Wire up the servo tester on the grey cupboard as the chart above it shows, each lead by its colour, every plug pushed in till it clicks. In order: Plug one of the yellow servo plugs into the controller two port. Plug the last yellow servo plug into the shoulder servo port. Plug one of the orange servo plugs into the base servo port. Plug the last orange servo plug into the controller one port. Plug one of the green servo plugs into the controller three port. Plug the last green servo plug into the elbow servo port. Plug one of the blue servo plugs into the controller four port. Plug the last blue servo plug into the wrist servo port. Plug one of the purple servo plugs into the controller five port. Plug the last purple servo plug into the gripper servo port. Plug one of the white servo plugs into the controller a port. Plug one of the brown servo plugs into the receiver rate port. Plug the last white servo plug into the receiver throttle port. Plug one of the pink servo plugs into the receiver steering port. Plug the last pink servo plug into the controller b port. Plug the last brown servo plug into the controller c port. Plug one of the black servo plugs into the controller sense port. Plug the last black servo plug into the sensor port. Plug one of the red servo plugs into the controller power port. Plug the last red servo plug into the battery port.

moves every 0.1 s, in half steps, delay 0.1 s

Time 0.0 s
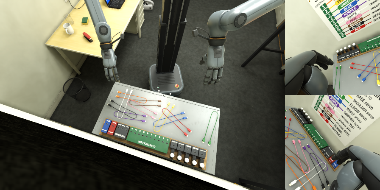C565 R452661364500600500507500400096t517487622i529606624m506607625r482607621e431552450 L569641342500600501494499600096t517513622i529394624m506393625r482393621e648565397

hold
L500500502
L495502505501498504500
L489504511504494513500
L482504518509490521500e507504505
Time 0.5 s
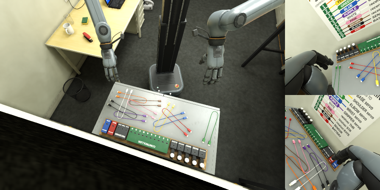C565 R452661364500600500507500400096t517487622i529606624m506607625r482607621e431552450 L568642343496600502492498600096t517513622i529394624m506393625r482393621e648566397

L473504525512486532500e511502507
L466500530515482538500e513506510
L459498535520476547500e517510510
L453492541528470554500e519512512
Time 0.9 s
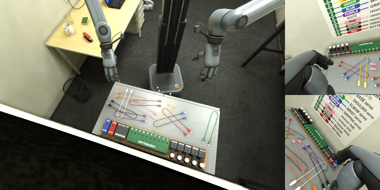C565 R452661364500600500507500400096t517487622i529606624m506607625r482607621e431552450 L559642350468594511481482596096t517513622i529394623m506393625r482393621e651567398

L451482542533464560500e522514515
L449472540538458565500e524514519
L449460538544452572500e524516519
L452448532551446575500e527516523
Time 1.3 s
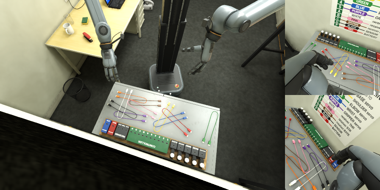C565 R452661364500600500507500400096t517487622i529606624m506607625r482607621e431552450 L546635359424563516470445578096t517513622i529394623m506393625r482393621e656570402

L459436521559442580500e529516526
L471426509564436582500e531516528
L484420496572432583500e531518530
L500418484580430586500e532518534
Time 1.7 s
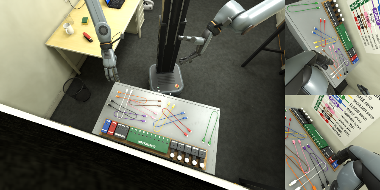C565 R452661364500600500507500400096t517487622i529606624m506607625r482607621e431552450 L539618360401507488490405529096t517513622i529394623m506393625r482393621e662573408

L518418468586428589500e530516534
L536422456590428592500e532516538
L551430448593428594500
L566438442595428598500e526514535
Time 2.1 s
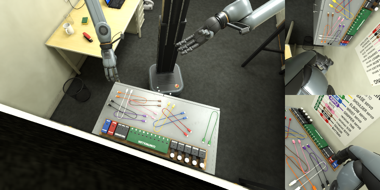C565 R452661364500600500507500400096t517487622i529606624m506607625r482607621e431552450 L547600349433475430554419477096t517513622i529394623m506393625r482393621e668575415

L578442439594428604500e524514535
L584446440591430610500e522514533
L590456442584430607500
L591468451574432602500
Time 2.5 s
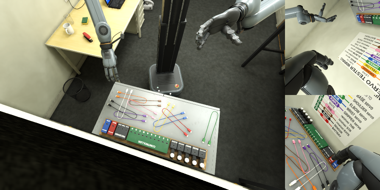C565 R452661364500600500507500400096t517487622i529606624m506607625r482607621e431552450 L566590335491507401600500491096t517513622i529394623m506393625r482393621e672577421

L589486463567434595500
L586504474562436586500
L582522488559438578500
L576536501558438570500e508504513
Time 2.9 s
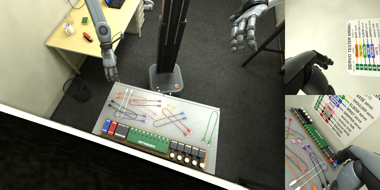C565 R452661364500600500507500400096t517487622i529606624m506607625r482607621e431552450 L586592329515556419571551548096t517513622i529394623m506393625r482393621e674580425

L569546514555440561500
L561550528552442553500
L552552539549446544500
L543552546544450536500
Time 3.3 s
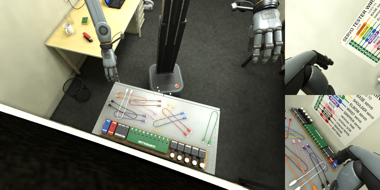C565 R452661364500600500507500400096t517487622i529606624m506607625r482607621e431552450 L599604336512588455520542588096t517513622i529394623m506393625r482393621e675581428

L536548549541454529500
L530542548538458523500
L524534547534464516500
L519530545529470512500
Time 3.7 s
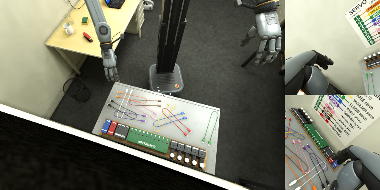C565 R452661364500600500507500400096t517487622i529606624m506607625r482607621e431552450 L606613347504599484485517597096t517513622i529394623m506393625r482393621e676582430

L515524540523476509500
L510516531519482506500
L507512525514486504500
L504506515508492501500
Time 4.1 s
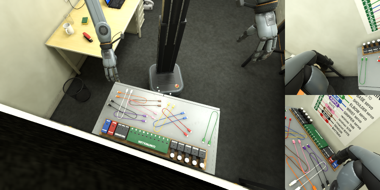C565 R452661364500600500507500400096t517487622i529606624m506607625r482607621e431552450 L608617355500600498470502595096t517513622i529394623m506393625r482393621e676582431

L503502506
L502500502502500500500
hold
L500500500
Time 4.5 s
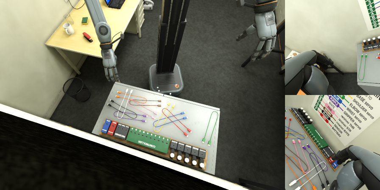C565 R452661364500600500507500400096t517487622i529606624m506607625r482607621e431552450 L609618356500600500469500595096t517513622i529394623m506393625r482393621e677582431

hold
R500498498
R503494492498502500500
R506488483492508499500
R510482471488512499500
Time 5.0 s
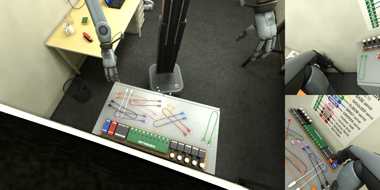C565 R453660362500600498505498400096t517487622i529606624m506607625r482607621e431552450 L609618356500600500469500595096t517513622i529394623m506393625r482393621e676582431

R513474461486516498500
R518466452484518496500
R525460447484522496500
R535458446485524494500
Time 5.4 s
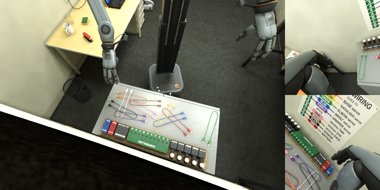C565 R456654353502599488493488401096t517487622i529606623m506607625r482607621e430557451 L609618356500600500469500595096t517513622i529394623m506393625r482393621e676582431

R545456449487524492500
R554454454489524493500e498546480
R565452460495522491500 L500500500
R579452467499518490500
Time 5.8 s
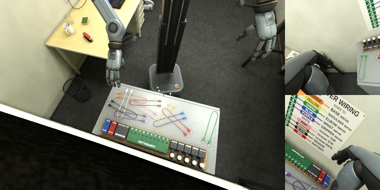C565 R468642341505597478472480406096t517487622i529606623m506607625r482607621e429569447 L609618356500600500469500595096t517513622i529394623m506393625r482393621e676582431

R589454479505512493500e507552459
R596454490509506495500e513542447
R601454500511502495500e517536442
R601454510512496497500e522530438
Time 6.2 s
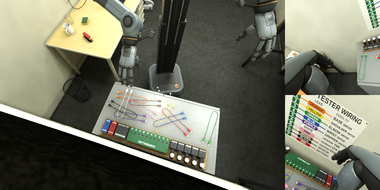C565 R488632339508598483465487407096t517487622i529606623m506607625r482607621e431579437 L609618356500600500469500595096t517513622i529394623m506393625r482393621e676582431

R598456520514492502500e524520436
R589458527515488506500e526514439
R579460532513488508500e525510445
R567466532511488507500e524504451
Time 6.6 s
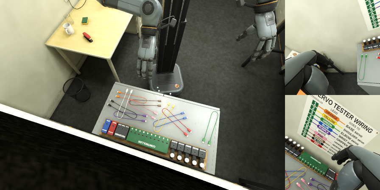C565 R506624343506600493471495404096t517487622i529606623m506607625r482607621e435582427 L609618356500600500469500595096t517513622i529394623m506393625r482393621e676582431

R551470528511488507500
R537476525509488507500
R524484517505492507500
R513492510
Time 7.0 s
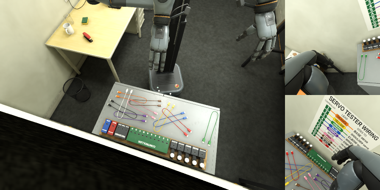C565 R516618350500600500479500402096t517487622i529606623m506607625r482607621e440583417 L609618356500600500469500595096t517513622i529394623m506393625r482393621e676582431

hold
hold
hold
R500500500 B500500505
B501500517
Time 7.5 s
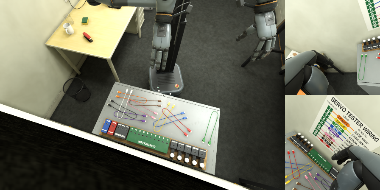C565 R517618350500600500480500402096t517487622i529606623m506607625r482607621e440583416 L609618356500600500469500595096t517513622i529394623m506393625r482393621e676582431

B502500534
R504500499500498500500 L504500500 B503500550
R508500499 L508502501500498500500 B504500561
B505500568
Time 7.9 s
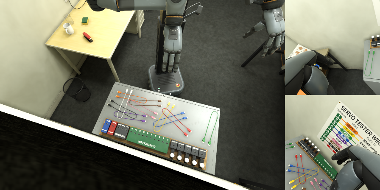C565 R534618345500600500494500400096t517487622i529606623m506607625r482607621e450583400 L625618363500600500456500590096t517513622i529394623m506393625r482393621e682582446

R504498500 B505500571
B505500571
L498498502 B505500568
B504500561
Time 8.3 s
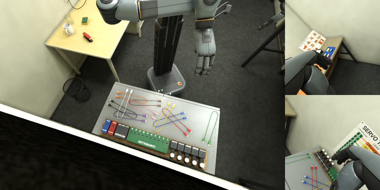C565 R560618342500600500512500401096t517487622i529606623m506607625r482607621e464583383 L646618376500600500440500580096t517513622i529394623m506393625r482393621e686582465

B503500550
B503500537
R496500500 L496498500 B502500521
B503500507
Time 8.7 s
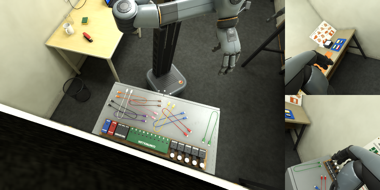C565 R580618343500600500527500404096t517487622i529606623m506607625r482607621e482583367 L660618389500600500429500570096t517513622i529394623m506393625r482393621e686582486

L495500495 B510500499
R494500497 L497500496 B523500499
B537500502
B548500504
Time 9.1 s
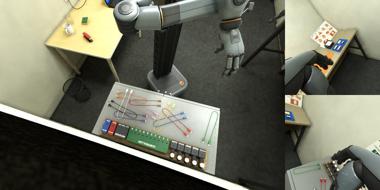C565 R582617336501600499526499404096t517487622i529606623m506607625r482607621e486583360 L662617382501600499429501570096t517513622i529394623m506393625r482393621e691582477

B555500504
B557500504
B556500505
B551500504
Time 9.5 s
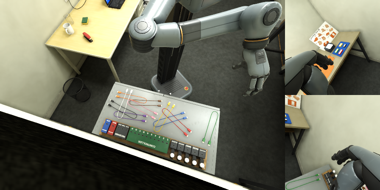C565 R598618313500600500527500404096t517487622i529606623m506607625r482607621e499583338 L677618360500600501428500570096t517513622i529394623m506393625r482393621e703582458

B542500503
B530500502
B517500501
B506500498
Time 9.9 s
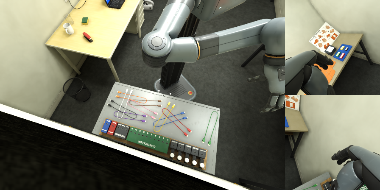C565 R606619301500600500528501404096t517487622i529606623m506607625r482607621e507583326 L685619349500600501428499569096t517513622i529394623m506393625r482393621e710582447

B500500489
B500500477
R496498503500502500500 L496498501 B502500465
R499504494 L499502492500502500500 B504500455
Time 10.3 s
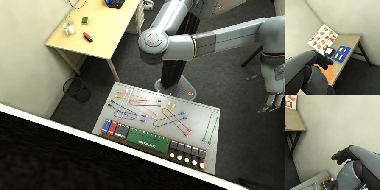C565 R598617302500600500522500403096t517487622i529606623m506607625r482607621e502583329 L680617345500600500432500573096t517513622i529394623m506393625r482393621e711582440

L499504488 B505500447
R499502494 B505500439
B505500433
B506500427
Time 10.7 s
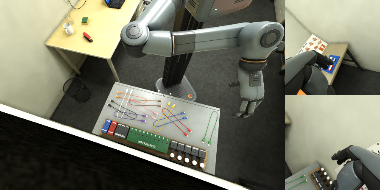C565 R576618297500600500505500400096t517487622i529606623m506607625r482607621e485583343 L664618325500600500446500584096t517513622i529394623m506393625r482393621e711583414

B506500423
B506500421
B507500420
L500500498 B507500420
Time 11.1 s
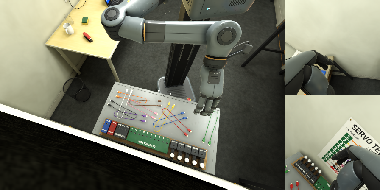C565 R545618300500600500481500402096t517487622i529606623m506607625r482607621e468583365 L637618307500600500467500594096t517513622i529394623m506393625r482393621e704583382

B506500421
B506500425
B506500431
B505500438
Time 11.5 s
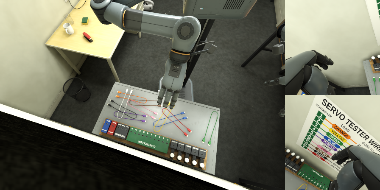C565 R517618309500600500460500408096t517487622i529606623m506607625r482607621e457583389 L608618295500600500489500599096t517513622i529394623m506393625r482393621e690583354

B504500447
B504500456
L504500500 B503500466
R504500500 B502500476
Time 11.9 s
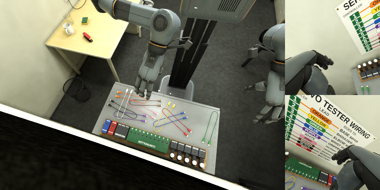C565 R501618317500600500448500415096t517487622i529606623m506607625r482607621e452583405 L590618291500600500503500600096t517513622i529394623m506393625r482393621e679583338

B501500488
R504498499 L504500500
hold
L504500500
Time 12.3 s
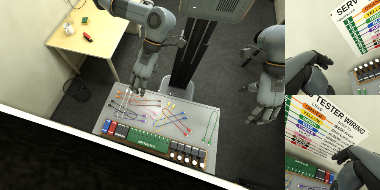C565 R499618318500600500446500416096t517487622i529606623m506607625r482607621e452583407 L587618290500600500505500600096t517513622i529394623m506393625r482393621e677582336

R500500500
hold
hold
hold
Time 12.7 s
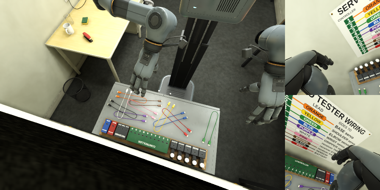C565 R499618318500600500446500416096t517487622i529606623m506607625r482607621e452583407 L587618290500600500505500600096t517513622i529394623m506393625r482393621e677582336

hold
hold
B504500500
B515500500
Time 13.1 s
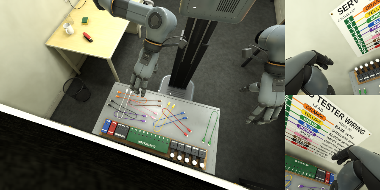C565 R500618318500600500446500416096t517487622i529606623m506607625r482607621e452583406 L587618290500600500505500600096t517513622i529394623m506393625r482393621e677582335

B527500499
B531500498
B523500498
hold
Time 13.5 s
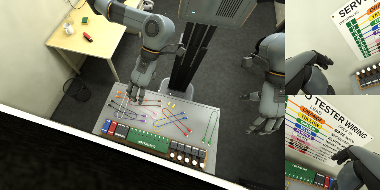C565 R495619306500600501446501416096t517487622i529606623m506607625r482607621e449583396 L583619278500600500505500600096t517513622i529394623m506393625r482393621e674582325

hold
hold
hold
hold
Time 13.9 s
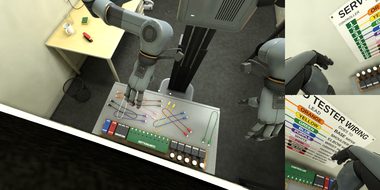C565 R496618308500600500446500416096t517487622i529606623m506607625r482607621e448583396 L584618280500600500505500600096t517513622i529394623m506393625r482393621e674582324

hold
hold
hold
hold
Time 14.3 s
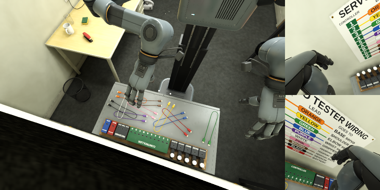C565 R495619305500600501446501416096t517487622i529606623m506607625r482607621e449583396 L583619278500600501505499600096t517513622i529394623m506393625r482393621e674582324

hold
R503498508 L503498508
R500508500e500508500 L500508500e500508500
R497522494e500520500 L499522494e500520500
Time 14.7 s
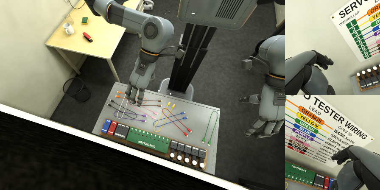C565 R496618308500600500446500416096t517487622i529606623m506607625r482607621e449583396 L584618280500600500505500600096t517513622i529394623m506393625r482393621e674583325

R497532494e500530500 L499532494e500530500
R500540498e500538500 L500540498e500538500
R501546504e500544500 L500546504e500544500
R501552504e500548502 L501552504e500548500
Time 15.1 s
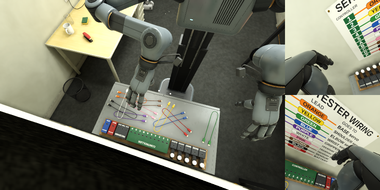C565 R496626307500600500446500416096t517487622i529606623m506607625r482607621e449589396 L584626279500600500505500600096t517513622i529394623m506393625r482393621e674588325

R500550502e500548500 L500550502e500548502
R500546498e500546500 L500546498e500546500
R500546498e500546500 L498546498e500546500
R500546500e500544500 L500544500e500544500
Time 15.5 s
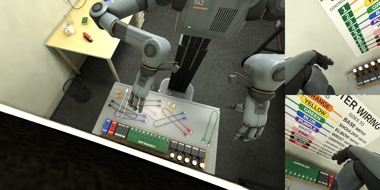C565 R496638307500600500446500416096t517487622i529606623m506607625r482607621e449602396 L584638279500600500505500600096t517513622i529394623m506393625r482393621e674601325

R500542502e500544500 L500542502e500544500
R500542502e500544500 L502542502e500544500
R502544500e500544500 L500544500e500544500
R500542500e500542500 L500542498e500542500
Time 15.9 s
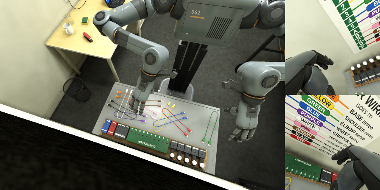C565 R496647307500600500446500416096t517487622i529606623m506607625r482607621e449611396 L584647279500600500505500600096t517513622i529394623m506393625r482393621e674611325

R500542500e500542500 L500542498e500542500
R500540500e500542500 L500540500e500542500
R500538500e500540498 L500538502e500540500
R500542500e500542500 L500542502e500542500
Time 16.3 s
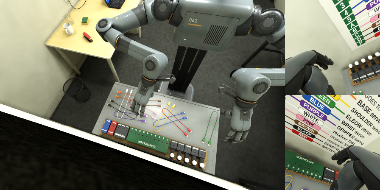C565 R496655307500600500446500416096t517487622i529606623m506607625r482607621e449618396 L584655279500600500505500600096t517513622i529394623m506393625r482393621e674618325

R500542500e500542500 L500542500e500542500
R500540500e500540500 L500540500e500540500
R500538500e500538500 L500538500e500540500
R500532502e500536500 L500532500e500536500
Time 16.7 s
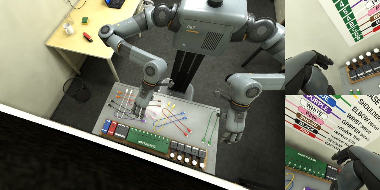C565 R496665307500600500446500416096t517487622i529606623m506607625r482607621e449629396 L584665279500600500505500600096t517513622i529394623m506393625r482393621e674629325

R500522502e498530498 L500522500e500530498
R500510500 L500510500
hold
hold
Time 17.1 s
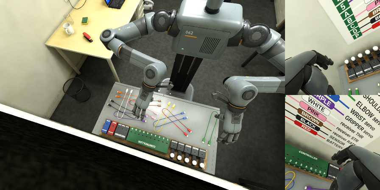C565 R496668307500600500446500416096t517487622i529606623m506607625r482607621e448633396 L583668279500600500505500600096t517513622i529394623m506393625r482393621e674632324

hold
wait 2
Rm500497500
Rm500480498r501487502
Rm500453484r503461495
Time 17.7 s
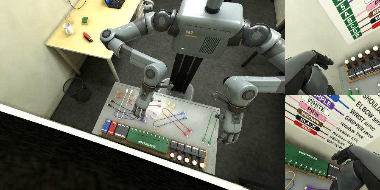C565 R496668307500600500446500416096t517487622i529606623m506605625r482607621e449633396 L584668279500600500505500600096t517513622i529394623m506393625r482393621e674633324

Ri500499500m500444461r505439469
Rm500460455r504449451
Rm500483467r501474456
hold
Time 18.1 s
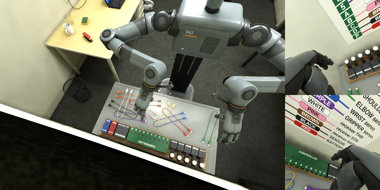C565 R496668307500600500446500416071t517487622i529605624m506545583r487542584e449633396 L584668279500600500505500600096t517513622i529394623m506393625r482393621e674633324

Rr500499493
Rm500500499r500500495
hold
Lr501513502
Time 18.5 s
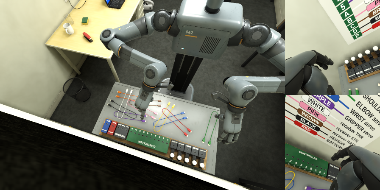C565 R496668307500600500446500416071t517487622i529605624m506544575r487540569e449633396 L584668279500600500505500600096t517513622i529394623m506393625r482393621e674633324

Lr503539495
Lr505561469
Lr503550450
Lr501526456
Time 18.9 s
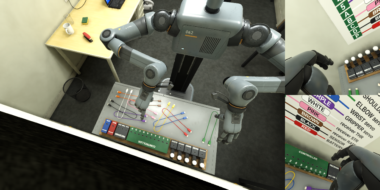C565 R496668307500600500446500416071t517487622i529605624m506544575r487540567e449633396 L584668279500600500505500600096t517513622i529394623m506393625r487447604e674633324

hold
hold
R514510500500494500500t500501500i500497501 Lt500499500i500501500m500501500r500500495
R531520498500488500500t500506502i499488502 Lt500494502i499506501m500507500
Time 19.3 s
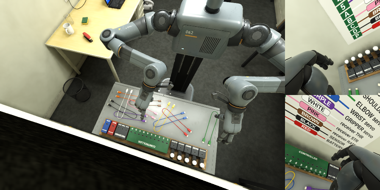C565 R496668307500600500446500416071t517487622i529605624m506544575r487540567e449633396 L584668279500600500505500600096t517513622i529394623m506393625r487460570e674633324

R555536493500476500500t500512502i498484499 Lt500488502i499511501m500512500
R576550489500466500500t500514501i499487497 Lt500486502i499514501m500512500
R588560487500462500500t500510500i499490491 Lt500489500i499512500m500512500
R594562487498460500500t500508495i499489486 Lt500491499i499512500m500512500
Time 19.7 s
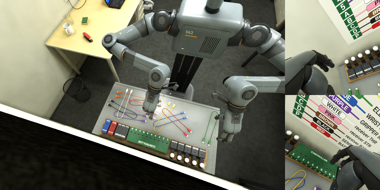C565 R509677305500600501464500407049t517500624i527588622m506544575r487540567e452641389 L584668279500600500505500600077t517500624i528408625m506405625r487460567e674633324

R594562487498458500500t500511487i499489488 Lt500492499i499511500m500512500
R592560487498460498500t500511485i499490493e528534465 Lt500488500i499512500m500512500
R578550489498466498500t500510488i499490498 Lt500488500i499512500m500512500
R559540493498474498500t500510494i499495499 Lt500489500i499512500m500512500
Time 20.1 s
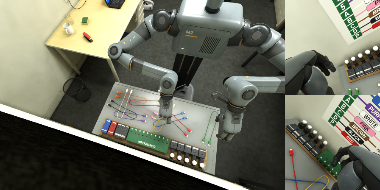C565 R527689303499600500490500401031t517512613i527575609m506544575r487540567e457648383 L584668279500600500505500600055t517491623i527420625m506418625r487460567e674632324

R535524496498484498500t500510498i500495500 Lt500491500i499505500m500512500
R514510498i500499500 Lt500491500i499506500m500505500
R502502500500498500500t500503499i499494498m500500498r500501498 Lt500498500i500502500m500501500
Rt500497500i500498500m500500499r500501500 Lt500492498i499508498m500505498r500500499
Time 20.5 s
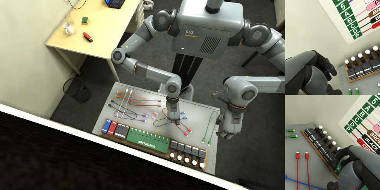C565 R536694301500600499503499400015t517524607i526568609m506544575r487540567e461651380 L584668279500600500505500600028t517477624i525431625m506432625r487460567e674632324

Rt500501500i500498500m500500501 Lt500499500i500502500m500502500r500500499
Rt500503500i500500501m500500501r500500501 Lt500496499i500502499m500502499
Rt500504500 Lt501485496i499507498m500506498r500500498
Rt500504499i499495499m500500499r500500499 Lt500501500i500499500m500499500r500500501
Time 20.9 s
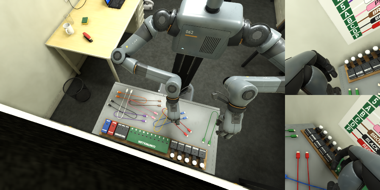C565 R535694302500600499503499400013t517525607i526565609m506544575r487541567e460651380 L584668279500600500505500600021t517473623i525436624m506435624r487460566e674632324

Rt501511497i499488495m500500497r500500497 Lt500493499i500503500m500504500r500500499
Rt500501500i500499500m500501500r500499500 Lt499507503i500495502m500496502r500500501
Rt500498501i501505502m500500501 Lm500498501r500500501
hold
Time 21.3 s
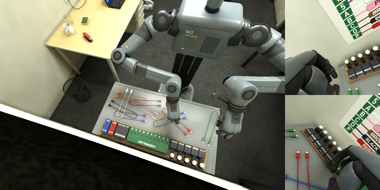C565 R535694302500600499503499400004t518531606i525559607m506544574r487540566e460651380 L584668279500600500505500600016t517469623i525436624m506436624r487460566e674632324

Lt500502500
R502500500500498500500
R501502504500484500500
R503506510498466500500
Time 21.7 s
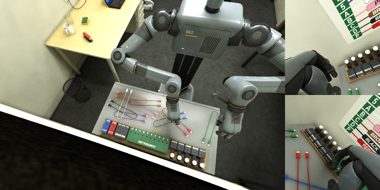C565 R536695302500600500505500400010t517528607i526565609m506544575r487540567e460650380 L584668279500600500505500600021t517472624i525434625m506434624r487460567e674632324

R504510517498444498500
R506512521498426498500 L500500502
R507512523499418496500e470438512
R509512523499416496500
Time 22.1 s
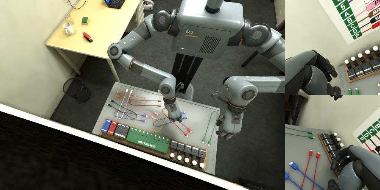C565 R537697305500600499541499409011t517527607i526565609m506544575r487540567e455645384 L584668279500600500505500600022t517472623i525434625m506434624r487460567e674632324

R507512523499416496500
R506514521499416496500
R506514521500416496500
R509512523500416496500
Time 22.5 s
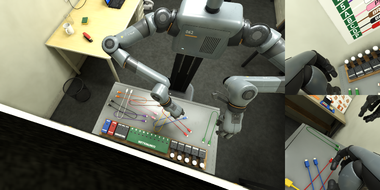C565 R538700310503600499590497458011t517527607i526565609m506544575r487540567e453630379 L584668279500600500505500600022t517472623i525434625m506434624r487460567e674632324

R511510524500416496500
R513512524502414496500
R513512524502414496500
R511512524502414496500
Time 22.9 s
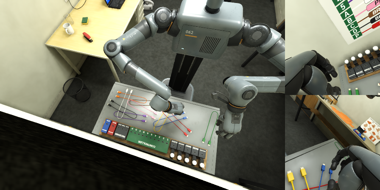C565 R540703315505600501599495511011t517527607i526565609m506544575r487540567e457633372 L584668279500600500505500600022t517472623i525434625m506434624r487460567e674632324

R511514526504414499500
R511514526504414500500e556512438
R511514524502414500500e557508443
R509514523502414500500e559506447
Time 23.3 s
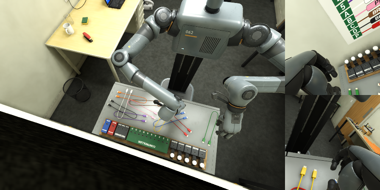C565 R542707321504600506568493573011t517527607i526565609m506544575r487540567e470638358 L584668279500600500505500600022t517472623i525434625m506434624r487460567e674632324

R511514526504414500500e562508451
R511514526504414500500e560504457
R509514525502414502500e559502461
R511514526502416502500e557484461
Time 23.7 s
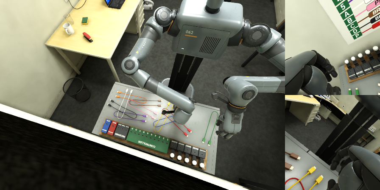C565 R544709325501600509519491598011t517527607i526565609m506544575r487540567e480639351 L584668279500600500505500600022t517472623i525434625m506434624r487460567e674632324

R511512524502416502500e560462457
R509512523502418502500e564452457
R509512521502428502500e556452467
R506512517500442502500e545466477
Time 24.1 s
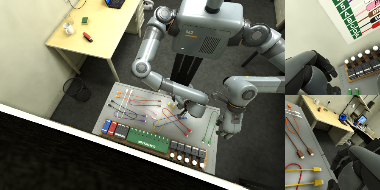C565 R546713331493599509452489587011t517527607i526565609m506544575r487540567e495630340 L584668279500600500505500600022t517472623i525434625m506434624r487460567e674632324

R503520512500464502500e528492489
R499528506500484500500e514512498
R500520502
hold
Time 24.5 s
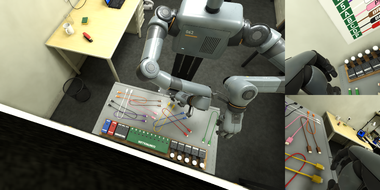C565 R547717333490599507434488574011t517527607i526565609m506544575r487540567e499630339 L584668279500600500505500600022t517472623i525434625m506434624r487460567e674633324

hold
hold
R498506498
R496512498
R493522495500502500500
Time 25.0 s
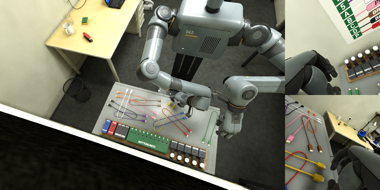C565 R547718333491599507434489574011t517527607i526565609m506544575r487540567e499630339 L584668279500600500505500600022t517472623i525434625m506434624r487460567e674632324

R491530493
R493532493498502500500
R493528493498504502500t500502500i500497500
R495518495t500505500i500495500
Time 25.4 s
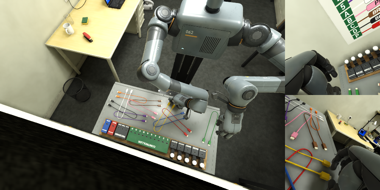C565 R545725331491599507435489575011t517527607i526565609m506544575r487540567e500635340 L584668279500600500505500600022t517472623i525434625m506434624r487460567e674632324

R498508500i500495500
Ri500495500
Ri500495500
R500504500500500498500t500501500i500495500
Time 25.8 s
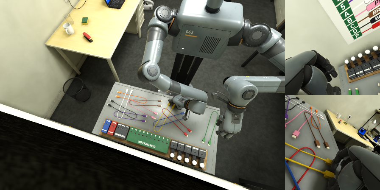C565 R544726331489599507436488576003t518532607i525560609m506544575r487540567e500635340 L584668279500600500505500600022t517472623i525434625m506434624r487460567e674632324

Rt500502500i500495500
Rt500500499i500499499
R498504500t501504498i500497497m500500497r500501498
Rt501507497i500494496r500500497
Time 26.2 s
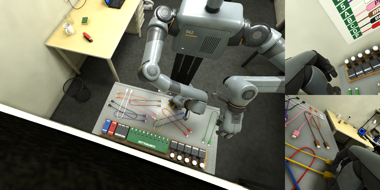C565 R544726331490599507436488576002t517532607i525557609m506544575r487540567e500635340 L584668279500600500505500600022t517472623i525434625m506434624r487460567e674632324

Rt501507497m500500497
Rt501508497i499493497m500500497r500500497
Rm500500497r500500497
R498502500i499492497m500500497r500500497
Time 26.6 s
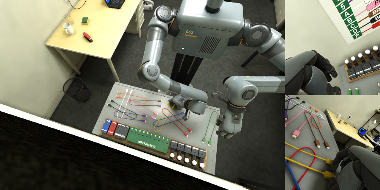C565 R544726331490599507436488576001t517533607i525557608m506544571r487540564e500635340 L584668279500600500505500600022t517472623i525434625m506434624r487460567e674632324

R498490500t501509497m500500497r500500497
R498476498500502498500
R495462489500508496500m500500497r500501497
R488452480503516490500e469468502
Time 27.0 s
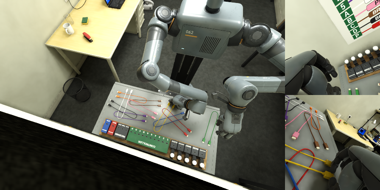C565 R544723330491599507437489576001t517533608i525557609m506544567r487540560e498633340 L584668279500600500505500600022t517472623i525434625m506434624r487460567e674632324

R482440466506528485500t502508496m500500497
R477432455507536479500m500501498r500501499
R472428448505540476500
R470428450505540476500
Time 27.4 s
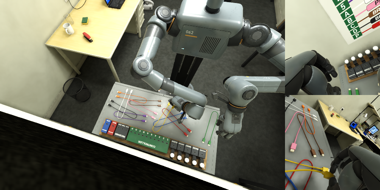C565 R540709323506599511454493588001t517533608i525557610m506544564r487541557e487626343 L584668279500600500505500600022t517472623i525434625m506434624r487460567e674632324

R473424454503540476500r500501499e451468524
R475422457501540478500e452464526
R477420461499540478500
R478418467497538477500
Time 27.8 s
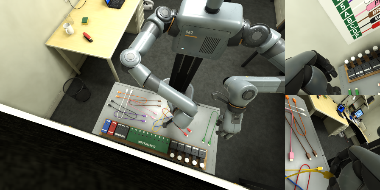C565 R535693313525597507481498598001t517533608i525557610m506545564r486543556e476619349 L584668279500600500505500600022t517472623i525434625m506434624r487460567e674633324

R478416469496538479500
R480416469494538481500e461466536
R481416472492538481500
R483416474492536481500
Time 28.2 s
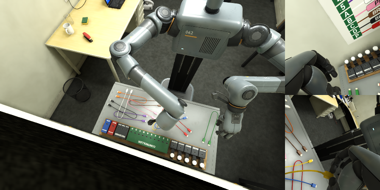C565 R532677306538592496507502600001t517533608i525557610m506545564r486543556e469614355 L583668279500600500505500600022t517472623i525434625m506434624r487460567e674633324

R486416480490536481500
R490412487488538480500e464466550
R495410495488538482500
R498408500486538484500
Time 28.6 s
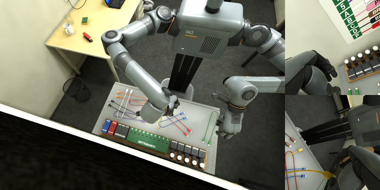C565 R529658301547585476535507594001t517533608i525557609m506545564r486543556e461608365 L584668279500600500505500600022t517472623i525434625m506434624r487460567e674632324

R500408502486538484500
R498410500484536486500e476466562
R498410500483536488500e480466562
R500408500483538488500e484466563
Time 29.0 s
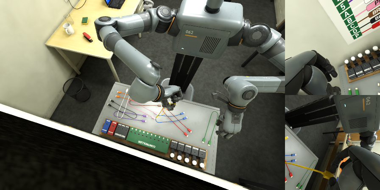C565 R529635300545575451563512577001t517533608i525557609m506545564r486543556e453599382 L584668279500600500505500600022t517472623i525434625m506434624r487460567e674632324

R502410500481538490500e489468561
R502410500481536492500e493470558
R502412500481536492500e498472552
R502418498481534494500e500474546
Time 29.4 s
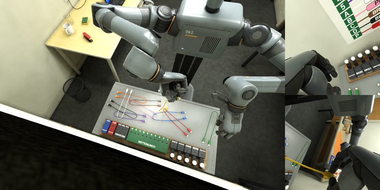C565 R529615299533564430583516554001t517533608i525557609m506545564r486543556e452592394 L584668279500600500505500600022t517472623i525434625m506434624r487460567e674632324

R502440498486524496500e502478532
R500462500490516497500e502488518
R498482498
hold
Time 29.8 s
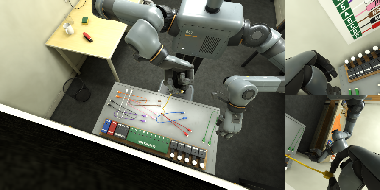C565 R529603299522556420591518537001t517533608i525557610m506545564r486543556e452589399 L584668279500600500505500600022t517472623i525434625m506434624r487460567e674632324

R500500500
hold
hold
hold
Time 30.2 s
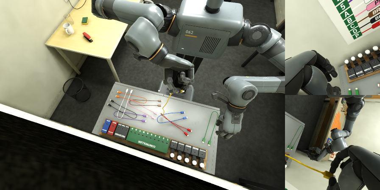C565 R528603299522555420591517537001t517533608i525557610m506545564r486543556e452589399 L584668279500600500505500600022t517472623i525434625m506434624r487460567e674632324

hold
hold
hold
hold
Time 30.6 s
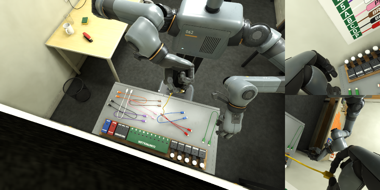C565 R528603299522555420591517537001t517533608i525557610m506545564r486543556e452589399 L584668279500600500505500600022t517472623i525434625m506434624r487460567e674632324

hold
hold
hold
hold
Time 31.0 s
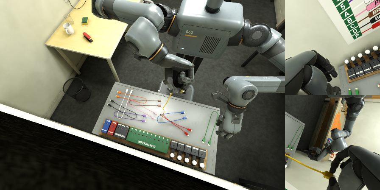C565 R529603299522555420591517537001t517533608i525557610m506545564r486543556e452589399 L584668279500600500505500600022t517472623i525434625m506434624r487460567e674632324

hold
hold
hold
hold
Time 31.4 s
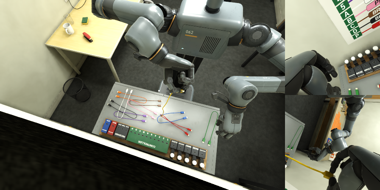C565 R529603299522555420591517537001t517533608i525557610m506545564r486543556e452589399 L584668279500600500505500600022t517472623i525434625m506434624r487460567e674632324

hold
hold
hold
hold
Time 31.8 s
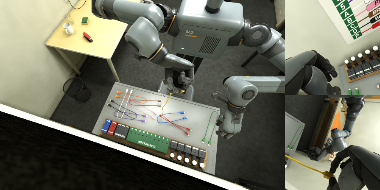C565 R529603299522555420591517537001t517533608i525557610m506545564r486543556e452589399 L584668279500600500505500600022t517472623i525434625m506434624r487460567e674632324

hold
hold
hold
hold
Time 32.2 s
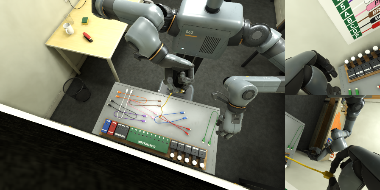C565 R529603299522555420591517537001t517533608i525557610m506545564r486543556e452589399 L584668279500600500505500600022t517472623i525434625m506434624r487460567e674632324

hold
hold
hold
hold
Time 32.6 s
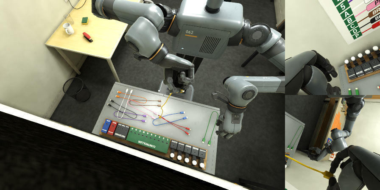C565 R529603299522555420591517537001t517533608i525557610m506545564r486543556e452589399 L584668279500600500505500600022t517472623i525434625m506434624r487460567e674632324

hold
hold
hold
hold
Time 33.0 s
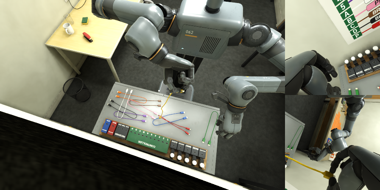C565 R529603299522555420591517537001t517533608i525557610m506545564r486543556e452589399 L584668279500600500505500600022t517472623i525434625m506434624r487460567e674632324

hold
hold
hold
hold
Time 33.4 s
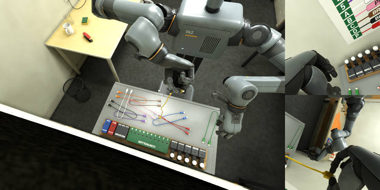C565 R529603299522555420591517537001t517533608i525557610m506545564r486543556e452589399 L584668279500600500505500600022t517472623i525434625m506434624r487460567e674632324

hold
hold
hold
hold
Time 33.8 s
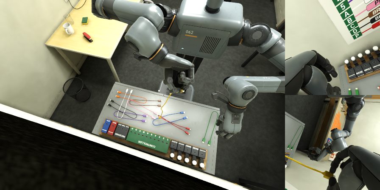C565 R529603299522555420591517537001t517533608i525557610m506545564r486543556e452589399 L584668279500600500505500600022t517472623i525434625m506434624r487460567e674632324

R500500500
Re495520489
Re490536483
Re491542479
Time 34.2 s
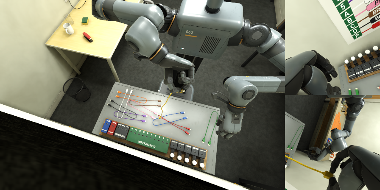C565 R529603299522555420591517538001t517533608i525557610m506545564r486543556e451593397 L584668279500600500505500600022t517472623i525434625m506434624r487460567e674632324

Re493540479
Re493548475
R502500500e495548471
Re498552469
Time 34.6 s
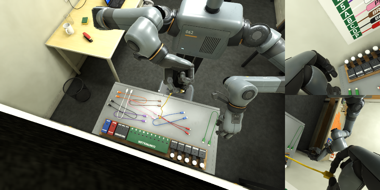C565 R529603299522555420591517537001t517533608i525557610m506545564r486543556e449603392 L584668279500600500505500600022t517472623i525434625m506434624r487460567e674632324

Re500556468
Re505560462
Re509564459 Le500500500
Re515564458
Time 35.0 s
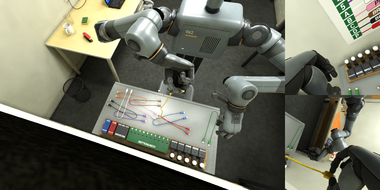C565 R529603299522555420591517537001t517533608i525557610m506545564r486543556e450616384 L584668279500600500505500600022t517472623i525434625m506434624r487460567e674632324

Re522568452
R502502500500500502500e528568451
Re537566448
Re543562449
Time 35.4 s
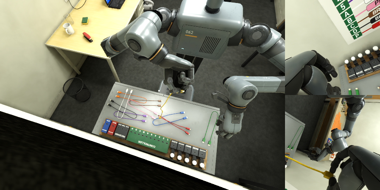C565 R528603298522555420591518537001t517533608i525557610m506545564r486543556e454627377 L584668279500600500505500600022t517472623i525434625m506434624r487460567e674632324

Re548560450
Re554556450
Re560552451
R503502504502502502500e555540458
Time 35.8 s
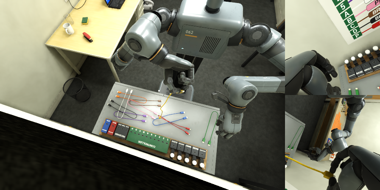C565 R528603298522555419591518537001t517533608i525557610m506545564r486543556e468644363 L584668279500600500505500600022t517472623i525434625m506434624r487460567e674632324

R512504516501508504500e533522478
R524506531503516510500e505500495 L502498500
R540512555506526517500 L506494499
R548514566508532519500 L512490497500502500500
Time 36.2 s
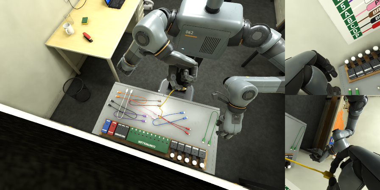C565 R532605303512557419593522529001t517533608i525557610m506545564r486543556e472646361 L584668279500600500505500600022t517472623i525434625m506434624r487460567e674632324

R541514557506530515500e504474484 L523484495
R533512542506524513500 L529480491500504500500
R528514534507520511500e513476477 L531478490
R525512529507518511500e560510453 L531476490500504500500
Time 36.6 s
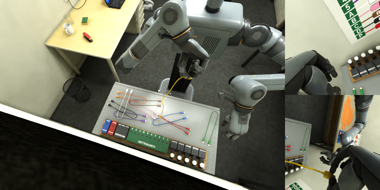C565 R540608315487561422594532509001t517533608i525557610m506545564r486543556e472639357 L590664277500600500507500600022t517472623i525434625m506434624r487460567e679627329

R517506522505512507500e577528451 L546470487500506500500
Re543516475 L564464484502508500500
R504500502 L550472488502506500500
L517486496
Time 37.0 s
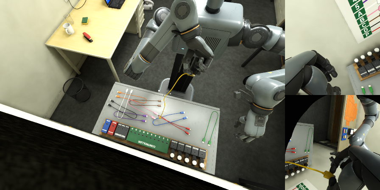C565 R542609318481563424594535505001t517533608i525557610m506545564r486543556e482642351 L600658274500600501511499599022t517472623i525434625m506434624r487460567e685618336

L498496500
hold
hold
hold
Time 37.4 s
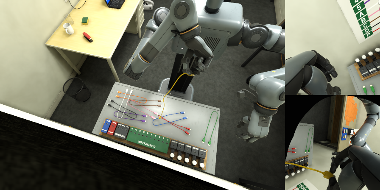C565 R541609318481563424594534505001t517533608i525557610m506545564r486543556e482642351 L600657274500600501512499599022t517472623i525434625m506434624r487460567e686615339

hold
R502500502 L502500502
R500500500
hold
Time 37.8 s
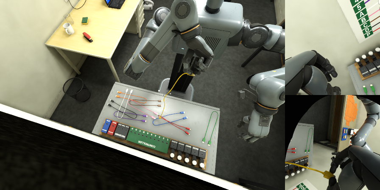C565 R542609318481563424594535505001t517533608i525557610m506545564r486543556e482642351 L601657274500600501512499599022t517472623i525434625m506434624r487460567e687614339

hold
hold
L488506501
L471518503500500504500
L449534504499500506500
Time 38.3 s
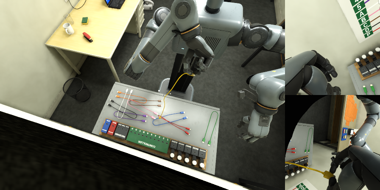C565 R542609318481563424594535505001t517533608i525557610m506545564r486543556e482642351 L600658275500600501512499599022t517472623i525434625m506434624r487460567e686616338

L431548506499502508500
L418554510499502512500
L415558516498502516500
L418556528499504528500
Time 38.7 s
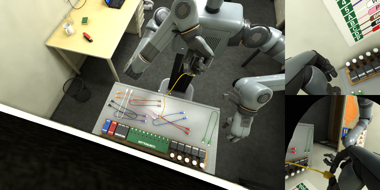C565 R542609318481563424594535505001t517533608i525557610m506545564r486543556e482642351 L584669276492600500513501599022t517472623i525434625m506434624r487460567e676634328

L426554543497508540500
L435552556498510552500
L441552567499512560500
L445550568498512562500e522574585
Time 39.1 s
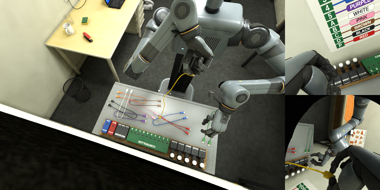C565 R542609318481563424594534505001t517533608i525557610m506545564r486543556e482642351 L566680286462592501517507598022t517472623i525434625m506434624r487460567e678649336

L448546562499512558500
L460536547501510544500
L476524531503506529500
L490512515500502514500
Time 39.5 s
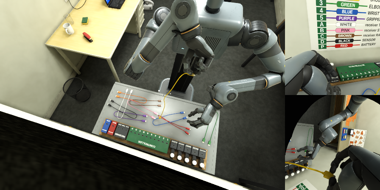C565 R542609318481563424594534505001t517533608i525557610m506545564r486543556e482642351 L556687297433574504521514597022t517472623i525434625m506434624r487460567e679661349

hold
hold
hold
hold
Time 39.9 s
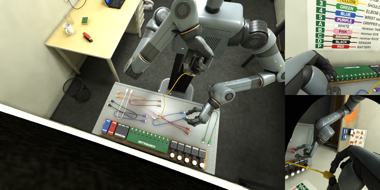C565 R542609318481563424594535505001t517533608i525557610m506545564r486543556e482642351 L555689299429570505521515597022t517472623i525434625m506434624r487460567e678664353

hold
L498500500
L498500498
hold
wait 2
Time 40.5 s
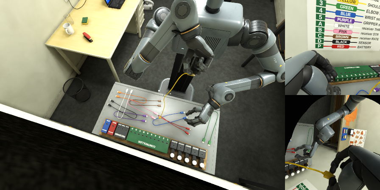C565 R542609318481563424594535505001t517533608i525557610m506545564r486543556e482642351 L554689299429570505521515597022t517472623i525434625m506434624r487460567e678664353

R500490498507508507500e485462494
R499480492514518514500e473414491
R496462483529532524500e465352492
R493450475541544531500e475304503
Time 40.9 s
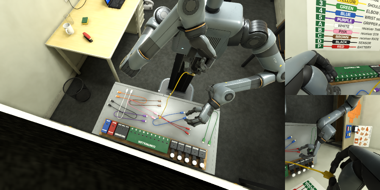C565 R541605317465568436590544497001t517533608i525557609m506545564r486543556e477624349 L554689299429570505521515597022t517472623i525434625m506434624r487460567e678664353

R491442473547548530500e498294520
R491444475547546524500e518322530
R492456483535534512500e525380527
R493474489520520504500e518434518
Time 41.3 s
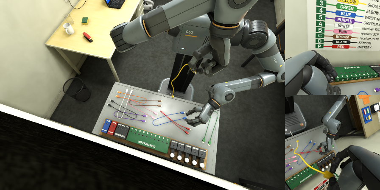C565 R538595313437573473578562488001t517533608i525556609m506545564r486543556e478592352 L555689299429570505521515597022t517472623i525434625m506434624r487460567e678664353

R495490495508510501500e507472509
hold
hold
hold
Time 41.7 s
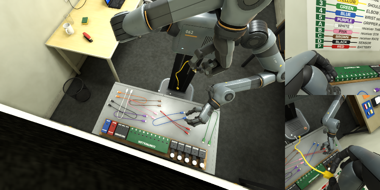C565 R537593312435574481576563486001t517533608i525557610m506545564r486543556e480584355 L554689299429570505521515597022t517472623i525434625m506434624r487460567e678664353

hold
hold
R498500500
R496500500
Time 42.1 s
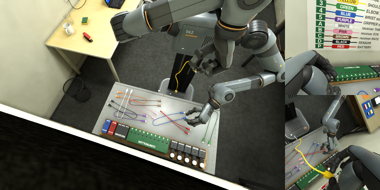C565 R538593312435574481576563486001t517533608i525557610m506545564r486543556e480584355 L555689299429570505521515597022t517472623i525434625m506434624r487460567e678664353

hold
R500500500i500492494
hold
hold
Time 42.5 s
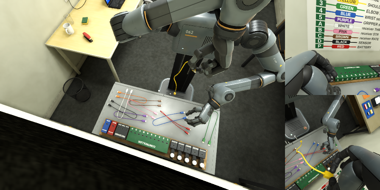C565 R537593312435574481576563486001t517533608i525557609m506545564r486543556e480584355 L555689299429570505521515597022t517472623i525434625m506434624r487460567e678664353

hold
hold
hold
hold
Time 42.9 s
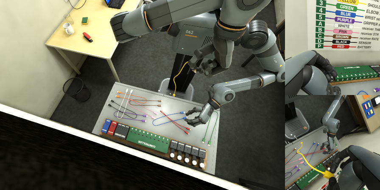C565 R537593312435574481576563486001t517533607i525557609m506545564r486543556e480584355 L555689299429570505521515597022t517472623i525434625m506434624r487460567e678664353

hold
hold
hold
hold
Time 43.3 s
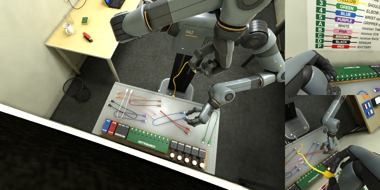C565 R537593312435574481576563486001t517533607i525557609m506545564r486543556e480584355 L555689299429570505521515597022t517472623i525434625m506434624r487460567e678664353

hold
hold
hold
hold
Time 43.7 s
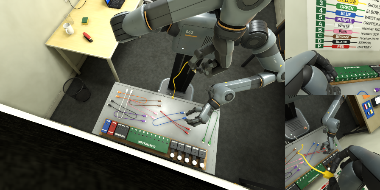C565 R537593312435574481576563486001t517533607i525557609m506545564r486543556e480584355 L555689299429570505521515597022t517472623i525434625m506434624r487460567e678664353

hold
hold
hold
hold
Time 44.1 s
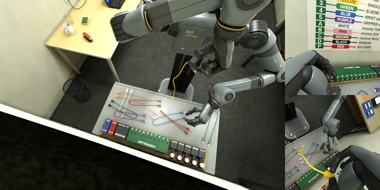C565 R537593312435574481576563486001t517533607i525557609m506545564r486543556e480584355 L555689299429570505521515597022t517472623i525434625m506434624r487460567e678664353

hold
hold
hold
hold
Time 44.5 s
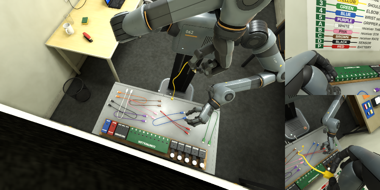C565 R537593312435574481576563486001t517533607i525557609m506545564r486543556e480584355 L555689299429570505521515597022t517472623i525434625m506434624r487460567e678664353

hold
hold
hold
hold
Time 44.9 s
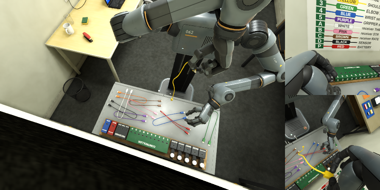C565 R537593312435574481576563486001t517533607i525557609m506545564r486543556e480584355 L555689299429570505521515597022t517472623i525434625m506434624r487460567e678664353

hold
hold
hold
hold
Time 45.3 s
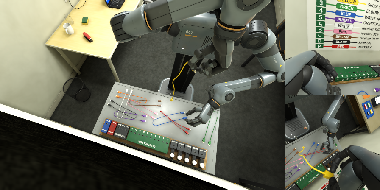C565 R537593312435574481576563486001t517533607i525557609m506545564r486543556e480584355 L555689299429570505521515597022t517472623i525434625m506434624r487460567e678664353

hold
hold
hold
hold
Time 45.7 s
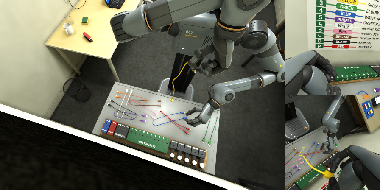C565 R537593312435574481576563486001t517533607i525557609m506545564r486543556e480584355 L555689299429570505521515597022t517472623i525434625m506434624r487460567e678664353

hold
hold
hold
hold
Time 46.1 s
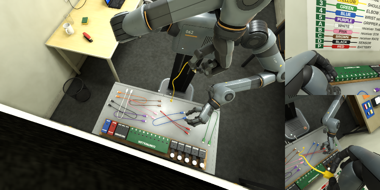C565 R537593312435574481576563486001t517533607i525557609m506545564r486543556e480584355 L555689299429570505521515597022t517472623i525434625m506434624r487460567e678664353

hold
hold
hold
R498512502501504492500e484500512
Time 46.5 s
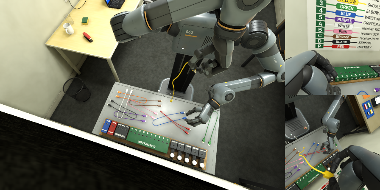C565 R537593312435574481576563486001t517533607i525557609m506545564r486543556e480584355 L555689299429570505521515597022t517472623i525434625m506434624r487460567e678664353

R498528504500510480500e467514520
R493554505497520461500e440544529
R489574505494528449500e420570543
R490588503500536452500i500492496e426572547
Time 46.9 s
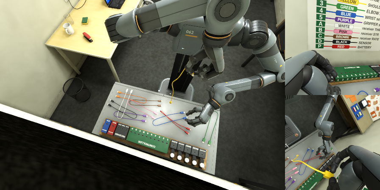C565 R537604313453587487587542474001t517533607i525557609m506545564r486543556e469592361 L555689299429570505521515597022t517472623i525434625m506434624r487460567e678664353

R494596499511540463500e447562538
R503598492525542479500
R508598485535544492500
R508600481543546497500
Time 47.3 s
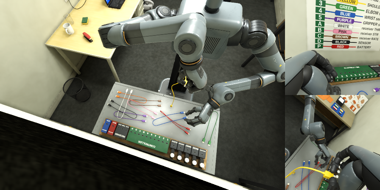C565 R537626313470594513581533452001t517533607i525557609m506545564r486543556e463603364 L554688299429570505521515597022t517472623i525434625m506434624r487460567e678664353

R502600482545546497500
R496600483541546497500
R494600487536546498500
R493602489536546500500
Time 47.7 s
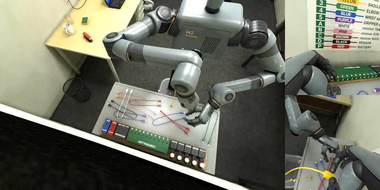C565 R538647310483585550563549440001t517533607i525557609m506545564r486543556e465612360 L554689299429570505521515597022t517472623i525434625m506434624r487460567e678664353

R494602487536546498500e503540492
R494602485535548496500e500542500
R492602485533548494500e502550500
R492602485533546490500e504554500
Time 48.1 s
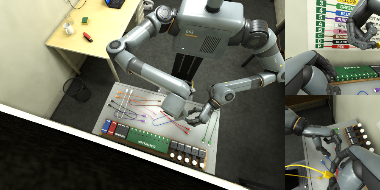C565 R537669308507567574542565437001t517533607i525557609m506545564r486543556e466621359 L555689299429570505521515597022t517472623i525434625m506434624r487460567e678664353

R490602485532544486500e506556501
R492600481530544484500
R494600483530544482500
R496586487524538483500 L498500502
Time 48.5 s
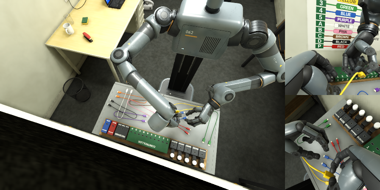C565 R537690305540545580530576442001t517533607i525557609m506545564r486543556e468634359 L555689299429570505521515597022t517472623i525434625m506434624r487460567e678664353

R495568489518528486500 L496500501
R497540494509518491500 L481504506
R498516498502508496500 L469508510502500502500
R498502500 L464508512
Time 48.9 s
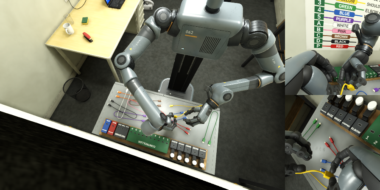C565 R537699303554534577528579445001t517533607i525557609m506545564r486543556e469641360 L552689300429570505521515597022t517472623i525434625m506434624r487460567e676666352

L471506509
R500500500500500500500 L483504506
hold
hold
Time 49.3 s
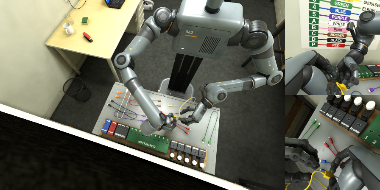C565 R536700303554534577528579445001t517533607i525557609m506545564r486543556e469641361 L547691301428569505521514597022t517473623i525434625m506434624r487460567e671671352

hold
hold
hold
hold
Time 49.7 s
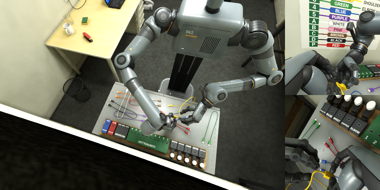C565 R536700303554534577528579445001t517533607i525557609m506545564r486543556e469641361 L547690301428569505521514597022t517473623i525434625m506434624r487460567e671671352

hold
hold
hold
L488508499504498499500
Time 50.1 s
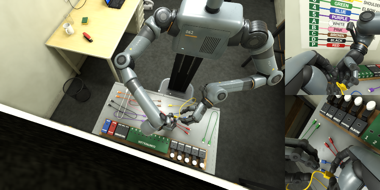C565 R537699303554534577528579445001t517534607i525557609m506545564r486543556e469641361 L547690301428569505521514597022t517473623i525434625m506434624r487460567e671671352

L476518499508496497500t501499500
L470524500506498497500
L474524501t500497500i500504500m500503500e475514491
L482516502t500495500i499506500m500505500e485508494
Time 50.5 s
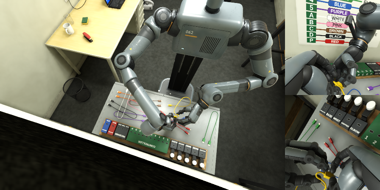C565 R536700303554534577528579445001t517533607i525557609m506545564r486543556e469641361 L541695301429570507520510598020t517472624i525435625m506435625r487460567e665674350

L492508503i499506500m500505500
Lt500496500i499507500m500505500
L500502500t500496500i499507500m500505500
Lt500498500i499507500m500505500
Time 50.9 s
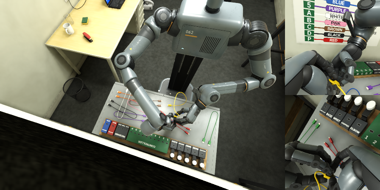C565 R536700303554534577528579445001t517533607i525557609m506545564r486543556e469641361 L540696301429570507519510598010t517468624i524443625m506440625r487460567e664675349

Lt500501500i499507500m500506500
R502498500 Lm500507499
Rt501506497i499494496 Li500502499m500507499
R500496498t501502499i500498499 Lm500508499
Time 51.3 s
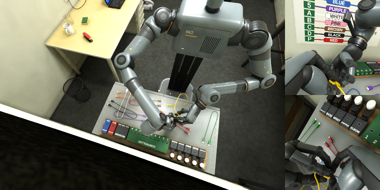C565 R537700303554534577528579445001t517533607i525557609m506545564r486543556e469641361 L540696301429570507519510598008t517470624i524449625m506444626r487460567e665675349

R499496496t500499500i500501500
Rt500498500 Lt501489498i499507498m500506497
R499496494t500498500i500502500 Lt503474491i499514494m500513492r500500497
R488496484t500497500i500503499 Lt505461483i498520490m500519488
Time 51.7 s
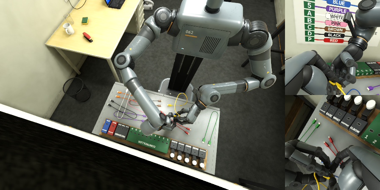C565 R536699303554534577528579445003t517532607i525558610m506545564r486543556e469641361 L540696301429570507519510598002t516468624i524449625m506449624r487460566e665675349

R472500478t500494500i501507499m500500502r500499502 Lt506460480i498523489m500516490r500500497
R461504475t500496500m500499505r500499505 Lt506464483i498522490m500512493r500500497
R460506477m500500506r500499505 Lt505472488i498519492m500508495r500500497
R474504485m500500506r500499505 Lm500509495r500500497
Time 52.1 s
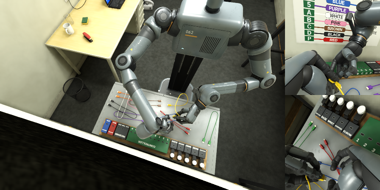C565 R529700298554534577528579445011t517527607i526565609m506544568r487541561e471641359 L540696301429570507520510598000t515466623i524450625m506453622r487460562e664675350

Rm500500506r500499505 Lt506470488r500500497
Rr500499505 Li499517492
Lr500499497
Rm500500501
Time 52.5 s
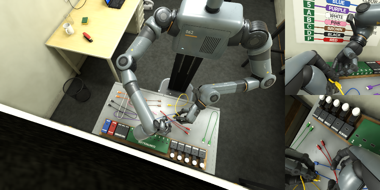C565 R528700297554534577528579445011t517527607i526565609m506544574r487540566e472641358 L540696301429570507520510598000t515465623i524449625m506452623r487460559e664675349

Rm500500501
Lr500499499
hold
hold
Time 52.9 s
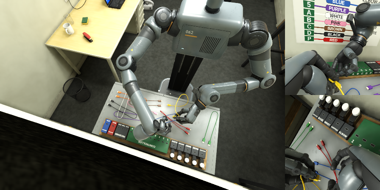C565 R528700297554534577528579445011t517527607i526565609m506544575r487540567e471641358 L540696301429570507520510598000t515465623i524448625m506452623r487458557e664675349

hold
hold
hold
hold
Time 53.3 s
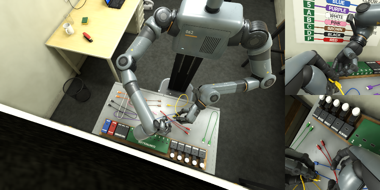C565 R528700297554534577528579445011t517527607i526565609m506544575r487540567e471641358 L540696301429570507520510598000t515465623i524448625m506452623r487458557e664675349

hold
hold
hold
hold
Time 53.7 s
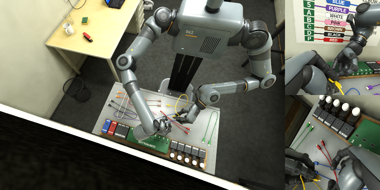C565 R528700297554534577528579445011t517527607i526565609m506544575r487540567e471641358 L540696301429570507520510598000t515465623i524448625m506452623r487458557e664675349

hold
R500502504496500503500
R500506520482500512500
R499512540467500520500e439474557
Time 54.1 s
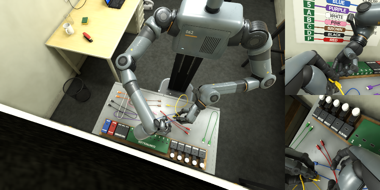C565 R528701298553541575525577441011t517527607i526565609m506544575r487540567e468640361 L540696301429570507520510598000t515465623i524448625m506452623r487458557e664675349

R499516556456502529500
R500520568448502534500
R504518569448504534500e444460582
R506516563454510533500
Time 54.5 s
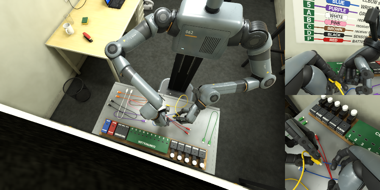C565 R527706311540575552508554416011t517527607i526565609m506544575r487540567e454632378 L540696302429570507520510598000t515465623i524448625m506452623r487458557e664675349

R509516558458514531500
R509518556460518531500
R511518556460524533500
R512518554459530535500
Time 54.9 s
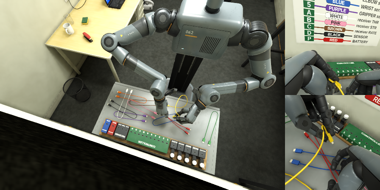C565 R528710322524595521485525404011t517527607i526565609m506544575r487540567e450636390 L540696301429570507520510598000t515465623i524448625m506452623r487458557e664675349

R512518550463532538500
R513520546467532538500
R510526531477522527500
R504530517488512517500
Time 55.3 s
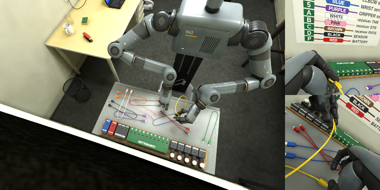C565 R530714330503600494463496407011t517527607i526565609m506544575r487540567e456652393 L540696301429570507520510598000t515465623i524448625m506452623r487458557e664675349

R499524506 L498500500500500498500
L496502498499502494500
R500504500 L494510485494508481500
R500502500 L488518470490514467500
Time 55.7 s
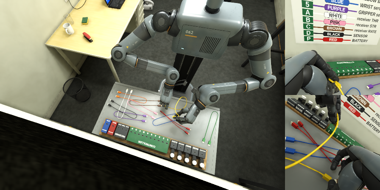C565 R530717331500600493461493408011t517527607i526565609m506544575r487540567e458655392 L540697300434575507523510597000t515465623i524448625m506452623r487458557e663673345

L478522453486512452500
L465524441483504443500
L450514431484480446500e377490420
L439504426487454454500e342498438
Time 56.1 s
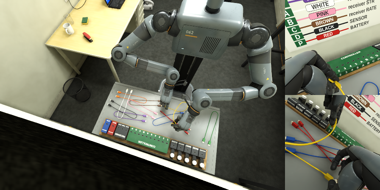C565 R530717331500600493461493408011t517527607i526565609m506544575r487540567e458655392 L534703288467594499526511596000t515465623i524448625m506452623r487458557e646669327

L431498425493440459500t505470487i498520491m500511494r500499499e318490454
L432498427497440461500t506466484i498522490m500512493
L447506441498452469500t507463481i498524488m500514491
L465516457498468480500t507462480i498525488m500515490
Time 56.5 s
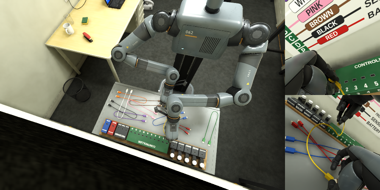C565 R530718331500600493461493408011t517527607i526565609m506544575r487540567e458655392 L521704272498599488490512599000t515465623i524449625m506452623r486457556e610665321

L485524476499484492500
L496524487
L501516494t507464482i498523489m500514491
Lt506470488i498519492m500510494
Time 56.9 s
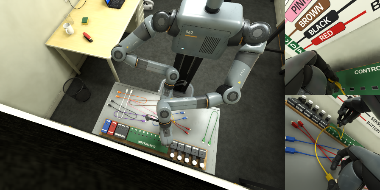C565 R530717331500600493461493408011t517527607i526565609m506544575r487540567e458655392 L519708268502599488484512598000t515465623i524449625m506452623r486457556e602663322

Lt506471488
hold
hold
hold
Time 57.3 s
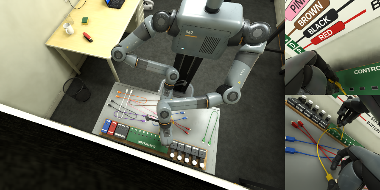C565 R530717331500600493461493408011t517527607i526565609m506544575r487540567e458655392 L519708268502599488484512598000t515466624i524449625m506452623r486457556e603663322

L500506502500502500500
L498512504500504498500
L500512502
L500508500
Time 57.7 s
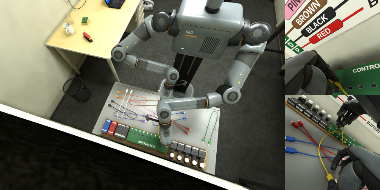C565 R530717331500600493461493408011t517527607i526565609m506544575r487540567e458655392 L519710269503599488486512598000t515466624i524449625m506452623r486457556e603664322

L502508498
L502506498
L502508498
L500512500
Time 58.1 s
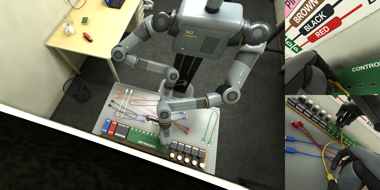C565 R530717331500600493461493408011t517527607i526565609m506544575r487540567e458655392 L519711268503599488486513598000t515466624i524449625m506452623r486457556e603664322

L500518502t506469486m500511493
L502524502t506465484i498521490m500513492
L502528502t507462481i498523489m500514491
L502532502t508461480i498524488m500515491
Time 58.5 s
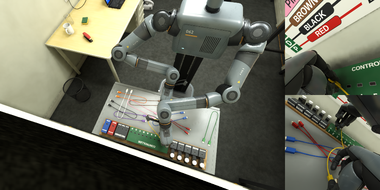C565 R530717331499600493461493408011t517527607i526565609m506544575r487540567e458655392 L519712269502599486486514598000t514465623i524449625m506452623r486457556e603664323

Lt508461480
hold
L500524500
hold
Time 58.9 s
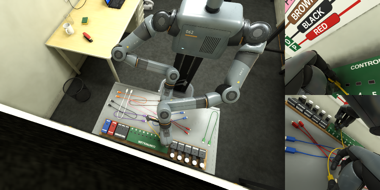C565 R530717331500600493461493408011t517527607i526565609m506544575r487540567e458655392 L519713269502599487486514598000t514464623i524448625m506453623r486457556e603665323

hold
hold
hold
hold
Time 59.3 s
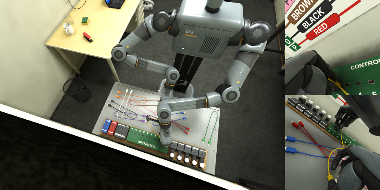C565 R530717331500600493461493408011t517527607i526565609m506544575r487540567e458655392 L519713269502599487486514598000t514464623i524448625m506453623r486457556e602665323

hold
hold
hold
hold
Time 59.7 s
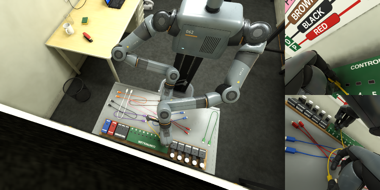C565 R530717331500600493461493408011t517527607i526565609m506544575r487540567e458655392 L519713269502599487486514598000t514464623i524448625m506453623r486457556e602665323

hold
hold
hold
hold
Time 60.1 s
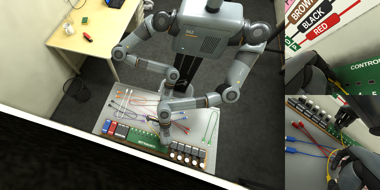C565 R530717331500600493461493408011t517527607i526565609m506544575r487540567e458655392 L519713269502599487486514598000t514464623i524448625m506453623r486457556e602665323

hold
hold
hold
L500512500502500500500i498524488
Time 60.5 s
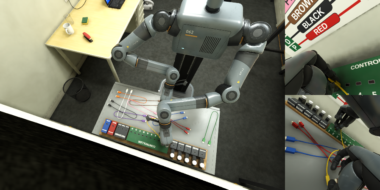C565 R530717331500600493461493408011t517527607i526565609m506544575r487540567e458655392 L519713269502599487486514598000t514464623i524448625m506453623r486457556e602665323

L500504500500500500500t506471486i499516493m500509494r500501502
L500504500t504490496i500502498m500495499r500501505
L500504500t503496500i500498499m500493501r500502509
L500500500t502504501i501490500m500487502r500500507
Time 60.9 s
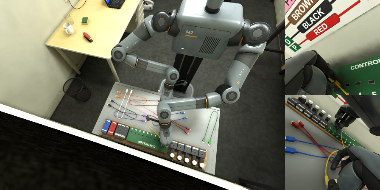C565 R530717331500600493461493408011t517527607i526565609m506544575r487540567e458655392 L519713269502599486486514598000t515463623i524444626m506448623r487459561e603665323

L500494500t502511501i501485500m500482502r500501505e503492494
L502472500t502512500i501485499m500484501r500501503
L503452506t501508500i501495499m500494500
L507452521t500501500i500501499m500501500
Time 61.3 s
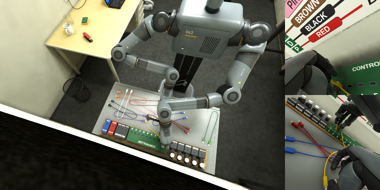C565 R530717331500600493461493408011t517527607i526565609m506544575r487540567e458655392 L520708269502599487486514598027t517474624i526430625m506431625r487460567e604664322

L516464534i500504500
L532476536502506500500
L553482531504512500500
L582484518506520501500e602510492
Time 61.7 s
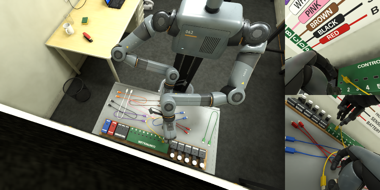C565 R530717331500600493461493408011t517527607i526565609m506544575r487540567e458655392 L526701277501599488490513599023t517473624i525434625m506434625r487460567e613666321

L605484511508526499500e628502493
L616482508508530499500e640494505
L618480508508530499500e643484517
L618482510508532497500e642470527
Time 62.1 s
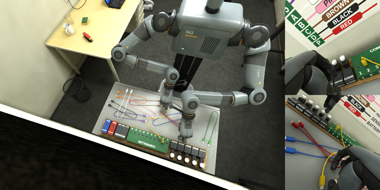C565 R530717331500600493461493408011t517527607i526565609m506544575r487540567e458655392 L550697279499600493510507599022t517473624i525434625m506434625r487460567e642665322

L618482510508532497500e639458535
L616482508508530497500e630446542
L608482509508528497500e615436546
L580486508506520499500e584442540
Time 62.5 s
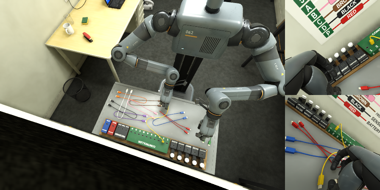C565 R530717331500600493461493408011t517527607i526565609m506544575r487540567e458655392 L575694281499600499533502594022t517473624i525434625m506434625r487460567e670654331

L550492504504514499500
L522496501
hold
hold
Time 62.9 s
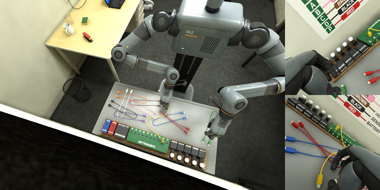C565 R530717331500600493461493408011t517527607i526565609m506544575r487540567e458655392 L581692282500600500539500592022t517473624i525434625m506434625r487460567e677648335

L500500500
hold
hold
hold
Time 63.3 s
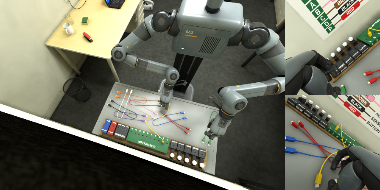C565 R530717331500600493461493408011t517527607i526565609m506544575r487540567e458655392 L581692282500600500539500592022t517473624i525434625m506434625r487460567e677648335

hold
hold
hold
hold
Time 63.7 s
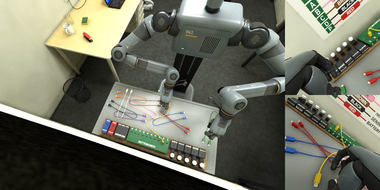C565 R530717331500600493461493408011t517527607i526565609m506544575r487540567e458655392 L581692282500600501539500592022t517473624i525434625m506434625r487460567e677648335

R505488489500490500500 L515506496
R511474475500476500500e488470482 L533514490
R518454454502456500500e481444472 L561526481
R526438435504436500500e478424465 L578532475
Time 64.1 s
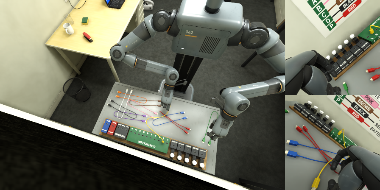C565 R532712326500600494478494403011t517527607i526565609m506544575r487540567e455649389 L588695280500600501539499592022t517473624i525434625m506434625r487460567e681645339

R532424423504426500500e481412461 L573530479
R532420421504422500500e489406456 L554522484
R532418419502422500500e498402451 L529512491
R532418421502422500500e511396443
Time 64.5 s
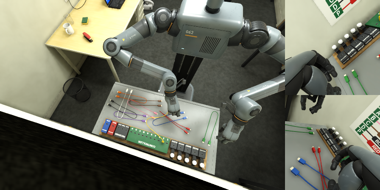C565 R538699312501600497527497404011t517527607i526565609m506544575r487540567e453635382 L600700276500600501538500592022t517473624i525434625m506434625r487460567e687639344

R531422425502428500500e521398440
R531426431502434500500e533404442 L500500500
R528432435500436500500e541418445
R526438439500438500500e545442447 L500500500
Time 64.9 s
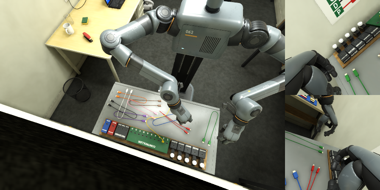C565 R545683297500600499572500431011t517527607i526565609m506544575r487540567e458613369 L600701276500600501538499592022t517473624i525434625m506434625r487460567e687638345

R525442447500436502500e543492447
R518466472500428500500e531536457
R508492501500420498500
R497516526500416498500
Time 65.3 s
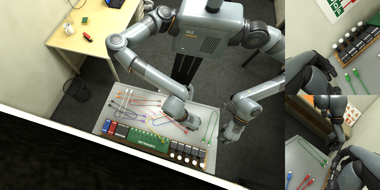C565 R549674288500600499598500482011t517527607i526565609m506544575r487540567e467613357 L600701276500600501538500592022t517473624i525434625m506434625r487460567e687639345

R491534543502414498500
R488544551502414498500e523540481
R486546551502414498500e527530479
R486546551502414500500e533526474
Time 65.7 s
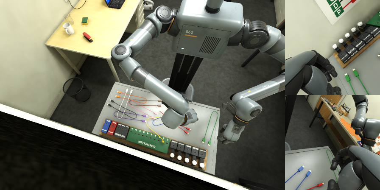C565 R547682298502600500590498544011t517527607i526565609m506544575r487540567e472621352 L600700276500600500538500592022t517473624i525434625m506434625r487460567e687638344

R486546553502414502500e535526474
R486546553502414502500e535520476
R486546553502414502500e535506476
R486546553502414502500e533502478
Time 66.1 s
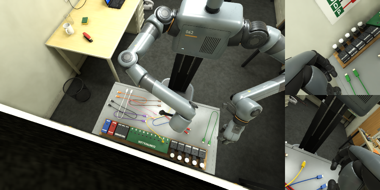C565 R544691309501600503545497589011t517527607i526565609m506544575r487540567e479625348 L600700276500600501538500592022t517473624i525434625m506434625r487460567e687639344

R486544553502414502500
R486546551501414504500
R486546551501412504500e524508489
R486544553500412504500e524484485
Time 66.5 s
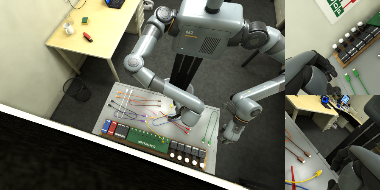C565 R541701319498600504483496598011t517527607i526565609m506544575r487540567e484628345 L600700276500600500538500592022t517473624i525434625m506434625r487460567e687639344

R486544553500414504500e522468485
R487544553501416504500e522480487
R486542551502418502500e517498492
R488536545500426502500e511502495
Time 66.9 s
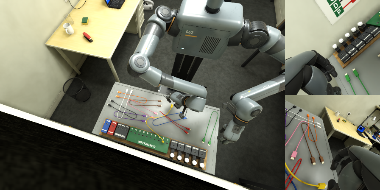C565 R538710330494600503428494569011t517527607i526565609m506544575r487540567e489624342 L600700276500600501538500592022t517473624i525434625m506434625r487460567e687639344

R490532535500440502500e511502495
R493532521500464502500
R499532510500484500500
R500522504
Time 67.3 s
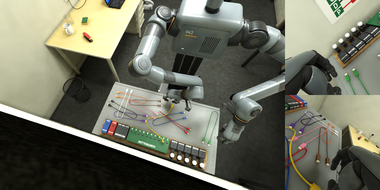C565 R537717335493600501410493544011t517527607i526565609m506544575r487540567e491626341 L600700276500600500538500592022t517473624i525434625m506434625r487460567e687639344

hold
R500500500
hold
hold
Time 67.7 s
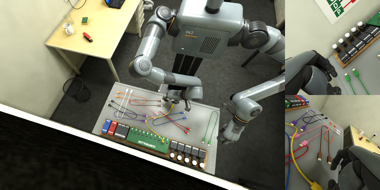C565 R536718336493600501410494544011t517527607i526565609m506544575r487540567e491626341 L600700276500600500538500592022t517473624i525434625m506434625r487460567e687639344

hold
hold
hold
hold
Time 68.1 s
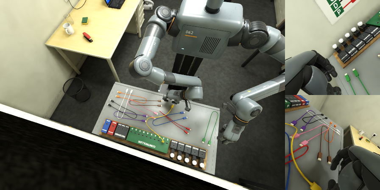C565 R537718335493600501410494544011t517527607i526565609m506544575r487540567e491626341 L600700276500600501538500592022t517473624i525434625m506434625r487460567e687639344

hold
hold
hold
hold
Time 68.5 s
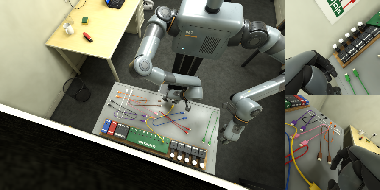C565 R537718335493600501410494544011t517527607i526565609m506544575r487540567e491626341 L600700276500600501538500592022t517473624i525434625m506434625r487460567e687639344

hold
hold
hold
hold
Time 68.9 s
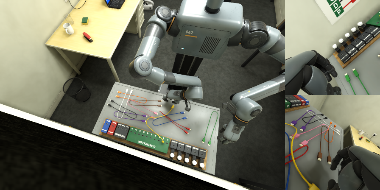C565 R537718335493600501410494544011t517527607i526565609m506544575r487540567e491626341 L600700276500600501538500592022t517473624i525434625m506434625r487460567e687639344

hold
hold
hold
R509508493500516500500
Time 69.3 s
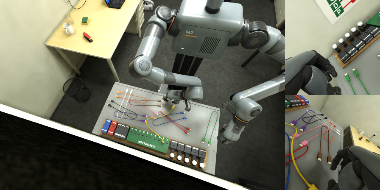C565 R537718335493600501410494544011t517527607i526565609m506544575r487540567e491626341 L600700276500600501538500592022t517473624i525434625m506434625r487460567e687639344

R518516486500532500500
R525526481500544500500
R525532481500546500500t500502500i500497500
R514530488500530500500t500504500i500495500
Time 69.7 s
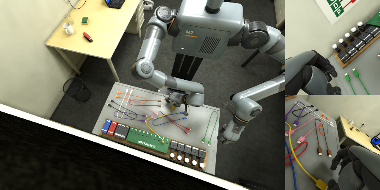C565 R541723332493600503427493568010t517527607i526565609m506544575r487540567e494633341 L600700276500600501538500592022t517473624i525434625m506434625r487460567e687639344

R502524496
R498518502i500495500
Ri500495500
Ri500495500
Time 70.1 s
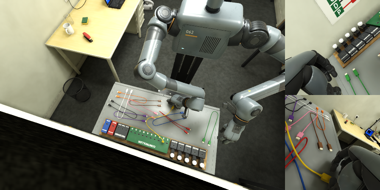C565 R542725331494600502430494571003t518532604i525558609m506544575r487540567e495635341 L601700276500600500538500592022t517473624i525434625m506434625r487460567e687639345

Rt500500504i500495500
Rt500501504i500495500
Ri500495500
Rt500502503
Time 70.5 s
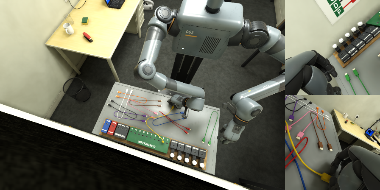C565 R542725331494600502430495571000t518533605i524553609m506544575r487540567e495635341 L600700276500600500538500592022t517473624i525434625m506434625r487460567e687639345

R493512505
R493498505t500502503
R493480505t500503503
R496450501t499503502
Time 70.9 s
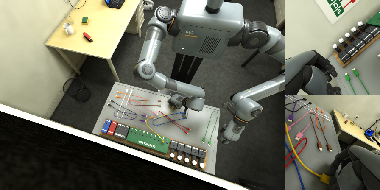C565 R542723331494600502430494571000t518535607i524551609m506544575r487540567e494634342 L600701276500600501539500592022t517473624i525434625m506434625r487460567e687639344

R500426500500504500500t500505500e482454498
R500428496494518499500t500505500
R501444490490536501500t500502500
R502466484484558500500t501503498i500496498m500500499r500500499
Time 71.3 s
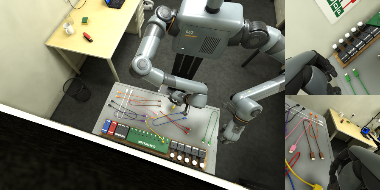C565 R542709330494600499440498580000t517539608i524551609m506544575r487540567e489625342 L600700276500600500539500592022t517473624i525434625m506434625r487460567e687639344

R504482480478572501500t501506496i500493495m500500497r500500497
R504492480477580505500t500502498i500497498e474494513
R507494479479582509500t500501499m500500497r500500497e481492510
R509492477478582513500m500500497r500500497e487490506
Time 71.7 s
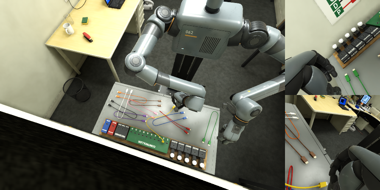C565 R542707326488599488486510598000t517539607i524550608m506544572r487540564e484624344 L600700276500600501539500592022t517473624i525434625m506434625r487460567e687638344

R509492477480582516500m500500497
R507494475482582518500i500499499r500501498
R507494475485582520500
R509494473489582523500e507488495
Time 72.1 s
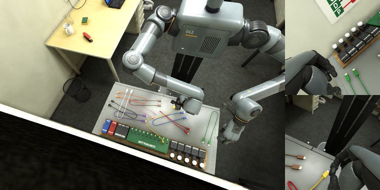C565 R544705321467594487542526587000t517539607i524550608m506544569r487541561e482623346 L600700276500600500538500592022t517473624i525434625m506434625r487460567e687638345

R510494471493582525500e513490492
R508494471497582526500e513492492
R506494470501582524500e517494490 L500498500502500502500
R506494468505582525500e522494489 L495496505503496508500
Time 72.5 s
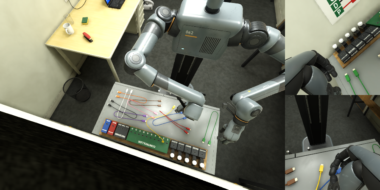C565 R545703315448584514581543540000t517539607i524550608m506544569r487541561e485621344 L600700276499600501538499592022t517473624i525434625m506434625r487460567e687638344

R504494468507580523500e522496489 L489492511504492521500
R502494470511580522500e513502494 L475486519505484543500
R502494468516582520500i500498499e511504495 L464478528507478561500
R504496468520582519500e515504494 L457476537505478571500
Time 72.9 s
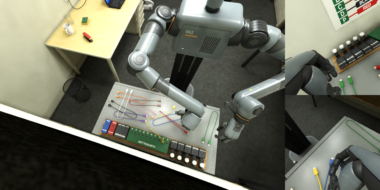C565 R546702309455572552582556493000t517539607i524550608m506544569r487541561e489620342 L594697280470595503527505596022t517473624i525434625m506434625r487460567e690640352

R508496469522582515500 L449472542501480571500
R514498471525580511500 L440468547501490559500
R516502472525580509500 L429466550501502542500
R516502472528580505500 L426472545501508526500
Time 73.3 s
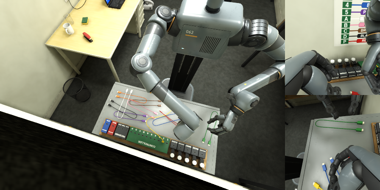C565 R550700304491557582561568460000t517539607i524550608m506544569r487541561e491624341 L580690290433575501516513598022t517473624i525434625m506434625r487460567e688656367

R515502474528582499500e481512510 L433484536500510516500
R515500476527580495500e470508514 L445504521499508508500
R513500479523572493500e461508521 L456520511500504504500
R510500487517554492500e465508520 L473520505
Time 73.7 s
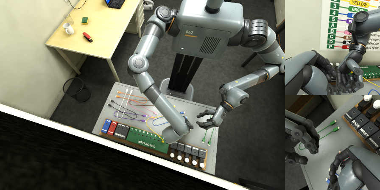C565 R555700299536541584537576447000t517539607i524550608m506544569r487541561e488626343 L569689295428569504520514597022t517473624i525434625m506434625r487460567e684663367

R507500493511536493500e476504513 L490508503
R504502497504518497500e489502505 L498502502
R502500498502506498500
hold
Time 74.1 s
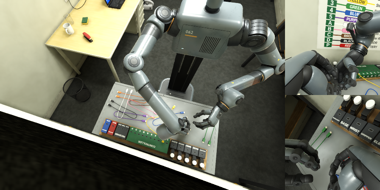C565 R557700297556533576528579445000t517539607i524550608m506544569r487541561e482627346 L566691295428569505520514597022t517473624i525434625m506434625r487460567e681667367

hold
R500502504496488501500i500499499 L515502494501502494500
R501502508491472505500t500498500i500503500m500500501r500500502 L534504484500504486500
R504504513483452508500t500492502i501510501m500500504r500499504 L560508471497504473500
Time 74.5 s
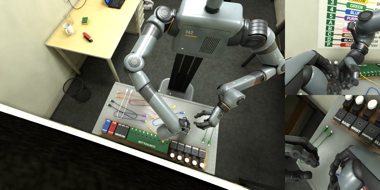C565 R556700298551535579531578445000t517539607i524550608m506544569r487541561e483627345 L568691295430571505521514597022t517473624i525434625m506434625r487460567e682665366

R504506517477434507500t500489501i501514501m500500505r500499505e547494476 L583512462496506463500
R505508523475424505500m500500505r500499504e549490478 L596514457497506457500
R503508527473418503500 L598514456495506455500
R500508530472418499500r500500501 L598514456493508455500
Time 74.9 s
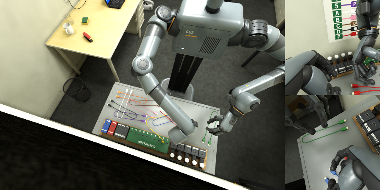C565 R556702302507551586553571454009t517529608i525564609m506544574r487540566e492626341 L587695286452588506528509595022t517473624i525434625m506434625r487460567e691645358

R500506530470418494500 L598516456493508455500
R500508532473418489500e506484497 L598516456493506455500
R498508532476418485500 L594516459493506457500
R496508534478418483500 L577512465494506465500
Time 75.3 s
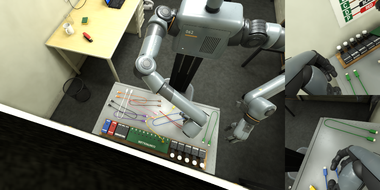C565 R554705308459570559580558486010t517528608i526565609m506544575r487540567e495623339 L612699275487599503537502593022t517473624i525434625m506434625r487460567e693622352

R496508534482418480500 L555508475497504473500
R494508534487420476500e483500506 L530504488498502486500
R492510533489420474500e477496509 L511502495499500494500
R490510533493418473500
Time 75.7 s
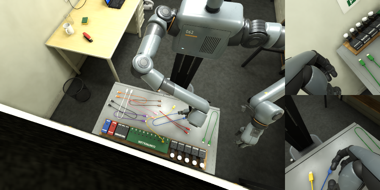C565 R552707314448583520584545532010t517528608i526565609m506544575r487540567e491623341 L621700272500600501539499592022t517473624i525434625m506434625r487460567e693620351

R488508533497418471500 L498500502
R488510533503418472500
R488510529505418472500e489510507
R488510529511420473500e496508503
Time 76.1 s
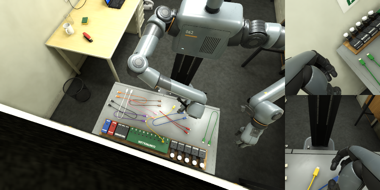C565 R550710320463593492557529577010t517528608i526565609m506544575r487540567e486626343 L620700272500600501539499592022t517473624i525434625m506434625r487460567e693620351

R487510527515420476500e496508503
R487512527517418478500
R487510525520418482500
R489510523524418485500
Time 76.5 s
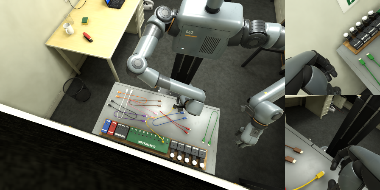C565 R548712325486598489504512599010t517528608i526565609m506544575r487540567e487628344 L620700272500600501539499592022t517473624i525434625m506434625r487460567e693620351

R489510521526420489500e530508488
R492510519523430493500e530504488
R494510515519442496500e528504489
R497520510512464499500
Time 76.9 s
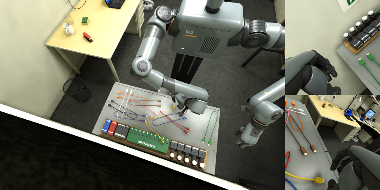C565 R546714330495600501454496589010t517528608i526565609m506544575r487540567e492630341 L620700272500600501538499592022t517473624i525434625m506434625r487460567e693620351

R497528506506484501500
R500520502
hold
hold
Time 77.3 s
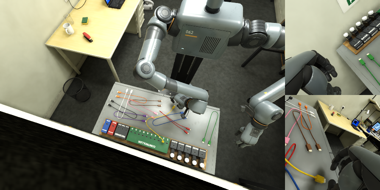C565 R546718330494600504447494585010t517528608i526565609m506544575r487540567e494632341 L620700272500600501538499592022t517473624i525434625m506434625r487460567e693620351

R500500502
R500502500500498500500
R498506500
R498514498500496500500
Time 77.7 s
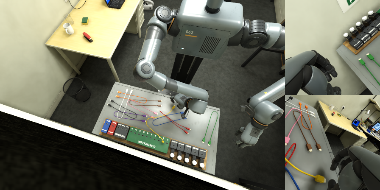C565 R546719330494600504447494584010t517528608i526565609m506544575r487540567e495633341 L620700272500600501538499592022t517473624i525434625m506434625r487460567e693620351

R497526496500492500500
R495534495500488500500t501503500i500497500
R493530495500490500500t501505500i500495500
R495520495498492500500i499494500
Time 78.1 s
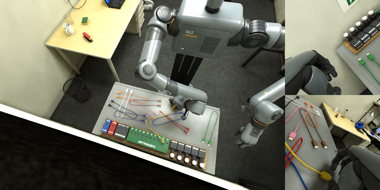C565 R545725329494600504441493581007t517530608i525562609m506544575r487540567e497636341 L620700272500600501538499592022t517473624i525434625m506434625r487460567e693620351

R498510498i500494500
R500504500i500494500
Rt500497499i500499499
Rt500500498i500497497m500500499r500500499
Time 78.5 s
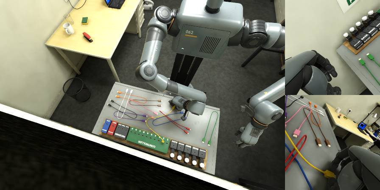C565 R545726329494600503440494579003t517531608i525557610m506544575r487540567e497636341 L620700272500600501539499592022t517473624i525434625m506434625r487460567e693620351

Rt501505497i500495496m500500497r500500497
Rt501508497i500494497
Rm500500497r500500497
R500498502t501508498i499493497m500500497r500500497
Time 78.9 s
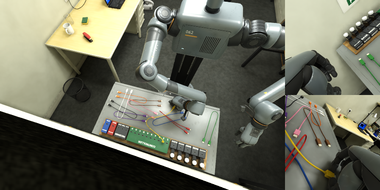C565 R545726329494600503440494579002t517532607i525556608m506544572r487540564e497636341 L620700272500600501538499592022t517473624i525434625m506434625r487460567e693620351

R500488500i499492496m500500497r500500497
R500474500t501508497m500500497r500500497
R500450500m500500497r500500497
R500430500500502500500e482456496
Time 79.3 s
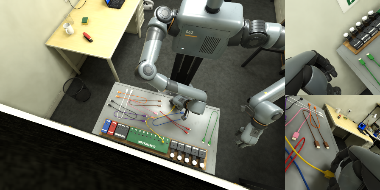C565 R545721329494600503440494579001t517532607i525556609m506544568r487540560e495633341 L620700272500600501539499592022t517473624i525434625m506434625r487460567e693620351

R500428496498514500500m500500497r500501498
R503440492492528499500
R506462487486550500500m500500497r500501499
R508484483482568502500
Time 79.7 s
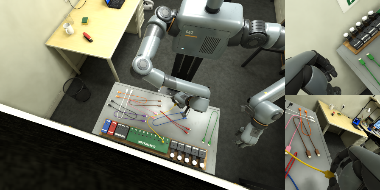C565 R545708327494600497458500591001t517532607i525556609m506544565r487541558e490626342 L620700272500600501539499592022t517473624i525434625m506434625r487460567e693620351

R509496479479578506500m500501498r500501499e472494513
R511498477477582509500e479490509
R513498475478582511500e483492508
R513498475480582514500e489492505
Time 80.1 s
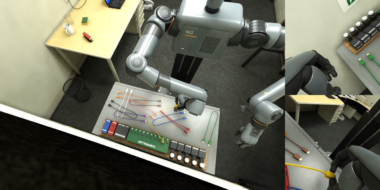C565 R547707322483598487516516598002t517532607i525556609m506545563r487542557e485625344 L620700272500600501538499592022t517473624i525434625m506434625r487460567e693620351

R513498475484582518500
R513498473485582520500
R513500473489582523500
R514500471493582523500
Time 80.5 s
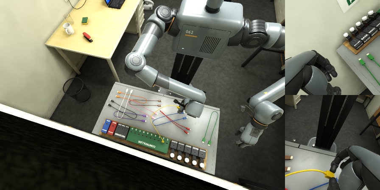C565 R550707317462592494565532569002t517532607i525556609m506545563r487542557e485623344 L620700272500600501538499592022t517473624i525434625m506434625r487460567e693620351

R514498469497582524500e517488490
R512496471501582524500e524486487 L496498500500498504500
R510494471505582525500e519490490 L478492501502492518500
R510492469507582523500e524494489 L457488503504486535500
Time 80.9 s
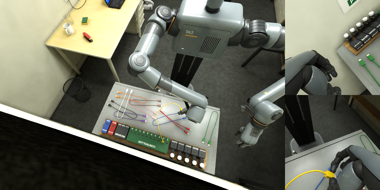C565 R552706311450584522586546521002t517532607i525556609m506545563r487542557e490621341 L618700272494600501536501593022t517473624i525434625m506434625r487460567e693621351

R508492469511582522500 L431484508506476553500
R508492469514582518500 L412478509504470567500
R506494470518582516500 L407478519501472571500
R504490470521582513500e508500497 L410476527498478562500e478640562
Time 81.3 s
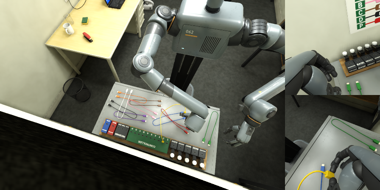C565 R554704305464572559576559475002t517532607i525556609m506545563r487542557e493622340 L599695274451587499515509598022t517473624i525434625m506434625r487460567e693640358

R502490470521582509500 L414474546496492546500e474604551
R500492470523582507500 L416470564496506530500e480562534
R499492474524582503500 L423472573498516518500e487534521
R499494476524578499500 L429478570501520512500e489524507
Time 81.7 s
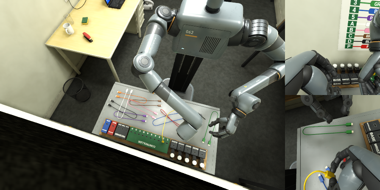C565 R556702300504559581548570447002t517532607i525556609m506545563r487542557e492622341 L581689286431572498513514598022t517473624i525434625m506434625r487460567e688656367

R498494480521568496500 L437492555501516508500e484526498
R500496484517554496500 L445508536501510506500e478532495
R499496492508532497500 L460518517500506504500
R500498498502514498500 L473520507
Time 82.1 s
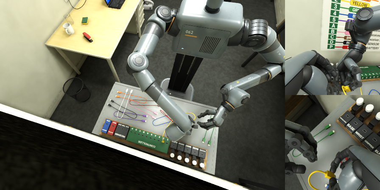C565 R557700297538548579527576441002t517532607i525556609m506545563r487542557e486622343 L569689295428569505521515597022t517473624i525434625m506434625r487460567e684662366

R502500500500504500500 L486512502
hold
R500500500
hold
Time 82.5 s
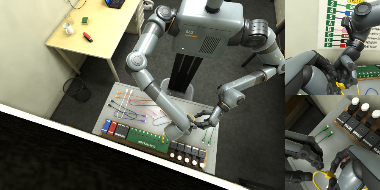C565 R557700297540548578526576440002t517532607i525556609m506545563r487542557e486622343 L567691295428569505521515597022t517473624i525434625m506434625r487460567e682664366

Rt503508497i499491496r500501499 L498502500500498500500
L488508503499488496500
L477516505499478492500
L471520505499482494500
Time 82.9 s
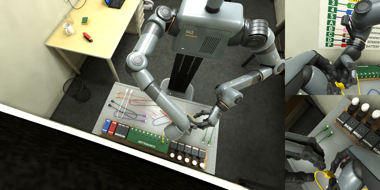C565 R557700296540548578526576440002t517532607i525556609m506545563r486543556e486622343 L565693295430571499513515598022t517473624i525434625m506434625r487460567e676672370

L474520501t500497500i500503500m500503500
L484516498t500495500i500505500m500505500
L494508499m500505500
L498504500t500495500i500505500m500505500
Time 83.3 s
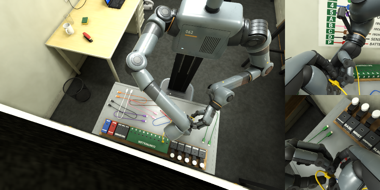C565 R557700296540548578526576440002t517532608i525556609m506545563r486543556e486622343 L561696295431572496510515598014t517469624i525438625m506438625r487460567e671677371

Lt500495500i500505500m500505500
Lt500495500i500505500m500505500
Lt500500499i499506500m500506500
Lt500501500i499506500m500501500
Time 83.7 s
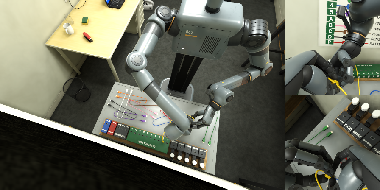C565 R557700297540548578526576440002t518532608i525556609m506545563r486543556e486622343 L561696295431572496510516598007t517466624i524443625m506442626r487460567e671677371

Rt502507497i500494496 Lt500498500i500503500m500502499
R500498498500500500500t501502499i500498499 Lt502483495i499507497m500508496r500500499
R498496498t500499500i500501500 Lt504468487i499514493m500516492r500500497
Rt500498500i500501500 Lt506460479i498520490m500520489
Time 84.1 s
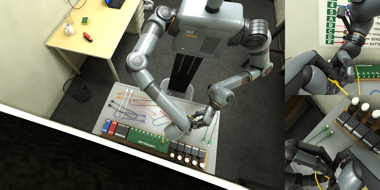C565 R557700296540548578526576440002t518532607i525556610m506545563r486543556e486622343 L561696295431572496510516598003t517464624i524445625m506445624r487460566e671677371

R498500498t500498500i500502500 Lt505465482i498519491m500514492r500500497
R489498489t500497500i500502500 Lt504473488i499516493m500509495r500500497
R478496479t500495500i501507499m500499502r500499502 Lr500500497
R467498472t500496500i501508499m500499505r500499505 Lr500500497
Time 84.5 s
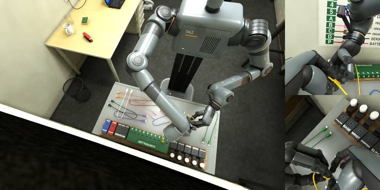C565 R555699294540548578526576440008t517528607i525560610m506545564r486543556e487623343 L561696295431572496510515598000t516462623i524444625m506449623r487460562e671677371

R463502473t500499500i501505499m500500506r500499505 Lr500500497
R476502483m500500506r500499505
Rm500500506r500499505 Lr500499498
R500500500m500499505r500499505
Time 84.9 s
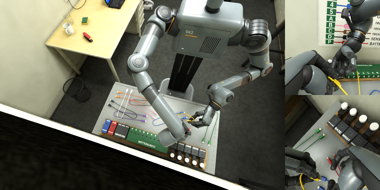C565 R550700290540548578526576440011t518527607i526565609m506544571r487541563e487624343 L561696295431572496510515598000t516462623i524444625m506449623r487460559e671677371

hold
R498500502m500500502 L500500498500498498500r500499499
R485502508496502501500 L506502485497496492500
R466504518491506505500 L510504467496492483500
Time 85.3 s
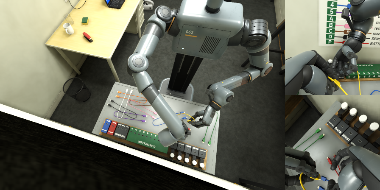C565 R549700291540549578525575439011t518527607i526565609m506544575r487541566e486624344 L562696294432574495509516598000t516462623i524444625m506449623r487458557e671677370

R438506533485512508500 L519506440494486469500r500499499
R414508548478516511500e405448565 L526510417491480457500e473500422
R398508558476518513500e406438579 L532512401492476449500e463498409
R396508560476520515500e417442589 L533514395492474447500t505470486i498519492m500511494e451494405
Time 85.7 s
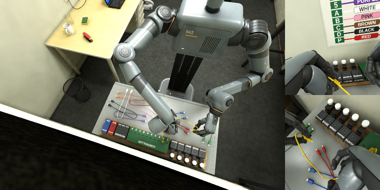C565 R532702299543563565512567427011t518527607i526565609m506544575r487541566e468614356 L568699277458589483502519598000t516462623i524444625m506449623r486457557e665677355

R398510562476520515500e428450596 L533516397494474447500t505467483i498521491m500513493
R398512562476518517500e439456599 L530516401498476449500t506464480i498523489m500514491
R398512562478518517500e452462599 L524520422501482460500t506464480m500515491
R400512562478518517500e459472604 L513524445501488474500
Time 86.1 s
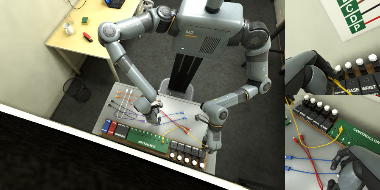C565 R512705310543577547495554416011t518527607i526565609m506544575r487541566e456606372 L575703258492597477494522597000t516461623i524444625m506450623r486457557e656675341

R401510565477518519500e464488612 L506528468499494488500
R401510565479518522500 L500526486499498496500t505469485i498520491m500512493
R400512562481520522500 L499516496t504474488i499518493m500509495
R398514562481520522500
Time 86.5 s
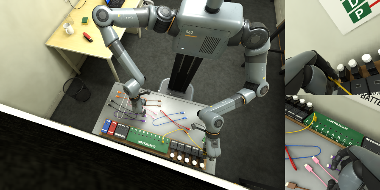C565 R488707324535590525473536410011t518527607i526565609m506544575r487541566e448603402 L576709252501597477492523597000t516461623i524444626m506450623r486457557e650675336

R398514562481518524500 Lt504473488m500510495
R400514560481518524500
R400514560483518524500
R400514560485518524500
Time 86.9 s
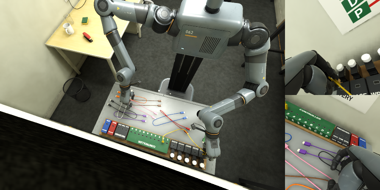C565 R465711337521597508456517412011t518527607i526565609m506544575r487541566e449603423 L576709252501597477492523597000t516461623i524443626m506450623r486457557e650675336

R400514558485520526500
R404514559485518526500
R415512552487516523500
R430512542490514519500
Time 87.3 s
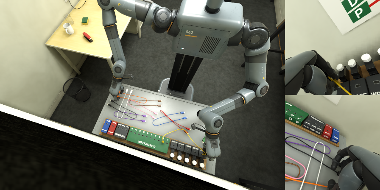C565 R444713349503600496443498418011t518527607i526565609m506544575r487541566e452600431 L576709252501597477492523597000t516461623i524443626m506450623r486457557e650675336

R457520525495508511500
R481528510497504506500
R494520501
hold
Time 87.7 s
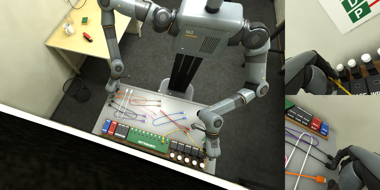C565 R438718352497600493439492421011t518527607i526565609m506544575r487541566e451602429 L576709252501597477492523597000t516461623i524443626m506450623r486457557e650675336

hold
hold
hold
L500506500502496500500
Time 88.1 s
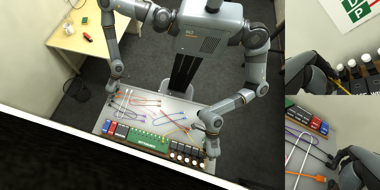C565 R438718352497600493439492421011t518527607i526565609m506544575r487541566e451602429 L576709252501597477492523597000t516461623i524443626m506450623r486457557e650675336

L498512500504494500500
L498512500504494500500
L498510500502496500500
L500510498
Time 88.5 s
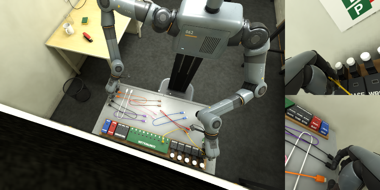C565 R438718352497600493439492421011t518527607i526565609m506544575r487541566e451602429 L576711252502598480488521597000t516461623i524443626m506450623r486457557e648675336

L502508496
L502510498
L502514500t505469485i498521491m500512493
L502520502t506466483i498523490m500514492
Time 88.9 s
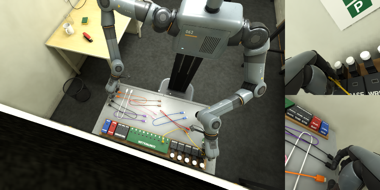C565 R438718352497600493439492421011t518527607i526565609m506544575r487541566e451602429 L576712252501598479488521597000t516461623i524443626m506450623r486457557e648676336

L502526502t506463480i498525489m500515491
L502532500
L502536500
Li498526488m500515491
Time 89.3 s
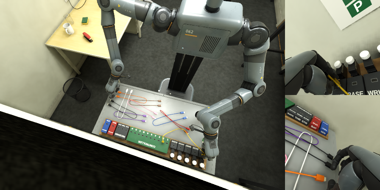C565 R438718353497600492439492421011t518527607i526565609m506544575r487541566e451602429 L576714252501598478488522597000t516458622i524442627m506451623r486457557e647676337

hold
hold
R501508494502498500500 L502514498502500500500t506470484i498523490m500511493r500500501
R501516494502496500500 L500506500t503486493i499509496m500501498r500501504
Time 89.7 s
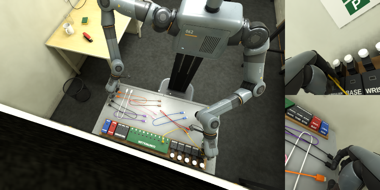C565 R438718352497600492440492421011t518527607i526565609m506544575r487541566e451602429 L576714252501598478488522597000t516458622i524441627m506451622r486457557e647676337

R503528492500492500500 L500504500500500500500t501506500i500497499m500488501r500502508
R503534492500490498500 Lt501514501i501494498m500485502r500500507
R503534492502490498500 L500500500t500516502i501494498m500483503r500501505
R503526494500492500500t500503500i500498500 L498494500t500508502i500499499m500493502r500501503
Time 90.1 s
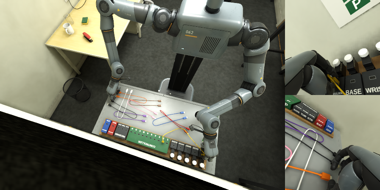C565 R439725351498600493445493417011t517527607i526565609m506544575r487541566e449606425 L576714252501598478488522597015t517468623i525436625m506437624r487458565e648677337

R502516498500496500500t500504500i500495500 L500472502t500505501i500497500m500496501
Rt500504501 L501454506t500501500i500499500m500499500
Ri500495500 L504454517m500499500e515492496
Ri500495500 L506464531e523494507
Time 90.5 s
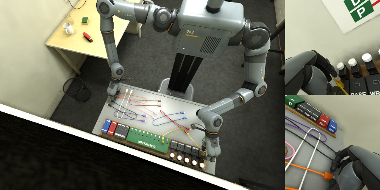C565 R439725350498600494447494416006t517530607i525561609m506544575r487541566e449607424 L576707253500598478488522597022t517472624i525434624m506434625r487460566e648676337

Rt501503500i500495500 L506472547501506508500e537500527
Rt501503500i500495500 L505474561499514522500e556504549
Rt501504500i500495500 L498470578499526538500e580500574
Rt500499501i500499500 L493464590501536555500e593488596
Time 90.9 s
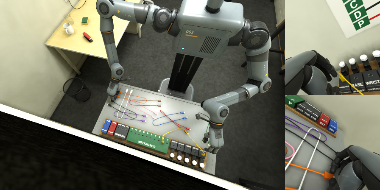C565 R439725350499600494447494416002t517531607i525555609m506544575r487541566e449607424 L577700267482596478494521598022t517473624i525434624m506434625r487460566e661675347

R500506502t501503499i500497498m500500499 L488460597506540563500e596474604
R500494502t501504499i500496497m500500497r500500497 L486458597510540566500e587460599
R504476499502498498500t501505499 L488462585511536558500
R509456495506494497500t501506499i500495498m500500497r500500497 L492470569513530546500
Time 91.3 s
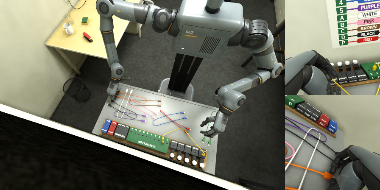C565 R439723350499600495447495415001t517532607i525555609m506544573r487541564e449605425 L573691288438578495513517598022t517473624i525434624m506434625r487460566e679668367

R517450492511492493500t501506498m500500497r500500497 L497484542509520529500
R521452491513490492500t501507497i499494497m500500497 L500494516504508513500
R522454489513490490500t501508497i499492496m500500497r500500497 L500500502503502504500
R520452488515488490500 L498500500502502502500
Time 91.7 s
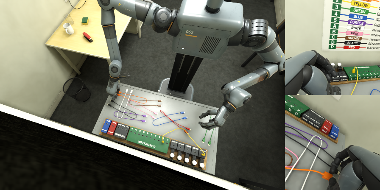C565 R443713349505600504453506412001t517532608i525555609m506544569r487541561e452600431 L572688294428569504520515597022t517473624i525434624m506434625r487460566e684663370

R519452492515486490500t501509496i499491495m500500497r500501498
R523450493517486492500
R523442491519484492500t502510495m500500497r500501498
R526428485521478491500e507494511 L500500500
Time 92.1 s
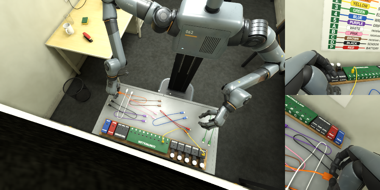C565 R447703348510598515462518409001t516532608i525554610m506544566r487542559e454597434 L572688294428569505520515597022t517473624i525434624m506434625r487460566e684663370

R526418483521472491500
R528412481523470491500m500501498r500501498
R528410483525470491500
R528410481523470493500
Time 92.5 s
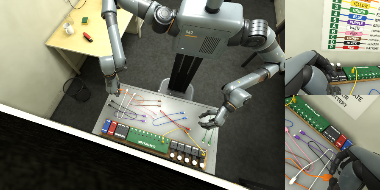C565 R454683345511593535485536408001t516532608i525555610m506545564r486543556e455595434 L572688294428569505520515597022t517473624i525434624m506434625r487460566e684663369

R525410481519474496500
R520408482510480499500
R520408484502484500500
R518406486496488501500
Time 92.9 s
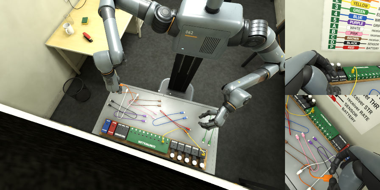C565 R459663341506590543500543410001t516532608i525555610m506545563r486543556e454594431 L572688294428569505520515597022t517473624i525434624m506434625r487460566e684663369

R514406486494490501500
R514408486492492501500
R516408486490492501500
R516408488490492501500
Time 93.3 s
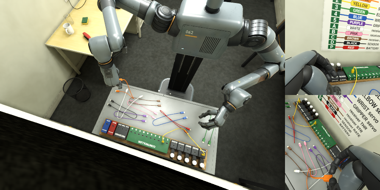C565 R462643338501593537506537407001t516532608i525555610m506545563r486543556e455593432 L572688294428569505520515597022t517473624i525434624m506434625r487460566e684663369

R515408490488494501500
R513408492485500504500
R511406495483504506500
R510406499481508508500
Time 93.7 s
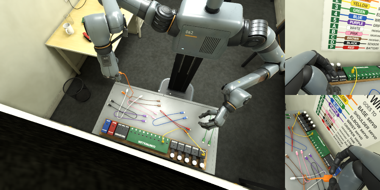C565 R465623336498596526506527404001t516532608i525555610m506545563r486543556e455592433 L572688294428569505520515597022t517473624i525434624m506434625r487460566e684663369

R508406499479512509500
R508406499479512509500
R508408499481512510500
R508412499480512512500
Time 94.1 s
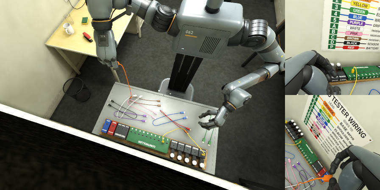C565 R466606336493599513498513401001t516532608i525555610m506545563r486543556e456592434 L572688294428569505520515597022t517473624i525434624m506434625r487460566e684663369

R508426499483510510500
R506446501487506506500
R502468500494504503500
R500488500498502502500
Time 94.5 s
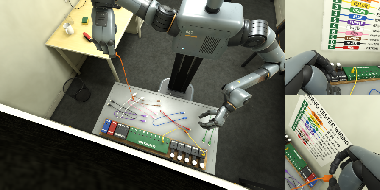C565 R468591335487599502491501400001t516532608i525555610m506545563r486543556e456591433 L572688294428569505520515597022t517473624i525434624m506434625r487460566e684663369

R500498498
hold
hold
hold
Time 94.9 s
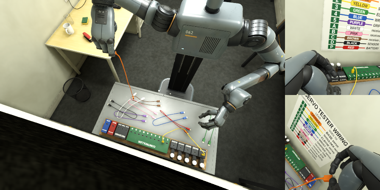C565 R468591335487599502490501400001t516532608i525555610m506545563r486543556e456590432 L572688294428569505520515597022t517473624i525434624m506434625r487460566e684663369

hold
hold
hold
Ri499490493
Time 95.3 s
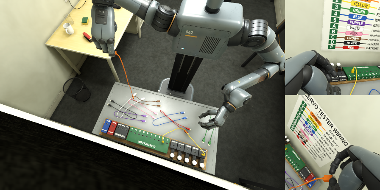C565 R468591335487599502490501400001t516532608i525555610m506545563r486543556e456590432 L572688294428569505520515597022t517473624i525434624m506434625r487460566e684663369

hold
hold
hold
hold
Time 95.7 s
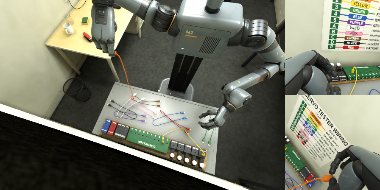C565 R468591335487599502490501400001t516532608i525555610m506545563r486543556e456590432 L572688294428569505520515597022t517473624i525434624m506434625r487460566e684663369

hold
hold
hold
hold
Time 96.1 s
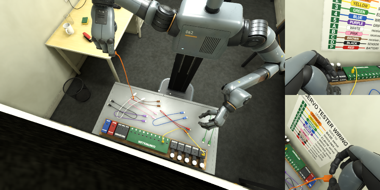C565 R468591335487599502490501400001t516532608i525555610m506545563r486543556e456590432 L572688294428569505520515597022t517473624i525434624m506434625r487460566e684663369

hold
hold
hold
hold
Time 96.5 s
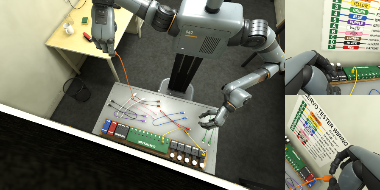C565 R468591335487599502490501400001t516532608i525555610m506545563r486543556e456590432 L572688294428569505520515597022t517473624i525434624m506434625r487460566e684663369

hold
hold
hold
hold
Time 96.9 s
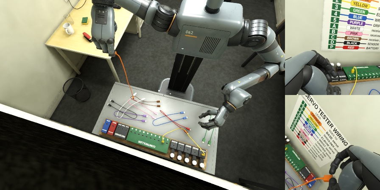C565 R468591335487599502490501400001t516532608i525555610m506545563r486543556e456590432 L572688294428569505520515597022t517473624i525434624m506434625r487460566e684663369

hold
hold
hold
hold
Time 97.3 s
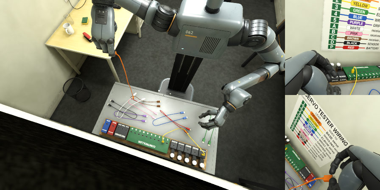C565 R468591335487599502490501400001t516532608i525555610m506545563r486543556e456590432 L572688294428569505520515597022t517473624i525434624m506434625r487460566e684663369

hold
hold
hold
hold
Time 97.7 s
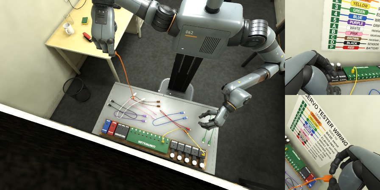C565 R468591335487599502490501400001t516532608i525555610m506545563r486543556e456590432 L572688294428569505520515597022t517473624i525434624m506434625r487460566e684663369

hold
hold
hold
hold
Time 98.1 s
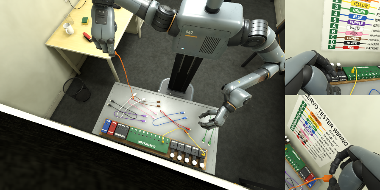C565 R468591335487599502490501400001t516532608i525555610m506545563r486543556e456590432 L572688294428569505520515597022t517473624i525434624m506434625r487460566e684663369

hold
hold
hold
hold
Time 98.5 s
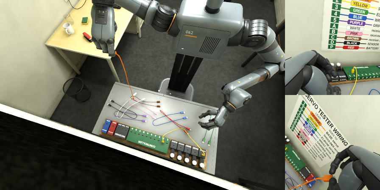C565 R468591335487599502490501400001t516532608i525555610m506545563r486543556e456590432 L572688294428569505520515597022t517473624i525434624m506434625r487460566e684663369

hold
hold
hold
hold
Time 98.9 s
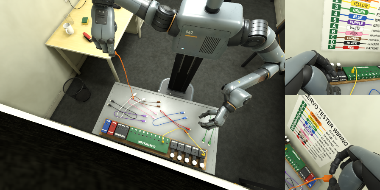C565 R468591335487599502490501400001t516532608i525555610m506545563r486543556e456590432 L572688294428569505520515597022t517473624i525434624m506434625r487460566e684663369

hold
hold
hold
hold
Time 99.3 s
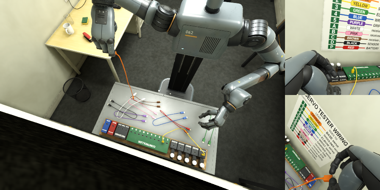C565 R468591335487599502490501400001t516532608i525555610m506545563r486543556e456590432 L572688294428569505520515597022t517473624i525434624m506434625r487460566e684663369

hold
hold
hold
Rt503510496
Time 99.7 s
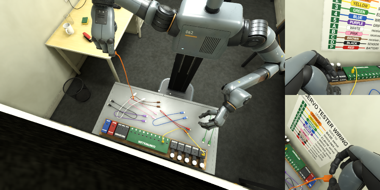C565 R468591335487599502490501400001t516532608i525555610m506545563r486543556e456590432 L572688294428569505520515597022t517473624i525434624m506434625r487460566e684663369

hold
hold
hold
hold
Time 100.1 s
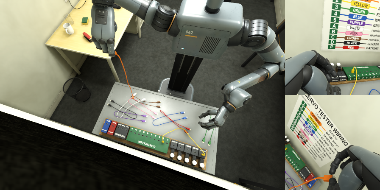C565 R468591335487599502490501400001t516532608i525555610m506545563r486543556e456590432 L572688294428569505520515597022t517473624i525434624m506434625r487460566e684663369

hold
hold
hold
hold
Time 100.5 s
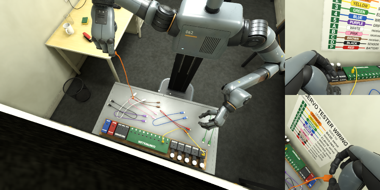C565 R468591335487599502490501400001t516532608i525555610m506545563r486543556e456590432 L572688294428569505520515597022t517473624i525434624m506434625r487460566e684663369

hold
hold
hold
hold
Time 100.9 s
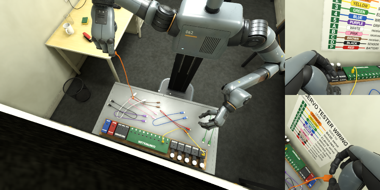C565 R468591335487599502490501400001t516532608i525555610m506545563r486543556e456590432 L572688294428569505520515597022t517473624i525434624m506434625r487460566e684663369

hold
hold
hold
hold
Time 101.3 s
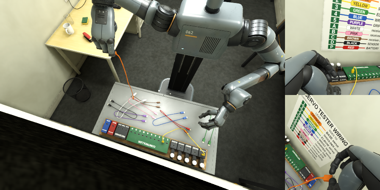C565 R468591335487599502490501400001t516532608i525555610m506545563r486543556e456590432 L572688294428569505520515597022t517473624i525434624m506434625r487460566e684663369

hold
hold
hold
hold
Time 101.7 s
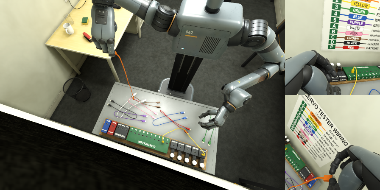C565 R468591335487599502490501400001t516532608i525555610m506545563r486543556e456590432 L572688294428569505520515597022t517473624i525434624m506434625r487460566e684663369

hold
hold
hold
hold
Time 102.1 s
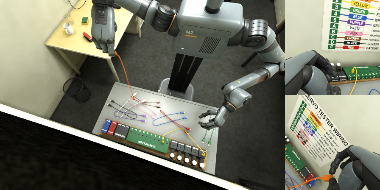C565 R468591335487599502490501400001t516532608i525555610m506545563r486543556e456590432 L572688294428569505520515597022t517473624i525434624m506434625r487460566e684663369

hold
hold
R511500495500498502500
R523500491501496504500
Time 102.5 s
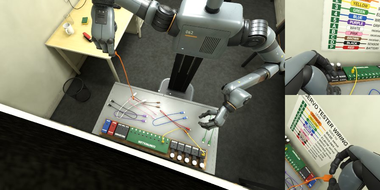C565 R468591335486599502491501400001t516532608i525555610m506545563r486543556e456590432 L572688294428569505520515597022t517473624i525434624m506434625r487460566e684663369

R545500479503496508500
R562498469503494510500
R573500465503490512500
R577500467503490512500
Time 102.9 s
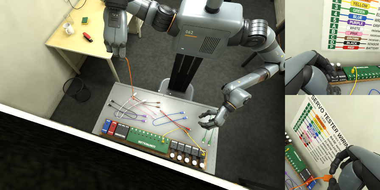C565 R478590330480598503494502400001t516532608i525555610m506545563r486543556e454588425 L572688294428569505520515597022t517473624i525434624m506434625r487460566e684663370

R576500471503490510500
R577502477505490509500
R578506485510490503500
R581508494512490499500e513476441
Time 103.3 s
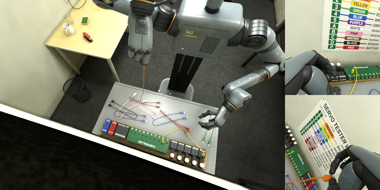C565 R497591324473596505503506400001t516532608i525555610m506545563r486543556e454584406 L572688294428569505520515597022t517473624i525434624m506434625r487460566e684663370

R581510498512490497500
R581510498512490497500
R579510498514490498500
R577516497514490498500
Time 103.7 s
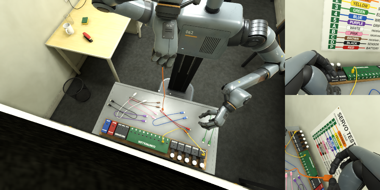C565 R512593324473596512509515401001t517532608i525554610m506545563r486543556e457580396 L572688294428569505520515597022t517473624i525434624m506434625r487460566e684663369

R565534496514490498500
R551554496514492498500
R537574496514492498500
R529588495516492498500e503514472
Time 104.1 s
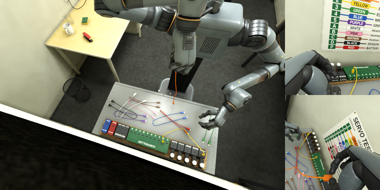C565 R526604323473594521517526405001t517532608i525554610m506545563r486543556e461579383 L572688294428569505520515597022t517473624i525434624m506434625r487460566e684663369

R533592490514494498500
R542590487514496498500
R548586484514498500500
R551584482512500497500
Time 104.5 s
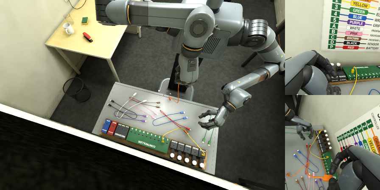C565 R534623321472591531520537409001t517532608i525554610m506545563r486543556e464583373 L572688294428569505520515597022t517473624i525434624m506434625r487460566e684663370

R549586482513502496500
R542586483515504494500e524528451
R536588482518512488500e519532458
R531592480518518482500
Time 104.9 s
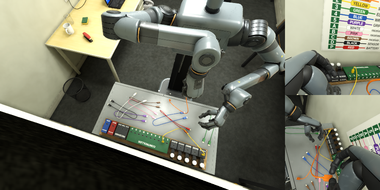C565 R544642317478588543518547414001t517532608i525554610m506545563r486543556e469590362 L572688294428569505520515597022t517473624i525434624m506434625r487460566e684663369

R525594479521522478500
R521594478521524474500
R521594478522526472500
R521596476522526472500
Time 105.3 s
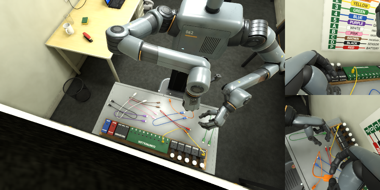C565 R550662313502581559513558420001t516532608i525554610m506545563r486543556e470603356 L572688294428569505520515597022t517473624i525434624m506434625r487460566e684663369

R518594468526524471500e506566483
R517592462528522469500
R516592456528522465500
R514592453529522463500
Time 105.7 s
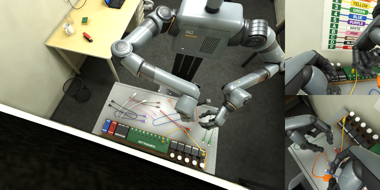C565 R556682306529563572516571431001t516532608i525554610m506545563r486543556e473619352 L572688294428569505520515597022t517473624i525434624m506434625r487460566e684663370

R512588453529520463500
R513582457526518465500
R510562467518516472500
R506540481510510481500
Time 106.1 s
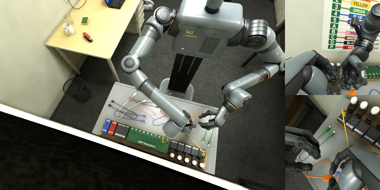C565 R559698298551538577526578444001t516532608i525554610m506545563r486543556e481637349 L572688294428569505520515597022t517473624i525434624m506434625r487460566e684663370

R501518490 L500500502
R500506498500502498500 L498502502
L488512503
R500498500500502500500 L480520502
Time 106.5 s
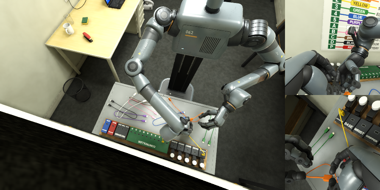C565 R560700296554535577528578444001t516532608i525554610m506545563r486543556e482640349 L571689294428569505520515597022t517473624i525434624m506434625r487460566e683665370

Rt503511495i499491495 L484514502
L494504501
hold
hold
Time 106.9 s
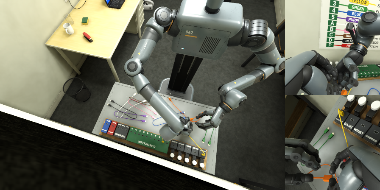C565 R560700296555535576528578444001t517532608i525555610m506545563r486543556e482640349 L569691294428569505520515597022t517473624i525434624m506434625r487460566e681667370

hold
R498500500
hold
hold
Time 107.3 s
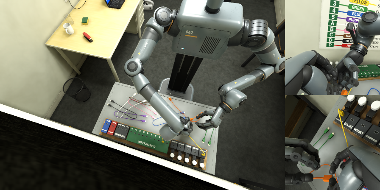C565 R560700296555535576528578444001t517532608i525555610m506545563r486543556e482640349 L569691294428569505520515597022t517473624i525434624m506434625r487460566e681667370

hold
hold
hold
hold
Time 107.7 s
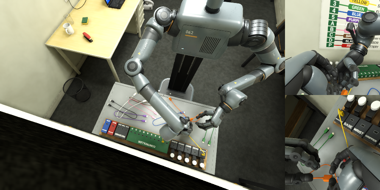C565 R560700296555535576528578444001t517532608i525555610m506545563r486543556e482640349 L569691294428569505520515597022t517473624i525434624m506434625r487460566e681667370

hold
R496500501507510495500 L501494504504500519500
R490500501512522487500e478508517 L499490510510500535500
R477502503519538476500 L483504510507500527500
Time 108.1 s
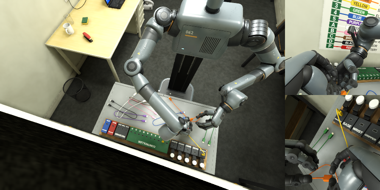C565 R559700296559531574527579446001t517532608i525555610m506545563r486543556e481640350 L569690295422562506519514597022t517473624i525434624m506434625r487460566e681667371

R469502506526552465500 L467516506
R465504508527560457500 L469516502
R467504508521560456500 L482508502
R477502507514546465500 L496504501
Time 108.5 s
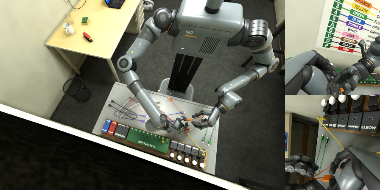C565 R554700297590496544529581449001t517532608i525555610m506545563r486543556e468650367 L563692296417556507518514597022t517473624i525434624m506434625r487460566e677673374

R487500504509530477500
R496500501503514488500
L500502498502500500500
R500500498500502500500
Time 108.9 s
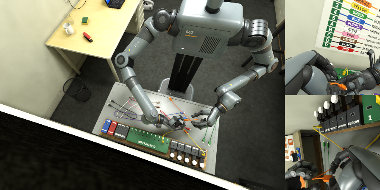C565 R552699297594484531530579447001t517532608i525555610m506545563r486543556e466654373 L564692296417556507518514597022t517473624i525434624m506434625r487460566e677673374

R500500500
hold
hold
hold
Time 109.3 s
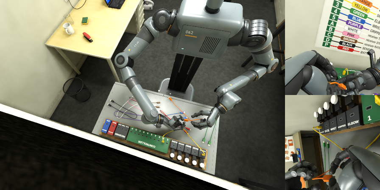C565 R552699297594485530530580447001t517532608i525555610m506545563r486543556e466654373 L564692296417556508518513597022t517473624i525434624m506434625r487460566e677673374

hold
hold
hold
hold
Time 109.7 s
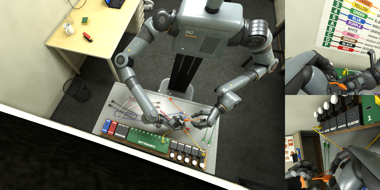C565 R552699297594485530530580447001t517532608i525555610m506545563r486543556e466654373 L563693296417556508518513597022t517473624i525434624m506434625r487460566e677673374

L496502501498500500500
L490506503498500502500
L479514504496500503500
L471518503494500503500t500497500i500502500m500503500
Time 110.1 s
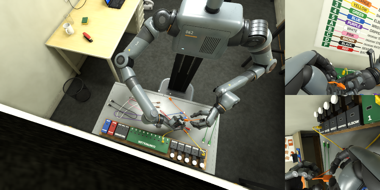C565 R552699297594485530530580447001t517532608i525555610m506545563r486543556e466654373 L561694297417555507518516597022t517473624i525434624m506434625r487460566e674675375

L473516503494500503500t500495500i500504500m500506500
L479512504494500503500t500495500
L490508503t500496500i500504500m500506500
L496504501t500496500i500504500m500506500
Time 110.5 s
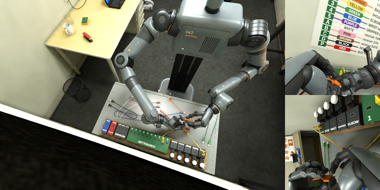C565 R552699297594485530530580447001t517532608i525555610m506545563r486543556e466654373 L557697297415553505518520596012t517468624i525438624m506440625r487460566e669679377

Lt500496500i500504500m500506500
Lt500496500i500505500m500506499
Lt500501500i500505500m500506499
Lt500501500i500505500m500506499
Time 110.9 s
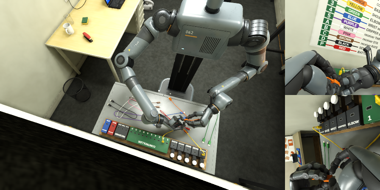C565 R552699297594485530530580447001t517532608i525555610m506545563r486543556e466654373 L556697297415553504518520596005t517465624i524443625m506446625r487460566e669680377

Li500499500m500506500
Rt502508496i499493495 Lt500497499i500501499m500502499
Rt501503499i500497499 Lt502483495i499508497m500507496r500500499
R498502500t500499500i500501500 Lt503472489i499514495m500512492r500500497
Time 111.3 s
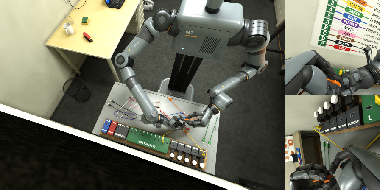C565 R552699297594485530530580447001t517532608i525555611m506545563r486543556e466654373 L557697297416553504518520596002t517465624i524445624m506449625r487460566e669680377

Rt500498500i500502500e501494494 Lt503475490m500511493
R496500500t500497500i500503500 Lt503474489i499516494m500510494r500500497
R488502497t500496500i501504500m500500501r500500501 Li499517492r500500497
R478508497t500493501i501510499m500499505r500499505 Li498518492
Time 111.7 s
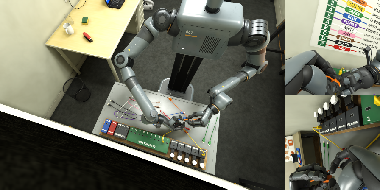C565 R551699297594485530530580447004t517530608i525557611m506545563r486543556e466653373 L556697297415553504518520596000t517462623i524444625m506451623r487460563e669679377

R462512495t500496500i501508499m500498507r500497506 Lr500500497
R450516494t500499500m500498508r500498507
R452518494i500501499m500500506r500499505 Lm500509495r500499497
R462516497m500501504r500500504
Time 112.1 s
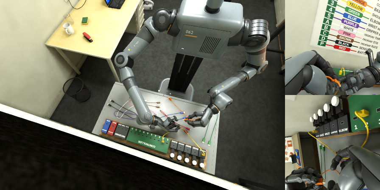C565 R542703295594485530530580447011t517527608i526566609m506543572r487540564e466654374 L556697297415553504518520596000t517462623i524444625m506452623r487460559e669679377

R480508498m500501503
Li498518492r500499499
Rr500500501
hold
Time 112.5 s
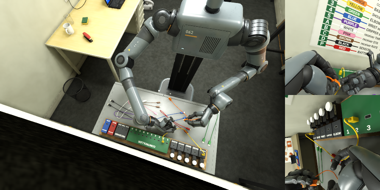C565 R539704295594485530530580447011t517527608i526565609m506544575r487540566e466654374 L557697297415553504518520596000t517462623i524444625m506452623r487458557e669679377

hold
hold
Li498519492m500508496r500499499
hold
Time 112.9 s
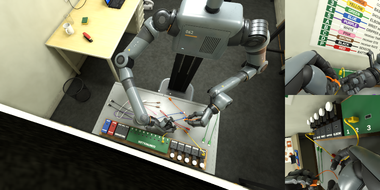C565 R539704295594485530530580447011t517527608i526565609m506544575r487540567e466654374 L556697297415553504518520596000t517462623i524444625m506452623r487458557e669679377

hold
hold
hold
hold
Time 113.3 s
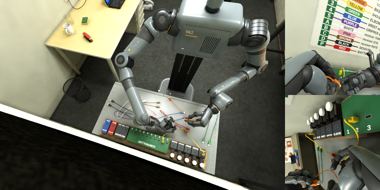C565 R539704295594485530530580447011t517527608i526565609m506544575r487540567e466654374 L556697297415553504518520596000t517462623i524444625m506452624r486457556e669679377

hold
hold
hold
Lt504474489i498519491m500507497
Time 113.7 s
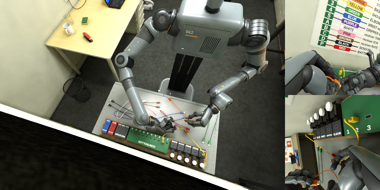C565 R539704295594485530530580447011t517527608i526565609m506544575r487540567e466654374 L556697297415553504518520596000t517462623i524444625m506452624r486457556e669679377

hold
hold
hold
L504500486499496490500
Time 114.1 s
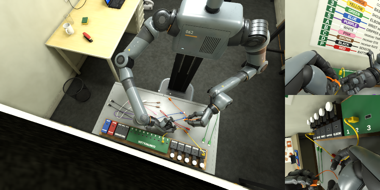C565 R539704295594485530530580447011t517527608i526565609m506544575r487540567e466654374 L556697297415553504518520596000t517462623i524445625m506452624r486457556e669679377

L508502467497490477500
L511504441493482461500
L514510417493474445500e453522436
L516510401496470435500t504473487i498521490m500507495
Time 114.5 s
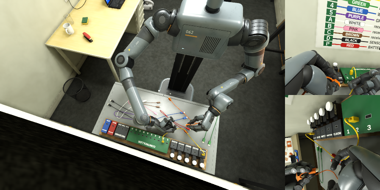C565 R539704295594485530530580447011t517527608i526565609m506544575r487540567e466654374 L560699285433574493511520597000t517462623i524445625m506452624r486457556e662683369

R498500500 L519512396498468431500t505469485i498523489m500509495
L519510396502468432500t505466482i498524487m500510493
L516512403504470436500t506465481i498525487m500511493
L511516425504478450500t506464480i498526486m500512493
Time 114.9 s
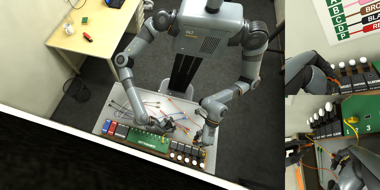C565 R539704295594485530530580447011t517527608i526565609m506544575r487540567e466654374 L565703262479596484498516599000t516462623i524445625m506452623r486457556e647682345

L504524448504486468500t506463480i498522490m500516490
L502526470502492484500
L500524486t505469485i498520492m500513492
L499514494t504474488i498519492m500509494
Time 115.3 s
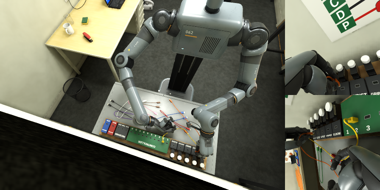C565 R539704295594485530530580447011t517527608i526565609m506544575r487540567e466654374 L566708255495599485493515599000t516460623i524443626m506455623r486457556e640680339

L500506498
hold
hold
hold
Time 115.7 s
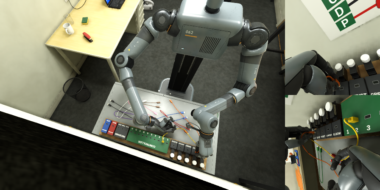C565 R539704295594485530530580447011t517527608i526565609m506544575r487540567e466654374 L566709254495599485493515599000t517461623i524443626m506455622r486457556e639680339

hold
hold
hold
hold
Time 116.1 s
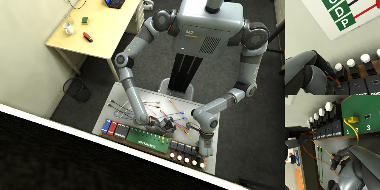C565 R539704295594485530530580447011t517527608i526565609m506544575r487540567e466654374 L566709254495599485493515599000t517461623i524443626m506455622r486457556e640680339

hold
hold
hold
hold
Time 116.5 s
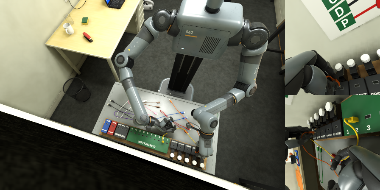C565 R539704295594485530530580447011t517527608i526565609m506544575r487540567e466654374 L566709254495599485493515599000t517461623i524443626m506455622r486457556e640680339

hold
hold
L500506502500500502500
L500510504500500504500
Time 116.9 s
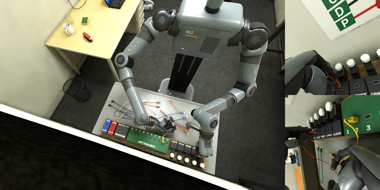C565 R539704295594485530530580447011t517527608i526565609m506544575r487540567e466654374 L566709255494599484493515599000t517461623i524443626m506455622r486457556e640680339

L500512504500498504500
L500510502500498504500
L502508500
L502508496
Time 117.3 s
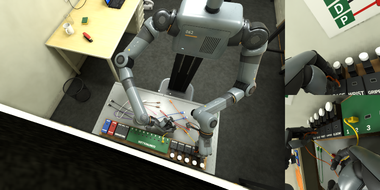C565 R539704295594485530530580447011t517527608i526565609m506544575r487540567e466654374 L566712255492598484492515599000t517461623i524443626m506455622r486457556e640681340

L502508498
L502512502t504472487i498521492m500510494
L502518502t505468484i498522490m500511492
L502526502t506465482i498525489m500513492e506500501
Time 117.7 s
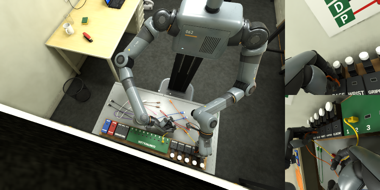C565 R539704295594485530530580447011t517527608i526565609m506544575r487540567e466654374 L566712255492598483492516598000t516460623i524443626m506455622r486457556e640681341

L502530502t506464480i498526488m500514491
L504530502
L502524502
hold
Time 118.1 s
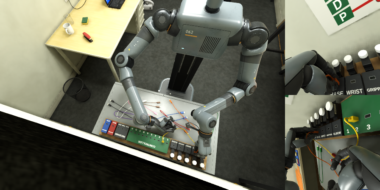C565 R539704295594485530530580447011t517527608i526565609m506544575r487540567e466655374 L566714255491598483492517598000t516459622i524442626m506455622r486457556e641681341

L502524500
hold
hold
hold
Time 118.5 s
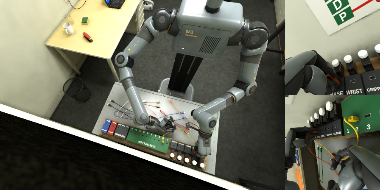C565 R539704296594485530530580447011t517527608i526565609m506544575r487540567e466655374 L566714255491598483492517598000t516459622i524442626m506456622r486457556e641681341

hold
hold
hold
hold
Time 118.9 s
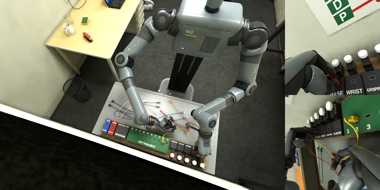C565 R539704296594485530530580447011t517527608i526565609m506544575r487540567e466655374 L566714255491598483492517598000t516459622i524442626m506456622r486457556e641681341

hold
hold
hold
hold
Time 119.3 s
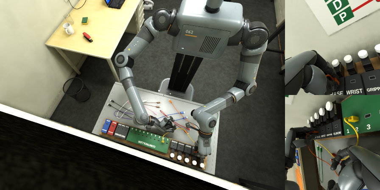C565 R539704296594485530530580447011t517527608i526565609m506544575r487540567e466655374 L566714255491598483492517598000t516459622i524442626m506456622r486457556e641681341

hold
hold
hold
hold
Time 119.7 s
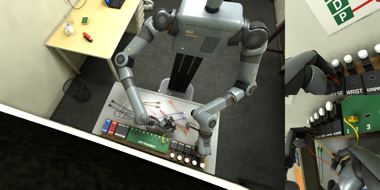C565 R539704296594485530530580447011t517527608i526565609m506544575r487540567e466655374 L566714255491598483492517598000t516459622i524442626m506456622r486457556e641681341

hold
hold
R500502500497488506500 L502514500502500498500t505467483i498525489m500512492
R501502506494476515500 L500506500500500500500t503481492i499515494m500501497r500501503
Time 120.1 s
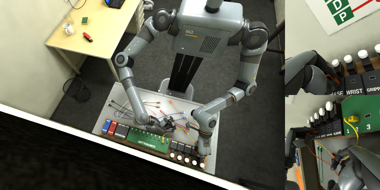C565 R539704296593486533530580448011t517527608i526565609m506544575r487540567e466654373 L566714255491598483492517598000t516459622i524442626m506455622r486457556e641681341

R504504515485458526500 L500504500t501502499i500498499m500486502r500500506
R507504525476442535500e516460448 Lt500502501i500503498m500490502r500502509
R509502529469434539500e519456446 L500502500t500509502i500497499m500486503r500502508
R508502533463430536500e517460456 L500494500t500516502i501493499m500482503r500501507
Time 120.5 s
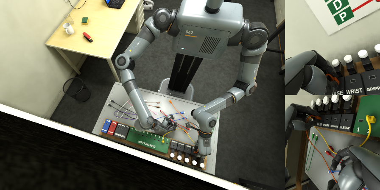C565 R539705302574515566532578447011t517527608i526565609m506544575r487540567e469647364 L566714255491598482492517598003t516462623i525440626m506445624r487459565e641682341

R510504535458428531500e514466467 L500472502t501515500i501492498m500483501r500500505
R512504538452428526500e507470477 L503450506t500507500m500493500
R511504542449428520500e497474490 L507452521t500500499i500499500m500501500r500501500
R509504543450428512500e490478501 L510464535t500498500i500501501r500500498
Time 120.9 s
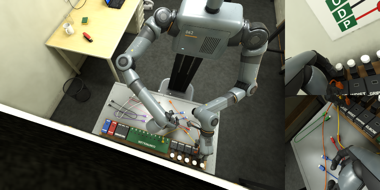C565 R540708310526552581547567442011t517527608i526565609m506544575r487540567e470640359 L567706257491598483492517598026t517474624i525432624m506432625r487460569e642681341

R509506545449430504500e485484508 L510478535t500498500
R508506547448430498500e477490519 L509488525
R506508549449430492500e470492531 L504498515r500500499
R504508549450430484500e467496538
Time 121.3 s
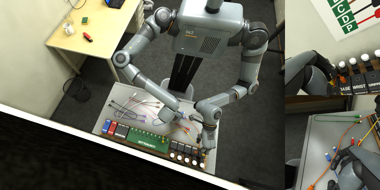C565 R540710320488580558576545454011t517527608i526565609m506544575r487540567e465637363 L569703263491598482492517598022t517473624i525434625m506434625r487460567e645682343

R502508549453430476500
R500510550457430473500 L500500500
R496510548462432467500
R496510546466432462500
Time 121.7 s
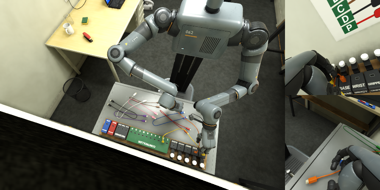C565 R540713329486597521598517490011t517527608i526565609m506544575r487540567e458638374 L569703263491598483492517598022t517473624i525434625m506434625r487460567e645682343

R495510540474438463500
R496512532482450468500
R498520518489468478500
R499528508495484489500
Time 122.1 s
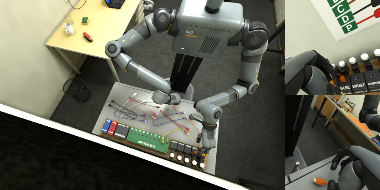C565 R540716335504600503596495526011t517527608i526565609m506544575r487540567e455641382 L569703263491598483492517598022t517473624i525434625m506434625r487460567e645682343

R500520502
hold
hold
hold
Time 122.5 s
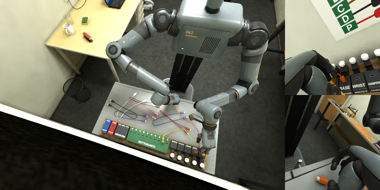C565 R540718335506600503596494528011t517527608i526565609m506544575r487540567e455642382 L569703263491598483492517598022t517473624i525434625m506434625r487460567e645682343

hold
hold
hold
R500506502
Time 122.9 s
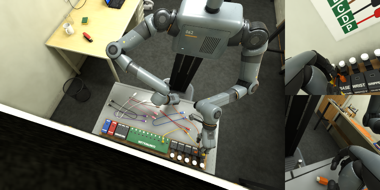C565 R540718335506600503596494528011t517527608i526565609m506544575r487540567e455642382 L569703263491598483492517598022t517473624i525434625m506434625r487460567e645682343

R498514502500502500500e500498498
R496524503500504500500
R496530503500506500500
R497530506500506500500
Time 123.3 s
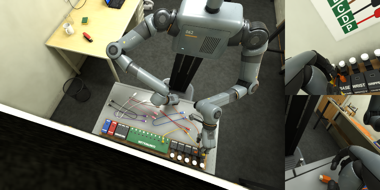C565 R539722336506600503596494526011t517527608i526565609m506544575r487540567e455642382 L569703263491598483492517598022t517473624i525434625m506434625r487460567e645682343

R495526505t501503499i500497500
R498516504500502500500t500505499i499495500
R500506502
Rt500503500i500495500
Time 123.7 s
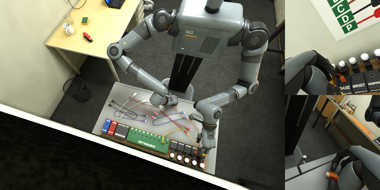C565 R539726336506600503597493524005t517531607i525561609m506544575r487540567e456645383 L569703263491598483492517598022t517473624i525434625m506434625r487460567e645682343

Ri499495500
Rt500501500
Rt500499499i500499499
Rt501503498i500497497m500500497r500500498
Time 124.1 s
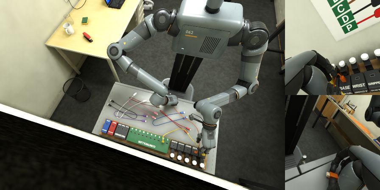C565 R539726336506600503597494524003t517531608i525558609m506544575r487540567e456645383 L569703263491598483492517598022t517473624i525434625m506434625r487460567e645682343

Rt501506497i499494496r500500497
Rt501507497m500500497
R500500500t501508498i499493498m500500497r500500497
Rm500500497r500500497
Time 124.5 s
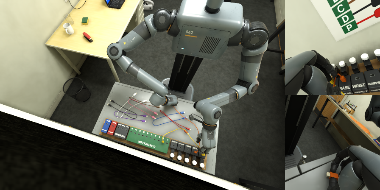C565 R539727336506600503597494524001t517532607i525556607m506544571r487540563e456645383 L569703263491598483492517598022t517473624i525434625m506434625r487460567e645682343

Rt502508497m500500497
R500498500t502509497i499493497m500500497r500500497 L500496500
R500488500m500500497 L506482499
R500476500 L513464496
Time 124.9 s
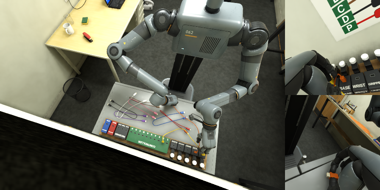C565 R538726336506600503597494524001t516533607i525556608m506544567r487540560e455644383 L569702263491598483492517598022t517473624i525434625m506434625r487460567e645681343

R500462496500496500500m500500497r500501498 L523434493
R501454490500486500500 L531414490
R499470474500464500500 L527422491
R499494458500440500500t503509496m500501498r500501498 L519448494e506486481
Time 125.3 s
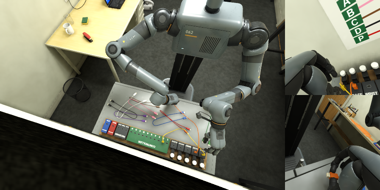C565 R538718335505600503595494531001t516533607i525556609m506544565r487541558e455642382 L574688261491598482492517598022t517473624i525434625m506434625r487460567e646680341

R498510447502424500500 L509474495
R499518443502420502500 L504492497
R499524456500436502500e570510422
R501528472500456500500
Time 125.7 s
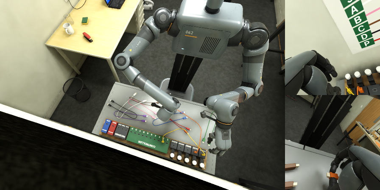C565 R538721323502600506562494578001t516533607i525556609m506545563r487542556e470645361 L576683260491598483492517598022t517473624i525434625m506434625r487460567e647678338

R500528486500476500500
R499526496
R498516500498500502500
hold
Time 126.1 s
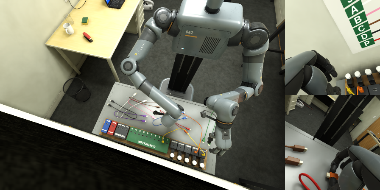C565 R538726321502600506554494584001t516533607i525556609m506545563r487542556e475648358 L576683261491598483492517598022t517473624i525434625m506434625r487460567e647678338

Rt502509496i499491496r500501500
hold
L504500499
Rt502505497i500496497m500499503r500499502 L523500497
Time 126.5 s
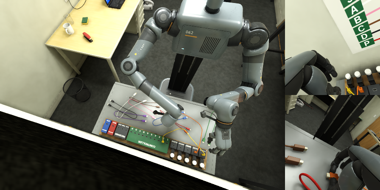C565 R538726321501600506554494584001t516533607i525556609m506545563r486543556e475648358 L576683261491598483492517598022t517473624i525434625m506434625r487460567e647678338

Rt502499500i501504499m500498507r500497506 L545500495
Rt502495501i501509500m500501508r500499506 L559500495
Rt501495501i501509501m500500509r500498507 L557500495
R502498500t500496500i500507501r500500506 L535498496
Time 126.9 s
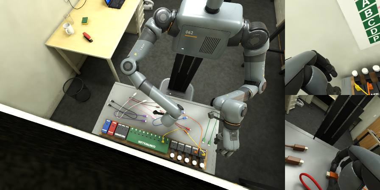C565 R538726321501600506554494584008t517529608i525563609m506544572r487541563e475648358 L587683259491598483492517598022t517473624i525434625m506434625r487460567e654678343

R500494500t500497499i500502500
R498472498500502500500t500499500
R500450496500508500500
R506442485500528500500
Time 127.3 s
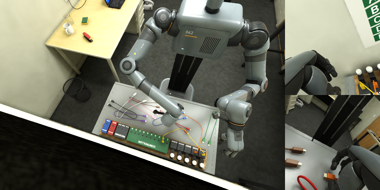C565 R538721321501600506556495583011t517527608i526565609m506544575r487541567e473645359 L588683259491598483492517598022t517473624i525434625m506434625r487460567e655677343

R509446473500548500500e474476513
R511442459500566500500e467472520
R512436451498580502500e462472528
R514432449498586502500e462470530
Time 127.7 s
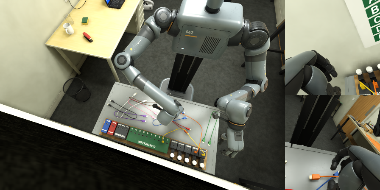C565 R540708313503600504587496549011t517527608i526565609m506544575r487541567e466640363 L588683259491598483492517598022t517473624i525434625m506434625r487460567e655677343

R516432450498586502500e467466526
R516432450498586502500e471462523
R516432450498586502500e475458519
R516432450498586502500
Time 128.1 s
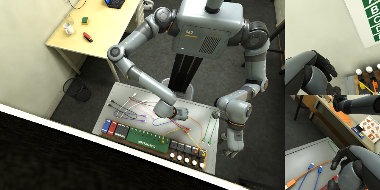C565 R544693302502600501599498487011t517527608i526565609m506544575r487541567e460631367 L588683259491598483492517598022t517473624i525434625m506434625r487460567e655677343

R516432450498586502500
R516434450500586502500
R518436450500584502500
R515448460498582502500
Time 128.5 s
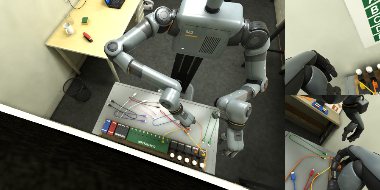C565 R547679291501600500572500430011t517527608i526565609m506544575r487541567e460626366 L588683259491598483492517598022t517473624i525434625m506434625r487460567e655677343

R507466475498580502500
R493506509496572500500
R479546542496564500500
R470572565494560499500
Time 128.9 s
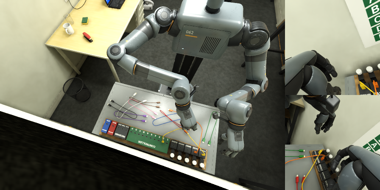C565 R546679292501600498525498403011t517527608i526565609m506544575r487541567e462632366 L588683259491598483492517598022t517473624i525434625m506434625r487460567e655677343

R469582575492558499500
R468588579492556499500
R468588577494554499500e501568544
R468588577494554501500e509566539
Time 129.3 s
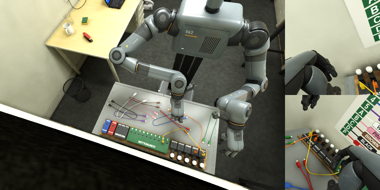C565 R540694305502600493488493401011t517527608i526565609m506544575r487541567e460643373 L588683259491598483492517598022t517473624i525434625m506434625r487460567e655677343

R470586577494554503500e515568538
R473576569496548503500e520562535
R479564556496540503500e518552530
R486554535498524502500e516534520
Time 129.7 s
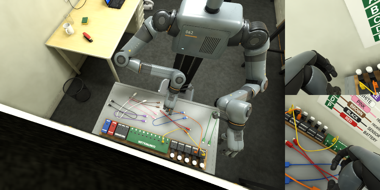C565 R533712321498599488450488414011t517527608i526565609m506544575r487541567e463659383 L588683259491598483492517598022t517473624i525434625m506434625r487460567e655677343

R494544517500510502500e511520511
R497526506e506510503
R500510502
R500502500500500500500
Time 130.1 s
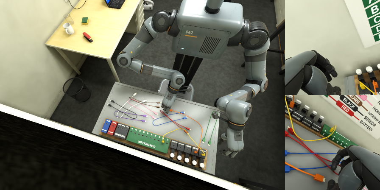C565 R532718323496599487446487416011t517527608i526565609m506544575r487541567e465662385 L588683259491598483492517598022t517473624i525434625m506434625r487460567e655677343

hold
hold
R502506498502502500500
R502514496
R505524495504502499500
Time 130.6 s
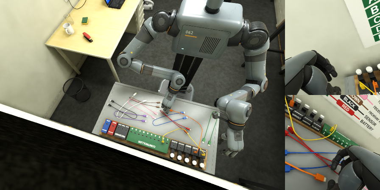C565 R533719323496599488446488417011t517527608i526565609m506544575r487541567e465663385 L588683259491598483492517598022t517473624i525434625m506434625r487460567e655677343

R507534495506504497500t500503499i500497500
R507532495t500505499i500495500
R507524495504504499500t500505500
R502514496t500503500i500495500
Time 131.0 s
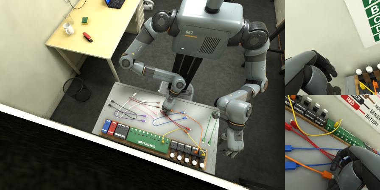C565 R534725322497600492444492418006t517530607i525562609m506544575r487541567e468665384 L588683259491598483492517598022t517473624i525434625m506434625r487460567e655677343

Ri500495500
Ri499495500
Rt500498500i500499499
Rt501501499i500497498m500500498r500500498
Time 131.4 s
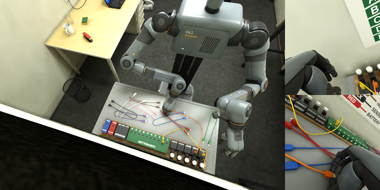C565 R534726321498600493443493418002t517532607i525557609m506544575r487541567e469666384 L588683259491598483492517598022t517473624i525434625m506434625r487460567e655677343

Rt501505498i500495496m500500497r500500497
Rt501506498i499494497
R500500500t501508498i499493497m500500497r500500497
R500492496m500500497r500500497 L495500505500502502500
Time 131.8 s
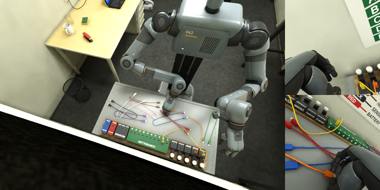C565 R534726321498600493443493418001t517532606i525557608m506544572r487541564e469666384 L588683259491598483492517598022t517473624i525434625m506434625r487460567e655677343

R503482492i499492497m500500497r500500497e499490488 L488502513499504506500
R510458483t501508497i499492496m500500497r500500497 L472504533500510516500
R513436473500498498500t502508497m500500497r500500497 L453504555499516526500e509518545
R512428467503496494500 L439508571500520534500e511524560
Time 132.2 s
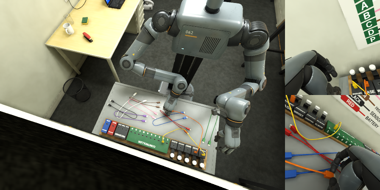C565 R536718318498600493443493418001t516533607i525556609m506544568r487541560e469664380 L582683266479596483497516599022t517473624i525434625m506434625r487460567e656680349

R508432465506492487500m500500497r500501497 L430510580501522540500e508526569
R502448468518484468500 L427510586501524542500
R493466471528474451500 L427508586503524541500
R489478474535468442500m500501498r500501499 L429506586505524539500
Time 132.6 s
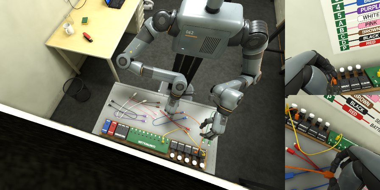C565 R537708312515599503451510413001t516533607i525556609m506544565r487542557e466659379 L568685282453587489507517598022t517473624i525434625m506434625r487460567e657684360

R487482472540466438500 L433506583508522537500
R488484470546468439500e488478499 L441510569506520531500
R490486469549468442500e513500473 L449512554507516525500
R496490469553466444500 L455522535504510517500
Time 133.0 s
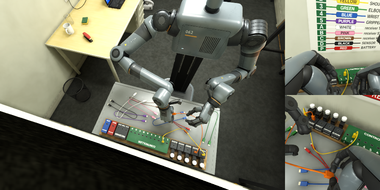C565 R536703307551573545492557418001t516533607i525556609m506545563r486543557e460651381 L552686300430572503519515597022t517473624i525434625m506434625r487460567e656687376

R497490471552466450500 L460530517503504508500
R499490478543474463500 L471526505
R500494486531482476500 L488512501
R500498496518490488500 L498502502
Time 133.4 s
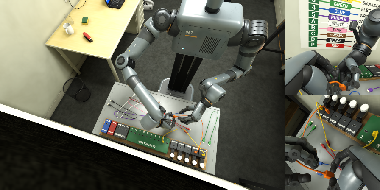C565 R535700303555538574525577442001t516533607i525556609m506545563r486543557e470653367 L545691302428569505520515597022t517473624i525434625m506434625r487460567e652689378

hold
hold
hold
L500500498
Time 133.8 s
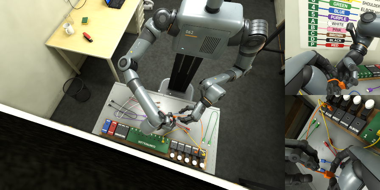C565 R536700304555535576527578444001t516533607i525556609m506545563r486543557e471653366 L545690302428569505520515597022t517473624i525434625m506434625r487460567e652689378

hold
Le516494482
R500500500 Le542480455
Le556468438
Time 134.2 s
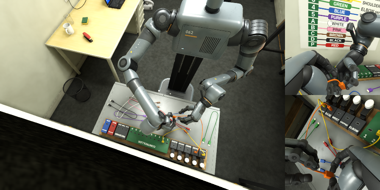C565 R535700304555535576527578444001t516533607i525556609m506545563r486543557e471653366 L545690302428569505520515597022t517473624i525434625m506434625r487460567e656687374

L500500500e555460432
Le549456431
Le542452433
Le538448434
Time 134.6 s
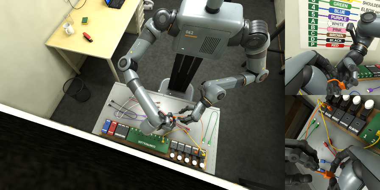C565 R536700303555535576527578444001t516533607i525556609m506545563r486543557e471653366 L545691302428569504520515597022t517473624i525434625m506434625r487460567e666678359

Le532446435
Le522454448
hold
hold
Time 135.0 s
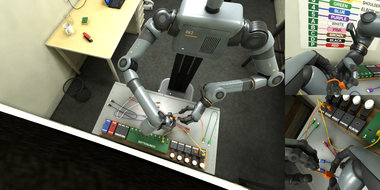C565 R536700303555535576527578444001t516533607i525556609m506545563r486543557e471653366 L545691302428569505520515597022t517473624i525434625m506434625r487460567e671669349

hold
L484502498502500484500
L468506496502498468500
L464516498502498470500
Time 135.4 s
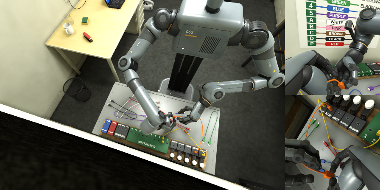C565 R536700303555535576527578444001t516533607i525556609m506545563r486543557e471653366 L543691302436576505521512597022t517473624i525434625m506434625r487460567e666669342

L470524500502498482500t500497500i500503500m500503500e460506465
L484518502t500495500i499505500m500505500e478504483
L494508501t500495500i499506500m500506500e490504497
Lt500495500i499506500m500506500
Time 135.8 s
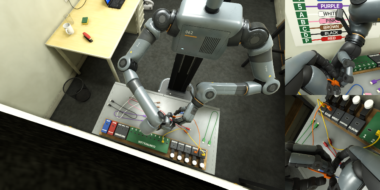C565 R536700303555535576527578444001t516533607i525556609m506545563r486543557e471653366 L538695302442581505521509597014t517469624i525438625m506438625r487460567e660670338

Lt500495500i499506500m500506500
Lt500495500i499506500m500506500
Lt500500499i499506500m500506500
L500500502t500501499i499506499m500500499
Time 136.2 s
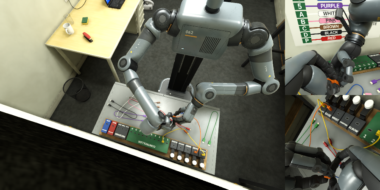C565 R535700303555535576527578444001t516533607i525556609m506545563r486543557e471653366 L538696302442581505521509597005t517466624i524444626m506444626r487460567e660670338

Rt502506498i500493496 Lt502483495i499509497m500508496r500500499
R500498498t501502499i500498499 Lt504468488i499515493m500514492r500500497
Rt500499500i500501500 Lt504466486i499516492m500515492
Rt500498500 Lt504472488i499516493m500511494r500500497
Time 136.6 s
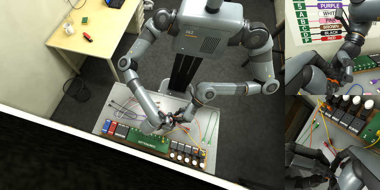C565 R535700303555535576527578444002t516532607i525557609m506545563r486543557e471653365 L538696302442581505521509597000t516462623i524445625m506449623r487460564e660670338

R498500498t500498500i500502500 Lt504472488r500500497
R487500490t500497500i500502500 Lr500500497
R474500481t501494501i501508500m500500502r500499502 Lr500500497
R465506474t501496500m500499505r500499505
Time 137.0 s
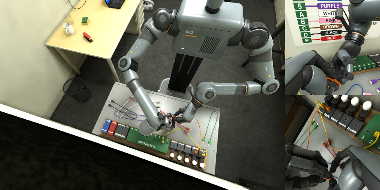C565 R533700301555535576527578444008t516529607i525560609m506545564r486542557e472652364 L538696302442581505521509597000t516461623i524444626m506448623r487460561e660670338

R463510475t501499500m500498507r500499505 Li499518492m500511494r500499497
R476506485i500501500m500499507r500499506
Rm500500506r500499505
R500500500r500499504 Lr500499498
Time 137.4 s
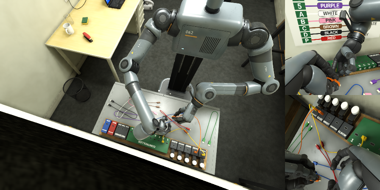C565 R528701297555535576527578444010t517528607i526565609m506543572r487541564e474651362 L538696302442581505521509597000t516461623i524444625m506449623r487459558e660670338

Rm500500503
R498500502r500500501 L499500496500500498500
R483498508m500500501r500500501 L494504483497494492500
R464494518 L484508464492488481500
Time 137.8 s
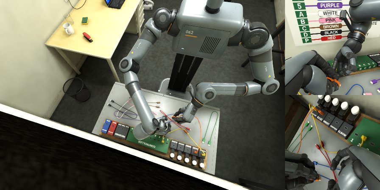C565 R526701298555535576527578444010t517528607i526565609m506543575r487540566e473651363 L538696300444583503520509598000t516461623i524444625m506449623r486458556e659670337

R434488532 L470514436488478466500
R408482547 L457520410485468454500e371498434
R391480553 L450522397488464446500t505471486i498519492m500512493r500499500e347484431
R389480555 L450522399491464444500t505467483i498521491m500514492e342470444
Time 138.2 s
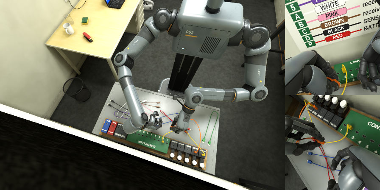C565 R508698307555535576527578444010t517528607i526565609m506543575r487540567e463649373 L531701282473595487503514599000t516461623i524444625m506449623r486458556e634670324

R393480553 L462524419493472457500t506464481i498523490m500515491e369470468
R401480550 L475526441495480471500t506463480i498524489m500516491e409476487
R425484539 L490528465498490486500e450488496
R452488526 L496526483
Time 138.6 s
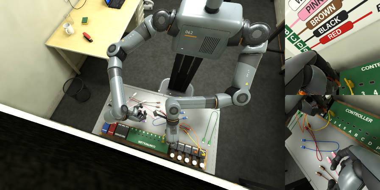C565 R489694317555535576527578444010t517528607i526565609m506543575r487540567e456645382 L525706269498598482492518598000t516461623i524444626m506449623r486457556e615666320

R478496513 L501518494
hold
L500500500500500500500
hold
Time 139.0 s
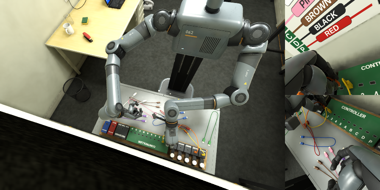C565 R485694319555535576527579444010t517528607i526565609m506543575r487540567e454643385 L526709268499598482492518598000t516461623i524444626m506449623r486457556e613665321

hold
hold
hold
L500506502
L500512502500502498500
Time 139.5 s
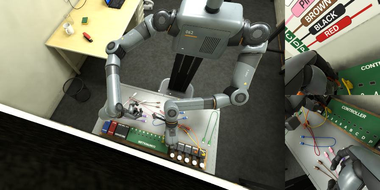C565 R485694319555535576527579445010t517528607i526565609m506543575r487540567e455643385 L525709268499598482492518598000t516461623i524444626m506449623r486457556e613666321

L500512502
L500510500498502500500
L502508498
L504508497
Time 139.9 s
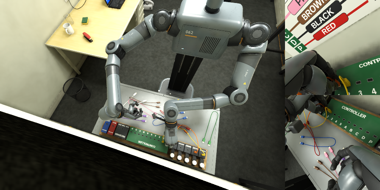C565 R485694319555535576527579445010t517528607i526565609m506543575r487540567e455643385 L525711268500598481493519598000t516461623i524444626m506449623r486457556e613666321

L502508498t507466482i498522489m500514491
L500512500t506472486i498519491m500511493
L500518500t506468484i498521491m500513492
L502524500t506465481i498523489m500514491
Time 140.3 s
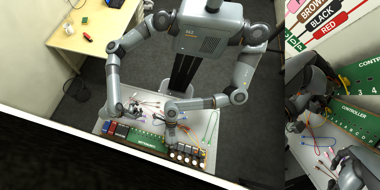C565 R485693319555535576527579444010t517528607i526565609m506543575r487540567e455643385 L526712268499598480493520598000t516460623i524443626m506450623r486457556e613666321

L502530500502500498500t506464480i498525488m500515491
L502534500
Li498525488
hold
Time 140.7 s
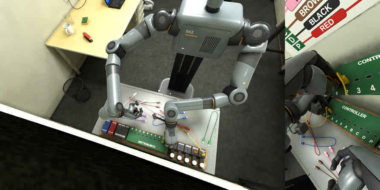C565 R485693319555535576527579444010t517528607i526565609m506543575r487540567e455643385 L526714268500598480494520598000t516459623i524443626m506450623r486457556e613667322

hold
L500514500502500500500t503481492i499513495m500507496
L500506500500500500500t500501500i500501500m500501500
L500504500i500499500m500499500
R498500498t500497500i500503499 L500504500i500501500
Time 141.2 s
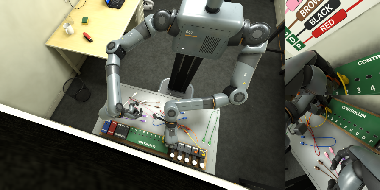C565 R485694319555535576527579445010t517528607i526565609m506543575r487540567e455643385 L526714268499598480493520598000t516461623i525441626m506449623r486457556e613667322

R500498498496500501500t500492500i501508499 L500500500t500499500i500500499m500499500
R502496496491502507500t500487503i501513501 L500494502t500501500i500499500m500498500
R507492493475506519500t500489502i501511502 L500474502t500507500i501493499m500490501r500501502
R514488488458510531500 L501452506t501513500i501490498m500484501r500501505e506486487
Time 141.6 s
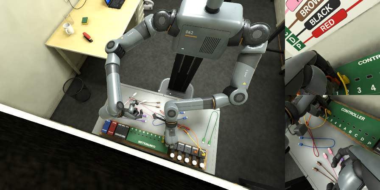C565 R485693318553545572521575437027t517516609i527577610m506543575r487540567e453642388 L526712268500598480494520598005t516463623i525439626m506446623r486457557e614667322

R518482486446514544500 L506450521t501510500i501492498m500484500r500501505
R522482485439516553500 L514462536t500502501i500501500m500496501r500501505
R526482483436516559500 L532472536502504500500t500503500i500499500m500497500r500501505
R530484484438514559500e487458553 L551480528504508500500t500508500i501494500m500494501r500501504
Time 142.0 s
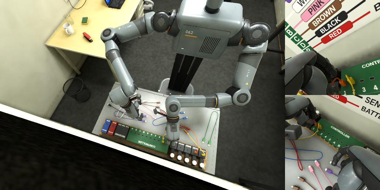C565 R488691314538582543494549413031t517514609i527579611m506543575r487540567e448635400 L527704273499598480494520598022t517472624i525433625m506433624r487459562e616666320

R532486484443512553500 L578480518508514499500t500514500i501487500m500487500r500501503
R530490486450510548500 L600478508510520497500t500512500i501489500m500489500e615490502
R521496491466508532500 L612478506512522497500m500493500e628478508
R511498495482506518500 L616476506512524497500e631468520
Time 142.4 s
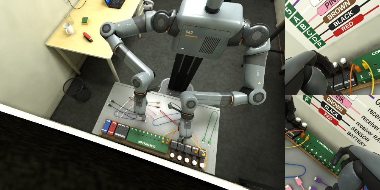C565 R493689309503600502475503403031t517514609i527579611m506543575r487540567e447634408 L549698277497599487508513599048t517485623i526421625m506421624r487460566e642665322

L616474506512524497500e629458530
L614474504513524496500e625446535
L612476504513524496500e616434542
L604478505511522495500e601426545
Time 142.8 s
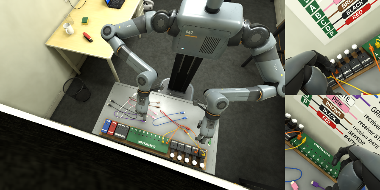C565 R494689308500600499474499404031t517514609i527579611m506543575r487540567e448635408 L574693279498600497526504597050t517486623i527420625m506420624r487460566e669654329

L578482505506516497500e572436537
L548488504504510497500
L522494501
hold
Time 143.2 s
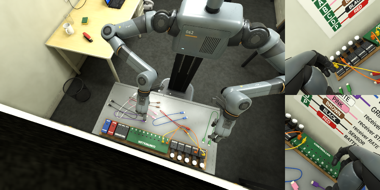C565 R494689309500600499474499404031t517514609i527579611m506543575r487540567e448635408 L586690280500600500534500594050t517486623i527420625m506420625r487460566e680644335

hold
hold
hold
Lt500503501i500496501m500505498
Lt500511501i501488501m500517489
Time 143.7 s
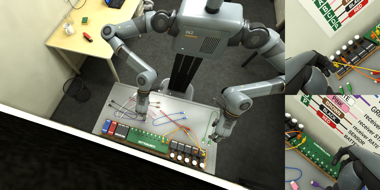C565 R494689308500600499474499404031t517514609i527579611m506543575r487540567e448635408 L586690279500600500534500594050t517486623i527420625m506420624r487460566e680644335

Lt500520500i501483501m500530472
Lt500522498i502480498m500530459
Lt500516497i501486498m500516466
Lm500506479
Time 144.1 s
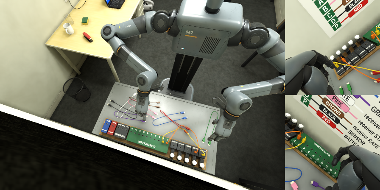C565 R494689308500600499474499404031t517514609i527579611m506543575r487540567e448635408 L586690279500600500534500594065t516508623i528400625m506454589r487460566e680644335

hold
Lm500501496
hold
hold
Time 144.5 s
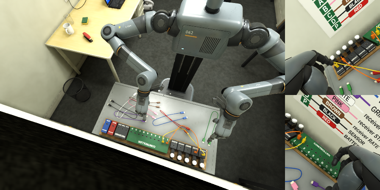C565 R494689308500600499474499404031t517514609i527579611m506543575r487540567e448635408 L586690279500600500534500594071t516513622i529395624m506456575r487460566e680644335

Rt500498503i500503504m500500503
Rt500492509i501511511m500503519
Rt500483513i502520513m500524541
Rt500477509i502522507m500548543
Rt500483504i501512502m500559528
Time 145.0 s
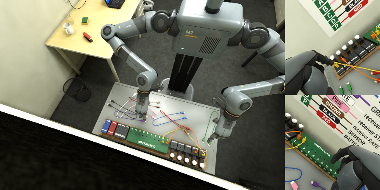C565 R494689308500600499474499404068t517497622i528600624m506564615r487540567e448635408 L586690279500600500534500594071t516513622i529395624m506456575r487460566e680644335

Rm500536509
Rt500496500i500502500m500521501
hold
hold
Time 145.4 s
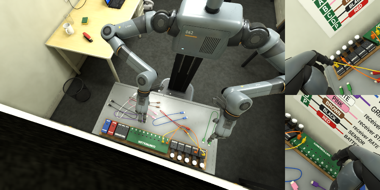C565 R494689308500600499474499404096t517487622i529606623m506605625r487540567e448635408 L586690279500600500534500594071t516513622i529395624m506456575r487460566e680644335

hold
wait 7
Rt500505502i499495502m500499500 L500506498500512500500t501493502i500501501
Rt500511502i499489501m500493500 L499516494498526500500t500486502i499507501
Rt500514502i499485501m500488500 L496530487496546498500t500483499i499511501
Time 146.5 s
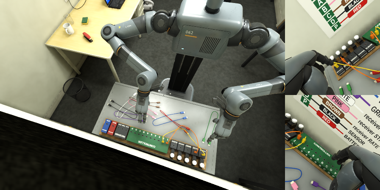C565 R493689308500600499474499404096t517490623i529603624m506606625r487540567e448635408 L586691279500600500540500592067t517509623i529396624m506456575r487460566e680643336

Ri499489500m500489500 L494540483496564498500t500486494i499514498
Rt500507500i499490500m500489500 L494546479494576497500t500488488i499512494
Ri499489500m500489500 L494548479492580499500t500489486i499512488
Rt500493499i499490500m500488500 L494546479492578501500t500489490i499512486
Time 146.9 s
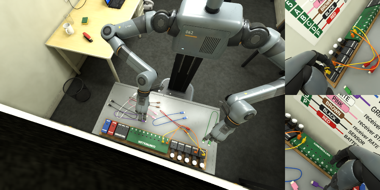C565 R494689308500600499474499404073t517502625i527589625m506594625r487540567e448635408 L585699276502600497573501568041t517492618i527412623m506456575r487460566e681639335

Rt500487498i499490500m500488500 L496544479494574501500t500490495i499511490e477470461
Ri499488500m500488500 L496542479494572501500t500490499i499510496e471478458
Ri499487500m500488500 L496540479494570501500t500495499i499510499e462506461
Ri499493500m500488500 L496536483494566503500t500498500i499505500e461524469
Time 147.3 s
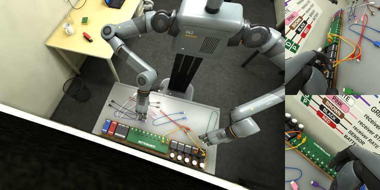C565 R494689308500600499474499404066t517492623i526573625m506577625r487540567e448635408 L584710271497600491599504512019t517477608i526428609m506456575r487460566e675635326

Ri500495500m500494500 L496528487496556503500i499505500
Rt500502500m500499499 L497520494498538502500
Rt500512502i500494498m500497498r500500499 L496510498498518502500t500498500
Rt500503501i500500499m500497500r500501500 L498504498498506500500t500496500
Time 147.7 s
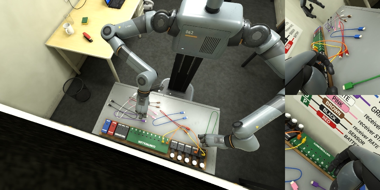C565 R494689308500600499474499404058t517493623i525566625m506569624r487540567e448635408 L582716268492599490597506477015t517476608i526434609m506456575r487460566e669640323

Rt500506500i500501500r500500501 Lt501497499i500504499m500500499
Rt500508499r500500501 L502500500t500499500i500500499m500501500
Rt500508499 Lt500499499i500502499
Rt500508499 Lt500499500i500498500m500500501
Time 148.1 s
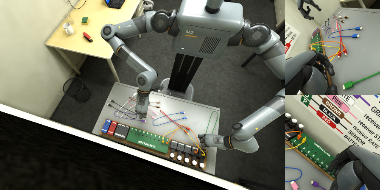C565 R494689308500600499474499404048t517501624i525566625m506566625r487540567e448635408 L582716268492599490597505476010t517473607i525437608m506456574r487460566e669640322

Rt500510500 Li500499501
Rt500513500
Rt500515500
Rt500514500
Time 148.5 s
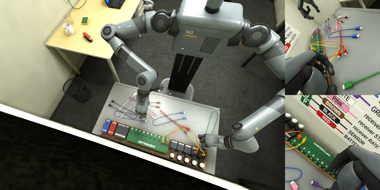C565 R494689308500600499474499404034t517515624i525566625m506566625r487540567e448635408 L582716268492599490597505476010t517472607i526435609m506456575r487460566e669640323

Rt501513498i499494499m500494498r500500498
Rt500501500i500500499m500501500r500500499 L500506500
Rt500502500i500499500m500500499 L500520500
Ri500503501m500503501r500500501 L500524500
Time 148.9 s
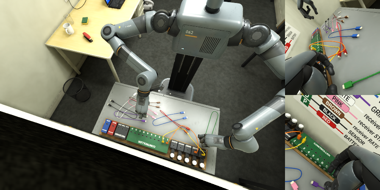C565 R494689308500600499474499404019t517528623i525563624m506563624r487540566e448635408 L582716268492599489597505476010t517472607i526435609m506456575r487460566e669640323

L500514502
hold
hold
hold
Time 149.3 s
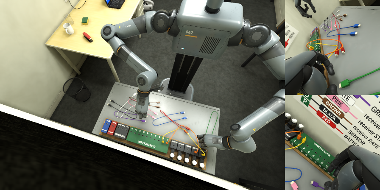C565 R494689308500600499474500404022t517528624i525566625m506566625r487540567e448635408 L582720268492599490597505476010t517472607i526435609m506456575r487460566e668642323

L500506500
L500512500
L500524502500498500500
L502530502
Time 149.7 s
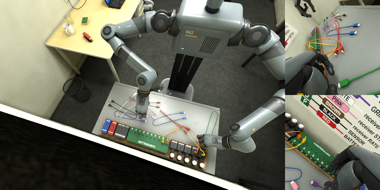C565 R494689308500600499474499404022t517528624i525566625m506566625r487540567e448635408 L582721268492599489597505476010t517472607i526435609m506456575r487460566e668643323

L502530502500498500500
L500526502500498500500t500498500i500503500
L502518502t500495500i500505500
Li500505500
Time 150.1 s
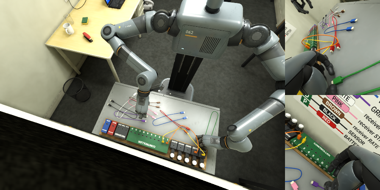C565 R494689309500600499474499404022t517528624i525566625m506566625r487540567e448635408 L583727269492599489597505478008t517471607i525436609m506456575r487460566e667645323

L502512500i499505500
Li500505500
Li500505500
Lt500498501i499505500
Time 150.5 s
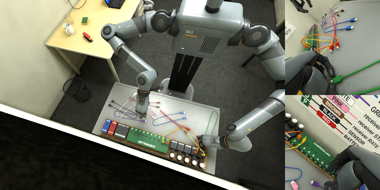C565 R494689309500600499474499404022t517528624i525566625m506566625r487540567e448635408 L583727269493599489597504478002t517468607i525443609m506456575r487460566e667645323

Lt501500500i500502499m500500499
Lt501498499i500503497m500500497r500500499
Lr500500497
Lt501496499i499505498m500500497
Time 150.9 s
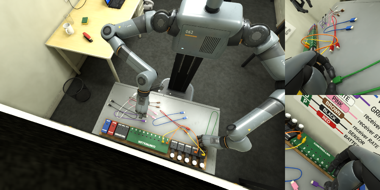C565 R494689309500600499474499404022t517528624i525566625m506566625r487540567e448635408 L583727269493599489597505478001t517468607i525444609m506456574r487460566e667646323

Lt501495499m500500497r500500497
hold
R502500496 L502508502t502494499i500506497m500500497r500499498
R513498490497500494500 L502498502
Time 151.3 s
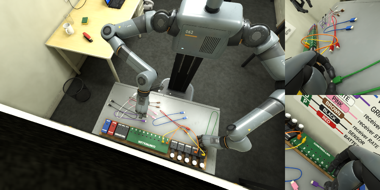C565 R494689309500600499474499404022t517528624i525566625m506566625r487540567e448635407 L583727269493599489597505478001t516468607i525444609m506456570r487460562e667646323

R526496483492502485500 L500482500t502492498i500507496m500500497r500499497
R550494472483504472500 L500452500
R573490465475504459500 L498426502500498500500t501491496i499509495m500500497r500499497e520456498
R586490472472504452500 L491424509503490492500
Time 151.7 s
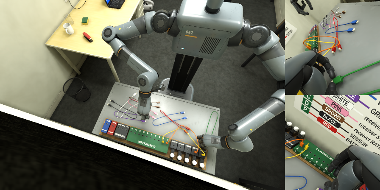C565 R500688304511599493472496404022t517528624i525566625m506566625r487540567e449639407 L583722269492599489597505478001t517467608i525444609m506456567r487459560e668643323

R594492485472506452500 L478436517510480481500
R598494508473506454500 L460456529520466468500t502490496m500499498r500499498
R600496526473504456500 L447474538527452457500
R589498531476504463500e552580549 L443484541534444454500
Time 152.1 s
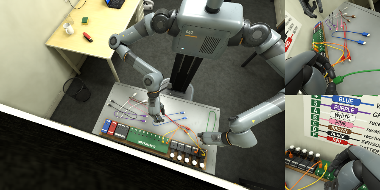C565 R524685301546584471465487407021t517528624i525566625m506566625r487540567e458660413 L577708274511599500599489497001t517467608i525444610m506455564r486457557e665634318

R576502523482504470500 L440486543538442454500
R560518505488502480500 L443490541545442459500
R543530491495500491500 L445492540549442466500
R528524489 L447490540552442472500
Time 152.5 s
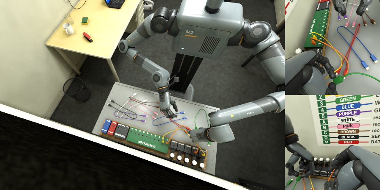C565 R539687304560569461460483410021t517528624i525566625m506566625r487540567e468673417 L566705284534585539584454528001t516467608i525445610m506455564r486457556e648636309

R513512494 L449490542555442477500
L452492543557444483500
L457494539552450488500
L470496529539462495500
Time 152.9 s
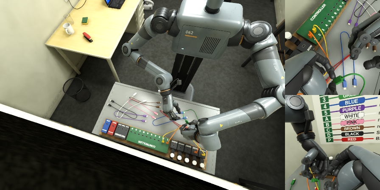C565 R542689303561569461461483410021t517528624i525566625m506566625r487540567e470674416 L555702295520555581561428534001t516467608i525445610m506455564r486457556e637641307

L482496518524474499500
L493498509512488499500
L498498504504496500500
Rt499499500
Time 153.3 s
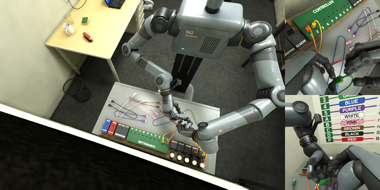C565 R542689303561569461461483410022t517528624i525566625m506566625r487540567e470674417 L551701299507541591554422531001t516467608i525445610m506455564r486457556e637643308

hold
R502502498498498500500
R509510495490484499500
R515520492482470500500
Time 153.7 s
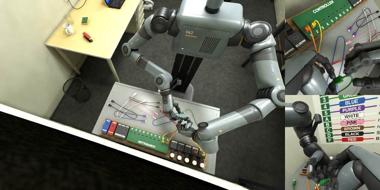C565 R542689303562568461462482409022t516527624i525566625m506566625r487540567e469674417 L551701299507541591554422531001t516467608i525445610m506455564r486457556e637643308

R517526490484476500500
R517524490t501503500i500496500m500497500
R515514494t501505500i499494500m500495500
R508506497i499494500m500495500
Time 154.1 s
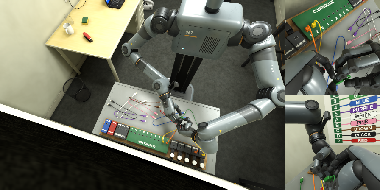C565 R546694301567565464475474407020t517528624i525564625m506564625r487540567e471675416 L550701299507541591554422531001t516467608i525445610m506455564r486457556e637643308

Rt500505500i499493500m500494500
R500502500t500504500i499493500m500494500
Rt500504500i499493499m500494499
Rt500505500i499493499m500493499
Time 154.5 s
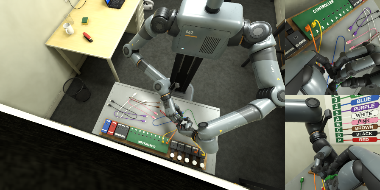C565 R546695301566565464475474407008t517533624i524556625m506559625r487540567e471675415 L551701299507541591554422531001t516467608i525444610m506455564r486457556e637643308

Rt500500499i500498499m500493499
Rt501508498i500494498m500497499 Lt502493496i500507496
Rt502523492i499486495m500491495r500500497 L498498498t501497499i500502499
Rt504536484i498480491m500485491 Lt500501500i500499500
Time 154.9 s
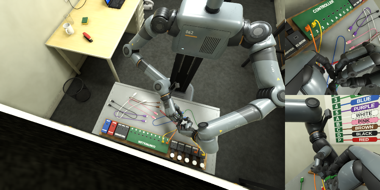C565 R546695301567565464475474407004t517534624i524554625m506554625r487540567e471675415 L551701299507541591554422531001t516467608i525445610m506455564r486457556e637643308

Rt505538481i498477490m500483490r500500497 Lt500502500i500498500
Ri498477489r500500497 L500498496t500503500i500497500
Rt505530486i498480491m500487493r500500497 L504498484t500503500i500497500
Rt505526488i498481492m500489494r500500497 L508498471t501506501i501493500m500500502r500501502
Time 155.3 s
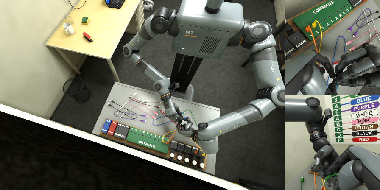C565 R547695301567565464475474407000t515538623i524555626m506552624r487540563e471675415 L551701298507541591554422531004t516469608i525442610m506455564r486457556e637643308

Rr500500497 L515500460t501506500i501493499m500501505r500501505
L517502458t501502499m500502507r500501505
Rr500501497 L513504473m500501507r500501505
L505502491m500500506r500501505
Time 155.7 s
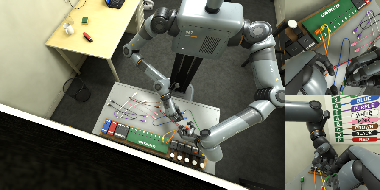C565 R547695301567565464475474407000t516538623i524555626m506552624r487541559e471675415 L553701290507541591554422531011t517474608i526435609m506457570r487458561e634642307

Lr500501504
Rr500501499 Lr500501503
R498500498500500502500 L504500500m500500501
R489502491503506508500 L523500497e518492500
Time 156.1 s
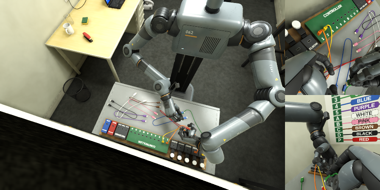C565 R547695301566565464475474407000t516538623i524555626m506552624r487542557e471675415 L554701289507541591554422531011t517473607i526435609m506456574r487460566e634642307

R476504479506516517500 L545500493r500500501e532490502
R459506459510528531500 L557500493e541492507
R441510440517540544500 L557500495e541494509
R430512431522546549500t505528487i498480491m500488493r500501499 L537500496
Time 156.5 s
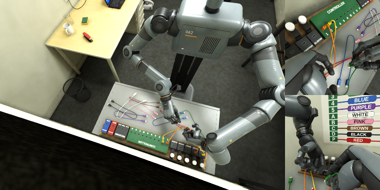C565 R539696294548578459465474410000t516538623i524555626m506552624r487542557e472676406 L563701288507541591554422531011t517473607i526435609m506456575r487460567e642640308

R424514426528548550500t505532485i498478491m500486493e528498385
R424514426532548548500t506535482i498476489m500485491e537490376
R430514431535546543500t506536481i498475489m500484491e547484381 L498500498
R447518443528536532500t506536481i498474488m500484490e544484407
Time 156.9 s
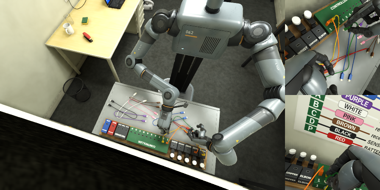C565 R521700279504595469443476421000t516538623i524555626m506552624r486543556e480675382 L566701288507541591554422531011t517473607i526435609m506456575r487460567e643640309

R465522459520522521500e534486438
R481526475509512509500e520494470
R491524489t506534483i498476489m500485491
R497516496t505528488i498480492m500488494
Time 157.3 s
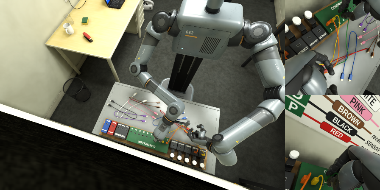C565 R514705271489598481435478427000t515538623i524555626m506552624r486543556e485673374 L566701287507541591554422531011t517473607i526435609m506456575r487460567e643640309

Rt505527489
hold
Rt505529488m500488493
hold
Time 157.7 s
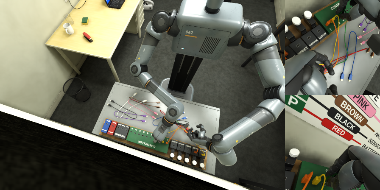C565 R514707271489597481435478428000t515537624i524553626m506551624r486543556e485673374 L566701288507541591554422531011t517473607i526435609m506456575r487460567e643640309

hold
hold
hold
hold
hold
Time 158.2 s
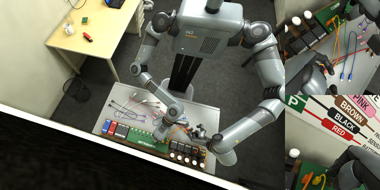C565 R514707271489597481435478428000t515537624i524553626m506551624r486543556e485673374 L566701288507541591554422531011t517473607i526435609m506456575r487460567e643640309

hold
R500502502500500496500 L508502497490498503500
R500502502499502492500 L520506488475496503500
R498504502498502484500 L535514478455492505500
R498506502499504478500 L546520469437488504500
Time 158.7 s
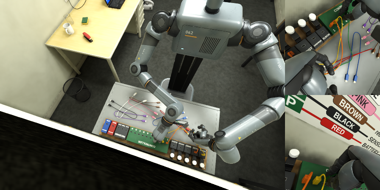C565 R514707271495598480433482428000t515537624i524553626m506551624r486543556e485674375 L570704284503557582555430546011t517473607i526435609m506456575r487460567e652638311

R496506501498504480500 L556526467425486505500
R498506502498502484500 L556526467421486504500
R498506500499502490500 L552526470425488503500
R496506498 L546524473431488502500
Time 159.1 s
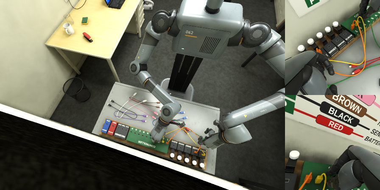C565 R514709271507598479430490429000t514537624i524553626m506551624r486543556e484675378 L580709276496589545550463578011t517473607i526435609m506456575r487460567e667634319

R496508500 L541524477437488500500
R498508500 L537524478444490499500
R500508502 L528528485458494499500
Rt506533485i498479491m500486492 L515534492476496499500
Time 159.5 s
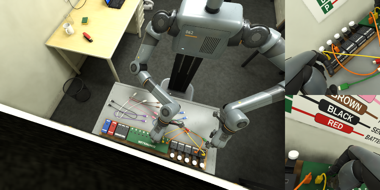C565 R513710271507598479429490430000t515537624i524553626m506551624r486543556e484676378 L590715270495600500544502590011t517473607i526435609m506456575r487460567e679639332

R500508500t507536482i498477490m500485491 L504530497490498499500
Rt508539479i498475488m500483489 L500518498
hold
hold
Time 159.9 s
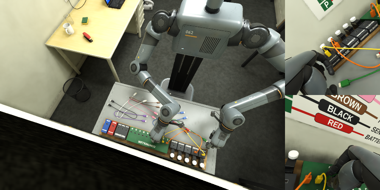C565 R513710271507597479429490430000t514538624i524553626m506551624r486543556e484676378 L590719269495600496543506590011t517473607i526435609m506456575r487460567e679643333

hold
R500502500
R500496502
R502494502501498508500
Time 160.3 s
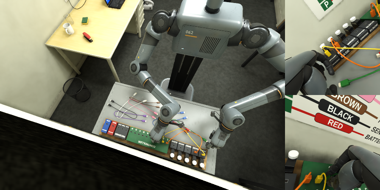C565 R513709271507598479429490430000t514538623i524554626m506551624r486543556e484676378 L590720269495600496543506590011t517473607i526435609m506456575r487460567e679643333

R504494500500498514500t507532485i498478490m500486492
R506498501502496520500t506528488i498480492m500488493
R508500501503496525500
R506502501502498518500e502490484
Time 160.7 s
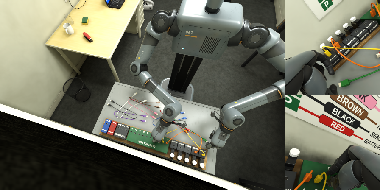C565 R514709271494598481433481428000t514537624i524553626m506551624r486543556e486675375 L590719269495600496543506590011t517473607i526435609m506456575r487460567e679643333

R504502500501498512500
R496502500501498506500 L500500500
R494506499
R498510500
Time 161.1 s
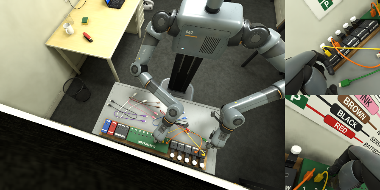C565 R514709271488598481435478427000t514537624i524553626m506551624r486543556e485674374 L590719269495600496543506590011t517473607i526435609m506456575r487460567e679643333

R500510502t507531486i498480491m500487492
R500510502t507535483i498478490m500486491
Rt508538481i498476489m500484490
Rt508539479i498475488
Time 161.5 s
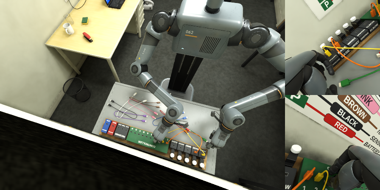C565 R514710271488597481435478427000t514538624i524553626m506551624r486543556e485674374 L590719269495600496543506590011t517473607i526435609m506456575r487460567e679643333

Rm500483490
R500510500
R502514500
R502522502
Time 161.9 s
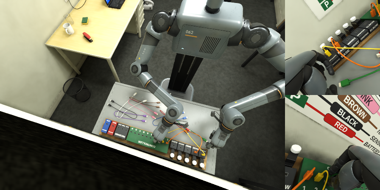C565 R514710271488597480435478427000t513539623i524553626m506551624r486543556e485674374 L590719269495600496543506590011t517473607i526435609m506456575r487460567e679643333

R502528502
R502534502
R500536502
hold
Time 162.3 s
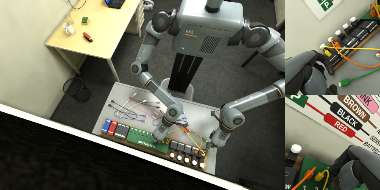C565 R514711271488597479435477428000t512540623i524554626m506551624r486543556e486674375 L590719270495600495543506590011t517473607i526435609m506456575r487460567e679643333

hold
hold
hold
R500514502502500500500t509535482i498476489m500484490 L498506498
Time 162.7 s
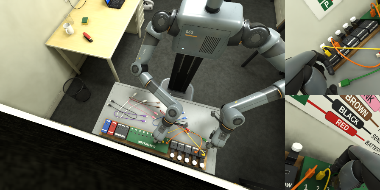C565 R514712271488597480435477428000t513540623i524555626m506551624r486543556e486674375 L590719270495600495543506590011t517473607i526435609m506456575r487460567e679643333

R500506502t507525488i499484493m500491493r500499503 L496516498500498500500
R500504500t505505497i500498497m500504498r500499505 L492528499
R500502500500500500500t504490500i501509499m500513500r500498508 L492534501500498500500e486522496
Rt504488501i501511499m500514501 L492532501500496500500
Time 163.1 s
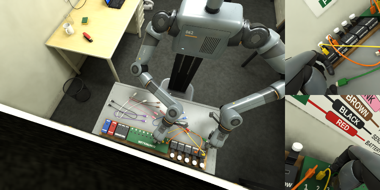C565 R514712271488597480435477427000t514540622i524557626m506554623r487542560e486675375 L589724269495600496542506590011t517473607i526435609m506456575r487460567e678645334

R500494500t503493502i500503499m500506502r500499505 L492524499t500497500i500503500
R502476502t501494501i500504499m500504501r500499503 L496516501t500495500i499505500
R503456506i500502500 L500508502
R504452515t500497500m500503500 Li499505500
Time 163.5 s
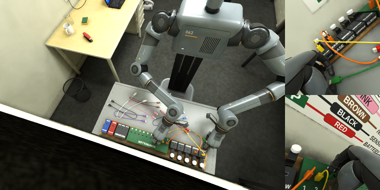C565 R514707272488597480435477428019t517529623i525565624m506565625r487540566e485674375 L588728270495600495541506591005t517469607i525439609m506456575r487460567e675649333

R509460525e487496508 Li499505500
R519472541497496496500e481502524 Li500505500
R530476552491490489500 Lt500503501i500501500
R545472558483480476500 L500502500t501499499i500502498m500500499r500500499
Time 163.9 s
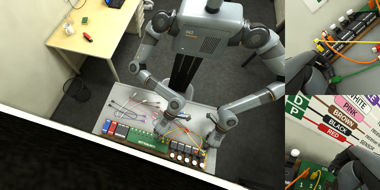C565 R518700280492597476437477426022t517528623i525566625m506566625r487540566e482675380 L588728270495600495541506591003t517469607i525443609m506456575r487460567e675649333

R559464560474472463500 Lt501495498i500505496m500500497r500500497
R569460563473468454500 L498498500t501493497i500507496
R573458563474466450500e470504595 L494488499i500506497m500500497r500500497
R573460561476464449500e473498591 L484466500t501492498i499507497m500500497r500500497
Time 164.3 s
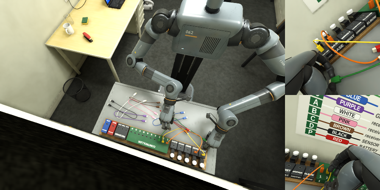C565 R534691293529587461448480417022t517528623i525566625m506566625r487540566e476678399 L588727269495600496541506591002t517468606i525444608m506456572r487460564e675649333

R570464557480466451500e484498583 L476446501i499508497m500500497r500500497
R560480540487474462500e499504556 L468432502502500500500m500500497r500500497
R548500518493484475500e511508528 L463428506510502501500t501492497i499508496m500500497r500500497
R538516499496492485500e517514506 L460440515530504504500
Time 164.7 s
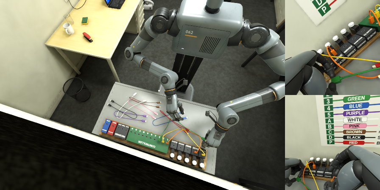C565 R548686302559571461460483410022t517528623i525566625m506566625r487540566e475678411 L581714270495600498541504591001t517468607i525444609m506456568r487460560e674643329

R528522489 L459458525550506504500m500500497r500499497
R513518492 L459472535566508506500t501491497i499509495m500500497e467476460
R502506496 L458480543574510507500e458500465
L455484551580512506500t502491497m500499498r500499499
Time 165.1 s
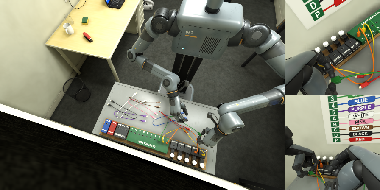C565 R551689300561569461461483410022t517528623i525566625m506566625r487540566e477681411 L572707279492591542546467582001t516468607i525444609m506456564r487459557e668639321

L455486551584514504500
L454488551582512502500
L456490549578512502500
L465492540562510502500
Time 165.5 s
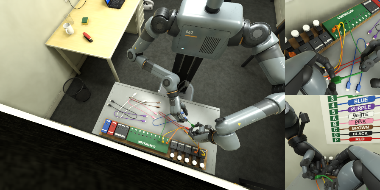C565 R551689300561569461461483410022t517528623i525566625m506566625r487540566e478681411 L563703291496551586553429545001t516467607i525444609m506455563r487458557e651643313

L477494527542506499500
L490498515522502499500
hold
L500502500
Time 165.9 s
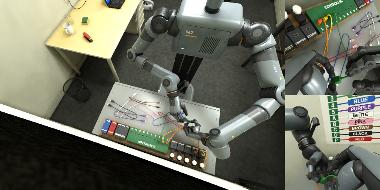C565 R551689300561569461461483410022t517528623i525566625m506566625r487540566e478680411 L560701296498533594554421528001t517467607i525444609m506455563r487458557e645646311

hold
hold
hold
hold
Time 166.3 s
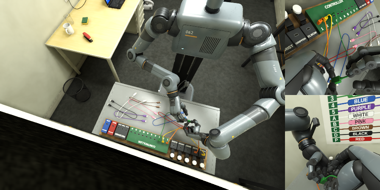C565 R551689300561569461461483410022t517528623i525566625m506566625r487540566e478680411 L560701296498533594554421528001t517468608i525444610m506455563r487458557e644647311

hold
hold
hold
R502502498502500500500
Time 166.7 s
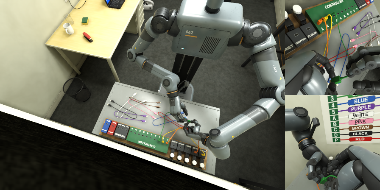C565 R551689300561569461461483410022t517528623i525566625m506566625r487540566e478680411 L560701296498533594554421529001t517468608i525444610m506455563r487458557e644647311

R509508491510506503500
R518514482517510506500
R522520483513508506500
R520522484t500503500i500496500m500497500
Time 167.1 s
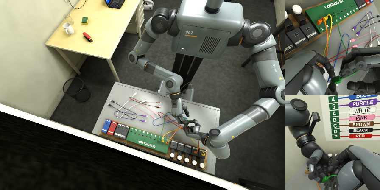C565 R554692297557574464457490411022t517528623i525566625m506566625r487540566e482683404 L560701296498533594554421529001t517468608i525444610m506455563r487458557e644647311

R513516492t500505500i499494500m500495500
R506508497m500495500
Rt500504500i499494500m500495500
Rt499504500i499494500m500495500
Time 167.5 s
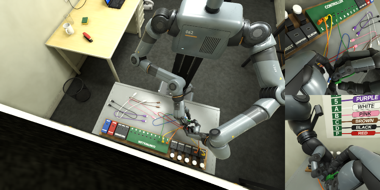C565 R556694296557574464456490411013t517532623i525561625m506562625r487540566e483684403 L560701296498533594554421529001t517468608i525444610m506455563r487458557e644647311

Rt499504500i499494500m500495500
Rt500504500i499493499m500494499 L500498500t501494498i499507496r500499500
Rt500499500i500498499m500493499 Lt501495498
Rm500493499 Lt501496498i500505497
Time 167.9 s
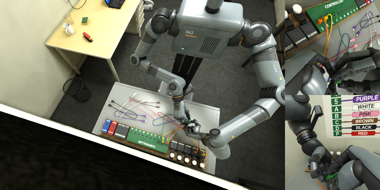C565 R556694296556574464456490411006t516534624i524555625m506558625r487540566e483684403 L560701296498533594554421528001t516468608i525444610m506455563r486457557e645647311

Rm500493499 L498498498t501498499i500502499
R502502502502500500500m500493499 L499498496t500501500i500499500r500501500
Rm500492499 Lt500501500
Rt500503500m500498500 L500498496t500502500i500498500
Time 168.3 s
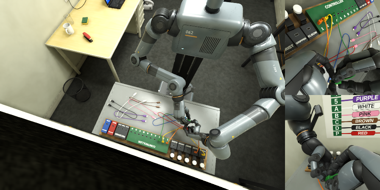C565 R556694296556575464456490411005t516532624i524555625m506552625r487540566e483684403 L560701295498533594554421528003t516469608i525443610m506455563r486458557e644647311

R502500500t502516495i499493498m500494496r500500499 L504498482t500503500i500497500
Rt504530488i499486494m500487491r500500497 L508500467t500506500i501492499m500500502r500500502
Rt505532485i499483493m500486491 L515506458t501504500m500501506r500501505
Rt504530485r500500497 L519510458t501501500m500502507r500501505
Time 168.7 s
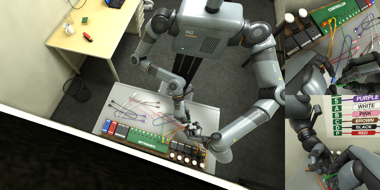C565 R556695296556575464456490411000t517538623i524556625m506546622r487540564e484684403 L562702289498533594554421528011t517474608i525436609m506456566r487458559e641646310

Rt505530486i498481492r500500497 L513506473m500501507r500501506
Rt505529486i498480491m500490494r500500497 Lm500500506r500501505
Ri498479491r500500497 L502500500r500501504
hold
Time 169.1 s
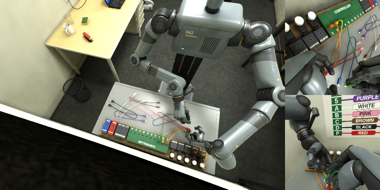C565 R556694296556575464456490411000t517540622i524557626m506545622r487540560e484684403 L563702286498533594554421528011t517473608i526434609m506457574r487460565e640646310

Rt505529486m500489494r500501497 Lr500500501
L500500500
hold
Rt505530485i498478491m500489493r500501499
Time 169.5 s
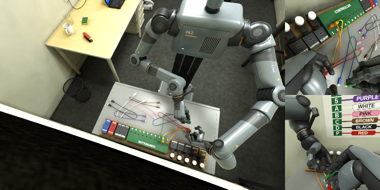C565 R556694296556575464456490411000t517540622i524557626m506545622r487541558e484684403 L563702286498533594554421529011t517473608i526434609m506457574r487460566e640646310

hold
hold
Rt504525489i498480492m500492495r500501499
hold
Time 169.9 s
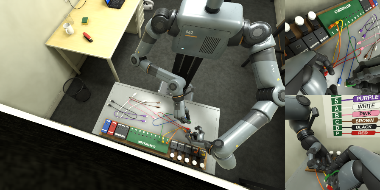C565 R556694296556575464456490411000t517540622i524557626m506544622r487542557e484684403 L563702286498533594554421529011t517473608i526434609m506457574r487460566e640646310

hold
hold
hold
hold
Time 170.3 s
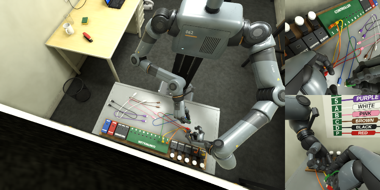C565 R556694296556575464456490411000t517539623i524557626m506544622r486543556e484684403 L563702286498533594554421529011t517473608i526434609m506457574r487460566e640646310

hold
R493502489501504506500 L512498497
R485504476504508515500 L529494495
R475508455509516527500 L555488493
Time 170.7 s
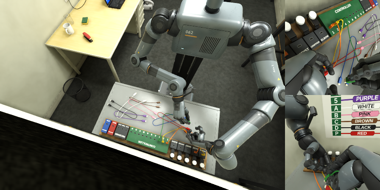C565 R554695294552578464454489412000t517539623i524557626m506544622r486543556e484684400 L566702285498533594554421529011t517473608i526434609m506457574r487460566e642646310

R466512433513524538500e525490414 L578484489
R457514420517530544500t504527488i498479492m500491495e535482395 L590482487
R454516416520532547500t505530485i498478490m500489493e546474391 L592484487
R455514420523530545500t505533482i498476489m500487492e551468395 L572486491
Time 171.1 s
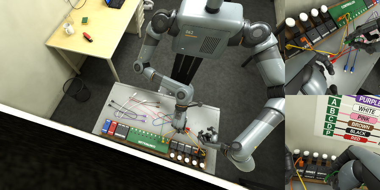C565 R544699278518593467441484421000t516540623i524557626m506544622r486543556e492680379 L584698283498533594554421529011t517473608i526434609m506457574r487460566e653642313

R461514427521526539500t506535481i498475488m500487491e550462407 L549490494
R469520444517518528500m500487491 L525494497
R478528463510512517500
R489528478
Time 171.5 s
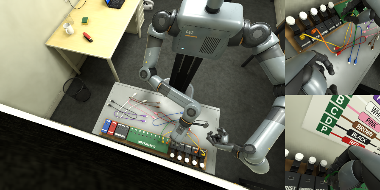C565 R537703266495597478434480427000t516540623i524557626m506544622r486543556e499675366 L591697282498533594554421529011t517473608i526434609m506457574r487460566e657641315

R495522489t505529486i498478491m500490494
R499512496500500500500t504525489i498480492m500492495
R498504500
hold
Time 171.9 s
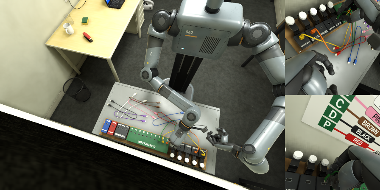C565 R536706264492597479433479428000t517539623i524557626m506544622r486543556e502674364 L591697282498533594554421529011t517473608i526434609m506457574r487460566e657641314

hold
L500500500
hold
hold
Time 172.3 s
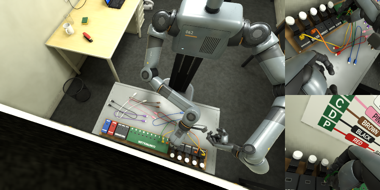C565 R536707264492597479433479428000t517539623i524557626m506544622r486543556e501674364 L591697282498533594554421528011t517473608i526434609m506457574r487460566e657641314

hold
hold
R502506502
R504512502500500502500
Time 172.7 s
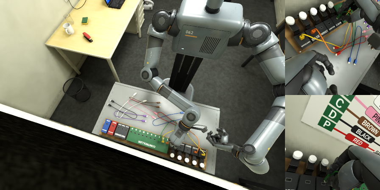C565 R536707264492597479433479428000t517539623i524557626m506544622r486543556e501674364 L591697282498533594554421528011t517473608i526434609m506457574r487460566e657641314

R502512500
R500510500
R498508500
R498508500
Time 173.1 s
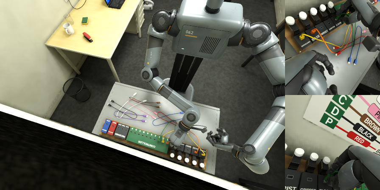C565 R536709264492597479434479428000t517540623i524557626m506544622r486543556e502674364 L591697282498533594554421528011t517473608i526434609m506457574r487460566e657641314

R498510500
R500512502t504530486i498478491m500490494
R500520502t505533483i498476489m500488492
R498526502t506535481i498474488m500487491
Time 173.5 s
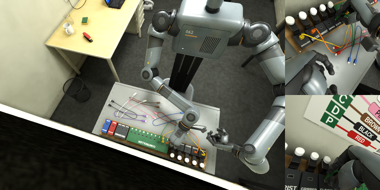C565 R536710264492597478434478428000t517540623i524558626m506544622r486543556e502674365 L591697282498533594554421529011t517473608i526434609m506457574r487460566e657641314

R496530501i498473488
R496532501
hold
hold
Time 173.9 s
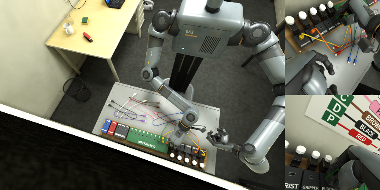C565 R536712264491597477434477429000t517542622i524558627m506543622r486543556e502675365 L591697282498533594554421529011t517473608i526434609m506457574r487460566e657641314

hold
hold
R496524501
hold
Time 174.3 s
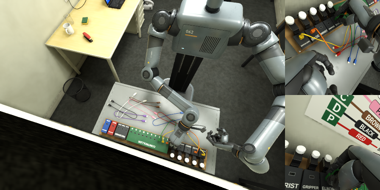C565 R536712264491597477434477429000t517542622i524558627m506543622r486543556e502675365 L591697282498533594554421529011t517473608i526434609m506457574r487460566e657641314

hold
hold
hold
hold
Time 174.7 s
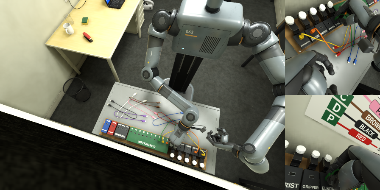C565 R536712264492597477434477429000t517542622i524559627m506543622r486543556e502675365 L591697282498533594554421529011t517473608i526434609m506457574r487460566e657641314

hold
hold
hold
R498514500502500500500
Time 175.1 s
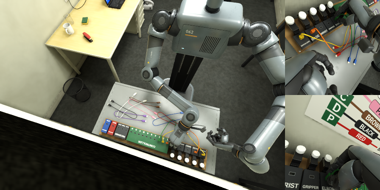C565 R536712264492597477434477429000t517542622i524559627m506543622r486543556e502675365 L591697282498533594554421529011t517473608i526434609m506457574r487460566e657641314

R500506500t504527486i498478491m500492494r500500501
R500504500500500500500t502509495i499491495m500505499r500499505
Rt500492501i500504498m500517503r500498507
R500502500t500487501i501509499m500520503r500499506
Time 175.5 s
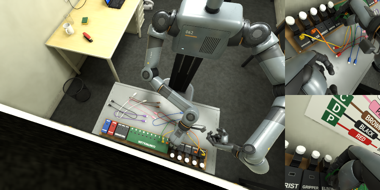C565 R536712264491597477434477429000t517541622i525561626m506548621r487541560e502675366 L591697282498533594554421528011t517473608i526434609m506457574r487460566e657641314

R500496500t500492502i500498498m500510503r500499507
R502474500t500492501i500501499m500509501r500499507
R501454504t500495500i500502499m500505500r500499504e491490493
R504452517t500496500r500500501e488494497
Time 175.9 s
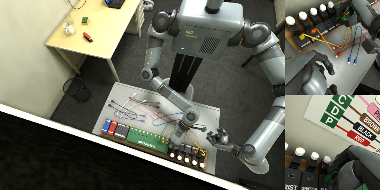C565 R537707265492597477434477429017t517530623i525563624m506564625r487540568e501674365 L591697282498533594554421528011t517473608i526434609m506457574r487460566e657641314

R507460527r500500498 L498502504
R497458526 L492508513492492501500
R484450516r500500499 L485514526483480504500e553488529
R475440503 L472526545469464506500
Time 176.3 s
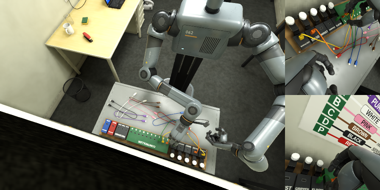C565 R536697269492597477434477429022t517528623i525566624m506566625r487540567e498674366 L589699284492538592553424537011t517473608i526434609m506457574r487460566e662640317

R473434493 L460536564459452505500i500501500
R477442489 L462532566459454503500
R483456490 L465524556466460502500
R487466492e492484485 L468524546468464500500e538476537
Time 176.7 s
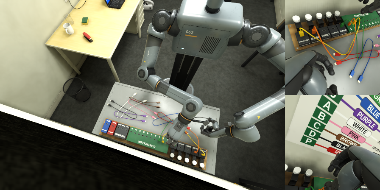C565 R531685268492597477434477429022t517528623i525566624m506566625r487540567e496671364 L581706296465562570537440571010t517473608i526435609m506457574r487460566e678635330

R489470493 L470522545470466498500
R493482495 L473516543470466496500
L475512543470466494500e515554542
L475512541470466494500
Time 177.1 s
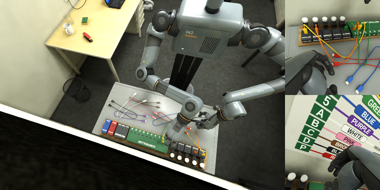C565 R529681267491597477434477429022t517528623i525566624m506566625r487540567e495669362 L574711304453576545515457589010t517473608i526435609m506457574r487460566e683638337

L473514541467462490500
R500500500 L468518544462454481500
L464518548459448477500
L462514548463448475500
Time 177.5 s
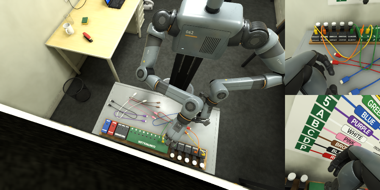C565 R530681267491597477434477429022t517528623i525566624m506566625r487540567e495669362 L568714312455589508482482597010t517473608i526435609m506457574r487460566e675663345

L466516544469456476500
L476524529480472481500
L488530515491486491500e459528503
L498522504
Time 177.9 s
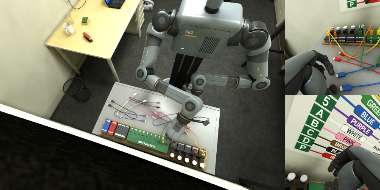C565 R529681267491597477434477429022t517528623i525566624m506566625r487540567e495669362 L563719318467593485459501591010t517473608i526435609m506457574r487460566e659678348

L502508500
hold
hold
L496506500
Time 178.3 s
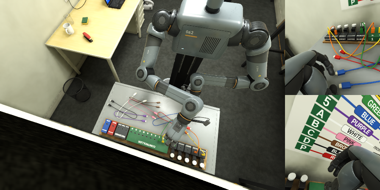C565 R529681267491597477434477429022t517528623i525566624m506566625r487540567e495669362 L564720318468593484459501591010t517473608i526435609m506457574r487460566e659678348

L492512497
L488522497
L482530496498502498500
L482530496
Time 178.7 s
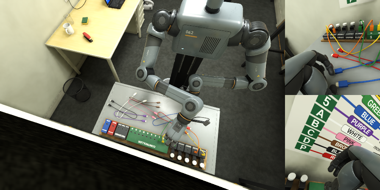C565 R529681267491597477434477429022t517528623i525566624m506566625r487540567e495669362 L561724318468593484460502591010t517473608i526435609m506457574r487460566e656680348

L484526496500502500500t500498500i500503500
L490516499t500495500i500505500
L498508500i500505500
Li500505500
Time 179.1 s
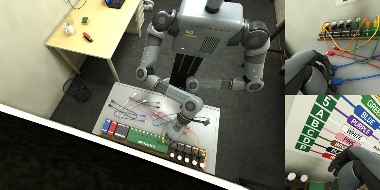C565 R530681267491597477434477429022t517528623i525566624m506566625r487540567e495669362 L559727317468593483460503592005t517469608i525438609m506457574r487460566e654681348

Li500505500
Lt500499500i500505500
Lt500498500i500505500
Lt500500499i500501499
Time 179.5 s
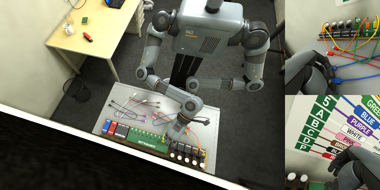C565 R529681267491597477434477429022t517528623i525566624m506566625r487540567e495669362 L559727317468593483460503592002t517468608i525444609m506457574r487460566e654681348

Lt501496498i500503498m500500498r500500498
L500506500t501493496i500505496m500500497r500500497
L500500500t501492497m500500497
L496488503t501491497i499507497m500500497r500500497
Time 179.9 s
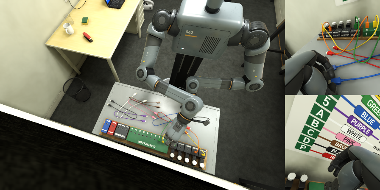C565 R529681267491597477434477429022t517528623i525566624m506566625r487540567e495670362 L559727317468593484461503592001t517468607i525444608m506456572r487460564e654681348

L487476508m500500497r500500497e487502492
R494498501500498500500 L465476522t501494498i500505498m500500497e466512494
R483498504497496496500 L448482534t501497499i500503499m500500497r500500497e445522501
R457500509491488489500 L433484540i500503498m500500497e429526505
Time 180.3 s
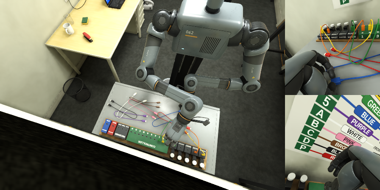C565 R529681267492597476434477428022t517528623i525566624m506566625r487540567e495670362 L554723320468593484460502592001t517467607i525444609m506456569r487460561e650682348

R428502513486478480500 L426482541m500500497r500499498e421524506
R401502518481470474500 L421476535i500504498m500499498e417518506
R386500522480466469500 L420470527e413512503
R384500526482464466500 L419468518r500499499e415506502
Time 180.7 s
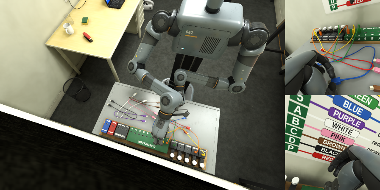C565 R510681270516593465446479418022t517528623i525566624m506566625r487540567e476673383 L536718329468594484460502592001t517467607i525444609m506456565r487459559e629687349

R394500527482466466500 L422466509503504504500e425500501
R426500541486474468500 L438468496510512513500e465494494
R464502560489480472500 L456472484519520526500t501496498i500505497m500500499r500499499e510494487
R508504580493488479500 L478476467534530538500t501495498e558494483
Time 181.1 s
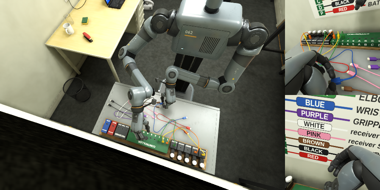C565 R494681279544582463460481410022t517528623i525566624m506566625r487540567e465669405 L521711329459591494468492594001t517467607i525444609m506455565r487458558e620687348

R539508591494494483500 L493478457545538546500t501494497i499506496e587492482
R553510597496498483500 L498478451550542548500t501493497i499507496m500500499e589486481
R553512597498498484500 L496480451555542547500t502492496i500508495e567482480
R547512592498498486500 L492480449559542542500r500500499e525492493
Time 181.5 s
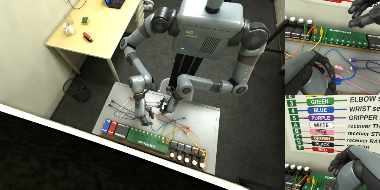C565 R505682300554574461461482410022t517528623i525566624m506566625r487540567e468671427 L518707321437567540505452588001t517467607i525444609m506455564r486457557e636684344

R542512584497498488500 L492482449560542536500t502491496i499509495e490494487
R540518555499498490500 L490484452563540530500t502491497e468482462
R539526525499498492500 L490484452563540526500e448470443
R532530502 L499486458554540519500
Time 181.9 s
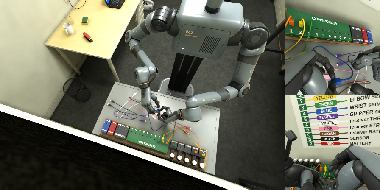C565 R514685312560569461460483410022t517528623i525566624m506566625r487540567e475672440 L516702313445525580540424551001t517467608i525444609m506455564r486457556e629681337

R521526493 L512490467539538511500
R511512493 L531498480522540503500
L546506487508542501500
R502500502 L535504492502528500500
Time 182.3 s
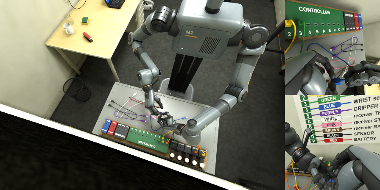C565 R516689311561569461460483410022t517528623i525566624m506566625r487540567e478675439 L522701308471505595554419521001t517467608i525444609m506455564r486457556e620673327

L515502496500512500500
Lt502493497i500508496
R500500500 Lt502495498i500505497
R500502500 Lt502496498
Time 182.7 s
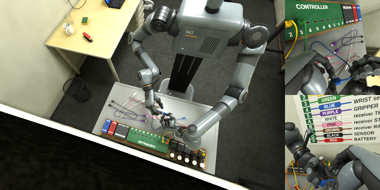C565 R517689311561569461460484410022t517528623i525566624m506566625r487540567e478675440 L524701308476505597556419518001t517467608i525444609m506455564r486457556e619672326

R506512497505508495500 Lt501496498m500500501r500500501
R515524496509516489500
R523528493507514491500
R524526489505508495500t500502500i500499500m500498500
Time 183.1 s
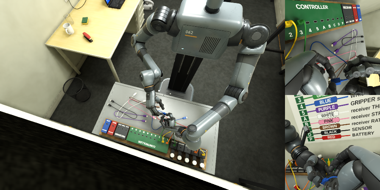C565 R518692310561568459453489412022t517528623i525566624m506566625r487540567e483678439 L524701308476505597555419518001t517467608i525444609m506455564r486457557e619672326

R517520490t500504500i500497500m500495500
R507510493t500504500m500495500
R502504498t500504500i500497500m500495500
Rt500504500i500496500m500495500 Lt502495498
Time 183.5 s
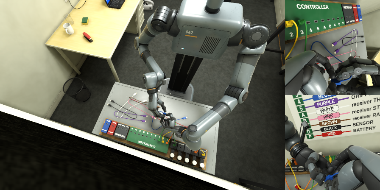C565 R521696308561567459451491413014t517532623i525563624m506562625r487540567e489682437 L524702308476505597555419518001t517467608i525444609m506455564r486457557e619672326

Rm500495500 Lt502494497i500506496
Rt500503500i500496500m500495500 Lt502493497i500507496m500500499
Rt500504500i500496500m500495500 Lt502492497
Ri500496500m500494499 Lt501493497
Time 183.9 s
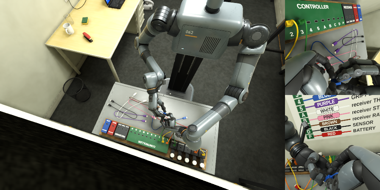C565 R521696308561567459451491413008t517535623i525560624m506558625r487540567e489682438 L525702308476505597555419518001t517467608i525444609m506455564r486457557e619672326

Rt500499500i500496500m500494499 L498496500t501497499i500503499
R504502500m500493499 L498496498t500501500i500499500m500500501
Ri500501500m500493499 Lt500502500
Rm500493499 L499496496t500503500i500497500
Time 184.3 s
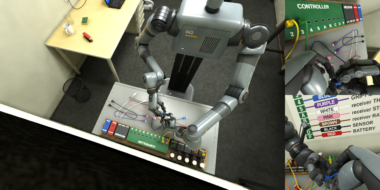C565 R521695308561567458451491413006t517533624i524557625m506556626r487540567e489682437 L525702307476505597555418518002t517468608i525444609m506455564r486457557e619672326

Rm500492498 L506500481t500503500i500497500
Rt501513496i499493498m500494496r500500499 L519508464t500505500i501493500m500500501r500500501
Rt502522492i499488496m500492494r500500497 L528514455i501493500m500501505r500501505
Rt500500501i500500501m500499501r500500501 L528516455t500501500m500501507r500502506
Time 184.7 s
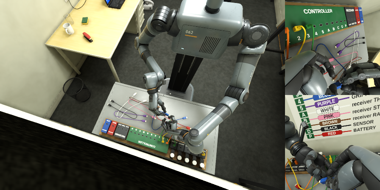C565 R522696309562567459451491413000t517539622i524554624m506547623r487540566e489682438 L527702302476505597555419518009t517472608i525439609m506456565r486457558e618670324

Rt499498502i500502501r500500501 L520510472m500501507r500502507
Rt499498502i500504501 L507504491m500500505
Rt499503500 Lm500500503r500501503
Rt499504500
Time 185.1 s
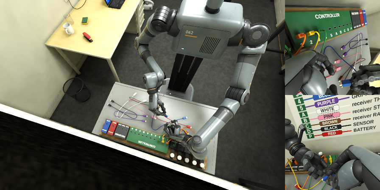C565 R522696308562567459451491413000t518541623i524556624m506547625r487540567e489682437 L531704297476505597555419518010t517472608i526435609m506457574r487460565e617668322

Lm500500501r500500501
Rt499504500
Rt499506499i500498499m500497498
Rt501518492i499490496m500490494r500500498
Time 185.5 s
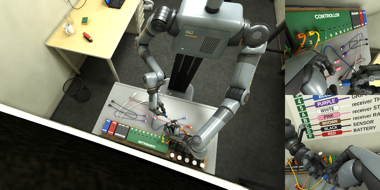C565 R522696308562567459451491413000t518543624i524557624m506548625r487540567e489682437 L531704297476505597555419518010t517472608i526435609m506457574r487460566e617668322

Rt504531483i499483493m500484489r500500497
Rt505534480i499482492m500482488
Rr500500497
Rt505531481r500500497
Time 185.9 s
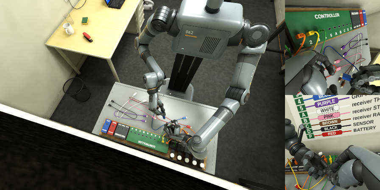C565 R522696308562567459451491413000t517548622i524555624m506544622r487540564e489682437 L531704297476505597555419518010t517472608i526435609m506457574r487460566e617668322

hold
Rr500500497
hold
Rr500501497
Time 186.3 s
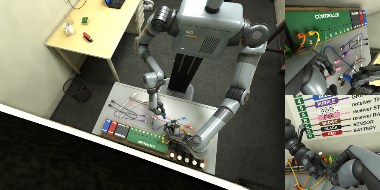C565 R522696308562567459451491413000t517548622i524556624m506543622r487540560e489682437 L531704297476505597555419518010t517472608i526435609m506457574r487460566e617668322

hold
Rr500501498
R500496500r500501499 L504504500492506497500
R500490500r500501499 L510508501483514494500
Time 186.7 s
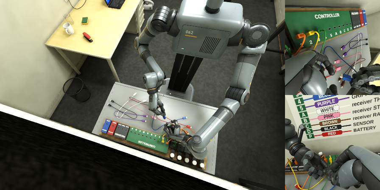C565 R522696308562567459451491413000t517548622i524556624m506543622r487541558e489682437 L531705297476506597555419519010t517472608i526435609m506457574r487460566e617668322

R500480500r500501499 L516510502471524490500
R500472500r500501499 L519512506463530489500
R500472500 L505498509471526492500
R502480500498498502500 L486480512484514496500
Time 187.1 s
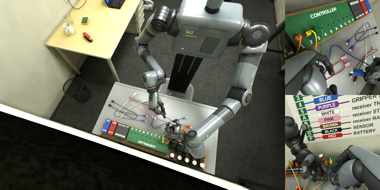C565 R521690308562567459451491413000t517548622i524556624m506543622r486543556e488682436 L534707298496530595554420527010t517472608i526435609m506457574r487460566e617665319

R507506495495490507500 L479478509492506499500
R513532492491482511500 L485486506
R511534493493486509500
R504514497496494503500 L498498500
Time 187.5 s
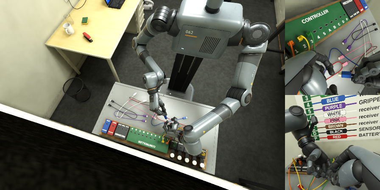C565 R523695307561569461460484410000t517548622i524556624m506543622r486543556e485681435 L531704300499533594554421528010t517472608i526435609m506457574r487460566e616664319

hold
R500500502
hold
hold
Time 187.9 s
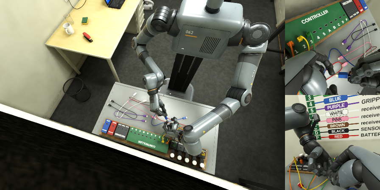C565 R524695307561569461461483409000t517548622i524556624m506543622r486543556e484681435 L531704300499533594555421528010t517472608i526435609m506457574r487460566e615664319

hold
hold
hold
hold
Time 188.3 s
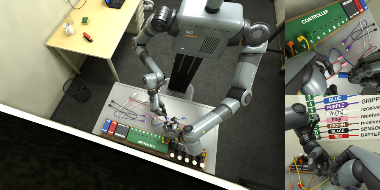C565 R523695307561569461461484410000t517548622i524556624m506543622r486543556e484681435 L531704300499533594555421528010t517472608i526435609m506457574r487460566e615664319

L498498500491500505500
L494496501480502514500
L488494503463502526500
L483494504451502534500
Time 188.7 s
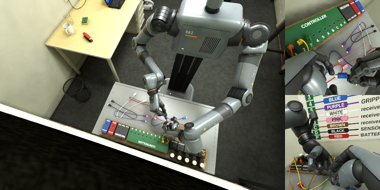C565 R523695307561569461461484409000t517548622i524556624m506543622r486543556e484681435 L529704299496547588562432539010t517472608i526435609m506457574r487460566e620666320

L483496506453504535500
L487500510462504528500t500498500i500503500
L488508515478502515500t500495500i499506500
L492512517
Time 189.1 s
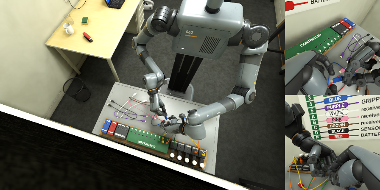C565 R524695307561569461461484409000t517548622i524556624m506543622r486543556e484681435 L526704301486568572574459553007t517471608i525437610m506457574r487460566e628672326

L497510512500500502500i499506499
L499504506i499506499
Lt500499500i499505500
L500500500t500498500i499505500
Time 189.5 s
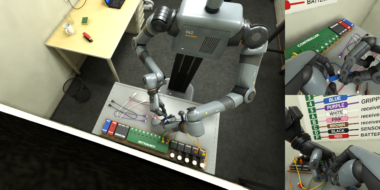C565 R523695307561569461461484410000t517548622i524556624m506543622r486543556e484681435 L526706303486568572575460553000t517467608i525445609m506457574r487460566e629673327

Lt500496500i499505500
Lt500495500
Lt500495500
Lt500495500
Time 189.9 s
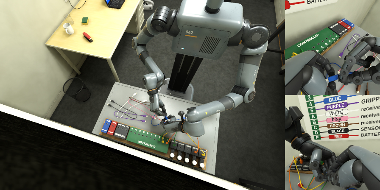C565 R523695307561569461461484410000t517548622i524556624m506543622r486543556e484681435 L526706302486568572575459553000t517463608i524449609m506457574r487460566e629673327

Lt500495500
Lt501499499i500502499
Lt501496497i500505497m500500498r500500498
Lt501494496i499507496m500500497r500500497
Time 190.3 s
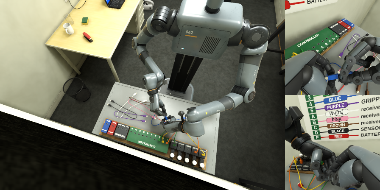C565 R523695307561569461461484410000t517548622i524556624m506543622r486543556e484681435 L526706302486568572575459553000t517459608i524450609m506457574r487460566e629673327

Lt501493496i499507495
Lt501498498i500501498m500500499r500500499
Lt501507501i501491500m500500502r500500502
Lt500513502i501484501m500500503r500500503
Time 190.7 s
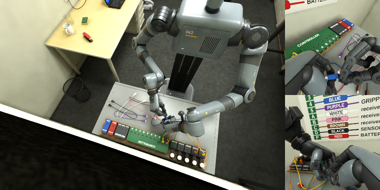C565 R523695307561569461461484410000t517548622i524556624m506543622r486543556e484681435 L526706302486568572575459553000t517459606i524451608m506457572r487460564e629673327

Lt500513502
Li501491501
Lt500503499
Li500499500
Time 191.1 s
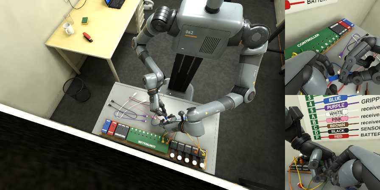C565 R523695307561569461461484410000t517548622i524556624m506543622r486543556e484681435 L526706302486568572575459553010t517472608i526435609m506457575r487460567e629673327

hold
hold
hold
hold
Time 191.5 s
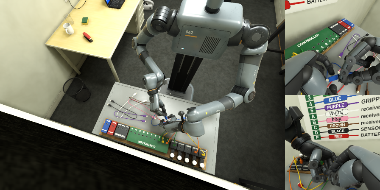C565 R523695307561569461461484410000t517548622i524556624m506543622r486543556e484681435 L526706302486568572575459553010t517472607i526435609m506457575r487460567e629673327

L502500498
L508500485
L514502467
L517502462
L516502468
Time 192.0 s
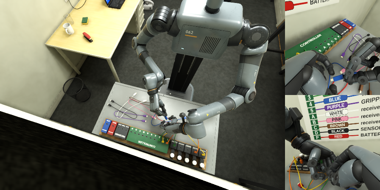C565 R523695307561569461461483410000t517548622i524556624m506543622r486543556e484681435 L528706298486568572575459553010t517472607i526435609m506457575r487460567e629671325

L510500481
hold
hold
hold
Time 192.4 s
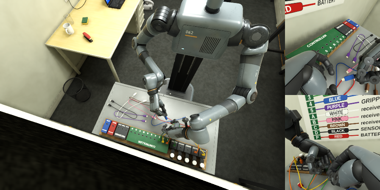C565 R523695307561569461461484410000t517548622i524556624m506543622r486543556e484681435 L529706294486567572575459552010t517472607i526435609m506457575r487460567e629671324

R500498498500494502500 L498500500504498497500
R498498498500486504500 L498498500511498491500
R495498495499472506500 L496496501522498483500
R493496493499460508500 L496496501533498476500
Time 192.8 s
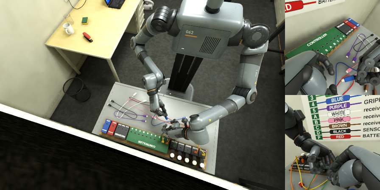C565 R524695307562570466468483407000t517548622i524556624m506543622r486543556e475675432 L529706295488564576572453551010t517472607i526435609m506457575r487460567e625669322

R489494491499454510500 L496496500540498473500
R489494491497452512500 L496496501540498473500
R491494493497454510500 L498496502531498478500
R489494493497458510500e444394429 L500496502522498485500
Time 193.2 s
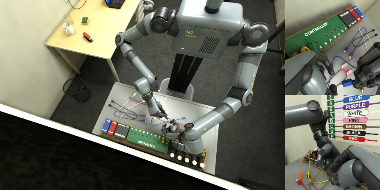C565 R522694306565575486503480402000t517548622i524556624m506543622r486543556e453651417 L529704296497541591560428535010t517472607i526435609m506457575r487460567e614663318

R489494493495460509500e477448445 L502498502513498490500
R495492493493458507500e499498458 L502500502507498495500
R499492496493462505500e506516466 L500500500502500498500
R499492496496472503500
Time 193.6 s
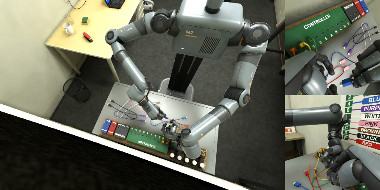C565 R520694305562578502533477408000t517548622i524556624m506543622r486543556e451647407 L529704296498533594554421529010t517472607i526435609m506457575r487460567e611661317

R500496498498484502500
hold
hold
hold
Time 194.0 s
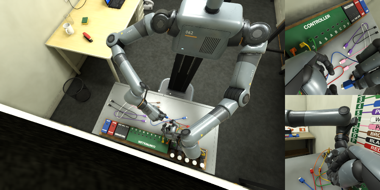C565 R520693305560579507542476413000t517548622i524556624m506543622r486543556e452648406 L529704296499533594554421529010t517472607i526435609m506457575r487460567e611661317

hold
L497496506511508493500
L492492513524518485500e433448490
L488490519526520483500e419434490
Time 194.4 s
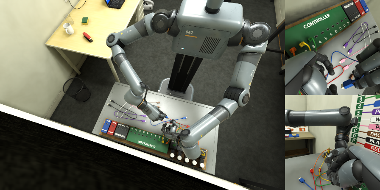C565 R521693305560579507542476413000t517548622i524556624m506543622r486543556e452648405 L529703297503527596553418522010t517472607i526435609m506457575r487460567e604656316

L489492521522518483500e411434499
L493494521518514486500t500496501i499505500e422446511
L500494520e478484501
L504498519502504498500t500496500i499505500e525508495
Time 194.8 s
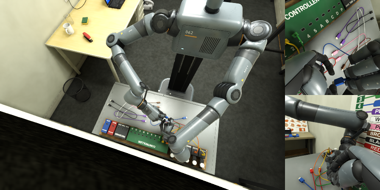C565 R520693305560579507542476412000t517548622i524556624m506543622r486543556e452648406 L527701301517511598545410502007t517471608i525437609m506457575r487460567e591647316

L504500513500502500500i499505500e525510493
L501500504i499505500e511502495
Lt500499500i499505500
Lt501500499i500502498
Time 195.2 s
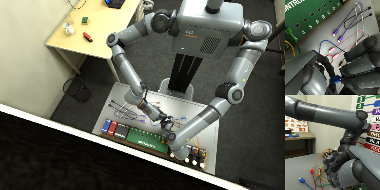C565 R521693305560579507542476412000t517548622i524556624m506543622r486543556e452648406 L528701303518511598544410502002t517468608i525442610m506457575r487460567e594648315

Lt501496497i500504496m500500497r500500497
Lt501493496i499506495
Lm500500497r500500497
Lt501492498i499507497m500500497r500500497
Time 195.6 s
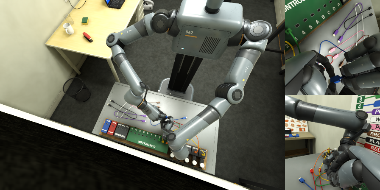C565 R520693305560579507542476413000t517548622i524556624m506543622r486543556e452648406 L528701303518511598544410502001t517467606i525444608m506457572r487460564e594648315

Lm500500497r500500497
Lm500500497r500500497
Li499508496m500500497r500500497
hold
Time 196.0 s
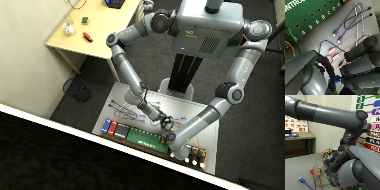C565 R520693305560579507542476413000t517548622i524556624m506543622r486543556e452648406 L528701304518511598544410502000t517467607i525444609m506456567r487460560e594648315

Rt505528483i499483492m500488492r500500501 Lm500500497r500499497
R498498500t502513492i499492496m500499497r500499504
Rt500491500i500504500m500514502r500497507
Rt499480502i501510500m500518502r500499506 Lm500499498r500499499
Ri501511501m500515502r500500506
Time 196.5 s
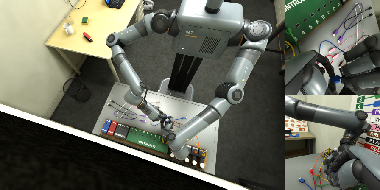C565 R520693305560579507542476413000t518546621i525558624m506548622r487541561e452648406 L528701304518511598544410502000t516467607i525444609m506456565r487459557e594648315

Rt499485502i501510501m500513502r500500504
R498498502i501507501r500499503
R496496501
R492492503
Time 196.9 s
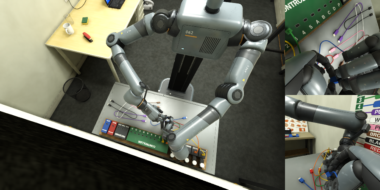C565 R520693305560579507542476412022t517528623i525569625m506565625r487540566e451647406 L528701303518511598544410502000t516467607i525444609m506455564r487458557e594648315

R485486506i500498500
R483484506i500497500
R490490503i500497500
hold
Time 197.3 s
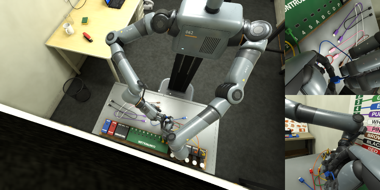C565 R517690306560579507542476413023t517528623i525568625m506566625r487540567e451646407 L528701304518511598544410502000t516467607i525444609m506455564r487458557e594648315

hold
R498498498500510498500 L502500500492494501500
R497496494500520496500 L506500503483486504500e585520478
R495496491501532492500 L513498506475478505500
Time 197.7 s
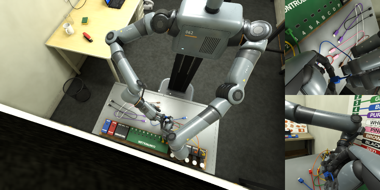C565 R516690306562579504537476410022t517527623i525567625m506566625r487540567e450644409 L527701303515515598545411507000t516467607i525444609m506455564r487458557e603650313

R494494487501542490500 L517498508469472504500
R494494487499544490500 L515498510467472504500
R497492492497538490500e506516535 L511496511473478503500
R500492496497534490500e528572550 L507498509480482502500
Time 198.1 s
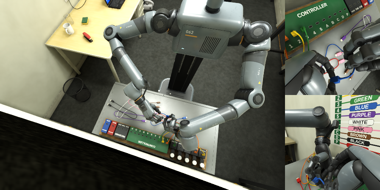C565 R515688302565574486509475404022t517527623i525566625m506566625r487540567e450642415 L530701305496537593544417535000t516467607i525444609m506455564r487458557e625653311

R499494496497534490500 L505500507482484500500
R504494517497532492500 L505498505486488500500
R512492548497530494500
R520496553497526496500 L502498502498498500500
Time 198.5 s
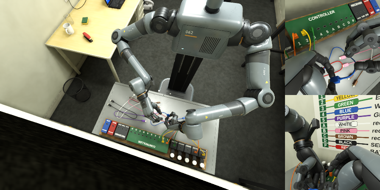C565 R516686304565569469484473405022t517527623i525566625m506566625r487540567e462662430 L531702306487548587539422549000t516467607i525444609m506455564r487458557e632654312

R526510537496518498500
R528520516
R524522499
R515516492 L500502498
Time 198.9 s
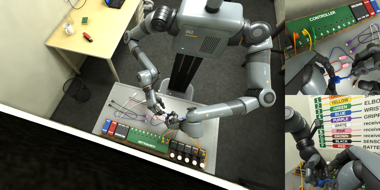C565 R521688310563567461474471408022t517527623i525566625m506566625r487540567e474672438 L531701306486548587539422549000t516467607i525444609m506455564r487458557e632654312

hold
hold
hold
hold
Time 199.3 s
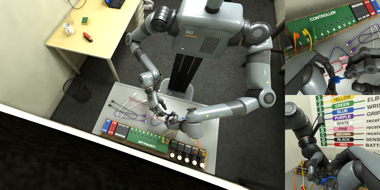C565 R522689309563568461474472408022t517527623i525566625m506566625r487540567e475673437 L531702306487548587539422549000t516467607i525444609m506455564r487458557e632654312

R504504497502502500500
R509510495
R515516490502500498500
R520520486502500498500t500502500i500496500m500497500
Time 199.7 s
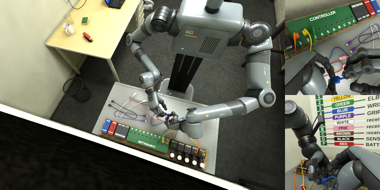C565 R523691309562568461473472408022t517527623i525566625m506566625r487540567e477675436 L531702306487548587539422549000t516467607i525444609m506455564r487458557e632654312

R520520488504502499500t500504500i499494500m500494500
R515516490t500504500i499494500 Lt503493497r500499500
R509510495t500504500i499494499m500494499
Rt500504500i499494499m500494499
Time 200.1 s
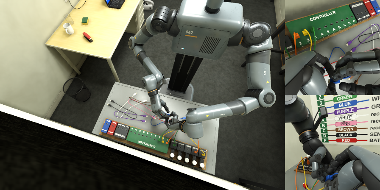C565 R527695306563568462472475407013t517531623i525561625m506560625r487540567e480679433 L531702306487548587539422549000t516467607i525444609m506455564r486457557e632654312

Rt500504500i499494500m500495500
R500500500t500504500m500495500
Rt499500500i500501500m500495500
Rt500499500m500494500
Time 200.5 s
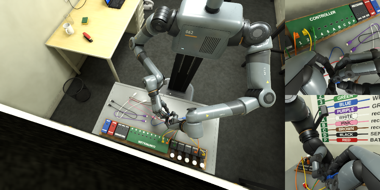C565 R527695306563568462472475407005t517534624i524556625m506556625r487540567e480679433 L531702306487548587539422549000t516467607i525444609m506455564r486457557e632654312

Rm500494499
Rm500493499 Lt502495498i499506497
Rt501515496i499493498m500492496r500500499 L498498498t501498499i500502499
Rt503529489i499486495m500488492r500500497 L499498496t500501500i500499500
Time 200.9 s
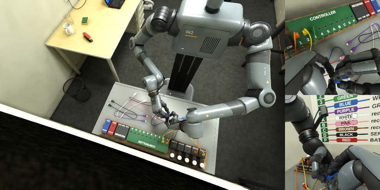C565 R527695306563568462472475407005t517533624i524557625m506551625r487540567e480679433 L531702306487548587539422549001t516467607i525444609m506455564r486457557e632654312

Rt505538481i498480491m500483488 Lt500501500
Rt504529486i499483493m500487492r500500497 L500498498t500502500i500498500
Rt504523490i499484494m500491495r500500497 L508496485t500502500i500498500
Rr500500497 L516496470t501506500i501492499m500500502r500501501
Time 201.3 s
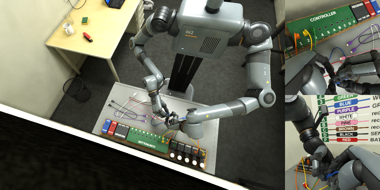C565 R527695306563568462472475407000t516540622i524557625m506546622r487540563e480679433 L531701305487548587539422549004t516469607i525442609m506455564r486457557e632653312

Rt503523489r500500497 L523498460t501505500m500500506r500501505
L525500459t501502501r500503507
Rt503524489i499483493m500492495r500501497 L517500474m500500506r500502507
Li500500501m500500505r500501505
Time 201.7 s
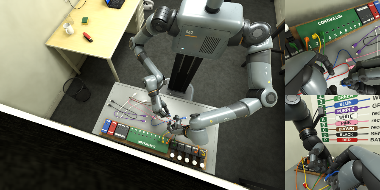C565 R527695306563568462472475407000t517540622i524558625m506546622r487540560e480679433 L536701297486548587539422549012t517473607i526434608m506456569r487459562e633652311

Lm500501505r500500503
Rr500501499 L500500500
R498500498 L502502500498498500500r500500501
R494502487503508508500 L518506502492490501500
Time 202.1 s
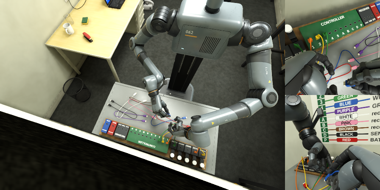C565 R527695306563568462472475407000t517540622i524558625m506546622r487542558e480679433 L536701297486548587539422549011t517473608i526435609m506457574r487460566e633652311

R485506472508518519500r500501499 L537510507481482504500
R474508446516532534500t504525489i498482493m500491495 L569516512467468504500
R463512425523544545500t505530485i498479491m500488493e561548399 L594524520455456503500
R456512414530550548500t505533482i498477490m500487492 L598526526452450498500e635486569
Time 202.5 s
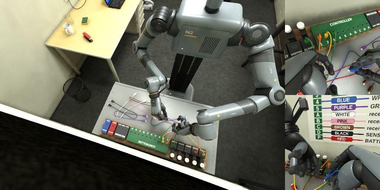C565 R521697297543581459460476411000t517540622i524558625m506546622r486543557e491687421 L546705298471563572529434569011t517473608i526435609m506457575r487460567e656653319

R454514412535552547500t505533482 L589526531450450494500e608486572
R458514418533546540500 L566528534451450490500
R464514431529538530500m500488492 L542530539449450486500
R472518448522528521500 L525528539452450482500
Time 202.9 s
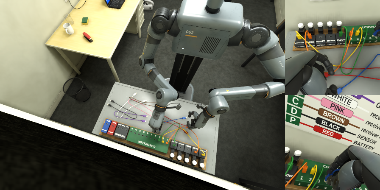C565 R512700282507595470440480423000t517541622i524558626m506544622r486543556e497689397 L562710302456583536500460592011t517473608i526435609m506457575r487460567e671652331

R482528466512516514500 L513526538456452479500
R490530481505508507500t505532483 L506526531466460480500
R495520491t505529486i498479491m500490494 L502532518479476487500
Rt504524490i498482493m500492496 L501532508491490493500e479520504
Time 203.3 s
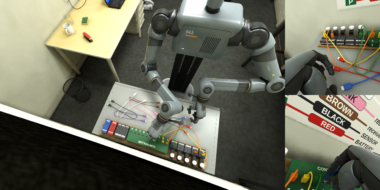C565 R507706274493598481431482430000t517541622i524558626m506544622r486543556e501686384 L566716309465593492464494593011t517473608i526435609m506457575r487460567e663669340

R500500498 L500520502
Rt503524489m500492495 L500506500
Rt503525488i498480492m500491494
hold
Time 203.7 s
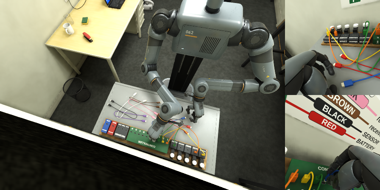C565 R507707273493598481431481430000t517540623i524558626m506544623r486543556e501686384 L566720309467594489461497592011t517473608i526435609m506457575r487460567e662670339

hold
R502506500
R502512500
R502512502
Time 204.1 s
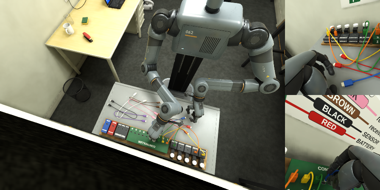C565 R507707273493598481431481430000t517540623i524558626m506544622r486543556e501686384 L566720309467594489461497592011t517473608i526435609m506457575r487460567e662670339

R500510502
R498508500
R496508500
R498510500t504527487i498479492m500490494
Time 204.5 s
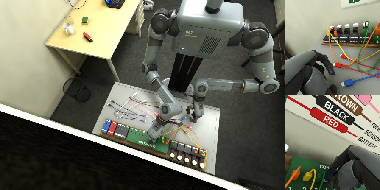C565 R507709273493598481431481430000t517540623i524558626m506544622r486543556e501686385 L566720309467594489461497592011t517473608i526435609m506457575r487460567e662670339

R500514502t504530485i498478491m500489493
R500520502t505533482i498476489m500487491
R498528504502500498500t505535481i498475489m500487491
R498532504
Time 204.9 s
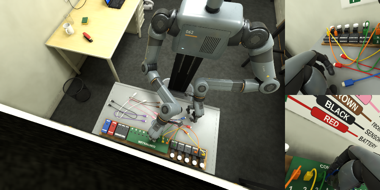C565 R508710273493598480431480430000t517541623i524558626m506543622r486543556e502686385 L566720310467594489461497592011t517473608i526435609m506457575r487460567e662670340

R496536503
hold
hold
hold
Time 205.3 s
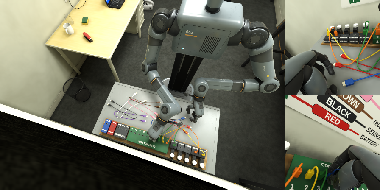C565 R508712273493598479431480430000t517542622i525559626m506544622r486543556e502686386 L566720310467594489461497592011t517473608i526435609m506457575r487460567e662670340

hold
R498516502502500500500t505532482i498476489
R500508502t504523489i499482493m500495496r500499502
R500506500t501503498i500495497m500510501r500499505
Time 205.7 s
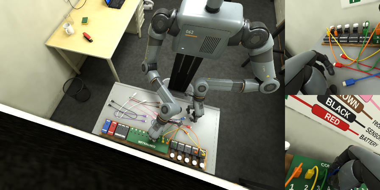C565 R508711273493597479431480430000t517542622i525559626m506544622r486543557e502687386 L566720310467594489461497592011t517473608i526435609m506457575r487460567e662670339

R500504500t500488501i501508500m500520503r500497507
R500502500500500500500t500485501i501506498m500516502r500498507
R500498500t500492502i500497498m500508503r500499505
R500478502t500495501i500500499m500505501r500500503
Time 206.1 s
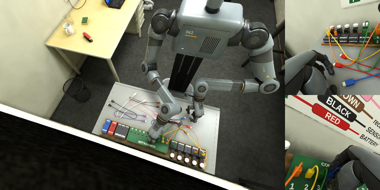C565 R508712274493598479431480430015t517531623i525564625m506561624r487540565e502687386 L566720309467594489461497592011t517473608i526435609m506457575r487460567e662670339

R501458504t500497500i500502500m500506500e491494493
R504452513i500504500m500506500
R507458521m500503500
R505464529495496493500
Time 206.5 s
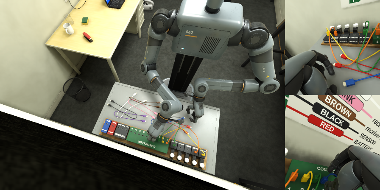C565 R508703276493598479431480430022t517528623i525566625m506566625r487540566e501686386 L566720309467594489461497592011t517473608i526435609m506457575r487460567e662670339

R498462530488494486500
R480448512475488471500
R465434492465480457500
R465432494461476453500
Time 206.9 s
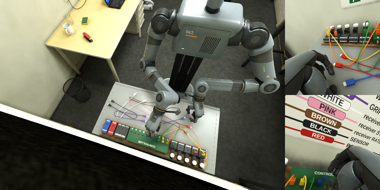C565 R506691278515592463435482427022t517528623i525566625m506566625r487540566e497688396 L566720309467594489461497592011t517473608i526435609m506457575r487460567e662670339

R481440510465476455500e475502557
R509460541476476467500
R536480571485476478500
R552494589492478485500
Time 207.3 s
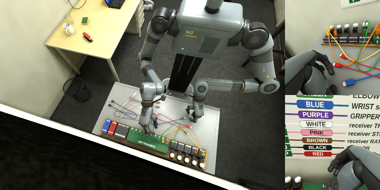C565 R506682284542577453443483420022t517528623i525566625m506566625r487540566e494689406 L566720309467594489461497592011t517473608i526435609m506457575r487460567e662670339

R557498594495478489500
R558502590495476489500
R552504583497478490500
R539504563499484492500
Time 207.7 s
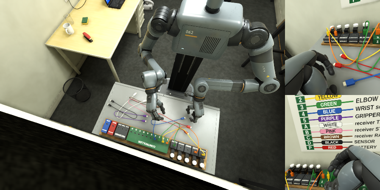C565 R520682305557571458457483411022t517528623i525566625m506566625r487540566e495687431 L566720309467594489461497592011t517473608i526435609m506457575r487460567e662670339

R525502539499490496500
R514502518500494498500
hold
hold
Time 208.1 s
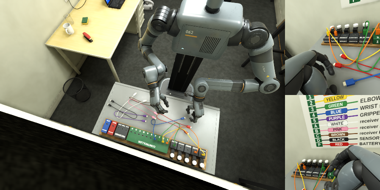C565 R524682311561569461461484410022t517528623i525566625m506566625r487540566e495685436 L566720309467594489461497592011t517473608i526435609m506457575r487460567e662670339

hold
Re486494500
Re456480501
Re429464501
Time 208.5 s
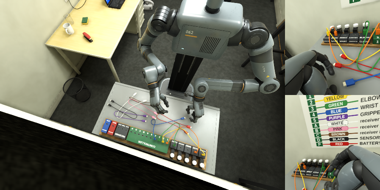C565 R524682311561569461461484409022t517528623i525566625m506566625r487540566e490683436 L566720309467594489461497592011t517473608i526435609m506457575r487460567e662670339

R498500500e420454498
Re420450494
Re427448491
R500500500e433446488
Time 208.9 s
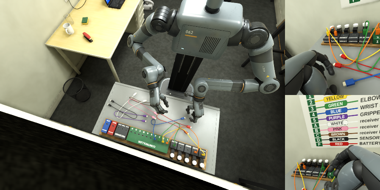C565 R524682311561569461461484409022t517528623i525566625m506566625r487540566e474673435 L566720309467594489461497592011t517473608i526435609m506457575r487460567e662670340

Re439444485
Re444444483
Re450444482
Re467460486
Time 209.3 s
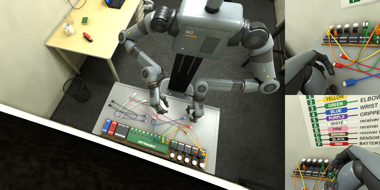C565 R524682311561569461461484409022t517528623i525566625m506566625r487540566e462661431 L566720309467594489461497592011t517473608i526435609m506457575r487460567e662670339

hold
R500500500
hold
hold
L488508497500494500500
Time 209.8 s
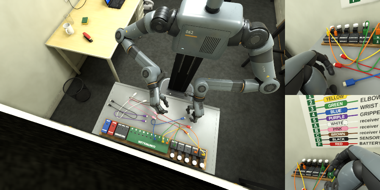C565 R524682311561569461461484409022t517528623i525566625m506566625r487540566e460659430 L566720309467594489461497592011t517473608i526435609m506457575r487460567e662670339

L478516495500488500500
L468524494500484500500
L467530492500484500500t501498500i500503500
L475528493500490500500t500495500i499505500
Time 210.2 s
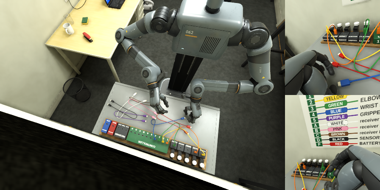C565 R524682311561569461461484409022t517528623i525566625m506566625r487540566e460659430 L561724308468594486453497588010t517473608i526435609m506457575r487460567e653676340

L488522497500496500500i499505500
L496512500i500506500
L500504500i499506500
L502504498t500499500i499506499
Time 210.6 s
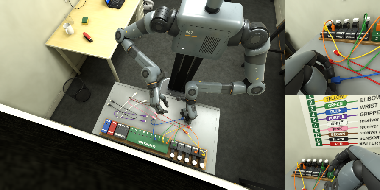C565 R524682311561569461461484409022t517528623i525566625m506566625r487540566e460659430 L558728308469594485450497587003t517468607i525441610m506457575r487460567e651678341

Lt500502499i500502498
Lt501498498i500503497m500500498r500500498
R500500500 Lt501494498i500505496m500500497r500500497
Lt501493498i500506497m500500497
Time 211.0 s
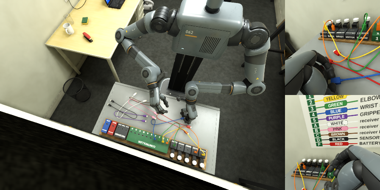C565 R524682311561569461461484409022t517528623i525566625m506566625r487540566e460659430 L559728307469594485450497587002t518469606i525444608m506457574r487460566e651678341

L500500500t501492498i500507497m500500497r500500497
L500490500i499508497m500500497r500500497e501496492
L500476500m500500497e503492490
L500450498t501495498i500506497m500500497r500500497e503492490
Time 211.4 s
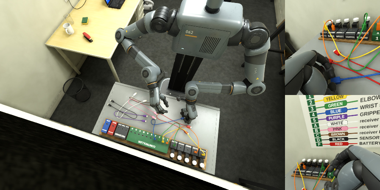C565 R524682311561569461461484409022t517528623i525566625m506566625r487540566e460659430 L559727307469594485450497587001t517468607i525444609m506457570r487460562e651677339

L500430498502502502500t501497499i500503498m500500497e505490489
L500428498505508509500m500500497r500499497e520482488
L501436492510516515500
R508500497 L504456486519532528500m500499498r500499499
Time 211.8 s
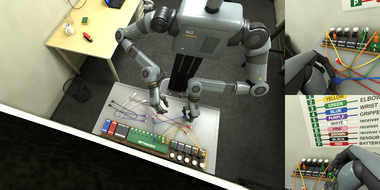C565 R524682311561569461461484409022t517528623i525566625m506566625r487540566e460659430 L559714307466593488453494588001t517468607i525444609m506456566r487460559e653675338

R521502493 L504474480529544540500i500504498r500499499
R546504485 L503486478539550543500t501495499i500505498e592420503
R567508478 L501488478543552542500t501494498i500506497r500499499e568414486
R570508474 L499488478542548535500t501493497i500507496m500500499e540420473
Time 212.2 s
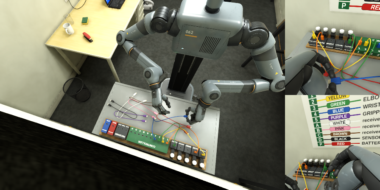C565 R531682309561569461461484409022t517528623i525566625m506566625r487540566e464667424 L558707304443578525490463592002t517468607i525444609m506456565r487458557e673658337

R561510475 L499490476541542529500t501492497e510440465
R553512480 L497490473541540525500i499508496e486482470
R545520481 L495492475546542522500e459522473
R536524482 L492492481548546518500e434534462
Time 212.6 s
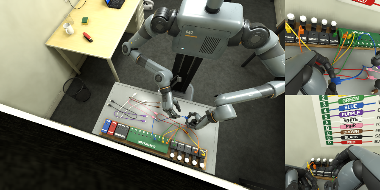C565 R543685304561569461461484409022t517528623i525566625m506566625r487540566e472676415 L558705301443551564527438574001t517468607i525444609m506456564r486458557e670653331

R526522487 L490490481553548514500
R513514492 L488492480555548511500
L490492487545540508500
R500502500 L493496493530528504500
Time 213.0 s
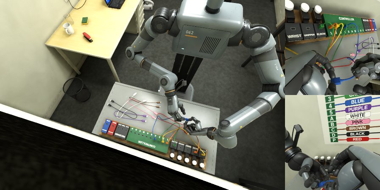C565 R548689301561569461461484409022t517528623i525566625m506566625r487540566e476679413 L557702298466516593553421532001t517468607i525444609m506456564r486458557e651658320

L496498498514516500500t502494497i500506496
Lt501497499i500503498
hold
Lm500500501
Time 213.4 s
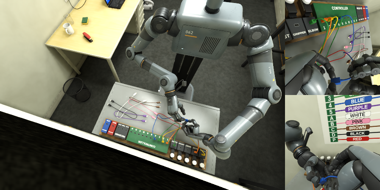C565 R548689301561569461461484409022t517528623i525566625m506566625r487540566e476679413 L556701297476506597556419519002t517468607i525444609m506456564r486458557e645658318

L500500500r500500501
R500500500500502500500
R508506497500510500500
R521516491502520502500e547530492
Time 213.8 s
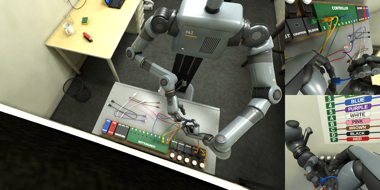C565 R548689301560569460459484410022t517528623i525566625m506566625r487540566e478681413 L556701297476507597556419519002t517468607i525444609m506456565r487458558e645658318

R526522487502518502500e548530486
R524522485502510502500t500501500i500499500m500498500e536520486
R515518490t500505500i500495500m500495500
R507508495m500495500
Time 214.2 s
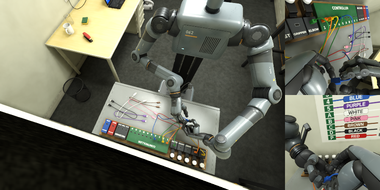C565 R553694298555571455451484415021t517528623i525566625m506565625r487540566e486685411 L556701297476507597556419519002t517468607i525444609m506456565r487458558e645658318

R502504498i500495500m500495500
Rt500503500i500495500m500494500
Rt500503500i500495500m500494500
Rt500503500i500495500m500494499 Li500504498
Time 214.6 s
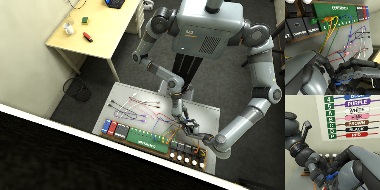C565 R553694297555570455450484415010t517533623i525559625m506560625r487540566e486686410 L556701297476507597556419519002t517468607i525444609m506456565r487458558e645658318

Rt500504500i500495500m500493499 Lt501495498i499505497
Rt500499500m500493499 Lr500500499
Ri500500499m500495500 Lt501498499i500502499
Ri500500499m500494499 L498498498t500501500i500499500r500500501
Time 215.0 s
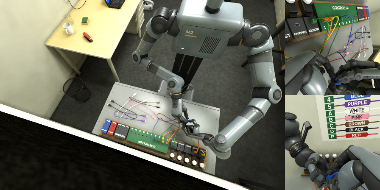C565 R553694297555570455450484415005t517533624i524556625m506554625r487540566e486686410 L556701297476506597555419519002t516468607i525444609m506456565r486458557e645658318

Rt500502499i500499499m500496499 L499498496r500500501
Rt501513496i499492498m500493496r500500499 L500498496t500502500i500498500
Rt503527490i499485495m500487492r500500497 L506502483t500503500i500497500
Rt505537482i498480491m500481488 L517506464t500505501i500494500
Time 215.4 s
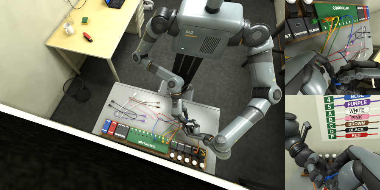C565 R553694297555571455450484415001t516535623i524555625m506551625r487540566e486686410 L557701296476506597556419519005t516470607i525442610m506456565r487458558e644658317

Rt505533483m500486491r500500497 L524514455t501504500i501492500m500501505r500501504
Rt504526488i499483493m500490494r500500497 L526516455t501501500i501494500m500501507r500501505
R500500500t504523490i499483493m500493496 L518512470m500501507r500501505
Rr500500497 L507504489500500500500m500500505r500501505
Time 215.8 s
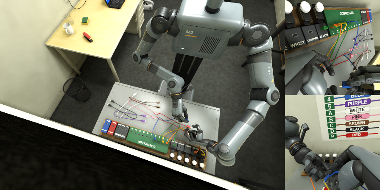C565 R553695297555570455450484415000t517539622i524557625m506546622r487540562e486686410 L562704287475506597556419519012t517474608i526435609m506457570r487459562e639656315

Rr500500497 Lt500499500i500500499m500499503
Lm500499502
hold
Rt503524490r500501499 Lm500500501
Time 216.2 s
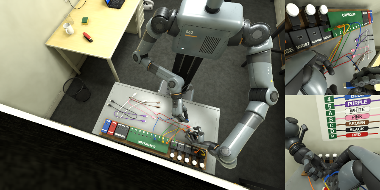C565 R554695297555570455451484415000t517539622i524557625m506546622r487540558e486686410 L562704287476506597556419519011t517473608i526435609m506456574r487459566e639656315

hold
R500500496500502502500 L506498499
R502502482503504508500i498481493m500492496r500501499 L518496498
R507504461508508517500 L537492494
R510508433516516530500 L564488488
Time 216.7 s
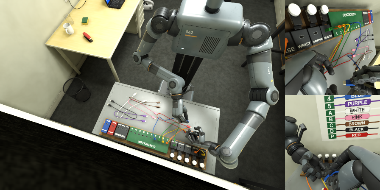C565 R553695295551573455449483415000t517539623i524557626m506546622r487541557e489686404 L564704287476506597556419519011t517473608i526434609m506456575r487459566e642656316

R513512411523522539500t504525489m500491495r500501499 L587482484
R517512397527524544500t504529487i498479491m500490494e569472345 L601480484
R519510396529526546500t505532484i498477490m500488492e559438332 L603478482
R514510401529526544500t506535481i498475489m500487491e562416342 L603478484
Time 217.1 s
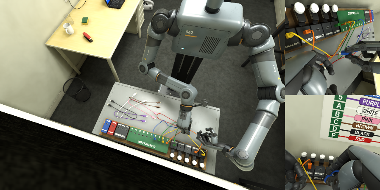C565 R556699275521591464441482421000t517539623i524557626m506545622r486542556e502680373 L583700283475507597555419520011t517473608i526434609m506456575r487459566e653653318

R506512414526522535500e573420382 L599478484
R504518438519514523500i498474488e567446430 L592478485
R501524460511508511500i498473488 L578482489
R496526479503504504500 L551488494
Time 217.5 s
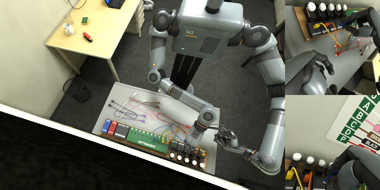C565 R557702259495598479434481427000t517540623i524557626m506543621r486543556e516668355 L604695280475506597556419520011t517473608i526434609m506456575r487459566e660648320

R495522491 L525492497
L508496499
hold
hold
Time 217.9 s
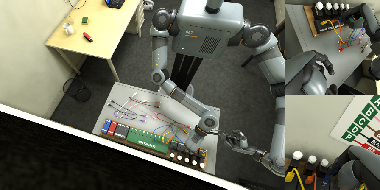C565 R556706257493598480434481428000t516540623i524557626m506543621r486543556e517667355 L610694279475506597556419519011t517473608i526434609m506456575r487459566e661648320

hold
R500500500
R500502500
R502508500498500502500
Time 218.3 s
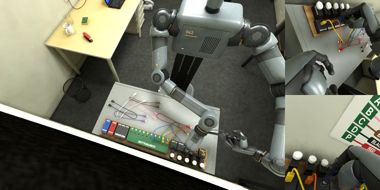C565 R556706257494598480434481428000t516540623i524557626m506543621r486543556e517668355 L610694279476506597556419519011t517473608i526434609m506456575r487459566e661648320

R504512502
R504512502498500502500
R500510500
R496508498500500502500
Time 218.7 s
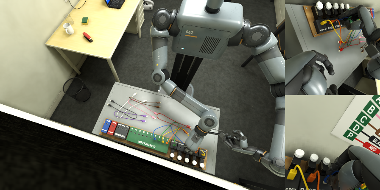C565 R557708258493597478434479428000t516540623i524557626m506543621r486543556e517668355 L610694279476506597556419519011t517473608i526434609m506456575r487459566e661648320

R496506500
R498510502
R500516502
R500522502
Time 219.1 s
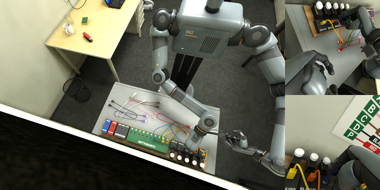C565 R556709257492597478434478428000t516540622i524557627m506543621r486543556e518668355 L610694279476506597556419519011t517473608i526434609m506456575r487459566e661648320

R500530502
R498534500
R498536500
hold
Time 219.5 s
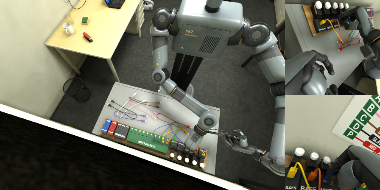C565 R556710258492597476434477428000t517542622i524558627m506542620r486543556e518669356 L609694280476507597556419520011t517473608i526434609m506456575r487459566e661648320

hold
hold
R498530498
R498526498
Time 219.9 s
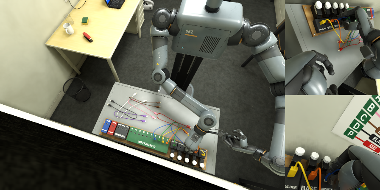C565 R556710258492597476434477428000t517543621i525559627m506542620r486543556e518669356 L609694280476506597556419519011t517473608i526434609m506456575r487459566e661648320

R498518498502500500500
R498510500
R498504500
R498498500502500502500
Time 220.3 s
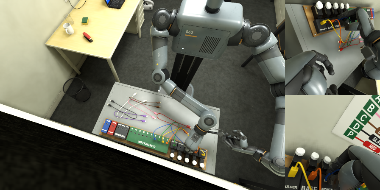C565 R557710258492597477434477428000t517543621i525559627m506542620r486543556e518669356 L610694279475506597556419519011t517473608i526434609m506456575r487459566e661648320

R498490498501498508500
R499486496500498514500
R500490498501498512500
hold
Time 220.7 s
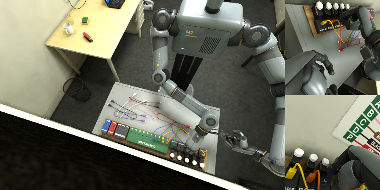C565 R556708257485596477437472427000t517543621i525559627m506542620r486543556e519668355 L610694279475506597556419519011t517473608i526434609m506456575r487459566e661648320

R500500500500500500500
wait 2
R501504504498502500500
R503510506
R501510504498502500500
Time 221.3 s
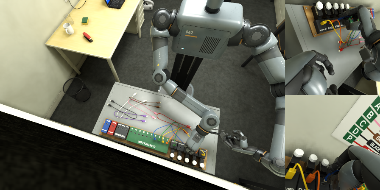C565 R556708258485596476437472428000t517543621i525559627m506542620r486543556e519668355 L610694279476506597556419519011t517473608i526434609m506456575r487459566e661648320

R500508500
R496506500
R496506500e492496497
R496508500e493494495
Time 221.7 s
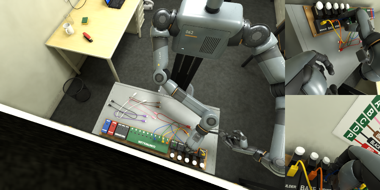C565 R556710258485596476436471429000t517543621i525559627m506542620r486543556e519668355 L610694279476506597556419519011t517473608i526434609m506456575r487459566e661648320

R500512500e495494495
hold
hold
hold
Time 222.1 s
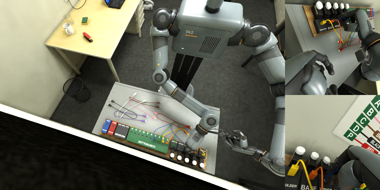C565 R557710258484596475436471429000t517543621i525559627m506541620r486543556e518667354 L610694279475506597556419519011t517473608i526434609m506456575r487459566e661648320

R496506500
R498502500
R500498500
R502496500
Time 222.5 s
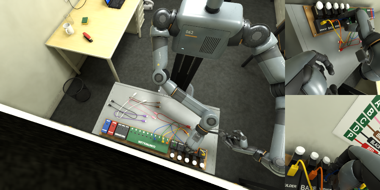C565 R557710258484596476436471429000t517543621i525559627m506541620r486543556e518667354 L610694279475506597556419519011t517473608i526434609m506456575r487459566e661648320

hold
R500500500
R496504500
R496506500
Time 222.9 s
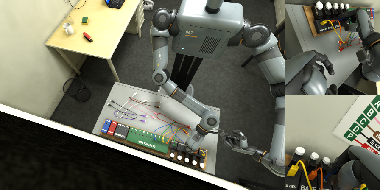C565 R557709258484596476436471428000t517543621i525559627m506541620r486543556e518667354 L610694279476506597556419519011t517473608i526434609m506456575r487459566e661648320

R498510500
R500512500
hold
hold
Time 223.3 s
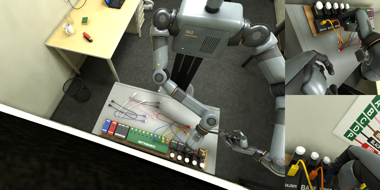C565 R557710258484596475436471429000t517543621i525559627m506541620r486543556e518667354 L610694279476506597556419519011t517473608i526434609m506456575r487459566e661648320

hold
R498516502
R498524502
R498530502
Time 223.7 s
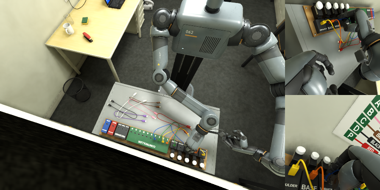C565 R557710258484595474436471429000t517543621i525559627m506541620r486543556e519667354 L610694279475506597556419519011t517473608i526434609m506456575r487459566e661648320

R496534501e498500500
R492534501e494498499
hold
hold
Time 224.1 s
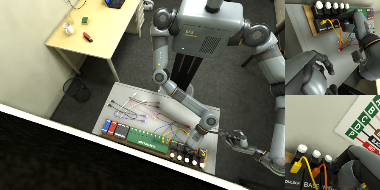C565 R557712258485595474437470429000t517544621i525560627m506541620r486543556e518667354 L610694280475506597556419519011t517473608i526434609m506456575r487459566e661648320

hold
R496516500502500500500t504529484i498473489m500491494
R498508500t503520491i498480493m500498499r500499502
R498504500500502498500t501500499i499493496m500513503r500499505
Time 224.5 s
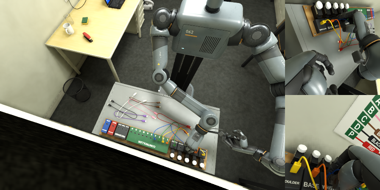C565 R557712258485595474437470429000t517544621i525561627m506541620r486542557e518667354 L610694279476506597556419519011t517473608i526434609m506456575r487459566e661648320

R498504500t500486502i500503497m500517503r500500507
R500502500500500500500t499484502i501505497m500522504r500500507
R500496500t498490503i500497498m500514506r500499505
R502474502t499494502i500501499m500513504r500498504
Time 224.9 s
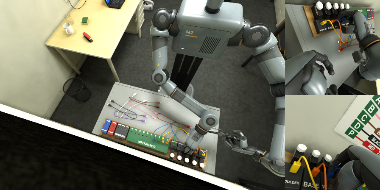C565 R557712258485595474436470429015t517531623i525564625m506561624r487541565e517667354 L609694279476506597556419519011t517473608i526434609m506456575r487459566e661648320

R501456506t500496500i500502499m500507501r500499502
R504454515i500504500m500504500
R505462527t500498500i500502501m500500499 L498500502
R495472540502496500500 L485502504494498499500
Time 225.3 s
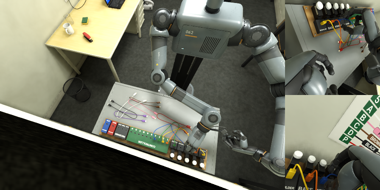C565 R558703262485595474436470429023t517527623i525567624m506567625r487540567e515667355 L609694279476506597556419519011t517473608i526434609m506456575r487459566e661648320

R480480552502490500500e443518523 L469506510488496499500
R443486557504480499500e404518541 L441508519476490495500e534492520
R406488559506472497500e374514561 L414512528467486492500
R384486562506468497500e357502581 L399512534459484489500
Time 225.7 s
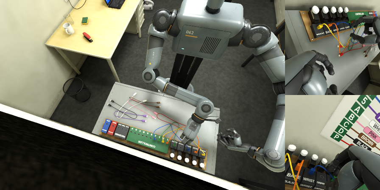C565 R547699273490596474446473420022t517527624i525566625m506566625r487540567e495671363 L598697282470522593551422535011t517473608i526434609m506456575r487459566e667647324

R377486566508464497500e357486597 L393514535457484489500
R377484566508462497500e364468608 L393516535457484489500
R377484566508462497500e375448616 L393516535457482487500
R377484566508464499500e388426621 L391516537457482487500
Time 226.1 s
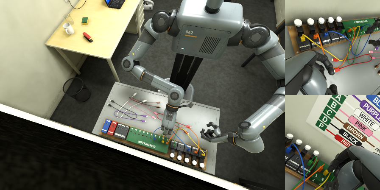C565 R521696287498598478470479407022t517527624i525566625m506566625r487540567e466664386 L575701289465553577538433563011t517472608i526434609m506456575r487459566e670646326

R377484566508464499500e405402621 L388514539457482487500
R377484566508464499500e421378617 L388516539458484485500
R377484564508464501500e440360610 L388516539460484483500
R377484564508462501500e463340592 L387518537460482481500
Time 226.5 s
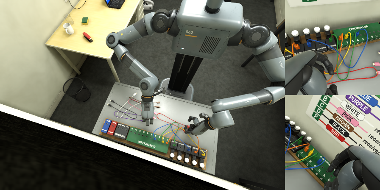C565 R495693302502599484497484401022t517527624i525566625m506566625r487540567e449640412 L551705296465577554523452584011t517472608i526434609m506456575r487459566e660652322

R382484560508464501500e483334570 L391518535460482481500
R401484550506472501500 L408514529466486484500
R421486539504478500500 L429512524473488487500
R432490532504482500500 L441512519479490487500
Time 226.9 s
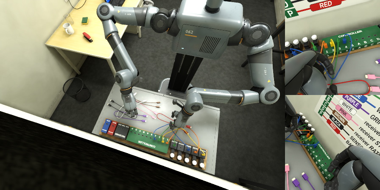C565 R476690313504599489518489402022t517527624i525566625m506566625r487540567e447615422 L533709302471590532511470595011t517472608i526434609m506456575r487459566e644659319

R434490530504482502500 L443510517479490487500
R435492534504482502500 L441510519479492487500
R435492536506482503500 L439512521479492487500
R437490535506480503500 L439510521481492488500
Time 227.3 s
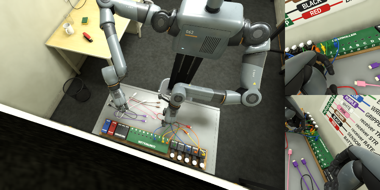C565 R460688321504600493532492406022t517527624i525566625m506566625r487540567e450601425 L519711305479597514501486599011t517472608i526434609m506456575r487459566e621663318

R429490540506476503500 L433512524478490485500
R407488551506470503500 L414518528472488478500e363490530
R390486561506464503500 L410520529472488478500e358482543
R386486563506464503500 L426518525478490481500e388480547
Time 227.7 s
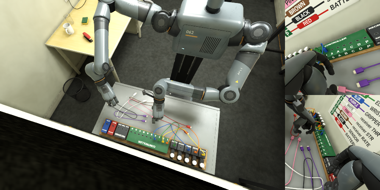C565 R441686331502600496552496415022t517527624i525566625m506566625r487540567e451599426 L503715310493600495492504600011t517472608i526434609m506456575r487459566e594662325

R403488555506468503500 L456518517487494488500e427480533
R435490538506478503500 L483520506494496497500e466484514
R467494522506486503500 L500518500e490492501
R489498511
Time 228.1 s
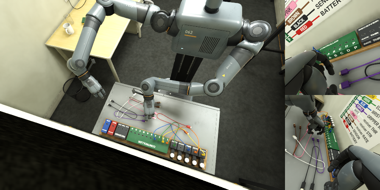C565 R425683340501600499565499424022t517527624i525566625m506566625r487540567e450601425 L497719312498599488489511599011t517472608i526434609m506456575r487459566e584659329

L502502500500502500500
hold
hold
hold
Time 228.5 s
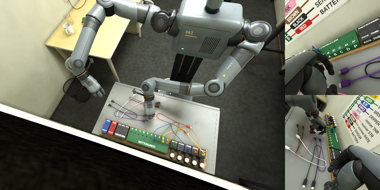C565 R424683341500600500566500425022t517527624i525566625m506566625r487540567e450602424 L497719312498599488490511599011t517472608i526434609m506456575r487459566e584658329

hold
hold
hold
L498506500
L496512500500498500500e492492501
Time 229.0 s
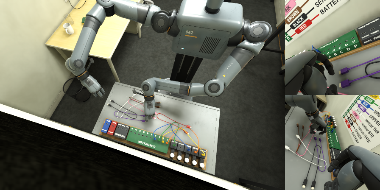C565 R424683341500600500566500425022t517527624i525566625m506566625r487540567e450602424 L497720312498599489490511599011t517472608i526434609m506456575r487459566e584659329

L494524499e484486502
L492532499500498500500t500498500i500502500e479486507
L492532499t500496500i500504500e481490510
L492524499t500496500i500504500e485492508
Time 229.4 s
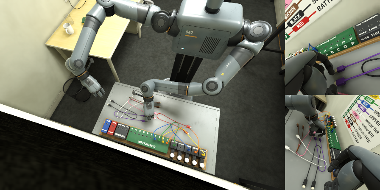C565 R424683341500600500566500425022t517527624i525566625m506566625r487540567e450602424 L495725312499599488488511599009t517472608i526435609m506456575r487459566e580656330

L496514498t500497500i500505500e490492503
Li499504500e494490497
Li500504500
Lt500498500i499505500
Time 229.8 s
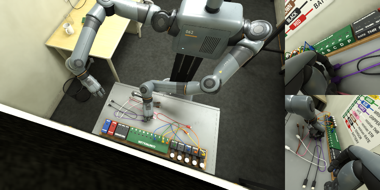C565 R425683341500600500566500425022t517527624i525566625m506566625r487540567e450602424 L495727312498599488488512599004t517468607i525441609m506456575r487459566e579654330

Lt500497500
Lt500501500i500500501
R500500498 Lt501497499i500503499m500500499
Lt501493498i499506497m500500497r500500497
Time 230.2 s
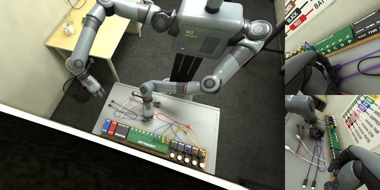C565 R425683341500600500566500425022t517527624i525566625m506566625r487540567e450602424 L495727311498599488488512599002t517468607i525443609m506456575r487459566e579654330

L500502500t501491497i499508496
L500494500i499508496m500500497r500500497
L498476500500506500500m500500497r500500497
L494458501496516500500m500500497
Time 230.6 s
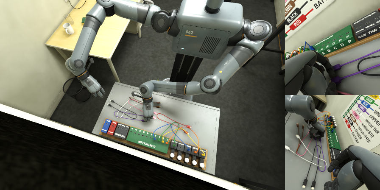C565 R425684340500600500566500425022t517527624i525566625m506566625r487540567e450602424 L495726312498599488489511599001t517467608i525443609m506456571r487459563e579653329

L488446501492536499500t501495498i499505497m500500497r500500497
L478440501488556499500t501496498m500500497r500500497
L472432501484568500500t501495498m500500497
L468428500482572500500m500500497r500499498
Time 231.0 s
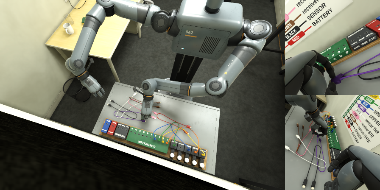C565 R425683341500600500566500425022t517527624i525566625m506566625r487540567e450602424 L491714312494598482520519596001t516467608i525443609m506456567r487459559e585645320

L464424500478564495500t502493498i500506497m500500497
L460422499475554493500t502492497i500507496m500499498r500499499e501436476
L458422501473546491500i500508496r500499499e494434485
L458422501469542490500t501491496i499509495m500499499e489438493
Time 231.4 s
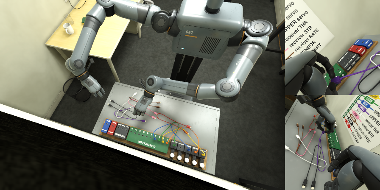C565 R425683340500600500566500425022t517527624i525566625m506566625r487540567e450602424 L482697311487594470561532573001t517467608i525443609m506455564r487458558e586632314

L458422499468540494500r500499499e491442495
L458424497468538496500e492446497
L462424497470536498500t502491496e494448497
L466424498472532499500e498450498
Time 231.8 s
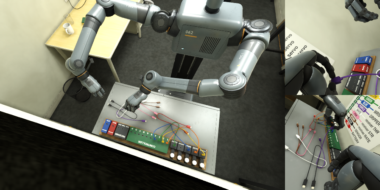C565 R425684341500600500566500425022t517527624i525566625m506566625r487540567e450602424 L474683310482587454578541547001t516467608i525443609m506455563r486457557e584623313

L472428499478524499500e500454498
L478432499484516498500t501492497i499507496
L482434500491510495500t501493497
L484432500493506495500t501496498i500504498
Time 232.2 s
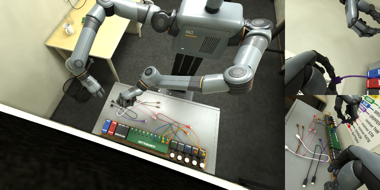C565 R425684341500600500566500425022t517527624i525566625m506566625r487540567e450602424 L467665309474578444586545523001t516467608i525443609m506455563r486457557e583611314

L486434500491504495500m500500501e495454509
L486434500491504495500r500500501e490454513
L486434498491504495500m500501501e495460511
L486434498491504495500e494460513
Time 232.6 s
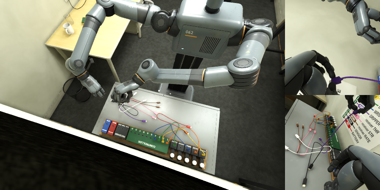C565 R425683341500600500566500425022t517527624i525566625m506566625r487540567e450602424 L463651309475576439589543517001t517467608i525443609m506455564r486457557e582601316

L486436500493504495500e494460515
L486440500493504495500
L490456501494504497500
L496472501496502500500
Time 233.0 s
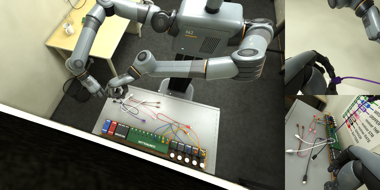C565 R425683341500600500566500425022t517527624i525566625m506566625r487540567e450602424 L460637308476573436591540512001t517467608i525443609m506456565r486457558e581594319

L498486500
hold
hold
hold
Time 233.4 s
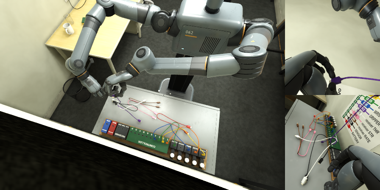C565 R425683340500600500566500425022t517527624i525566625m506566625r487540567e450602424 L460635308476572435591540511001t517467608i525443609m506456565r486457558e581594319

hold
hold
L502500500
hold
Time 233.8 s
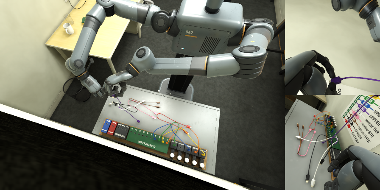C565 R425683341500600500566500425022t517527624i525566625m506566625r487540567e450602424 L460635308476572435591541511001t517467608i525443609m506456565r486457558e581594319

L502500500
hold
hold
hold
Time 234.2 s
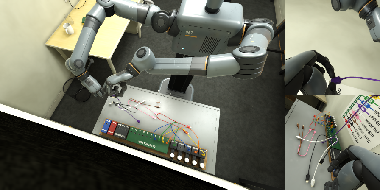C565 R425683341500600500566500425022t517527624i525566625m506566625r487540567e450602424 L460635309476572435591541511001t517467608i525443609m506456565r486457558e581594319

hold
hold
R500510498502508496500
R499524496507516491500
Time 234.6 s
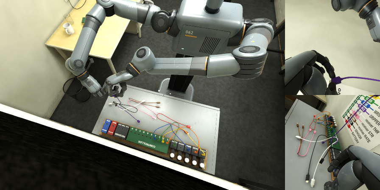C565 R425684340500600500566500425022t517527624i525566625m506566625r487540567e450603424 L460635309476572435591541511001t517467608i525443609m506456565r486457558e581594319

R497544492515528480500
R496562487518542470500
R496578483519550464500
R496582485517552462500e490560465
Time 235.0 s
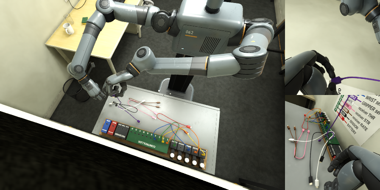C565 R425694339519598509545499411022t517527624i525566625m506566625r487540567e447613419 L460635309475572435591541511001t517467608i525443609m506456565r486457558e581594319

R496578487513552461500e494556467
R495570489508548465500e499560478
R499554496503534474500e501556492
R498534498500522484500e504538502
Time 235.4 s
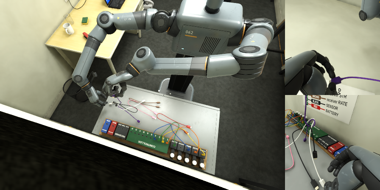C565 R425710336548587505511500401022t517527624i525566625m506566625r487540567e446626413 L460635308476572435591541511001t517467608i525443609m506456565r486457558e581594319

R498514498
R500504500
R502500500500500500500
hold
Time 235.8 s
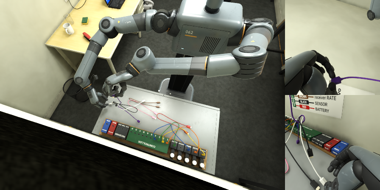C565 R425713335553585502504500400022t517527624i525566625m506566625r487540567e447628413 L460635309476572435591541511001t517467608i525443609m506456565r486457558e581594319

hold
R502504500
R508510501
R516520500e503518510
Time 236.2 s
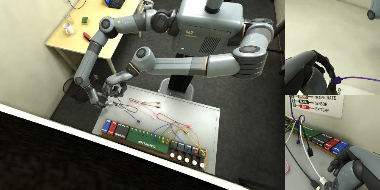C565 R425714335553585502504500400022t517527624i525566625m506566625r487540567e447629413 L460635309476572435591541511001t517467608i525443609m506456565r486457558e581594319

R520528500t500504500i500496500m500497500e504524513
R520528500t500506500i499494500m500495500e505520511
R514520500t500506500i499494500m500495500e503516506
R508512501t500506500i499494500m500495500e503512506
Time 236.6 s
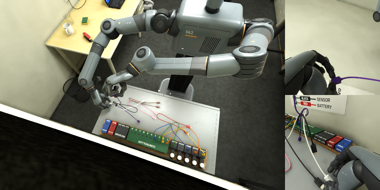C565 R429719335553585502504500400014t517531624i525562625m506563625r487540567e447633416 L460635309476572435591541511001t517467608i525443609m506456565r486457558e581594319

R504506500t500505500i499494500m500495500e503508506
Rt500505500i499493500m500495500
Rt500500499i500498499m500495500
Rt501504499i500496499m500499500
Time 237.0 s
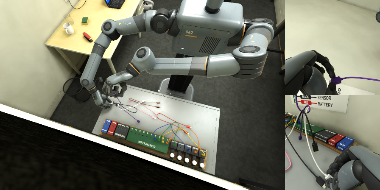C565 R430721335553585502504500400006t516535624i524557626m506558625r487540567e448635416 L460635309476572435591541511001t517467608i525443609m506456565r486457558e581594319

Rt501509497i500495498m500498498r500500499
Rt501512497i500494498m500498498r500500497
hold
Rr500500497
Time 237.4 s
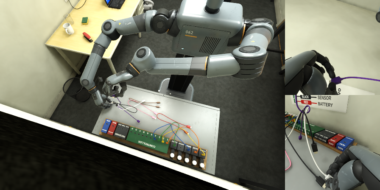C565 R429721335553585502504500400005t516535624i524556625m506557624r487540566e448635416 L460635309476572435591541511001t517467608i525443609m506456565r486457558e581594319

Rr500500497
Rm500496498r500500497
hold
Rr500500497
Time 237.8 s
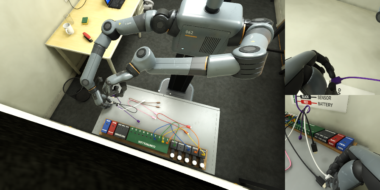C565 R429721335553585502504500400005t516536624i524557625m506558624r487540562e448635416 L460635309476572435591541511001t517467608i525443609m506456565r486457558e581594319

hold
L502498500
Rt502510497r500501498 L504490502496500500500
L506480503492498499500
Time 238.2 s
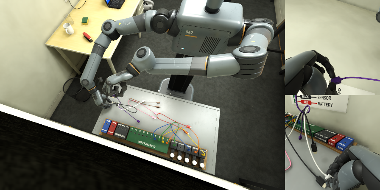C565 R429721335553585502504500400005t516536624i524557625m506557624r487541559e448635416 L460634309476571434591540510001t517467608i525443609m506456565r486457558e581593319

L510466503488494499500
Rr500501499 L514452504484492500500e503466512
L517444506480492500500e504460515
L519442506478492499500e504462517
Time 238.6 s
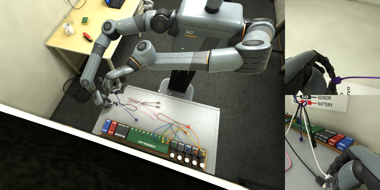C565 R429721335553585502504500400005t516536624i524557625m506557624r487542557e448635416 L463625309479563425591541510001t517467608i525443609m506456565r486457558e581587321

L519442506478492497500e504466517
L518442504480492498500e504466519
L518440504480492498500
L518442504478492497500
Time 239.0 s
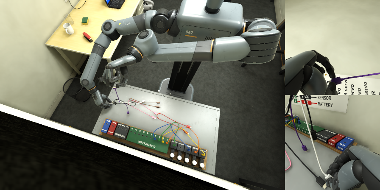C565 R430721335553585502504500400005t516536624i524557625m506557624r487542557e448635416 L467612310484551416591541508001t517467608i525443609m506456565r486457558e582580325

L518442504478492497500
L518440504478490497500
L518440504478490497500e503466523
L518444504478492495500t501497499i500503499r500501500e505466523
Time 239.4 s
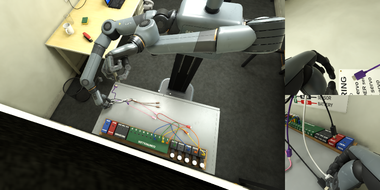C565 R429721335553585502504500400005t517536624i524557625m506557624r487542557e448635416 L471599310491537407591541507000t518464606i525447608m506456565r486457558e583573329

L518444504478492495500t501497499i500503499e507470521
L518442504480492496500t500498502i500502502m500501510r500502509e506474521
L518442504480492496500t499498502e507474521
L518442504480492496500t499497501i500501501e507476521
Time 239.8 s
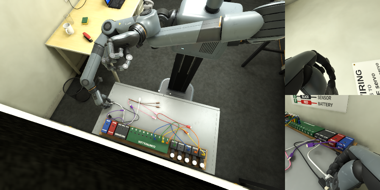C565 R429721335553585502504500400005t517536624i524557625m506557624r487542557e448635416 L475586311497522403592539506000t518462608i524449609m506457572r487460564e585567334

L516452504482492496500t499500500m500499503e506480517
L510474503490496499500t501497498i500504497m500499500r500501500
L502492500t501497498m500500497r500500497
L500500498t501494497i499506497
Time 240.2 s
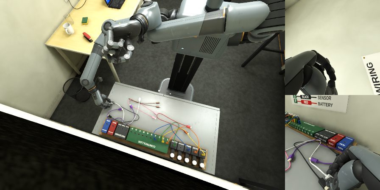C565 R429720335553585502504500400005t517536624i524557625m506557624r487542557e448635416 L477579311501514401592538506000t517461607i524450608m506456574r487460566e585565336

Lt501498499i500502499m500500497r500500497
Lm500500497r500500497
Lm500500497
Lt500499499i500501499r500499498
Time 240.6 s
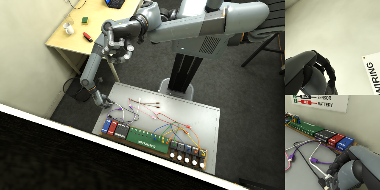C565 R429721335553585502504500400005t517536624i524557625m506557624r487542557e448635416 L477579311501514401592538506000t517461607i524450608m506456570r487460562e585565336

hold
hold
hold
hold
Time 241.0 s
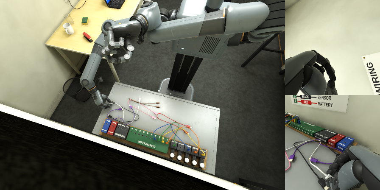C565 R429721335553585502504500400005t517536624i524557625m506557624r487542557e448635416 L477579311501514401592538506000t517461607i524450608m506456569r487459561e585565336

hold
hold
hold
hold
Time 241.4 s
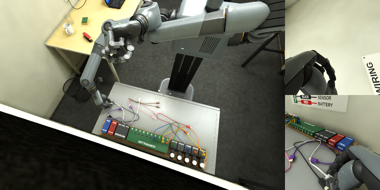C565 R429721335553585502504500400005t517536624i524557625m506557624r487542557e448635416 L477579311501514401592538506000t517461607i524450608m506456569r487459561e585565336

hold
L500514502506498501500
L499534506514498502500t500501500i500499500m500500501r500500501
L497564508524496503500t500506501i501491501m500500504r500501504
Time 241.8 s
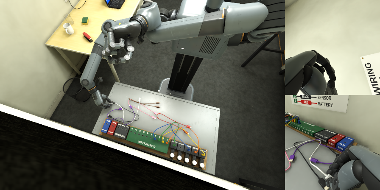C565 R430720335553585502504500400005t517536624i524557625m506557624r487542557e448635416 L477581312502518402592538508000t517461607i524450608m506456569r487459561e585565336

L493590509534494504500t500510501i501486501m500500506r500501505e475532489
L493604509539492507500t500510501i501487501r500501505e473536489
L493608509541490507500i501493500
L495608509541490507500
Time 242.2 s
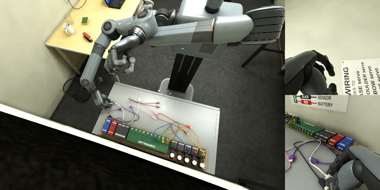C565 R429721335553585502504500400005t517536624i524557625m506557624r487542557e448635416 L475605314506545411589537525009t517472608i526436609m506456574r487460567e579574332

L495608509543492509500t501501500e481552477
L495608507543492509500e485552478
L495610507541492509500e487554478
L495610507541492511500e491556477
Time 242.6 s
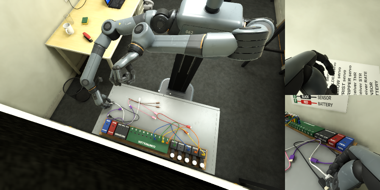C565 R429721335553585502504500400005t517536624i524557625m506557624r487542557e448635416 L474626316507568427585533540010t517472608i526435609m506456575r487460567e576583328

L495612509541492511500
L495612507541490513500
L495612507541490513500
L495610505541492513500e507568477
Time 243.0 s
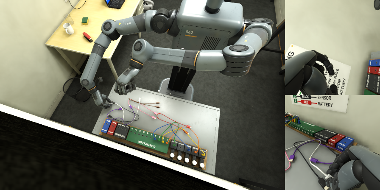C565 R429721335553585502504500400005t517536624i524557625m506557624r487542557e448635416 L473655320504589455578525557010t518472608i526435609m506456575r487460567e575600322

L495610505540492515500e511564479
L497612506540492515500e512570481
L497614506538492517500e516580484
L497614506538492517500e520582486
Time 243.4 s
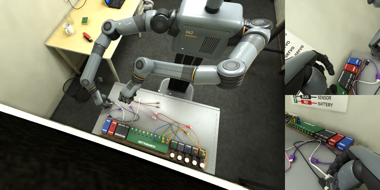C565 R430721335553585502504500400005t517536624i524557625m506557624r487542557e448635416 L471679322495599484572515568010t518473608i526435609m506456575r487460567e577616318

L497614506540492517500e523582491
L497614506540492519500e523586497
L497612506538492519500e524586503
L499600506532492518500e521578509
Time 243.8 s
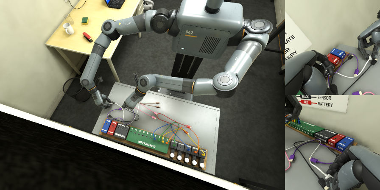C565 R429721335553585502504500400005t517536624i524557625m506557624r487542557e448635416 L470704325483598512567502575010t518473608i526435609m506456575r487460567e582634317

L499584506526494515500
L500564504515496510500
L500548500505498505500
L500526498502500502500
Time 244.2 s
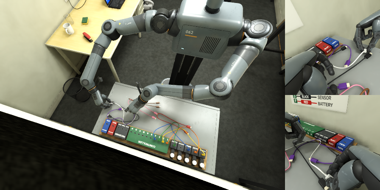C565 R429721335553585502504500400005t517536624i524557625m506557624r487542557e448635416 L470718326475594524564497577010t518473608i526435609m506456575r487460567e584644320

hold
hold
Rt501509497i499493497m500497499r500501499
hold
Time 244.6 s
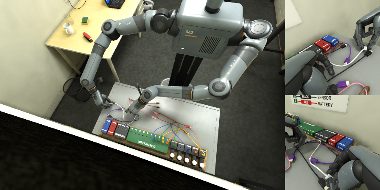C565 R429721335553585502504500400005t516536624i524557625m506557624r486542557e448635416 L470720326475594524564497577010t518473608i526435609m506456575r487460567e584646321

hold
hold
L500498500
hold
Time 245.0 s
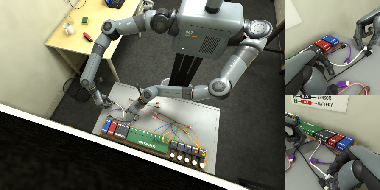C565 R429721335553585502504500400005t516536624i524556625m506557624r486543556e448635416 L470720326475594524564497577010t518473608i526435609m506456575r487460567e584646321

hold
hold
L489510507
L480518514500502500500
L480518514
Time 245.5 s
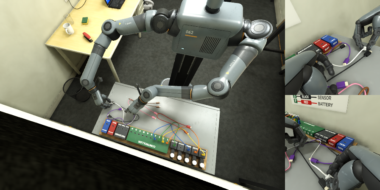C565 R430721335553585502504500400005t516536624i524556625m506557624r486543556e448635416 L468722327475594525565497576010t518473608i526435609m506456575r487460567e582648323

L487516508
L495522505500500500500
L500526502t500497500i500503500
L500520500t500495500i500505500
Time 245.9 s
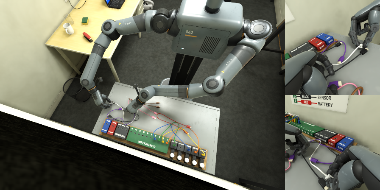C565 R429721335553585502504500400005t516536624i524556625m506557624r486543556e448635416 L466726329476594525565497576010t518472608i526436609m506456575r487460567e579650327

L500510498e496496501
Li500505500e496494500
Li499505500
Li499505500
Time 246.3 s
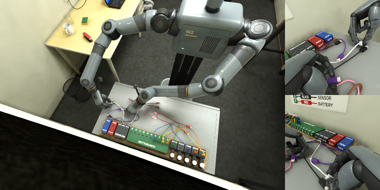C565 R430720335553585502504500400005t516536624i524556625m506558624r486543556e448635416 L466727329475594525565497576003t518468608i525442609m506456575r487460567e579650327

Lt499501499i500501499
Lt500497499i500504498m500500499r500500499
Lt500493497i499507496m500500497r500500497
Lt500491497i499509496
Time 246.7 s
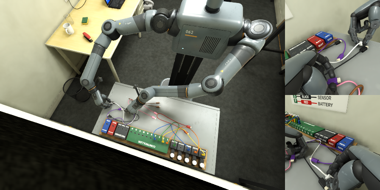C565 R430721335553585502504500400005t516536624i524556625m506558624r486543556e448635416 L466727329475594525565497576002t518469607i525444608m506456573r487460566e579650327

L500498498m500500497r500500497
L500488498t501491497m500500497r500500497
L500478498m500500497r500500497
L502476500t501490496i499508495m500500497r500500497
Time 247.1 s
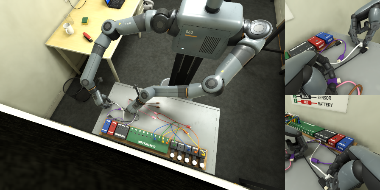C565 R429721335553585502504500400005t516536624i524556625m506557624r486543556e448635416 L466726329475594525565497576001t517468608i525445609m506456570r487460562e579649327

L502478500m500500497r500500497
hold
Lm500500497r500499498
L500500500
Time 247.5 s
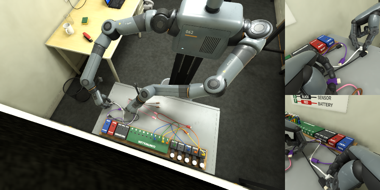C565 R429720335553585502504500400005t516536624i524556625m506558624r486543556e448635416 L466722329475594525565497576001t516468608i525444609m506456567r487460559e580647325

hold
Ri500494498m500496498 L500496500t502491496m500499498r500499498
L500488500
L504480500500502500500
L512480497502512500500
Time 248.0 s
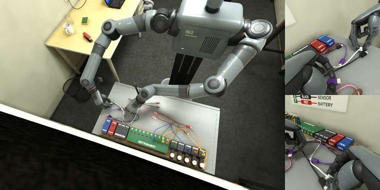C565 R429721335553585502504500400005t516536624i524556625m506557624r486543556e448635416 L466721329475594525565497576002t516468608i525444609m506455563r487458557e580646324

L523486493502524498500
L536490488504538499500e527460461
L544494487506548499500e527444459
L548494488506552499500e519430464
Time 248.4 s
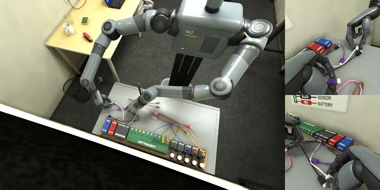C565 R429721335553585502504500400005t516536624i524556625m506557624r486543556e448635416 L472718327482593531580495560002t516468608i525445609m506455563r487458556e586639316

L548494488504550499500e501422476
L544492485502546498500e502440484
L540492487502542498500e516484488
L543492493504542499500e536524486
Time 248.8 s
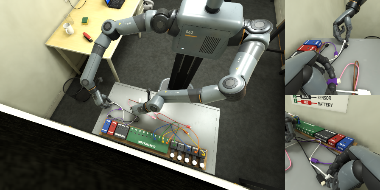C565 R429721335553585502504500400005t516536624i524556625m506557624r486543556e448635416 L482717324495593538596494529002t516468607i525445609m506455563r487458556e588628312

L549490492504542502500e546540485
L554492488503540504500e548538488
L554492488503536506500e545536491
L554492488505534509500e543534493
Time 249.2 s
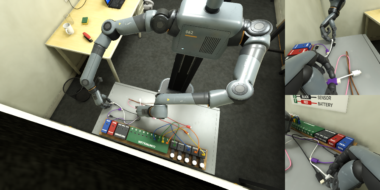C565 R430721335553585502504500400005t516536624i524556625m506557624r486543556e448635416 L493715323504592540600496500002t516468607i525445609m506455563r487458556e598636309

L554490488505534509500e539526495
L554490488505534509500e533524496
Rt503510498i500494499 L552492488507534509500e528524501
L552492486507532507500e522522503
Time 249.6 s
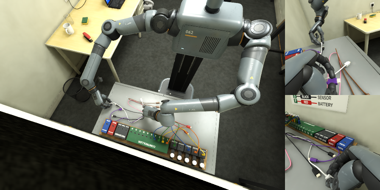C565 R429721335553585502504500400005t516536624i524556625m506557624r486543556e448635416 L502713321506591541597503478002t516468607i525444609m506455563r487458556e605640308

L552492488507530507500e518514500
L546492489507528507500
L531494494505520505500
L519498496504512500500
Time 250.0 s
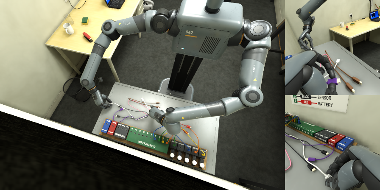C565 R430721335553585502504500400005t517536624i524557626m506557624r486543556e448635416 L514711318510589543589511456002t516468607i525444609m506455563r487458556e610643308

hold
L502500500
hold
Rt501509497i499493497m500497499
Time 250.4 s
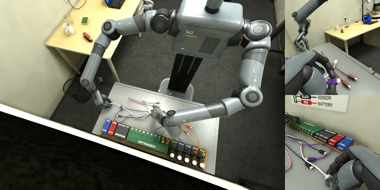C565 R429721335553585502504500400005t517536624i524557626m506557624r486543556e448635416 L516711318512589544587512453002t516468607i525444609m506455563r487458556e609644308

hold
hold
hold
hold
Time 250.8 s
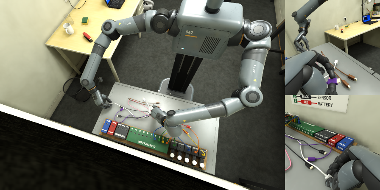C565 R429721335553585502504500400005t517536624i524557625m506557624r486543556e448635416 L516711318512589544587512453002t516468607i525444609m506455563r487458556e609644308

hold
hold
hold
hold
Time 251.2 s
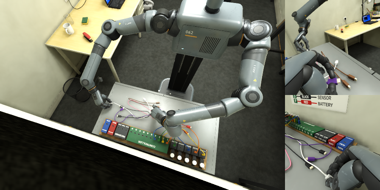C565 R429721335553585502504500400005t517536624i524557625m506557624r486543556e448635416 L516711318512589544587512453002t516468607i525444609m506455563r487458556e609644308

hold
hold
L506498499500502502500t503491496r500499500
L514496498498504502500
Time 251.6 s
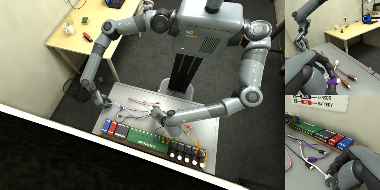C565 R429721335553585502504500400005t517536624i524557625m506557624r486543556e448635416 L516711318512589544587512452002t516468607i525444609m506455563r487458556e610644308

L527494497498510502500
L537492496500514502500
L541490497500514502500
L543490495498514502500
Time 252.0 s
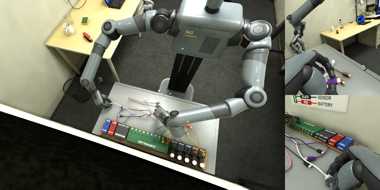C565 R429721335553585502504500400005t517536624i524557625m506557624r486543556e448635416 L523709317514590542582513445002t517468607i525445609m506455563r486457556e614643307

L543490497500516502500e523490495
L543490497500516502500e521488494
L543488495500516502500e523488495
L543490495500516502500
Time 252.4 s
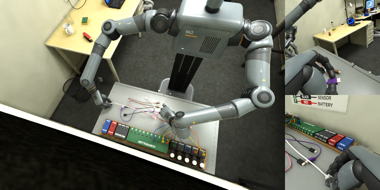C565 R429721335553585502504500400005t517536624i524557625m506557624r486543556e448635416 L532707316517590539575514436002t517468607i525445609m506455563r486457556e620641306

L543490495500516502500
L545490497500516502500
L543490497500516502500
L539492497500514502500
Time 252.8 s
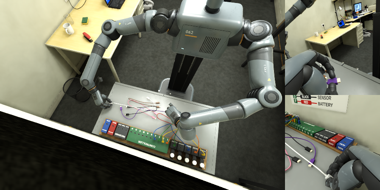C565 R430721335553585502504500400005t517536624i524557625m506557624r486543556e448635416 L542705315520591537567515427002t517468607i525444609m506455563r486457556e625640306

L529494497500510500500
L520496498500506500500
L510496499500504500500
hold
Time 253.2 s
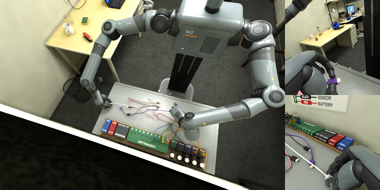C565 R430721335553585502504500400005t517536624i524557625m506557624r486543556e448635416 L546704315521591535562515423002t517468607i525444609m506455563r486457556e628639306

hold
hold
hold
L500500500
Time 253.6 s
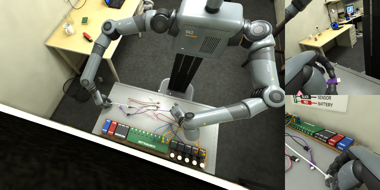C565 R430721335553585502504500400005t517536624i524557625m506557624r486543556e448635416 L546704315521591535562515423002t517468607i525444609m506455563r486457556e628639306

hold
hold
hold
hold
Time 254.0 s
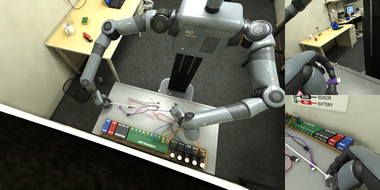C565 R430721335553585502504500400005t517536624i524557625m506557624r486543556e448635416 L546704315521591535562515423002t517468607i525444609m506455563r486457556e628639306

Rt500509497
hold
hold
hold
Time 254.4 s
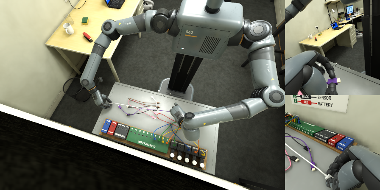C565 R430721335553585502504500400005t516536624i524557625m506557624r486543556e448635416 L546704315521591535562515423002t517468607i525444609m506455563r486457556e628639306

hold
hold
hold
hold
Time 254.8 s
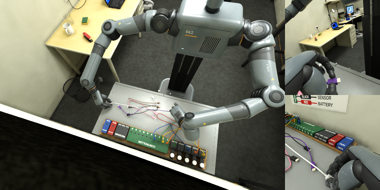C565 R430721335553585502504500400005t516536624i524557625m506557624r486543556e448635416 L546704315521591535562515423002t517468607i525444609m506455563r486457556e628639306

hold
hold
hold
hold
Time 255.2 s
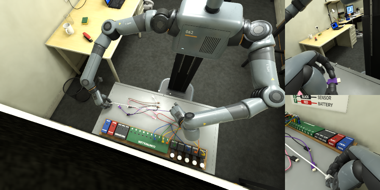C565 R430721335553585502504500400005t516536624i524557625m506557624r486543556e448635416 L546704315521591535562515423002t517468607i525444609m506455563r486457556e628639306

hold
hold
hold
hold
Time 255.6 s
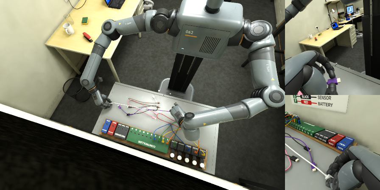C565 R430721335553585502504500400005t516536624i524557625m506557624r486543556e448635416 L546704315521591535562515423002t517468607i525444609m506455563r486457556e628639306

hold
hold
hold
hold
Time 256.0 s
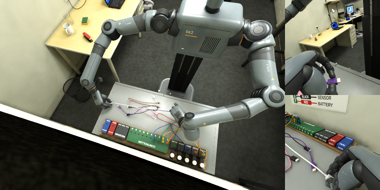C565 R430721335553585502504500400005t516536624i524557625m506557624r486543556e448635416 L546704315521591535562515423002t517468607i525444609m506455563r486457556e628639306

hold
Rt502510497m500496498
hold
hold
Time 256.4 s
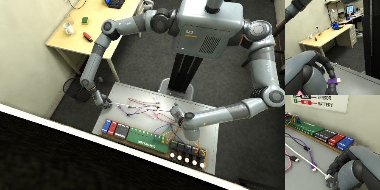C565 R430721335553585502504500400005t516536624i524557625m506557624r486543556e448635416 L546704315521591535562515423002t517468607i525444609m506455563r486457556e628639306

L506500499
L514498498500502502500
L525496495502504502500e514490498
L535496494502506502500
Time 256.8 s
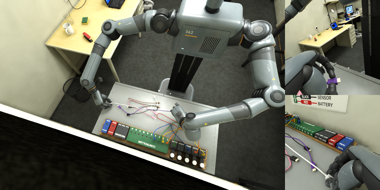C565 R430721335553585502504500400005t516536624i524557625m506557624r486543556e448635416 L549704314521591536561516422002t517468607i525444609m506455563r486457556e630638305

L541494493502506502500
L541494493502506500500
L541494493502506500500
L541496493502506500500
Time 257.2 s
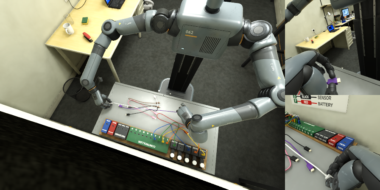C565 R430721335553585502504500400005t516536624i524557625m506557624r486543556e448635416 L558702313522591536557518420002t517468607i525444609m506455563r486457556e636637306

L543496493502508502500
L541494493502508502500
L541494493502506500500
L541494493502506500500e524488503
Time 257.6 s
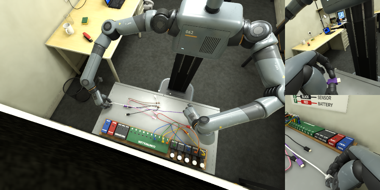C565 R430721335553585502504500400005t516536624i524557625m506557624r486543556e448635416 L566701311522591535553519418002t517468607i525445609m506455563r486457556e640637307

L541494493502506502500e524486503
L537496492502506502500
L529496493502506500500
L519498496
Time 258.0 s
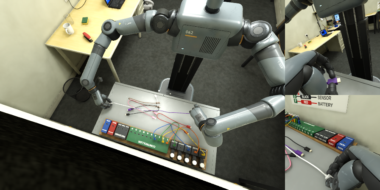C565 R430720335553585502504500400005t516536624i524557625m506557624r486543556e448635416 L574701310522591536549521416002t517468608i525445609m506455563r486457556e646634308

hold
L502500500
hold
hold
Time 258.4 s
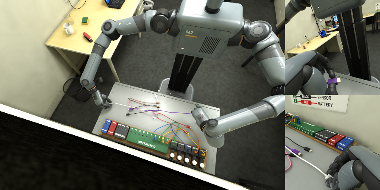C565 R429721335553585502504500400005t516536624i524557625m506557624r486543556e448635416 L576700309523591536549521415002t517468608i525445609m506455563r486457556e647634308

hold
hold
R496498501 L504498500
R492496503 L508498499
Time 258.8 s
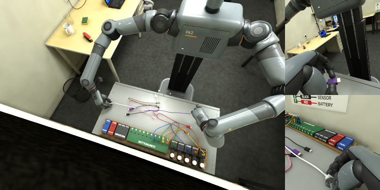C565 R429721335553585502504500400005t516536624i524557625m506557624r486543556e448635416 L576700309523591536549521415002t517468608i525445609m506455563r486457556e647634308

R487494504 L514496498
R483492506 L519494494
R479492507 L523494493500502500500
R479492507 L525494495
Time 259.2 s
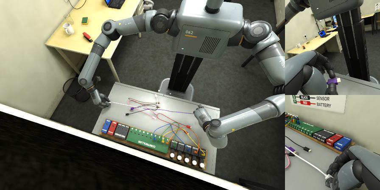C565 R426719337553585502504500400005t516536624i524557625m506557624r486543556e448635416 L580699308523591535548521415002t517468607i525445609m506455563r486457556e649633309

R477490507 L525494495
R477490507 L525494493
R479490507 L523494493502502500500
R479492507 L523492495
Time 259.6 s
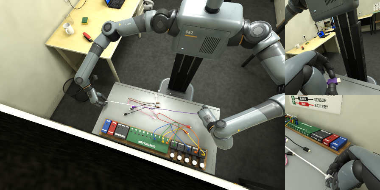C565 R421717338553585502504500400005t516536624i524557625m506557624r486543556e448636414 L585698307523590536547522415002t517468607i525444609m506455563r486457556e653632310

R477492507 L523492495
R477492507 L525494493
R477490505 L525494493500502500500
R479490507 L525494495e512486503
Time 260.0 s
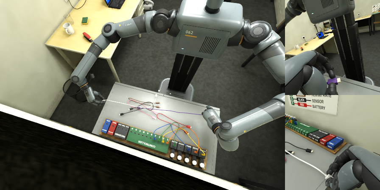C565 R416715340553585502504500400005t516536624i524557625m506557624r486543556e448637412 L590696305523590536547522414002t517468608i525445609m506455563r486457556e656631311

R477492507 L525494495
R477492507 L523494493
R479492507 L523494493500502500500
R479490507 L523494493
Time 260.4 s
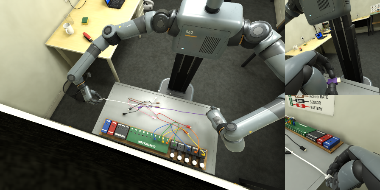C565 R411714341553585502504500400005t516536624i524557625m506557624r486543556e448638408 L595695304524590536546522414002t517468608i525445609m506455563r486457556e659628312

R479490507 L523494495
R481492506 L523494495502500500500
R490496503 L517494496
R494498501 L510498497
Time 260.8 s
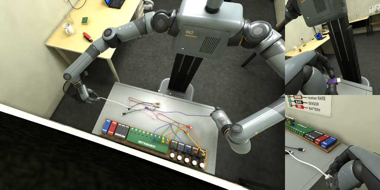C565 R407712342553585502504500400005t516536624i524557625m506557624r486543556e449639404 L600694303523590536546523414002t517468608i525445609m506455563r486457556e661627313

L504500500500502500500
L502500500
hold
hold
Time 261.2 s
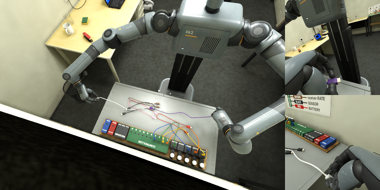C565 R407712342553585502504500400005t516536624i524557625m506557624r486543556e449639404 L600694303524590536545523414002t517468608i525445609m506455563r486457556e661627313

hold
hold
hold
hold
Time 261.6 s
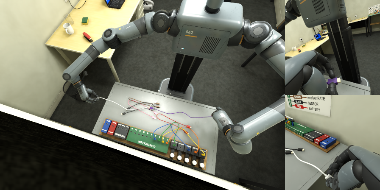C565 R407712342553585502504500400005t516536624i524557625m506557624r486543556e449639404 L600694303524590536545523414002t517468608i525445609m506455563r486457556e661627313

hold
hold
hold
hold
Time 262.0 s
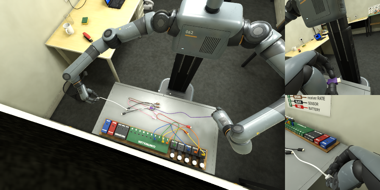C565 R407712342553585502504500400005t516536624i524557625m506557624r486543556e449639404 L600694303524590536545523414002t517468608i525445609m506455563r486457556e661627313

hold
hold
hold
hold
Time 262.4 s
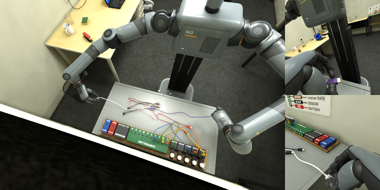C565 R407712342553585502504500400005t516536624i524557625m506557624r486543556e449639404 L600694303524590536545523414002t517468608i525445609m506455563r486457556e661627313

hold
L506500499498498500500
L515502496498498498500
L525506491497496496500
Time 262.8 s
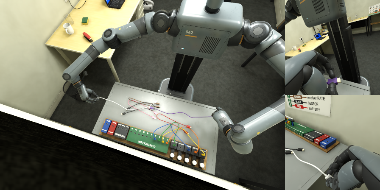C565 R407712342553585502504500400005t516536624i524557625m506557624r486543556e449639404 L602694302524590535546522414002t517468608i525445609m506455563r486457556e662627314

L536510488495496493500
L542510487493494493500
L546510485493494493500
R500498502 L546510487493494493500
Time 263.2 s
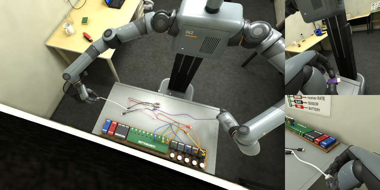C565 R407712342553585502504500400005t516536624i524557625m506557624r486543556e449639404 L610696299527591532550515415002t517468608i525445609m506455563r486457556e666625316

R496498503500502502500 L544510485493494491500e515488510
R485498506499504506500 L542510487493496491500e511488507
R474498511501508510500 L538508487493496493500e511488507
R464496516500510514500 L527506491497496496500
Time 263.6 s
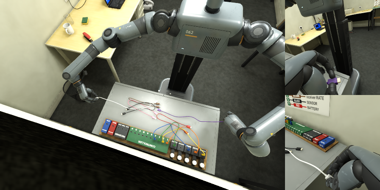C565 R404712344550587500501500400005t516536624i524557625m506557624r486543556e448638406 L620699296531590529554508416002t517468608i525445609m506455563r486457556e669623319

R456494517502512518500 L517502496498498498500
R451496518502514520500t501510497m500497499e494480515 L508502499
R451496518502516520500
R451496518502516518500
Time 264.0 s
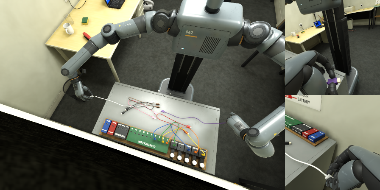C565 R393711347537593497490500400005t516536624i524557625m506557624r486543556e447634410 L622699296532590529555507417002t517468608i525445609m506455563r486457556e670622319

R451496518504514519500
R451496520504514521500
R453494518504514521500
R453492518502512518500
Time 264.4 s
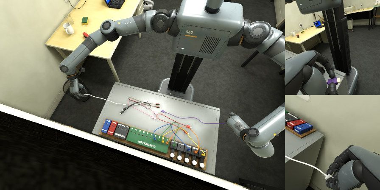C565 R382710351523597496480501402005t516536624i524557625m506557624r486543556e447631413 L622699296532590529555507417002t517468608i525445609m506455563r486457556e670623319

R453490520502512516500
R453488520502512516500
R453486520502512518500
R453484520502510518500
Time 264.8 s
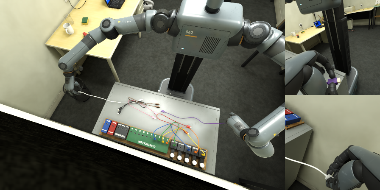C565 R372708355510599496471499404005t516536624i524557625m506557624r486543556e447630414 L622699296532590529555507417002t517468608i525445609m506455563r486457556e670623319

R455484519500510516500
R455486519502510516500
R455486519502510516500
R455486519502510516500
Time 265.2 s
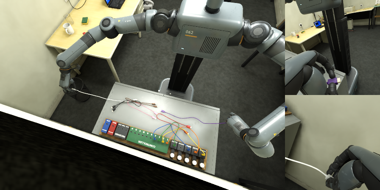C565 R363705359499600496465496406005t516536624i524557625m506557624r486543556e447629414 L622699296532590529555507417002t517468608i525445609m506455563r486457556e670623319

R460488517502510514500
R470492514503508510500
R483494508501504508500
R492496503
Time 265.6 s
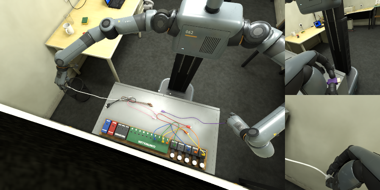C565 R355703363490599498460494409005t516536624i524557625m506557624r486543556e447629413 L622699296532590529555507417002t517468608i525445609m506455563r486457556e670623319

hold
R500500500
hold
hold
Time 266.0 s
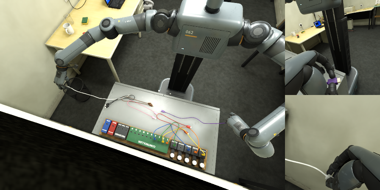C565 R354703363489599498460494409005t516536624i524557625m506557624r486543556e447629413 L622699296532590529555507417002t517468608i525445609m506455563r486457556e670623319

hold
hold
hold
hold
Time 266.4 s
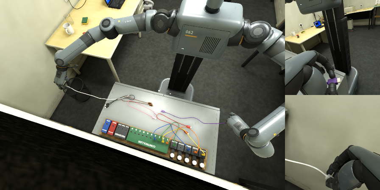C565 R354703363489599498460494409005t516536624i524557625m506557624r486543556e447629413 L622699296532590529555507417002t517468608i525445609m506455563r486457556e670623319

hold
Lt501491496
hold
hold
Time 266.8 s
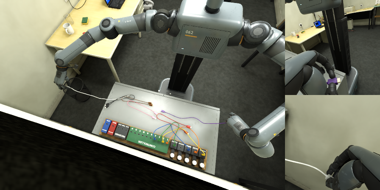C565 R354703363489599498460494409005t516536624i524557625m506557624r486543556e447629413 L622699296532590529555507417002t517468607i525445609m506455563r486457556e670623319

hold
hold
hold
hold
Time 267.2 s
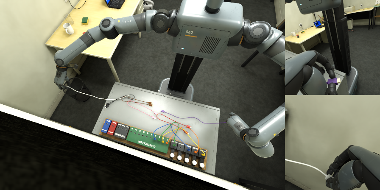C565 R354703363489599498460494409005t516536624i524557625m506557624r486543556e447629413 L622699296532590529555507417002t516468607i525445609m506455563r486457556e670623319

hold
hold
hold
hold
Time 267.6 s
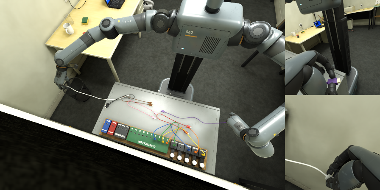C565 R354703363489599498460494409005t516536624i524557625m506557624r486543556e447629413 L622699296532590529555507417002t516468607i525445609m506455563r486457556e670623319

hold
hold
hold
hold
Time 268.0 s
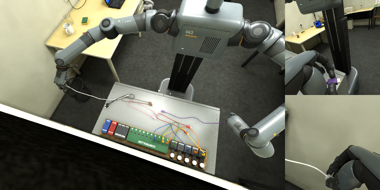C565 R354703363489599498460494409005t516536624i524557625m506557624r486543556e447629413 L622699296532590529555507417002t516468607i525445609m506455563r486457556e670623319

hold
hold
hold
hold
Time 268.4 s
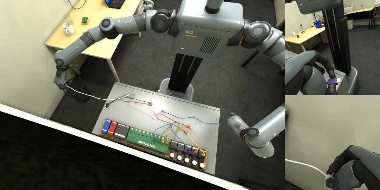C565 R354703363489599498460494409005t516536624i524557625m506557624r486543556e447629413 L622699296532590529555507417002t516468607i525445609m506455563r486457556e670623319

hold
Rt503509497m500496498
hold
hold
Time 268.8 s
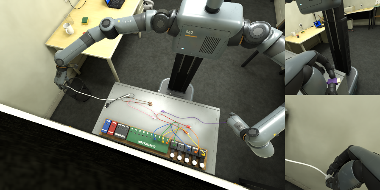C565 R354703363489599498460494409005t517536624i524557625m506557624r486543556e447629413 L622699296532590529555507417002t516468607i525445609m506455563r486457556e670623319

hold
hold
hold
hold
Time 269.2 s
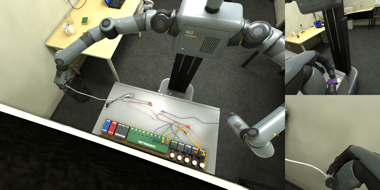C565 R354703363489599498460494409005t517536624i524557625m506557624r486543556e447629413 L622699296532590529555507417002t516468607i525445609m506455563r486457556e670623319

hold
hold
hold
Rt501510498m500497499
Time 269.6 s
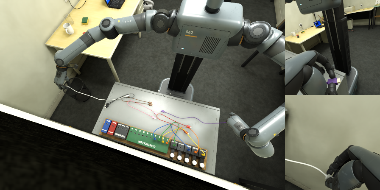C565 R354703363489599498460494409005t517536624i524557625m506557624r486543556e447629413 L622699296532590529555507417002t516468607i525445609m506455563r486457556e670623319

hold
hold
hold
hold
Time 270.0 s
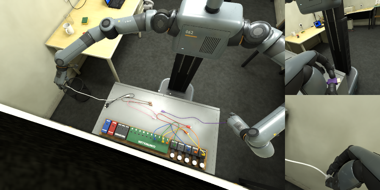C565 R354703363489599498460494409005t516536624i524557625m506557624r486543556e447629413 L622699296532590529555507417002t516468607i525445609m506455563r486457556e670623319

hold
hold
hold
hold
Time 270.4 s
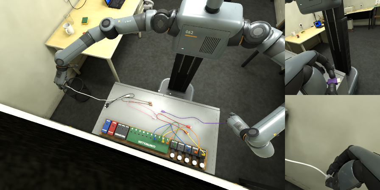C565 R354703363489599498460494409005t516536624i524557625m506557624r486543556e447629413 L622699296532590529555507417002t516468607i525445609m506455563r486457556e670623319

hold
hold
hold
hold
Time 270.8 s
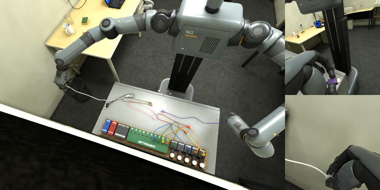C565 R354703363489599498460494409005t516536624i524557625m506557624r486543556e447629413 L622699296532590529555507417002t516468607i525445609m506455563r486457556e670623319

hold
hold
hold
hold
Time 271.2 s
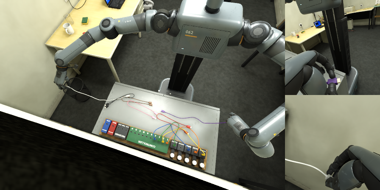C565 R354703363489599498460494409005t516536624i524557625m506557624r486543556e447629413 L622699296532590529555507417002t516468607i525445609m506455563r486457556e670623319

hold
hold
hold
hold
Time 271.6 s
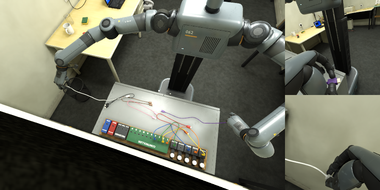C565 R354703363489599498460494409005t516536624i524557625m506557624r486543556e447629413 L622699296532590529555507417002t516468607i525445609m506455563r486457556e670623319

hold
hold
hold
hold
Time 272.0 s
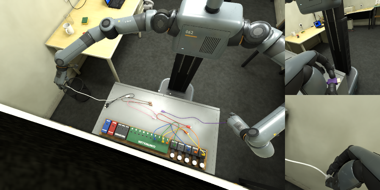C565 R354703363489599498460494409005t516536624i524557625m506557624r486543556e447629413 L622699296532590529555507417002t516468607i525445609m506455563r486457556e670623319

hold
hold
R506486499505502505500e497468522 L500488502498498498500
R516472498511504509500e497434542 L499476506497496496500
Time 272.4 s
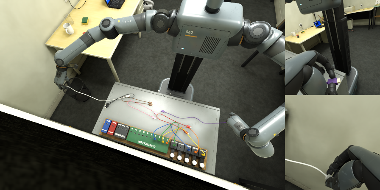C565 R354702362487599500459494409005t516536624i524557625m506557624r486543556e447627415 L622698296533590528555506417002t516468607i525445609m506455563r486457556e670622319

R530458500516506514500 L499460510497492496500
R540448499520508517500 L499448512495490495500
R547442498522508517500 L499442510495490493500
R549444494522508517500 L499442512495490491500
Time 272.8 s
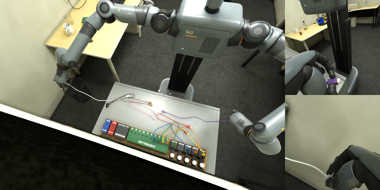C565 R360693363478597513455501411005t516536624i524557625m506557624r486543556e448612423 L621689297534590527560501420002t516468607i525445609m506455563r486457556e673618322

R547444492524508517500 L497440512495490491500
R552438490526510519500 L497434512495488491500
R558428491530512522500 L496426516495486491500
R567426492526512521500t501510497i500495499 L498420516493486489500
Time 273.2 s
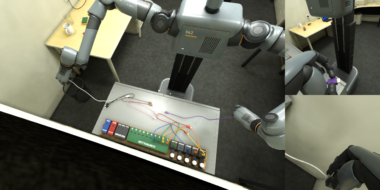C565 R373677362464587535447512416005t516536624i524557625m506557624r486543556e454595430 L621673300538589526567493426002t516468607i525445609m506455563r486457556e677609327

R574432491520512519500 L498420516493486489500
R578438489516512514500 L496420516495486489500
R582444490513510512500 L492422517495486489500
R584446490511510509500 L484426516495486489500
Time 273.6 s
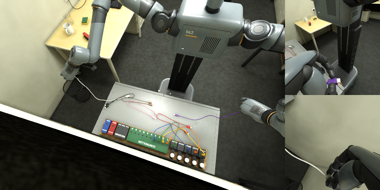C565 R387664361458577547440515422005t516536624i524557626m506558625r486543556e457588432 L620658303542587526573484433002t516468607i525445609m506455563r486457556e679604331

R584446490511512509500 L474428519497488492500e496474503
R584446490511512509500 L465432520497490496500
R580446490511512509500 L457434521497490496500
R573448493510512503500 L455436523497490496500
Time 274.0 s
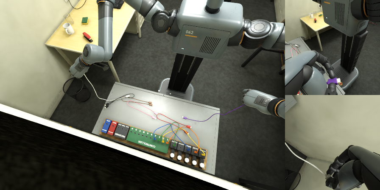C565 R405652359455570556433514428005t516536624i524557626m506558625r486543556e461582434 L614643307545586526577478441002t516468607i525445609m506455563r486457556e679598332

R567452496508512497500 L455436523496490498500
R559454499505512493500 L455436523496490498500
R554454501503512490500 L455436523497488496500
R552454500503512488500 L455436523497488496500
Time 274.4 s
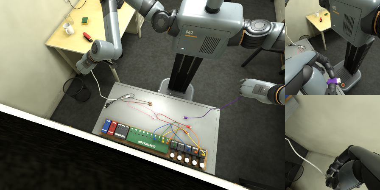C565 R420641359462568562426518435005t516536624i524557626m506558625r486543556e462582434 L603627313545585527581473448002t516468607i525445609m506455563r486457556e674595328

R550456500504512486500i500493497 L455434523496490498500
R548454502501510488500 L457438521496490498500
R546454504501508490500 L459442519496490498500e472476484
R538452505501504492500 L470454516498492498500e475478489
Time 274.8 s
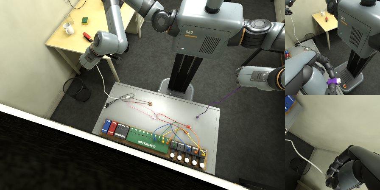C565 R431631360471570565423524440005t516536624i524557625m506558625r486543556e461583434 L593613317546585528584469456002t516468607i525445609m506455563r486457556e668591324

R528450505 L480470512498496498500
R521446507498496498500 L489486505
R517446508498494500500
R515446510500492502500 L502500500
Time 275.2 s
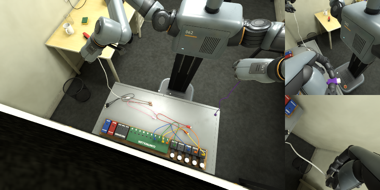C565 R436620362470571564425524439005t516536624i524557625m506558625r486543556e464581437 L590609319546584528585468457002t516468607i525445609m506455563r486457556e666589323

R513446510500492502500
R513446510498492502500
R511448509498492504500
R511448509500494504500
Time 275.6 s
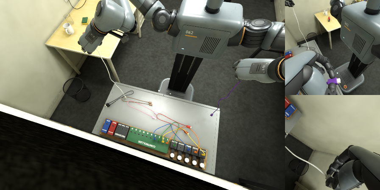C565 R438608364465571561428522434005t516536624i524557625m506558625r486543556e467579440 L590609319546584528585468457002t516468607i525445609m506455563r486457556e666589323

R513450510500494502500
R509462507500494502500
R505474505500496502500
R504486502
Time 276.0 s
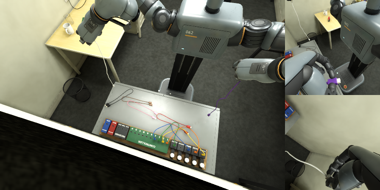C565 R440600365461570560430520431005t516536624i524557625m506558625r486543556e468579441 L591609319546584528585468457002t516468607i525445609m506455563r486457556e666589323

hold
hold
hold
hold
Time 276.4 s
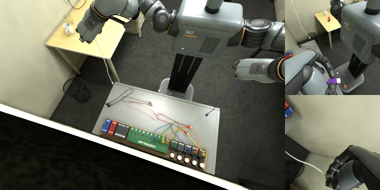C565 R441599365461570560431520431005t516536624i524557625m506558625r486543556e468579441 L590609319546584528585468457002t516468607i525445609m506455563r486457556e666589323

Lt503491496
hold
hold
hold
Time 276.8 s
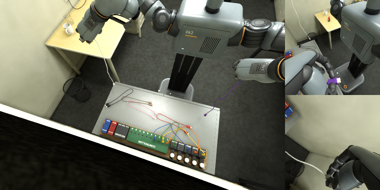C565 R441599365461570560431520431005t516536624i524557625m506558625r486543556e468579441 L591609319546584528585468457002t517468608i525445609m506455563r486457556e666589323

Rt502510497i500494498m500496498
hold
hold
hold
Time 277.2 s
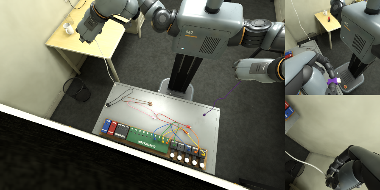C565 R441599365461570560431520431005t516536624i524557625m506557624r486543556e468579441 L591609319546584528585468457002t517468608i525445609m506455563r486457556e666589323

hold
hold
hold
hold
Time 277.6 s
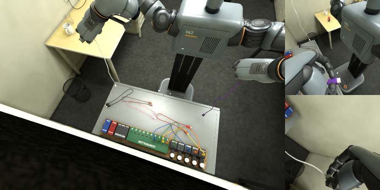C565 R441599365461570560431520431005t516536624i524557625m506557624r486543556e468579441 L591609319546584528585468457002t517468608i525445609m506455563r486457556e666589323

hold
hold
hold
hold
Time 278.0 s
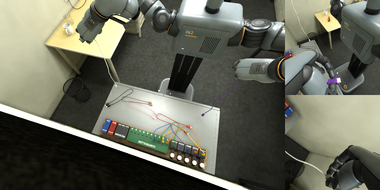C565 R441599365461570560431520431005t516536624i524557625m506557624r486543556e468579441 L591609319546584528585468457002t517468608i525445609m506455563r486457556e666589323

hold
hold
hold
hold
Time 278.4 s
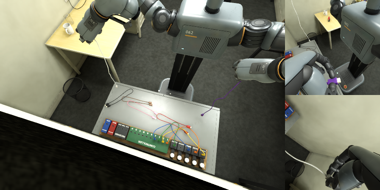C565 R441599365461570560431520431005t516536624i524557625m506557624r486543556e468579441 L591609319546584528585468457002t517468608i525445609m506455563r486457556e666589323

hold
hold
hold
hold
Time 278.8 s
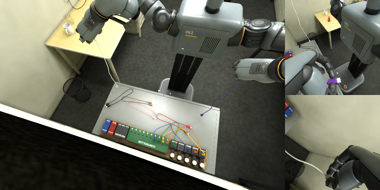C565 R441599365461570560431520431005t516536624i524557625m506557624r486543556e468579441 L591609319546584528585468457002t517468608i525445609m506455563r486457556e666589323

hold
hold
hold
hold
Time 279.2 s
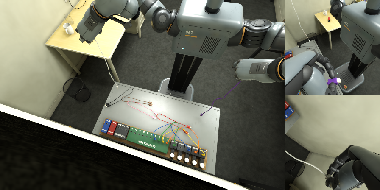C565 R441599365461570560431520431005t516536624i524557625m506557624r486543556e468579441 L591609319546584528585468457002t517468608i525445609m506455563r486457556e666589323

hold
hold
hold
hold
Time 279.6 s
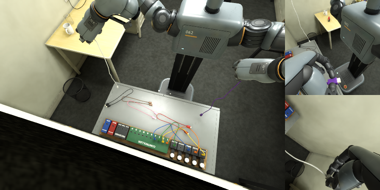C565 R441599365461570560431520431005t516536624i524557625m506557624r486543556e468579441 L591609319546584528585468457002t517468608i525445609m506455563r486457556e666589323

hold
hold
hold
hold
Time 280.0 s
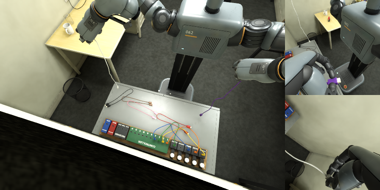C565 R441599365461570560431520431005t516536624i524557625m506557624r486543556e468579441 L591609319546584528585468457002t517468608i525445609m506455563r486457556e666589323

hold
hold
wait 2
R509498489498492500500e506494503
R523498477496480500500e509490505
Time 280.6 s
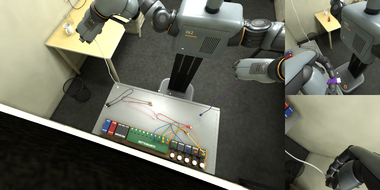C565 R441599365461570559431520430005t516536624i524557625m506557624r486543556e468578442 L590609319546584528585468457002t517468608i525445609m506455563r486457556e666589323

R544496457494464499500
R560494439490452497500
R567496428488444497500
R570496426491440495500
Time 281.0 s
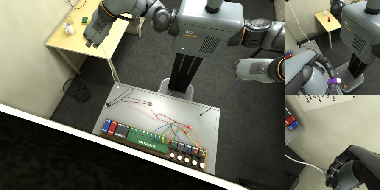C565 R450599354447574542454517413005t516536624i524557625m506557624r486543556e465580440 L591609319546584528585468457002t517468608i525445609m506455563r486457556e666589323

R570496426491438493500
R570496424491438493500
R568496424491438491500 L500508502502498498500
R568496422493438491500 L498522502507498495500
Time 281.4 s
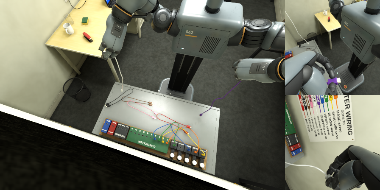C565 R463598339438577514493513401005t516536624i524557625m506557624r486543556e459585434 L591609319546584528585468457002t517468608i525445609m506455563r486457556e666589323

R566496421493438489500 L494542501513500492500
R564498419495438489500 L488558501518500488500
R562496421495440489500 L479564504518502486500
R564496421495440489500 L471564509518504488500
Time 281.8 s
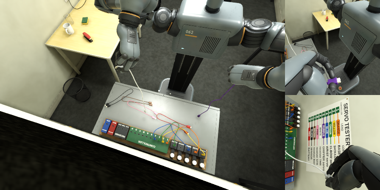C565 R478598321444581484538508408005t516536624i524557625m506557624r486543556e450597416 L589617320551579535583467455002t517468608i525445609m506455563r486457556e664592320

R564498423497440490500 L456562517515508494500
R561496427499442490500 L441558521514512498500e444524461
R548498439501452490500 L433554522514514498500e432524459
R532502456501462494500 L429554524512514499500e426530461
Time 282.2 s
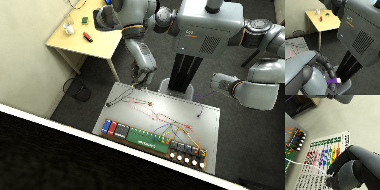C565 R492597304463584462575503433005t516536624i524557625m506557624r486543556e448607395 L580630323558570541578468446002t517468608i525445609m506455563r486457556e655597312

R515510478500472502500 L428554525512514499500e422536464
R505520495501478510500 L430554526512514499500e419538470
R496536501502474520500 L430556526512514499500e420534478
R492548501501466526500 L433558524512514499500
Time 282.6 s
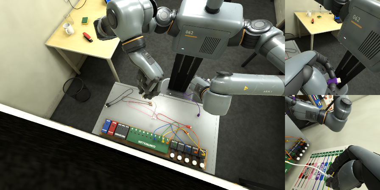C565 R497600297471584455589507455005t516536624i524557625m506557624r486543556e450610387 L563643329564565541570473433002t517468608i525445609m506455563r486457556e633606303

R488556501501464526500 L443564519508512501500
R480556502499466524500 L456572515503512506500
R465554508500468518500 L471580510501514510500
R448552514501472512500e494514519 L481584508498514514500e474542501
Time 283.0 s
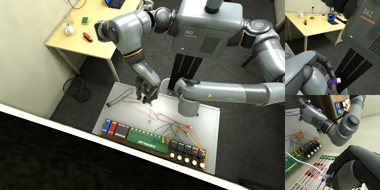C565 R493612297468578447595524479005t516536624i524557625m506557624r486543556e448615391 L552658332567564538563478425002t517468608i525445609m506455563r486457556e620616302

R434552516501476506500e488514549 L485588508498512516500e482536502
R427554517502476502500e489512553 L483588506498512516500
R425554519504478500500e492514547 L485588506498512514500
R425554519506478501500e496516536 L489586505498514516500
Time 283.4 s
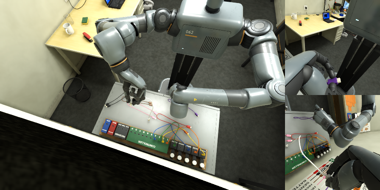C565 R479623300476578442596528498005t516536624i524557625m506557624r486543556e446619401 L548678334564571531557484419002t517468608i525445609m506455563r486457556e616625303

R425554517504478502500e499514528 L506580499498514518500t501491496e496526503
R428552515504478502500e500514520 L523574495498514518500e520532504
R429554518504478502500 L535568490496514520500
R436558516504478502500 L544566487496514520500
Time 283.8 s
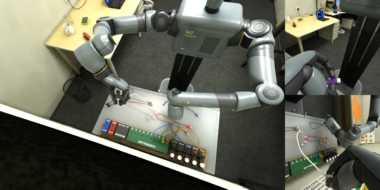C565 R463635304485580441595529515005t516536624i524557625m506557624r486543556e446622407 L550695333557578524550490414002t517468607i525445609m506455563r486457556e619633304

R446566516505480505500 L548564486496514520500
R456574515508482503500 L548566486498514520500
R466580514508482503500 L546564485498516520500
R474586513506484503500e501512504 L544558487498514518500e535516506
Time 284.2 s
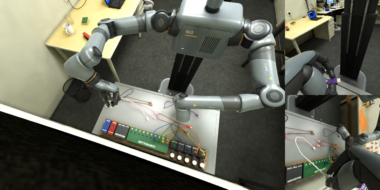C565 R452650308493582443591529530005t516536624i524557625m506557624r486543556e447627407 L560710330547587516542494409002t516468607i525445609m506455563r486457556e629639305

R476588513506484503500e501510506 L540550489499512512500
R476586515508484503500e502518498 L535542490499512508500
R476586513508484503500 L531536492499510506500
R480586514507484505500 L529534491497508506500
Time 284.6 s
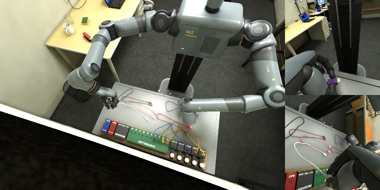C565 R447669311498584446586529543005t516536624i524557625m506557624r486543556e447631407 L568720327540591511533497406002t516468607i525445609m506455563r486457556e634641307

R493582511507484505500 L527530491498508504500
R507578509507484505500 L523526493500508504500
R521576509507482507500 L517518496500506502500
R531574508509482507500 L508508499
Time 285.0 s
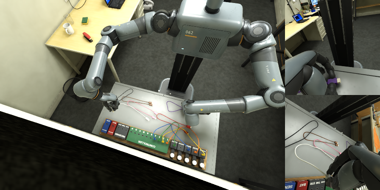C565 R446687313502587451578529555005t516536624i524557625m506557624r486543556e448638405 L573727326538592509528497404002t516468607i525445609m506455563r486457556e636643308

R537572507509482507500
R538570505509482507500
R538568505511484505500
R536562502512486501500
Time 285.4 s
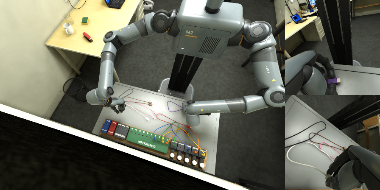C565 R454703314504591458569528567005t516536624i524557625m506557624r486543556e451644401 L574727326538592508527497404002t516468607i525445609m506455563r486457556e637643308

R534552498515490496500
R531542496519494490500
R529534493522498489500
R529532493524498489500
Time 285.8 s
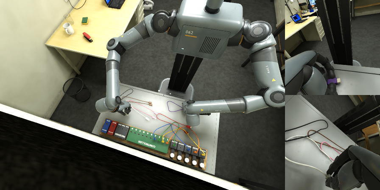C565 R461714314511595470565516574005t516536624i524557625m506557624r486543556e455650392 L574727326538592508527497404002t516468607i525445609m506455563r486457556e637643308

R529532493524498487500
R527528493520500488500 L502500500
R521520494515500492500
R514512498511500495500
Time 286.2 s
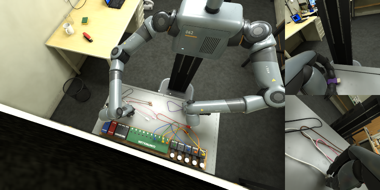C565 R467720313519597484565500576005t516536624i524557625m506557624r486543556e460653383 L574727326538592508527497404002t516468607i525445609m506455563r486457556e637643308

R506506499 L500500500
R502502502
hold
hold
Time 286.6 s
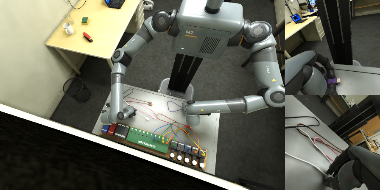C565 R469722313521597489565495576005t516536624i524557625m506557624r486543556e462654380 L574727325538592508527497404002t516468607i525445609m506455563r486457556e637643308

hold
hold
Rt500505498i500497499m500498499 Lt501495498i500505498
Rt500499500i500499500m500499500 Lt501500500i500501500
Ri500501500m500501500 Lt500501500i500499500
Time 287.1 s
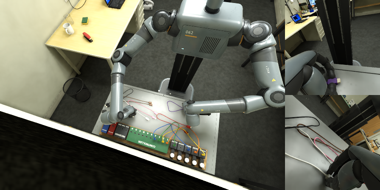C565 R469722313521597489565495576006t516535624i524557625m506558624r486543556e462654380 L574727325538592508527497404002t516468608i525444609m506455563r486457556e637643308

Rt500499500i500502500m500502500 Lt500502500i500498500
Rt500499500i500503500m500503500 Lt500502500i500497500
Rt500498500i500503500m500503500 Lt500503500i500497500
Rt501492500i501508500m500508500r500498504 Lt500505500i501492500m500501504r500501504
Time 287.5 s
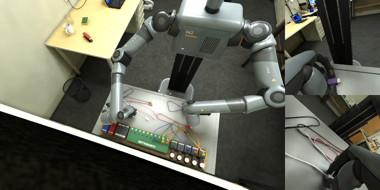C565 R469722313521597489565495576011t516533624i525560625m506561625r486543556e462654380 L574727325538592508527497404006t516471608i525441609m506455563r486457556e637643308

Rt501494500r500497506 Lt501503500m500500506r500501505
Rm500504500r500498507 Lt501500500m500499507r500501505
Rt500499499r500499506 Lm500500506r500501505
Ri500500499r500500505 Lm500501505r500501505
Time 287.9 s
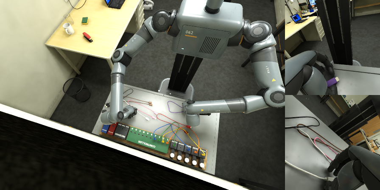C565 R469722313521597489565495576023t517527624i525567625m506567625r487540563e461654380 L574727325538592508527497404012t517473608i526435609m506455571r487459562e637643308

Lm500501504r500501504
hold
hold
L500498500
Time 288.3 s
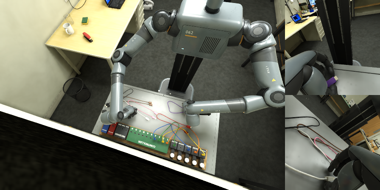C565 R469722313521597489565495576023t517527623i525566624m506567624r487540566e462654380 L574727325538592508527497404011t517473608i526434609m506456575r487460566e637643308

R500498500 L500496500
R500488500e494488499 L500484500
R500468500e486478502 L498462500500496502500
R500452500e479468506 L493452493498484504500
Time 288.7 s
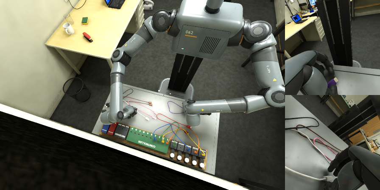C565 R469719313521597489565495576023t517527623i525566624m506567624r487540566e460652381 L574723325537592508529497404011t517473608i526434609m506456575r487460566e638641307

R500444500e479466506 L488460484497464506500
R500454500500500498500 L481468474497444510500
R500474500 L474470467495428511500e565478516
L470470464492418513500e566470518
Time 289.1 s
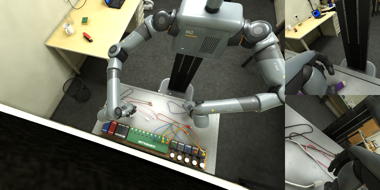C565 R468710313521597489565495576023t517527623i525566624m506566624r487540566e457647382 L569715320527595517563496422011t517473608i526434609m506456575r487460566e648636309

L468468464490416513500
L468470464489414511500
R500498500 L468470464485414508500
L470470466485418506500
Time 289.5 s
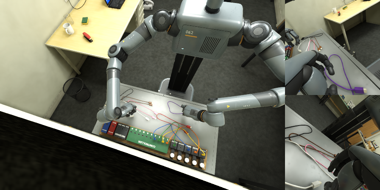C565 R468709313521597489565494576023t517527623i525566624m506566624r487540566e457647382 L563710313510597520594497467011t517473608i526434609m506456575r487460566e659631313

L469470470485422504500
L467472474488424503500
L465472474486422500500
L463470471484418498500
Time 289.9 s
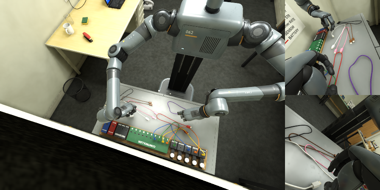C565 R468709313521597489565494576023t517527623i525566624m506566624r487540566e457646382 L555703306499599513597497525011t517473608i526434609m506456575r487460566e665630317

L464470467484418496500
L465472470486426496500
L474480479491444495500
L483488488493466495500
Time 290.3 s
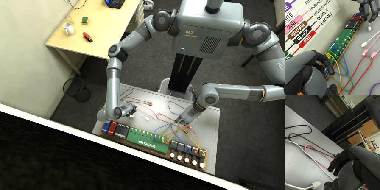C565 R468709313521597489565494576023t517527623i525566624m506566624r487540566e457646382 L548697299499600502566499575011t517473608i526434609m506456575r487460566e656645316

L493494493494484497500
hold
hold
hold
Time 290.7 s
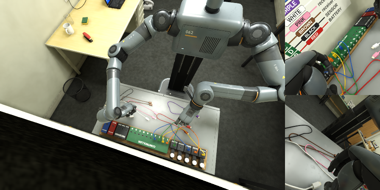C565 R468709313521597489565494576023t517527623i525566624m506566624r487540566e457646382 L547696298500600500560500580011t517473608i526434609m506456575r487460566e653646315

hold
hold
R500500502 L500502502
hold
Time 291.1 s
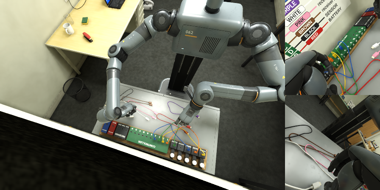C565 R468709313521597489565494576023t517527623i525566624m506566624r487540566e457647382 L547696298500600500561500580011t517473608i526434609m506456575r487460566e653646315

hold
hold
hold
Le500510504
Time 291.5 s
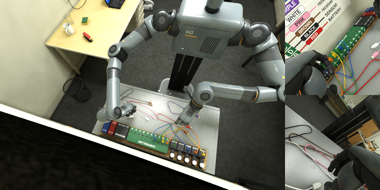C565 R468709313521597489565494576023t517527623i525566624m506566624r487540566e457647382 L547697299500600500561500580011t517473608i526434609m506456575r487460566e653646315

Le500536518
Le498558530
R500500500 Le494564535
L500500500500500500500e489566539
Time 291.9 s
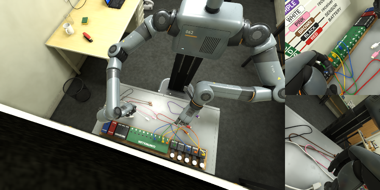C565 R468709313521597489565494576023t517527623i525566624m506566624r487540566e457647382 L547697299500600500561500579011t517473608i526434609m506456575r487460566e653656320

Le487564543
Le490542531
hold
hold
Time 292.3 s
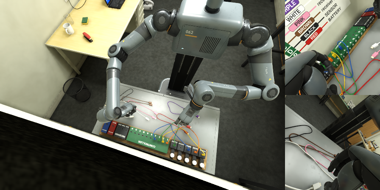C565 R468709313521597489565494576023t517527623i525566624m506566624r487540566e457646382 L547697299500600500561500579011t517473608i526434609m506456575r487460566e651665326

hold
hold
hold
L507506509500488502500
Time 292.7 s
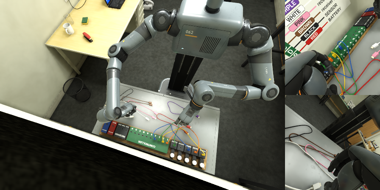C565 R468709313521597489565494576023t517527623i525566624m506566624r487540566e457646382 L547697299500600500561500580011t517473608i526434609m506456575r487460566e651665326

L514514520498472504500
L524526537494448503500
L532538552493430505500
L539544559491422505500
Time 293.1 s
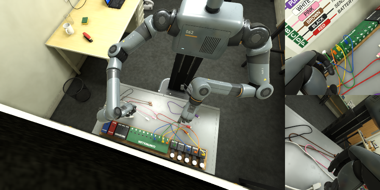C565 R468709313521597489565494576023t517527623i525566624m506566624r487540566e457646382 L551702306497600497529504596011t517473608i526434609m506456575r487460566e649674335

L547546560490424503500e474554561
L559546558492438501500e499536558
L574548555494456499500e531518558
L584548551496472500500e558502555
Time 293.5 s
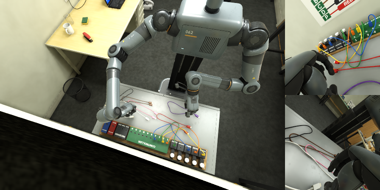C565 R468709313522597489565494576023t517527623i525566624m506566624r487540566e457646382 L564711318498599489484510598011t517473608i526434609m506456575r487460566e650682348

L587546547498482498500e571490549
L566534534500488498500
L542520521500492498500
L519510510
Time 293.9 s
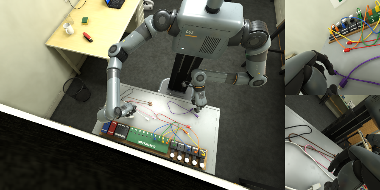C565 R469709313521597489565495576023t517527623i525566624m506566624r487540566e457647382 L578719325500599488474511596011t517473608i526434609m506456575r487460566e662680356

hold
L500502500500500500500
hold
L498498498500502500500
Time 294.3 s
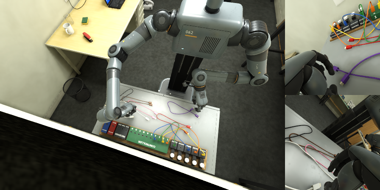C565 R468709313521597489565494576023t517527623i525566624m506566624r487540566e457647382 L579719326500599488474511596011t517473608i526434609m506456575r487460566e663679357

L487490488500510500500
L473480477502522500500
L451466458506540499500
L433452441508556497500e487468424
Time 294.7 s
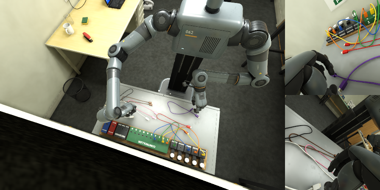C565 R468709313521597489565495576023t517527623i525566624m506566624r487540566e457647382 L575716322499599490485510598011t517473608i526434609m506456575r487460566e662679354

L422442432508564497500e483458411
L418438428508568497500e478454413
L418438430508566497500e474452418
L423442434506562497500e469450426
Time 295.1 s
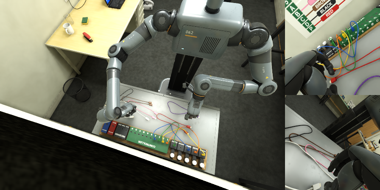C565 R468709313521597489565494576023t517527623i525566624m506566624r487540566e457647382 L558705308499600497532503595011t517473608i526434609m506456575r487460566e658671337

L440456450504548499500e475458445
L461470469502532500500
L482484486502516500500
hold
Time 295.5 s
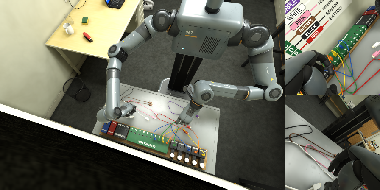C565 R468709313521597489565494576023t517527623i525566624m506566624r487540566e457647382 L547696298500600500560499580011t517473608i526434609m506456575r487460566e652662323

L500500500
hold
hold
hold
Le503484490
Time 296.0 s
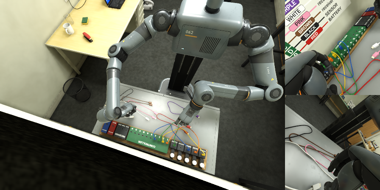C565 R468709313521597489565494576023t517527623i525566624m506566624r487540566e457647382 L547696298500600500560500580011t517473608i526434609m506456575r487460566e652662324

Le507456473
Le509436463
Le507430461
Le502428464
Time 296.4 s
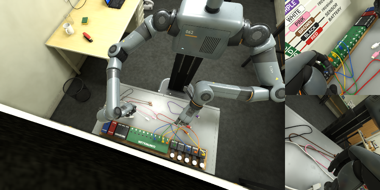C565 R468709313521597489565494576023t517527623i525566624m506566624r487540566e457647382 L547697298500600500560500580011t517473608i526434609m506456575r487460566e653650317

Le498432469
Le495428471
Le491430475
Le494454485
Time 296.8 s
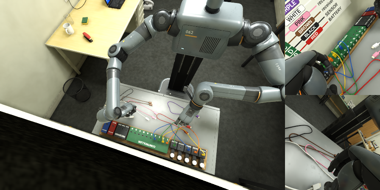C565 R468709313521597489565494576023t517527623i525566624m506566624r487540566e457646382 L547697298500600500560500580011t517473608i526434609m506456575r487460566e652635310

hold
L500500500
hold
hold
L506504503502490502500
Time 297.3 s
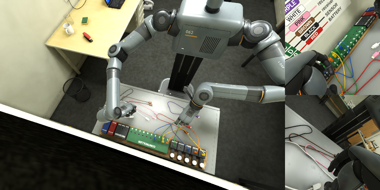C565 R468709313521597489565494576023t517527623i525566624m506566624r487540566e457646382 L547697298500600500560500580011t517473608i526434609m506456575r487460566e652633310

L515512506503478504500
L531524510503460508500
L543534513504442515500e518540520
L550540518504432517500
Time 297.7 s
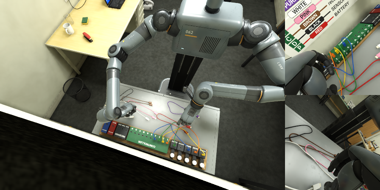C565 R468709313521597489565494576023t517527623i525566624m506566624r487540566e457646382 L551700300495600502541500591011t517473608i526434609m506456575r487460566e655639313

L554542523502426518500
L556544535500426518500
L558542549498426518500e507568541
L561540564496426516500e503570545
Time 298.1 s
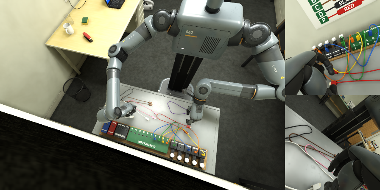C565 R468709313521597489565494576023t517527623i525566624m506566624r487540566e457646382 L563709306481598497488501599011t517473608i526434609m506456575r487460566e658653321

L559540576492428515500e499580558
L557540577490432513500e501596587
L552536573491438511500e504600613
L538528555493454507500e504584617
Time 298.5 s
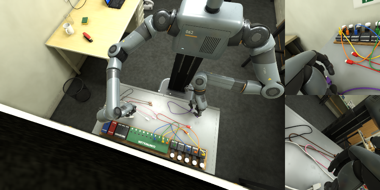C565 R468709313521597489565494576023t517527623i525566624m506566624r487540566e457646382 L575717321475595480440501580011t517473608i526434609m506456575r487460566e659671339

L524518535494470503500e503562609
L512510516496484501500e502536569
Le501512526
hold
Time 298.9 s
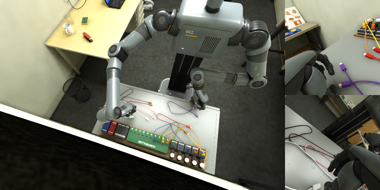C565 R468709314521597489565494576023t517527623i525566624m506566624r487540566e457646382 L580720327477593472425502566011t517473608i526434609m506456575r487460566e660680354

L500500500
R502500500 L500502500500504498500
R515498494502506502500 L495512493502522498500e518492504
R534496486505516507500 L488526486502536500500e531488514
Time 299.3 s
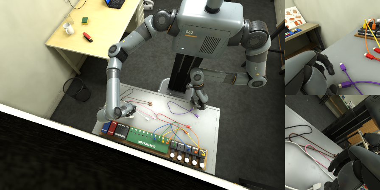C565 R468709313521597489565494576023t517527623i525566624m506566624r487540566e457646382 L579720327477593472426502567011t517473608i526434609m506456575r487460566e660680354

R564494474511530511500 L488534486500532500500e524492517
R587492464514544514500 L490534487500522500500t500498500i500503500e511494507
R591490461518552516500 L493524493t500495500i500505500
R583490468522558515500 Lt500496500i500505500
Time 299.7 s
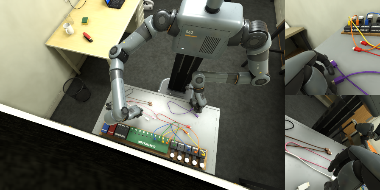C565 R483708307510599493583496556023t517527623i525566624m506566624r487540566e459648379 L577727324472594479443502582009t517472608i526436609m506456575r487460566e664678356

R567486480527566511500 L498504500i500505499
R547484492531572510500 Li500505499
R536482500535576506500 Lt500499501i500505500
R530482504536576500500e485494524 Lt500498500i500505500
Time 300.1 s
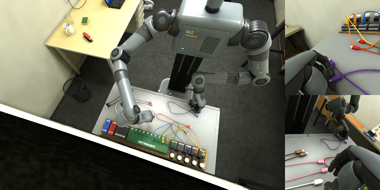C565 R495705304501600509599497515023t517527623i525566624m506566624r487540566e460649379 L576727324472594479443502582003t518468607i525441609m506456575r487460566e664678356

R526482503535576494500 Lt500497500i500505500
R526482503533578490500 Lt500501500i500501500
R526482505532578486500 Lt500498499i500502498m500500499
R523482507530576482500 L500500498t501495498i500505496m500500497r500500497
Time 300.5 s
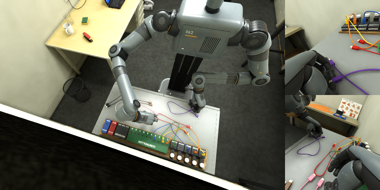C565 R502701306516594530591498458023t517527623i525566624m506566624r487540566e457648385 L576727324472594479443501582000t518467607i525446609m506456575r487460566e664678356

R523484509527576477500 L500488500t501492497i500507495
R523484511523576473500e479488574 L500470500t501494498i500505497m500500497r500500497
R525484513520576470500 L500444500t501496500i500504499m500500497r500500497
R525484513516576468500 L496426498498502502500t501497500i500503499m500500497
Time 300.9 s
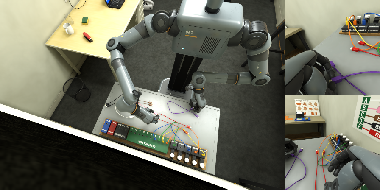C565 R509697307553580528548500412023t517527623i525566624m506566624r487540566e451646403 L576723324472594479443502582000t517466606i525446608m506456571r487460563e664678356

R523486513510570469500 L487432492496508503500m500500497r500500497e497504506
R521490513505564472500 L476446485493514505500i500504498m500500497r500500497e496502501
R519492512503556474500 L464462480493518509500m500500497e496496485
R521492511499546476500e515526560 L459476475490520513500i500503498m500500497r500499498e501490474
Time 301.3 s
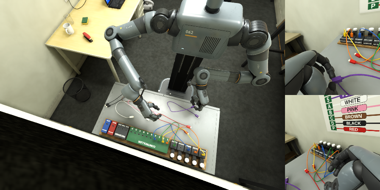C565 R515693309576565500499501400023t517527623i525566624m506566624r487540566e449640417 L572710322467592478449503586000t517466607i525446609m506456567r487460559e663678355

R525492511496540479500e547592578 L457486473490522515500m500499498
R521492511496540481500e574622586 L455490472490524515500t501496498i500504498r500499499
R519496508496542481500e603630583 L444488467490530519500t501495498m500499499r500499499
R523500507494544481500 L427486455489540525500t501494498i499506497m500500499r500499499
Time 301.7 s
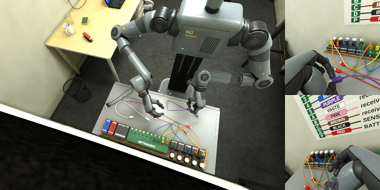C565 R520690311581552475469502405023t517527623i525566624m506566624r487540566e463662434 L562706315454586478464504593000t517466607i525446609m506455565r487458558e664675348

R529506497494538485500 L414484445488546529500t501494497
R534516486497522494500 L414484443490546531500t502493497i500507496e497472455
R530520482498508498500 L427486453494538530500e494478463
R518512488 L450490466497526522500t502492497i499509495e495486475
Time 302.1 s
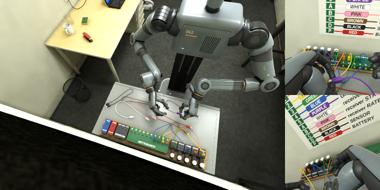C565 R525691310578544456450502413023t517527623i525566624m506566624r487540566e483678441 L545703306435575489491507599000t517466607i525446609m506455564r486458557e663670341

R506504497 L472494480499516512500
L489498493
R502500500 Lt502493497i499507496m500500499
Lt502495498i500505497r500499499
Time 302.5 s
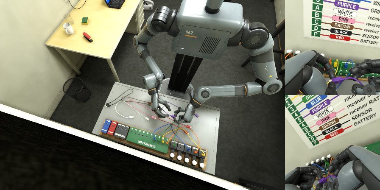C565 R527692308578543455449502414023t517527623i525566624m506566624r487540566e487681439 L537701302427568497503508600000t517466607i525447609m506455564r486458557e662668337

Lt502496499i500504498
L500500500m500500501r500500501
hold
R504502499502500500500 Lm500500502
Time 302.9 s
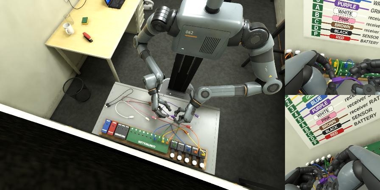C565 R527693308578543455449502414023t517527623i525566624m506566624r487540566e487681439 L537702301426568497503508600000t517466607i525446609m506455564r486457557e662668337

R509506493504502499500
R518510488504502499500
R524514485506502499500t500502500i500499500m500497500
R524512485506502499500t500504500i500496500m500495500
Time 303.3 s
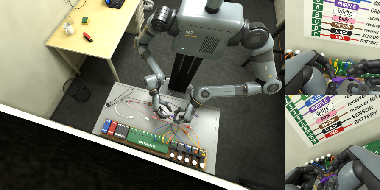C565 R530694306578544456449505414023t517527623i525566624m506566624r487540566e491684436 L537702302427568497503508600000t517466608i525446609m506455565r486457558e662669337

R520510488504502499500m500495500
R511504493t500504500i500496500m500495500
R502502498502502500500t500503500i500496500m500495500
Rt500503500i500496500m500495500
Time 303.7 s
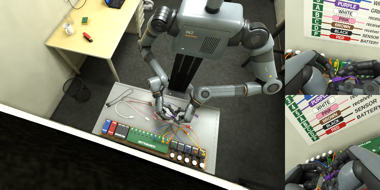C565 R533696304578545456448507415013t517531623i525562624m506560625r487540566e494686434 L538702301427568497503508600000t517466607i525446609m506455565r486457558e662668337

R500502500500500500500t500504500i500496500m500495500
Rt500504500i500496500m500495500
Rt500504500i500496500m500495500
Rt500505500i500501500m500494500
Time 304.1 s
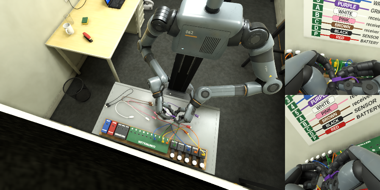C565 R533696304578545456447508415005t517535624i524558625m506554625r487540566e494686434 L537702301426568497503508600000t517466607i525446609m506455565r486457558e662668338

R502500500t500501500m500494500 Lt502497499i500503498
Rt500507498i500496499m500496498 L500498500t501499499i500501499
Rt502521492i499487496m500490494r500500498 L502498500t500501500i500499500
Rt504533484i498481493m500486490r500500497 Lt500502500i500499500
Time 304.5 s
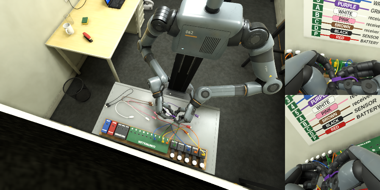C565 R533696304578545456447508415000t517537624i524558625m506550625r487540566e494686434 L538701301426568497503508600000t517466607i525446609m506455565r486457558e663668338

Rt503526488i499485494m500489493 L504498500t500502500i500498500
Ri499484494m500492495r500500497 L523496497t500503500i500498500
Rr500500497 L543492493t500505500i500493499m500500502r500501501
L551484494t501506500i501491499m500501505r500501505
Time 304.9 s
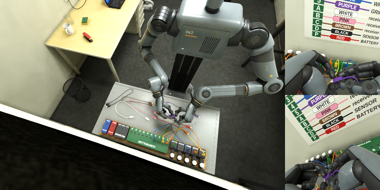C565 R533696304578545456447508415000t516540622i524558625m506546622r487540563e494686434 L541701301427568497503508600003t516469607i525443610m506455565r486457558e667666339

Rt504524489r500500497 L549480496t501503500m500501507r500502506e543462509
L529486497m500500506r500501506
L508496499m500500504r500501504
Rr500501498 Lm500500503r500500503
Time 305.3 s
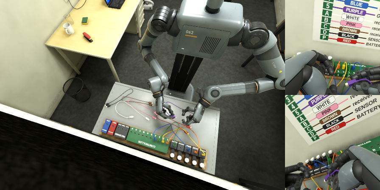C565 R533696304578545456447507415000t516540622i524558625m506546622r487540559e494686434 L549698300426568497503508600011t517473607i526435609m506456572r487459564e673661340

hold
R498498498500500502500 Lr500500501
R489500491503502510500r500501499
R476502479507506523500
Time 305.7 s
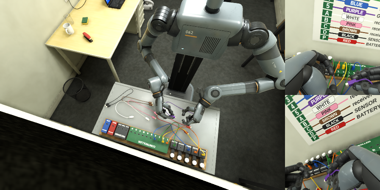C565 R533696304577545456447507415000t516540622i524558625m506546622r487541558e494686434 L549698300426568497503508600011t517473607i526435609m506456575r487459566e673661340

R456502460515510542500
R439504442521514561500
R430508431525518572500t504526488i499482493m500491495r500501499e476502384
R426510427531518574500t505529486i498480492m500490494
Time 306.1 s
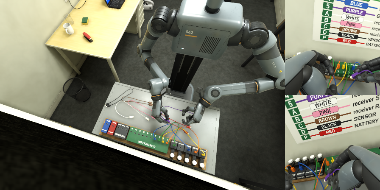C565 R521698294552574457439497421000t516540622i524558625m506546622r487542557e491688416 L549698300426568497503508600011t517473607i526435609m506456575r487460567e673661340

R426508429533518573500t505532483i498478490m500488492
R434510433532518566500t506533482i498477490m500487492
R450516446524514549500t506533482
R466524462516508532500
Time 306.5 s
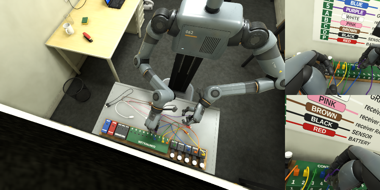C565 R505701280503596474434482427000t516541622i524558626m506545622r486543556e489683391 L549698300427568497503508600011t517473607i526435609m506456575r487460567e673661340

R481526477508504515500t506534482m500488492
R491524489t505528486i498480492m500491494
R497516496t504524489i498482493m500492495
hold
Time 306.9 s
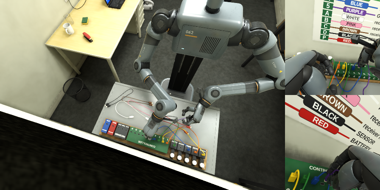C565 R501706275493598479434480428000t516541623i524558626m506545622r486543556e489682387 L549698300426568497503508600011t517473607i526435609m506456575r487460567e673661340

Rt504525489
hold
L502500500
R502506502 L511506505499496492500
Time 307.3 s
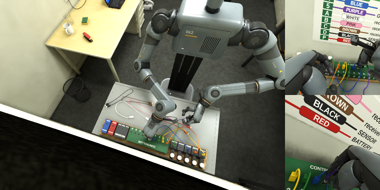C565 R501707275493598479434480428000t516541623i524558626m506545622r486543556e489682387 L549698300426568497503508600011t517473607i526435609m506456575r487460567e673661340

R502512502498500500500 L525512509500490482500
R502512502498500498500 L544524517502480466500
R500510500 L561536526504470450500
R498508498 L573542529507466440500e473520489
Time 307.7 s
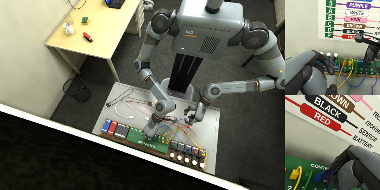C565 R501709276494597478434480428000t517541623i524558626m506545622r486543556e490683388 L557702303441580490494508600011t517473607i526435609m506456575r487460567e672661340

R496508498 L579546530512464437500e463528487
R498510500 L575546527516466437500e457534491
R500514502500500500500t504527487i498480492m500491494 L568542524517470444500e456536495
R500520502t505530485i498478491m500489493 L548540516513478459500e466528498
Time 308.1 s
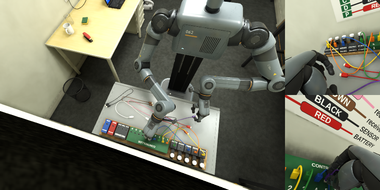C565 R501710275494597478434479428000t517541623i524558626m506545622r486543556e490683388 L574712309483598489472507596011t517473607i526435609m506456575r487460567e665667339

R498526502t505533482i498476490m500488492 L529536508509486475500e478518499
R498532502t506534481i498476489m500487491 L514528502506492487500
R498534502i498475489 L502518498
R498528502 L498510498
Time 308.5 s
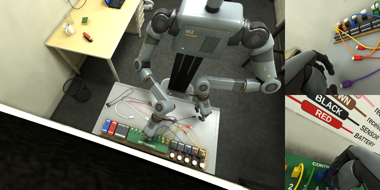C565 R502712275494597477434478428000t517542622i525559626m506544622r486543556e490683389 L581718311500600493465506593011t517473607i526435609m506456575r487460567e662670339

hold
hold
R494524501
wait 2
L497502496
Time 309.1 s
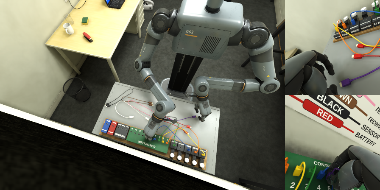C565 R502712275494597476434478428000t517543622i525559626m506544622r486543556e490683389 L581719311500600493464506593011t517473607i526435609m506456575r487460567e662670339

L495502493
hold
L497500496
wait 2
R496516501502500500500t505531484i498476490m500489493r500500501
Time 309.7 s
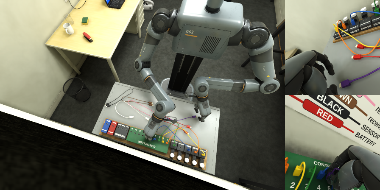C565 R502712275494597476434478428000t517543622i525559626m506544622r486543556e490683389 L581719310500600493465506593011t517473607i526435609m506456575r487460567e662670339

R498508500t503517492i499486495m500499498r500498504e494498501
R500506500500500500500t501497500i500499498m500514502r500498507
R500504500t500487501i501506499m500520503r500500507
R500502500t500485501i501506498r500500506
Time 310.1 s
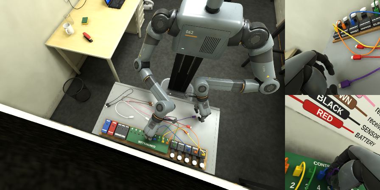C565 R502712276493597476434477428000t517541622i525561626m506550622r487541561e489683389 L580719310501600493465506593011t517473607i526435609m506456575r487460567e662670339

R500498500t500491502i500499499m500506502r500499504
R500478502t500495501i500503499m500504500
R501460504t500498500i500504500
R505454511i500504500
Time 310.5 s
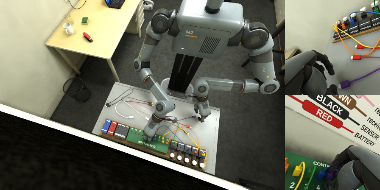C565 R502709276493597476434478428018t517529624i525564624m506563625r487541566e489683389 L580719310501600494465506593011t517473607i526435609m506456575r487460567e662670339

R508460519
R510472533
R511482540
R509492527i500499500
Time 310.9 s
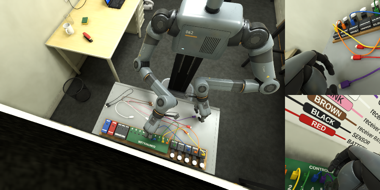C565 R504701281494597476434478428022t517527623i525567624m506566625r487540566e489684393 L581719310501600494465506593011t517473607i526435609m506456575r487460567e662670339

hold
R500500500
Re494496497
hold
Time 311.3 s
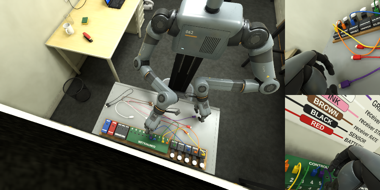C565 R504701284493597476434478428022t517527623i525566624m506566625r487540566e488684393 L581719310501600494465506593011t517473607i526435609m506456575r487460567e662670339

hold
R490486471511502505500
R483476443521502509500
R486492450517502506500
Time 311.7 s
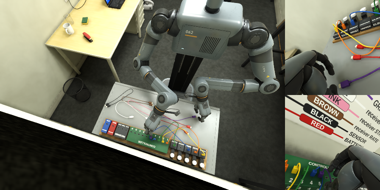C565 R502698280491598481434480428022t517527623i525566624m506566625r487540566e489681384 L580719310501600493465506593011t517473607i526435609m506456575r487460567e662670339

R493516475508502503500
R499518496502500500500
hold
R500500502500500500500
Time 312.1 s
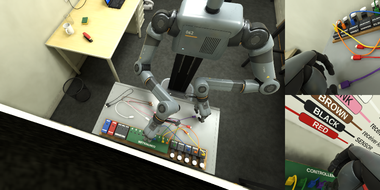C565 R501700275489599487434483427022t517527623i525566624m506566625r487540566e490680381 L580719310501600493465506593011t517473607i526435609m506456575r487460567e662670339

hold
hold
hold
R500512504
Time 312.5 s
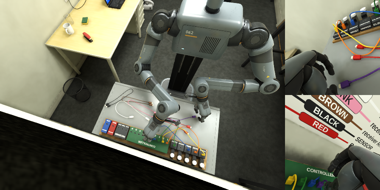C565 R501700275489599488434483427022t517527623i525566624m506566625r487540566e490680381 L581719310501600494465506593011t517473607i526435609m506456575r487460567e662670339

R499528506
R499536506
R500536504t500502500i500499500m500497500
R498532500t500504500i500497500m500495500e495500505
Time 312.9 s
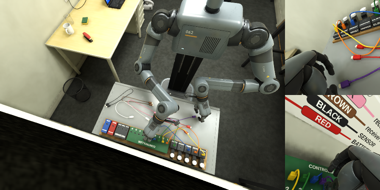C565 R501706276489599488434483427022t517527623i525566624m506566625r487540566e491682383 L580719310501600494465506593011t517473607i526435609m506456575r487460567e662670339

R498524498t500504500i500497500m500495500
R498514498t500504500i500497500m500495500
Rt500504500i500497500m500495500
Rt500504500i500497500m500495500
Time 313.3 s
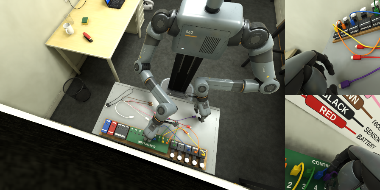C565 R501711275489599488434483427013t517532623i525562624m506560625r487540566e490681384 L580719310501600494465506593011t517473607i526435609m506456575r487460567e662670339

Rt500504500i500496500m500495500
Rt500504500i500496500m500495500
Rt500504500i500501500m500495500
Rt500504500
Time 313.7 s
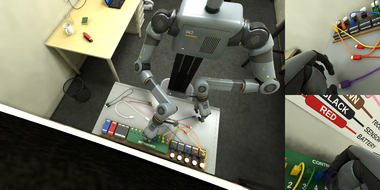C565 R501711275489599487434483427003t517537623i525559625m506553625r487540566e490681384 L580719310501600494465506593011t517473607i526435609m506456575r487460567e662670339

Rt500505498i500497499m500497498 L500500500
Rt502518493i499489497m500492495r500500498
Rt503519491i499488496m500492494r500500497
Rt502514494i499491497m500495497
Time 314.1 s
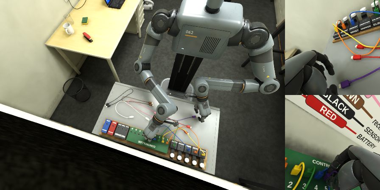C565 R501711275489599488434483427000t516540623i525559624m506548623r487540565e490681384 L581719310501600494465506593011t517473607i526435609m506456575r487460567e662670339

Rt502514494i499490497m500496498r500500497
Rt502515494m500496498r500500497
R500496500t503516494i499489497m500495498
R500494500t503517493i499489496m500495497r500500497
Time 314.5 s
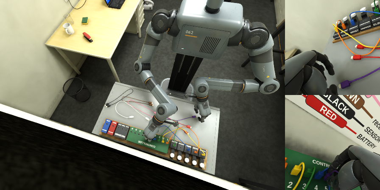C565 R501711275489599487434483427000t516541622i525559625m506548622r487541562e490681384 L580719310501600494465506593011t517473607i526435609m506456575r487460567e662670339

R500488500t503518493i499488496m500494497
R500482500t503521491i499487495m500493496r500501497
R500476500t504524489i499485494m500492495
R500476500t504527487i499483493m500490494r500501498
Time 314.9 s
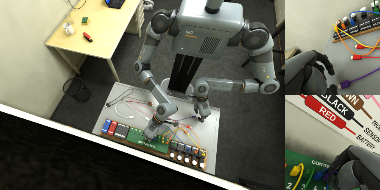C565 R501709275489599488434484427000t516541622i525559625m506547622r487541559e490681383 L580719310501600494465506593011t517473607i526435609m506456575r487460567e662670339

R500488502t505527486i499482493r500501499
R500494500t505528486m500489494r500501499
Rt505528485i498481492r500501499
Rt505529485m500489493
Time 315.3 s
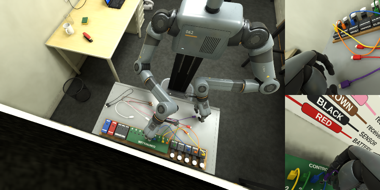C565 R501706275489599487434483427000t516542622i525560625m506546622r486542557e490681383 L580719310501600494465506593011t517473607i526435609m506456575r487460567e662670339

Ri498480492m500488493
Rt505530484i498479491
R500498502t506531483m500488492
R500490502498502504500t506532483i498478491m500487492
R498482504495504507500
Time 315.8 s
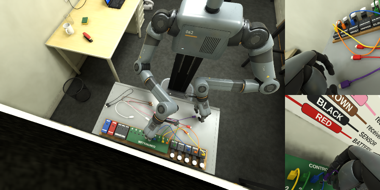C565 R501705276488598487434482427000t516542622i525560625m506545622r486543556e490681383 L580719310501600494465506593011t517473607i526435609m506456575r487460567e662670339

R487482506497502508500
R476486511499502506500t506532482i498477490
R472492511
R477496507
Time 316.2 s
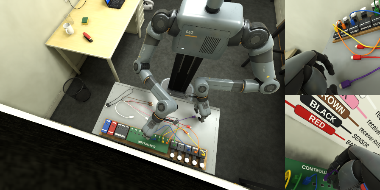C565 R497702277483598486433478429000t516543622i525560626m506545622r486543556e488681384 L580719310501600494465506593011t517473607i526435609m506456575r487460567e662670339

R487498504
hold
R500500500
hold
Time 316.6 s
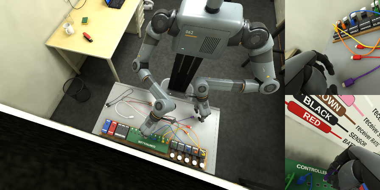C565 R495702278483598486433478429000t516543622i525560626m506545622r486543556e487681385 L581719310501600494465506593011t517473607i526435609m506456575r487460567e662670339

hold
hold
R500504496
R503510492
R508518487498500502500
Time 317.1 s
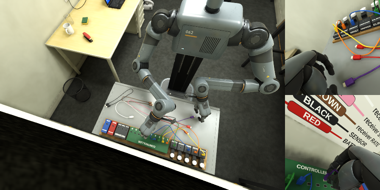C565 R495702277483598486433478429000t516543622i525560626m506545622r486543556e488680385 L580719310501600493465506593011t517473607i526435609m506456575r487460567e662670339

R508524483
R506520487
R505514491
hold
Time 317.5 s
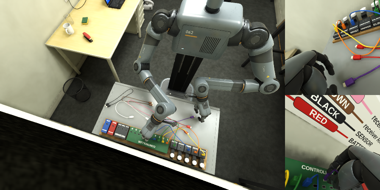C565 R496706274483597485433477429000t516543622i525560626m506545622r486543556e489681383 L580719310501600494465506593011t517473607i526435609m506456575r487460567e662670339

hold
hold
R500502500499500496500
R500502500495502491500
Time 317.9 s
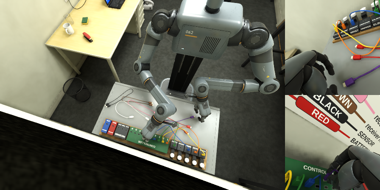C565 R497707274483597485433477429000t516543622i525560626m506545622r486543556e489681383 L580719310501600493465506593011t517473607i526435609m506456575r487460567e662670339

R500504502492504485500
R500504502490504483500e496504518
R502504502492504487500
R506502499495502493500
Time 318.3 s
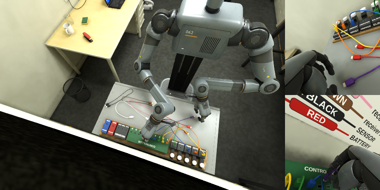C565 R497708274493598479429480432000t516543622i525560626m506545622r486543556e489682386 L580719310501600493465506593011t517473607i526435609m506456575r487460567e662670339

R512502497
R515502496
R514500498
R510500503
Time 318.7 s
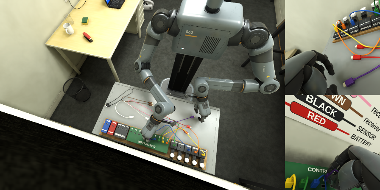C565 R500708273495597478429481433000t516543622i525560626m506545622r486543556e491682385 L581719310501600494465506593011t517473607i526435609m506456575r487460567e662670339

R505500511
R504500515
R504500515
R503500512
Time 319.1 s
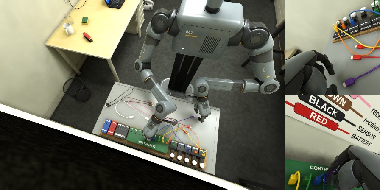C565 R501708275495597478429481433000t516543622i525560626m506545622r486543556e491683387 L580719310501600494465506593011t517473607i526435609m506456575r487460567e662670339

R499500506
R498498500
hold
R498500498
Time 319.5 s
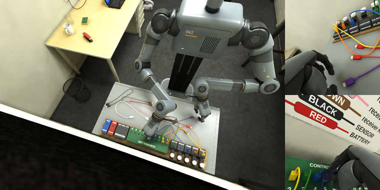C565 R501708276495597478429481433000t516543622i525560626m506545622r486543556e491683388 L580719310501600494465506593011t517473607i526435609m506456575r487460567e662670339

hold
hold
R502500500
R502502500
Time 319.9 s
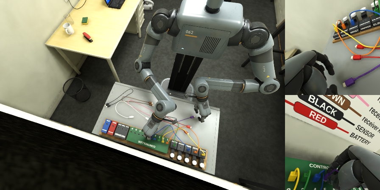C565 R501708276495597478429481433000t516543622i525560626m506545622r486543556e491683388 L580719310501600494465506593011t517473607i526435609m506456575r487460567e662670339

R500506498
R496506498
R498508500
R500510502
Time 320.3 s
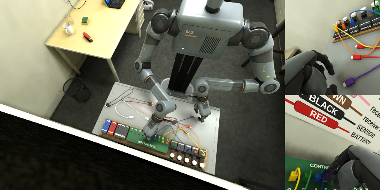C565 R501709276495597478429480433000t516543622i525560626m506545622r486543556e491683388 L581719310501600493465506593011t517473607i526435609m506456575r487460567e662670339

hold
hold
R500514502
R498520502
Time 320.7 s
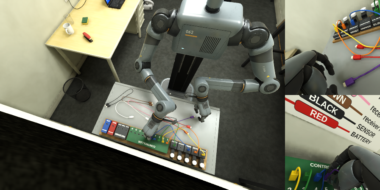C565 R501710276494597477429480433000t516543622i525560626m506545622r486543556e491683388 L581719310501600493465506593011t517473607i526435609m506456575r487460567e662670339

R500528504502502498500
R500532504
R500532502
R500528500
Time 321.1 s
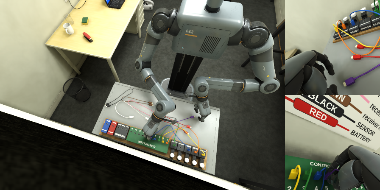C565 R501711276495597476428480433000t517543622i525560626m506545622r486543556e491684389 L581719310501600493465506593011t517473607i526435609m506456575r487460567e662670339

hold
hold
R500512502502500500500t503517493i499488496m500493496 L494508497498494514500
R500504500t499500500i500499500m500499500 L490516497496486530500
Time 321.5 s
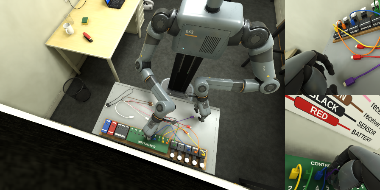C565 R501711276495597476428480433000t517543622i525560626m506545622r486543556e491684389 L580719310499600493464506593011t517473607i526435609m506456575r487460567e662670339

R500504500500500500500t500499500i500501500m500501500 L486526498493480541500
R500502500t500501500i500499500 L484532498490480545500t500498500i500502500
Rt500501499i500500499m500500499 L484534498492486533500t500495500i500505500e513506524
R500492500t499500499i500501499m500501499e494496497 L488530497496494516500
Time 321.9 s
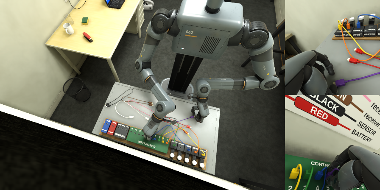C565 R501711276494597476428479433000t517541623i525562626m506547623r486543556e491684389 L576726310471595486450498587008t517471607i525437609m506456575r487460567e666672347

R502472502t499493500i501506499m500510501r500499502e491494495 L492518497i500505500
R503452506t499488501i501509499m500518502r500498506 Li500505500
R506454519t500489501i501506499m500515501r500498508 Li500505500
R510462531500498498500i500500499m500510501 Lt500504501i500501500
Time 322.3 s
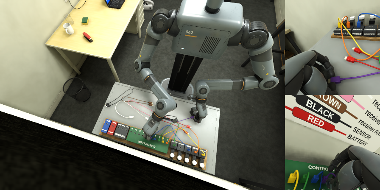C565 R501704278495597476428479433019t516531623i526570625m506562624r487541562e490683389 L575728309469594485450497587002t518467607i525442609m506456575r487460567e666672347

R521474541493492491500t500497500i500496500r500500504 Lt500500499i500502498m500500499r500500499
R533478542486482484500r500500503 Lt501496498i500505496m500500497r500500497
R547480542475468471500 Lt501494498i500506496
R560476538467456456500e473500602 L500500502m500500497r500500497
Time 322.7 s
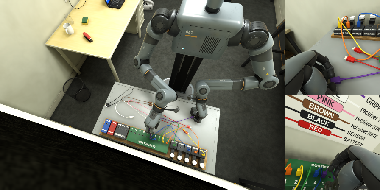C565 R509698287511594466436481426021t517528623i525566625m506566625r487540566e488686402 L575728309469594485450497587002t518468606i525443608m506456572r487460564e666672347

R568472537466452448500e470490599 L494492497t500494499i499506498m500500497r500500497
R572468537470454448500 L485478492t500497500i500504499m500500497
R579466542479464459500 L473456487t500498500i500503500m500500497r500500497
R585464545489476472500 L464438481i500503499m500500497r500500497
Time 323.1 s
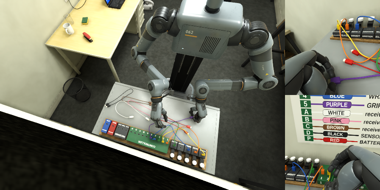C565 R526691295552575459456482412021t516528623i525566625m506566625r487541567e483684419 L572723308469594485450497587002t517468607i525443609m506456569r487459561e663673345

R587466543496486483500 L460432479503504504500m500500497e471502470
R582472536497494492500 L462434479507510511500t501496499i500504498r500499498e488490470
R568492518 L472452478515526524500t501495499i500505498m500499498
R552514500500498498500 L482470480526542537500r500499499
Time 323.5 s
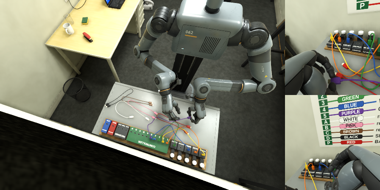C565 R543686302560569460460483410021t516528623i525566625m506566625r487541567e491687422 L563710303459591494459488590001t517468607i525443609m506456566r487459558e662671340

R535520492 L490482481537552545500t501495498r500499499
R519514492 L494486481543554546500t501494498i500506497m500500499r500499499
R507508495 L492486483544550540500t501493497i499507496
L492488483541544531500t501492497i499508496m500500499
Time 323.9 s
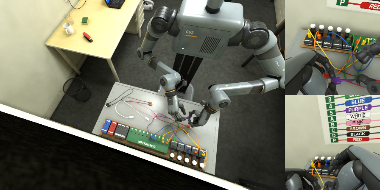C565 R549689301561569461460484410021t516528623i525566625m506566625r487541567e494689421 L561707301441573533497458591001t517467607i525443609m506455565r487458557e674660340

L493490479541542525500t501491496i499509495e489464458
L491492479544542521500t502491496e462512465
L488492482548544520500e436538464
L486492484552548516500e412536449
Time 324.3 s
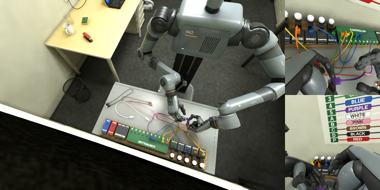C565 R548689301561569461460484410021t516528623i525566625m506566625r487541567e494689420 L559704299446546570532434568001t516467607i525444609m506455564r486458557e672653332

L482490484557552513500
L483492488549544508500
L489496495534532502500
L496498498518518500500t502493497i500507496m500500499
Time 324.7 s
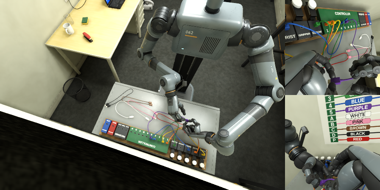C565 R548689301561569461460484410021t516528623i525566625m506566625r487541567e494689420 L556701297473509596555420523001t517467607i525444609m506455564r486458557e647659319

L500498500t502496498i500504497r500499499
Li500504498m500500501
Lr500500501
hold
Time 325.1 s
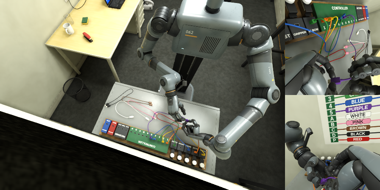C565 R548689301561569461460484410021t516528623i525566625m506566625r487541567e494689420 L557701297476506597556419519002t517468607i525443609m506455564r486457556e645659319

Lt501496499
hold
L502500502
L501500504
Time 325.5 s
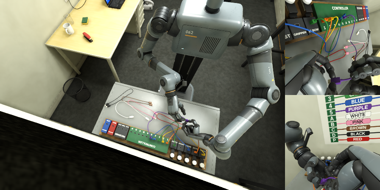C565 R548689301561569461460484410021t516528623i525566625m506566625r487541567e494689420 L556701297476506597556419519002t517468607i525443609m506455565r486457558e645659319

L502500502
hold
hold
Re488496497
Re455482486
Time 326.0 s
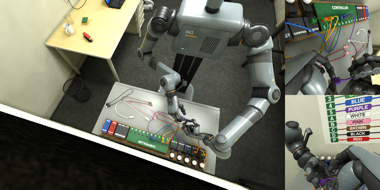C565 R548689301561569461460484410021t516528623i525566625m506566625r487541567e493688420 L557701297476506597556419519002t517468607i525443609m506455565r486457558e645659319

Re427468473
Re420458466
Re422454462
R498500500e426450461
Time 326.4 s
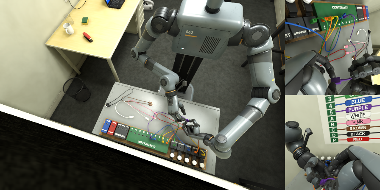C565 R548689301561569461460484410021t516528623i525566625m506566625r487541567e477680413 L557701297476506597556419519002t517468607i525443609m506455565r486457558e645659319

R498500500500500500500e432446459
Re441442458
Re461458471
hold
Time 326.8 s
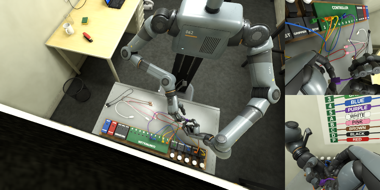C565 R548689301561569460460483410021t516528623i525566625m506566625r487541567e466670406 L557701297476506597556419519002t517468607i525443609m506455565r486457558e645659319

hold
hold
R510510497502510500500
R523520495504518500500
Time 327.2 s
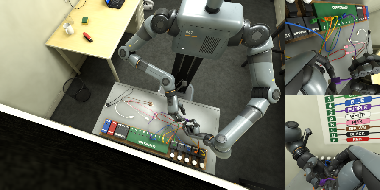C565 R548689301561569460460484410021t516528623i525566625m506566625r487541567e467671405 L557701297476506597556419519002t517468607i525443609m506455565r486457558e645659319

R527526491502516500500
R526526487500508500500t500501500i500498500m500497500
R517518490500504500500t500503500i500495500m500495500e518512486
R509508495m500495500e505502489
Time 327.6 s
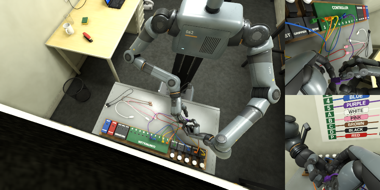C565 R554694298557569456451485414020t516528623i525565625m506565625r487541567e474677403 L557701297476506597556419519002t517468607i525443610m506455565r486457558e645659319

R502504498t500503501i500495500m500495500e502500496
Rt500503501i500495500m500495500e502502500
Rt500504500i500495500m500494500 Lt501495498
Rt500506500i500495500m500494500 Li500505497
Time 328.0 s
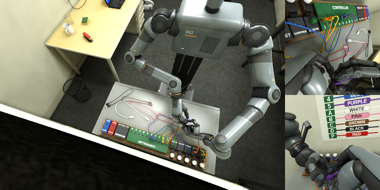C565 R554695298556569455451485414011t517532624i525559625m506560625r487541567e475677402 L557701297476506597556419519002t517468607i525443610m506455565r486457558e645659319

Rt500506500i500495500m500493499 Lt501494497i500506496m500500499r500500499
Rt501500500i500498500m500493499 Lt501495498i500505497
Ri500500499m500493499 Lt500498499i500502499m500500499r500500499
Rt500500499m500493499 L498496498t500501500i500499500m500500501r500500501
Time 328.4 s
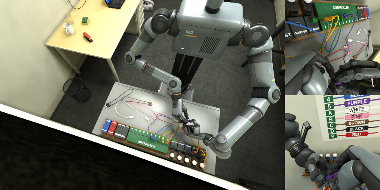C565 R554695298556569455450485414005t517534624i524556625m506555625r487541567e474677402 L557701297476506597556419519002t517468607i525443609m506455564r486457557e645659319

Rm500493499 Lt500502500i500498500m500500501r500500501
Rt501510497i500495499m500495497 L499498494t500502500i500498500
Rt503524491i499488496m500488492r500500497 L507502477t500503500i500497500
Rt505535483i498481492m500483488 L517506460t501505500i501492500m500500502r500501501
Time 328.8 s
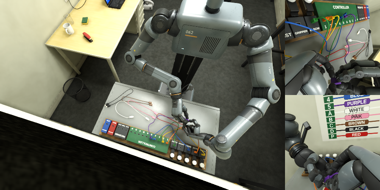C565 R554695298556569455450484415004t517535623i524557625m506553626r487541567e474677402 L557701297476506597556419519004t517469607i525442609m506455565r486457558e645659319

Rt505536482i498480491m500485490r500500497 L524514455t501504500m500501505r500501504
Rm500488492r500500497 L523516457t500501500m500501507r500502506
Ri498479490r500500497 L515510474i500499499m500501507r500501506
Rt506533482i498477490m500489494r500500497 L507502493m500500505r500501505
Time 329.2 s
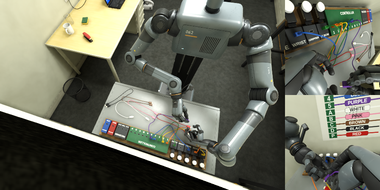C565 R554695298556569455451485414000t516540622i524558625m506545621r487541562e475678402 L562704287476506597556419519011t517473607i526434609m506456570r487459562e639658316

Rr500500497 L502500500
hold
Rt506533482m500489493r500501497 Lm500500501
hold
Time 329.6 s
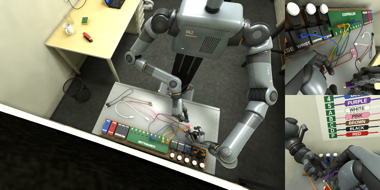C565 R554695298556569455451485414000t516541622i524558626m506544621r487541559e475677402 L563704287476506597556419519011t517473607i526435608m506456574r487460566e639658316

hold
R500498498500500502500i498476489r500501499 L502498500
R498494486503504508500 L514494498
R496492467508510517500 L533490496
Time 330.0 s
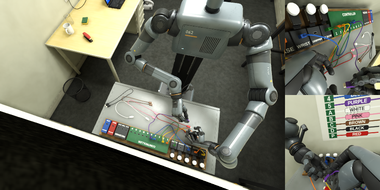C565 R554695297555570455451485414000t516541622i524558626m506544621r487542557e475677400 L563704287476506597556419519010t517473607i526435608m506456575r487460566e640657316

R491486439514518532500 L561484491
R489480412523524545500e553484365 L586478488
R489474396530528552500e574466344 L596474486
R489474392534530554500e589450348 L592476487
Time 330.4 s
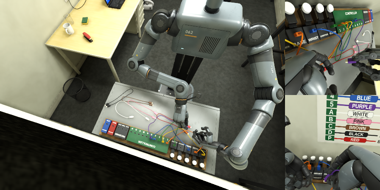C565 R551692283529587459443481420000t516541622i524558626m506544621r486542557e486674375 L577700285475507597556419520010t517473607i526435608m506456575r487460566e651655318

R488478400532528550500e595438367 L565480492
R488486414529526542500e591436394 L539488495
R491508442521518527500 L518494498
R494532469512510514500
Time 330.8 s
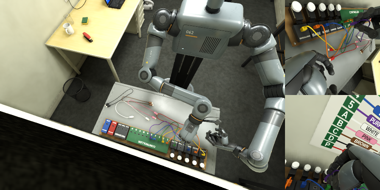C565 R548689265494597477435479427000t516541622i524558626m506544621r486542557e501664355 L590697283475506597556419519010t517473607i526435608m506456575r487460566e656652319

R496548487
R497550496
R498550500
R500546502
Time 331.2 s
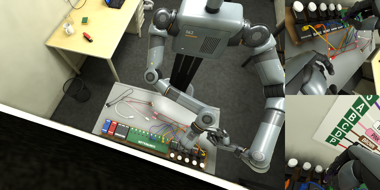C565 R546699260487598483433479429000t516541622i524558626m506544621r486542557e507664353 L590696283476506597556419519010t517473607i526435608m506456575r487460566e656652319

R500534502
R500522502
R502512502
hold
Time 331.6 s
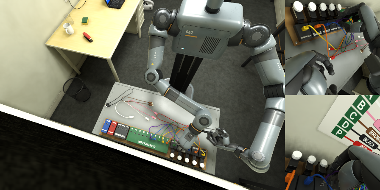C565 R546706261487598482433479429000t516541622i524558626m506544621r486542557e508666354 L590697283476506597556419519010t517473607i526435608m506456575r487460566e656652319

hold
hold
R500504500
R500510500
R500512500500500502500
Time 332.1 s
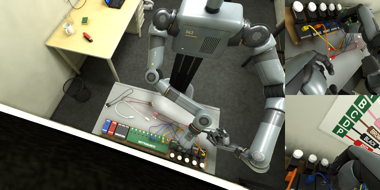C565 R547707261487598482433479429000t516541622i524558626m506544621r486542557e508666354 L590696283476506597556419519010t517473607i526435608m506456575r487460566e656652319

R500510500
R498506500
R496506500
R496508500
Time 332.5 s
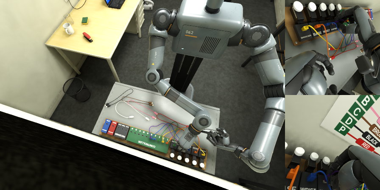C565 R547709261487597482433478429000t516541622i524558626m506544621r486542557e508666355 L590697283476506597556419519010t517473607i526435608m506456575r487460566e656652319

R500508502
R500508502e496496498
hold
hold
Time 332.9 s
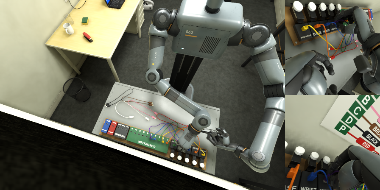C565 R546709261486597482433477429000t516541622i524558626m506544621r486542557e508666354 L590696283476506597556419519010t517473607i526435608m506456575r487460566e656652319

hold
R500514502
R500520502
R498526504
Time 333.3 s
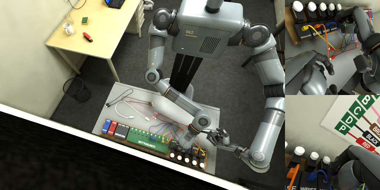C565 R546710261487597481433477429000t516541622i524558626m506544621r486542557e508666354 L590696283476506597556419519010t517473607i526435608m506456575r487460566e656652319

R496530503
R496528501
R498522502 L498500498
hold
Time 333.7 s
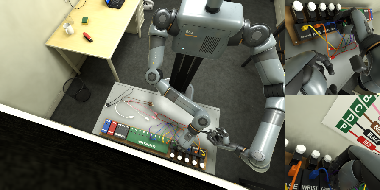C565 R547711261487597481433477429000t517542622i525559626m506544621r486542557e508666355 L590696284476506597556419519010t517473607i526435608m506456575r487460566e656652319

hold
R498512500502500500500t505532483i498477490
R498504500500500500500t504522489i499482493m500497497r500500502
R498502500t501503498i500496498m500510502r500498506
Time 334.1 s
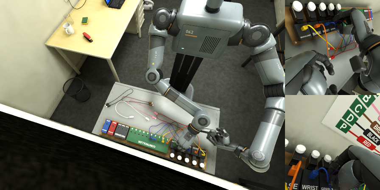C565 R546711261486597480434476429000t517542622i525559626m506544621r486542557e508667355 L590696283476506597556419519010t517473607i526435608m506456575r487460566e656652319

Rt500489501i501507499m500518503r500498507
R500502500t500486501i501508499r500499506
R500496500t500493502i500499499m500514505r500500505
R502474502t500494501i500501500m500509502
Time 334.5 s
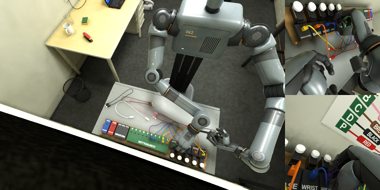C565 R546711261486597481433477429016t517531623i525565625m506561624r487541565e508667355 L590696283476506597556419519010t517473607i526435608m506456575r487460566e656652319

R501454506t500496501i500501500
R506452517t500496500m500503500
R506462531t500498500m500500499 L500500502498500500500t500503500i500497500
R497472542502498500500t500494500i501506500m500505500 L498496500488500497500t500509501i501491500
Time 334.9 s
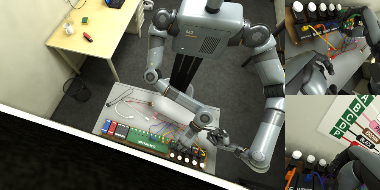C565 R547702265487597480434476429022t517528624i525566625m506566625r487541567e505666356 L590696283476507597556419519011t517473607i526434608m506456575r487460566e656652319

R482480552504494499500t500489500i501511500m500510500e453510524 L496492498473500493500t501511501i501487502
R453484559506486497500t500487500i501513500m500513500e425510539 L494486497451498486500t500511502
R426484561508480497500e404508557 L492480497432498482500
R410480564509478495500e397502570 L490478499420498478500
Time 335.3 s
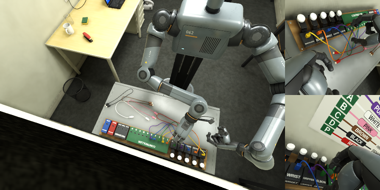C565 R538698276490598483440480422047t517516624i526579625m506578625r487541567e490669364 L589695282478541588548426547030t517485609i527422610m506456575r487460566e666647323

R405480565511478495500e398492578 L488478501418498478500t500501500
R405480567511478495500e403482585 L488480503418498478500
R405480565511478495500e408472592 L488484503418498478500
R405480565513478496500e416462596 L487486504418498478500
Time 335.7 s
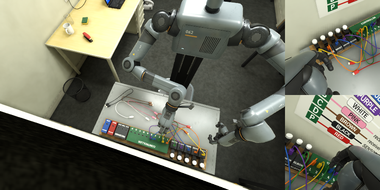C565 R518693291496599489454488412049t517514624i527580625m506580625r487541567e469665383 L587693280488587547537460584031t517486609i527421610m506456575r487460566e678637330

R405480565512476497500e423450599 L487486504424500481500
R408480563510478497500e432438598 L490490503441500485500
R416482558510480497500 L494496501459498489500
R438486543508486499500 L496500500479498493500
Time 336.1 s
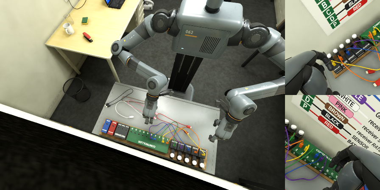C565 R499689305499600496469496405050t517514624i527580625m506580625r487541567e454653404 L585690279499600504534497594031t517486609i527421610m506456575r487460566e680639333

R462490528506490501500
R482496512
hold
hold
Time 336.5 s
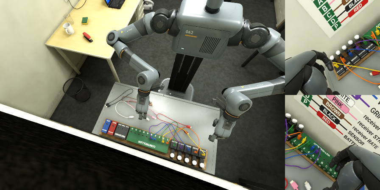C565 R494688309499600499474499404050t517514624i527580625m506580625r487541567e451648410 L585690279501600501534499594031t517486609i527421610m506456575r487460566e679640333

hold
hold
B498500495
B495500487
B491500477
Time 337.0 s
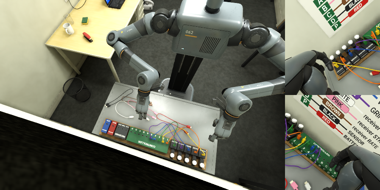C565 R493688310499600499473499404050t517514624i527580625m506580625r487541567e452648413 L585691279501600501535498594031t517486609i527421610m506456575r487460566e679640333

R498498504 B488500468
B485501459
L498500502 B482501451
R500500502 B478501445
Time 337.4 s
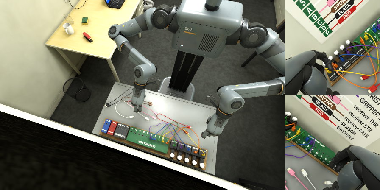C565 R484688324499600499463499407050t517514624i527580625m506580625r487541567e455648433 L572690285501600501544499590031t517486609i527421610m506456575r487460566e671640327

B476501439
R500498504 B474502433
L500498502 B472502427
R500500502 B470502425
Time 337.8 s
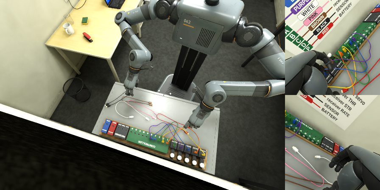C565 R473688354499600500446499416050t517514624i527580625m506580625r487541567e466647468 L552691298501600501560499580031t517486609i527421610m506456575r487460566e656640321

B469502422
B468502419
B468503418
B468503418
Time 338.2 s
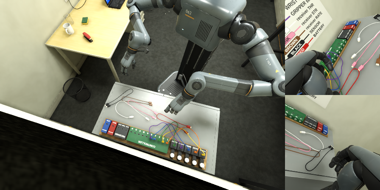C565 R468688393499600500427499431050t517514624i527580625m506580625r487541567e488647506 L531691320501600501578498563031t517486609i527421610m506456575r487460566e637640317

B468503420
B469502424
B471502427
B473502430
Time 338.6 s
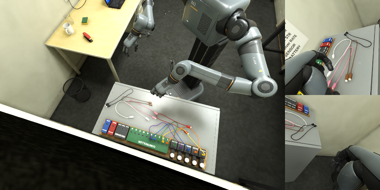C565 R472688432499600500413499451050t517514624i527580625m506580625r487541567e518647536 L516690346501600500590499543031t517486609i527421610m506456575r487460566e619640318

B474502434
B477502441
B480501448
B482501456
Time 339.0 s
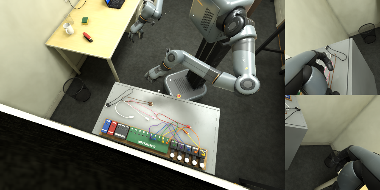C565 R482688462499600500405499468050t517514624i527580625m506580625r487541567e546647555 L508690369501600500597499524031t517486609i527421610m506456575r487460566e604640321

R499500496 L500502496 B485501463
B489501471
B493501480
L498500498 B496501490
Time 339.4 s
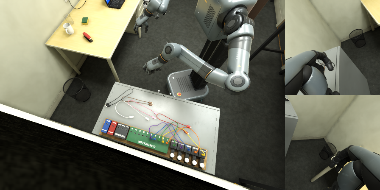C565 R490688477499600500402499478050t517514624i527580625m506580625r487541567e560647562 L507690382501600500599499514031t517486609i527421610m506456575r487460566e598640324

R499500496 B501501495
R499500496 B509501494
B520500487
B530500478
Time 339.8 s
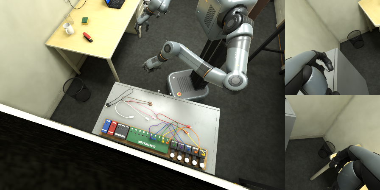C565 R489688478498600501402498479050t517514624i527580625m506580625r487541567e558648562 L505690383501600500599499513031t517486609i527421610m506456575r487460566e593640324

B539499470
R496504503 B547499466
B555498462
B561498459
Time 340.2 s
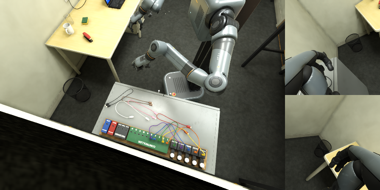C565 R473688486499600501401499487050t517514624i527580625m506580625r487541567e548648564 L481690389501600500600499505031t517486609i527421610m506456575r487460566e563640324

L498502502 B565497457
R496502501 B567497456
B568496455
B568496457
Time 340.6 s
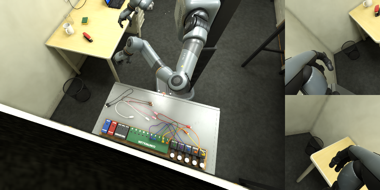C565 R450688500499600501400499499050t517514624i527580625m506580625r487541567e535648569 L447691404501600500600499493031t517486609i527421610m506456575r487460566e519640329

B566497460
B562497464
B556497466
B550497470
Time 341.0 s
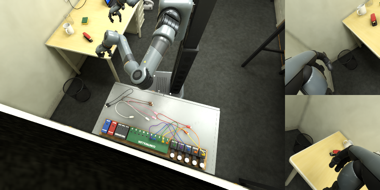C565 R430688518499600501401499512050t517514624i527580625m506580625r487541567e523648575 L414691422502600500598498481031t517486609i527421610m506456575r487460566e478640339

B542498477
B533498483
R502498496 L504498497 B523499489
B513499495
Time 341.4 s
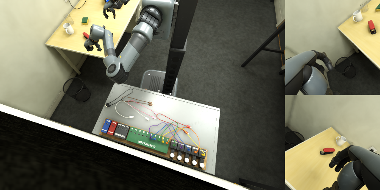C565 R418689529499600501402499519050t517514624i527580625m506580625r487541567e516648579 L396691436502600499596498474031t517486609i527421610m506456575r487460566e457640346

L504496497 B504499501
B500499506
B500499512
B501499519
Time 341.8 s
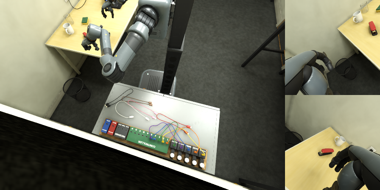C565 R416688528499600501402499518050t517514624i527580625m506580625r487541567e512648579 L395690434501600499597499475031t517486609i527421610m506456575r487460566e457640345

B502499527
L498502498 B503499534
R500498498 B504499541
B504499548
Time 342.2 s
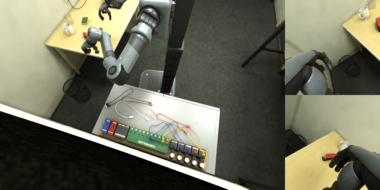C565 R410688521499600501401499511050t517514624i527580625m506580625r487541567e504648578 L395691425501600499598498481031t517486609i527421610m506456575r487460566e464639341

R500500498 L500500498 B504499554
R498500498 B505499560
L500500498 B506499564
B506499570
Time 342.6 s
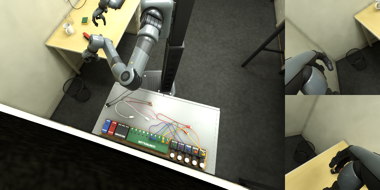C565 R398688499499600501400499493050t517514624i527580625m506580625r487541567e477648571 L401690402501600500600499499031t517486609i527421610m506456575r487460566e486639331

B506499575
R502500498 B507500579
B507500582
B507500585
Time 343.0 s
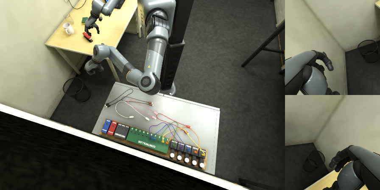C565 R389688470499600500404499472050t517514624i527580625m506580625r487541567e449648557 L412690376501600500598499521031t517486609i527421610m506456575r487460566e512639325

B507500587
R500498500500498500500 B508500588
B508500589
R500500500 L502500500 B508500589
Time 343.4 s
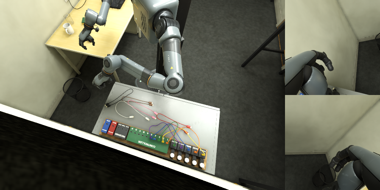C565 R386688436499600500414499448050t517514624i527580625m506580625r487541567e423648535 L432690351501600501590499544031t517486609i527421610m506456575r487460566e542639325

B508500589
B508499587
B508499586
B508499583
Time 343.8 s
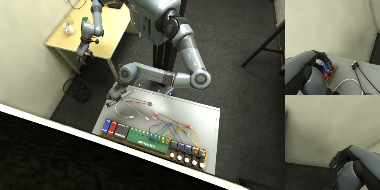C565 R391688405499600500428499431050t517514624i527580625m506580625r487541567e407648514 L455691332501600501578499563031t517486609i527421610m506456575r487460566e564639331

B507499581
B507499577
B507499573
B506499567
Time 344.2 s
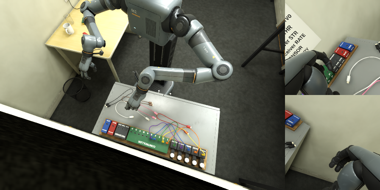C565 R403688375499600500446499416050t517514624i527580625m506580625r487541567e394648485 L482691319501600501561498579031t517486609i527421610m506456575r487460566e588639343

L498500500 B505499563
B505499556
B506499550
R498500502 B505499543
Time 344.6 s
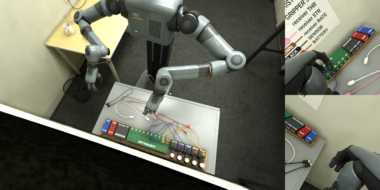C565 R418688355499600499462499407050t517514624i527580625m506580625r487541567e389648460 L505691314501600501546499589031t517486609i527421610m506456575r487460566e605639356

L498500500 B504499537
B503499529
B503499521
R500498502500502500500 B502499514
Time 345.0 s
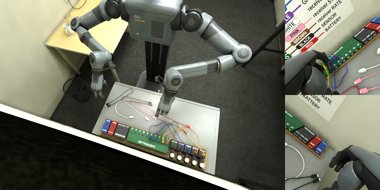C565 R429688342499600499473499404050t517514624i527580625m506580625r487541567e387648443 L521691312501600501535499594031t517486609i527421610m506456575r487460566e615639366

R498500502 L496500500
hold
hold
hold
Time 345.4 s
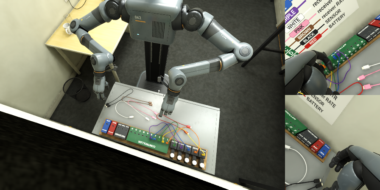C565 R431688341499600499475499403050t517514624i527580625m506580625r487541567e387648441 L523691312501600501533499594031t517486609i527421610m506456575r487460566e616640367

hold
hold
B500500500
B506500499
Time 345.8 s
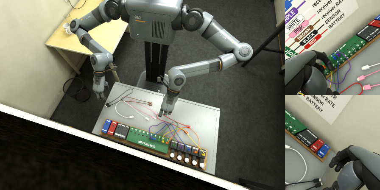C565 R430688341499600499474499403050t517514624i527580625m506580625r487541567e387648442 L522691312501600501533499594031t517486609i527421610m506456575r487460566e616640367

B518500497
B529500497
B529500503
B518501507
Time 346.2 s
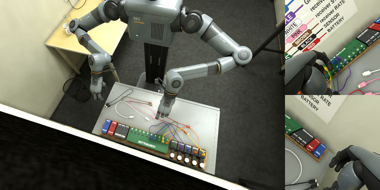C565 R426688338499600499472498404050t517514624i527580625m506580625r487541567e385648438 L517690306500600501535499594031t517486609i527421610m506456575r487460566e612640358

hold
hold
hold
hold
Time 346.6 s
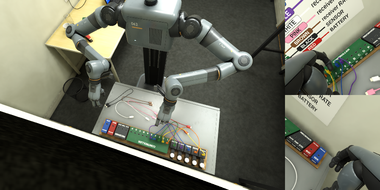C565 R426688331499600499474499404050t517514624i527580625m506580625r487541567e384648432 L518690302500600501534499594031t517486609i527421610m506456575r487460566e612640356

hold
hold
hold
hold
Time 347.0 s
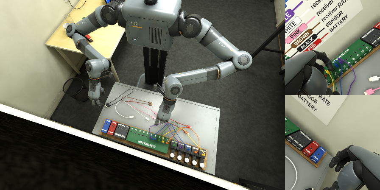C565 R425689331499600500473499404050t517514624i527580625m506580625r487541567e384648433 L517691300501600502534498594031t517486609i527421610m506456575r487460566e611640355

hold
Rt500503500i500499500m500499500 L492512501t500499499i500501499 B500500500
Rt500508500i499493500m500493500 L482526500498502502500t500494498i499506498
Rt500513500i499488500m500488500 L469546504498504504500t500488499i499511499
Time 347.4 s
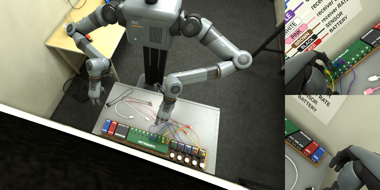C565 R425688331499600499473499404048t517515624i526579625m506579625r487541567e384648433 L516692301501600501534499594030t517486609i527422610m506456575r487460566e610642355

Ri499488500m500488500 L458564511496506503500t500489499i499511499
Rt501508499i500495499m500496499r500500499 L448574514494508503500t500499500i500501500
Rt500499500i500497500m500498500r500499500 L444578511493508505500t501499499i500502499m500500498r500500499
Rt500502499i500497499m500498499 L452568510495508505500t500502500i500503500m500500501r500500501
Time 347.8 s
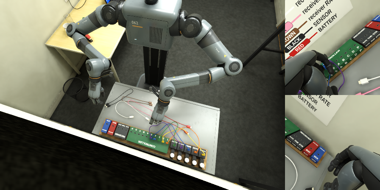C565 R425688331499600499473499404024t517527623i525568624m506568624r487541566e384648433 L506706303498600498539503592017t517477608i526431609m506456575r487460566e603655354

Rt501514496i499490498m500491498r500500498 L465554508496506503500t500498500m500500501
Rt500501500i500499500m500499500r500501500 L481544506t500496500m500500501r500500501e484522502
Rt500505499i500498500m500498500r500501500 L494538503t500499500
Rt499493502i500505501m500503501r500500501 L498522500t500496499i499504499m500500498r500500498
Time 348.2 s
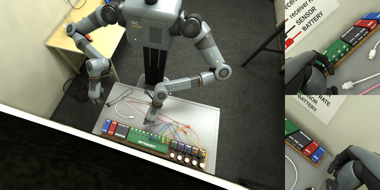C565 R425688331499600499473499404014t517533622i525562624m506564624r487541566e384648433 L500718305496600495542506591013t517475608i526435609m506456575r487460567e599661355

Rm500502501 Lt500498500i500500501m500500499r500500499
Lt500498499i500502499
Lt500500501i500498500m500500501r500500501
hold
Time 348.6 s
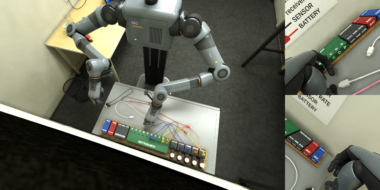C565 R425688331499600499473499404022t517528623i525566624m506566625r487540566e384648433 L499720305496600495542506591010t518472607i526436608m506456574r487460566e598661355

hold
L500506500
L498514502
L494524503
L494532503500498500500t500497499i500502500
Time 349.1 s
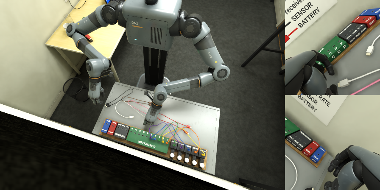C565 R425688331499600499473499404022t517528623i525566624m506566625r487540566e384648433 L499721305496600495542506591011t517473608i526435609m506456575r487460567e598662356

L494534503t500495499i500504500
L494526503i500504500
L498514502t500497500i500504500
Li500504500
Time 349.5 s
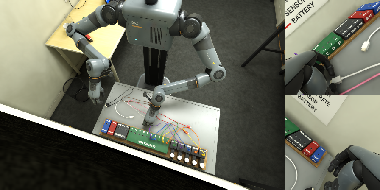C565 R425688331499600499473499404022t517528623i525566624m506566625r487540566e384648433 L498727305496600495541506591005t517469607i525438609m506456575r487460567e596666357

L500502500i500504500
R502500500 Lt500498500i500505500
R512500497 Lt500500499i500501500
R529498495498500498500 Lt501496498i500504497m500500498r500500498
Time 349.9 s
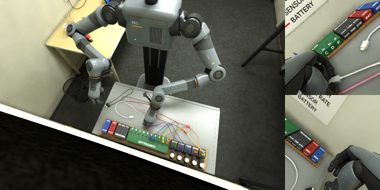C565 R426688331499600499473499404022t517528623i525566624m506566625r487540566e384649432 L498728306496600495541506591002t517468607i525443609m506456575r487460567e595666357

R557496493499500496500 Lt501492497i499508496m500500497r500500497
R584494490497500496500 Lt501491497i499508496
R600490486495500491500 L500496500m500500497r500500497
R609490485492502487500 L500488498m500500497r500500497
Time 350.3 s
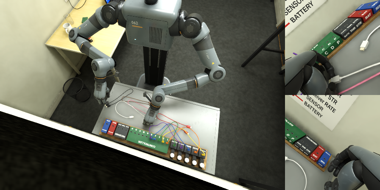C565 R440687330502600497473498404022t517528623i525566624m506566625r487540566e389657423 L498728306496600495541506591001t517467607i525443609m506456572r487460564e595666357

R608492487483502472500e540548471 L500466498m500500497
R606494489475504455500e535550508 L500444500i499508496m500500497r500500497
R602494492467506440500 L500430504506500501500
R597498494462506433500 L500426504514502502500m500500497r500499497
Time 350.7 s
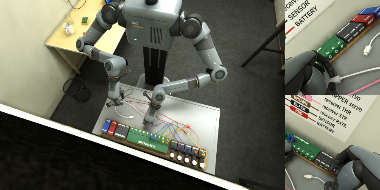C565 R461685326521597486470493405022t517528623i525566624m506566625r487540566e395665419 L498721305496600495541506591001t516467607i525443609m506456569r487460561e597663356

R586504492465504441500 L499438506534504504500
R574510489471504454500 L499458508554508507500m500500497r500499498e503448462
R556520485483504472500 L497474510568510506500
R540530483494502487500 L497482512576510505500
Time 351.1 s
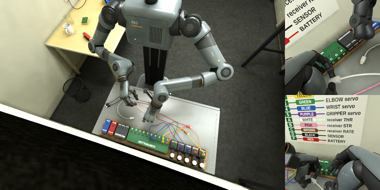C565 R481685324557574464462484409022t517528623i525566624m506566625r487540566e408679431 L497709308493598519544486589000t516467607i525444609m506456566r487459558e598655350

R522524487497500496500 L494484515582512506500m500499499r500499499
R507512495 L492486517584512504500
L492488519582512502500
L492488519576510501500
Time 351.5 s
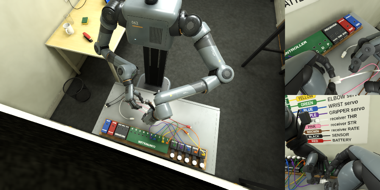C565 R487689321561569461460483410022t517528623i525566624m506566625r487540566e415683432 L496704313494566575552438559001t516467607i525444609m506455564r486457557e587651340

R500500500 L492490515558508501500
L495496509538506501500
L499500506520504500500
hold
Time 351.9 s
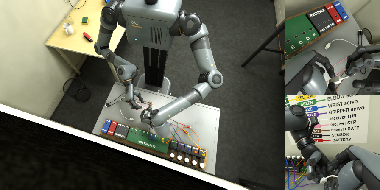C565 R487689321561569461460483410022t517528623i525566624m506566625r487540566e415683432 L495701317498533594555422528001t516467607i525444609m506455564r486457557e578653337

L500500500500500498500
R500500500 L500500500
hold
hold
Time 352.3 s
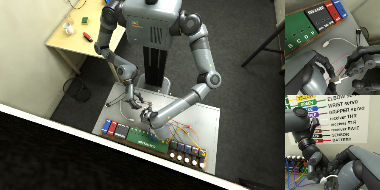C565 R487689321561569461460483410022t517528623i525566624m506566625r487540566e415683432 L495701317499532595555421527001t516467607i525443609m506455564r486457557e577653337

hold
hold
hold
hold
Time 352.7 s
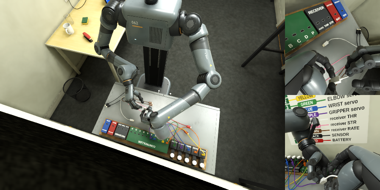C565 R487689321561569461460483410022t517528623i525566624m506566625r487540566e415683432 L495701317499532595555421527001t516467607i525443609m506455564r486457557e577653337

hold
R511506493501502510500
R524514487502506518500e520510464
R526518485502504514500
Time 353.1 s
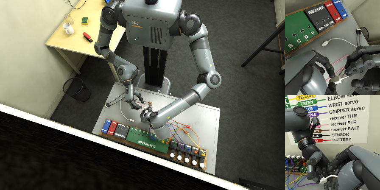C565 R488690320557572460460482410022t517528623i525566624m506566625r487540566e417685428 L495701317499532595555421527001t516467607i525443609m506455564r486457557e577653337

R522522487501502506500t500503500i500498500m500497500
R511516491t500505500i500496500m500495500
R506508497i500496500m500495500
Rt500504500i500495500m500495500
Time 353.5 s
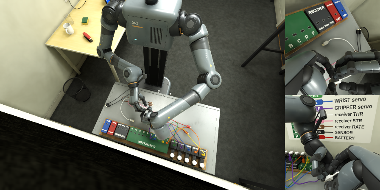C565 R492694317553575460459481411018t517530623i525564625m506564625r487540566e420686426 L496701317499532595555421527001t516467607i525443609m506455564r486457557e578653337

Rt500504500i500495500m500495500
R500500500i500495500m500494500
Rt500504500i500495500m500494499
Rt500504500i500495500m500493499
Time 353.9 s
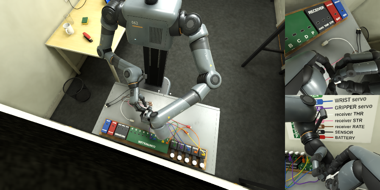C565 R492694317553575460459480411007t517535624i524558625m506558626r487540566e420686426 L496701317499532595555421527001t516467607i525443609m506455564r486457557e578653337

Rt500499500i500495500m500493499 Lt502493497i500506496
Ri500500499m500493499 Lt501498499i500502499
Rm500492498 L498498498t500501500i500499500
Rt500503499i500498499m500497498 L499498496t500502500
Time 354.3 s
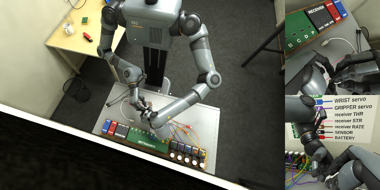C565 R492694317553575460459480411005t516533624i524556625m506553625r487540566e420686426 L496701317499532595555421527002t516467607i525443609m506455564r486457557e577653337

Rt502517495i499490498m500494496r500500499 L500500496t500502500i500498500
Rt504529488i499483494m500488492r500500497 L504500482t500502500i500497500
Rt504530487i499483493m500488493 L510500467t501505500i501493500m500500502r500501502
Rt504525489i499484493m500491495r500500497 L516506456t501504500m500501505r500501505
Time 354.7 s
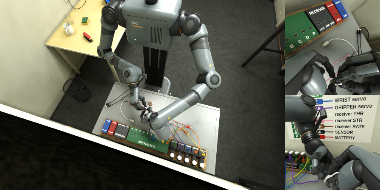C565 R492694317553575460459481411000t516538623i524556625m506548622r487540564e420686426 L496701314499532595555421527006t516470607i525440609m506455564r486457557e575652336

Rt504525489r500500497 L517510456t501502500m500500506r500501505
Ri499483493 L511506473m500500506r500501506
Rr500500497 L503500492500500500500m500500506r500501505
L502500500r500501504
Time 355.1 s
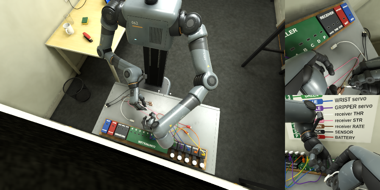C565 R492694317553575460459481411000t516538623i524556625m506547622r487540561e420686426 L499702307499532595555421527011t517473607i526435609m506456571r487459563e572652334

Rr500501497 Lm500500503
Lr500500501
Lm500500501r500500501
Rr500501498
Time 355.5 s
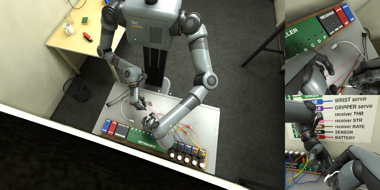C565 R492694317553575460459481411000t516538623i524556625m506547622r487541558e420686426 L499702307498532595555421527011t517473607i526435609m506456574r487460566e572652335

hold
R501500494502502502500 L506498499
R500502480503506508500 L519496496
R501506456510514517500 L543494493
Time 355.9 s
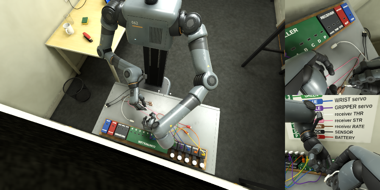C565 R492694316552576460459481411000t516538623i524556625m506547622r486542556e421686423 L500702307499532595555421527011t517473607i526435609m506456575r487460567e573651335

R505510426517522528500 L574488489
R508512402522530535500t504527488i498482492m500491495r500501500e570480370 L595484483
R509514392528534538500t505530485i498480491m500490494e567448345 L607484483
R507514392530532536500t506533483i498478490m500488493e562420342 L607482483
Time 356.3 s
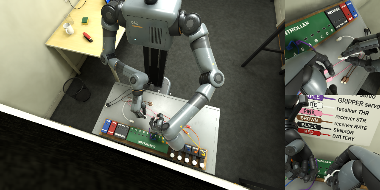C565 R492697299527589464447483417000t516539623i524556626m506546622r486543556e434681397 L516700304498532595555421528011t517473607i526435609m506456575r487460567e584648337

R502512400528530534500t506534481i498477489m500488492e575416368 L607482483
R504516420523524525500t506534482e584430409 L601482484
R512526449514514514500e567452448 L590484487
R514530469505506507500e538468470 L568486490
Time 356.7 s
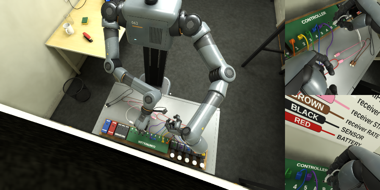C565 R493702280501598479435485426000t516540622i524556626m506545621r486543556e450666376 L539696300498532595555421528011t517473607i526435609m506456575r487460567e593644341

R510526485e516482484 L537492496
R503516492500502500500t506532483i498477490m500489493e505488491 L512498499
Rt505526488i498481492m500492496 L502500500
R500502500t504524489m500493496
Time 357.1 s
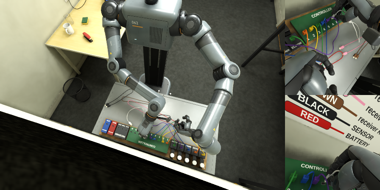C565 R495706277499598481433485427000t516540622i524556626m506545621r486543556e452663374 L546695299498532595555421528011t517473607i526435609m506456575r487460567e595643341

Ri498481492
Rt504525489
R500502500500500498500
R500508500499502496500
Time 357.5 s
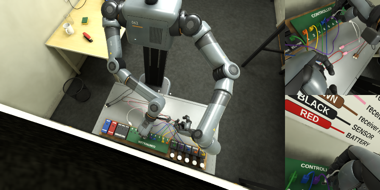C565 R495707277499598481433485427000t516539623i524557626m506545622r486543556e452663374 L546695299498532595555421527011t517473607i526435609m506456575r487460567e595643341

R500510500499504494500e492498499
R500510502499502494500e488496497
R498508500499502496500e490496497
R498508500
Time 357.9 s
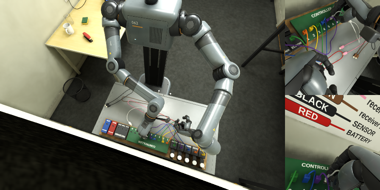C565 R495709277503598480431487429000t516539623i524557626m506545622r486543556e450663374 L546695299498532595555421527011t517473607i526435609m506456575r487460567e595643341

R498506500
R500508500
R500510502t505527488i498480492m500492495
R500508502t505530485i498478491m500490494
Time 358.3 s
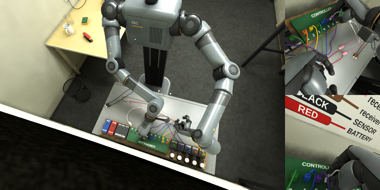C565 R495710277503598479431487429000t516539623i524557626m506545622r486543556e450663374 L546695300498532595555421527011t517473607i526435609m506456575r487460567e595643341

Rt506533483i498476490m500489493
Rt506535481i498475488m500488492
hold
Ri498474488m500488492
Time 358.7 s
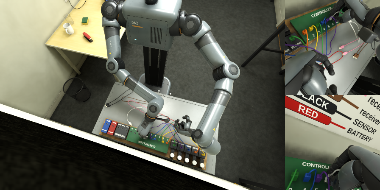C565 R495710277503598479431487429000t516540623i524557626m506545622r486543556e450663374 L546695300498532595555421527011t517473607i526435609m506456575r487460567e595643341

R500510502
R498516502
R498522504
R498530504 L500500498
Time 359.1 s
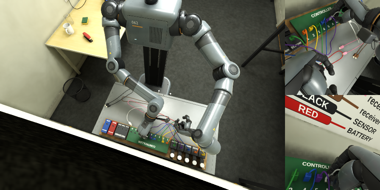C565 R495710277503598478431486429000t516541622i524557626m506545622r486543556e450663374 L546694300498532595555421527011t517473607i526435609m506456575r487460567e595643341

R498534502
hold
hold
hold
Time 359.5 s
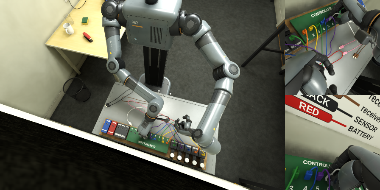C565 R495712277503597478431486429000t516541622i524558626m506545621r486543556e451664374 L546694300498532595555421527011t517473607i526435609m506456575r487460567e595643341

R498514502502500500500t506533482
R500506500500500500500t504525488i498480492m500494496r500499502
R502504500t502506497i500495497m500508501r500499505
Rt501490501i501506499m500518503r500498509
R500502500t501487501i501510499m500518503r500499507
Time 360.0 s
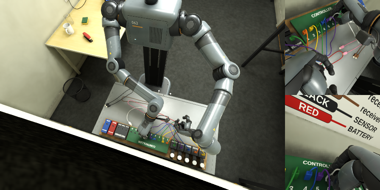C565 R495712277503597478431486429000t516541622i525559626m506548621r487542560e450664374 L546695299498532595555421527011t517473607i526435609m506456575r487460567e595643341

R500496500500498500500t500493502i500499498m500510503r500499505
R502474502t500494501i500502499m500506501r500499503
R501456506t500496500i500502499m500504500
R504452517t500496500
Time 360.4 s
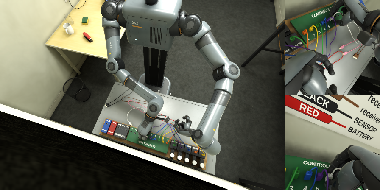C565 R495710278503597478432486428014t517531624i525562624m506562624r487541566e450664374 L546695299498532595555421527011t517473607i526435609m506456575r487460567e595643341

R507462529m500502500e482500502 L498500502498500500500
R499474542502498500500 L489502505488496501500
R482482550504494500500 L479504507474492499500
R453486555506488501500 L462506515452486496500
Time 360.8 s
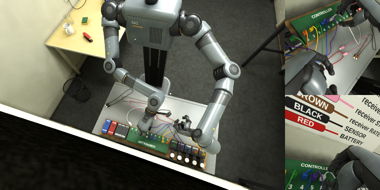C565 R496701283504597478432486428022t517528624i525566624m506566624r487540567e445665375 L545695299497535594554422531011t517473607i526435609m506456575r487460567e596643342

R426488558508482501500 L445506521434482494500
R410488562508480501500e397512552 L434510528423480491500
R406486561508480503500e396502558 L430510528419478488500
R413488556510480503500e408498557 L432512528427480489500e536474535
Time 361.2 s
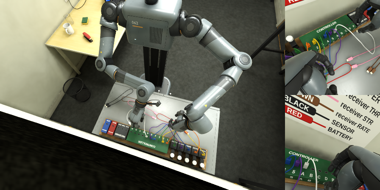C565 R479698298505598483443489419022t517527624i525567624m506566624r487540567e422669388 L533699303491577563543446573011t517473607i526435609m506456575r487460567e613636356

R423490549510482503500e423494555 L438512527435484490500
R424492547508482503500e426488559 L443514525441484489500
R415490554508480503500e421478571 L445512521443484487500
R406488561507478505500 L453510518451486486500
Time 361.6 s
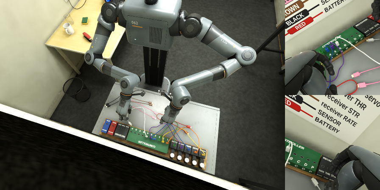C565 R462696309505599490455493411022t517527624i525567624m506566624r487540567e404667401 L520702307494598520529483594011t517473607i526435609m506456575r487460567e613642358

R404486563507478505500 L468504512469490492500
R406486563509480505500 L485502506484496496500
R410486560509480505500
R423488551507482505500e448436580
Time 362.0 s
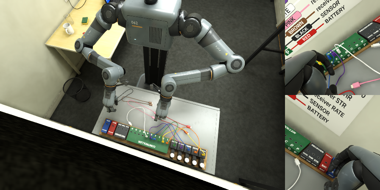C565 R441693323502600496470497405022t517527624i525567624m506566624r487540567e389657421 L515703308499600499524501597011t517473607i526435609m506456575r487460567e609649358

R445492538504486502500
R465494522504492502500
R485498508
hold
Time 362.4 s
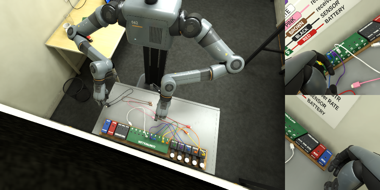C565 R431691330500600499479499402022t517527624i525567624m506566624r487540567e384649430 L515703308499600499524501597011t517473607i526435609m506456575r487460567e609649358

hold
R500500500
L494500499498502500500t500496500i499505499
L482504498497512496500t500495500
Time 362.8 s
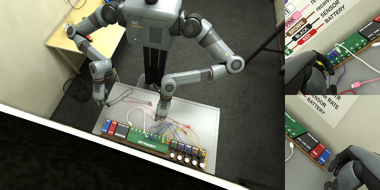C565 R431691330500600499479499402022t517527624i525567624m506566624r487540567e384649430 L515703308499600499524501597011t517473607i526435609m506456575r487460567e609649357

L462508495495528493500i499505499
L438514494489550489500i499505500
L418518492484566486500
L408518493479574487500t500499500i499504500
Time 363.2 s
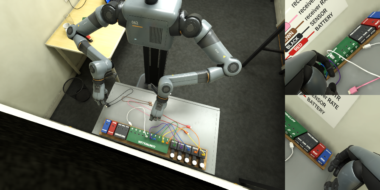C565 R431691330500600499479499402022t517527624i525567624m506566624r487540567e384649430 L505705307505600492549504587002t517468607i525442609m506456575r487460567e602652352

L404518492477578489500t500497500i499505500
L406520493475578493500t500497500e454494460
L408520491474578499500t500496500i499505500
L410522491476578501500t501496500
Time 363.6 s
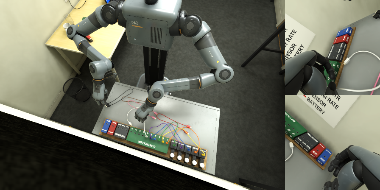C565 R431691330500600499479499402022t517527624i525567624m506566624r487540567e384649430 L485710305502596472589511545000t517465608i524447609m506456575r487460567e592651343

L416524492477572503500t500496500
L431528490481560506500t500496500
L451534488489542507500t500495500
L476542485495522505500t501499499i500502499
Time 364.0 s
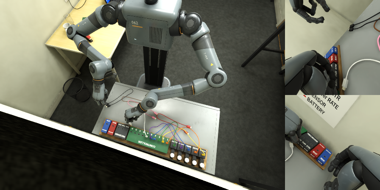C565 R431691330500600499479499402022t517527624i525567624m506566624r487540567e384649430 L467715302484591461599515496000t517461608i524449609m506456575r487460567e581649336

L490546487t501498498i500503498m500500498r500500498
L495544489m500500497r500500497
L497532492m500500497r500500497
L501518494i500502499m500500497r500500497
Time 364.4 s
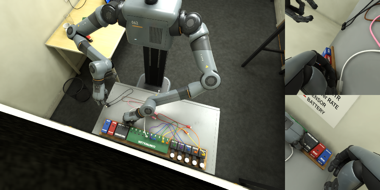C565 R431691330500600499479499402022t517527624i525567624m506566624r487540567e384649430 L465724299480590461598517490000t517461607i524450609m506456573r487460564e577653337

L500508498m500500497r500499498
L502508500r500499498
L505508505
L512508514
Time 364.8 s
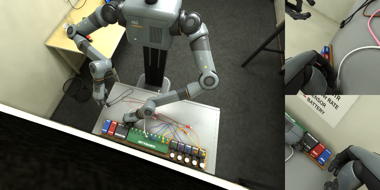C565 R431691330500600499479499402022t517527624i525567624m506566624r487540567e384649430 L464725299480590461598518490000t517461607i524450608m506456569r487459562e577653337

L519508525i500501500
L524508535t500498499
L526504537t501496499i500503499
L524500535t501493497i499507496m500500498r500500499
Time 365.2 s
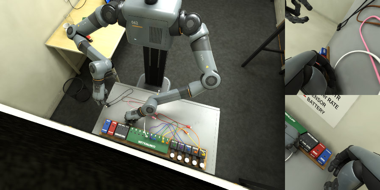C565 R431691330500600499479499402022t517527624i525567624m506566624r487540567e384649430 L468726305480590461598517490000t517461607i524450608m506456569r487459561e583656341

L520498531t502492496m500500497r500500497
L512498520m500500497
L505494509t502494497i500505496
L502482502t501500499i500498499m500500502r500500502
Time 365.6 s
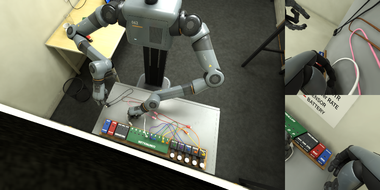C565 R431691330500600499479499402022t517527624i525567624m506566624r487540567e384649430 L472726310480590461598517490000t516460607i524451608m506456566r487459559e587657344

L502466500t500509502i501488501m500500506r500501506
L500452500t500513501i501484501m500501508r500501508
L500450500t500512501m500500506
L500462502t501506500
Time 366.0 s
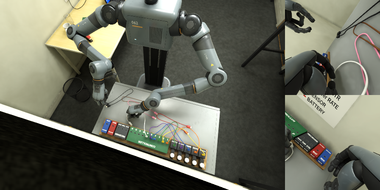C565 R431691330500600499479499402022t517527624i525567624m506566624r487540567e384649430 L472718310480590461598517490005t517469608i525438609m506457573r487460565e589651341

L500478500
L500490500
hold
hold
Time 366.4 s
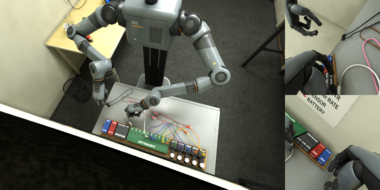C565 R431691330500600499479499402022t517527624i525567624m506566624r487540567e384649430 L472713310480590461598517490011t518472608i526434609m506456575r487460567e589649340

L507500505504490499500e504502502
L517500510510476497500
R502500498500498500500 L532500518521456494500
R509504493500490500500 L545502524529438495500
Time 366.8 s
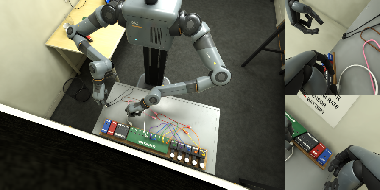C565 R431691330500600499479499402022t517527624i525567624m506566624r487540567e384649430 L475714312486592464599516503011t518472608i526434609m506456575r487460567e592652343

R529512477500472500500 L555502527532428498500
R549520462498454500500 L559502527536424502500
R567528446500436500500 L561502528535424508500e528530548
R578534435500424500500 L561504528533422512500e532526552
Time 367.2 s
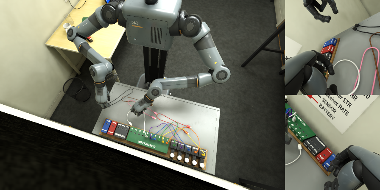C565 R437694325500600499498499400022t517527624i525567624m506566624r487540567e385650425 L485714318499599483586509550011t518472608i526434609m506456575r487460567e596658350

R585536430498418498500 L563504528532422518500e537526561
R585536432498418498500 L565504530530424522500e540524571
R576536439498426500500 L567504532525424525500e542520582
R565536449498440500500 L565504532521426529500e542516588
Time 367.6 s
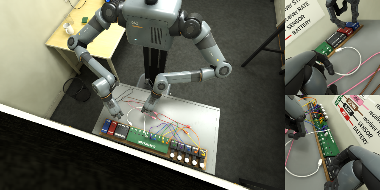C565 R456703309499600500560500420022t517527624i525567624m506566624r487540567e393650401 L500714325487599506538499592011t518472608i526434609m506456575r487460567e606664368

R542544469498462498500 L555508529515438526500e534512581
R520550486498482498500 L542512521510452519500
R504540497 L523522513505472511500
R500524500500498500500 L507532507
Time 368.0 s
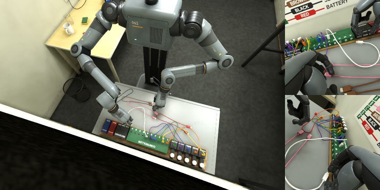C565 R464713304500600499577500437022t517527624i525567624m506566624r487540567e399653394 L510716331467594506497492600011t518472608i526434609m506456575r487460567e611666382

R498512500 L500524502500498500500
hold
hold
hold
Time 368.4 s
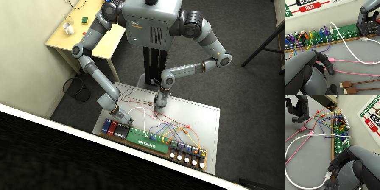C565 R463715303500600499578500437022t517527624i525567624m506566624r487540567e399653394 L511720331466594506495492600011t518472608i526434609m506456575r487460567e611667384

R500504500 L490506499500502500500
R500510500 L482514496500506500500
R500520500 L486520496
R498526500 L494522497
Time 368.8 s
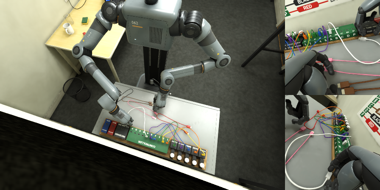C565 R463716303500600499578500437022t517527624i525567624m506566624r487540567e400654394 L508722331467594507498492600011t518472608i526434609m506456575r487460567e609669383

R500522500 L498524500
R500514500 L500528502
R500508500 L500520502
L498508502
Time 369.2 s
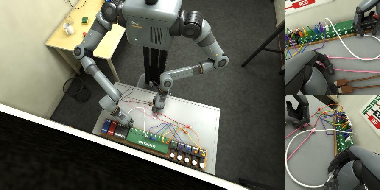C565 R464720303500600499578500437022t517527624i525567624m506565624r487540567e401655394 L508728331467594507498492600011t518472608i526434609m506456575r487460567e608671384

R500504504 L492502501
R503502508m500501501 L486502502t500497500i500503500e491506493
R510502517 L486502502t500495500i500505500
R515504526 L490502501
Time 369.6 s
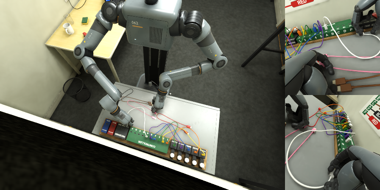C565 R464720304500600499578500437022t517527624i525567624m506565624r487540567e400656395 L506728331466594507498492600008t518471607i526436609m506456575r487460567e606672383

R516504530500500500500m500502501 L496502501i500505500
R518504532 Li500505500
R518502530 Li500505500
R515500526m500499500 Lt500498500i500505500
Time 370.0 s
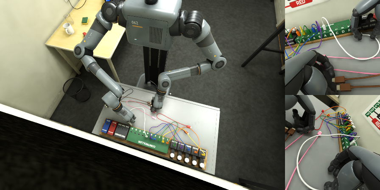C565 R468721311500600499578499437023t517527624i525567624m506567625r487540567e399657398 L505728331466594507498492600002t518467607i525442609m506456575r487460567e606672383

R510500517 Lt500497500i500505500
R505496509 Lt499500500i500501499
R501486504 Lt500496498i499505497m500500499r500500498
R500472500 Lt501492497i500508495m500500497r500500497
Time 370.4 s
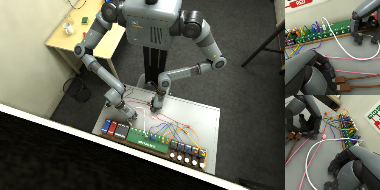C565 R470720314500600499577499437022t517527624i525567624m506566625r487540567e398658400 L505728331466594507498492600000t517467607i525444609m506456575r487460567e606672383

R502456500 Lt501491497i499509496
R502448500 Lm500500497r500500497
R500456500 Li499509495m500500497r500500497
R500472500 Lm500500497r500500497
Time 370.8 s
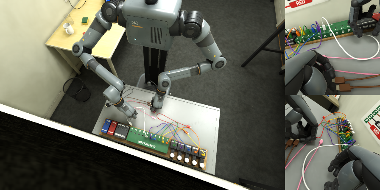C565 R470711314500600499577499437022t517527624i525567624m506566625r487540567e396654399 L505728331466594507498492600000t517467607i525445610m506456571r487460563e606672383

R500486500 Lm500500497r500500497
hold
R500500498 Lm500500497r500499497
hold
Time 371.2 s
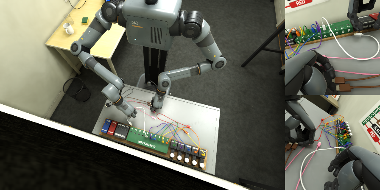C565 R470708314500600499577500437022t517527624i525567624m506566625r487540567e396653399 L505728331466594507498492600000t517467607i525445609m506456568r487460560e606672383

R498502498
R493506491 L504506500t502491496m500500497r500499498
R484514480 L506508499
R474528463 L510512497
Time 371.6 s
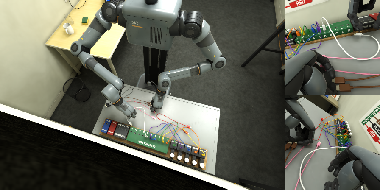C565 R469709313500600499577499437022t517527624i525567624m506566625r487540567e396653399 L505728331466594507498492600000t517467607i525445609m506456565r487459558e606672383

R468538452 L515516496
R473538458 L517522496
R483536474 L519526494
R492530487 L521528494
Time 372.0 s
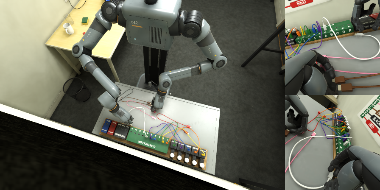C565 R463716305500600499578500437022t517527624i525567624m506566625r487540567e399655395 L506728331465594506499493600001t518468607i525445609m506456563r487458556e607671383

R499524494 L519530496
R500518496
R502512496 L519530496
Ri500500501m500501500
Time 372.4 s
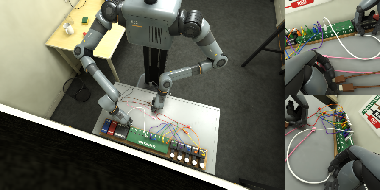C565 R462720304500600498578499437022t517527624i525566624m506565625r487540567e400656395 L506728330465594506499494600001t519468607i525445608m506456563r487458556e607671383

L516530498
hold
R504508500
R507508509i500502501 L514530498
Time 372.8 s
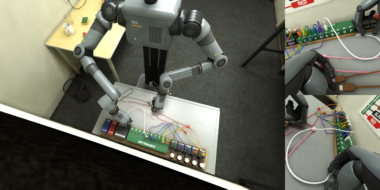C565 R462720304500600498577499437021t517527624i525565624m506565625r487540567e400656395 L507728330465594505499494600001t519468607i525445608m506456563r487458556e608671384

R512508516
R514508520m500501500
R517510524i500502500e493500509
R517510524
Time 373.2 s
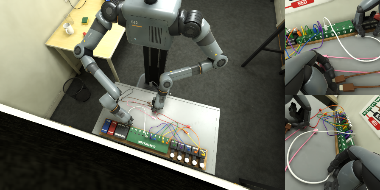C565 R464720307500600498577498437023t517527624i525567625m506566624r487540567e399656397 L507728330465594506499494600002t519469607i525445608m506456563r487458556e608671384

R517510524m500502501
R517508524i500499500
R517508524
R514508518i500498500m500503502
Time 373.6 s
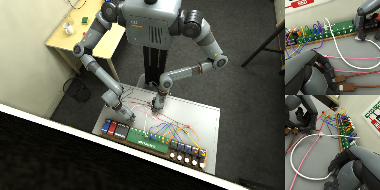C565 R467720312500600498577498437023t517527624i525568625m506565624r487540567e398657400 L507728330465594506499494600002t519469607i525445608m506456563r487458556e608671384

R511508511
R506506503
hold
R502502496502500500500
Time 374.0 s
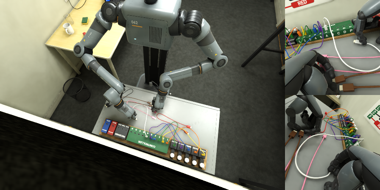C565 R468721315500600499577499437023t517527624i525566625m506568625r487540567e398658400 L507728330465594506499494600002t519469607i525445608m506456563r487458556e608671384

Rm500499499
hold
hold
Rm500499500
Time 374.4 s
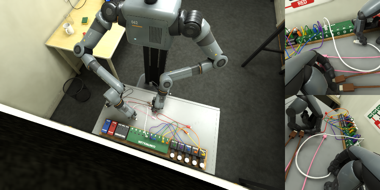C565 R468721315500600499577499437023t517527624i525566625m506567625r487540567e398658400 L507728330465594506499494600002t519469607i525445608m506456563r487458556e608671384

hold
R502502498 L514528498
R504502500 L512522499
R503502504 L508516499
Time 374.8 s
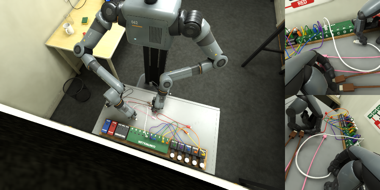C565 R468721315500600499577499437022t517527624i525566625m506566625r487540567e398658400 L507728330465594506499493600001t519469607i525445608m506456563r487458556e608671384

R503502508 L504508500
R503500508 L502500500m500499500r500499500
R501496506 L500500500t500494498i500504497m500500503r500500503
R502488502 Lt500501500i500496499m500500507r500501505
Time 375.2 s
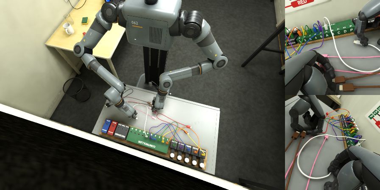C565 R469721317500600499578500437022t517527624i525566625m506566625r487540567e397658402 L507728330467594507498492600000t517467607i525445609m506455563r486457556e607671383

R500478500 Lt500505501i501491500m500499508r500503508
R500468500 Lt500506502i501490501m500500506r500502507
R498458500 L498500500t500507501m500500505r500501505
R500452500 Lm500501504
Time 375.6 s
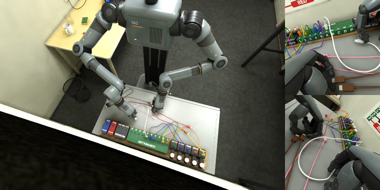C565 R469715317500600499578500437022t517527624i525566625m506566625r487540567e395655402 L507728330467594507498492600008t517470608i526436609m506456572r487460565e607671383

R500464500 L496502501500496500500t500504500
R502482500 L492500501500490500500t500498500i500504500
R500494500 L490500501500486500500t500496500i500505500e482516502
R500498500 L490502501500486500500i500505500
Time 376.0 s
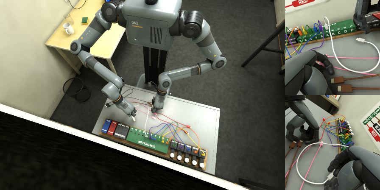C565 R469709317500600499577500437022t517527624i525566625m506566625r487540567e394653401 L506728331466594505493492599010t517473608i525436609m506456575r487460566e605674384

L492502501t500496500i500505500
L496502500500496500500i500505500
Li500505500
L500502500t500503500i500501500
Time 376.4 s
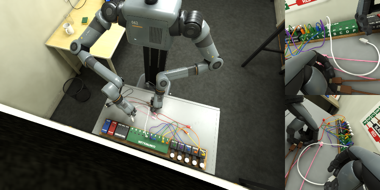C565 R469709317500600499577500437022t517527624i525566625m506566625r487540567e394653401 L504728330466594503488492599003t517469608i525442609m506456575r487460566e603675384

Lt500499499i500503498m500500499
Lt501496498i500505496m500500497r500500497
Lt501492497i499507496
R500500500 Lm500500497r500500497
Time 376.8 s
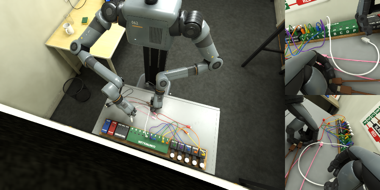C565 R469709317500600499577500437022t517527624i525566625m506566625r487540567e394653401 L504728330466594503488492599003t517469607i525444608m506456573r487460565e603675384

Lt500494499i499506498m500500497r500500497
Lt500497500i500504499m500500497r500500497
Lt500497499m500500497r500500497
Li500504498m500500497r500500497
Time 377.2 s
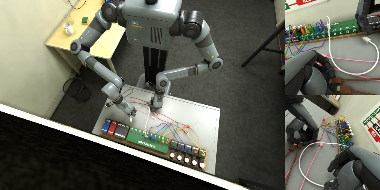C565 R469709317500600499577500437022t517527624i525566625m506566625r487540567e394653401 L504728330466594503488492599002t517469607i525444609m506456570r487460561e603675384

Lt501495498i500505497m500500497r500499498
Lt501496499i500504498m500500497r500499498
Li500505497m500500497
Lt501495498r500499499
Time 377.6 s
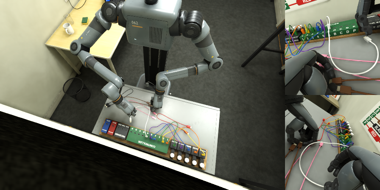C565 R469709317500600499577500437022t517527624i525566625m506566625r487540567e394653401 L504728330466594503488492599002t517469607i525444609m506456566r487459558e603675384

Lt500497499i500503498m500499498
Lm500499500r500499499
Lr500499500
hold
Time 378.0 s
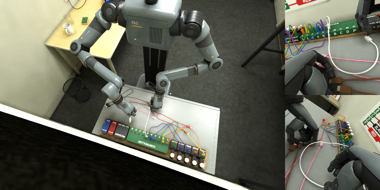C565 R469709317500600499577500437022t517527624i525566625m506566625r487540567e394653401 L504728330466594503488492599003t517469607i525444609m506455564r487458557e603675384

hold
Li500504498
Lt501496499
Lm500500499r500500499
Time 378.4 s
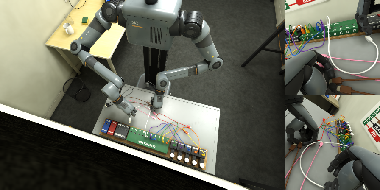C565 R469709317500600499577500437022t517527624i525566625m506566625r487540567e394653401 L504728330466594503488492599003t517469607i525444609m506455565r487458558e603675384

R500498500502502498500 L502496500t500497499
R498490502505512493500 L506484503m500501500r500500501
R497480506510528485500 L510466503m500500501r500500501
R494468515513548473500 L515442506
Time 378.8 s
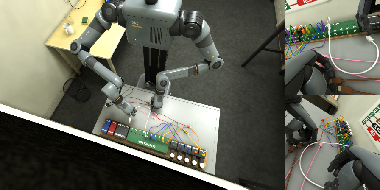C565 R469707317504600502573499432022t517527624i525566625m506566625r487540567e394654403 L505726331466594504488492599003t517469607i525444609m506456564r487458557e604674384

R493458521517562462500 L516426500504504502500e528472487
R493452523514570455500 L500432480513510510500e522466466
R493452525508572453500 L479450455524516519500t501496499e504476452
R493454525502572452500 L454470428537524525500e480488433
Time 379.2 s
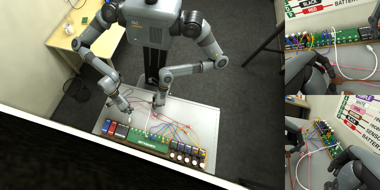C565 R469697322534594503533491406022t517527624i525566625m506566625r487540567e392660419 L506712328461592511493485599003t517469607i525444609m506455565r487458558e608668379

R495458528498570453500 L440482414547532530500t501495498i500505497m500500499r500500499e459490410
R499460526491566457500 L434484417551534530500t501494498
R501466524487562462500 L438484432555534529500t501493497i499507496
R511484511487546472500 L447484469563536526500t501492497
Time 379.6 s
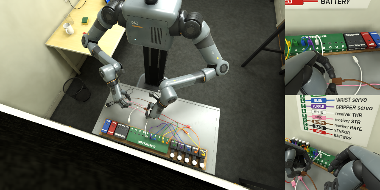C565 R469688326559577476479485403022t517527624i525566625m506566625r487540567e405677442 L493708313451571550521453586003t517469607i525444609m506455564r486458557e596666359

R520508498492526485500 L455486507570538525500
R523520491495512493500 L460488531572540519500t501491497i499509496
R519518490498504498500 L463488540569540514500m500500499
R509510495 L471490537553532509500
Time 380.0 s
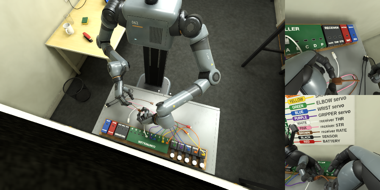C565 R472688326561569461460484410022t517527624i525566625m506566625r487540567e418684446 L484703317463527589550425543002t516468607i525445609m506455564r486458557e578666347

L483496526536520502500
L494498513516510500500
L499500506t502494498i500506497r500499499
Lt502495498i500505497m500500501
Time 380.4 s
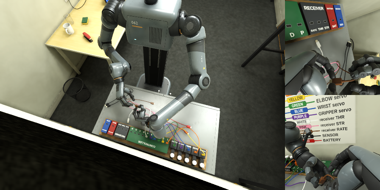C565 R473689325561569461461484410022t517527624i525566625m506566625r487540567e418685446 L481701321475505597556420519002t516469608i525445609m506455563r486458557e571666344

L500502500500500498500r500500501
hold
R502500498500500502500 Lm500500501
R513504494503506508500
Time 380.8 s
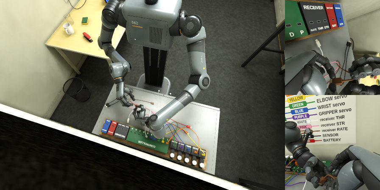C565 R473689325561569461461483410022t517527624i525566625m506566625r487540567e418685446 L481701321475505597556419519002t517469608i525445609m506455564r486457557e571666344

R526510487506512513500
R528518483507512511500
R524522485t500503500i500496500m500497500
R513516492t500505500i499494500m500495500
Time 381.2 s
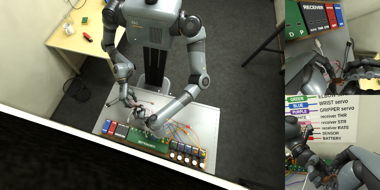C565 R477692322553575460456484412022t517527624i525566625m506566625r487540567e426689441 L482701321475505597556419519002t517469608i525445610m506455565r486457558e571666344

R504508497t500505500i499493500m500495500
Rt500505500i499493500m500495500
R502500500t500504500i499493499m500495500
Rt500504500i499493499m500495500
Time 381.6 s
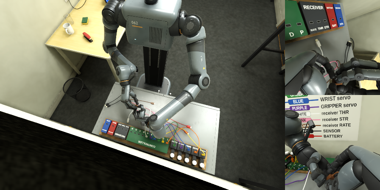C565 R479694322553575460455484412009t517533624i524558625m506560625r487540567e427689441 L481701322475506597556419519002t517469608i525445610m506455565r486457558e571666344

Rt500505500i500497500m500495500
Rt500500499i500499500m500494500
Rt500500499i500499499m500494499 Lt501496499i500504498
Rm500493499 Lt500499500i500501500
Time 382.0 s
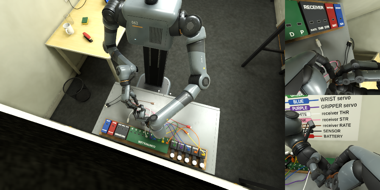C565 R479694322553575460455484412005t517534624i524556626m506555626r487540567e427689441 L481701321475506597556419519002t517469608i525445609m506455565r486457558e571666344

Rm500493499 L500500498t500501500i500499500
Rt502515496i499492498m500493496r500500498 L500500496t500501500i500498500
Rt504528489i499485494m500487491r500500497 L501500494t500502500i500498500
Rt505537481i498480490m500482487 L509504479t500502500i500497500
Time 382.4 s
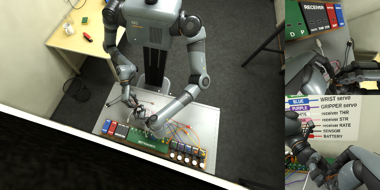C565 R479694321553575460455484412003t517534623i524555625m506552626r487540567e427689441 L482701321475505597555419519004t516470608i525444610m506455565r486457558e571666344

Rt504528487i499482492m500489494r500500497 L519510464t501506500i501493500m500500502r500501501
Rt503523490m500494497r500500497 L524516455t501504499i501492499m500501505r500501505
Rm500498500r500500497 L525518457t501500499m500501507r500502506
Rt503523490i498479491m500497499r500500497 L515512474m500501507r500501506
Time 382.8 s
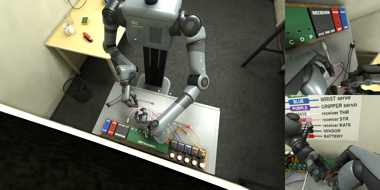C565 R479694322553575460455484412000t517538622i524556625m506545621r487540562e427689441 L486704313475505597556419519013t517475608i526436609m506456568r487458560e566663341

L505504493500500500500m500500505r500501504
Rr500500497 Lr500500503
hold
Li500501500m500500501r500500501
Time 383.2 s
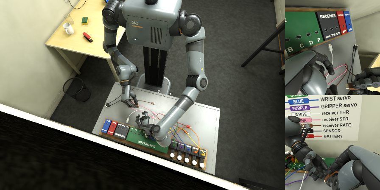C565 R479694322553575460456484412000t517538622i524556625m506545622r487540559e427689441 L487705311475505597556419519011t518473607i526434609m506456574r487460566e566663341

Rt503524490m500498499r500501499
hold
hold
Ri498478490r500501499
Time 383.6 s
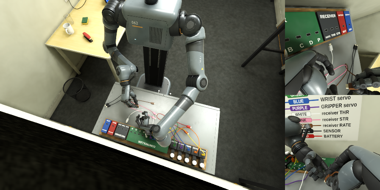C565 R479694322553575460456484412000t517538622i524556626m506546622r487541558e427689441 L487705311475505597556419519011t518473607i526435609m506456575r487460566e566663341

hold
Rm500499500r500501499
R497502496502502502500
R492506483503504506500
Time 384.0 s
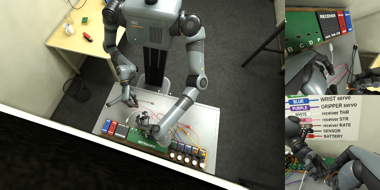C565 R479694322553575460456484412000t517538623i524556626m506546622r487542557e427689441 L487705311475505597556419519011t518473607i526435609m506456575r487460566e566663341

R482512464506510515500
R471522438511516526500
R462526417516522536500 L506500501496500500500
R457522404523528543500t503525489i498476489r500501500e524488372 L520500504486496496500
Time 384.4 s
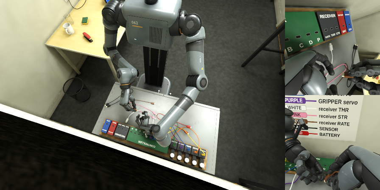C565 R473698311538584460450483415000t517539623i524556626m506546623r486542556e431690426 L487705311475506597556419519011t518473607i526435609m506456575r487460566e567663341

R459514406527530544500t504529486i498474487m500497499e521472364 L537500511473494493500
R467508421526526537500t505532483i498473486m500496498e509458374 L558500517455490488500
R473506438522522531500t505533482i498472485m500495497e499450391 L573500525443488485500
R479516457513514522500t505534482i498471485m500494498e491458424 L578500536434486480500
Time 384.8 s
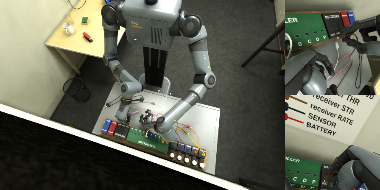C565 R464702293505596473439482423000t516539622i524556626m506546623r486543556e433682399 L497706313470532590548424543011t518473607i526435609m506456575r487460566e588663349

R485526472507508511500t505530485i498472486m500496499e494476463 L573504545426484477500e625468582
R492524487t506534482i498471485m500495498 L548506550428484475500e596470574
R499512496t505529486i498473487m500498499 L522510553433486474500e562474554
Rt504524490i498476489m500501501 L506514551437488474500e531498544
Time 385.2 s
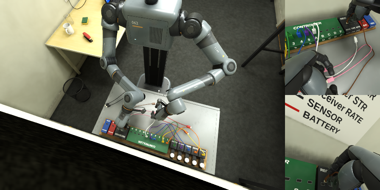C565 R461706288496598478436481425000t516539622i524556626m506546623r486543556e433679394 L510709321472577557529450582011t518473607i526435609m506456575r487460567e610656364

L500518550439488472500
L496520548441486473500
R500500500 L496518546445486473500
L495520542453488474500
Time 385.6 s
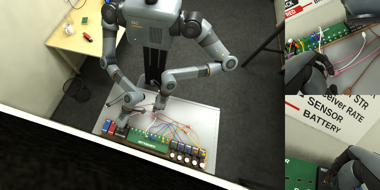C565 R461707288496598478436481425000t516539623i524556626m506546624r486543556e432679394 L511713330486598514514488598011t518473607i526435609m506456575r487460567e608664372

L495528528468492482500
L497532512485498490500
Rt504525489i498475488 L500524502
hold
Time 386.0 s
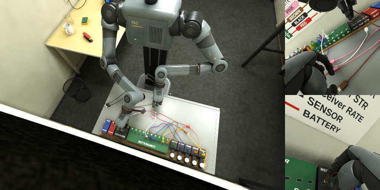C565 R461707288496598478436481425000t516539623i524556626m506546624r486543556e432679394 L511718334497600494509506599011t518473607i526435609m506456575r487460567e604670375

hold
hold
R500506500501500504500
R502510500503500506500 L500500500
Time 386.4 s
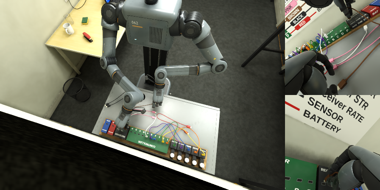C565 R461707288496598478436481425000t516539623i524556626m506546624r486543556e433679394 L511719334497600494509506599011t518473607i526435609m506456575r487460567e604670375

R502510500503500506500
R500510500
R498508500
R496506500
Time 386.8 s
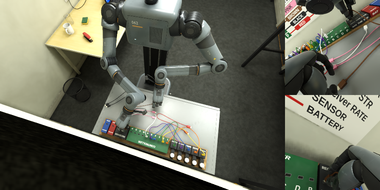C565 R461709288493598480437480425000t516539623i524556626m506546624r486543556e433679393 L511719334497600494509506599011t518473607i526435609m506456575r487460567e604670375

R498510500
R500514500
R500518502t505528486i498472486
R500526502502500500500t505531484i498471485m500498500
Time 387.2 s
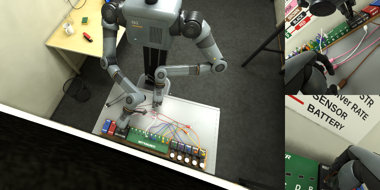C565 R461710288492598479437479425000t516539623i524556626m506546624r486543556e434679394 L511719335497600494509506599011t518473607i526435609m506456575r487460567e604670375

R498532502t506534482i498469483m500496499
R496534501t506534482i498476489m500486490
R496534501
hold
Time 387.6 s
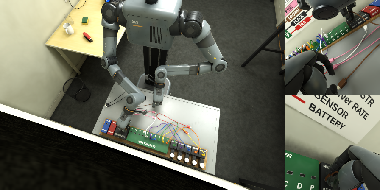C565 R462712288492597479437479425000t516540622i524556626m506545623r486543556e434679394 L511719335497600494509506599011t518473607i526435609m506456575r487460567e604670375

hold
hold
R498514502502500500500t503517493i499487495m500494496
R498506500500500500500t500499500i500499500m500500501
R498504500i500501500m500501500
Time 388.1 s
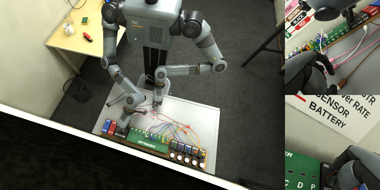C565 R462712288492597478437478425000t517540622i524558626m506545622r486543556e434679394 L511719335497600494509506599011t518473607i526435609m506456575r487460567e604670375

R498502500t500499500i500501500m500501500
R500500500t499499499i500501499m500502499
R500494500t499500500i500499500m500501500
R502474500t499495500i501505499m500508501r500499502
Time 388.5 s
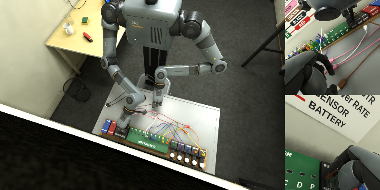C565 R461712288492597479437479425000t517538622i525560626m506546622r486543556e434679394 L511719334497600494509506599011t518473607i526435609m506456575r487460567e604670374

R503454504t500488501i501512499m500514501r500499505
R506452515t500490501i501510498m500516501r500499505e490496499
R507464527500498500500t500494501i500503499m500513502r500499505
R507476529500488500500r500499505
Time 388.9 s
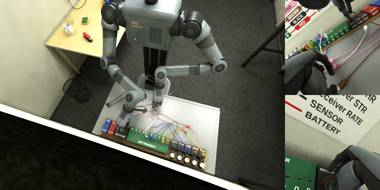C565 R462703290492597478437478425021t517528623i526570625m506561623r487542561e432679395 L511719334497600494509506599011t518473607i526435609m506456575r487460567e604670375

R503486527500474500500i500497500r500499504
R493488507500460500500r500499503
R481482488500454500500i500499500
R474456481500482500500 L495494493498508498500
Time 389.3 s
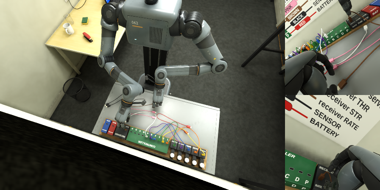C565 R462700294497597477456478413023t516527624i525567625m506566625r487540566e423679400 L511719335497600494509506599011t518473607i526435609m506456575r487460567e604670375

R472430484500516500500e498480469 L490488485498520498500
R475420489500536500500e517480456 L480474469499542496500
R479426493500542500500e526480453 L469464454497562494500e515438439
R484450496500530500500e522486466 L461454443495576493500e517422430
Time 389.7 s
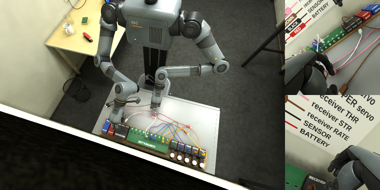C565 R456685291495597477446478419022t516527624i525566625m506566625r487540566e425674392 L507715330499600493532507595011t518473607i526435609m506456575r487460567e606662366

R490476497500516500500 L457450440493584493500e512414431
L455448440493586495500e504410434
L457448440492584497500e494406435
L461450443492580499500
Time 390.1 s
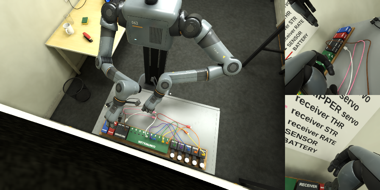C565 R454681291493597478437478425022t516527624i525566625m506566625r487540566e427673390 L498705317499599489581508559011t518473607i526435609m506456575r487460567e606644351

R500500500 L464452445492578501500
L464466449490572503500
L463484457487566504500
L464518478485558506500
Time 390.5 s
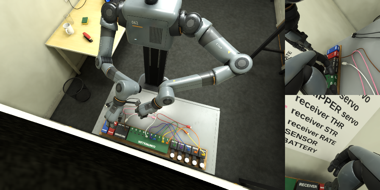C565 R454681291492597478437478425022t516527624i525566625m506566625r487540566e427673390 L490697306491598484599510506011t518473607i526435609m506456575r487460567e599628340

L466558500481546508500
L469584510481532508500
L467588508485524508500
L462572495489516507500
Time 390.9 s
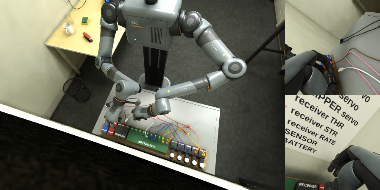C565 R454681291492597478437478425022t516527624i525566625m506566625r487540566e427673390 L483708305481595477596514476011t518473607i526435609m506456575r487460567e593632336

L460552483494508503500
L466532478
L476518483
L487508490
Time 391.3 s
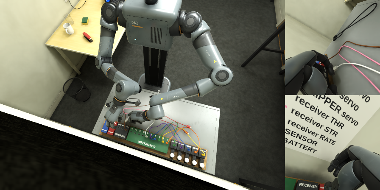C565 R454681290492597478437478425022t516527624i525566625m506566625r487540566e427673390 L474720301476594474593515468011t518473607i526435609m506456575r487460567e582640333

hold
hold
R500500502
R493502511502496500500
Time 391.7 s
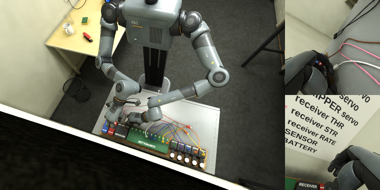C565 R454681291492597478437478425022t516527624i525566625m506566625r487540566e427674390 L473721300476593474594515468011t518473607i526435609m506456575r487460567e582641333

R482504528506490499500
R465510552510480497500
R453516573512472497500 L496500501
R445518586514468498500 L483500504
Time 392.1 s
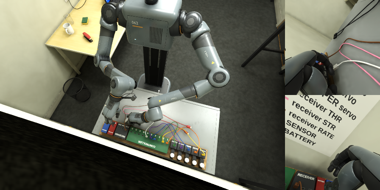C565 R449682299495598483446483418022t516527624i525566625m506566625r487540566e422676396 L474721300476593474594515468011t518473607i526435609m506456575r487460567e582641333

R443518590516468498500 L471502507
R445518590516468498500e440496593 L459502507
R447516584516468498500 L453502506500502502500e465508492
R458512567514474500500 L451502506
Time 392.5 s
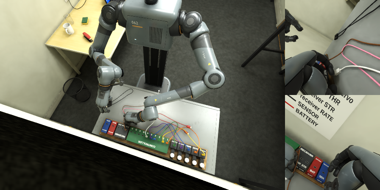C565 R438686318499600493467493406022t516527624i525566625m506566625r487540566e409677416 L466722302476594474593515468011t518473607i526435609m506456575r487460567e577643332

R470510549510482501500 L455502507
R485506526506490501500 L471506509
R495502507 L485512506
L494522503
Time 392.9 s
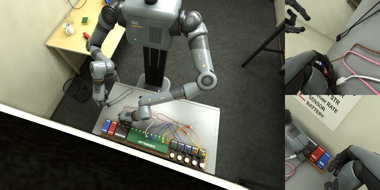C565 R432688327499600499479499402022t516527624i525566625m506566625r487540566e403675428 L458723304475593474593516467011t518473607i526435609m506456575r487460566e570646331

L496528498t500498501i500503500
L496522498t500496501i500505500
L498512498t500496500
L500506500t500497500i500505500
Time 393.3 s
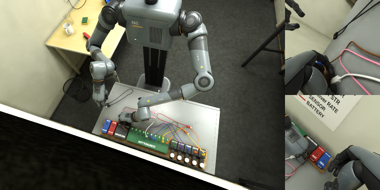C565 R432688327499600499478499402022t516527624i525566625m506566625r487540566e403675428 L457727303475593474593516467005t517470607i525439609m506456575r487460566e568648332

Lt500498500i500505500
Li499505500
Lt500502500i500501499
Lt501497499i500504497m500500499r500500499
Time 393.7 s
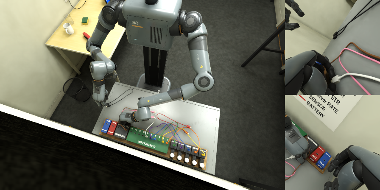C565 R432688327499600499478499402022t516527624i525566625m506566625r487540566e403675428 L457727303475593474593516467003t517469607i525443609m506456575r487460566e567648332

Lt501493498i499507496m500500497r500500497
L500504500t501491498i499509496
Lm500500497r500500497
Lm500500497r500500497
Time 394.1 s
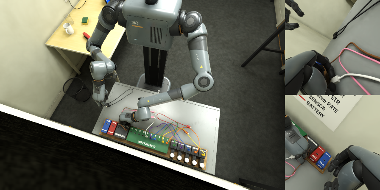C565 R432688327499600499478499402022t516527624i525566625m506566625r487540566e403675428 L457727303475593474593516467001t516468607i525444609m506456572r487460564e567648332

L500504500i499509495m500500497
L502502500t502491497m500500497r500500497
L508490503m500500497r500500497
L518478504
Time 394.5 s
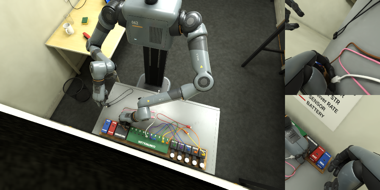C565 R432688327499600499478499402022t516527624i525566625m506566625r487540566e403675428 L458727303475593474593516467001t516468607i525444609m506456568r487460560e568647332

L536472502t502494498i499507497m500500497r500499498
L556472505t502496499i500505498m500500497
L563464510m500499498r500499499
L560454517t502494498i500506497m500499498r500499499
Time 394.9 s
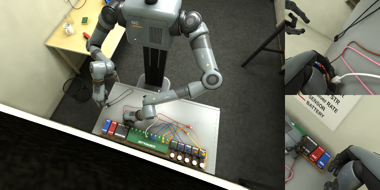C565 R432688327500600499478499402022t516527624i525566625m506566625r487540566e403675428 L468720304475593474593516467002t517468608i525444610m506456565r487459558e580643333

L547446526501496494500t501493497i499507496r500499499
L531446530504488486500t501492497i499508495r500499499
L507456523512472471500i499509495
L491472511519456458500t502490496
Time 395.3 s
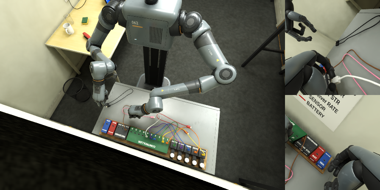C565 R432688327499600499478499402022t516527624i525566625m506566625r487540566e403675428 L476709310488596476597506478002t516468608i525445609m506455563r486457557e587639335

L478482501526444451500
R500500496499500496500 L476488497532440450500e404486462
R518492488492494483500 L477488503540438453500
R537486478486490466500 L483488510546438455500
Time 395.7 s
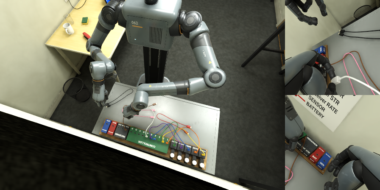C565 R434688326505600497480498402022t516527624i525566625m506566625r487540566e404676429 L473707311529596503594471517001t516468607i525445610m506455563r486457557e570637328

R555482477478490449500 L487486523549440462500
R568484486472494436500 L490488531552440468500
R568492520470512434500 L492488535555438477500t503492497
R562500550471528438500 L496490536555442482500t503493497i500508495
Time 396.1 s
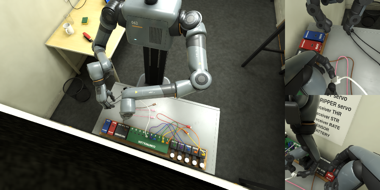C565 R448685324545587480479488403022t516527624i525566625m506566625r487540566e415683438 L471703319537575554570439538001t516468608i525445610m506455563r486457557e557638327

R556510551478528453500 L500492530546454489500t503492497
R548518532484520470500 L501494522533466494500t502495498i499506497
R537526507492512485500 L499498510518480498500i500505497
R525528491 Lm500500501r500500501
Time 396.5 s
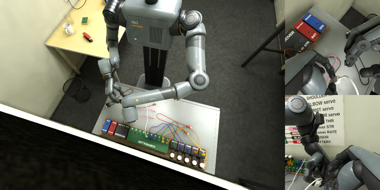C565 R459687330560570461461484410022t516527624i525566625m506566625r487540566e434688456 L470701325523556579556426537002t516468608i525445610m506455563r486457557e557641328

R513516492 L498502500
R504504499
hold
hold
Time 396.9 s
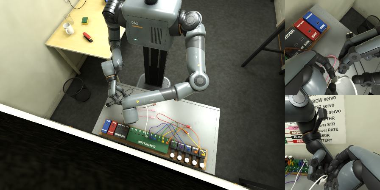C565 R461689329560569461460484410022t516527624i525566625m506566625r487540566e435689455 L470702325522556580556426537002t517468608i525444610m506455564r486457557e557641328

hold
L500500498
Re480494502
R500500500e443484501
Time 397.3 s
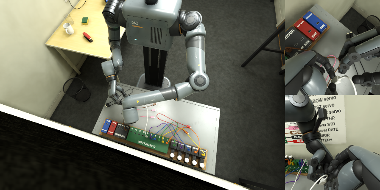C565 R461689329561569461460484410022t516527624i525566625m506566625r487540566e434688456 L470702324522556580556426537002t517468608i525444610m506455564r486457557e557641328

R498500500e420472498
Re414466496
Re418462492
Re423460489
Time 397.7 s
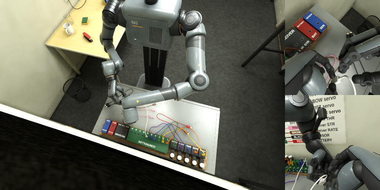C565 R461689329560570461460484410022t516527624i525566625m506566625r487540566e421684455 L470702324522556580556426537002t517468608i525444610m506455564r486457557e557641328

Re427456485
Re433454484
R498500500e442454483
Re463468487
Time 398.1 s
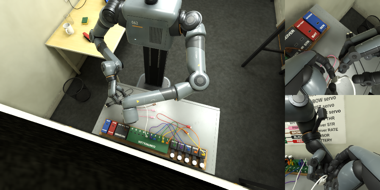C565 R461689329560569461460484410022t516527624i525566625m506566625r487540566e402672451 L470701324522556580556426537002t517468608i525444610m506455564r486457557e557641328

hold
hold
R504502500500502502500
R514508498503510506500
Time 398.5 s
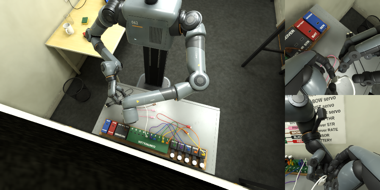C565 R461689329560569461460484410022t516527624i525566625m506566625r487540566e401670450 L470702324522556580556426537002t517468608i525444610m506455564r486457557e557641328

R527514495507518511500
R529518490505514509500
R524520487501506504500t500503500i500497500m500497500
R515516492t500506500i499495500m500495500
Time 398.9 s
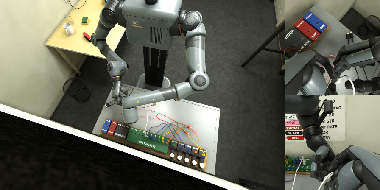C565 R466693327552574458453484413021t516528624i525566625m506565625r487540566e410679447 L470702324522556580556426537002t517468608i525444610m506455564r486457557e557641328

R506508497i499495500m500495500
Rt500505500i499494500m500494500
Rt500505500i499494500m500494500
Rt500505500i499494500m500494500
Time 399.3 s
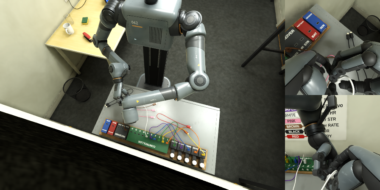C565 R466694326552574458453484413008t516534624i525559625m506559625r487540566e411680446 L470702325523556580556426537002t517468608i525444610m506455564r486457557e557641328

Rt500505500i499494500m500493499
Rt500500499i500499499m500493499 Li500506497
Rt502515495i499491497m500495497r500500499 Lt502496499i500504498
Rt504528488i499486494m500490494r500500497 Lt501499499i500501499
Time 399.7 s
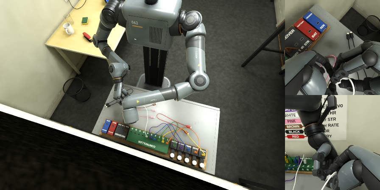C565 R466694326552574458453484413002t516536624i524556625m506553625r487540566e411680446 L470702325522556580556426537002t517468608i525444610m506455564r486457557e557641328

Rt504528488i499485494m500491494 L500498498t500501500i500499500
Ri499483493m500491495r500500497 Li500499500
Rr500500497 L500498498t500502500i500498500
L499496488t500503500i500498500
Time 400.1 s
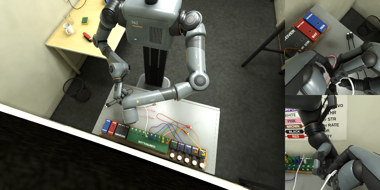C565 R467694326552574458453484413000t516539623i524557625m506552623r487540562e411680446 L470701324522556580556426537004t516470608i525443610m506455564r486457557e557641328

Rr500500497 L501494474t500506500i501493499m500500502r500501501
L505496462t501504500i501492499m500501505r500501505
Ri499482492r500501497 L509498457t501501500i501494499m500501507r500502506
L508500471i500498500m500501507r500501506
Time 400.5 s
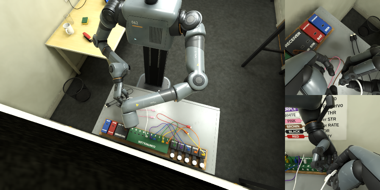C565 R467694326552574458453484413000t516539623i524557625m506552623r487541559e411680446 L471700317522556580556426537012t517474608i526435609m506456569r487459562e554640328

Lt500498500m500500505r500501504
R500500500m500492496r500501499 Lt500499500m500500503r500500503
Lm500500502
R498498498500502502500 L502500500r500500501
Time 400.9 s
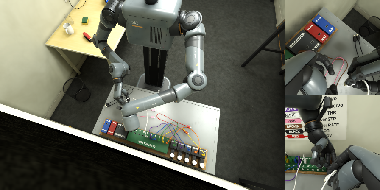C565 R467694326552574458453484413000t516539623i524556625m506552623r487542557e411680446 L471701316522556580556426537010t517473608i526435609m506456574r487459566e554640328

R496494487503506508500e497504473 L514498498e512492497
R490492471510512517500 L533494494e529490495
R481486443518524534500t506527488i498481492r500501499 L562490489e555490499
R473480420526534548500 L586486486e574488503
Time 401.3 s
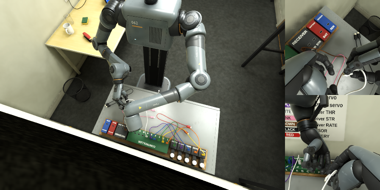C565 R463693320537583458446483418000t516539623i524556625m506552623r487542557e412682434 L478699315523557579556426537010t517472608i526435609m506456575r487460566e561638327

R471476406534538552500t506530485i498479490m500490494 L603484482e584484508
R469478404536536549500t506533483i498476489m500488494 L609484481
R472488414528528536500t507534482i498475488m500488493 L609484483
R475502426517518522500 L605482485
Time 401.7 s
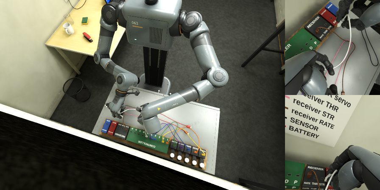C565 R456690300499597475433481429000t516540623i524557625m506552623r486543556e422678400 L501696311522557580556426537010t517472608i526435609m506456575r487460566e579635330

R477516441509510511500t506535481i498477490m500485491 L592482487
R484526452 L578486489
R492542467 L549492494
R500550480e502500500 L525496497
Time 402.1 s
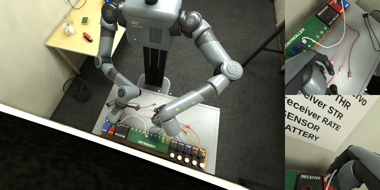C565 R452695290493598479431480431000t515541623i524557626m506552623r486543556e426675392 L518693309522556580556426537010t517472608i526435609m506456575r487460566e590631335

R505550493
R508542501t506532483i498478490m500485492
R513536508t506529486i498479491m500487493 L500500500
R515528510t505525489i498482493m500489494
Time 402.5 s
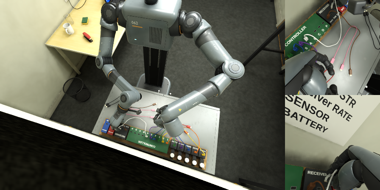C565 R454705289493598479431480431000t515540623i524557626m506551624r486543556e427676393 L519693308522556580556426537010t517472608i526435609m506456575r487460566e591631335

R509514505
hold
R500500500
hold
R500502500
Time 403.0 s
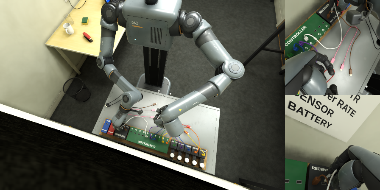C565 R455707290493597479431480431000t516540623i524557626m506551624r486543556e428677394 L519693308522556580556426537010t517472608i526435609m506456575r487460566e591631335

R504506500501500504500
R506510501503502508500
R504510500503502506500
R502510498503502504500
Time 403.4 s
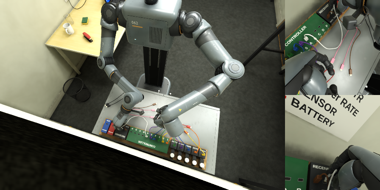C565 R456709290489597481431479431000t516540623i524557626m506551624r486543556e429677392 L519693308522556580556426537010t517472608i526435609m506456575r487460566e591631335

R498508498
R496506500
R498508502
R500512502t505528487i498480492m500488493
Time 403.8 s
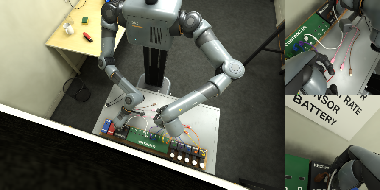C565 R456710290488597481431478431000t516540623i524557626m506551624r486543556e430677392 L519693308522556580556426537010t517472608i526435609m506456575r487460566e591631335

R500520502t506531484i498478490m500487492
R500526502t506534482i498476489m500485491
R500530502t507536481m500484491
R498534502
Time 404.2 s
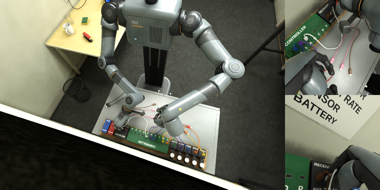C565 R456711290487597480431477432000t515541623i524557626m506551624r486543556e430677392 L519693309522556580556426537010t517472608i526435609m506456575r487460566e591631335

hold
R500524502
R498524502504500500500
hold
R498522500t506533481i498476490
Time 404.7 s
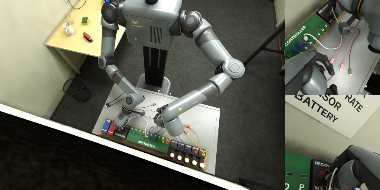C565 R456712290487597480431477431000t516543622i525559626m506549623r486543556e430677393 L519693309522556580556426537010t517472608i526435609m506456575r487460566e591631335

R498514500502500500500t505523488i498481492m500493494r500499502
R500506502500500500500t502503497i500498498m500506499r500497506
R500504500t501488501i501505498m500514501r500498506
Rt501494502i500496498m500506502r500499506
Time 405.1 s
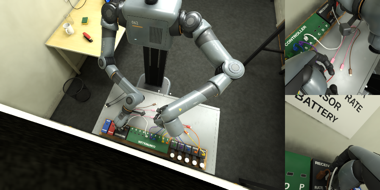C565 R456712290487597480431477432000t517541621i525562626m506554622r487540561e430678393 L519693308522556580556426537010t517472608i526435609m506456575r487460566e591631335

R500498500t500488502i500500498m500510503r500500505
R502490502t500487501i500505499m500508501r500500504
R501470504t500489500i501507499m500507500e490492497
R503452508t500495500e487490494
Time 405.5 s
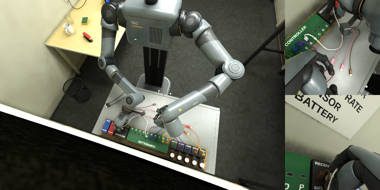C565 R456709291487597480431477431022t517526624i525565624m506566625r487540566e429677393 L519693308522556580556426537010t517472608i526435609m506456575r487460566e591631335

R506452521t500501500i500502501
R506462535i500500501 L500502502498498500500
R491474539i500499501 L499508508488488503500
R465482536 L498518514475476507500
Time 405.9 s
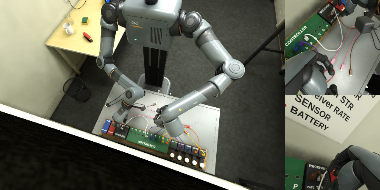C565 R456701297487597480431477431023t517527624i525567625m506566624r487541567e426677395 L519694309519559578555427542010t517472608i526435609m506456575r487460566e593631336

R430482530500500500500 L495530524457460507500
R407480523 L494538532445448505500e579470560
R409482517 L491538537443446501500e562470552
R426486515 L487536537448450498500e540500539
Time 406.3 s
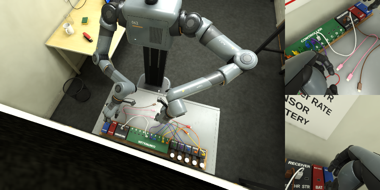C565 R439697302487597480431477431023t517527624i525566625m506566624r487541567e416677404 L517702313495584554535451580010t517472608i526435609m506456575r487460566e607626347

R446492510 L486538535450454494500
R471496505 L486540533449452490500
R488498501 L484540532449450486500
L484538530452452480500
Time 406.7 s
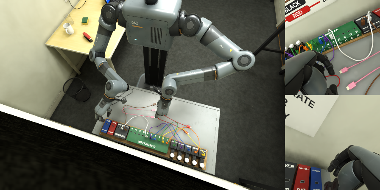C565 R432696304487597480431477431023t517527624i525566625m506566624r487541567e412676408 L514711319490598517501483599010t517472608i526435609m506456575r487460566e607639350

L485536526458458479500
L488538517474472485500
L493536509487486492500
L500524504
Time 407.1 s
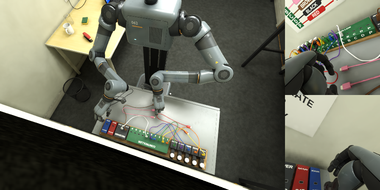C565 R431696303487597480431477431023t517527624i525566625m506566624r487541567e412676408 L512717322499600495479504598010t517472608i526435609m506456575r487460566e598653348

L502510502498498498500
hold
hold
R511496511495494493500e490500517 L498506500
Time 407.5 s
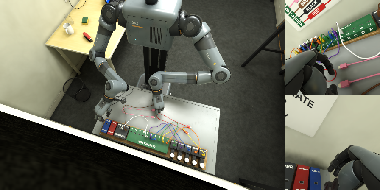C565 R431696303487597480431477431023t517527624i525566625m506566624r487541567e412676408 L512719323500600494478506597010t517472608i526435609m506456575r487460566e596656349

R527490525488486486500e485504540 L498514498500502500500
R549482544479476475500e483512572 L496526500e492504497
R567474559472468464500e482514601 L494534501500502500500t500498500i500503500e488508499
R578472568471464456500e484510615 L492532499t500495500i500505500
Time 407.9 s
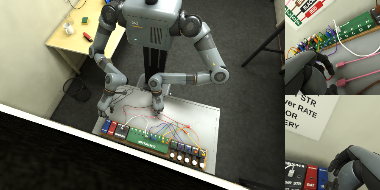C565 R442692311508594466439478424023t517527624i525566625m506566624r487541567e408678422 L511725322500600494479506598010t517472608i526435609m506456575r487460566e594657348

R580472570472462450500e488500615 L494524499500502500500i500505500
R581474566476462449500 L498514500i499505500
R576478558480464453500 Li499505500
R564494536486472464500 Lt501498500i499505500
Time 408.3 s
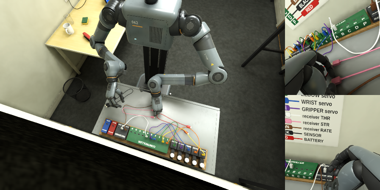C565 R461686326549576458455481413023t517527624i525566625m506566624r487541567e407678444 L510727322500600494480505598002t516468607i525442609m506456575r487460566e593658348

R553510513493482475500 Lt501497500i499505500
R539520497 Lt502500500i500501499
R524522489 Lt502498499i500503498m500500499r500500499
R511514491 L502510500i500503497m500500497r500500497
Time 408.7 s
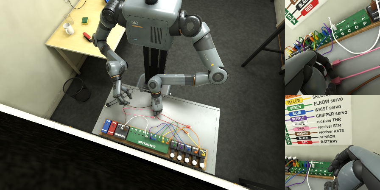C565 R469688327561569460460483410023t517527624i525566625m506566624r487541567e410679447 L510727322500600495480505598001t516468607i525444609m506456575r487460566e593658348

L502508500t502496499i500504498
L502498500t502495499i500505498m500500497r500500497
L502482500m500500497r500500497
L500452500t501494498i499506497m500500497
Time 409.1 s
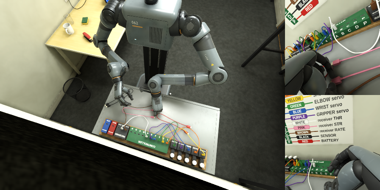C565 R470689326561569461460483410023t517527624i525566625m506566624r487541567e411680446 L510725322500600495480505598001t517468608i525444609m506456571r487459562e594658348

L498428500500502502500t501493497i499507496m500500497r500499498e511472489
L490424499507508509500e520460488
L480434496520516517500t501491497i499508496m500500497r500499498
L466456494537528527500
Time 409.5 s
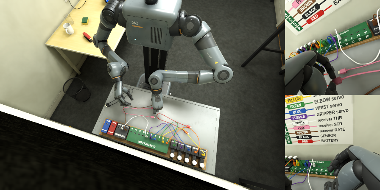C565 R470689326561569460460483410023t517527624i525566625m506566624r487541567e411680446 L508711322493600501486498599000t516467608i525445609m506456567r487458560e598650347

L453474492550538534500t502490496i499509495m500500497r500499497
L446482493560544536500
L443484491564544534500
L439486487567544528500m500499499r500500499e458500467
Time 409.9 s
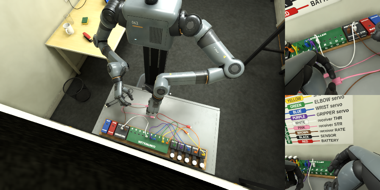C565 R470689326561569460460483410023t517527624i525566625m506566624r487541567e411680446 L496706322477586546520458588000t516467608i525445610m506456565r486458557e600641344

L435488488570544523500e424528459
L433488492572544519500
L434488494569542512500
L448490498554534507500
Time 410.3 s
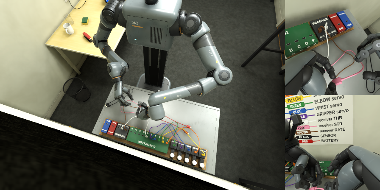C565 R470689326560569460460483410023t517527624i525566625m506566624r487541567e411680446 L483703322490547587550426546000t516467608i525445610m506455564r486458557e580647335

R500500500 L466494502534522502500
L486498502516510500500
hold
hold
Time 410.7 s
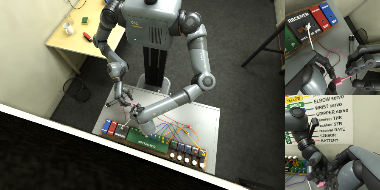C565 R470689326561569460460483410023t517527624i525566625m506566624r487541567e411680446 L479701322499532595555421528000t516467608i525445610m506455564r486458557e568649332

hold
R506514503496506487500
R513528506493514479500 L498500500500500500500
R522532501494514481500
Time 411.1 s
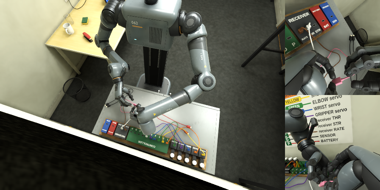C565 R471692326564563456455484412023t517527624i525566625m506566624r487541567e418683451 L479701322499532595554421528001t516467608i525445610m506455564r486458557e568649332

R525528493495508489500t500503500i500496500m500498500
R517520490t500505500i499494500m500495500
R507510493t500505500i499494500
R502504498t500505500i499494500m500495500
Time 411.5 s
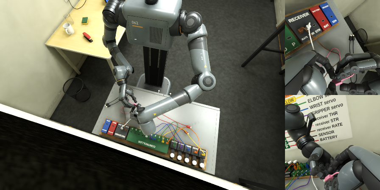C565 R475696325565559452451485414014t517531624i525561625m506562624r487541567e426687452 L479701322499533595554421528001t516467608i525445610m506455564r486458557e568649332

Rt500505500i499494500m500496501
R502500500t500504500i499493500m500496501
Rt500505500i500496499m500496500
Rt500500499i500499499m500495500
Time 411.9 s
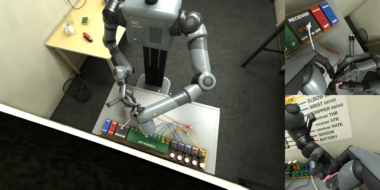C565 R475696325565559452451484414006t517535624i524556626m506558625r487541567e426687452 L479701322499533595554421528001t516467608i525445610m506455564r486458557e568649332

Rm500494500 Lt502493497i500507496
Rt500500499m500495500 L498498500t501498499i500502499
Rm500494499 L500498498t500501500i500499500
Rt500499500m500494499 Lt500502500i500498500
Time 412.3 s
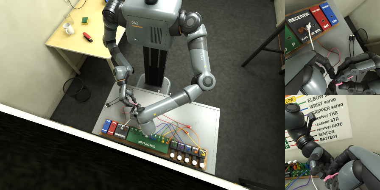C565 R475696325565559452451485414004t516534623i524557625m506552625r487541567e426687452 L479701322499533595555421528001t516467608i525445610m506455564r486458557e568649332

Rt502513496i499492497m500494496r500500499 L500500496t500502500i500497500
Rt503527489i499485494m500489493r500500497 L506500481t500503500i500497500
Rt504531486i499483493m500488492 L513498463t501505500i501493500m500501503r500501502
Rt504524490i499486494m500492495r500500497 L518500454t501505500i501492499m500500506r500501505
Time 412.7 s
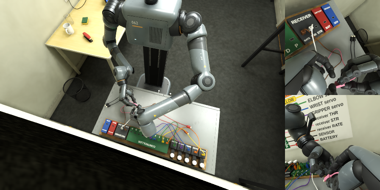C565 R475696325565559452451485414000t516539622i524556625m506546622r487541564e426687452 L480701318499533595554421528006t516471608i525440610m506456565r487458557e566648332

Ri499485494m500493496r500500497 L519504456t501502499m500501507r500502506
Ri499484494 L513504473m500500506r500501506
Rt504523490r500500497 Lm500500505r500501505
L500500500i500501500
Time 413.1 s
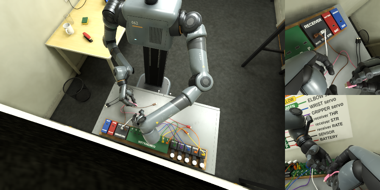C565 R475696324565559452451485414000t516539622i524557625m506546622r487541561e426687452 L483702311499532595554421528011t517473607i526434609m506456572r487460564e564648331

Ri499483493m500492496r500500497 L500500500i500501500m500500502r500500502
hold
R498500500 L504500500
R489496493505506509500t504524490r500501498 L523500497
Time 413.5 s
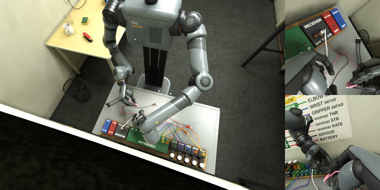C565 R475696325565559452451485414000t516539622i524557625m506545622r487541558e426687452 L483702311499533595554421528010t517473607i526435609m506456574r487460566e564648331

R476490481509512521500e492504467 L545500495
R456484462519520539500t504525489i498482493m500491495r500501499 L557500493
R438480446530530552500t504524489m500492495r500501499 L557500493
R425478436537536559500t505527487i498480492m500490494 L537500494
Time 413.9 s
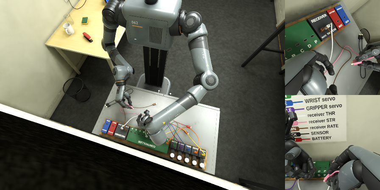C565 R467694319546575453444483419000t516539622i524557626m506545622r487542557e424688444 L492702310498533594554421528010t517473607i526435609m506456574r487460566e570647332

R424478432541536559500t505531485i498478491m500489493r500501500
R432486433540532551500t506534482i498477489m500487491
R444496435534526538500 L498500500
R463512439521516523500t506534482i498475489m500487492e508470414 L500500500
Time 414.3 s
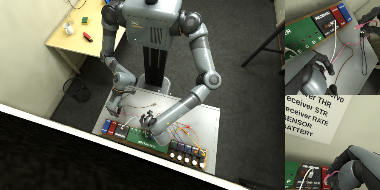C565 R449692304499597474432480430000t516540622i524557626m506544622r486543556e427684408 L496702310499533595554421528010t517473607i526435609m506456574r487460566e573647333

R482526445509506509500m500487492
R493536455
R500540464500500502500
R509544477
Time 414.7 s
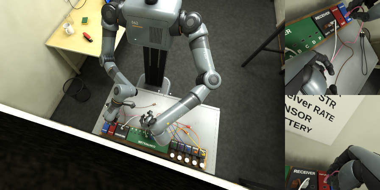C565 R446699293494597479430480431000t516540623i524557626m506544622r486543557e429681400 L496702310499533595554421528010t517473607i526435609m506456574r487460566e573647333

R513544492
R512534497t506532484i498476489
R508522501t504526489i498480492m500491495r500500499
Rt504525489
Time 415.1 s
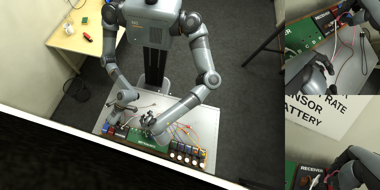C565 R449706292493597478430480431000t516540623i524557626m506544622r486543556e431682400 L496702310499533595554421528010t517473607i526435609m506456574r487460566e573647333

R500504500
Rt505526488
hold
hold
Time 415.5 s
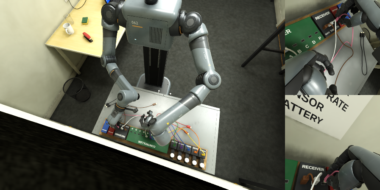C565 R449707292493597478430480431000t516539623i524557626m506544623r486543556e431682400 L496702310499532595554421528010t517473607i526435609m506456574r487460566e573647333

hold
hold
hold
hold
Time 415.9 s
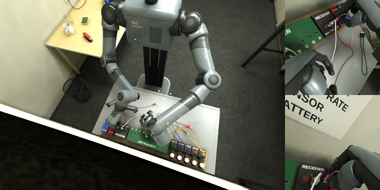C565 R449707292493597478431480431000t516539623i524557626m506544623r486543556e431682400 L496702310499533595554421528010t517473607i526435609m506456574r487460566e573647333

hold
R502506502498498498500
R504512502
R500512500500498500500
R498510498
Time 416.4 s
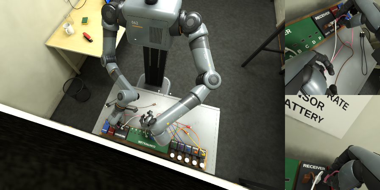C565 R449708292494597478431480430000t516539623i524557626m506544623r486543556e431682401 L496702310499533595554421528010t517473607i526435609m506456574r487460566e573647333

R498508500
R500510502
R500516502t505530486i498477491m500489493r500500501
R500522502500500500500t505533483i498475489m500487491
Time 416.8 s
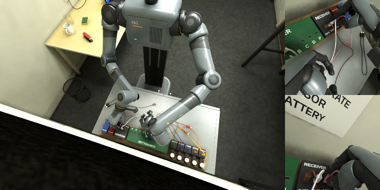C565 R449709292494597477432479430000t516540623i524557626m506544623r486543556e431683402 L496702310499533595554421528010t517473607i526435609m506456574r487460566e573647333

R498528502t506535481i498473488m500486491
R498534502t506535481
R498530502
Rm500487491
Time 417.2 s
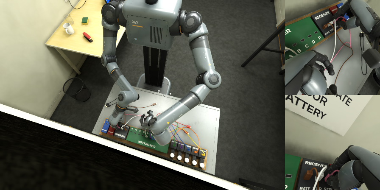C565 R449711292494597476432478430000t516541623i524557627m506543622r486543557e431683402 L496701310499533594555421528010t517473607i526435609m506456574r487460566e573647333

R498522502
hold
Ri498475489
R500514502502500498500t504524488i499484494m500495495r500499502e494500501
R500506502500500500500t502504497i500496497m500510500r500499505
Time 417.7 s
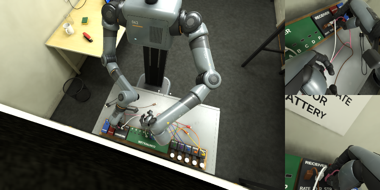C565 R449711292495597476432479430000t516541623i524558627m506544622r486543557e430683403 L496701310499533595555421528010t517473607i526435609m506456574r487460566e573647333

R500504500500500500500t501489501i501506498m500516502r500498509
R500502500t500486502i501508499m500518503
R502498500t500486502i501508498m500516503r500499505
R502492502t500497501i500501499m500505501
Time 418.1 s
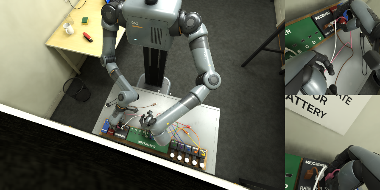C565 R449712292495597476432479430015t517531623i525564625m506560624r487541565e430683403 L496702310499532595554421528010t517473607i526435609m506456574r487460566e573647333

R500472502t500498500i500501500m500504500
R501454506
R506452517
R507460527 L502500500498500500500
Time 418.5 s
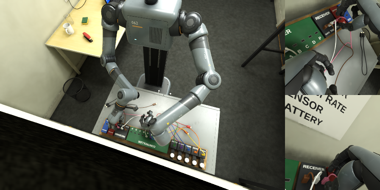C565 R450704294495597475432479430022t517528624i525566625m506566625r487540566e430683403 L496702310499532595554421528010t517473607i526435609m506456574r487460566e573647333

R502462531 L504504500490494501500
R495456524 L510510501476486499500
R479438504e484488486 L518518504454474496500e589480527
R465422486e482478470 L523524507438466492500
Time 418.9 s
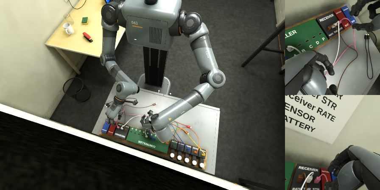C565 R449696299495597475432479430023t517527624i525566625m506566625r487540566e429683404 L497704309492545589551425542010t517473607i526435609m506456575r487460566e579647334

R466426480e486478468 L523524509435464490500
R472444484 L521524511435464488500
R481466490 L517526512437464484500
R491486495 L515528512438464478500
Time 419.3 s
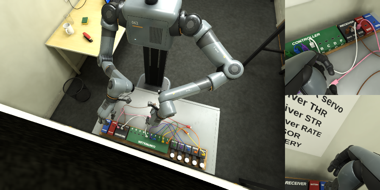C565 R442681295495597476432479430023t517527624i525566625m506566625r487540566e426679398 L502711310479585549525456586010t517473607i526435609m506456575r487460566e601641345

L515530510439464474500
R500500500 L513532508439462468500e475558509
L511528507447466469500e458558499
L507520505460474477500
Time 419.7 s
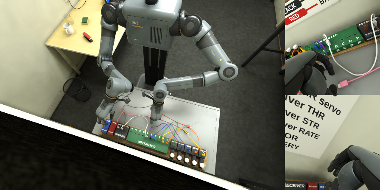C565 R442680295494597476432479430023t517527624i525566625m506566625r487540566e426678398 L505718310492600505496495600010t517473607i526435609m506456575r487460566e597652347

L504514502478484485500
L502508500
L500502500497498496500
L500500500498500498500
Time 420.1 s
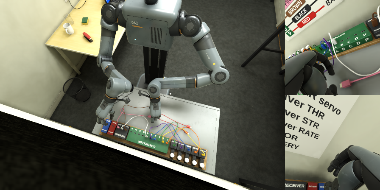C565 R442681295494597476432479430023t517527624i525566625m506566625r487540566e426678398 L506719310499600494489506599010t517473607i526435609m506456575r487460566e593656347

hold
L500504500
L498510502
L494518501
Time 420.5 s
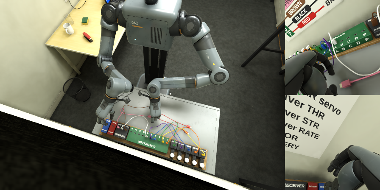C565 R442681295495597476432479430023t517527624i525566625m506566625r487540566e426678398 L506720311499600494489506599010t517473607i526435609m506456575r487460566e592656347

L490530501
L490536501t500496500i499505500
L492530501
L496520501i499505500
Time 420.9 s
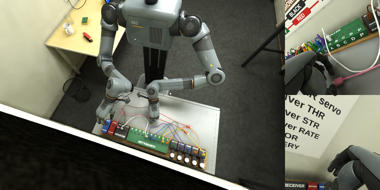C565 R442681295495597476432479430023t517527624i525566625m506566625r487540566e426678398 L504727311499600494489506599006t517470607i525439609m506456575r487460566e590660348

L498510502t500498500i499505500
Li499505500
L500502500500498500500t501498501i500505500
Lt501501500i500501499
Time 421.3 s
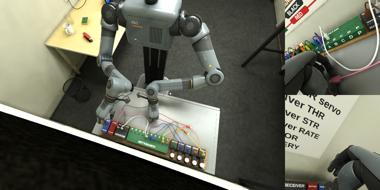C565 R442681295494597476432478430023t517527624i525566625m506566625r487540566e426678398 L503728311499600494488506599002t517468607i525443610m506456575r487460566e589661348

Lt501498499i500503497m500500498r500500498
L500504500t502494497i500506495m500500497r500500497
hold
R502500502 L500496500t501492498i499508497m500500497r500500497
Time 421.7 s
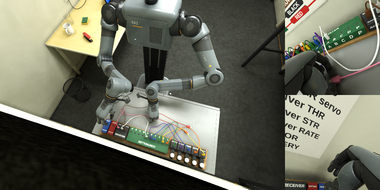C565 R442681295494597476432479430023t517527624i525566625m506566625r487540566e426678398 L503728311499600494488506599002t517468606i525444608m506456572r487460564e589661348

R507500507496496498500 L500484500m500500497r500500497
R524502521491490491500 L499468506m500500497e507484493
R547504542484482480500 L500454516i499508495m500500497r500500497
R567506559479474471500 L497444526504504502500
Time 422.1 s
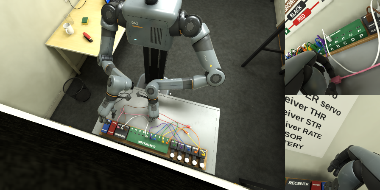C565 R448681299504595469435479427023t517527624i525566625m506566625r487540566e425682405 L503722312499600494488506599001t517468607i525444609m506456568r487460561e590658347

R578508570476470465500e500538603 L496440530511508509500m500500497r500499497
R586510573474468463500e498530613 L495446522524516517500
R588510573477466459500 L491462507543528525500m500500497r500499498
R583510567483466460500 L486474496557536531500
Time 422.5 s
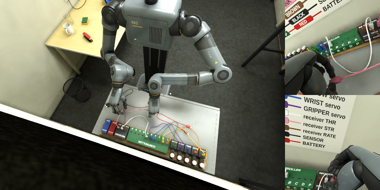C565 R467683314537583458449480416023t517527624i525566625m506566625r487540566e426688428 L502711317488598513501487599001t516468607i525444609m506456565r487459558e598651347

R574512557486470464500 L485478492565538532500e529452497
R564518540490478471500 L483478488567540530500t502492497m500499499r500499499e500494498
R551528512494488481500 L480480485571540527500e467524486
R539532495499494492500 L477482489574540521500e436528466
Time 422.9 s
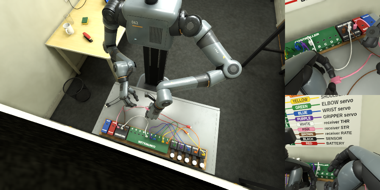C565 R482686323560570460459483410023t517527624i525566625m506566625r487540566e428689441 L498707317480576562533446577001t516468607i525444609m506455564r486458556e598648346

R521524491 L475482491575540515500
R509512493 L476484495567538510500
L480486498548528506500
L488492501528516501500
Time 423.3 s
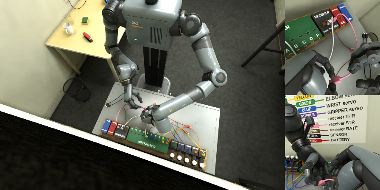C565 R485689321561569461460484410023t517527624i525566625m506566625r487540566e430690440 L494702317495537593554423534001t516468607i525444609m506455563r486458556e580652337

L498496502512508499500
hold
hold
hold
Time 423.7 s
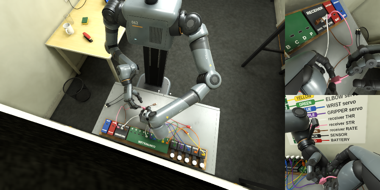C565 R485689321561569461460484410023t517527624i525566625m506566625r487540566e430690440 L494701317499532595555421528001t517468607i525444609m506455563r486458556e577652336

Re481496494
Re446484481
Re421470470
Re416460464
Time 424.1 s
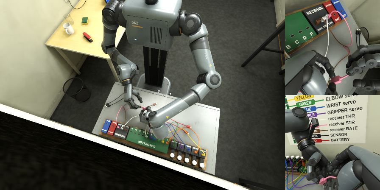C565 R485689321561569461460483410023t517527624i525566625m506566625r487540566e421687437 L494701317499532595555421528002t517468607i525444609m506455563r486458556e577652336

Re418454460
Re423448456
Re431444455
Re437440454
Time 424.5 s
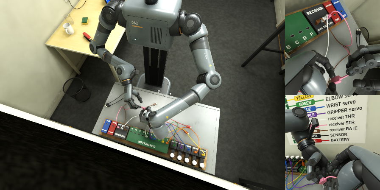C565 R485689321561569461460483410023t517527624i525566625m506566625r487540566e405676427 L494701317499532595555421528002t517468607i525444609m506455563r486458556e577652336

R498500500e450448462
Re474472479
hold
hold
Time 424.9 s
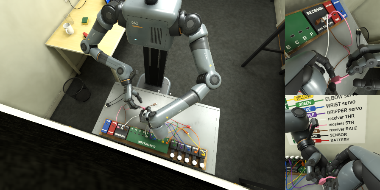C565 R485689321561569461460484410023t517527624i525566625m506566625r487540566e398669422 L494702317499532595555421528002t517468607i525444609m506455563r486458556e577652336

hold
R500502500
R509508493506504499500
R520516486510508497500
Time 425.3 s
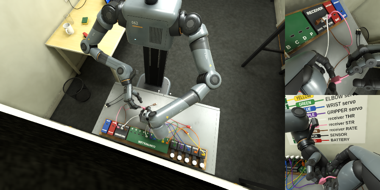C565 R485690321561569461459485410023t517527624i525566625m506566625r487540566e399670421 L494701317499532595555421528002t517468607i525444609m506455563r486458556e577652336

R526522485508506499500 L500500500
R526524487504504500500t500504500i500496500m500497500
R515516490t500506500i499494500m500495500
R507508495t500506500i499493500m500495500
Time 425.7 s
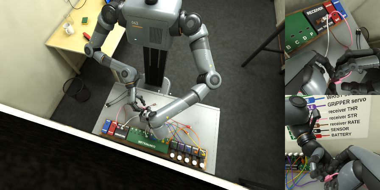C565 R490694318560571462456489411017t517530624i525563625m506564625r487540566e405674417 L494701317499532595555421528002t517468607i525444609m506455563r486458556e577652336

Rt500505500i499493500m500495500
Rt500505500i499493500m500495500
Rt500505500i499493500m500494500
Rt500500499i499494499m500494499
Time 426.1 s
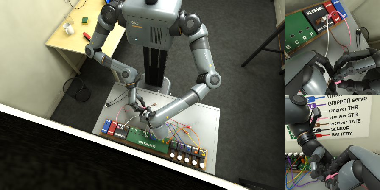C565 R490694318560571462456489411007t516535624i524556626m506560626r487540566e405674417 L494702317499532595554421528002t517468607i525444609m506455563r486458556e577652336

Ri500498499m500493499
Rm500493499 Lt501494497i499506497
Rt501501500m500493499 Lt501498499i500502499
Rt501500500m500492498 L499498496t500501500i500499500
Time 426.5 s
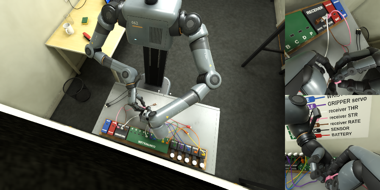C565 R490694317559571462456489411006t516533623i524555625m506556626r487540566e405674417 L494702318499532595554421528002t517468607i525444610m506455563r486458556e577652336

Rm500492498 Lt500502500
Rt500502499i500498499m500496498 L499496494t500502500i500498499
Rt501516495i499491496m500494496r500500499 L504498482t500502500i500497500
Rt503529488i499484493m500488492r500500497 L510500467t500505500i501492499m500500502r500501502
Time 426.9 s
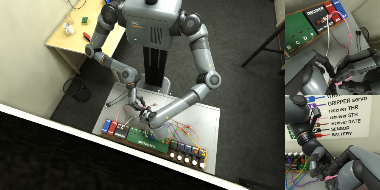C565 R490695318560571462456489411003t517533623i524554625m506551625r487540566e405674417 L494701316499532595555421528005t517470607i525442609m506455563r486458556e577652336

Rt504532486i499483493m500486492 L517506458t500504500m500501506r500501505
Rt504525490i499485494m500491495r500500497 L519508456t501501500m500502507r500501505
Rr500500497 L513504473m500501507r500501506
Rt504524490i499483493m500491495 L505502493m500500505r500501505
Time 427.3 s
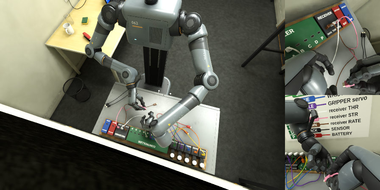C565 R490695318560571462456489411000t516537623i524555625m506547623r487540562e405674417 L497702307498532595555421528011t517473607i526435609m506457571r487459562e572651334

Rt504525490r500500497 L502500500500500500500m500499504r500501504
Lr500500503
Rr500501497 L502500500498498500500
L510502499490492503500
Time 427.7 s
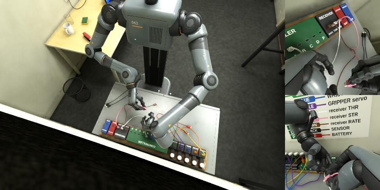C565 R490695318560571462456489411000t516538623i524556625m506548623r487541559e405674417 L498703307498532595554421528011t517473607i526435609m506456574r487460566e572651334

L524502499479484506500
Rt504525489i498482493m500490494r500501498 L548506502463472508500
L566508502447460508500
L578510505437454504500
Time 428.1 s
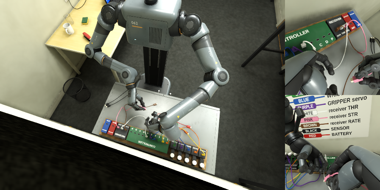C565 R490695318560571462456489411000t516538623i524556626m506547623r487542557e405674417 L506705306479556580549435558011t517473607i526434609m506456574r487460567e595649344

L578512507434452500500
L565510510440456497500e600438587
L553508511448464494500
L545512512453466490500
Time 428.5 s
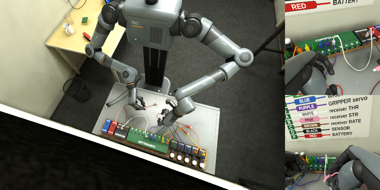C565 R490694318560571462456489411000t516538623i524556626m506547623r487542556e405674417 L521708307462584538523469592011t517473607i526434609m506456574r487460567e617638362

L533516524459460489500e526550584
L526518537463454487500e508596598
L509522560475446487500e485614593
L484524585487438490500e458620578
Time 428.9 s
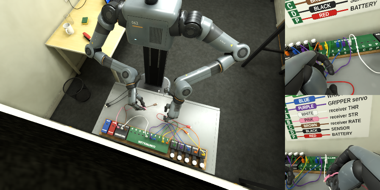C565 R490695318560571462456489411000t516538623i524556626m506547623r487542556e405674417 L526711314464593503490493599011t517473607i526434609m506456574r487460567e619653381

L466522597495436495500e438618565
L462522598498440498500e424610557
L468524579500452498500e430582546
L480528552500468498500e448552530
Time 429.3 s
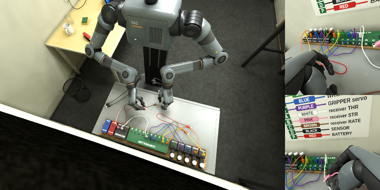C565 R490695318560571462456489411000t516538623i524556626m506547623r487542556e405674417 L519715333468594486451496587011t517473607i526434609m506456574r487460567e606675393

L489528527500484498500
L495522511
hold
L500506500
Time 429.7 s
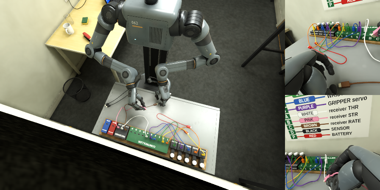C565 R490695318560571462456489411000t516538623i524556626m506547623r487542556e405674417 L517719336470594483445497583011t517473607i526434609m506456574r487460567e602678396

L500502500
hold
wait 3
L500500500500498500500
hold
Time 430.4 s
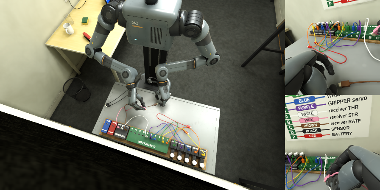C565 R490695318560571462456489411000t516538623i524556626m506547623r487542556e405674417 L517720336470594483445497583011t517473607i526434609m506456574r487460567e602678396

hold
R497500492501492504500
R494498479505480511500e472460462
R487496458507464523500t504526488i498480492m500489494r500501500e456424430 L500500500
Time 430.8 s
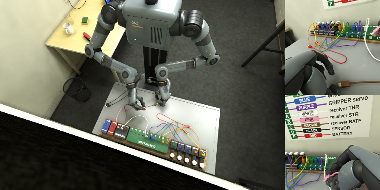C565 R490695317560572465460489409000t516538623i524556626m506547623r487542556e402671413 L517720336470594483444497583011t517473607i526434609m506456574r487460567e602678396

R479494439506448537500t504528487e454388402
R478488431505454543500t505532484i498478490m500487492
R482484433505474543500t506535482i498476489m500486491
R495482445507508543500t506535481
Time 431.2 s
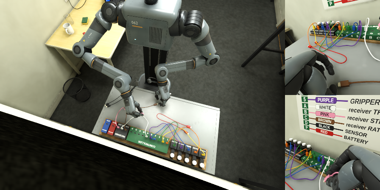C565 R486694305546588485493487401000t516538623i524555626m506545622r486543556e397650393 L517720336470594483444497583011t517473607i526434609m506456574r487460567e602678396

R505480456507544541500t506536481i498474488
R513480461510566537500e594496409
R513480459512576536500e617488403
R510486455512568532500
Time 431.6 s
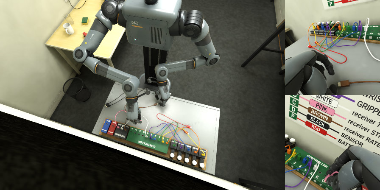C565 R485691295514598483464489407000t516539623i524556626m506544622r486543556e415647375 L517720336470594483444497583011t517473607i526434609m506456574r487460567e602678396

R506496452513552524500i498472488m500487492
R500508450508532513500
R494520447
R493534455500504502500
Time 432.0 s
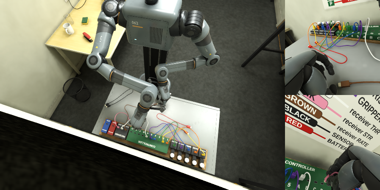C565 R486691284495599490438489423000t516539623i524555626m506544622r486543556e433645366 L517720336470594483444497583011t517473607i526434609m506456574r487460567e602678396

R500544468
R508550483
R511550493e520514502
R514542502i498474488e516510502
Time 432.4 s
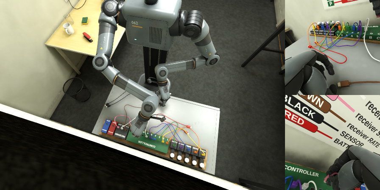C565 R486701278494599490437488423000t516538623i524555626m506544622r486543556e439648365 L517720336470594483444497583011t517473607i526434609m506456574r487460567e602678396

R515534506t505529487i498478491m500490494
R513520506t504527489i498479492m500492495
R506508503
Rt504528488m500491495
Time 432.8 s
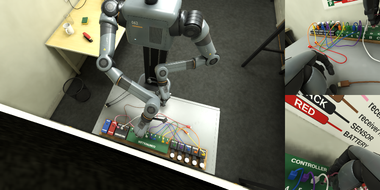C565 R489706279494599489437488423000t516538624i524555626m506543622r486543556e442649366 L517720336470594483444497583011t517473607i526434609m506456574r487460567e602678396

hold
hold
R500504500498502498500
R500510500499502494500
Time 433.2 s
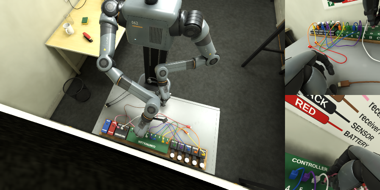C565 R489707279494599489437488423000t516537624i524554626m506543623r486543556e441649366 L517720336470594483444497583011t517473607i526434609m506456574r487460567e602678396

R498512500499502494500
R498510500500502496500
R496510500500502498500
R498508500
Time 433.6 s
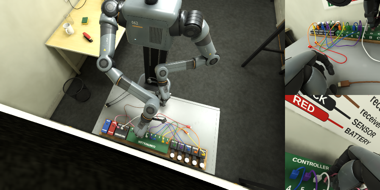C565 R488709279498599489435490424000t516537624i524554626m506543623r486543556e441651366 L517720336470594483444497583011t517473607i526434609m506456574r487460567e602678396

R498510500t505530486i498479491m500491494
R500512500t505534484i498477490m500490493
R500518502t506537481i498475489m500488491
R500526502t506539480i498474488m500487491
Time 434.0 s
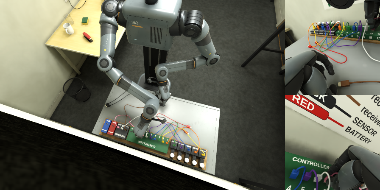C565 R488710278498599488435490425000t516538624i524554626m506543622r486543556e442651367 L517720336470594483444497583011t517473607i526434609m506456574r487460567e602678396

R498530504i498474488
R496532501
R498526502
hold
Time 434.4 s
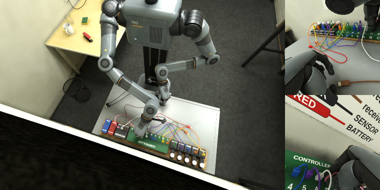C565 R489711279498599487435489425000t516538624i524555626m506543622r486543556e442652367 L517719337470594483444497583011t517473607i526434609m506456574r487460567e602678396

hold
R498516502502500500500t506536481i498475489m500489492 L497508494
R498508502500500500500t504524489i499485493m500498496r500499503 L493514491500502500500
R500506500t502503498i500502499m500514503r500497506 L489524489
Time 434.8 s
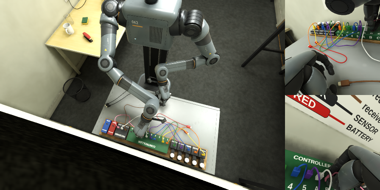C565 R489711279498599487435489425000t516539624i524555626m506543622r486543556e442652367 L517720337470594483444497583011t517473607i526434609m506456574r487460567e602678396

R500504500t501501500i500498498m500510502r500499506 L488532486502502500500
R498500500t500494501i500505499m500514503r500498507 L485532488502504500500
R498494498t500487501i501507498m500520502 L489526489t500498500i500502500
R500474500t501485500i501510497m500520501 L493516493t500495500i500504500
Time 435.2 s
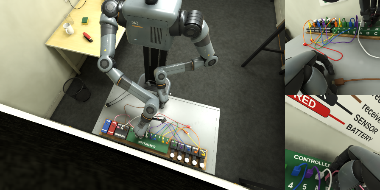C565 R488711279498599487435489425005t516536624i525560625m506556624r487540564e441652367 L514727334470594485446496584011t517473607i526435609m506456574r487460567e599680394

R503452506t500491500i501506499m500509500e483480494 L496506498i500504500
R506450521t500498500i500502500m500500501 Lt500497501i500505501
R508462533500500498500i500499501m500496500 Li500504501
R506468547495496495500t500502500 Li500505500
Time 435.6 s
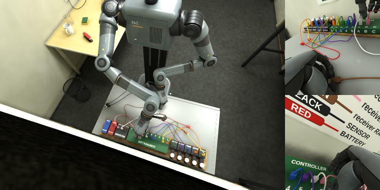C565 R489703282498599487435489425025t517526624i525567624m506568625r487540566e437650367 L513728334469594485446496584004t518469607i525440609m506456574r487460567e599681394

R499464558489492489500 Lt499498500i499506499
R483452570480484479500e400510544 Lt500502500i500501499
R472440579473478471500e375506567 Lt500498499i500503498m500500499r500500499
R465442588470474464500e368508595 L500498500t500495498i499505496m500500497r500500497e503496492
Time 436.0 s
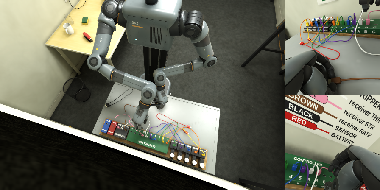C565 R488693295511596476441487421023t517527624i525566624m506566624r487540566e416652376 L513728333469594485446496584003t518469607i525443609m506456574r487460567e599681394

R464454596469472458500e372510623 L498488498t500492498i499507496
R464476600469470454500 L495462493t501494498i500505497m500500497r500500497
R466494599471470454500 L491438491t501496499i500504499m500500497r500500497
R483510576480476463500 L484426486501506504500t501497499i500503499m500500497r500500497
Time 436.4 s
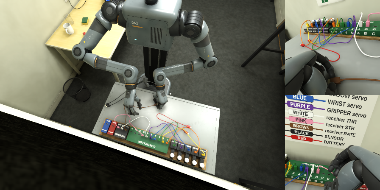C565 R482684315545580461454484413022t517527624i525566624m506566624r487540566e392654407 L513722332469594485446496584002t517468607i525443608m506456571r487459563e598681392

R501522544489482474500 L479430477506514513500m500500497r500500497e501494474
R515528510 L477450461517528526500m500500497r500500497e522478470
R519528492499498496500 L470472448526542537500m500500497r500499498e531470474
R515516492 L467484444533550542500t501496499i500504498m500500497r500499498e524472469
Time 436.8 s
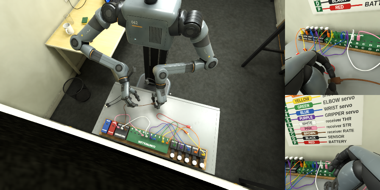C565 R482687323561569461460484410022t517527624i525566624m506566624r487540566e390656416 L508710328459591494457486589002t517468607i525443609m506456568r487459560e599679388

L464488445537552543500t501495498i500505497
L466488451540550539500t501494498i499506497m500499498r500499498
R498502500 L469490460542548533500t501493497i499507496
L474490469547548530500t501492497i499508496r500499499
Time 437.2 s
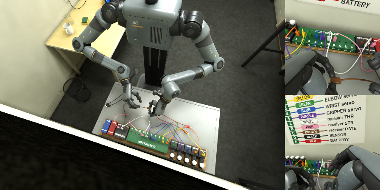C565 R484689322561569461460483410022t517527624i525566624m506566624r487540566e392658416 L499707317439568541505451587002t517468607i525444609m506455564r487458557e601672372

L476490483553552527500e446490415
L476488495560556523500t502491497e422496414
L475488503560556517500i499508496e402492413
L477488505553552511500
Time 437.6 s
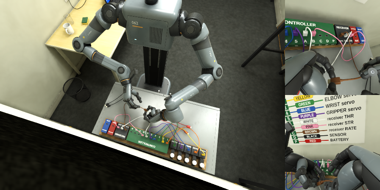C565 R484689322561569461460484410022t517527624i525566624m506566624r487540566e392658416 L494704316454531583544427551002t517467607i525444609m506455564r486457557e586670354

L483494506540538505500
L491496505524522501500
L498498504510510499500t502494498i500507497m500500499
Lt501497499i499504498
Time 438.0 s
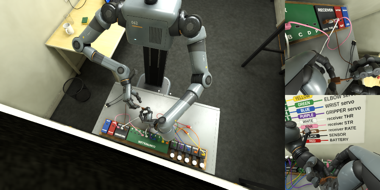C565 R484689322561569461460484410022t517527624i525566624m506566624r487540566e392658416 L492701317475507597556420520001t517467607i525444609m506455564r486457557e574668347

Lm500500501
Lt501496498
Lr500500501
R502502498502502502500
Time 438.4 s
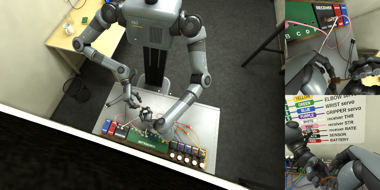C565 R484689322561569461460484410022t517527624i525566624m506566624r487540566e392658416 L492701318476506597556419519002t517468607i525444610m506455564r486457557e573667346

R513508492507508509500
R524516485511512511500e526512449
R526522483509510509500
R522524487t500504500i500497500m500496500
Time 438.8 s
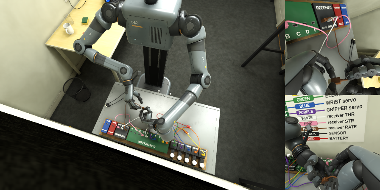C565 R487692320555574461456486411022t517527624i525566624m506566624r487540566e396661408 L492701318476506597556419519002t517468607i525444610m506455565r486457558e573667346

R513516494502502502500t500505500i500496500m500495500
R504508499i500496500m500495500
Rt500505500i500496500m500495500
Rt500504500i500496500m500495500
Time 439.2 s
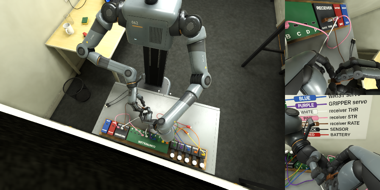C565 R489695318553575461455486412014t517532624i525563624m506561624r487540566e398663406 L492701318476506597556419519002t517468607i525444610m506455565r486457558e573667346

R502500500t500504500i500496500m500495500
R502500500t500505500i500495500m500494500
Rt500505500i500495500m500495500
Rt500500499i500499500m500495500 Lt501497499i500503499
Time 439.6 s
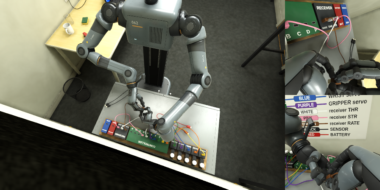C565 R489695318553575461455486412004t517536624i524558625m506556625r487540566e398663406 L492701318476506597556419519002t517468607i525444610m506455565r486457558e573667346

Rt500500499i500501499m500494499 L500498498t500499500i500501500
Rm500493499 Lt500501500i500499500
Rt500502500i500499500m500494499 L499498496t500502500i500498500
Rt502516495i499491498m500491495r500501499 L501500492t500502499i500498499
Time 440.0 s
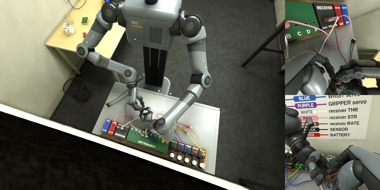C565 R489695318553575461455486412004t517535623i525559624m506553626r487540566e398663406 L492701318476506597556419519004t517469608i525443610m506455565r486457558e573667346

Rt504529487i499484494m500485490r500500497 L509504475t500503500i500497500
Rt506536480i498479491m500482487 L519510460t500506500i501492499m500501503r500501502
Rt505534482m500485491r500500497 L526518455t500503501m500501505r500501505
Rm500488493r500500497 L523518460t500501500i500496499m500500506r500501505
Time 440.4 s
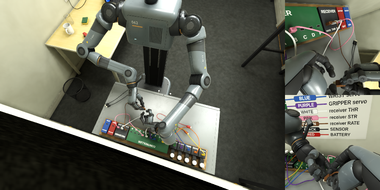C565 R489695318553575461455486412000t517541622i525558625m506545621r487540563e398663406 L495703311476506597556419519011t517473607i525437609m506456566r487458559e570665343

Rr500500497 L513510479t500499500i500499500m500500506r500501505
Rt505533482i498477490m500489493r500500497 Lt500499500m500500505r500501504
Rr500500497 Lr500501503
Rt505529485i498479491m500490494 Lm500500502
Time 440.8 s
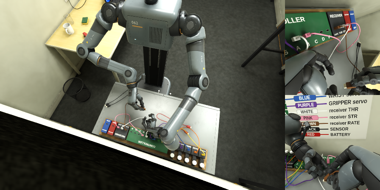C565 R489695318553575461455486412000t517542622i525559625m506544621r487540560e398663406 L497705307476506597556419519011t517473607i526435609m506456573r487459565e568664341

Rt504523490i499482493m500493496r500501498 L502500498498498500500t500497500i500504500r500500501
L507502495488496497500t500495500i499505500r500500501
L513502492473490493500i499505500
Rr500501499 L522502489451482486500i499505500
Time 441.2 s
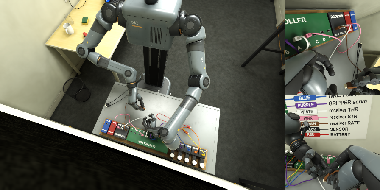C565 R489695318553575461455487412000t517541623i525559626m506544622r487541558e398663406 L498705307475510596555419522007t517471608i525438609m506456575r487460566e570664342

L530504488436476480500i499505500
L532506488430474477500t500499500i499505500
L530508488429472473500t500498500i499505500
L526508487429472467500t500496500i499505500
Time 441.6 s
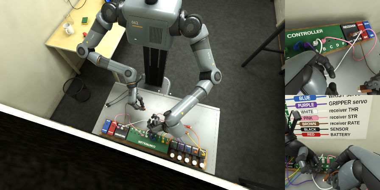C565 R489695318553575461455486412000t517541623i525559626m506544622r487542557e398663406 L504708303465559573534435568001t517467608i525444609m506456575r487460567e593663353

L527510493430474463500t500496500i499505499
L533514510432480461500t500495500i500505499
L541518529436486462500t500496500i500502500
L547524548438494462500t500496500
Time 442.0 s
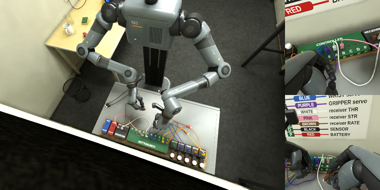C565 R489695318553575461455487412000t517541623i525559626m506544622r487542557e398663406 L511712301478593528507473596000t517463608i524450609m506456575r487460567e603663362

L546532556446500465500t500495500
L531540542466502478500t501498498i500502498m500500499r500500499
L515548522483502488500t501498498m500500497r500500497
L507554505
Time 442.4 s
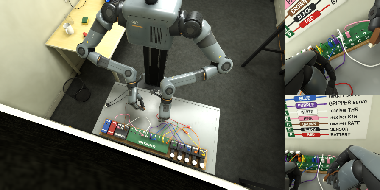C565 R489695318553575461455486412000t517541623i525559626m506544622r487542557e398663406 L520719310497600495505505600000t517461608i524450609m506456574r487460566e607665371

L502548500m500500497r500500497
L502532500m500500497r500500498
L502518500r500499498
L500508500
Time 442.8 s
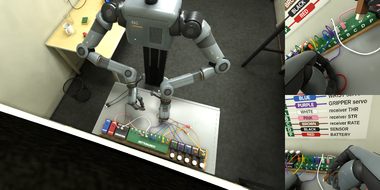C565 R489695318553575461455486412000t517541623i525559626m506544622r487542557e398663406 L520727310498600494505506600000t517461607i524450608m506456571r487460563e606667373

L496502501
L489500507t501496498i500506497
L480500516t501493497i499508496m500500498r500500498
L468500528t501492496i499509495m500500497r500500497
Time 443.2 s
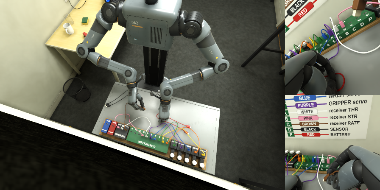C565 R489695318553575461455486412000t517541623i525559626m506544622r487542557e398663406 L519728311498600494505506600000t517461607i524451608m506456569r487459562e604669373

L461500536m500500497e478522497
R498498500 L461500540t502492496m500500497r500499497e478520499
R493492493500502502500 L465500542m500500497e477520505
R478480479501504506500 L466500546m500499498r500499498e477522509
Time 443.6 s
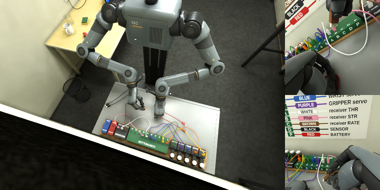C565 R489695318553575461455486412000t517541623i525559626m506544622r487542557e398663406 L512728318498600494505506600000t516460607i524452608m506456566r487458559e600673373

R462466467503506512500 L466500548e476524511
R448448451504508517500 L466500548e474522511
R437438442504510519500 L466500548e474522511
R431434437506510519500t504527487i498480492m500491495r500501500 L466500548m500500499e472522511
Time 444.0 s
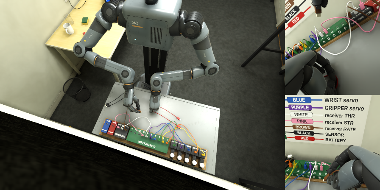C565 R481688311545580460452484414000t517541623i525559626m506544622r487542557e396657402 L504728328498600494505506600000t516460607i524452608m506455564r486458557e595677375

R431434437506512521500t503524489i498482493m500493496 L466500548e470522512
R431432437506512521500t504526487i498480492m500491495 L466500548e470520512
R439440442507512521500t503524489i498481493m500493495 L466502548e468520512
R460458451507514521500t504525488m500492495 L466502548e468520512
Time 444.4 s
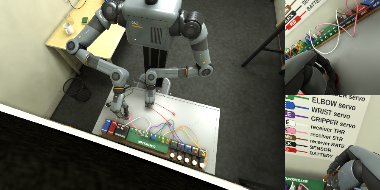C565 R466674298530587460448480417000t517542623i525559626m506544622r486543557e394644394 L497727338498600494505506600000t516460607i524452608m506455563r486458557e589682378

R494482463509514523500t504528486i498479492m500491494 L466500548e468520514
R538518483511516526500t505530484i498478490m500490493 L468500544e468518514
R573546497513518528500t504527487i498480492m500491495 L473500539e472514513
R592562505514520530500 L482500528e481508508
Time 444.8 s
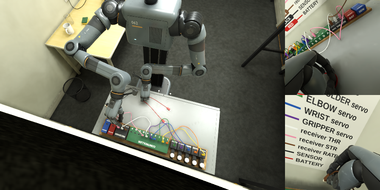C565 R465672290508594466442477422000t517542623i525559626m506544622r486543557e406640378 L489727349499600494505506600000t516460606i524452608m506455563r486458557e581687381

R592562505515520528500t505530484i498478491m500490493 L490498517t503493497m500500501
R575554495513516524500t506534481i498476489m500488491 L495488507t503499499i500499498m500501504r500501503
R551542480510512517500 L498474502t502508501i501489500m500502507r500502506
R517530462m500488492e555494477 L498456500t502513503i502483501m500500506r500500507
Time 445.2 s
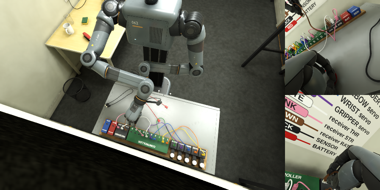C565 R482685289486596476437473428000t517542623i525559626m506543621r486543557e429644366 L487726353498600494505506600000t516460606i524451608m506456565r487458558e579688382

R494524451502502502500 L498448500m500501507r500501506
R487528454 L498456500t500507500m500500506r500501505
R492540469 L500470500
R498552486 L502486500
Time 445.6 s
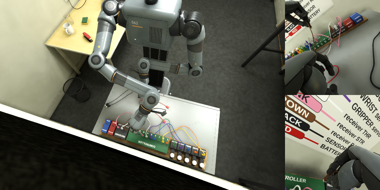C565 R482690281482596478436472429000t517542623i525559626m506543621r486543557e434643365 L487717353498600494505506600009t517472609i526436609m506457573r487460565e578688381

R500560496 L500496500
R502552502
R503542508t504527487i498480492m500492495r500500499
R506530515t504524489i498481493m500493496e501510504
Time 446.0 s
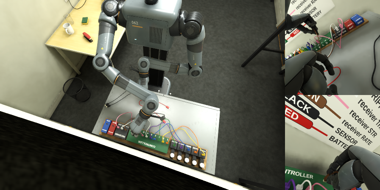C565 R482702279483596478436472428000t517542623i525559626m506543621r486543557e437648366 L487715352498600494505506600010t517472607i526435609m506456575r487460567e577688381

R508522517
R507512511t504525489
hold
hold
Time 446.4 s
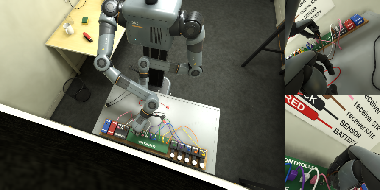C565 R483706282483596478436472428000t517541623i525559626m506544622r486543556e437649367 L487715352498600494505506600010t517472607i526435609m506456575r487460567e577688381

hold
R500504500506498497500
R500510498511498495500
R498510498508498497500
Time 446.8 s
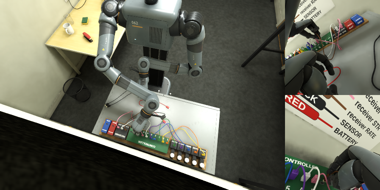C565 R483707282485597481436475427000t517541623i525559626m506544622r486543556e438649367 L487715352498600494505506600010t517472607i526435609m506456575r487460567e577688381

R498508498
R496506498
R496506500
R498508500
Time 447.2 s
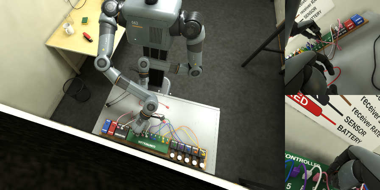C565 R483709282486597483437478426000t517541623i525559626m506544622r486543556e438650367 L487715352498600494505506600010t517472607i526435609m506456575r487460567e577688381

R500510500t504527487i498479492m500491495r500500501
Rt505531484i498477490m500489493
Rt505534482i498475489m500488492
Rt506535480i498474488m500487491
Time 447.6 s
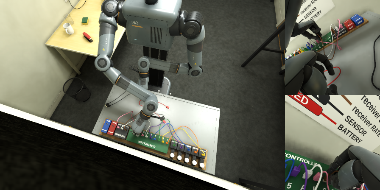C565 R483709282485597483437477426000t517542623i525559626m506543622r486543556e438650367 L487715353498600494505506600010t517472607i526435609m506456575r487460567e577688381

hold
R500508502
R500514502
R500520502
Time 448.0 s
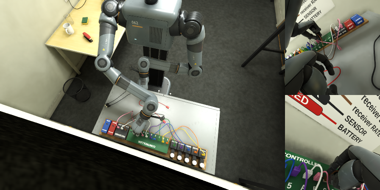C565 R483710282485597482437477426000t517542623i525559626m506543622r486543557e438650367 L487715353498600494505506600010t517472607i526435609m506456575r487460567e577688381

R500526502
R498532502
hold
R496522501
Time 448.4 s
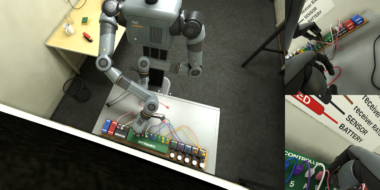C565 R483712282485597482437476426000t517544622i525561627m506542621r486543557e439651367 L487715353498600494505506600010t517472607i526435609m506456575r487460567e577688381

R496520501504500499500
hold
Rt505532482i498476490m500489492
R498512500502500500500t503522489i498480492m500497496r500499502
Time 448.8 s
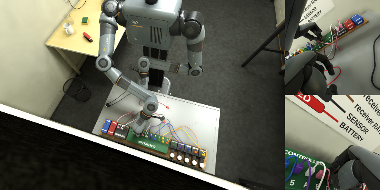C565 R483712282486597482437477426000t517544622i525561627m506542621r486543557e439651367 L487715353498600494505506600010t517472607i526435609m506456575r487460567e577688381

R498504500500500500500t501501498i500495497m500512501r500499505
R498502500t500486501i501505499m500517503r500498509
Rt500483502m500520504
R500500500t499482502i500503498m500516504r500499505 L500498500
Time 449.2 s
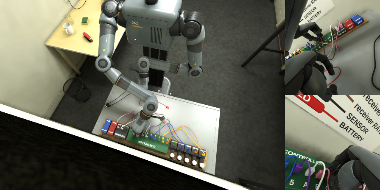C565 R483712282486597482437477426009t517535622i525565625m506557623r487540565e438651367 L487715352498600494505506600010t517472607i526435609m506456575r487460567e577688381

R502494500t499490502i500498499m500506502
R502476502t499491500i500501499m500504500e493486495 L500492500
R501458506t500494500i500501500e485478492 L498482502t500497500i500503500
R503454512t500499500 L487470504t500495500i500505500
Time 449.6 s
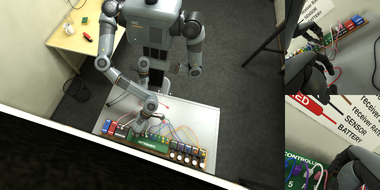C565 R483707282486597482437477426026t516523624i525565624m506566624r487540566e436649367 L487713352498600494505506600009t517472607i526435609m506456575r487460567e577688381

R507460523t500504500 L472466511500502500500e463506489
R510472533 L447486520500506500500i500505500e447508487
R512484536t500504500 L426510527500514500500i500505500e439508490
R505494523 L426520525500532500500t500499500i500505500e462500481
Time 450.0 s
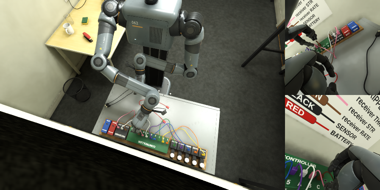C565 R485701289486597482437477426023t516526624i525566624m506566624r487540566e433648367 L476710356498600494511506599002t517467608i525442609m506456575r487460567e566690379

L439520519500550500500t500498500i500505500e496488467
R502500500 L454522513502562502500t500496500i500505500e521480456
R504502500 L463526508502566502500t500496500i500505500e532476452
L475534505502550502500t500496500
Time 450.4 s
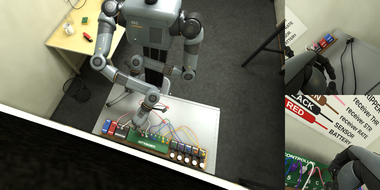C565 R486700290486597482437477426022t517527624i525566624m506566624r487540566e433648367 L465715360496600495550506586000t517464608i524448609m506456575r487460567e567686370

L486542502502530502500t500496500
L494548501500514502500t500496500
L500546500t500495500
L502536500t500499499i500502499r500500499
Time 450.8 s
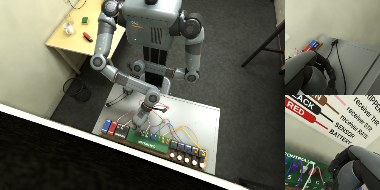C565 R486700290486597482437477426022t517527624i525566624m506566624r487540566e433648367 L463724360495600496562506578000t517461608i524449610m506456575r487460567e570685369

L502522500t501498498i500503498m500500497r500500498
L500510500r500500497
L504504500m500500497r500500497
L514500504t501497499i500505498m500500497
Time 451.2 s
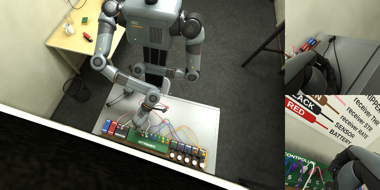C565 R486700290486597482437477426022t517527624i525566624m506566624r487540566e433648367 L463727360494600496562506579000t517461607i524450609m506456572r487460564e571685370

L526500505t501494497i499508495m500500497r500500497e525492497
L538500505t501492496i499509494m500500497r500500497
L546500500m500500497
L549500496m500500497r500500497
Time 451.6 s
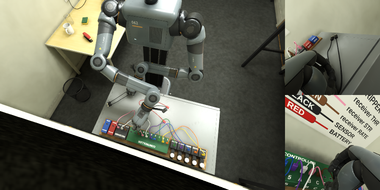C565 R486700290486597482437477426022t517528624i525566624m506566624r487540566e433648367 L470727361494600496562507579000t516460607i524451608m506456568r487460561e579683370

L552500488m500500497
L554500484m500500497r500499498
L556500485r500499498e557470497
L556502485m500499498e555466497
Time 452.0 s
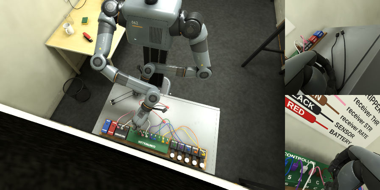C565 R486700290486597482437477426022t517527624i525566624m506566624r487540566e433648367 L481727358494600496561507579000t516460607i524452608m506456565r487459558e587680371

L556502485r500499499e554464501
L554500486r500499499
L548500490r500498499
L531500492
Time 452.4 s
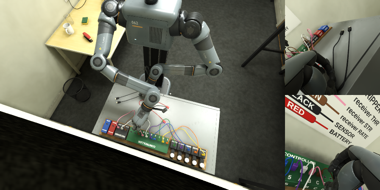C565 R486700290486597482437477426022t517528624i525566624m506566624r487540566e433648367 L492727355494600497561506579000t516460607i524452608m506455564r487458557e599672371

L517498494
L506488497t502497498i500502497m500500502r500501502
L502474500t501506500i501491500m500501507r500503506
L500456500t501512502i502484501m500500508r500501506
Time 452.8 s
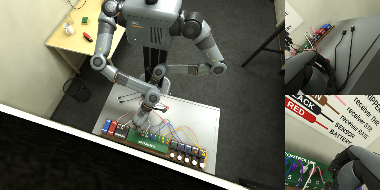C565 R486700290486597482437477426022t517528624i525566624m506566624r487540566e433648367 L496725354494600496561506579000t517461606i524449608m506456566r487458559e604668371

L500448500t500512503r500502507e502488484
L500456500t500508501i501491501m500500505r500500506
L500472500
L500486500r500500502
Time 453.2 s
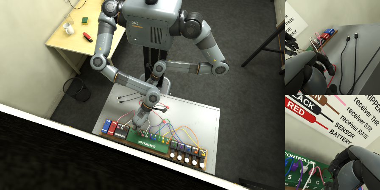C565 R486700290486597482437477426022t517527624i525566624m506566624r487540566e433648367 L496716354494600496561506579010t517472608i526435609m506456574r487460566e605666369

Lm500500501
L500500500
hold
R498500502
R485500508500498500500
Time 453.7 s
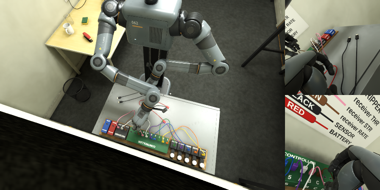C565 R486700290486597482437477426022t517528624i525566624m506566624r487540566e433648367 L496715354494600496561506579011t517473608i526435609m506456575r487460567e605666369

R468498518502494498500
R441496537504488497500
R417496552504484497500e393490547 L498500502500502500500
R402498559507482495500e384480562 L490500501500508500500
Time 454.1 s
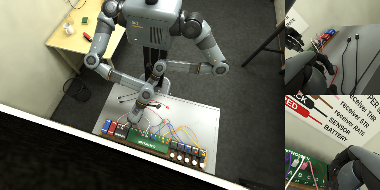C565 R477700296488598483441479422022t517528624i525566624m506566624r487540566e423648371 L496715354494600497562506579011t517473608i526435609m506456575r487460567e605666369

R400498562509482495500e386474575 L480500498500518498500
R400496562509482495500e395468586 L458500495500540498500
R400498560508480497500e404460595 L434500492502562498500
R398498560508480497500e415452600 L419498488502578498500
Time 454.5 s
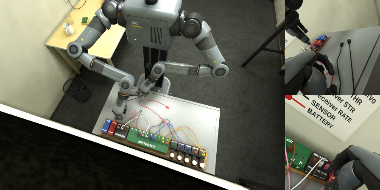C565 R453699310494599487454486412022t517528624i525566624m506566624r487540566e394641392 L487716353495600499581505558011t517473608i526435609m506456575r487460567e600663359

R398498562509482495500e429446604 L413498487500586498500
R398498562511482495500e440438610 L411498489500588498500
R402498561510482497500e455434607 L410498491502586498500
R408498557508484499500e470436597 L417498490502580500500
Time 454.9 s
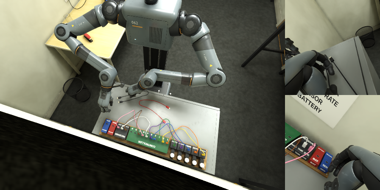C565 R434699322498600493465492407022t517528624i525566624m506566624r487540566e383631409 L471716351497600501600503506011t517473608i526435609m506456575r487460567e587654342

R415500552508486499500e481438586 L425498489500574500500e379410431
R428500546506488497500 L429498489500570500500e382442459
R443498535504488499500 L429496489500568498500e385478484
R456498527504492499500 L428496493500568498500
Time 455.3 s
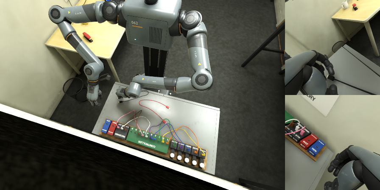C565 R416699334499600497476497403022t517528624i525566624m506566624r487540566e378616431 L453716348499600502585502447011t517473608i526435609m506456575r487460567e556637327

R474500515504496499500 L432496496500566500500
R487500506502498500500 L440500497500558502500
L462514497500538500500
L484524500500518500500
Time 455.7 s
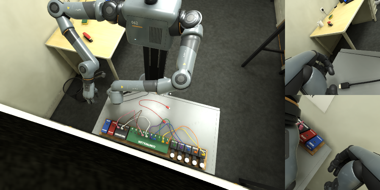C565 R412699336500600499479499402022t517528624i525566624m506566624r487540566e378614434 L441716348500600503559502419011t517473608i526435609m506456575r487460567e539640330

L496520500
hold
L500500500498500500500
L500500500
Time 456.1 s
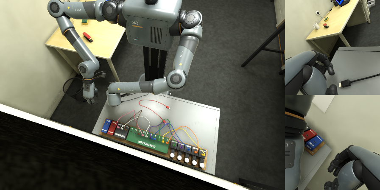C565 R412699336500600499479499402022t517528624i525566624m506566624r487540566e378614434 L440720348500600503555502417011t517473608i526435609m506456575r487460567e534643332

hold
L502506500
L504514500500502500500
L508526503500504502500
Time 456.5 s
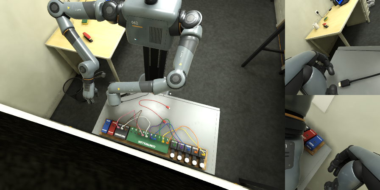C565 R412699336500600499479499402022t517528624i525566624m506566624r487540566e378614434 L440721348500600502555502416011t517473608i526435609m506456575r487460567e534643332

L507534505500506502500t500497500i500503500
L507532505498504500500t500495500i499505500
L506522503498504500500e496504503
L504512500i499505500
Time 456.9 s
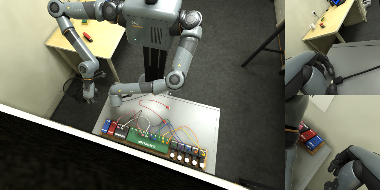C565 R412699336500600499479499402022t517528624i525566624m506566624r487540566e378614434 L442727348500600501552501414005t517469607i525439609m506456575r487460567e533646334

L504512499i499505500
Lt500499500i499505500
Lt500498501i499505500
Lt501500500i500501499
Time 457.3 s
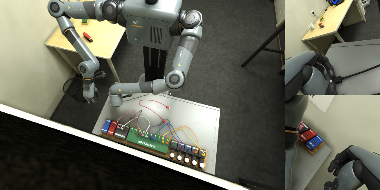C565 R412699336500600499479499402022t517528624i525566624m506566624r487540566e378614434 L442727348500600501551501414001t517468607i525444610m506456575r487460567e533646334

Lt501498499i500503497m500500498r500500498
Lm500500497r500500497
Lt501496499i500505498
L502502500m500500497r500500497
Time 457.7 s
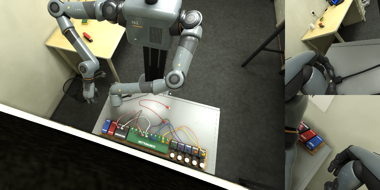C565 R412699336500600499479499402022t517528624i525566624m506566624r487540566e378614434 L442727348500600501551501414001t517468606i525444608m506456572r487460564e533646334

L502492500
L500466498t501494498i499506497m500500497r500500497
L500440498500498500500
L504426499499492496500t501492497i499507496m500500497r500500497e517456478
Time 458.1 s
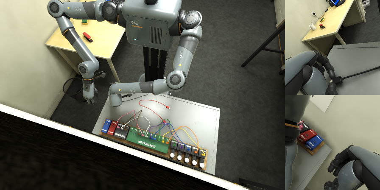C565 R412699336500600499479499402022t517528624i525566624m506566624r487540566e378614434 L442720348500600501552501414001t517468607i525444609m506456569r487460561e535643332

L506428497497484492500t501493498m500500497e515448478
L513446490494466481500t501492497m500500497r500499497e515444480
L521468480494448469500t502491497i500508495m500500497e508448485
L525482475495436461500i499509495e499452490
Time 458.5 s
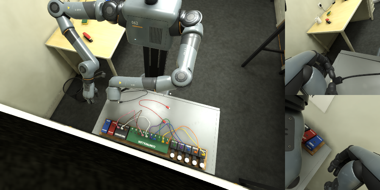C565 R412699336500600499479499402022t517528624i525566624m506566624r487540566e378614434 L445709346514599498570489430001t517467607i525444609m506456565r487459558e538631328

L528488471499432458500m500499498r500499499e497454494
R504500500 L530492467503430456500e490464497
R508498499499500496500 L530492465509428457500e496472498
R529490497494502485500 L530492465515428458500t501494497i499507496r500499499e496482500
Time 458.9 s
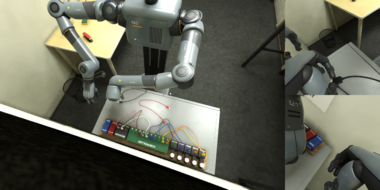C565 R413699336500600499479499402022t517528624i525566624m506566624r487540566e378614434 L452706340540591512588466466001t517467608i525444610m506455564r487458557e537625327

R553482496487504474500 L532492466521428460500t501496498i500505497e504492499
R577474495480506463500 L534492466526428465500e514500498
R593470495477508455500 L539494464530428467500m500500501r500500501e525506495
R602466492476508451500 L539494462534430472500e533512494
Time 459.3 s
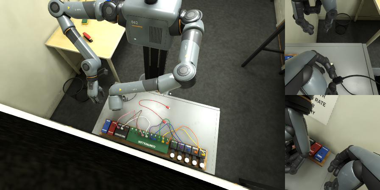C565 R429693335526596485473492404022t516528624i525566624m506566624r487540566e378615436 L460704333545570556580441509001t517467608i525444609m506455564r486457557e540623326

R604470493474508450500 L541496463537430476500e541518493
R599470494474508452500 L541492463540430483500e555514495
R595478494475508457500 L540494469540434489500
R580492490480506467500 L533498476533448494500
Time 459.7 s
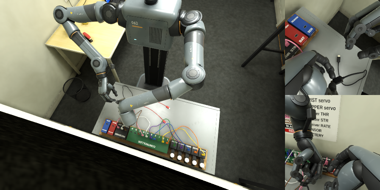C565 R449687333552580469465486407022t516528624i525566624m506566624r487540566e379624437 L467702327519547586563426526001t517467608i525444609m506455564r486457557e548625325

R562508485487504478500 L524498485525464497500
R542518485493502489500 L513498492512480497500
R526522487
R511514493
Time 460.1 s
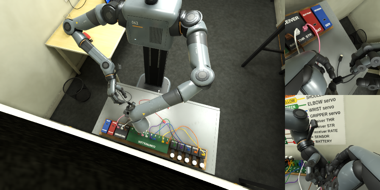C565 R462689329561569461461484409022t516528624i525566624m506566624r487540566e382644434 L471701325499533594554421528001t517467608i525444609m506455564r486457557e558628325

hold
hold
hold
hold
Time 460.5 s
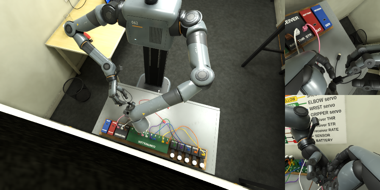C565 R462689329561569461461484409022t516528624i525566624m506566624r487540566e382644434 L470701325499533594554421528001t517467608i525444609m506455564r486457557e557628325

hold
hold
hold
R508512499489496491500e514534520
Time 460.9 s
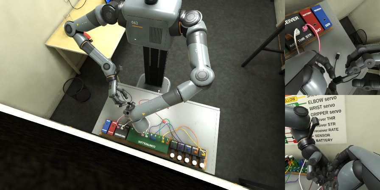C565 R462689329561569461461484409022t516528624i525566624m506566624r487540566e382644434 L470701325499533594554421528001t517467608i525444609m506455564r486457557e557628325

R514526498480494481500e533574542 L500500500
R517534496486496486500e535572530
R519526492495498493500t500503500i500499500m500498500
R515514492t500505500i500496500m500495500
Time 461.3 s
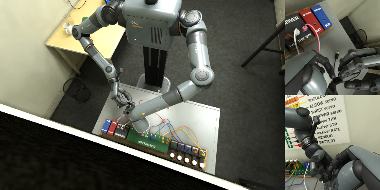C565 R465694328568559457462479410021t517528624i525566624m506566624r487540566e388657439 L470701325499533594554421528001t517467608i525444609m506455564r486457557e557628325

R509508495t500505500
Rt500505500i500496500m500495500
R502500500t500505500i500496500m500495500
Rt500505500i500496500m500495500 Lt501495498
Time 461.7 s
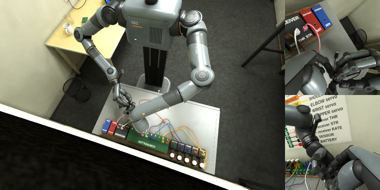C565 R466695327568559457462479410010t517534624i525561624m506561625r487540566e389658438 L471701325499533594554421528001t517467608i525444609m506455564r486457557e557628325

Rt500505500i500496500m500495500 Lt501494497i500505497
Rt501500500i500496500m500495500 Lt501493497i500506497m500500499r500500499
Ri500501500m500495500 Lt501494498i500505498
Rt500499499i500501500m500495500 Lt501498499i500502499m500500499r500500499
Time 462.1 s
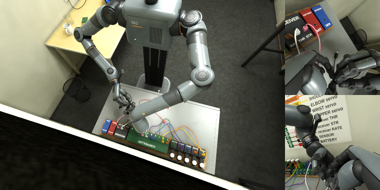C565 R467695327568559457462479410005t517535624i524558625m506555625r487540566e389658438 L471701325499533594554421528001t517467608i525444610m506455564r486457557e557628325

Rt501511497i500496499m500498499 L498498498t500501500i500499500m500500501r500500501
Rt502525491i499488496m500492495r500500498 Lt500502500m500500501r500500501
Rt505536483i499482493m500486491r500500497 L500498496t500503500i500497500
Ri498481492 L506500483t500503500i500497500
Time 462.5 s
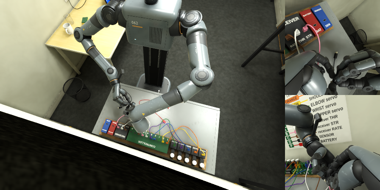C565 R467695327568559457462479410000t516541623i525558625m506552623r487540565e389658438 L470701324499533594554421528003t517469608i525443610m506455564r486457557e557628325

Rt504524489i499483493m500491495r500500497 L512500465t501506500i501492500m500501503r500501503
Rt504522490r500500497 L519502456t501504500m500501506r500501505
Rm500493496 L521504456t500501500m500501507r500501505
Rr500500497 L513504473m500500506r500501505
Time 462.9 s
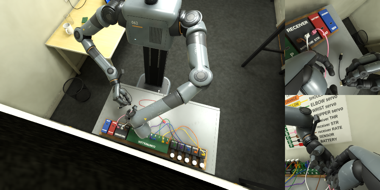C565 R467695327568559457462479410000t516541623i525559625m506551623r487540561e389658438 L474701316499533594554421528011t517473607i526435610m506456570r487458562e556630325

L505502491t500499500i500499499m500500504r500501504
Lm500500503r500501503
Rr500501498
Lr500500501
R500498498500502502500 L502498500
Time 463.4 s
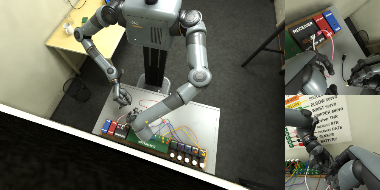C565 R467695327568559457462479410000t516541623i525559625m506551623r487541558e389658438 L475702315499533594554421528010t517472607i526435609m506456575r487460566e555630325

R506494485503506510500m500494497r500501499 L516496498e514490500
R514488469507514521500 L535494494e528486499
R523482444516526536500t504524489i498481492m500493497r500501499 L562492489e550484502
R533478425524534549500t505529485i498478490m500491495r500501499 L587488484e564482504
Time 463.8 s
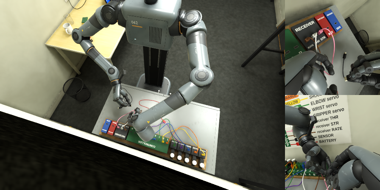C565 R468694322558567454457478413000t516541623i525559625m506551623r487542557e388656423 L479701314499533594554421529010t517472607i526435609m506456575r487460566e561628325

R543474411533538556500t506532482i498476489m500489494 L603484482e573476509
R546474403541542559500 L613484484502500500500e575478513
R542474404544540556500t506533482m500489494 L615482484e576482519
R533478409541536547500i498475488m500491495 L613482482e566482520
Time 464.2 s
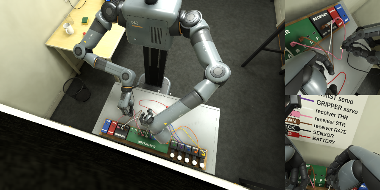C565 R474690303513592464442478422000t516542622i525559625m506549622r486543556e409656384 L502697310498533594554421529010t517472607i526434609m506456575r487460566e578623328

R516486417527524529500t506533481i498478490m500488492 L596484486e550482518
R499498427514512514500 L574488491e535486514
R485518442505506505500 L541492495
R485532454 L514496498
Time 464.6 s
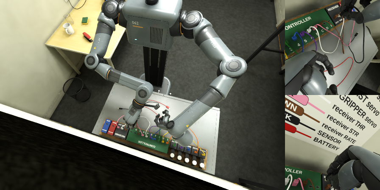C565 R476689286490598482434480427000t516543622i525559625m506549622r486543556e426650370 L521695308498533594554421528010t517472607i526435609m506456575r487460566e587620332

R491548471 L502500498500500500500
R500558486
R506558499t506532483i498478491m500489494
R505548505t504525488i498482493m500492496e508514503
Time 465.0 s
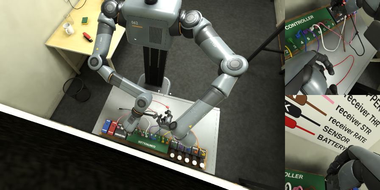C565 R475699281490598482434480428000t516543622i525559625m506549622r486543556e430653371 L522694307498533594554421528010t517472607i526434609m506456575r487460566e587620332

R507536509t504523489i499483493m500493496
R510528513
R510518513t504524489
hold
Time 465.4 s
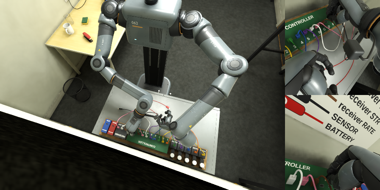C565 R477707283490598481434480428000t516542622i525560625m506549622r486543556e431655372 L522694307498533594554421528010t517472607i526434609m506456575r487460566e587620332

hold
hold
R500506500499500496500
R500510502497500494500
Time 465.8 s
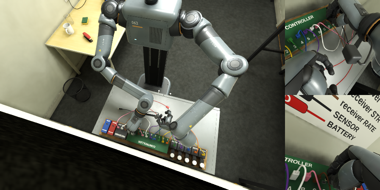C565 R477707284490598481434480428000t516542623i525560625m506549622r486543556e431655372 L522694307498533594554421528010t517472607i526434609m506456575r487460566e587620332

R498512502497500494500
R498510500497500496500
R498508500
R496508500
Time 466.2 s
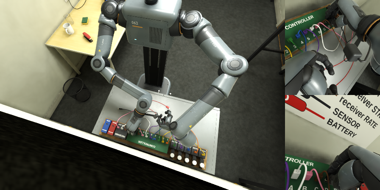C565 R477710284495598479433481428000t516542623i525560625m506549622r486543556e429657373 L522694307498533594554421528010t517472607i526434609m506456575r487460566e587620332

R498508500
R500512500t504526487i498481493m500492495
R500518502t505529485i498479492m500491494
R500524502t506532483i498478491m500489494
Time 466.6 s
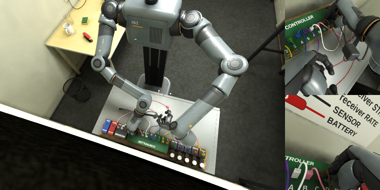C565 R477711284495597478433480428000t516542622i525560625m506549622r486543556e430657373 L522694307498533594554421528010t517472607i526434609m506456575r487460566e587620332

R500528502t506533481i498476490m500488493
R498530502
hold
hold
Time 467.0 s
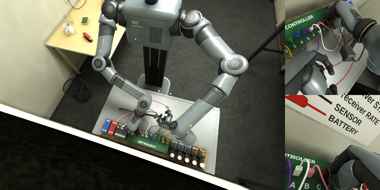C565 R477712284495597477433480428000t516544622i525561626m506548622r486543556e430659374 L522694308498533594554421529010t517472607i526434609m506456575r487460566e587620332

hold
hold
R498512500502500500500t506531483i498476490m500489493
R498504500500500500500t504521489i499482492m500495496r500499502
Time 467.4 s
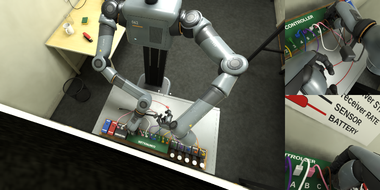C565 R477712284495597477433480428000t516545622i525561626m506548622r486543556e430659374 L522694308498533594554421528010t517472607i526434609m506456575r487460566e587620332

R498504500t501501498i500494497m500507501r500499505
Rt500486502i500503499m500515503r500497507
R500502500t500484502i500504499m500516503r500498507
R500496500t500488502i500498499m500511503r500499505
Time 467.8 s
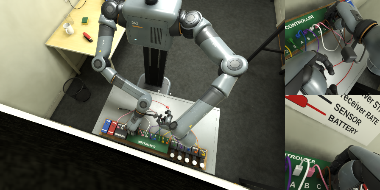C565 R477713284495597477433479429005t517538622i525563625m506557623r487540562e430659374 L522694307498533594554421528010t517472607i526434609m506456575r487460566e587620332

R502472500t500492501i500503500m500507501r500500503e493486493
R501452504i500502500m500503500e487480492
R506452517i500503500m500502500r500500501e484486498
R506464531t500499500 L498500502498502500500
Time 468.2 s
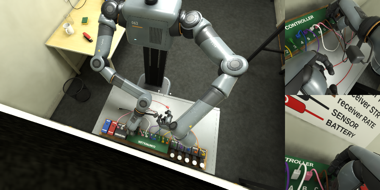C565 R477706285495597477433479429022t517528624i525566625m506566625r487540566e427656373 L522694307498533594554421528010t517472607i526434609m506456575r487460566e587620332

R497476544502498500500 L483502506494512501500
R480484550504494500500 L465506510486526502500
R449492554506488499500 L436510514475544505500
R421496557508482499500e404486557 L413514522465560510500
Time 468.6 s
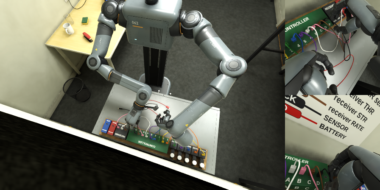C565 R475701294496597478436481426023t517527624i525566625m506566624r487540567e417657379 L518696308510540591559424527010t517472607i526435609m506456575r487460566e582621329

R404498561510480499500e395474570 L402518528462570515500
R401496565510478499500e397466582 L400518530461574519500
R401496565510478499500e404460591 L404518531465574526500
R404494563510480499500e416450594 L406518531470572533500e439508489
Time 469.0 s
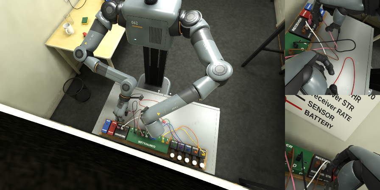C565 R455700308499599484448486416023t517527624i525566625m506566624r487540567e395650396 L498700313545565561578438509010t517472607i526434609m506456575r487460566e566622325

R404496561510480499500e426442598 L408520531475572537500e444514495
R402496561510478501500e438432599 L410520529479574538500e448522500
R402496563510478501500e449424601 L412522530483574540500e447530502
R404494563510480501500e464418598 L412522528489572543500e451538506
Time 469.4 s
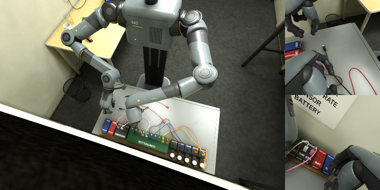C565 R434700321500600491462492408023t517527624i525566625m506566624r487540567e381635418 L478705318547586521587460471010t517472607i526434609m506456575r487460566e554626325

R408494559510480501500e477416590 L412520526497572544500e446544512
R415496554510482501500 L414522524503574545500e436546516
R437498541506486501500 L415524520509574543500e418546524
R461498523504492500500 L417524516513570540500
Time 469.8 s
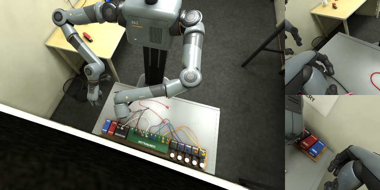C565 R415699334500600498476498403023t517527624i525566625m506566624r487540567e378620434 L458710323522598501567486427010t517472607i526434609m506456575r487460566e539636328

R483500510 L430522514514560534500
L446522512513546524500
L471528509508526513500
L490534503501512506500
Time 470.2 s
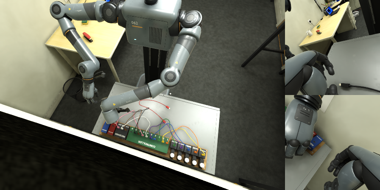C565 R412699336500600499478499402023t517527624i525566625m506566624r487540567e378618436 L444715326502600507537505407010t517472607i526434609m506456575r487460566e523641336

L500524498
hold
hold
L500500500
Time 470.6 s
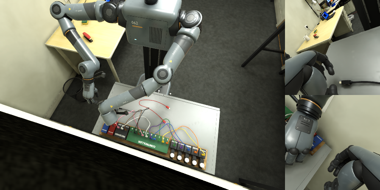C565 R412699336500600499478499402023t517527624i525566625m506566624r487540567e378618436 L443719326500600507531507405010t517472607i526434609m506456575r487460566e517643340

L500502500
L502506500500502500500
L504512502502504502500
L507520505501510504500
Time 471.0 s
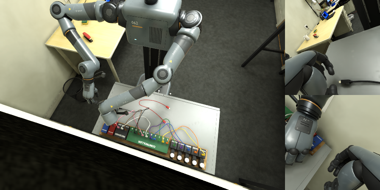C565 R412699336500600499478499402023t517527624i525566625m506566624r487540567e378618436 L443720326500600507530507405010t517472607i526434609m506456575r487460566e517644341

L509528505499514506500
L509530505499514506500
L509526505500512504500t500498500i500502500
L506516503500508502500t500495500i500505500
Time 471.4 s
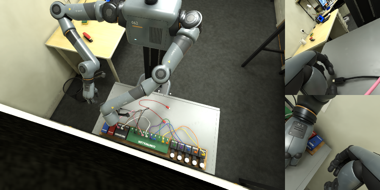C565 R412699336500600499478499402023t517527624i525566625m506566624r487540567e378618436 L444725327497600508522508403010t517472607i526434609m506456575r487460566e515646343

hold
L500500500i500505500
Li500505500
Li500505500
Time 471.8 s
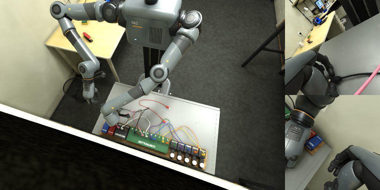C565 R412699336500600499478499402023t517527624i525566625m506566624r487540567e378618436 L445727328496600508519508402003t517468608i525440609m506456575r487460566e513646345

Lt500498500i500505500
Lt500497500i500505500
Lt500501500i500501500
Lt500498498i500502498m500500499r500500499
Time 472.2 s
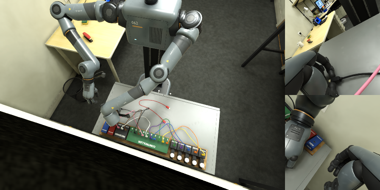C565 R412699336500600499478499402023t517527624i525566625m506566624r487540567e378618436 L445727328496600508519508402000t517467608i525445610m506456575r487460566e513646345

Lt501494497i500505496m500500497r500500497
Lt501492496i499507495
Lm500500497r500500497
L500498502t501492497i499508496m500500497r500500497
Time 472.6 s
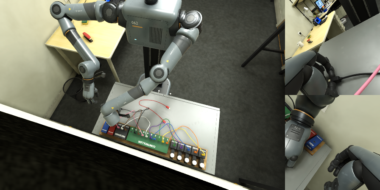C565 R412699336500600499478499402023t517527624i525566625m506566624r487540567e378618436 L445727327496600508519508402000t517466607i525445608m506456572r487459564e513646345

L502488502m500500497
L503476506m500500497r500500497
R500498500 L513480526m500500497e561498461
L525488545m500500497r500500497e576502459
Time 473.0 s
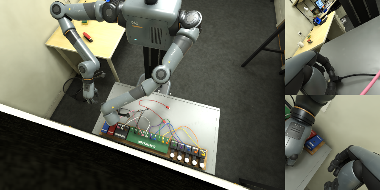C565 R412699336500600499478499402023t517527624i525566625m506566624r487540567e378618436 L445724329496600507519508402000t517465607i525446609m506456568r487459560e521646339

L530480554e577500463
L528464548m500500497r500499498e570492468
L522448531502492500500e560482471
L514440514502480496500
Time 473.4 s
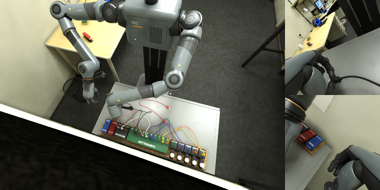C565 R412699336500600499478499402023t517527624i525566625m506566624r487540567e378618436 L451719339496600507520508402000t516465607i525446609m506456565r487459558e536644332

L508454499505460493500m500499499r500499499
R502500498 L503474490509440491500
R505498491497504492500 L502486486511424489500e564492488
R511494479494512479500 L502488486513418490500e570488490
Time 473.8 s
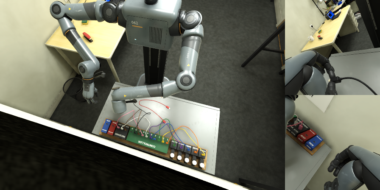C565 R412699336501600499478499403023t517527624i525566625m506566624r487540567e378618436 L453710338499599510553509416000t516465607i525446609m506455563r486458557e548641328

R519488462489524460500 L504488484515418494500e571484493
R528484449481532445500 L504488484515418496500
R535484458475536441500 L504490484515418496500
R541484477473536442500 L504492486514422498500
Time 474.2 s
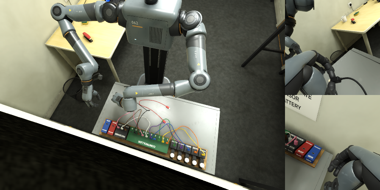C565 R418696327531594486460499408023t517527624i525566625m506566624r487540567e378623435 L453708335496598519592511463000t516465607i525446609m506455563r486458557e563637327

R547486508472532448500e507546545 L503492488514430502500e555508511
R550490538473528456500e514552566 L503490492512436503500e555546525
R556492555473526460500e524568586 L505492493511436505500e552570537
R559492562470526462500e542590600 L503492490509436507500e545586548
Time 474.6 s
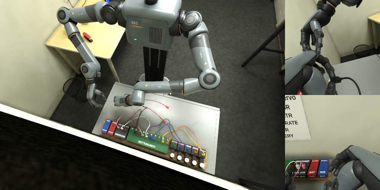C565 R429692329556572459440501420023t517527624i525566625m506566624r487540567e381634448 L454705333484596524598513515000t516465607i525446609m506455563r486458557e574644331

R559492564470524464500e567610613 L503494488509436507500t503493498i500508495r500499500
R552498551473522473500e588616605 L503494488509430507500
R547506528480518479500e599614577 L505492489509422509500
R542510503487510488500e588596541 L506492487508418513500
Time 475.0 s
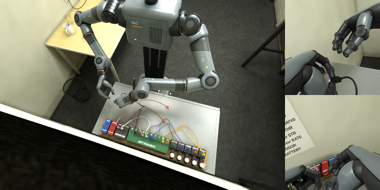C565 R441690340561548437427502431023t517527624i525566625m506566624r487540567e398657469 L454703331468593519578514561000t517465607i525446609m506455563r486457557e579664345

R532514488493504495500 L506494487506418515500
R518512484 L503496488503430510500
L501498492501452506500
L500500496500472504500
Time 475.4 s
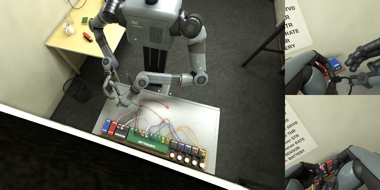C565 R446692337561543433425502434023t517527624i525566625m506566624r487540567e405666469 L454701328453588503535516592000t517466607i525446609m506455563r486457557e573680361

R500500500
L502500500
hold
hold
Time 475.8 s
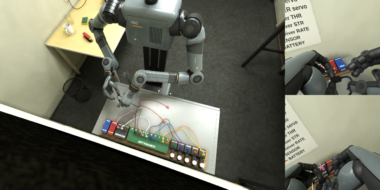C565 R446692337561543433425502434023t517527624i525566625m506566624r487540567e405666469 L454701328452588498527516595000t517466607i525446609m506455563r486457557e572681363

hold
hold
L500500500
hold
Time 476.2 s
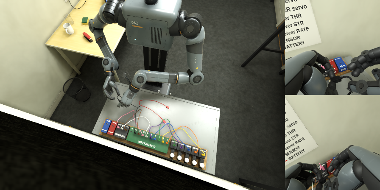C565 R446692337561543433425502434023t517527624i525566625m506566624r487540567e405666469 L454701328453588498527516595000t517466607i525446609m506455563r486457557e572681362

hold
hold
hold
hold
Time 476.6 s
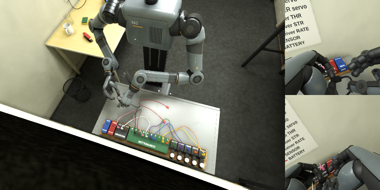C565 R446692337561543433425502434023t517527624i525566625m506566624r487540567e405666469 L454701328453588498527516595000t517466607i525446609m506455563r486457557e572681362

R502500498500502500500
R513504494496512500500
R524510487492522499500
R527512479494516499500
R523510477t500504500i500498500m500497500
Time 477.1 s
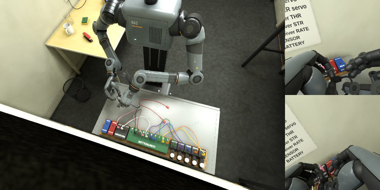C565 R449694335554540426419500441023t517527624i525566625m506566624r487540567e416675468 L454701328453588498527516595000t517466607i525446609m506455563r486457557e572681362

R512508483t500506500i500495500m500495500
R503506492500500500500m500495500 Lt502494498
Rt500505500i500495500m500495500 Li499508494
Rt500505500i500495500m500495500 Lt503493497
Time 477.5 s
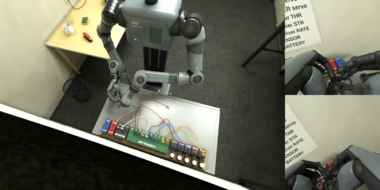C565 R451695332553540425419500442015t517531624i525562625m506562625r487540567e417677466 L454702327453588498527516595000t516465608i525446609m506455563r486457557e573681362

Rt500506500i500495500m500495500
Rt500506500i500495500m500495500
Ri500495500m500495500
Rt500501499i500499500m500494500 Lt502495498i499507496
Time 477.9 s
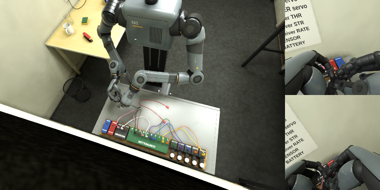C565 R451695332553540425419500442005t517536625i524557625m506557625r487540567e417677466 L455702327453588498527516595000t516465607i525445609m506455563r486457557e573681362

Rt502516494i499493497m500494496r500500499 L500496504t501498499i500502498
Rt504530487i499486494m500489493r500500497 Lt500501500i500499500
Rt506540479i498481491m500485490 Lt500502500
Rt506537480i498480490m500487492r500500497 L502498500t500503500i500498500
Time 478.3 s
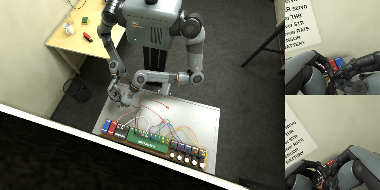C565 R451695332553540425419500442000t517538623i524557625m506553623r487540565e417677466 L455701328453588498527516595000t516465607i525444609m506455563r486457557e573681362

Rt506535481i498478490m500486492r500500497 L513494494t500503500i500498500
Ri498477489r500500497 L526488485t501506500i501493499m500500502r500501501
Rr500500497 L536478484t501506500i501491499m500501506r500501505e531484492
L536470486t501504500i501493500m500502507e531482490
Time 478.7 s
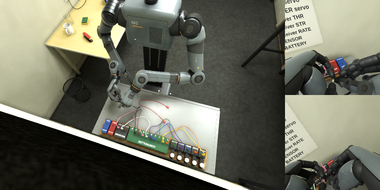C565 R451695332553540425419500442000t516541623i524558625m506552623r487540562e417677466 L457700326453588498527516595004t516469607i525441609m506455564r486457557e575680362

Rm500487492r500501497 L521478493t500501500i500497500m500501507r500501505
R500500500 Lm500500506r500501505
Lr500501504
Rr500501499 Lr500501503
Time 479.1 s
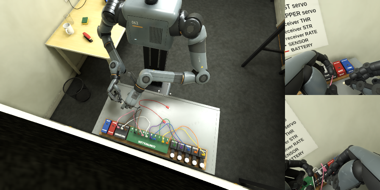C565 R452695332553540425419500442000t516541623i524558625m506552623r487541558e417677466 L462696324452588499527516595010t517473607i526434609m506457572r487459563e579678361

R500500498502500502500 L504500499r500501502
R493498489507500509500 L516496498
R485498478516498520500i498476489r500501499e444484451 L535494496
R471498458530496538500e415472407 L563490492
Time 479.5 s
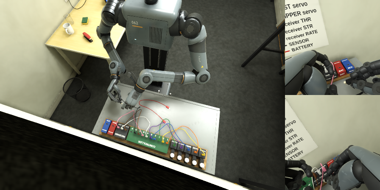C565 R450695331551545427419498442000t516541623i524558625m506552623r487542557e411676461 L464695324452588498527517595011t517473607i526434609m506456574r487460567e583677362

R461498441542494553500e413466370 L588486487
R458498432551494565500t506535481i498478490m500485491e433464353 L598482486
R458498428552494569500e462468346 L592484489
R456498428550492569500e484470349 L563488494
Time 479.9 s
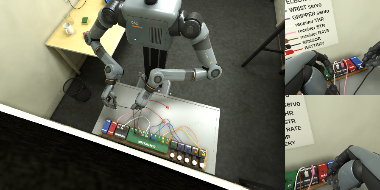C565 R441696318527581448425485436000t516541623i524558625m506552623r486543556e397669431 L483692321452588498527516595011t517473607i526434609m506456574r487460567e602668368

R458502430549494564500e503472359 L533494496
R463512437538496553500e516476385 L512498497
R473520444527496540500 L504500499
R485530458513498522500
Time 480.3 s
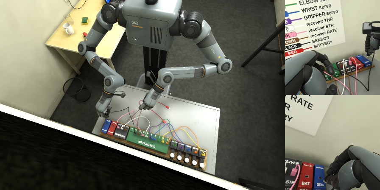C565 R432699305489597477436476427000t516541623i524558625m506551623r486543556e399664406 L490691321452588498527516595011t517473607i526434609m506456574r487460567e606665369

R494534469
R496528481500500500500
R497518488
hold
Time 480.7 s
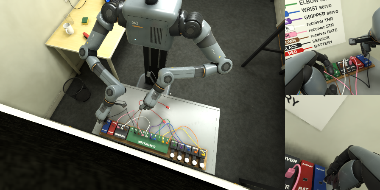C565 R430705299483597481438475426000t516541623i524558625m506551623r486543556e402665403 L490691321452588498527516595011t517473607i526434609m506456574r487460567e606665369

R500502498
hold
hold
R502506502498496502500
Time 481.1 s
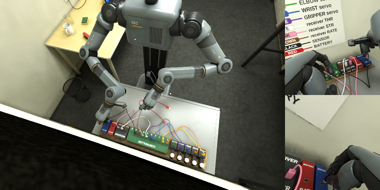C565 R430706299484597481438475426000t516541623i524558625m506551623r486543556e403665402 L490691321452588498527516595011t517473607i526434609m506456574r487460567e606665369

R504512502494494503500
R504514502494494503500
R500512502496496501500
R496508500
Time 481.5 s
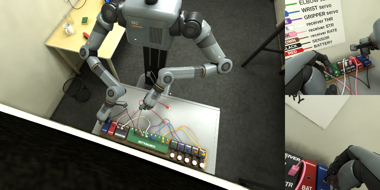C565 R430708299483596477441471424000t516541623i524558625m506551623r486543556e402666404 L490691321452588498527516595011t517473607i526434609m506456574r487460567e606665369

R494506499
R498510500
R500512500
R500518502
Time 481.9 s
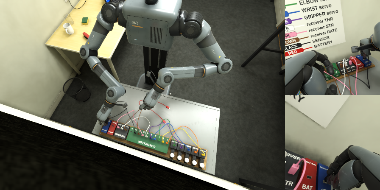C565 R430709299483596476441471425000t516541623i524558625m506551623r486543556e402666404 L490691321452588498527516595011t517473607i526434609m506456574r487460567e606665369

R500526502
R500530502
R498532502
hold
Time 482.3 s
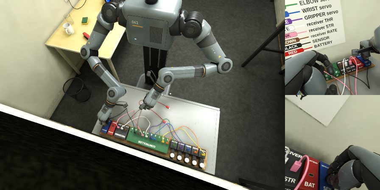C565 R430711299482595476441470425000t517543622i525560626m506549622r486543556e403667405 L490691321452588498527517595011t517473607i526434609m506456574r487460567e606665369

R498524502
R496524500
hold
R498522500t505531482i498477490m500489493 L496504498500498498500t500498500i500502500
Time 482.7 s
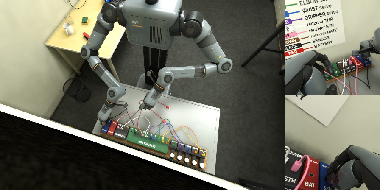C565 R430711299482595475442470425000t517544622i525561626m506549622r486543556e403667405 L490691321452588498527517595011t517473607i526434609m506456574r487460567e606665369

R498514500502500500500t503521489i499482493m500495497r500499502e498496500 L496514503501496492500t500495500i499505500
R500508500500500500500t501501498i500494497m500507501r500499505e496494500 L494530513500490484500
R500504500t500486502i500503499m500515503r500497507 L492554531499482472500i499505500
Rt500484502i500504499m500516503r500498507 L490574547501476460500i499505500
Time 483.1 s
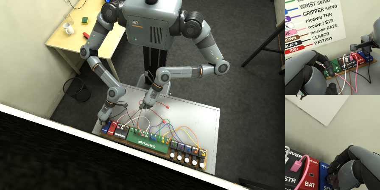C565 R430711299482595475441469425000t517543621i525562626m506551621r487542560e402666405 L490696323460592496523514596004t517468607i525439609m506456574r487460567e604667369

R500500500500498500500t499482502i500503499m500517504r500499505 L489584555504472454500i499505500
R502494500t500495501i500500499m500507502r500500503 L489586553505472456500t500498500i499505500e408554497
R502476502t500498500i500501500m500502500 L491578541504480466500t500497500i499505500e432536500
R501458504m500499500 L495568524503490478500t500496500i499505500e459522505
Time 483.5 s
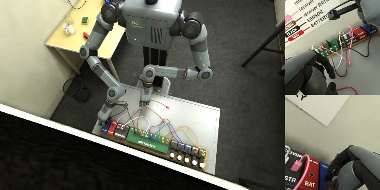C565 R430711299483595475442469424022t517528624i525565624m506568625r487540566e402666405 L489714334491599493508507599000t517467608i525445609m506456574r487460567e587680369

R504454513 L499560512501496490500t500496500e483510508
R507460521m500499500 L501552504t500496500
R504462531 L500536500t500496500i500501500
R500460532 L500522500t500496500
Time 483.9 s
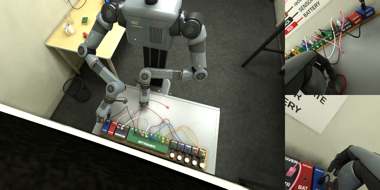C565 R431700304483595475442469424022t517528623i525566625m506566625r487540566e399664407 L489726336498600494505506600000t517462608i524449609m506456574r487460567e581683371

R484444512 L500512502t500500499
R469430488 L500504502t501497498i500504498m500500499r500500499
R462426477e482466486 L496502503i500505497m500500498r500500498
R468434480e484466486 L487500508t501494497i499507496m500500497r500500497
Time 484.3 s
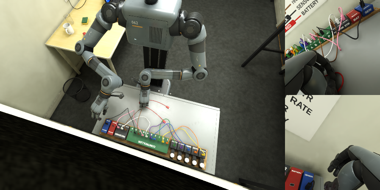C565 R426687303483595475442469424022t517528623i525566625m506566625r487540566e395659407 L488728337498600494505506600000t517461607i524450609m506456574r487460566e581683371

R479458487 L472500517t502492496i500508495m500500497r500500497
R491480495 L461500525m500500497r500500497
L454500531m500500497r500500497
L452500530m500500497r500500497e449514502
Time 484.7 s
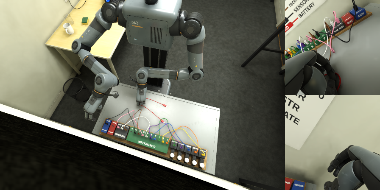C565 R423680302482595475442469424022t517528623i525566625m506566625r487540566e394656406 L481728342498600494505506600000t517460607i524451608m506456570r487460562e573686372

L450500532m500500497r500500497e449512502
R500500500 L452500532m500500497r500500497e449510506
L454500531m500500497e453508508
L461500525m500500497r500499498e459506507
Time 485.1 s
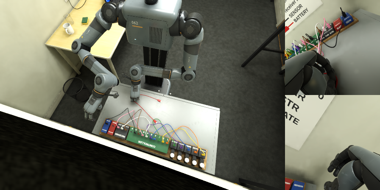C565 R423681301482595475442469425022t517528623i525566625m506566625r487540566e394656406 L470728349498600494505506600000t517460607i524451608m506456566r487460558e563688373

L472498517m500499498
L485496510t502493497
L496486503t502497498i500501497m500500502r500500502
L500472500t501506500i501491500m500501507r500501505
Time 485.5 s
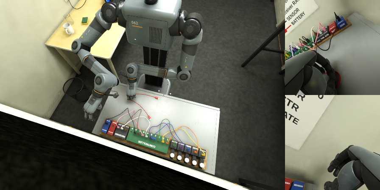C565 R423681301482595475442469425022t517528623i525566625m506566625r487540566e394656406 L466726351498600494505506600000t516460606i524451608m506455564r487459558e558689374

L500456500t501512502i502485501m500501509r500502507
L500448500t500513503i501486502m500500506r500501506
L500458500t500508501i501491501m500500505r500500505
L500472500
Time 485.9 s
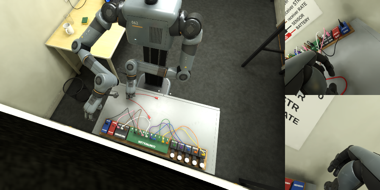C565 R423681302482595475442469425022t517528623i525566625m506566625r487540566e394656406 L466717351498600494505506600009t517472608i526436609m506456573r487460565e557688373

L500486500m500500502
hold
hold
L509500489500504500500e514494486
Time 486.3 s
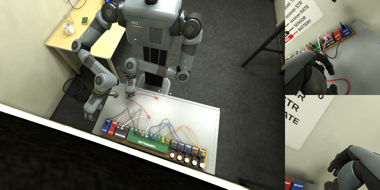C565 R423681302482595475442469425022t517528623i525566625m506566625r487540566e394656406 L466715351498600494505506600010t517472608i526435609m506457575r487460567e557688373

L521500474500510500500
L540500451500522500500
L557502432500532500500
L566502421502536500500
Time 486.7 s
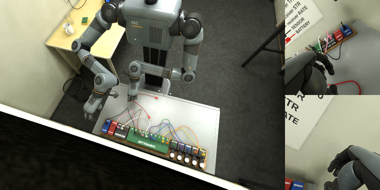C565 R423681302483595475442469425022t517528623i525566625m506566625r487540566e394656406 L472715343498600494517506598010t517472608i526435609m506457575r487460567e564686369

L568500418502538500500e611442463
L569500416500540502500e609430465
L569500416500540502500e600424474
L569500416500538500500e591420481
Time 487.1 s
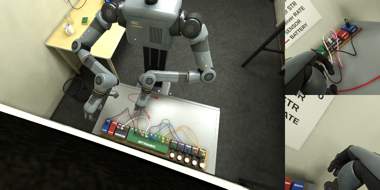C565 R423681301482595475442469424022t517528623i525566625m506566625r487540566e394656406 L489716323496600496548505588010t517472608i526435609m506457575r487460567e593671360

L568498418500538500500e573416481
L559500429500532500500e556424485
L545502445500524502500e536442488
L526514467500514502500
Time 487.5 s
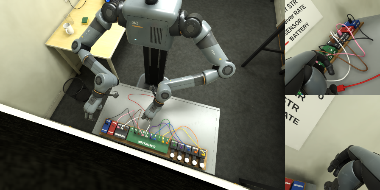C565 R423681301482595475442469424022t517528623i525566625m506566625r487540566e394656406 L501716308494600497567506574010t517472608i526435609m506457575r487460567e605655357

L512526485500506500500
L504520497
hold
L500500500
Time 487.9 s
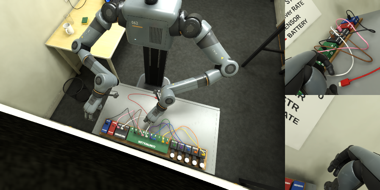C565 R423681302482595475442469425022t517528623i525566625m506566625r487540566e394656406 L503720306494600497569506572010t517472608i526435609m506457575r487460567e605654357

hold
L500502502
L495512507
L493522511
L495524509
L500520504
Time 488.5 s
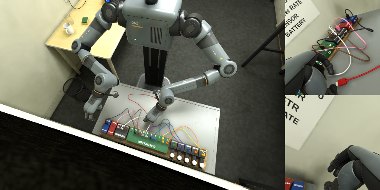C565 R423681302482595475442469425022t517528623i525566625m506566625r487540566e394656406 L502722308494600498569506572010t517472608i526435609m506457575r487460567e604657358

L500522502
L500526500t500497500i500503500
L500520500t500495500i500505500
L500510500
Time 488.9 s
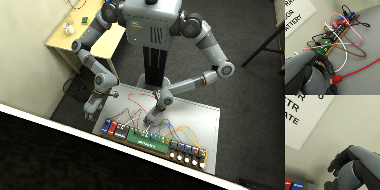C565 R423681302482595475442469425022t517528623i525566625m506566625r487540566e394656406 L502728308494600498569506572008t517471608i526436609m506457575r487460567e603660359

Li500505500
Li500505500
Li499505500
Lt500502500i500501500
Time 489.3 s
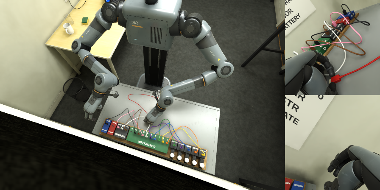C565 R423680302482595475442469425022t517528623i525566625m506566625r487540566e394656406 L502728308494600497569506572003t517468607i525441609m506457575r487460567e603660359

Lt501498499i500504498m500500499r500500499
Lt501494497i500507496m500500497r500500497
Lt501491497i499509496
Lm500500497r500500497
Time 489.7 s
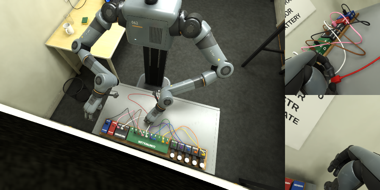C565 R423681302482595475442469425022t517528623i525566625m506566625r487540566e394656406 L502728308494600497569506572001t517468607i525443608m506456574r487460566e603660359

Lm500500497r500500497
Lt501491497m500500497r500500497
R502500500 L502502500m500500497r500500497
R511500507497498496500 L502492502m500500497r500500497
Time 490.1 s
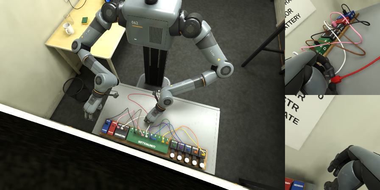C565 R423681302482595475442469425022t517528623i525566625m506566625r487540566e394656406 L502728308494600497569506572001t517467607i525444609m506456570r487460561e603660359

R526502515493494489500 L503478506498500500500
R549504528488488480500 L504454513i499509495m500500497r500499498
R572504541483482472500 L506434519502500500500
R583504548482478464500e495520560 L500428518510498499500
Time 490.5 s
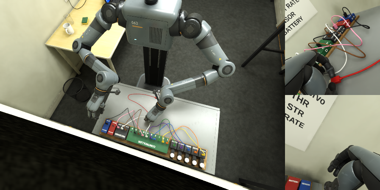C565 R431681306495595468444470423022t517528623i525566625m506566625r487540566e393660414 L502721310494600497569507572001t516467607i525444609m506456566r487459558e606656359

R587506549483476462500e498520562 L494434515521496496500m500499498r500499499
R589510547485476460500e504524563 L485450510539496493500
R589510547487476460500e511526562 L475468509558494489500
R589510545487476458500e513526558 L467476508572492489500r500499499
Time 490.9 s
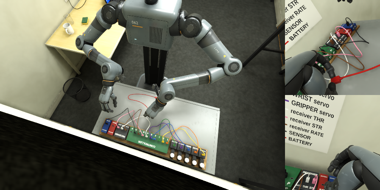C565 R449682315523588459449475418022t517528623i525566625m506566625r487540566e393663424 L501710313496599512567493574001t516467607i525444609m506455564r487458557e605649353

R587510545489476458500 L465480506578492487500
R578512538492480465500 L463482508580492490500
R566514524495484473500 L463484510580490492500
R552524506498490484500 L465486508577490493500
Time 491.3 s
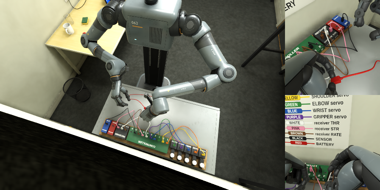C565 R470684325555573459458482411022t517528623i525566625m506566625r487540566e399671436 L493704317502573568560445558001t516467607i525444609m506455564r486457557e587648338

R539530491499496492500 L469490506569492496500
R524524489 L477492507551494498500
R511512495 L487496506532496498500
L494496503516498500500
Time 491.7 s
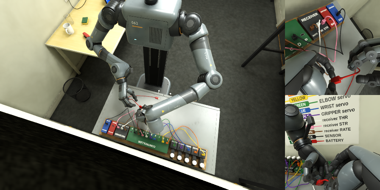C565 R478689323561569461460484410022t517528623i525566625m506566625r487540566e403675435 L488701320499536593555422531001t516467607i525444609m506455564r486457557e575651335

L498498502504500500500
hold
hold
hold
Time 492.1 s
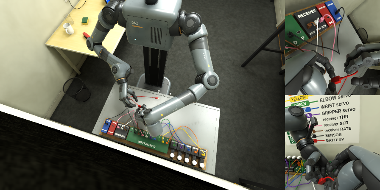C565 R478689324561569461460484410022t517528623i525566625m506566625r487540566e403676435 L487700320499532595555421528001t516467607i525444609m506455564r486457557e574651335

hold
R514506498502512496500
R527514493505522491500e551538494
R529520490505518493500e548534490
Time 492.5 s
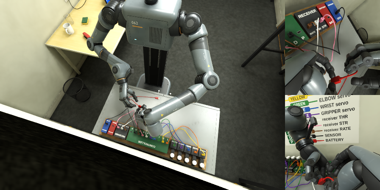C565 R479690323560568458455486412022t517528623i525566625m506566625r487540566e409680434 L487700320499532595555421528001t516467607i525444609m506455564r486457557e574651335

R524522487t500502500i500497500m500497500
R513516490t500504500i500495500m500494500
R507506495i500495500
R502502500t500504500i499495500m500494500
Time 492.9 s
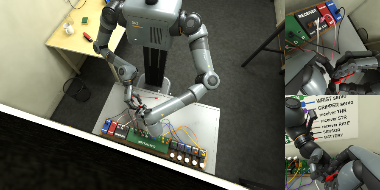C565 R484694321559568456449488415016t517530623i525563625m506562625r487540566e413683432 L487701320499532595555421528001t516467607i525444609m506455564r486457557e574651335

Rt500503500i500495500m500494500
Rt500503500i499495500m500494499
Rt500504500i499494500m500493499
R502502500t500499500i499494500m500492499
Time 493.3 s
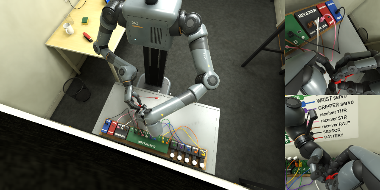C565 R484693321559568456449488415008t517533623i524557625m506559626r487540566e413683433 L487701320499532595555421528001t516467607i525444609m506455564r486457557e574651335

Ri500498500 Lt502493497i499507496
Rm500491498 L498498498t501498499i500502499
Rm500491498 Lt500501500i500499500
Rt501509498i499493498m500493496 L497496496t500502500i500498500
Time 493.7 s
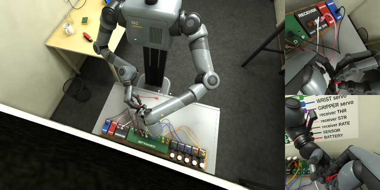C565 R483693320559568455449488415007t517531624i524555625m506554626r487540566e413683432 L488701320499532595555421528002t516468607i525444610m506455564r486457557e574651335

Rt502523492i499486495m500490494r500501498 L499496496t500502500i500498500
Rt504535484i498480491m500485489r500500497 L502498482t500502500i500497500
Rm500487491 L510500465t500505500i500493499m500500502r500501502
Rt504525490i499482493m500491495r500500497 L516504454t501504500m500501505r500501505
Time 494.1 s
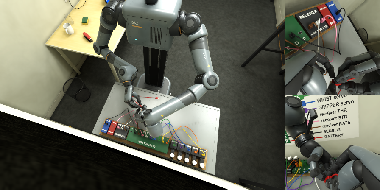C565 R484694321559567456450488414000t516536623i524554625m506548622r487540564e413683432 L488700317499532595555421528006t516470607i525440610m506455564r486457557e572651334

Rr500500497 L519506456t501502500m500500506r500501505
Ri498481492m500492496 L513504473m500500506r500501506
Rr500500497 Lm500500506r500501505
Lr500501504
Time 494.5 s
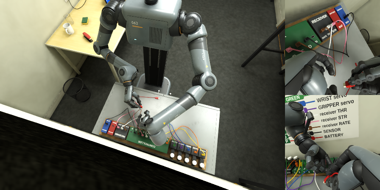C565 R484694320559568456450488414000t517537623i524554626m506547623r487540561e413683432 L491701310498532595555421528011t517473607i526435609m506456570r487459562e570650333

L500500500m500500503
Rt503524490r500501498 Lr500500501
Lr500500501
Le495512505
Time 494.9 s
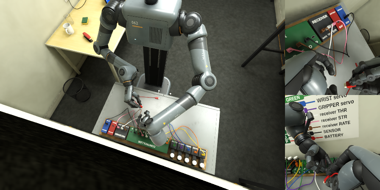C565 R484694321559567456450488414000t517536623i524554626m506547623r487541558e413683432 L491701310499532595555421528011t517473607i526435609m506456575r487460566e569650333

Rm500493496r500501499 Le492528513
Le490536517
Le486536516
hold
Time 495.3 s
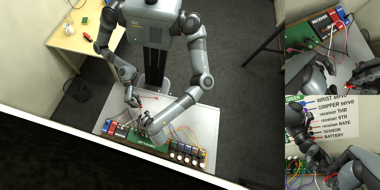C565 R484694321559567456450488414000t517536623i524554626m506547623r487542557e413683433 L491701310498533595555421528011t517473607i526435609m506456575r487460567e567657336

Le493510505
hold
hold
hold
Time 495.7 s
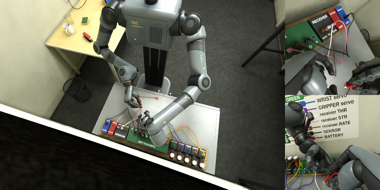C565 R484694321559567456450488414000t517536623i524554626m506547623r487542557e413682433 L491701310499532595555421528011t517473607i526435609m506456575r487460567e567658337

L512500497490496501500
L525502495474490499500
L545504491452482498500
L564506490434476496500
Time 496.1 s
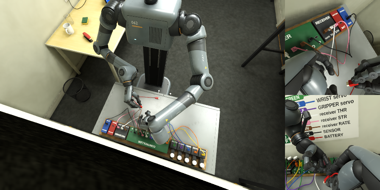C565 R484694320559567456450488414000t517536623i524554626m506547623r487542557e413683433 L494702309494545589553425541011t517473607i526435609m506456575r487460567e578658341

L572508491426472493500
R500498502500502500500 L571510493423470489500
R498500500 L569512494421470484500
L565512498424472479500
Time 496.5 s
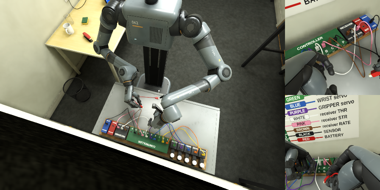C565 R484694321559567455449488415000t517536623i524554626m506547623r487542557e414683433 L510706304484586549535459584011t517473607i526435609m506456575r487460567e603656356

R500500500 L558514505430472477500e546514568
L548516516440472479500
Ri498480491m500494496r500501499 L530518550460476483500
L510520580479478489500
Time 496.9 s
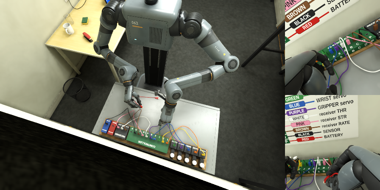C565 R484694321559567455449488415000t517536623i524554626m506547623r487542557e413683433 L522709305494600501513500599011t517473607i526435609m506456575r487460567e611660369

L498522600491480493500
R500500500 L490520612499480496500e488540545
R499498496501498504500 L490520616502480498500e484538546
R497496490503494510500 L491520610502482498500e482540548
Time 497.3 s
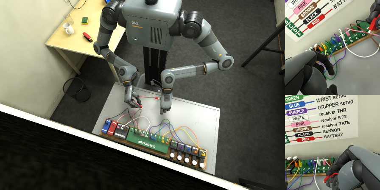C565 R484694321559568456449488415000t517536623i524554626m506547623r486543556e413682432 L521712327498600493498507600011t517473607i526435609m506456575r487460567e609667380

R489490472507482525500 L491520590502486498500e483534540
R483486456513474542500 L492518566502490498500e484526530
R477482439514484554500t503525489i498479490 L496524536502494498500e490516519
R474482430515500558500t504529487i498477489m500492496 L499530512e495508509
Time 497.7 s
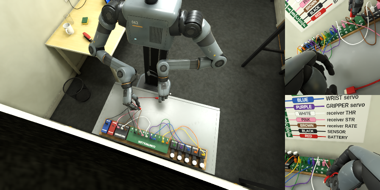C565 R481692314546582467464484408000t517536623i524554626m506547623r486543556e406674413 L519716345499600493489506599011t517473607i526435609m506456575r487460567e607673387

R477482427518528553500t505532484i498476488m500490494 L502520502e498502502
R476488429517552544500t505533483i498475487
R476494431514556534500t505535482i498473487m500488493
R478500433511544524500 L500500500
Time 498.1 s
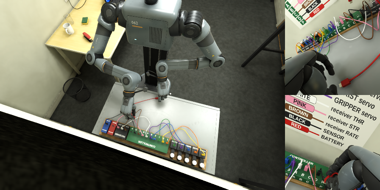C565 R474690298507596473449480416000t516537622i524554626m506547623r486543556e419669389 L520719346499600494488506599011t517473607i526435609m506456575r487460567e606673387

R480510435506526513500e547476445
R481520443501512504500e524480467
R485534458
R493546475
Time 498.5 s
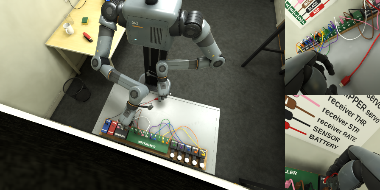C565 R469693285494597478437479425000t516537623i524554626m506547623r486543556e426665381 L520719345499600494488506599011t517473607i526435609m506456575r487460567e606673387

R499550488
R502548498
R503542508t504528487i498475488m500491495
R504532515t504524490i498478490m500494496
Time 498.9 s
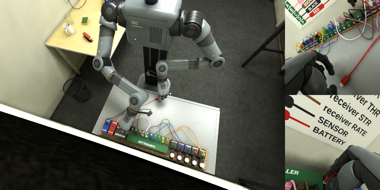C565 R469702283494597477437479425000t516537623i524554626m506547623r486543556e428667382 L520719346499600494489506599011t517473607i526435609m506456575r487460567e606673387

R503518510
Rm500494497
hold
hold
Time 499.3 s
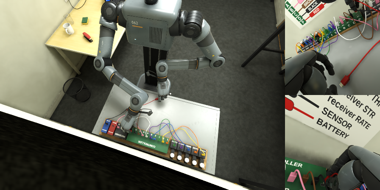C565 R470706285495597477437479425000t516536623i524554626m506547623r486543556e428669383 L519719346499600494489506599011t517473607i526435609m506456575r487460567e606673387

R502504500502500500500
R504510499504502502500
R502512498
R500510498t504527489i498481492m500490494
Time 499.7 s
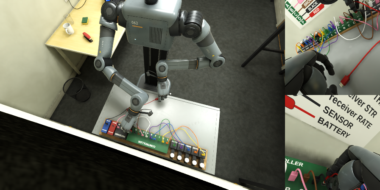C565 R470707285494597478437479425000t516536623i524554626m506547623r486543556e429669383 L519719346499600494489506599011t517473607i526435609m506456575r487460567e606673387

R496508500
R496506500
R498508500
R500512500t504530487i498478491m500488493
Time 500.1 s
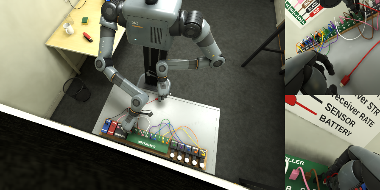C565 R470709285493597478437479425000t517536623i524554626m506546623r486543556e430669383 L520719346499600494489506599011t517473607i526435609m506456575r487460567e606673387

R500520500t505534483i498476489m500487491
R498526502t505537481i498474488m500485490e500500500
R500532502
R496532500m500488492
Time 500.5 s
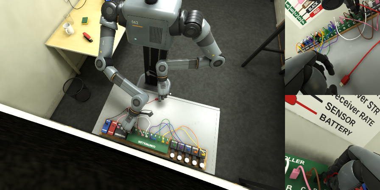C565 R470710285493597477437478426000t516538623i524554626m506543621r486543556e430669383 L520719346499600494489506599011t517473607i526435609m506456575r487460567e606673387

hold
hold
R498514500t505532484i498477490m500491494r500500501
R500506500502500500500t503516493i499490495m500503499r500498505
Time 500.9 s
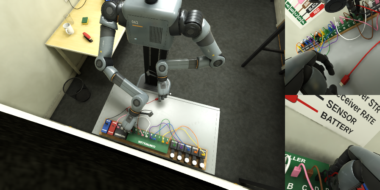C565 R470711285494597477437478426000t516538623i524555626m506543621r486543556e430669383 L520719346499600494489506599011t517473607i526435609m506456575r487460567e606673387

R500504500t501498499i501505499m500517503r500496507
R500502500t500490501i501510499m500522503r500499507
Rt500488502i501512499r500500506
R502494498t500494502i500502499m500508502r500500504
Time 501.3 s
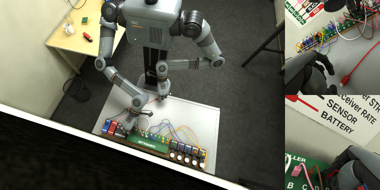C565 R470711285494597478437479426011t517534623i525562625m506560624r487540563e430669383 L519719346499600494489506599011t517473607i526435609m506456575r487460567e606673387

R502472500t500495500i500502499m500504500
R501452506t500498500m500502500
R504452519m500501500
R506462531
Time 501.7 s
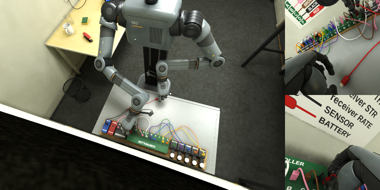C565 R470704286493597478437479426022t517528623i525566624m506566625r487540567e428668383 L520719345499600494489506599011t517473607i526435609m506456575r487460567e606673387

R499474544502496500500e472504517
R484482552504492500500e454504529
R456484561508484499500
R431484568512478497500
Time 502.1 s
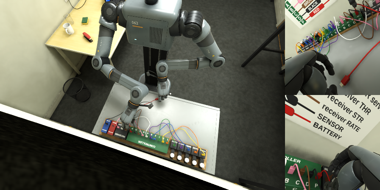C565 R470699294494597479439479423023t517527624i525566624m506566625r487540567e423669387 L520719345499600494488506599011t517473607i526435609m506456575r487460567e606673387

R417482572512474497500
R412482574514472498500e405472587
R412480574514472500500e408458590
R414480574514472500500e416450593
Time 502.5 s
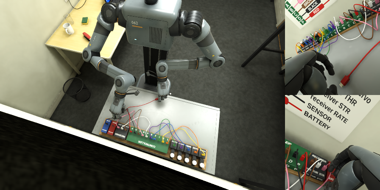C565 R451695312499599488456489411022t517527624i525566624m506566625r487540567e399664408 L519719346499600494489506599011t517473607i526435609m506456575r487460567e606673387

R417482572514472500500e426440594
R423482567514474500500
R441486551510482501500
R464492534506488501500
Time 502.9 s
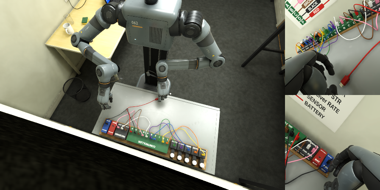C565 R436692326500600496473496404022t517527624i525566624m506566625r487540567e388655424 L519719346499600494489506599011t517473607i526435609m506456575r487460567e606673387

R484496514504494500500
hold
R498500498
R498500500
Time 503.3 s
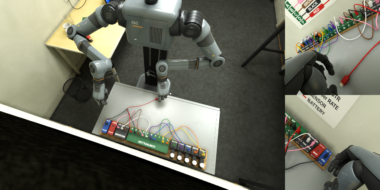C565 R431691330500600499479499402022t517527624i525566624m506566625r487540567e384649430 L520719346499600494489506599011t517473607i526435609m506456575r487460567e606673387

L500498500
L499488496500498500500
L497472490
L492450481500496500500
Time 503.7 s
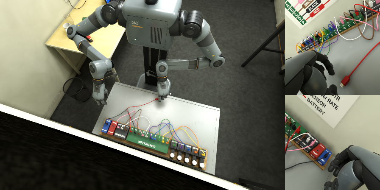C565 R431691330500600499479499402022t517527624i525566624m506566625r487540567e384649430 L519717345499600494488506599011t517473607i526435609m506456575r487460567e606674387

L491432477500496500500e475518489
L493432479500496500500e469526502
L495444491e467532526
L503464510500502500500e462542582
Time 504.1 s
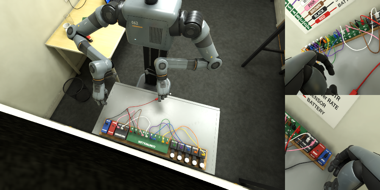C565 R431691330500600499479499402022t517527624i525566624m506566625r487540567e384649430 L518705341499600494485506599011t517473607i526435609m506456575r487460567e601677386

L506482515e469532587
Le486514545
L500500502
hold
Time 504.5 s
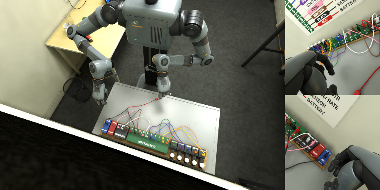C565 R431691330500600499479499402022t517527624i525566624m506566625r487540567e384649430 L518700342499600494486505599011t517473607i526435609m506456575r487460567e595683399

hold
L501508504498494500500e494504515
L503520508498486502500e484510534
L503540510496472503500e466516562
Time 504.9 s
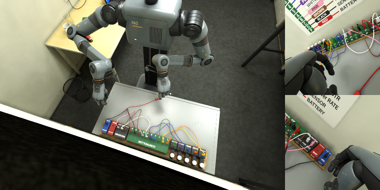C565 R431691330500600499479499402022t517527624i525566624m506566625r487540567e384649430 L519702343499600494483506598011t517473607i526435609m506456575r487460567e594684402

L503554512493460505500e452518581
L502562516493454505500e451512571
L502560516494456503500e460508546
L503546512496466501500
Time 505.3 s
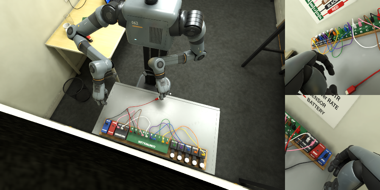C565 R431691330500600499479499402022t517527624i525566624m506566625r487540567e384649430 L519713346499599489455509589011t517473607i526435609m506456575r487460567e584687416

L501528506496480501500
L502514502498490502500
hold
hold
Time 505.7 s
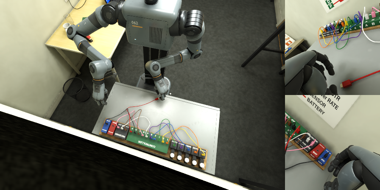C565 R431691330500600499479499402022t517527624i525566624m506566625r487540567e384649430 L519719347499599487443511581011t517473607i526435609m506456575r487460567e582687419

hold
L495514495504496497500
L489530491509490495500
L487540488509490495500
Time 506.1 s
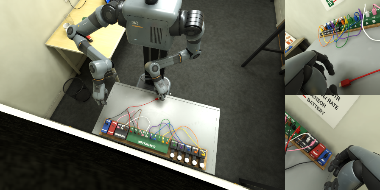C565 R431691330500600499479499402022t517527624i525566624m506566625r487540567e384649430 L518722346501599490440509580011t517473607i526435609m506456575r487460567e578689418

L491542489506494497500t501497500i500503500
L497530494t500495500i499505500
L500514498
Li500505500
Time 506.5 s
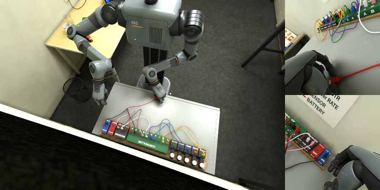C565 R431691330500600499479499402022t517527624i525566624m506566625r487540567e384649430 L517727345503600493438508578006t517470607i525438609m506456575r487460567e575690417

Li499505500
L502506498500500498500t500499501i500505500
Lt500503501i500501500
Lt501499500i500502498m500500499r500500499
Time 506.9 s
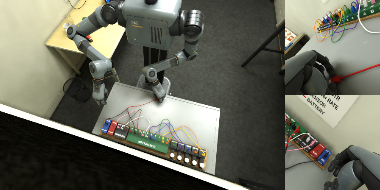C565 R431691330500600499478499402022t517527624i525566624m506566625r487540567e384649430 L517727345503600493438508578003t517469607i525443609m506456575r487460567e575690417

Lt501496499i500505497m500500497r500500497
Lt501493498i499506496
Lm500500497r500500497
Lt501493499i499507497m500500497r500500497
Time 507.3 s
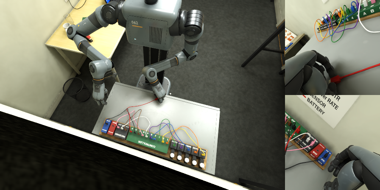C565 R431691330500600499478499402022t517527624i525566624m506566625r487540567e384649430 L517728345503600493438508578002t517468606i525444608m506456572r487460564e575690417

Lm500500497r500500497
L502502498m500500497r500500497
L501492494500502500500t501492498i499508496m500500497r500500497
L499480490500508500500
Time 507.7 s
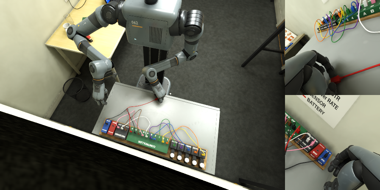C565 R431691330500600499479499402022t517527624i525566624m506566625r487540567e384649430 L517727344503600493439507579001t517468607i525444609m506456568r487460560e575690416

R504500500 L494468485500528500500t501491497i499509495m500500497r500499498e529496475
R508498501497500494500 L486462480500550502500
R528492501486500480500 L477462475507558511500
R552488502476498465500 L465462472516558520500m500499498r500499499
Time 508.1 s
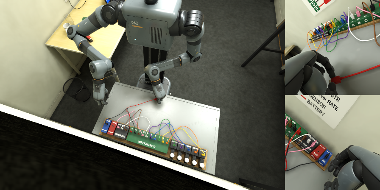C565 R434690330506600495478497402022t517527624i525566624m506566625r487540567e385650432 L514720340498600495465504594001t516468607i525444609m506456565r487459558e583688411

R574486505464496449500 L450462468528552532500e510500455
R586486504457496438500 L436464462542548539500e481510441
R588486505459496437500 L426466459551546541500e451516425
R582490502463496441500 L422468458558544539500e429516409
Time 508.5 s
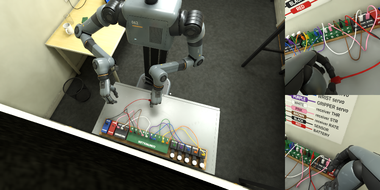C565 R453686330546584470477479405022t517527624i525566624m506566625r487540567e392661446 L500713334476593528504473596002t516467607i525444609m506455563r487458557e579690398

R569506494473498458500 L421468458562544534500
R554520488485498476500 L418468460563546528500e417488373
R538524487493498489500 L420470460564544522500e428464364
R522520489 L426472463561540515500e440446366
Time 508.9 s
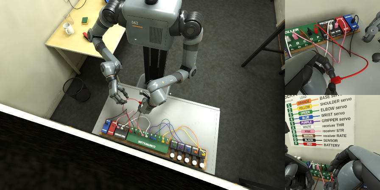C565 R465688328562568461473472408022t517527624i525566624m506566625r487540567e405674451 L483705327476564573541438567001t516467607i525444609m506455563r487458557e563688372

L443478473545528510500e459446394
R502502498 L466486484528516505500e476458433
L485492494514508502500e490478467
hold
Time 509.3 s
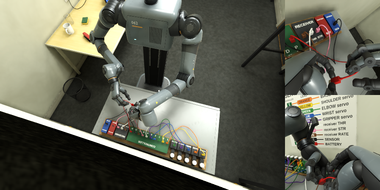C565 R466689327563568461473472408022t517527624i525566624m506566625r487540567e406676450 L475701323487543589553427543001t516467607i525444609m506455563r487458557e556679355

hold
hold
R511506493497498508500
R524512487494496515500
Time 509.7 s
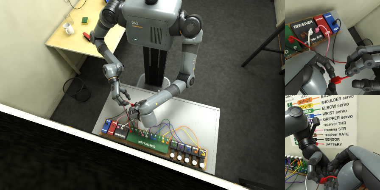C565 R467690327561569461474470408022t517527624i525566624m506566625r487540567e407676449 L475701323487543589553427543001t516468607i525444609m506455563r487458557e556679355

R526518485497496512500
R522522487499498506500t500504500i500498500m500497500
R513516492t500506500i500496500m500495500
R506508497m500494500
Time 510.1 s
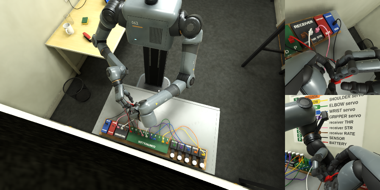C565 R472694324558571460478467408018t517530624i525565624m506563625r487540567e410680445 L475701323486543589553427543002t516468607i525444609m506455563r487458557e556679355

Rt500505500i500496500m500494500
Rt500505500i500496500m500494500 Lt503491496r500499499
Rt500505500i500496500m500494499
Rt500503500i500496500m500493499
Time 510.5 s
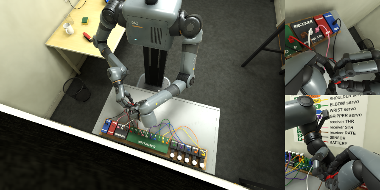C565 R472694324558571460478467408008t517535624i525560624m506559626r487540567e410680445 L475701323487543589553427543002t516468607i525444609m506455563r486457557e556679355

Rt500499500i500496500m500498499
Ri500496500 Lt502493497i499507496
Ri500495500 Lt501498499i500502499
Rt501509498i500497499m500494498 L498498498t500501500i500499500e509492491
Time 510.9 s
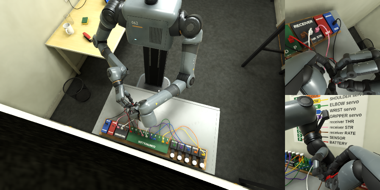C565 R472694324558571460478467408007t517534624i524557625m506558626r487540567e410680445 L475701323487543589553427543002t516468607i525444610m506455563r486457556e556679355

Rt503524491i499491496m500487494r500501498
Rt505536483i499485492m500481490r500500497 L501498494t500502500i500498500
Rt505537480i498481491m500482490 L508498483t500503500i500497500e508488485
Rt504529486i499484493m500488493r500500497 L514498469t501506500i501493500m500501502r500501502e509482477
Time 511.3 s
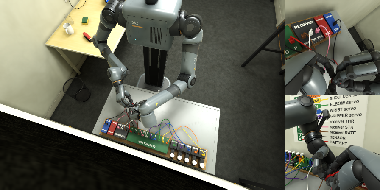C565 R472694324558571460478467408000t517540623i524558625m506551623r487540564e411680445 L475701322487543589553427543005t516470607i525442610m506455563r486457556e558677353

Rt503524489i499486494m500491495r500500497 L521500458t501505500i501493499m500501505r500501505
Ri499485494r500500497 L523504457t501501500m500500506r500501505
Rr500500497 L515504474m500500506r500501505
L505500493m500500506r500501505
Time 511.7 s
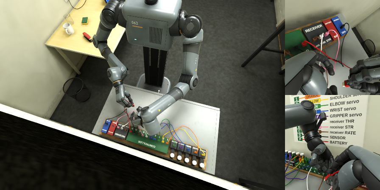C565 R472694324558571461478467408000t517540623i524558625m506551623r487540560e411680445 L479701314486543589553427543012t517473607i526435609m506455569r487458562e559673349

Rr500501497 Lm500501505r500501504
Lr500501503
R498498500 L504500500
R487496492503508508500r500501499 L525502497m500500501r500500501
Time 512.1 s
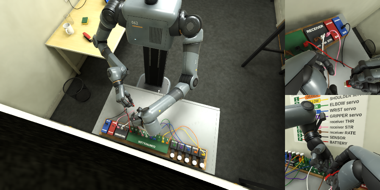C565 R472694324558571460478467408000t517540623i524558625m506551623r487541558e410680445 L480701314487543589553427543011t517473607i526435609m506456574r487460566e559673349

R474492481510520517500 L547502494e540496501
R454486466518536532500 L559500493e555490499
R431478451527548546500t504526488i499484494m500490495r500501499 L557500495e546492502
R419476440536556549500t504529485i499482492m500488493 L535500496
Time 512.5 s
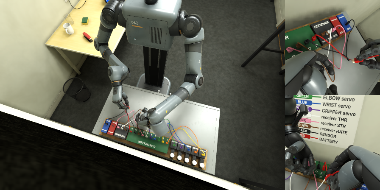C565 R463692318536584459465471411000t517540623i524558625m506551623r487542557e413682440 L489702313486543589553427543011t517473607i526435609m506456575r487460567e566673349

R415476435541558545500t505533483i498480492m500486492
R421484436540552537500t505534482i498479491
R435492438533540528500
R455506440520524517500i498478490e514470415
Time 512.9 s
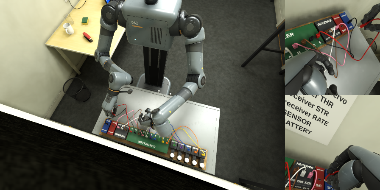C565 R444689305497598478439481423000t517541622i525559625m506551623r486543556e418682412 L492702312486543589553427543011t517473607i526435609m506456575r487460567e569672350

R473520444509512507500
R483540460
R491552475
R497554488 L500500500
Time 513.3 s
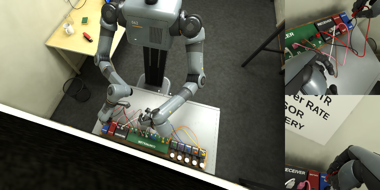C565 R439697295490599486434483427000t517541622i525559625m506551623r486543556e422677399 L492702312486543589553427543011t517473607i526435609m506456575r487460567e569672350

R502548498
R505540505t505530484i498479491m500488493
R507534505t503524489i499482493m500491495
R505520505t503523489i499483493
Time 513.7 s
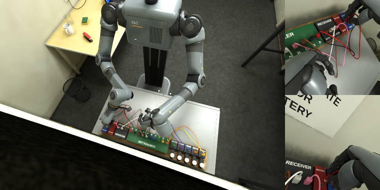C565 R440706295490598485434483427000t517541622i525559625m506551623r486543556e423679401 L492702312486543589553427543011t517473607i526435609m506456575r487460567e569672350

hold
hold
hold
R502506500498496502500
R504512502496494501500
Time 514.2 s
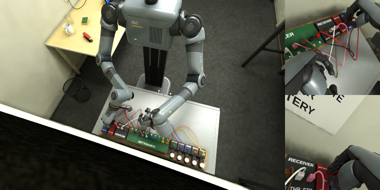C565 R440707295490598485434482427000t517541623i525559625m506551623r486543556e423680402 L492702312486543589553427543011t517473607i526435609m506456575r487460567e569672350

R502512502496494501500
R500510502498496502500
R498508500
R496506498
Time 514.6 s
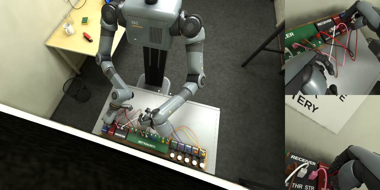C565 R440709295489598483438480425000t517541623i525559625m506551623r486543556e422680404 L492701312486543589553427543011t517473607i526435609m506456575r487460567e569672350

R498508500e494498499
R500510502t504525488i498481492
Rt504528486i498479491m500490494
R500508500t505531483i498478490m500488493
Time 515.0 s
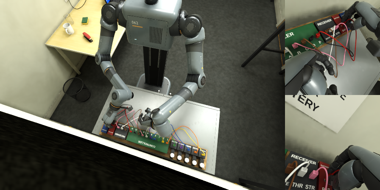C565 R440710295489598482438479425000t517541622i525559625m506550623r486543556e421680404 L492701312486543589553427543011t517473607i526435609m506456575r487460567e569672350

Rt505532482i498477490
hold
R500510500
R500516502
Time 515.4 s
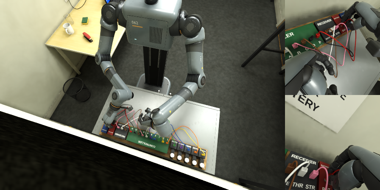C565 R440710295489598482438479425000t516542622i525559625m506550622r486543556e422680404 L492701312486543589553427543011t517473607i526435609m506456575r487460567e569672350

R500522502
R500528502i498476489
R498534502
R498534502i498477490m500488493
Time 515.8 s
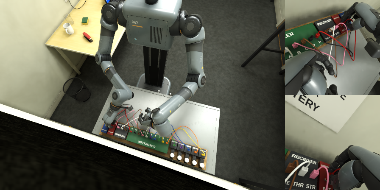C565 R440710295489597481438478425000t517543621i525560626m506549622r486543556e422680404 L492701313486543589553427543011t517473607i526435609m506456575r487460567e569672350

R498534502504500499500
hold
hold
R498512500502500500500t505529484 L509494495488498499500t500503500i500497500
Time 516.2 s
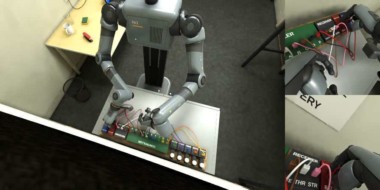C565 R440712295489597481438478425000t517544621i525561626m506548622r486543556e422681405 L492701313486543589553427543011t517473607i526435609m506456575r487460567e569672350

R500504500t504520490i499482493m500495496r500499502 L522488489472496497500t500509501i501491500
R500504500t501500499i500495497m500507501r500498506 L542478483451494490500t500514503i501487501
R500504500500500500500t500493502i500496498m500508502r500499507 L557468481431492486500t500511502
R500500500t500486503i500502499m500515503r500500507 L565464480419490484500
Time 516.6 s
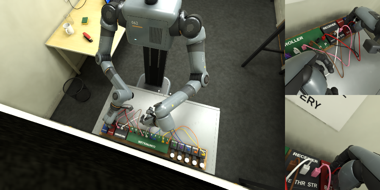C565 R440712295489598481438478425000t517543621i525562625m506551621r487541560e422681405 L499699309486567573548439564026t517483609i527424609m506456575r487460567e581672354

R500494500t500481502i500505499m500519503r500499505 L567466480416490482500i500498501
R502472500t500488501i501505499m500519503 L565468482420492480500
R503450506t500495500m500507501r500499502 L556472485428492481500
R507450521i500501500m500499500e489496505 L539480491449494486500
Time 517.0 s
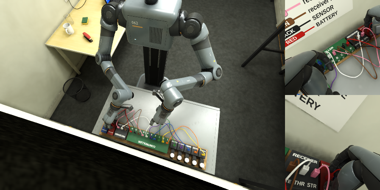C565 R441708296489597480438478425026t517526623i525567624m506570625r487540566e421680404 L513692303494598521537482591032t517487609i527421611m506456575r487460567e598669364

R509462539502498500500t500497500i500503501m500499500 L523490495471496492500
R498472552504492499500t500492500i501508501m500506500 L508498497486498496500
R483474560508484497500t500487500i501512500m500512500 L502502498496500498500
R463468572513474494500t500490500m500510500
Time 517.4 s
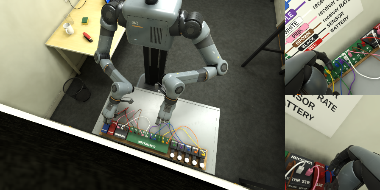C565 R441700305491598482441480422034t517522624i526572625m506572625r487540567e416681412 L518690301499600501534499594032t517487609i527421611m506456575r487460567e602668367

R448462582517466492500
R441458587521462494500e430466578
R446458582521464496500e435460573
R460468562515472496500
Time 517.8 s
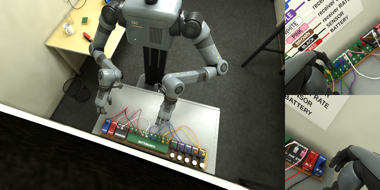C565 R430692323498600493462493408049t517514624i527580624m506580625r487540567e403674428 L518690301500600501534499594032t517487609i527421611m506456575r487460567e601668367

R475480539510482497500
R488490519506490499500
hold
R498500500
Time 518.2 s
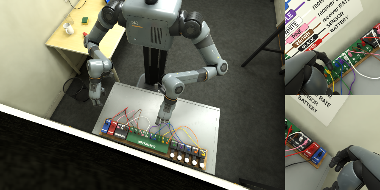C565 R426688331500600499474499403050t517514624i527580624m506580625r487540567e399672433 L518690301500600501534499594032t517487609i527421611m506456575r487460567e601668367

hold
hold
hold
hold
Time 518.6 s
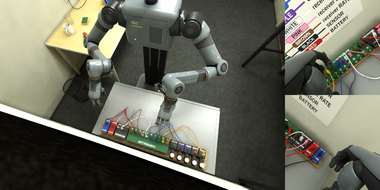C565 R426688330500600499474499404050t517514624i527580624m506580625r487540567e399672433 L518690301500600501534499594032t517487609i527421611m506456575r487460567e601668367

hold
hold
hold
hold
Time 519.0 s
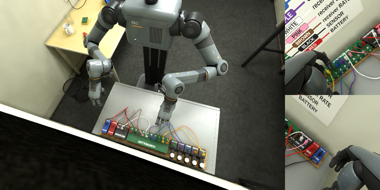C565 R426688330500600499474499404050t517514624i527580624m506580625r487540567e399672433 L518690301500600501534499594032t517487609i527421611m506456575r487460567e601668367

done
